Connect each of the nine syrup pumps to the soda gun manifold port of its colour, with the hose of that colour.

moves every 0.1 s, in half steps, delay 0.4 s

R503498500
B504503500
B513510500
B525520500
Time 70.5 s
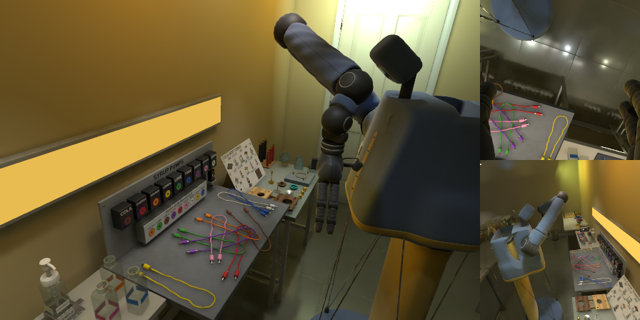C523 R565615438501600500481500402152t500408677i515590678m485590678e547497541

B535528500
B541533500
B544535500
B542534500
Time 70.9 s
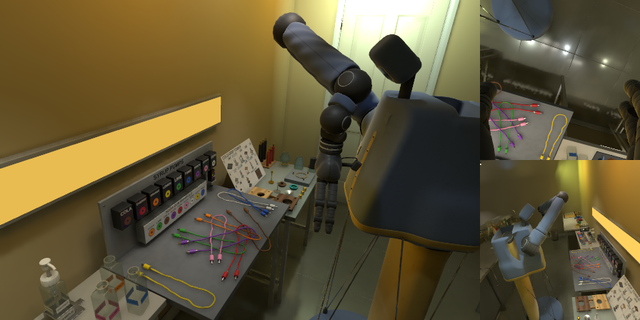C523 R562614437500600499481499402152t500408677i515590678m485590678e544497540

B535528500
B525520500
B514511500
hold
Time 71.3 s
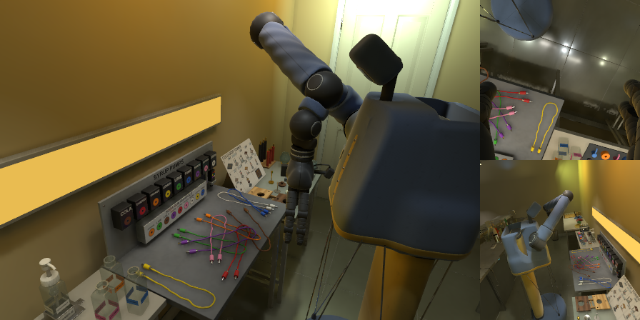C523 R540615425501600500481500402152t500408677i515590678m485590678e525497530

hold
hold
hold
hold
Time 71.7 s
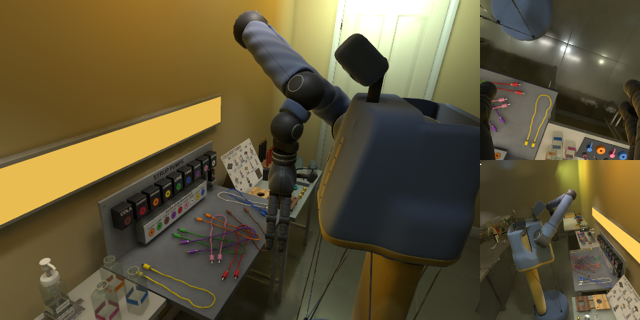C523 R530615419501600500481500402152t500408677i515590678m485590678e513496523

hold
hold
hold
hold
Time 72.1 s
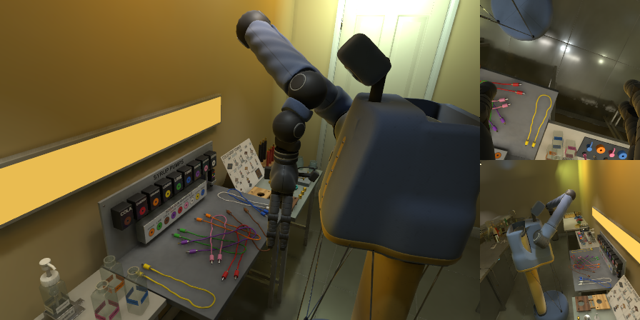C523 R531615420501600500481500402152t500408677i515590678m485590678e512497523

hold
R491502523500502500500
R480506548
R468510579500504500500
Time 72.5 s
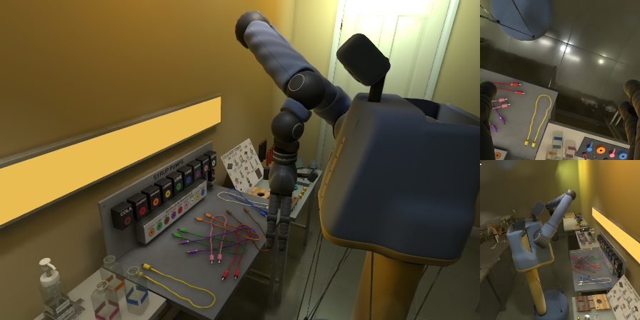C523 R531615420501600500481500402152t500408677i515590678m485590678e512497523

R461514600500506500500e478506597
R455516614500506500500
R455516620500506500500
R454516618501508501500e488512619
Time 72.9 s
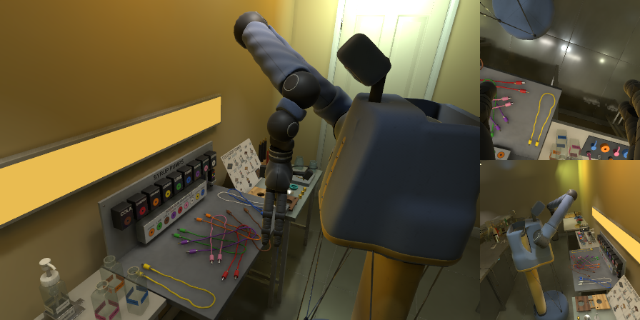C523 R528616426501600500480500402152t500408677i515590678m485590678e511497528

R452518620501508501500e498510617
R451518618503506500500e503512617
R451518618503506500500e506518617
R450516617503508500500e510518616
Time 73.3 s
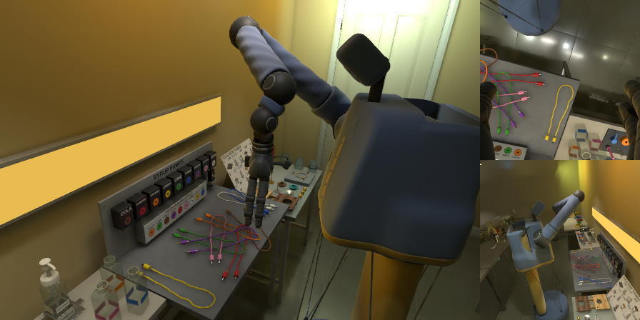C523 R518620451501600499475499403152t500408677i515590678m485590678e506500551

R451518618501508501500e517518615
R450518617501508501500e522520610
R452518617503506500500e526524606
R451516616503506500500e530524602
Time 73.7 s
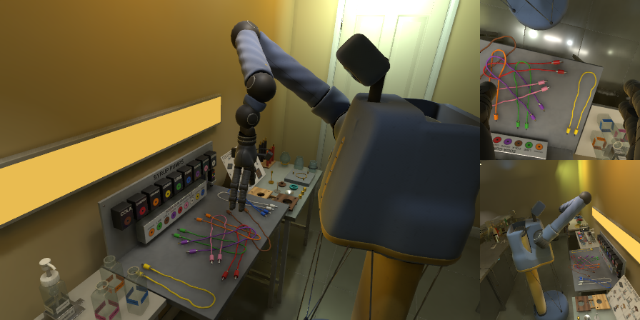C523 R507625477501600499470499405152t500408677i515590678m485590678e507502577

R451516616501508501500e536524599
R451516616503508503500
R459518613503508503500
R472516603501508501500e539526582
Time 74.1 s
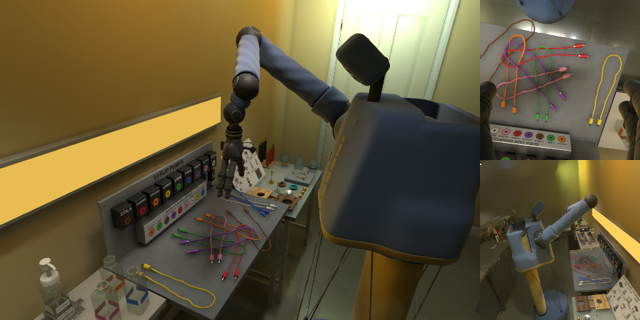C523 R496629503501600499465499406152t500408677i515590678m485590678e511507602

R488514590501506501500e540520572
R504512567503506500500e534514554
R512508544
R508502520
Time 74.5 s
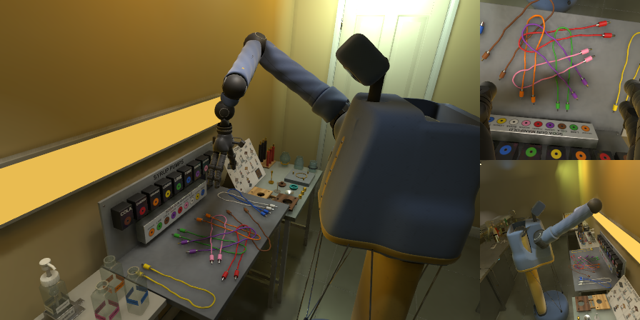C523 R487633529500600499460499409152t500408677i515590678m485590678e519513624

R503498503501502501500
R501498496
hold
hold
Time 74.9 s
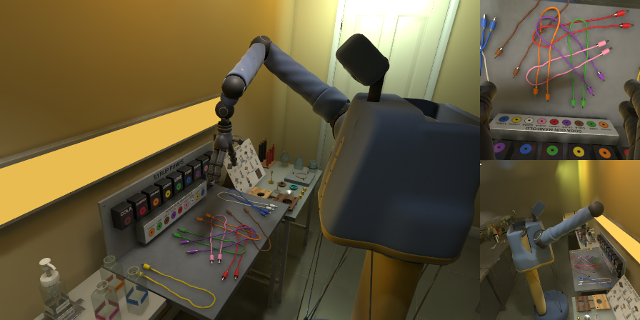C523 R487636542501600499457500410152t500408677i515590678m485590678e527516636

hold
hold
R503496494
hold
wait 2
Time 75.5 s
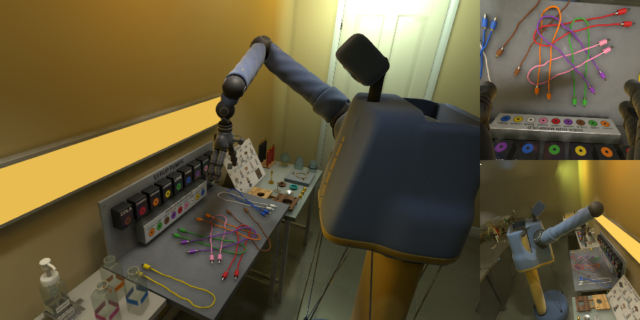C523 R487636542500600500456500410152t500408677i515590678m485590678e528516637

hold
hold
hold
hold
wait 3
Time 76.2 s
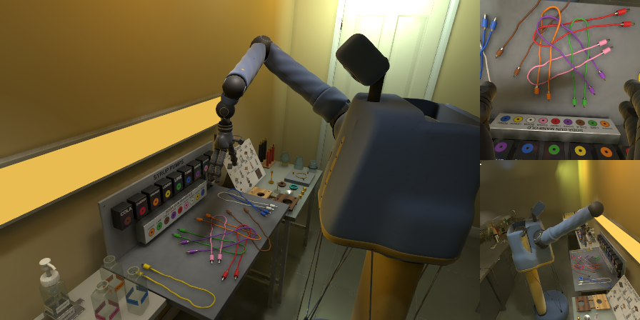C523 R487636542500600500456500410152t500408677i515590678m485590678e527516636

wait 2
R497506494501496501500t500507500i500493500m500493500
R489516491501492501500t500512500i500488500m500488500
R477528489500490500500t500511500i500489500m500489500
R470536487500488500500t500509499i500490499m500490499
R468544487500486503500t500507499i500489499m500489499
R468544484500484503500t500506500i500489500m500489500e470526484
R466544483500484503500t500506500i500488500m500488500e470526481
R466544483500484503500t500507500i500488500m500488500e470528481
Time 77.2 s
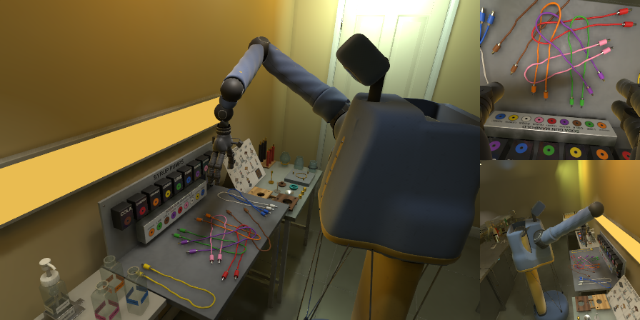C523 R485640541500600500460500408137t500419677i515579679m485579679e524518634

R468544484501484504500t500508500i500488500m500488500
R468544484500486503500t500508500i500488500m500488500
R465544484499486504500t500509500i500488499m500488499
R466546486499484504500t500509500i500488494m500488494
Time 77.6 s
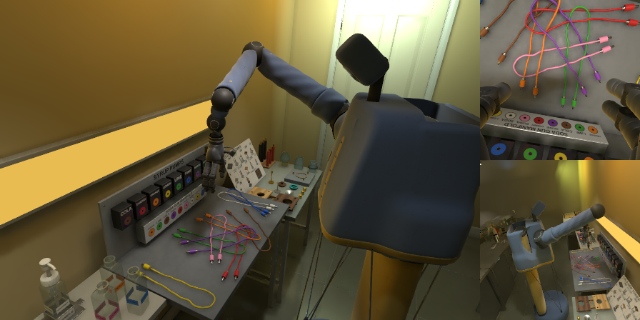C523 R477650538499600500471500404115t500427677i515565678m485565678e517523630

R466544486500484503500t500510500i500488488m500488488
R466544483500484503500t500510500i500487484m500487484e475528480
R466544483500484503500t500510498i500489488m500489488e475526477
R468544484500484503500t500512491i500490494m500490494
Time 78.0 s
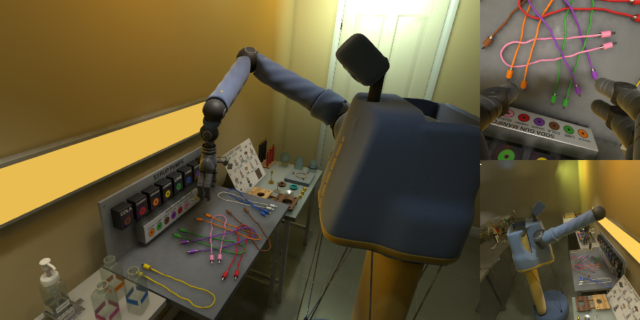C523 R469660535498600500482499402090t500438677i515550678m485550678e511530626

R466544483499484504500t500512485i500491498m500491498
R466546486499484504500t500512485i500495500m500495500
R465544487500486503500t500510491i500496500m500496500
R466544483500486503500t500508496e478530474
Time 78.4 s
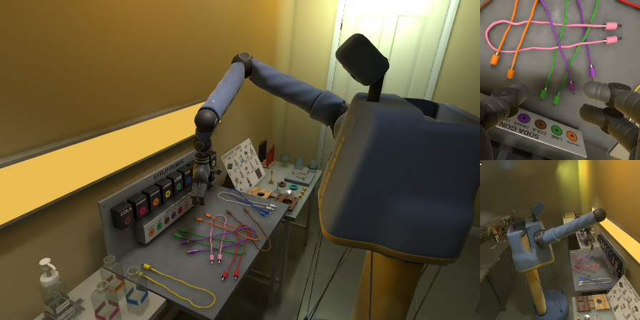C523 R462670533497600499494499400060t500450676i515533662m485533662e505535621

R466544483500484503500t500506499
R466544486500484503500t500505500i500499500m500499500
R468544484499484504500t500504500
R470542484499486504500t500505499i500498499m500498499
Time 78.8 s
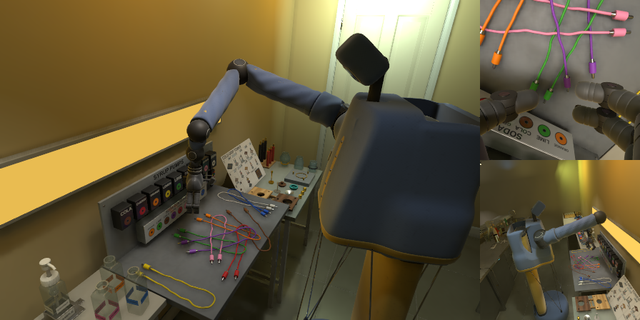C523 R454680530496600498505498400037t500466660i515525660m485525660e500543616

R476542484500486503500t500502500i500499500m500499500
R480540483500486503500t500502499i500498499m500498499e483530477
R489538483500488503500t500500501i500501500m500501500e486524480
R493534484499490501500
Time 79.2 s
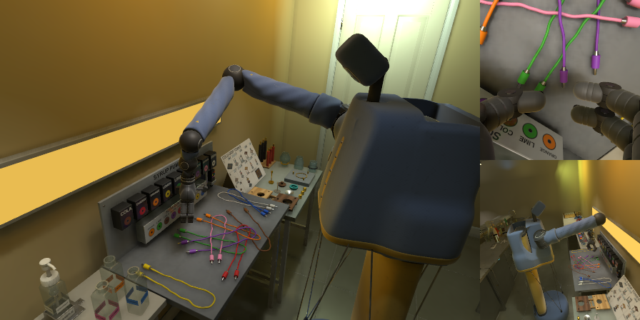C523 R446690527494600497517498401028t500473659i515524660m485524660e495549611

R496526487499492501500
R497518491499494501500
R500510494500496503500
hold
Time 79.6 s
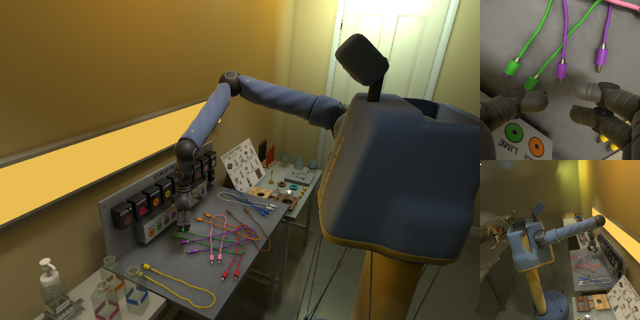C523 R441700524494600496527498404024t500476658i515522659m485522659e492555606

hold
hold
hold
hold
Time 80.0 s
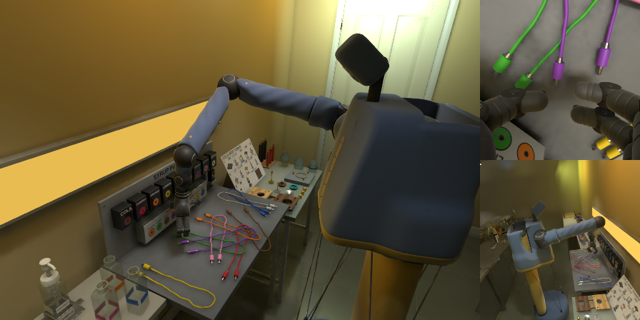C523 R440705522493600495531498405026t500475659i515524660m485524660e491558604

Re497502497
R503498497e496498496
Re493496496
Re493496496
R500498497e493494496
Re492496494
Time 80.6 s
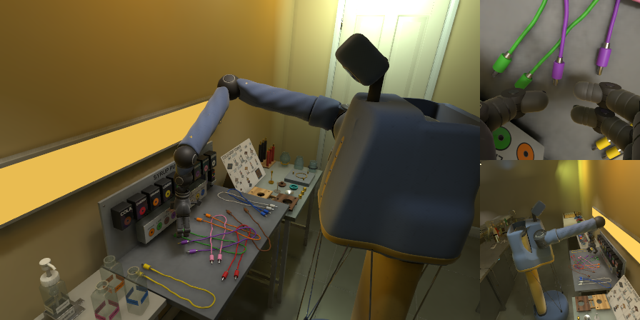C523 R440705522493600496531498405026t500475659i515524660m485524660e491558604

Re493492493
Re494494494
R503500497500500500500e494498494
R501496499e494494497
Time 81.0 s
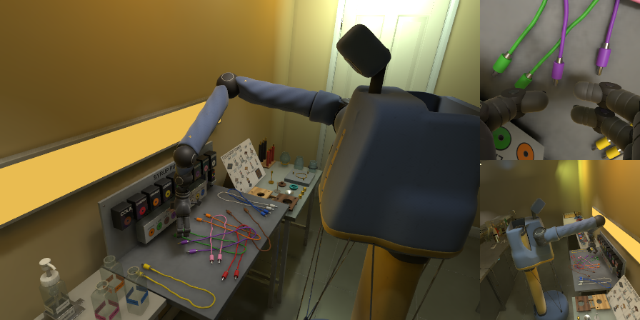C523 R441705522493600496531498405026t500475659i515524660m485524660e489556603

Re496494496
Re497498497
hold
hold
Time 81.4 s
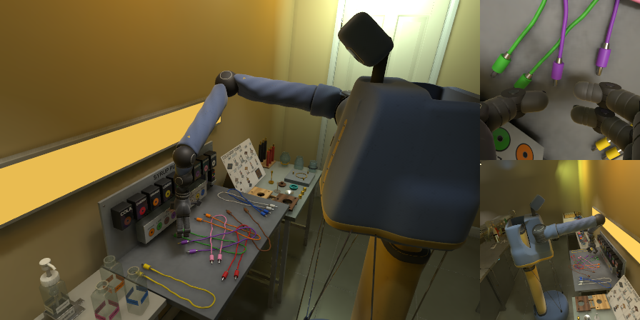C523 R441705522493600496531498405026t500475659i515524660m485524660e488553602

hold
hold
hold
R503498497500498500500t500501499
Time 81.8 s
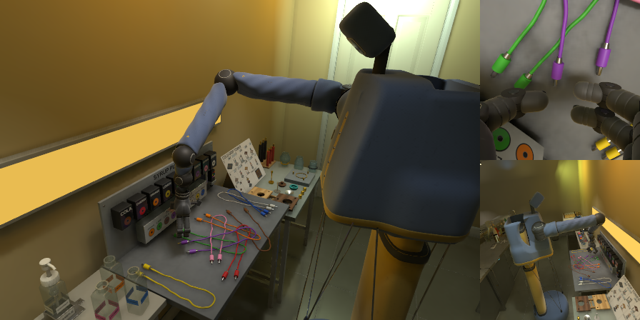C523 R440705522493600495531498405026t500475659i515524660m485524660e487552601

R507504499500494497500t500502499i500499500m500499500
R514514503501486496500t500506497i500496499m500496499
R520532506504480493500t500502499i500499500m500499500e497538500
R524546507506476492500t500506497i500495498m500495498
R520552506504480493500t500499501i500499500m500499500
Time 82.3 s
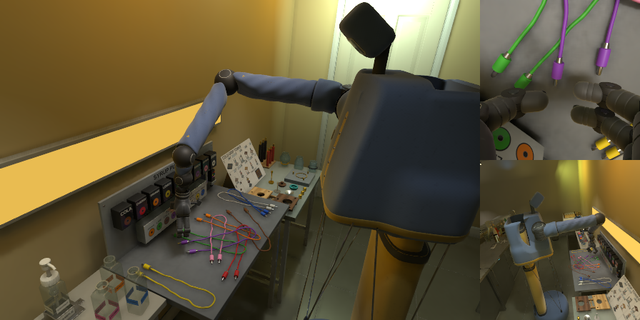C523 R441705522493600495532498405026t500475659i515524660m485524660e488552601

R513550502501486496500t500503499i500496499m500496499e496546490
R507538501t500496502i500501501m500501501
R506528500t500497502
R500516500
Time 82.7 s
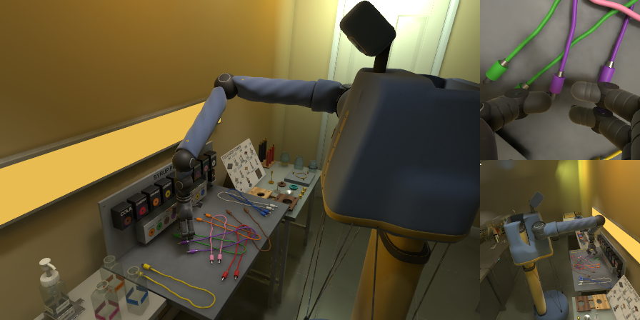C523 R444711524498600497544498410019t500480657i515521659m485521659e487557600

R500512500501502501500i500501501m500501501
R500504500500510500500
R503500497500520500500e507530516
R503500497500526500500e513548527
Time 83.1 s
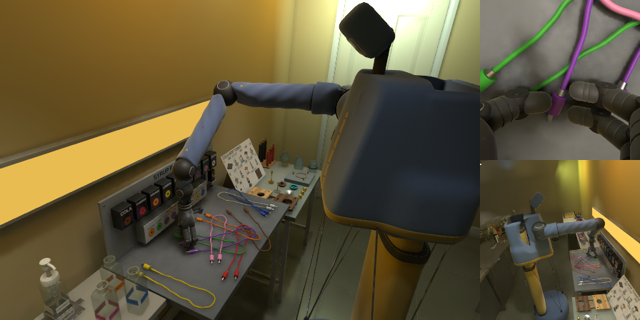C523 R446720524501600497550497413018t500479658i515520659m485520659e486564599

R503502497500524500500
R503504497500516500500t500499500
R504506496
R504508496t500499501
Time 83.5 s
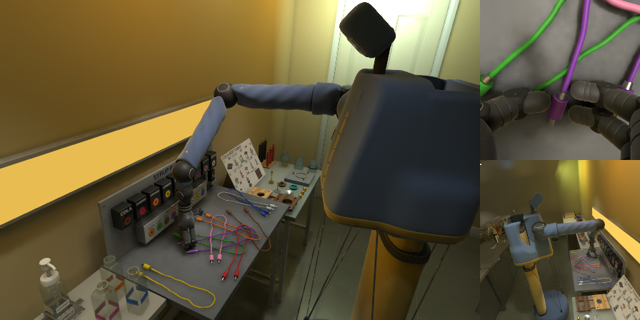C523 R446722525500600498543498410020t500478658i515521660m485521660e487568600

hold
R504506499
Rt500500501
hold
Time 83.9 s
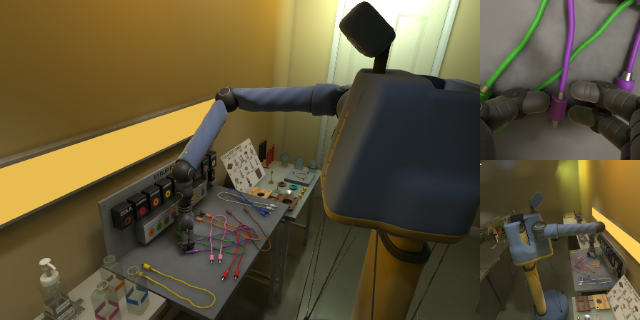C523 R445723524500600498532498405021t500477658i515521660m485521660e488572602

Rt500500502
R506500500497498497500
R508496500497496497500
R506498500497496497500
Rt500500501
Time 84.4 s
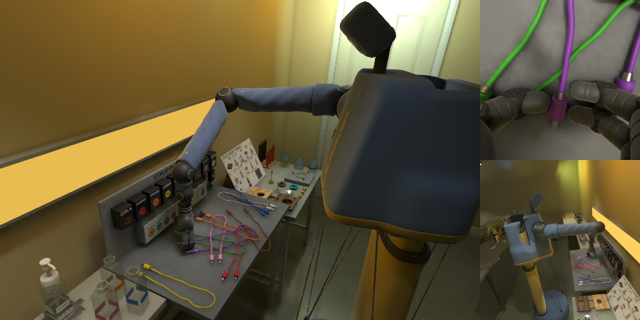C523 R445723525499600499532499405021t500477658i515521660m485521660e488572602

R504500499
hold
Rt500504500i500496500m500496500
Rt500505500i500495500m500495500
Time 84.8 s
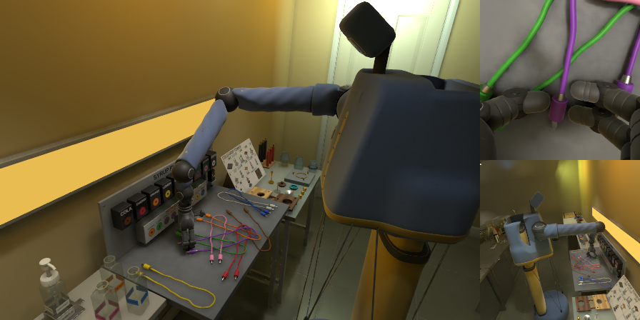C523 R446722525501600498535498406020t500478659i515521660m485521660e488572602

R503502497i500495500m500495500
Rt500499499i500495500m500495500
R504502496i500495500m500500499
Ri500495500m500501500
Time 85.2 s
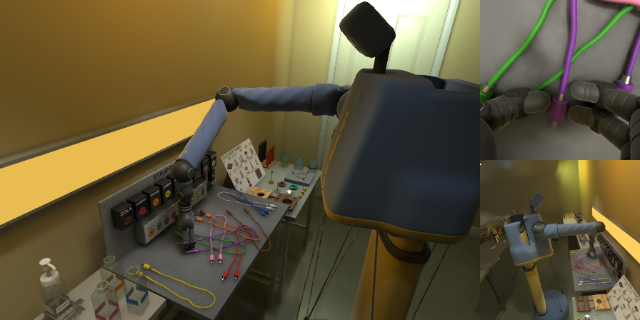C523 R446722525501600498535498406019t500478659i515520660m485520660e488572603

R503500497500500500500i500495500
Ri500494500
Ri500494499
Rt500501501i500499499m500499500
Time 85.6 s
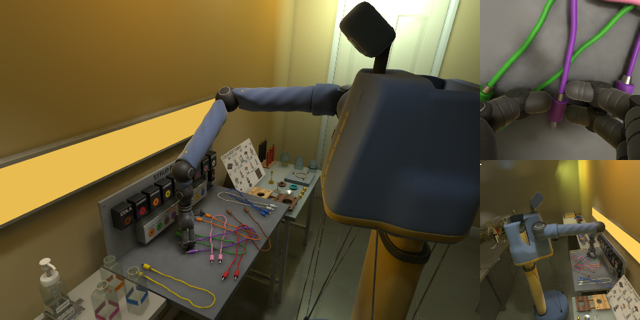C523 R446722525501600498535498406013t500479658i515514660m485515660e488572603

Rt500508497i500495496m500494497
Rt500514494i500490493m500489495
Rt500517491i500486491m500486493
R503500497i500486492
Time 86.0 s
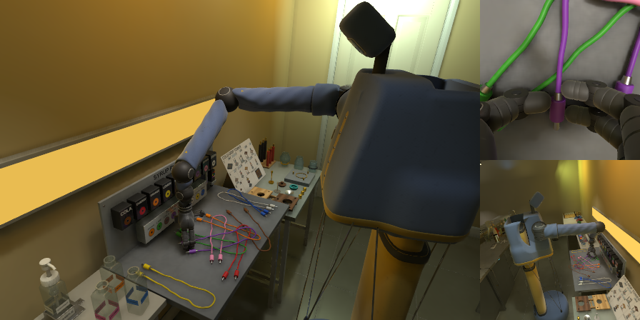C523 R446722525501600498535498406012t500479658i515510661m485517660e488572602

Rt500516492
Ri500486492
hold
hold
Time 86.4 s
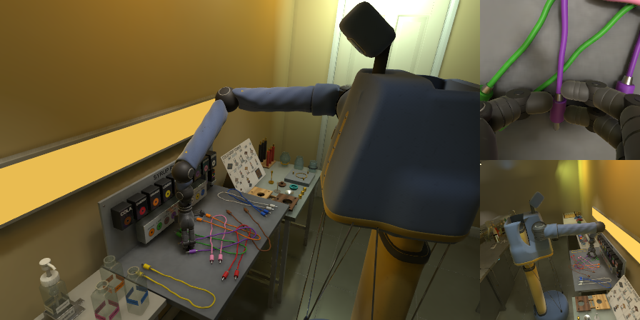C523 R446722525501600498535498406008t500481657i515510660m485515660e488572603

hold
hold
R503488497
R504472496
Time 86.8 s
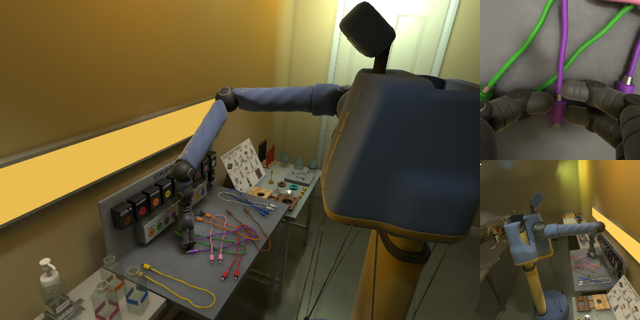C523 R446722525501600498535498406008t500482657i515510660m485515660e488572603

R507450496499502499500
R514430497500506497500
R523410500500510497500e507448524
R533394496499514496500e511436531
R542384495497520494500e517434537
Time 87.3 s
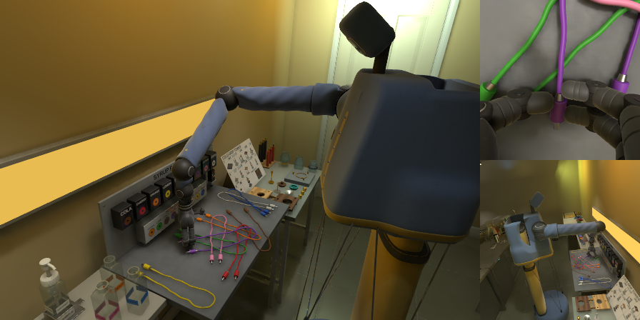C523 R446719525501600498535498406008t500482657i515510660m485515660e488571603

R548378495496522493500e522438543
R550372496496524493500e526436547
R551372495497524491500e527438541
R551372495497524491500e529436541
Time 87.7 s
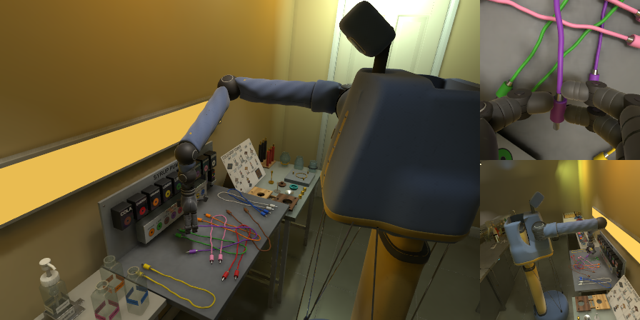C523 R452699524502600496526496404008t500482657i515510660m485515660e490559609

R551374495496524493500e532438538
R548372495496524493500e535440541
R548372495494522491500e538442541
R540372497494520491500e539444540
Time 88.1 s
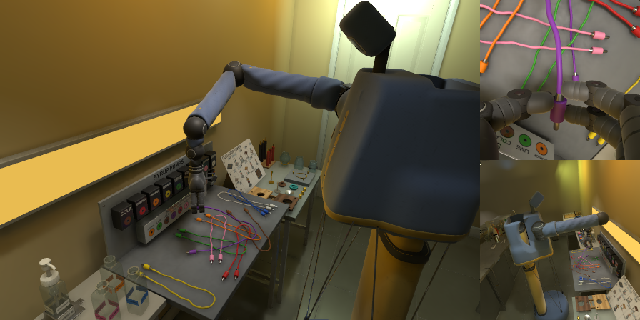C523 R462673524505600493509492401008t500482657i515510660m485515660e496545619

R527370502493518490500e541444536
R511368506492516489500e542446534
R501366510490512490500e545448534
R493366513490510490500e545450534
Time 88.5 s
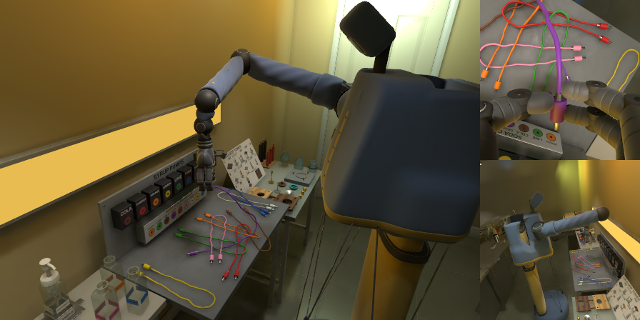C523 R472646523507599488492488401008t500482657i515510661m485515660e504531628

R490364513490510490500e542450526
R489364514490510490500e541454524
R490364513489510491500e541458522
R490364513489510491500e539456517
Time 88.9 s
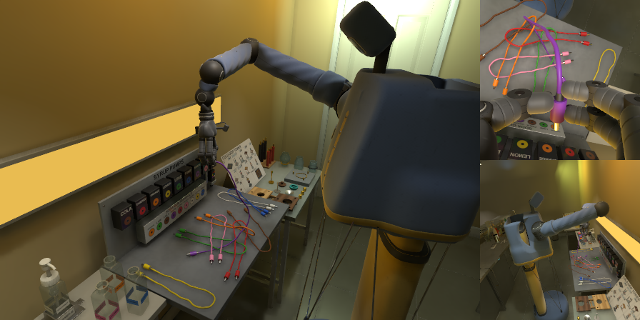C523 R474618525510598481481483403008t500482657i515510661m485515660e513519635

R491366511489510491500e535456510
R490366513489510491500e532458507
R491368514489512491500e534454503
R491384511490510493500e545436498
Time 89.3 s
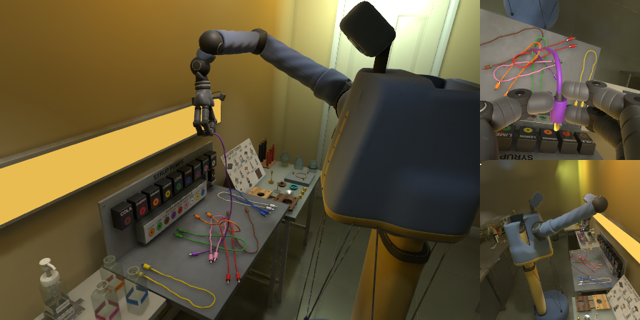C523 R472590529514595472472476407008t500482657i515510661m485515660e523508641

R493410510492508494500e552422491
R496460507494506494500e542446498
R497510503496504496500e523484509
R497558500e501522518
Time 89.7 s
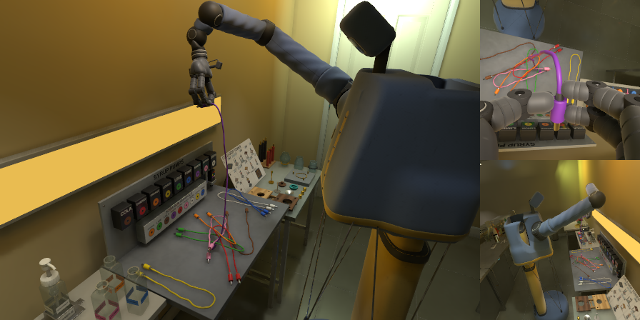C523 R469562532516591462463470412008t500482657i515510661m485515660e531498643

R499582499e488542525
R501578499e486544523
R503554497499502501500e490536518
R507526496
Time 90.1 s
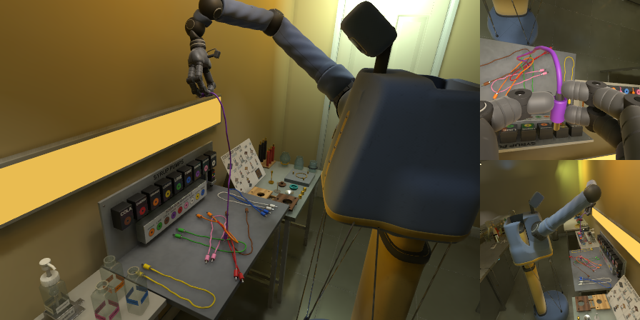C523 R468557534518589458459468415008t500482657i515510661m485515660e539487642

hold
R504498496
hold
hold
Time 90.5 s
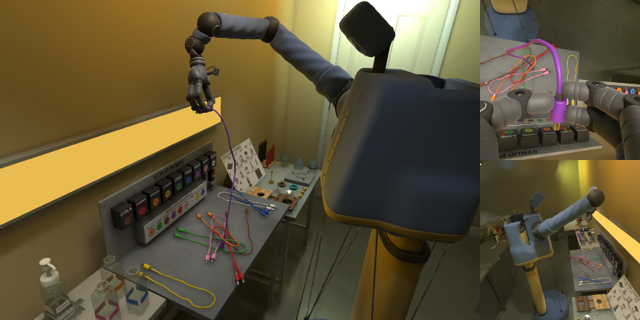C523 R468572534518589457459467415008t500482657i515510661m485515660e536494646

hold
hold
R501498496
hold
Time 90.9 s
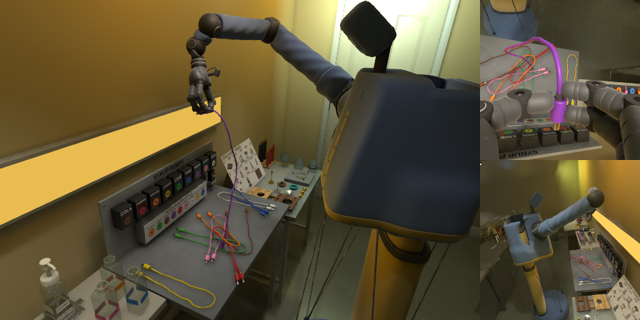C523 R468572534517589457459467415008t500482657i515510661m485515660e537495646

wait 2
R497494494
R492490489
R486486483
R483484480
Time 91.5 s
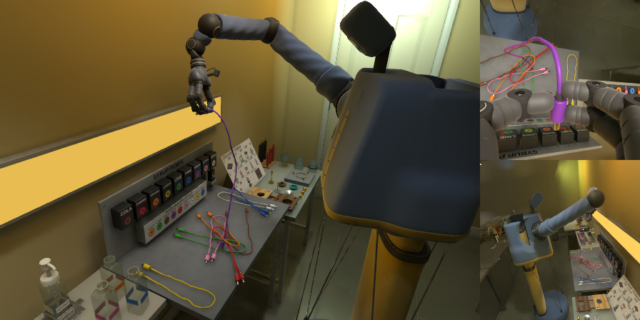C523 R468572534517589457459467415008t500482657i515510661m485515660e536495646

R479482479
R478482477
R478482477
R478480477
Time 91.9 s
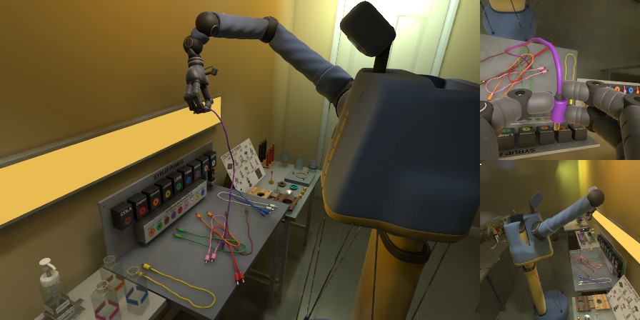C523 R465570532517589457459467415008t500482657i515510661m485515660e535494644

R478480477
R478480477
R478482477e485484467
R479482479
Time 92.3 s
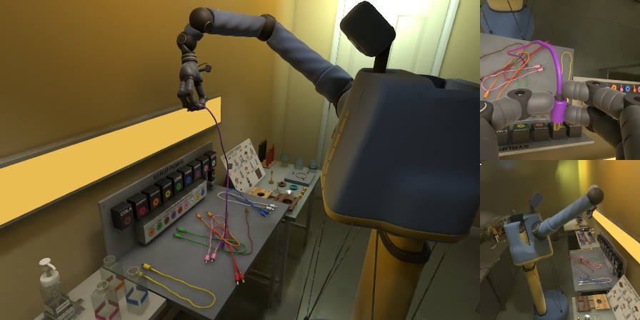C523 R460567528517589457458467415008t500482657i515510661m485515660e531492639

R486486483
R492490489
R496494493
hold
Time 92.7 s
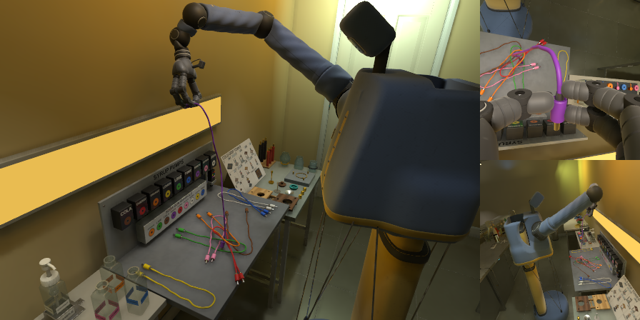C523 R454564524517589457459467415008t500482657i515510661m485515660e528489633

hold
hold
hold
hold
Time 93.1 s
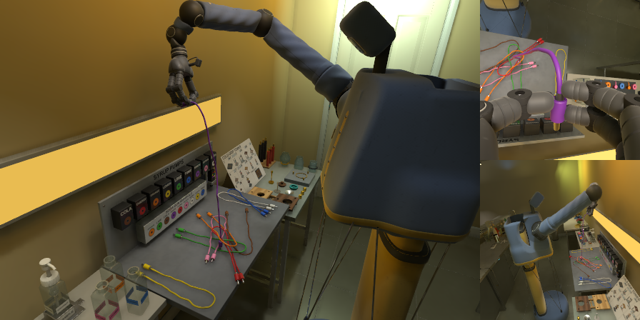C523 R452562522517589457459467415008t500482657i515510661m485515660e526488629

R504496496
hold
hold
hold
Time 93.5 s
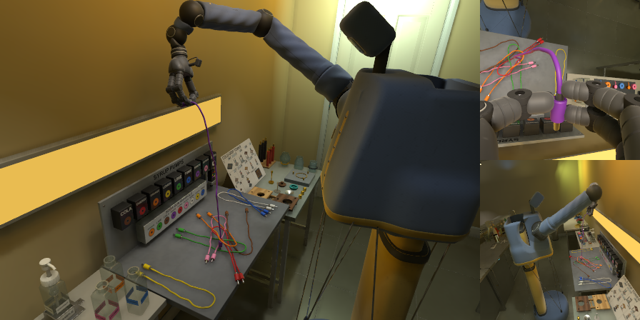C523 R452562522517589457459467415008t500482657i515510661m485515660e526488629

R513504513
R525512534500502500500
R539520560497504503500
R547524577499504504500e554532584
R554528587499504504500e566532587
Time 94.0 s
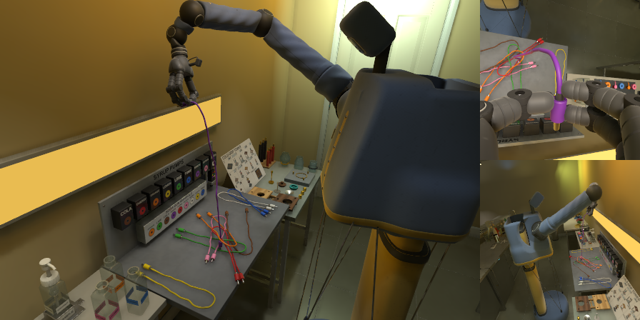C523 R452562522517589457459467415008t500482657i515510661m485515660e526488630

R556532588497504503500e573536588
R556536588497506503500e578544588
R554538590497506506500e586548587
R556540594497506506500e591552584
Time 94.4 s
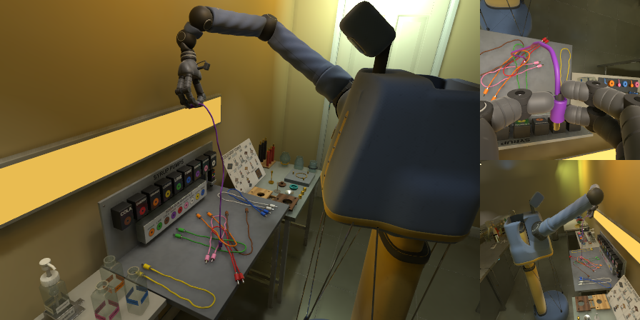C523 R459566534514589456457465416008t500482657i515510661m485515660e535493643

R557544598497506506500e598556583
R559546599497506506500e601562577
R557546598497506506500e604566572
R556546599497508506500e607568563
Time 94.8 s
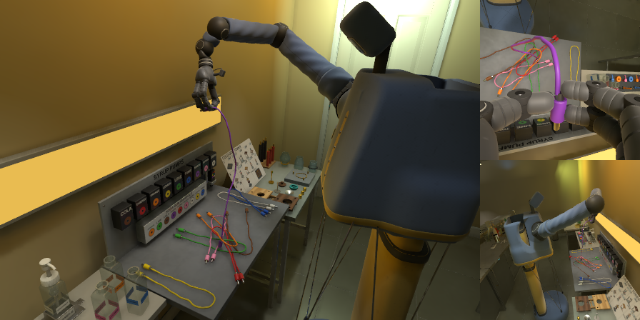C523 R471575553509588453455461419008t500482657i515510661m485515660e552502662

R554548598497508506500e610570557
R553552594499506507500e607572549
R549556587499504507500e597574539
R545564580499506507500e596572532
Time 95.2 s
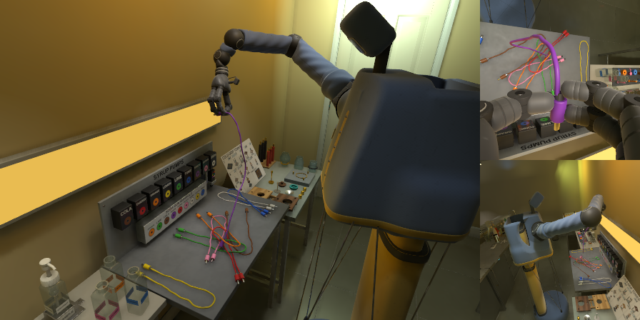C523 R483585575502587450453457423008t500482657i515510661m485515660e574515679

R540570575499506504500
R538574572499506504500
R536576571500506506500
R536574571500504506500
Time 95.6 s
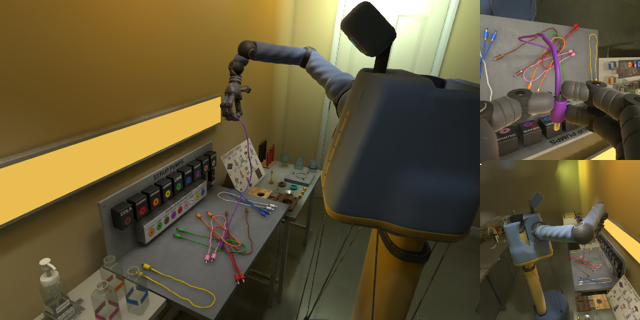C523 R494597596495585448452452427008t500482657i515510661m485515660e597530689

R536570568499504504500
R533562565499504504500
R533550562500504506500
R531536557
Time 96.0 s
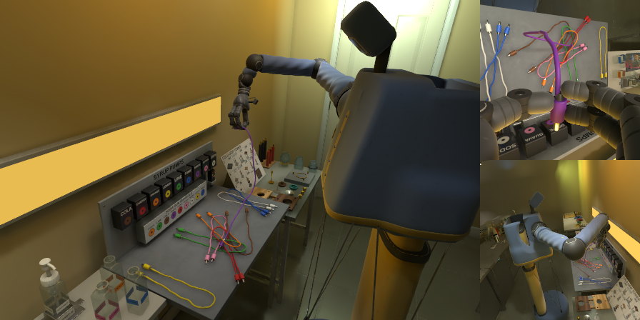C523 R502613612489584446451448430008t500482657i515510661m485515660e615545694

R529526553501502501500
R525518551500502500500
R526518553500502500500
R528518551501502501500
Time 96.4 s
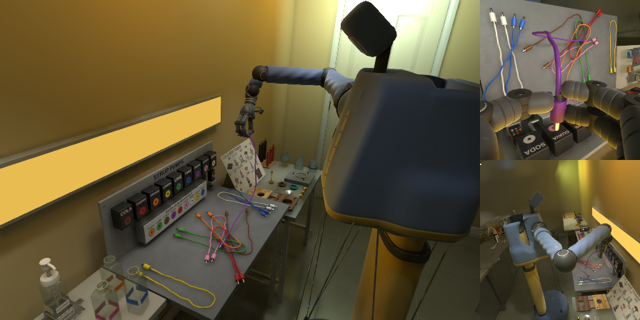C523 R509627627484582445451445432008t500482657i515510661m485515660e630556694

R529518550
R528516548501500501500
R524516544e524520493
R518512536500502500500
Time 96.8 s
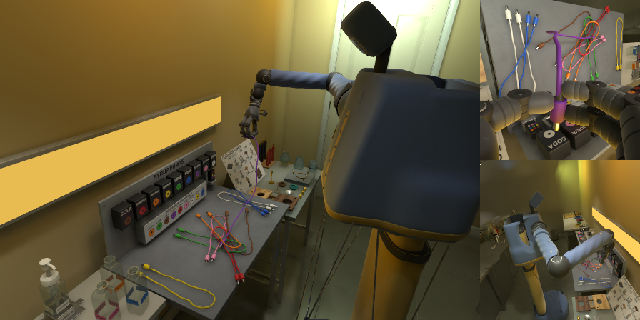C523 R515632639482581445451444433008t500482657i515510661m485515660e639562693

R514508523500502500500
R507500510
hold
hold
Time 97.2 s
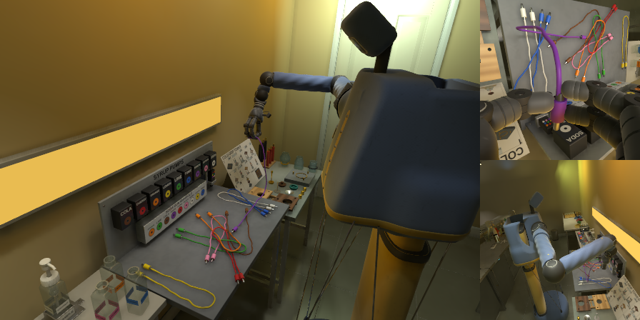C523 R520637650480581445451443434008t500482657i515510661m485515660e646566692

hold
hold
R501496499
R500496500
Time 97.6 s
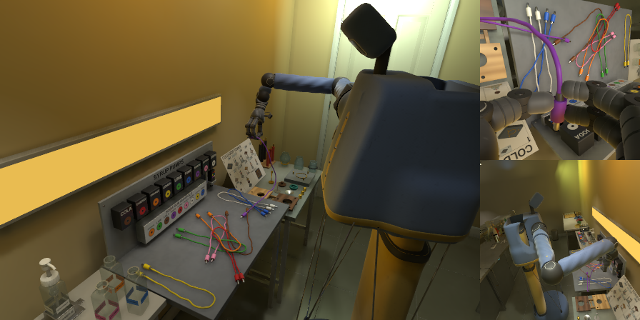C523 R522638653480581445451443434008t500482657i515510661m485515660e648567692

hold
hold
R501496496
hold
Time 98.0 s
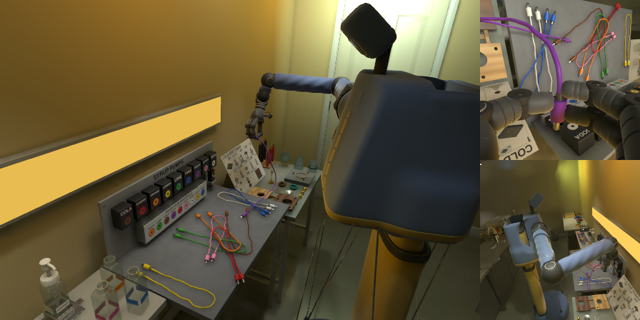C523 R522638654480581445451443434008t500482657i515510661m485515660e648567692

hold
R494476483500498500500
R488452467499496499500
R479426448499494499500
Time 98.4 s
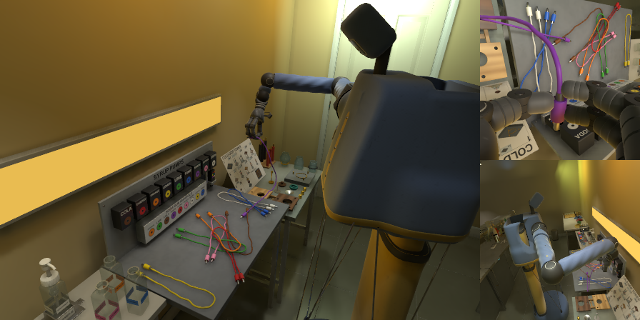C523 R522638654480581445451443434008t500482657i515510661m485515660e648567692

R474410436500492497500
R471400430499492496500
R469400429497492497500
R468402425497492497500
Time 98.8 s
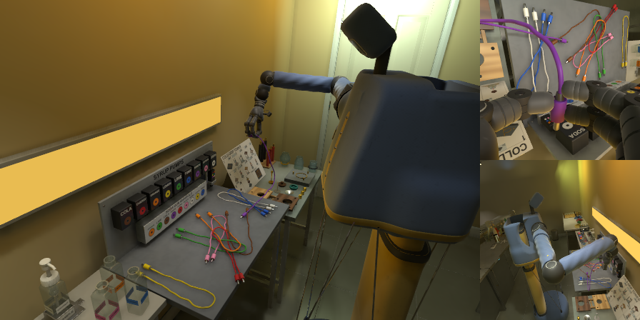C523 R520634651481581445451443434008t500482657i515510661m485515660e645566692

R467404423496492496500
R465406419496490496500e425444498
R464410418497490494500e424440497
R464408418497492494500e425440492
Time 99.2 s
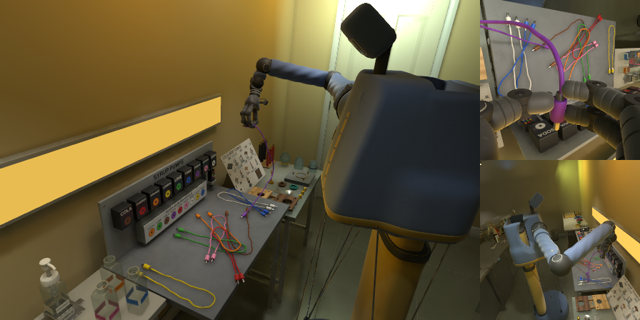C523 R514614637485581443454444431008t500482657i515510661m485515660e634558694

R465412416496492493500e425444489
R465410416496492496500e429442485
R464412415496492496500
R465412402499494496500
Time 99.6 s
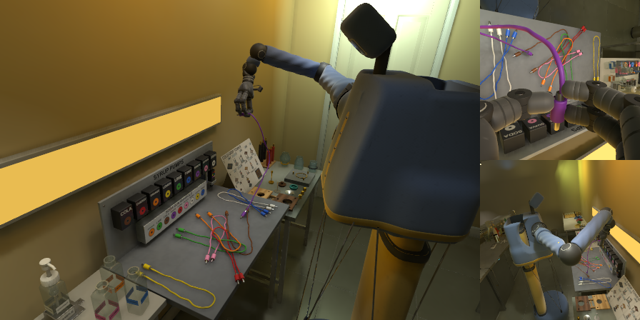C523 R506594621492581442457444429008t500482657i515510661m485515660e618546694

R467416387501494496500
R469418365504496496500e411432461
R472422348506498497500e407426451
R473430339506498497500e401430443
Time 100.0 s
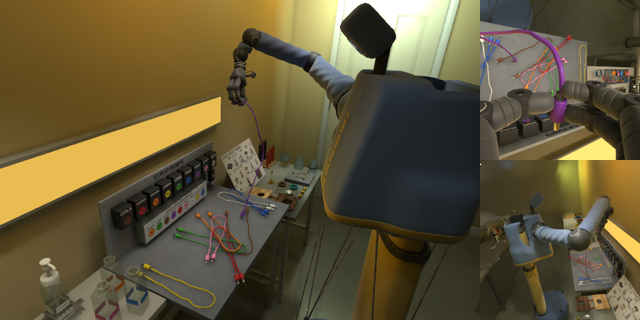C523 R498576604498580440458445428008t500482657i515510661m485515660e600533690

R472442337506498497500e396436434
R472462337506498497500e392446427
R473480339507498499500e392454421
R473492341507498499500e393460414
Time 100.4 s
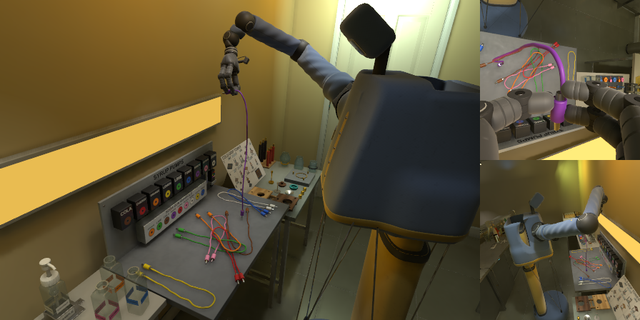C523 R490559577503582443459449424008t500482657i515510661m485515660e579517681

R472496346506498497500e396464406
R472504346504498499500e398472399
R472516346506498500500e400478393
R473524344507498499500e403482385
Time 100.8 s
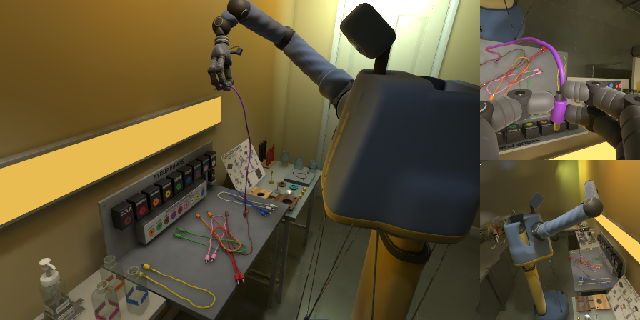C523 R484550543506586449459455420008t500482657i515510661m485515660e555502663

R472532346507500499500e408488378
R473538358507500499500e419498383
R476542378504498499500e432506396
R478550418e448518430
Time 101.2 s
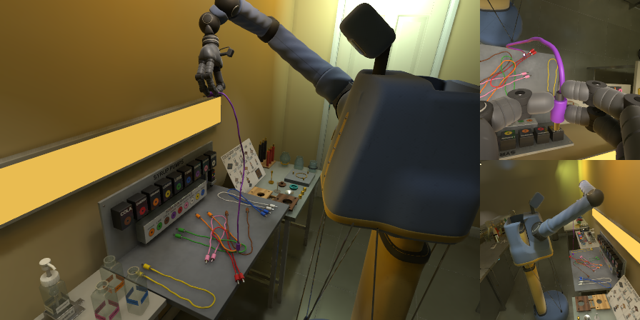C523 R477552510509588454460461417008t500482657i515510661m485515660e532493640

R479558462501500501500
R469558500
R452556519499502501500
R432552531
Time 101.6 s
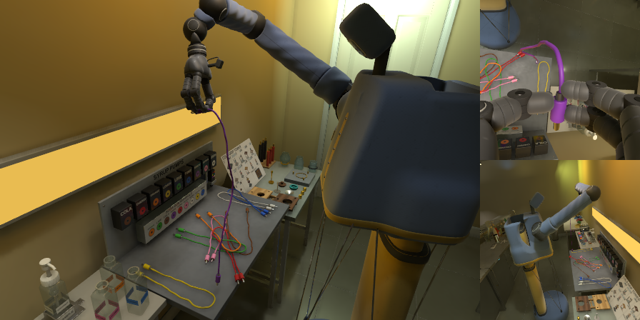C523 R471559480512591460461467414008t500482657i515510661m485515660e514490612

R416550535e486526500
R409558536503500503500
R409570536507498504500
R413584535511498506500
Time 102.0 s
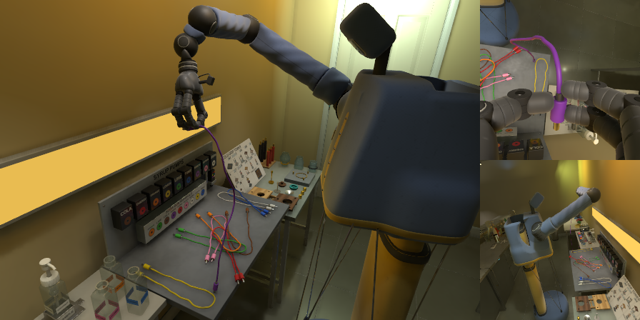C523 R464572477512591460461468414008t500482657i515510661m485515660e508496608

R416594535513498507500e471524459
R422602538514500506500e471526459
R429604539515500507500e469532457
R446612539517498509500e471538464
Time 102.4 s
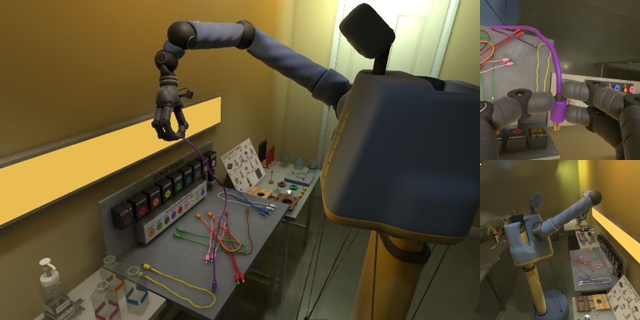C523 R445585486512591462462469413007t500482657i515510661m485515660e504501606

R469618539520498509500e473542473
R490622544520498509500e477544486
R505622548520498509500e482544496
R518616558517500509500e489544514
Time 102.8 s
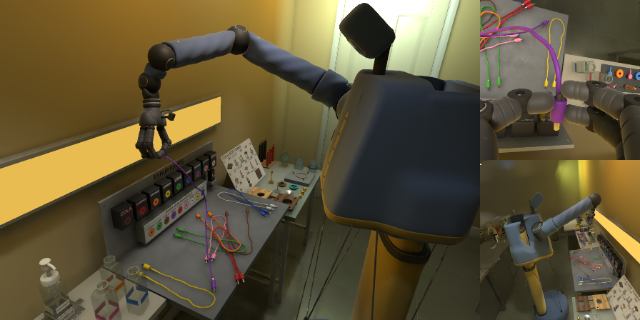C523 R428607494510595470464476410007t500482657i515510661m485515660e498507597

R532612567514500506500e494546528
R539606574513500504500e498546538
R545602577510500504500e502548548
R545598577508500503500e505548551
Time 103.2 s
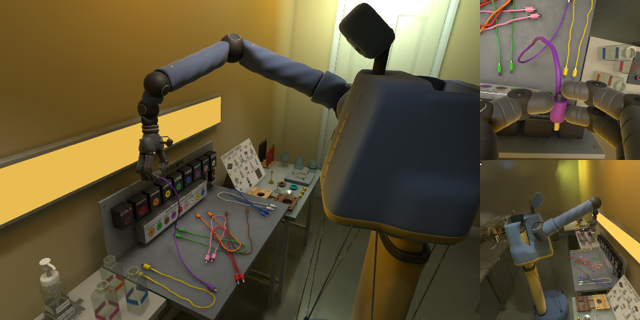C523 R424633504506598483466486407007t500482657i515510661m485515660e493515594

R546602578508500503500e504550544
R542600574510500504500
R539598571510500504500
R525590560507502504500
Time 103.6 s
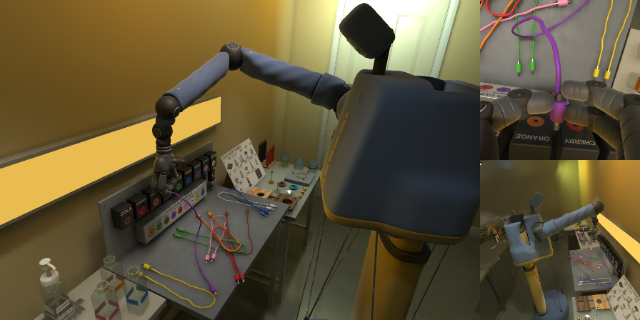C523 R431656520502600492467493406007t500483657i515510661m485515660e493524603

R511580548506502506500e500550520
R500574537504504507500e497542508
R493568530504504507500e494548503
R488566525504506507500e498572516
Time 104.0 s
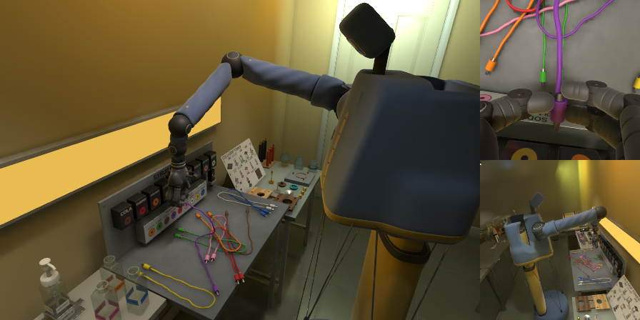C523 R440679537500600498467498406007t500483657i515510661m485515660e495535612

R488566525503506509500e508596534
R491558523501504507500e512594535
R493542518503502506500e508566523
R496522510501502504500
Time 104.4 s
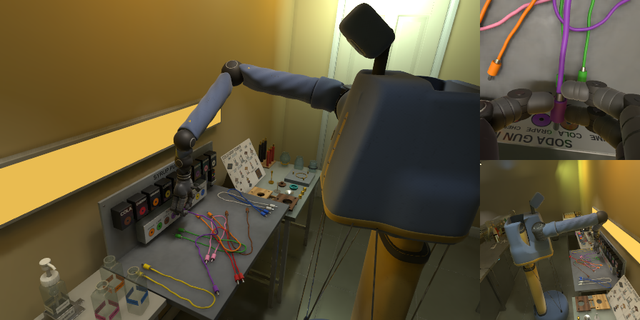C523 R440696546496600501464500407007t500483657i515510661m485515660e494545615

hold
hold
R503498497
hold
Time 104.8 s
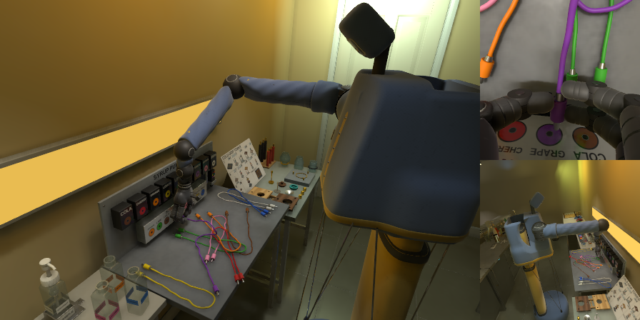C523 R438708552492600503461500408007t500483657i515510661m485515660e496561621

hold
hold
R503498500
hold
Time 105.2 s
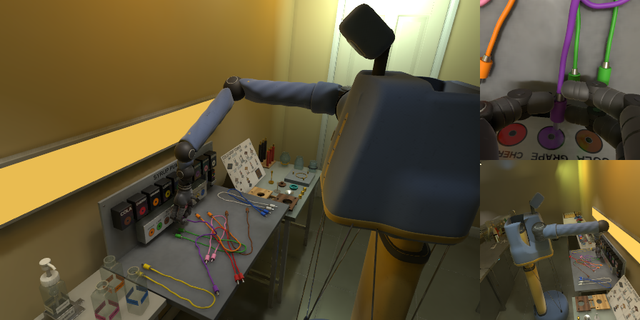C523 R437709552491600503461500408007t500483657i515510661m485515660e496562622

hold
R496498501
R489498506501498501500
R487498507
R489498508503498500500
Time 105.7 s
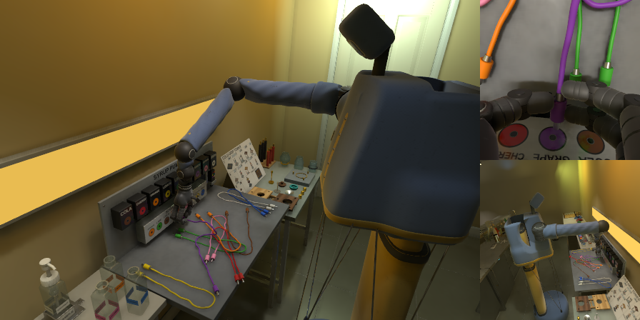C523 R437710552491600503461500408007t500483657i515510661m485515660e497562622

R490500507
R491500503
R493500501
R493498501
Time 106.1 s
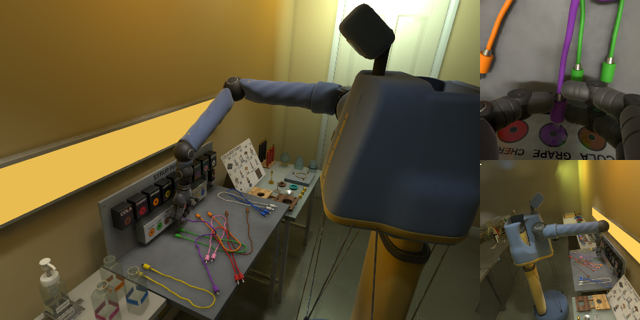C523 R435710554491600503462500408007t500483657i515510661m485515660e496563622

R494498503
R494496503
hold
hold
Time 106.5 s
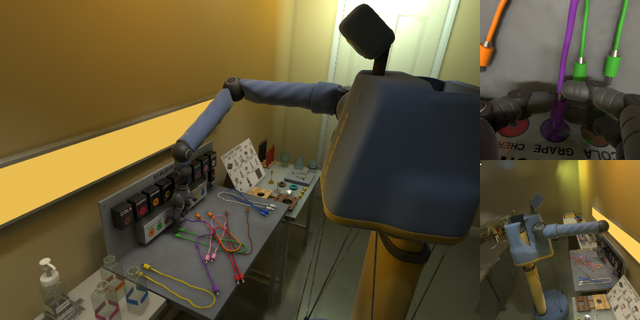C523 R433710555491600504462501407007t500483657i515510661m485515660e496563621

R499498499
hold
Rt500518490i500482489m500484491
R496496501t500521487i500480487m500482489
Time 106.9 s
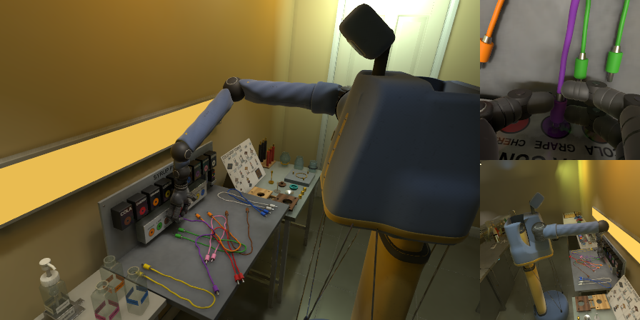C523 R432710556491600504462501407007t500483657i515510661m485515660e496563621

R491496503i500479487m500481489
R487496504t500521487
R487498504
R484496507
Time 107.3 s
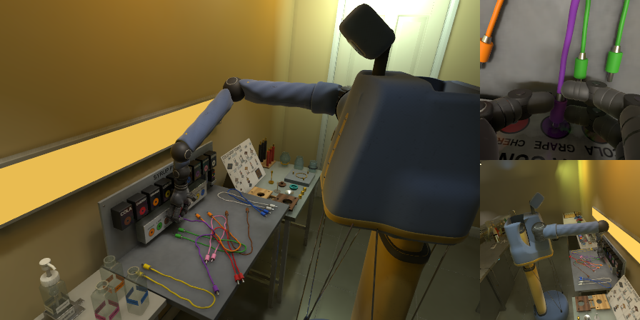C523 R432710556491600504462501407007t500483657i515510661m485515660e496563621

R480496508
R479496510
R479496510
R480496508
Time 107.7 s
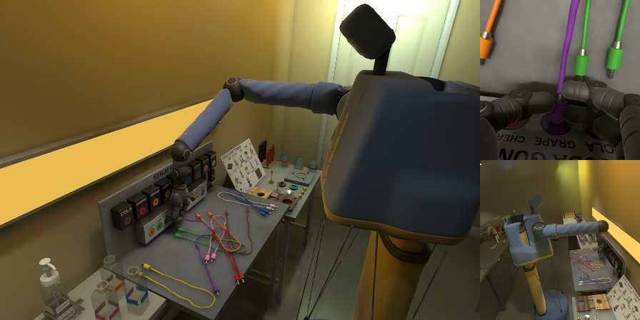C523 R431710556491600504462501407006t500483657i515510661m485515660e496563621

hold
hold
R487498504e497496494
R494496500
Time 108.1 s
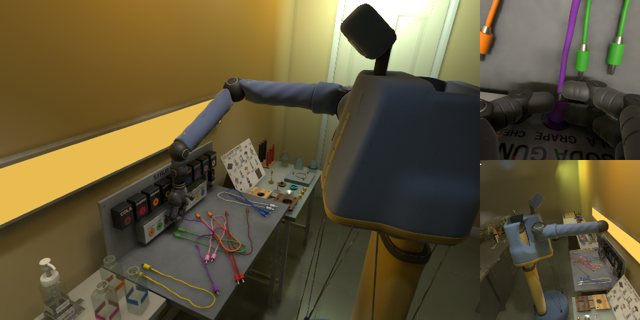C523 R430710557492600504463501407007t500483657i515510661m485514660e496564620

R500496497
R506496494
R507496496
hold
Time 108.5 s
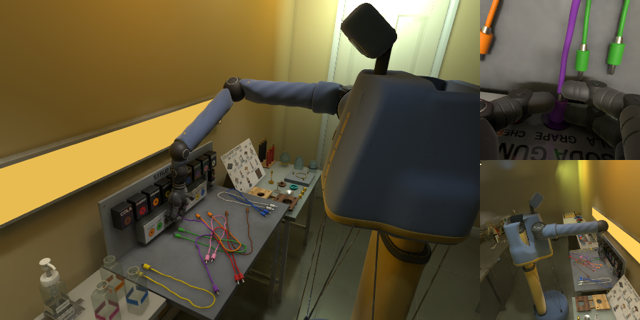C523 R430710557491600504462501407006t500483657i515510661m485514660e496563620

R506496494
hold
hold
R504498496t500515491i500487491m500488492
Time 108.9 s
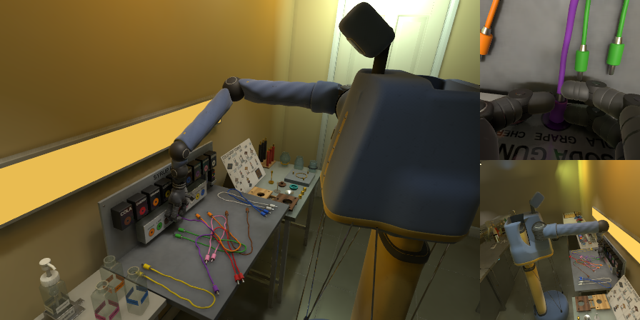C523 R430710557491600504462501407006t500483657i515510661m485514660e496563620

R503498497t500502498i500502497m500500497
Rt500493502i500512499m500508500
R501496496t500491502i500513499m500509500
Rt500491502i500512500m500509501
R501498499t500496500i500505500m500504500
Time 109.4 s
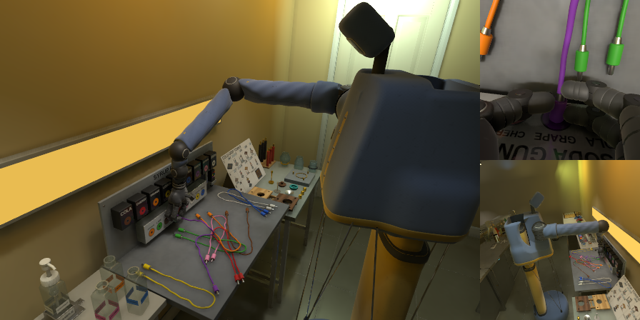C523 R430710557491600504462501407007t500483657i515510661m485514660e496563620

Rt500500499m500501500
Rt500501500i500499500
hold
hold
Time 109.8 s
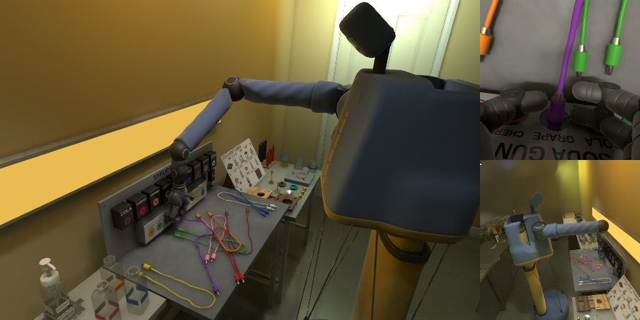C523 R430710556491600504462501407027t500474659i515524660m485524660e496563620

R504486496
R509474494
R518460493
R531454489500502500500
R547448488500504500500e510470516
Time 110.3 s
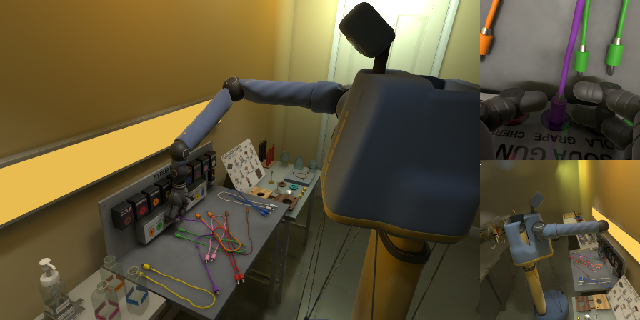C523 R430710556491600504462501407027t500475659i515524660m485524660e496563620

R561448493500508500500e517464526
R568456518499516499500
R566470542499522499500
R556490568497528497500
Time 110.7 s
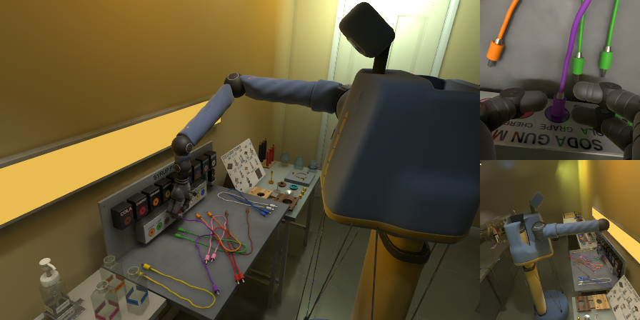C523 R435702555491599504461500408027t500475659i515524660m485524660e497558623

R542506580496532499500e552512573
R522524577496528499500e543520558
R505532562497520500500
R494534540500512500500
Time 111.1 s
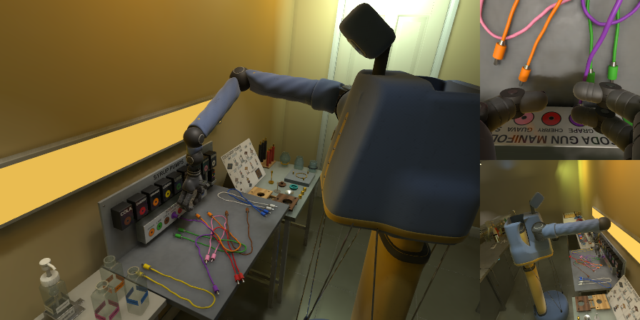C523 R448694560491599505450500413027t500475659i515524660m485524660e503552633

R489528523500508500500
R491516508
hold
hold
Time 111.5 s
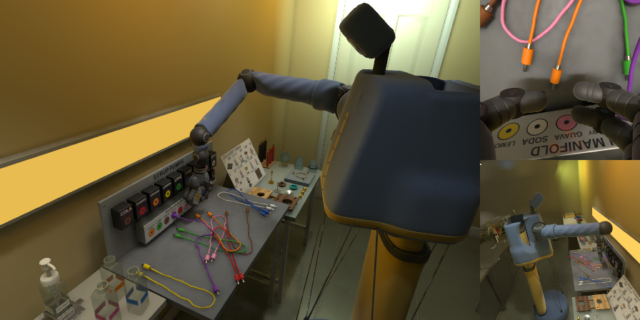C523 R452700576492600503435498424027t500475659i515524660m485524660e513556645

hold
hold
hold
hold
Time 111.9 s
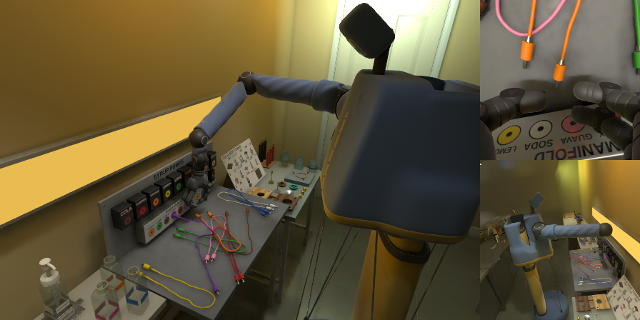C523 R451703578493600503433498426027t500475659i515524660m485524660e513559646

R501496496
hold
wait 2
R507512493t500501499m500499500
R511530489t500504498i500497499m500497499
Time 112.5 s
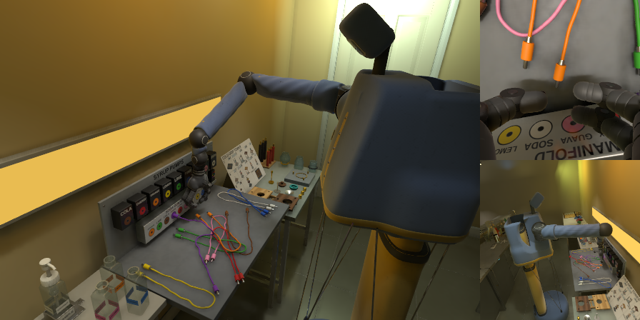C523 R451703578492600503433498426027t500475659i515524660m485524660e513559646

R514544486t500502499i500499500m500499500e489530489
R511548486500502500500t500504499i500496499m500496499
R510550487t500499501i500500501m500500501
R506544492i500501501
R504536496
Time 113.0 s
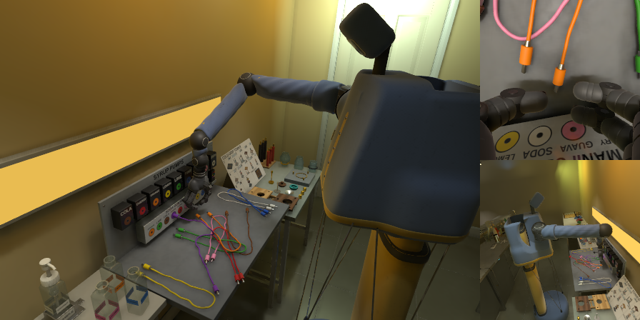C523 R452706577493600503433498426025t500476658i515523659m485523660e513561645

R501526499m500501500
R501520499
R501516499e497512494
R503510497
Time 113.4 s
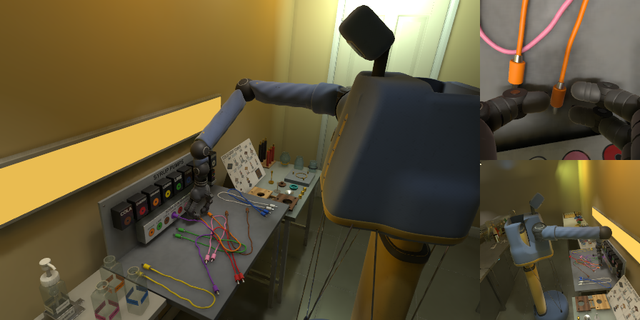C523 R453717575493600503433498426022t500477658i515522660m485522660e511568643

hold
hold
hold
R503500497t500504501i500497501m500496500
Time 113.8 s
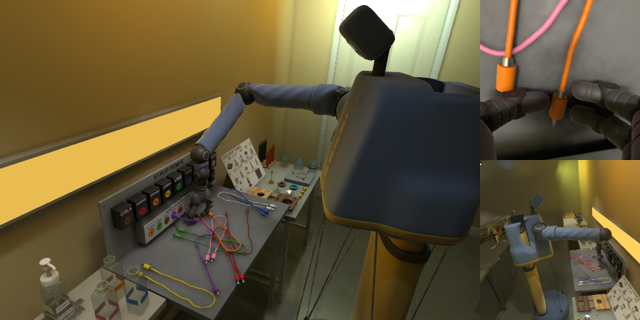C523 R453722575493600503433498426024t500476658i515522660m485522660e510572642

R504500496t500505501i500496501m500495500
Rm500495500
Rt500503500i500496501m500495500
Rt500503500i500496501m500495500
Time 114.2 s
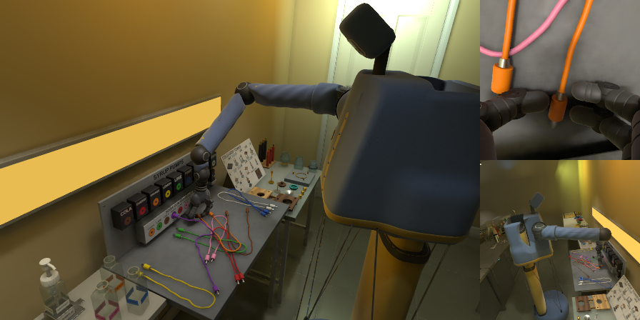C523 R453723575493600503433498426023t500477658i515522659m485522660e510572642

Rt500498500i500496501m500500499
Ri500496501m500501500
Ri500495501
hold
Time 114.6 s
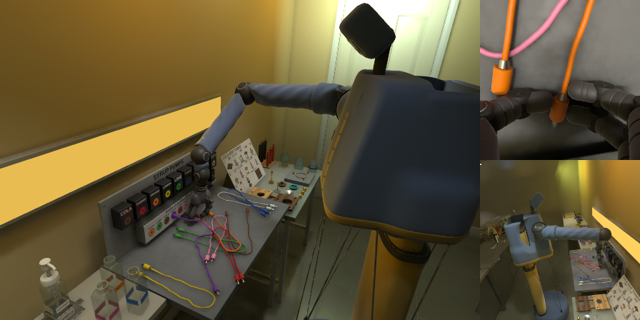C523 R454723574493600503433498426013t500481658i515517659m485517660e510572642

Ri500496501
Rt500501500i500500501
Rt500507497i500496498m500495497
R504498499t500513494i500492496m500490495
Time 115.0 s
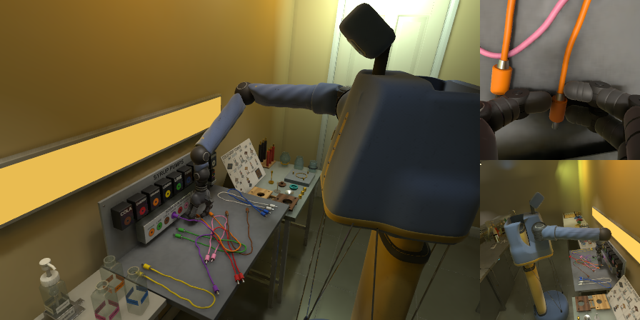C523 R453723574493600503433497426013t500479658i515513660m485517660e510572642

R504488499t500517491i500488493m500486493
R503472497i500487493
R504450496t500515491
R509430492499498499500t500515491e507460510
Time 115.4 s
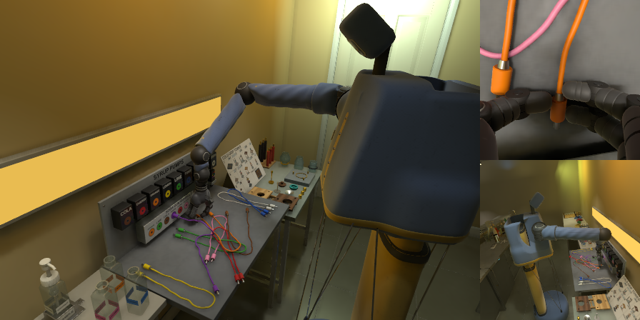C523 R454723574493600503433497426010t500481658i515511659m485516660e510572642

R513408485496494499500m500487493e511444517
R520392478496490499500e517436520
R529384472494488497500t500514492i500488494m500488494e521436521
R527372468494486497500t500515491i500487493m500486493e524428521
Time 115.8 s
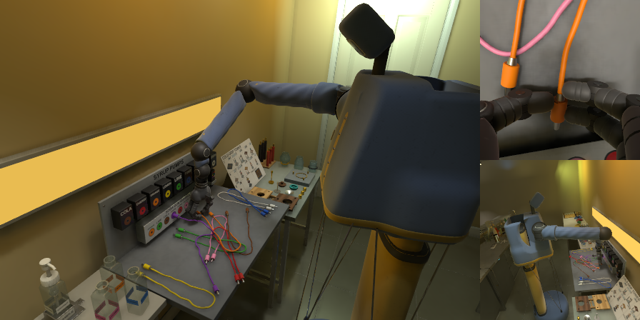C523 R454716574493600503433497426008t500483658i515511659m485515659e511569643

R530372465493486496500e525430520
R531372466493486496500t500516491e528434520
R530370465493486496500e527428513
R530372465493486496500e527432510
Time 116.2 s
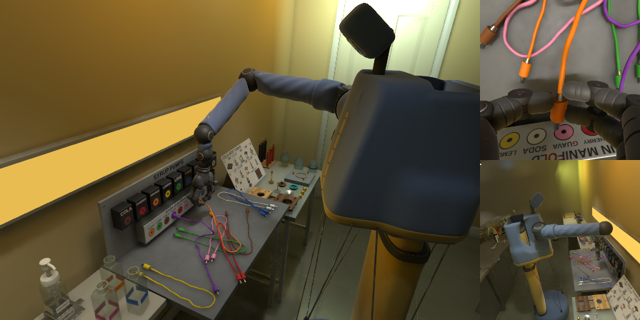C523 R459693569493600499438495421008t500483658i515511659m485515659e515555647

R527370465493486496500e528432509
R527370468492486494500e531438512
R521368473492488494500e534440512
R511368480490490493500e535442510
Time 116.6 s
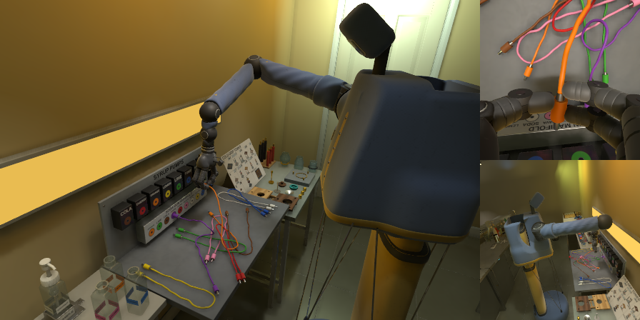C523 R465666562495600493447491416008t500483658i515511659m485515659e521539651

R500368489489492491500e537446512
R492366497487494490500e537450512
R484364501486496491500e537456512
R482364501486496491500e532456505
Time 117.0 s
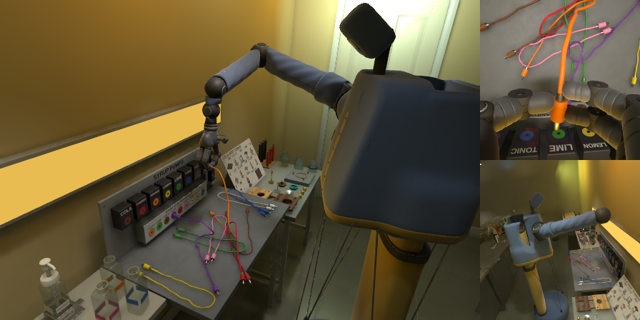C523 R470639556498599487455487412008t500483658i515511660m485515659e527525653

R483364503487496493500e527452496
R483364503489496491500e521454493
R483366503487496490500e516456487
R483366503487496490500e513454482
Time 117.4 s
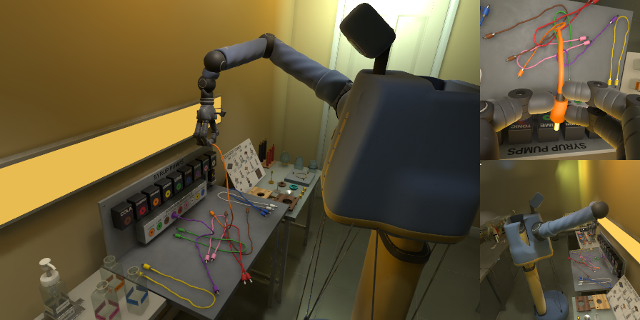C523 R467611556503597477457481412008t500483658i515511660m485515659e535513655

R483366503487498493500e510450476
R484368501489498491500e509442469
R486386500489498491500e514424458
R487412498490498493500e524414451
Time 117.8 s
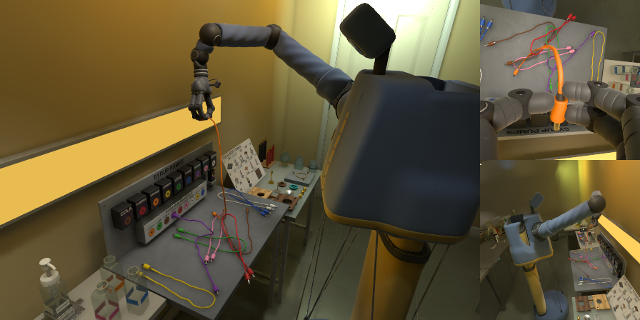C523 R464582557510594468459475412008t500483658i515511660m485515659e541502654

R492462500494498494500e521440465
R496512501496500496500e507480487
R497558503e493520513
R499582501e486542525
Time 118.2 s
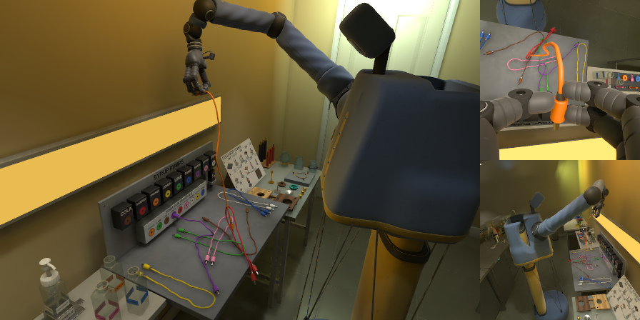C523 R460557558515590460459469414008t500483658i515511660m485515659e544489648

R501576499
R504556496
R504524493
R504504493
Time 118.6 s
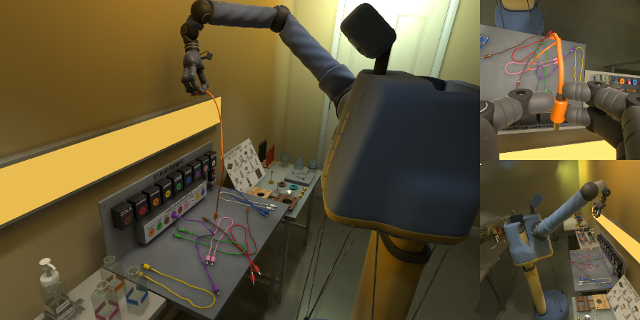C523 R459561559518589458458468415008t500483658i515511660m485515660e547482644

hold
R503498497
hold
R501498499
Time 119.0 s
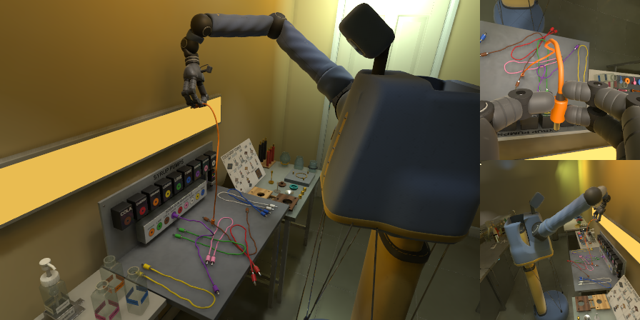C523 R459572559518589458458468415008t500483658i515511660m485515660e544489648

hold
hold
hold
hold
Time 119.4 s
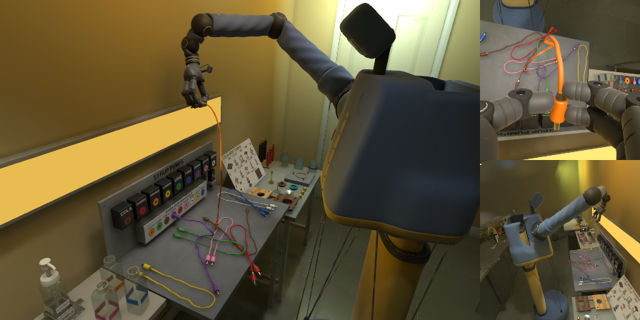C523 R459572559517589458458468415008t500483658i515511660m485515660e544490648

hold
hold
hold
hold
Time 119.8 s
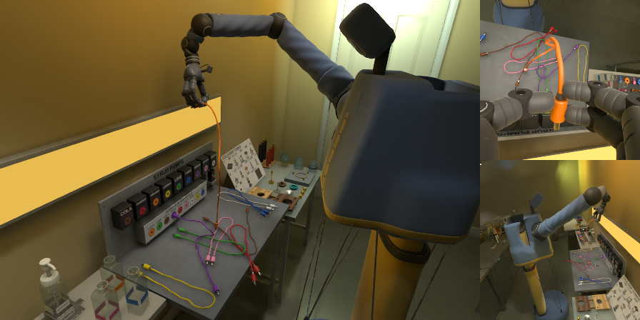C523 R459572559517589458458468415008t500483658i515511660m485515660e545490648

hold
hold
R503494497
R501492499
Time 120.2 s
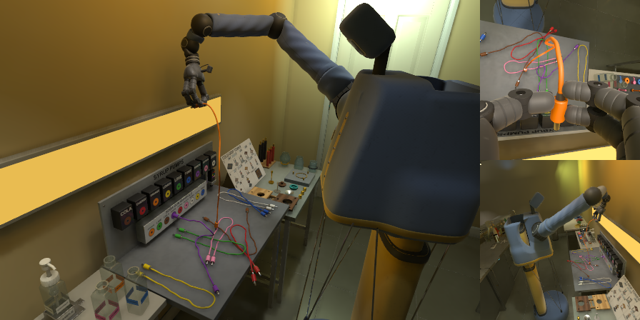C523 R459572559517589458458468415008t500483658i515511660m485515660e545490648

R501490499
R503486497
R509474486
R516460473
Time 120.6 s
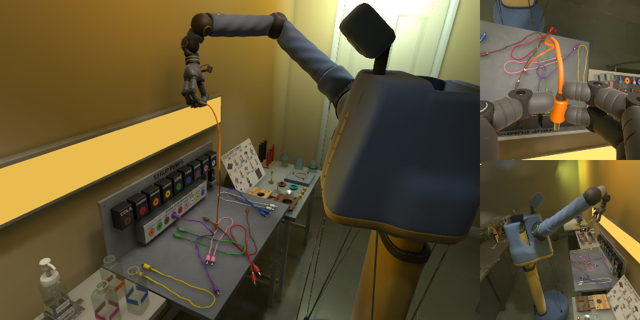C523 R459571559517589458458468415008t500483658i515511660m485515660e545489648

R524446454
R529434438e503472480
R532434430e502472476
R535444427e497480480
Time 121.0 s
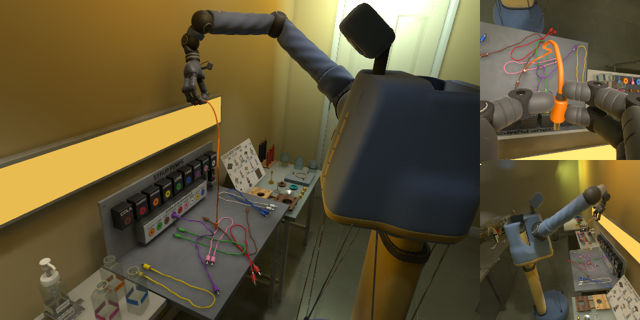C523 R459568558517589458458468415008t500483658i515511660m485515660e545488648

R535464430e492494486
R533478431e489502491
R533490431e483508494
R533496428e480510494
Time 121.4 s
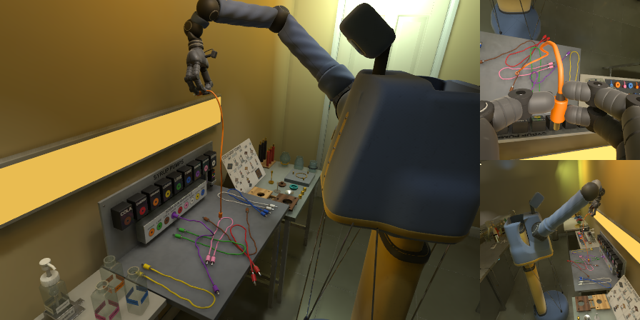C523 R465555545517589458458468415008t500483658i515511660m485515660e546482644

R535506427e477514494
R536514428
R535522430
R533532431
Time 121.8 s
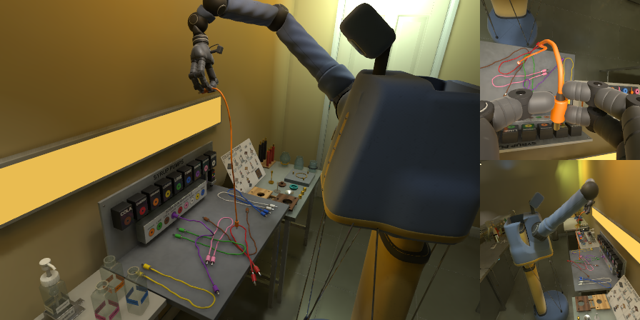C523 R472551531517589458458468415008t500483658i515511660m485515660e544481641

R529538435
R523542444e469526491
R510546456e472526494
R496552470e472530494
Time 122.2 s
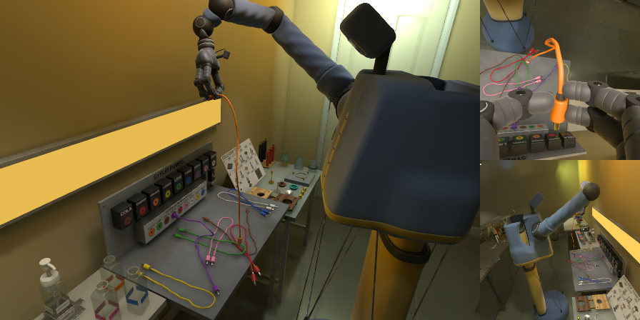C523 R479555516517589458458468415008t500483658i515511660m485515660e538484638

R476554473e465530487
R458550469e458526474
R435542457e449520457
R423540447e444518440
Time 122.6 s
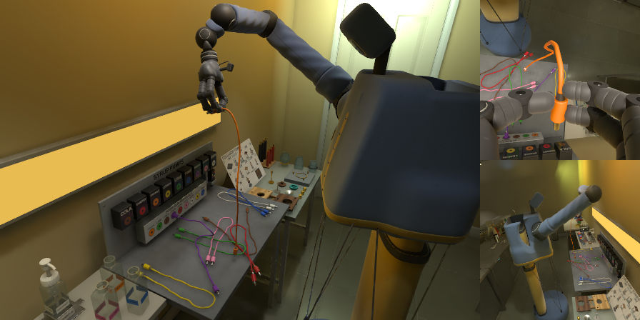C523 R482565506517589458458468415008t500483658i515511660m485515660e531488635

R414538441501500501500e441516429
R413546440503498503500e441516420
R413556440506498506500e441516412
R414570441507500507500e441520403
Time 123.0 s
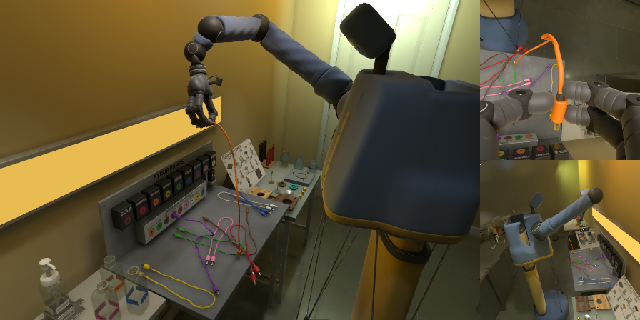C523 R471576499518589458458468415008t500483658i515511660m485515660e522493628

R413578440510500507500
R414582441511498509500
R418586443513498510500
R424590451513498510500e456532389
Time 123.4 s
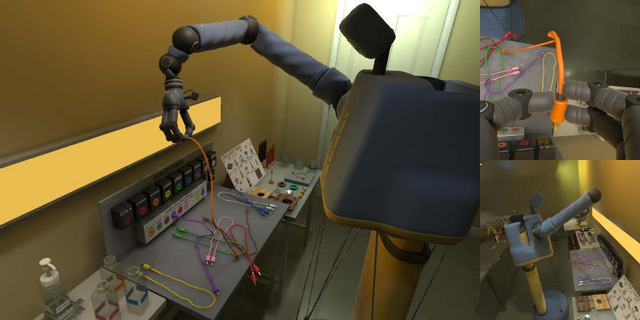C523 R451587487518590461460470413008t500483658i515511660m485515660e509496610

R441602468515498510500e463536402
R456612487517498511500e468542419
R474620505520498511500
R486622523520500511500
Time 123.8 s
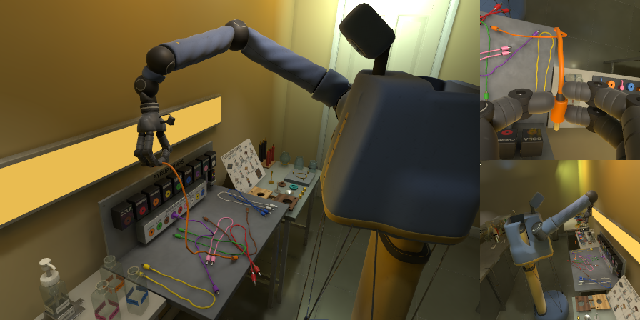C523 R433606475515594468463476410008t500483658i515511660m485515660e497501586

R495620541517500511500e479548481
R502616559515498510500
R512610572513498507500
R516606577510500507500e487550530
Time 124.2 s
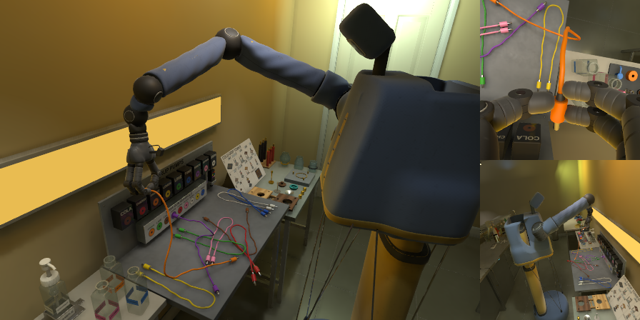C523 R424631474510598481466486407008t500483658i515511660m485515660e490509569

R516606579510500507500e490548532
R515604578511500506500e488554525
R512602572510500504500e487568530
R505596565508502506500e487582535
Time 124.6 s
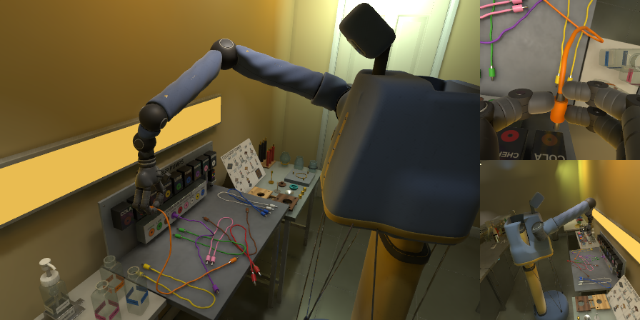C523 R424656487505599491467493406008t500483658i515511660m485515660e486519569

R497586551507502507500e490578530
R488576540506504509500e491562511
R481566530506504509500
R480564525504504507500e493568507
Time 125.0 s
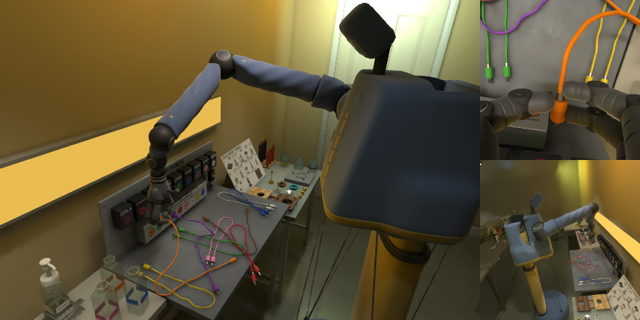C523 R427679504501600498467498406008t500483658i515511660m485515660e484530576

R479562524504504507500e496580518
R479560527503506509500t500514492i500487493m500487494e497570514
R483548520t500515491
R490534513501502504500t500516491i500486493m500486493
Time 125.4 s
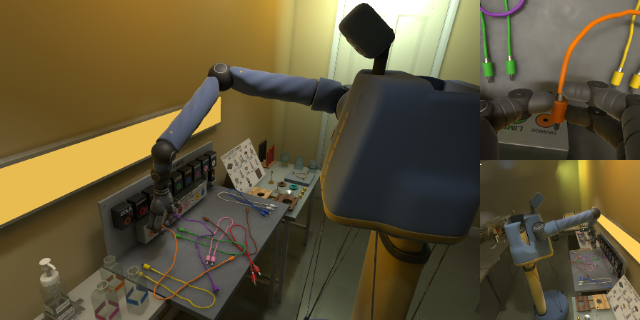C523 R424696513496600502465500406008t500483658i515511660m485515660e483543580

R496516504501502504500t500515492i500487494m500487494
Rt500511494i500490495m500490495
Rm500489495
Rt500512494i500489495
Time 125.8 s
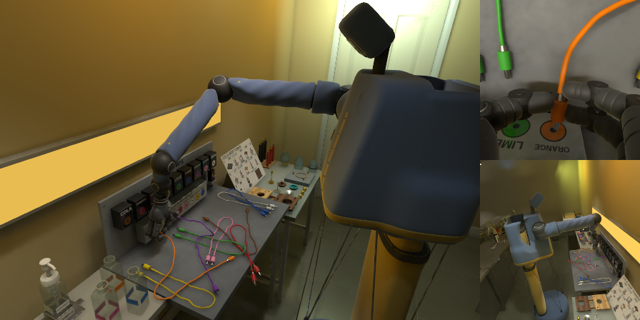C523 R419708518493600503462500408008t500483658i515511660m485515660e482556583

hold
hold
R494500503500498500500
R490502507501496499500
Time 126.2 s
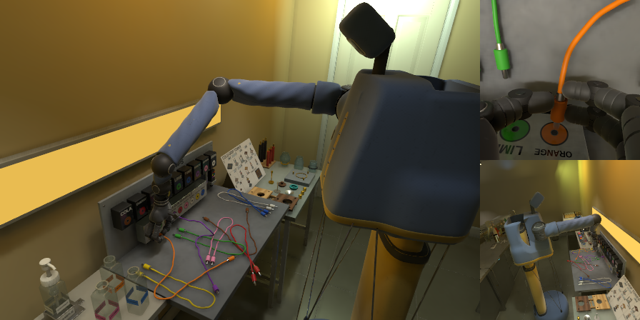C523 R419709518491600504461500408008t500483658i515511660m485515660e482558583

R490502507
R491500503500498500500
R493500501
R496498501
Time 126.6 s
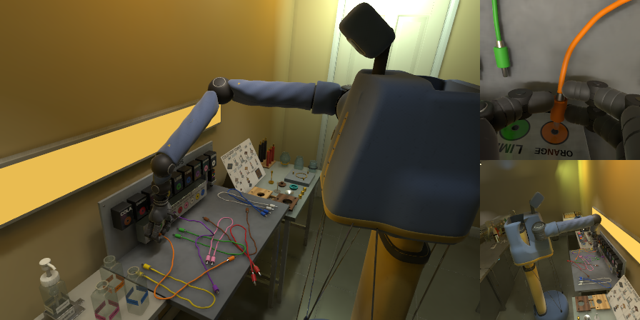C523 R418710519491600504462500408008t500483659i515511661m485515660e482558583

R496496501
R493496501e499516501
R496496501e500516503
Rt500514492i500488493m500488494e500510500
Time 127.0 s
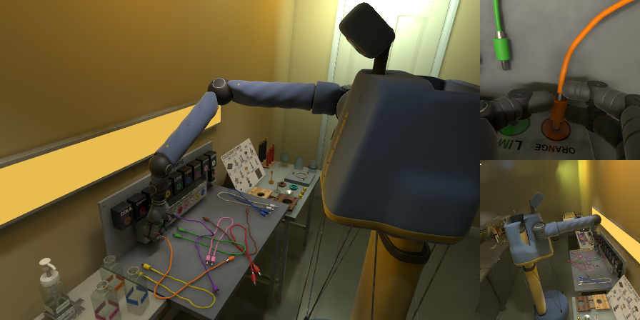C523 R416710520492600504463500407008t500483659i515511661m485515660e482559582

R497496500t500516491i500486492m500486493
Rt500517490i500485491m500485492
Rt500520488i500483490m500483491
R496496501t500522485i500481488m500481489
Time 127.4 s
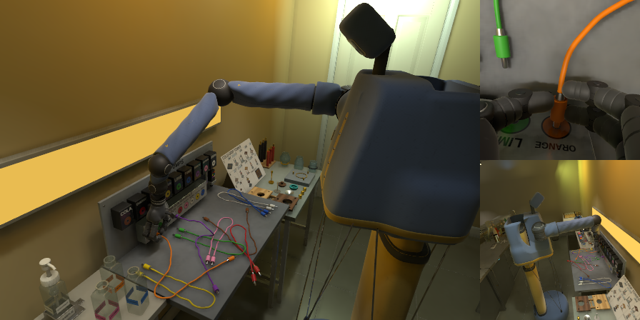C523 R415710521492600504463500407008t500483659i515511661m485515660e482561583

R491496503t500523485i500480488m500480489
R487496504
R484496507i500480487m500480488
R483496508
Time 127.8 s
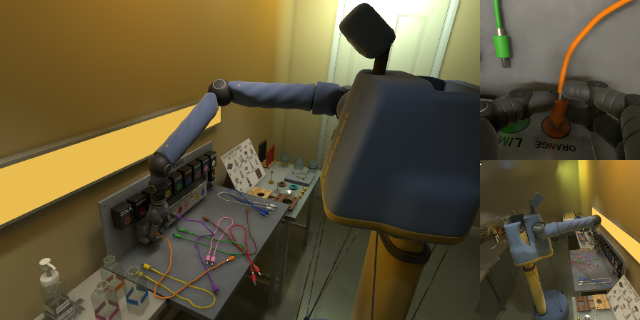C523 R415710521492600504463500407007t500483658i515511661m485515660e482561583

R480496508
R476494510
R473494513
hold
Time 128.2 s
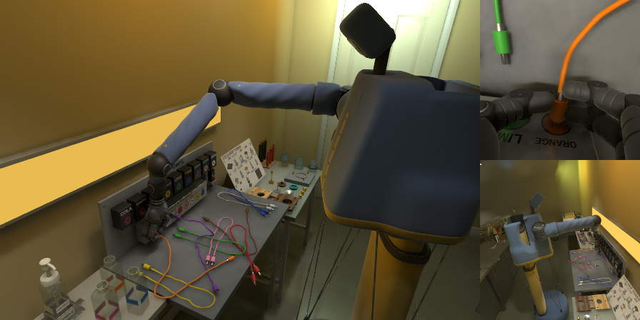C523 R414710521492600504463500407007t500484658i515511661m485515660e482561583

hold
hold
R489496506
R494496503
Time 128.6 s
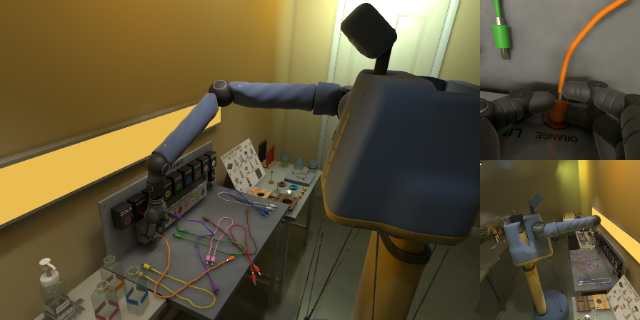C523 R412710522492600504463500407007t500484658i515511660m485515660e482562582

R501498499
R506498497
R507498496
hold
hold
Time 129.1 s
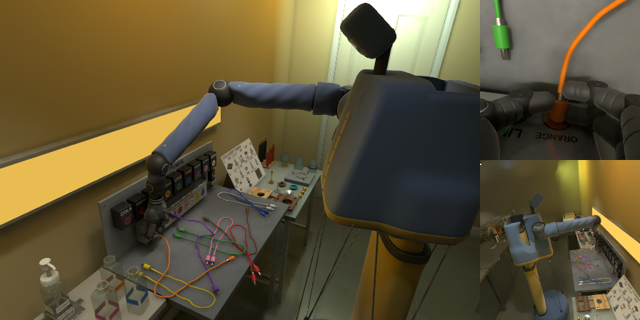C523 R413710522492600504463500407007t500484658i515511660m485515660e482561582

R503498497t500520487i500483490m500482490
R501498499t500509494i500494495m500492495
R501498499t500496500i500508499m500504499
Rt500492501i500512500m500508500
Rt500491501i500512500m500509500
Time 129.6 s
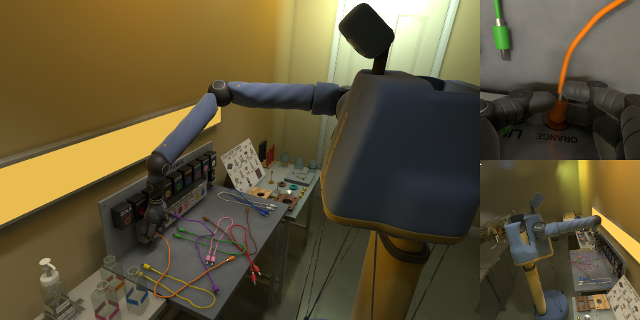C523 R413710522492600504463500407007t500484658i515511660m485515660e482561583

hold
Rt500498500i500503500m500502500
hold
Ri500499500
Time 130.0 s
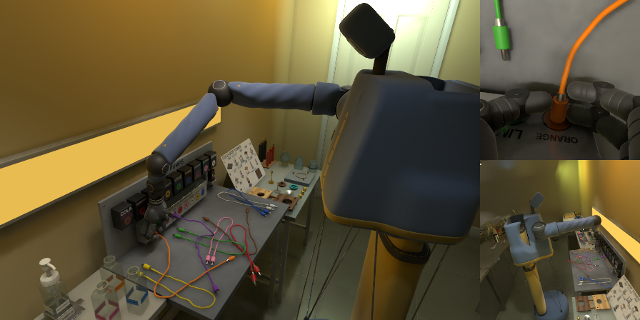C523 R413710522492600504463500407019t500478659i515519660m485520660e482561583

hold
R501496499t500506500i500496500m500496500
R503486497t500505500i500495500m500495500
R509474494t500504500i500495500m500495500
R520460495t500500499i500499499m500498499
R535452496t500507496i500494497m500494497e504464513
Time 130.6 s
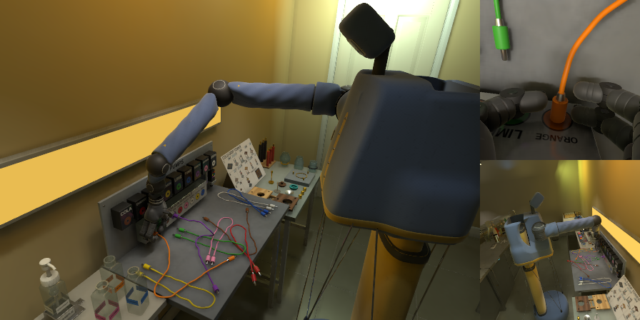C523 R413710522492600504463500407026t500475659i515524660m485524660e482561583

R557448500501502499500t500500499i500499500m500498499
R574448503500504497500t500505497i500494498m500494498
R588458518500506497500t500497502i500502502m500502502
R599472532499506496500t500503500i500498500m500498500e523474569
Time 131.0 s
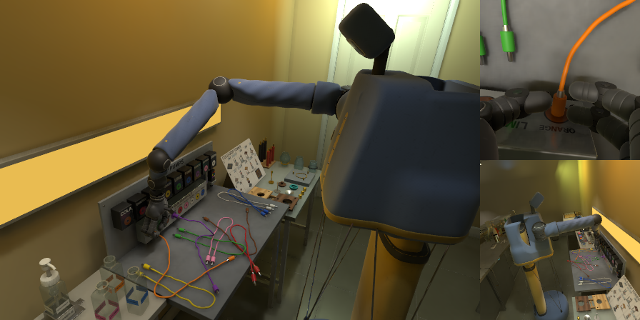C523 R415704521491600504463500407017t500480658i515519659m485519660e482558585

R606490550499506496500t500498503i500502502m500503502e526488575
R607500563499508496500e532498584
R610508569499510493500t500498501e537500589
R610508572499510493500e542504591
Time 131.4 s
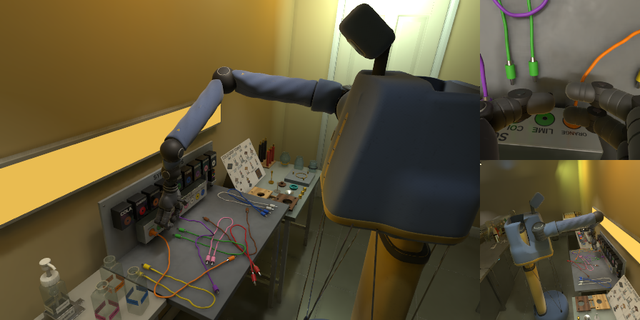C523 R432695524492600504460500408011t500482657i515516659m485515659e486549594

R608506570497508494500e545506588
R611508570499508496500e549506589
R610510569499510496500e550510582
R608512565497510494500e556520585
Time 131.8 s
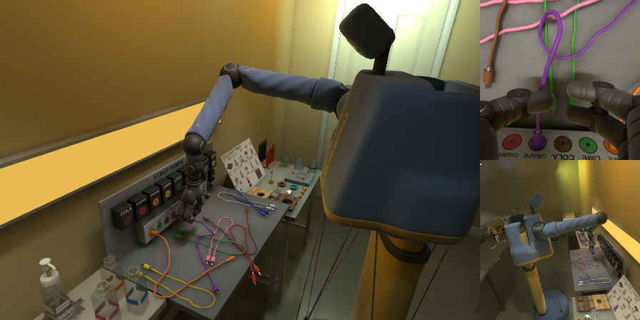C523 R454695537495600503455500411013t500481659i515517660m485517660e493546612

R601518555499508496500e560552590
R594526542499506496500e557568581
R585536526499506496500e549578564
R573538512
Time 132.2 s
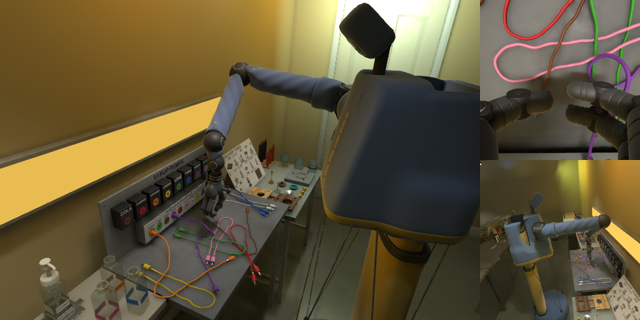C523 R478697552497600501449500414013t500481658i515517660m485517660e503546631

R559536503500502497500e524554527
R540522500501502499500e515536516
R521512499
hold
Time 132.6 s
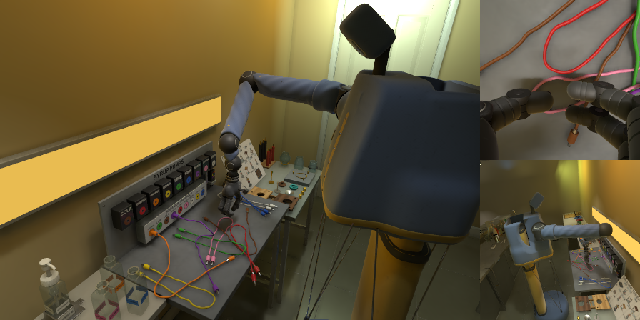C523 R497704561499600500445500417014t500481658i515517660m485517660e515558648

hold
hold
R510512496499500501500
R517528494496500501500
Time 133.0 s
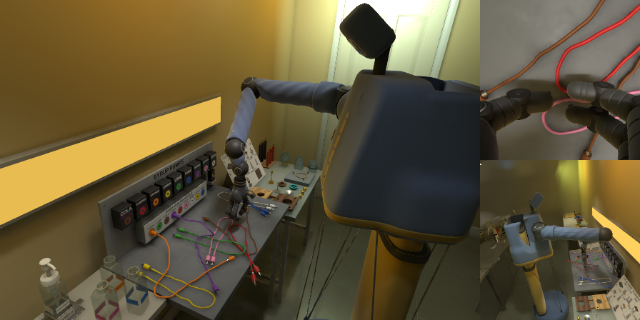C523 R504709561500600500444500417014t500481658i515517660m485517660e518566651

R517538494
R511536494497500503500
R507534496e506524503
R504532499e506522503
R503530497e504524501
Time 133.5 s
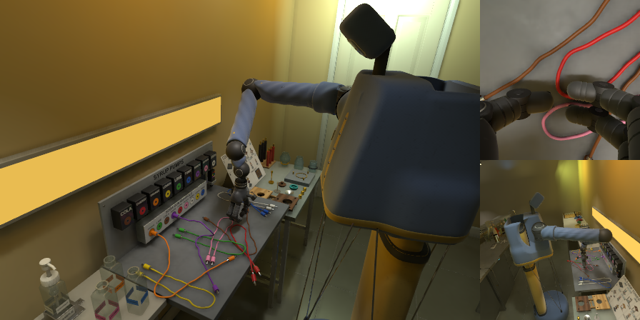C523 R506712561500600499444499417014t500481658i515517660m485517660e519569652

R503528497
R501514499
hold
R501504499
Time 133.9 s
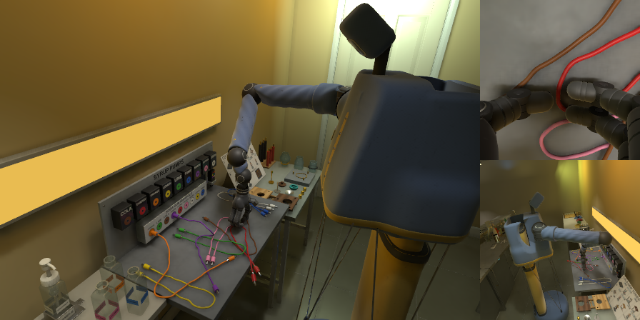C523 R507720560499600498444498417014t500481658i515517660m485517660e519575652

Rt500499502i500501501
Rt500503502i500497501m500496501
Rt500504501i500496500
Rt500504501i500495500m500495500
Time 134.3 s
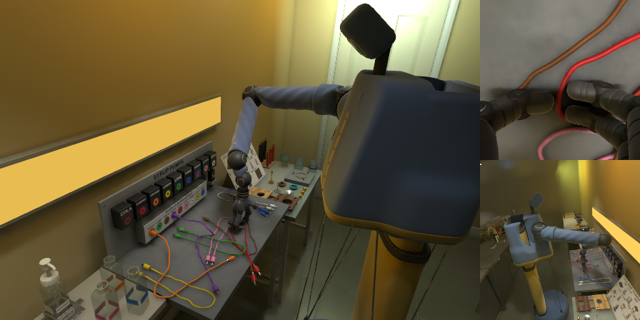C523 R508723560499600498444497417013t500482657i515517660m485517660e520578652

Rt500503501i500495500m500495500
Rt500502501i500496500m500495500
Rt500502501i500496500m500495500
R501504499t500503501i500495500m500495500
Rt500499501m500495500
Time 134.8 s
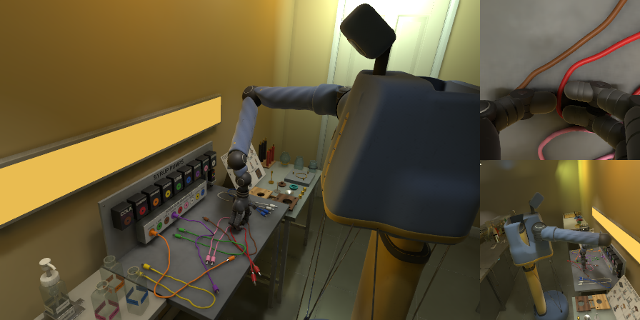C523 R507723560499600498444497417005t500486657i515513660m485513660e519578652

Ri500495500m500495500
Ri500495500m500494500
Ri500495500
Ri500499499m500499499
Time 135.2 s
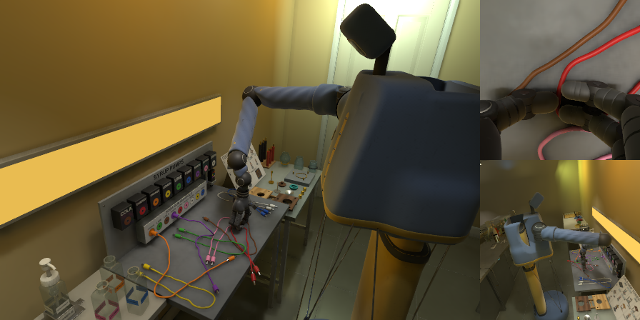C523 R507723560498600498444497417001t500487658i515510660m485510660e520577652

Rt500507497i500495497m500495497
Rt500513493i500490494m500490494
Rt500517490i500486492m500486492
hold
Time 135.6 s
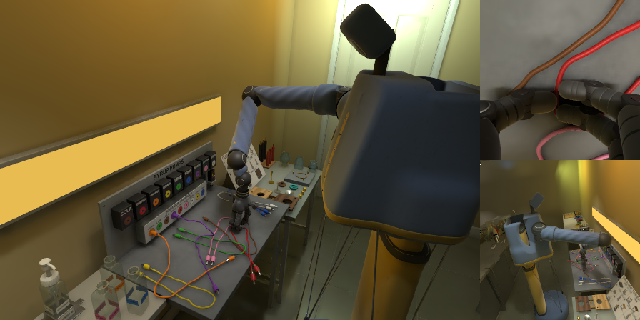C523 R507723560498600498444497417000t500485658i515507661m485506661e519577651

hold
hold
hold
hold
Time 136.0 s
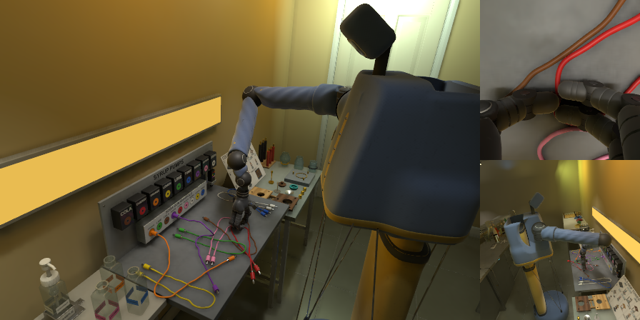C523 R507723560498600498444497417000t500488658i515507660m485505660e520578652

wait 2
R503504514500506500500e527516524
R503502528500510500500e549530541
R503502540500510500500e552522544
R502502542501510499500
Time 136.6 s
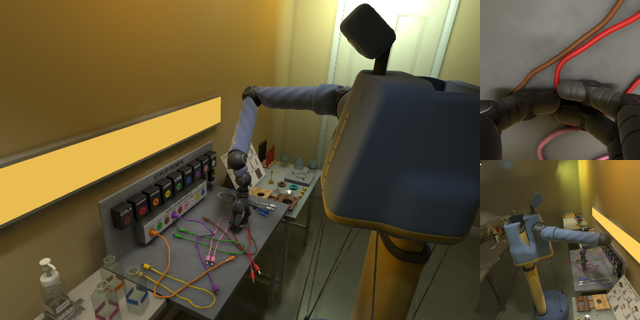C523 R507723560498600498444497417000t500488658i515506659m485505660e520578652

R501502541501512499500
R501502541500512500500m500486492
R498502541500512500500
R497502542500514500500
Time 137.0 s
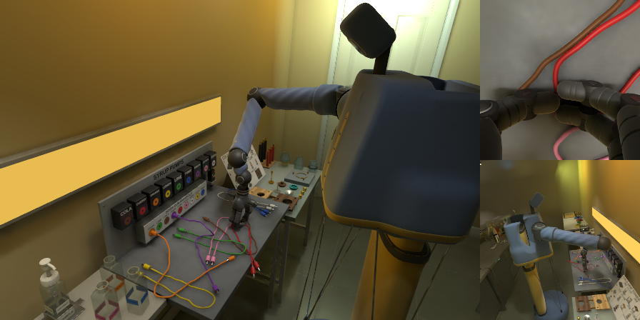C523 R508723566498600498439497421000t500488658i515506660m485506660e526581658

R493502541500514500500
R491500540500512500500
R488500540501512499500e525492520
R488502540501514499500e524492519
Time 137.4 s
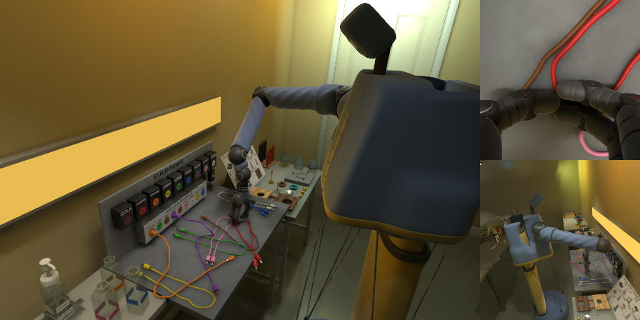C523 R507723575498600498433497426000t500488658i515506659m485506660e534580664

R487502538500514500500t500515490i500487492e527494519
R488500540500514500500e527492519
R487500541500514500500e528498517
R487500538500514500500e528496520
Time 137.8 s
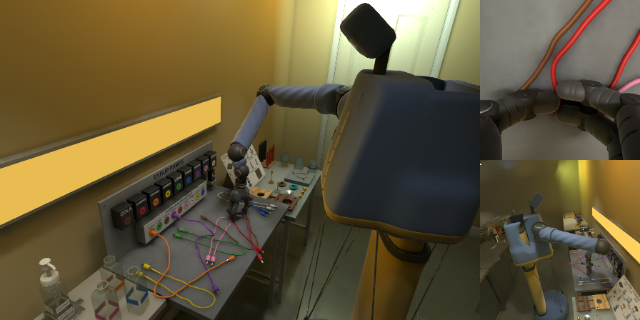C523 R505723583498600498426497433000t500488658i515506659m485505660e540579668

R490492532500512500500
R491480525500508500500
R494462514t500516490
R500450503501502501500
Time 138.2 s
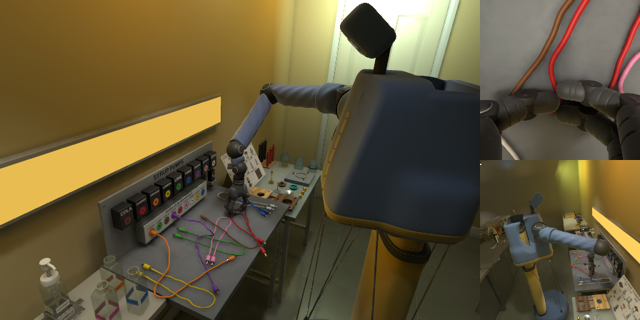C523 R502723592498600498420497440000t500488658i515505659m485505660e545577672

R503446497
R501454496i500487492m500486491
R501472499
hold
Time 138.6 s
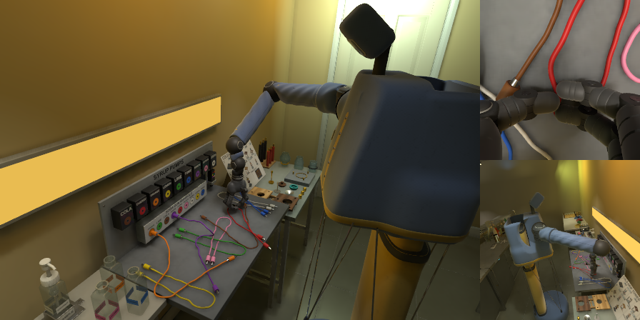C523 R500718597498600498417497444000t500488658i515505660m485505660e549574675

R501498499i500486492
hold
hold
R511488503501504499500t500516489m500485491
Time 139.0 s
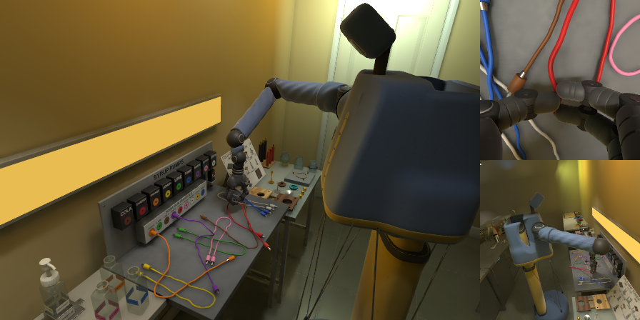C523 R500710596497600498417497445000t500488658i515505660m485505660e551570677

R521478510500510500500e523484511
R534468517500514500500e542484523
R545462520500516500500t500517489i500486491e555486527
R549456524500520500500e563482530
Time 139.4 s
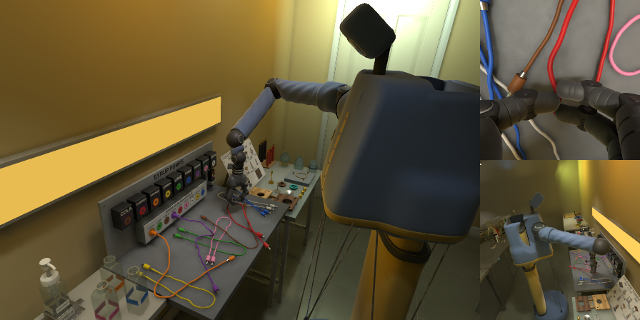C523 R501710596498600498417497445000t500488658i515505660m485505661e551570676

R551454523500522500500
R552456524501520499500
R552460524501520499500
R554466523501520499500
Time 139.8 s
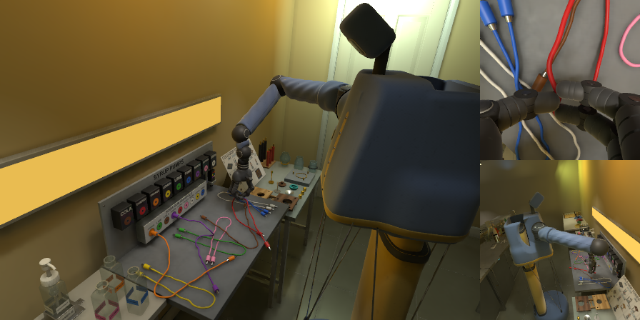C523 R508704600497600499411497454000t500488659i515505660m485505661e559567681

R555470522500518500500
R555474522500516500500
R555474522500516500500
R552476522501516499500e569494516
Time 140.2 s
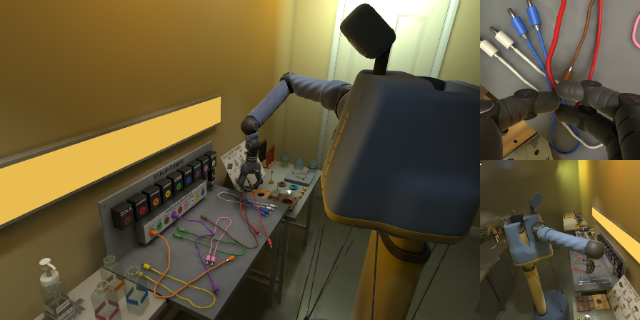C523 R519695606497600499405497469000t500488659i515505661m485505661e573563686

R547478519501514499500e564494513
R521486510
R491496503501498499500
R458508494501486499500
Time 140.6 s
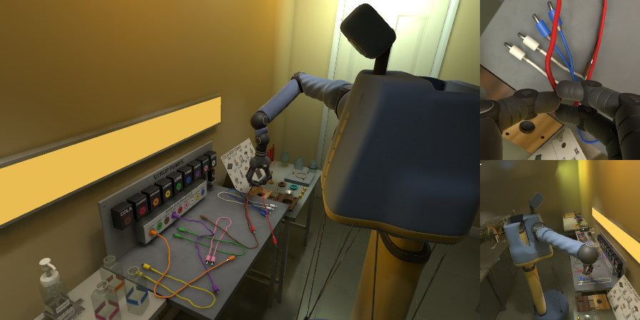C523 R531690611497600499402497481000t500488659i515505661m485505661e589562691

R434516487500478500500
R420520481500474500500e424500482
R418522480500472500500e418500480
R421524480500472500500e422504478
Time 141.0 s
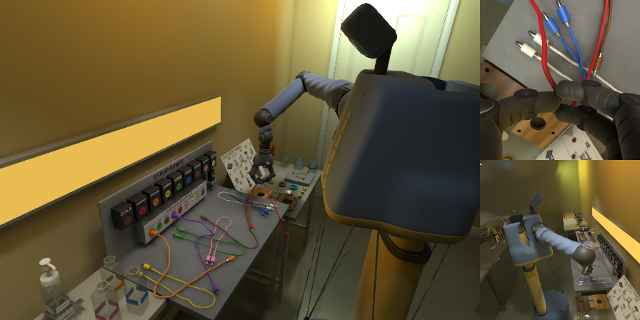C523 R533688614497600500401497483000t500488659i515505661m485505661e595561692

R424526480500474500500e432510474
R428530481500474503500
R434538481500476503500
R437542481501476501500e435514471
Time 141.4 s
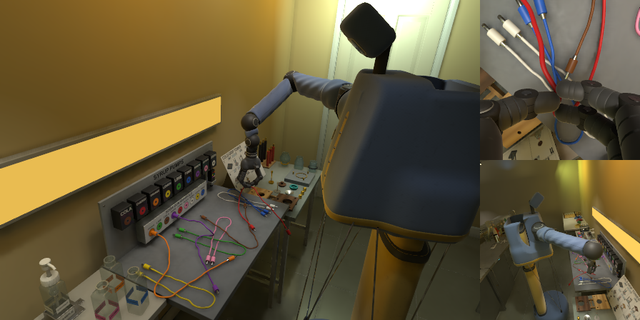C523 R516693610498600499407498464000t500488659i515505660m485505661e578561688

R435542480501476501500e435516468
R439542481499478501500e448518473
R449544483499482501500
R459540487500486503500
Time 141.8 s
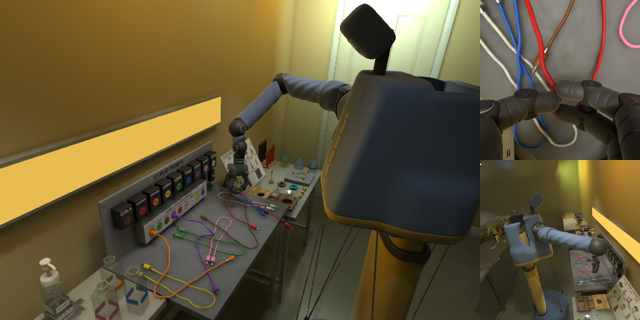C523 R500701607498600499415498447000t500488659i515505660m485505661e562564682

R472540488501490501500
R480538491501494501500
R485534493500496500500
R490526496
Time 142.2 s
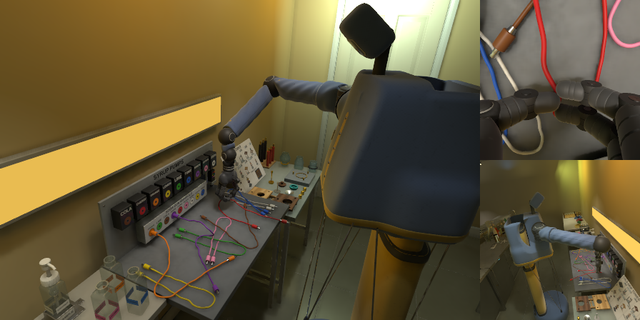C523 R488711604499600498424498435000t500488659i515505660m485505661e549567675

R493518496e490508493
R499510496e492502494
Re499502499
hold
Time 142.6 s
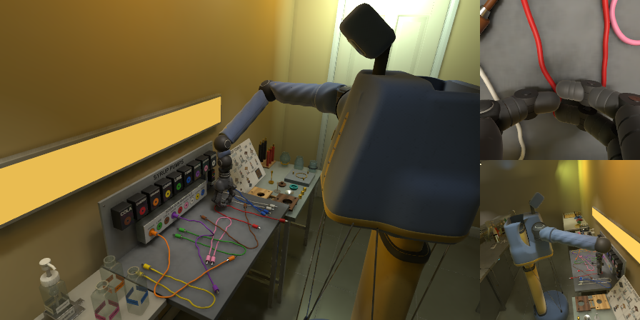C523 R483720603499600499427498431000t500488659i515505660m485505661e543572671

hold
hold
R501496499t500510492i500494494m500493493
Rt500497497i500508498m500507497
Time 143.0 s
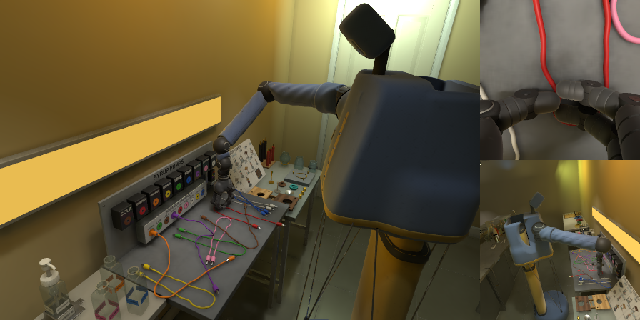C523 R482722602499600498427498431000t500488659i515505660m485505661e541573670

Rt500487500i500517499m500517499
Rt500485502i500519501m500518501
Rt500487502i500513502
Rt500494501i500505501m500505501
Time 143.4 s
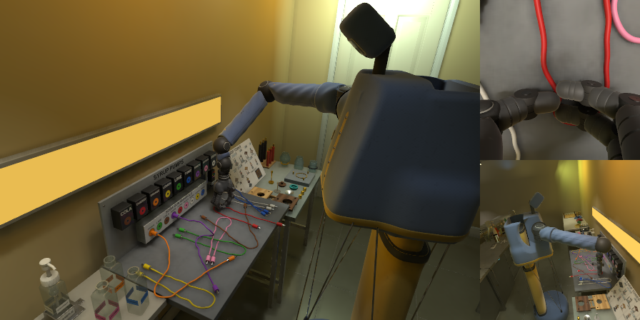C523 R483722602499600498427498431000t500489658i515505660m485506660e541573670

Rt500499500m500501500
Rt500501500
Rt500502500
hold
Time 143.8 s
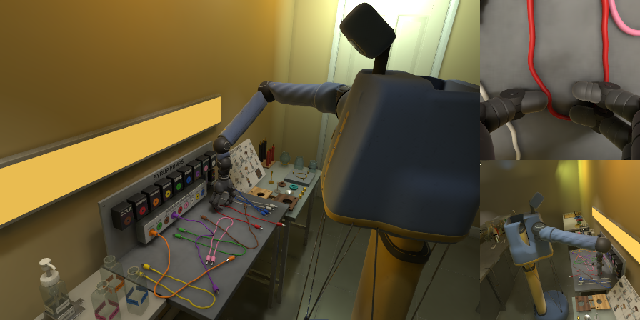C523 R483722602499600498427498431027t500474659i515523660m485523660e541573670

Rt500502499
hold
hold
hold
hold
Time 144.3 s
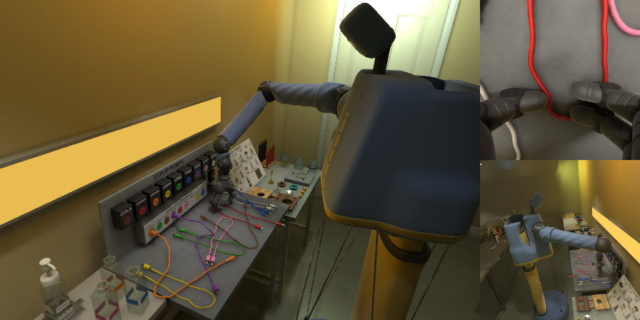C523 R483722602499600498427498431027t500474659i515524660m485523660e541573670

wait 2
R501484499500498500500
R500468497
R500446497501492501500t500500501
R501428496501486501500
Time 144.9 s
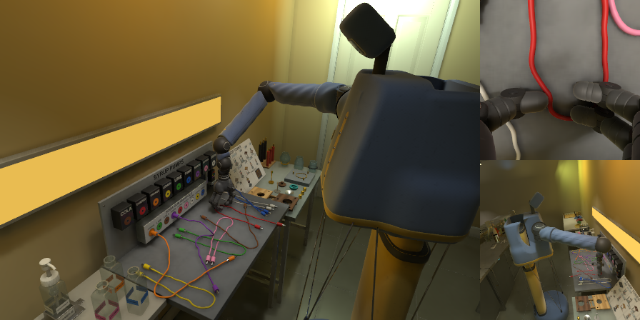C523 R483722602499600498427498431026t500475658i515524660m485523660e541573670

R500410492500474500500
R506404489501462499500e506442506
R511418480503450500500e500442500
R519442473503440500500
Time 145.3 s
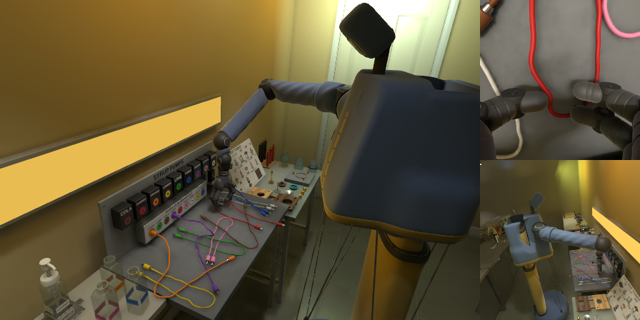C523 R482714602498600499430498428026t500475659i515524660m485523660e542570671

R534474466501430499500
R543492461500422500500
R547504457501418501500e493496496
R547506457501418501500e490498493
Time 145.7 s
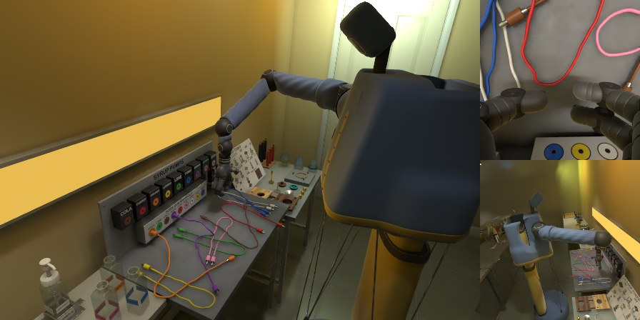C523 R484697599498600499455498411026t500475659i515524660m485523660e545558673

R548506455500416500500e489498494
R548508455500416500500e494508497
R547506454499416501500e501530504
R551512455499418501500e501540504
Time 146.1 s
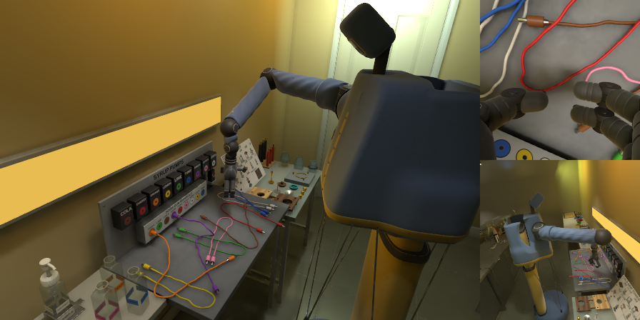C523 R492695591498600498512499401026t500475659i515524660m485523660e543556672

R546504458499418501500
R548510455499416499500
R547506454497416500500
R548506455497418500500e479506487
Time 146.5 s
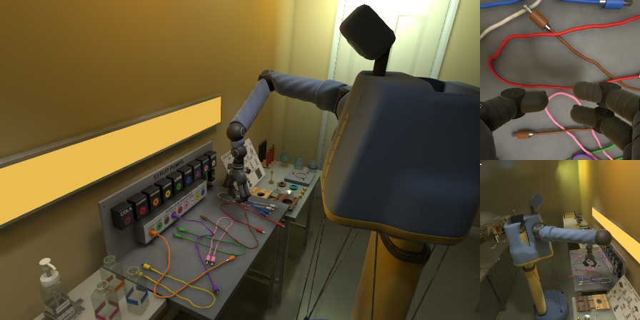C523 R502697582499600496568498426026t500475659i515524660m485523660e541559671

R548508458497416500500
R548506458499416499500
R548506455499418499500e463506471
R548506455499418499500e463512469
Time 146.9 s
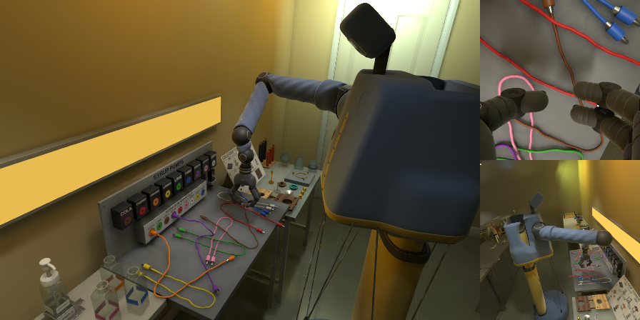C523 R512699573501600495598498479026t500475659i515524660m485523660e537562668

R547508457499420499500e478542480
R546508461499424499500e480546477
R534504469499440499500
R524504476500458500500
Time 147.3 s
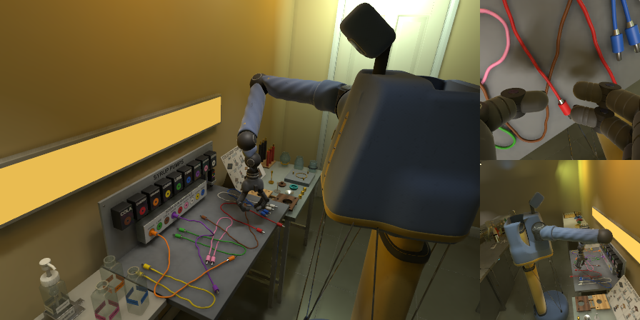C523 R522701564504600495592498540026t500475659i515524660m485523660e530563662

R514500486500478500500
hold
hold
R501498499500500500500
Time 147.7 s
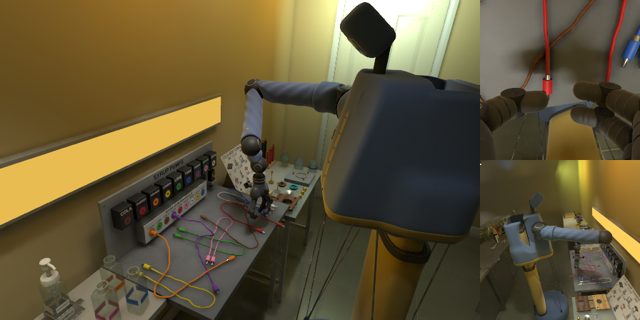C523 R530703557507600497561498579026t500475659i515524660m485523660e523569655

hold
R500500494t500501499
R497514489501498499500i500499500m500499500
R493528484501496499500
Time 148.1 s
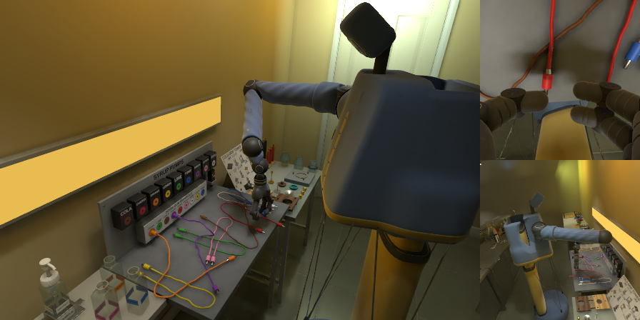C523 R531703556508600497556498583026t500475659i515524660m485523660e521570654

R490542482500496500500
R490550482500496500500
R494552486e492536486
R497544491
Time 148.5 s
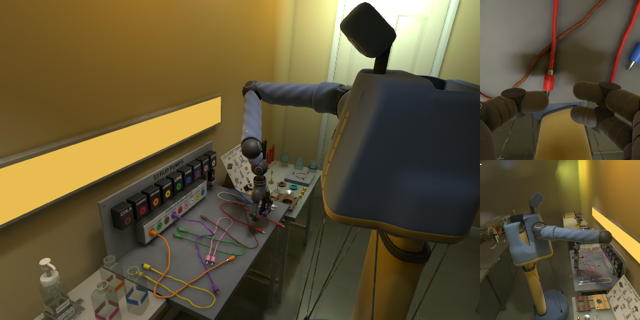C523 R531705554508600498555497584025t500476658i515523660m485523660e520571652

R501534496
R501526496500498503500
R501522499
R501518499
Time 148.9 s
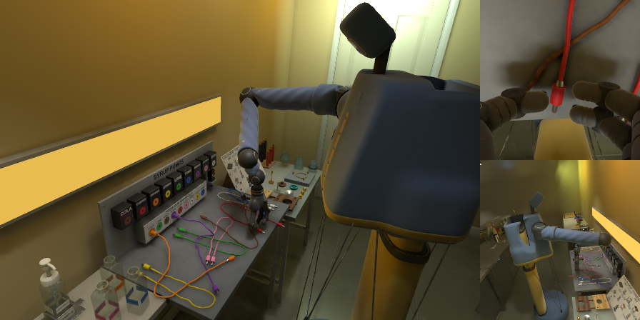C523 R529716552509600498553497585024t500476658i515523660m485523660e516579648

R500510497
R501506499t500500501
hold
Rt500499502
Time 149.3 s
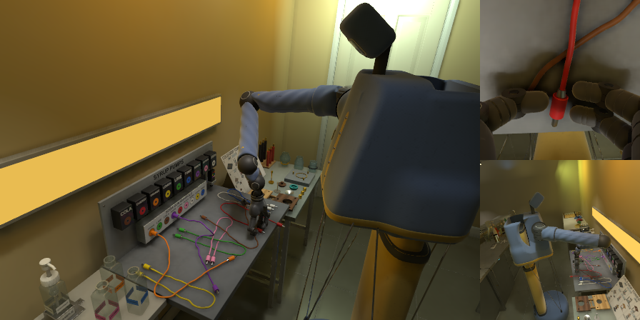C523 R529722552508600498552497585024t500476658i515523660m485522660e516584647

Rt500503501i500497501m500496500
R501502501500502497500t500504501i500496501m500495500
R501500501500502494500t500504501i500496501m500495500
Rt500499500i500496501m500495500
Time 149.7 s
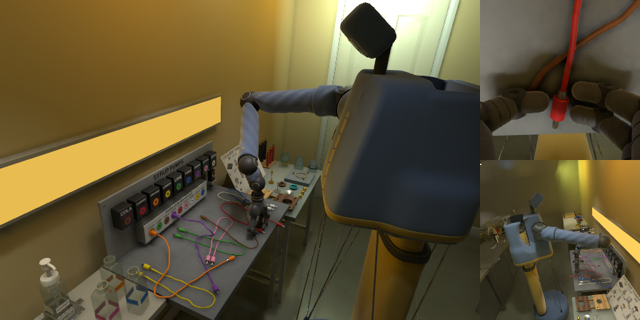C523 R529723551507600498552498585023t500476658i515522659m485522660e517585647

R503502500500502497500i500496500m500495500
Ri500495500m500495500
Ri500496501m500495500
Ri500496501m500495500
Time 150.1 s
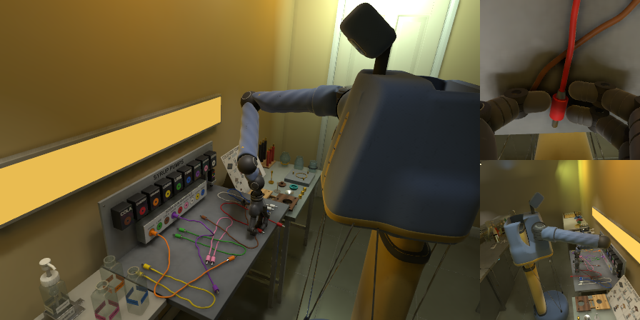C523 R529722552509600497552498585017t500479659i515518660m485518660e517584648

Ri500496501m500500499
Ri500496501
Ri500496501m500501500
Rt500505499i500499499m500497499
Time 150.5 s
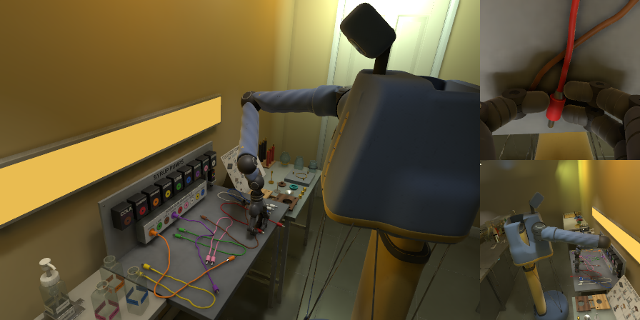C523 R529722552509599497553498585013t500477658i515513659m485512660e518584648

Rt500511496i500495497m500492496
R500500497t500517492i500490494m500487493
R501490499t500518491i500488493m500486492
R500476500
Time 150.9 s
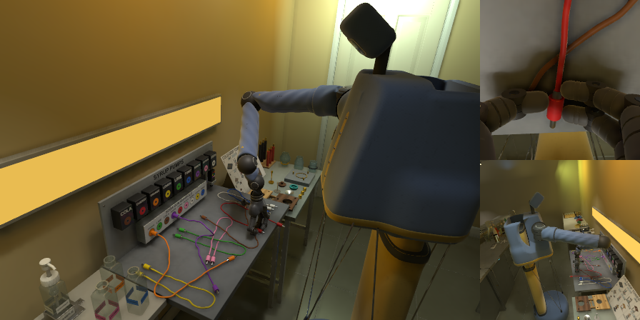C523 R529722552509600497553498585012t500477658i515509660m485513660e518584648

R494462497501510499500i500487493
R486454494501520499500m500485492
R473458490501538499500t500517491e500470503
R458464486503554497500
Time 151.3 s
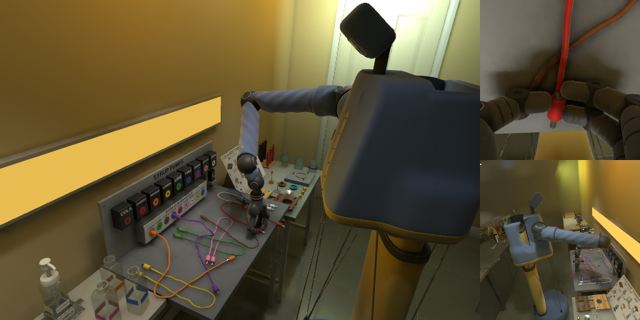C523 R529721552510599497553498585008t500480658i515510659m485512660e518584648

R448468481503568497500
R444472483504574496500
R442474481501578496500e503490503
R441474480501578496500
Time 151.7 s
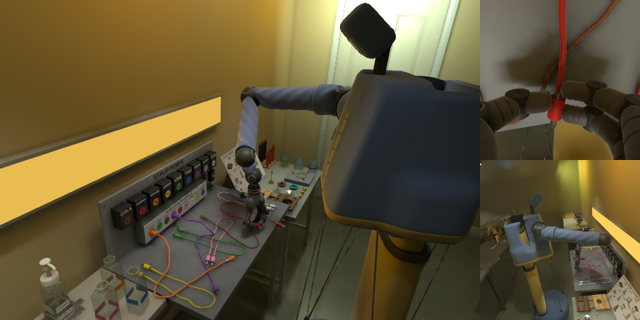C523 R524713551510599496570497572008t500480658i515510659m485512660e517578649

R442474481499578496500
R439474481499578496500
R435474485499576496500e507498507
R427474491499574496500e504492504
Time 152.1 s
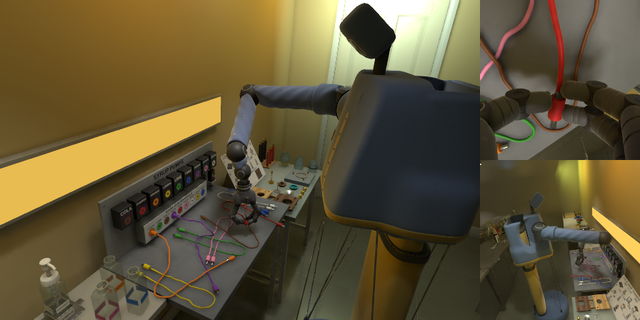C523 R512707547510599492597493524008t500480658i515510659m485512660e517575649

R411474501497572497500
R399474512497568497500
R391476520499566499500
R387478525497566500500e504498504
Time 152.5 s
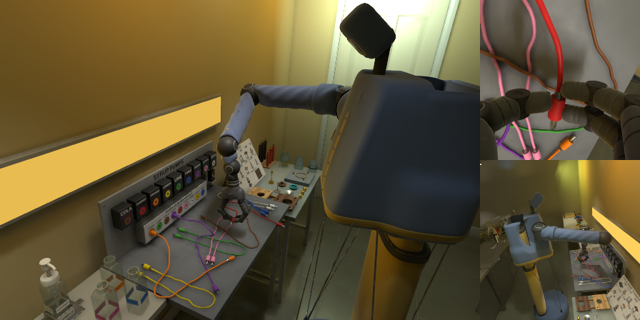C523 R498702544508599487594489469008t500480658i515510659m485512660e517575649

R399484526497566500500e507502507
R416492526496568499500e513510513
R442504526494572500500
R457512525496576501500
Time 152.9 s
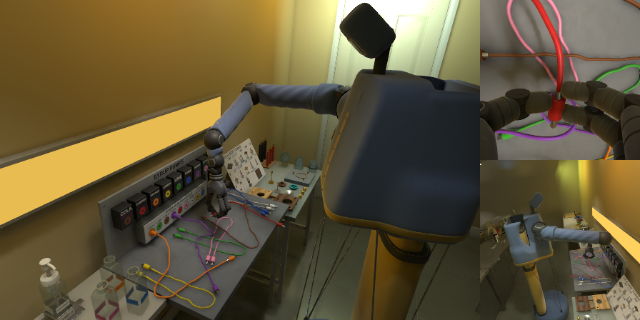C523 R475698547502598483567486427008t500480658i515510659m485512660e518574651

R467516524496574501500
R469520522496568501500e520528514
R466524522497556503500
R460524522499542504500
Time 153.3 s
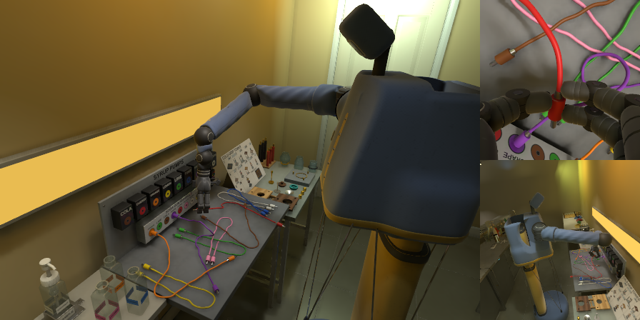C523 R458697554494598480521482404008t500480658i515510659m485512660e520575653

R459528521499526501500
R459526521499516501500
R467520515
R479514510501506501500
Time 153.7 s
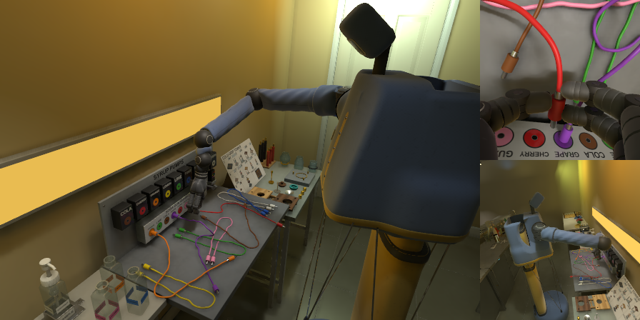C523 R450702559485597483476480405008t500480658i515510659m485512660e524581655

R490504504
hold
hold
hold
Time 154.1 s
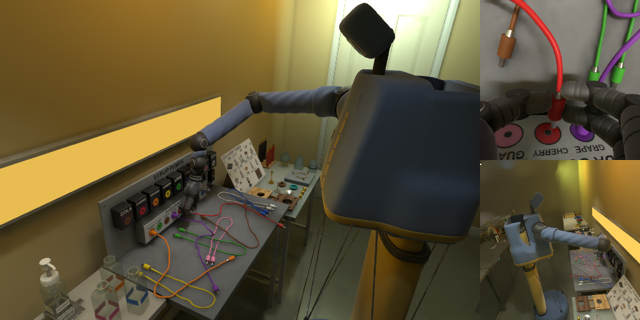C523 R442708564483597484466479408008t500480658i515510659m485512660e523586654

R496500501501498501500
R491504506
R491504506
R493502504
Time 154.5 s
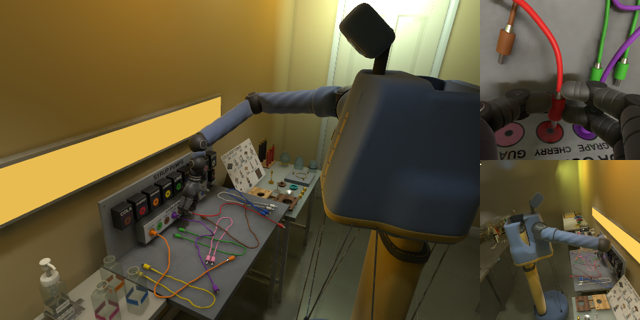C523 R441708564482597485465479409008t500480658i515510659m485512660e523586653

R493498501
R494498500
R494496500
R494496500
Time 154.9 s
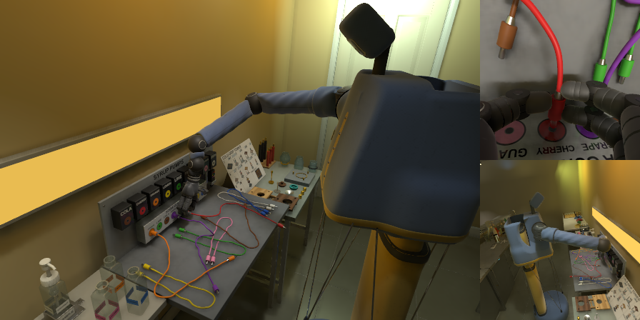C523 R440710566482597485466479408008t500480658i515510659m485512660e523587653

R496494501
R497492500
hold
hold
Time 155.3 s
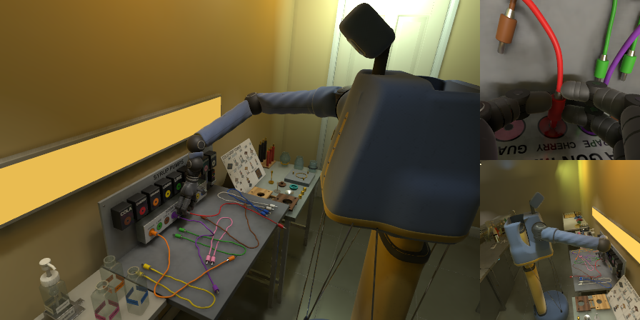C523 R438710566482597485466479408008t500480658i515510659m485512660e522587652

hold
R497496500t500522487i500482490m500480489e496492499
R494496500t500523486i500481489m500479488e496492499
R491496503e497500497
R487496504t500524485m500479487
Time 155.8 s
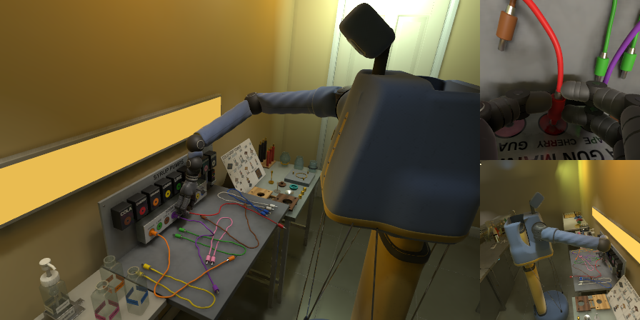C523 R438709567482597485466479408008t500480658i515510659m485512660e522587652

R486496506
R484496507
R482494507
R480494508
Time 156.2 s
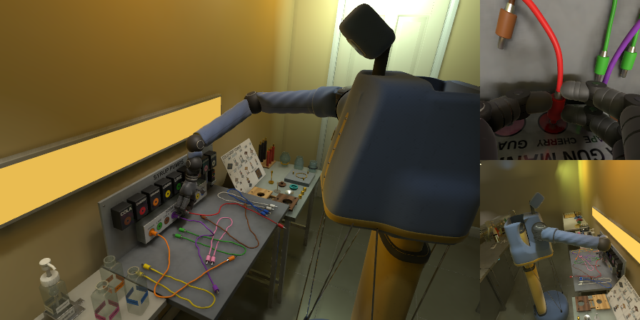C523 R437709567482597485466479408007t500481658i515510660m485512661e522586652

hold
R486494506
hold
hold
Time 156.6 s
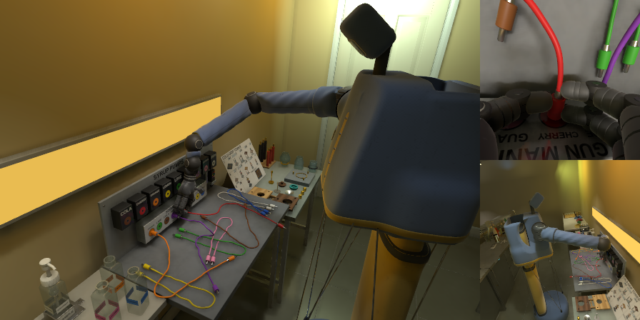C523 R435709568482597485466479408007t500481658i515510660m485512661e521586651

R491494503
R497496500
R503496497
R506496494
R506498494
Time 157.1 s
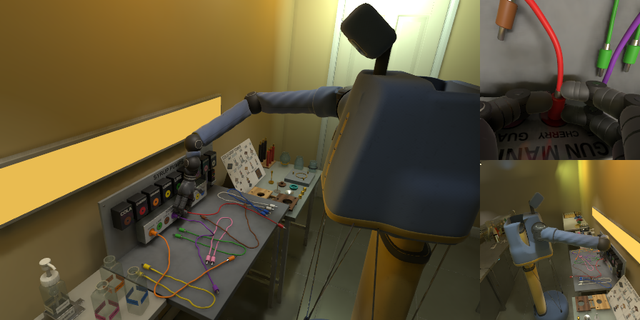C523 R435709568482597485466479408007t500481658i515510660m485512661e521586651

hold
R506496494
hold
hold
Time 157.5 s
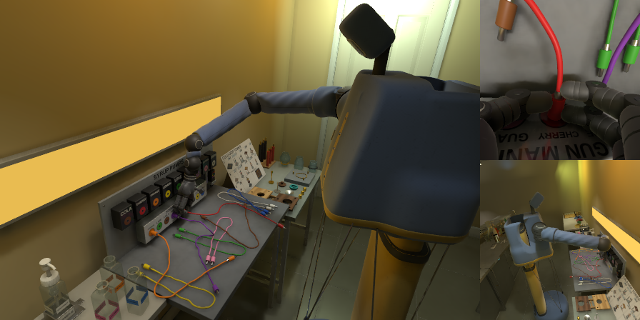C523 R435709568482597485466479408007t500481658i515509660m485512661e521586652

R503498497t500517490i500488493m500486491
R501498499t500505497i500503498m500501497
Rt500495501i500513500m500511499
Rt500494501i500514500m500512499
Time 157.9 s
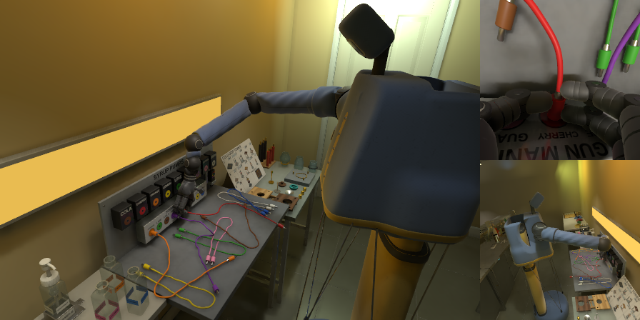C523 R435709568482597485466479408007t500481658i515509660m485512661e521586652

Rt500494501i500512501m500511500
Ri500505501m500504501
Rt500499499i500501500
Rt500501499i500499500m500499500
hold
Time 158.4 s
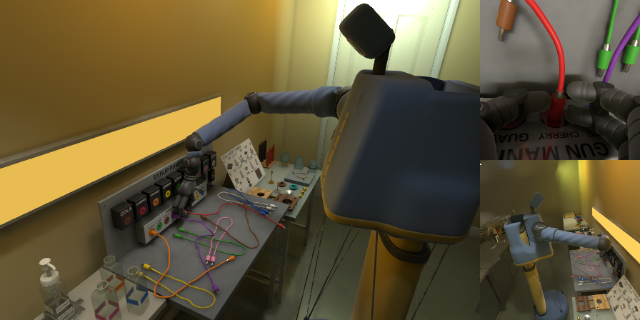C523 R435709568482597485466479408020t500477659i515519659m485520660e521586652

hold
R504486496
R510474493
R521460485500496500500
R534452475500492500500
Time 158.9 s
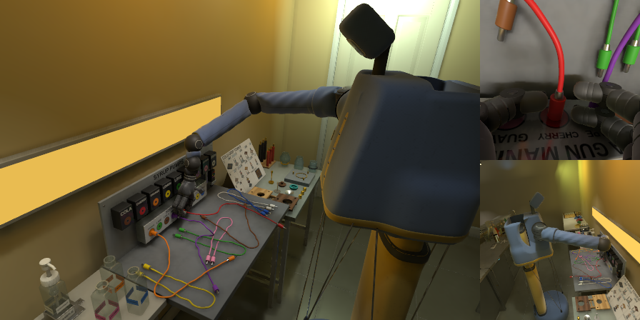C523 R435710568482597485466479408026t500475658i515524660m485524660e521586652

R548448461501486499500e500472506
R561450448501480499500e494468500
R563460435504468499500e485480487
R557472427506456497500e473484476
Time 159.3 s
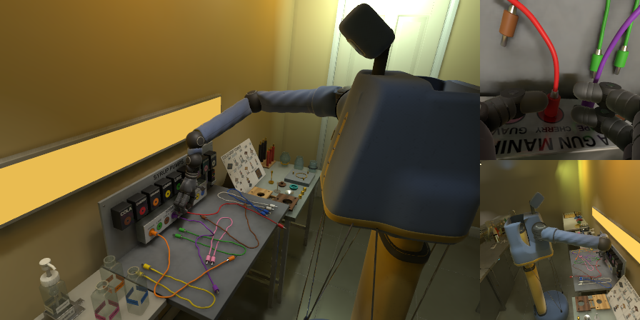C523 R438704566482597484467479408026t500475658i515524660m485524660e522584653

R542488417506440497500e457488456
R529498413509428497500e444486440
R522502408509424497500e437486427
R522506408507422499500e436488417
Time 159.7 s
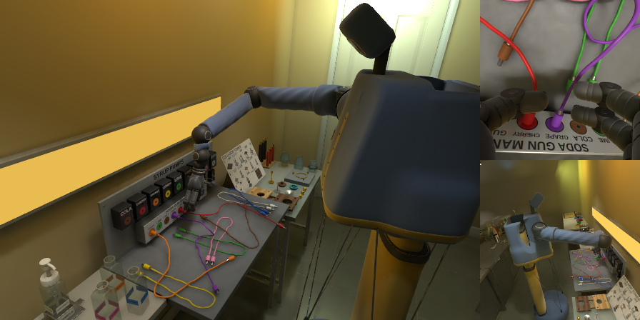C523 R450695554485597483485481403026t500475658i515524660m485524660e521578653

R521506410507420501500e438490415
R519504411508420503500e440486410
R521506410507420504500e444486409
R519506408506420506500e448484408
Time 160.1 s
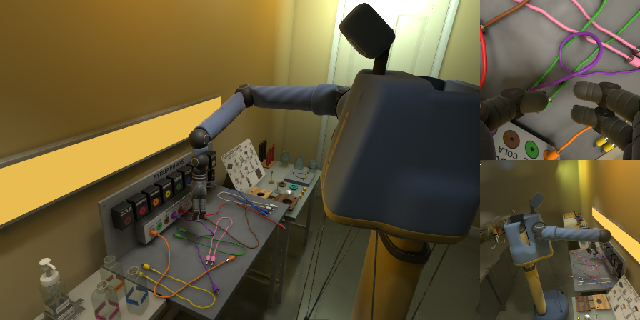C523 R456695536495599483536486408026t500475658i515524660m485524660e510575641

R523508413506424506500e454486408
R532512415506430506500e460490411
R540518421503440506500
R546522432501450504500
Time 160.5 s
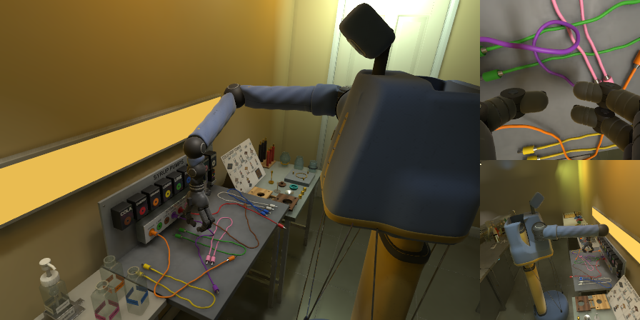C523 R460697517502599488582492444026t500475658i515524660m485524660e497571622

R540518449500464503500
R531514463500476503500
R520508480501488501500
R509502492500496500500
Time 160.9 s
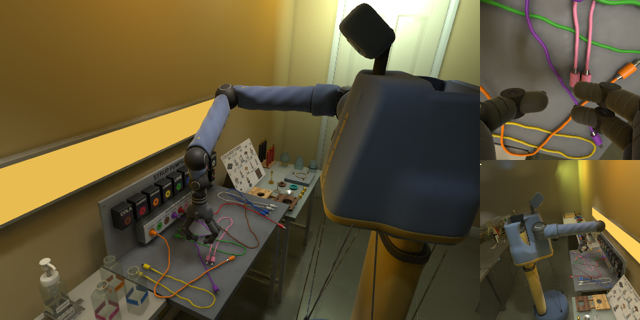C523 R467700500503600492599496489026t500475658i515524660m485524660e488569603

hold
hold
R500508508503494500500t500502500i500497500m500497500
R501522518507486501500t500503499i500497499m500497499
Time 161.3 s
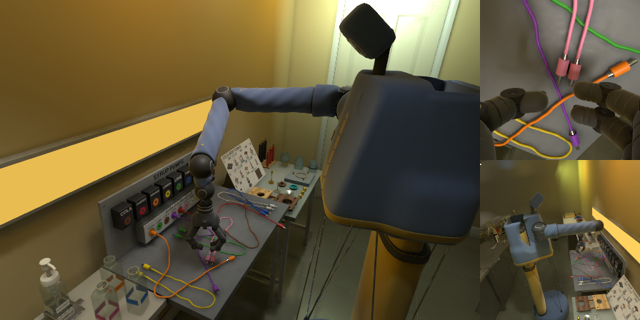C523 R472703494502600493600498505026t500475658i515524660m485524660e485571595

R501540527510480501500t500502500i500498500m500498500
R501550530510478501500t500504499i500496499m500496499
R501554524510482501500t500500501i500500501m500500501
R501550513507490501500t500503499i500497499m500497499e497522483
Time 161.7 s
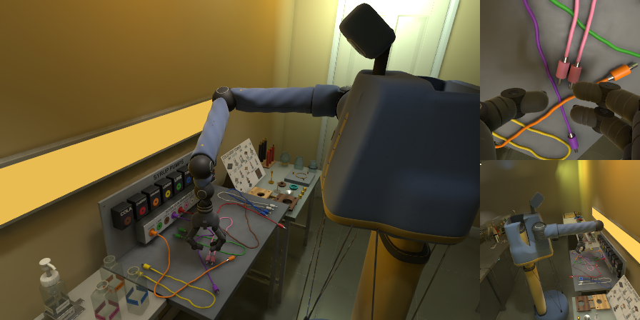C523 R472705495503600494600498508024t500476658i515522660m485522660e485571595

R503540503t500498501i500501501m500501501e499522487
R503528500i500501500e500520492
R503520500t500498501m500503502
R506520500m500506505
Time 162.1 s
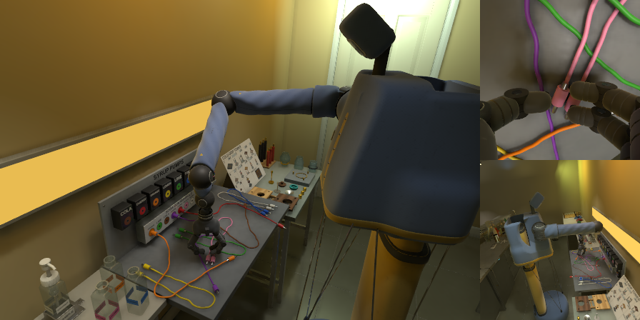C523 R472716501503600501598497522019t500479658i515520660m485520660e485574592

R506518497501510501500m500509507
R506514497501520501500m500511510
R507514496501526501500m500513511
R507514496503526503500m500514512
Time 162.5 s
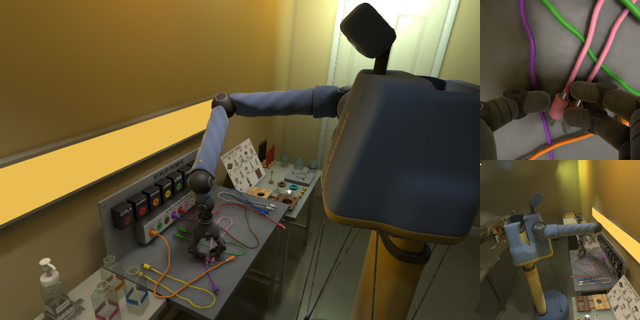C523 R472720502503600501597497522017t500478659i515521660m485514653e485577590

R506518497503516503500i500501501m500515513
R506520497m500517514
Rm500519515
R506522497503502503500m500520516
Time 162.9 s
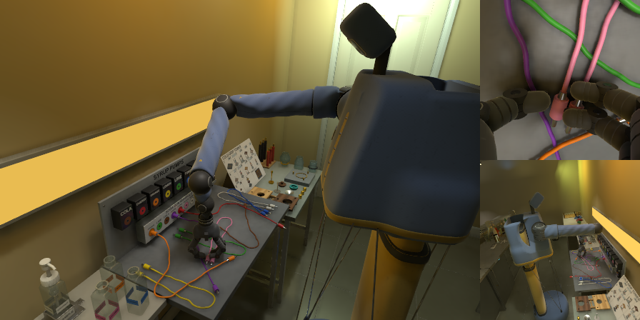C523 R473721502504600500600496509017t500478659i515520660m485514653e485579592

Rm500522516
R507522496m500523516
R507520496t500496500i500504500m500527515
R506506497503500503500t500488500i500512500m500538513
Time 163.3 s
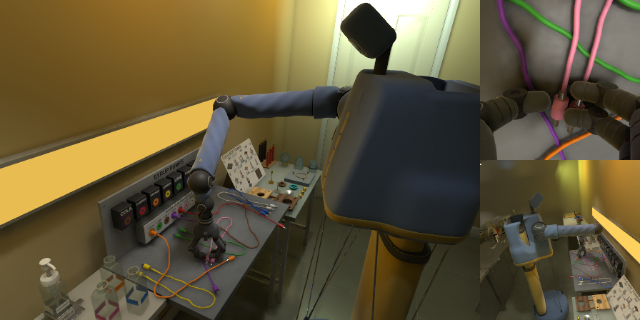C523 R472720502504600500600496504018t500478659i515521660m485515654e486580593

R504490499501500501500t500485506i500520510m500552518
R503486500t500482515i500521518m500554519
R506492500503500503500t500485517i500514515m500538514
R508500500t500490511i500506507m500523507
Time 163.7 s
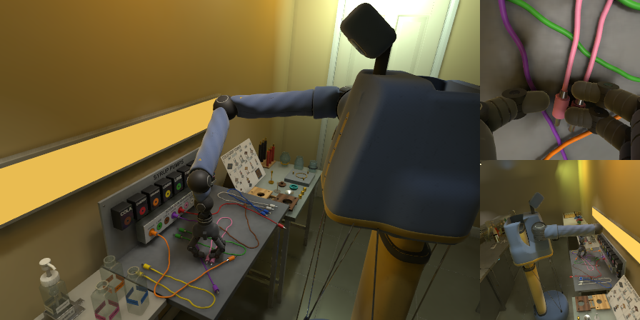C523 R472720502505600499600495504023t500475659i515523660m485518657e486580593

R504488499t500496504m500490502
R501484499t500499500m500477500
R501486499m500477499
R501488499
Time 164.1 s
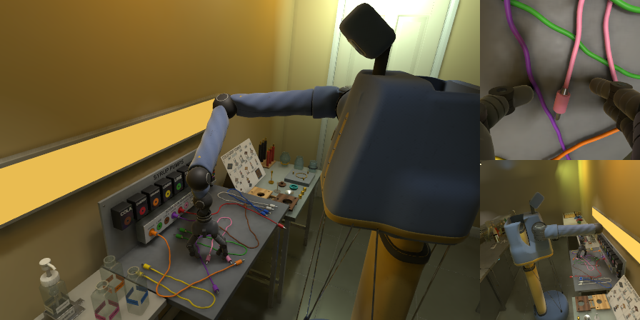C523 R472717502506600499600494504083t500454675i515546677m485572678e486579594

R501488499m500494499
R500488497
R501488496
R503490497m500499500
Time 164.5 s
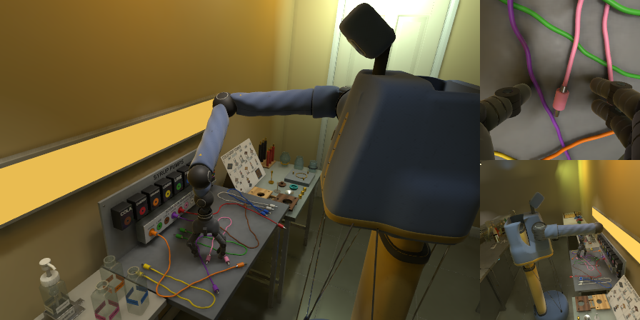C523 R472715502504600500600496504074t500452677i515547678m485551679e486577594

R501492499e499490499
R501492499e499490499
R500492497e500500500
Re501504504
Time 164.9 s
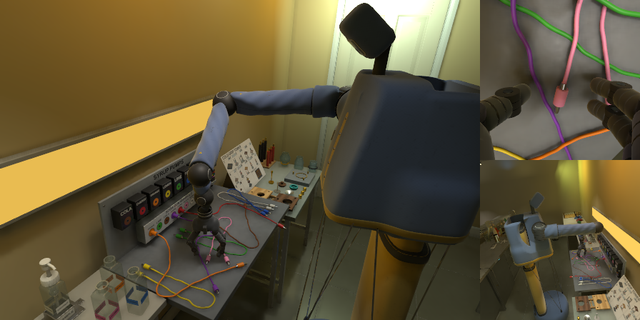C523 R472713502504600500600496504072t500452677i515547678m485547678e486576594

R501498499
hold
hold
R503494497t500504494i500496494m500496494
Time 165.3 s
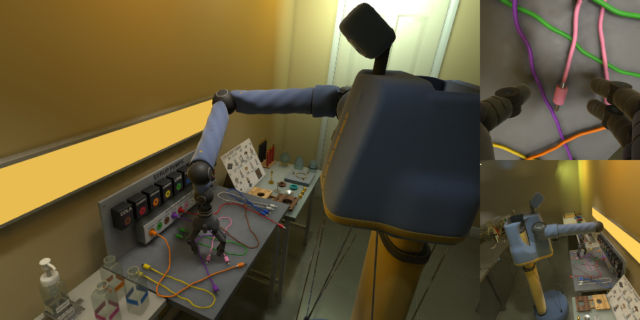C523 R472711502504600500600496504072t500452677i515547678m485547678e485574594

R501492499t500509489i500488482m500488482
R500488497t500511483i500488483m500489483
R500486497t500511487i500490489m500490489
R501484499t500507493i500490497m500490497
R501482499i500495500m500495500
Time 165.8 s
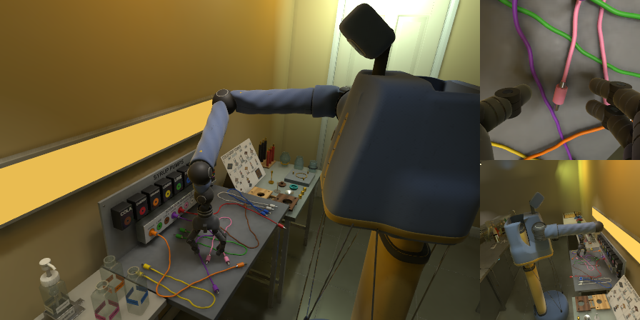C523 R472711502504600500600496504065t500455673i515543674m485543674e485574594

R503482497t500503500i500495500m500495500
R503484497t500505500i500496500m500496500
R503484497t500506500
R503484494497500500500t500506498i500498498m500498498
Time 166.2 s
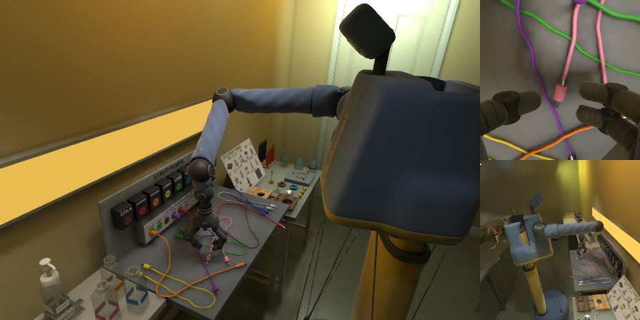C523 R472708502504600500600496504037t500468658i515528660m485528660e485572595

R503488489t500501500i500499500m500499500
R504492484496500501500t500502499i500496499m500496499
R504492479493500501500t500507496i500492497m500491497
R504494479493500501500t500501500i500499500m500499500
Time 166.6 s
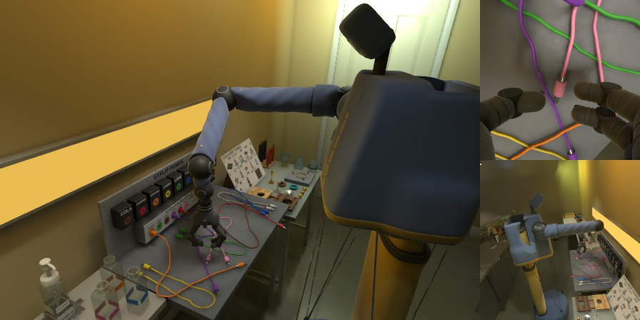C523 R472705502504600499600496504028t500473658i515524660m485524660e485570595

R504496482493500501500t500498502i500503502m500503502
R504498484
Ri500503501m500503501
R501498496499500501500
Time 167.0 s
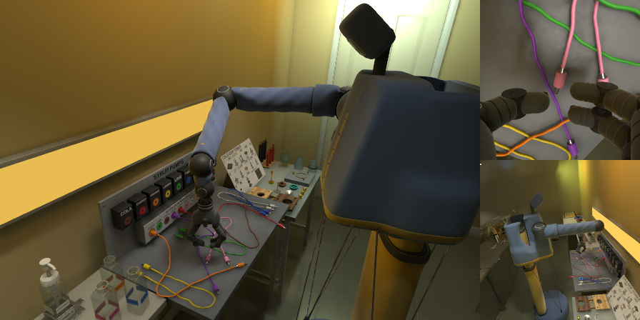C523 R473703498503600495600497504017t500479656i515519658m485518658e486570597

hold
hold
R501512510503502500500t500501500i500499500m500499500
R503528520506504500500e500510497
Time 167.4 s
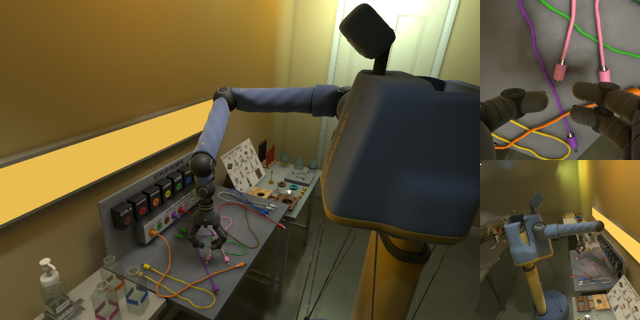C523 R473703496503600493600497504025t500475658i515523660m485523660e486571597

R504544527508504500500
R503550525508504500500
R504552518506504500500
R504548510
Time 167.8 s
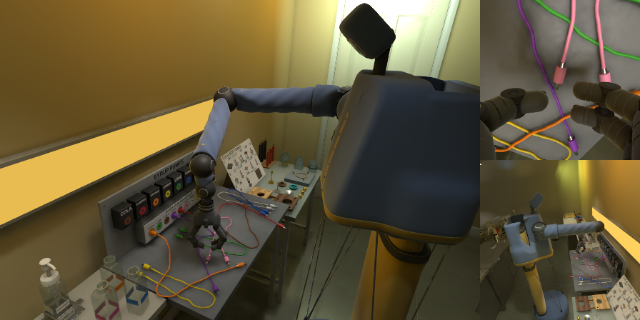C523 R473705498503600494600498503025t500476658i515523660m485523660e486572598

R503538503
R503528500
R501518499
R500510497
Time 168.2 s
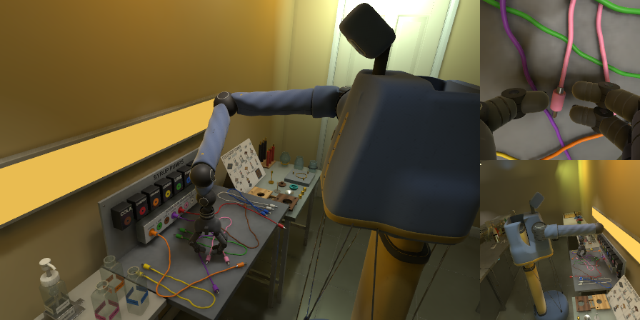C523 R473716503503600498600497500024t500476658i515522660m485522660e487577597

R499504490
R499502484
R502504487
R501506493t500499501
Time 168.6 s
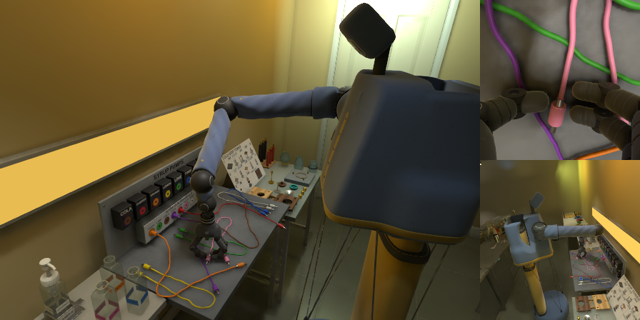C523 R474722503503600498600497500024t500476658i515522660m485522660e487582596

hold
hold
R504502499501502499500t500503501i500496500m500496500
R504500499t500504501i500495500m500495500
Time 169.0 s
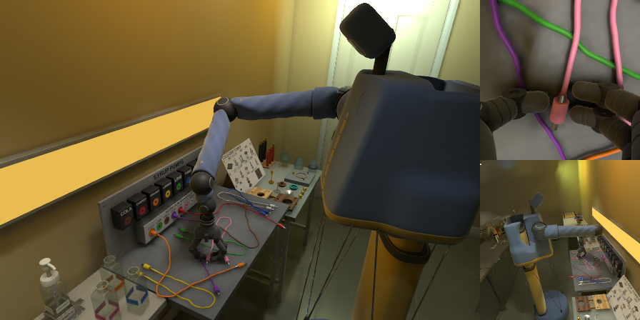C523 R473723501502600498600498500023t500477658i515522660m485522660e487583595

R504500499501502499500i500495500m500495500
Rt500499500i500495500m500495500
Ri500495500m500495500
Ri500495500m500495500
Ri500495500m500495500
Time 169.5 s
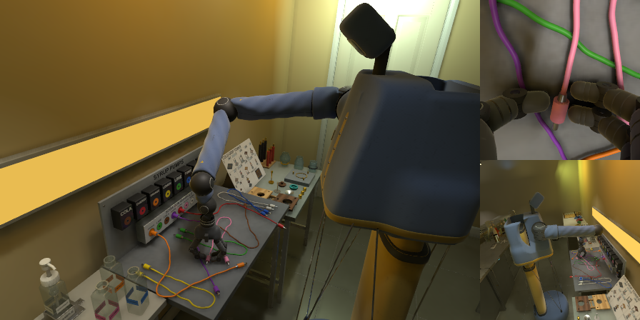C523 R473723501502600498600498499019t500478659i515520660m485520660e487583594

Ri500495500m500501500
Ri500495500
Ri500495500
Ri500494500
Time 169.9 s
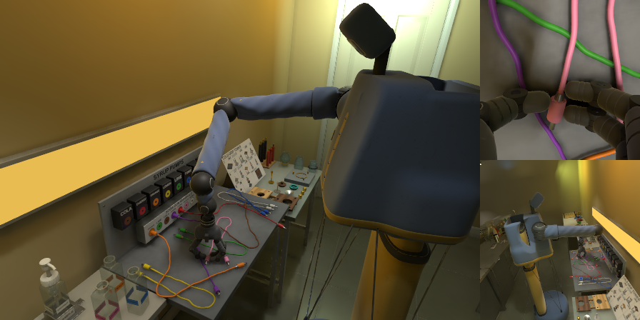C523 R473723501502600499600498498014t500478658i515514660m485514660e487583594

Rt500502500i500499499
Rt500509497i500495496m500494497
Rt500515494i500490494m500489495
R503490500t500518491i500486492m500486493
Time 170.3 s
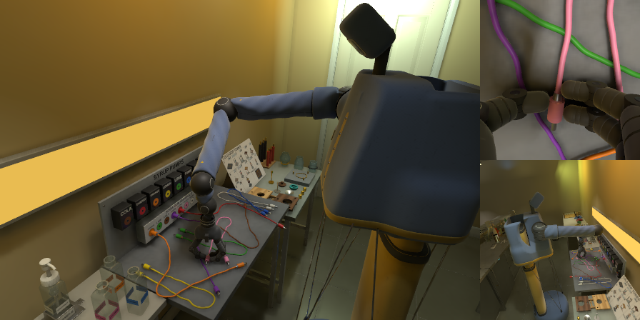C523 R474723501502600499600498498013t500477658i515510661m485515660e487583594

R503476500t500518491
R504454501501506499500i500486492m500486493e499468510
R506432506501514499500e500458517
R506408514503526497500i500485492e504450530
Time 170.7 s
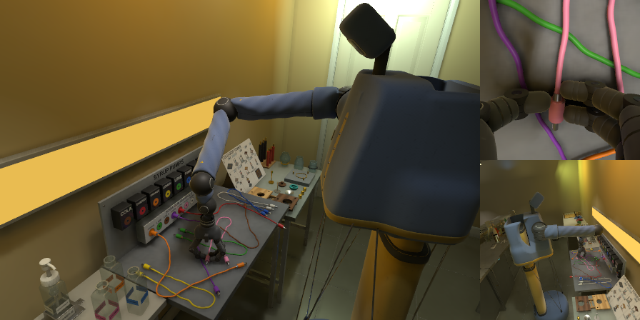C523 R473723501502600499600498498009t500479658i515509660m485514660e487583594

R510394524503540494500t500517490e508442540
R511380531503554494500
R514374534504562493500
R515370535503566492500
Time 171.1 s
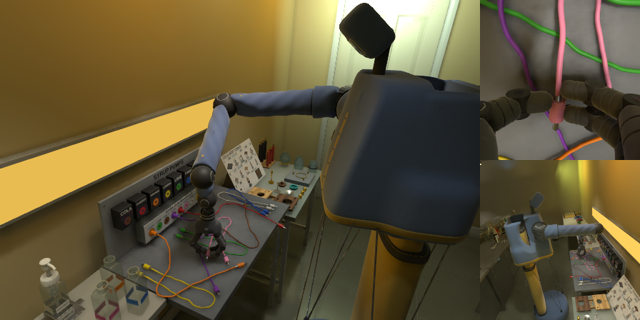C523 R474714502502600499600498493008t500481658i515509660m485514660e486577596

R515368535503566492500e526432558
R514368537501566490500e532432564
R512368535501566490500e535438561
R512370535500566492500e540442564
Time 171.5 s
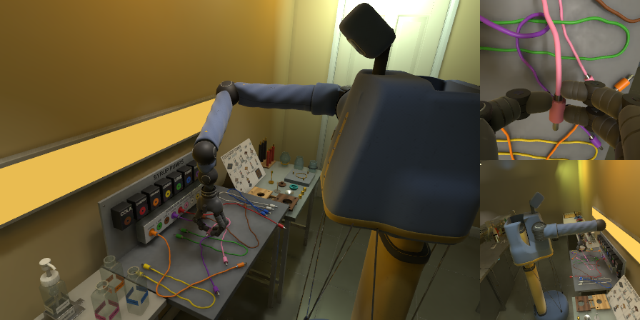C523 R476690509505600499591495458008t500481658i515508661m485514660e489564607

R512368535499564490500e546442567
R505368534497558489500e548442563
R498368533497548489500e545444551
R490368530496538487500e543444544
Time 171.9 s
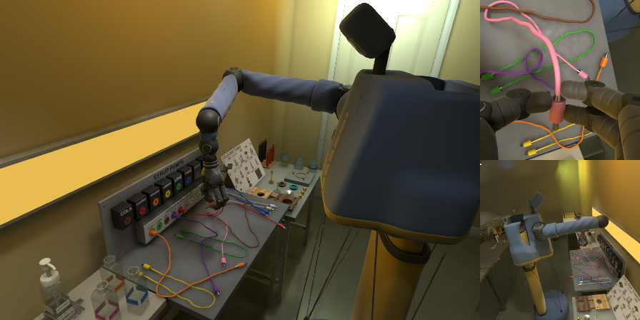C523 R479662517509599496560491421008t500481658i515508661m485514660e496550620

R481368527493530487500e544446541
R477368528493526487500e539448531
R477368528493524487500e539446529
R479368527492524489500e542436523
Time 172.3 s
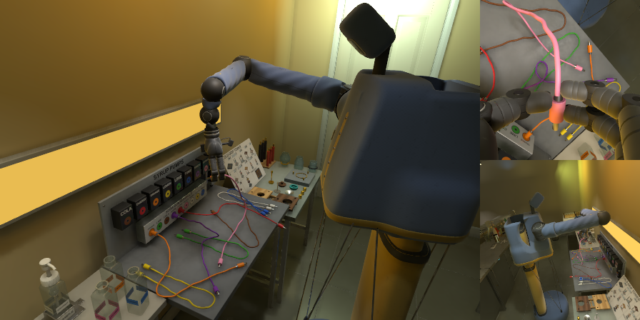C523 R480635525512599489522487403008t500481658i515509661m485514660e506537633

R479366527492524489500e548426520
R479368527492524489500e548424515
R479370527490526490500e548428512
R477370528492526491500e551426509
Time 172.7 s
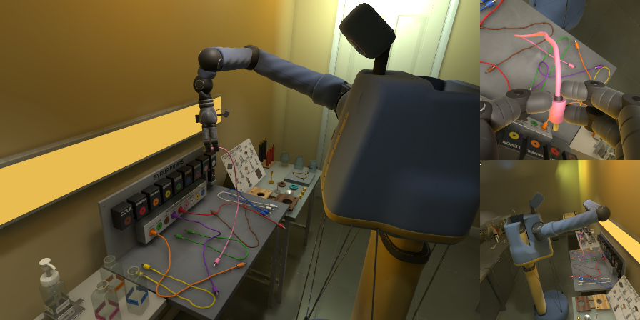C523 R476607531517597481500480402008t500481658i515509661m485514660e515525640

R477372528492524491500e549426502
R479384524490522493500e554420498
R481406521492522494500e559418495
R487454515493516496500e547446502
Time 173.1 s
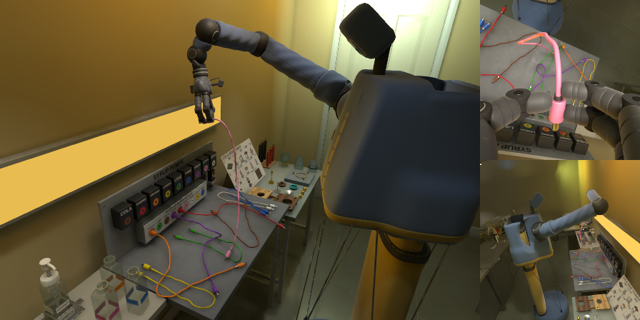C523 R471579537519593470481474405008t500481658i515509661m485514660e526509644

R493506510496510496500e530480510
R496556504499506499500e518500516
R497582500e505520520
R501578499e494534523
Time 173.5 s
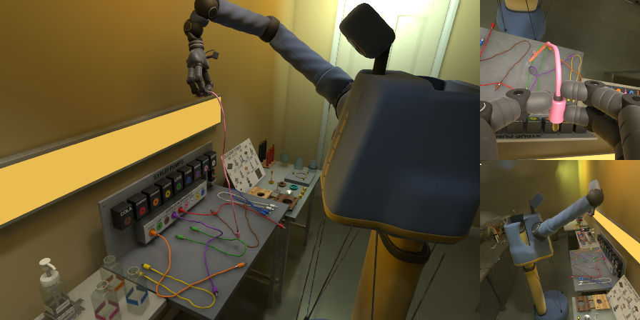C523 R466555543518590461463469412008t500481658i515509661m485514660e538491644

R503558497e491534520
R504530496e496522513
Rt500516491e499510507
Rt500515492i500487492m500487494
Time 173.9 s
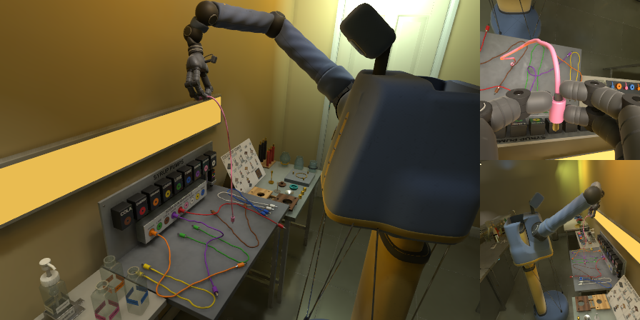C523 R464563545518589458459468415008t500481658i515508661m485514660e542489646

R504496496500500500500t500513494i500489494m500489495
hold
R500498497t500513493
hold
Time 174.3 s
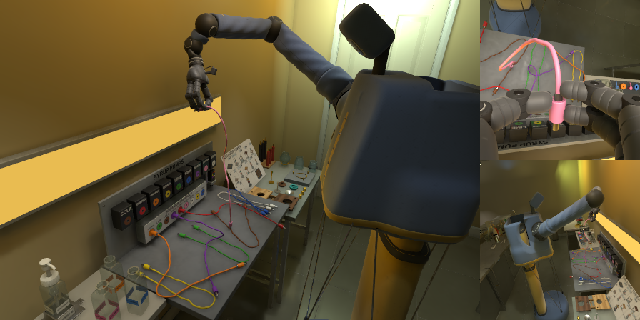C523 R464572545517589458459468415008t500481658i515508661m485514660e541494648

hold
hold
hold
hold
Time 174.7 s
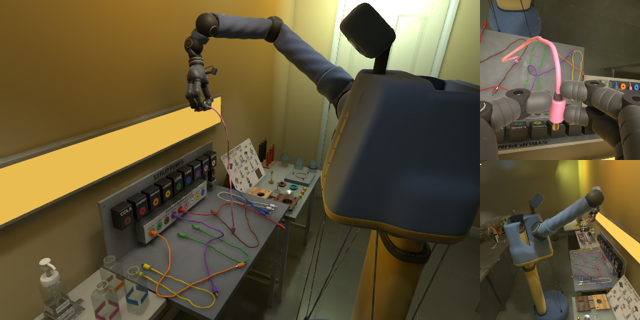C523 R465572545517589458459468415008t500480659i515509661m485514660e541494648

hold
R513496504
R527492513
R542488523
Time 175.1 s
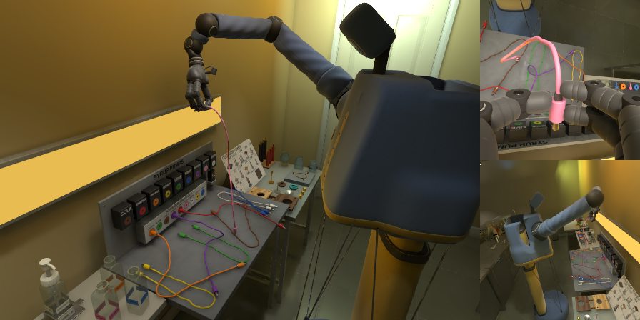C523 R465572545517589458459468415008t500480659i515509661m485514660e540494648

R552484527
R554474523e545496529
R547460513t500515492i500487492m500487494e541486519
R537442500t500517491i500486491m500486493e531478506
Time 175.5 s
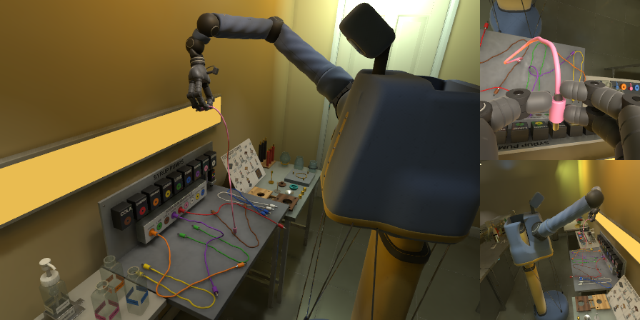C523 R467571547517589458459468415008t500480659i515509661m485514660e543494650

R531434489t500516491e524474499
R528436486e520474495
R528446486t500518490i500484491m500485492e518480496
R528462486e516490502
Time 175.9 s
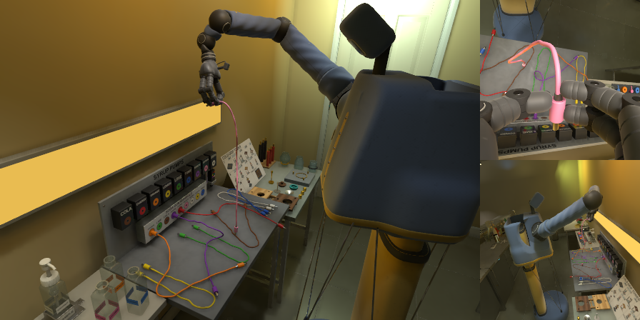C523 R477566552517589458459467415008t500480659i515509661m485514660e552493656

R530478488e511498506
R530490488i500484490e510504510
R528498486e508508511
R528508483e507514513
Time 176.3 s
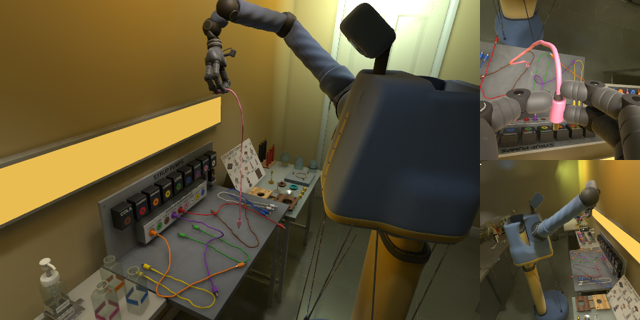C523 R483554550517589458459468415008t500481659i515509661m485514661e557488656

R528516483e507518516
R528526486t500517491i500485491e505524520
R528532489t500513493i500488493m500488494e505526523
R526538492e504528521
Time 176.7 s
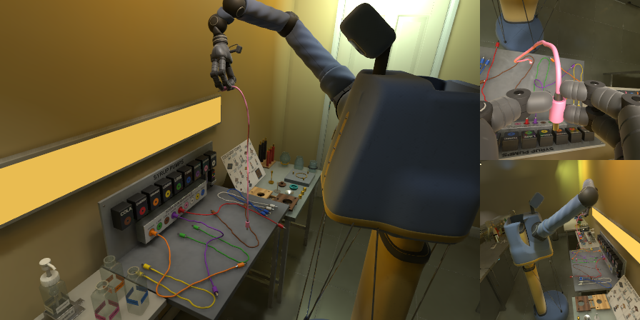C523 R489551548517589458459468415008t500481659i515508661m485514661e559488657

R520542495e501530521
R511548503e501532521
R503554514e503534523
R494554534e511534526
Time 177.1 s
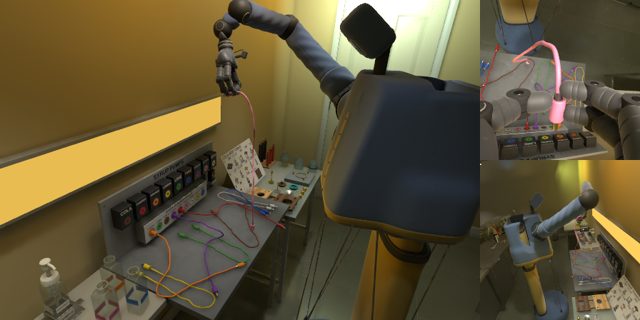C523 R495557546517589458459468415008t500481659i515508661m485514661e560491660

R485546556e520532528
R480538579t500515492i500487492m500487494e528528531
R475534595t500517491i500485491m500486493e531524529
R474536602t500518489i500484490m500484491e531518523
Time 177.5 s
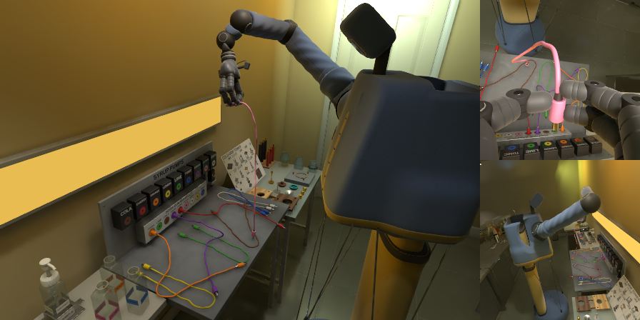C523 R497568547518589458459468415008t500481659i515509662m485514661e560497664

R474542602504500501500e532496513
R474556602508498503500e527490507
R474568602513498504500e514502509
R474576602514498506500e506518511
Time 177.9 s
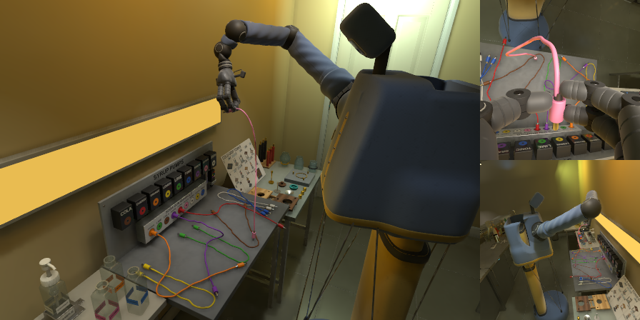C523 R492577564518589457459467415008t500481659i515508661m485514661e565503670

R474578602515498507500e504522513
R477580593514498506500e500524511
R478578583514498506500e494532511
R477588562517496509500e484540510
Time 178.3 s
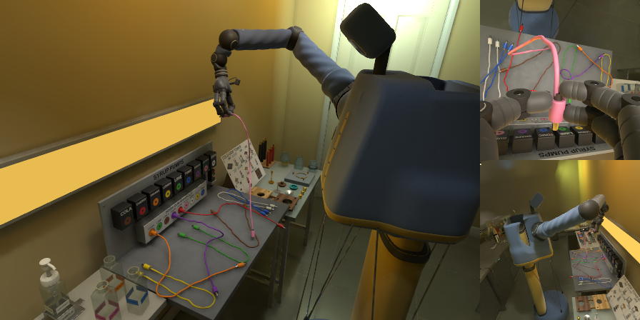C523 R487590586517590460460469414008t500481659i515508661m485514661e571504672

R478604538521496510500e473538504
R476618513521498510500e460534497
R476624490521498510500e449534491
R475622466520498511500e434538481
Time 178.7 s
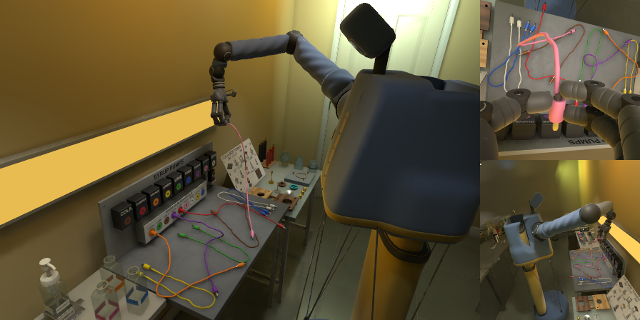C523 R481607607514594468462475411008t500481659i515508661m485514661e571509675

R474616445517498509500e421542474
R469608429514500509500e410542462
R468606419511500509500e406538453
R468606413510500507500
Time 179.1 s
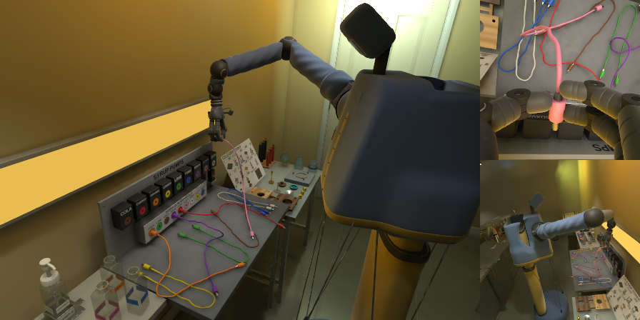C523 R476632612509598481465485407008t500481659i515508661m485514661e562517674

R468604413510500507500
R468602419508500509500e409558441
R468600425506500509500e418558443
R468590442500502511500e445566464
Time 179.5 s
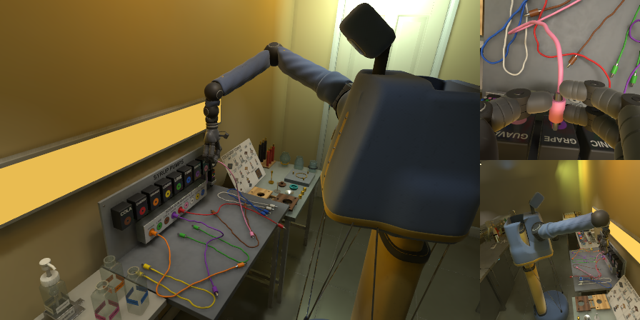C523 R469657600505600492467494406008t500481659i515508661m485514661e543524666

R466580457494504514500e470568484
R466572474490506515500e496582510
R465566481487506515500e515608530
R465564484487506515500
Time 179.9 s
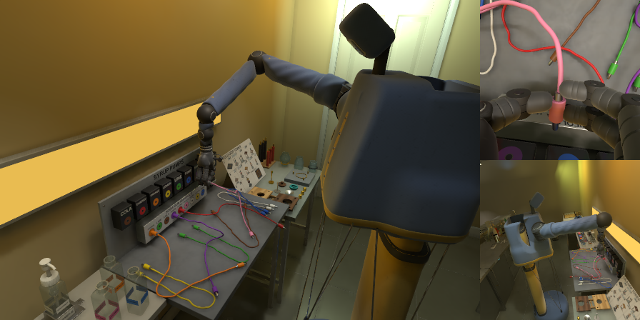C523 R462679584501600498467499406008t500481659i515508661m485514661e523535653

R465564487487506515500
R469552486489506514500
R476540487490504513500
R487522490
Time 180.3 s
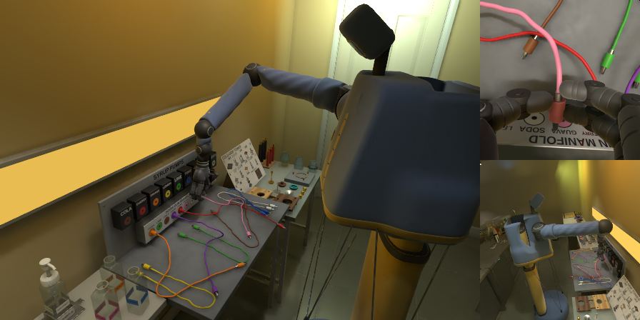C523 R455696578493599493464491407008t500481659i515508661m485514661e521552653

hold
R499496496t500516491i500486492m500486493
R499496496499502501500t500514493i500488493m500488494
hold
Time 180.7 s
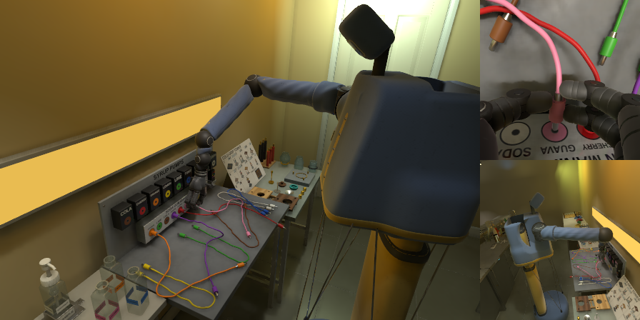C523 R448708576484598486462481410008t500481659i515508661m485514661e522564656

hold
R497498500
R491500503501498501500
R490500504
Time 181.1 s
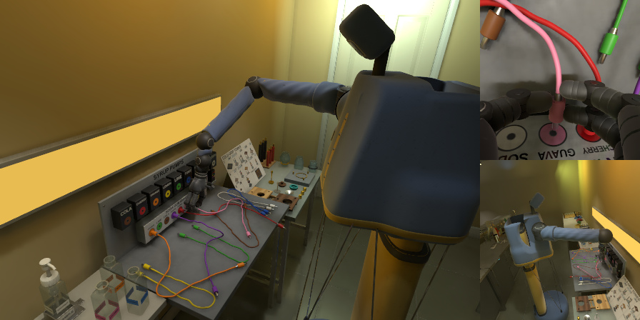C523 R447709576482597485462479410008t500481659i515508661m485514661e523566656

R491500503500498500500
R493500501
R493500501
R493498501
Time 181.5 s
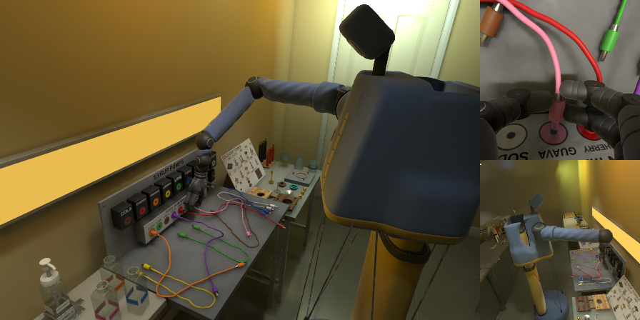C523 R446710577482597485462479410008t500481659i515508661m485514661e523566656

R491496503t500515491i500487492m500487493
R493496501t500517490i500485491m500486492
Rt500518489i500484490m500485491
Rt500519489
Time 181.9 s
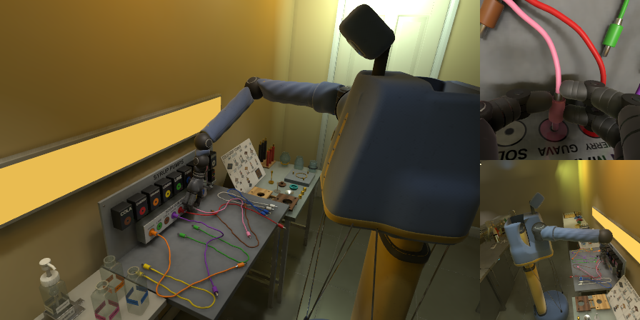C523 R444710578482597485463479410008t500480659i515508662m485513661e523567656

Rm500485492
Rm500484492
R494496500t500524484i500480486m500480488
R491496503i500479486
R487496504
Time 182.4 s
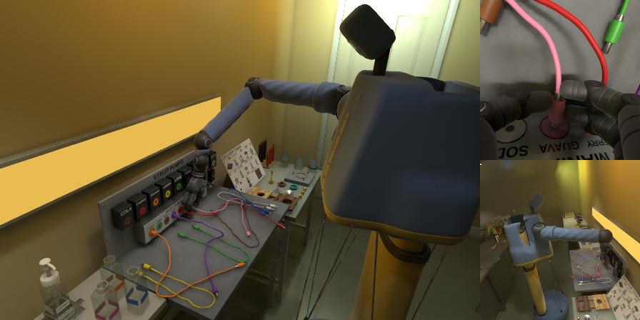C523 R443710578482597485463479410008t500481659i515508661m485513660e523567656

R483494506
R483494506
R479494507
R476494510
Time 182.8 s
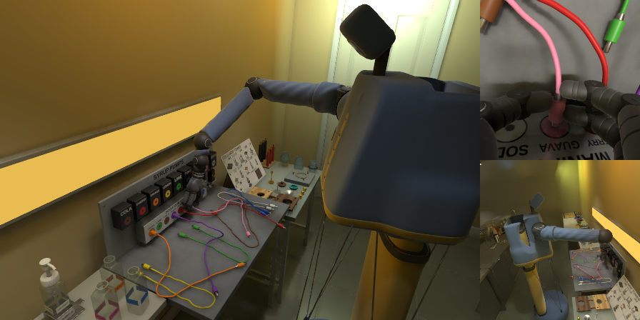C523 R443710579482597485463479410007t500481659i515508661m485513660e522567655

R472494511
R472494511
hold
hold
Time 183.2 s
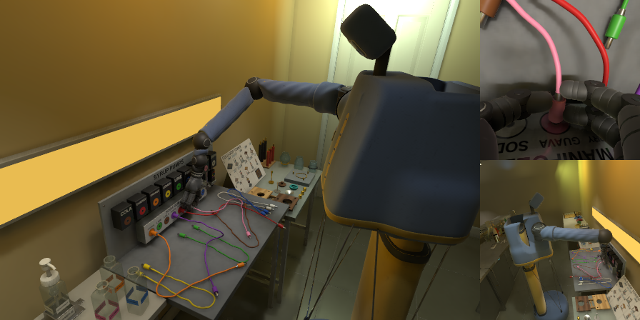C523 R442710579482597485463479410007t500481659i515508661m485513660e522567655

R486496506
R493496501
R500496497
R506496494e500496500
R506496494
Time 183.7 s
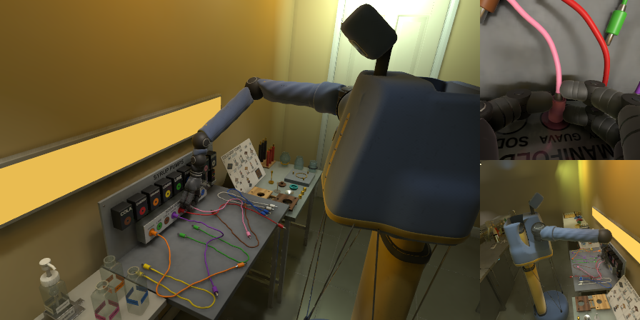C523 R441710579482597485463479410007t500481658i515509661m485513660e522567655

R506496494
R506496494500500500500
hold
hold
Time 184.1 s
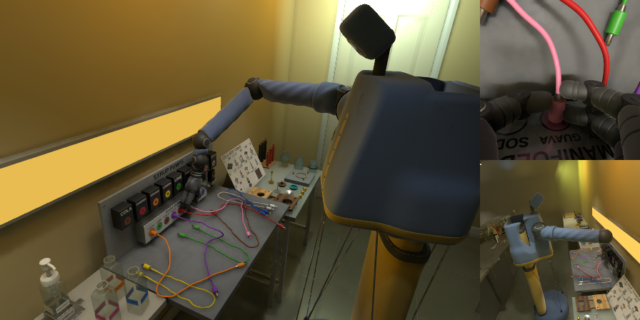C523 R441710579482597485463479410007t500481658i515508661m485513660e522567655

R503496497t500517490i500488491m500487492
R500496497t500504497i500503497m500500497
Rt500495501i500514499m500509500
Rt500493501i500515499m500510499
Rt500493501i500512500m500510500
Rt500496499i500505500m500504500
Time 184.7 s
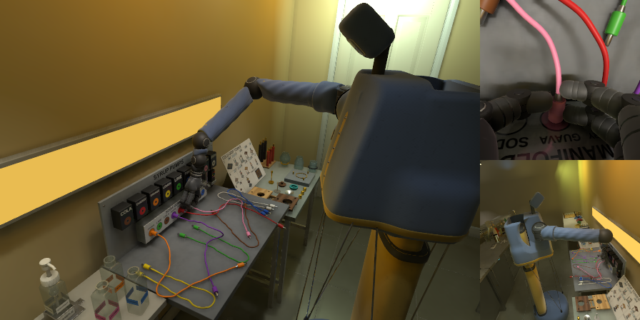C523 R441710579482597484463479410007t500481659i515509661m485513661e522566655

Rt500500499
Ri500499500
hold
hold
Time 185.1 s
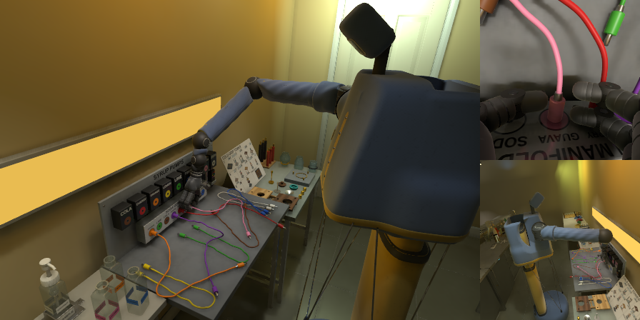C523 R441710579482597484463479410027t500474659i515524660m485524660e522566655

R504486496
R509474494
R520458489
R528448480
R536442465504500499500
R537448449507498496500
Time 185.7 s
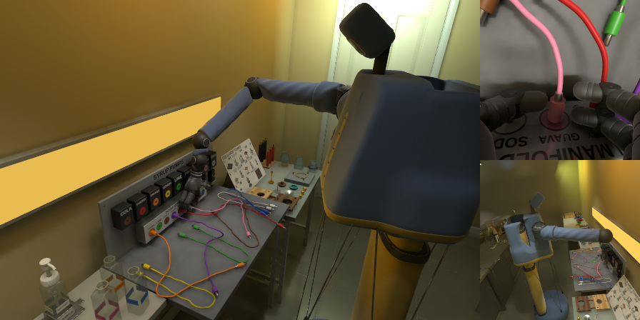C523 R441709579482597484463479410026t500475658i515523660m485524660e522566655

R527462428511494492500e448466447
R513484417517494489500e419472412
R503510418518494490500e415494402
R501530429516494490500e426512407
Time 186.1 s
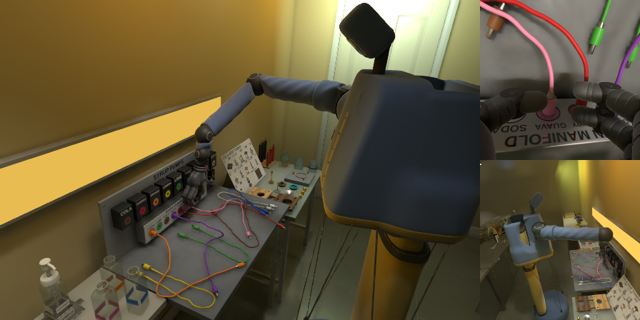C523 R447699575482597485462480410026t500475658i515523660m485524660e524561657

R506536452511496494500
R512534475506498497500
R510516490
R504504496
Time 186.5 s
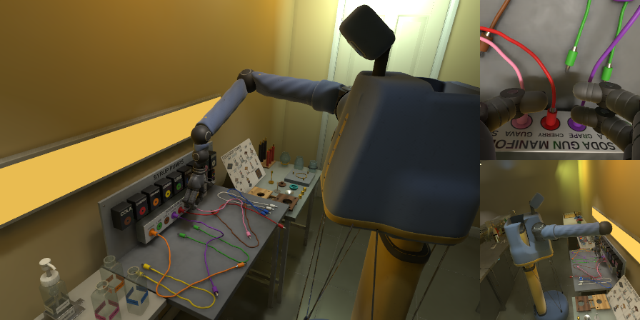C523 R450696560488599495465491407026t500475658i515523660m485524660e510556642

hold
hold
R506510492501506499500
R513526490503512500500t500502499i500498499m500498499
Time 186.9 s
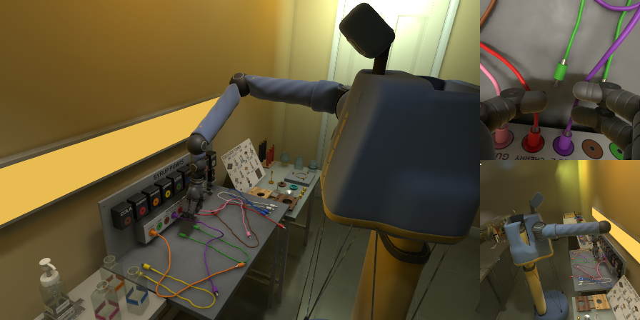C523 R451703554492600500467497406026t500475658i515523660m485524660e504559633

R516542487503516500500t500499500i500500501m500500501
R517552489500518500500t500503499i500498499m500498499
R513554490500514500500t500506498i500496499m500496499e494544489
R509548494t500499500i500500501m500500501e494534489
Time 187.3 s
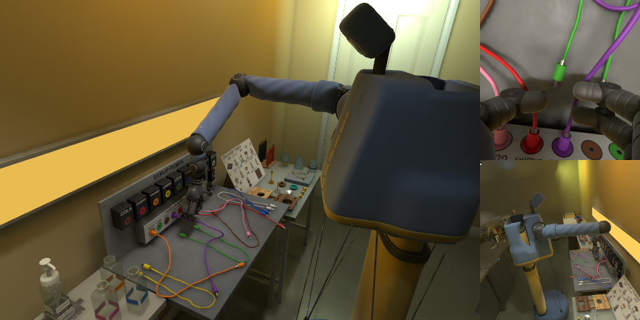C523 R451704553492600500465497406026t500475658i515523660m485524660e503560632

R504536496501502501500t500498501i500501501m500501501e494524489
R503528497t500497502i500502501m500502502e500526497
R503520497m500502501e500520497
R503518497
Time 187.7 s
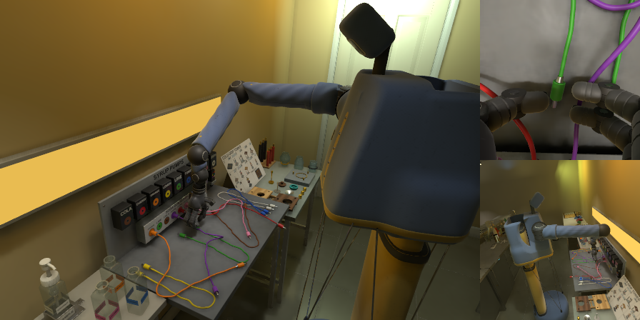C523 R454715551492600502455498411021t500478657i515521659m485522659e501569630

R500510497m500502501
hold
Rm500503502
hold
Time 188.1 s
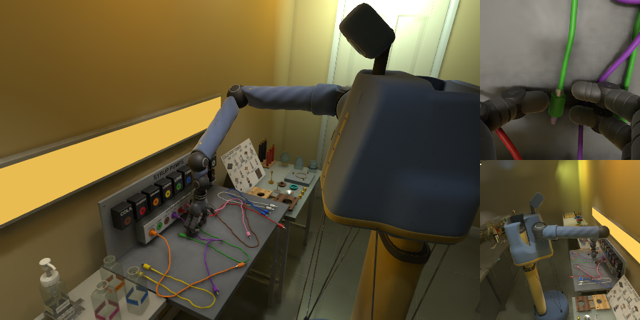C523 R455722551492600502454498411024t500476659i515522660m485522660e500573628

R504502499m500503503
R506500497
R506498497500498497500i500501501m500503503
R506498497
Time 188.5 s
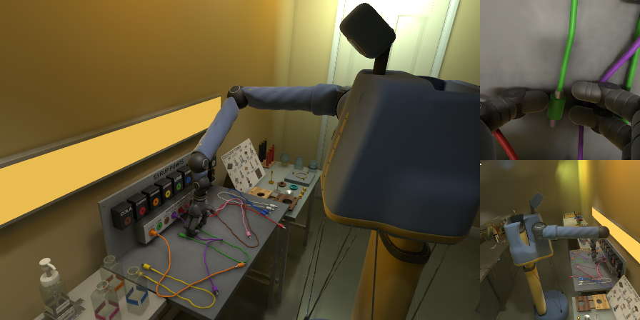C523 R454722551491600502454498411024t500476659i515522660m485522659e501574628

Rm500503502
hold
R504500496
Rt500505500i500496500m500496501
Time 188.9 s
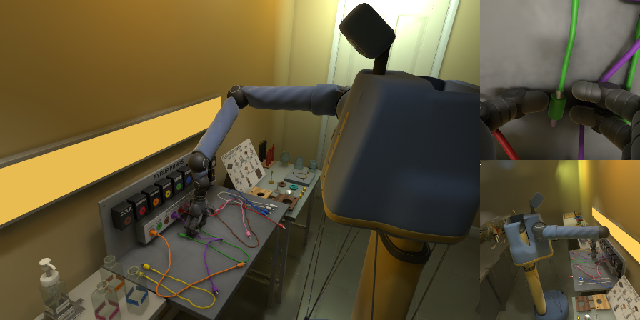C523 R455722551492600502454498411024t500476659i515523660m485523660e501574628

Ri500495500m500495500
R504502496t500505500i500494500m500494500
Rt500503500i500495500m500495500
Rt500503500i500495500m500495500
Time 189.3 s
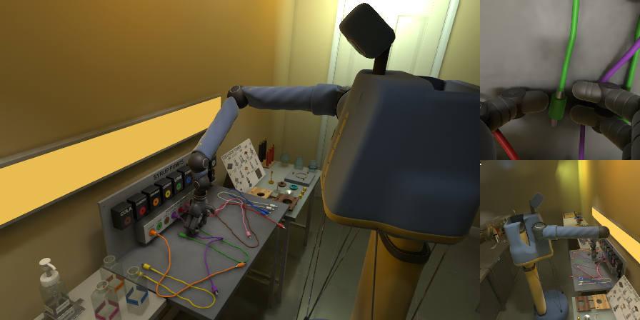C523 R455722551492600502454498411025t500476659i515523660m485523661e501574628

Rt500498500i500495500m500495501
Ri500494500m500501501
Ri500494499m500502500
Ri500494499
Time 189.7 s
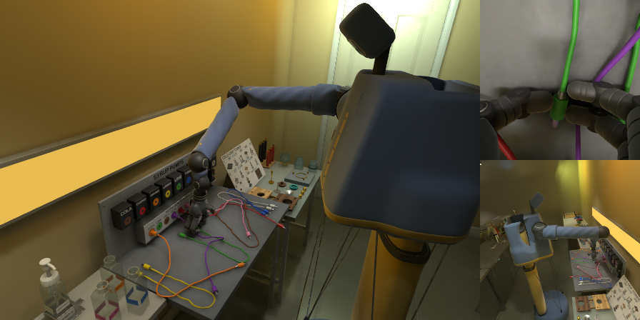C523 R455722551492600502454498411012t500481659i515516660m485516660e501574628

Ri500494499
Rt500505498i500497498m500498500
Rt500511495i500493496m500493498
Rt500517491i500489493m500488495
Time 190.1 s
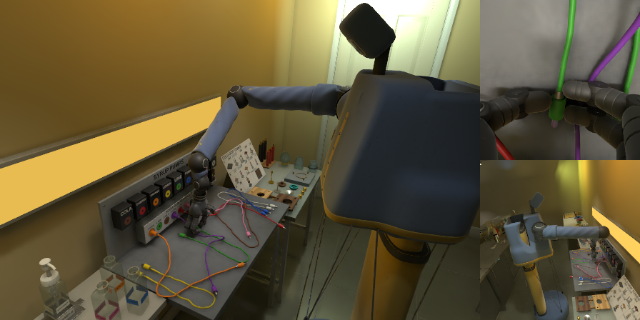C523 R455722551492600502454498411012t500479659i515511661m485515659e501574628

Rt500517490i500487492m500487494
Ri500486492
R503494497t500516491
R503482497
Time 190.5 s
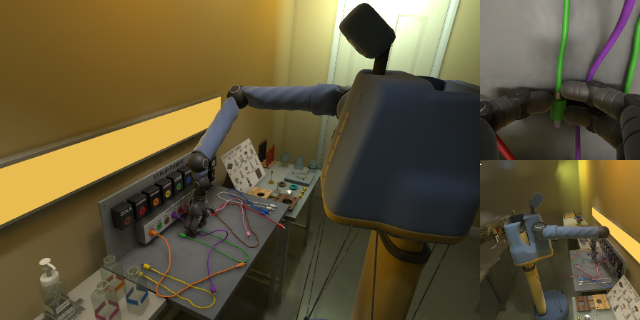C523 R455722551492600501454498411009t500481658i515510660m485515659e501574628

R506464497m500487494
R507442496500498500500e503462509
R511422492499498499500
R521404485497498497500
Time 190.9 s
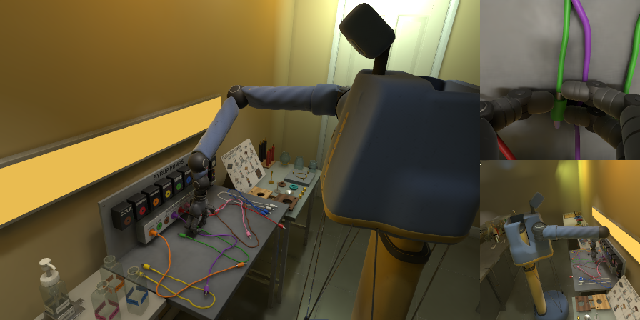C523 R455722551492600502454498411007t500483658i515510660m485514659e501574628

R533390479494496497500e517438526
R538380476494496497500e520428526
R541374473493496496500e522428526
R544374473494494494500e522432520
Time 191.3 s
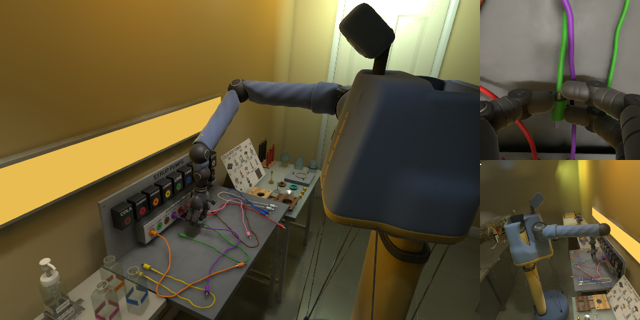C523 R457709550493600501455497411007t500483658i515510660m485514659e502566630

R543372472494494494500e525428523
R544376471493496493500e525434517
R543372472493496493500e528432517
R543372472494496494500e531432520
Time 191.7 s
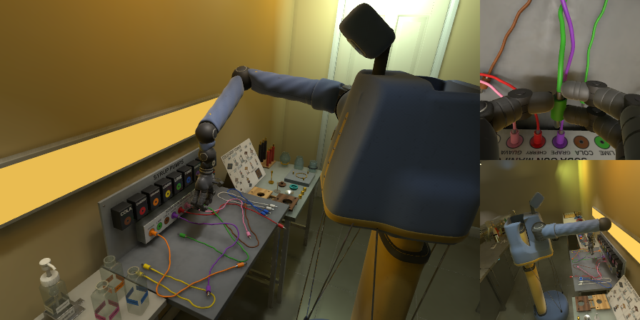C523 R465683545494600496458493410007t500483658i515510660m485514659e506551636

R538372476493496493500e534432517
R528372480492496491500e538436522
R516368487490496493500e545440526
R503366497489498491500e548446529
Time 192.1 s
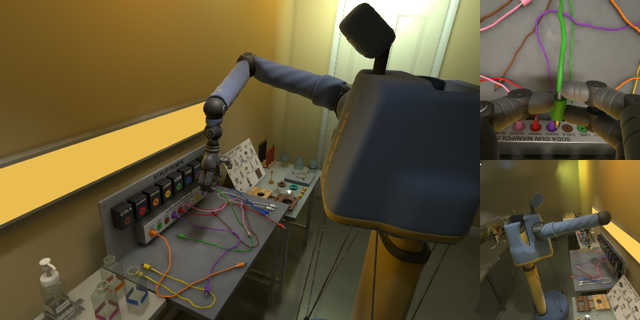C523 R474657539497600491461490408007t500483658i515510660m485514659e511536640

R494364503487498490500e549450527
R487364504487498490500e546454524
R487366504487500490500e542458520
R486362503487500490500e541454516
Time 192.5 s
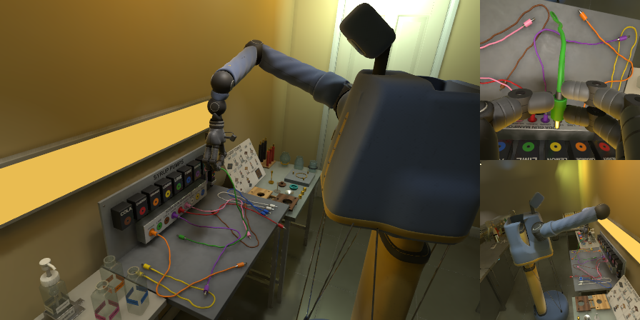C523 R479630536501599485463486408007t500483658i515510660m485514659e520521644

R487364504486500491500e538458510
R489366506487500490500e534460506
R489364506487500490500e527460499
R487364504487500490500e523456492
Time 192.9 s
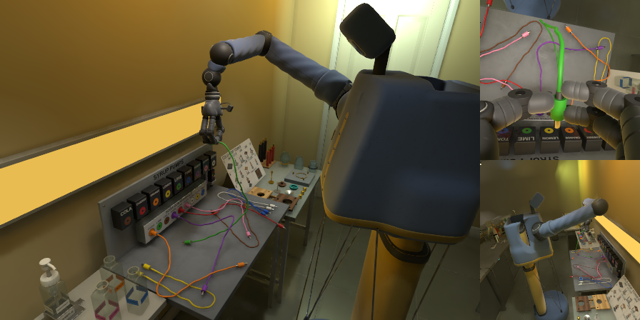C523 R476601538507597475462479410007t500483658i515510661m485514659e529510648

R487374504489500491500e527446487
R489392503489500491500e540426478
R491428503490500493500e540434481
R496480501e518476496
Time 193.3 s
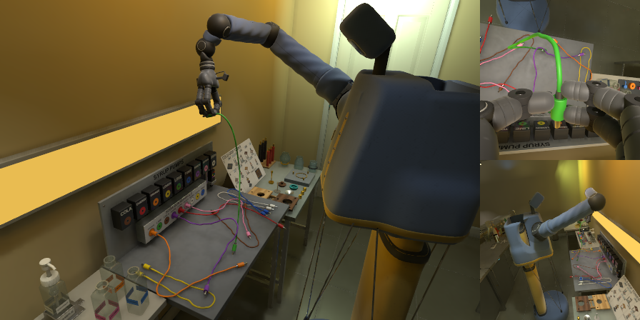C523 R474572539512593466461473412007t500483658i515510660m485514659e537500649

R497532500497502497500e496520513
R497574500e484546524
R499582499e483550525
R503568497e487540521
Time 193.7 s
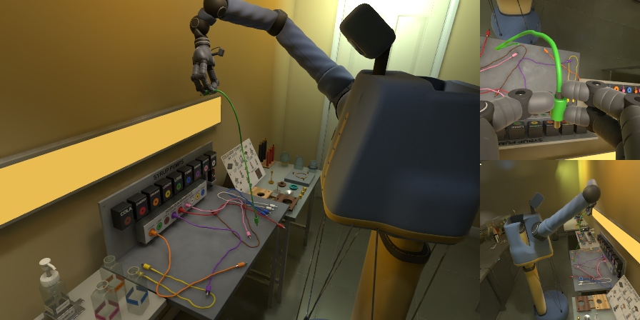C523 R471553540517590459459468414007t500483658i515510660m485514659e545486645

R506542494e493526513
R506516494
hold
hold
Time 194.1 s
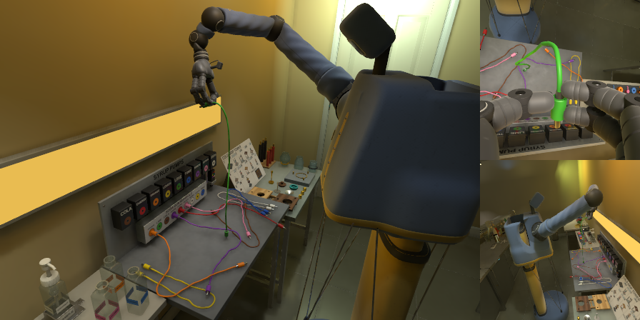C523 R470568541518589458458468415007t500483658i515510661m485514659e542493649

hold
hold
hold
hold
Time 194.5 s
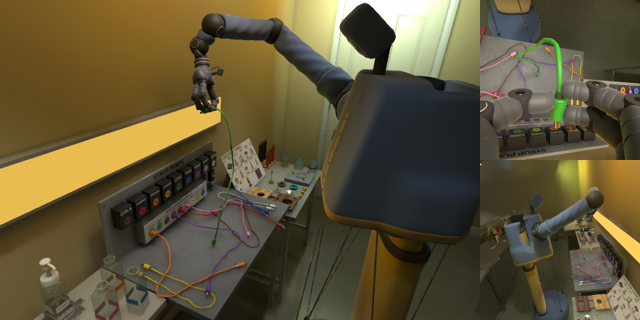C523 R471572541517589458458468415007t500483658i515510661m485514659e541496650

hold
hold
hold
hold
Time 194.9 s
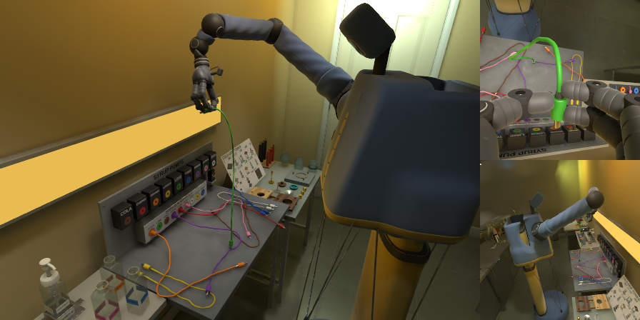C523 R471572541517589458458468415007t500483658i515510661m485514659e541496650

hold
hold
hold
hold
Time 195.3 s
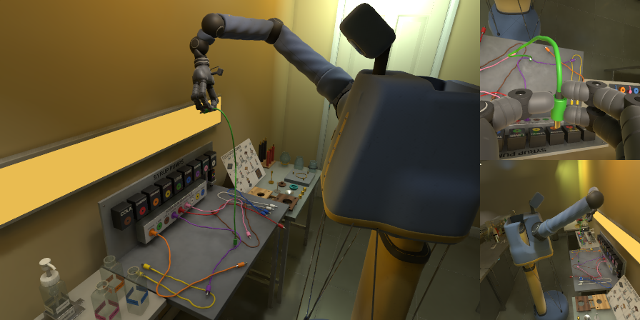C523 R471572541517589458458468415007t500483658i515510661m485514659e541496650

hold
hold
hold
hold
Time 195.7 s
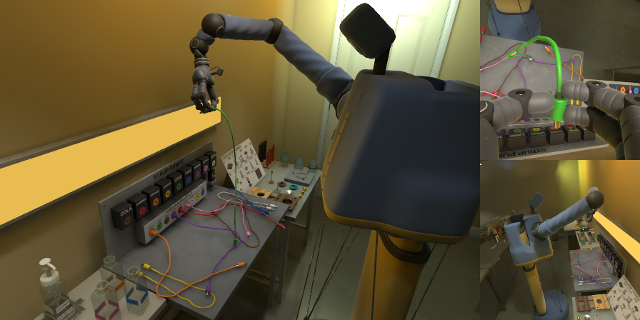C523 R471572541517589458458468415007t500483658i515510661m485514659e541496650

hold
hold
R510494490
R519492485
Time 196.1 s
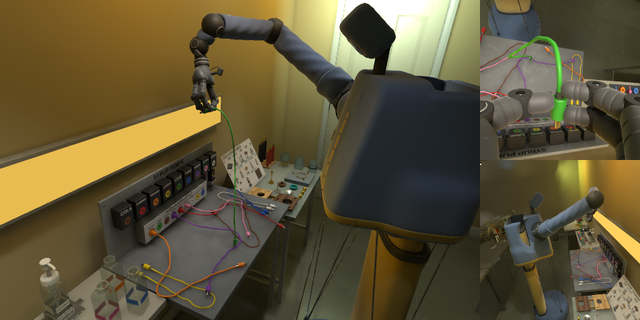C523 R471572541517589458458468415007t500483658i515510661m485514659e541496650

R530490479
R536486473
R533474462
R523460452
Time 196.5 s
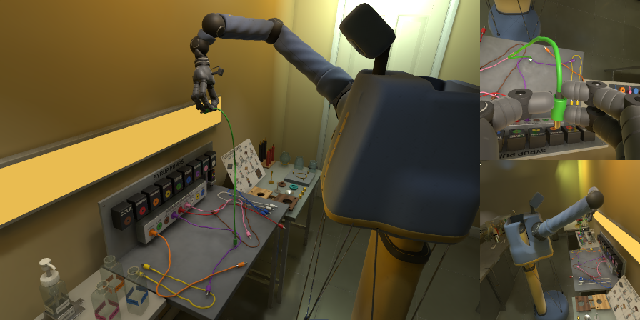C523 R472571540517589458458468415007t500483658i515510661m485514659e541496650

R512444438e488472470
R503434426e483462457
R501434421
R498444421
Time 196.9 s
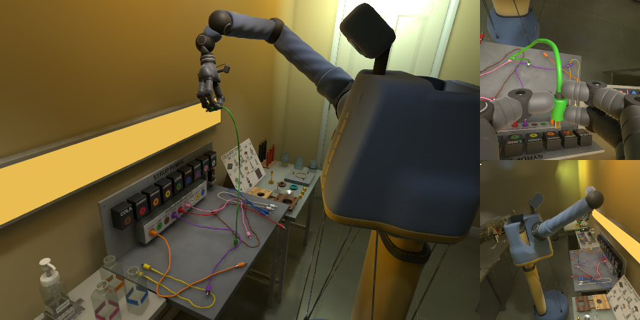C523 R478568534517589458458468415007t500483658i515510661m485514659e542495650

R498464424
R498480424497500500500e468494459
R499492422e465498459
R499498422e464500457
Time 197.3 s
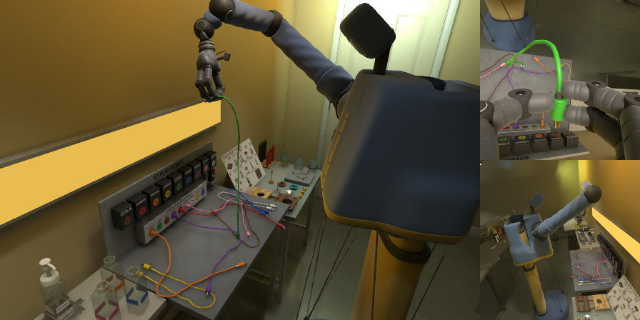C523 R478555519517589459458468415007t500483658i515510661m485514659e538488641

R498508421
R498516421
R499524422
R499534425
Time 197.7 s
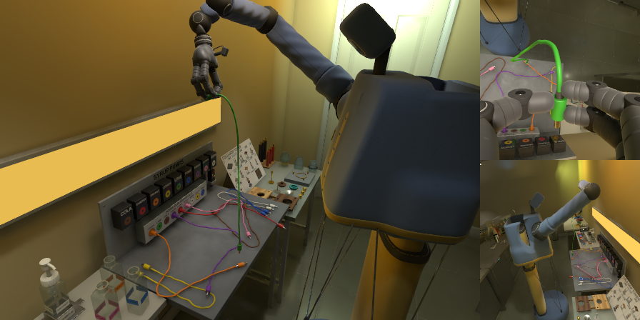C523 R477551503518589458459468415007t500483658i515510661m485514659e531484630

R499540436e462520464
R499542450
R499548476
R496554504
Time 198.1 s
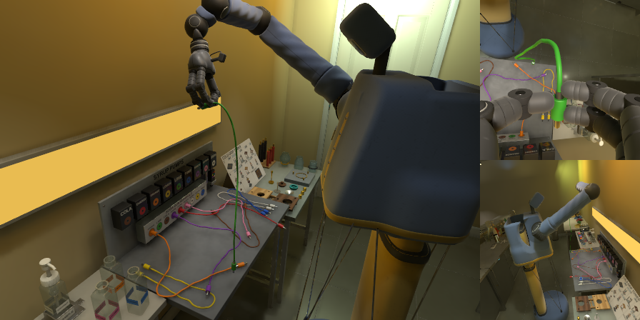C523 R476556487518589458458468415007t500483658i515510661m485514659e521486620

R490552535
R485546559e511528545
R481538580e522522557
R478530595e529518561
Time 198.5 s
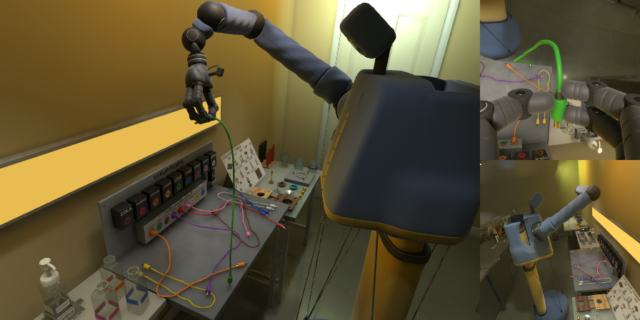C523 R475566479518589458458468415007t500483658i515510661m485514659e514490613

R474530602e532516561
R472536603503498500500
R472546603506498503500
R474558604508498503500
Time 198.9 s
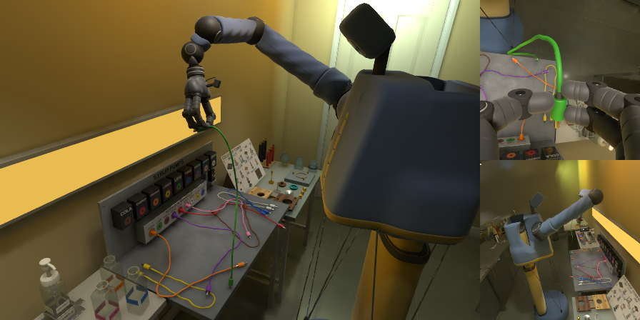C523 R471576493517589457458467415007t500483658i515510661m485514659e516496623

R475568606511498506500e524512536
R474574607511498506500e521510530
R475574606513498504500e518512527
R475578603514498506500e511518523
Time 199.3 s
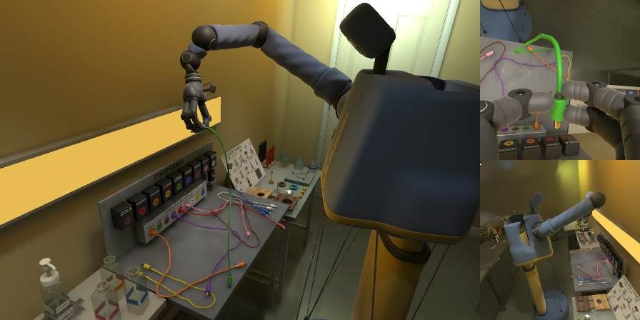C523 R465585516517589459459468414007t500483658i515510661m485514659e523500635

R475586589515498507500e500522514
R475598569517498509500e486528503
R476612541521498510500e469530486
R477622517523496511500e454536470
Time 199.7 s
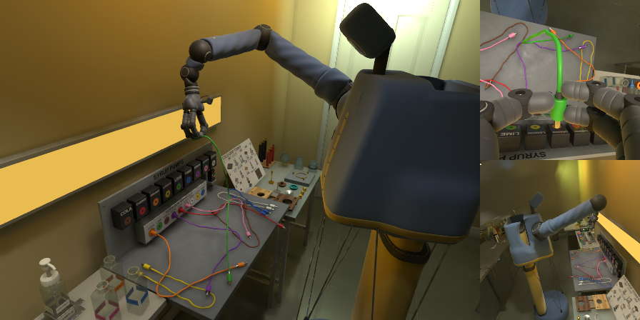C523 R459602540515593465462473412007t500483658i515510661m485514659e528503643

R476624490521496510500e440542456
R475624472518498510500e431550447
R472622455517500509500e424556434
R469616440514500509500e421562423
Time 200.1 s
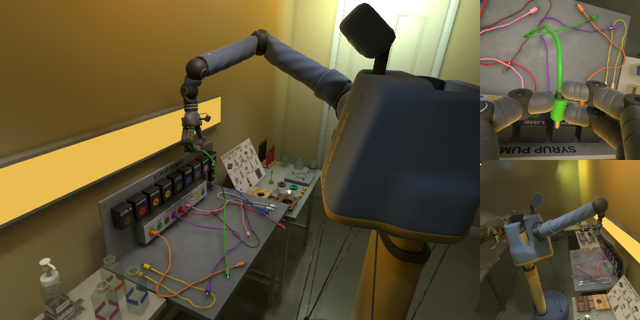C523 R454625554510597477465482408007t500483658i515510660m485514659e526509644

R468616430511500509500e423566416
R467614429510500507500e429570416
R467612432508500509500e436574417
R468606439507502510500e445576425
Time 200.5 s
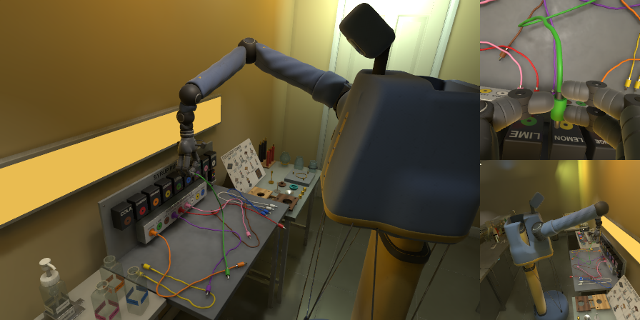C523 R448651549506599490467492406007t500483658i515510660m485514659e512518633

R468594453503504511500e462574450
R466582466496506513500e478574477
R465574479490508515500e491570503
R465568487487510515500
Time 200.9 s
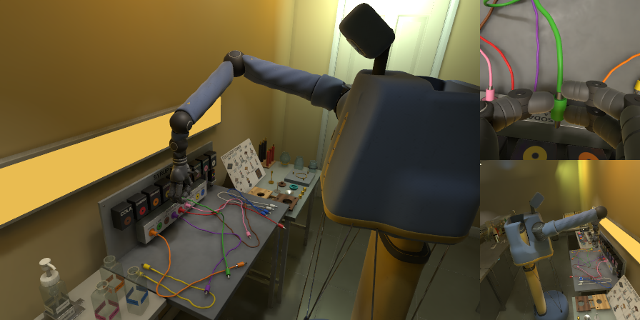C523 R440676536502600497467498406007t500483658i515510660m485514659e497532615

R465566490487510515500
R465562490487508515500
R473550487489506514500e501556516
R479534490491504511500e503538511
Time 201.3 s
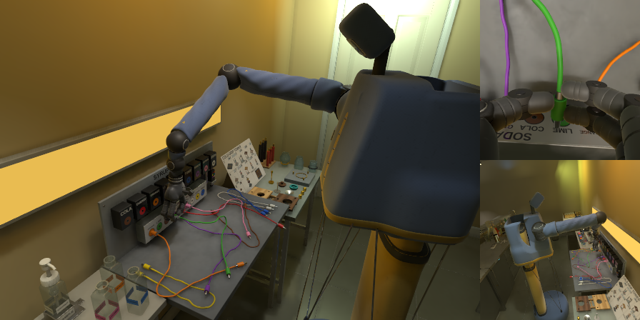C523 R432694531494600494463492407007t500483658i515510660m485514659e491546609

R489516491
R497502494497502503500
hold
hold
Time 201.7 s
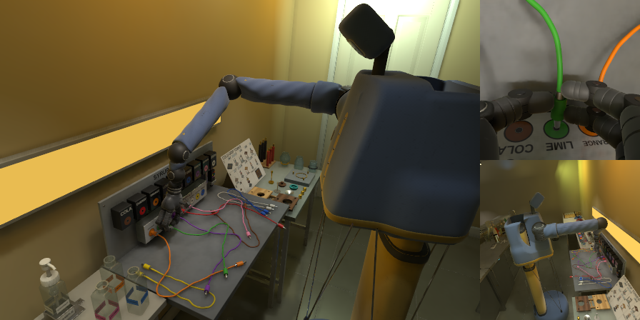C523 R425707530485598487459482410007t500483658i515510660m485514659e492559612

R499500501500498503500
R496502507
R494502506
R494500503
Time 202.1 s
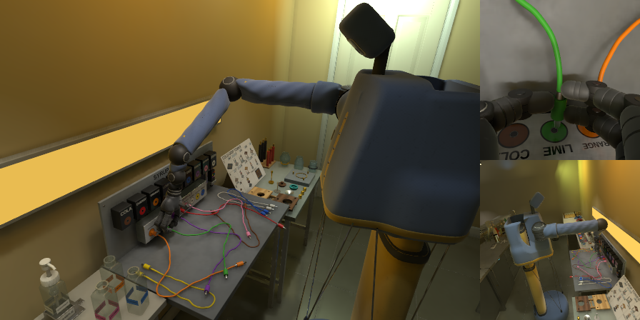C523 R424708530483597486459480411007t500483658i515510660m485514659e492561613

R493500501
R493500501
R493498501
R494496503
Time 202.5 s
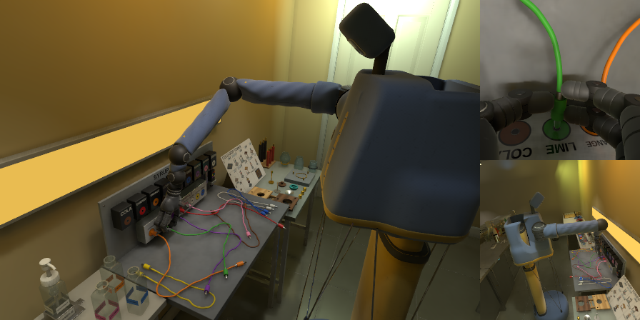C523 R423709531482597485460479411007t500483658i515510660m485514659e492562614

hold
R500494500
hold
hold
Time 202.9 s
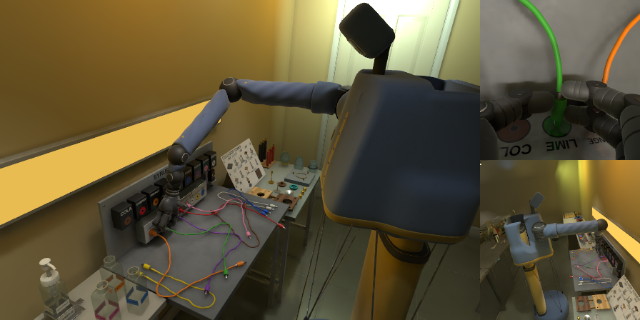C523 R421709532482597485460479411007t500483658i515510660m485514660e492563614

R499496499t500519488i500483490m500484491
R494496500t500522486i500481488m500481489
R491496503t500523485i500480488
R489496506m500481489
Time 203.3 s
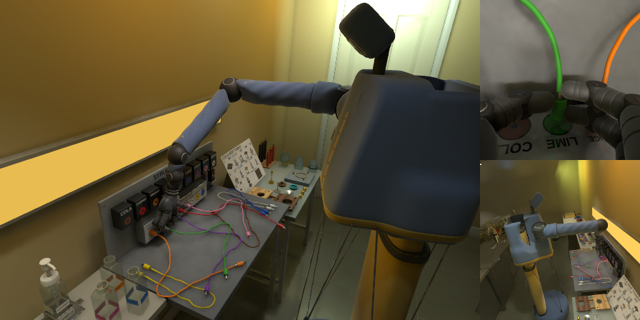C523 R421709532482597485460479411007t500483658i515510660m485515660e492562614

R484496507
R486496506
R482494507
R480494508e494498491
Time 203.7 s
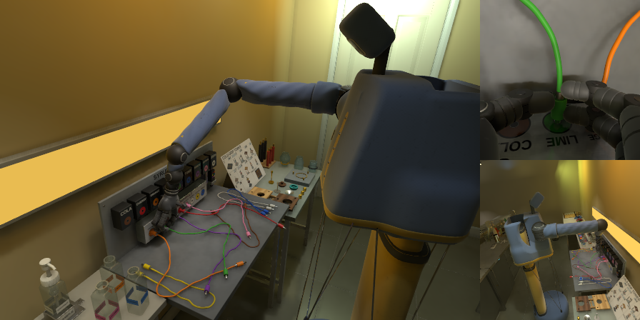C523 R420709533482597485460479411006t500483658i515510660m485514660e492563614

R483494508
hold
hold
R491494503
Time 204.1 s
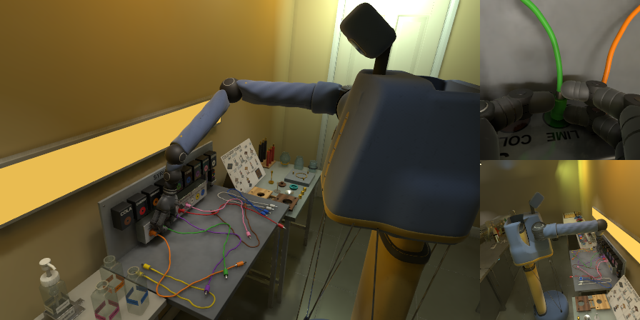C523 R418709533482597485460479411006t500483658i515510660m485514660e492563613

R497496500
R503496497
R509496494
hold
hold
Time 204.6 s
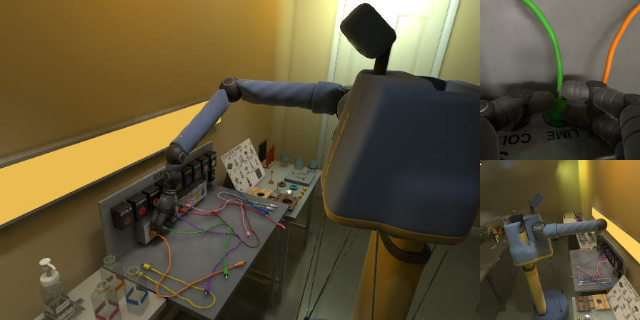C523 R418709533482597486460479411006t500483658i515510660m485514660e492562613

R504496496
R503496497t500516489i500487491m500487492
Rt500503496i500502497m500499497
R503498497t500493500i500512499m500508500
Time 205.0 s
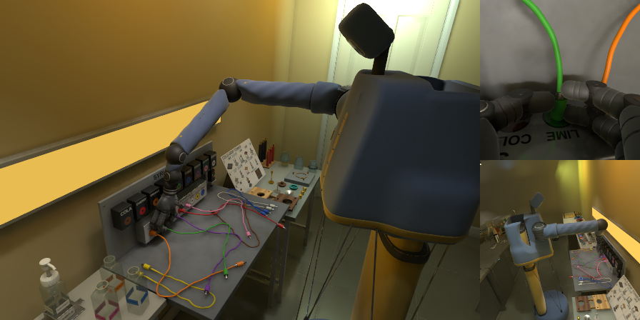C523 R418709533482597486460479411006t500483658i515510660m485514660e492562613

Rt500491501i500513500m500509500
Rt500491502i500512501m500509501
Rt500496501i500505501m500504501
Rt500499500i500501500m500501500
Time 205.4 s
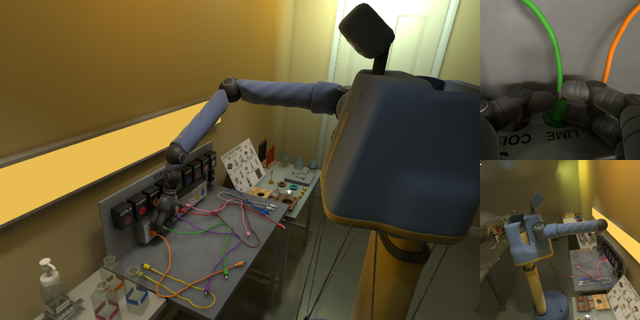C523 R418709533482597486460479411008t500483658i515511660m485515660e492562613

Rt500501500
R501496499t500501500
hold
hold
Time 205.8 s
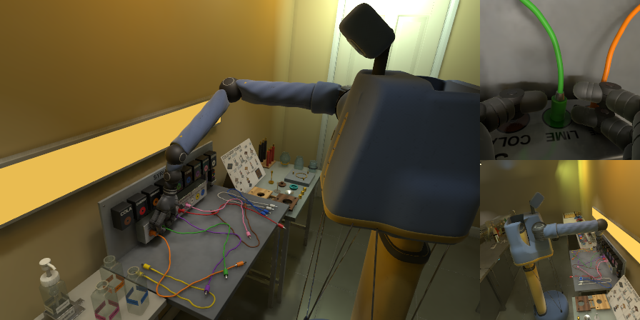C523 R418709533482597486460479411028t500474659i515524660m485524660e492563613

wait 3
R506486497t500505500i500495500m500495500
R510472496
R524458493501502501500i500495500m500495500
R541452490501504501500t500500499i500498499m500498499e510468518
R565448489501508499500t500506496i500494497m500494497e511464520
R585452492501512496500t500500499i500498499m500499499e515470527
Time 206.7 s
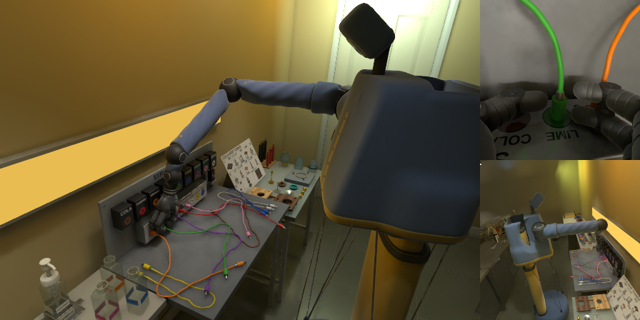C523 R419708533482597485460479411025t500476659i515523660m485523660e492562613

R598464505501518496500t500505497i500494498m500495498e520478534
R607478521503524494500t500499502i500502502m500501502e524486541
R610490543503532492500t500502500i500499500m500498500e529496550
R613500560504538490500t500498503i500503502m500502502e535506558
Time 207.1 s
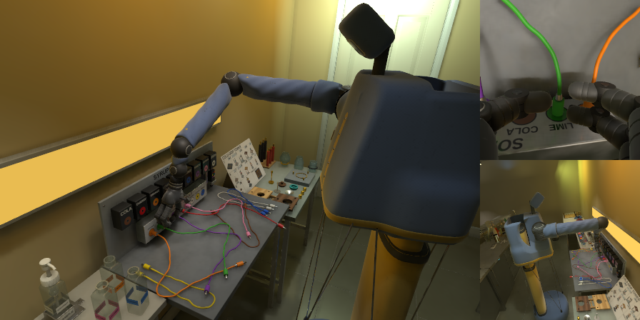C523 R427699532481597487457480412015t500480658i515518659m485518659e494555618

R614508570504542490500t500499501m500502501e536508557
R614510573503544489500e542512563
R615512574502544487500t500499500e546514564
R617512576502544487500e552514567
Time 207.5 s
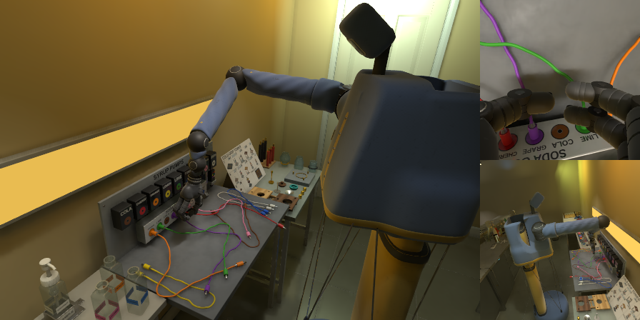C523 R449694536482598491441482421011t500482657i515515659m485516659e500550627

R615512574502544487500e555514564
R614512570502542487500e562524571
R610518557500538489500e570556577
R603524545500534492500e567562568
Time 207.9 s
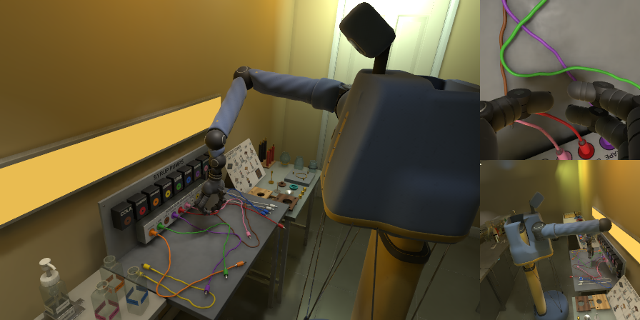C523 R473696552487599498419488443013t500481658i515517660m485517660e509552641

R596538529500526492500e551556546
R582534512500520494500e532538530
R566532502500514494500e530548521
R547524499500510497500e535556524
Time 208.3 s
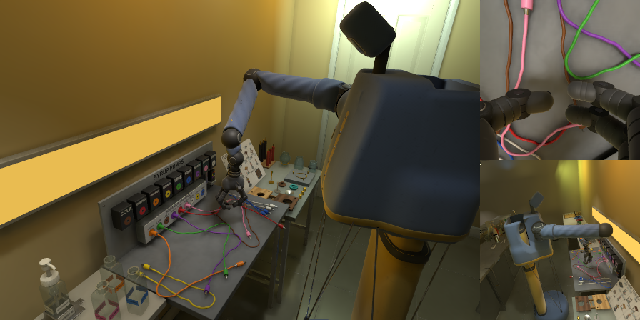C523 R497699566495600500405495470014t500481658i515517660m485517660e523558656

R525512500e530538521
R510502499500502500500
hold
hold
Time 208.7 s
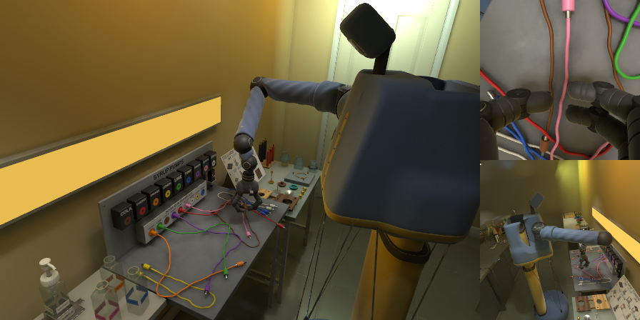C523 R515706571499600500401499486014t500481658i515517660m485517660e531568663

hold
hold
R501514490t500501500
R502530484500500503500
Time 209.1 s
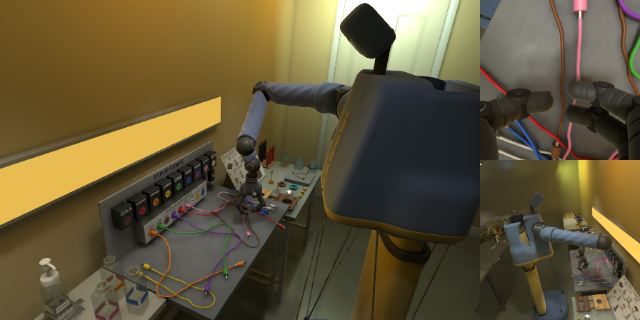C523 R518708571499600500401499488014t500481658i515517660m485517660e534573665

R500538483
R499536487
R500536492499500501500
R503532494
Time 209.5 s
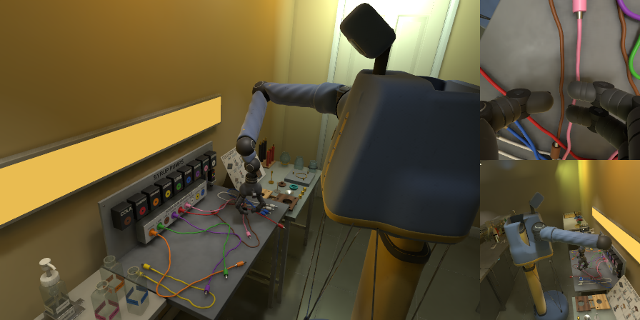C523 R518709570499600500401499488014t500481658i515517660m485517660e533574664

R503530497e504518499
R501526499
R501514499
R504508499
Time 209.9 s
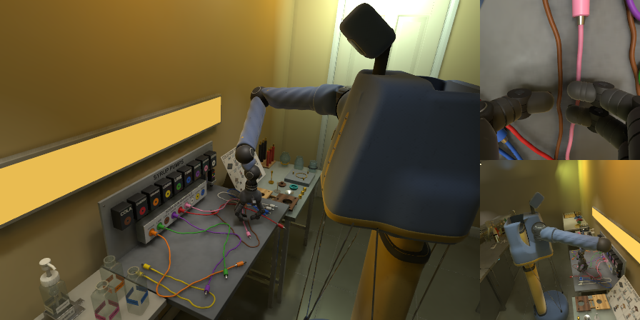C523 R517718568498600500401498488013t500482658i515517660m485517660e531581662

Rm500500501
hold
Rt500504500i500498502m500497501
Ri500497502m500496501
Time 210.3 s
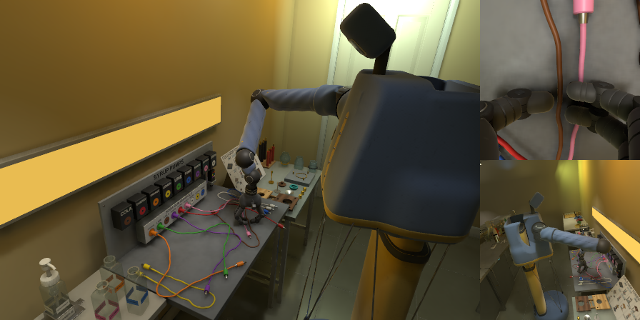C523 R517723568497600500401497488012t500482658i515516659m485517659e532583661

R501506499t500504501
Rt500504501i500502502m500499501
R504508499t500504500i500503501m500502500
Rt500504500m500502501
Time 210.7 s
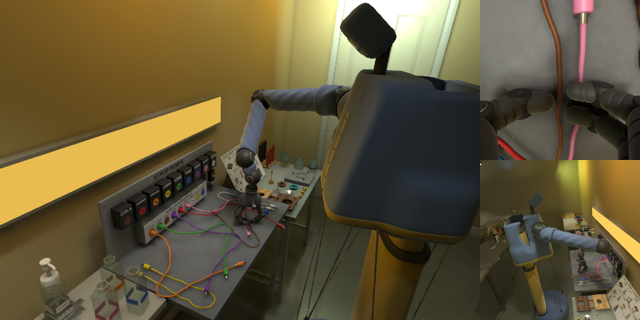C523 R517723568497600499401497488011t500483658i515516658m485516659e532584662

Rt500504500
hold
Rt500503500m500501501
Rt500503500
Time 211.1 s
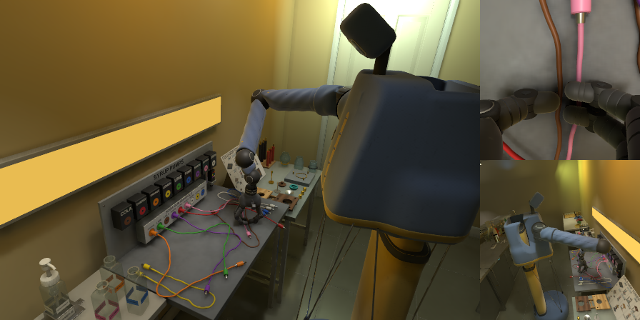C523 R517723568497600499401497488003t500489658i515515658m485515659e532584662

Rt500503500
Rt500501498i500500501m500499500
Rt500506495i500495499m500494498
R503504497t500512491i500490496m500489495
R506498494t500513490i500489496m500488495
R507490490
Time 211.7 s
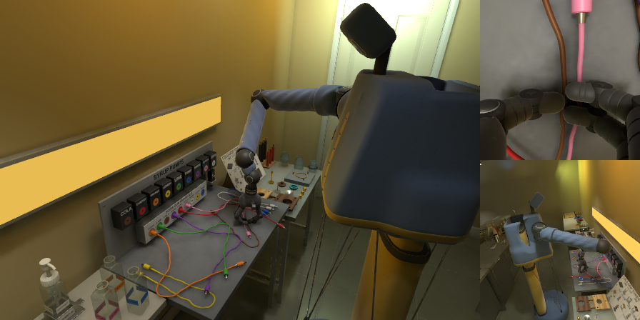C523 R517723568497600499401497488000t500494658i515515658m485515659e532584662

R510480482t500513490m500489495
R513474470i500490496m500489495
R519474459t500514490i500489495
R523478449
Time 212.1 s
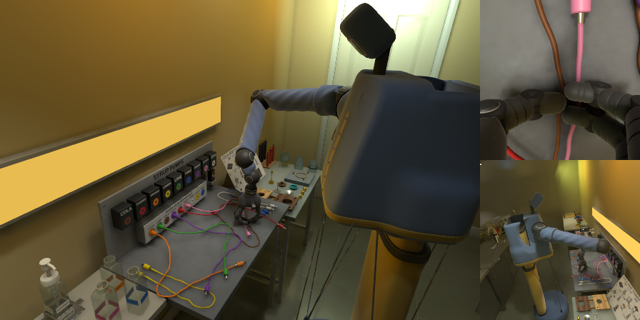C523 R517722567497600499401497488000t500495657i515514658m485513658e531584661

R527482439m500489494e455504457
R530488434t500514489i500489495m500488494e448506447
R532492432500498500500e451514442
R532494435500496500500
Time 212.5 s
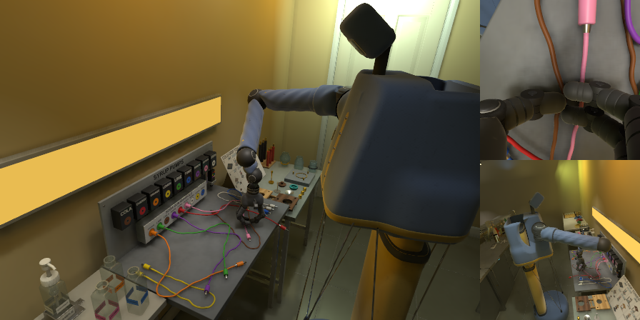C523 R520718561498600499401498488000t500495658i515513658m485512659e527583658

R532494438501494499500t500515489
R532496441501494499500i500489494
R524498451500494500500
R517498466i500488494
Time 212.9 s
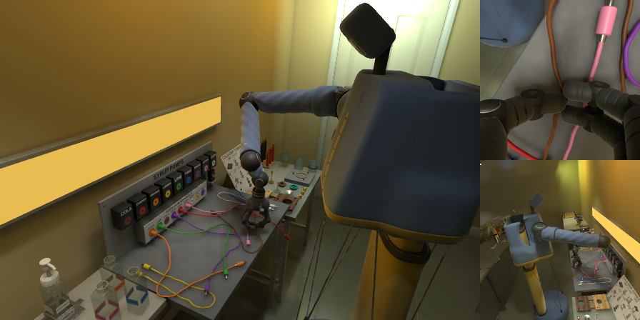C523 R526716547498600500401498487000t500495658i515512658m485512659e516585646

R510498482
hold
Rm500487493
hold
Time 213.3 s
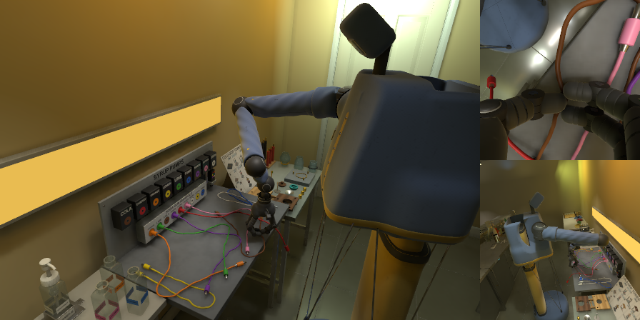C523 R531715536498600500401498483000t500496658i515513659m485512659e507589633

hold
hold
hold
R503500497
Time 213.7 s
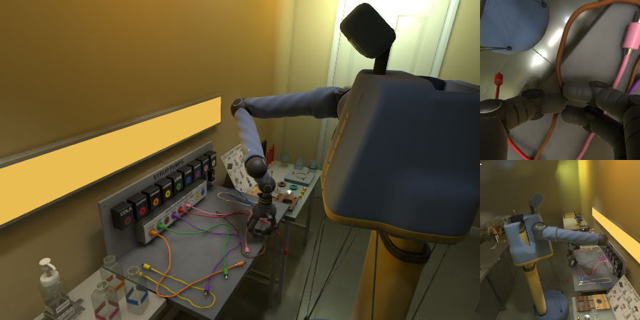C523 R532716535498600500401498483000t500496659i515512659m485512659e505590631

hold
hold
hold
hold
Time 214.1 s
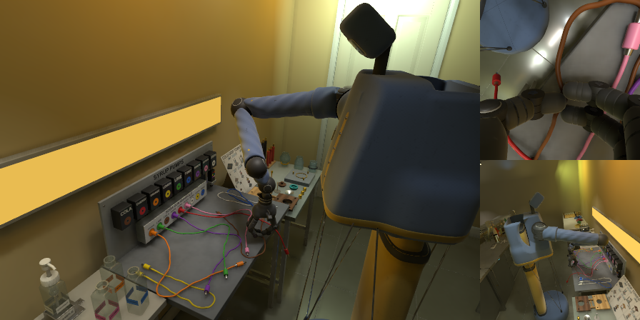C523 R532716535498600500401498483000t500495659i515512659m485512659e505590631

hold
hold
hold
hold
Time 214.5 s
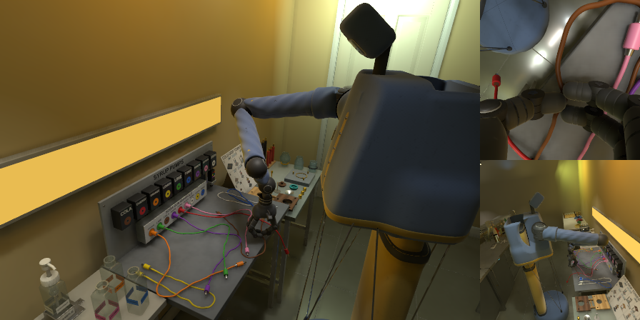C523 R532716535498600500401498483000t500495659i515512659m485512659e505590631

hold
hold
R500488497496500499500
R497476497492500497500
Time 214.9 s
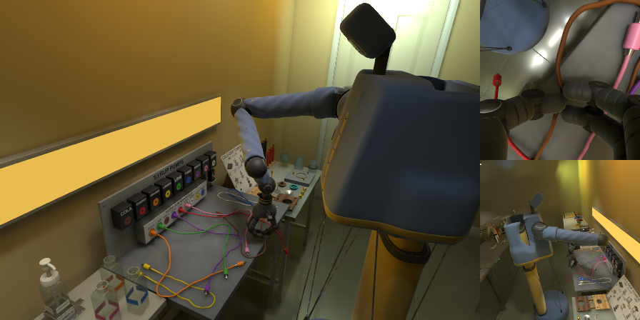C523 R532716535498600500401498483000t500495659i515512659m485512659e505590631

R494462497486498497500
R492454494482498496500e550466577
R485446490479500493500
R479442484477500491500
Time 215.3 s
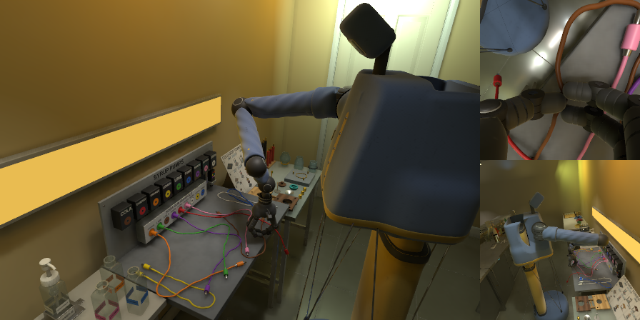C523 R532714535499600498401498483000t500495659i515512659m485512659e506590632

R475440480477500494500
R473442476477500497500
R473444473479500496500
R472450474482500496500t500515488e532478533
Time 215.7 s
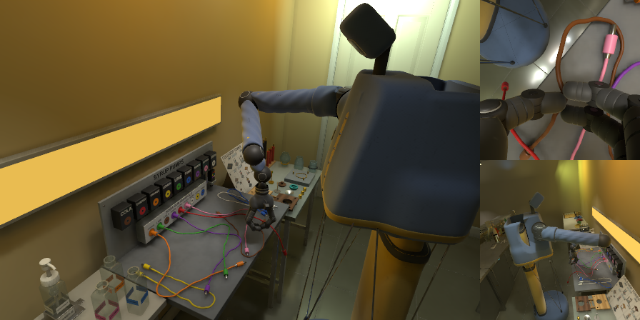C523 R529705533503599484401500483000t500495659i515512659m485512659e515584645

R478460480486500497500
R485472484490500499500
R494484491493500499500
hold
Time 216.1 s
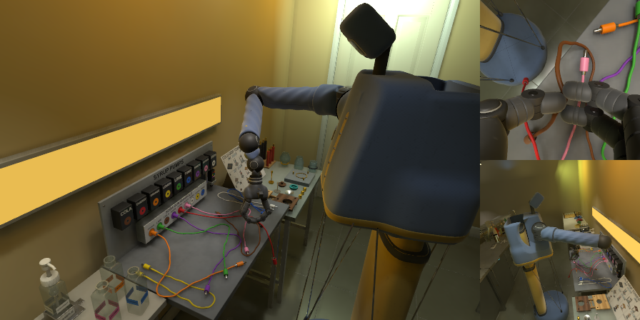C523 R523693528506595469401500483000t500496659i515512659m485512659e523578655

hold
hold
hold
R501498496
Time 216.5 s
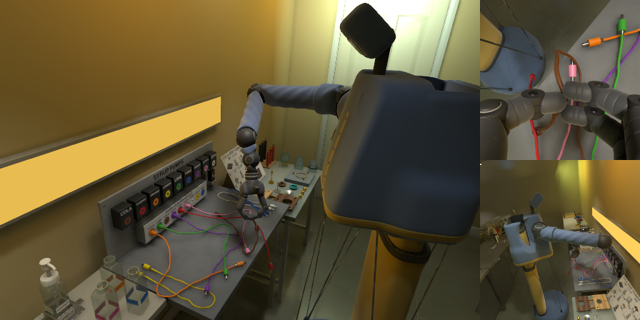C523 R520688526507593463401501483000t500496659i515512659m485512659e526576658

hold
hold
hold
hold
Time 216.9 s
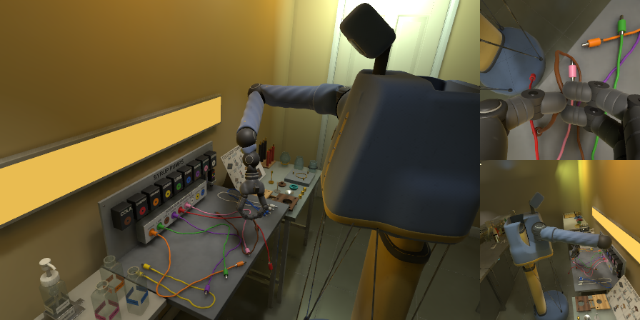C523 R520688526507593463401500483000t500496659i515512659m485512659e527576659

hold
hold
hold
hold
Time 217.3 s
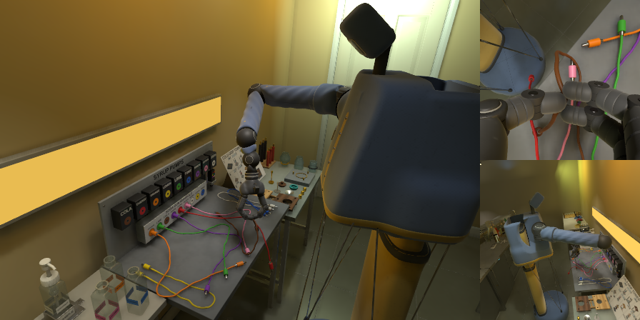C523 R520688526507593463401500483000t500496659i515512659m485512659e527576659

hold
hold
hold
hold
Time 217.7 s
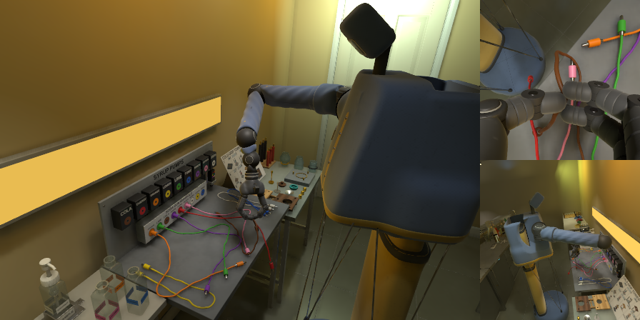C523 R520688526507593463401500483000t500496659i515512659m485512659e527576659

hold
hold
hold
hold
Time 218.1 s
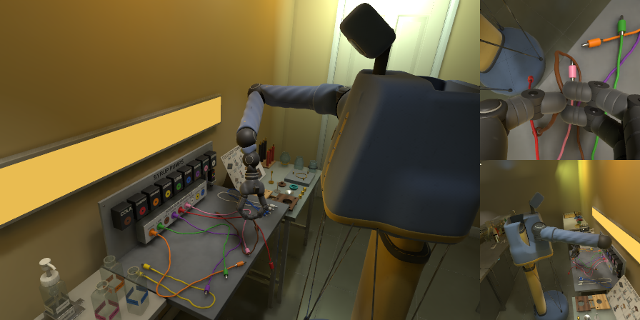C523 R520688526507593463401500483000t500496659i515512659m485512659e527576659

hold
hold
R507500507
R515500519497500500500
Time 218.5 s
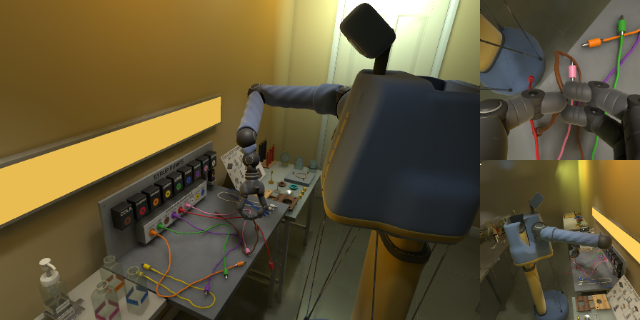C523 R520688526507593463401500483000t500496659i515512659m485512659e527576659

R525502531494500500500
R532504541494500500500
R536504548493500499500e583500559
R538504550493500499500
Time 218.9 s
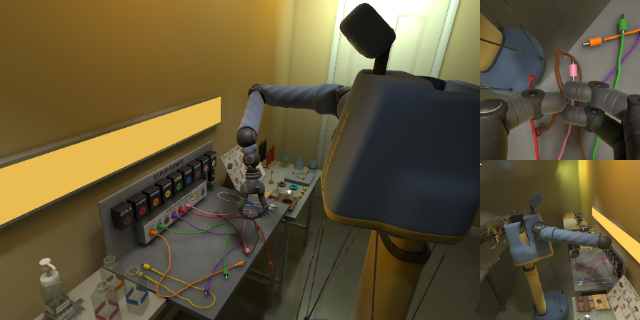C523 R521688527507593463401500483000t500496659i515512659m485512659e528576659

R536504548493500499500
R532504544493500499500
R525502534494498497500
R521500524
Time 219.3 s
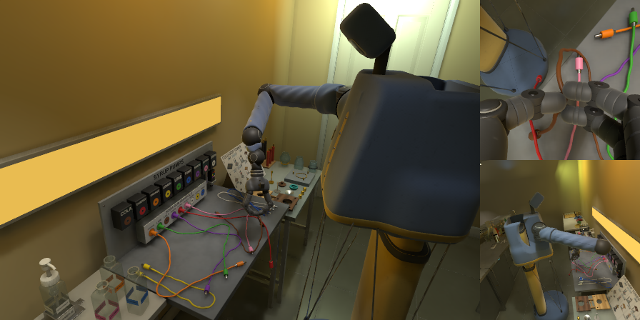C523 R527689536507591458401500483000t500496659i515512659m485512659e541577670

R511500511
R504500501500500500500
R500498497
hold
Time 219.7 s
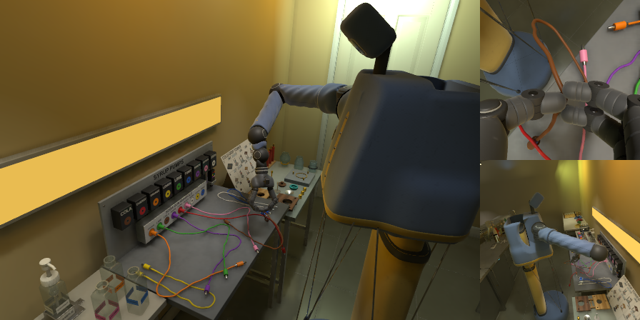C523 R534690545509588454402500482000t500495659i515512659m485512659e558578679

hold
hold
hold
hold
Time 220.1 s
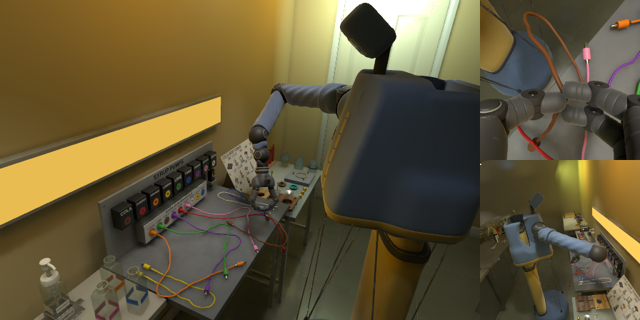C523 R535690546509588454402500482000t500495659i515512659m485512659e561578681

hold
hold
hold
hold
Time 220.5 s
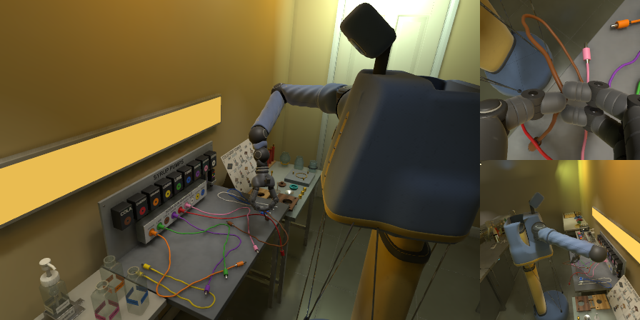C523 R535690546509588454402500482000t500495659i515512659m485512659e561578681

hold
hold
hold
hold
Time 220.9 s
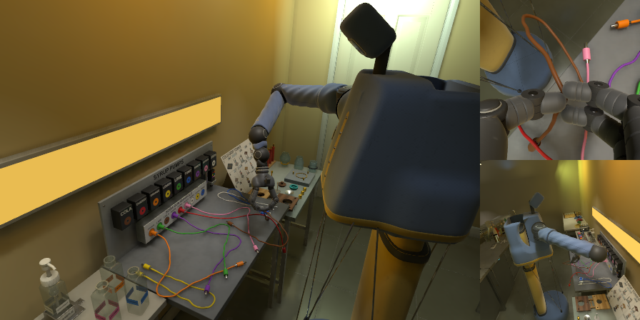C523 R535690546509588454402500482000t500495659i515512659m485512659e561578681

hold
hold
hold
hold
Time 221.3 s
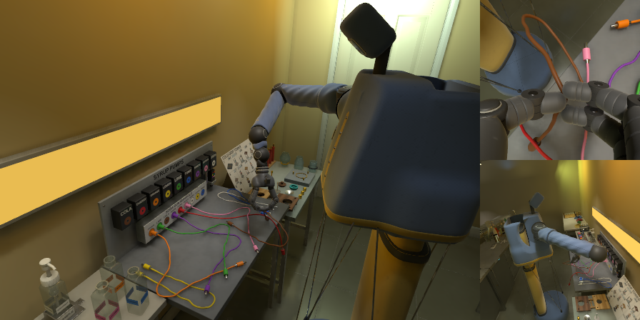C523 R535690546509588454402500482000t500495659i515512659m485512659e561578681

hold
hold
R493488490504498501500
R483476483507496501500
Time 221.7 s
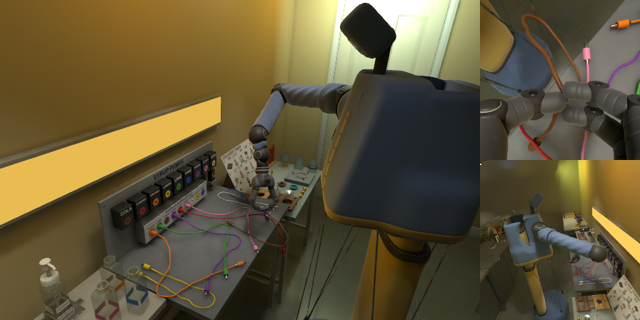C523 R535690546509588454402500482000t500495659i515512659m485512659e561578681

R468464473510494501500e435470468
R459460464513492502500e414460455
R449460454514488503500e397458438
R442462444514486503500e390460426
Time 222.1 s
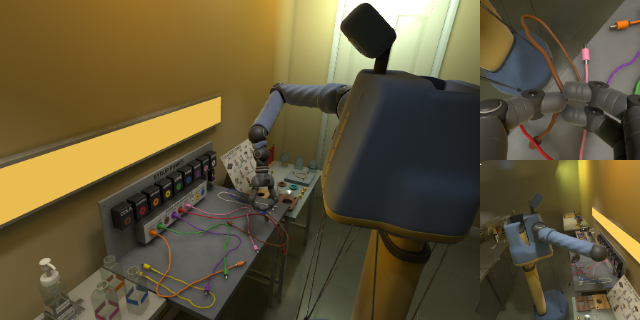C523 R534689545509589455402500481000t500495659i515512659m485512659e559577680

R437470436513486504500e390466414
R433476432513484504500
R433480432511484506500
R438484437510486504500
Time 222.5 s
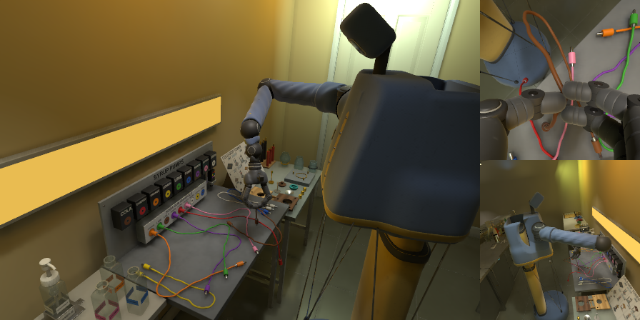C523 R524681538510593464403501474000t500495659i515512659m485512659e541570670

R452486449507490504500e444478437
R466490463506492503500
R485494481
R496494493
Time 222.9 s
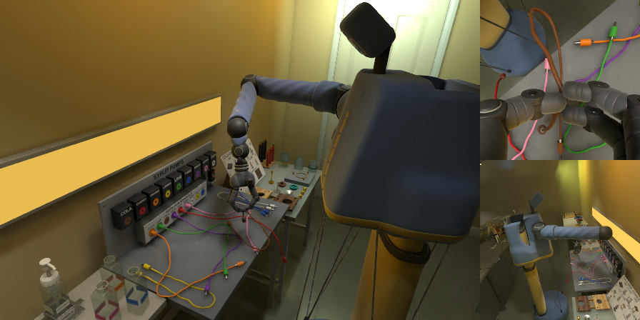C523 R509677524511596473407501464000t500495659i515512659m485512659e517563650

hold
hold
hold
hold
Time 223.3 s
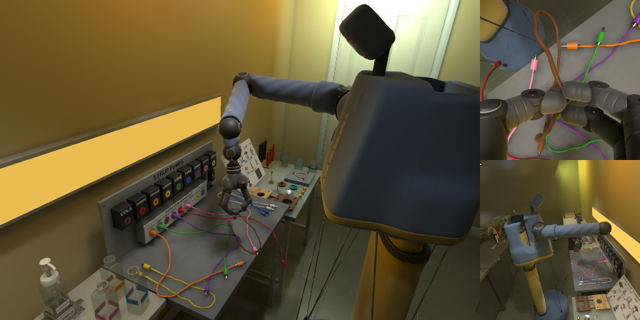C523 R502675518511597477409501459000t500495659i515512659m485512659e507559639

hold
hold
hold
hold
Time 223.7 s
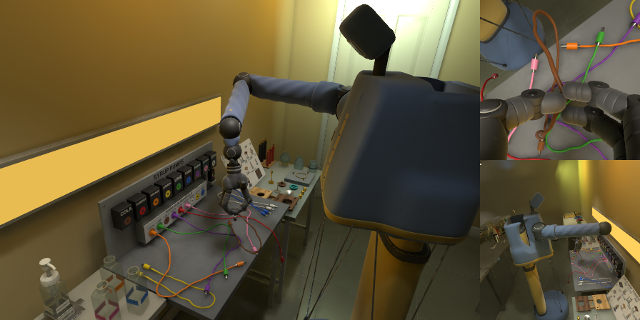C523 R503675518511597477409501459000t500495659i515512659m485512659e507559639

hold
hold
hold
hold
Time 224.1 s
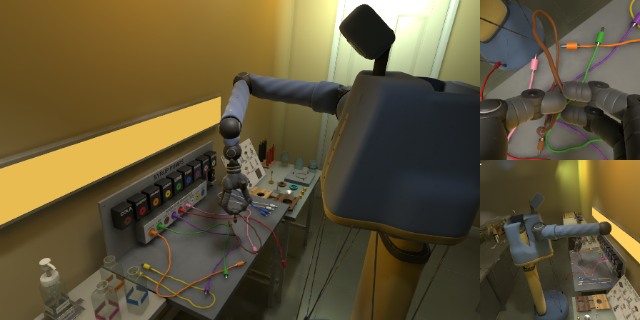C523 R503675518511597477409501459000t500495659i515512659m485512659e507559639

hold
hold
hold
hold
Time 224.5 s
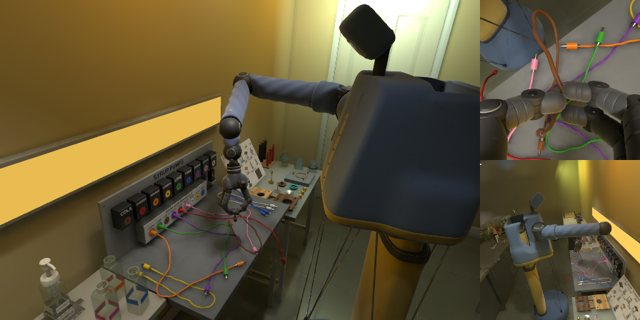C523 R503675518511597477409501459000t500495659i515512659m485512659e507559639

hold
hold
hold
hold
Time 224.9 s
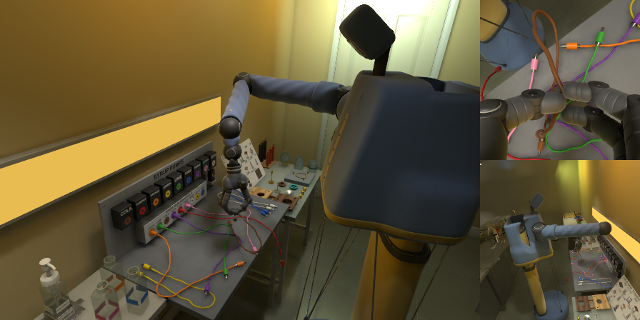C523 R503675518511597477409501459000t500495659i515512659m485512659e507559639

hold
hold
hold
hold
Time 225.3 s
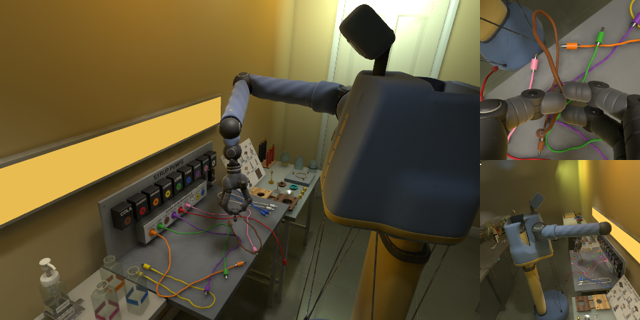C523 R503675518511597477409501459000t500495659i515512659m485512659e507559639

hold
hold
hold
hold
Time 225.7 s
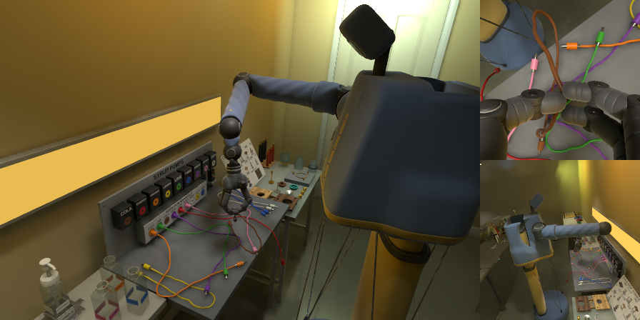C523 R503675518511597477409501459000t500495659i515512659m485512659e507559639

hold
hold
hold
hold
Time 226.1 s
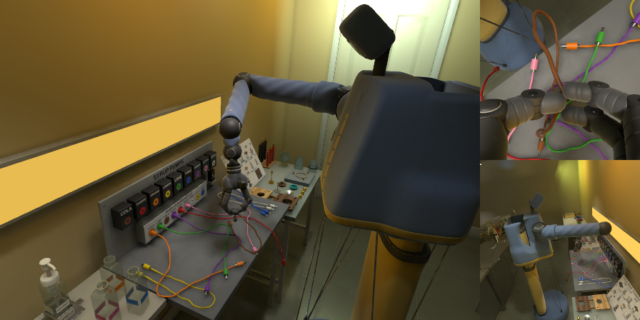C523 R503675518511597477409501459000t500495659i515512659m485512659e507559639

hold
hold
R500472500500492500500
R496444504500482500500
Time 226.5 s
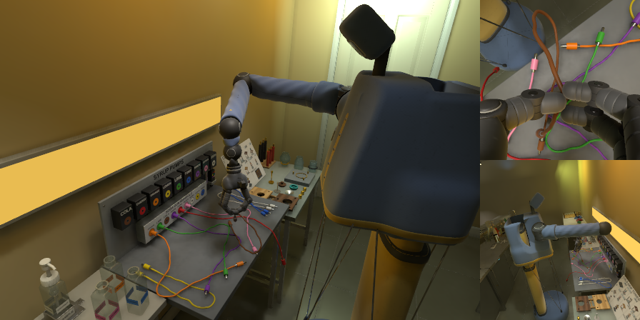C523 R503675518511597477409501459000t500495659i515512659m485512659e507559639

R494410508500472500500e510428504
R494388508500464500500e511410500
R491370508503458500500e511398497
R489366508501454499500e514402492
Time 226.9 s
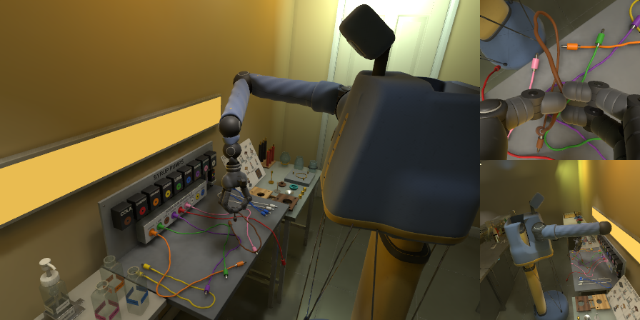C523 R502672519512597477410500456000t500495659i515512659m485512659e508558639

R483362503501450499500e513394482
R480364497501446499500e509392466
R476362487503440497500e502390448
R473364481503438497500e501390435
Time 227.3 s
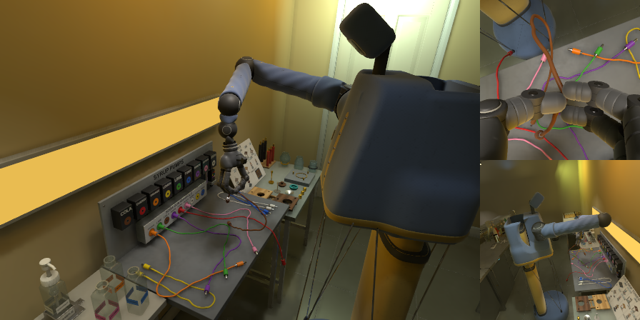C523 R500648521517597481425500433000t500495659i515512659m485512659e510540639

R470366479501436499500e505388428
R470370479501438499500e511388422
R471386473503440500500e508398414
R469410466503442500500e506408404
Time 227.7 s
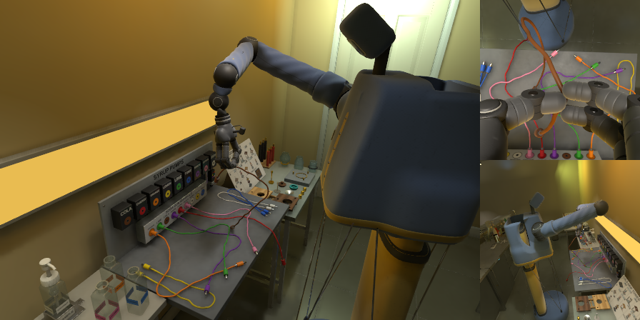C523 R496619521523597489458500409000t500495659i515512659m485512659e512517632

R465442456503446500500e509406390
R464468449503452500500e518402379
R464484443503454500500e525404369
R462490442500454500500e528416369
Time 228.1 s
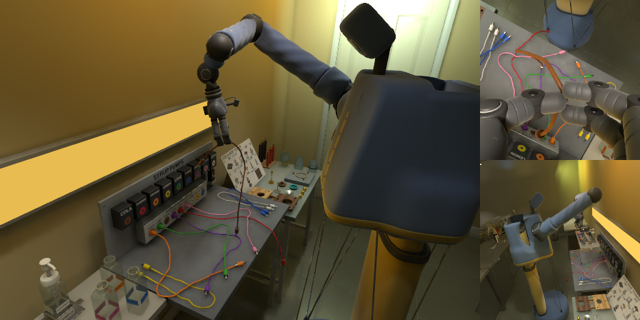C523 R489594517525597500502500400000t500495659i515512659m485512659e514494616

R462490442500454500500e518442379
R462490445500454503500e507468393
R461492443500454503500e501482401
R464494443500456500500e501488404
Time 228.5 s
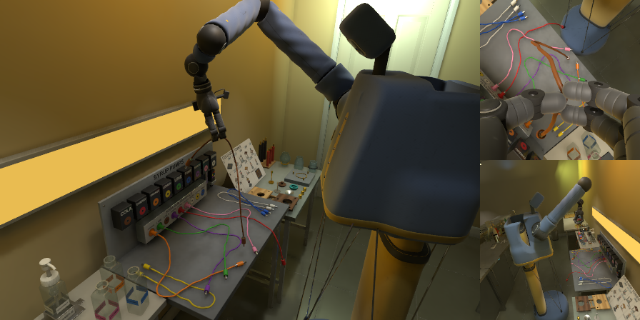C523 R481588507524596511538501407000t500495659i515512659m485512659e517473590

R468502445500460500500e501494412
R472512452500466503500
R481526460500474503500
R485540470500482503500
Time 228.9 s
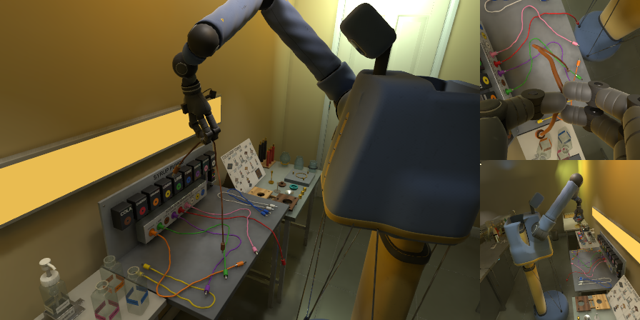C523 R472586495519596518567500425000t500495659i515512659m485512659e520464566

R490550476500488500500e463540480
R492550480500492500500e462542490
R496540484499494501500
R499528487500494503500
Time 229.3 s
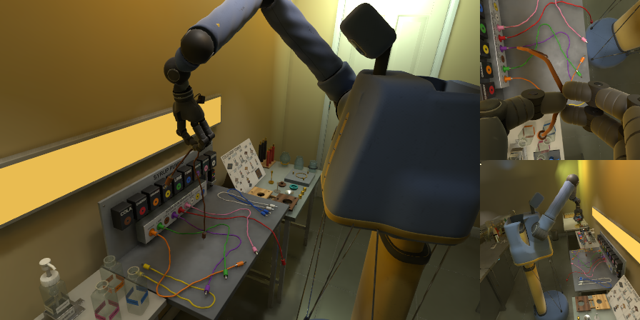C523 R466590486515597522582501443000t500495659i515512659m485512659e519463550

R503512492
hold
hold
hold
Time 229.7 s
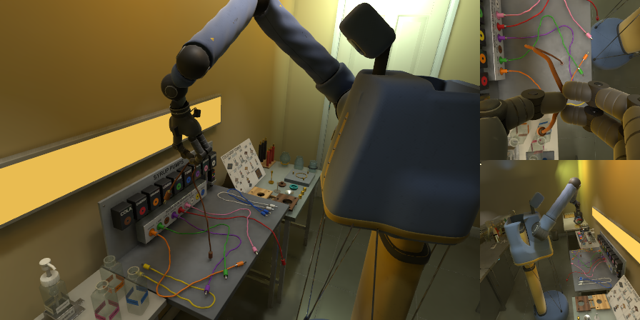C523 R463600482513597522585500448000t500495659i515512659m485512659e513471546

R500498500
hold
hold
R503498500
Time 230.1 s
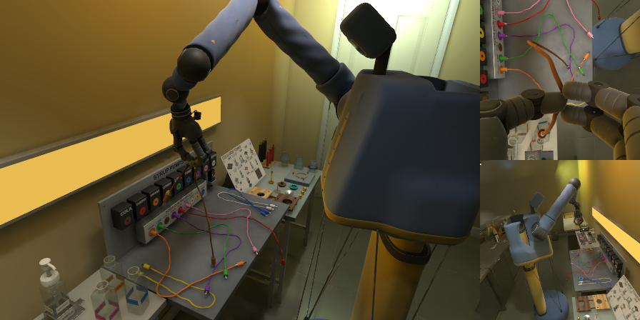C523 R463601482512597523586501449000t500495659i515512659m485512659e512471546

hold
hold
hold
hold
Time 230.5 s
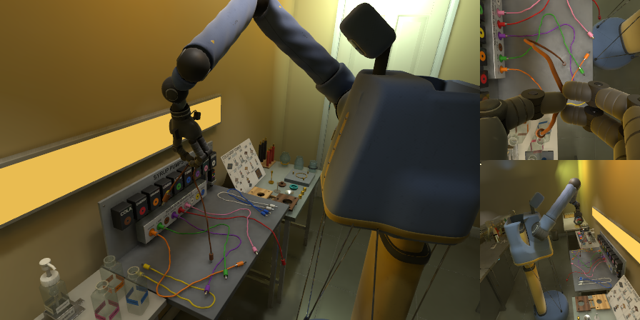C523 R463602482512597523586501449000t500495659i515512659m485512659e512471546

hold
hold
hold
hold
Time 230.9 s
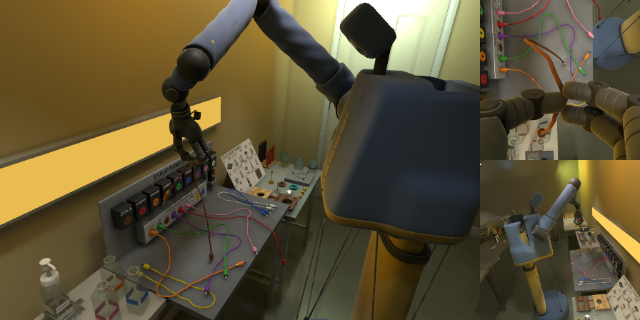C523 R463602482512597523586501449000t500495659i515512659m485512659e512471546

R497490494
R492482489
R485474484500498500500
R480472480
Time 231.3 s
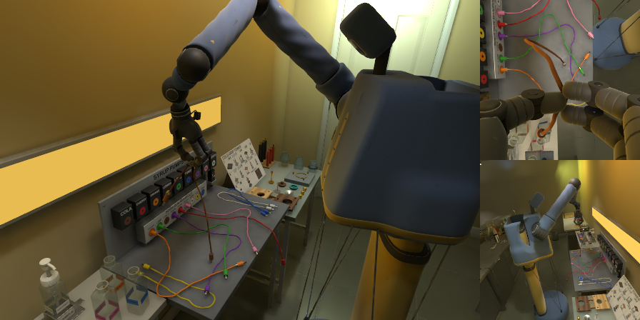C523 R463602482512597523586501449000t500495659i515512659m485512659e512471546

R479476479500498500500
R480482477
R483490480
R485500481
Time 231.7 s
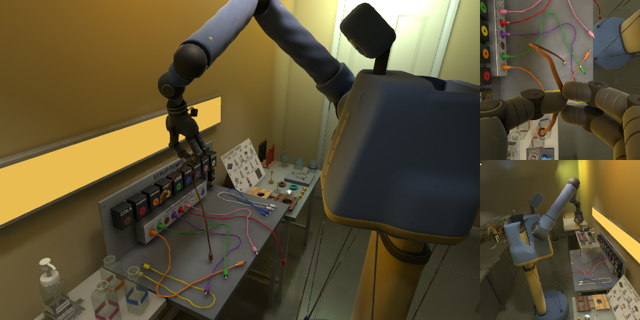C523 R460598480512597522586501449000t500495659i515512659m485512659e513471544

R489508486
R492514489
R497524494
R503532500
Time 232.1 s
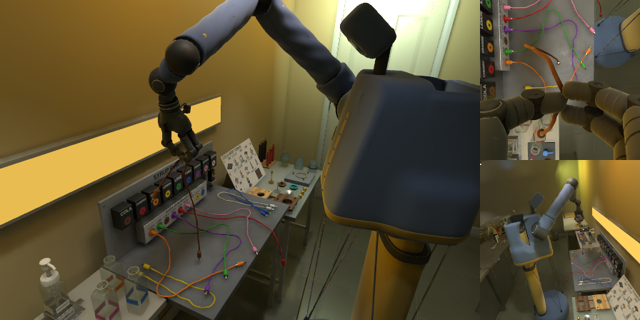C523 R456595476512597523586501450000t500495659i515512659m485512659e514471538

R507536510
R513536521e484516518
R525536543500498500500e490508541
R536530565e492502566
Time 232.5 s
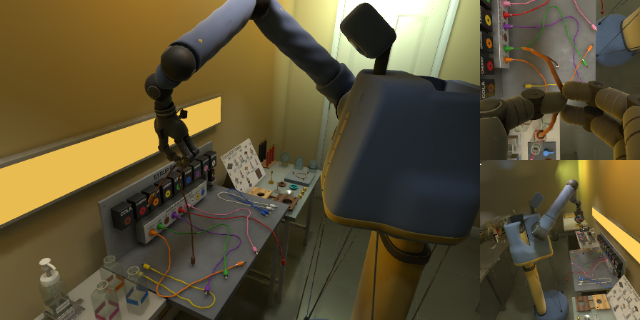C523 R454600474512597523586501450000t500495659i515512659m485512659e512474535

R546526584499496501500e494498588
R552526595e498496595
R553534599500496500500e499500593
R552544598e498510589
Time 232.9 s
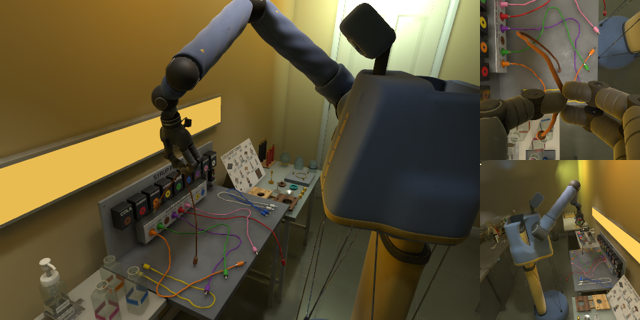C523 R457608481512597523587501450000t500495659i515512659m485512659e509476540

R549556595501496499500e494520585
R549570595e491528582
R549578595500498500500e488534579
R549580595500498500500e489538578
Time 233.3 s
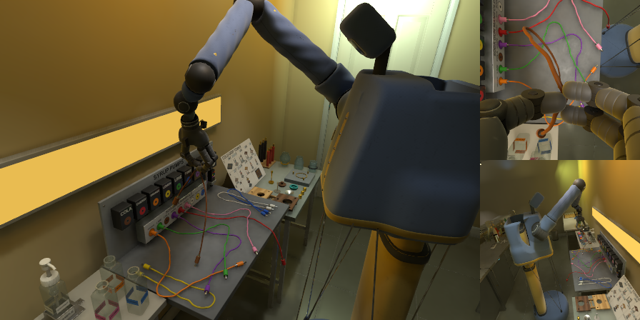C523 R468615501511597523588501453000t500495659i515512659m485512659e509475560

R543582589e485546571
R536588579500498500500e480556559
R518600558e467570538
R500614534499498501500e456584518
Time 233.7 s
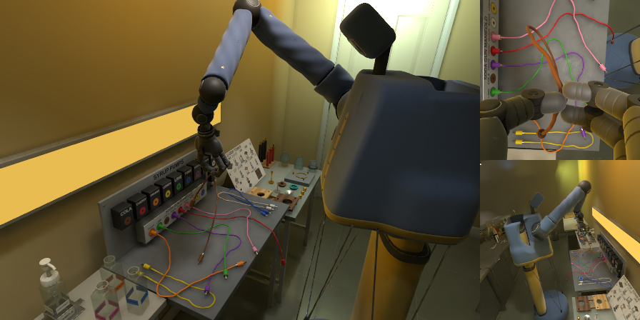C523 R478631523510597523589501455000t500495659i515512659m485512659e508480578

R482616510499498501500e449592500
R468608490497498503500e451596495
R461592471496500504500e453612507
R456578459493500504500e460610511
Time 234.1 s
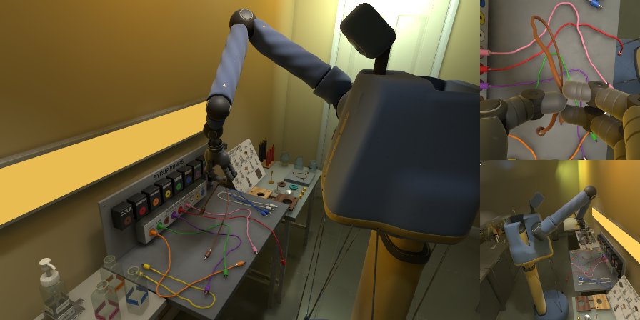C523 R484652538510597523590501456000t500495659i515512659m485512659e504491591

R454570453493500504500e466614517
R455566454491500506500e472602505
R471568470493500507500e481590515
R487568487491500508500e493592541
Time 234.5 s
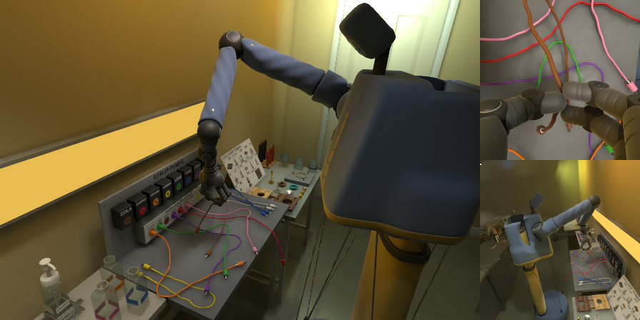C523 R476675535510597520590500456000t500495659i515512659m485512659e494512591

R504570507490500507500e502590559
R513570518489500506500e511592571
R518570521489500506500e518598575
R520568520490500507500e525604579
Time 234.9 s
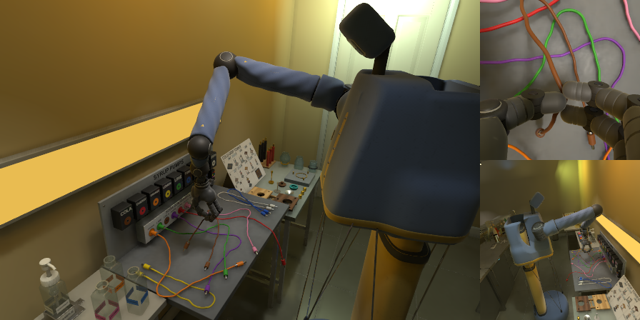C523 R468691528507599515590500456000t500495659i515512659m485512659e488532592

R515562513490500507500
R513556510490500507500e528578560
R510544504491500506500e522560543
R508530503494500503500e515534530
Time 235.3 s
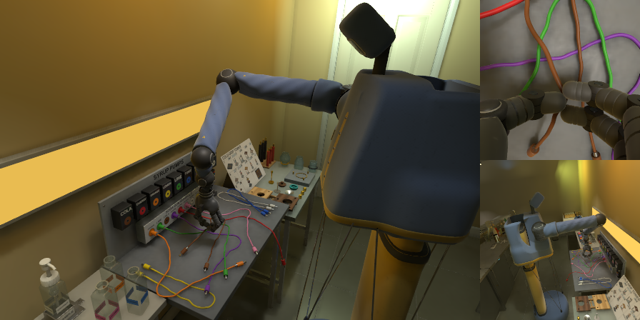C523 R471706532504600508590500456000t500495659i515512659m485512659e489552606

R503512500496500501500e508516514
R503502497e504506507
hold
hold
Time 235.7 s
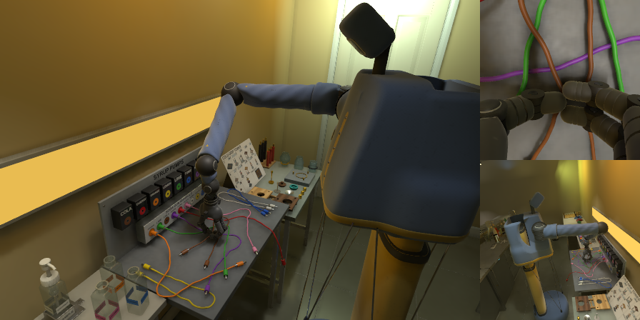C523 R473718534500600502590501456000t500495659i515512659m485512659e494568617

hold
hold
R501502499t500513490i500491495m500490494
R501504499t500500495i500499498m500498497
R501504499t500485500i500508501m500508500
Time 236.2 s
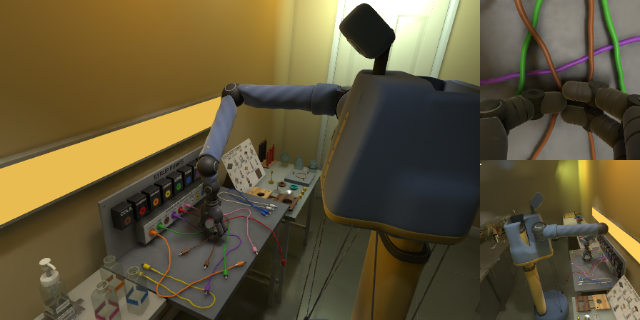C523 R473719534500600500590501456000t500495659i515512659m485512659e495570618

Rt500480502i500512502m500512501
Rt500482502i500512502m500512502
Rt500491500i500506501m500506501
hold
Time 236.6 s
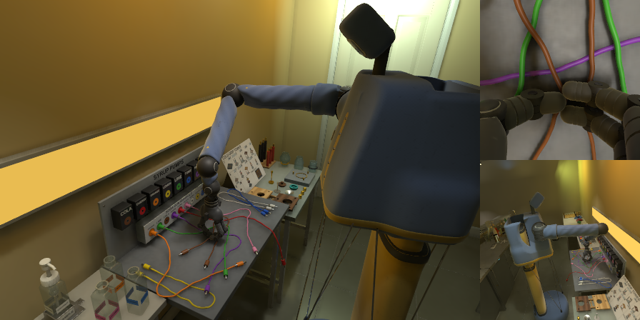C523 R473720535500600500590500456000t500494657i515511658m485511658e495570618

hold
hold
hold
R501484499
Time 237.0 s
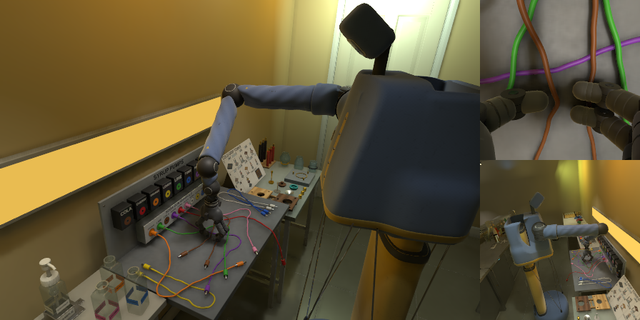C523 R473720535500600500590500456025t500475658i515523660m485523660e495570618

R501470499
R500448494
R497430489
R487418479499504501500e499448499
R476420467499506501500e494450489
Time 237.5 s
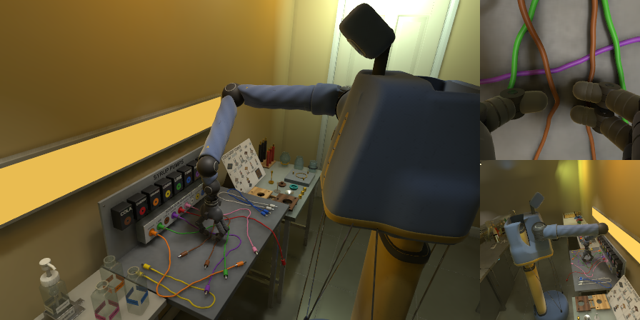C523 R473718535500600500590501456026t500475658i515523660m485523660e495570619

R457436447497510500500e485468467
R437454427496512499500e478488455
R420474416494514500500e471502436
R414492410493516501500
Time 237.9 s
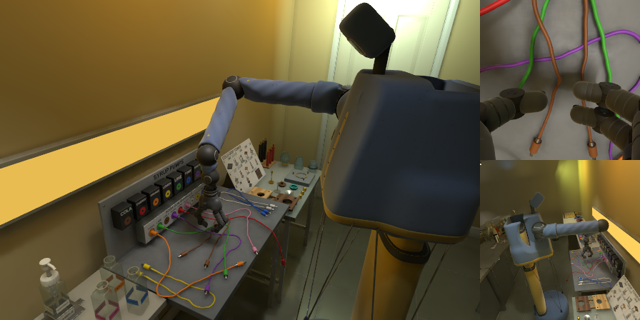C523 R471704532499600499589501454026t500475658i515523660m485523660e495561620

R426510416494516503500
R443524430494514503500
R464530452496510504500
R480532472497506503500
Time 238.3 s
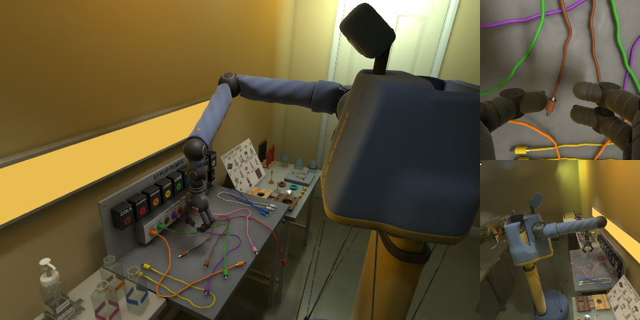C523 R457696517499600496584499446026t500475658i515523660m485523660e491556610

R493520487
hold
hold
hold
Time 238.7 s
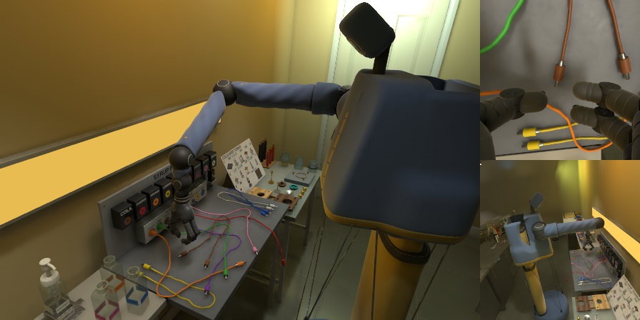C523 R445701504498600493579498439026t500475658i515523660m485523660e486563597

hold
R507514504t500501500i500499500m500499500
R513530510e504520510
R517544514e506528511
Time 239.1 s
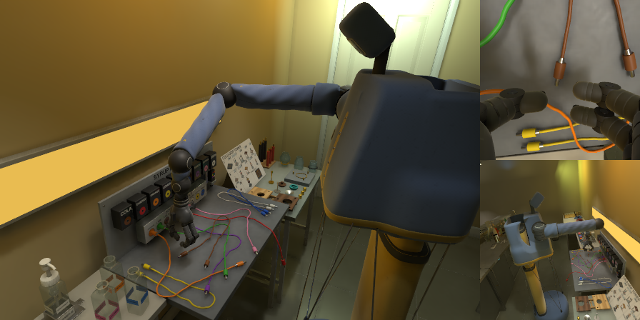C523 R444703503497600493579498439026t500475658i515523660m485523660e485566596

R514548514e504532507
R510550510500502500500e504534504
R510548504
R503534500
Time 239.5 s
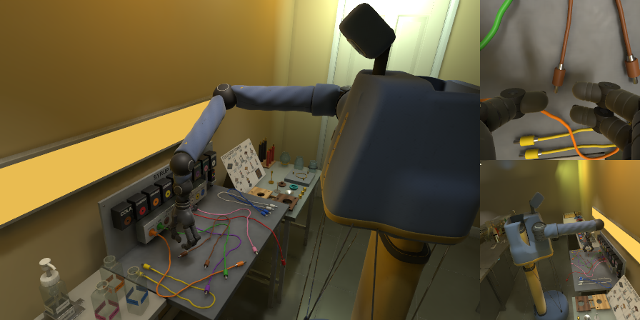C523 R446708505497600492579498439025t500475658i515523660m485523660e486568597

R503528497
R503522497
R501516499
R501508499
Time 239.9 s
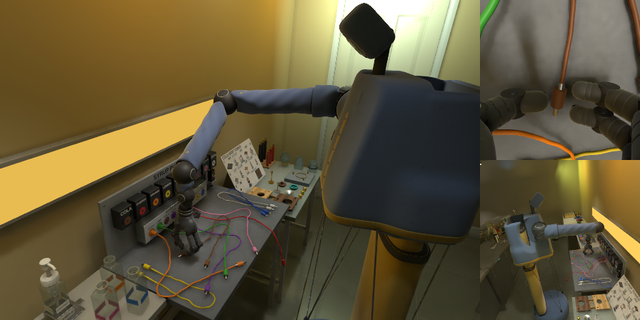C523 R448718507497600492578497438024t500476658i515522660m485522660e486574598

hold
Ri500501501
hold
Rt500504500i500497501m500496500
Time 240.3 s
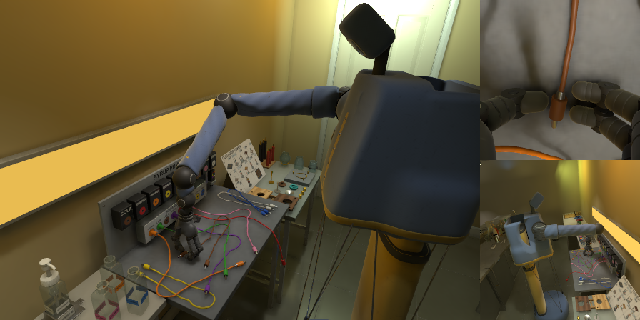C523 R448723507497600492578497438024t500476658i515522659m485522660e487578597

R503494500t500505500i500496501m500495500
R503490500m500495500
R503490500t500503500i500495500m500495500
Rt500503500i500495500m500495500
Rt500503500i500495500m500495500
Rt500500501i500495500m500495500
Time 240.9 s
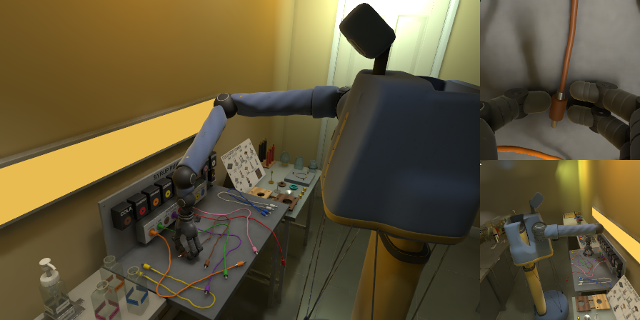C523 R448722507497600492578497438017t500479658i515519660m485519660e487578597

Rt500498500i500495500m500501500
Ri500494500
Ri500494499
Ri500494500
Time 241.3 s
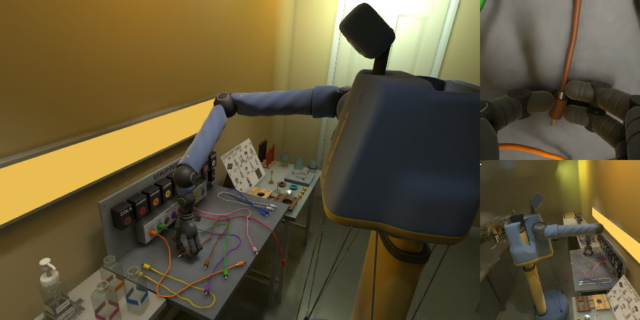C523 R448722507497600492578497438010t500482659i515514660m485514660e487578597

Ri500494500
Rt500505498i500497498m500497499
Rt500512495i500493495m500492496
Rt500518491i500489491m500487493
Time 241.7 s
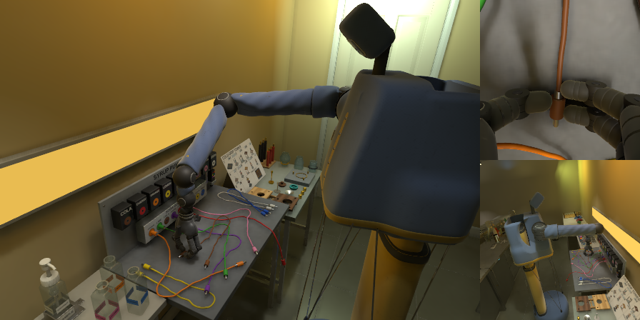C523 R448721507497600492578497438010t500479659i515509661m485515660e487578597

Rt500518490i500486491m500486493
hold
R501492499t500517490m500485493
R501480499i500485491m500485492
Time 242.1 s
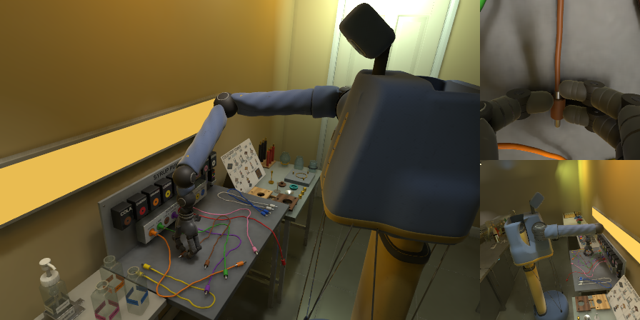C523 R448721507497600492578497438007t500482658i515508661m485514660e487578597

R500466500500506500500t500518489
R499456507500516500500e503478514
R496454518500532500500e505478523
R493458532501550501500
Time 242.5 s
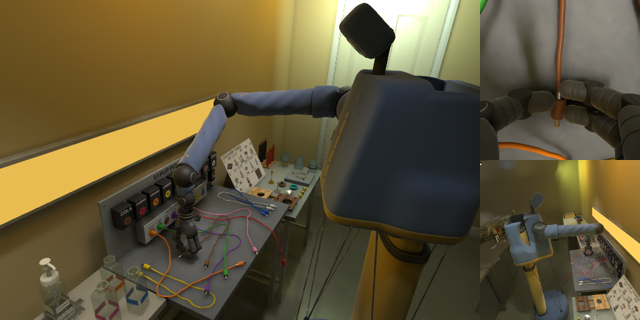C523 R448721507497600492578497438006t500482659i515508661m485514661e487577597

R490464544501564501500
R487466549501574501500
R487470552500580500500e518508541
R487472555500582500500e517504537
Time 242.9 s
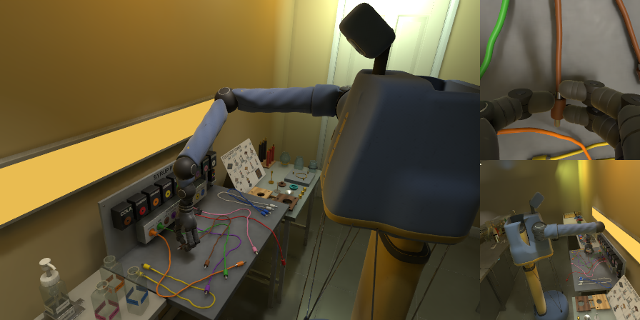C523 R447712510495600493566498425006t500482659i515508661m485514661e487573601

R487474558503578500500
R487478561503574500500
R483486556501566499500
R474498551500550500500
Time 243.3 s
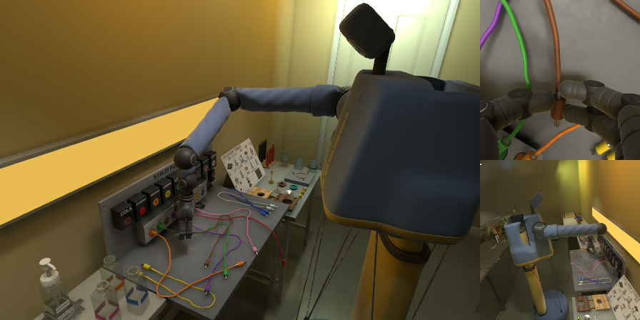C523 R444706522492600497517498401006t500482659i515508661m485514661e491573611

R464510538501532501500
R459518529503518500500e496508490
R462522521503508500500
R470516512501504501500
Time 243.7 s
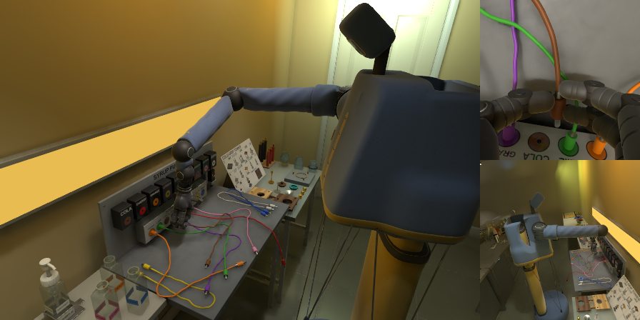C523 R441702534493600502466499406006t500482659i515508661m485514661e495574618

R483510506
hold
R500498500
hold
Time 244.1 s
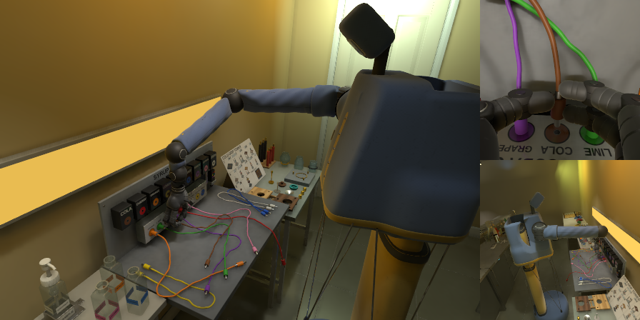C523 R432707541493600504454500411006t500482659i515508661m485514661e495576618

hold
hold
R503498497
R504498496
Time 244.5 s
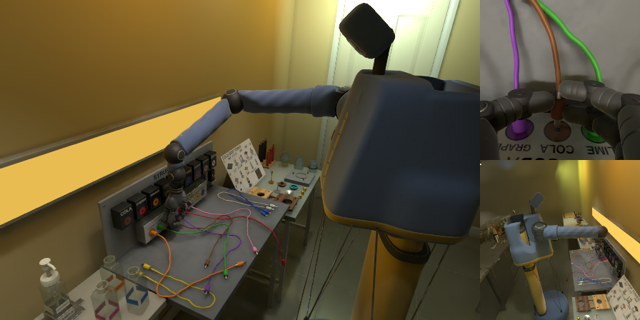C523 R431708542492600504454500411006t500483659i515508661m485514661e495577617

hold
R501496496
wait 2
R496500504500498500500
R490504507500494500500
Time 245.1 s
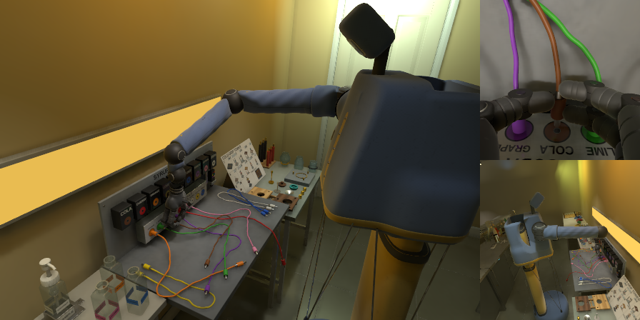C523 R431708542492600504454500411006t500483659i515508661m485514661e495577617

R490504507
R491502503
R491500503
R493500501
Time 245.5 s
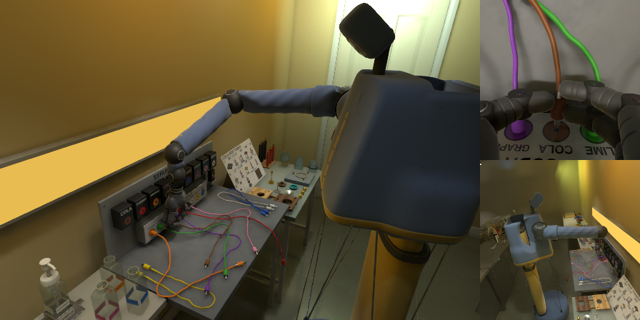C523 R430708542492600504455500411006t500483659i515508661m485514661e495577617

R493500501
R493498501
R493496501
R493494501
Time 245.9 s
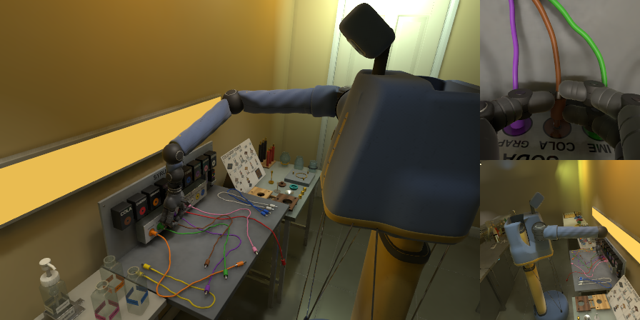C523 R428709543492600503457500410006t500482659i515508661m485514661e495578617

hold
hold
hold
R496496501t500523485i500481488m500480489
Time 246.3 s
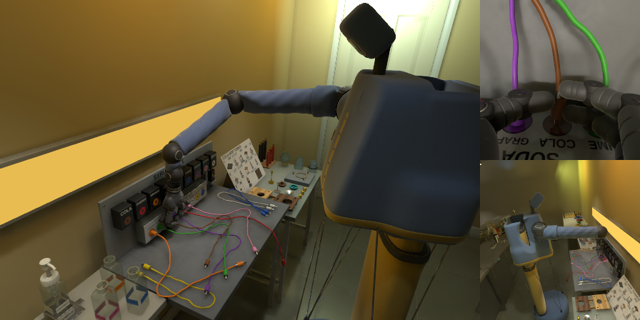C523 R427709544492600503457499410006t500482659i515508661m485514661e495578617

R493496501t500524484i500480487m500479488
R489498503503502503500t500524483i500479486m500479487
R486498506t500525483m500478487
R484498507
R480498508
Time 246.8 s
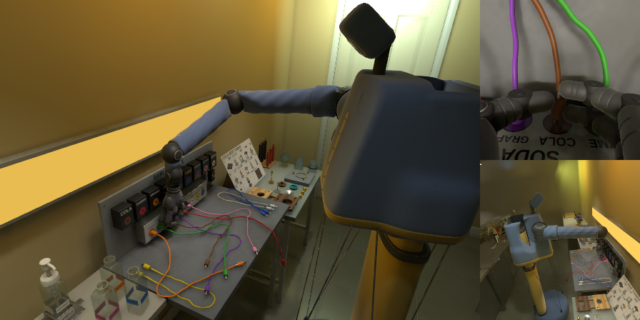C523 R427709544492600503457499410006t500483659i515508661m485514661e495578617

R479496510
R477496511
R483498508
hold
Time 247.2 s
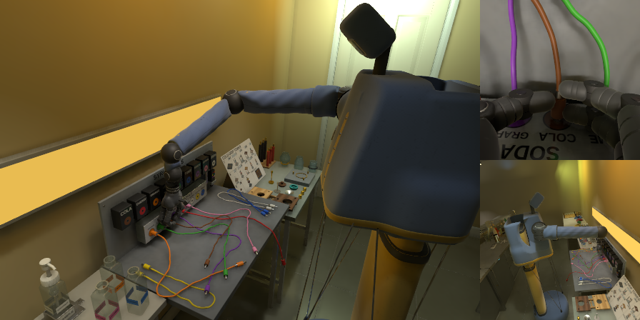C523 R425709544492600503457499410005t500483660i515508661m485514662e495578617

hold
R490498504
R496498501500500500500
R501498499
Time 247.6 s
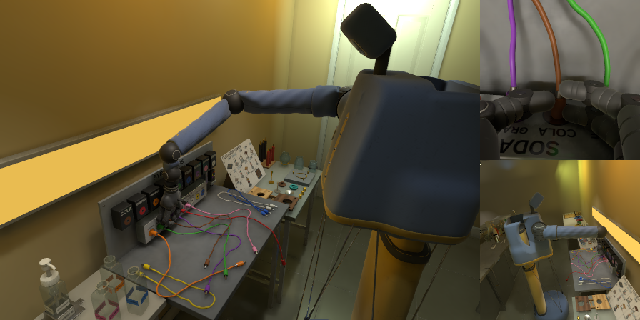C523 R424708545492600503457499410005t500483660i515508661m485514662e495578616

R507498496
R509498494
hold
hold
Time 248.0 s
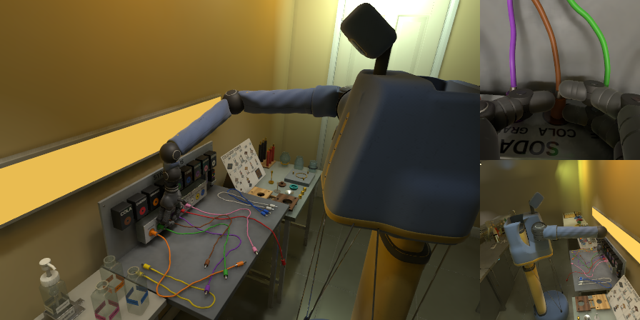C523 R424708545492600503457499410005t500483660i515508662m485514662e495578616

R504498496t500523484i500481487m500481487
R501498499t500511492i500494493m500492492
Rt500497499i500510498m500505497
Rt500492499i500515499m500509498
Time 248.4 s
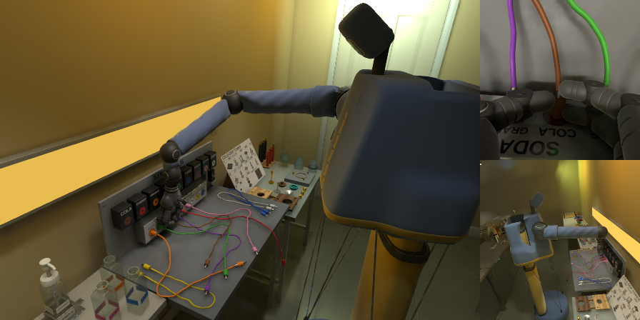C523 R424708545492600503456499410005t500483660i515508662m485514662e495578617

Rt500491500i500515500m500510500
Rt500491500i500509500m500508501
Rt500492501i500503500m500506501
hold
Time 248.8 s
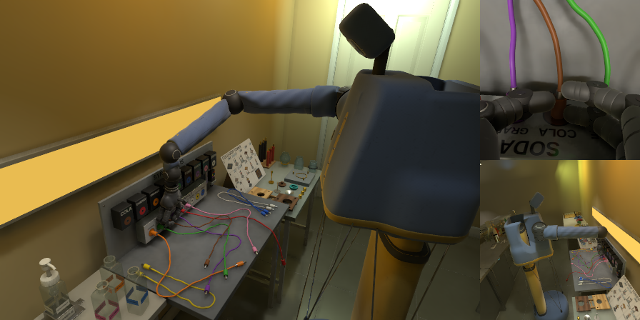C523 R424708545492600503457499410009t500482659i515513659m485516659e495578617

Rm500501500
Rm500498500
R501500501
R506490500t500498502e501496504
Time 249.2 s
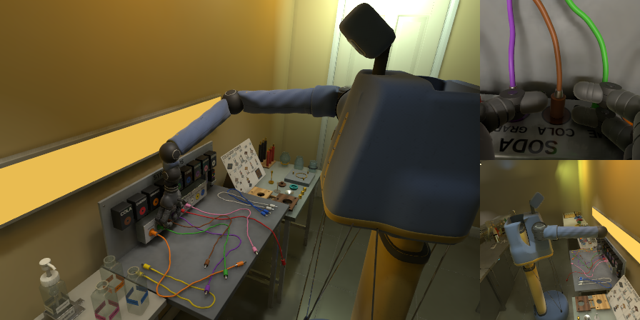C523 R424708545492600504457500410028t500474658i515524660m485525660e495578616

R511478500e503488509
R526464495499496501500t500501500e507480518
R541454490499490501500t500503499
R562452489500482500500t500503499
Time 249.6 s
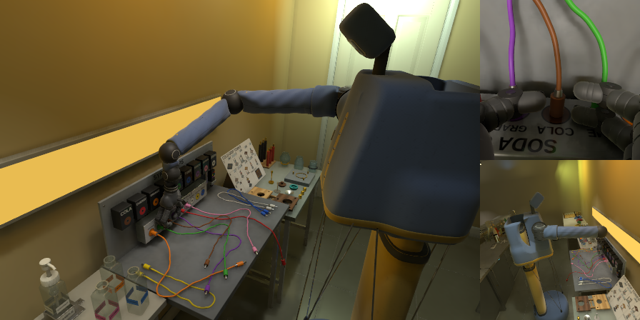C523 R424708545492600504457500410029t500473658i515524660m485524660e494578616

R581454491499474499500
R592466497499462499500e525476545
R596476506500452497500t500501500e529476550
R596490518500442497500e536482557
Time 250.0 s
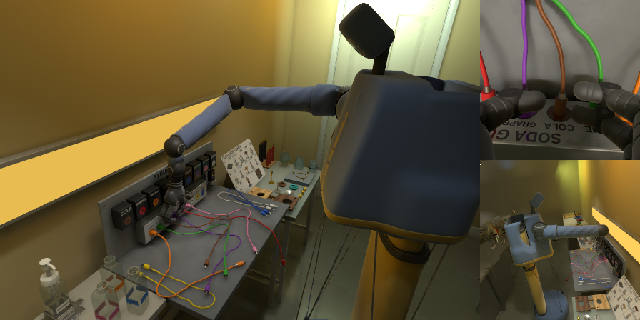C523 R430700544491600503461499408028t500473659i515524660m485524660e496573620

R593500529500434497500e543488564
R590506538501430499500e546490564
R592508539501428499500e548490563
R590508538500426497500e549492561
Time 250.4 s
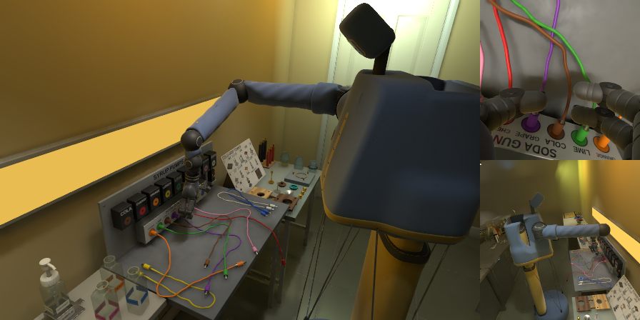C523 R450694544491600500490499400027t500475659i515524660m485524660e502567630

R589508539500426497500e550492560
R589508539500428497500
R592508539501428499500
R590508538501428499500
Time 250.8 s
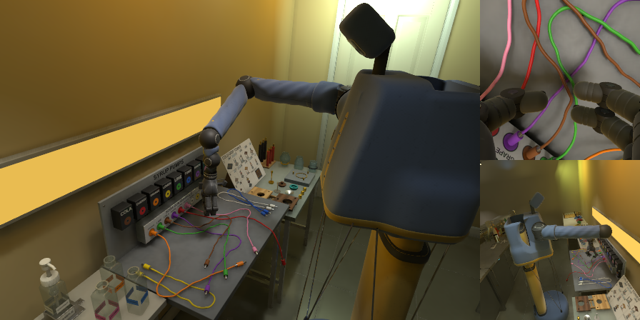C523 R469696552492600496542499409026t500475659i515524660m485524660e511564643

R589508539501426499500e549494547
R589508539503426497500
R589508539501426499500
R589508539500428497500
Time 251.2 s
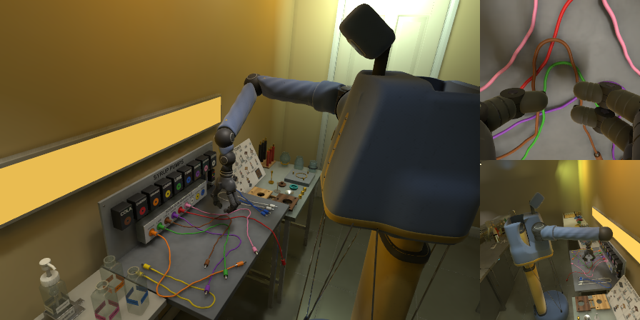C523 R488698560496600493583499444026t500475659i515524660m485524660e522562655

R592508539501428499500
R590508538501426499500e565526546
R590508538503426497500e563530544
R585508537501430499500e569534539
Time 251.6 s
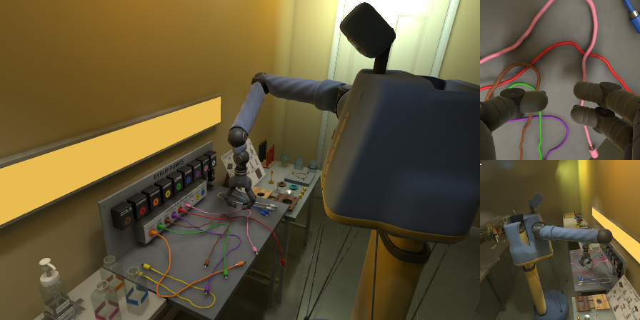C523 R508700569501600492600499495026t500475659i515524660m485524660e532561664

R578506533501436499500e569534539
R565504526501448499500e556526529
R545504517503462500500
R524502507503480500500
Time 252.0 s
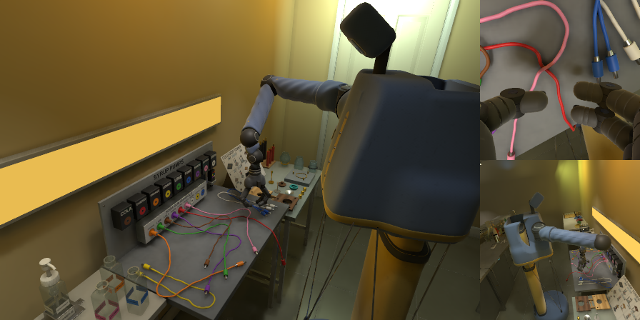C523 R527702577505600494588498547026t500475659i515524660m485524660e545565673

hold
hold
hold
R496510507
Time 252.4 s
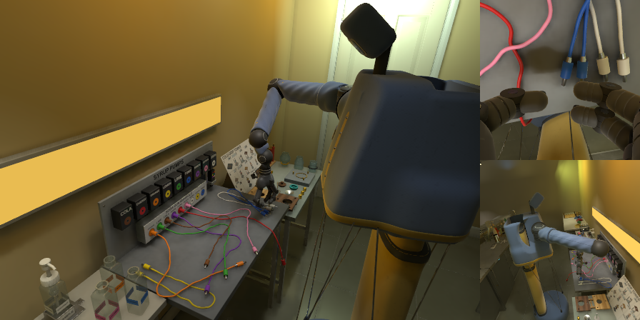C523 R539703583506600497567498574026t500475659i515524660m485524660e555571679

R489524514501500501500t500503498i500497499m500497499
R484536518503502503500t500502500i500498500m500498500
R483544517503502503500t500504499i500496499m500496499
R487546513t500500501i500499501m500500501
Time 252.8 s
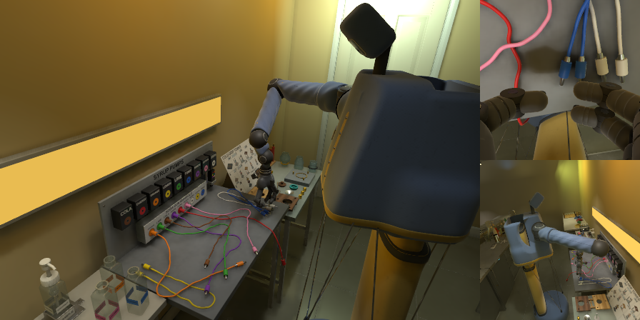C523 R539704583507600497566498575026t500475659i515524660m485524660e555571679

R493542507501500504500t500503499i500497499m500497499e507520501
R499534501t500499501i500501501m500501501
R500526500
R504518501
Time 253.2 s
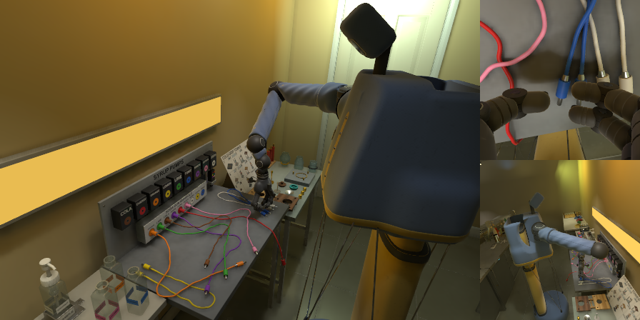C523 R535712587506600499567497574020t500478658i515521659m485521659e556575679

R507514501500500500500
R507520501
R507524501m500506505
R507522501m500509507
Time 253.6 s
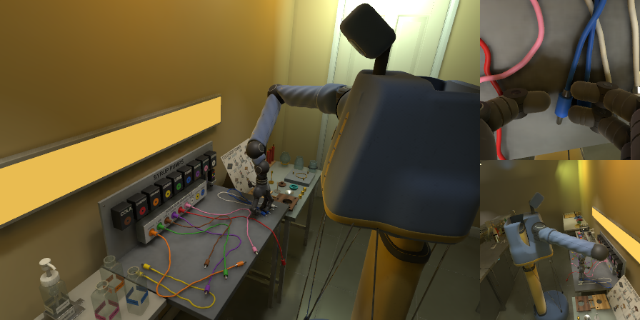C523 R534720588504600499567498574020t500478659i515521660m485519658e556579678

Ri500503502m500511509
Ri500504503m500512511
Rm500514512
R506518500t500498500i500507504m500518513
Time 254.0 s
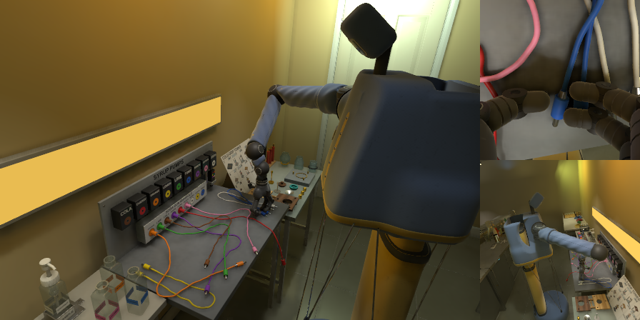C523 R535721589506600500567496574017t500477659i515519658m485515653e555579678

R506508500i500508505m500520514
R507496501i500508504m500522514
R510478499i500507503m500521512
R513458493497500503500i500501500m500517509
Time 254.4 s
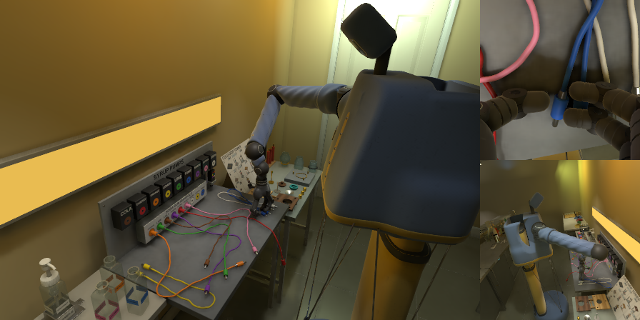C523 R535721589506600500567496574017t500477659i515519658m485515654e555579678

R516440485494500500500i500498499m500503501e524464516
R517432480496500499500i500497498m500490494
R516440482497500497500m500487492
R514456486
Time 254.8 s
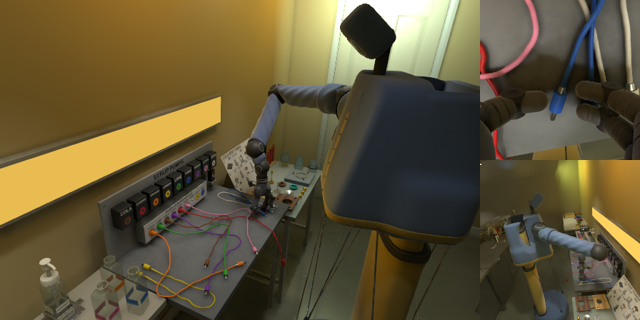C523 R536717589506600500567496574033t500475659i515527662m485534667e557578679

R509476492
R503492497499500499500m500498499
Ri500499500
hold
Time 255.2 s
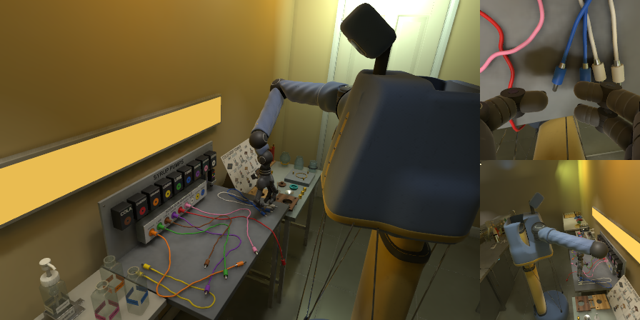C523 R539705586507600497567498574028t500475659i515524660m485526662e559571680

R501500496t500499500
R499512496503504500500t500502499i500498499m500498499
R496528499503508500500t500501500i500499500m500499500
R496544499501512501500
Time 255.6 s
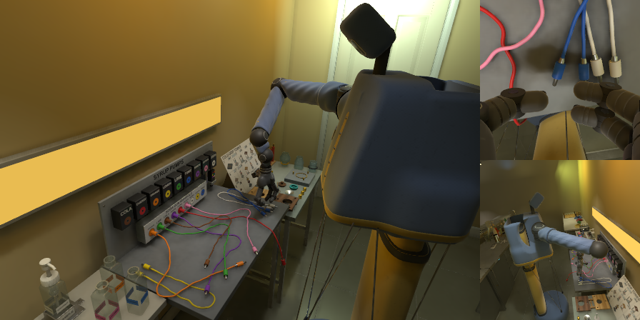C523 R540703586507600496567498574026t500475659i515524660m485524660e560570681

R497550500503512503500
R497550500503508503500e496528496
R500544497501504501500e497522497
R500534497
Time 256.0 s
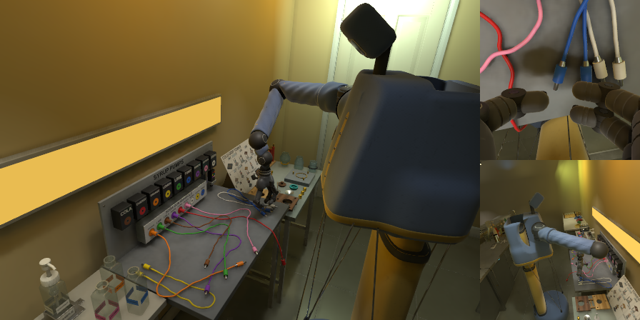C523 R539707585507600497570497571024t500476659i515523660m485523660e558572680

R500524494
R493516493
R490512490
R489512489
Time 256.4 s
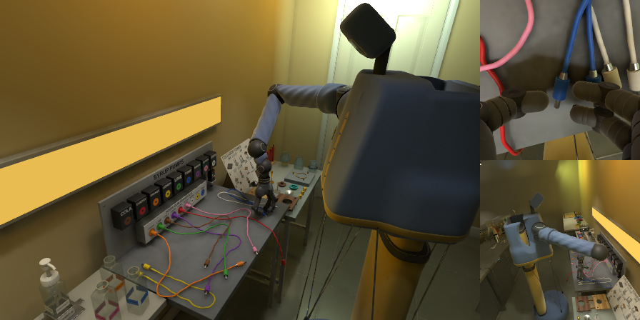C523 R538718586506600498574497567024t500476659i515523660m485523660e556578678

R487514490i500501502
R487512501
R487512510i500498502
R490510515i500498502
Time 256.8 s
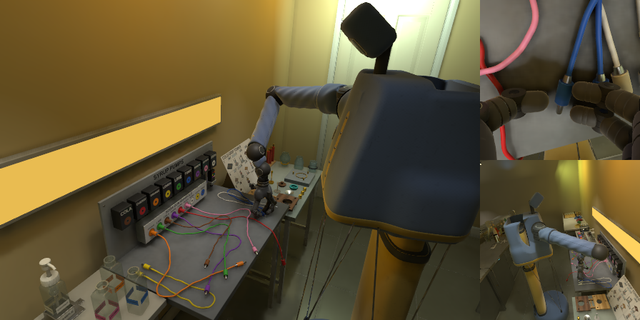C523 R537721584507600499574496567024t500476659i515523659m485523660e553581676

R494508514
R500506508
R501504501i500501501
R501504499i500502501
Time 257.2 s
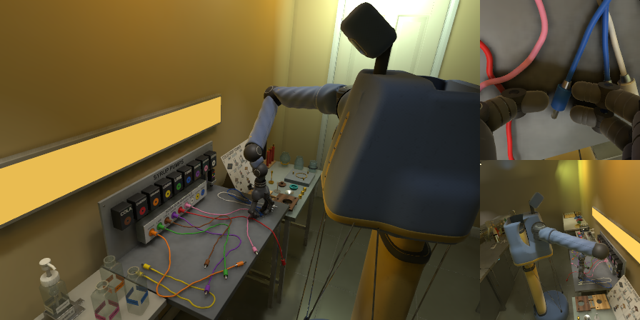C523 R533721585507600500574495567023t500476659i515521659m485523660e550581675

Ri500503502
R501504499t500499501i500503502
Ri500503502
Ri500504502
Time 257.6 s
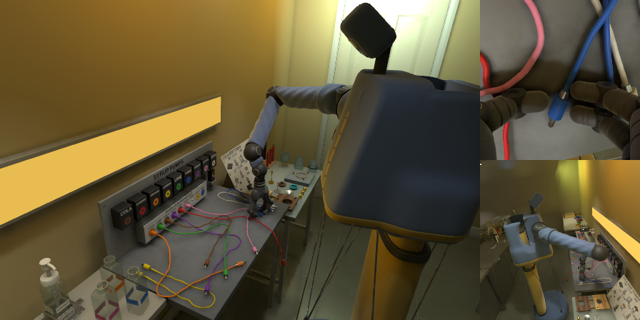C523 R533723587506600498574497568022t500476658i515520660m485523660e554581677

R503502500499506499500
R503502500499512499500t500498501
R503500500499518499500i500505503
R504498501499522499500t500498502
R504498501499520499500i500506503e515494510
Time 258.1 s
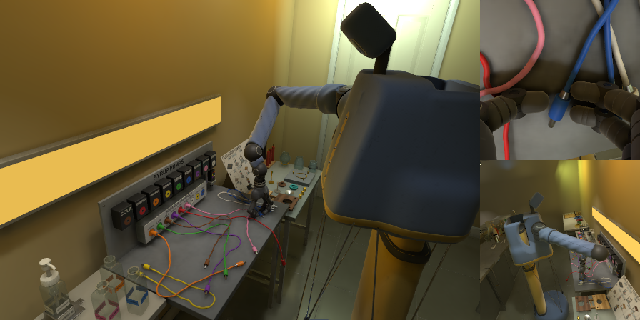C523 R533723587506600498574497568022t500477658i515521659m485523660e554581677

R503498500499514499500
R501500499499508499500
R501500499
hold
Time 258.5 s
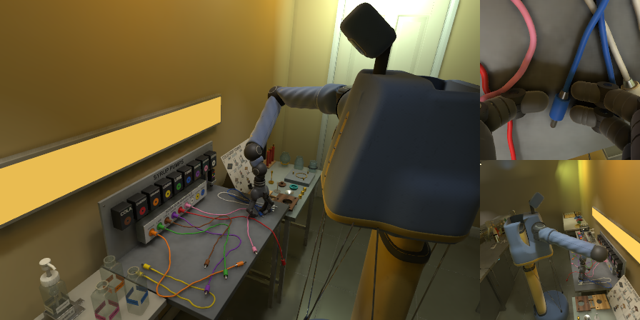C523 R533723587506600496581497558024t500476658i515521660m485523660e557581678

hold
Rt500505500i500496501m500495500
Rt500506500i500495500
R503502497i500495500m500495500
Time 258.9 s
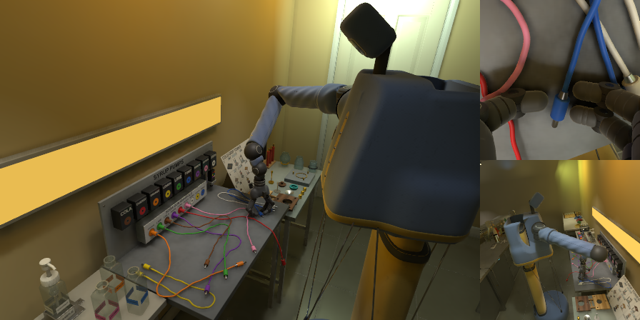C523 R533722588506600495585497553025t500475659i515523660m485523660e557580679

Rt500503500i500495500m500495500
Rt500503500i500495500m500495500
Rt500498500m500499500
Ri500496501m500501500
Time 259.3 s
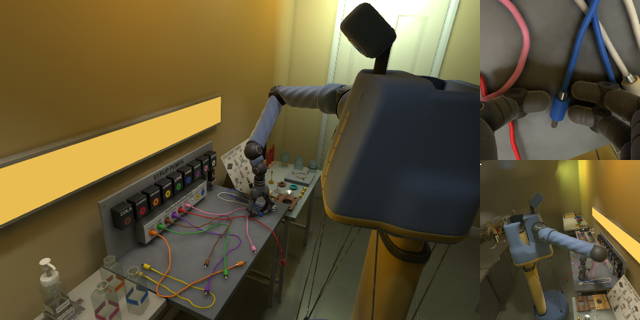C523 R533722588507600495585497553018t500479659i515521660m485519660e557580679

Ri500495500
R500500497
Ri500499501
Rt500507497i500497498m500494497
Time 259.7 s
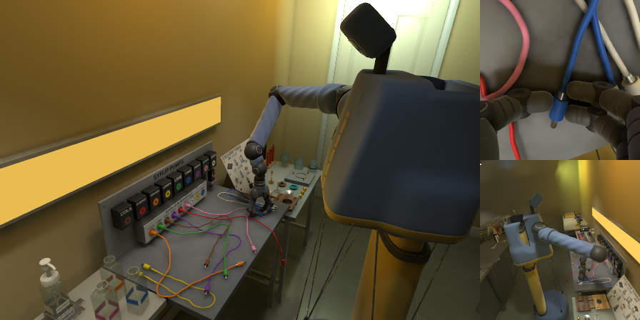C523 R533722588506600495585497553012t500481659i515516660m485516661e558580679

Rt500513494i500492496m500489495
R500498497t500517491i500488494m500486493
R503486497
R501470499500502500500i500488494m500486493
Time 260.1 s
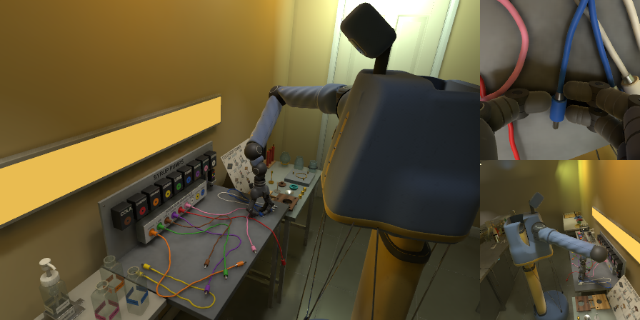C523 R533723588506600495585497553013t500479658i515513659m485517661e558581679

R500446500501508501500t500515491
R497426503503518500500i500487494
R490406510504538496500e520448514
R486394514506556494500e522438517
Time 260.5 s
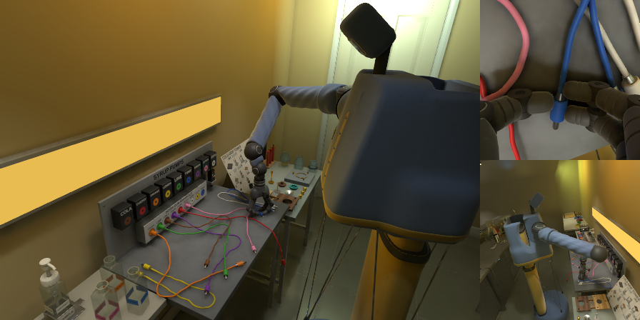C523 R533722588507600495585497553008t500483658i515512659m485515660e558580679

R481382518507570493500e527434516
R480376522507578493500
R479374524507582490500
R479374524506584489500e539436514
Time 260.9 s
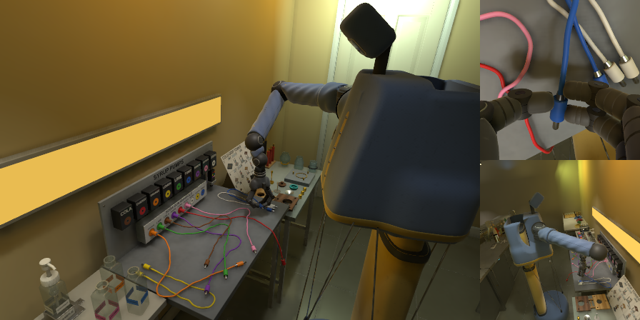C523 R532708589506600495592496539008t500483658i515512659m485515660e561572681

R477372522503584489500e547440513
R477372522502584487500e554446515
R477372522499582487500e556458515
R477372522499580487500e555462513
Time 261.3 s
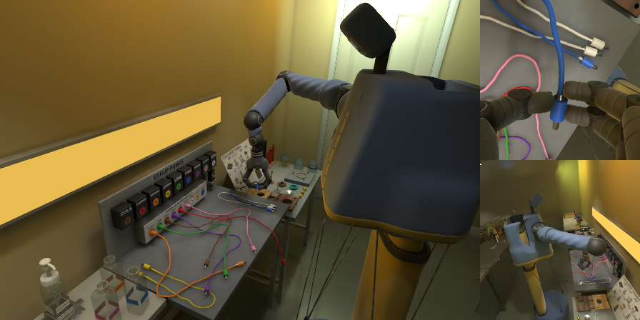C523 R528682594508600495599491485008t500483658i515512660m485515660e568559685

R476372524497572486500e549464510
R473374524494562486500e541468505
R473386521493546487500e530458499
R476404515493532487500e520444495
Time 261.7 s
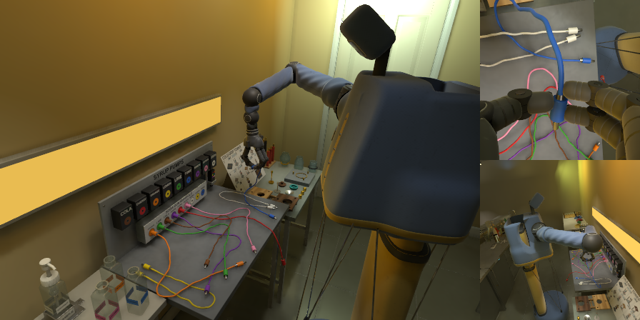C523 R523656599512599489571484431008t500483658i515512660m485515660e579547688

R477410514493524487500e514440492
R476406515492522489500e514438489
R477404517492524489500e517434486
R477400520492524489500e516434485
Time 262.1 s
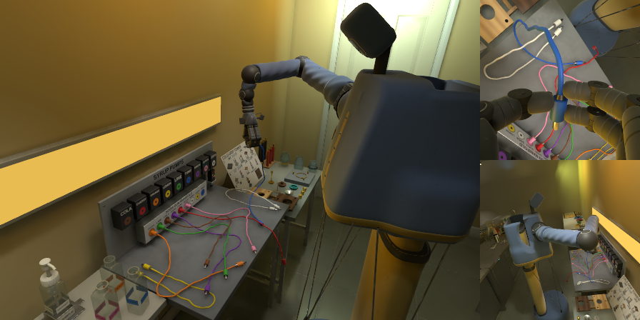C523 R518630605514597480532476408008t500483658i515512660m485515660e588539689

R474392520489526489500e519430482
R470386521487528487500e519426479
R469378522487530487500e516424473
R467372524486532489500e516424470
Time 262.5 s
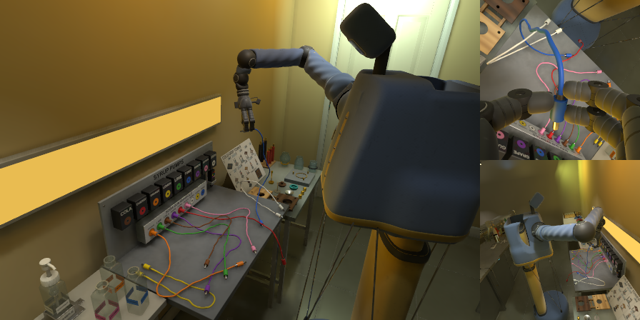C523 R512611608517594471513468406008t500483658i515512660m485515660e592525687

R467368524483532489500e517426469
R467368524482532490500e514430469
R467380521483532491500e510444473
R470400518486530494500e507462482
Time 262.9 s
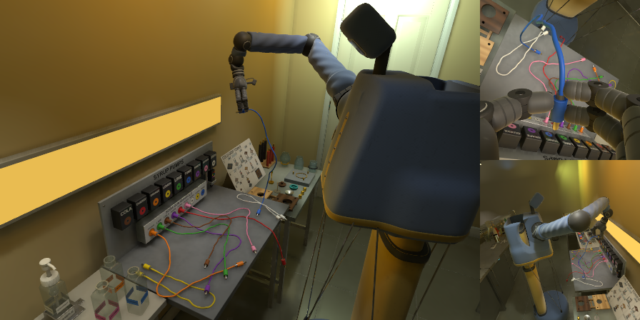C523 R506587613517589458491459409008t500483658i515512660m485515660e596509682

R477450514489522494500
R484500510492516497500
R493554504
R499582501499504499500e504558530
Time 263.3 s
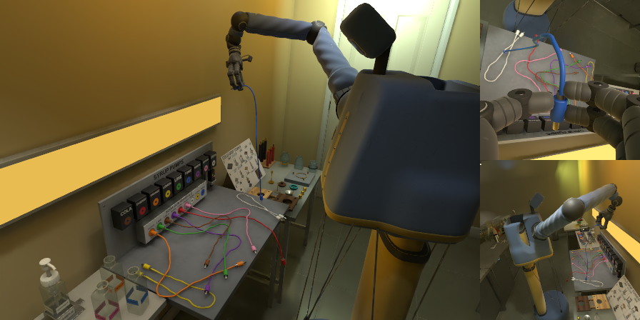C523 R498559619511582443467449420008t500483658i515512660m485515660e600495676

R501580496e503548523
R503560494e503538517
R504530493e503522511
R503508494
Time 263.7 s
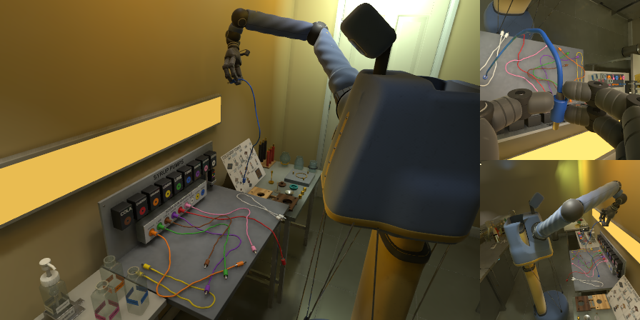C523 R494558622506578437456446428008t500483658i515512660m485515660e602499678

hold
hold
hold
hold
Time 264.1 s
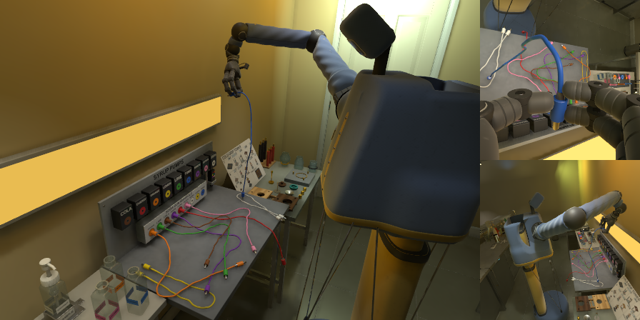C523 R494571622506577437455446429008t500483658i515512660m485515660e602506682

hold
hold
hold
hold
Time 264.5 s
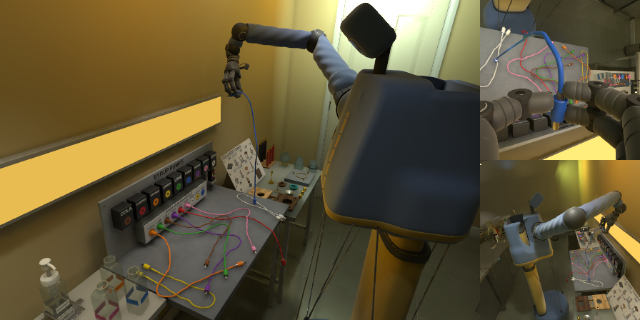C523 R494571622506578437455446429008t500483658i515512660m485515660e602506682

hold
hold
hold
hold
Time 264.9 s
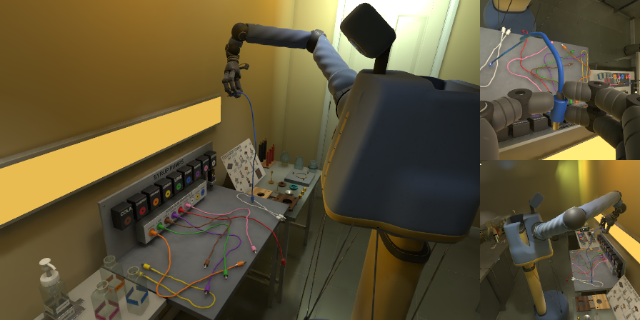C523 R494571622506578437455446429008t500483658i515512660m485515660e602506682

hold
hold
hold
hold
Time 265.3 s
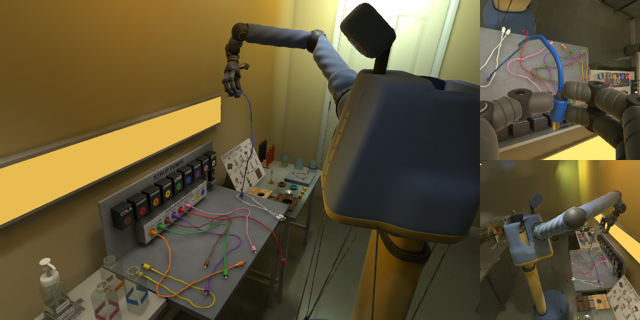C523 R494571622506578437455446429008t500483658i515512660m485515660e602506682

hold
hold
hold
hold
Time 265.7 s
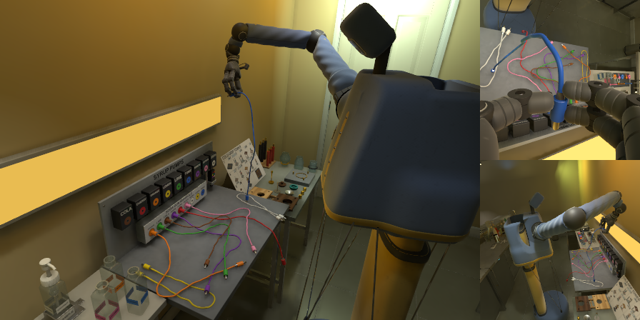C523 R494571622506578437455446429008t500483658i515512660m485515660e602506682

hold
hold
hold
hold
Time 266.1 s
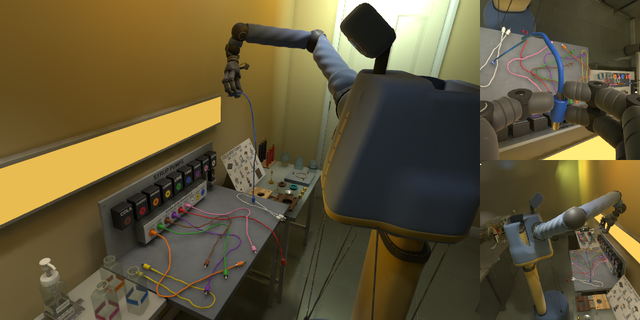C523 R494571622506578437455446429008t500483658i515512660m485515660e602506682

hold
hold
hold
hold
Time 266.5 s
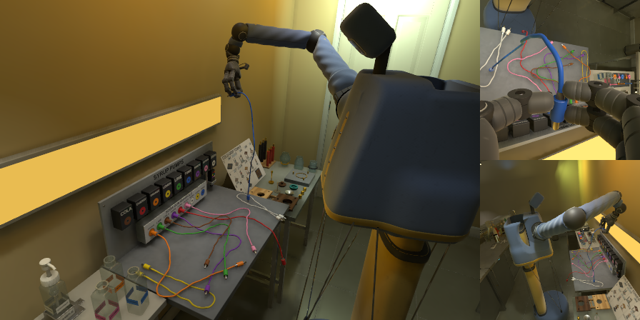C523 R494571622506578437455446429008t500483658i515512660m485515660e602506682

hold
hold
hold
hold
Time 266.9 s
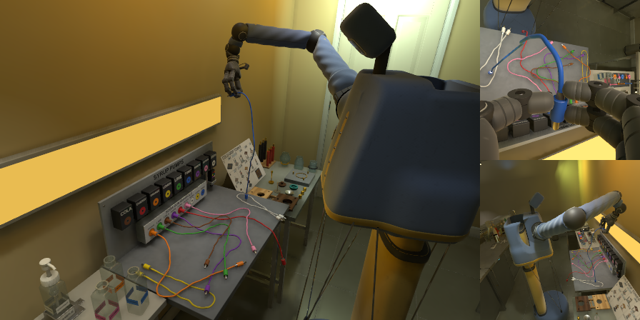C523 R494571622506578437455446429008t500483658i515512660m485515660e602506682

hold
hold
R506494500
R508492503
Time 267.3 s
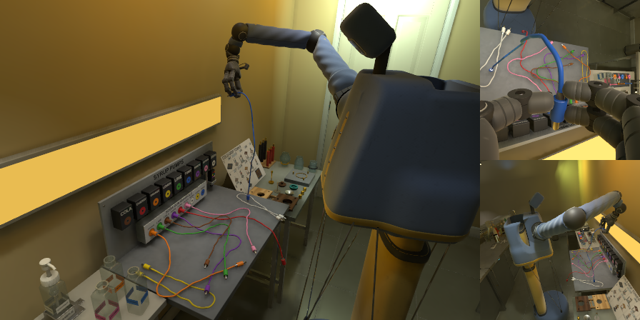C523 R494571622506578437455446429008t500483658i515512660m485515660e602506682

R510488507
R511482509
R508464506
R509446497
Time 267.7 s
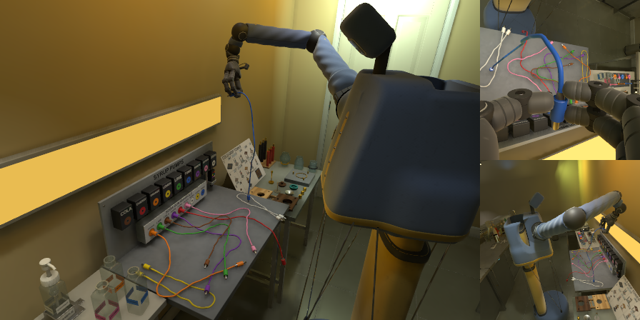C523 R494571622506578437455446429008t500483658i515512660m485515660e602506682

R512436475503498500500e499462482
R516438451504498499500e497460480
R519448425507496496500
R523464410507496496500
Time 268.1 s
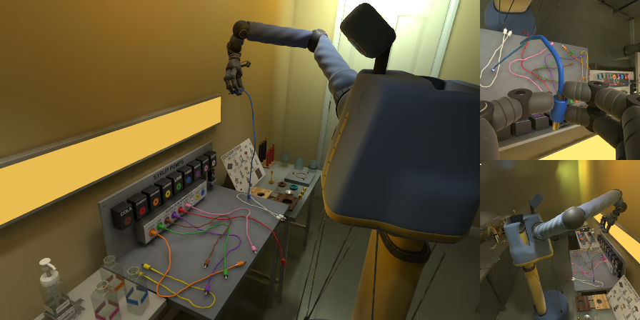C523 R496567624506577437455446429008t500483658i515512660m485515660e604505682

R526474401509496497500
R526480401509498497500e493488493
R526486401507498496500e490486490
R526490401506496497500e485488490
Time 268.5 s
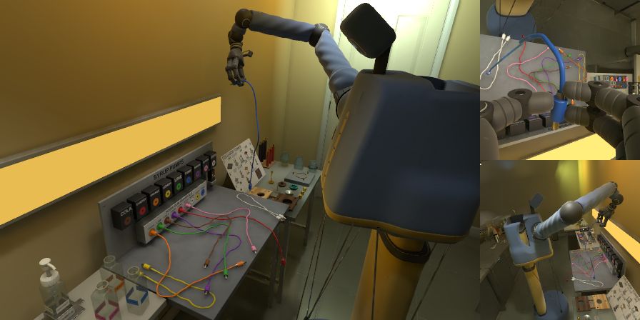C523 R498555616507579440456448427008t500483658i515512660m485515660e604498678

R525496400506496497500e480490491
R525500400506498497500e475492491
R526512398507498496500e469494491
R526522401506498497500e466494488
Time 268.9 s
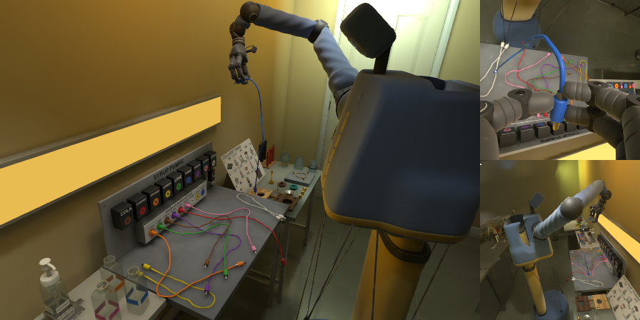C523 R504551596511583446456455422008t500483658i515512660m485515660e601494676

R526530401506496497500
R525534405506496497500
R518542418504498499500
R509548438501500499500e463506491
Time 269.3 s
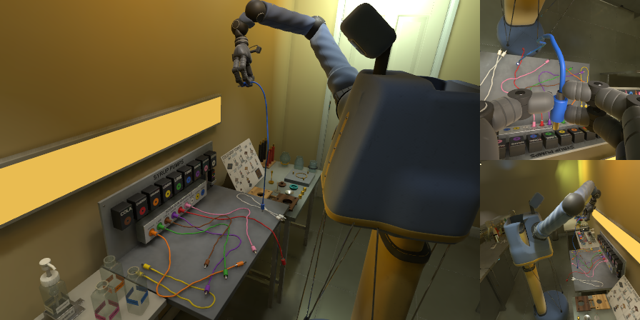C523 R509552575514587452457461418008t500483658i515512660m485515660e595490672

R496554465
R479556484499500499500
R452556494
R428552492e442508481
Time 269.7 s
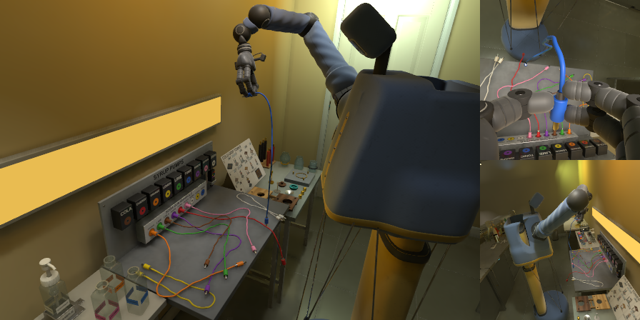C523 R513560556517589458459467415008t500483658i515512660m485515660e585487668

R408548489500500503500e434500470
R398550488503500503500e424500463
R398562488507500504500e415504457
R400576489510498507500e413506451
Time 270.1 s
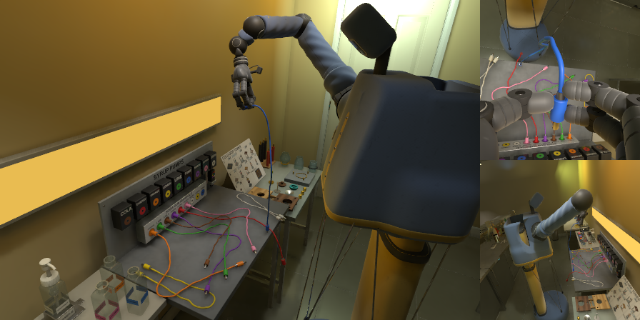C523 R508572552518589458458468415008t500483658i515512660m485515660e575489666

R403586489511498509500e411510447
R405594489511498509500e410514443
R412600494514498509500e414520444
R424604502517498511500e421526448
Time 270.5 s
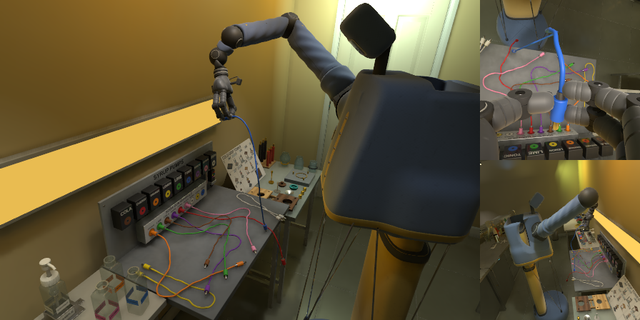C523 R487584550518590460459470414008t500483658i515512660m485515660e558489657

R446614514518498513500e435532460
R470620527520498511500e446534471
R490622541520498511500e458540486
R502618554518498513500e470550504
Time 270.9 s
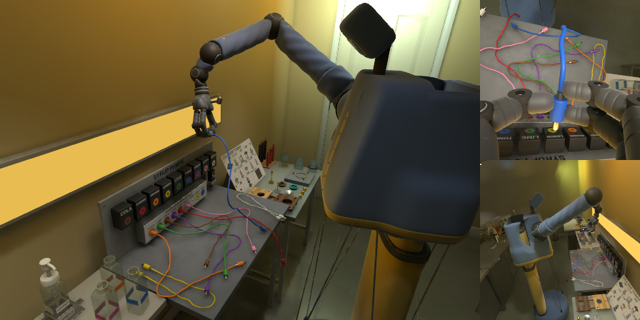C523 R467605549515593468462475411008t500483658i515512660m485515660e538491644

R516612568515498510500e485590545
R526606581514500509500e501612572
R532602589511500506500
R535598592511500506500
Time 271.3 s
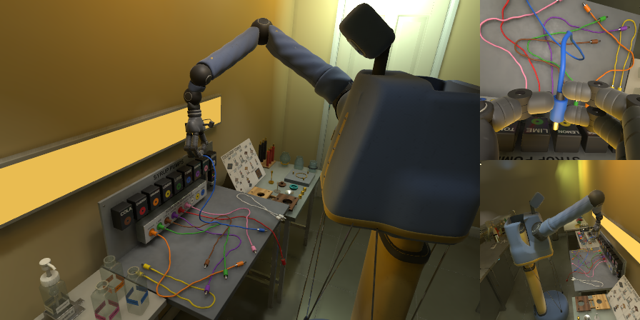C523 R458630555510598481465485407008t500483658i515512660m485515660e526498637

R536596588511500506500
R535594587511500506500e521548538
R530592585510500504500e520546534
R523590581508500506500e522560540
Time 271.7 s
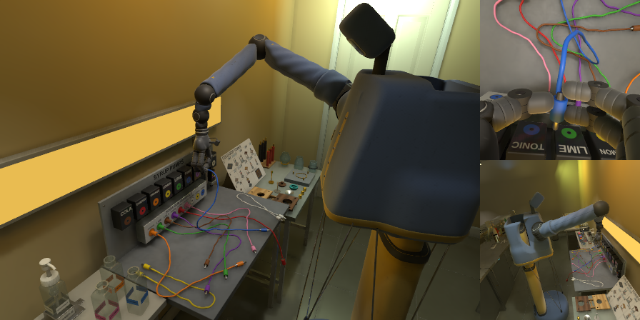C523 R462654572505599490467492406008t500483658i515512660m485515660e526516648

R511584565507500507500e525586545
R501576552506502509500e531614551
R491570540506502509500e532618547
R484564535503504509500e528608534
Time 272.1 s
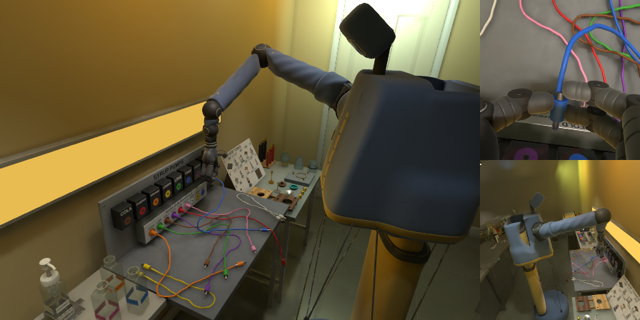C523 R469675591502600497467498406008t500483658i515512660m485515660e530526657

R481564530503504509500e525592526
R483558528503502509500
R487550521503502509500
R489534517
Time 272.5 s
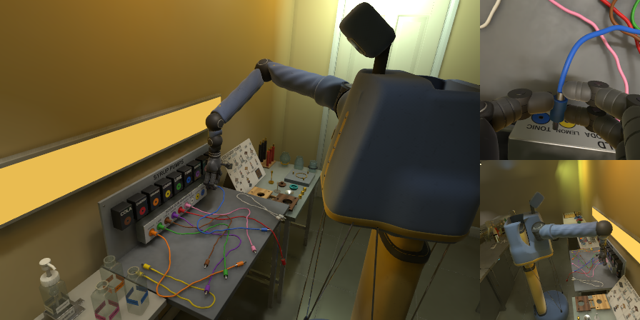C523 R470693604497600501466500406008t500483658i515512660m485515660e536547666

R494516508
Rt500515492i500488494m500487494
Rt500512494i500491495m500490495
hold
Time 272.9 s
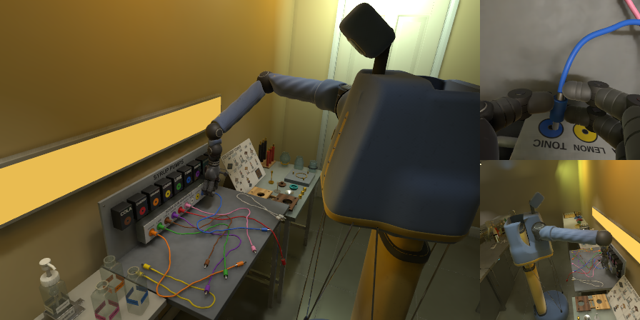C523 R466706611492600503464500407008t500483658i515512660m485515660e539561669

R503496497501500501500m500489495
hold
R500498497500500500500
R494500500497498494500
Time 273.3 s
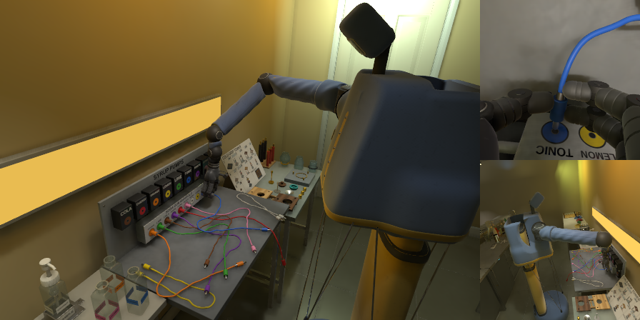C523 R465709612491600503464499407008t500482658i515512660m485515660e540563670

R492500500497498491500
R490500501
R493500501
R494500503
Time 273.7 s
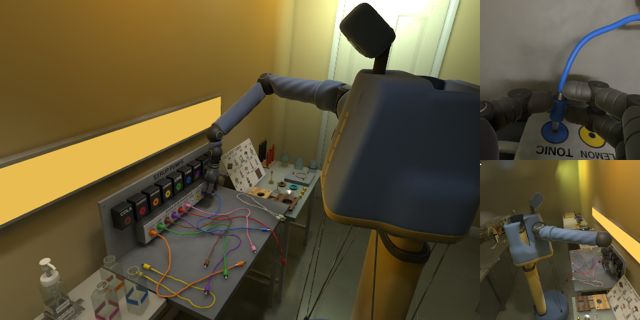C523 R465709612491599503464500407008t500482658i515512660m485515660e540563670

R496498501
R494496500501500501500
R494494500501500504500
R497492500503500506500
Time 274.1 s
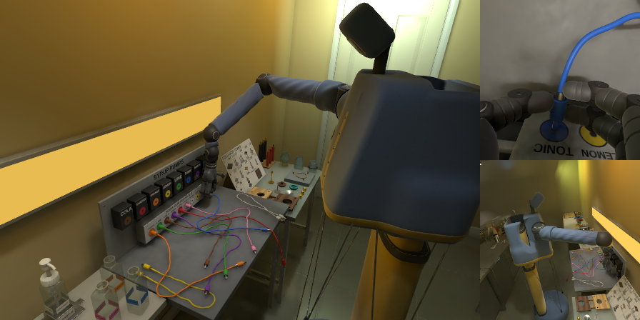C523 R463709613494600502464500407008t500482658i515512660m485515660e537563668

R497492500503500506500t500514492i500489494m500488493
R499492499t500516491i500488494m500486492
Rt500517490i500487493m500485492
Rt500517490
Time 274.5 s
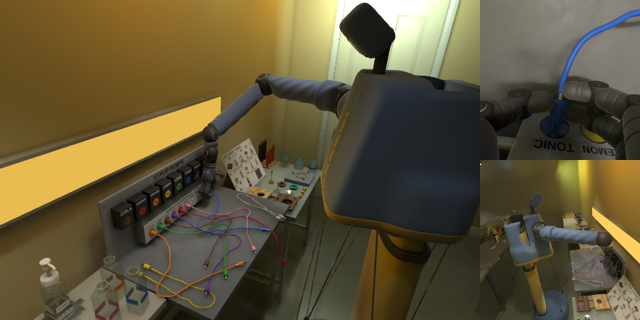C523 R462709613493600502464500407008t500482658i515512660m485515661e537563668

Ri500486493
R497494500t500522486i500483491m500481489
R494496500t500523485i500481490m500480488
R493496501i500481489
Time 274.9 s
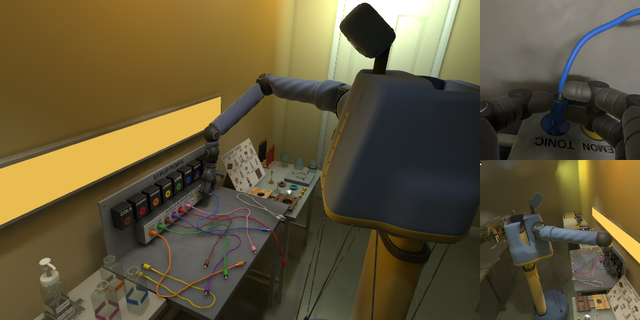C523 R461709614491600503464500407008t500483659i515512659m485514661e538563668

R490496504t500523484
R486496506
R483496506
R483494506
R482492507e492494494
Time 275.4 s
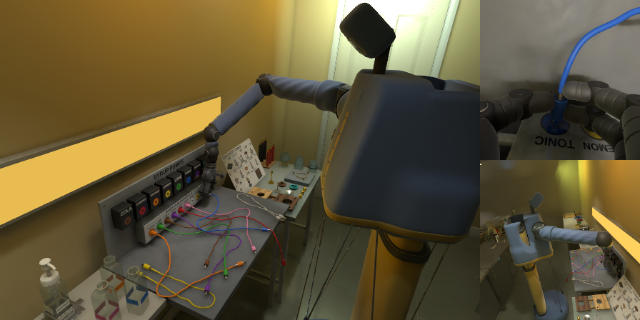C523 R461709614491600503464500407007t500483659i515512660m485514661e538563668

R479494507
R479494507
hold
hold
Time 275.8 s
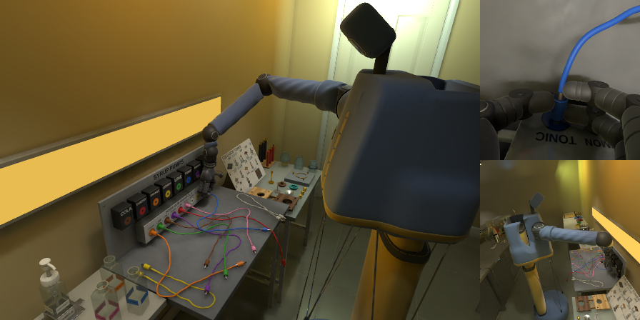C523 R459709615491600503464500407007t500483659i515512660m485514661e537564668

hold
R493492501
R497494500
R501496496
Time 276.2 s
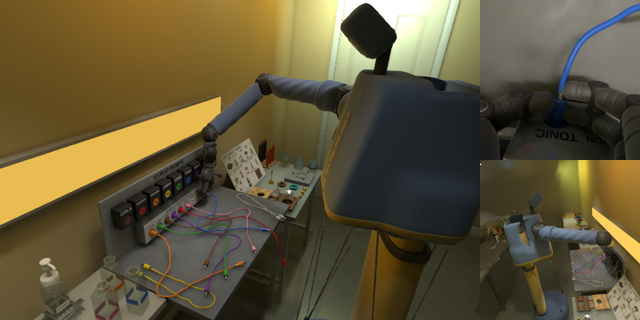C523 R458710615491600503464500407007t500483658i515512660m485514661e536563667

R506496494
R506496494
hold
R506496494
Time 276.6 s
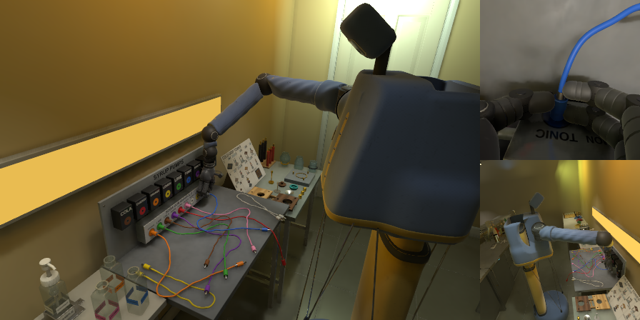C523 R458710615491599504464500407007t500483658i515512660m485514661e536563667

hold
Rt500523485i500481489m500480488
R504496496t500516489i500488492m500486491
R501498496t500503497i500501498m500499497
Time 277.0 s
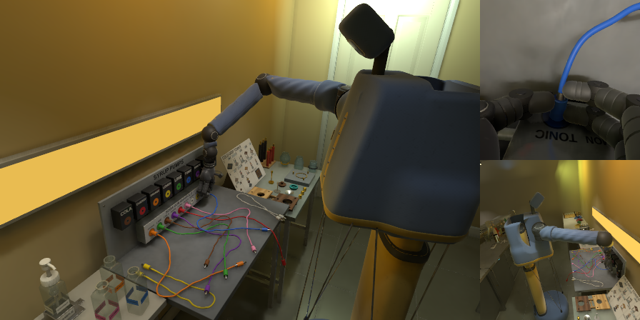C523 R458710615491600503464500407007t500483659i515511660m485514661e537563668

R501498496501500501500t500493500i500511500m500508499
Rt500492500i500512500m500510499
Rt500492501i500511501m500510500
Rt500496501i500504501m500504501
R500496500t500499500
Rt500501500i500499500m500499500
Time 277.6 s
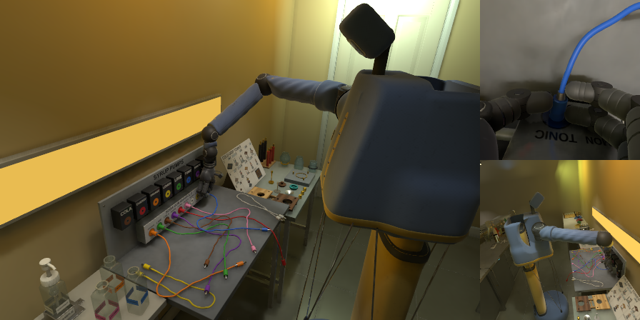C523 R458710615490599504464500407016t500480658i515517659m485518659e537563667

R501496499
hold
R503496497t500504500i500496500m500496500
R504486496t500505500i500495500m500495500
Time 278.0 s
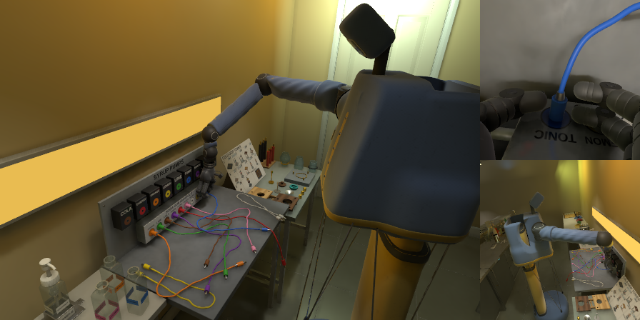C523 R458710615490599504464500407028t500474659i515524660m485524660e537563667

R509474494i500495500m500495500
R521462490500496500500t500499500i500499500m500499500
R537454483500490500500t500504497i500496498m500496498
R555450476500482500500t500502500i500499500m500498500e532474521
R571452472500474497500t500504498i500496499m500496499e538470524
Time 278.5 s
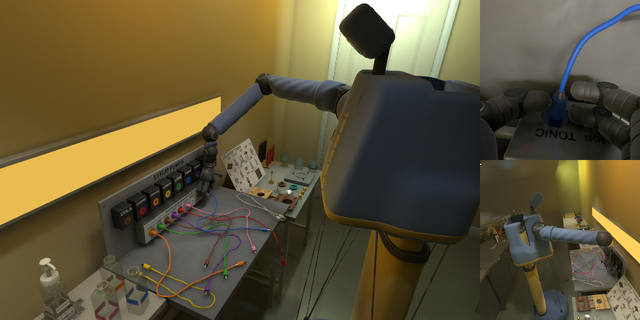C523 R459708615490599504464500407019t500479659i515520660m485520660e537563668

R577460472500462497500t500500501i500500501m500500501e541478524
R575470474500452497500e549500530
R571484481501440496500e548520529
R562494486501432496500e539512523
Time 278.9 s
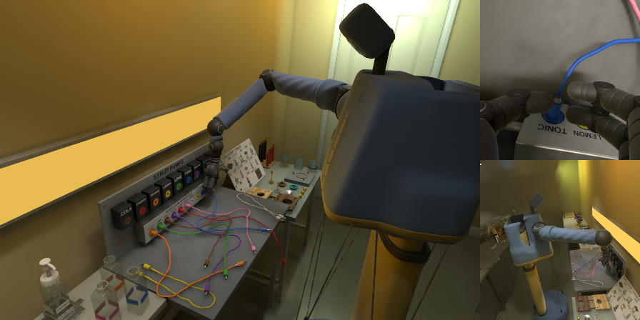C523 R468699611489599503474500404013t500481658i515517659m485517659e542558671

R558506491500426494500
R554504492501422496500
R555506493501422496500
R554504492503422497500e534524517
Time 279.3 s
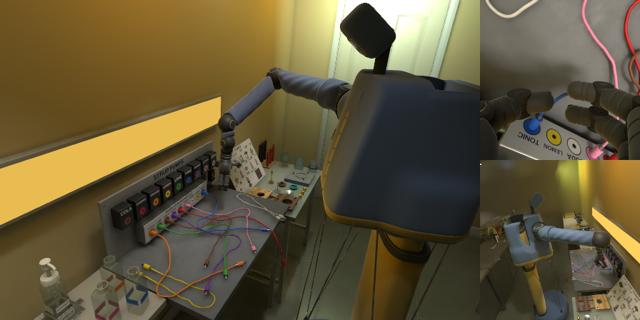C523 R483694606491600500512501401013t500482658i515517660m485517660e552556677

R554506492503422497500e532526516
R555508493503422497500e521510510
R554506492503422497500e515498507
R554504492503420497500e515498507
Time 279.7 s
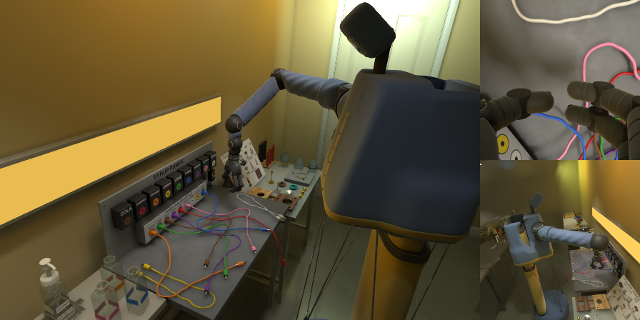C523 R495696605495600496564500423013t500481658i515517660m485517660e558557680

R557508492504420499500e527524513
R555504493503422500500
R555508493503422500500
R557510492503424500500
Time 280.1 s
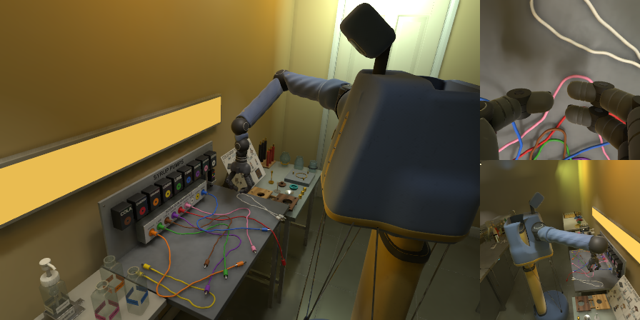C523 R506697604498600496596500471013t500481658i515517660m485517660e563559682

R558514488503428500500
R564518482503432500500
R568526478503440500500e525538512
R568530478501450501500e531548506
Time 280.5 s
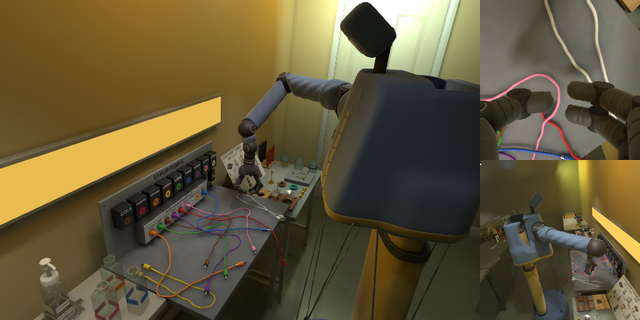C523 R518700603500600498596501529013t500481658i515517660m485517660e567563684

R557528481501462501500
R541518485501474501500
R523510489500486500500
hold
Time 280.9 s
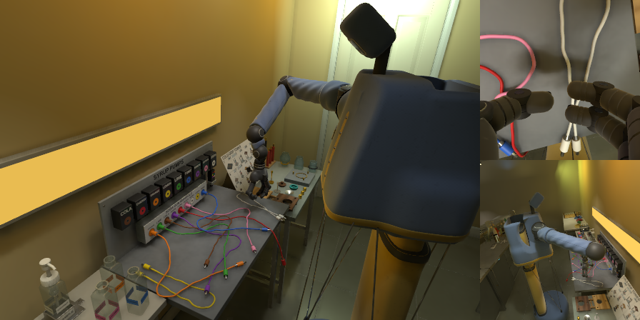C523 R531705599501600499572500570013t500481658i515517660m485517660e570567686

hold
hold
hold
hold
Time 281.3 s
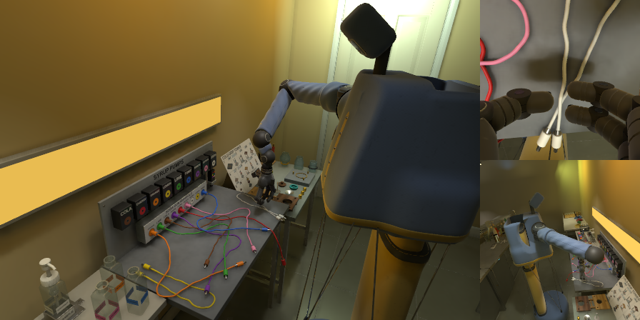C523 R538709597500600500559500581013t500481658i515517660m485517660e572573686

R496506507501498499500
R487516515
R484524518504496499500
R487526515
R493528510501498499500
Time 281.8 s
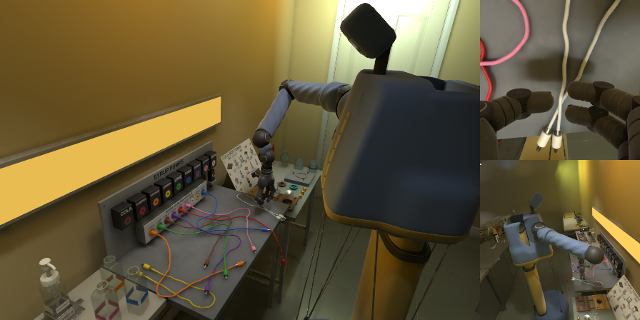C523 R538709597500600500559500581013t500481658i515517660m485517660e573573686

R497528506
R499526501
R501524499501500501500
R501522499e496510496
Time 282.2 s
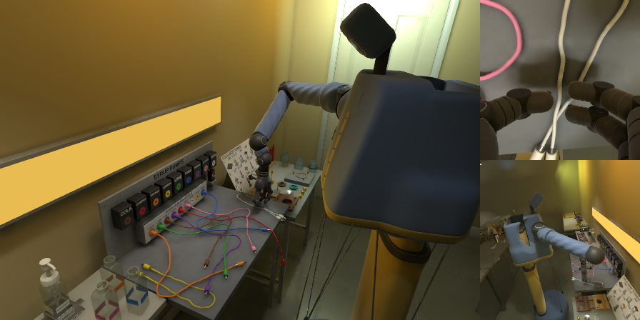C523 R535714601501600502557498582013t500481658i515517660m485517660e571575685

R500520497
R500512497
hold
hold
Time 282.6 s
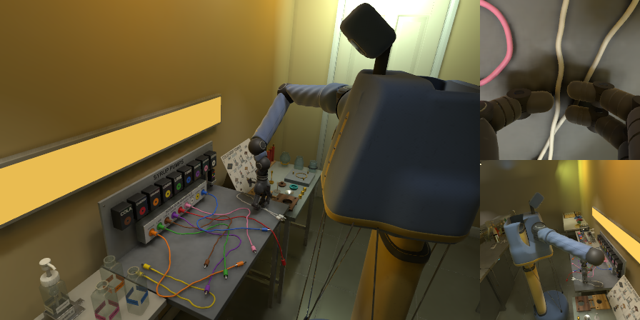C523 R535721602502600502557497582013t500481658i515517660m485517660e570578685

Rt500505500i500495500m500502502
hold
Ri500495500
Rt500503500i500495499m500503502
Rt500503500i500494499
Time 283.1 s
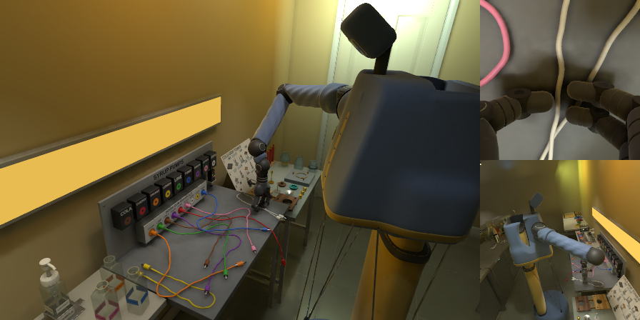C523 R535722602502600502557497582013t500481658i515517660m485517658e569578684

Ri500495500
Rt500503500i500495500m500503503
Rt500504500i500500499
Ri500500499
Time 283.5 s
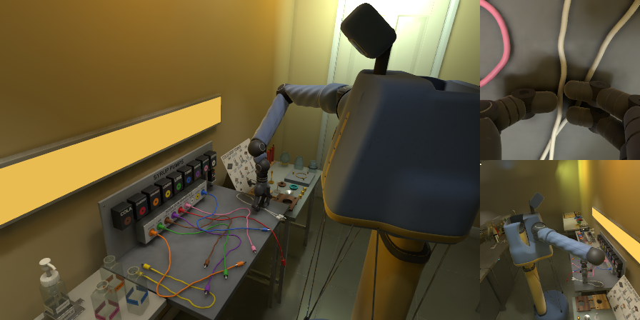C523 R535722602502600502557497582007t500487658i515513660m485518657e569578684

Rt500504500
Rt500504500m500503503
Rt500504500
Rt500500499i500498499
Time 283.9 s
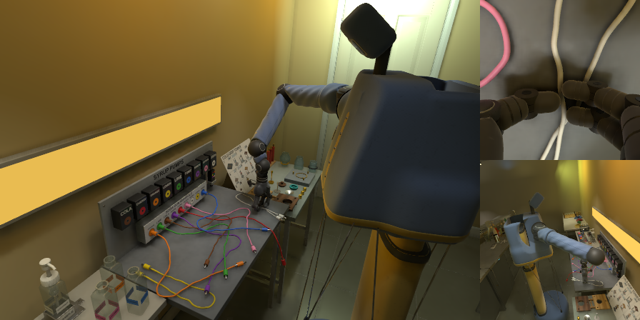C523 R535722602502600502557497582003t500489659i515511661m485518657e569579684

Rt500503497i500495498m500499502
Rt500506495i500493496m500497500
Rt500507495i500492496m500497500
hold
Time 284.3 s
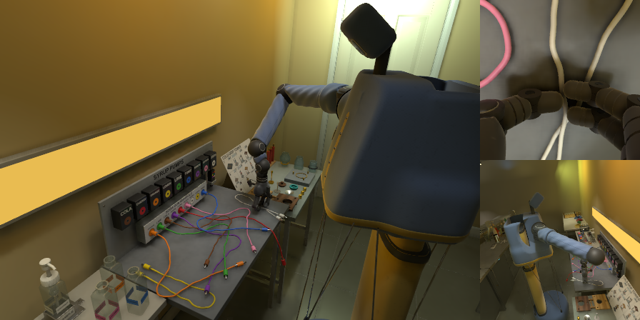C523 R534722602502600502557497582001t500492660i515513661m485519657e569579684

Ri500493497
hold
hold
hold
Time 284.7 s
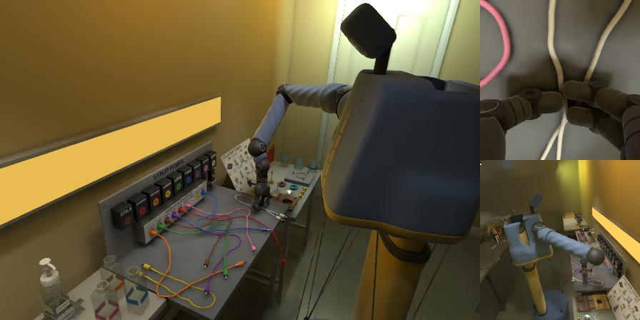C523 R535722602502600502557497582000t500493658i515512660m485518657e569579684

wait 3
R500492497500500503500
R499478499500500506500
R497458500501502507500
R496440501503502509500
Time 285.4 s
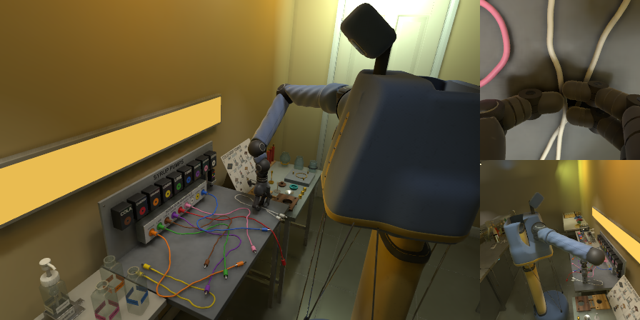C523 R535722602502600502557497582000t500493658i515512660m485518657e569579684

R490428501504506510500e528468514
R489422500504510510500e518460507
R484418496506514509500
R482424490507518507500
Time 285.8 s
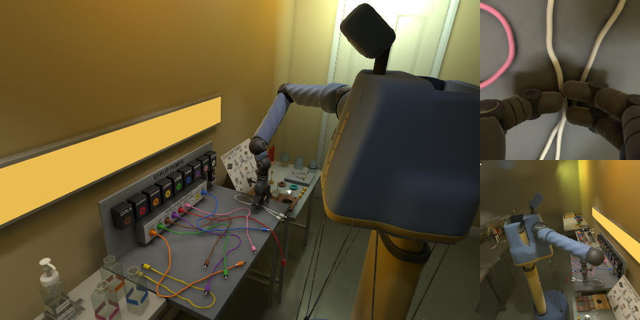C523 R534718602499600503557498582000t500493658i515512660m485518658e572577685

R479444479506526506500
R476468470504530501500
R479498473500528497500
R479524484497522497500
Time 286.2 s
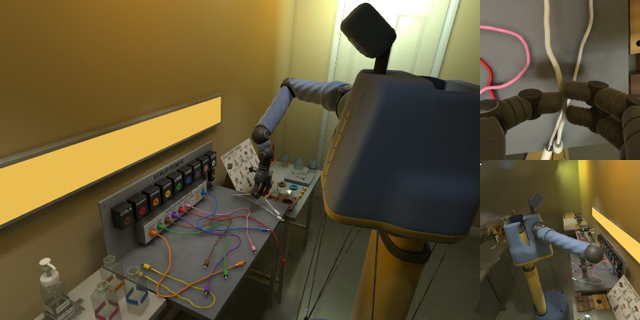C523 R531702603492599506563501578000t500493658i515512660m485518658e574569687

R484544507494512494500
R489556523492506494500e534520514
R490560530492502494500
R490558527493500496500
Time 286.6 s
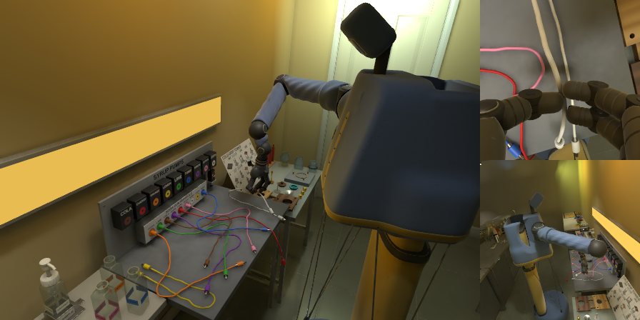C523 R526695598492599510577500564000t500493658i515512660m485518658e563566683

R490554521493498496500
R494548517494498497500
R496536516496500499500
R499526510496502499500
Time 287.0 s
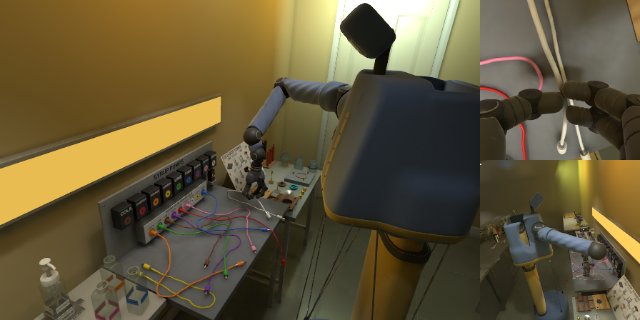C523 R523707602497600505581499559000t500493658i515512660m485518658e565570683

R499512504
hold
hold
hold
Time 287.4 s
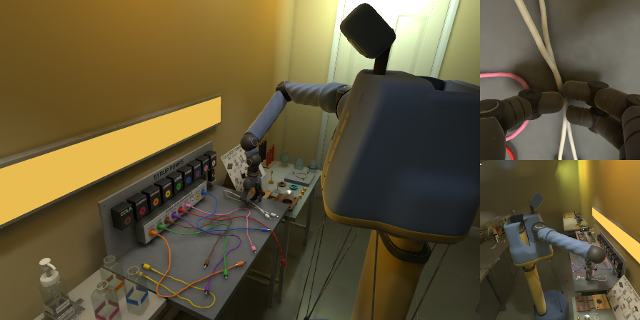C523 R521718606500600501580499560000t500493658i515512660m485518658e568575684

hold
hold
R503482497501498501500
R503464497503498503500
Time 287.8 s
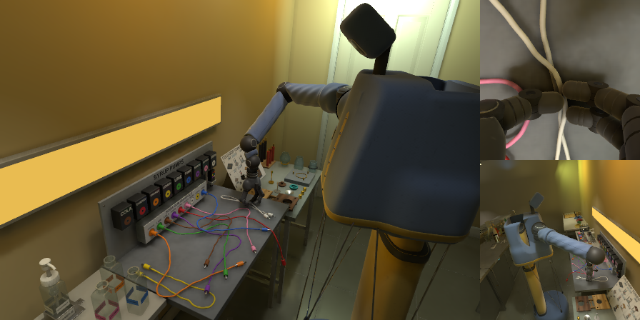C523 R521720607500600500581500559000t500493658i515512660m485518658e569576684

R501446499507496504500e508472509
R501432499507494504500e508466506
R506424500508488506500e515464507
R510424504508482506500e525464512
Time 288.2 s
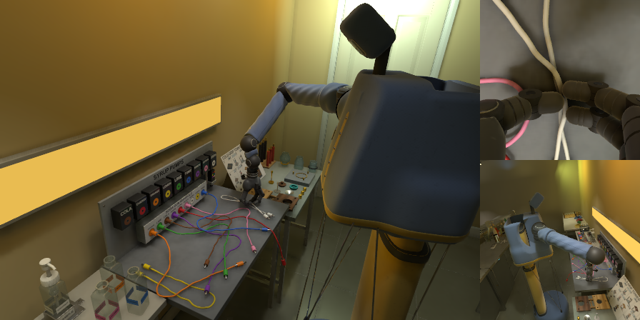C523 R521719607500600500580500560000t500493658i515512660m485518658e570576685

R515430510508472506500
R520438511507462507500
R525458517506450506500
R528480523504442501500
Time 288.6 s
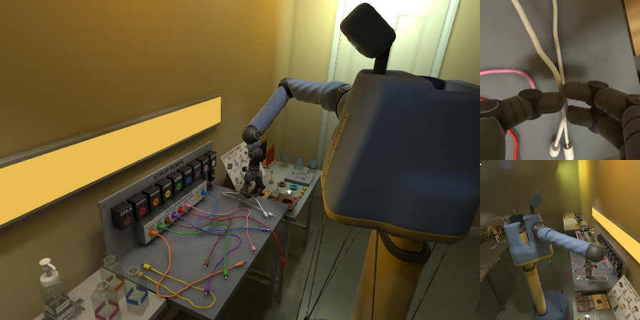C523 R521706608496600505577500564000t500493658i515512660m485518658e572569686

R521508521501446499500
R510532516499456496500
R499552510497474491500e501512499
R487562507497488491500
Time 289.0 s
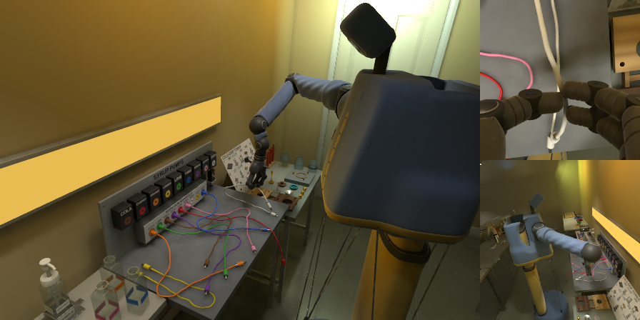C523 R525693611489599507557501582000t500493658i515512660m485518658e583564690

R482564504497494491500
R486562503497498491500
R487556504499500493500
R489550503499500493500
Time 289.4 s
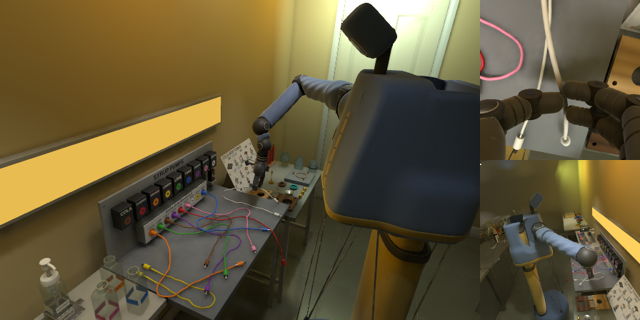C523 R528700615490599503528500596000t500493658i515512660m485518658e590566691

R492540500
R493528499500500497500e482508496
R497512497
R499500499
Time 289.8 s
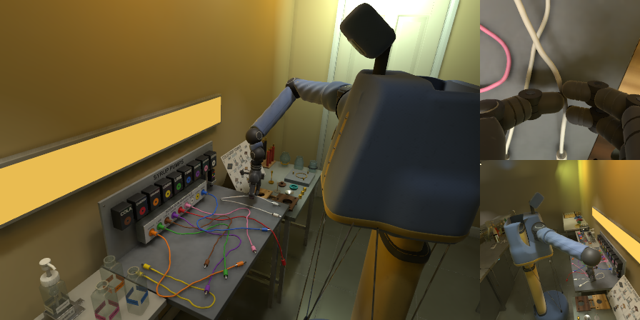C523 R524713616497600501526500597000t500493658i515512660m485518658e581571689

R503498500500500500500
hold
hold
R501500496i500494497
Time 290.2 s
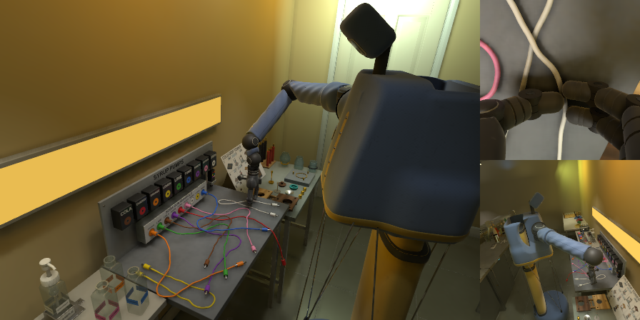C523 R522720616500600501525500597000t500493658i515512660m485518658e576573687

R501502496t500499498i500499498m500500501
Rt500489500i500507500m500503502
R501498499t500483501i500512500m500505502
Rt500485501m500505501
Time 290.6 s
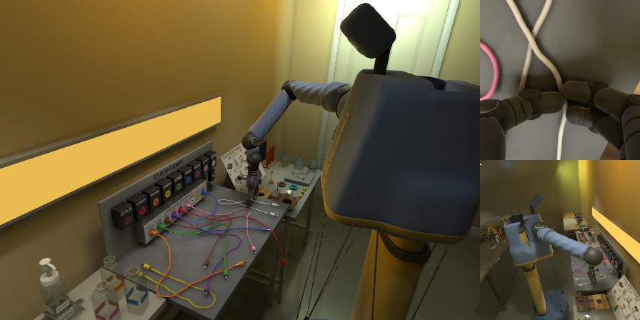C523 R522720617500600500525500597000t500493658i515512660m485518658e576573687

hold
Rt500497500
hold
hold
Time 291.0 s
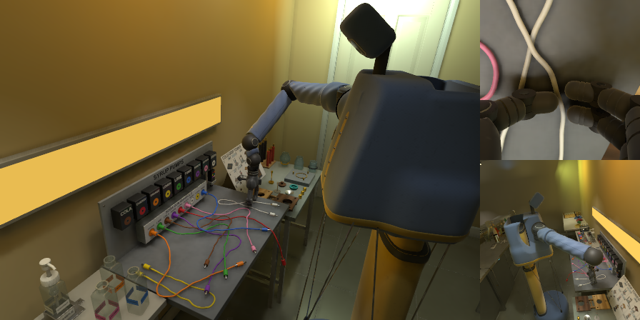C523 R522721616500600500525500597013t500483658i515517660m485520660e576574687

hold
R503486497
R506472497
R517462494500498500500
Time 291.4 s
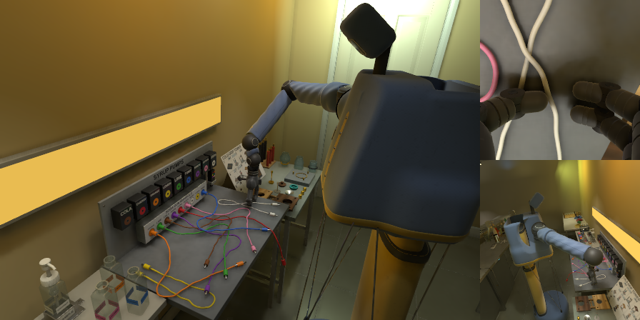C523 R522721617500600500525500597026t500475659i515523660m485523660e576574687

R531458492500496497500
R554458486501494496500
R572464482500494494500e538488510
R585468478500492494500e551502512
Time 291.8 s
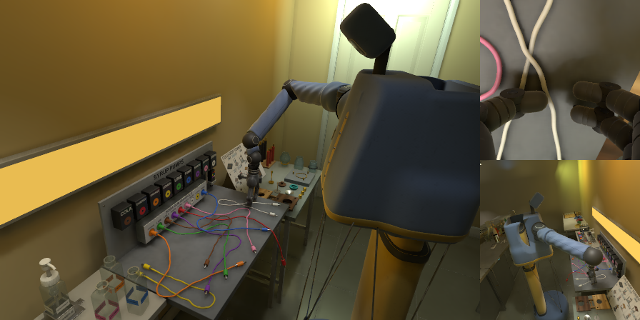C523 R523718616500600500525500597026t500475659i515523660m485523660e577573688

R589470477500492494500e561512513
R592472477501490493500
R586476479501490493500
R567480482501494493500
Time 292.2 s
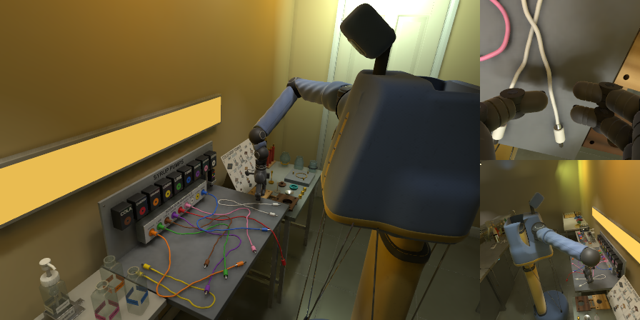C523 R535710613502600500521499598026t500475659i515523660m485523660e584570690

R548484486500496494500
R526490492
hold
hold
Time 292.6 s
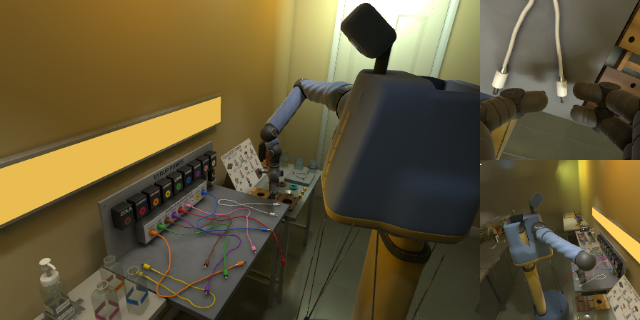C523 R554704609506600501514498599026t500475659i515523660m485523660e594571692

hold
R497508500500492503500t500501500i500499500m500499500
R490520501500484506500
R483538506501476510500
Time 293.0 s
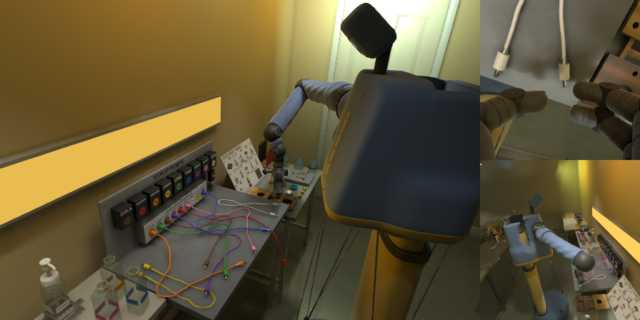C523 R558703608508600501513498599026t500475659i515523660m485523660e596571692

R479550510501472510500
R484556507500476508500e507516499
R489554503501484507500
R496542499500492506500
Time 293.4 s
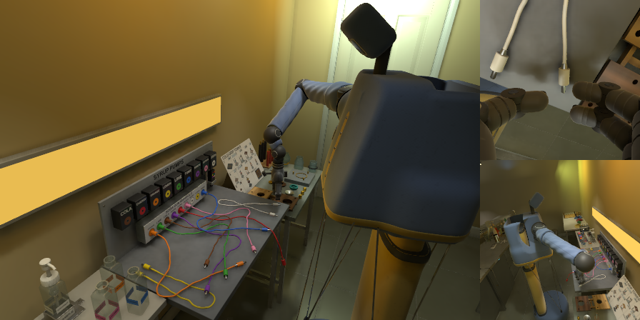C523 R557706609505600502505498600025t500476659i515523660m485523660e597572692

R501528499
R503520500
R501516499
R501510496
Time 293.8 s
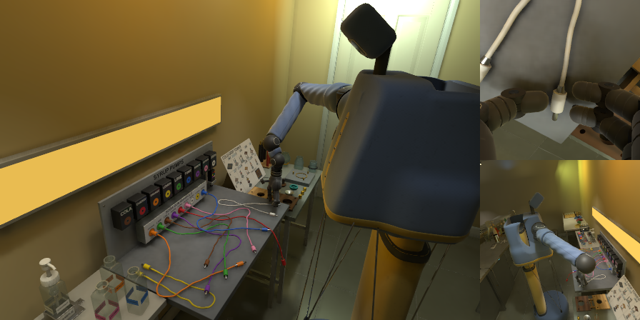C523 R553719610500600503489497599024t500476659i515522660m485522660e594576692

hold
hold
R500502500500502497500t500502502i500496501m500497501
R500500500501504496500t500503502m500496501
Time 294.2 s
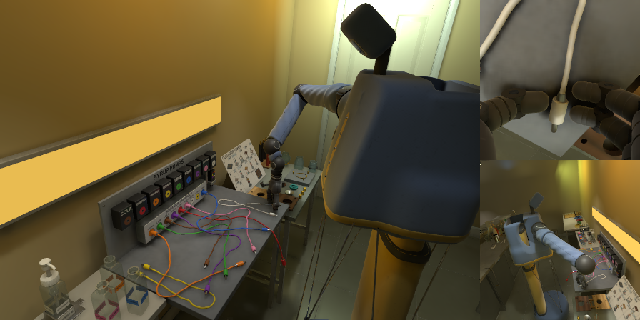C523 R553723611499600502489498599023t500476657i515522660m485522660e595579691

R500500500t500503501i500495500m500496500
Rt500503501i500495500m500495500
R501500499501500499500t500503501i500495500m500495500
Ri500495500m500495500
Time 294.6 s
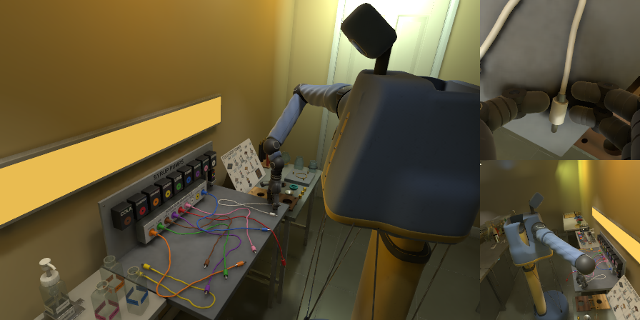C523 R553723611500600502490498599020t500478658i515521660m485521660e594579691

Rt500498501i500495500m500501500
Rt500497500i500495500
Ri500494499
Ri500495500
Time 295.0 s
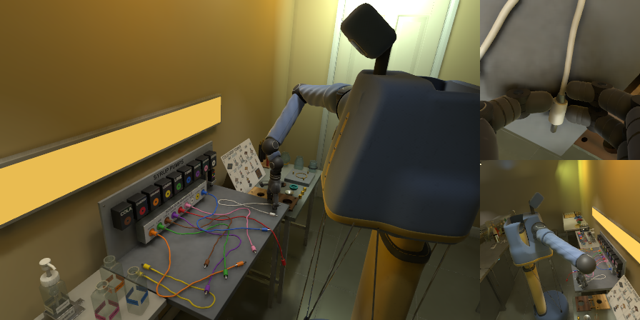C523 R553723611501600503490498600012t500481658i515515660m485516660e593579691

Ri500495500
Ri500495500
Ri500495500
Rt500502501i500499500m500499500
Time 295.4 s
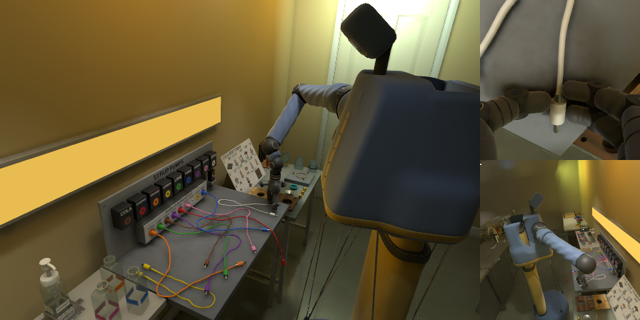C523 R553723611501600503491497600013t500479658i515511660m485517660e593579691

Rt500508497i500496497m500494497
Rt500514494i500491494m500489495
R503490497t500518491i500487492m500486493
R501474496500502500500
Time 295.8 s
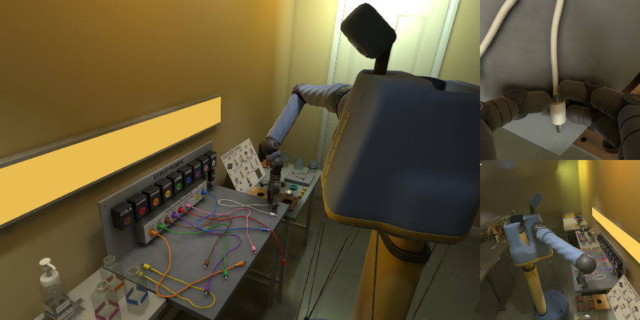C523 R553723611501600503491497600012t500478658i515507660m485518660e593579691

R497458491500510500500t500513493i500488494m500488494
R489448486501524499500t500511495i500490495m500490496
R476446476501542499500t500512494i500489494m500489495
R468450467503560497500t500514493i500487493m500487494
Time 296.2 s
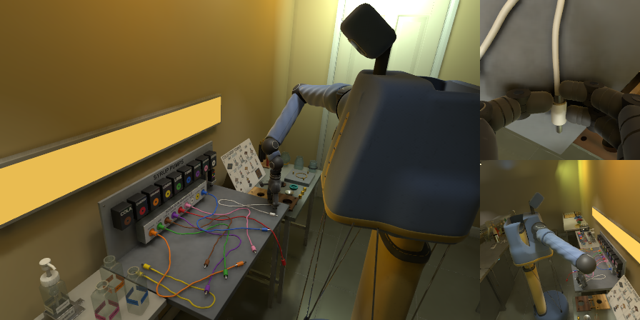C523 R553721611501600503491497600008t500482658i515508660m485516660e593579691

R461454463504570499500t500516491i500486492m500486493
R462458462503572497500i500485492m500485493
R461458460503574497500t500517491
R462458459503578497500e438486480
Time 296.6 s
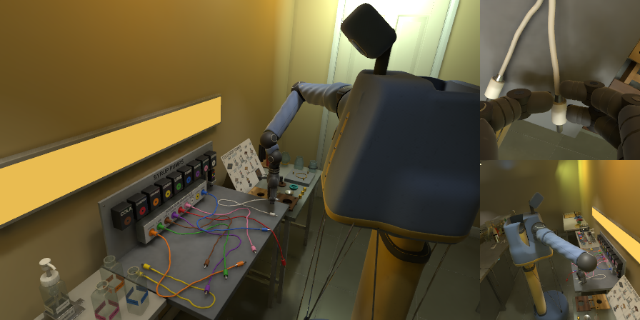C523 R549711607502600503514497599008t500482658i515508660m485517660e591576691

R458458457501580496500e442480481
R458456457501582496500
R457456456501584496500
R457454456500584494500
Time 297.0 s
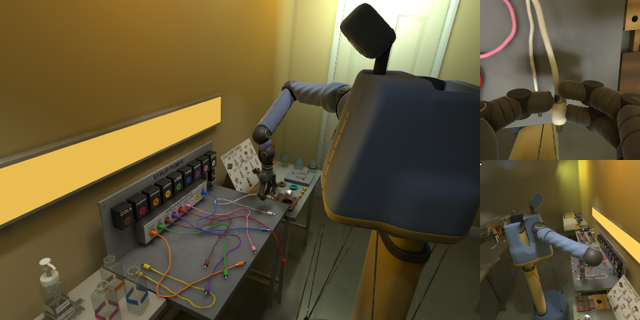C523 R541703600506600503563494578007t500482658i515507661m485516661e577574687

R451458456499582496500e469480488
R442464456499580496500
R424472454497576497500
R406484453497572497500
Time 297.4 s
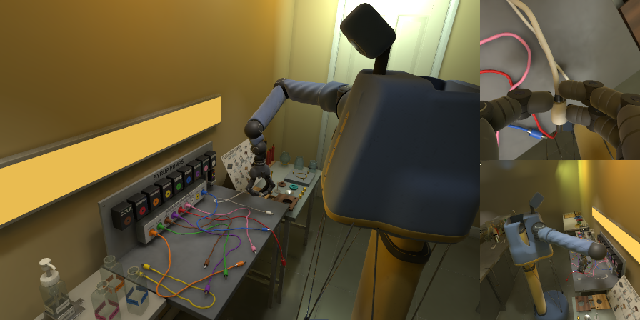C523 R531694591509600499596491527007t500482658i515507661m485516661e564571683

R389496450497568497500e442508467
R379502451499566499500e435510460
R377506452497566500500e445514464
R384508459496566501500e454516467
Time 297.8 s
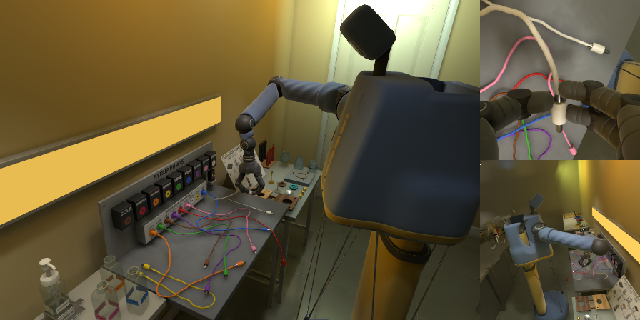C523 R517687582510599492595488471007t500482658i515507661m485516661e555568679

R398512477496570501500
R419520498496574501500
R439528518496578501500
R453534532496582504500
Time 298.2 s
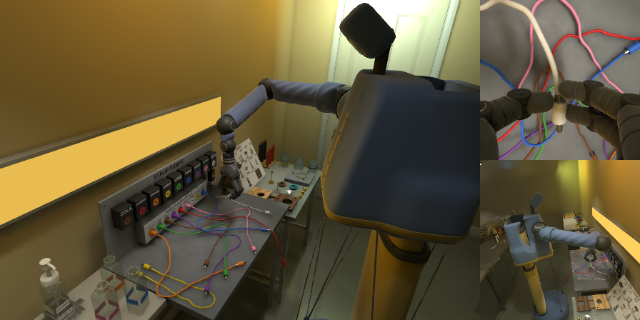C523 R491688572507599486569485430007t500482658i515507661m485516661e540570670

R460536539496582504500e539534523
R464536541496580504500e535530519
R462536538496572504500e528538512
R459538535499558504500e523550506
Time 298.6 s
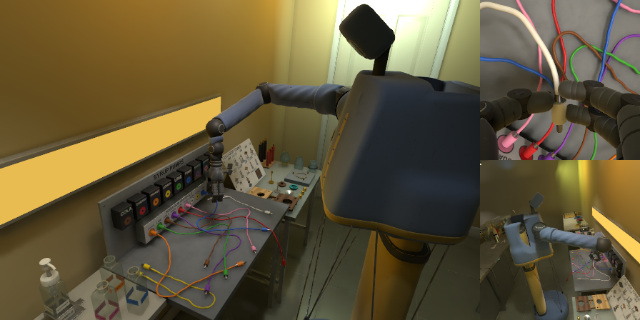C523 R474693573499598482522483404007t500482658i515507661m485516661e537575667

R456536532500542503500e511540500
R455532528500528503500e501526496
R460526522500518503500e496518493
R470518515500510503500e493510493
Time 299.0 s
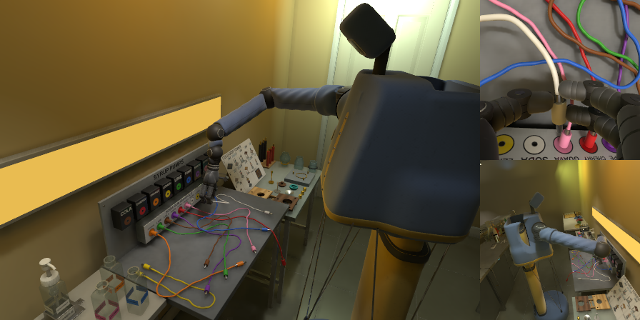C523 R464702581488598483468480407007t500482658i515507661m485516661e543582670

R483512508501506501500e496508496
R494504503t500516491i500486492
R500498500t500512493i500489493m500488494
hold
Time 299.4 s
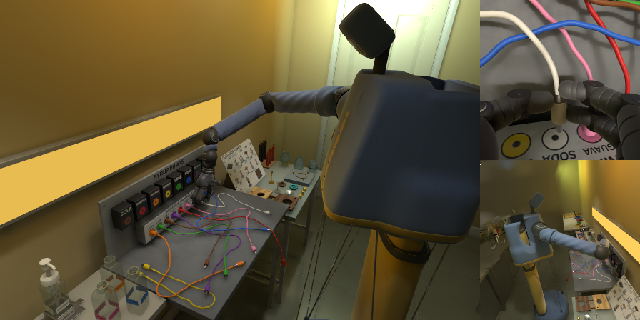C523 R455708587484598485451479415007t500482658i515507661m485516661e543588669

hold
hold
R497500503499496499500
R493502507497492497500
R493502507
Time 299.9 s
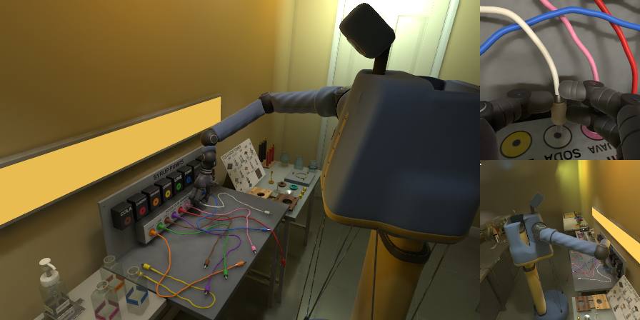C523 R453710588483598486450479416008t500482658i515507661m485516661e542589668

R493500504
R493500501
R493500501
R493498501501500501500
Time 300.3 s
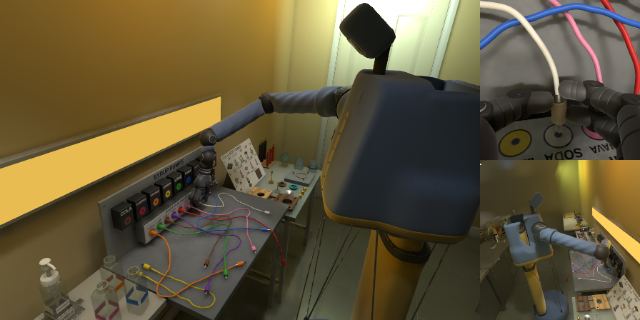C523 R452710589485598484452479415008t500482658i515507661m485516661e542589668

R493496501503500503500t500514493i500488493m500487494
R494494500503502503500t500516491i500486492m500486493
R494492503504502504500t500518490i500485491m500484492
hold
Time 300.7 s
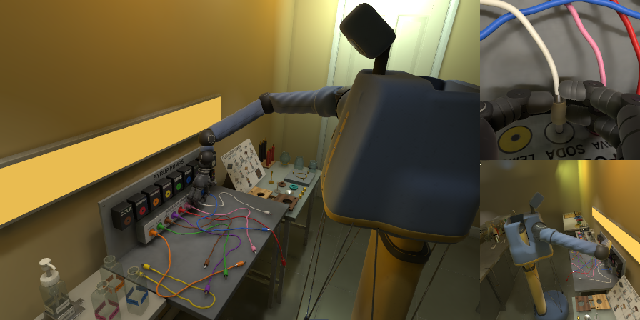C523 R450711590485598484453479415008t500481658i515507661m485516661e541589667

hold
hold
R504492496497500497500
R511490494496500493500
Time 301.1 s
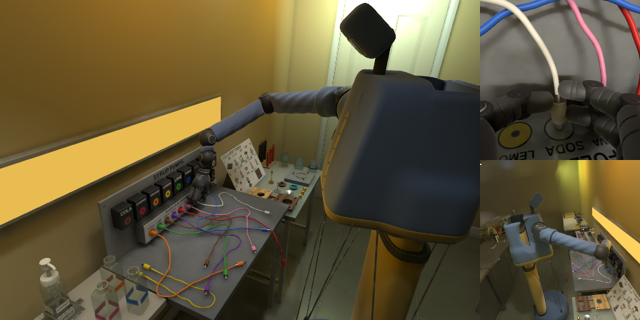C523 R450711590482597486453479414007t500482658i515507661m485516661e541589668

R509494497
R500498500t500516491i500486492m500485492
R496500501t500513493i500489494m500488494
R493498501t500514492i500487493m500487493
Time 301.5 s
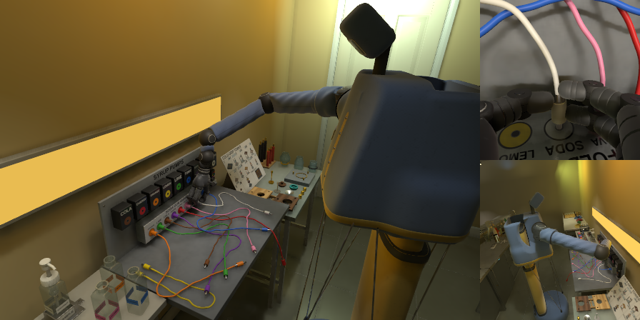C523 R450710590484598485452479415007t500482659i515507661m485516661e541589668

R491496503503500503500t500516491i500486492m500485492
R490494504503500506500t500518489i500485490m500484491
R489492506503502506500
R486492508t500518490
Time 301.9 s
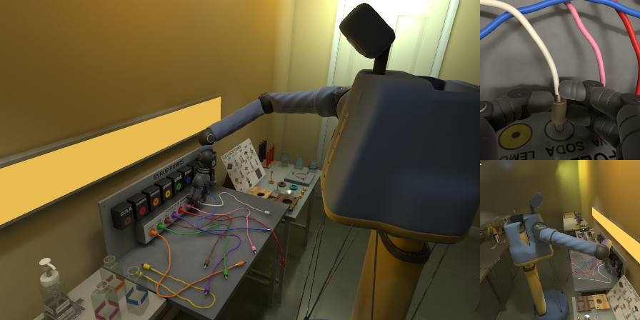C523 R450710590485598484452479415007t500482659i515507661m485516661e541589667

R490494504i500485491
hold
hold
R500492500499500499500
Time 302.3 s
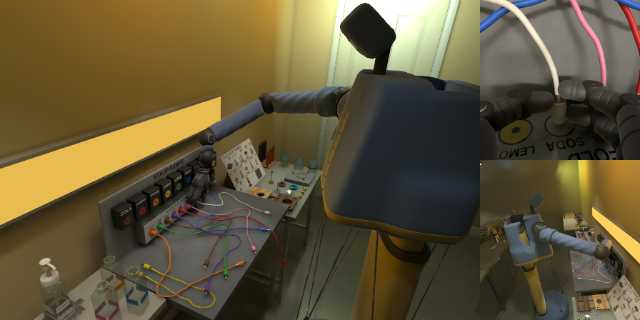C523 R449710591483598486453479414007t500482659i515507660m485516661e541589667

R506490497497500494500
R503492497
R499496499499500499500
R496496501
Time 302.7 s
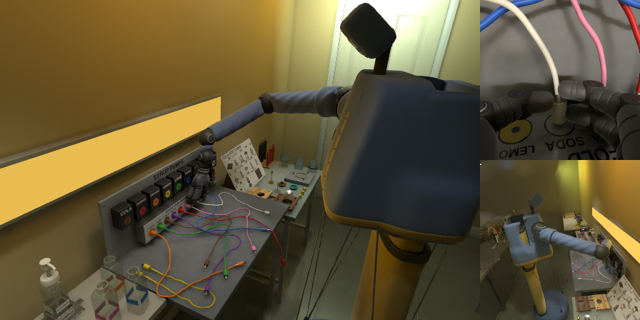C523 R449710591483598486453479414007t500482659i515507660m485516661e541589667

R493496504
R489496506503500503500
R486494506503500506500
R484492507503502506500
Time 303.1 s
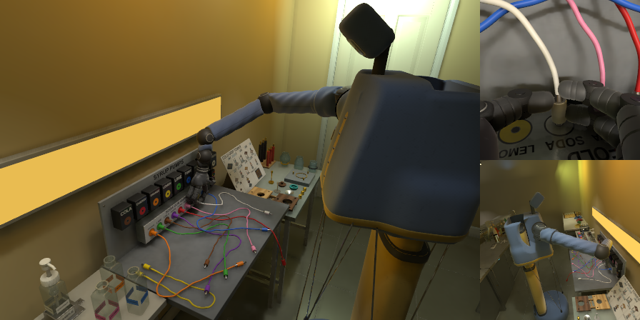C523 R449710591486598484452479415007t500482659i515507661m485516661e541589667

R482492510
hold
hold
hold
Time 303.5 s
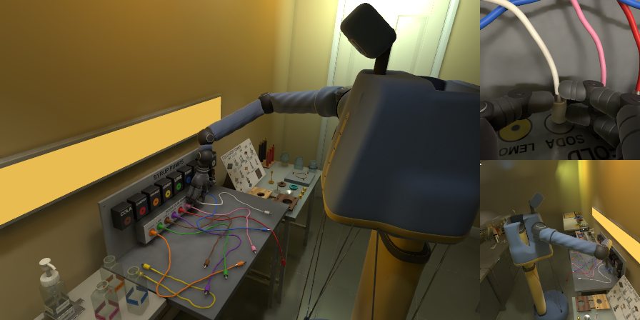C523 R449710591484598485453479414007t500482659i515507661m485516661e541589667

R490494504e497492500
R497496500499500499500
R503498497
R507498496499500496500
R506500497
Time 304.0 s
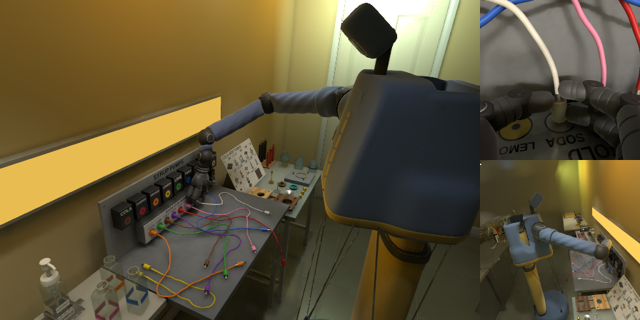C523 R448710591483598486453479414007t500482659i515507661m485516661e541589667

R501502499
R499502501
R494502503
R490500504500500503500
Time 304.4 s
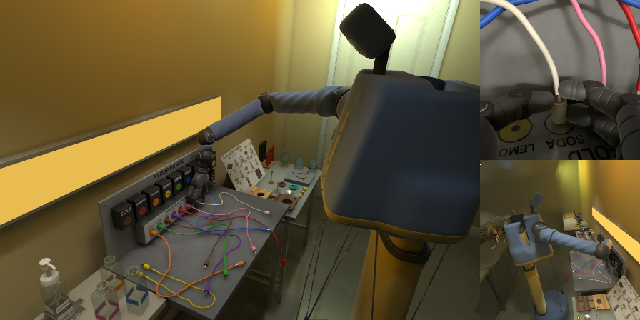C523 R449710591485598485452479415007t500482659i515507661m485516661e540588667

R489498506503500506500
R486496508
R482496510501502504500
hold
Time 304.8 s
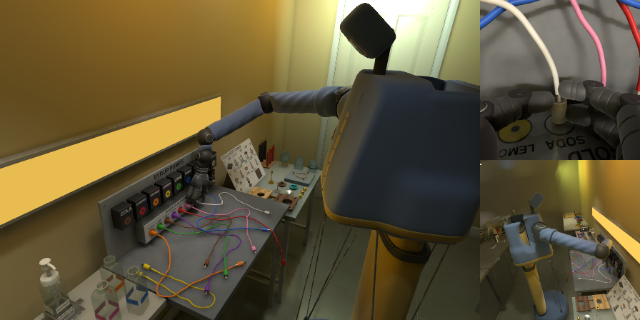C523 R448710591485598485452479415007t500482659i515507661m485516661e540588667

hold
R490494507499500496500
R497492506497500494500
R494494506497500494500
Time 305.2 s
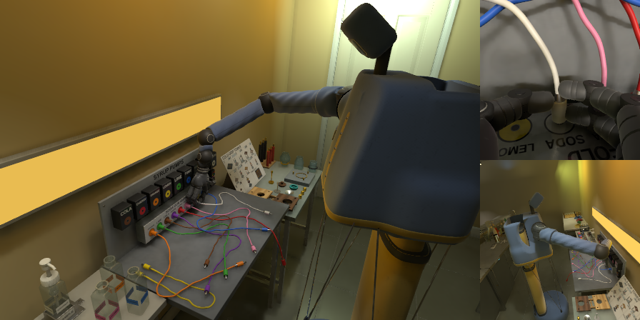C523 R448710591483597486453479414007t500482659i515507661m485516661e541589667

R491496508
R487498510
R484498510
R482496513501502504500
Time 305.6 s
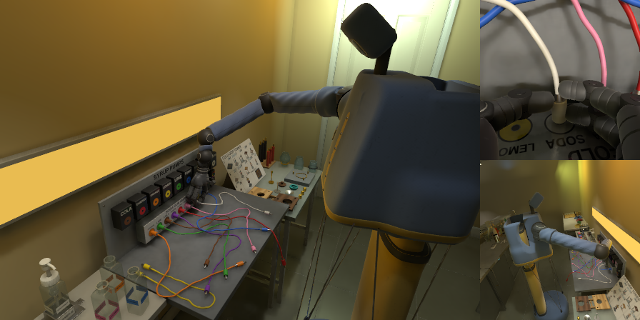C523 R448710591484598485453479414007t500482659i515507661m485516661e540589667

R477494514503502506500
R474494517503502506500
R472492517
R472492517
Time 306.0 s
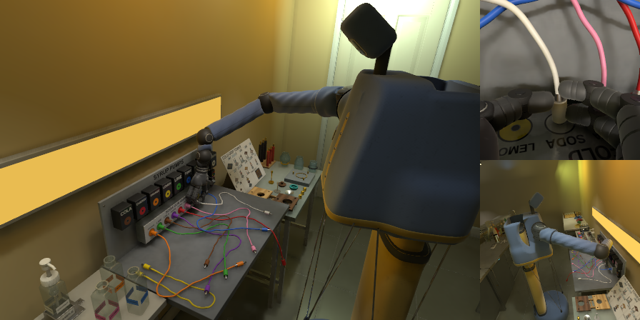C523 R448710591486598484453479414007t500482659i515507661m485516661e540589667

hold
hold
hold
R484496510
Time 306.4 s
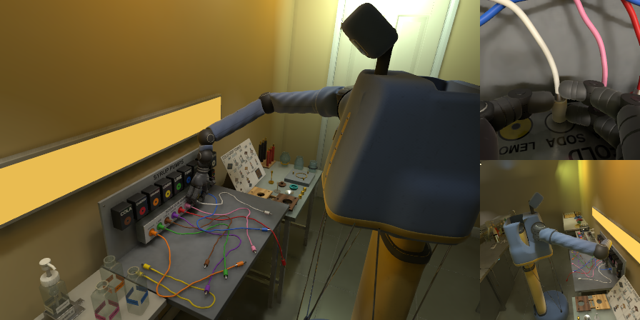C523 R448710591483598486453479414007t500482659i515507661m485516661e541589667

R490496507
R497496503
R500496500500500500500
R504498499
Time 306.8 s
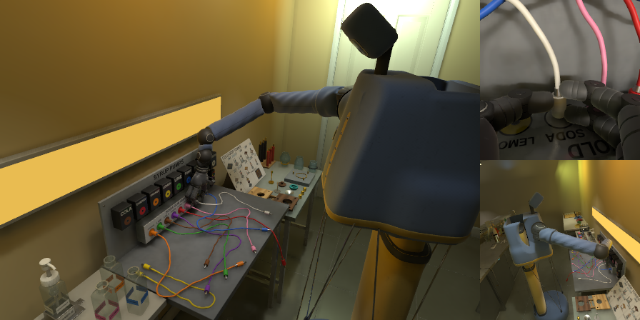C523 R447709592483597486454479414007t500482659i515508661m485515660e540589667

R506496497
R506498497
R506498497
hold
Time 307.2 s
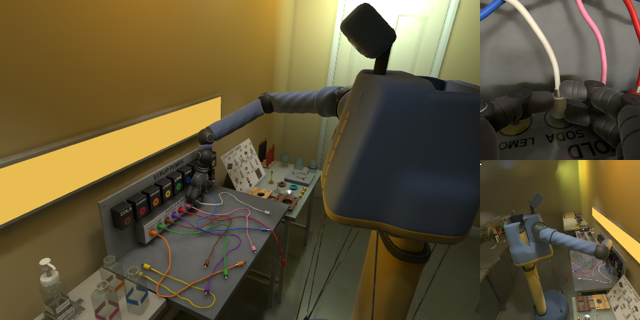C523 R447709592482597486454479414007t500482659i515508661m485515660e541589667

hold
R504498499t500515491i500486492m500487493
R501496499t500507495i500497495m500495496
Rt500497499i500510498m500505499
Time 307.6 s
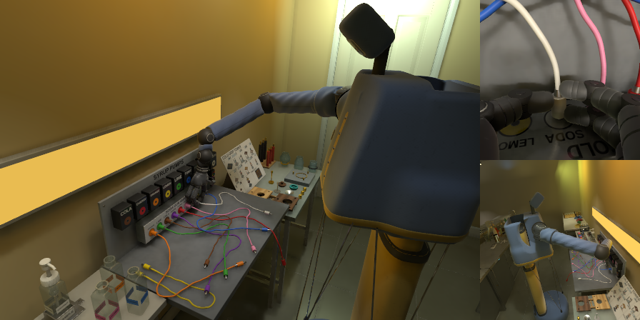C523 R447709592483597486454479414007t500482659i515508661m485515661e541589668

Rt500493500i500515499m500508500
R501498499t500492501i500515500m500508500
Ri500508501
Rt500498500m500502500
hold
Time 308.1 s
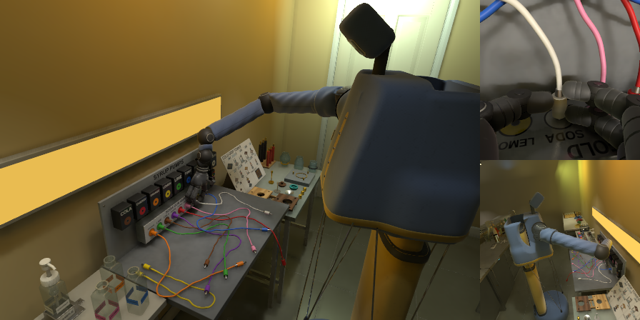C523 R448709592483597486454479414012t500481658i515513659m485518660e541589667

Rt500501500i500499500
hold
R501496499501498501500m500499500
R503498497501492501500e503496503
R506500497501486504500e503494503
R509500497501482504500
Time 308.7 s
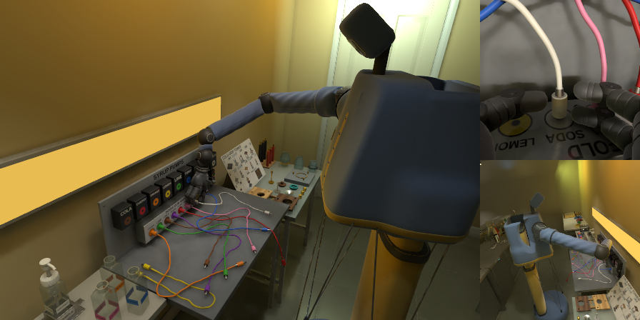C523 R447709592482597486454479414027t500475659i515524660m485524660e541589668

R510500499503482503500
hold
hold
hold
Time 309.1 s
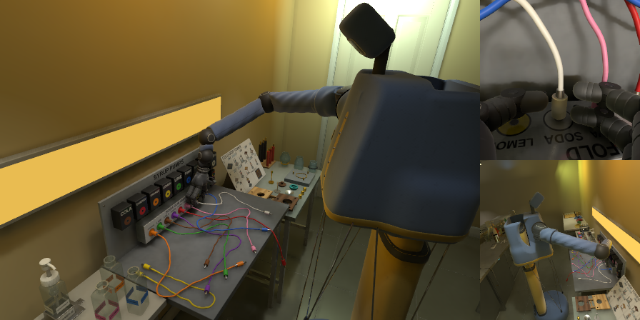C523 R448710592482597485460479411026t500475659i515523660m485523660e541588668

Rt500505500i500495500m500495500
hold
Ri500495500m500495500
Rt500503500i500495500m500495500
Rt500503500i500495500m500498500
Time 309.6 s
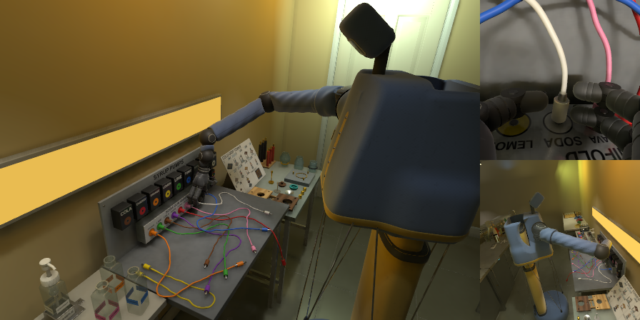C523 R449710592482597485466479408025t500475659i515523660m485523660e542587668

Rt500503500i500495500m500500499
Rt500504500i500495500
Rt500499500i500495500
Rt500498499i500494499
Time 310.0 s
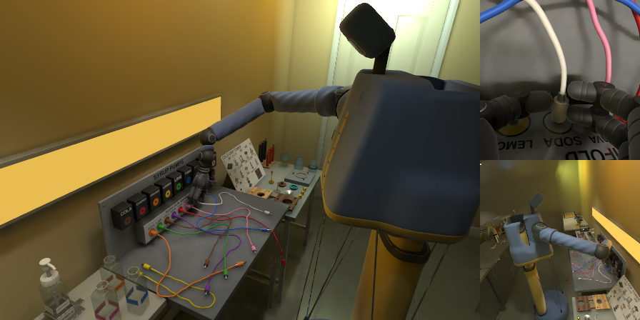C523 R449710592482597485466479408014t500481659i515517660m485518661e542587668

Ri500497499
Rt500510495i500493496m500494498
Rt500519490i500487492m500487494
Rt500523485i500481488m500483490
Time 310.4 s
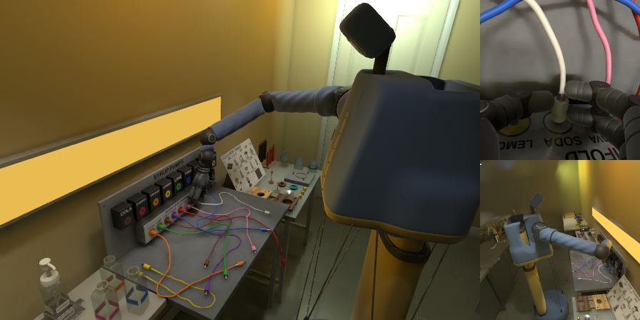C523 R449710592482597485466479408012t500482659i515513661m485518660e542587668

Rt500522486m500483491
hold
hold
Ri500481489m500482491
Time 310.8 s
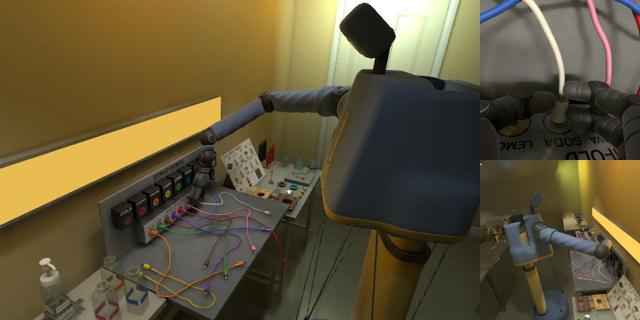C523 R449710592482597485466479408007t500485658i515512660m485516659e542587668

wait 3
R499496499
R494496500
R489496503
R486496506
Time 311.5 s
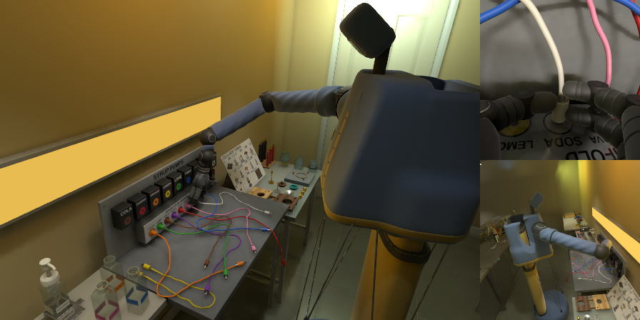C523 R449710592482597485466479408006t500485658i515511660m485516659e542587668

R482494507
R479494507
R477494508
R476494510
hold
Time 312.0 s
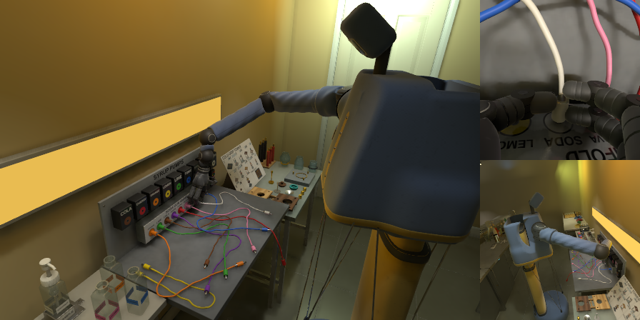C523 R449710592482597485466479408006t500485658i515512660m485516659e542587668

hold
R487496504
R496496501
R501496499
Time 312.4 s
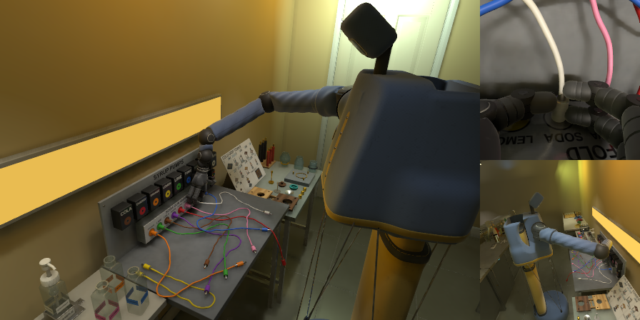C523 R447710592482597485466480408006t500485658i515512660m485516659e541588668

R507496496
R507496496
R507496496500498500500
hold
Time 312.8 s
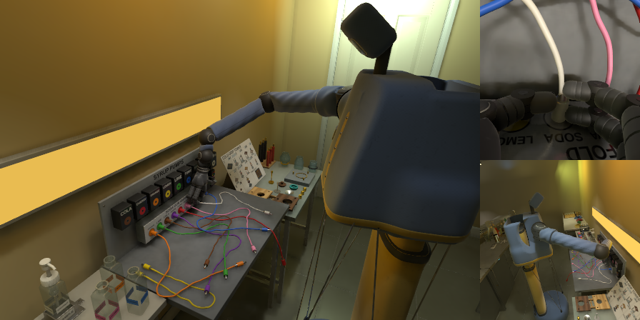C523 R447710592481597485466479408006t500485658i515512660m485516659e541588668

hold
R503498497t500519487i500483489m500484491
R501498499t500508494i500494495m500493496
Rt500494500i500507499m500504499
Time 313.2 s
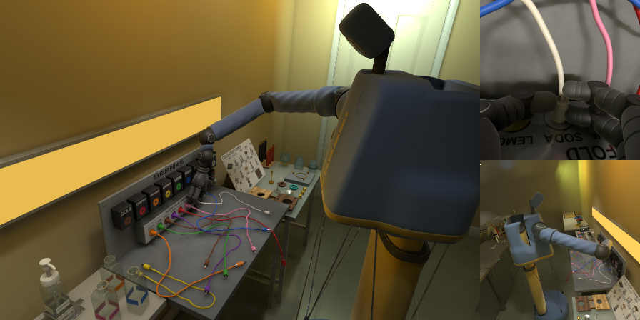C523 R448710592481597485466479408006t500485658i515511660m485516659e542588668

Rt500490502i500512500m500507501
Rt500489502i500511500m500508501
Rt500493501
Rt500498499i500502500m500502500
hold
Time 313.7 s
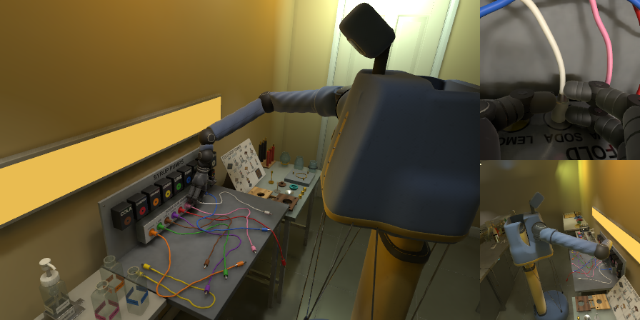C523 R448710592482597485466479408009t500484658i515514660m485517659e542588668

Rt500501500
hold
R500494497
R504486496
R507474493
R514460483
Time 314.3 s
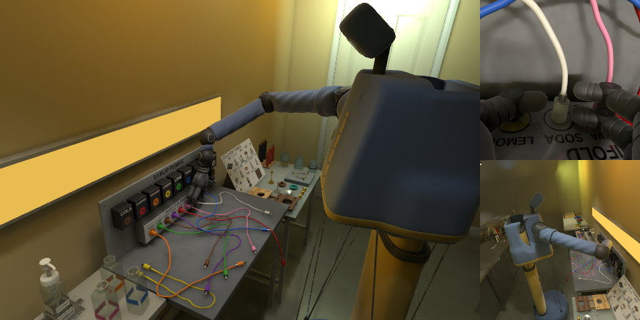C523 R448710592482597485467479408027t500475658i515524660m485524660e542588668

R521450470e499476504
R524446451503500500500
R523446432
R509456412503500497500
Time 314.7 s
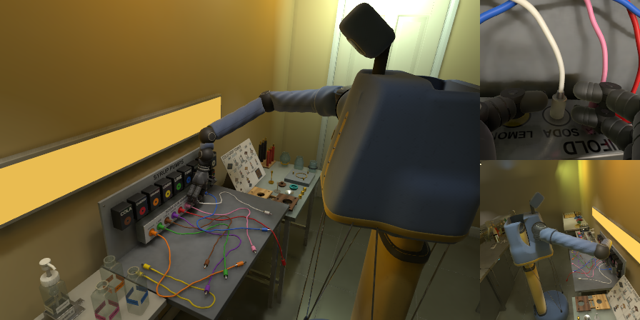C523 R449707592481597485467479408026t500475659i515524660m485524660e542587669

R492470401504500496500
R471484388504500496500e409498424
R456492384504498496500e402498412
R447494381506498497500e400502399
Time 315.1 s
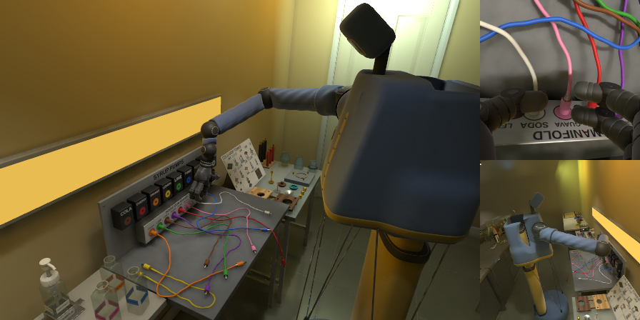C523 R453696580481597486467480408026t500475659i515524660m485524660e540582668

R447496381506500497500e406506393
R446496379506500497500
R447498381506498497500
R444496381506498497500
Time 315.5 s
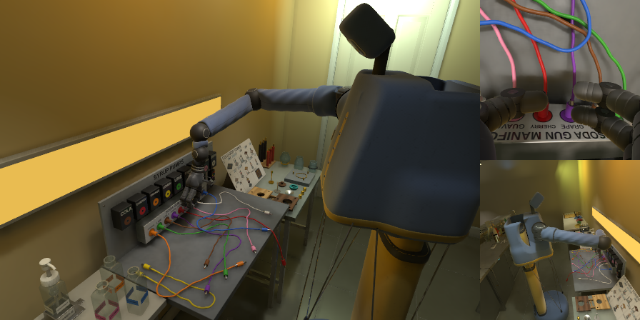C523 R445693557484598489467484407026t500475659i515524660m485524660e522581653

R446496382506500497500e432500374
R447498381506500497500e437494368
R446498382506500500500e443492362
R450506386506500500500e450478361
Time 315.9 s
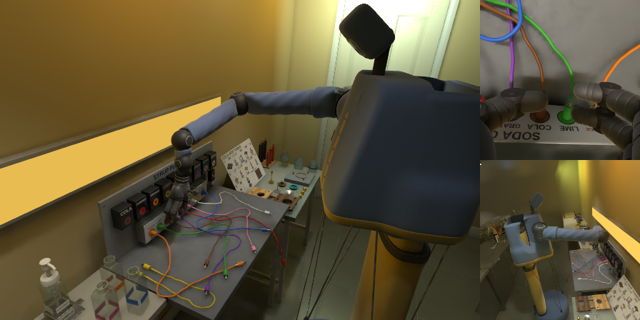C523 R433693532487599493467489406026t500475659i515524660m485524660e502582629

R454514396506498500500e459484361
R461524412504498499500e474506380
R468532428503500500500e485522399
R478534449503500500500e492524421
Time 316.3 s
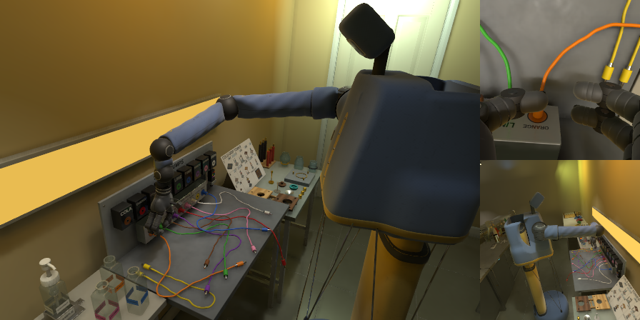C523 R421694507490599497467493406026t500475659i515524660m485524660e488581600

R486528466
R494514483
R500504494
hold
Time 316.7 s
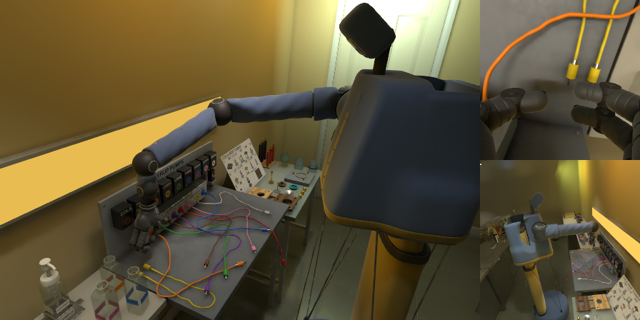C523 R413700490492600500467497406026t500475659i515524660m485524660e482580574

hold
hold
hold
R503498500
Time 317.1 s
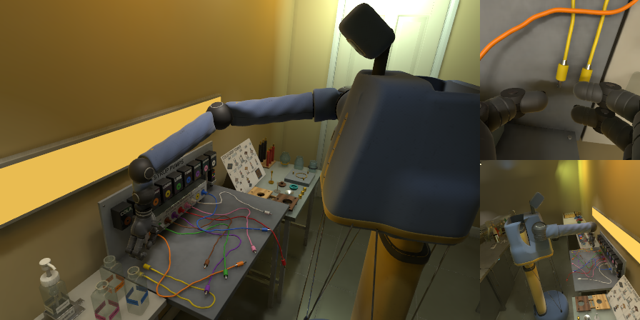C523 R411703487492600500467497406026t500475659i515524660m485524660e481583567

hold
hold
hold
R507512496t500501499i500499499m500499499
R513528493t500505497i500496498m500496498
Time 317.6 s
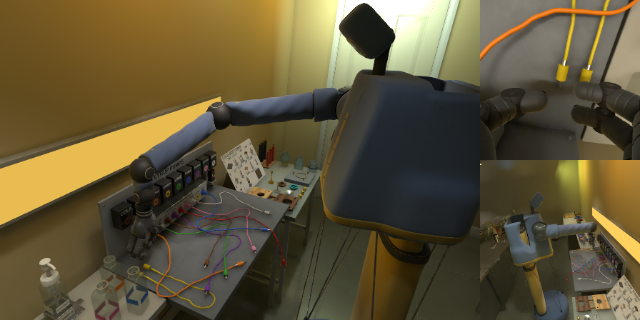C523 R411703487491600500467497406026t500475659i515524660m485524660e481583567

R517542492t500502499i500498499m500498499
R516546490t500506498i500495499m500495499
R514550492t500498501i500501501m500501501
R510544493t500502500i500498500m500498500
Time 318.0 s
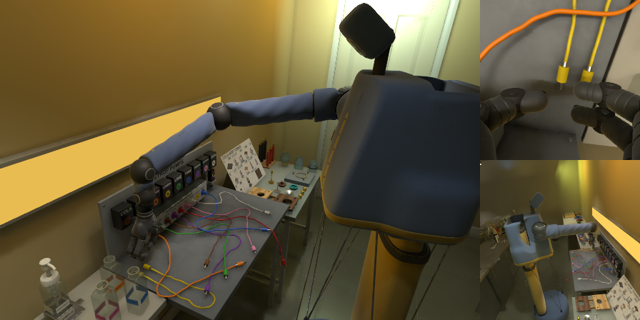C523 R412705487492600500467497406025t500476658i515523660m485524660e481584567

R507534499t500497502i500502501m500502501
R504526501i500501501m500501501
R506518509
R510514516
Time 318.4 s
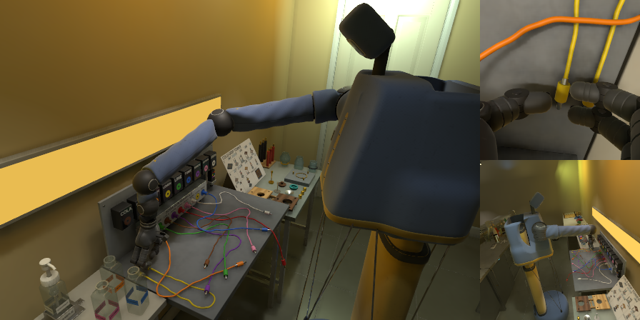C523 R415715485492600500467498406019t500479657i515520659m485521659e482590566

R510510516
R507512510e500504497
R504510501
hold
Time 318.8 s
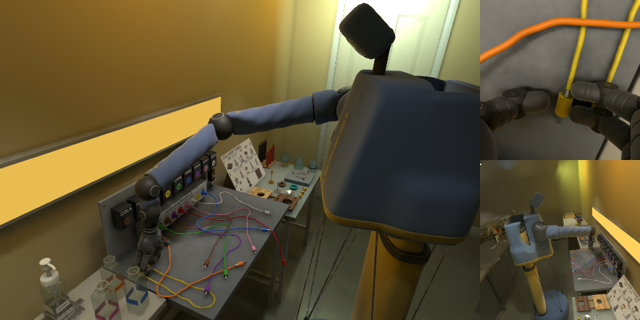C523 R416721487491600500467497406022t500477659i515521660m485521660e483594565

Ri500501501m500501501
hold
Ri500502502
hold
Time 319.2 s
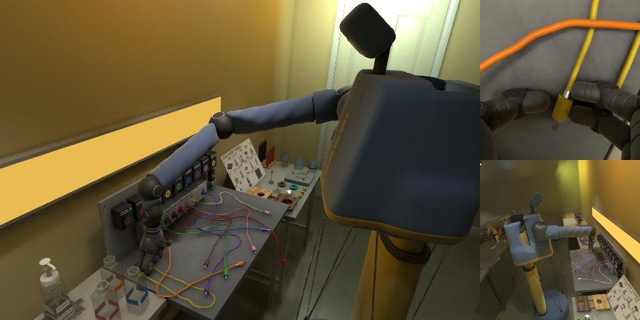C523 R417723488491600500467497406022t500477659i515521659m485521660e483594568

R501498496503506503500
R501494493504512507500
R501492490504516507500i500502502
R501490490504516507500
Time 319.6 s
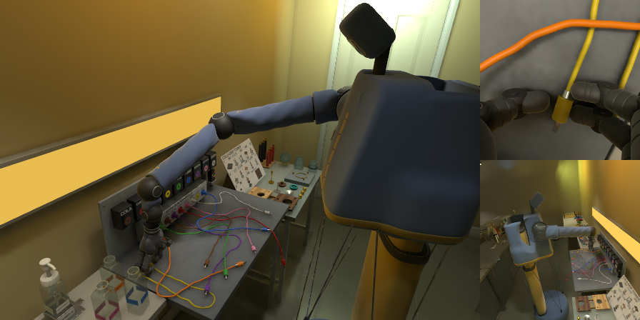C523 R416723488491600500467497406022t500477658i515521659m485522660e483595568

R501492493503510506500i500500501
Ri500499499
hold
hold
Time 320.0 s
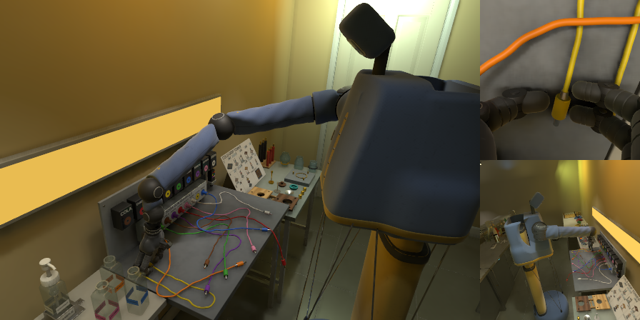C523 R416722487488599503459498409023t500477659i515523661m485522660e483595567

Rt500505500i500494500m500495500
Ri500495500
Ri500495500m500495500
Rt500503500i500495500m500495500
Rt500503500i500495500m500495500
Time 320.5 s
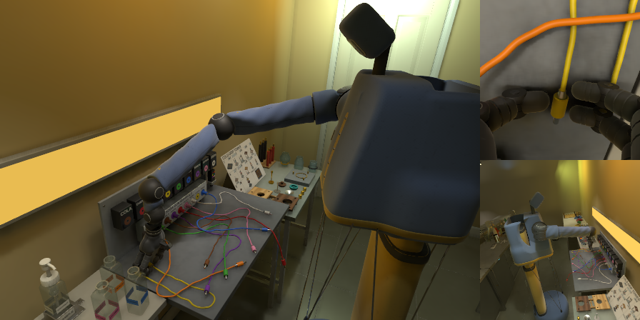C523 R416722487486599504457498410022t500477659i515522660m485522660e483595566

Rt500503500i500495500m500495500
Rt500499500i500494500m500500499
Ri500494499m500500499
R501498499500502500500i500493499
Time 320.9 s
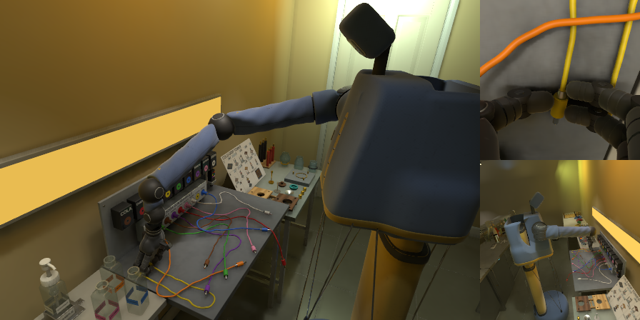C523 R416721487486599504457498410011t500482659i515515660m485516660e483595566

Rt500502499i500498499
Rt500505498i500497498m500497499
hold
Rt500505497m500496498
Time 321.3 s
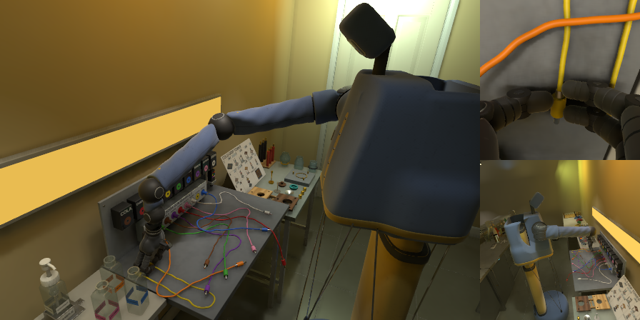C523 R416721487486599504456498410009t500481659i515510661m485515660e483595566

Rt500505497i500496497
Rt500506497i500495497m500495498
hold
R503498497t500507497
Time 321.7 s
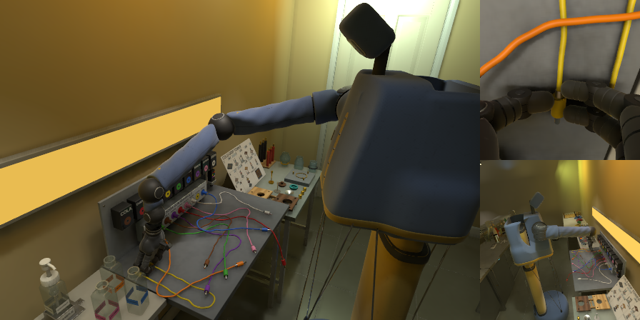C523 R416721487486599504456498410008t500482659i515510661m485515660e483595566

hold
Rt500508496i500494496m500493497
hold
Ri500493496
Rt500509495i500492496m500492496
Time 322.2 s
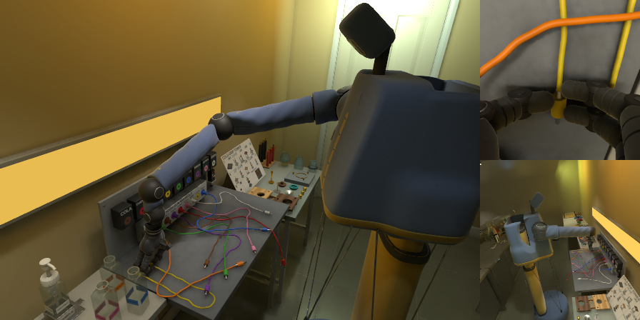C523 R416721487486599504456498410008t500482659i515510661m485515661e483595566

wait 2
R501486499t500511494i500491495m500491495
R500470497
R500450492
R500434483499498499500t500512494i500490495m500489495
R496422470497498497500
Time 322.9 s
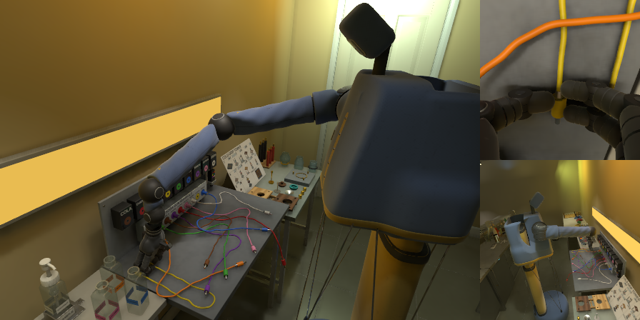C523 R416721487486599504456498410007t500482659i515510661m485515661e483595566

R496416459496498496500t500513493i500489494m500488494e492458480
R498408455496498496500e490452476
R499400456494498497500t500514492i500488493m500487494e489430480
R503394466493496496500e490416490
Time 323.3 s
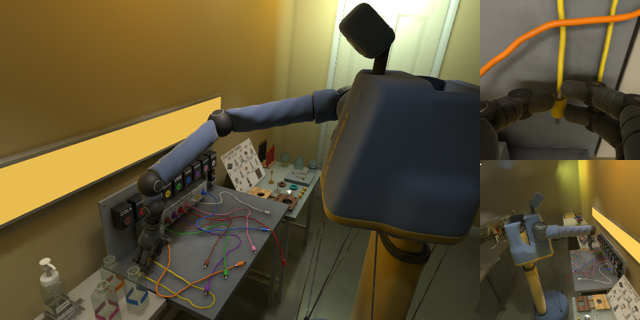C523 R416712485486599504456497410007t500483659i515509661m485515661e482590567

R507386473494496494500t500515491i500488492m500486493e494420494
R511380480494496494500e496430501
R513376482493494496500t500517490i500487492m500485492
R513372485494494494500
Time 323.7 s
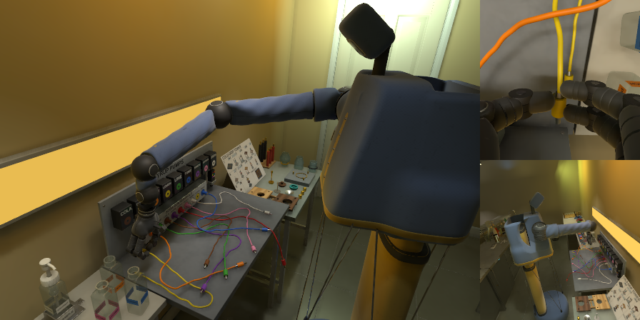C523 R415693477488599500458495410007t500483659i515509661m485515661e480578564

R513370482494496494500
R513374482493496493500t500518489i500486491m500484491
R511378486493496493500e507430504
R509378492490496493500e513394502
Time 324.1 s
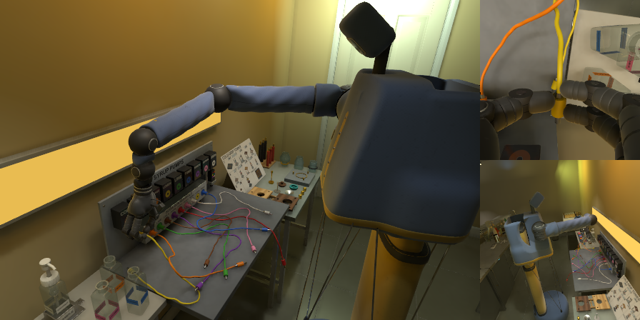C523 R417668472491599495461491408007t500483659i515509661m485515661e479562566

R504372496489498491500e520380506
R501366501487498490500e525382506
R501368504487498490500e534376503
R500366506487500490500e541372499
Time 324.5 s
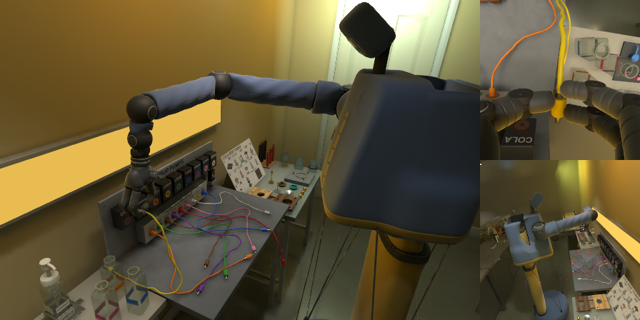C523 R419642469495599489463488408006t500483660i515509661m485515661e480547568

R500362506486500489500e537400500
R501360504486500489500e535418499
R500362506486500489500e534424495
R500360506486500489500e530434488
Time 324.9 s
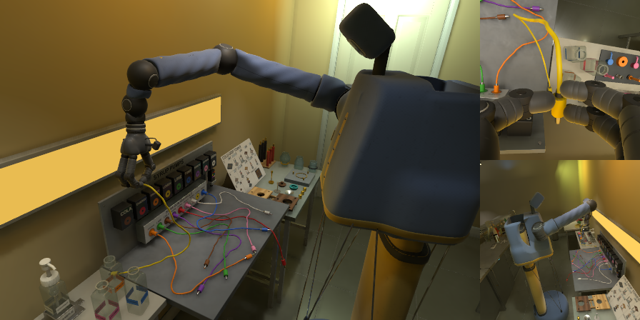C523 R420615468501598481464482408006t500483660i515509661m485515661e486520570

R501362504486500489500e534432480
R501370501486500489500e536436473
R503382500487500490500e529450469
R503422500490500490500
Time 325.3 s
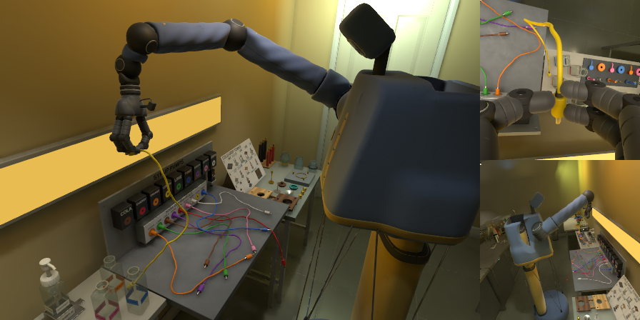C523 R420585470508595471462476411006t500483660i515509661m485515661e495499571

R501476501493502493500
R500534500496500496500
R500576500
R501586499
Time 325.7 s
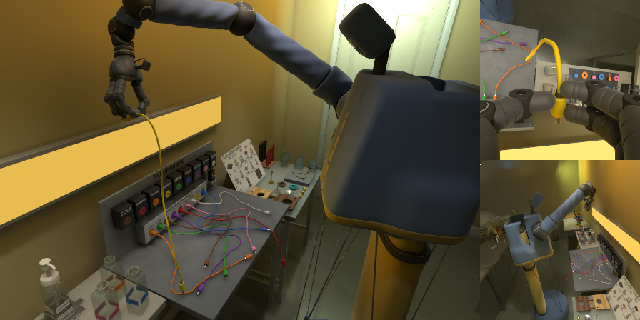C523 R420557471514591461460469414006t500483660i515509661m485515661e503485568

R504570496
R506540494
R507514496
R506502497
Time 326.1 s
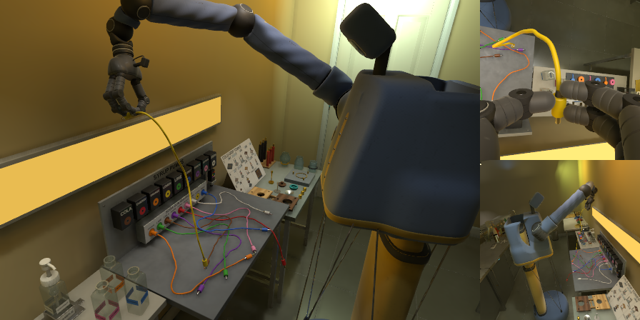C523 R420561471517589458459468415006t500483660i515509661m485515661e500490571

R503498497
hold
hold
hold
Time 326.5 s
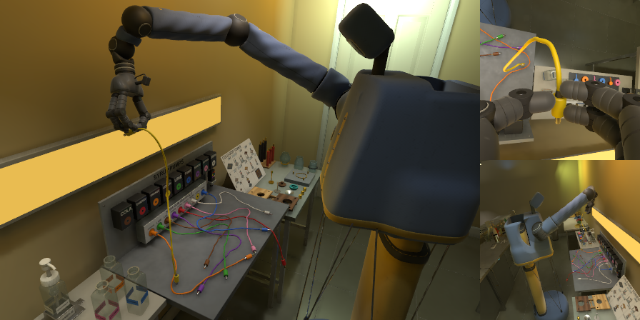C523 R420572471517589458459468415006t500483660i515509661m485515661e497497575

hold
R503498494
hold
hold
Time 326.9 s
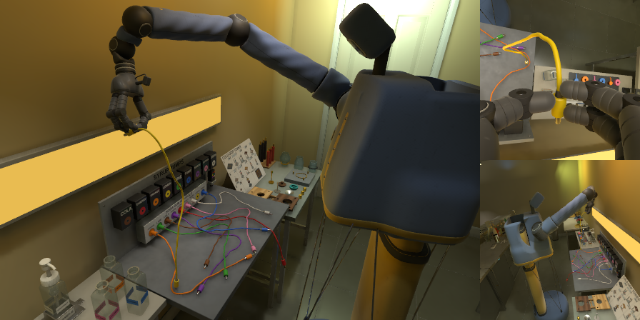C523 R420572471517589458459468415006t500483660i515509661m485515661e497497575

hold
hold
hold
hold
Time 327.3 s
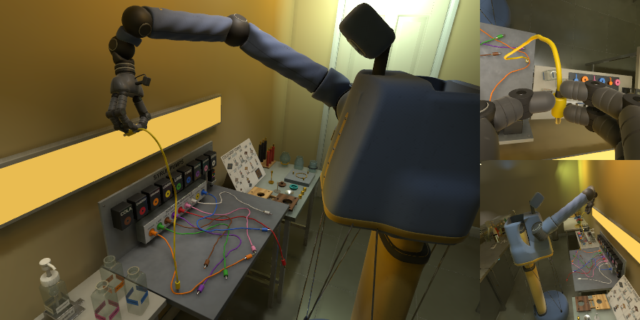C523 R420572471517589458459468415006t500483660i515509661m485515661e497497575

hold
hold
hold
hold
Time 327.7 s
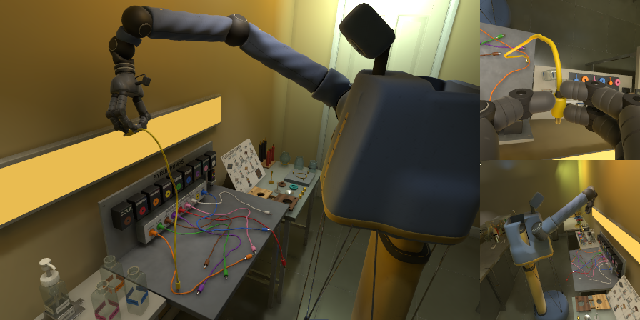C523 R420572471517589458459468415006t500483660i515509661m485515661e497497575

hold
hold
hold
hold
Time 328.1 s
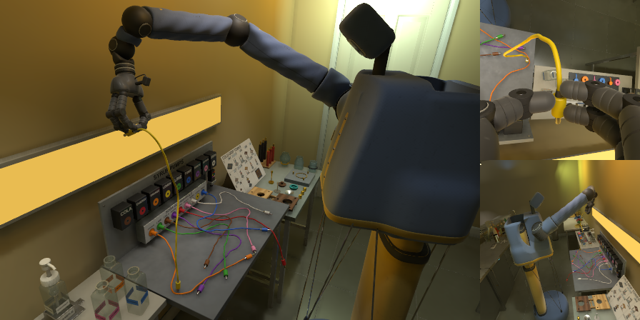C523 R420572471517589458459468415006t500483660i515509661m485515661e497497575

hold
hold
hold
R506478509500500503500
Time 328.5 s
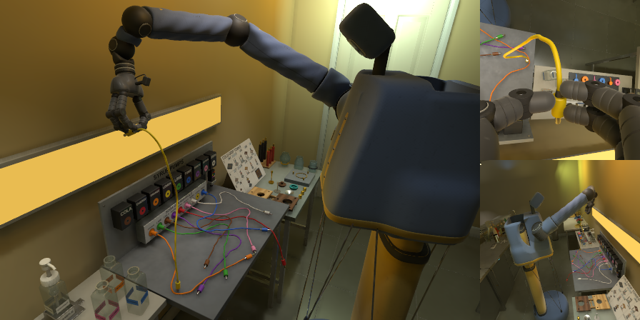C523 R420572471517589458459468415006t500483660i515509661m485515661e497497575

R508454523501500507500e520468514
R511428537503502511500e532448521
R517416543506500514500
R515418550506500511500
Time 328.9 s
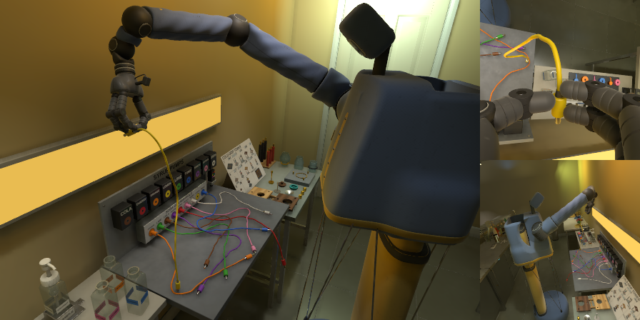C523 R420572471517589458459468415006t500483660i515509661m485515661e497497575

R512434550506500509500
R507460550503500506500
R505480551501500504500
R505494554
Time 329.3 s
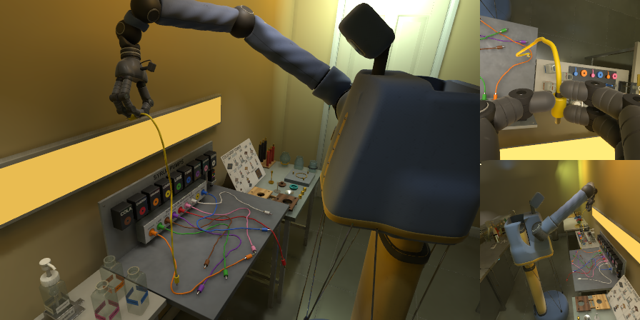C523 R421559479510591460461466414006t500483660i515509661m485515661e504487581

R508498554
R509506552e512500535
R508516551503500500500
R508526551
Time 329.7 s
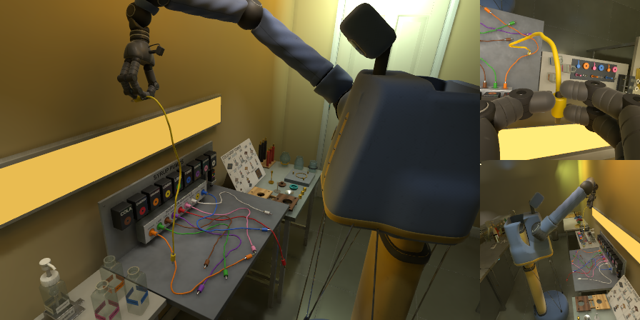C523 R423549490505592461463466414006t500483660i515509661m485515661e510481589

R508534548501500501500
R508540545
R510546538
R515552527
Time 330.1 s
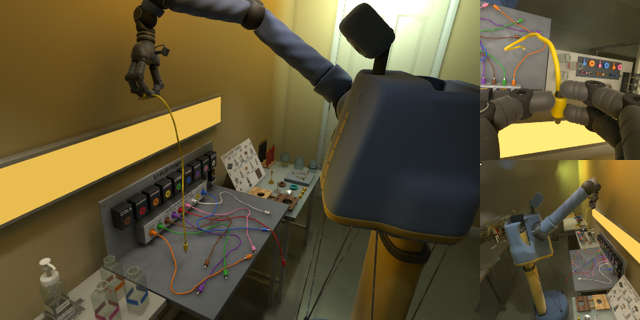C523 R424551502505592462463466414006t500483660i515509661m485515661e514481598

R522556520e501530541
R539554529
R556546543
R572540559
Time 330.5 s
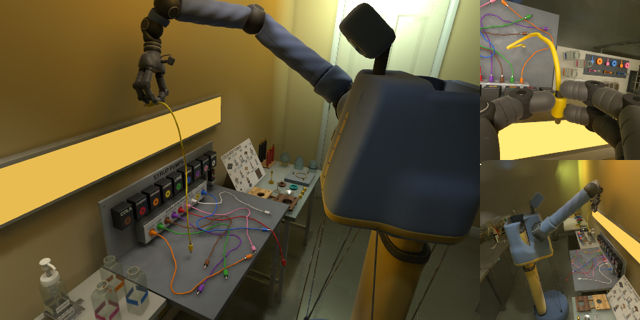C523 R425560513504592462463466413006t500483660i515509661m485515661e515486609

R581540566
R586550567503498500500e550528585
R584562566506498500500e549526575
R583576561510498499500e542530568
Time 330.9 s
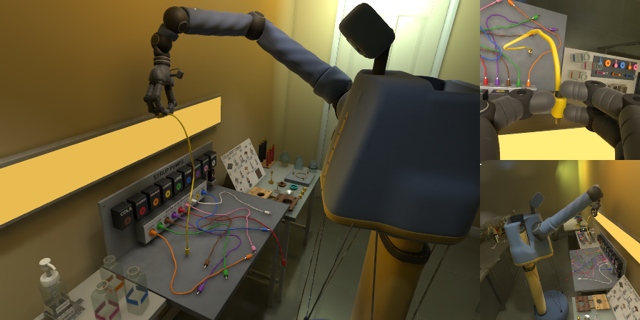C523 R433572520504593463463466413006t500483660i515509661m485515661e518492621

R582586560511498500500e539534563
R580592561511498500500e539538560
R577592561511498500500e538538555
R567598560514498500500e525538543
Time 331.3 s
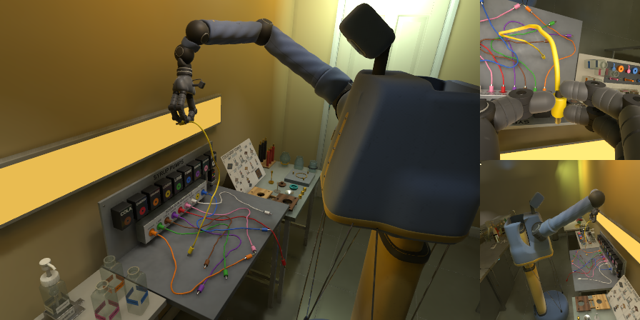C523 R450583535503593464464467413006t500483660i515509661m485515661e529498640

R553604554516498502500e510540530
R536616548517498500500e493544518
R524624544517498500500e480544505
R512624547518498502500e479550507
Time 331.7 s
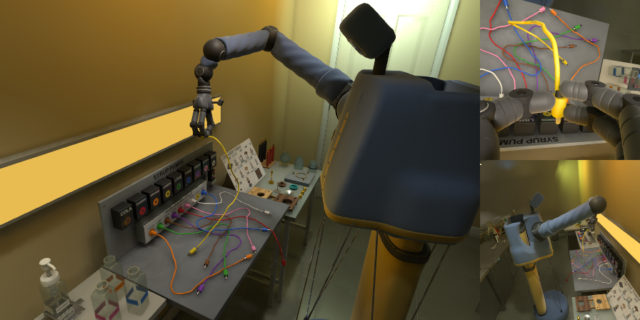C523 R467604548502596471465474410006t500483660i515509661m485515661e538505653

R502620554516500502500e482554510
R497618562513500502500e487560515
R490616566511500503500e489560514
R485616568511500503500e487560510
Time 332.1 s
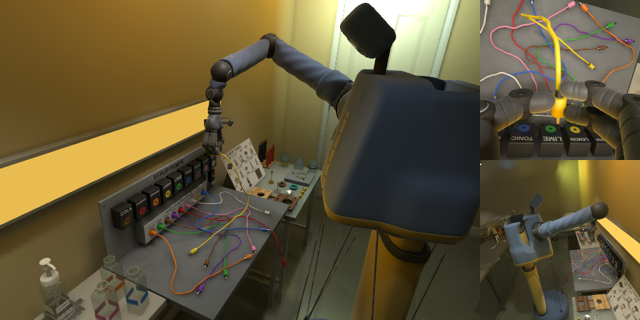C523 R476629560502598482466484407006t500483660i515509661m485515661e537514657

R482614568511500503500e489562511
R481610563510500504500e490564510
R481606558510502507500e490560507
R478594549510504510500e491558506
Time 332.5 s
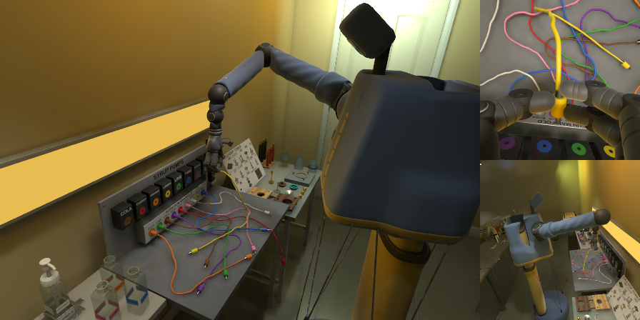C523 R475655574502600491467492406006t500483660i515509661m485515661e534526659

R473578538508506511500
R469568531506506514500e503570511
R467564524506506517500e514596523
R467562524506508517500e517598523
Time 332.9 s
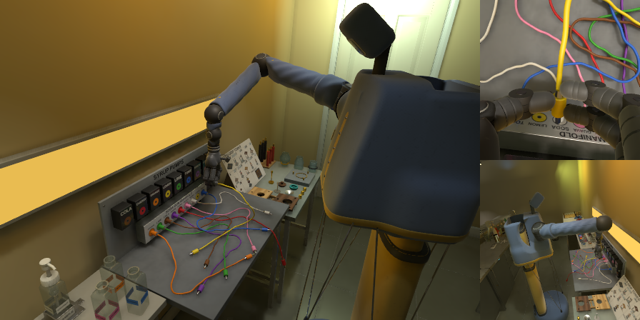C523 R471680588500600498467498406006t500483660i515509661m485515661e531538660

R467558524507508516500
R474550517506506514500
R479530510503504511500
R490514504501502507500
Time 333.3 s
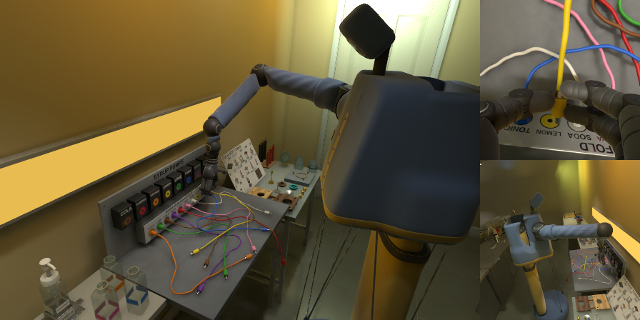C523 R465697596492600504463500407006t500483660i515509661m485515661e531553662

hold
hold
hold
hold
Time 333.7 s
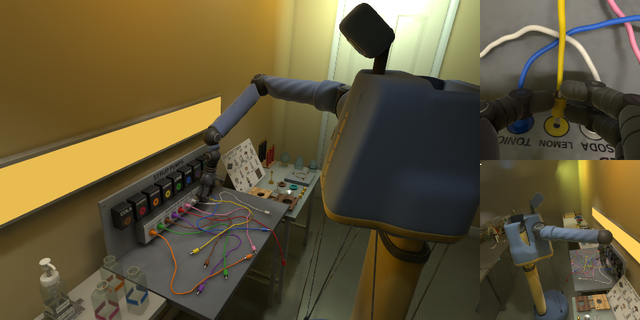C523 R459708600484598508459500409006t500483660i515509661m485515661e531564663

hold
hold
R500494497
hold
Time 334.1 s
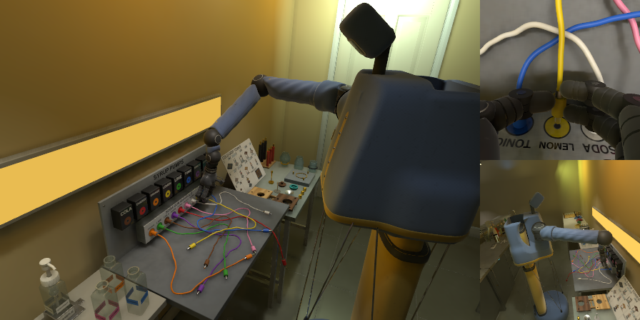C523 R459708601482598508459500409006t500483660i515509661m485515661e531564663

R501496499
hold
hold
hold
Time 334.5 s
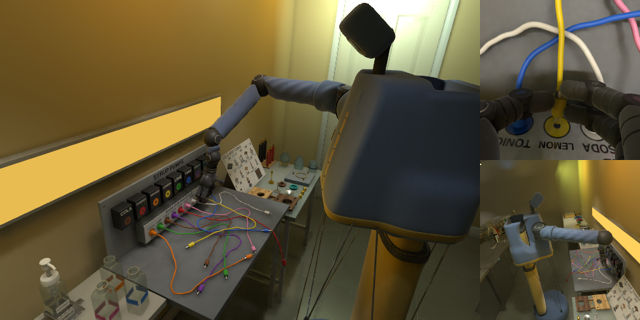C523 R458708601482598508459500409006t500483660i515509661m485515661e531564663

hold
hold
R496500499501504501500
R490502501501506501500
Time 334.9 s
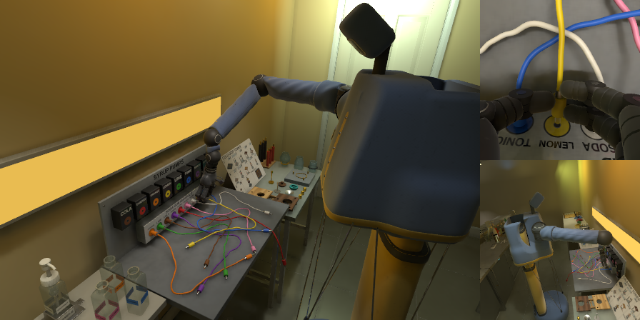C523 R458708601482598508459500409006t500483660i515509661m485515661e531564663

R490502501501504501500
R493500501
R493500501
R491502503
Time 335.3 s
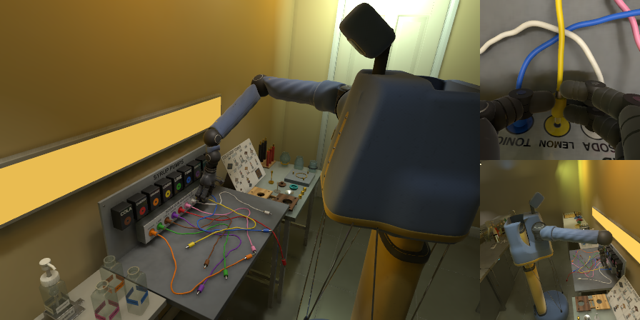C523 R458708601482598508458500409006t500483660i515509661m485515661e531564663

R490500501
R490500501
hold
R496500501
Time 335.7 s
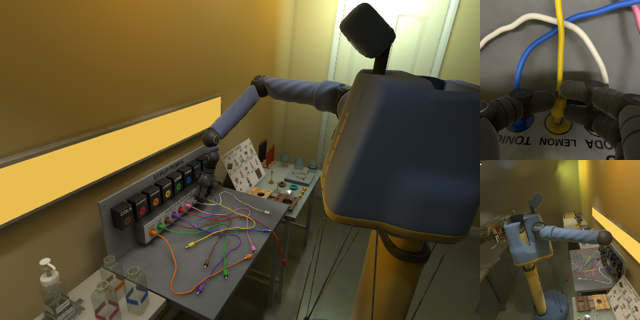C523 R456709602482598509456500410006t500483660i515509661m485515661e531565663

hold
hold
R493500501t500521486i500483489m500481489
R491500503t500524483i500480487m500479487
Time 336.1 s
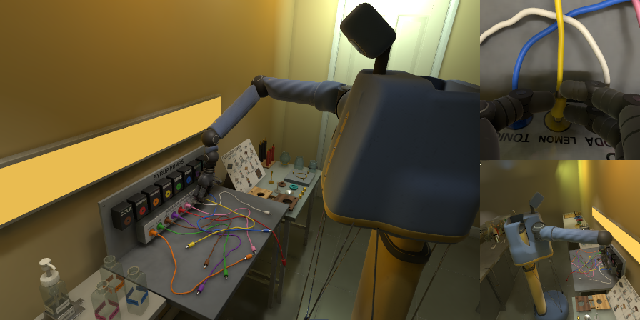C523 R455709602481598509456500410006t500483660i515509661m485515661e531565663

R487500504m500478487
R483500506t500525483
R482500507
R479500510
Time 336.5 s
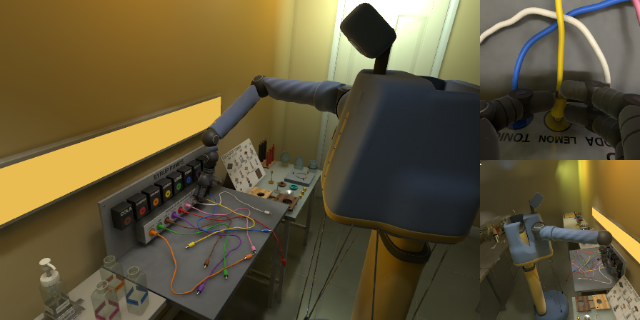C523 R455709602481598509456500410006t500483660i515509661m485515661e531565663

R477500511
R477500511
Re499500499
hold
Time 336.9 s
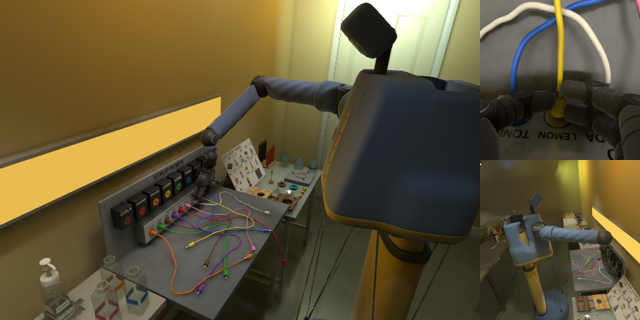C523 R454709603482598509456500410006t500483660i515509661m485515662e530565662

R480502508
hold
hold
R487500507
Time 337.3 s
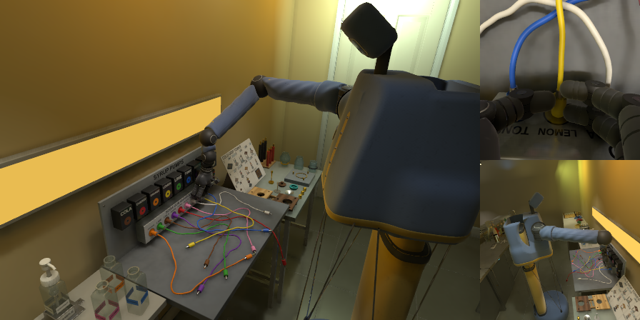C523 R453708603482598509456501410006t500484660i515509661m485515662e529565661

R494498503
R501498499500500500500
R507498496
hold
R507496496
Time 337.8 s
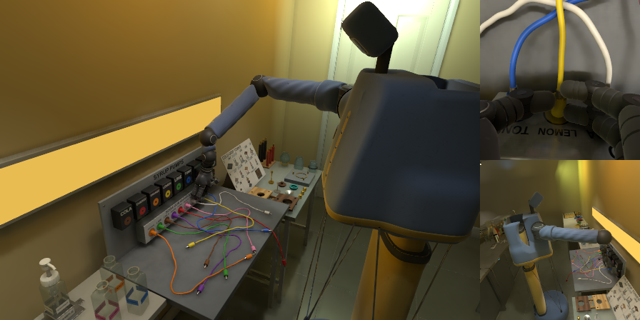C523 R453708603482598509456501410006t500484660i515509661m485515662e529565661

hold
Rt500525482i500479486m500477486
hold
R504498496t500518488i500487491m500484490
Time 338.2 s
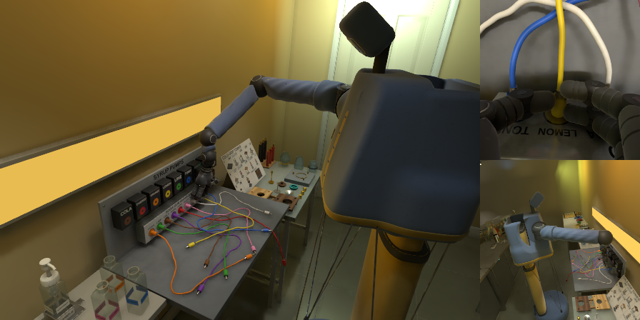C523 R453708603483598509456500410006t500483660i515509661m485515662e529565662

R501496499t500504494i500502496m500498495
Rt500493500i500513499m500508498
Rt500490500i500515499m500509498
Rt500490501i500513501m500509500
R501500499t500492500i500505500m500504500
Rt500494500i500501500m500501500
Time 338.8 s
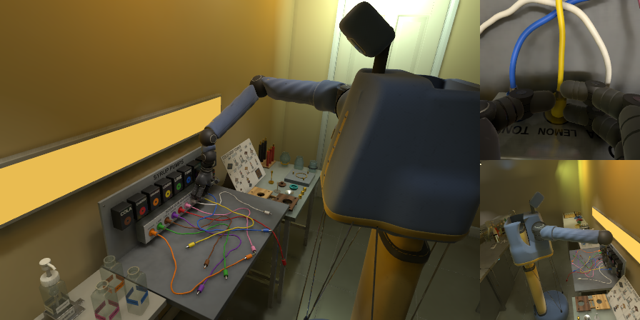C523 R453708603483598509456500410007t500483660i515510661m485515662e530565662

Rt500496500i500499500
hold
hold
R506490500e504494504
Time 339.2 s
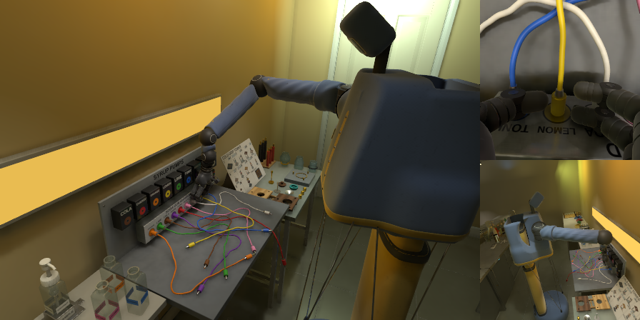C523 R453708603483598509456501410027t500475658i515524660m485524660e529565662

R511476497t500498502
R521460485500498500500t500501501
R534450469500496500500t500503500
R547450448499490499500t500503500
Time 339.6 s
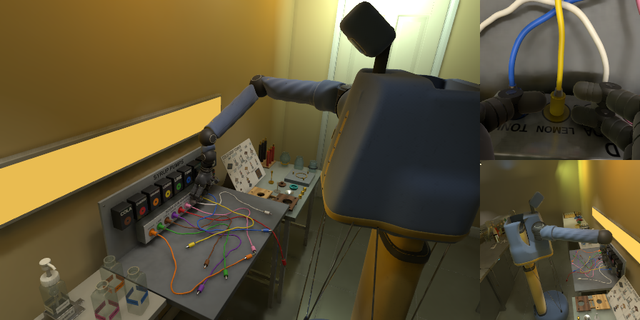C523 R452708603483598510456501410028t500473657i515524660m485524660e529565661

R554456433497484497500e499476499
R543466415499474496500t500501500
R522474400500462494500
R495488384499450493500e438494443
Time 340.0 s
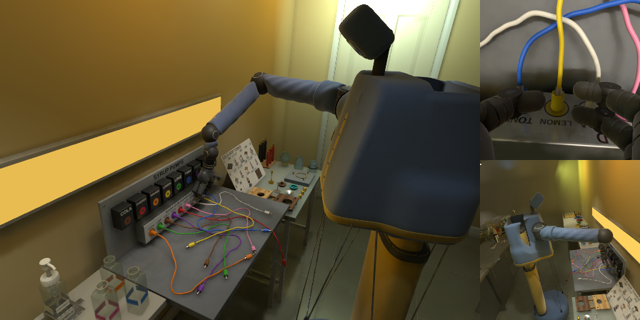C523 R457701600482598509457501410028t500473659i515524660m485524660e531560663

R471494374497442491500
R460496371499438490500
R457496368500438492500e420500407
R457498368500438492500e419496395
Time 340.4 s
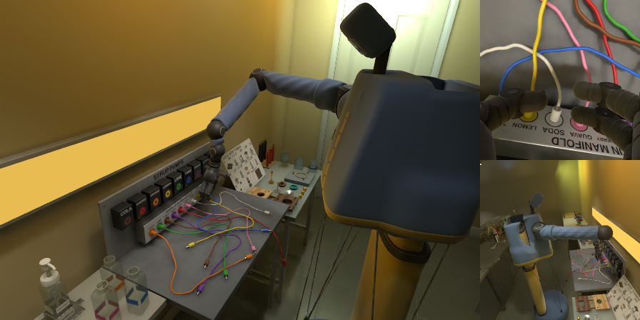C523 R465694583483598505475501403027t500475659i515524660m485524660e527556659

R459500370500436492500e423496388
R463506374501438493500e430504386
R471510382503444494500e437504385
R487526398504452496500
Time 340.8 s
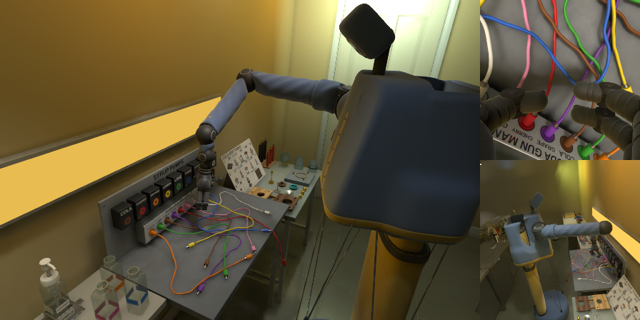C523 R457693556489599498520500402027t500475659i515524660m485524660e509555641

R498536415503462497500
R508536439501474499500
R509528460500482500500
R509516480
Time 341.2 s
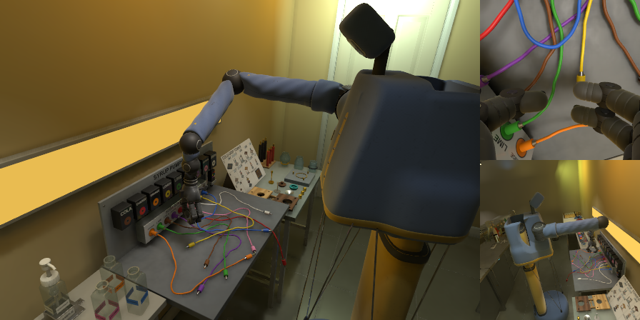C523 R449695529497600496561499420027t500475659i515524660m485524660e494554616

R504504493500498500500
hold
hold
hold
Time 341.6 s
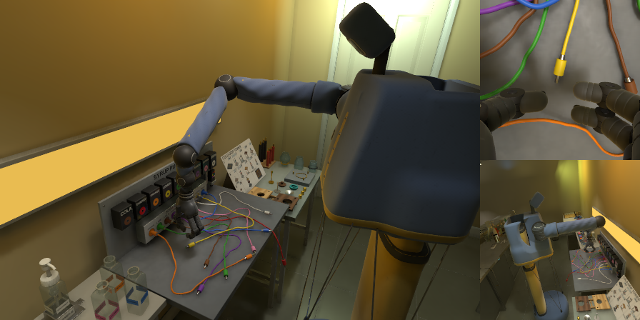C523 R449703516500600497577498436027t500475659i515524660m485524660e487559601

hold
R501498499
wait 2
R508512509500502500500t500501499i500499500m500499500
R517528520500504500500t500504498i500497499m500497499
R521542527500506500500t500502500i500499500m500499500e505532520
R520548526500506500500t500504499i500497499m500497499e508536520
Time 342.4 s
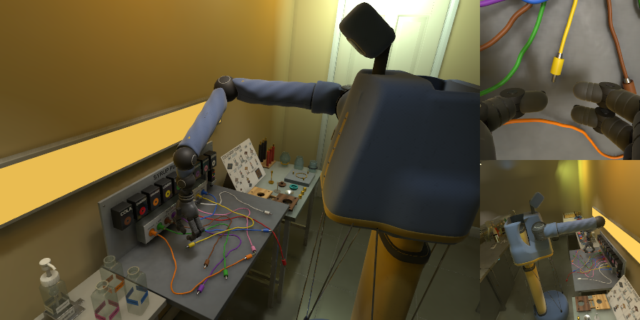C523 R449703515500600497577498436027t500475659i515524660m485524660e487559600

R515552519499504499500t500499501i500501501m500500501e504540510
R507546510e501534501
R504540501
R501526499
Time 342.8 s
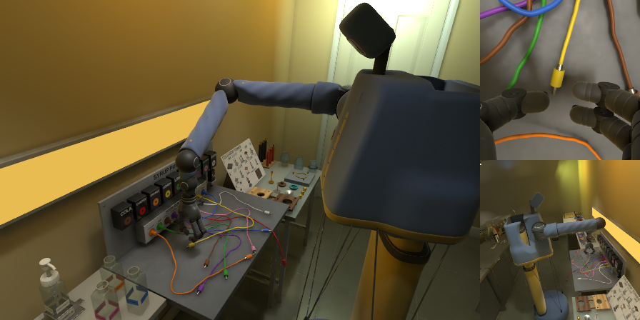C523 R452709519500600497575498434022t500477658i515522659m485522659e488563604

R501520499t500499500
R501516499
R501510499
hold
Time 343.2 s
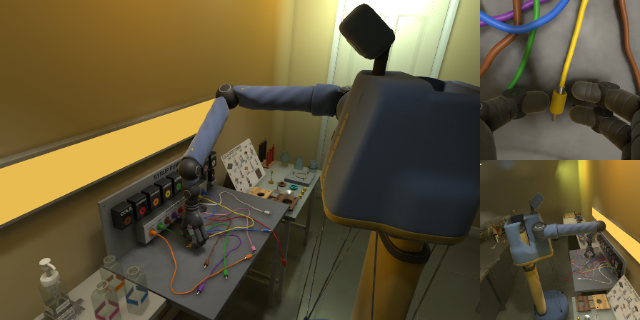C523 R454719522501600496574497433023t500477658i515522660m485522660e489570605

Rt500499501
hold
Rt500504501i500496501m500496500
R504502499500502500500m500495500
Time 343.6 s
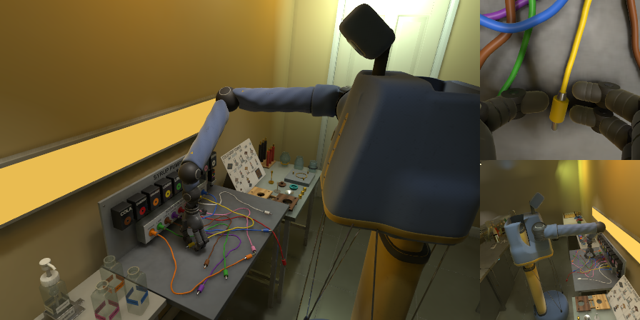C523 R454723522500600496574497433024t500476658i515523660m485522660e489572604

R506500500t500504501i500495501m500495500
Rt500503501i500495501m500495500
Rt500503500i500495500m500495500
Rt500498500i500495500m500499500
Ri500495500m500501499
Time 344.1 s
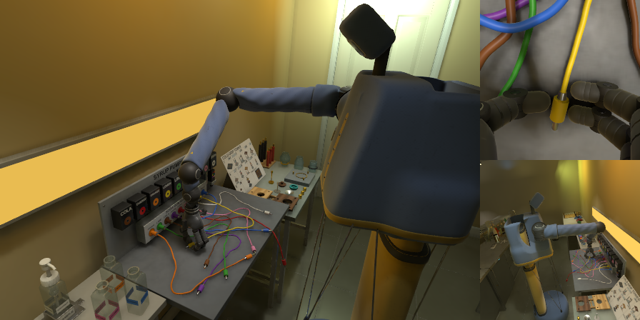C523 R454723522500600497574498433018t500479658i515520660m485519660e489572604

Ri500495500
Ri500495500
Ri500495500
Ri500495500
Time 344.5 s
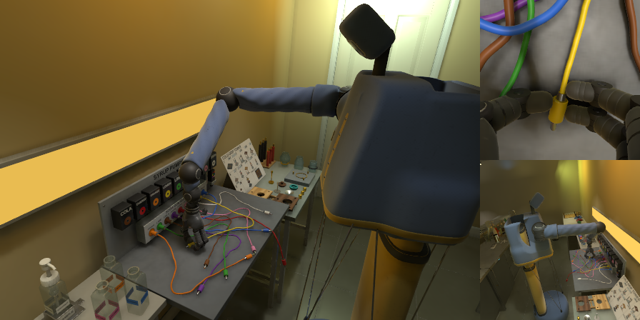C523 R454723522500600497574498433012t500481658i515515660m485516661e489572604

Rt500504499i500498499m500498499
Rt500511496i500494496m500493497
R501500499t500517492i500489493m500488494
R501488499t500517491i500487493m500487494
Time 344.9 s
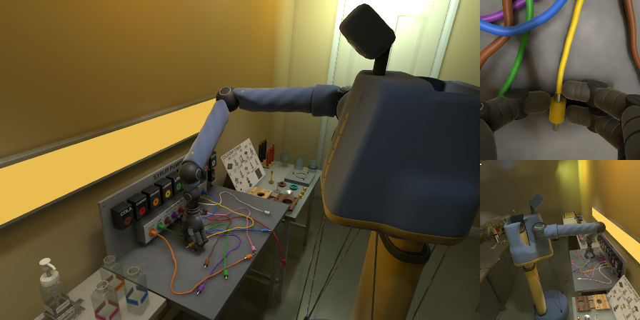C523 R454723522500600497574497433013t500479658i515511660m485517660e489572604

R503470500500502500500m500487494
R501444501500510500500t500516491i500486493
R504420504500520500500t500513493i500488494m500489495e505452520
R503396511501534501500i500489494
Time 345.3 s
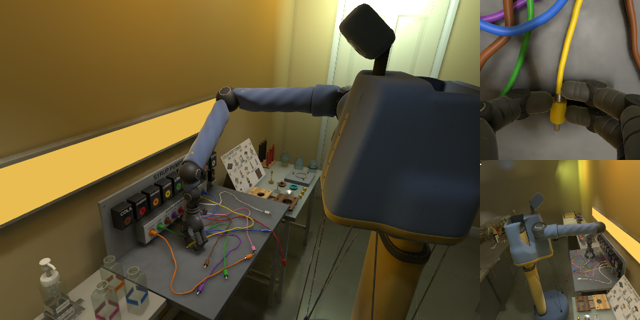C523 R454723522500600497574497433009t500481658i515510660m485516659e489572604

R503378514501548501500t500514492i500488493m500488494
R503368520500560500500t500516491i500486492m500487493e524440547
R500366523500566500500t500517490m500486493e525434545
R494378528501570501500e525440540
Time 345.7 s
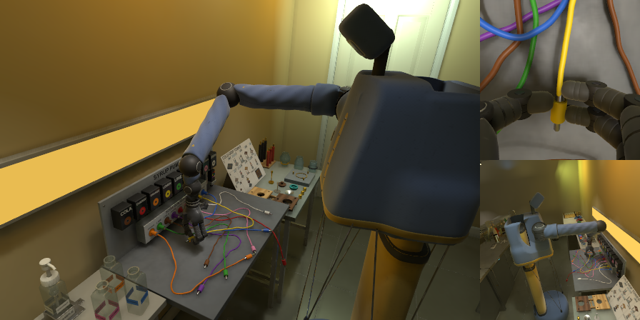C523 R454712523500600496568498427008t500482658i515510660m485515660e490566608

R487396532501572501500e524456536
R471426542500574500500e521472530
R456452549500572500500
R449484550501560499500
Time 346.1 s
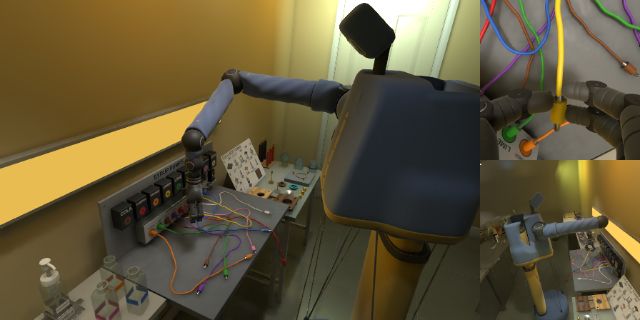C523 R454686528497600497534498406008t500482658i515510660m485515660e495551618

R446504545503546500500
R449518534503528500500
R453522524501512501500t500515492i500487493m500487494
R463520517501504501500t500513493i500488494m500488495
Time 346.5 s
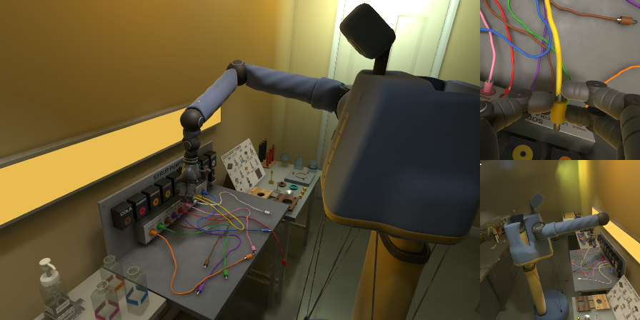C523 R448669537495600499481498402008t500482658i515510660m485515660e500544625

R474514511501502501500t500515492i500487493m500487494
R489506503
R499500499t500512493i500489494m500489495
hold
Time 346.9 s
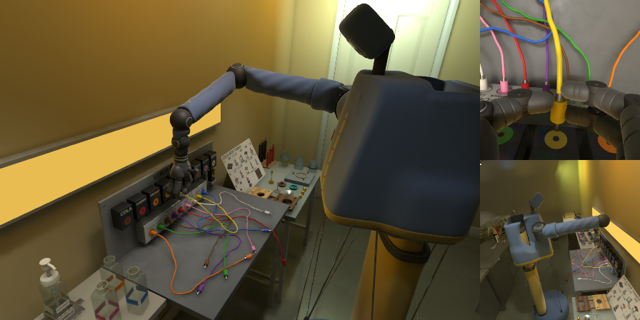C523 R437672545496600501459499409008t500482658i515510660m485515660e499548625

hold
R496502501500498500500e499500499
R489504503499494499500
R489504503
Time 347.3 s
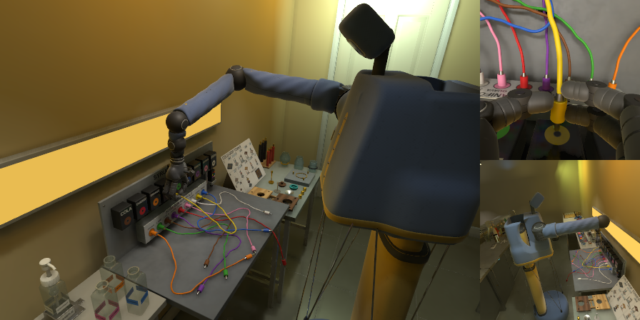C523 R433675547496600502458500409008t500482658i515510660m485515660e499550624

R491502503
R493500501
R493498501
R494498503
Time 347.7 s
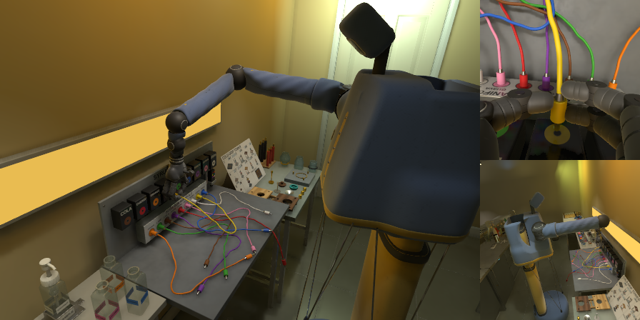C523 R432675548496600501460499409008t500482658i515510661m485515660e498549624

R496496501
R497496500
Rt500513493i500488493
Rt500515492i500487493m500487494
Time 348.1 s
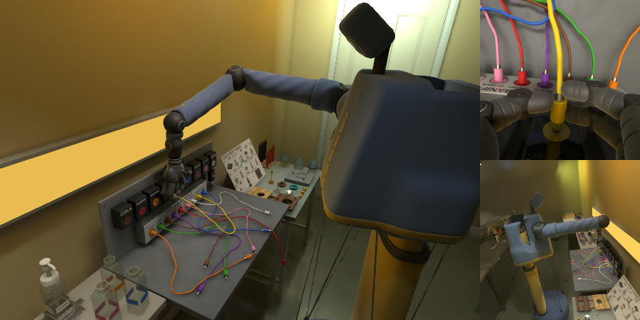C523 R430677548496600501460499408008t500482658i515510661m485515660e498550623

Rt500516491i500485492m500486493
Rt500520488i500483490m500483491
R497498500t500523486i500480488m500481489
R493496501t500523485i500480487m500480489
R490496504
R486496506
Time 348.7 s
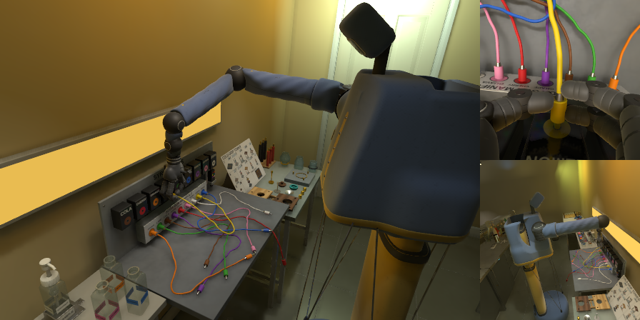C523 R429676549496600501460499408008t500482658i515510661m485515660e498550623

R484496507
R484494507
R480494508
R477496511
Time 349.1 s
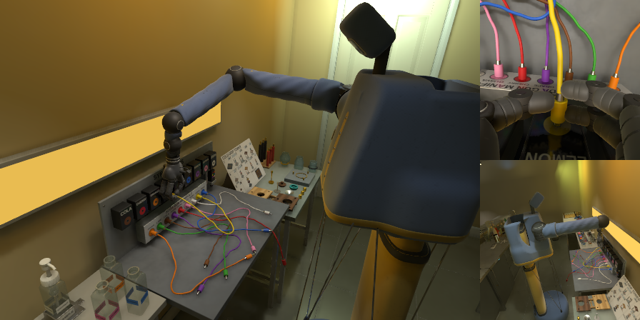C523 R428676549496600501460499408007t500483658i515510661m485515660e498550623

R480496508
hold
hold
R490496504
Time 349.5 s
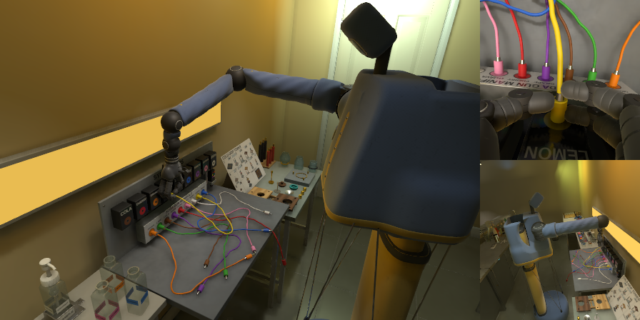C523 R427676550496600501460499408007t500483658i515510661m485515661e497550623

R496496501
R501496499
R507498496
R507498496
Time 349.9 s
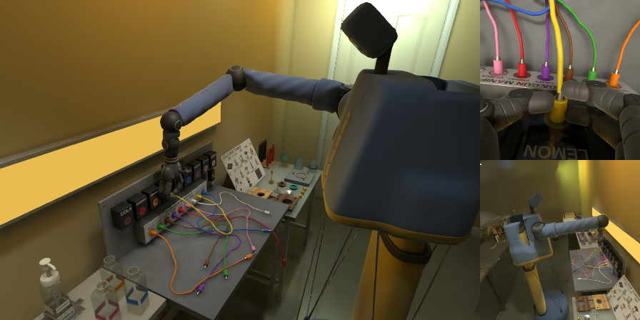C523 R426676550496600501460499408007t500483658i515510661m485515661e497551622

hold
hold
R503498497t500520487i500482489m500482490
R501498499t500510493i500494494m500492494
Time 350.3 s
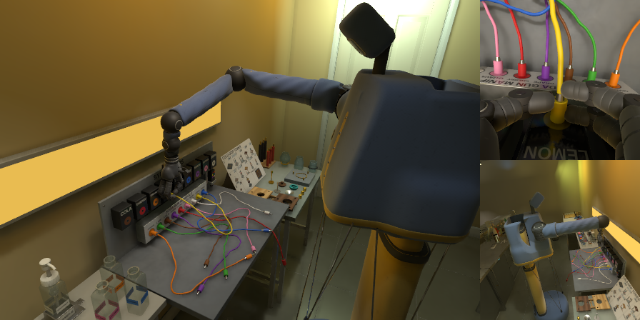C523 R427676550496600501460499408007t500483658i515510661m485515661e498550623

Rt500497499i500509499m500504499
Rt500492500i500513499m500508499
Rt500492501i500513500m500508500
R501496499500502503500t500493501i500508500
Rt500498500i500503500m500502500
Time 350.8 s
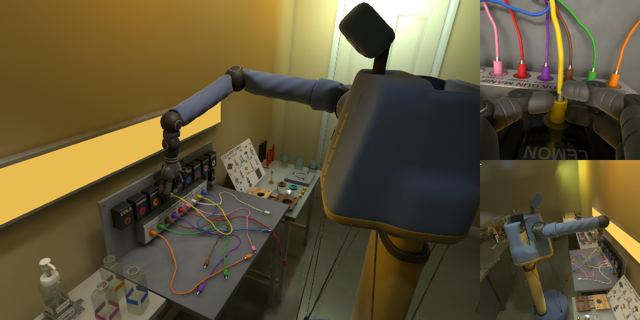C523 R427676550496600501460499408008t500483658i515511660m485516660e498550623

R501498499500500500500
Rt500501500i500499500
R501498496
hold
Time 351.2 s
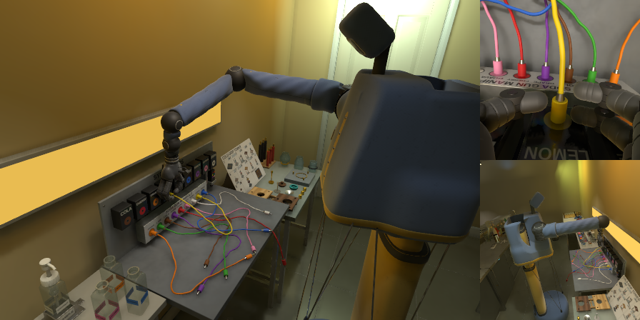C523 R427676550495600501459499409027t500474659i515524660m485524660e498551623

hold
hold
R503496497
hold
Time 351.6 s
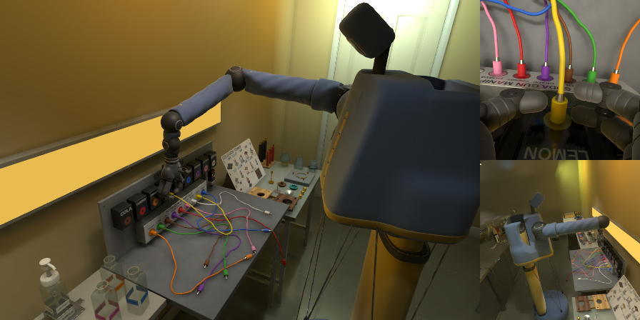C523 R427676550495600501460499408026t500475658i515524660m485524660e498551623

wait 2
R504486496e499492496
R510474493e501482499
R523460486500496500500
R537454478500492500500
R553452462500488500500
R565460450501480499500
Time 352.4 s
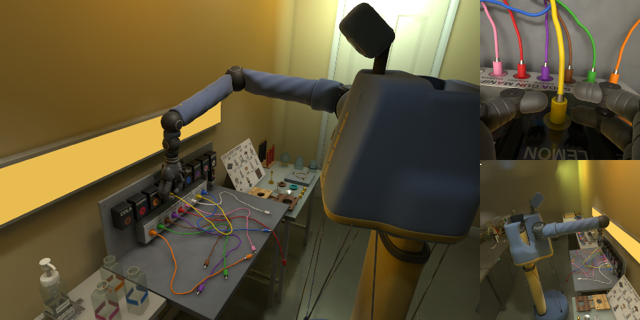C523 R427676550495600501460499409026t500475658i515523660m485524660e498550623

R567474437501466499500
R560486430500454497500e490484479
R550504425500440497500e482490464
R540516421500428497500e476498456
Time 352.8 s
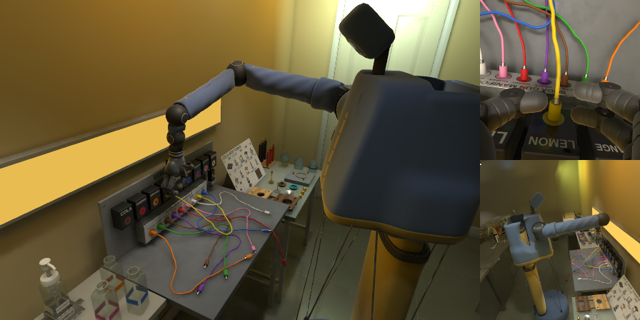C523 R434667545495600501465499407026t500475658i515523660m485524660e500544625

R535526415499422499500e474508450
R533528417499422499500e474506445
R532528418500420497500
R530524417500420497500
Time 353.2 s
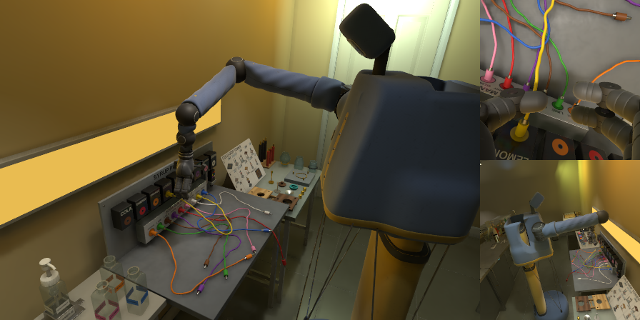C523 R446664531495600499497499400026t500475658i515523660m485524660e497540620

R532528418500422500500
R535532421500424500500e475506429
R536542431500434500500e478510435
R536552445500446500500
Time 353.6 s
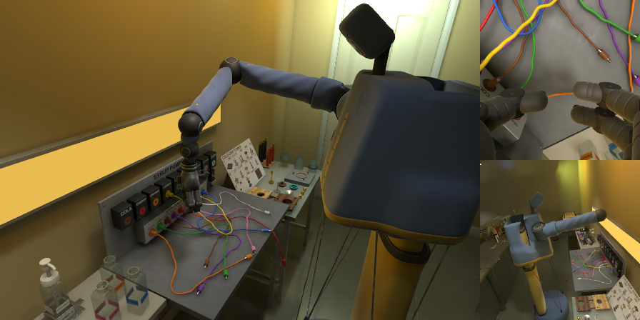C523 R453670514498600497553499415026t500475658i515523660m485524660e491540607

R539566459500460500500
R538574471499470499500
R538578479499478499500
R537574481500482500500e490550476
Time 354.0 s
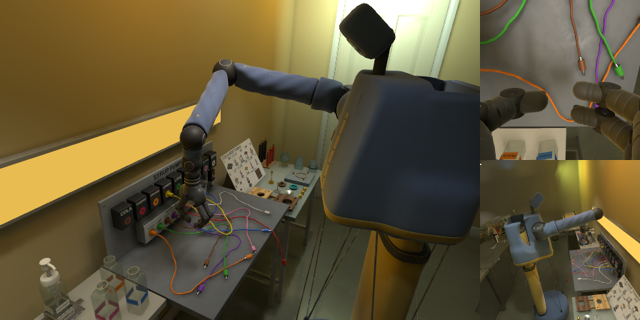C523 R460678498500600497589498455026t500475658i515523660m485524660e486541592

R530560485501486501500e492538472
R521540487500490500500
R511520492500494500500
R506506497
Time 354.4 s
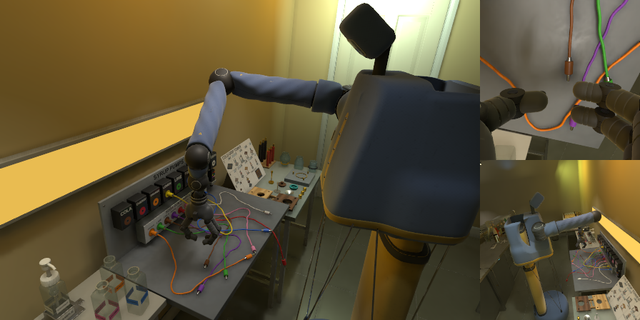C523 R468693491502600497598497479026t500475658i515523660m485524660e483551584

hold
hold
R501512507499498501500
R503528517499494501500t500502499i500499499m500498499
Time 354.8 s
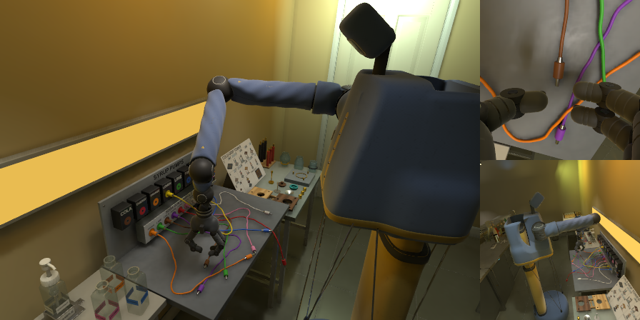C523 R472703489502600497599497487026t500475658i515523660m485524660e481557579

R504542524500492500500t500500501i500500501m500500501
R504548524500492500500t500503499i500498500m500498500
R503550517500494500500t500505498i500496499m500496499
R501546510500496500500t500500501i500499500m500499500e500532497
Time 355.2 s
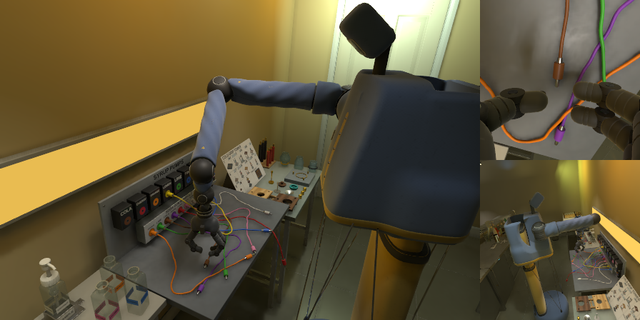C523 R472704489502600497599498488026t500475658i515523660m485524660e481558580

R500536503t500498501i500501500m500501500
R501528499i500502501m500502501
R503522497
R501516499
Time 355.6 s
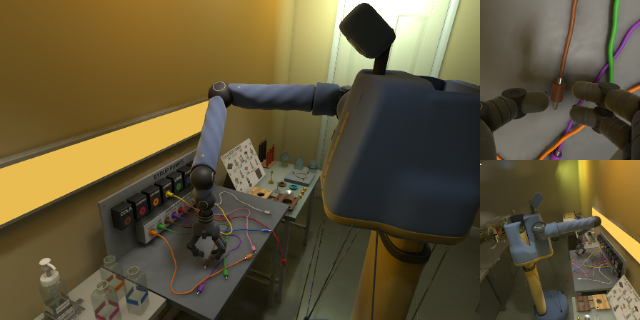C523 R473715494502600497600497493021t500478658i515522660m485522660e482564583

R501508499
hold
hold
Rt500505501i500496501m500495500
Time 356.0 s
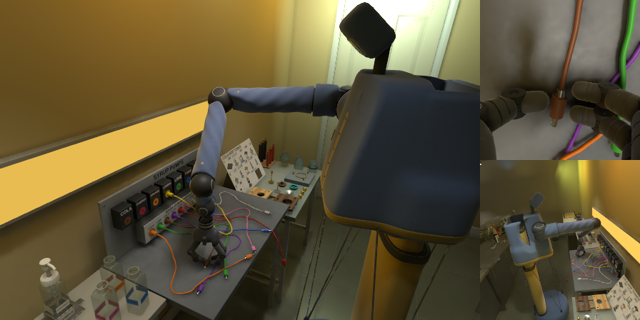C523 R473722495503600497600497494024t500476659i515522660m485522660e482569582

R503500500499502501500
Rt500505501i500496501m500495500
Rt500503500i500495500m500495500
Rt500503500i500495500m500495500
R503500497t500498500i500495500m500500499
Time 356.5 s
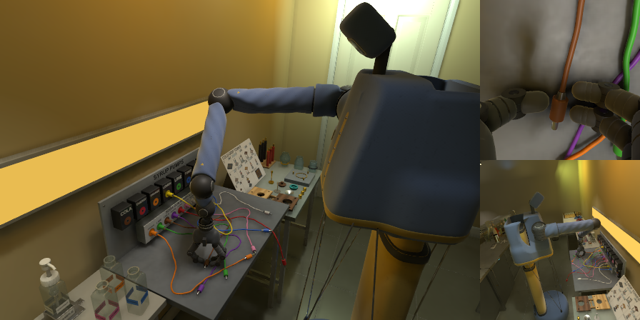C523 R472723495502600497600498494022t500477658i515522660m485522660e482570581

Ri500495500m500501499
Ri500495500
Ri500495500
Ri500495500
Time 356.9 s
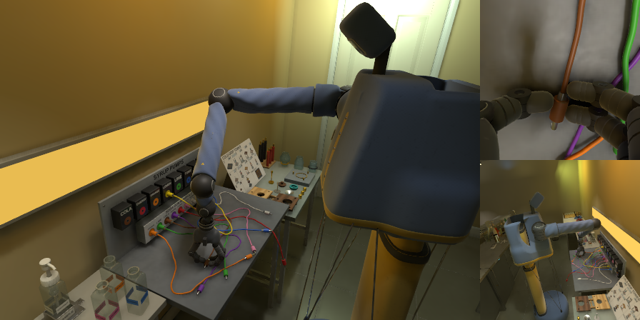C523 R473723495501600496600498493012t500482659i515516660m485516661e482570582

Rt500503499i500498499m500498499
Rt500510496i500494497m500493497
Rt500516492i500490494m500488495
R499492496t500517491i500487493m500487494
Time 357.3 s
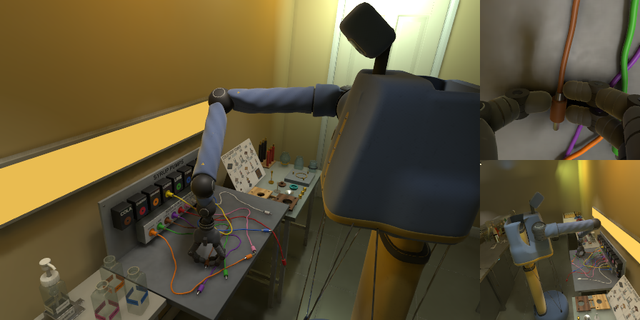C523 R473723495502600496600498493013t500479658i515512660m485517660e482570582

R496482487500502500500
R490468473500506500500m500487493
R483460457500510500500t500512494i500489495m500489495
R476456442500514500500t500511495i500490496m500490496e492482458
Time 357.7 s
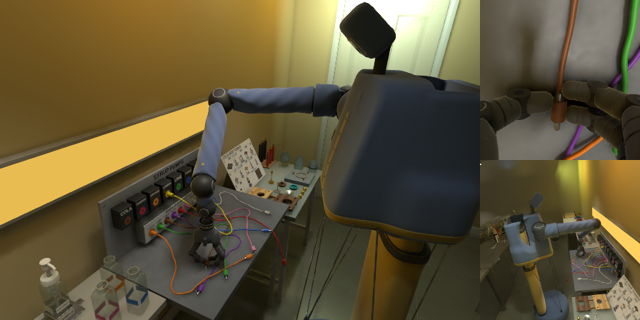C523 R473723495502600496600498493009t500482658i515511659m485516659e482570582

R472454432500518500500i500490495
R468450433500524500500
R464450446500530500500
R456444464500540500500t500512494i500489494m500489495
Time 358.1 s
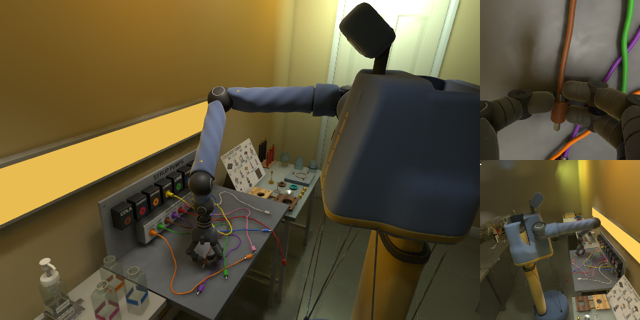C523 R470717490502600496599498489008t500483658i515511660m485516660e481568579

R449438480500550503500t500514492i500487493m500487494
R443434497500558503500t500516491i500486492m500486493
R443432505500562500500
R441432508500566500500i500485492
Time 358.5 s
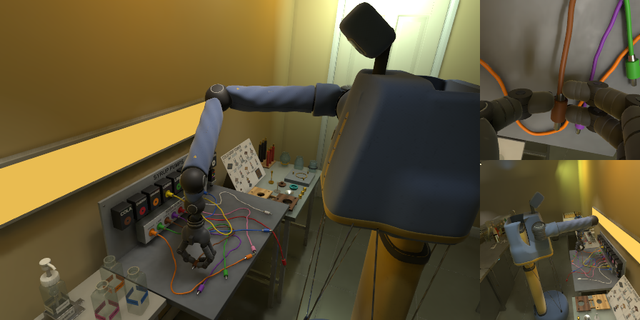C523 R463707477501600496596498472008t500483658i515511661m485516660e480564571

R441432505501566501500e500476500
R439434507501566501500e500474494
R439434507501566501500
R436438515501570501500e500472489
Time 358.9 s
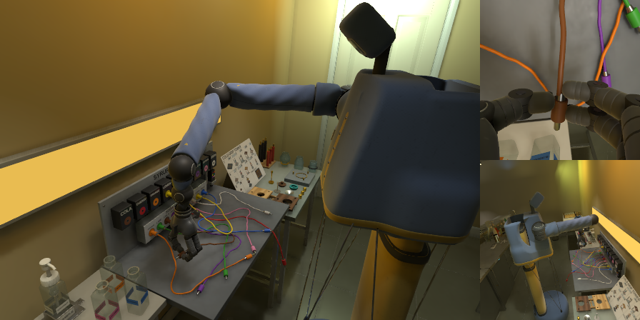C523 R451694476499600496576498435008t500483658i515511660m485516660e480561572

R432444522501574501500e500460483
R429452528501574501500e500458477
R428462529500572500500e500468477
R430478529500560500500e499490479
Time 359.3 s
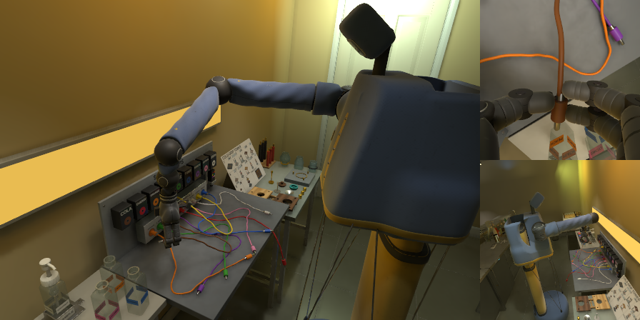C523 R438680478497600497537499407008t500483658i515511661m485516660e480556573

R436494529501544501500
R446510525501528501500
R453520521501514501500
R465520515501506501500t500515492i500487492
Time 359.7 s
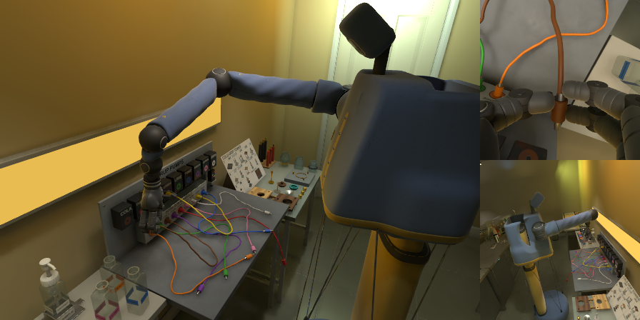C523 R422670484496600500483499401008t500483658i515511661m485516660e481547569

R476514510501504501500t500512494i500489494m500489495
R489508506
hold
hold
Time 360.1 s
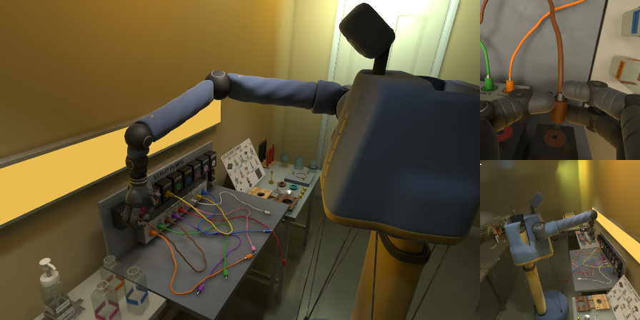C523 R410672490497600501460500408008t500483658i515511661m485516660e480551566

hold
R497500500499496499500
R491504503497494497500
R490504504497496497500
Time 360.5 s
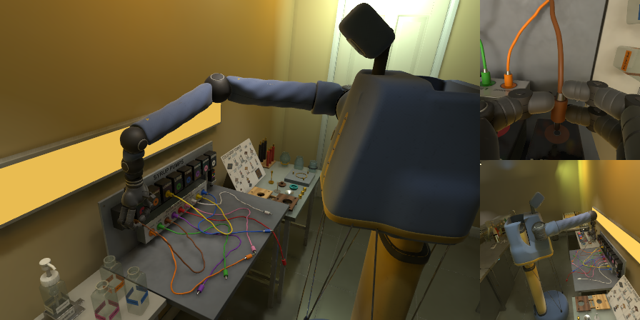C523 R406674492496600502459500409008t500483658i515511661m485516661e480553565

R491502503
R493500501
R494500500
R494496500
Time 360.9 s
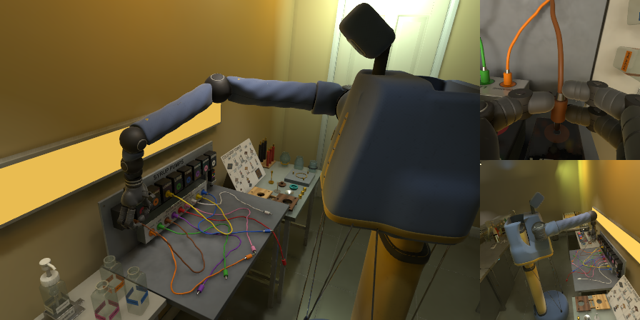C523 R405675493497600501461500408008t500483658i515511661m485516661e480553565

R496494501
R497496500
hold
hold
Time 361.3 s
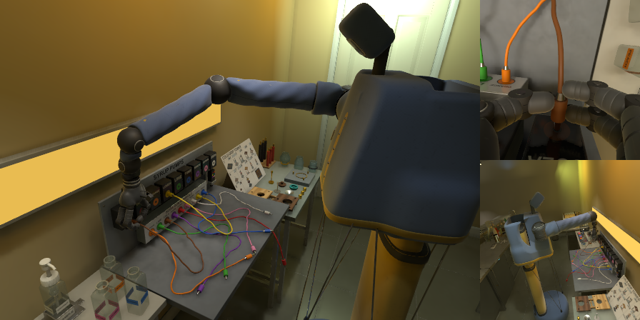C523 R403676493498600500462499408008t500483658i515511661m485516661e480554564

hold
R499496501t500516491i500486492m500486492
R496496501i500485491m500485492
R491496503t500518489i500484490m500484491
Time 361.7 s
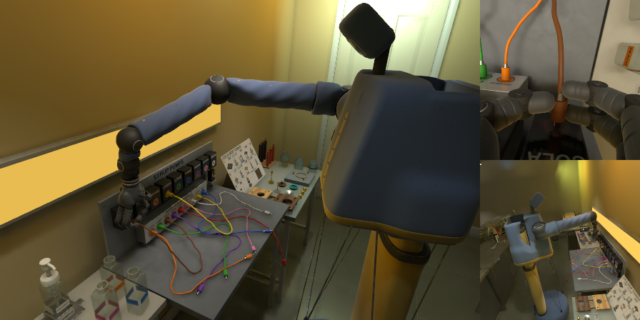C523 R402676494498600500461499408008t500483658i515511661m485516661e480554564

R487496504t500519488i500482489m500482490
R484496507t500522486i500480488m500481489
R484496507t500522485i500480487m500480488
R482494510
R480494511
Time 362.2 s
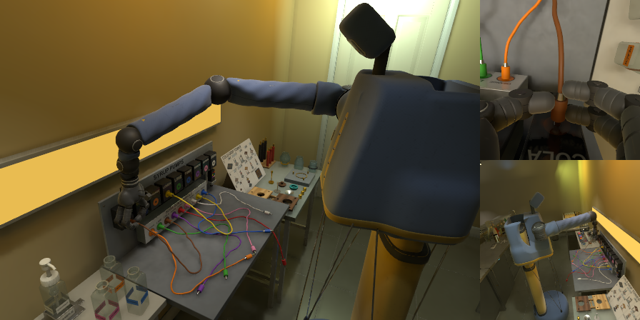C523 R402676494498600500462499408008t500483658i515511661m485516661e479554563

R480494511
hold
hold
R479494513
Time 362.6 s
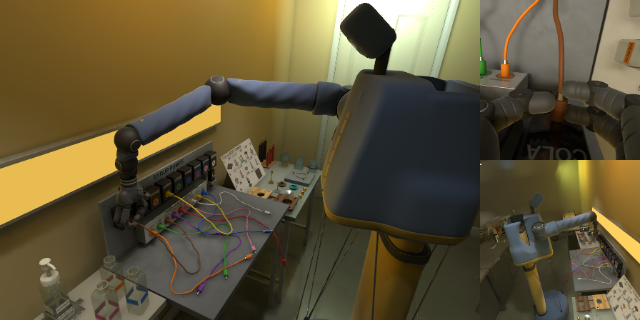C523 R400676494498600500462499408007t500484658i515511661m485515661e479555562

R477492514
R480492511
hold
hold
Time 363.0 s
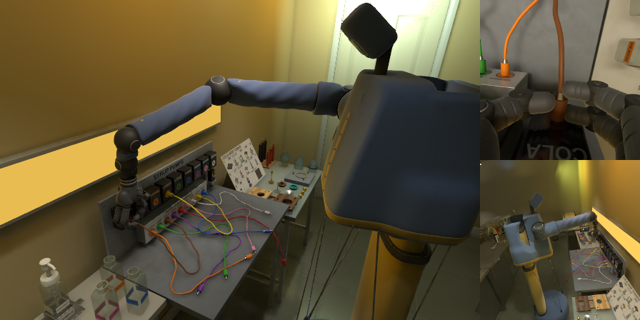C523 R400676495498600500462499408007t500484658i515511661m485515661e479555562

R490492507
R497494503e500494492
R501494499500500500500
R507496496
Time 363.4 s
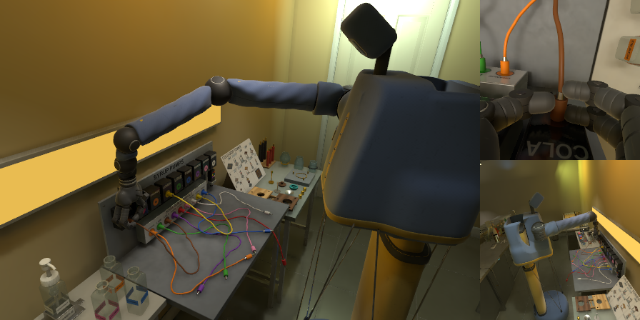C523 R399676495498600500462499408007t500484658i515511661m485515661e479555562

R507496496
Rt500521487i500480488m500481489
Rt500519488i500482489m500483490
hold
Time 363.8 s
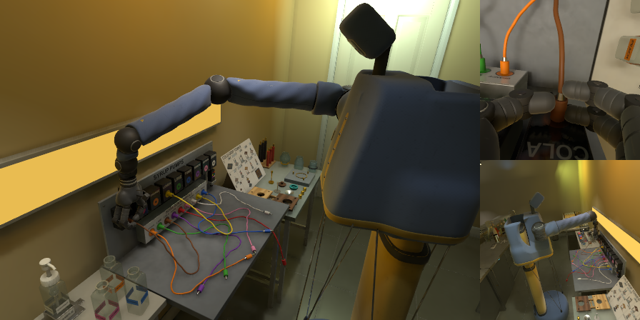C523 R399676495497600500461499408007t500484658i515511661m485515661e479554562

R507496496500500500500t500520488m500482490
R506496497t500514492i500488492m500488493
R501496499t500501498i500502497m500499497
Rt500492501i500511499m500507499
Rt500491502i500512499m500508500
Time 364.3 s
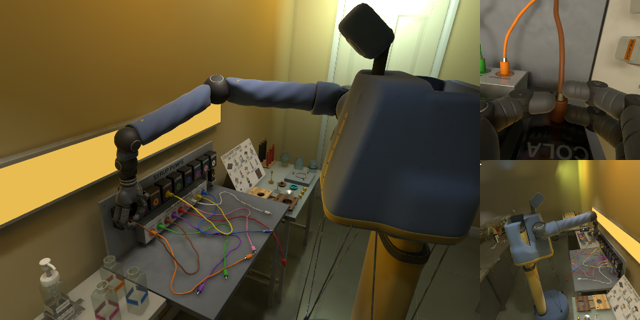C523 R399676495497600500461499408007t500484658i515511661m485515661e479554563

Rt500491501i500510500m500508500
Rt500497500i500504500m500503500
hold
hold
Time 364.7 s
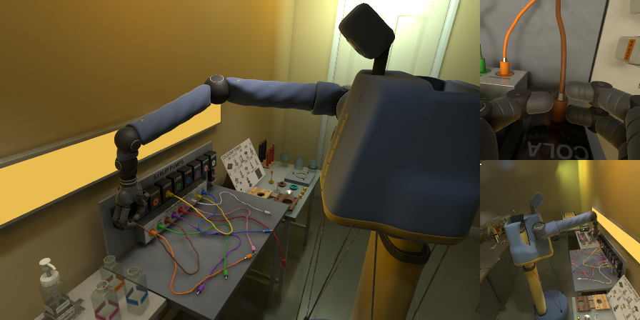C523 R399675495497600500461499408016t500480658i515517660m485519659e479554563

hold
R506486497
R513472496
R528460495499494501500
R547456493500484500500
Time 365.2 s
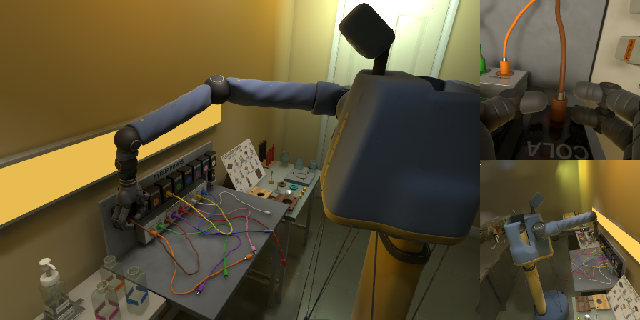C523 R399676495497600500461499408027t500474659i515524660m485524660e479554563

R569456496500474500500
R591462498500462500500e511458551
R602476509501450499500e515458561
R603490519500440497500e515468561
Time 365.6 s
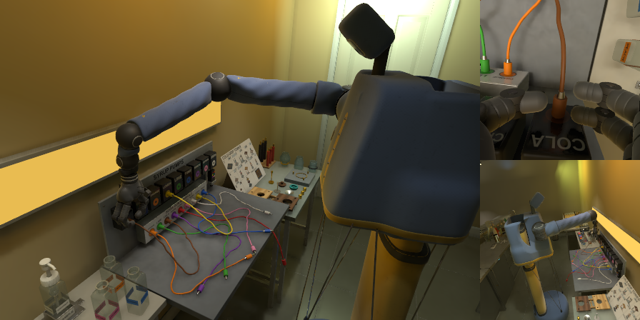C523 R402671494497600500463498407027t500475659i515524660m485524660e480551566

R600510533500430497500e516478565
R596526543500422497500e518484564
R594532550500418497500e519486562
R594534553501416496500
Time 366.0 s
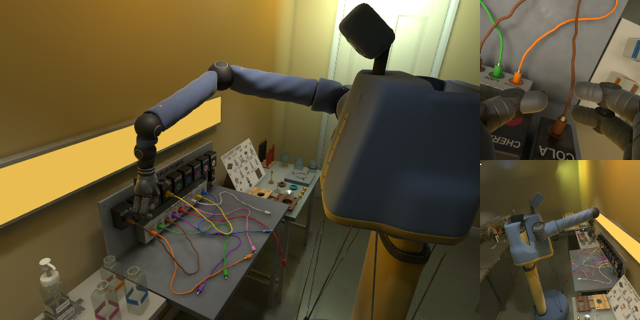C523 R419663495496600499489499401027t500475659i515524660m485524660e483541578

R594534553503414497500
R594534553501414499500
R593532552500416497500e521486550
R591534553500418497500e519488543
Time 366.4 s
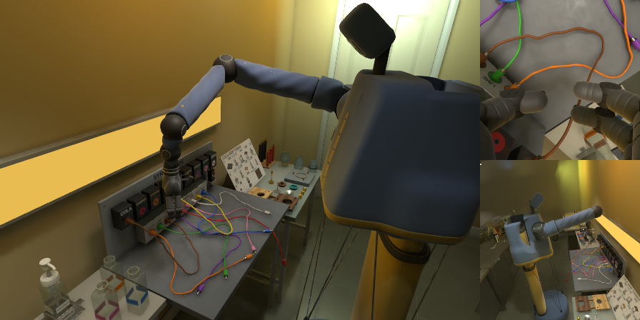C523 R440668503497600497543499410027t500475659i515524660m485524660e487535592

R593534552501418499500e517490534
R594534553501416499500
R593532552501416499500e517512543
R593532552503416497500e518546561
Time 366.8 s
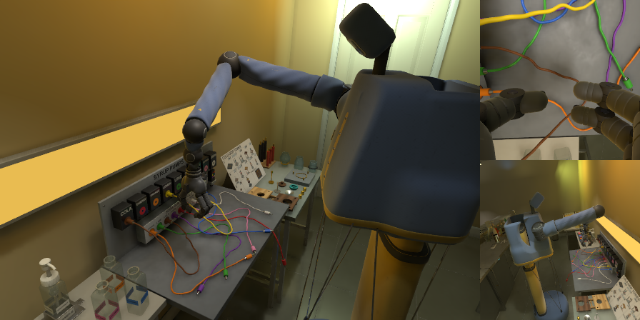C523 R460675515500600497588499453027t500475659i515524660m485524660e491532604

R593532552503416497500e523572578
R593534552501416499500e524556567
R593534552501416499500e526558564
R593532549501416499500e528558560
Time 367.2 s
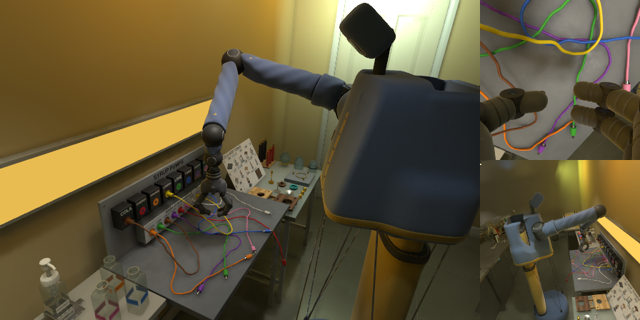C523 R480683526501600498599499513027t500475659i515524660m485524660e495531612

R594534547501418499500e532572561
R593532543503420500500e532566558
R594530533503426500500e528576548
R596528521501434499500e525576540
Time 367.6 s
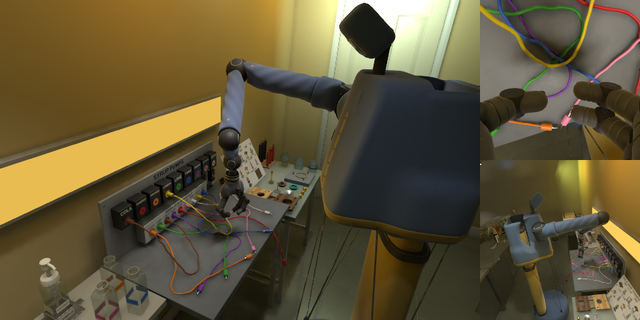C523 R499690538503600500573498568027t500475659i515524660m485524660e500543626

R595524511501442499500e515564521
R589524505503450500500e500550500
R571514501503460500500e494532494
R554512498501472499500e499526499
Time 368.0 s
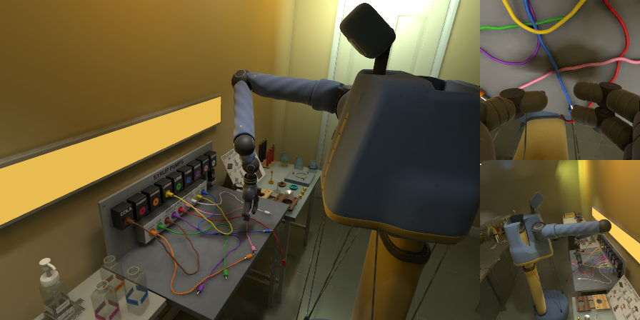C523 R519698547502600502523498597027t500475659i515524660m485524660e506558637

R528506497500486500500
R510500499
hold
hold
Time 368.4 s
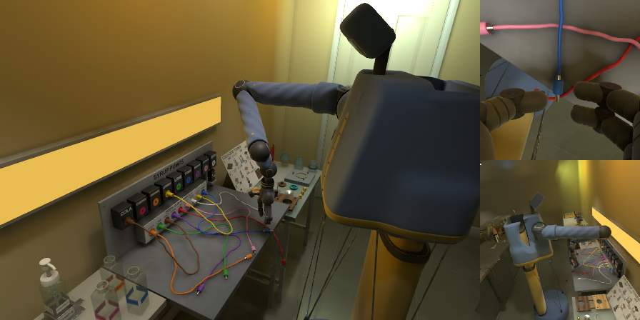C523 R538703549501600503485497599027t500475659i515524660m485524660e507569637

R496514496500498500500t500502500
R489530494500496500500t500504499i500498500m500499500
R484544496500496500500t500502500m500498500e529562527
R484548496500496500500t500503499i500498499m500498499e536574534
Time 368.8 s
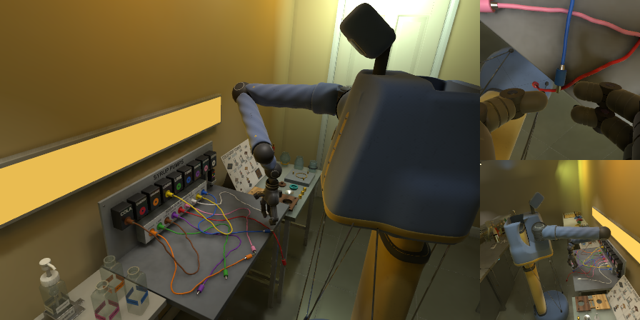C523 R541704549501600503479497598027t500475659i515524660m485524660e506571637

R493550499t500506497i500496498m500495498e530562524
R496544499t500508496i500494497m500494497e517538511
R499536496t500497501i500500501m500500501
R501526496t500494503
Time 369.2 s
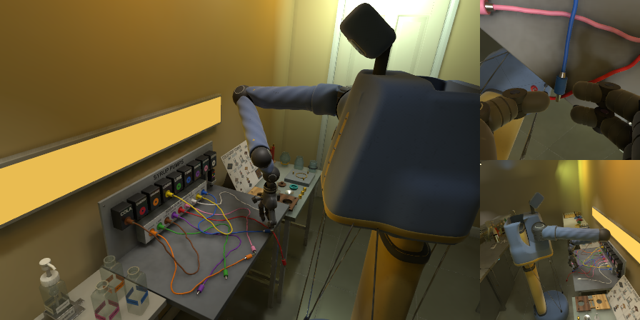C523 R539709549501600503476497597023t500477658i515523660m485523660e508578638

R501520499499498501500i500503502
R500516503m500502501
R501510501
R501506499m500504503
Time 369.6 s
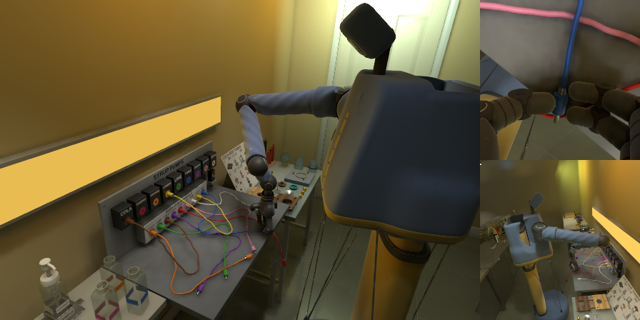C523 R537720549502600503475497597013t500483656i515518658m485518658e511588640

Rm500505504
Rm500505505
Rt500500501m500506505
Rm500506506
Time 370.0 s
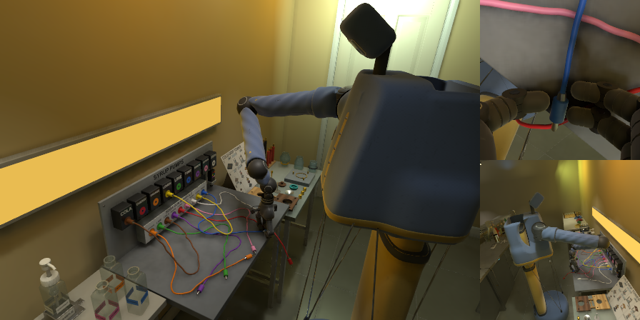C523 R537723549501600503474497597020t500477658i515521660m485519657e513590641

Rm500507506
Rm500507507
Rm500508507
Rm500509507
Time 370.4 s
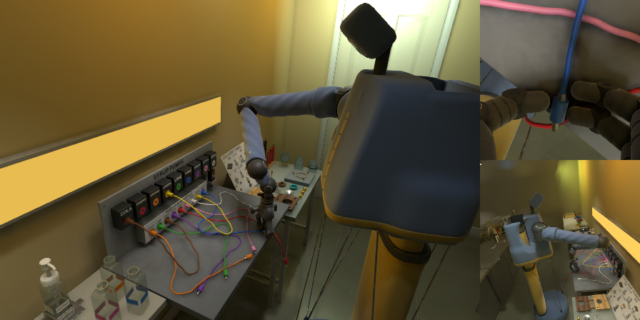C523 R537723549501600503474497597020t500477658i515521660m485519657e513590641

Rm500510507
hold
Rm500511507
hold
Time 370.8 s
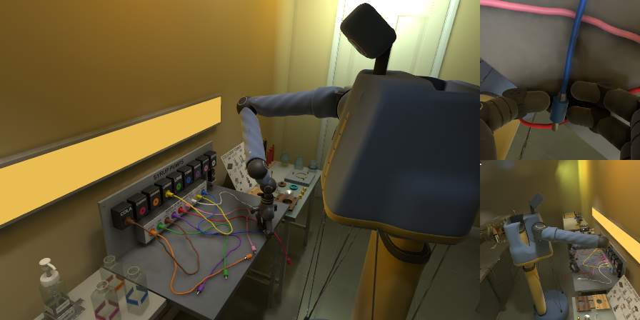C523 R537722549501600503474497597020t500477659i515521660m485519658e512590641

Rt500499500m500512507
Rm500513508
R501506499499500501500t500504500i500496500m500503505
R500504500t500506500i500495500m500498503
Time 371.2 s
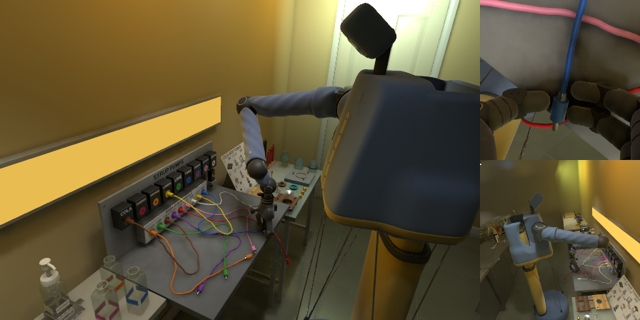C523 R537722549502600504475497597020t500477659i515521660m485519658e512590640

R499504501m500497502
Rt500504500i500495500m500497501
Rt500498500i500495501m500502502
Ri500495500
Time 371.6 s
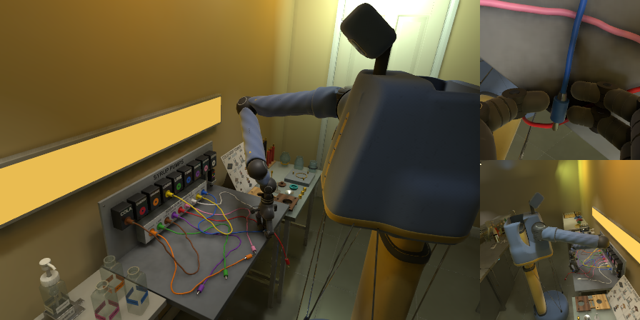C523 R537722549502600504475497597020t500477659i515521660m485519659e512590640

Ri500494500
Ri500494500m500502502
Ri500494500
Ri500494499
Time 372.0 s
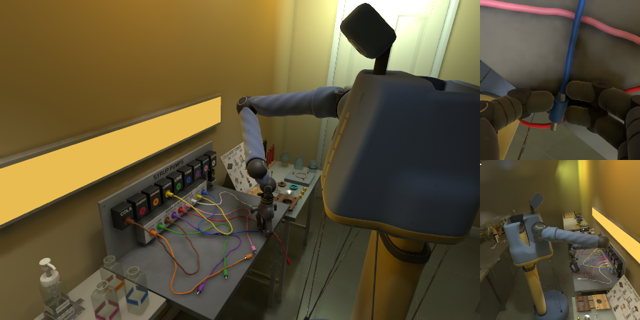C523 R537722550501600504475497597012t500481659i515515660m485516658e512590641

Rt500508497i500495497m500498500
Rt500514493i500491494m500493498
Rt500519490i500487491m500489496
hold
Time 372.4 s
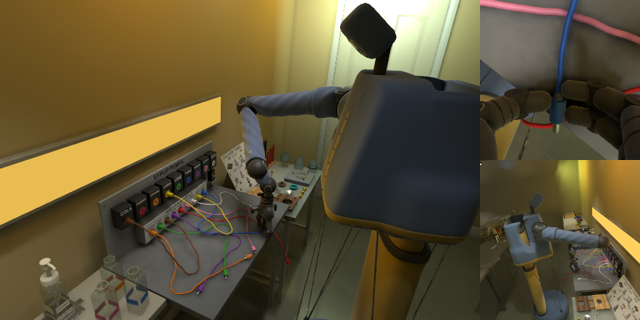C523 R537722550501600504475497597012t500479659i515510661m485516658e513590641

Ri500486491m500488496
hold
hold
hold
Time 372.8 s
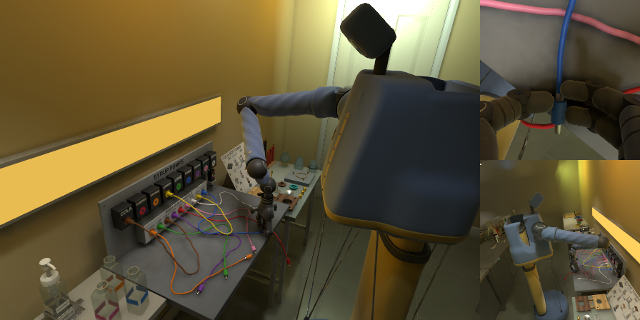C523 R537722550501600504475497597008t500482658i515509661m485516657e513590641

hold
hold
hold
hold
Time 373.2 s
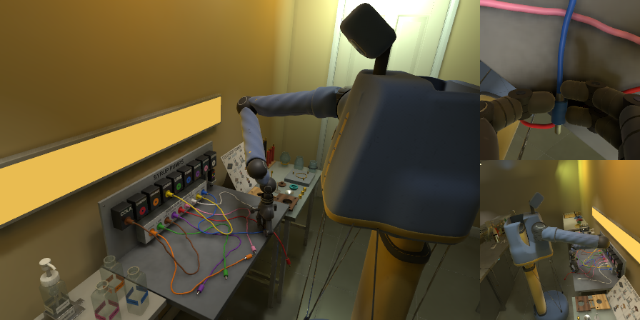C523 R537722550501600504474497597007t500483657i515510661m485516658e513590641

R501488496
R500474497499502501500
R500460503499512501500
R500448508499526501500
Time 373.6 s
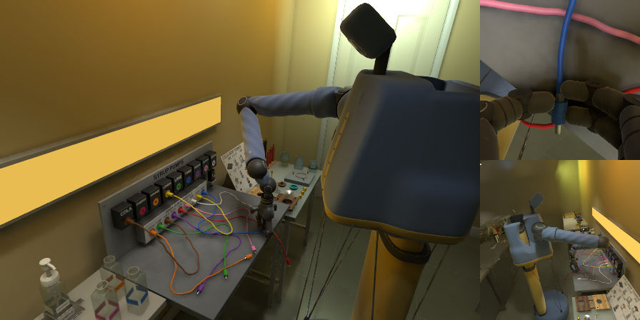C523 R537722550501600504474497597007t500483657i515510661m485516658e512590641

R498444518500546500500e521452538
R497446525500562500500e529450547
R496450530500574500500e539454554
R494452534500580500500e548458560
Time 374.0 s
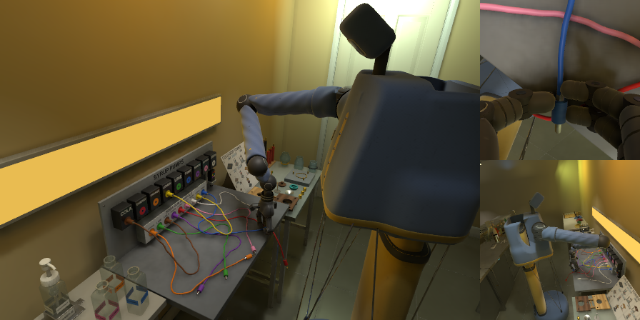C523 R536718550501600503478497598007t500483657i515510661m485516659e513587642

R494452534500584500500e552458558
R493452535500584500500e553458554
R494452534500584500500e555460553
R494454534500584500500e559466551
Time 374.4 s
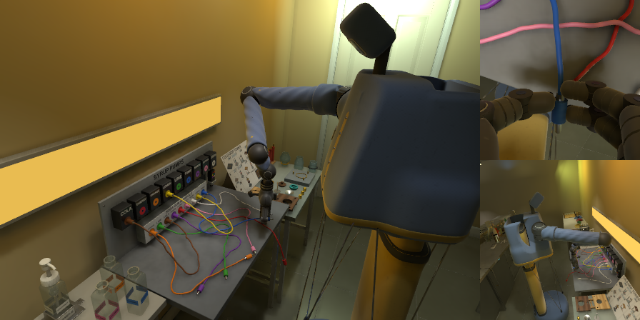C523 R536707555501600502521498598007t500483657i515509661m485516659e518577650

R493450535500584500500e562460551
R494454534500582500500e558462547
R483452531500582500500e556460540
R463450528501580501500
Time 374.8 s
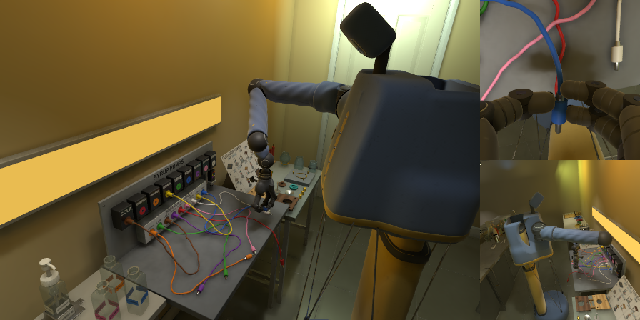C523 R534697563502600500574498567007t500483657i515509661m485517659e528568661

R438452522501576501500
R412450516501572501500
R390448513500570500500e500458494
R378448510500568500500e490456490
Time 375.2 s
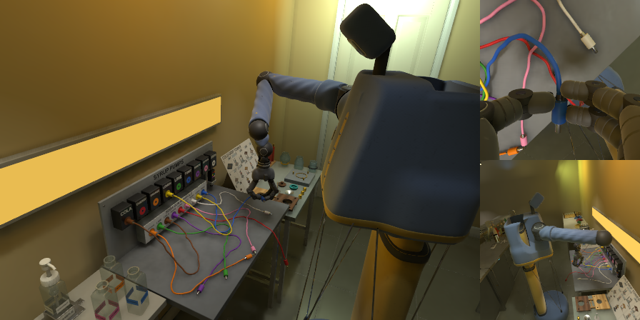C523 R532687571501600498599499512007t500483657i515509661m485517659e540559670

R378452507501568501500e480468483
R385458506501570501500e475480477
R397470503501574501500e472490477
R407480502501578501500e472498480
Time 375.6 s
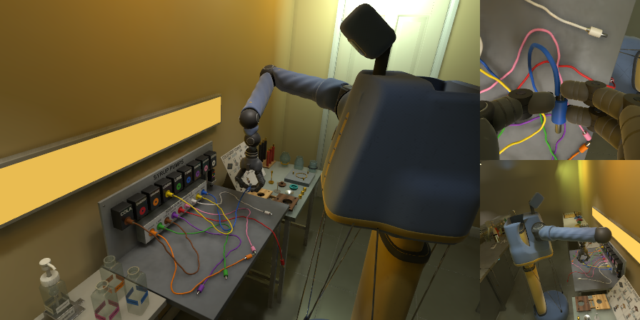C523 R514677576500600498591499459007t500484657i515509661m485517659e542551671

R417490498501580501500e469502477
R425496495501582501500e469510477
R428500495501582501500e470512479
R429502497501576501500e466484469
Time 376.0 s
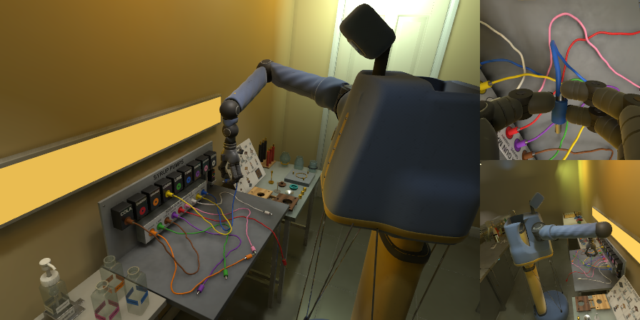C523 R489668578500600499558499419007t500484657i515509661m485517659e537545666

R433508504501564501500e471482473
R438512508500550503500e478504480
R446522514500536503500e485522490
R453528518501522501500e486528491
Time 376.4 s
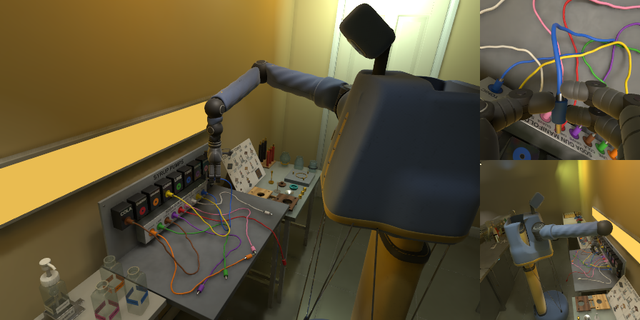C523 R472668578500600500501500400007t500484657i515509661m485517659e529546660

R463522517501512501500e487518490
R474514511501508501500
R489504503
R499500499
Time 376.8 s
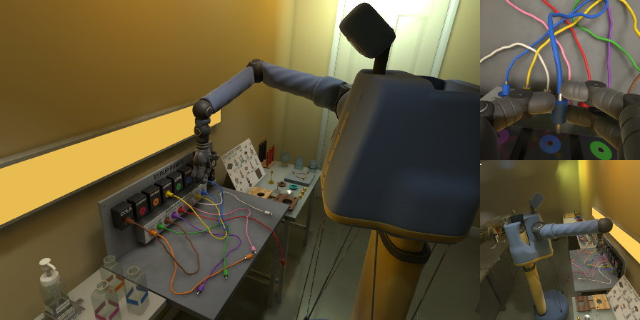C523 R458671580500600500463500407007t500484657i515509661m485517659e523545655

hold
hold
R497502503499498501500
R491504508499496501500
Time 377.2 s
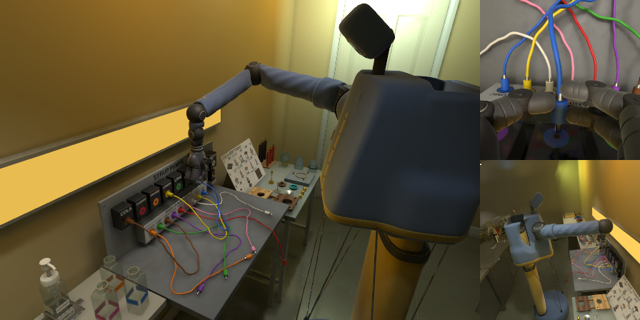C523 R451675583500600500456500410007t500484657i515509661m485517659e521547653

R491504508
R491502503
R494500500
R494498500
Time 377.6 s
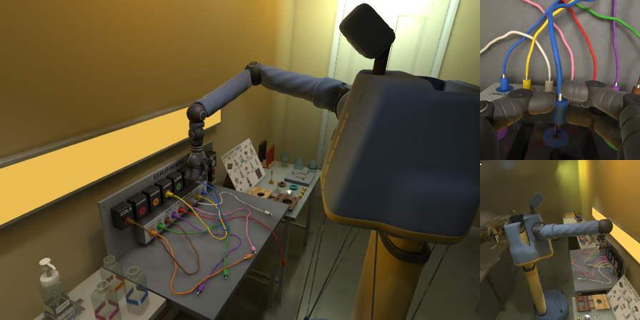C523 R451676583499600500457500410007t500484657i515509661m485517659e521548653

R494496500
R496494501
R496492501501500501500
R497492500
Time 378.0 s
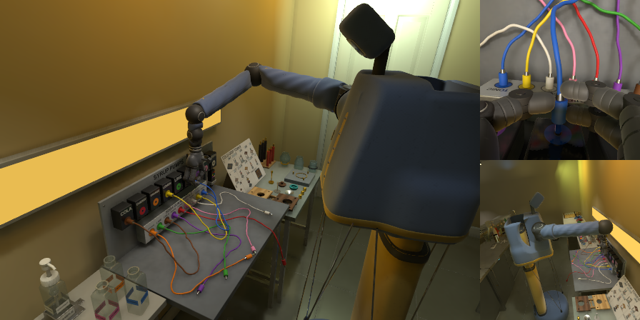C523 R449677585499600500458499409007t500484657i515509661m485517659e521548653

R499492499501500501500t500515491i500485491m500486493
R499494499
hold
hold
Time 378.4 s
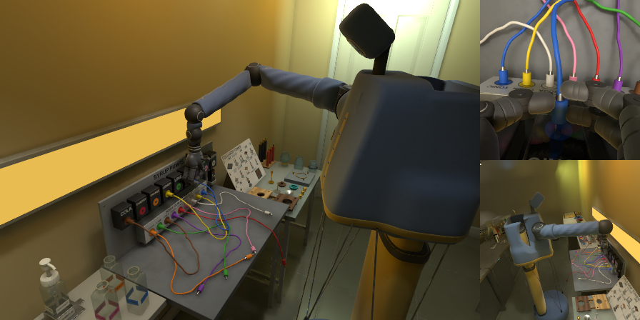C523 R448677586499600500458499409007t500484657i515509661m485517660e521548653

R496496501t500518489i500483489m500484491
R493496501t500521487i500480488m500482490
R489496503i500480487m500481489
R486496506t500521486
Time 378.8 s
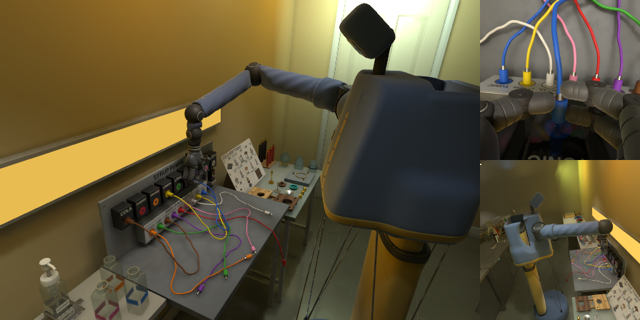C523 R448676586498600500458500409007t500484657i515509661m485516660e521548653

R486496506i500479487
R480494508
R476494510
R474494511
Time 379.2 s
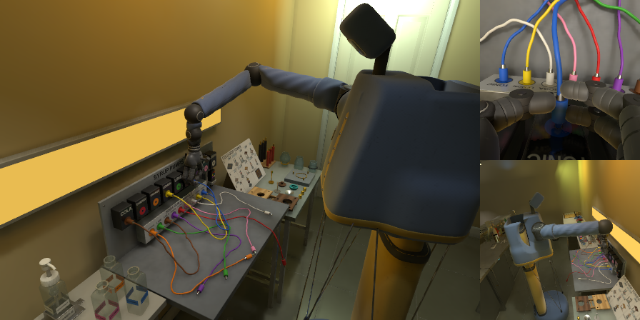C523 R447676586498600500458500409006t500484657i515509661m485516660e521548653

R474496511
hold
hold
R483496508
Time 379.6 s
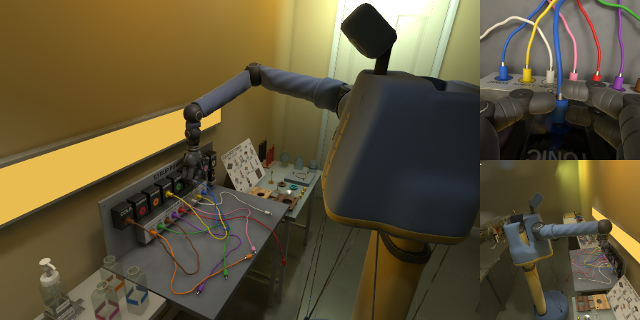C523 R446676587499600500459500409006t500484657i515509661m485516660e520549652

R484496507
R490496504
R496496501
R503498500
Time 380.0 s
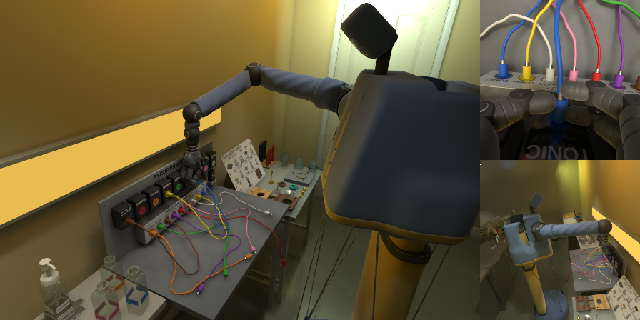C523 R445676587498600500459500409006t500484657i515510661m485516660e520549652

R507498496
R507498496
R507498496
hold
hold
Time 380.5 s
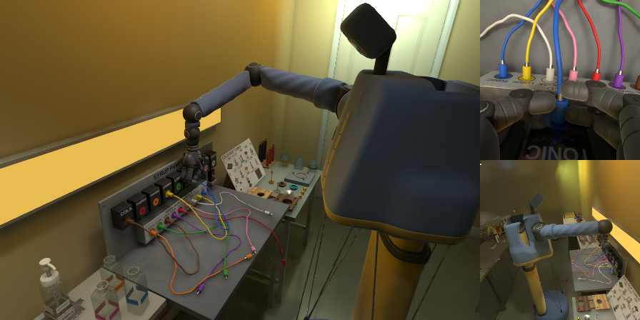C523 R445676587498600500458500409006t500484657i515509660m485516660e520549653

R506498497t500519489i500483489m500483491
R503498497t500508495i500495495m500493496
R501498499t500495501i500509499m500503499
Rt500491501i500514499m500507500e499498499
Rt500490502i500514500m500507500
Ri500508500m500506500
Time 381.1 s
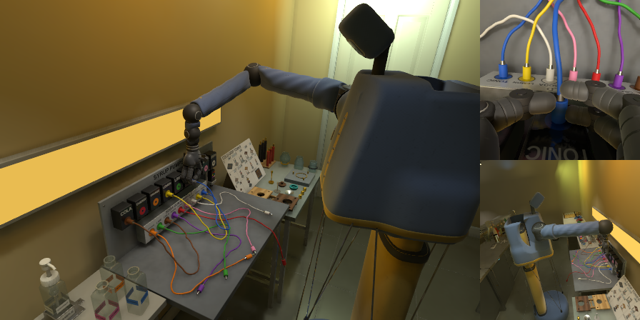C523 R445676587498600500458500409006t500484657i515509660m485516660e521549653

Rt500498500i500502500m500502500
hold
Rt500501500
hold
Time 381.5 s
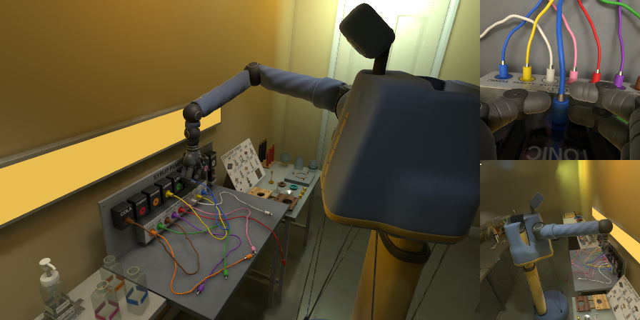C523 R445676587498600500458500409023t500477658i515521660m485522660e520548652

R503494497
R504486496
R510474493
R523462486500496500500
R537454478500490500500
R554454464500482500500
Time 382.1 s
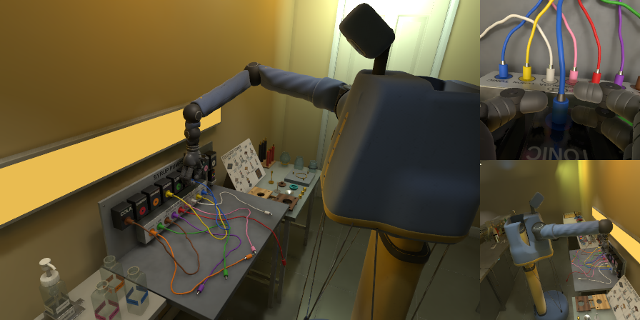C523 R445676587498600500458500409027t500475659i515524660m485524660e520548653

R567460451500472500500e511474506
R575476443500460500500
R575494437499448499500
R573520431500436497500
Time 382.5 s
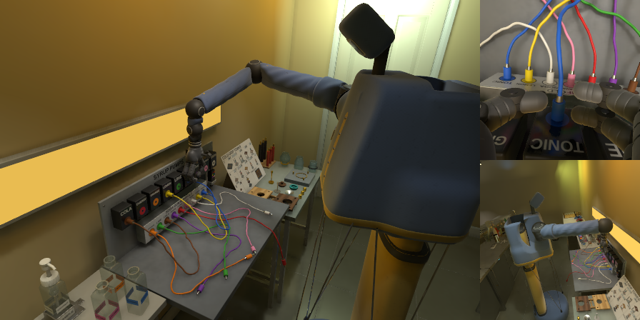C523 R450669585498600500461499408027t500475659i515524660m485524660e523544654

R566536430500428497500e473512476
R563546427499422499500e471516473
R563548427499420499500e468522470
R564548428500420500500e465528467
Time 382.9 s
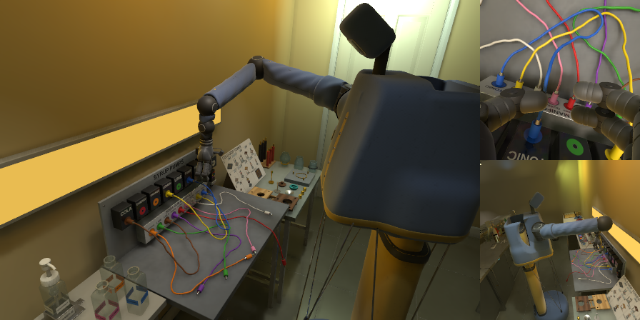C523 R464664573497600499489499401027t500475659i515524660m485524660e524540655

R563548430500420500500e461530460
R564548428499420499500e459530456
R563548427499420499500e458532452
R563548427499420499500e458538449
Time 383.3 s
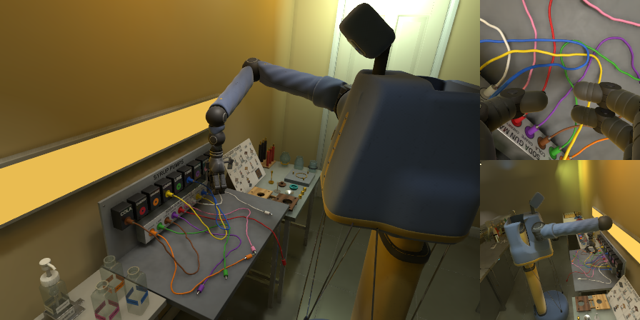C523 R478674558499600498544499410026t500475659i515524660m485524660e517543648

R563548430499420499500e458540443
R564546428499420499500e455534435
R564544431500424500500
R570540434500434500500
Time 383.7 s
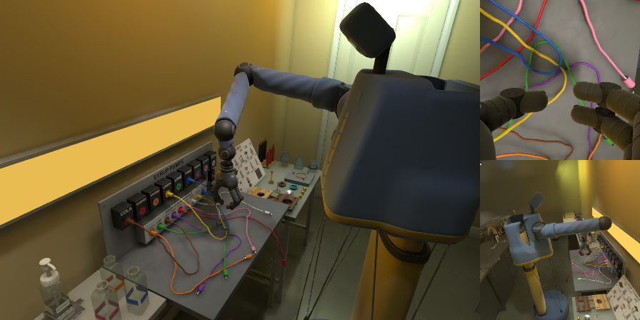C523 R491685543500600498587499450026t500475659i515524660m485524660e507548638

R573536437500442500500
R573528443500452500500
R568522450500462500500e471528436
R557516461500472497500
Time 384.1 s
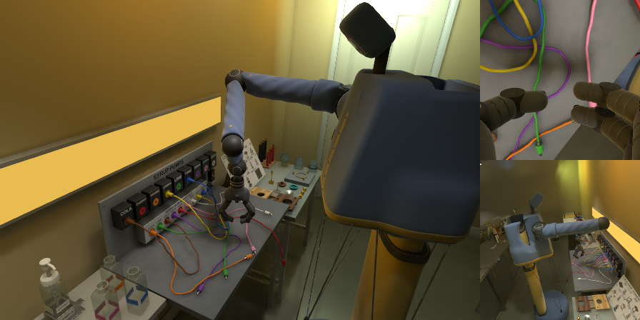C523 R504695528502600498600498507026t500475659i515524660m485524660e497556622

R541510471501480499500
R523504483500490500500
hold
hold
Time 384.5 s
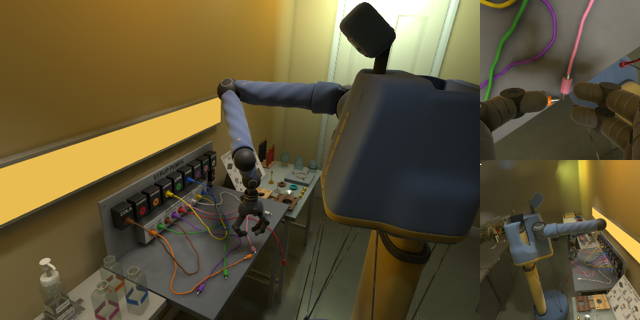C523 R519702516503600499590498543026t500475659i515524660m485524660e489564606

hold
R501498499
hold
R501500499
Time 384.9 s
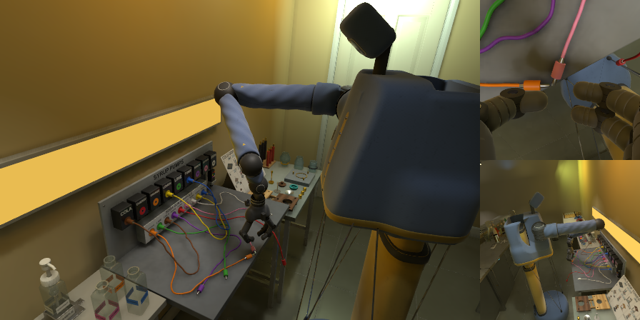C523 R524704512503600499586498551026t500475659i515524660m485524660e487566600

hold
hold
hold
R496510507500504500500t500501499m500499500
R490524515501510501500t500504498i500497499m500497499
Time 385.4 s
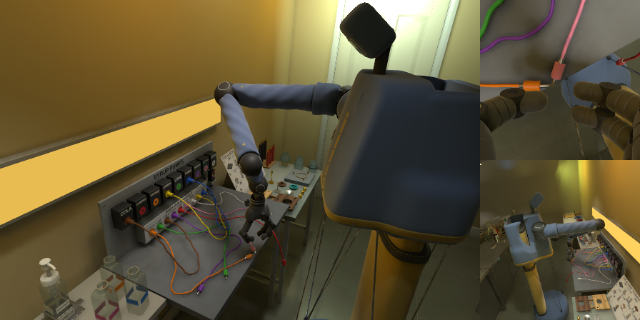C523 R524704513503600499586498551026t500475659i515524660m485524660e487566600

R487538521501514501500t500502499i500499500m500499500
R487546521503516500500t500504499i500497499m500497499
R490548515501512501500t500499501i500500501m500500501
R496546507501506501500e506532506
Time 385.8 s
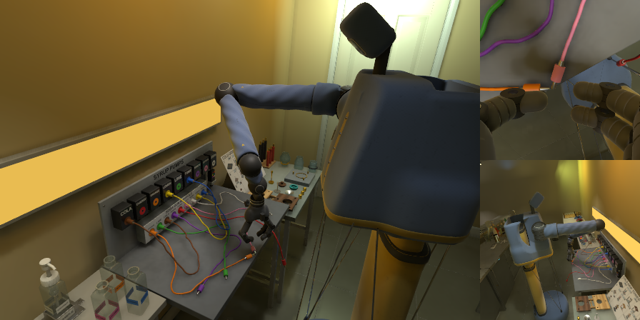C523 R523706514503600499587498549026t500475658i515524660m485524660e487567601

R499536501501502501500i500501501
R501526499
R503518497
R501512499
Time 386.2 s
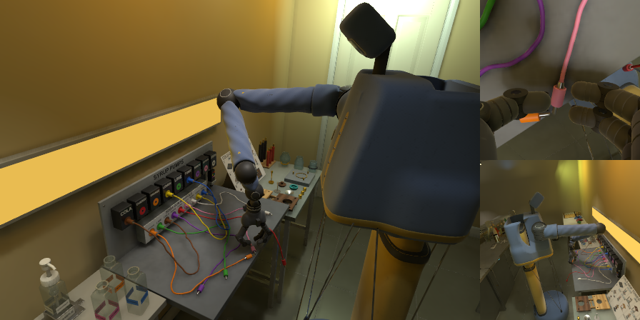C523 R521716518503600500591497540021t500478658i515522659m485522660e489574606

R501506499
hold
hold
hold
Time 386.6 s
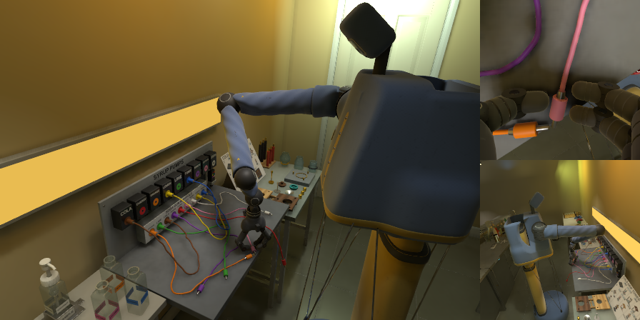C523 R521722518503600501592497540023t500476658i515522660m485522660e490579605

R501500499499500499500t500505500i500495500m500495500
hold
R503500500497502500500t500505500i500495500m500495500
Rt500503500i500495500m500495500
R501498499500500500500t500498500i500495500m500495500
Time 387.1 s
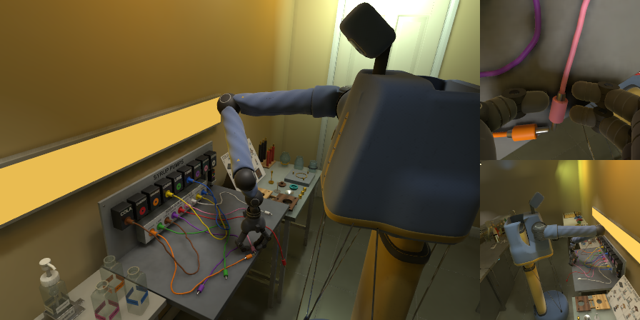C523 R521722518503600501592497540023t500477658i515522660m485522660e490580605

Ri500495500m500500499
Ri500495500
Ri500494500
Ri500494499m500501500
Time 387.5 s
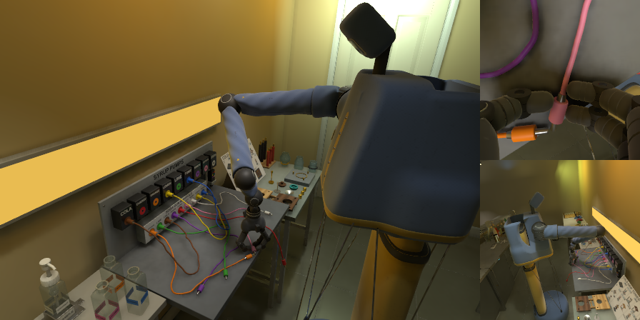C523 R521723519503600499592498539012t500482659i515516660m485517661e491581607

Ri500494499
Ri500494499
Ri500494499
Rt500506498i500497498m500497499
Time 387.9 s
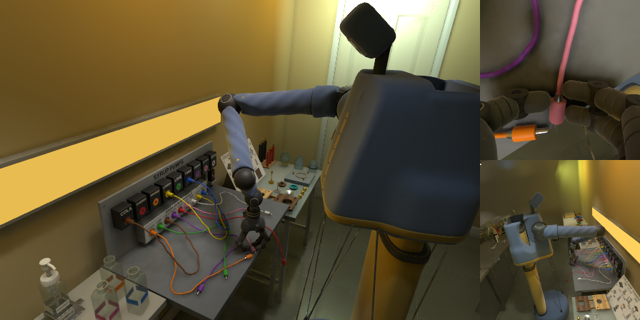C523 R521722519503600499592497539013t500479659i515511661m485517660e491580607

Rt500512495i500493495m500492497
R503492497t500518491i500488492m500487494
R503480497t500518490i500486491m500486493
R501464501500506500500
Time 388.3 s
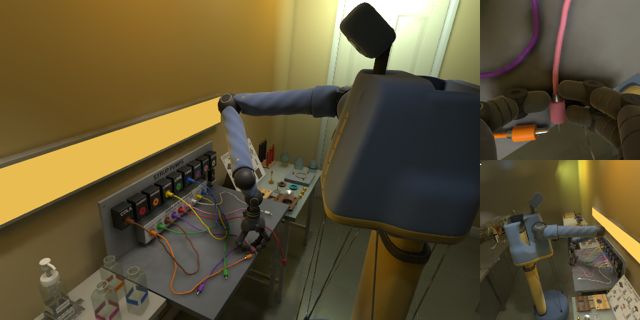C523 R521722519503600499592497539012t500478659i515507661m485517660e491580607

R501450510500516500500
R501440524500530500500t500515492i500487492m500487494
R501436538500550500500t500511494i500489494m500490495e524450561
R501436550500564500500t500512494m500489495e533450574
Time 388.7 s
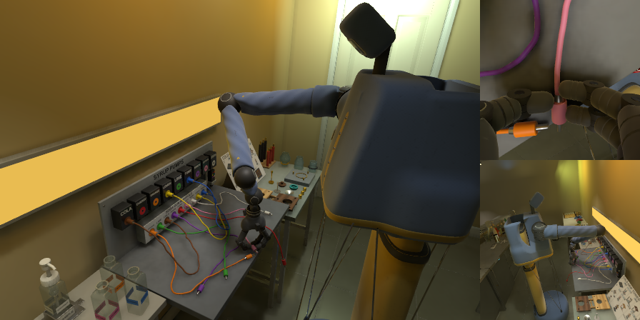C523 R521720519503600499592497539007t500482658i515507660m485516660e491579607

R501436555500574500500t500514493i500487493m500487494e542454585
R501436558499580501500t500516491i500486491m500486493e550452588
R502436559500580500500t500517491i500485491m500485493
R498436564500576500500m500485492
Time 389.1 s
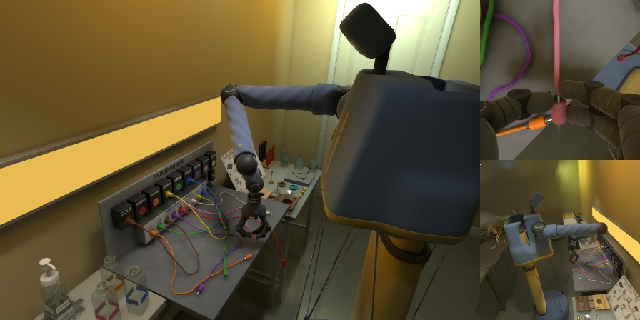C523 R521707525502600498599498512008t500482658i515507661m485517660e493571615

R492440569500572500500
R484444578500564500500e580452593
R471448590503554500500e587450591
R462452602503544500500e601450597
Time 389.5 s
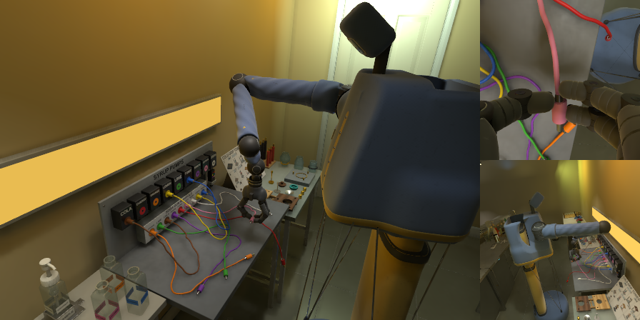C523 R521694538500600496589498455007t500483658i515507661m485517661e503560632

R454452610501536499500
R451454613501532499500t500515492m500486493
R450454614501532501500t500512494i500488493m500489494
R451458610501534501500m500488494e603478564
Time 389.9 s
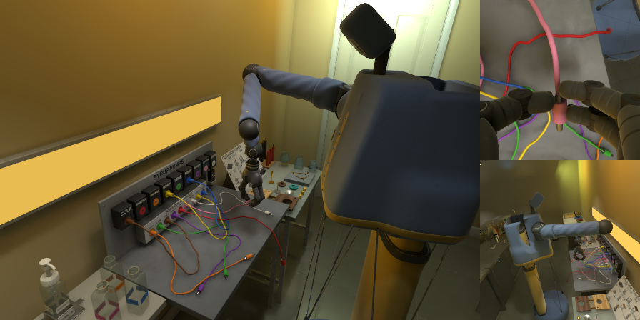C523 R516683557498600497561499421007t500483658i515508661m485517661e519550652

R448462607503538500500t500514492i500486492m500487493e584478546
R441468597503546500500t500516491i500485491m500485492
R436476589503556500500t500514492i500486492m500487493
R431484579503564500500t500516491i500485491m500485492
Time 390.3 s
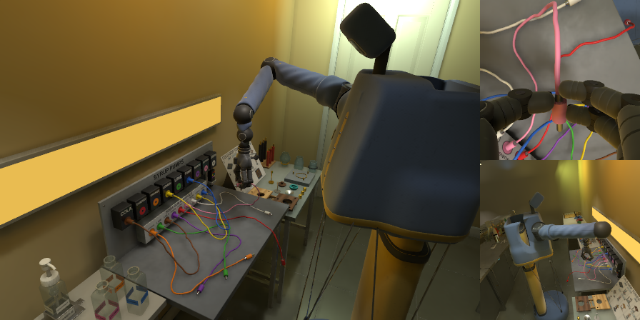C523 R506673581497600497540498408007t500482658i515508661m485517661e544542671

R429494570503570503500e507506504
R430504557503564503500t500517490e492506497
R436512546501550501500e482510493
R443518536501534501500
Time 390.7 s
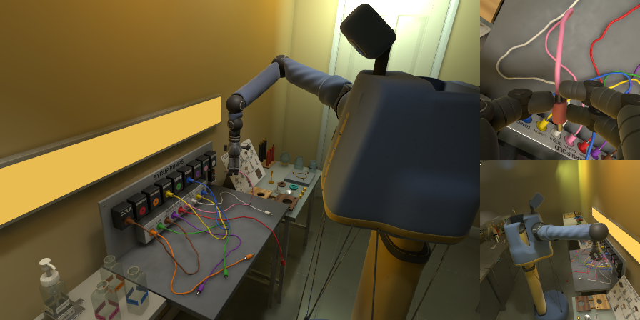C523 R493668602497600498504498400007t500482658i515507661m485517661e558540678

R449524528501520501500
R460524519501512501500
R472518511501506501500
R483508506
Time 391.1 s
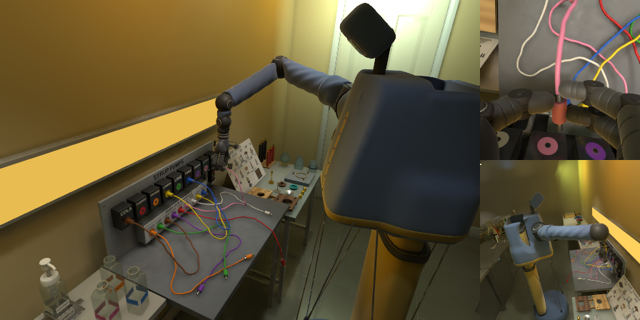C523 R478670615497600500462499408007t500483658i515507661m485517661e557540678

R494502500501500501500t500514493i500487493m500487494
Rt500512494i500488493m500489494
hold
Rm500488494
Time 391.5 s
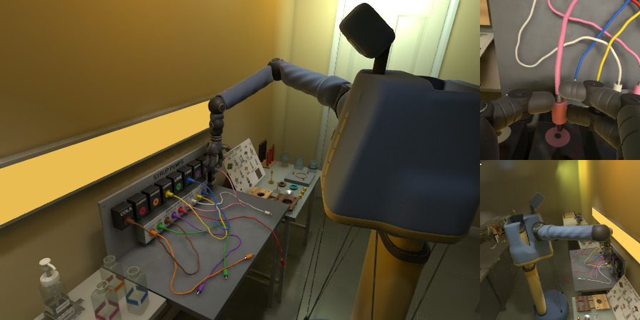C523 R470675620497600500454499411007t500483658i515507661m485517661e553544676

hold
R501498499501502501500
R496500501501504501500
R490504504503506500500
R489504506
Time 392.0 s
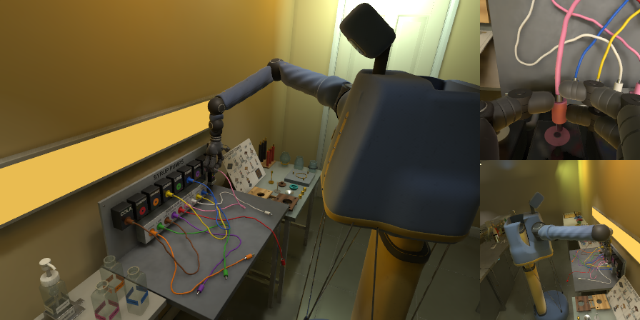C523 R470675620497600501454499411007t500482658i515508661m485517661e552544676

R491502503
R493498501
R493498501
R493496501e493500496
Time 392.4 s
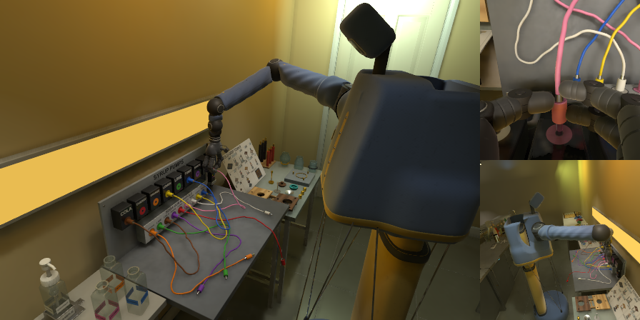C523 R468676621497600502452500412007t500482658i515508661m485517661e551544675

R491496503t500514492i500487492m500487493e497494497
R490496501t500516491i500485491m500486492e499496499
Rt500517490i500484490m500484492e496504499
hold
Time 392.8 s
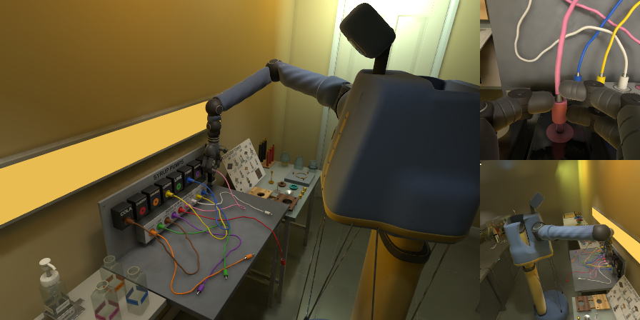C523 R467677622497600502452501413007t500482658i515508661m485517661e550545675

hold
R501492499
R510490496
hold
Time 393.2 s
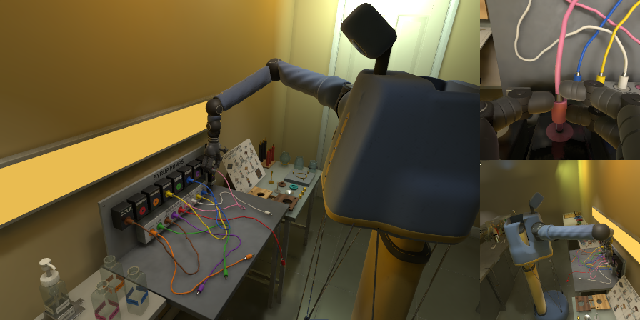C523 R467676622497600503452501412007t500483658i515508661m485516661e549544674

R503496497t500516491i500485491m500486492
R496496499t500512494i500488493m500489494
R494498500
R494498500
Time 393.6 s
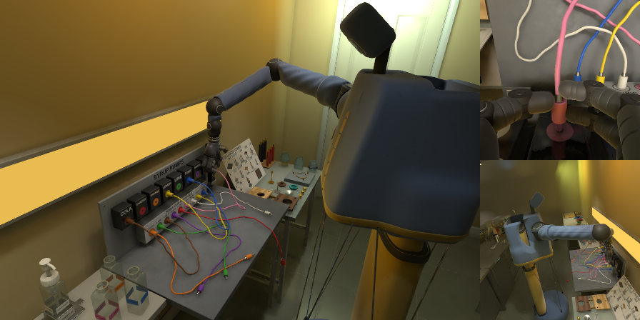C523 R467676621496600502452500413007t500483658i515507661m485516661e550544675

R494496500
R496496501
Rt500514492i500487492m500487493
Rt500516491i500485491m500486492
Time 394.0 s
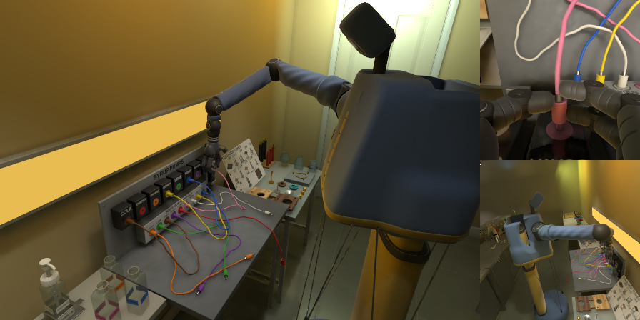C523 R466676622496600502452500413007t500482658i515508662m485517661e550544675

Rt500517490i500484490m500484491
Rt500519488i500482488m500483490
R497498500t500522485i500480486m500480488
R493496501t500523485i500479486m500479488
R489496503
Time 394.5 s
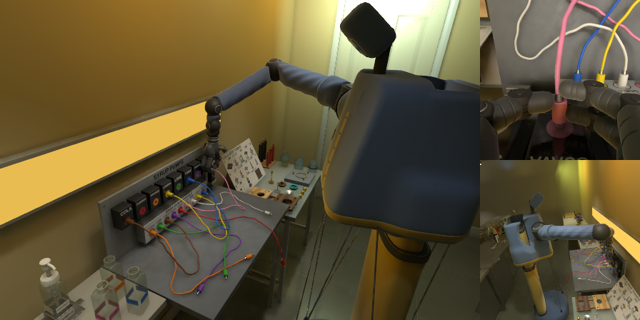C523 R466676622496600502452500412007t500483658i515507662m485517661e549544674

R486496506
R486496506
R482494507
R479494510
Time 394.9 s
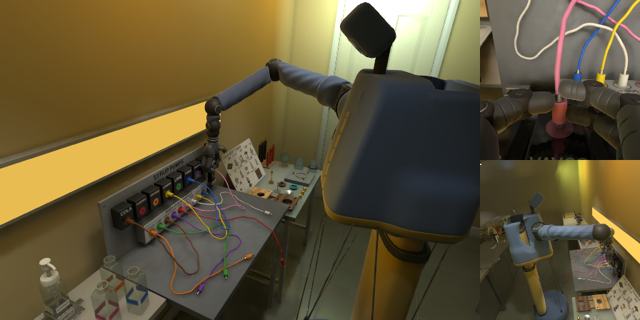C523 R465676622496600503452500412006t500483658i515507661m485516661e549544674

R476494510
R480496508
hold
hold
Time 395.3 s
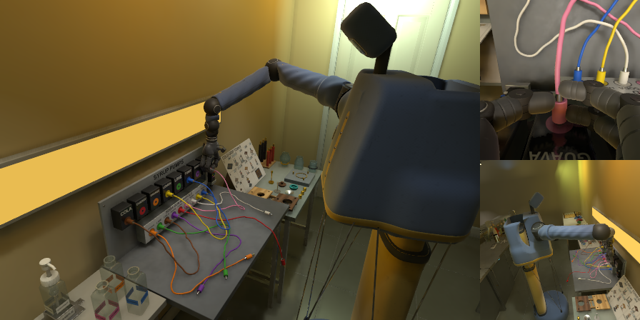C523 R464676623497600503452501412006t500483658i515507661m485516661e548545674

R489496506
R496496501
R501496499e504494501
R506496494500500500500
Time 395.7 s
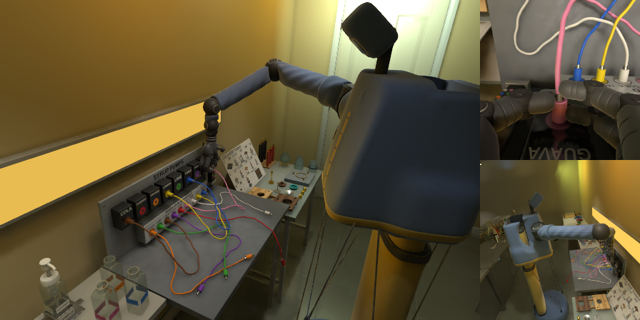C523 R463676623496600503452501412006t500483658i515507661m485516661e548545673

R506496494
hold
hold
R503496497t500520488i500482488m500482489
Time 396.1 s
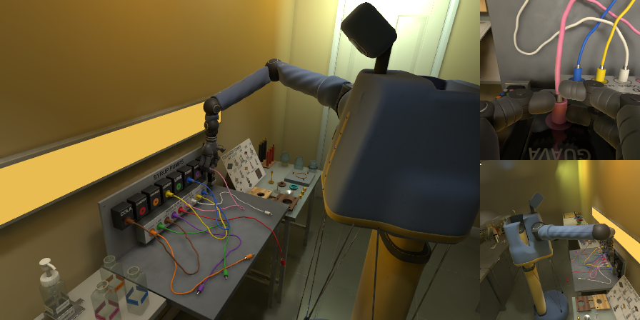C523 R463676623496600503452500412006t500484658i515507661m485516661e548544674

R500498497t500509494i500496494m500492494
R500498497501500501500t500496500i500511498m500503498
Rt500492502i500516499m500507499
Rt500491502i500515499m500507499
Rt500493501i500509500m500506500
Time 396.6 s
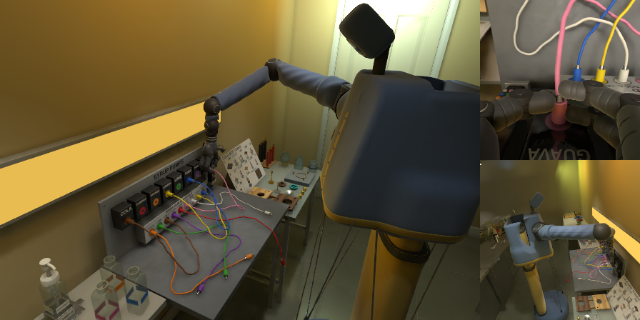C523 R463676623496600503452500412006t500483658i515507661m485516661e548544674

Rt500498500i500502500m500502500
R501496499m500501501
Rt500501500
hold
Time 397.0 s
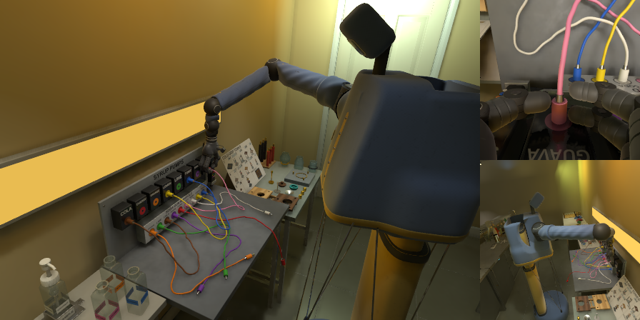C523 R463676623495600503452501412022t500477659i515521660m485522660e548544674

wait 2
R504486496
R510474493m500499500
R523462489500496500500
R537456481500488500500
R555452474500478500500e534480514
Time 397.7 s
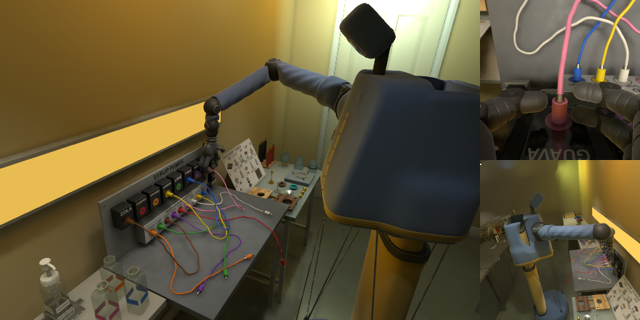C523 R463676623495600503452501412027t500475659i515523660m485524660e548544674

R571458467500468497500e541478519
R575472462500456497500e537490517
R574488464500446497500e534500517
R565506469500436497500e530506516
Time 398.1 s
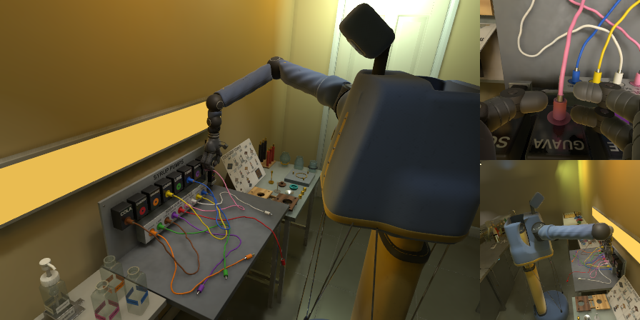C523 R467670621495600503456500410026t500475659i515523660m485524660e552541676

R558518474499428499500e528512514
R554524475499422499500e524518513
R554526478500422497500e520516511
R554530478500422497500e513514507
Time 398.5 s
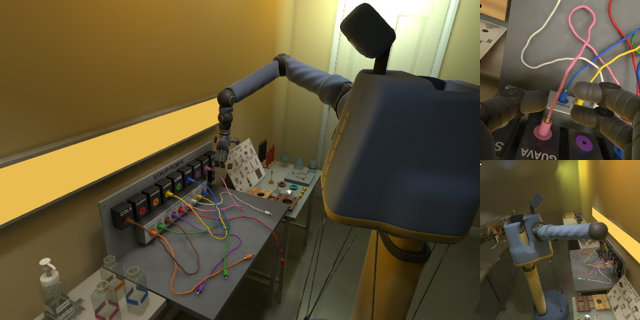C523 R482664614495600502485501401026t500475659i515523660m485523660e560538679

R553528476499420499500e517514509
R553528476500420500500
R553528476501420499500
R553526476501422499500e503514503
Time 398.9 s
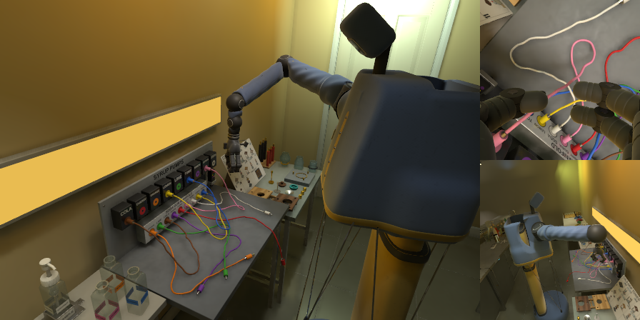C523 R494669609496600499540500408026t500475659i515523660m485523660e565540681

R551528475500422497500e500512503
R553528476500420497500e499514501
R553528476501420499500e500518503
R551528478501422499500e496514501
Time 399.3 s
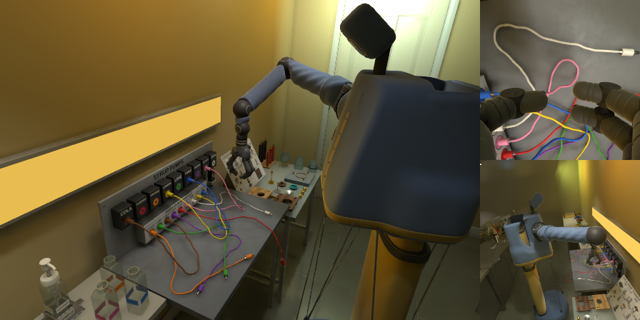C523 R505676604498600497584500446026t500475659i515523660m485523660e566543683

R553528476501422499500e497522503
R553530476501424499500e501542507
R554532475501430499500e506552509
R558536474500436500500e499540501
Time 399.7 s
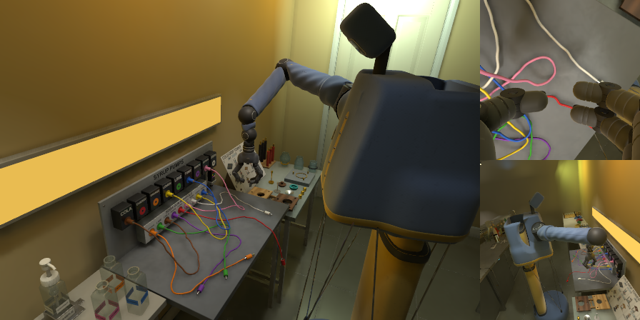C523 R516682600501600497600499502026t500475659i515523660m485523660e565545682

R564544471500440500500e487536496
R562546469500448500500
R561548468500456500500
R551542475501466501500e499552501
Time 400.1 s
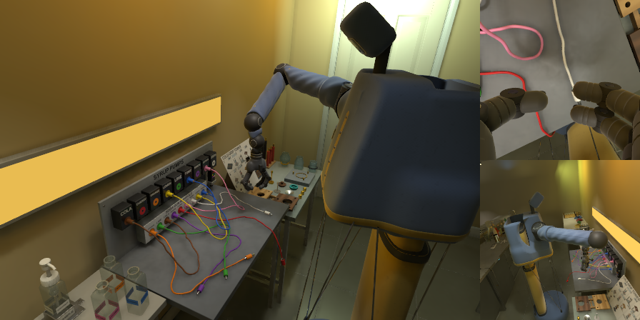C523 R527689595503600499584498555026t500475659i515523660m485523660e562552682

R537528481500476500500e513552504
R523514489500488500500e520536509
R510504496500496500500e517516506
Re514502506
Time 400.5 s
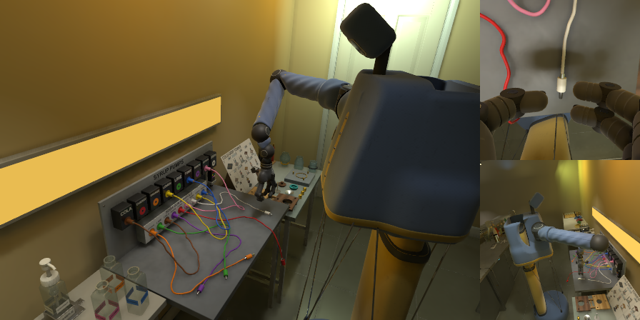C523 R540700589503600500556498583026t500475659i515523660m485523660e557560680

hold
hold
R496508501501502501500t500502499i500499500m500498499e521520510
R487522507503502503500t500501500m500499500e528540512
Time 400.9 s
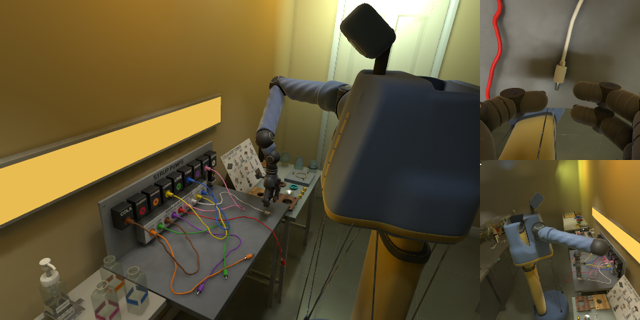C523 R545704587503600501546498589026t500475659i515523660m485523660e558567680

R482534510503502506500e535554510
R482542510503502506500e534556509
R487546507503502506500
R493542501
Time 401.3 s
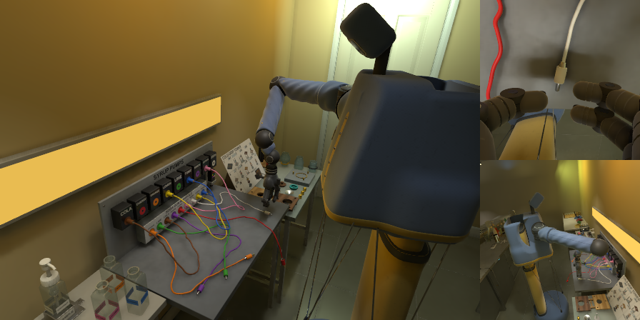C523 R544704587503600501546498589025t500475659i515523660m485523660e559569680

R497534497
R500526497
R501518499
R501512499
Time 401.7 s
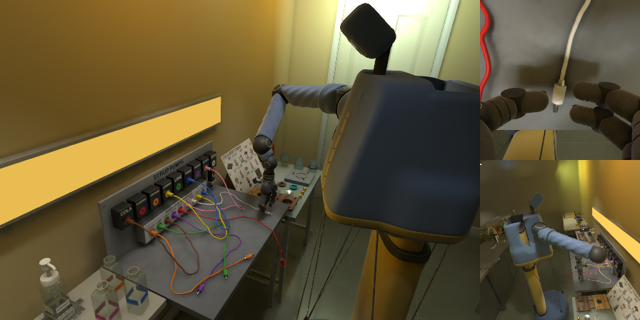C523 R541714590500600503548497588024t500476659i515523660m485523660e562580681

R501506499
hold
hold
hold
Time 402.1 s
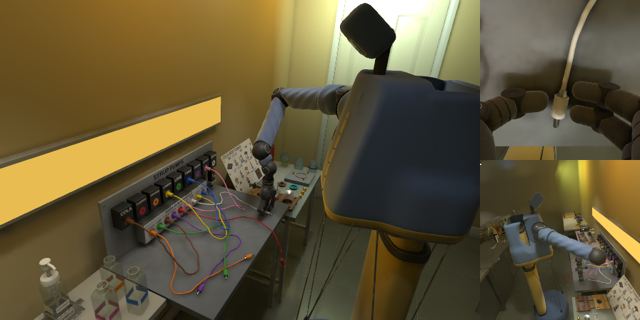C523 R540720590499600503548497588024t500476659i515523660m485523660e562584680

hold
R503500500499502496500t500505500i500496501m500495500
R503502500496502493500
Ri500495500m500495500
Rt500503500i500494500m500495500
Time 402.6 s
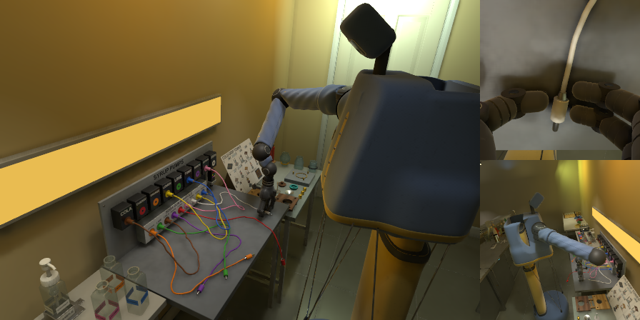C523 R540721590499600503548498588024t500476659i515523660m485523660e562584680

Rt500503500i500495500m500495500
Rt500503500i500495500m500495500
R501498499t500498500i500494500m500500499
Rm500501499
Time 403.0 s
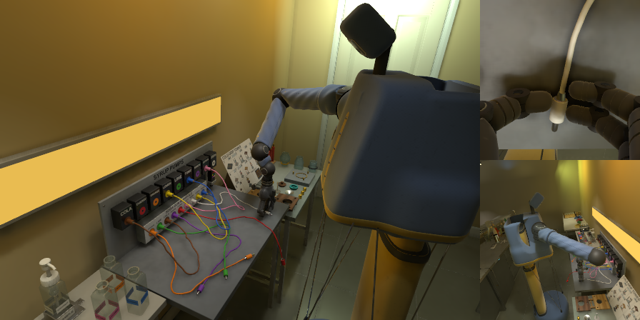C523 R540722590502600501549498587015t500480659i515518660m485517660e563584681

Ri500494499
Ri500494499
Ri500494499
Ri500494499
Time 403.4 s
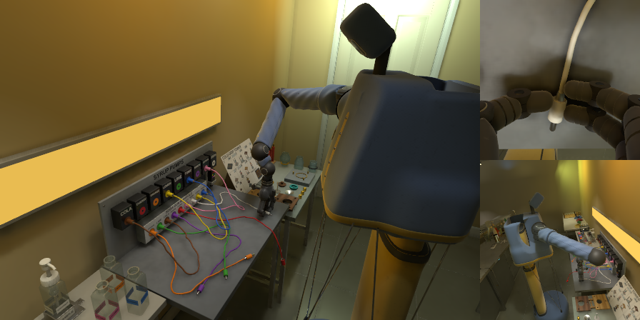C523 R540722591502600501549498587011t500480659i515513661m485515660e563584681

Rt500503499i500498499m500499500
Rt500509496i500495496m500495498
Rt500515492i500490493m500490495
R503488497t500519490i500486491m500486493
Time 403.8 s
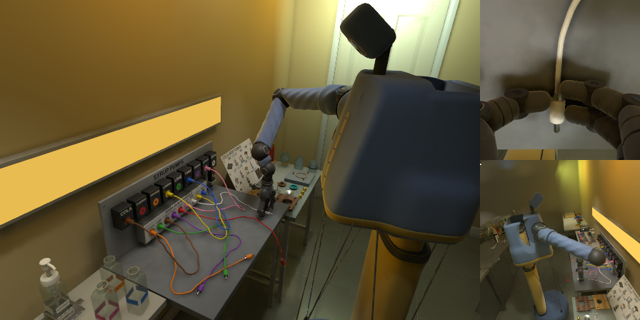C523 R540722591502600501549498587011t500479659i515508661m485516660e563584681

R503474497501502499500
R500458497501510499500m500486493
R499444499500520500500i500485491
R499436501500538500500e525464517
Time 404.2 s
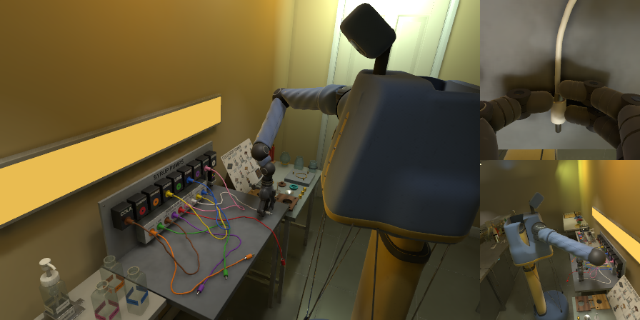C523 R541722591502600501549498587007t500482658i515507661m485516660e563584681

R499434504500556500500e527458519
R497436503500570500500e528464517
R497436503500578500500e531466517
R496434504500582500500e535466519
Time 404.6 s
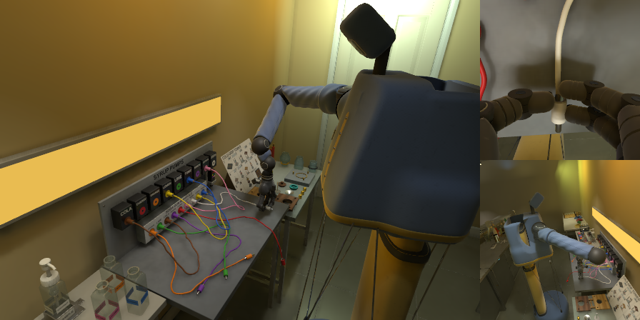C523 R540712591502600501558498582006t500483658i515508661m485516660e564580682

R494434503500584500500e531466514
R497434503499584499500e534466512
R494434503500582497500
R487436513500580497500
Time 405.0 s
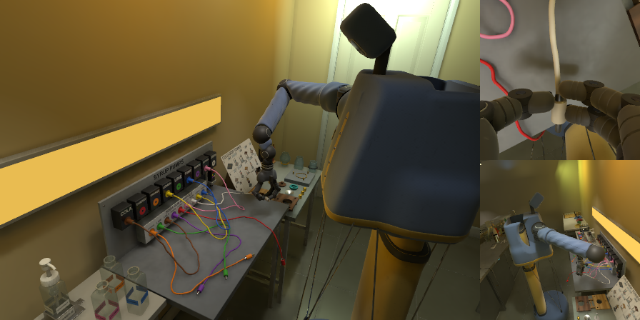C523 R540699592502600499591499541006t500483658i515507661m485516660e569572685

R474438522500576500500
R454440539501572501500e542468512
R433442557503568500500
R417446570503564500500
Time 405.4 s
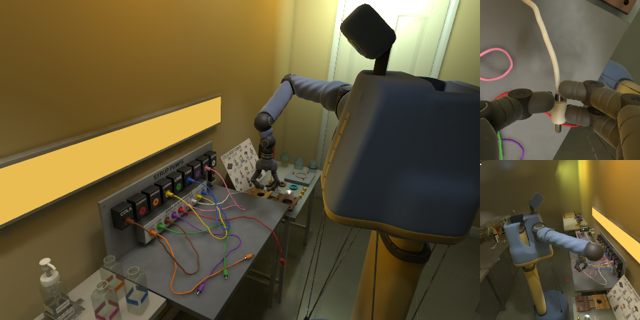C523 R538685593502600497598498481006t500483658i515507661m485516660e575565687

R412450576501560501500
R410456574501562501500e518482504
R415466567501566501500e501484499
R423482559503572500500e489492497
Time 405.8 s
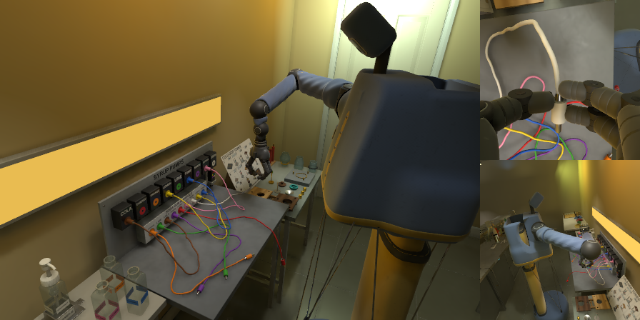C523 R527673604500600498575498434006t500483658i515507661m485516660e582558689

R429496550503576500500e482498496
R432506545503578500500e475498494
R436510543503576500500e468486490
R437514539501564501500e466484488
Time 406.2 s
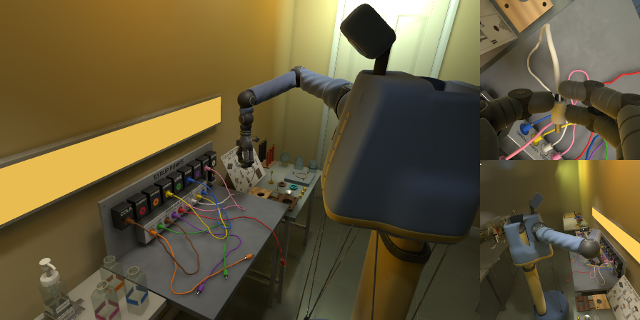C523 R508665620499600498536498407006t500483658i515507661m485516660e585554690

R443520533503550503500
R449524528503534503500
R452526522501520501500
R463524517501510501500
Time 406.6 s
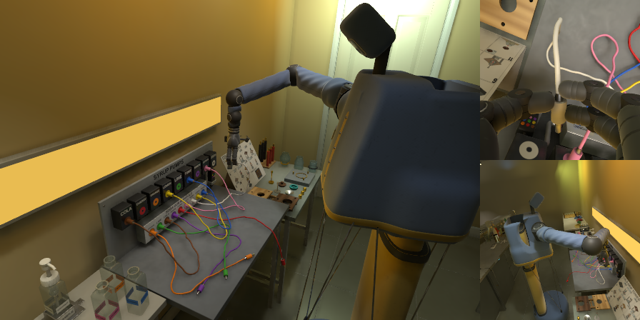C523 R493667630500600499481499402006t500483658i515507661m485516660e579552688

R472516511501506501500
R486506506
hold
R503498497
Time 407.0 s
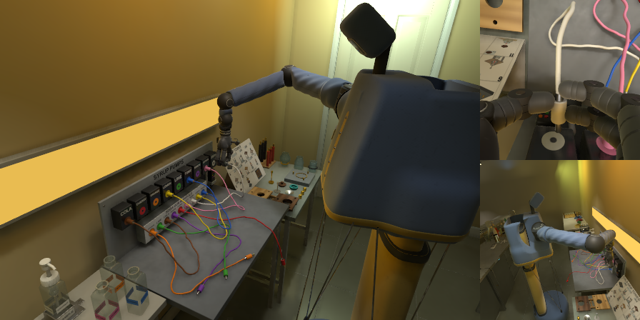C523 R482673637500600500459500409006t500483658i515507661m485516660e572553686

hold
hold
hold
hold
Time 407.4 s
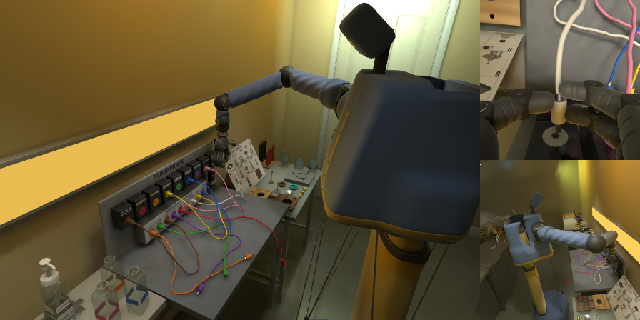C523 R479675638499600500457500410006t500483658i515507661m485516660e569554685

hold
R497498503499500499500
R491502508499502496500
R490502507499500496500
R490502501
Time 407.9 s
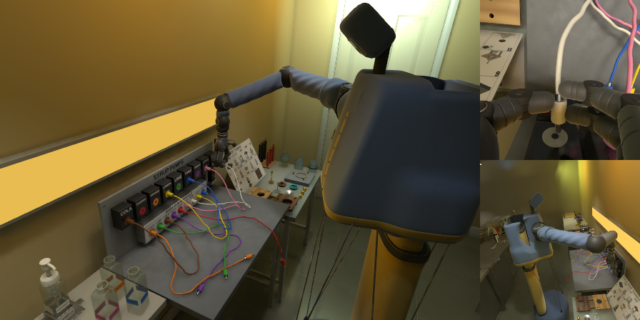C523 R479675638499600500457500410006t500483658i515507661m485516660e569554685

R493500501500500500500e489496494
R496498501
R496494501501500501500
R493494501503500503500
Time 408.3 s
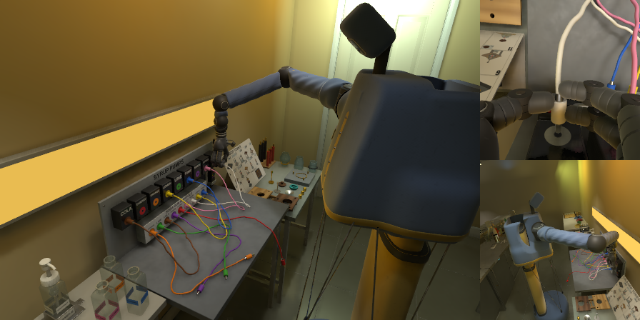C523 R477676640501600499457500410006t500483658i515507661m485516660e567554684

R491492503503500506500
R491490503503500506500
hold
hold
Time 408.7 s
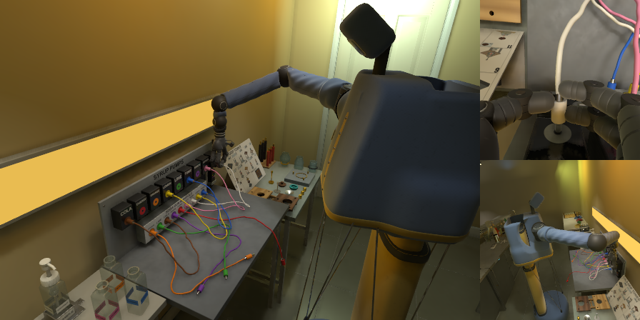C523 R476676640501600499457500410006t500483658i515507661m485516660e566553684

hold
hold
hold
R499496499
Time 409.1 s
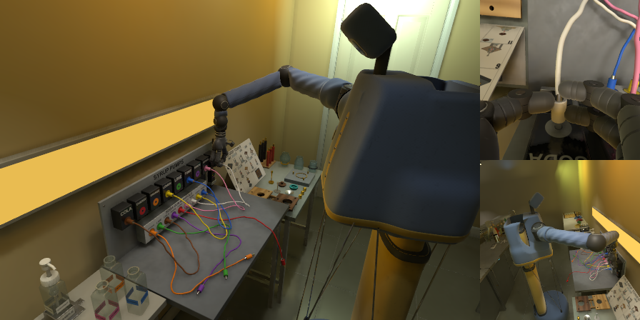C523 R475676641498600501457500410006t500483658i515507661m485516661e567553684

R496498499t500522486i500481488m500481489
R492496500t500523485i500480487m500480488
R489496503
R486496506
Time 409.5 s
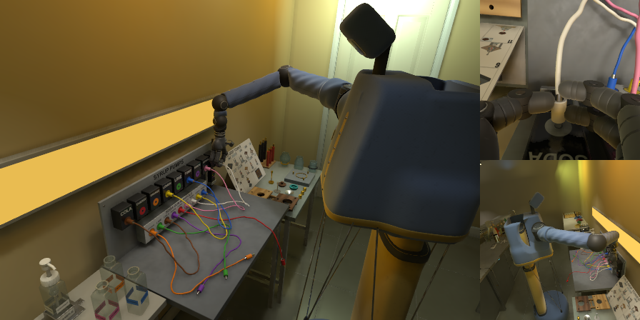C523 R475676641499600501457500410006t500483658i515507661m485515660e567553684

R484496507
R480496508
R480496508
R484496507
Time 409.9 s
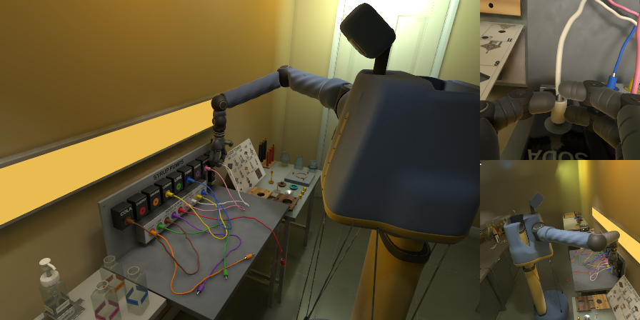C523 R474676641499600501457500410005t500483658i515507661m485515660e566553684

R484496507
hold
hold
R490496504
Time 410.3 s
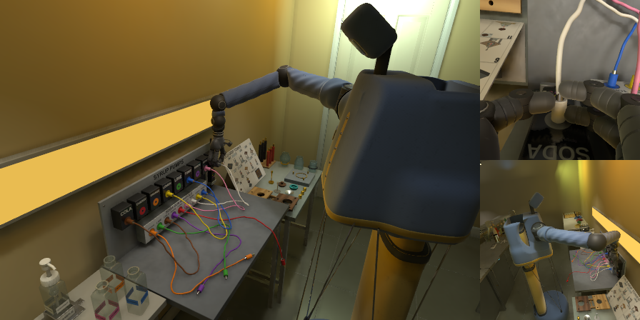C523 R472676642499600501457500410005t500484658i515508661m485515660e565554683

R497496500
R503496497
R506496494
R507496493
R506496494
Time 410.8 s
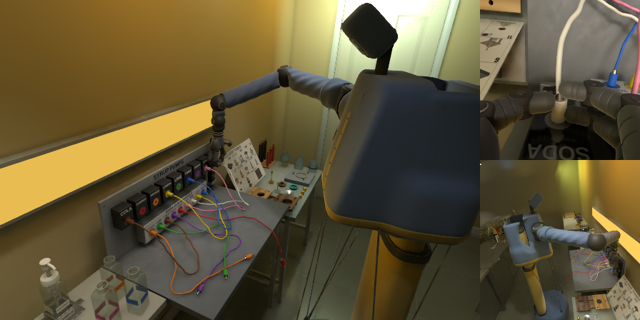C523 R472676642498600501457500410005t500484658i515507661m485515660e565554683

hold
hold
R504498496t500520487i500483489m500482490
R501498496t500509494i500496495m500492495
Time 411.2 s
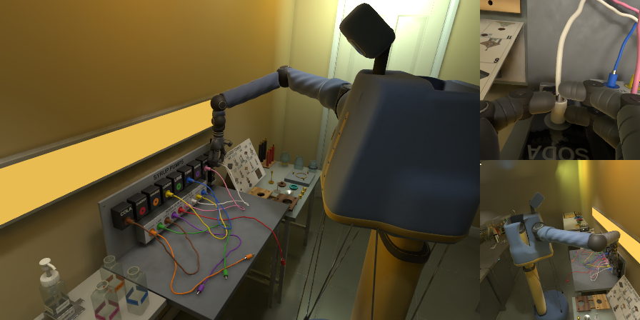C523 R473676642498600501457500410005t500484658i515507661m485515660e565554684

Rt500496500i500511499m500504499
Rt500491501i500516499m500508499
Rt500491502i500515500m500509500
Rt500493500i500509500
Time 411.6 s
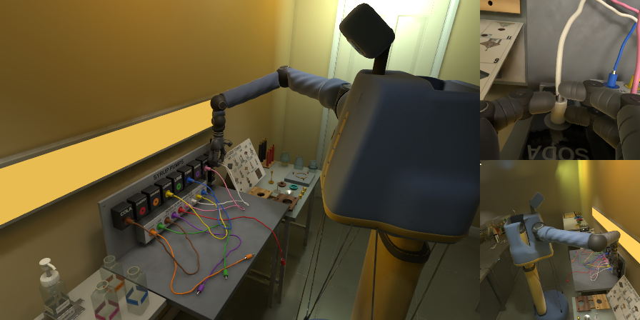C523 R473676642498600501457500410005t500483658i515507661m485515660e566554684

R501496499t500498499i500503500m500502500
Rt500501499
Ri500499500m500499500
hold
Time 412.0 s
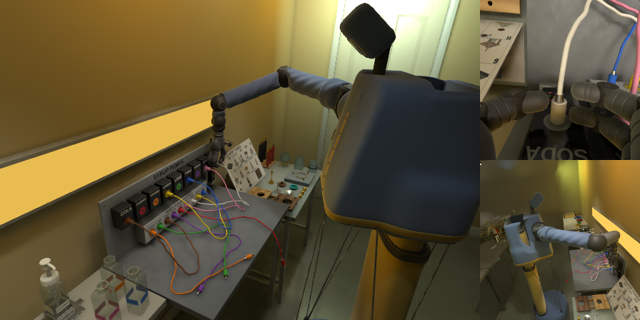C523 R473676641498600501457500410025t500475659i515523660m485523660e565554683

hold
hold
hold
R501496496
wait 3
R506484497
R510472493
R523460483500494500500
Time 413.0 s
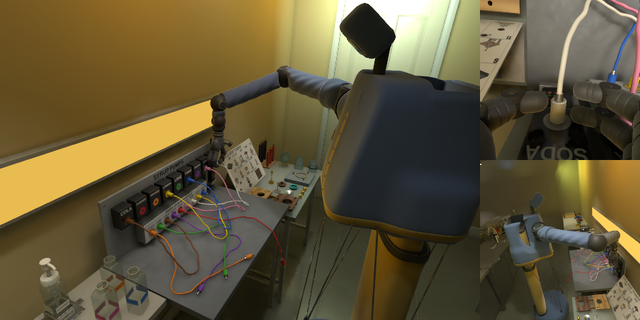C523 R473676641498600501457500410026t500475658i515524660m485523660e565554683

R538454471500486500500e527484510
R556452457500476500500e534480512
R568462444501466499500e530486510
R571480436500452497500e521498507
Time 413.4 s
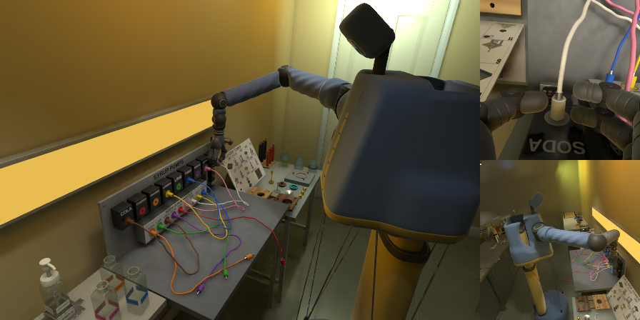C523 R474672641498600501458500409026t500475658i515524660m485523660e566553684

R564498428500440497500e510502504
R557520427500428497500e497508500
R550534425500420497500e484512496
R547538423499418499500e479514493
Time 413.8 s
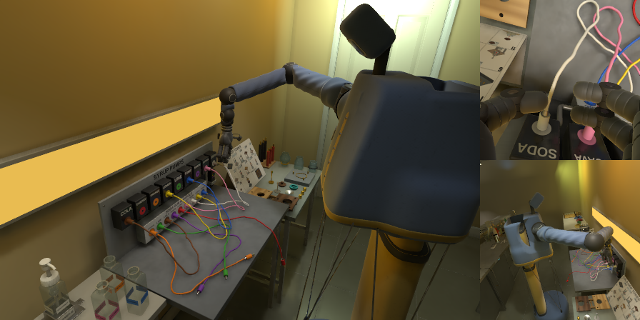C523 R486664631498600501477500403026t500475658i515524660m485523660e573549686

R549540421499418499500e473516490
R549540424500416500500e468516487
R547540423500416500500
R546542424499418499500
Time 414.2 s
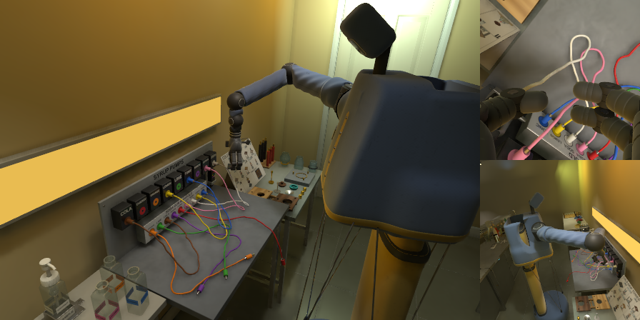C523 R497669616498600500531501405026t500475658i515524660m485523660e572550686

R547542423500418497500
R547540425501416499500e446520474
R546540424500416500500e448524473
R546540424500416500500e445530470
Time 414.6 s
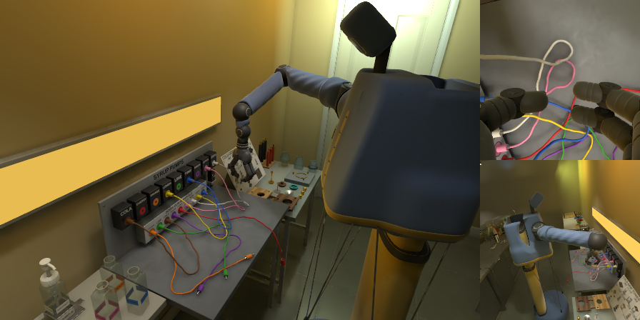C523 R507678599499600500581501441026t500475658i515524660m485523660e564552683

R549540424500418500500e441534466
R549540424500420500500e438536460
R553544425500422500500e441546457
R554540430500430500500
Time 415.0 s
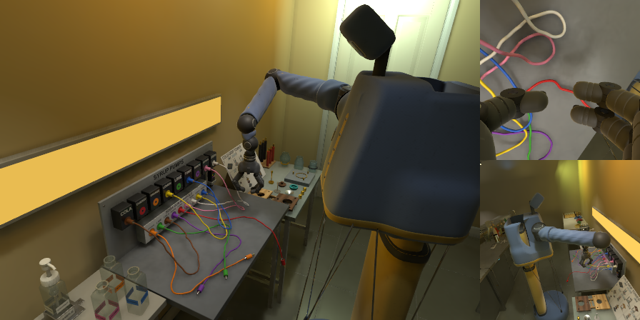C523 R517688584500600500600500499026t500475658i515524660m485523660e550558676

R561542434500440500500
R567540440500450500500
R564538445500458500500
R553530457500468500500e469546463
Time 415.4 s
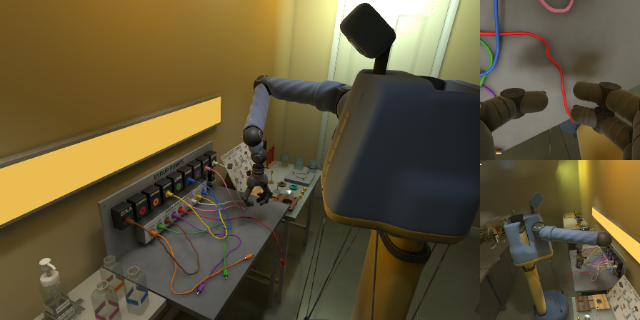C523 R527697568499600500584500555026t500475658i515524660m485523660e535565666

R537522469500476500500e480530477
R520510483
R509502492500496500500
hold
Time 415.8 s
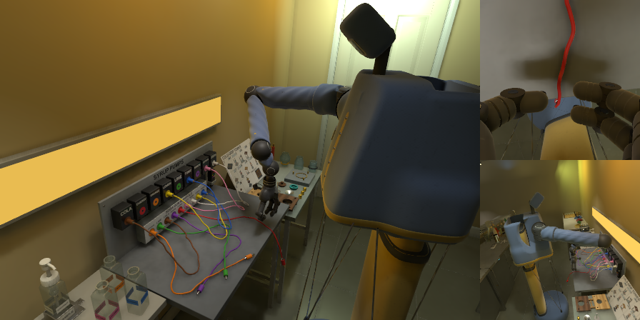C523 R540706556500600500559500581026t500475658i515524660m485523660e522578654

hold
R493508507501504499500t500504500i500495500m500495500
R484520513501508496500
R484528513501508496500t500504500
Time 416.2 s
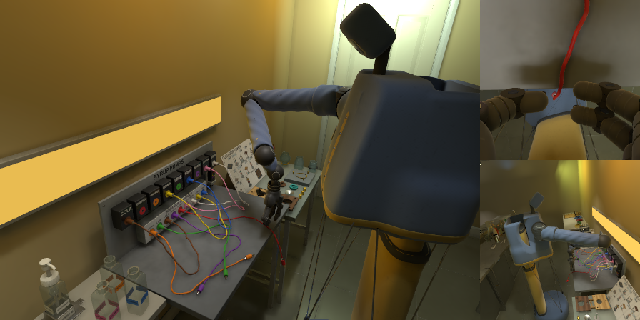C523 R543708553499600500552500586026t500475658i515524660m485523660e518582649

R489530508501506499500t500500499
R494530503t500506497i500495498m500495498
R499528499t500499500i500499500m500499500
R501528499t500505498i500495498m500495498
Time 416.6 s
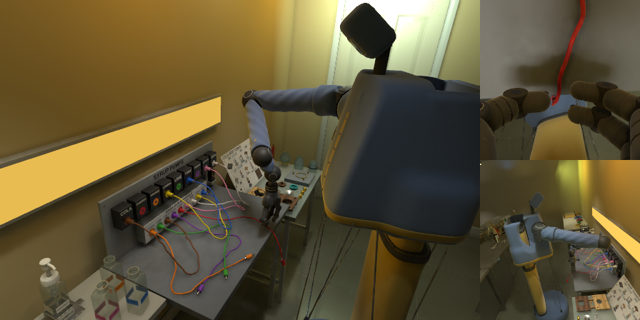C523 R541712555501600501555498584019t500478658i515520660m485519660e520583651

R501524499t500499502i500502501m500502501
R501514499i500502501m500502501
hold
hold
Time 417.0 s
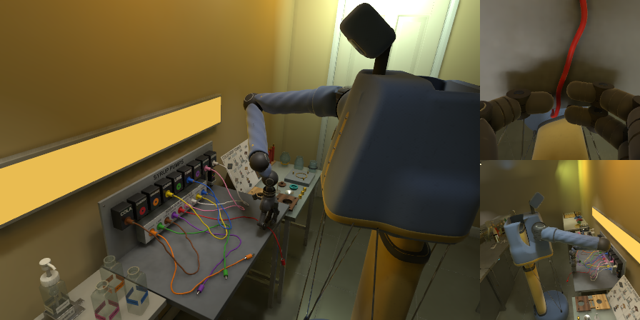C523 R540718556502600502556498583013t500481657i515517659m485516659e521587651

hold
Rt500505500i500495500m500495500
hold
Rt500505500i500495500m500495500
Rt500504500i500495500m500495500
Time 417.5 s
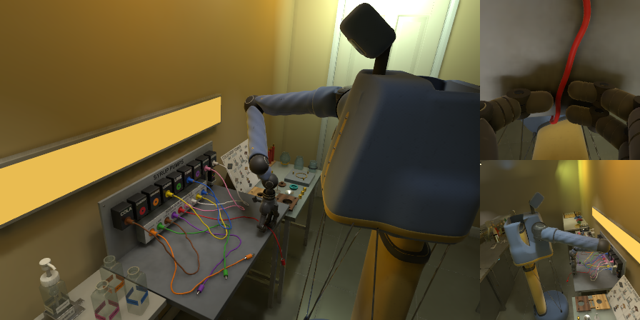C523 R540721556502600502556498583014t500481658i515518660m485518660e523590652

Ri500495500m500495500
Rt500504500i500495500m500495500
Rt500499499i500494499m500494499
Ri500494499m500493499
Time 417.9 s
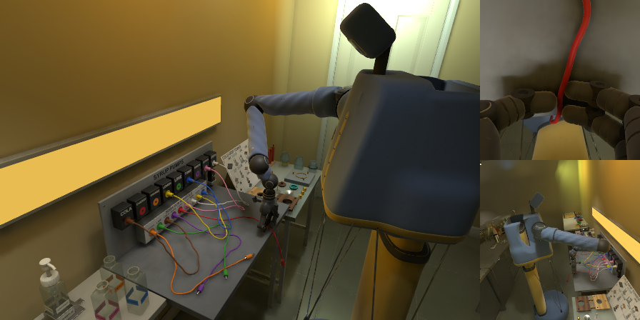C523 R540721556502600501556498583005t500486659i515513660m485513660e523590652

Ri500494499m500499499
Rt500502499i500494499
Rt500504498i500498498m500497498
Rt500507497i500497497m500493497
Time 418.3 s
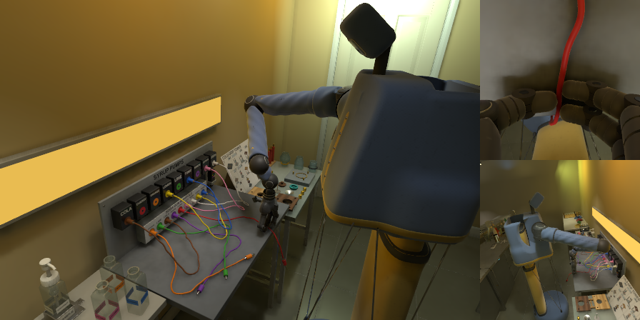C523 R540721556502600501556498583003t500485660i515510661m485510661e523590652

Rt500509495i500495496m500491496
hold
Rt500508496i500494497
hold
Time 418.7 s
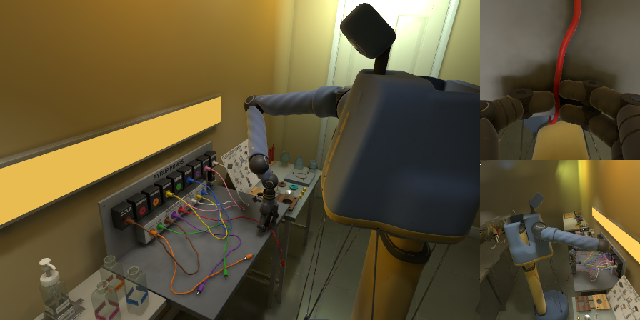C523 R540721556502600501556498583002t500484659i515507661m485510661e523590652

hold
Ri500494497
hold
hold
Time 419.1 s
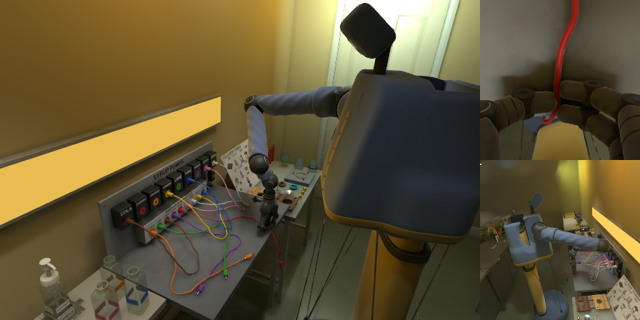C523 R540721556502600501556498583000t500486658i515507660m485507660e523590652

hold
hold
hold
hold
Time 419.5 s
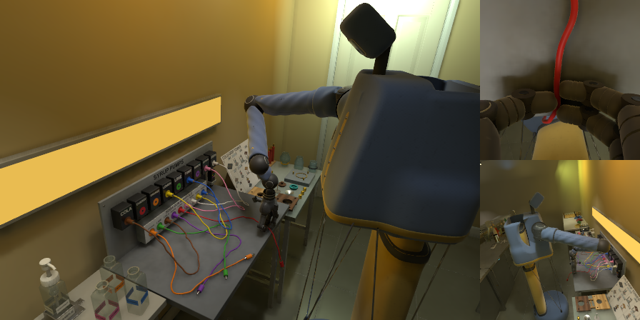C523 R540721556502600501556498583000t500486658i515507660m485507660e523590652

hold
hold
hold
hold
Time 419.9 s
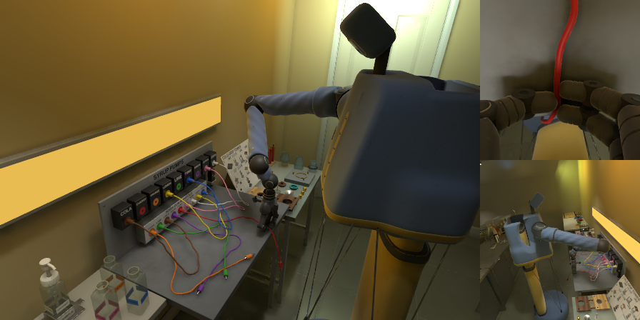C523 R540721556502600501556498583000t500486658i515507660m485507660e523590652

R501484496
R500468497e500474508
R500448497499500501500m500494497e503458514
R500434497e504452516
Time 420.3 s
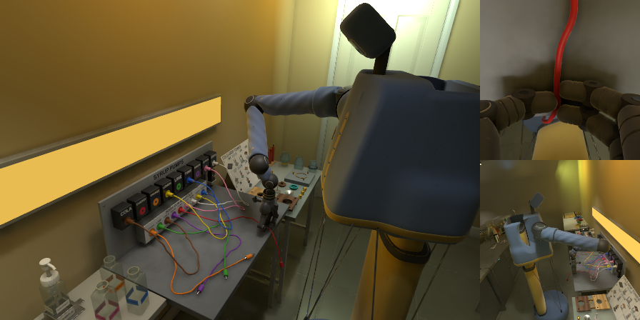C523 R540721556502600502556498583000t500486658i515507660m485507660e523590652

R499424499499502501500t500507496e507444518
R496418501499506499500e508432520
R491414503499510493500e513424521
R486412506500514486500e514416520
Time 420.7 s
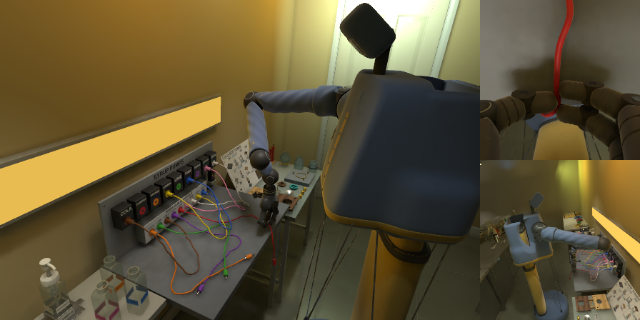C523 R540713556501600501557499582000t500486658i515507660m485507660e522585652

R482410507502518482500
R480412508502524482500
R480422508503534486500
R480436508506546492500
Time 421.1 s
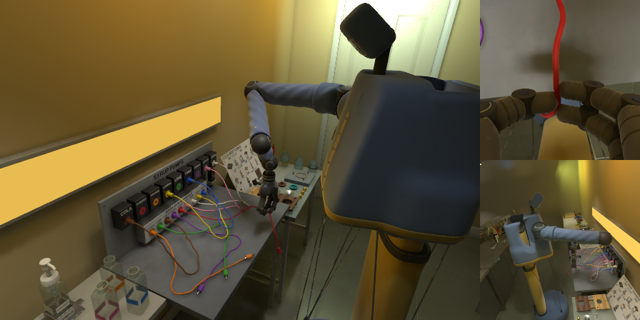C523 R538696557503600499561499579000t500486658i515507660m485507660e522572655

R480452508509558497500e521460516
R482466507508568500500e521468513
R483476506510570501500i500494497m500494497
R483482506508568503500
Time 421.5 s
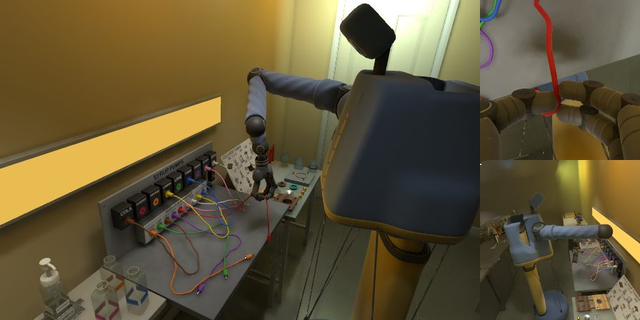C523 R534679559514599498576491565000t500486658i515507660m485507660e526555658

R487486504507554504500
R494488503506538503500
R497492500504520501500
R500496497501508501500
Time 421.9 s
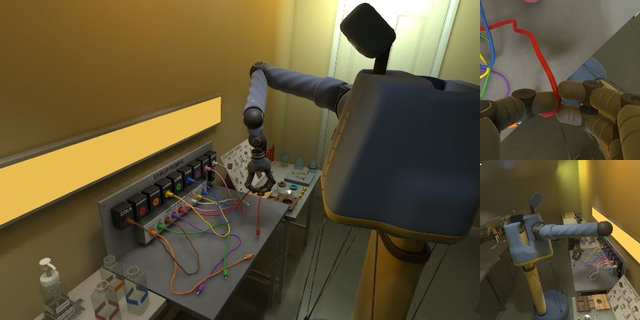C523 R530672561513599498597488520000t500486658i515506660m485506660e529548660

hold
hold
hold
hold
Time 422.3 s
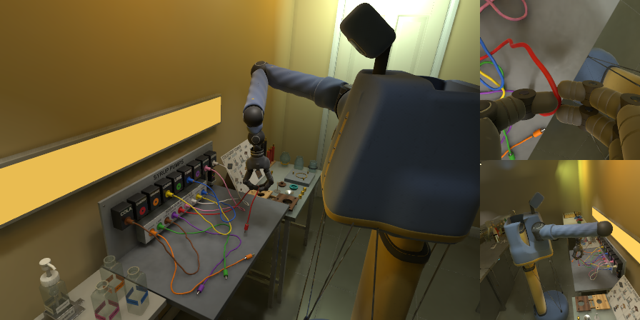C523 R528671562511599499599489496000t500486658i515506660m485506660e530547661

hold
hold
hold
hold
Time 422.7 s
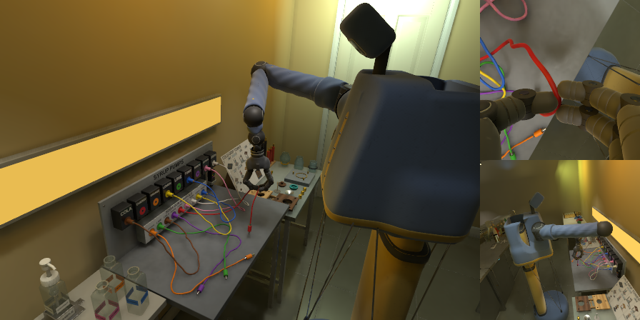C523 R528671562511599498599489496000t500486658i515506660m485506660e530547662

hold
hold
hold
hold
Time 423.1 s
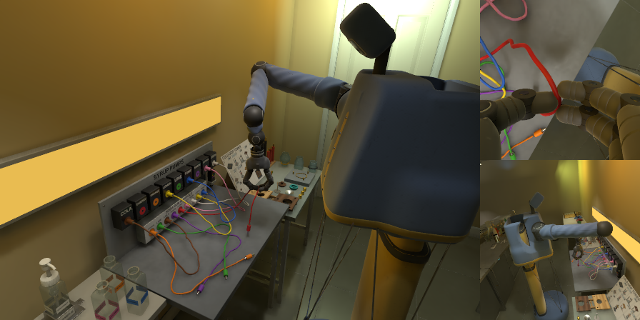C523 R528671562511599498599489496000t500486658i515506660m485506660e530547662

hold
hold
hold
hold
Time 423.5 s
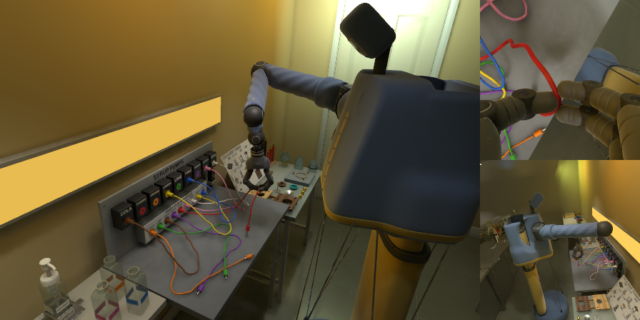C523 R528671562511599498599489496000t500486658i515506660m485506660e530547662

hold
hold
hold
hold
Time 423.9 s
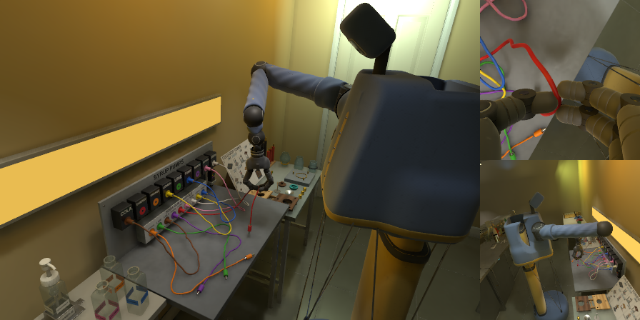C523 R528671562511599498599489496000t500486658i515506660m485506660e530547662

hold
hold
hold
hold
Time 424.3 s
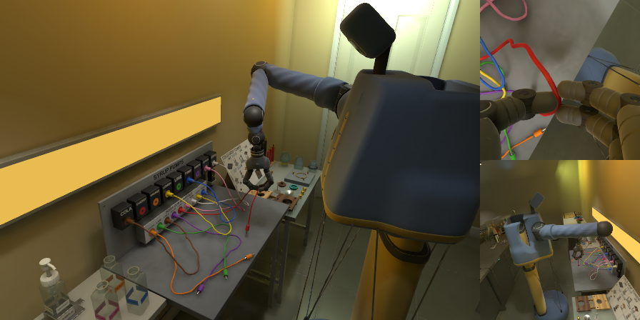C523 R528671562511599498599489496000t500486658i515506660m485506660e530547662

hold
hold
hold
hold
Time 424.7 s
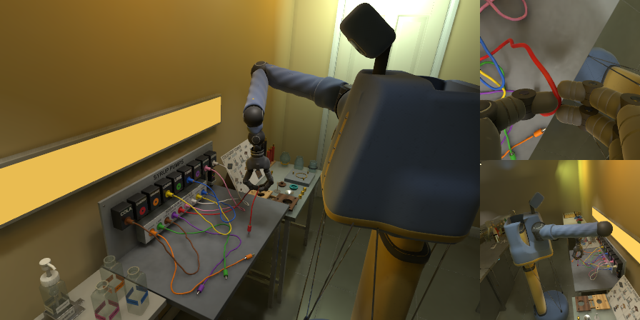C523 R528671562511599498599489496000t500486658i515506660m485506660e530547662

hold
hold
hold
hold
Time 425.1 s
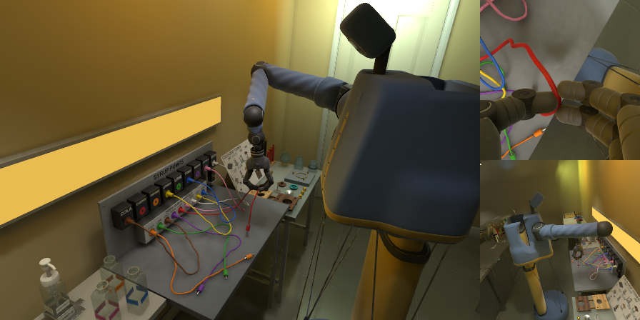C523 R528671562511599498599489496000t500486658i515506660m485506660e530547662

hold
hold
hold
hold
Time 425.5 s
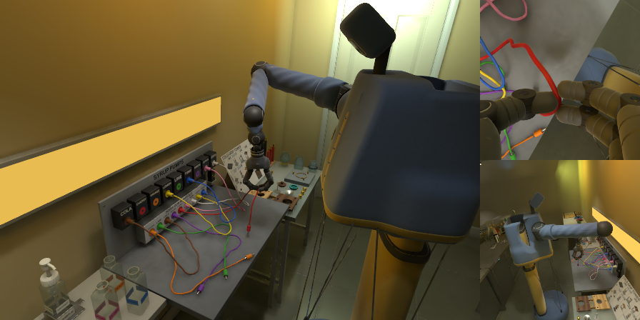C523 R528671562511599498599489496000t500486658i515506660m485506660e530547662

hold
hold
hold
hold
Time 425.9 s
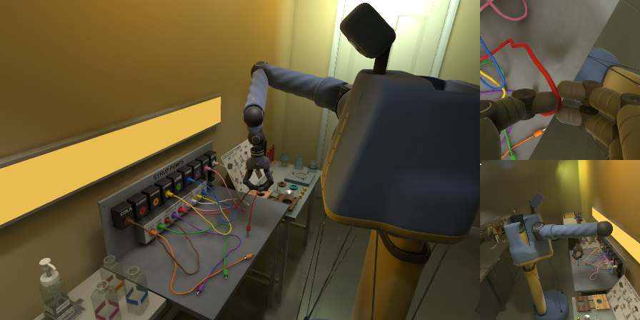C523 R528671562511599498599489496000t500486658i515506660m485506660e530547662

hold
R501502490
R503510480500498500500
R504516470501496501500
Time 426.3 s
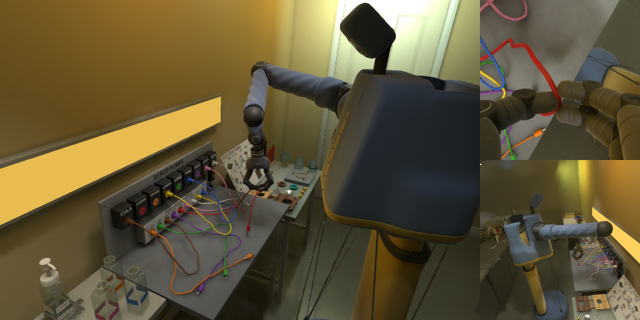C523 R528671562511599498599489496000t500486658i515506660m485506660e530547662

R507522465e466518471
R509526466501496504500e469522474
R510530473501496504500e476526481
R514532492501496504500
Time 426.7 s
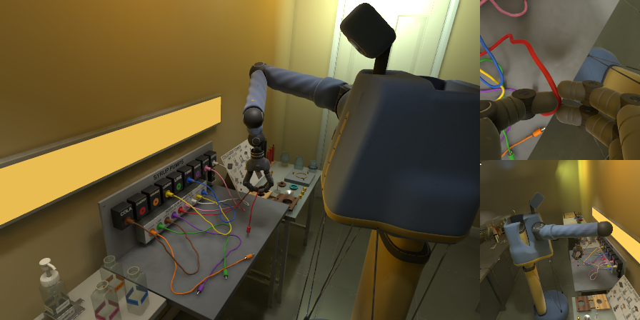C523 R528673560511599499599489497000t500486658i515506660m485506660e528548660

R514534509499496504500
R515534524499496504500
R517536534500496506500
R515540538500496508500
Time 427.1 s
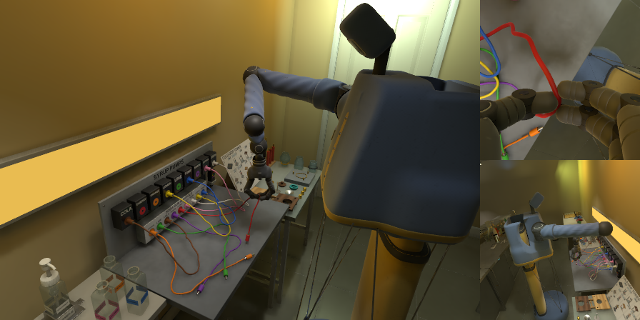C523 R530679554509600500600491499000t500486658i515506660m485506660e520553653

R514544537500496511500
R512544535500496508500e555534544
R511546537501494504500m500494497e551530537
R508548534
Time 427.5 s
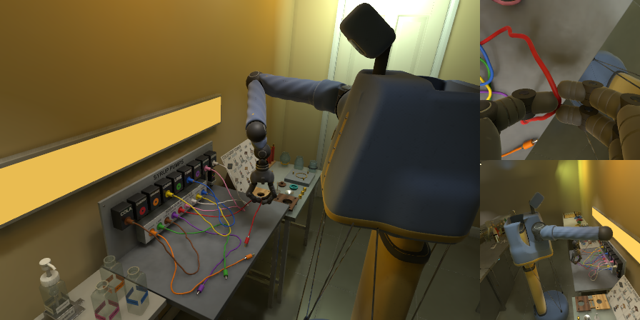C523 R532687560505600500600495503000t500486658i515506660m485506660e524560657

R508548534501496501500
R508546531500496503500
R510546527499496501500
R507546524500496500500
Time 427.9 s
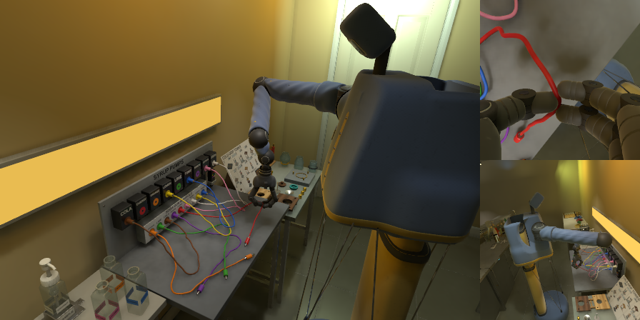C523 R534698568501600500600499506000t500486658i515506660m485506660e534567665

R504544518
R504542516501496501500e537536517
R503538514e546544522
R504530513500498500500t500507496
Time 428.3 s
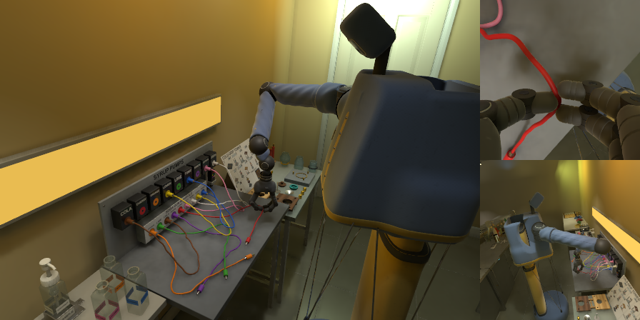C523 R536709575500600499600500509000t500486658i515506660m485506660e543575671

R503520509
R503510503
hold
hold
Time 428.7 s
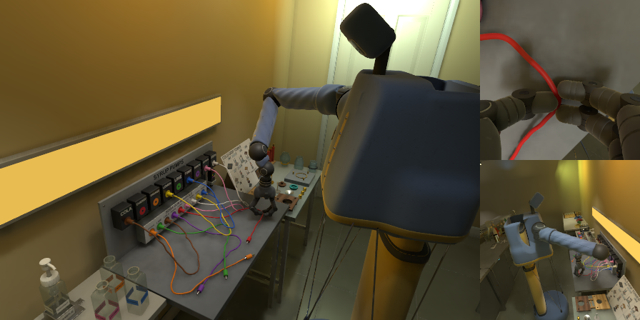C523 R537718579501600500599499511000t500486658i515506660m485506660e549583674

hold
hold
Rt500505497i500498498m500497498
Rt500497499i500507499m500507499
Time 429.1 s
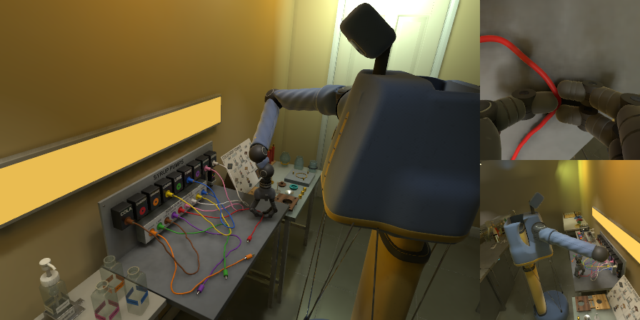C523 R537720580501600500599499512000t500486658i515506660m485506660e552585675

Rt500490500i500515500m500515500
Rt500489501i500516501m500516501
Rm500512501
Rm500506500
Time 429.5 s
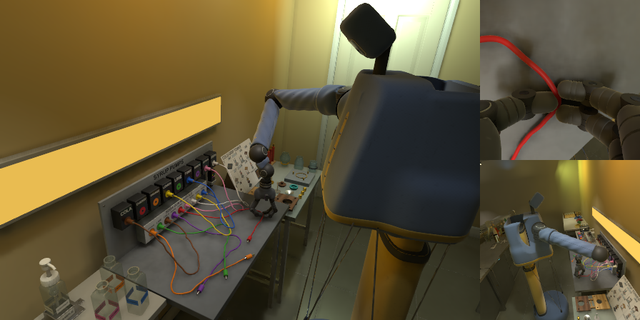C523 R537720580500600500599500512000t500486658i515507660m485506660e552585675

Rm500502500
hold
hold
hold
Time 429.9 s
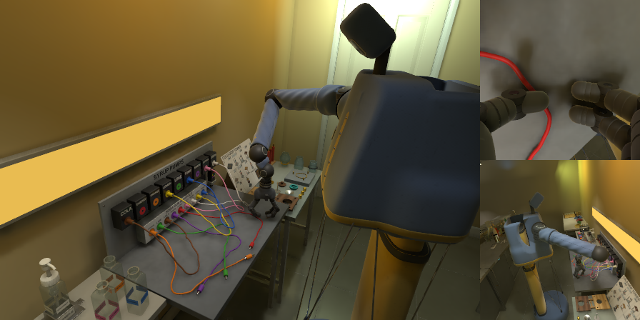C523 R537720580500600500599500512024t500476659i515523660m485523660e552585675

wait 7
R500486497
R501470496
R499452493
R497436486
R492426472500502500500
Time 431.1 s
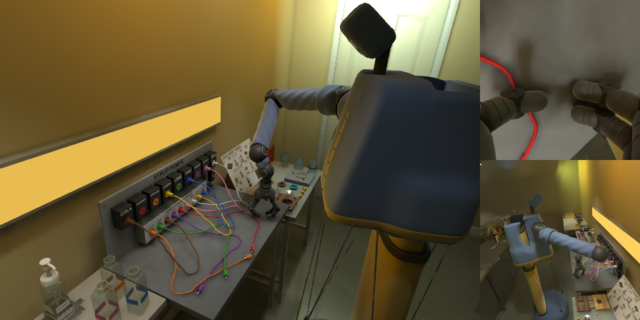C523 R537720580500600500599500512026t500475659i515524660m485524660e552585675

R488428459500504500500e459458481
R484446440501506499500
R481466426501506499500
R481486412499506499500
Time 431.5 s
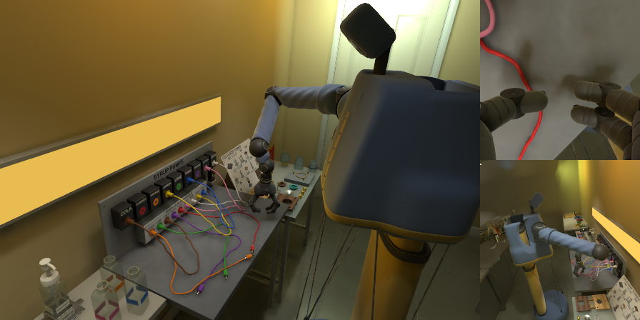C523 R536711579500600500599500512026t500475659i515524660m485524660e551580675

R481498407499508499500e412514424
R482506402499508499500e410516417
R482506402499508499500e419518414
R482506402499508499500e427520415
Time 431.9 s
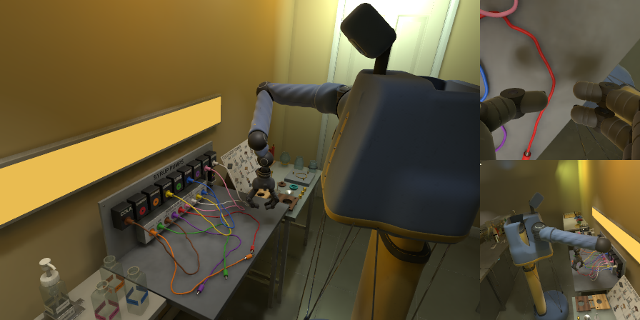C523 R533700568500600500600500508026t500475659i515524660m485524660e536574667

R484506404499508499500e434518416
R481506404499508501500
R481504404499508501500
R484504407497508500500e451508413
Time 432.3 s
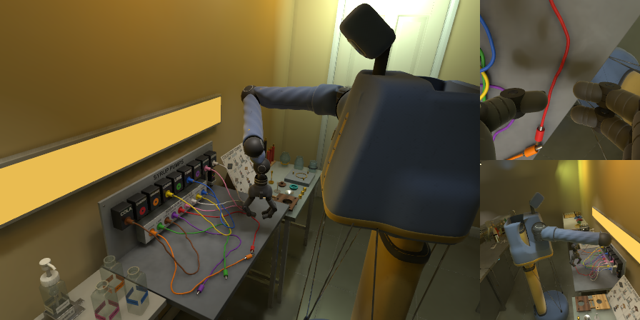C523 R528700548501600499600499502026t500475659i515524660m485524660e516578648

R485504414497508500500e448474413
R488502431e461476429
R491500450500504500500e478494455
R497500475e493504487
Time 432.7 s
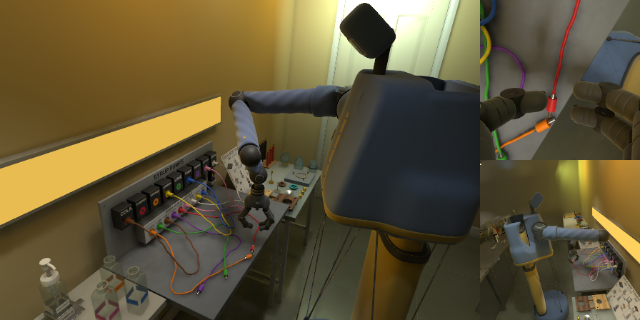C523 R524702527502600498600498496026t500475659i515524660m485524660e501582627

hold
hold
hold
hold
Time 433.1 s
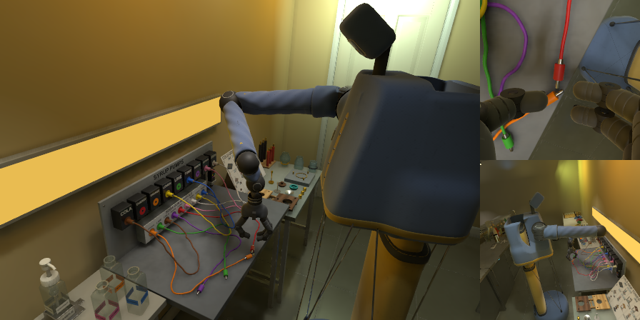C523 R520703513502600498600498491026t500475659i515524660m485524660e492579610

hold
R501500496
hold
hold
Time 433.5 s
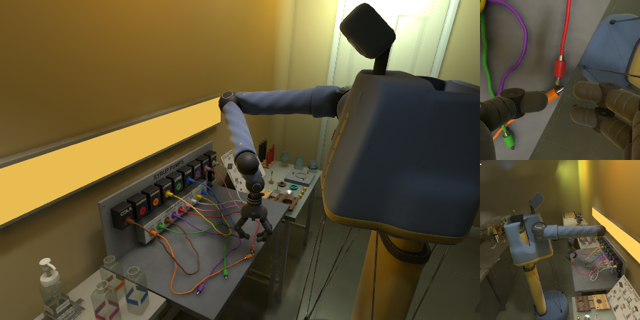C523 R520703512502600497600498491026t500475659i515524660m485524660e491579609

hold
R501512510500496500500t500501500i500499500m500499500
R503528523497494500500
R505542531497492500500
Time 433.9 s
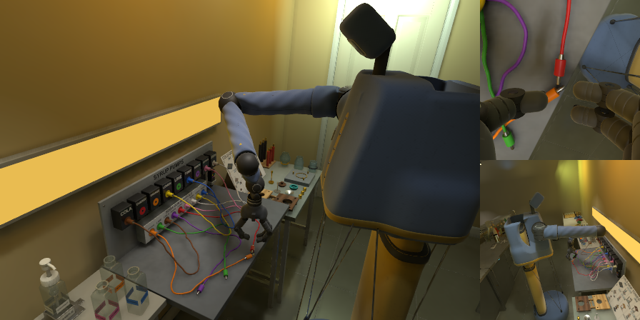C523 R520704512502600497600498491026t500475659i515524660m485524660e491579609

R505548531497492500500
R504550521499494499500
R501546510500496500500
R503538503e510526507
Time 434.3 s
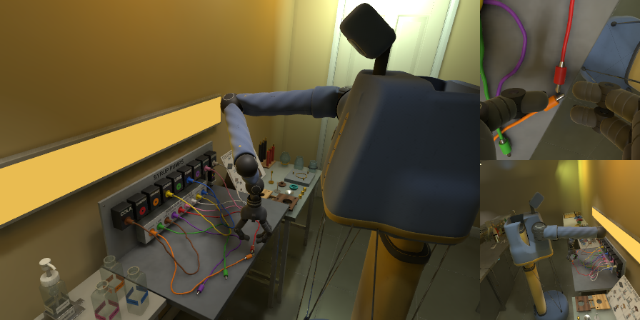C523 R520708515502600496600498494025t500476659i515523660m485523660e493581613

R501528499e507518507
R500520497e507514507
R501518499e507514507
Re506508509
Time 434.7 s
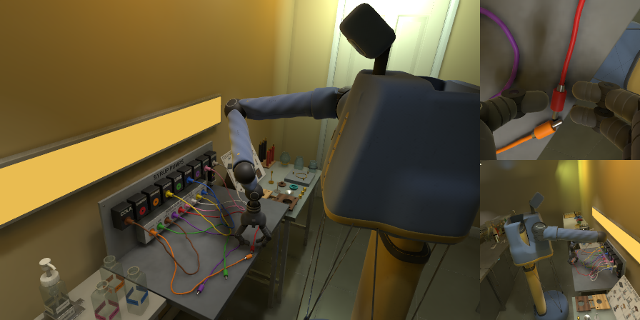C523 R521718519503600496600497498024t500476659i515523660m485523660e498589619

R501504499
hold
hold
R503502500t500504501i500496501m500495500
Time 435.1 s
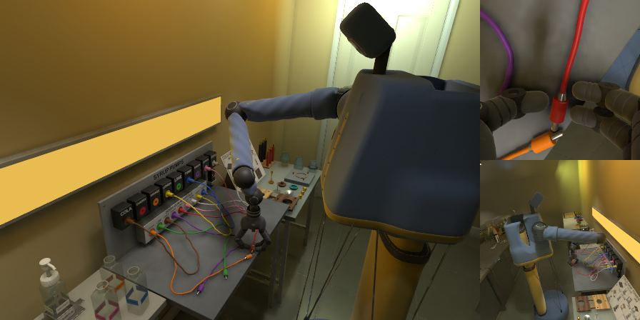C523 R521723519503600496600497498024t500476658i515522660m485523660e498593618

R503500500497502500500
R503500500i500496501m500495500
R503500500500500500500t500503500i500496500m500495500
Rt500503500i500496500m500495500
Rt500499500i500496500m500498500
Ri500496501m500501500
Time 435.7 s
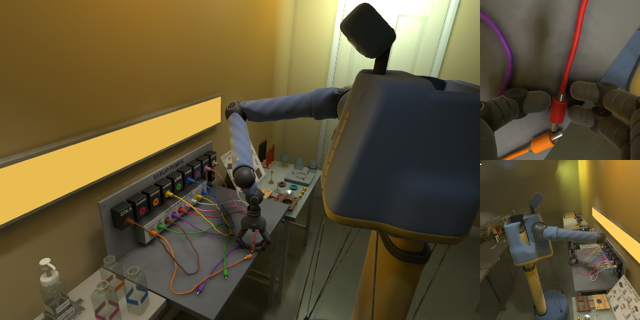C523 R521723519502600495600498498018t500479658i515519660m485520660e499593619

Rt500498500i500496500
Ri500496500
Ri500495500
hold
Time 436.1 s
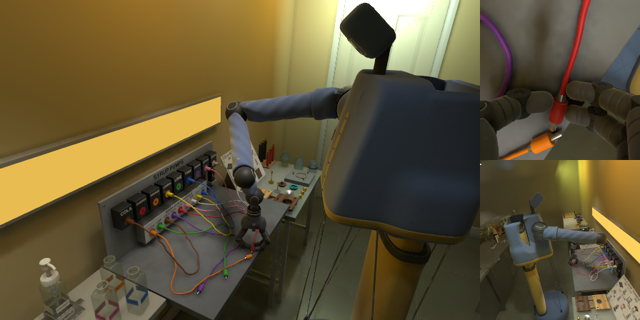C523 R521723520502600495600498498012t500481658i515515660m485516661e499593619

Ri500496501
Ri500496501
Ri500495500
Ri500495500
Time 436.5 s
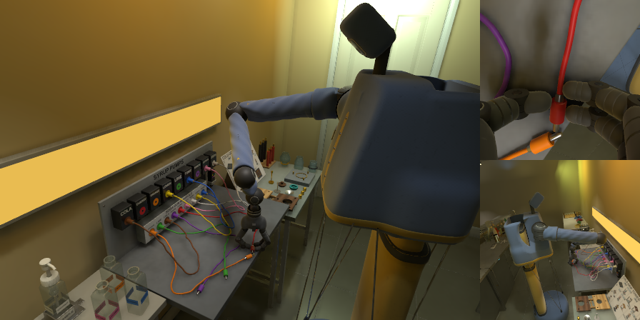C523 R521723520502600495600497498013t500479658i515512659m485517661e499593619

R499498499t500508497i500496497m500494497
R499488499t500514494i500492495m500489495
R500474497500502500500t500519490i500488492m500486492
R499454496500512500500t500514493i500489494m500488494
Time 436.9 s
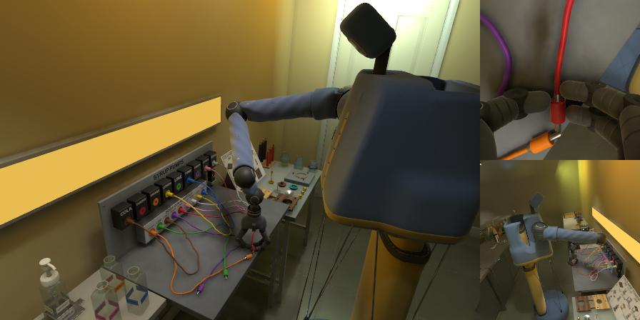C523 R521723520503600495600497498012t500478658i515509660m485517661e499593619

R493438493500524500500t500512494i500490495m500490495e494456508
R485428490500542500500e494452508
R479424487500558500500t500513493i500489493m500488494e494452503
R473422487501572501500t500515492i500487493m500487494e492450500
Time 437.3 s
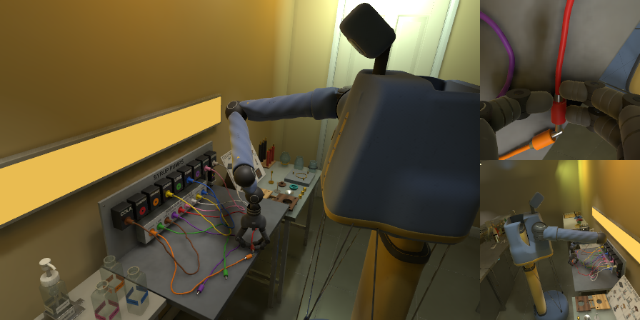C523 R521720520502600495600497497008t500481658i515508660m485516660e499591620

R470420484501578501500t500517491i500486492m500485493e490448496
R463422483500578500500e492442494
R456424481500572500500
R439428478501562499500
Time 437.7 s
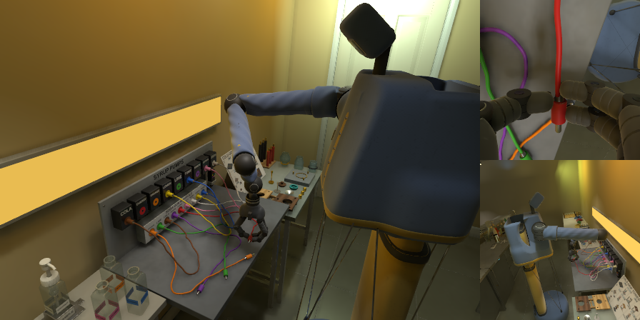C523 R518706518501600494595498468008t500482658i515508660m485516660e497582620

R420434475501552499500
R398438471501542501500
R387440468501534501500
R384442468500530500500t500515491m500486493e490460476
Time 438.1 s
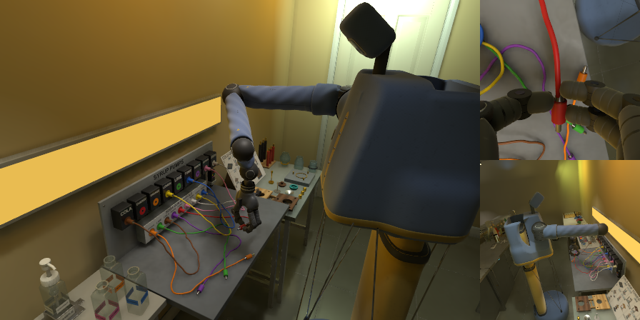C523 R509690515497600495563498423008t500482658i515508660m485516660e495569618

R384446471500530500500t500512494i500489494m500489495e489452469
R383454475501534501500e486416452
R381464479501538501500e486404440
R377478483500544503500t500514493i500488493m500487494e488444448
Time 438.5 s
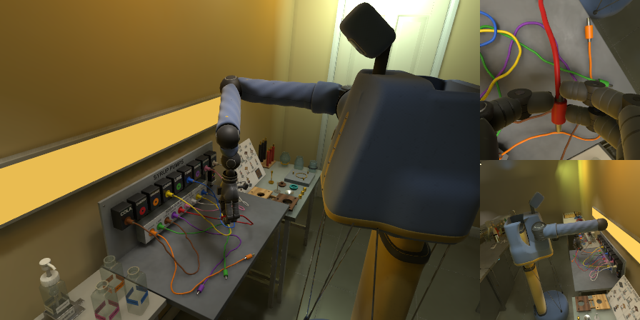C523 R489676510496600497535499406008t500482658i515508660m485516660e492560613

R373492490500548503500t500515492i500486492m500486493e486496457
R371502498500550503500t500517490i500485491m500484492e483522457
R376508502500550503500e483502446
R391516506500542503500e486494449
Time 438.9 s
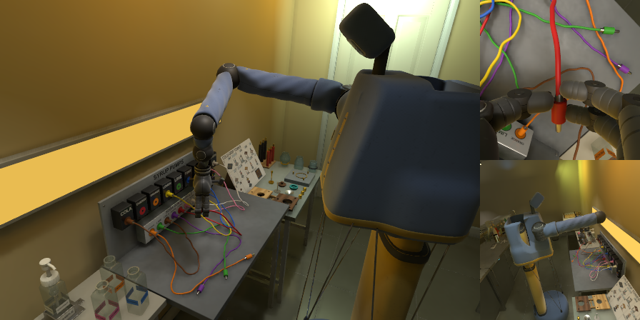C523 R463667505496600499510499401008t500482658i515509661m485516661e489543603

R408518509500534503500e488510459
R431524515500522503500
R448528518500512503500
R463526519501506501500
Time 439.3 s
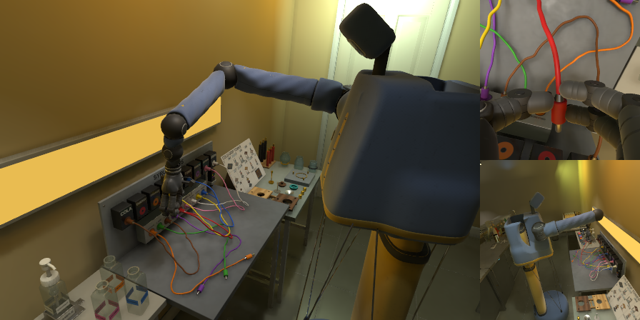C523 R435667505496600501474500403007t500482658i515508661m485516661e486542592

R474518514501504501500
R487508504t500516491m500486492
Rt500513493i500489493m500488494
Rt500512494i500489494
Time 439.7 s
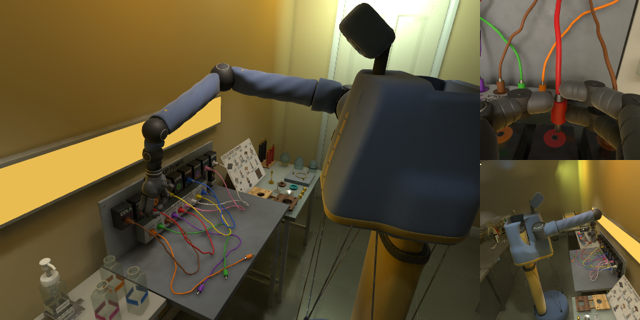C523 R419672508496600501457500410007t500482658i515508661m485516661e484545586

hold
hold
hold
hold
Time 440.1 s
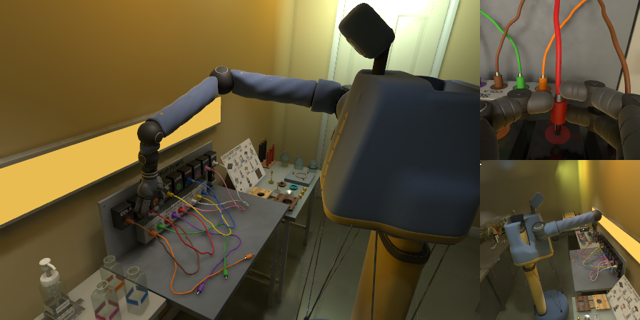C523 R415675510496600502455500411008t500482658i515508661m485516661e483548585

R504498499
hold
hold
R501498499
hold
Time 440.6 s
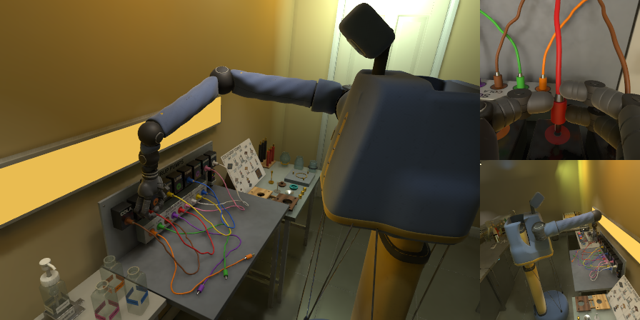C523 R415675510496600502455500410008t500482658i515509661m485516661e483548585

R499500499499500499500
R494502500499500496500
R491504503499498496500
R490504501
R493502501
R493498501
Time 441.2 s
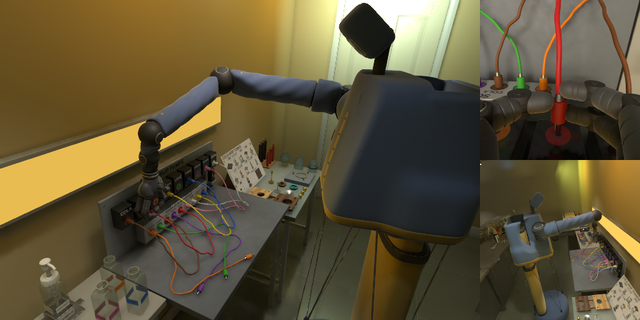C523 R415675510496600501455500410008t500482658i515509661m485516661e483548585

R494496503
R494496503
R496496501
Rt500513493i500488493
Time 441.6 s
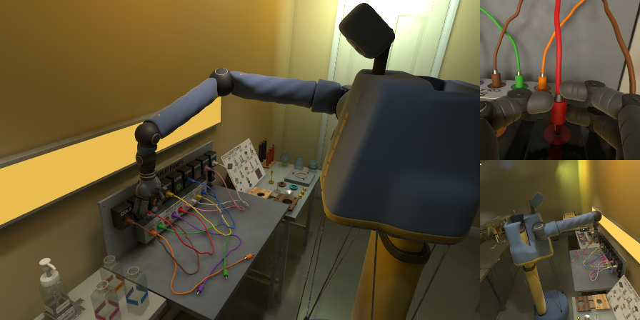C523 R413677511498600501456500410008t500482658i515509661m485516661e483549584

Rt500515492i500487492m500487493
Rt500516491i500486491m500485492
Rt500517490i500485491
R499496499t500522486i500481487m500481489
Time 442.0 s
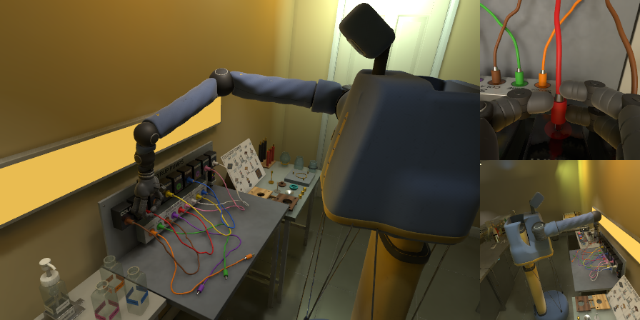C523 R411676512498600501456500410008t500482658i515509661m485516661e483549584

R496496501t500523485i500480487m500480488
R491496503m500479488
R487496504
R486496506
R486496506
R483496508
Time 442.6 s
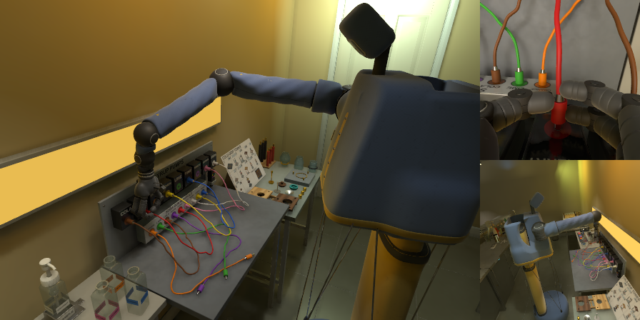C523 R411676512498600501456500410007t500483658i515508661m485516661e483550584

R480496511
R479494510
hold
R486496508
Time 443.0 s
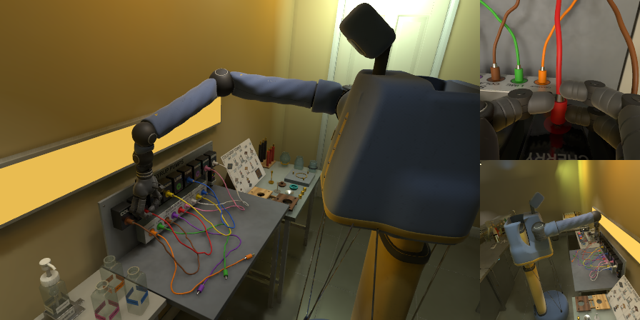C523 R410676513498600501456500410007t500483658i515508661m485516661e483550583

hold
hold
R490496504
R496496501
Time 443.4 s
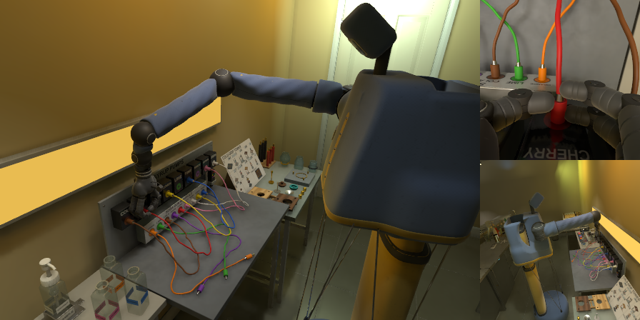C523 R409676513498600501457500410007t500483658i515509661m485515661e482550582

R501498499
R507498496e500496497
hold
hold
hold
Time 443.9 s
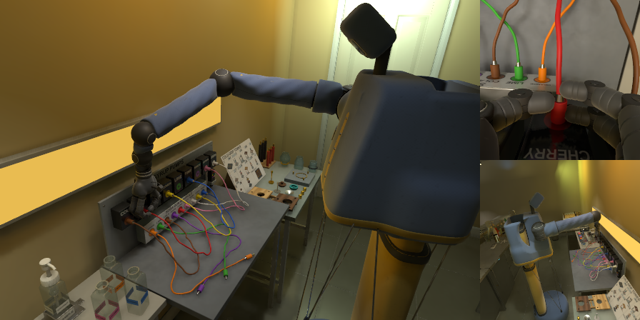C523 R409676513498600501456500410006t500483658i515508661m485516661e482550583

R504498499t500520488i500483489m500482490
R501498499t500509494i500495494m500492494
Rt500497500i500510498m500503498
R501498499t500492501i500514499m500508499
Rt500491502i500514500m500508500
Ri500508501
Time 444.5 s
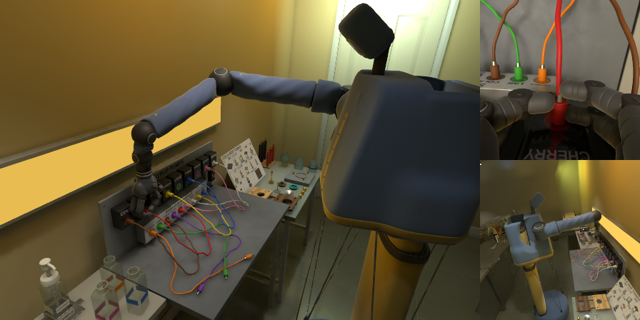C523 R409676513498600500456500410006t500483658i515508661m485516661e483549583

Rt500498500m500502500
hold
Rt500501500i500499500m500499500
Rt500501500
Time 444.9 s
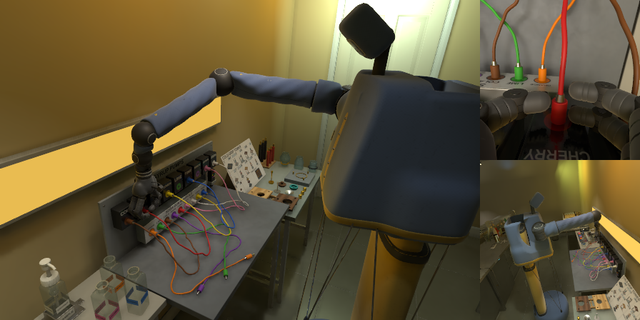C523 R409676513498600501456500410023t500476659i515521660m485522660e483549583

R503496497
R504486496
R510474493
R524462487500496500500
R540456481500492500500
R560452469500484500500
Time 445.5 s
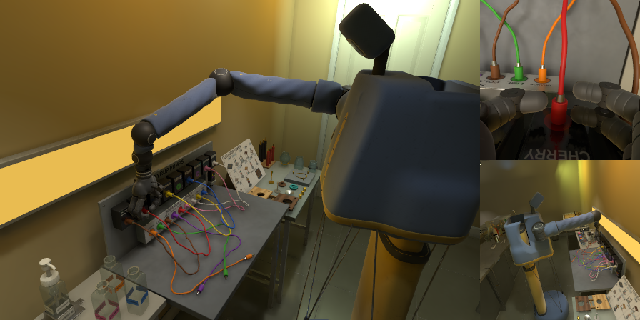C523 R409676513498600501456500410026t500475659i515523660m485524660e483549583

R575460462500474500500e508466514
R587478460500462500500e507470510
R587496460501450499500e504478501
R585520458500434497500e500494494
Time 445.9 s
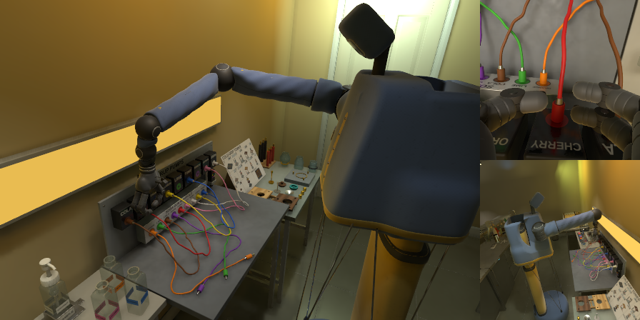C523 R415668510497600500460499408026t500475659i515523660m485524660e484544585

R581536462500424497500e497502491
R579544464500420497500e496504487
R579544464499420499500e495504480
R579546464499420499500e495504477
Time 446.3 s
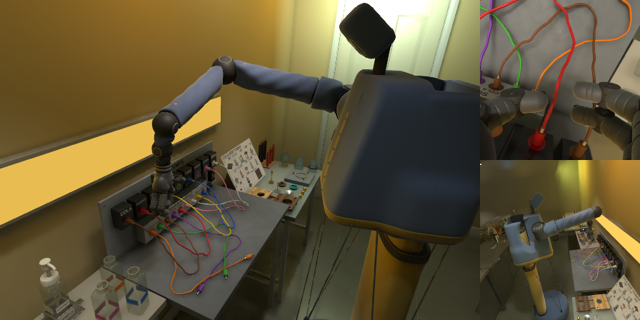C523 R432665502497600500491499400026t500475659i515523660m485524660e485537588

R581546462500418500500
R581546462500418500500
R578546465500420497500
R579546464500422497500e490512456
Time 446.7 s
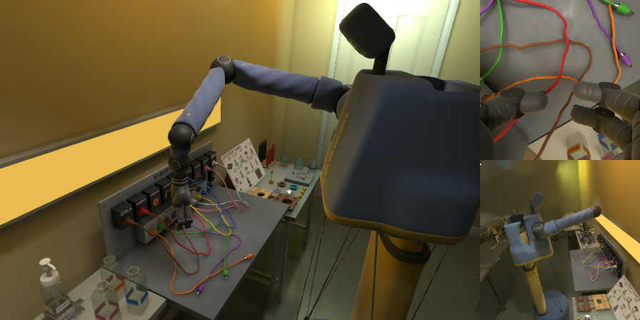C523 R449675494498600498548499412026t500475659i515523660m485524660e485537585

R578548465500424500500e491512448
R579548464500432500500e491518448
R578550462500444497500e491526448
R575548465500456497500e492530449
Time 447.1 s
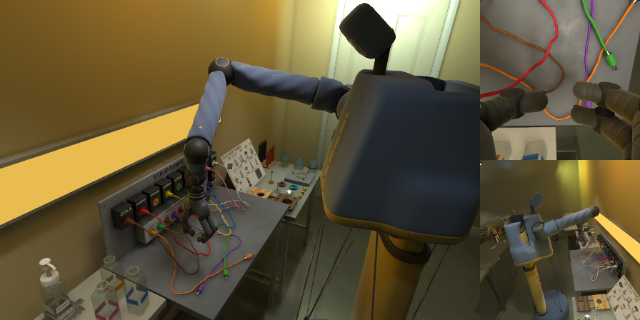C523 R466685487500600497589499455026t500475659i515523660m485524660e483538577

R568546467500466500500e493532450
R555536474500476500500e495528463
R540524481500484500500
R523512489500490500500
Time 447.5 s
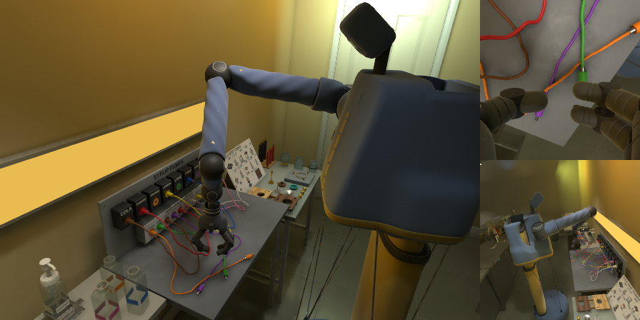C523 R482696479502600498600498501026t500475659i515523660m485524660e481541566

hold
hold
hold
R500512503501498499500t500501500i500499500m500499500e497530517
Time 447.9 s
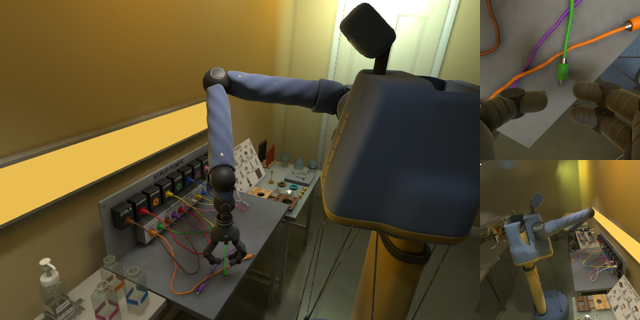C523 R493703474502600499598498518026t500475659i515523660m485524660e480546556

R500530506503494500500t500503499i500497499m500497499e496558518
R500544508504492501500t500501500i500499500m500499500e496560510
R500548511504492501500
R501550507504494501500i500501501
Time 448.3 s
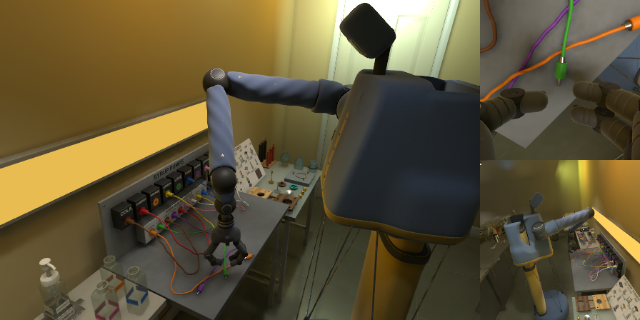C523 R493704474502600499598498519026t500475659i515523660m485524660e480546556

R501544501504496501500
R503534500i500501500e501568518
R500526500e501558527
R501520501
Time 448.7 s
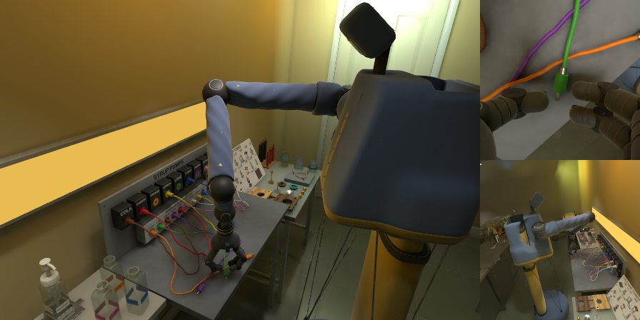C523 R492714477502600501597497524023t500476658i515522660m485522660e479557557

R501512499
R501506504
R498500513
R498498518
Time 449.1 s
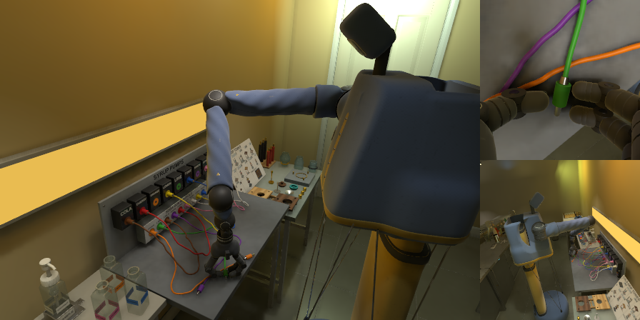C523 R492721477502600503597497525024t500476659i515523660m485522660e479568559

R498500518
R500502511
R501504504
hold
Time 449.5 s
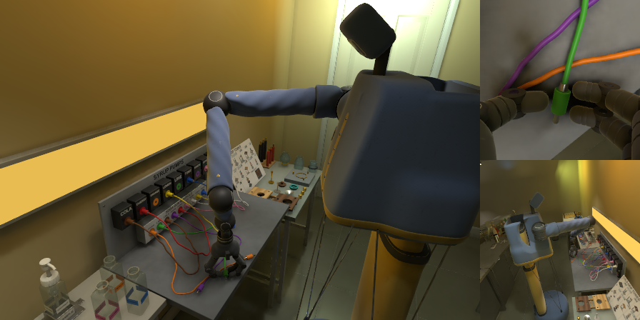C523 R492722479502600503597498525024t500476659i515523660m485522660e479569559

hold
R503502500500504500500t500504501i500496500m500496501
R503500503499506499500i500495500
Rt500504500i500495500m500495500
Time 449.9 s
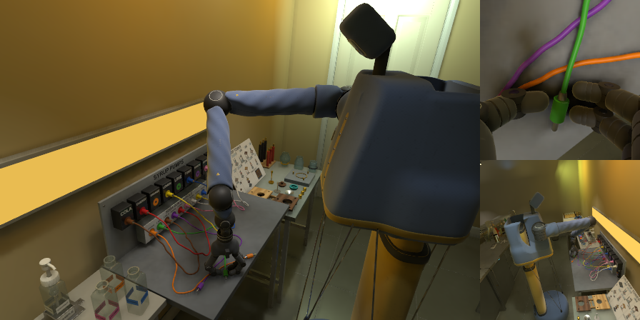C523 R492723481502600502597498526024t500476658i515523660m485522660e479569562

R503500500501502499500t500504500i500495500m500495500
Ri500495500m500495500
Rt500498500i500495500m500501500
Ri500495500m500501500
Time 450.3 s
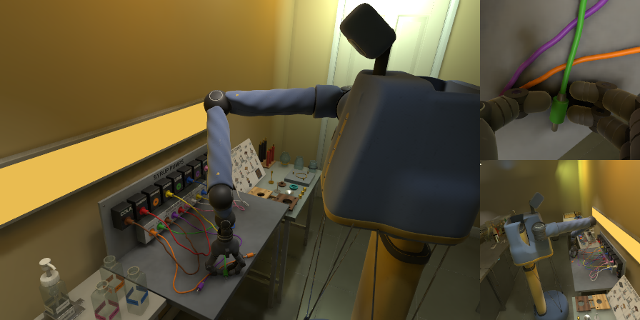C523 R492723482502600502597498523017t500479659i515519660m485519660e479569563

Ri500494500
R501500499i500494499
Ri500494499
Ri500494499
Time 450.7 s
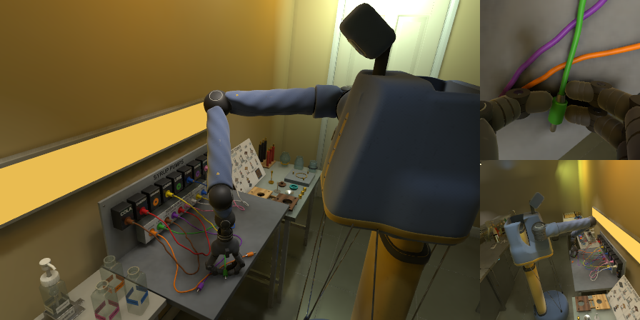C523 R492723482502600502597498523013t500480658i515514660m485516660e479569563

hold
Rt500507498i500496497m500495498
R500498497t500514494i500491494m500490495
R500488497t500519491i500487492m500486493
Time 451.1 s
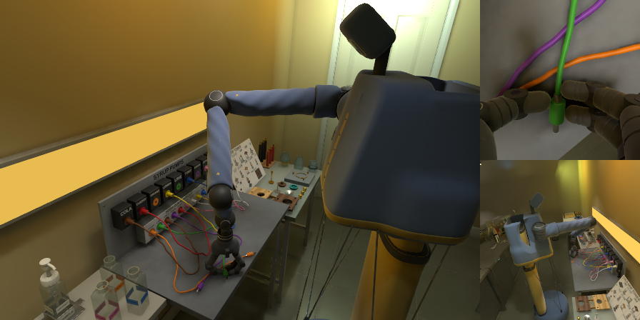C523 R492723482502600502597498523012t500478658i515509660m485517660e479569563

R501474499500502500500t500516492i500488493m500488494
R503456503500512500500t500512494i500490495m500491496
R503442506500524500500m500490496
R503434514499542499500t500512494e502466542
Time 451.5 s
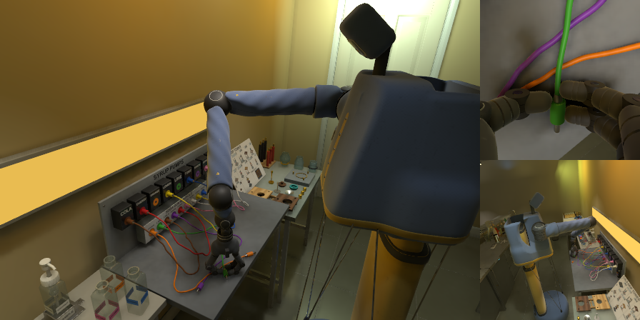C523 R492722482502600502597498523009t500480658i515508660m485515659e479569563

R500430520497558500500t500513493i500489494m500489495
R501428524499570501500t500515492i500487493m500488494
R503430528499578501500t500517491i500486492m500486493
R500428528499580501500t500517490i500485491
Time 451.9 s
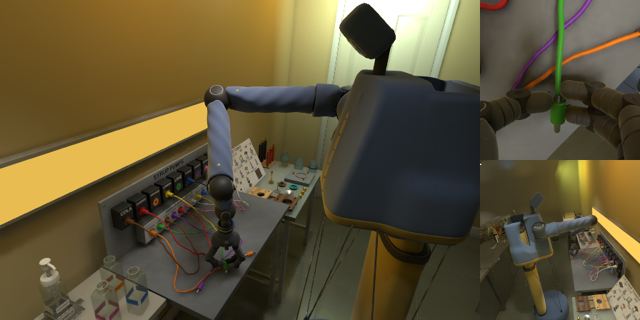C523 R492713483502600502599498510008t500481658i515508660m485515660e480565567

R498430533499578501500e515472564
R493432544500572500500t500517490e518460567
R487434561500562500500
R475436583500550500500
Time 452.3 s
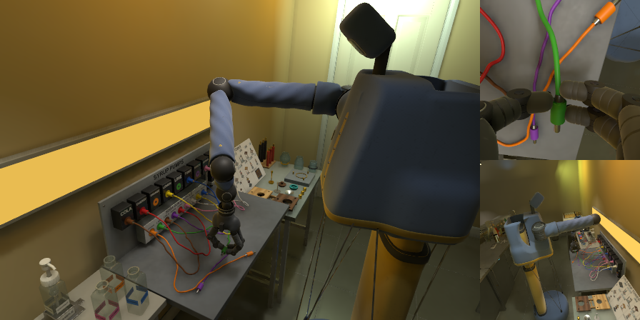C523 R492698489501600499591499458008t500482658i515508660m485515660e481558580

R468442602500542500500
R462442610500538500500e553456614
R461444611500536500500e559456608
R455446609501538501500t500516491i500486492
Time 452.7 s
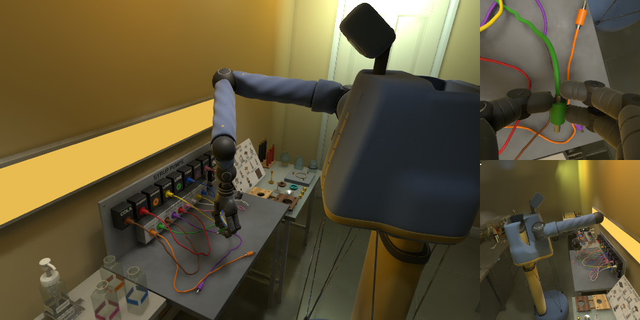C523 R490683500499600498560499420008t500482658i515508660m485515660e486551595

R450454606503542500500t500512493i500489494m500490495
R437470601503550500500t500513493m500489495
R423484598501556501500e543498561
R412498590501562501500t500515492i500487492m500488494e532506547
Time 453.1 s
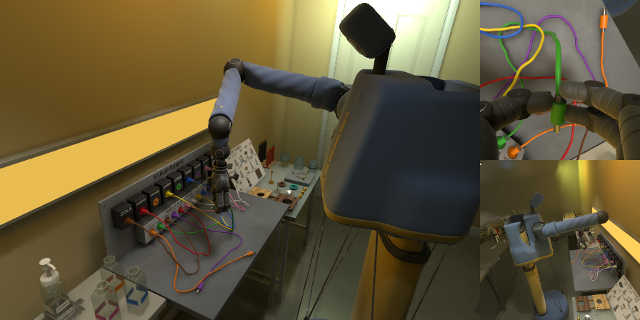C523 R482671524498600497534498406008t500482658i515508660m485515660e497541619

R409508581501562501500t500517490i500486491m500486493e520518531
R417518567503552503500i500485491e507524516
R427520552503538503500e499524504
R440524536501524501500e493524496
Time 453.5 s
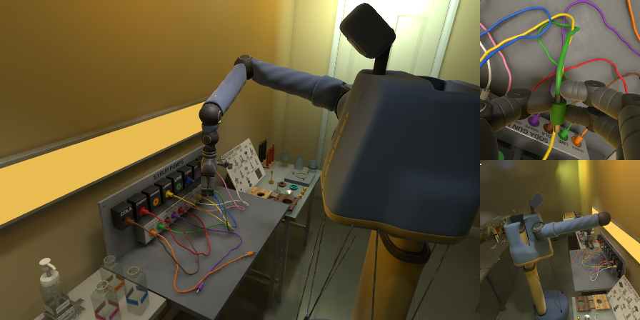C523 R467666547497600499497498400008t500481659i515508661m485515660e508538636

R452526525501514501500
R465522515503508503500
R474514508
R489506503500502503500t500516491i500486492
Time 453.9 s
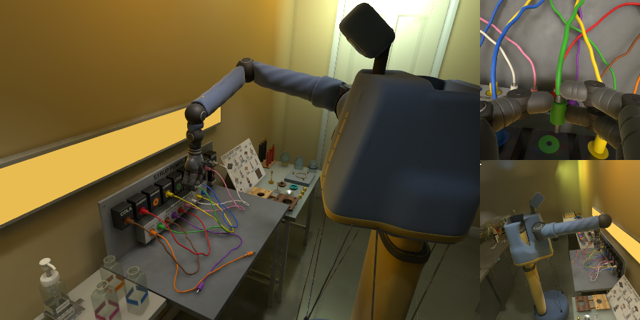C523 R450670561497600500462499407008t500482658i515508661m485515660e511542640

R499500499t500513493i500489494m500489495
hold
hold
R499502499500498497500
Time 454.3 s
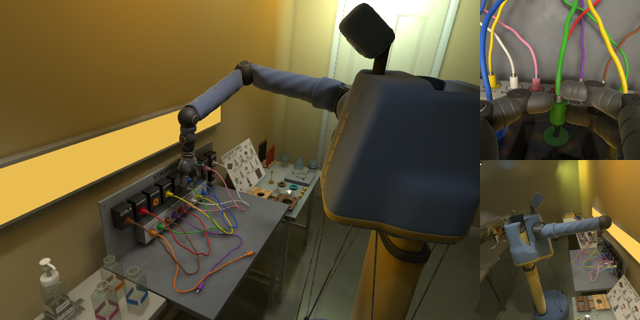C523 R442675565496600501457500410008t500482658i515508661m485515660e509545639

R493504501500496494500
R491504503
R493502501
R494500503
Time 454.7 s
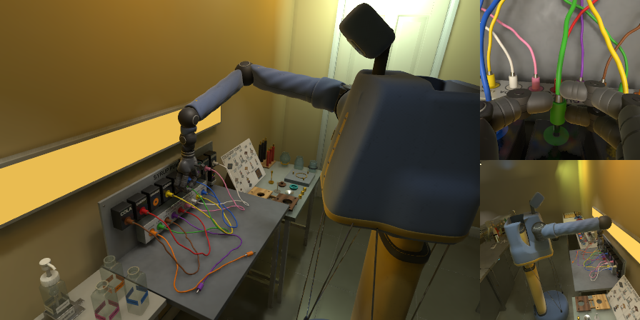C523 R442675565496600501457499410008t500481659i515508661m485515660e509546639

R494498503
R494496503
R494494500
R496494499
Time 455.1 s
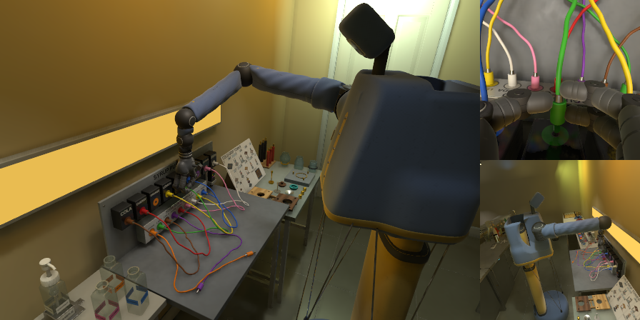C523 R440677566498600501458500409008t500481659i515508661m485515660e508547638

hold
Rt500515492i500487492m500488494
Rt500516491i500486492m500487494
Rt500520488i500483489m500484491
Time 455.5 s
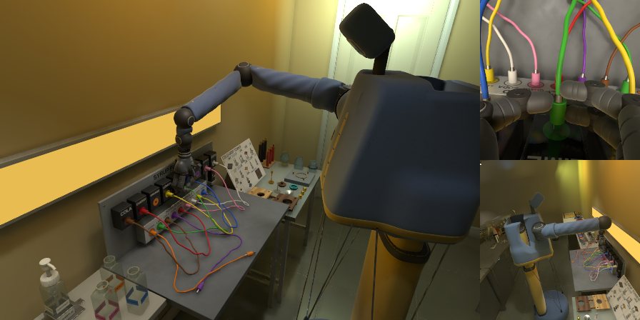C523 R439676567498600501458500409008t500481659i515508661m485515660e508547638

R497498500t500523485i500480487m500481489
R493498501
R490496504t500523485m500480489
R487496504i500480487
R484496504501500499500
R484494507
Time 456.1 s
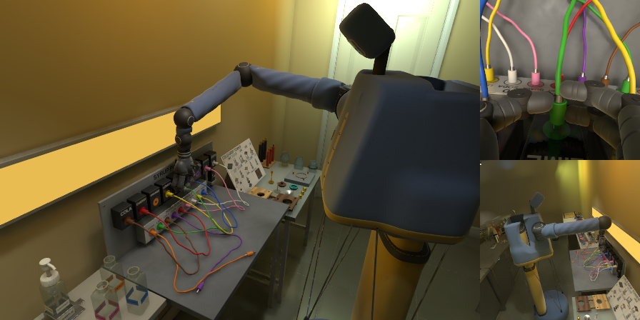C523 R438677567498600501458500409007t500482658i515508661m485515660e508547638

R482494507
R477494508
hold
hold
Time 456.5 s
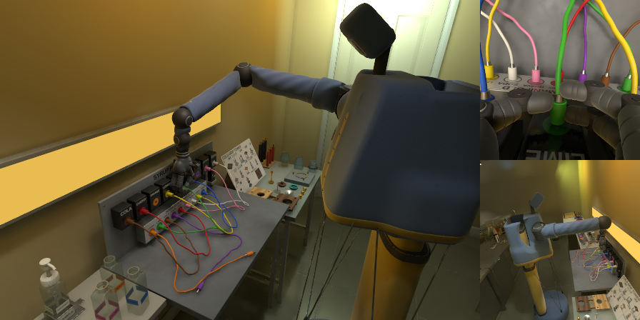C523 R437677568499600501459501409007t500482659i515508661m485515660e507547637

R491496503e500496500
R497496500e497492494
R503496497e497498494
R507498493501498499500
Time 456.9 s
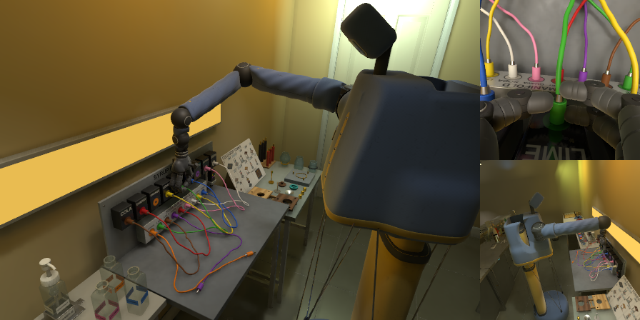C523 R436676568499600502459501409007t500482659i515508661m485515660e506548636

hold
hold
R504496496m500481489
R503498497t500517489i500488491m500487492
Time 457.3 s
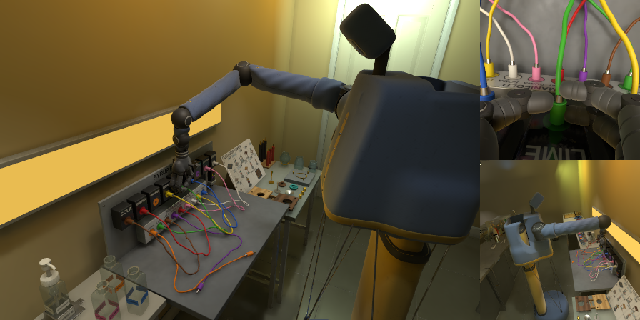C523 R436677568499600502458501409007t500482658i515508661m485515660e506546636

Rt500504497i500503497m500499498
Rt500494500i500514499m500508500
R501498496t500493501i500515500m500509500
Rt500492501i500513500m500508500
Rt500497500i500505500m500504500
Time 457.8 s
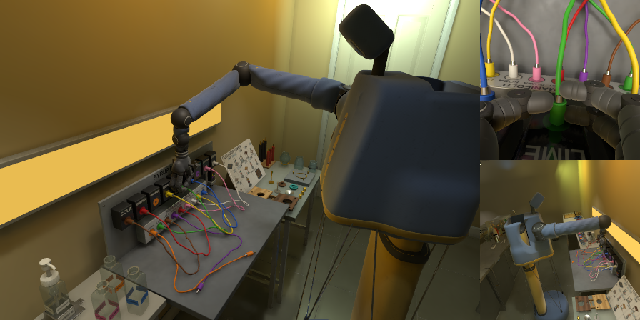C523 R436677568499600502459502409007t500482658i515508661m485515660e506546636

Ri500501500m500501500
Rt500501500
Ri500499500m500499500
R503494497
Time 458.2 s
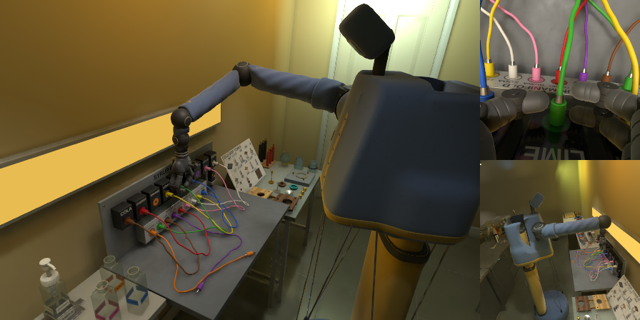C523 R436677568499600502459502409025t500475659i515523660m485523660e506546635

R504484496
R510474493501498501500
R524462485501492501500
R540452478500484500500
R557450467501470499500
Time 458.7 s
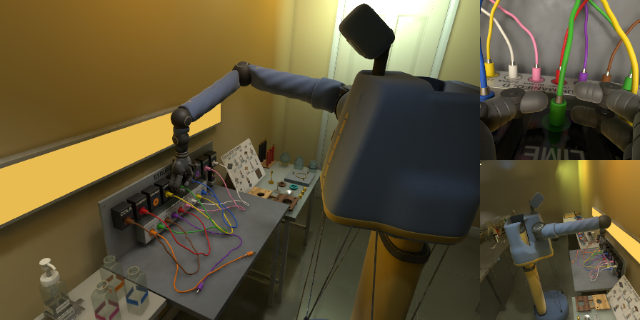C523 R436676568499600502459502409026t500475659i515524660m485524660e506546635

R571458458501456499500e508466503
R573472454500442500500e507470501
R568490455499434499500e506484503
R558508459500426497500e499494496
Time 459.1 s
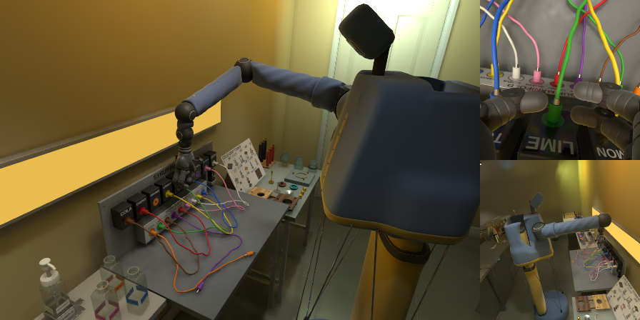C523 R442668565498600502467501406026t500475659i515524660m485524660e508542637

R547520462500422497500e493500490
R543526464500420497500e492504491
R543528464499418499500e492508491
R543528464500416500500e490506490
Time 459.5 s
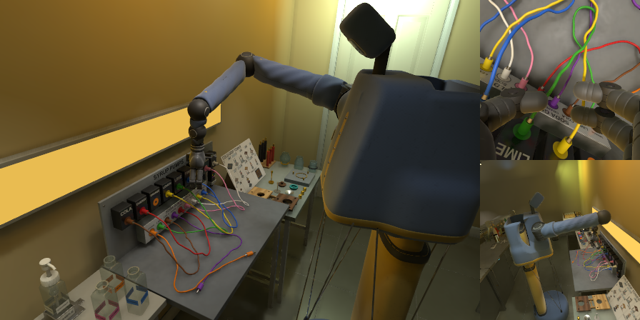C523 R457664555497600501511502401026t500475659i515524660m485524660e510535638

R544528465500416500500e487506484
R543528466501418499500e486506483
R541526465500418497500e485506479
R541528465500418497500e483508477
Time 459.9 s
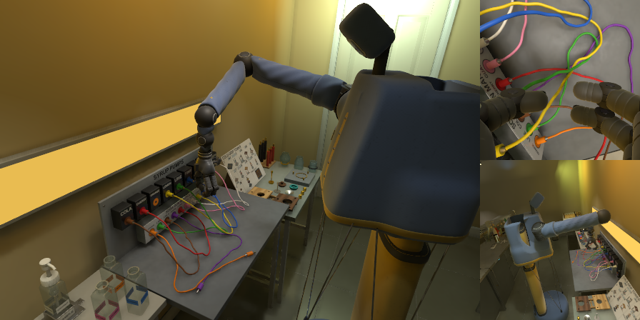C523 R465670548497600499566501425026t500475659i515524660m485524660e508535635

R543526464499418499500e483510477
R543528464500418500500e480508472
R543528466500418500500e480506469
R541526465501418499500
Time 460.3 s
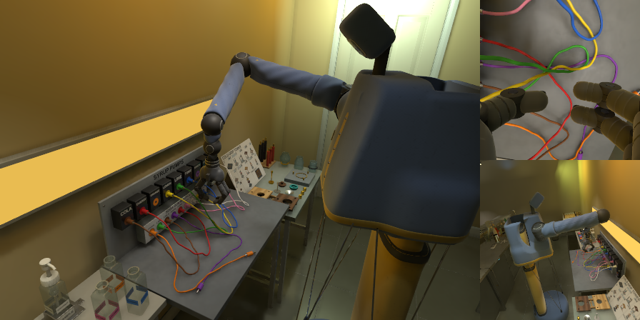C523 R474677541499600499597501476026t500475659i515524660m485524660e504535630

R541526465501418499500
R543528464501416499500e476510459
R544528465501416499500e476508456
R543528466501418499500e480538474
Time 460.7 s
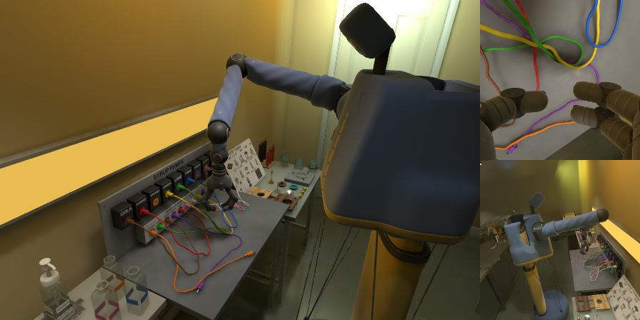C523 R483683534500600498593500537026t500475659i515524660m485524660e500536623

R543528464501418499500e482552481
R544528465500418500500e480536466
R548528464500420500500e478516452
R554528461501422499500
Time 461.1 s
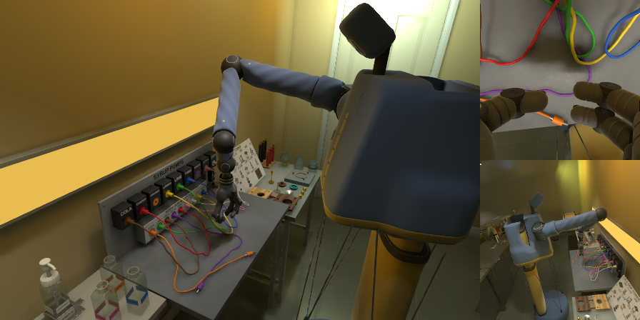C523 R491689526502600500554499584026t500475659i515524660m485524660e494537613

R561528457501426499500
R568528455501430501500
R571526458501438501500
R560520464500450500500e484522440
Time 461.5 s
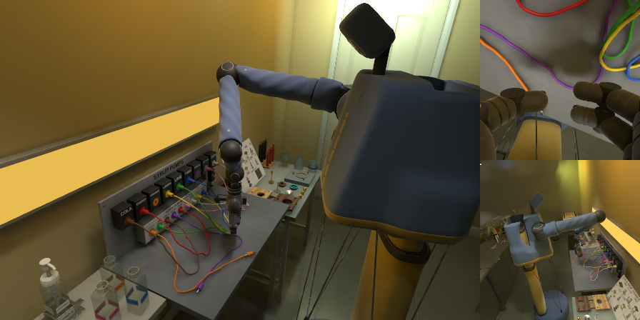C523 R501696519502600501497499600026t500475659i515524660m485524660e489544604

R544514471500466500500e489516457
R524506485500482500500e495506480
Re500506500
R501498499
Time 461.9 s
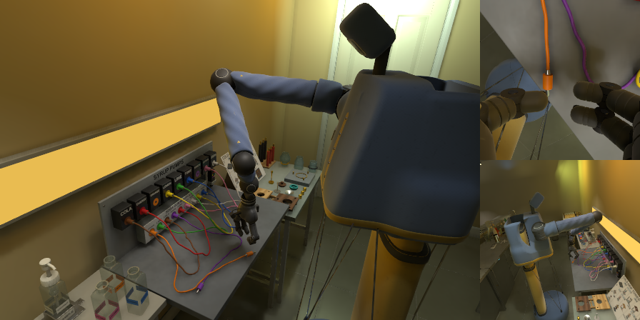C523 R515702510500600503450498587026t500475659i515524660m485523660e484550588

hold
R500498497
R494512494t500502499i500498500m500499500
R487528493499502501500t500500499i500500501m500500501
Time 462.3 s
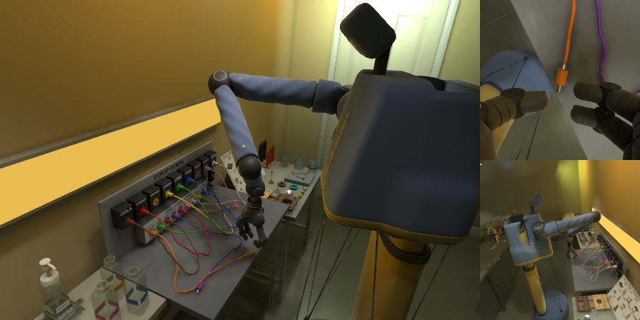C523 R519704508500600503440498580026t500475659i515524660m485523660e482551582

R485542493t500503499i500498500m500498500e504568533
R485550493497502503500t500500501i500499500m500499500
R490552496t500500501i500499500e505566523
R496546496500502503500e504556510
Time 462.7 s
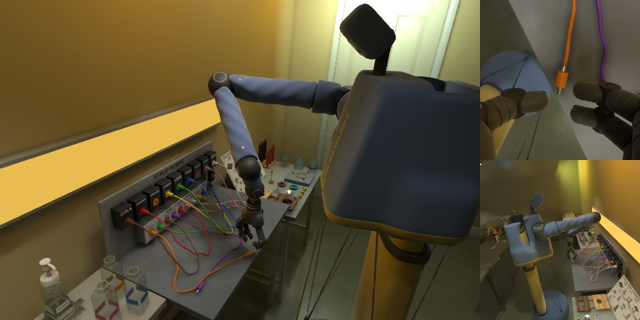C523 R518706507500600503440498580025t500476658i515523660m485523660e482553582

R499534496e506548511
R500524497i500501500e507540518
R501522499e508542526
R503518497e508540526
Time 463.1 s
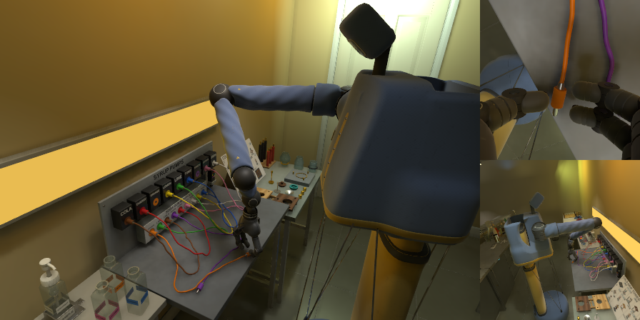C523 R515717507499600501441498581023t500476659i515522660m485522660e483566586

R500510497e507528518
Re503510509
Rt500499501
hold
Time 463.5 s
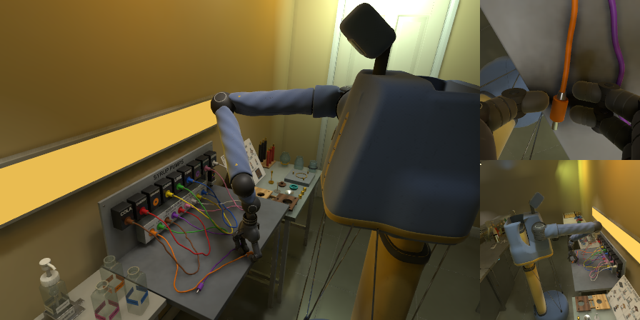C523 R515722507499600502442498581024t500476659i515523660m485522660e484576588

Rt500503501i500496500m500496500
R500500500t500504501i500495500
R499500501501500499500m500496500
Rt500503501i500495501m500496501
Rt500502501i500495501m500496501
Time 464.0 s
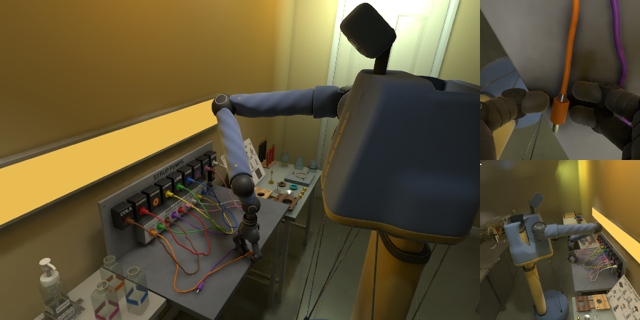C523 R515723506499600501442498581023t500477658i515523660m485522660e485578590

Rt500499500i500495500m500499500
Rt500498500i500495500m500501500
Ri500494500
hold
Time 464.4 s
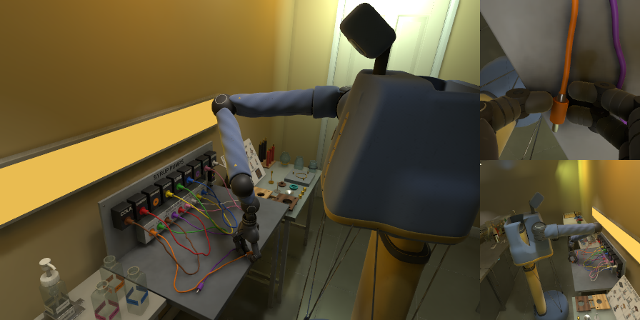C523 R515723507500600501442499581014t500481658i515518660m485518660e485578591

Ri500495500
Ri500495500
Ri500498500
Rt500507498i500496498m500495498
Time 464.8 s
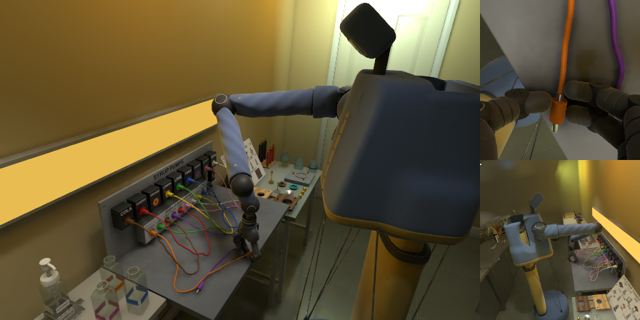C523 R514723507499600502442498581013t500480658i515513660m485517660e485578590

R500498497t500513494i500491494m500490495
R500490497t500518491i500487492m500486493
R500476497501504501500i500486492
R497454494501508501500
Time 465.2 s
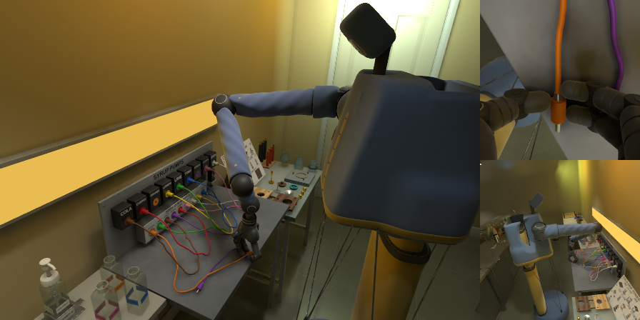C523 R514723507499600502442498581012t500479658i515510660m485518660e485578590

R497436491500512500500t500514492i500487493
R496422490501516499500t500511495i500490495m500490496
R492414489500522500500t500512494i500489494m500489495
R492414489500526500500t500514493i500487493m500488494
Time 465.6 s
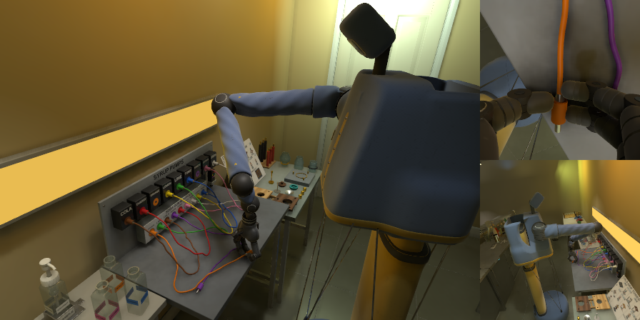C523 R514721507499600502443498582008t500482658i515510660m485516660e485577590

R490416487501530499500t500515491i500486492m500486493
R485422487501542499500t500516491i500485492e503440506
R482432487499554499500e507452513
R479440487499566499500m500486493e508468520
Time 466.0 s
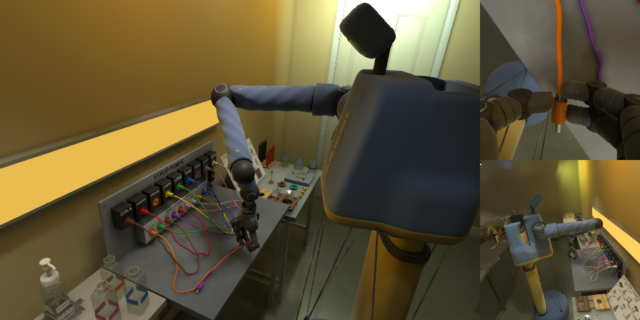C523 R513705505499600502453498588008t500482658i515510660m485516660e484565591

R477446486500576500500e506474514
R476448484500580500500e506480514
R473450484500582500500e506478517
R475450486499582499500e508480514
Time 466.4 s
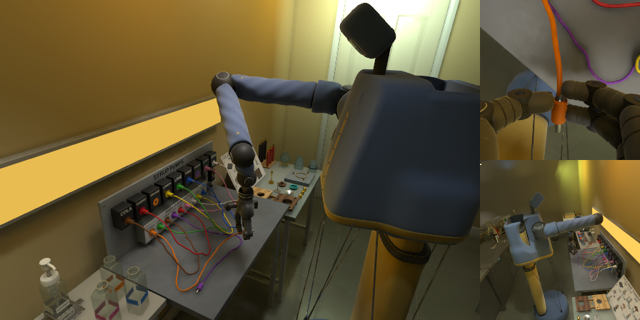C523 R509689503500600502482498598008t500482658i515510661m485516660e485553592

R475450486500582500500
R475452486500580500500
R473448484499582501500
R475450486499582501500
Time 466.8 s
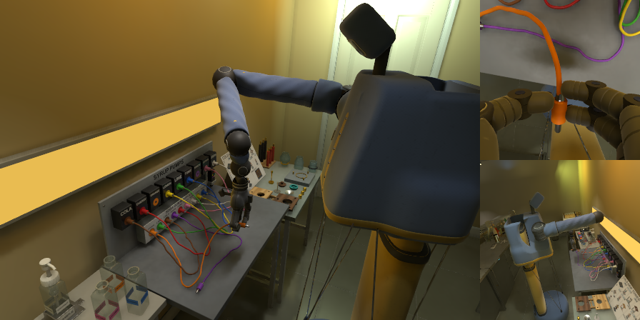C523 R504678500501600501539499592008t500482658i515510661m485516660e486548595

R475454488500582500500e506474506
R469464494500580500500e509444497
R463474500499580501500e511452506
R458486508499582501500e511472511
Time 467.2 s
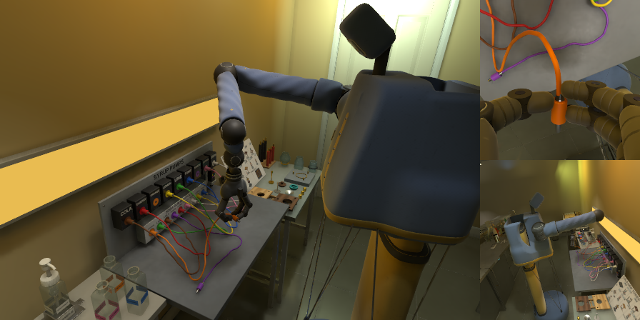C523 R498667498501600499584499554008t500482658i515510661m485516660e487544597

R453494515500582500500e510474513
R449498519500582500500e508484514
R449500519500582503500e505508520
R450500518500582503500e504520524
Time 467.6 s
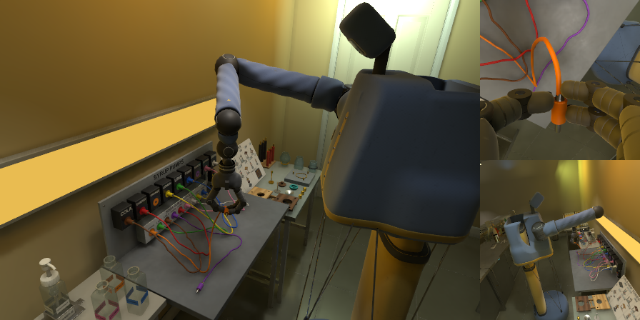C523 R491660497500600498600500496008t500482658i515510661m485516660e489535597

R450498518500580503500e503522520
R450498518501580501500e501518516
R450500518500582500500e504486501
R448502518499580501500e504482499
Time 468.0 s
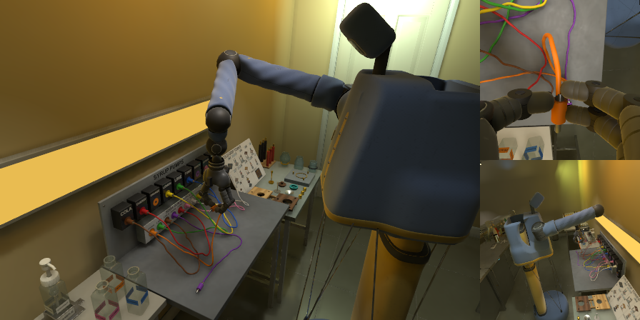C523 R480659501499600498580500440008t500482658i515510661m485516660e490532600

R440502522500574503500e503502509
R429510531501564501500e500524514
R415516542501552501500e498532513
R405524549501540501500e498532513
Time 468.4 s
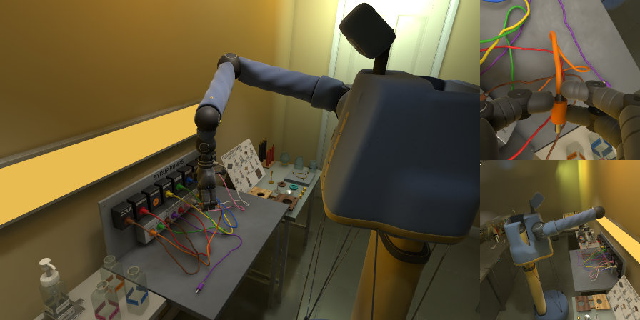C523 R469660506499600499531500405008t500482658i515510661m485516660e491533603

R401528550500532503500e497532508
R408530546500526503500e494532500
R420530539501520501500e493532496
R436530529501516501500e492534491
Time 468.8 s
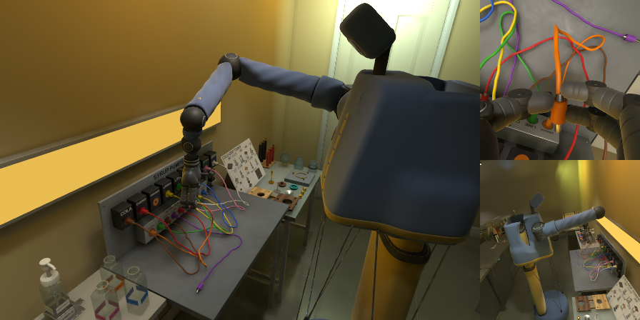C523 R453662513498600501484501401008t500482658i515510661m485516660e491536605

R449528522500514503500e493530493
R465522515500512503500e494526494
R477516511500508503500e494520491
R490506504501504501500t500515492i500486492m500487494
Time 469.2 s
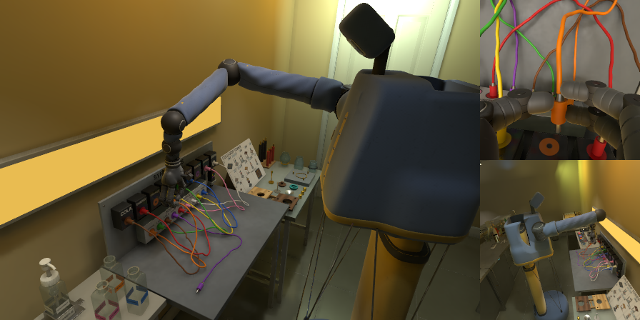C523 R434669523499600501463501407008t500482658i515510661m485516660e490542605

R497500500t500512494i500489494m500490495
hold
Rm500489495
hold
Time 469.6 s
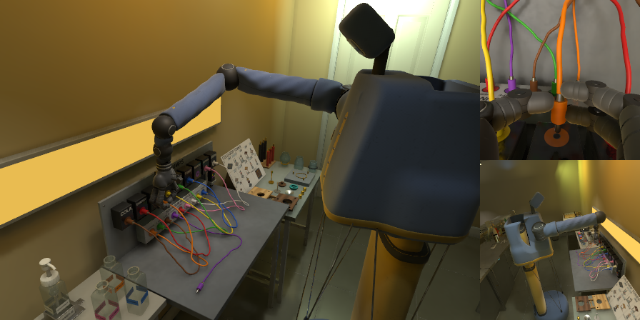C523 R425675528498600501455500411008t500482658i515510661m485516660e489546604

R496500501499496501500
R493504504497492500500
R491504506499494499500
R493502501
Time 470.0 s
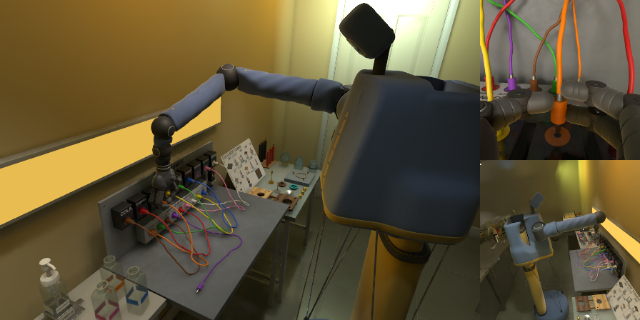C523 R424675528498600502455501411008t500482658i515510661m485516660e489547604

R494500500
R494500503
R494498503
R496496501
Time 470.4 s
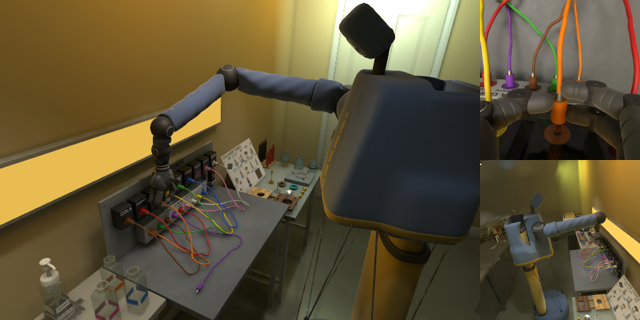C523 R422676529498600500458500409008t500482658i515510661m485516660e489547604

R497494500
R499492499
Rt500513493i500488493
Rt500515491i500487492m500487493
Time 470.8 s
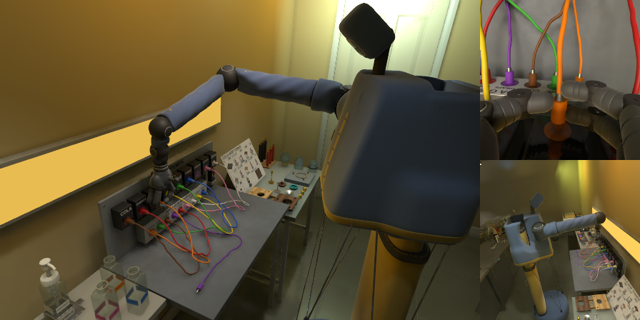C523 R421676530498600500458500409008t500482658i515510661m485516660e489548604

Rt500517490i500485491m500486492
Rm500485492
R499496499t500520488i500483490m500483491
R497496500t500522486i500480488m500481489
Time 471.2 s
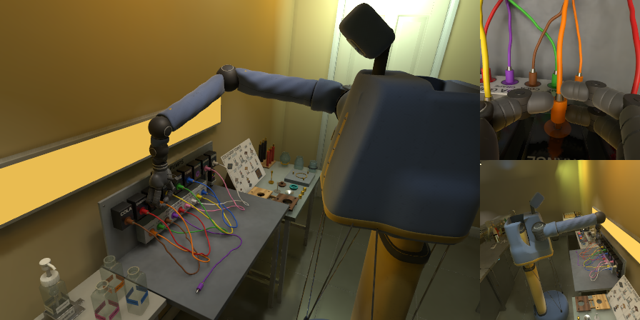C523 R420676530498600500458500409008t500482658i515509660m485516661e489548604

R494496503t500523485m500480488
R490496504i500480487
R486496506
R483496506
R484496507
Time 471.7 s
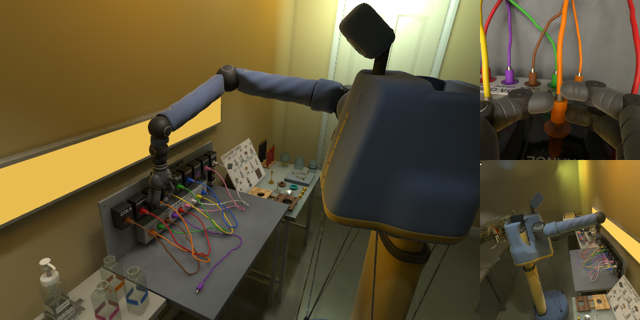C523 R420676530498600500458500409007t500483658i515509660m485516660e489548604

R480494508
R479494510
hold
R484494507
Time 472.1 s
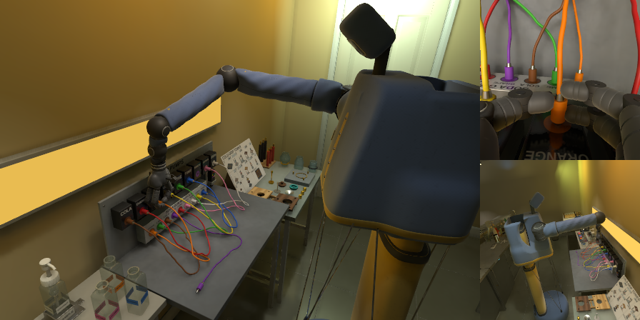C523 R419676531499600500458500409007t500483658i515509660m485515660e489548603

hold
hold
R491494503
R497494500
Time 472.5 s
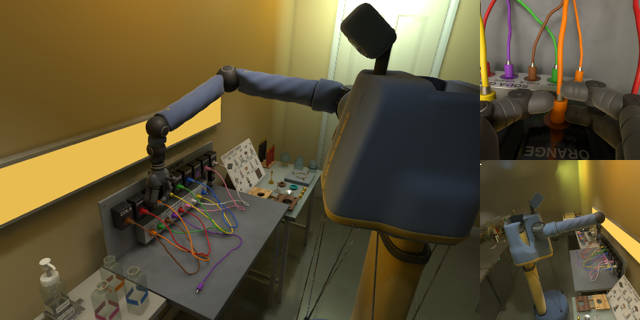C523 R417676532498600501458500409007t500483658i515509660m485515660e488548602

R503496497
R507496496
R509496494
Rt500522486i500481488m500481489
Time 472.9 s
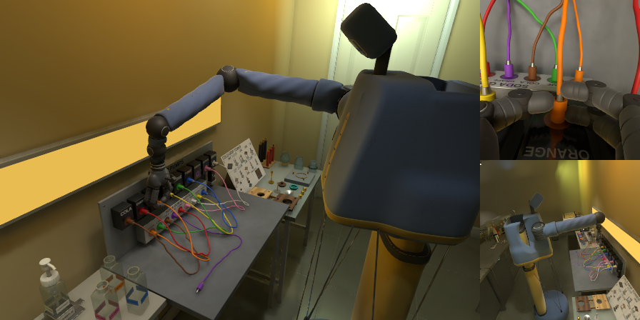C523 R418676532498600501458500409007t500483658i515509660m485515660e488549602

hold
Rt500523485i500480488
hold
R504496496t500516490i500488492m500487492
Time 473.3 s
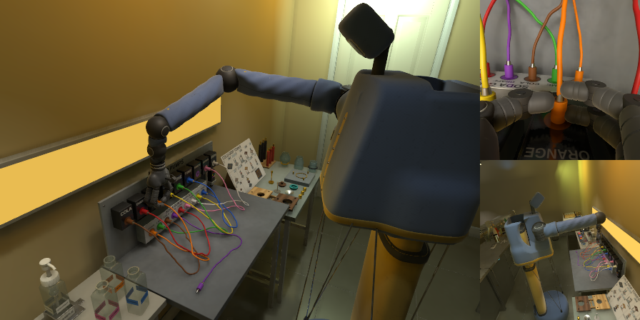C523 R418676531498600501458500409007t500483658i515509660m485515660e489548603

R503496497t500503497i500503497m500499497
R503496497t500493500i500513499m500507499
Rt500492501i500514500m500508500
Rt500492501i500512500m500507500
Rt500497500i500505500m500503500
Ri500501500
Ri500499500
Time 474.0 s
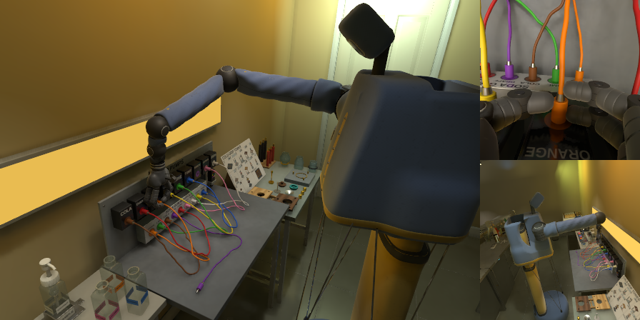C523 R418676532498600500458500409013t500481658i515514659m485518660e489548603

hold
hold
R504486496e500492497
R510472493e501484499
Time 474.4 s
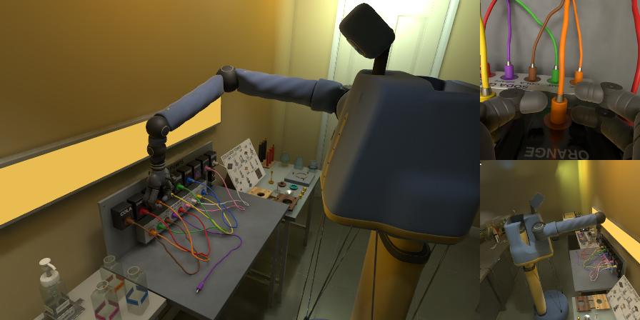C523 R418676531498600500458500409027t500474658i515524660m485524660e489548603

R523460483500498500500e504478504
R537454475500494500500e506474506
R553454459500486500500e503472497
R566464444500478500500e501476493
R570478426500466500500
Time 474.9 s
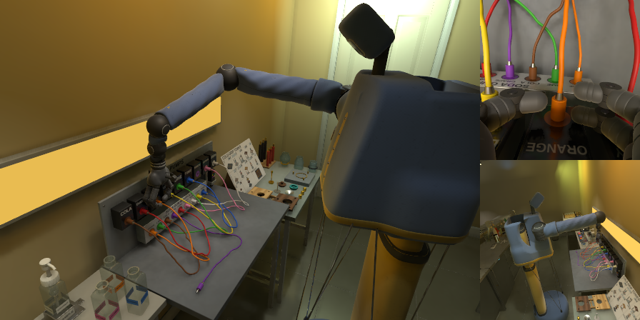C523 R418674531498600500458500409027t500475658i515524660m485524660e489546603

R566498413501452499500
R557518399501438499500
R549532390499428499500e475506423
R545540386499422499500e475506412
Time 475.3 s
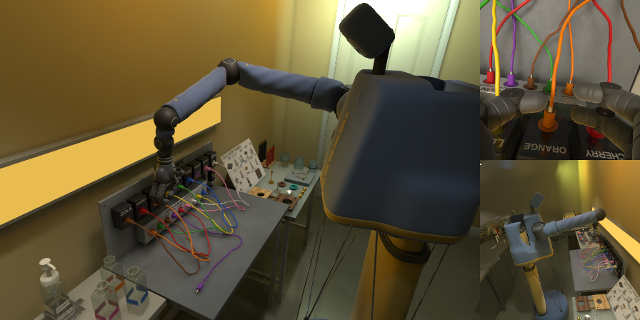C523 R429665523497600500467499406027t500475658i515524660m485524660e490539604

R543542384499418499500
R545544383499418499500
R545544386499420501500
R546548393499426501500e487516401
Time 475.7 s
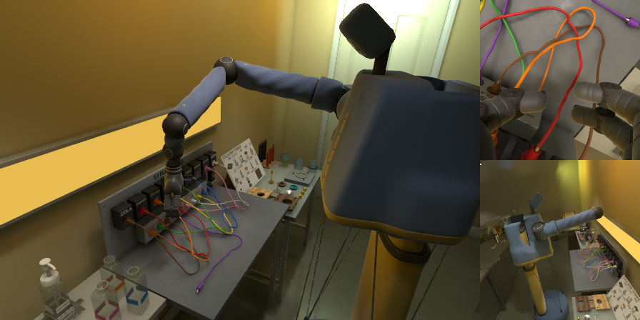C523 R441668502498600499510499400027t500475658i515524660m485524660e486538591

R546550404499432499500e491518405
R549558427499446499500e494528425
R553564445499458501500
R553568462499470501500
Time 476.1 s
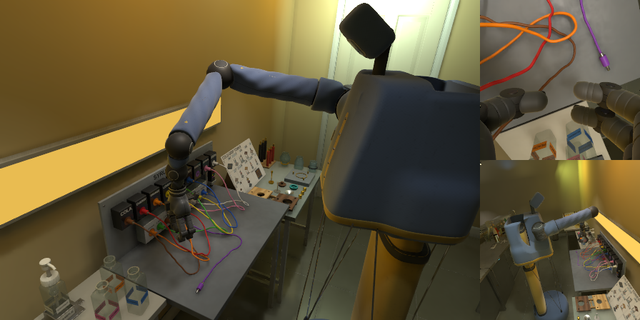C523 R450678478499600498565499424027t500475658i515524660m485524660e482541570

R551566472499478499500
R541554482499484499500
R530536488499488501500
R516518493
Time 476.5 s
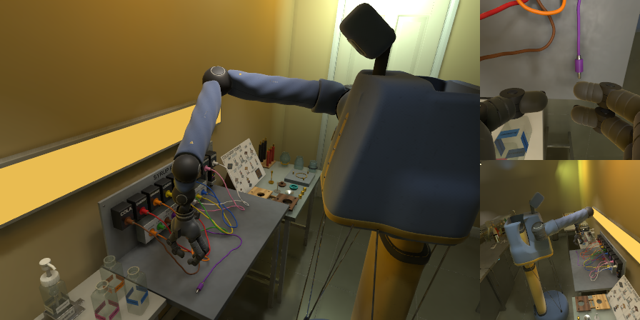C523 R460691461501600497590498457027t500475658i515524660m485524660e480545552

hold
R504498499
hold
hold
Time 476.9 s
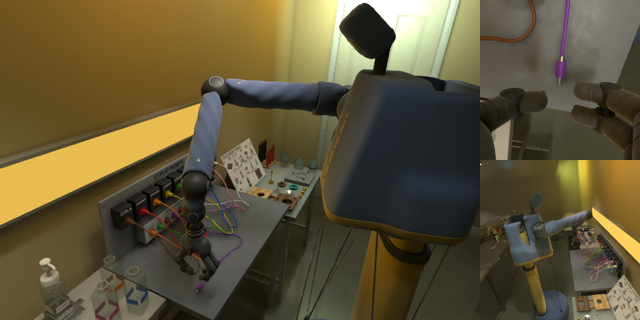C523 R468703457502600497595498469027t500475658i515524660m485524660e479553547

R501498499
R501506504500498500500t500501500m500499500
R504520516500494500500t500504498i500497499m500497499
R507534524500490500500t500502500i500499500m500499500e498534518
R507544527500488500500t500505498i500496499m500496499e497556531
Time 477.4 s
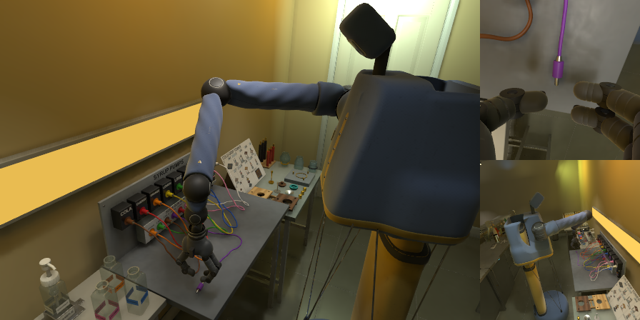C523 R469703456501600497595498470027t500475658i515524660m485524660e479554546

R505550523500490500500t500499501i500500501m500500501e498558524
R506550514500494500500e500560514
R503544506e501562510
R501530501m500501500e503552514
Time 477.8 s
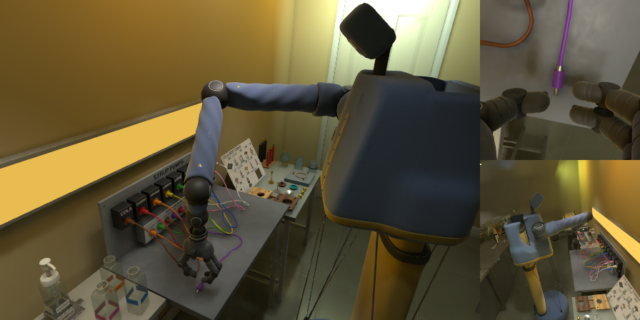C523 R470709460502600497597498475023t500477658i515522659m485522659e479557548

R501524499e503540506
R501520499e503528503
R501514499
hold
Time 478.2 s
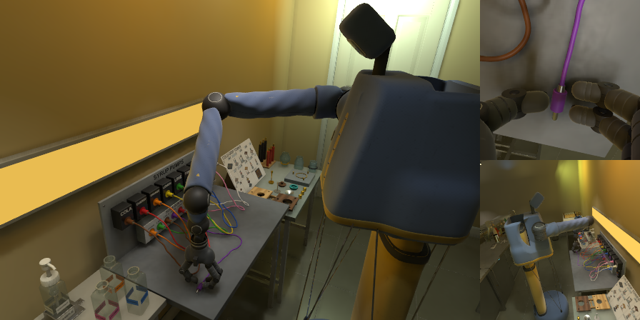C523 R470719463502600497598497479023t500476658i515522660m485522660e479570553

hold
R503500500t500505501i500496501m500495500
hold
R503500500i500495500m500495500
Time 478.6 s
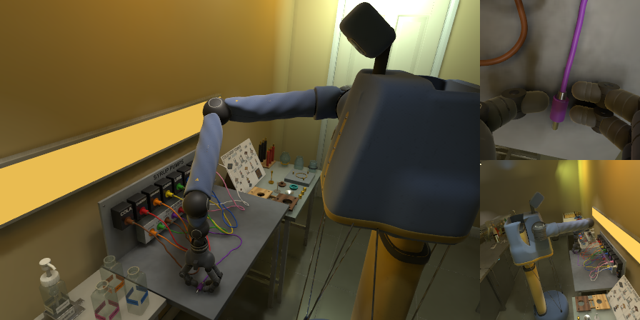C523 R470723463502600497598497479023t500476658i515522660m485522660e480575554

Rt500503500i500495500m500495500
R504500499t500503500i500495500m500495500
Rt500498500i500495500m500501500
Ri500495500m500501500
Ri500495500
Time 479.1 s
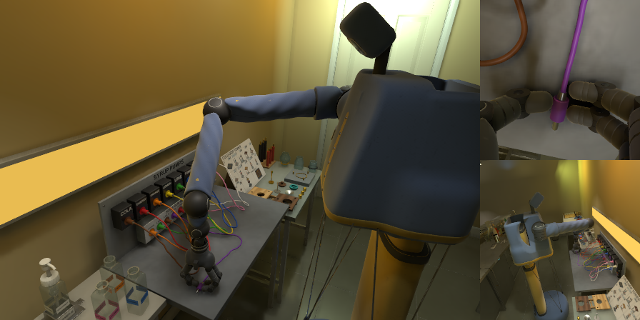C523 R470723463502600497598498479015t500481658i515518660m485518660e480575554

Ri500495500
Rt500504499i500498499m500497499
Rt500511495i500494496m500491496
Rt500517491i500489493m500487493
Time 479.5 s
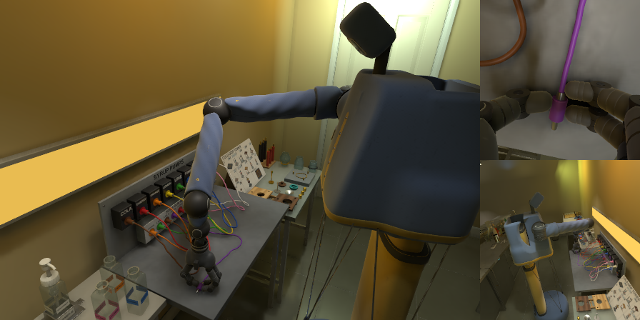C523 R470723463502600497598498479013t500480658i515514660m485517660e480575554

R503498500t500517491i500487493m500486493
R503486500
R503470500500502500500
R506450506500510500500m500486493
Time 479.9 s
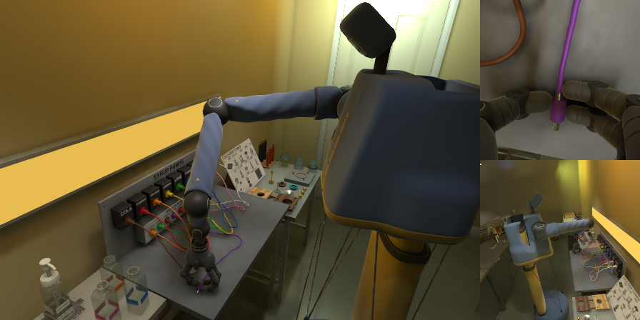C523 R470723463502600497598498479010t500481658i515512660m485516660e480575554

R513432513500522500500t500514492
R522414526500540500500t500511494i500490495m500489495e500460554
R532404538500558500500t500513493i500489494m500488494e502456568
R538398550500570500500t500515492i500488493m500487493e504456578
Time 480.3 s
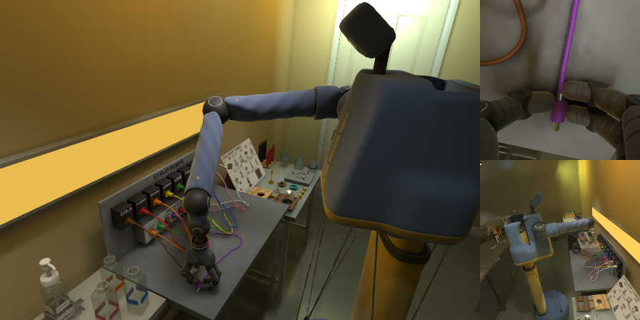C523 R471720464502600497598497478008t500483658i515511660m485516660e479574555

R542396557500574500500t500516491i500486493m500485493
R545408568501566499500
R547422582503552497500e518460589
R547440597503538497500t500516491i500486492m500485492e523460595
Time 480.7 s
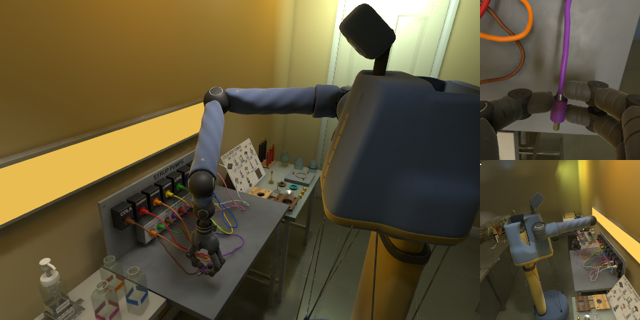C523 R475703469500600496588498452008t500483658i515511660m485516660e479565566

R550452608501526499500e532466606
R551460615501518499500e540472621
R551462618501516499500e547474619
R551462618503514497500e554472623
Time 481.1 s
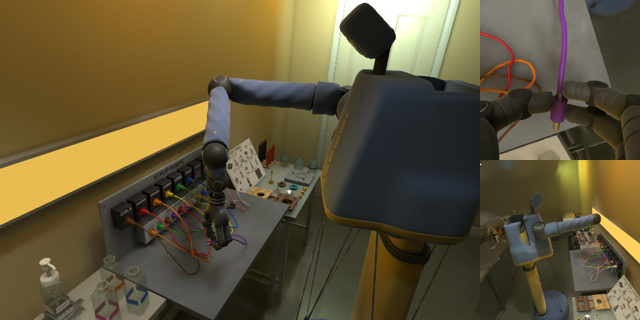C523 R484684483498600496556498417008t500483658i515511660m485515661e482556584

R550462616503514497500e561470619
R547464616503516497500e571474624
R539466619501516499500e584474625
R523474620501518499500e592482625
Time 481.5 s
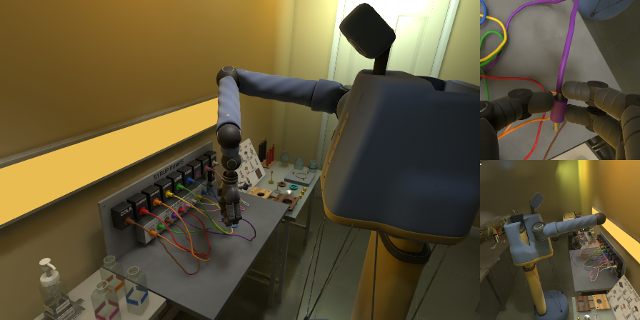C523 R494675508497600497542498409008t500483658i515511660m485515661e491549608

R502478622501520499500e601490622
R483484623503522497500e604494614
R468488624503522497500t500515492i500487493m500486493e602496598
R459490621501524499500t500514493i500488494m500488494e600500584
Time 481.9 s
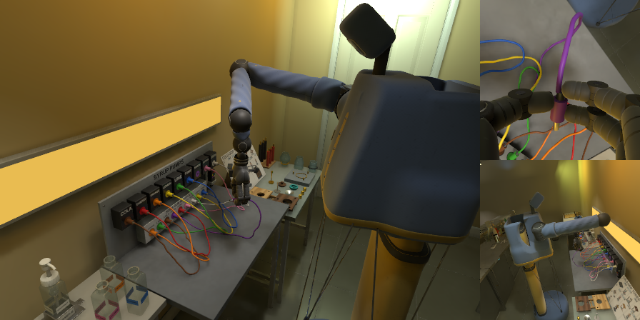C523 R504667533497600497531498405008t500483658i515511660m485515661e506542634

R452494617503528500500t500513493i500489494
R438498606503534500500
R421504594503538500500t500515492i500487493m500487493
R410514580503542500500t500513493i500489494m500488494e517512514
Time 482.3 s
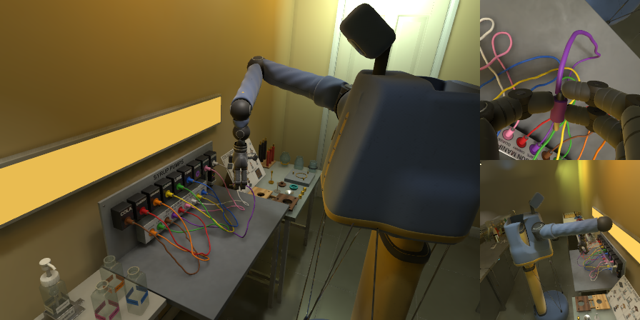C523 R501664560498600498516498401008t500483658i515511660m485515661e528540658

R405518569501542501500t500515492i500487493m500487493e499508499
R409522556503536503500t500516490i500486492m500485492
R422524543503528503500t500517490
R438524531501518501500
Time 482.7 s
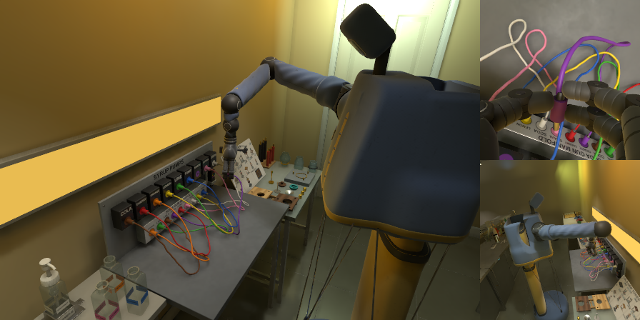C523 R488664584498600498492498400008t500483658i515511660m485515661e543542670

R450526521501510501500
R463522514
R474514508501502501500
R487506501501502501500t500515491m500486492
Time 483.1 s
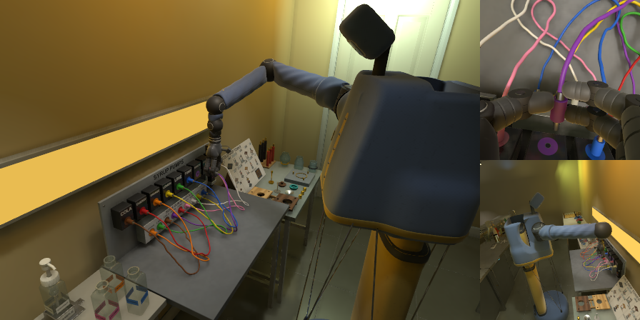C523 R469669597498600500466499406008t500483658i515511660m485515661e541545669

Rt500512493i500489494m500489494
hold
hold
R501496499
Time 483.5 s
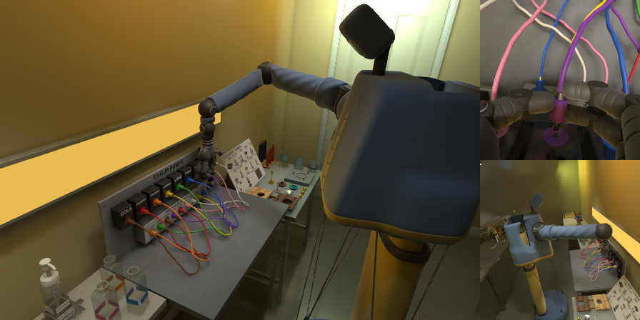C523 R461674602499600500461499408008t500483658i515511660m485515661e537548667

hold
hold
hold
hold
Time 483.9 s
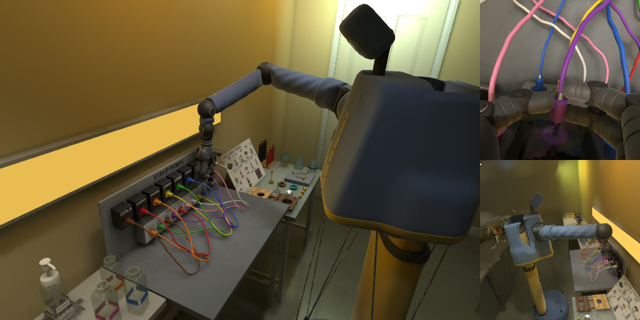C523 R460675602498600500461499408008t500483658i515511661m485515661e537548667

R497498500
R493502501501502499500
R491502503
R491500503e494502497
R493500501e496500499
R494498500e497498497
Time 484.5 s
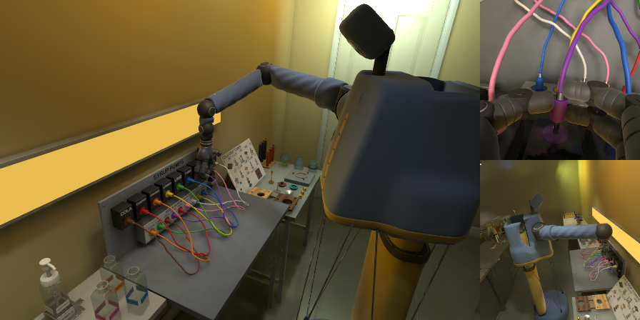C523 R459675602498600500460500408008t500483658i515511661m485515661e537548667

R496498501
R493492501
hold
Rt500514492i500488493m500487493
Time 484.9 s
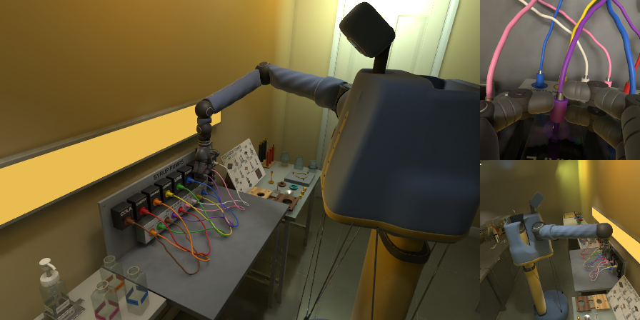C523 R457676603499600501460500408008t500483658i515511661m485515661e535548666

Rt500515491i500487492m500486492
Rt500517490i500485492m500484492
R500496500t500519488i500483490m500482490
R497496500t500522485i500481488m500480488
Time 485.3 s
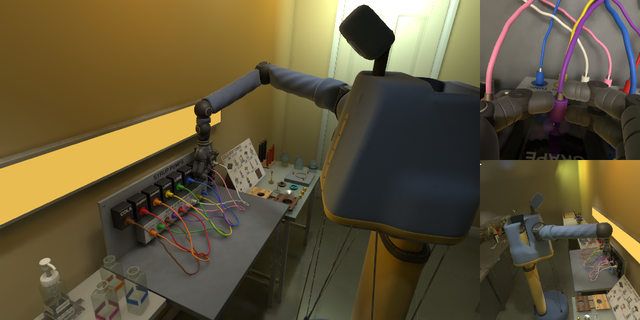C523 R456676604499600501460500408008t500483658i515511660m485515661e535548665

R493496501t500523485m500479488
R490496504i500480488
R486496506
R483496508
R484494507
R480494508
R476494510
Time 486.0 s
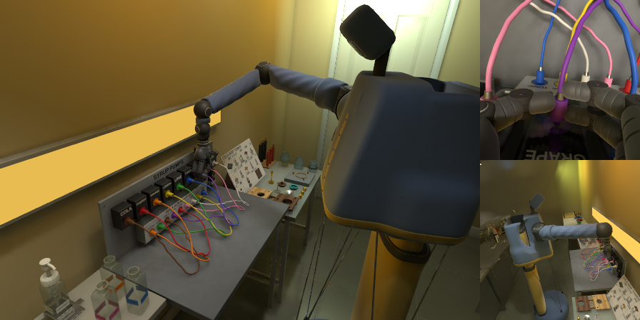C523 R455676604499600501460500408007t500484658i515511660m485515661e534548665

hold
hold
hold
R491492503
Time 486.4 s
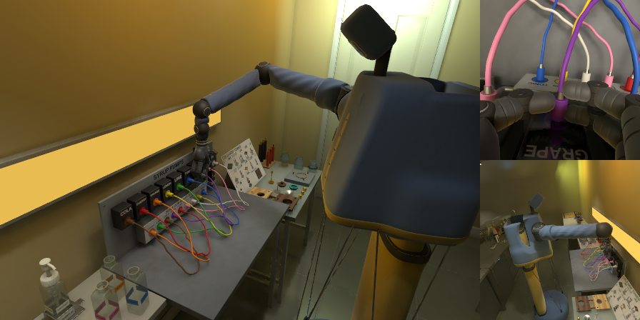C523 R454676605499600501460500408007t500484658i515511660m485515661e534548664

R497494500
R503494497
R507494496
R507494496
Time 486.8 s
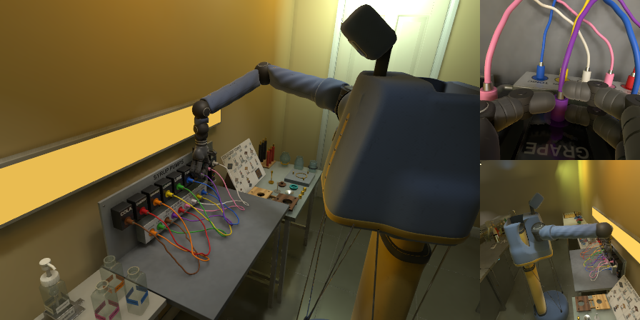C523 R454676605498600501460500408007t500484658i515511661m485515661e533549664

R506494494
hold
hold
R504494496
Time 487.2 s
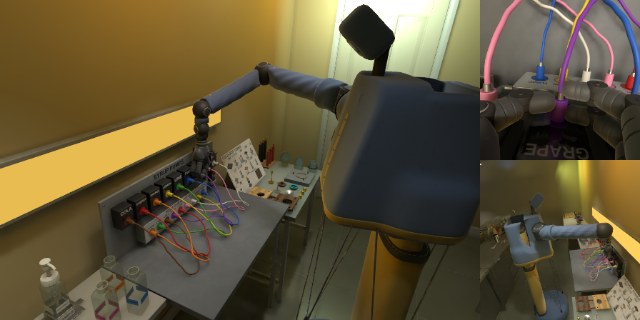C523 R454676605498600501460500408007t500484658i515511661m485515661e534548665

R503494497t500516489i500487491m500485491
Rt500502497i500501497m500498496
Rt500493500i500511499m500507499
R501496496t500491500i500512499m500508499
Rt500491502i500511501m500508500
Rt500496501i500505501m500504500
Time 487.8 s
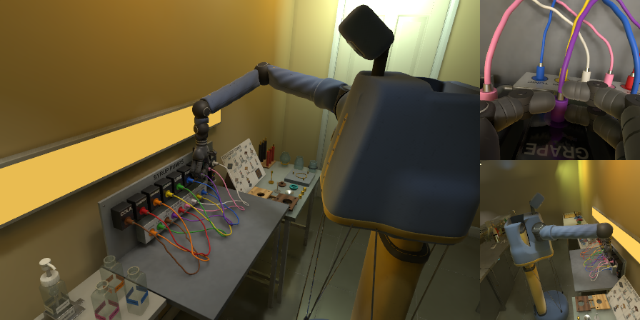C523 R454676605499600501460500408007t500484658i515511661m485515661e534548665

R501498499i500501500m500501500
Rt500501499m500499500
R501496499
R503494497t500497500i500504500m500504500
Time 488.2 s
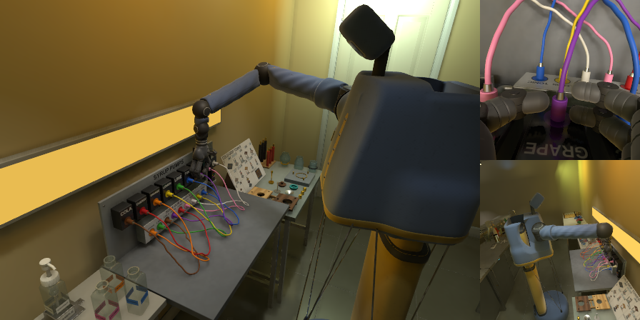C523 R454675605499600501460500408025t500475659i515523660m485523660e534548664

R504484496t500489502i500512503m500512503
R510472493t500486508i500516509m500516509
R523456486t500489507e514480509
R540446478t500494505e521474513
R558438468501500501500e530468516
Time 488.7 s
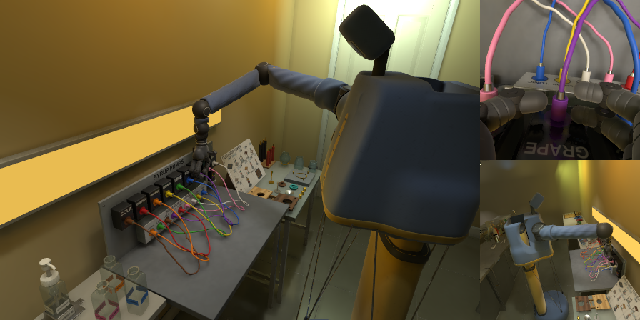C523 R454675605499600501460500408028t500474658i515525660m485524660e534548665

R574438455503500506500e532470516
R581440437506502511500
R581440420508502517500
R581446406511502523500t500499500
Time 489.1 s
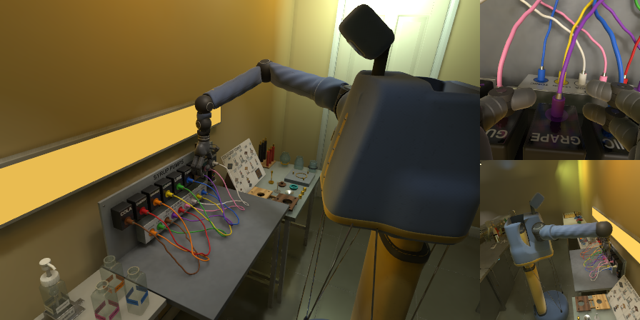C523 R458667603498600501460500408058t500460666i515540669m485540669e537544666

R576448397513504527500t500499501e462458464
R572452402513504527500e441450443
R564456409511502526500e430446426
R554464424508502511500e434430410
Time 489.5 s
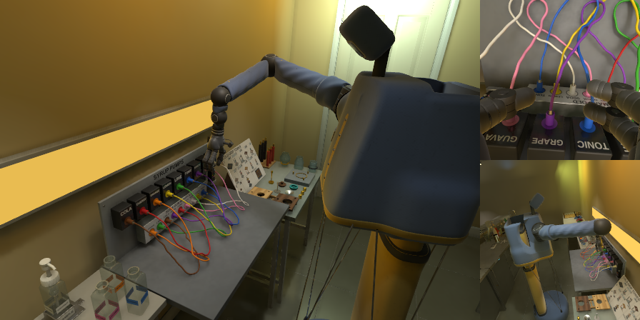C523 R474655590489599505459500409059t500459667i515541669m485540669e542537668

R546470441507502493500e453406409
R529480463504502487500e479424439
hold
hold
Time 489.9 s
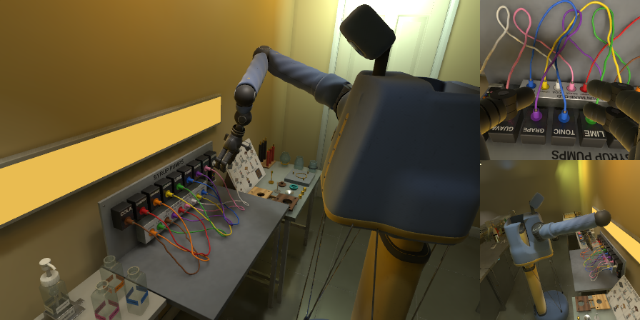C523 R488645571469594514457500410060t500458668i515541669m485540669e529526655

hold
R501498499
hold
R503496492
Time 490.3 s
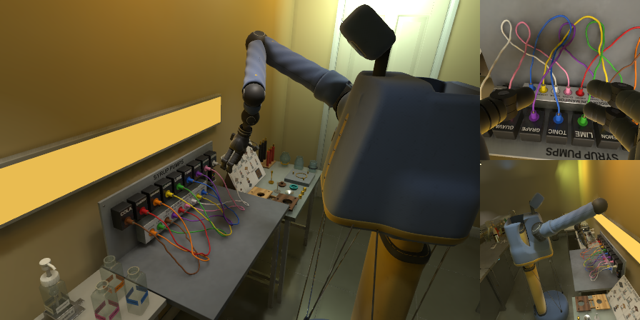C523 R494641562472594518456504410060t500458668i515541669m485540669e522511641

R503498492
R501498493
hold
hold
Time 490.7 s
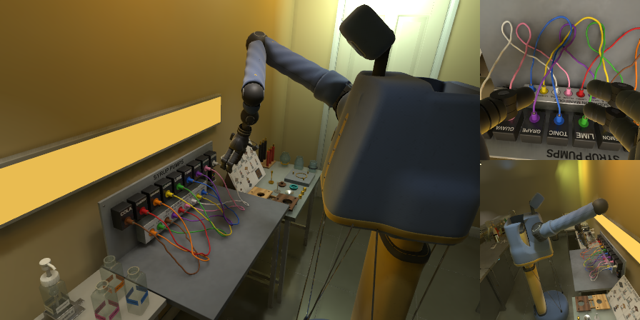C523 R494641563473595518456504410060t500458668i515541669m485540669e522511641

hold
hold
hold
hold
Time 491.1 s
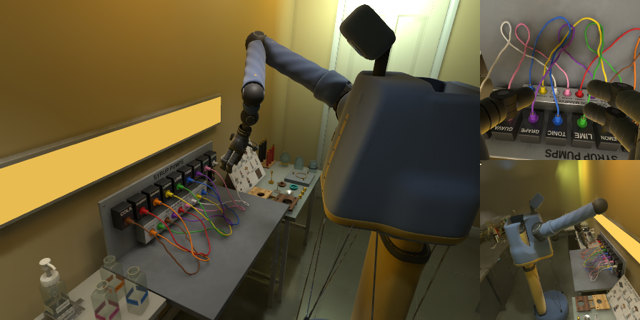C523 R494641562473595518456504410060t500458668i515541669m485540669e522511641

hold
hold
hold
hold
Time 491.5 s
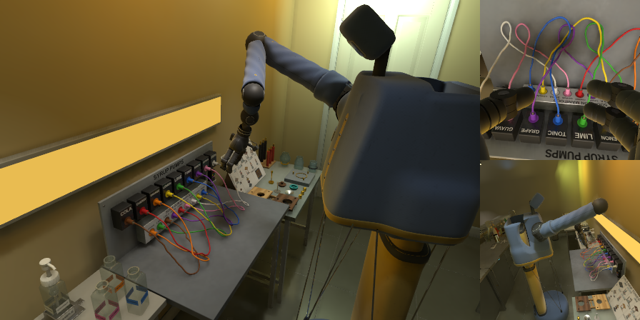C523 R494641562473595518456504410060t500458668i515541669m485540669e522511641

hold
hold
hold
hold
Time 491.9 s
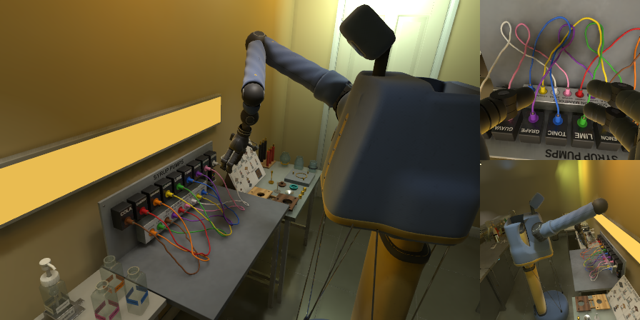C523 R494641562473595518456504410060t500458668i515541669m485540669e522511641

done
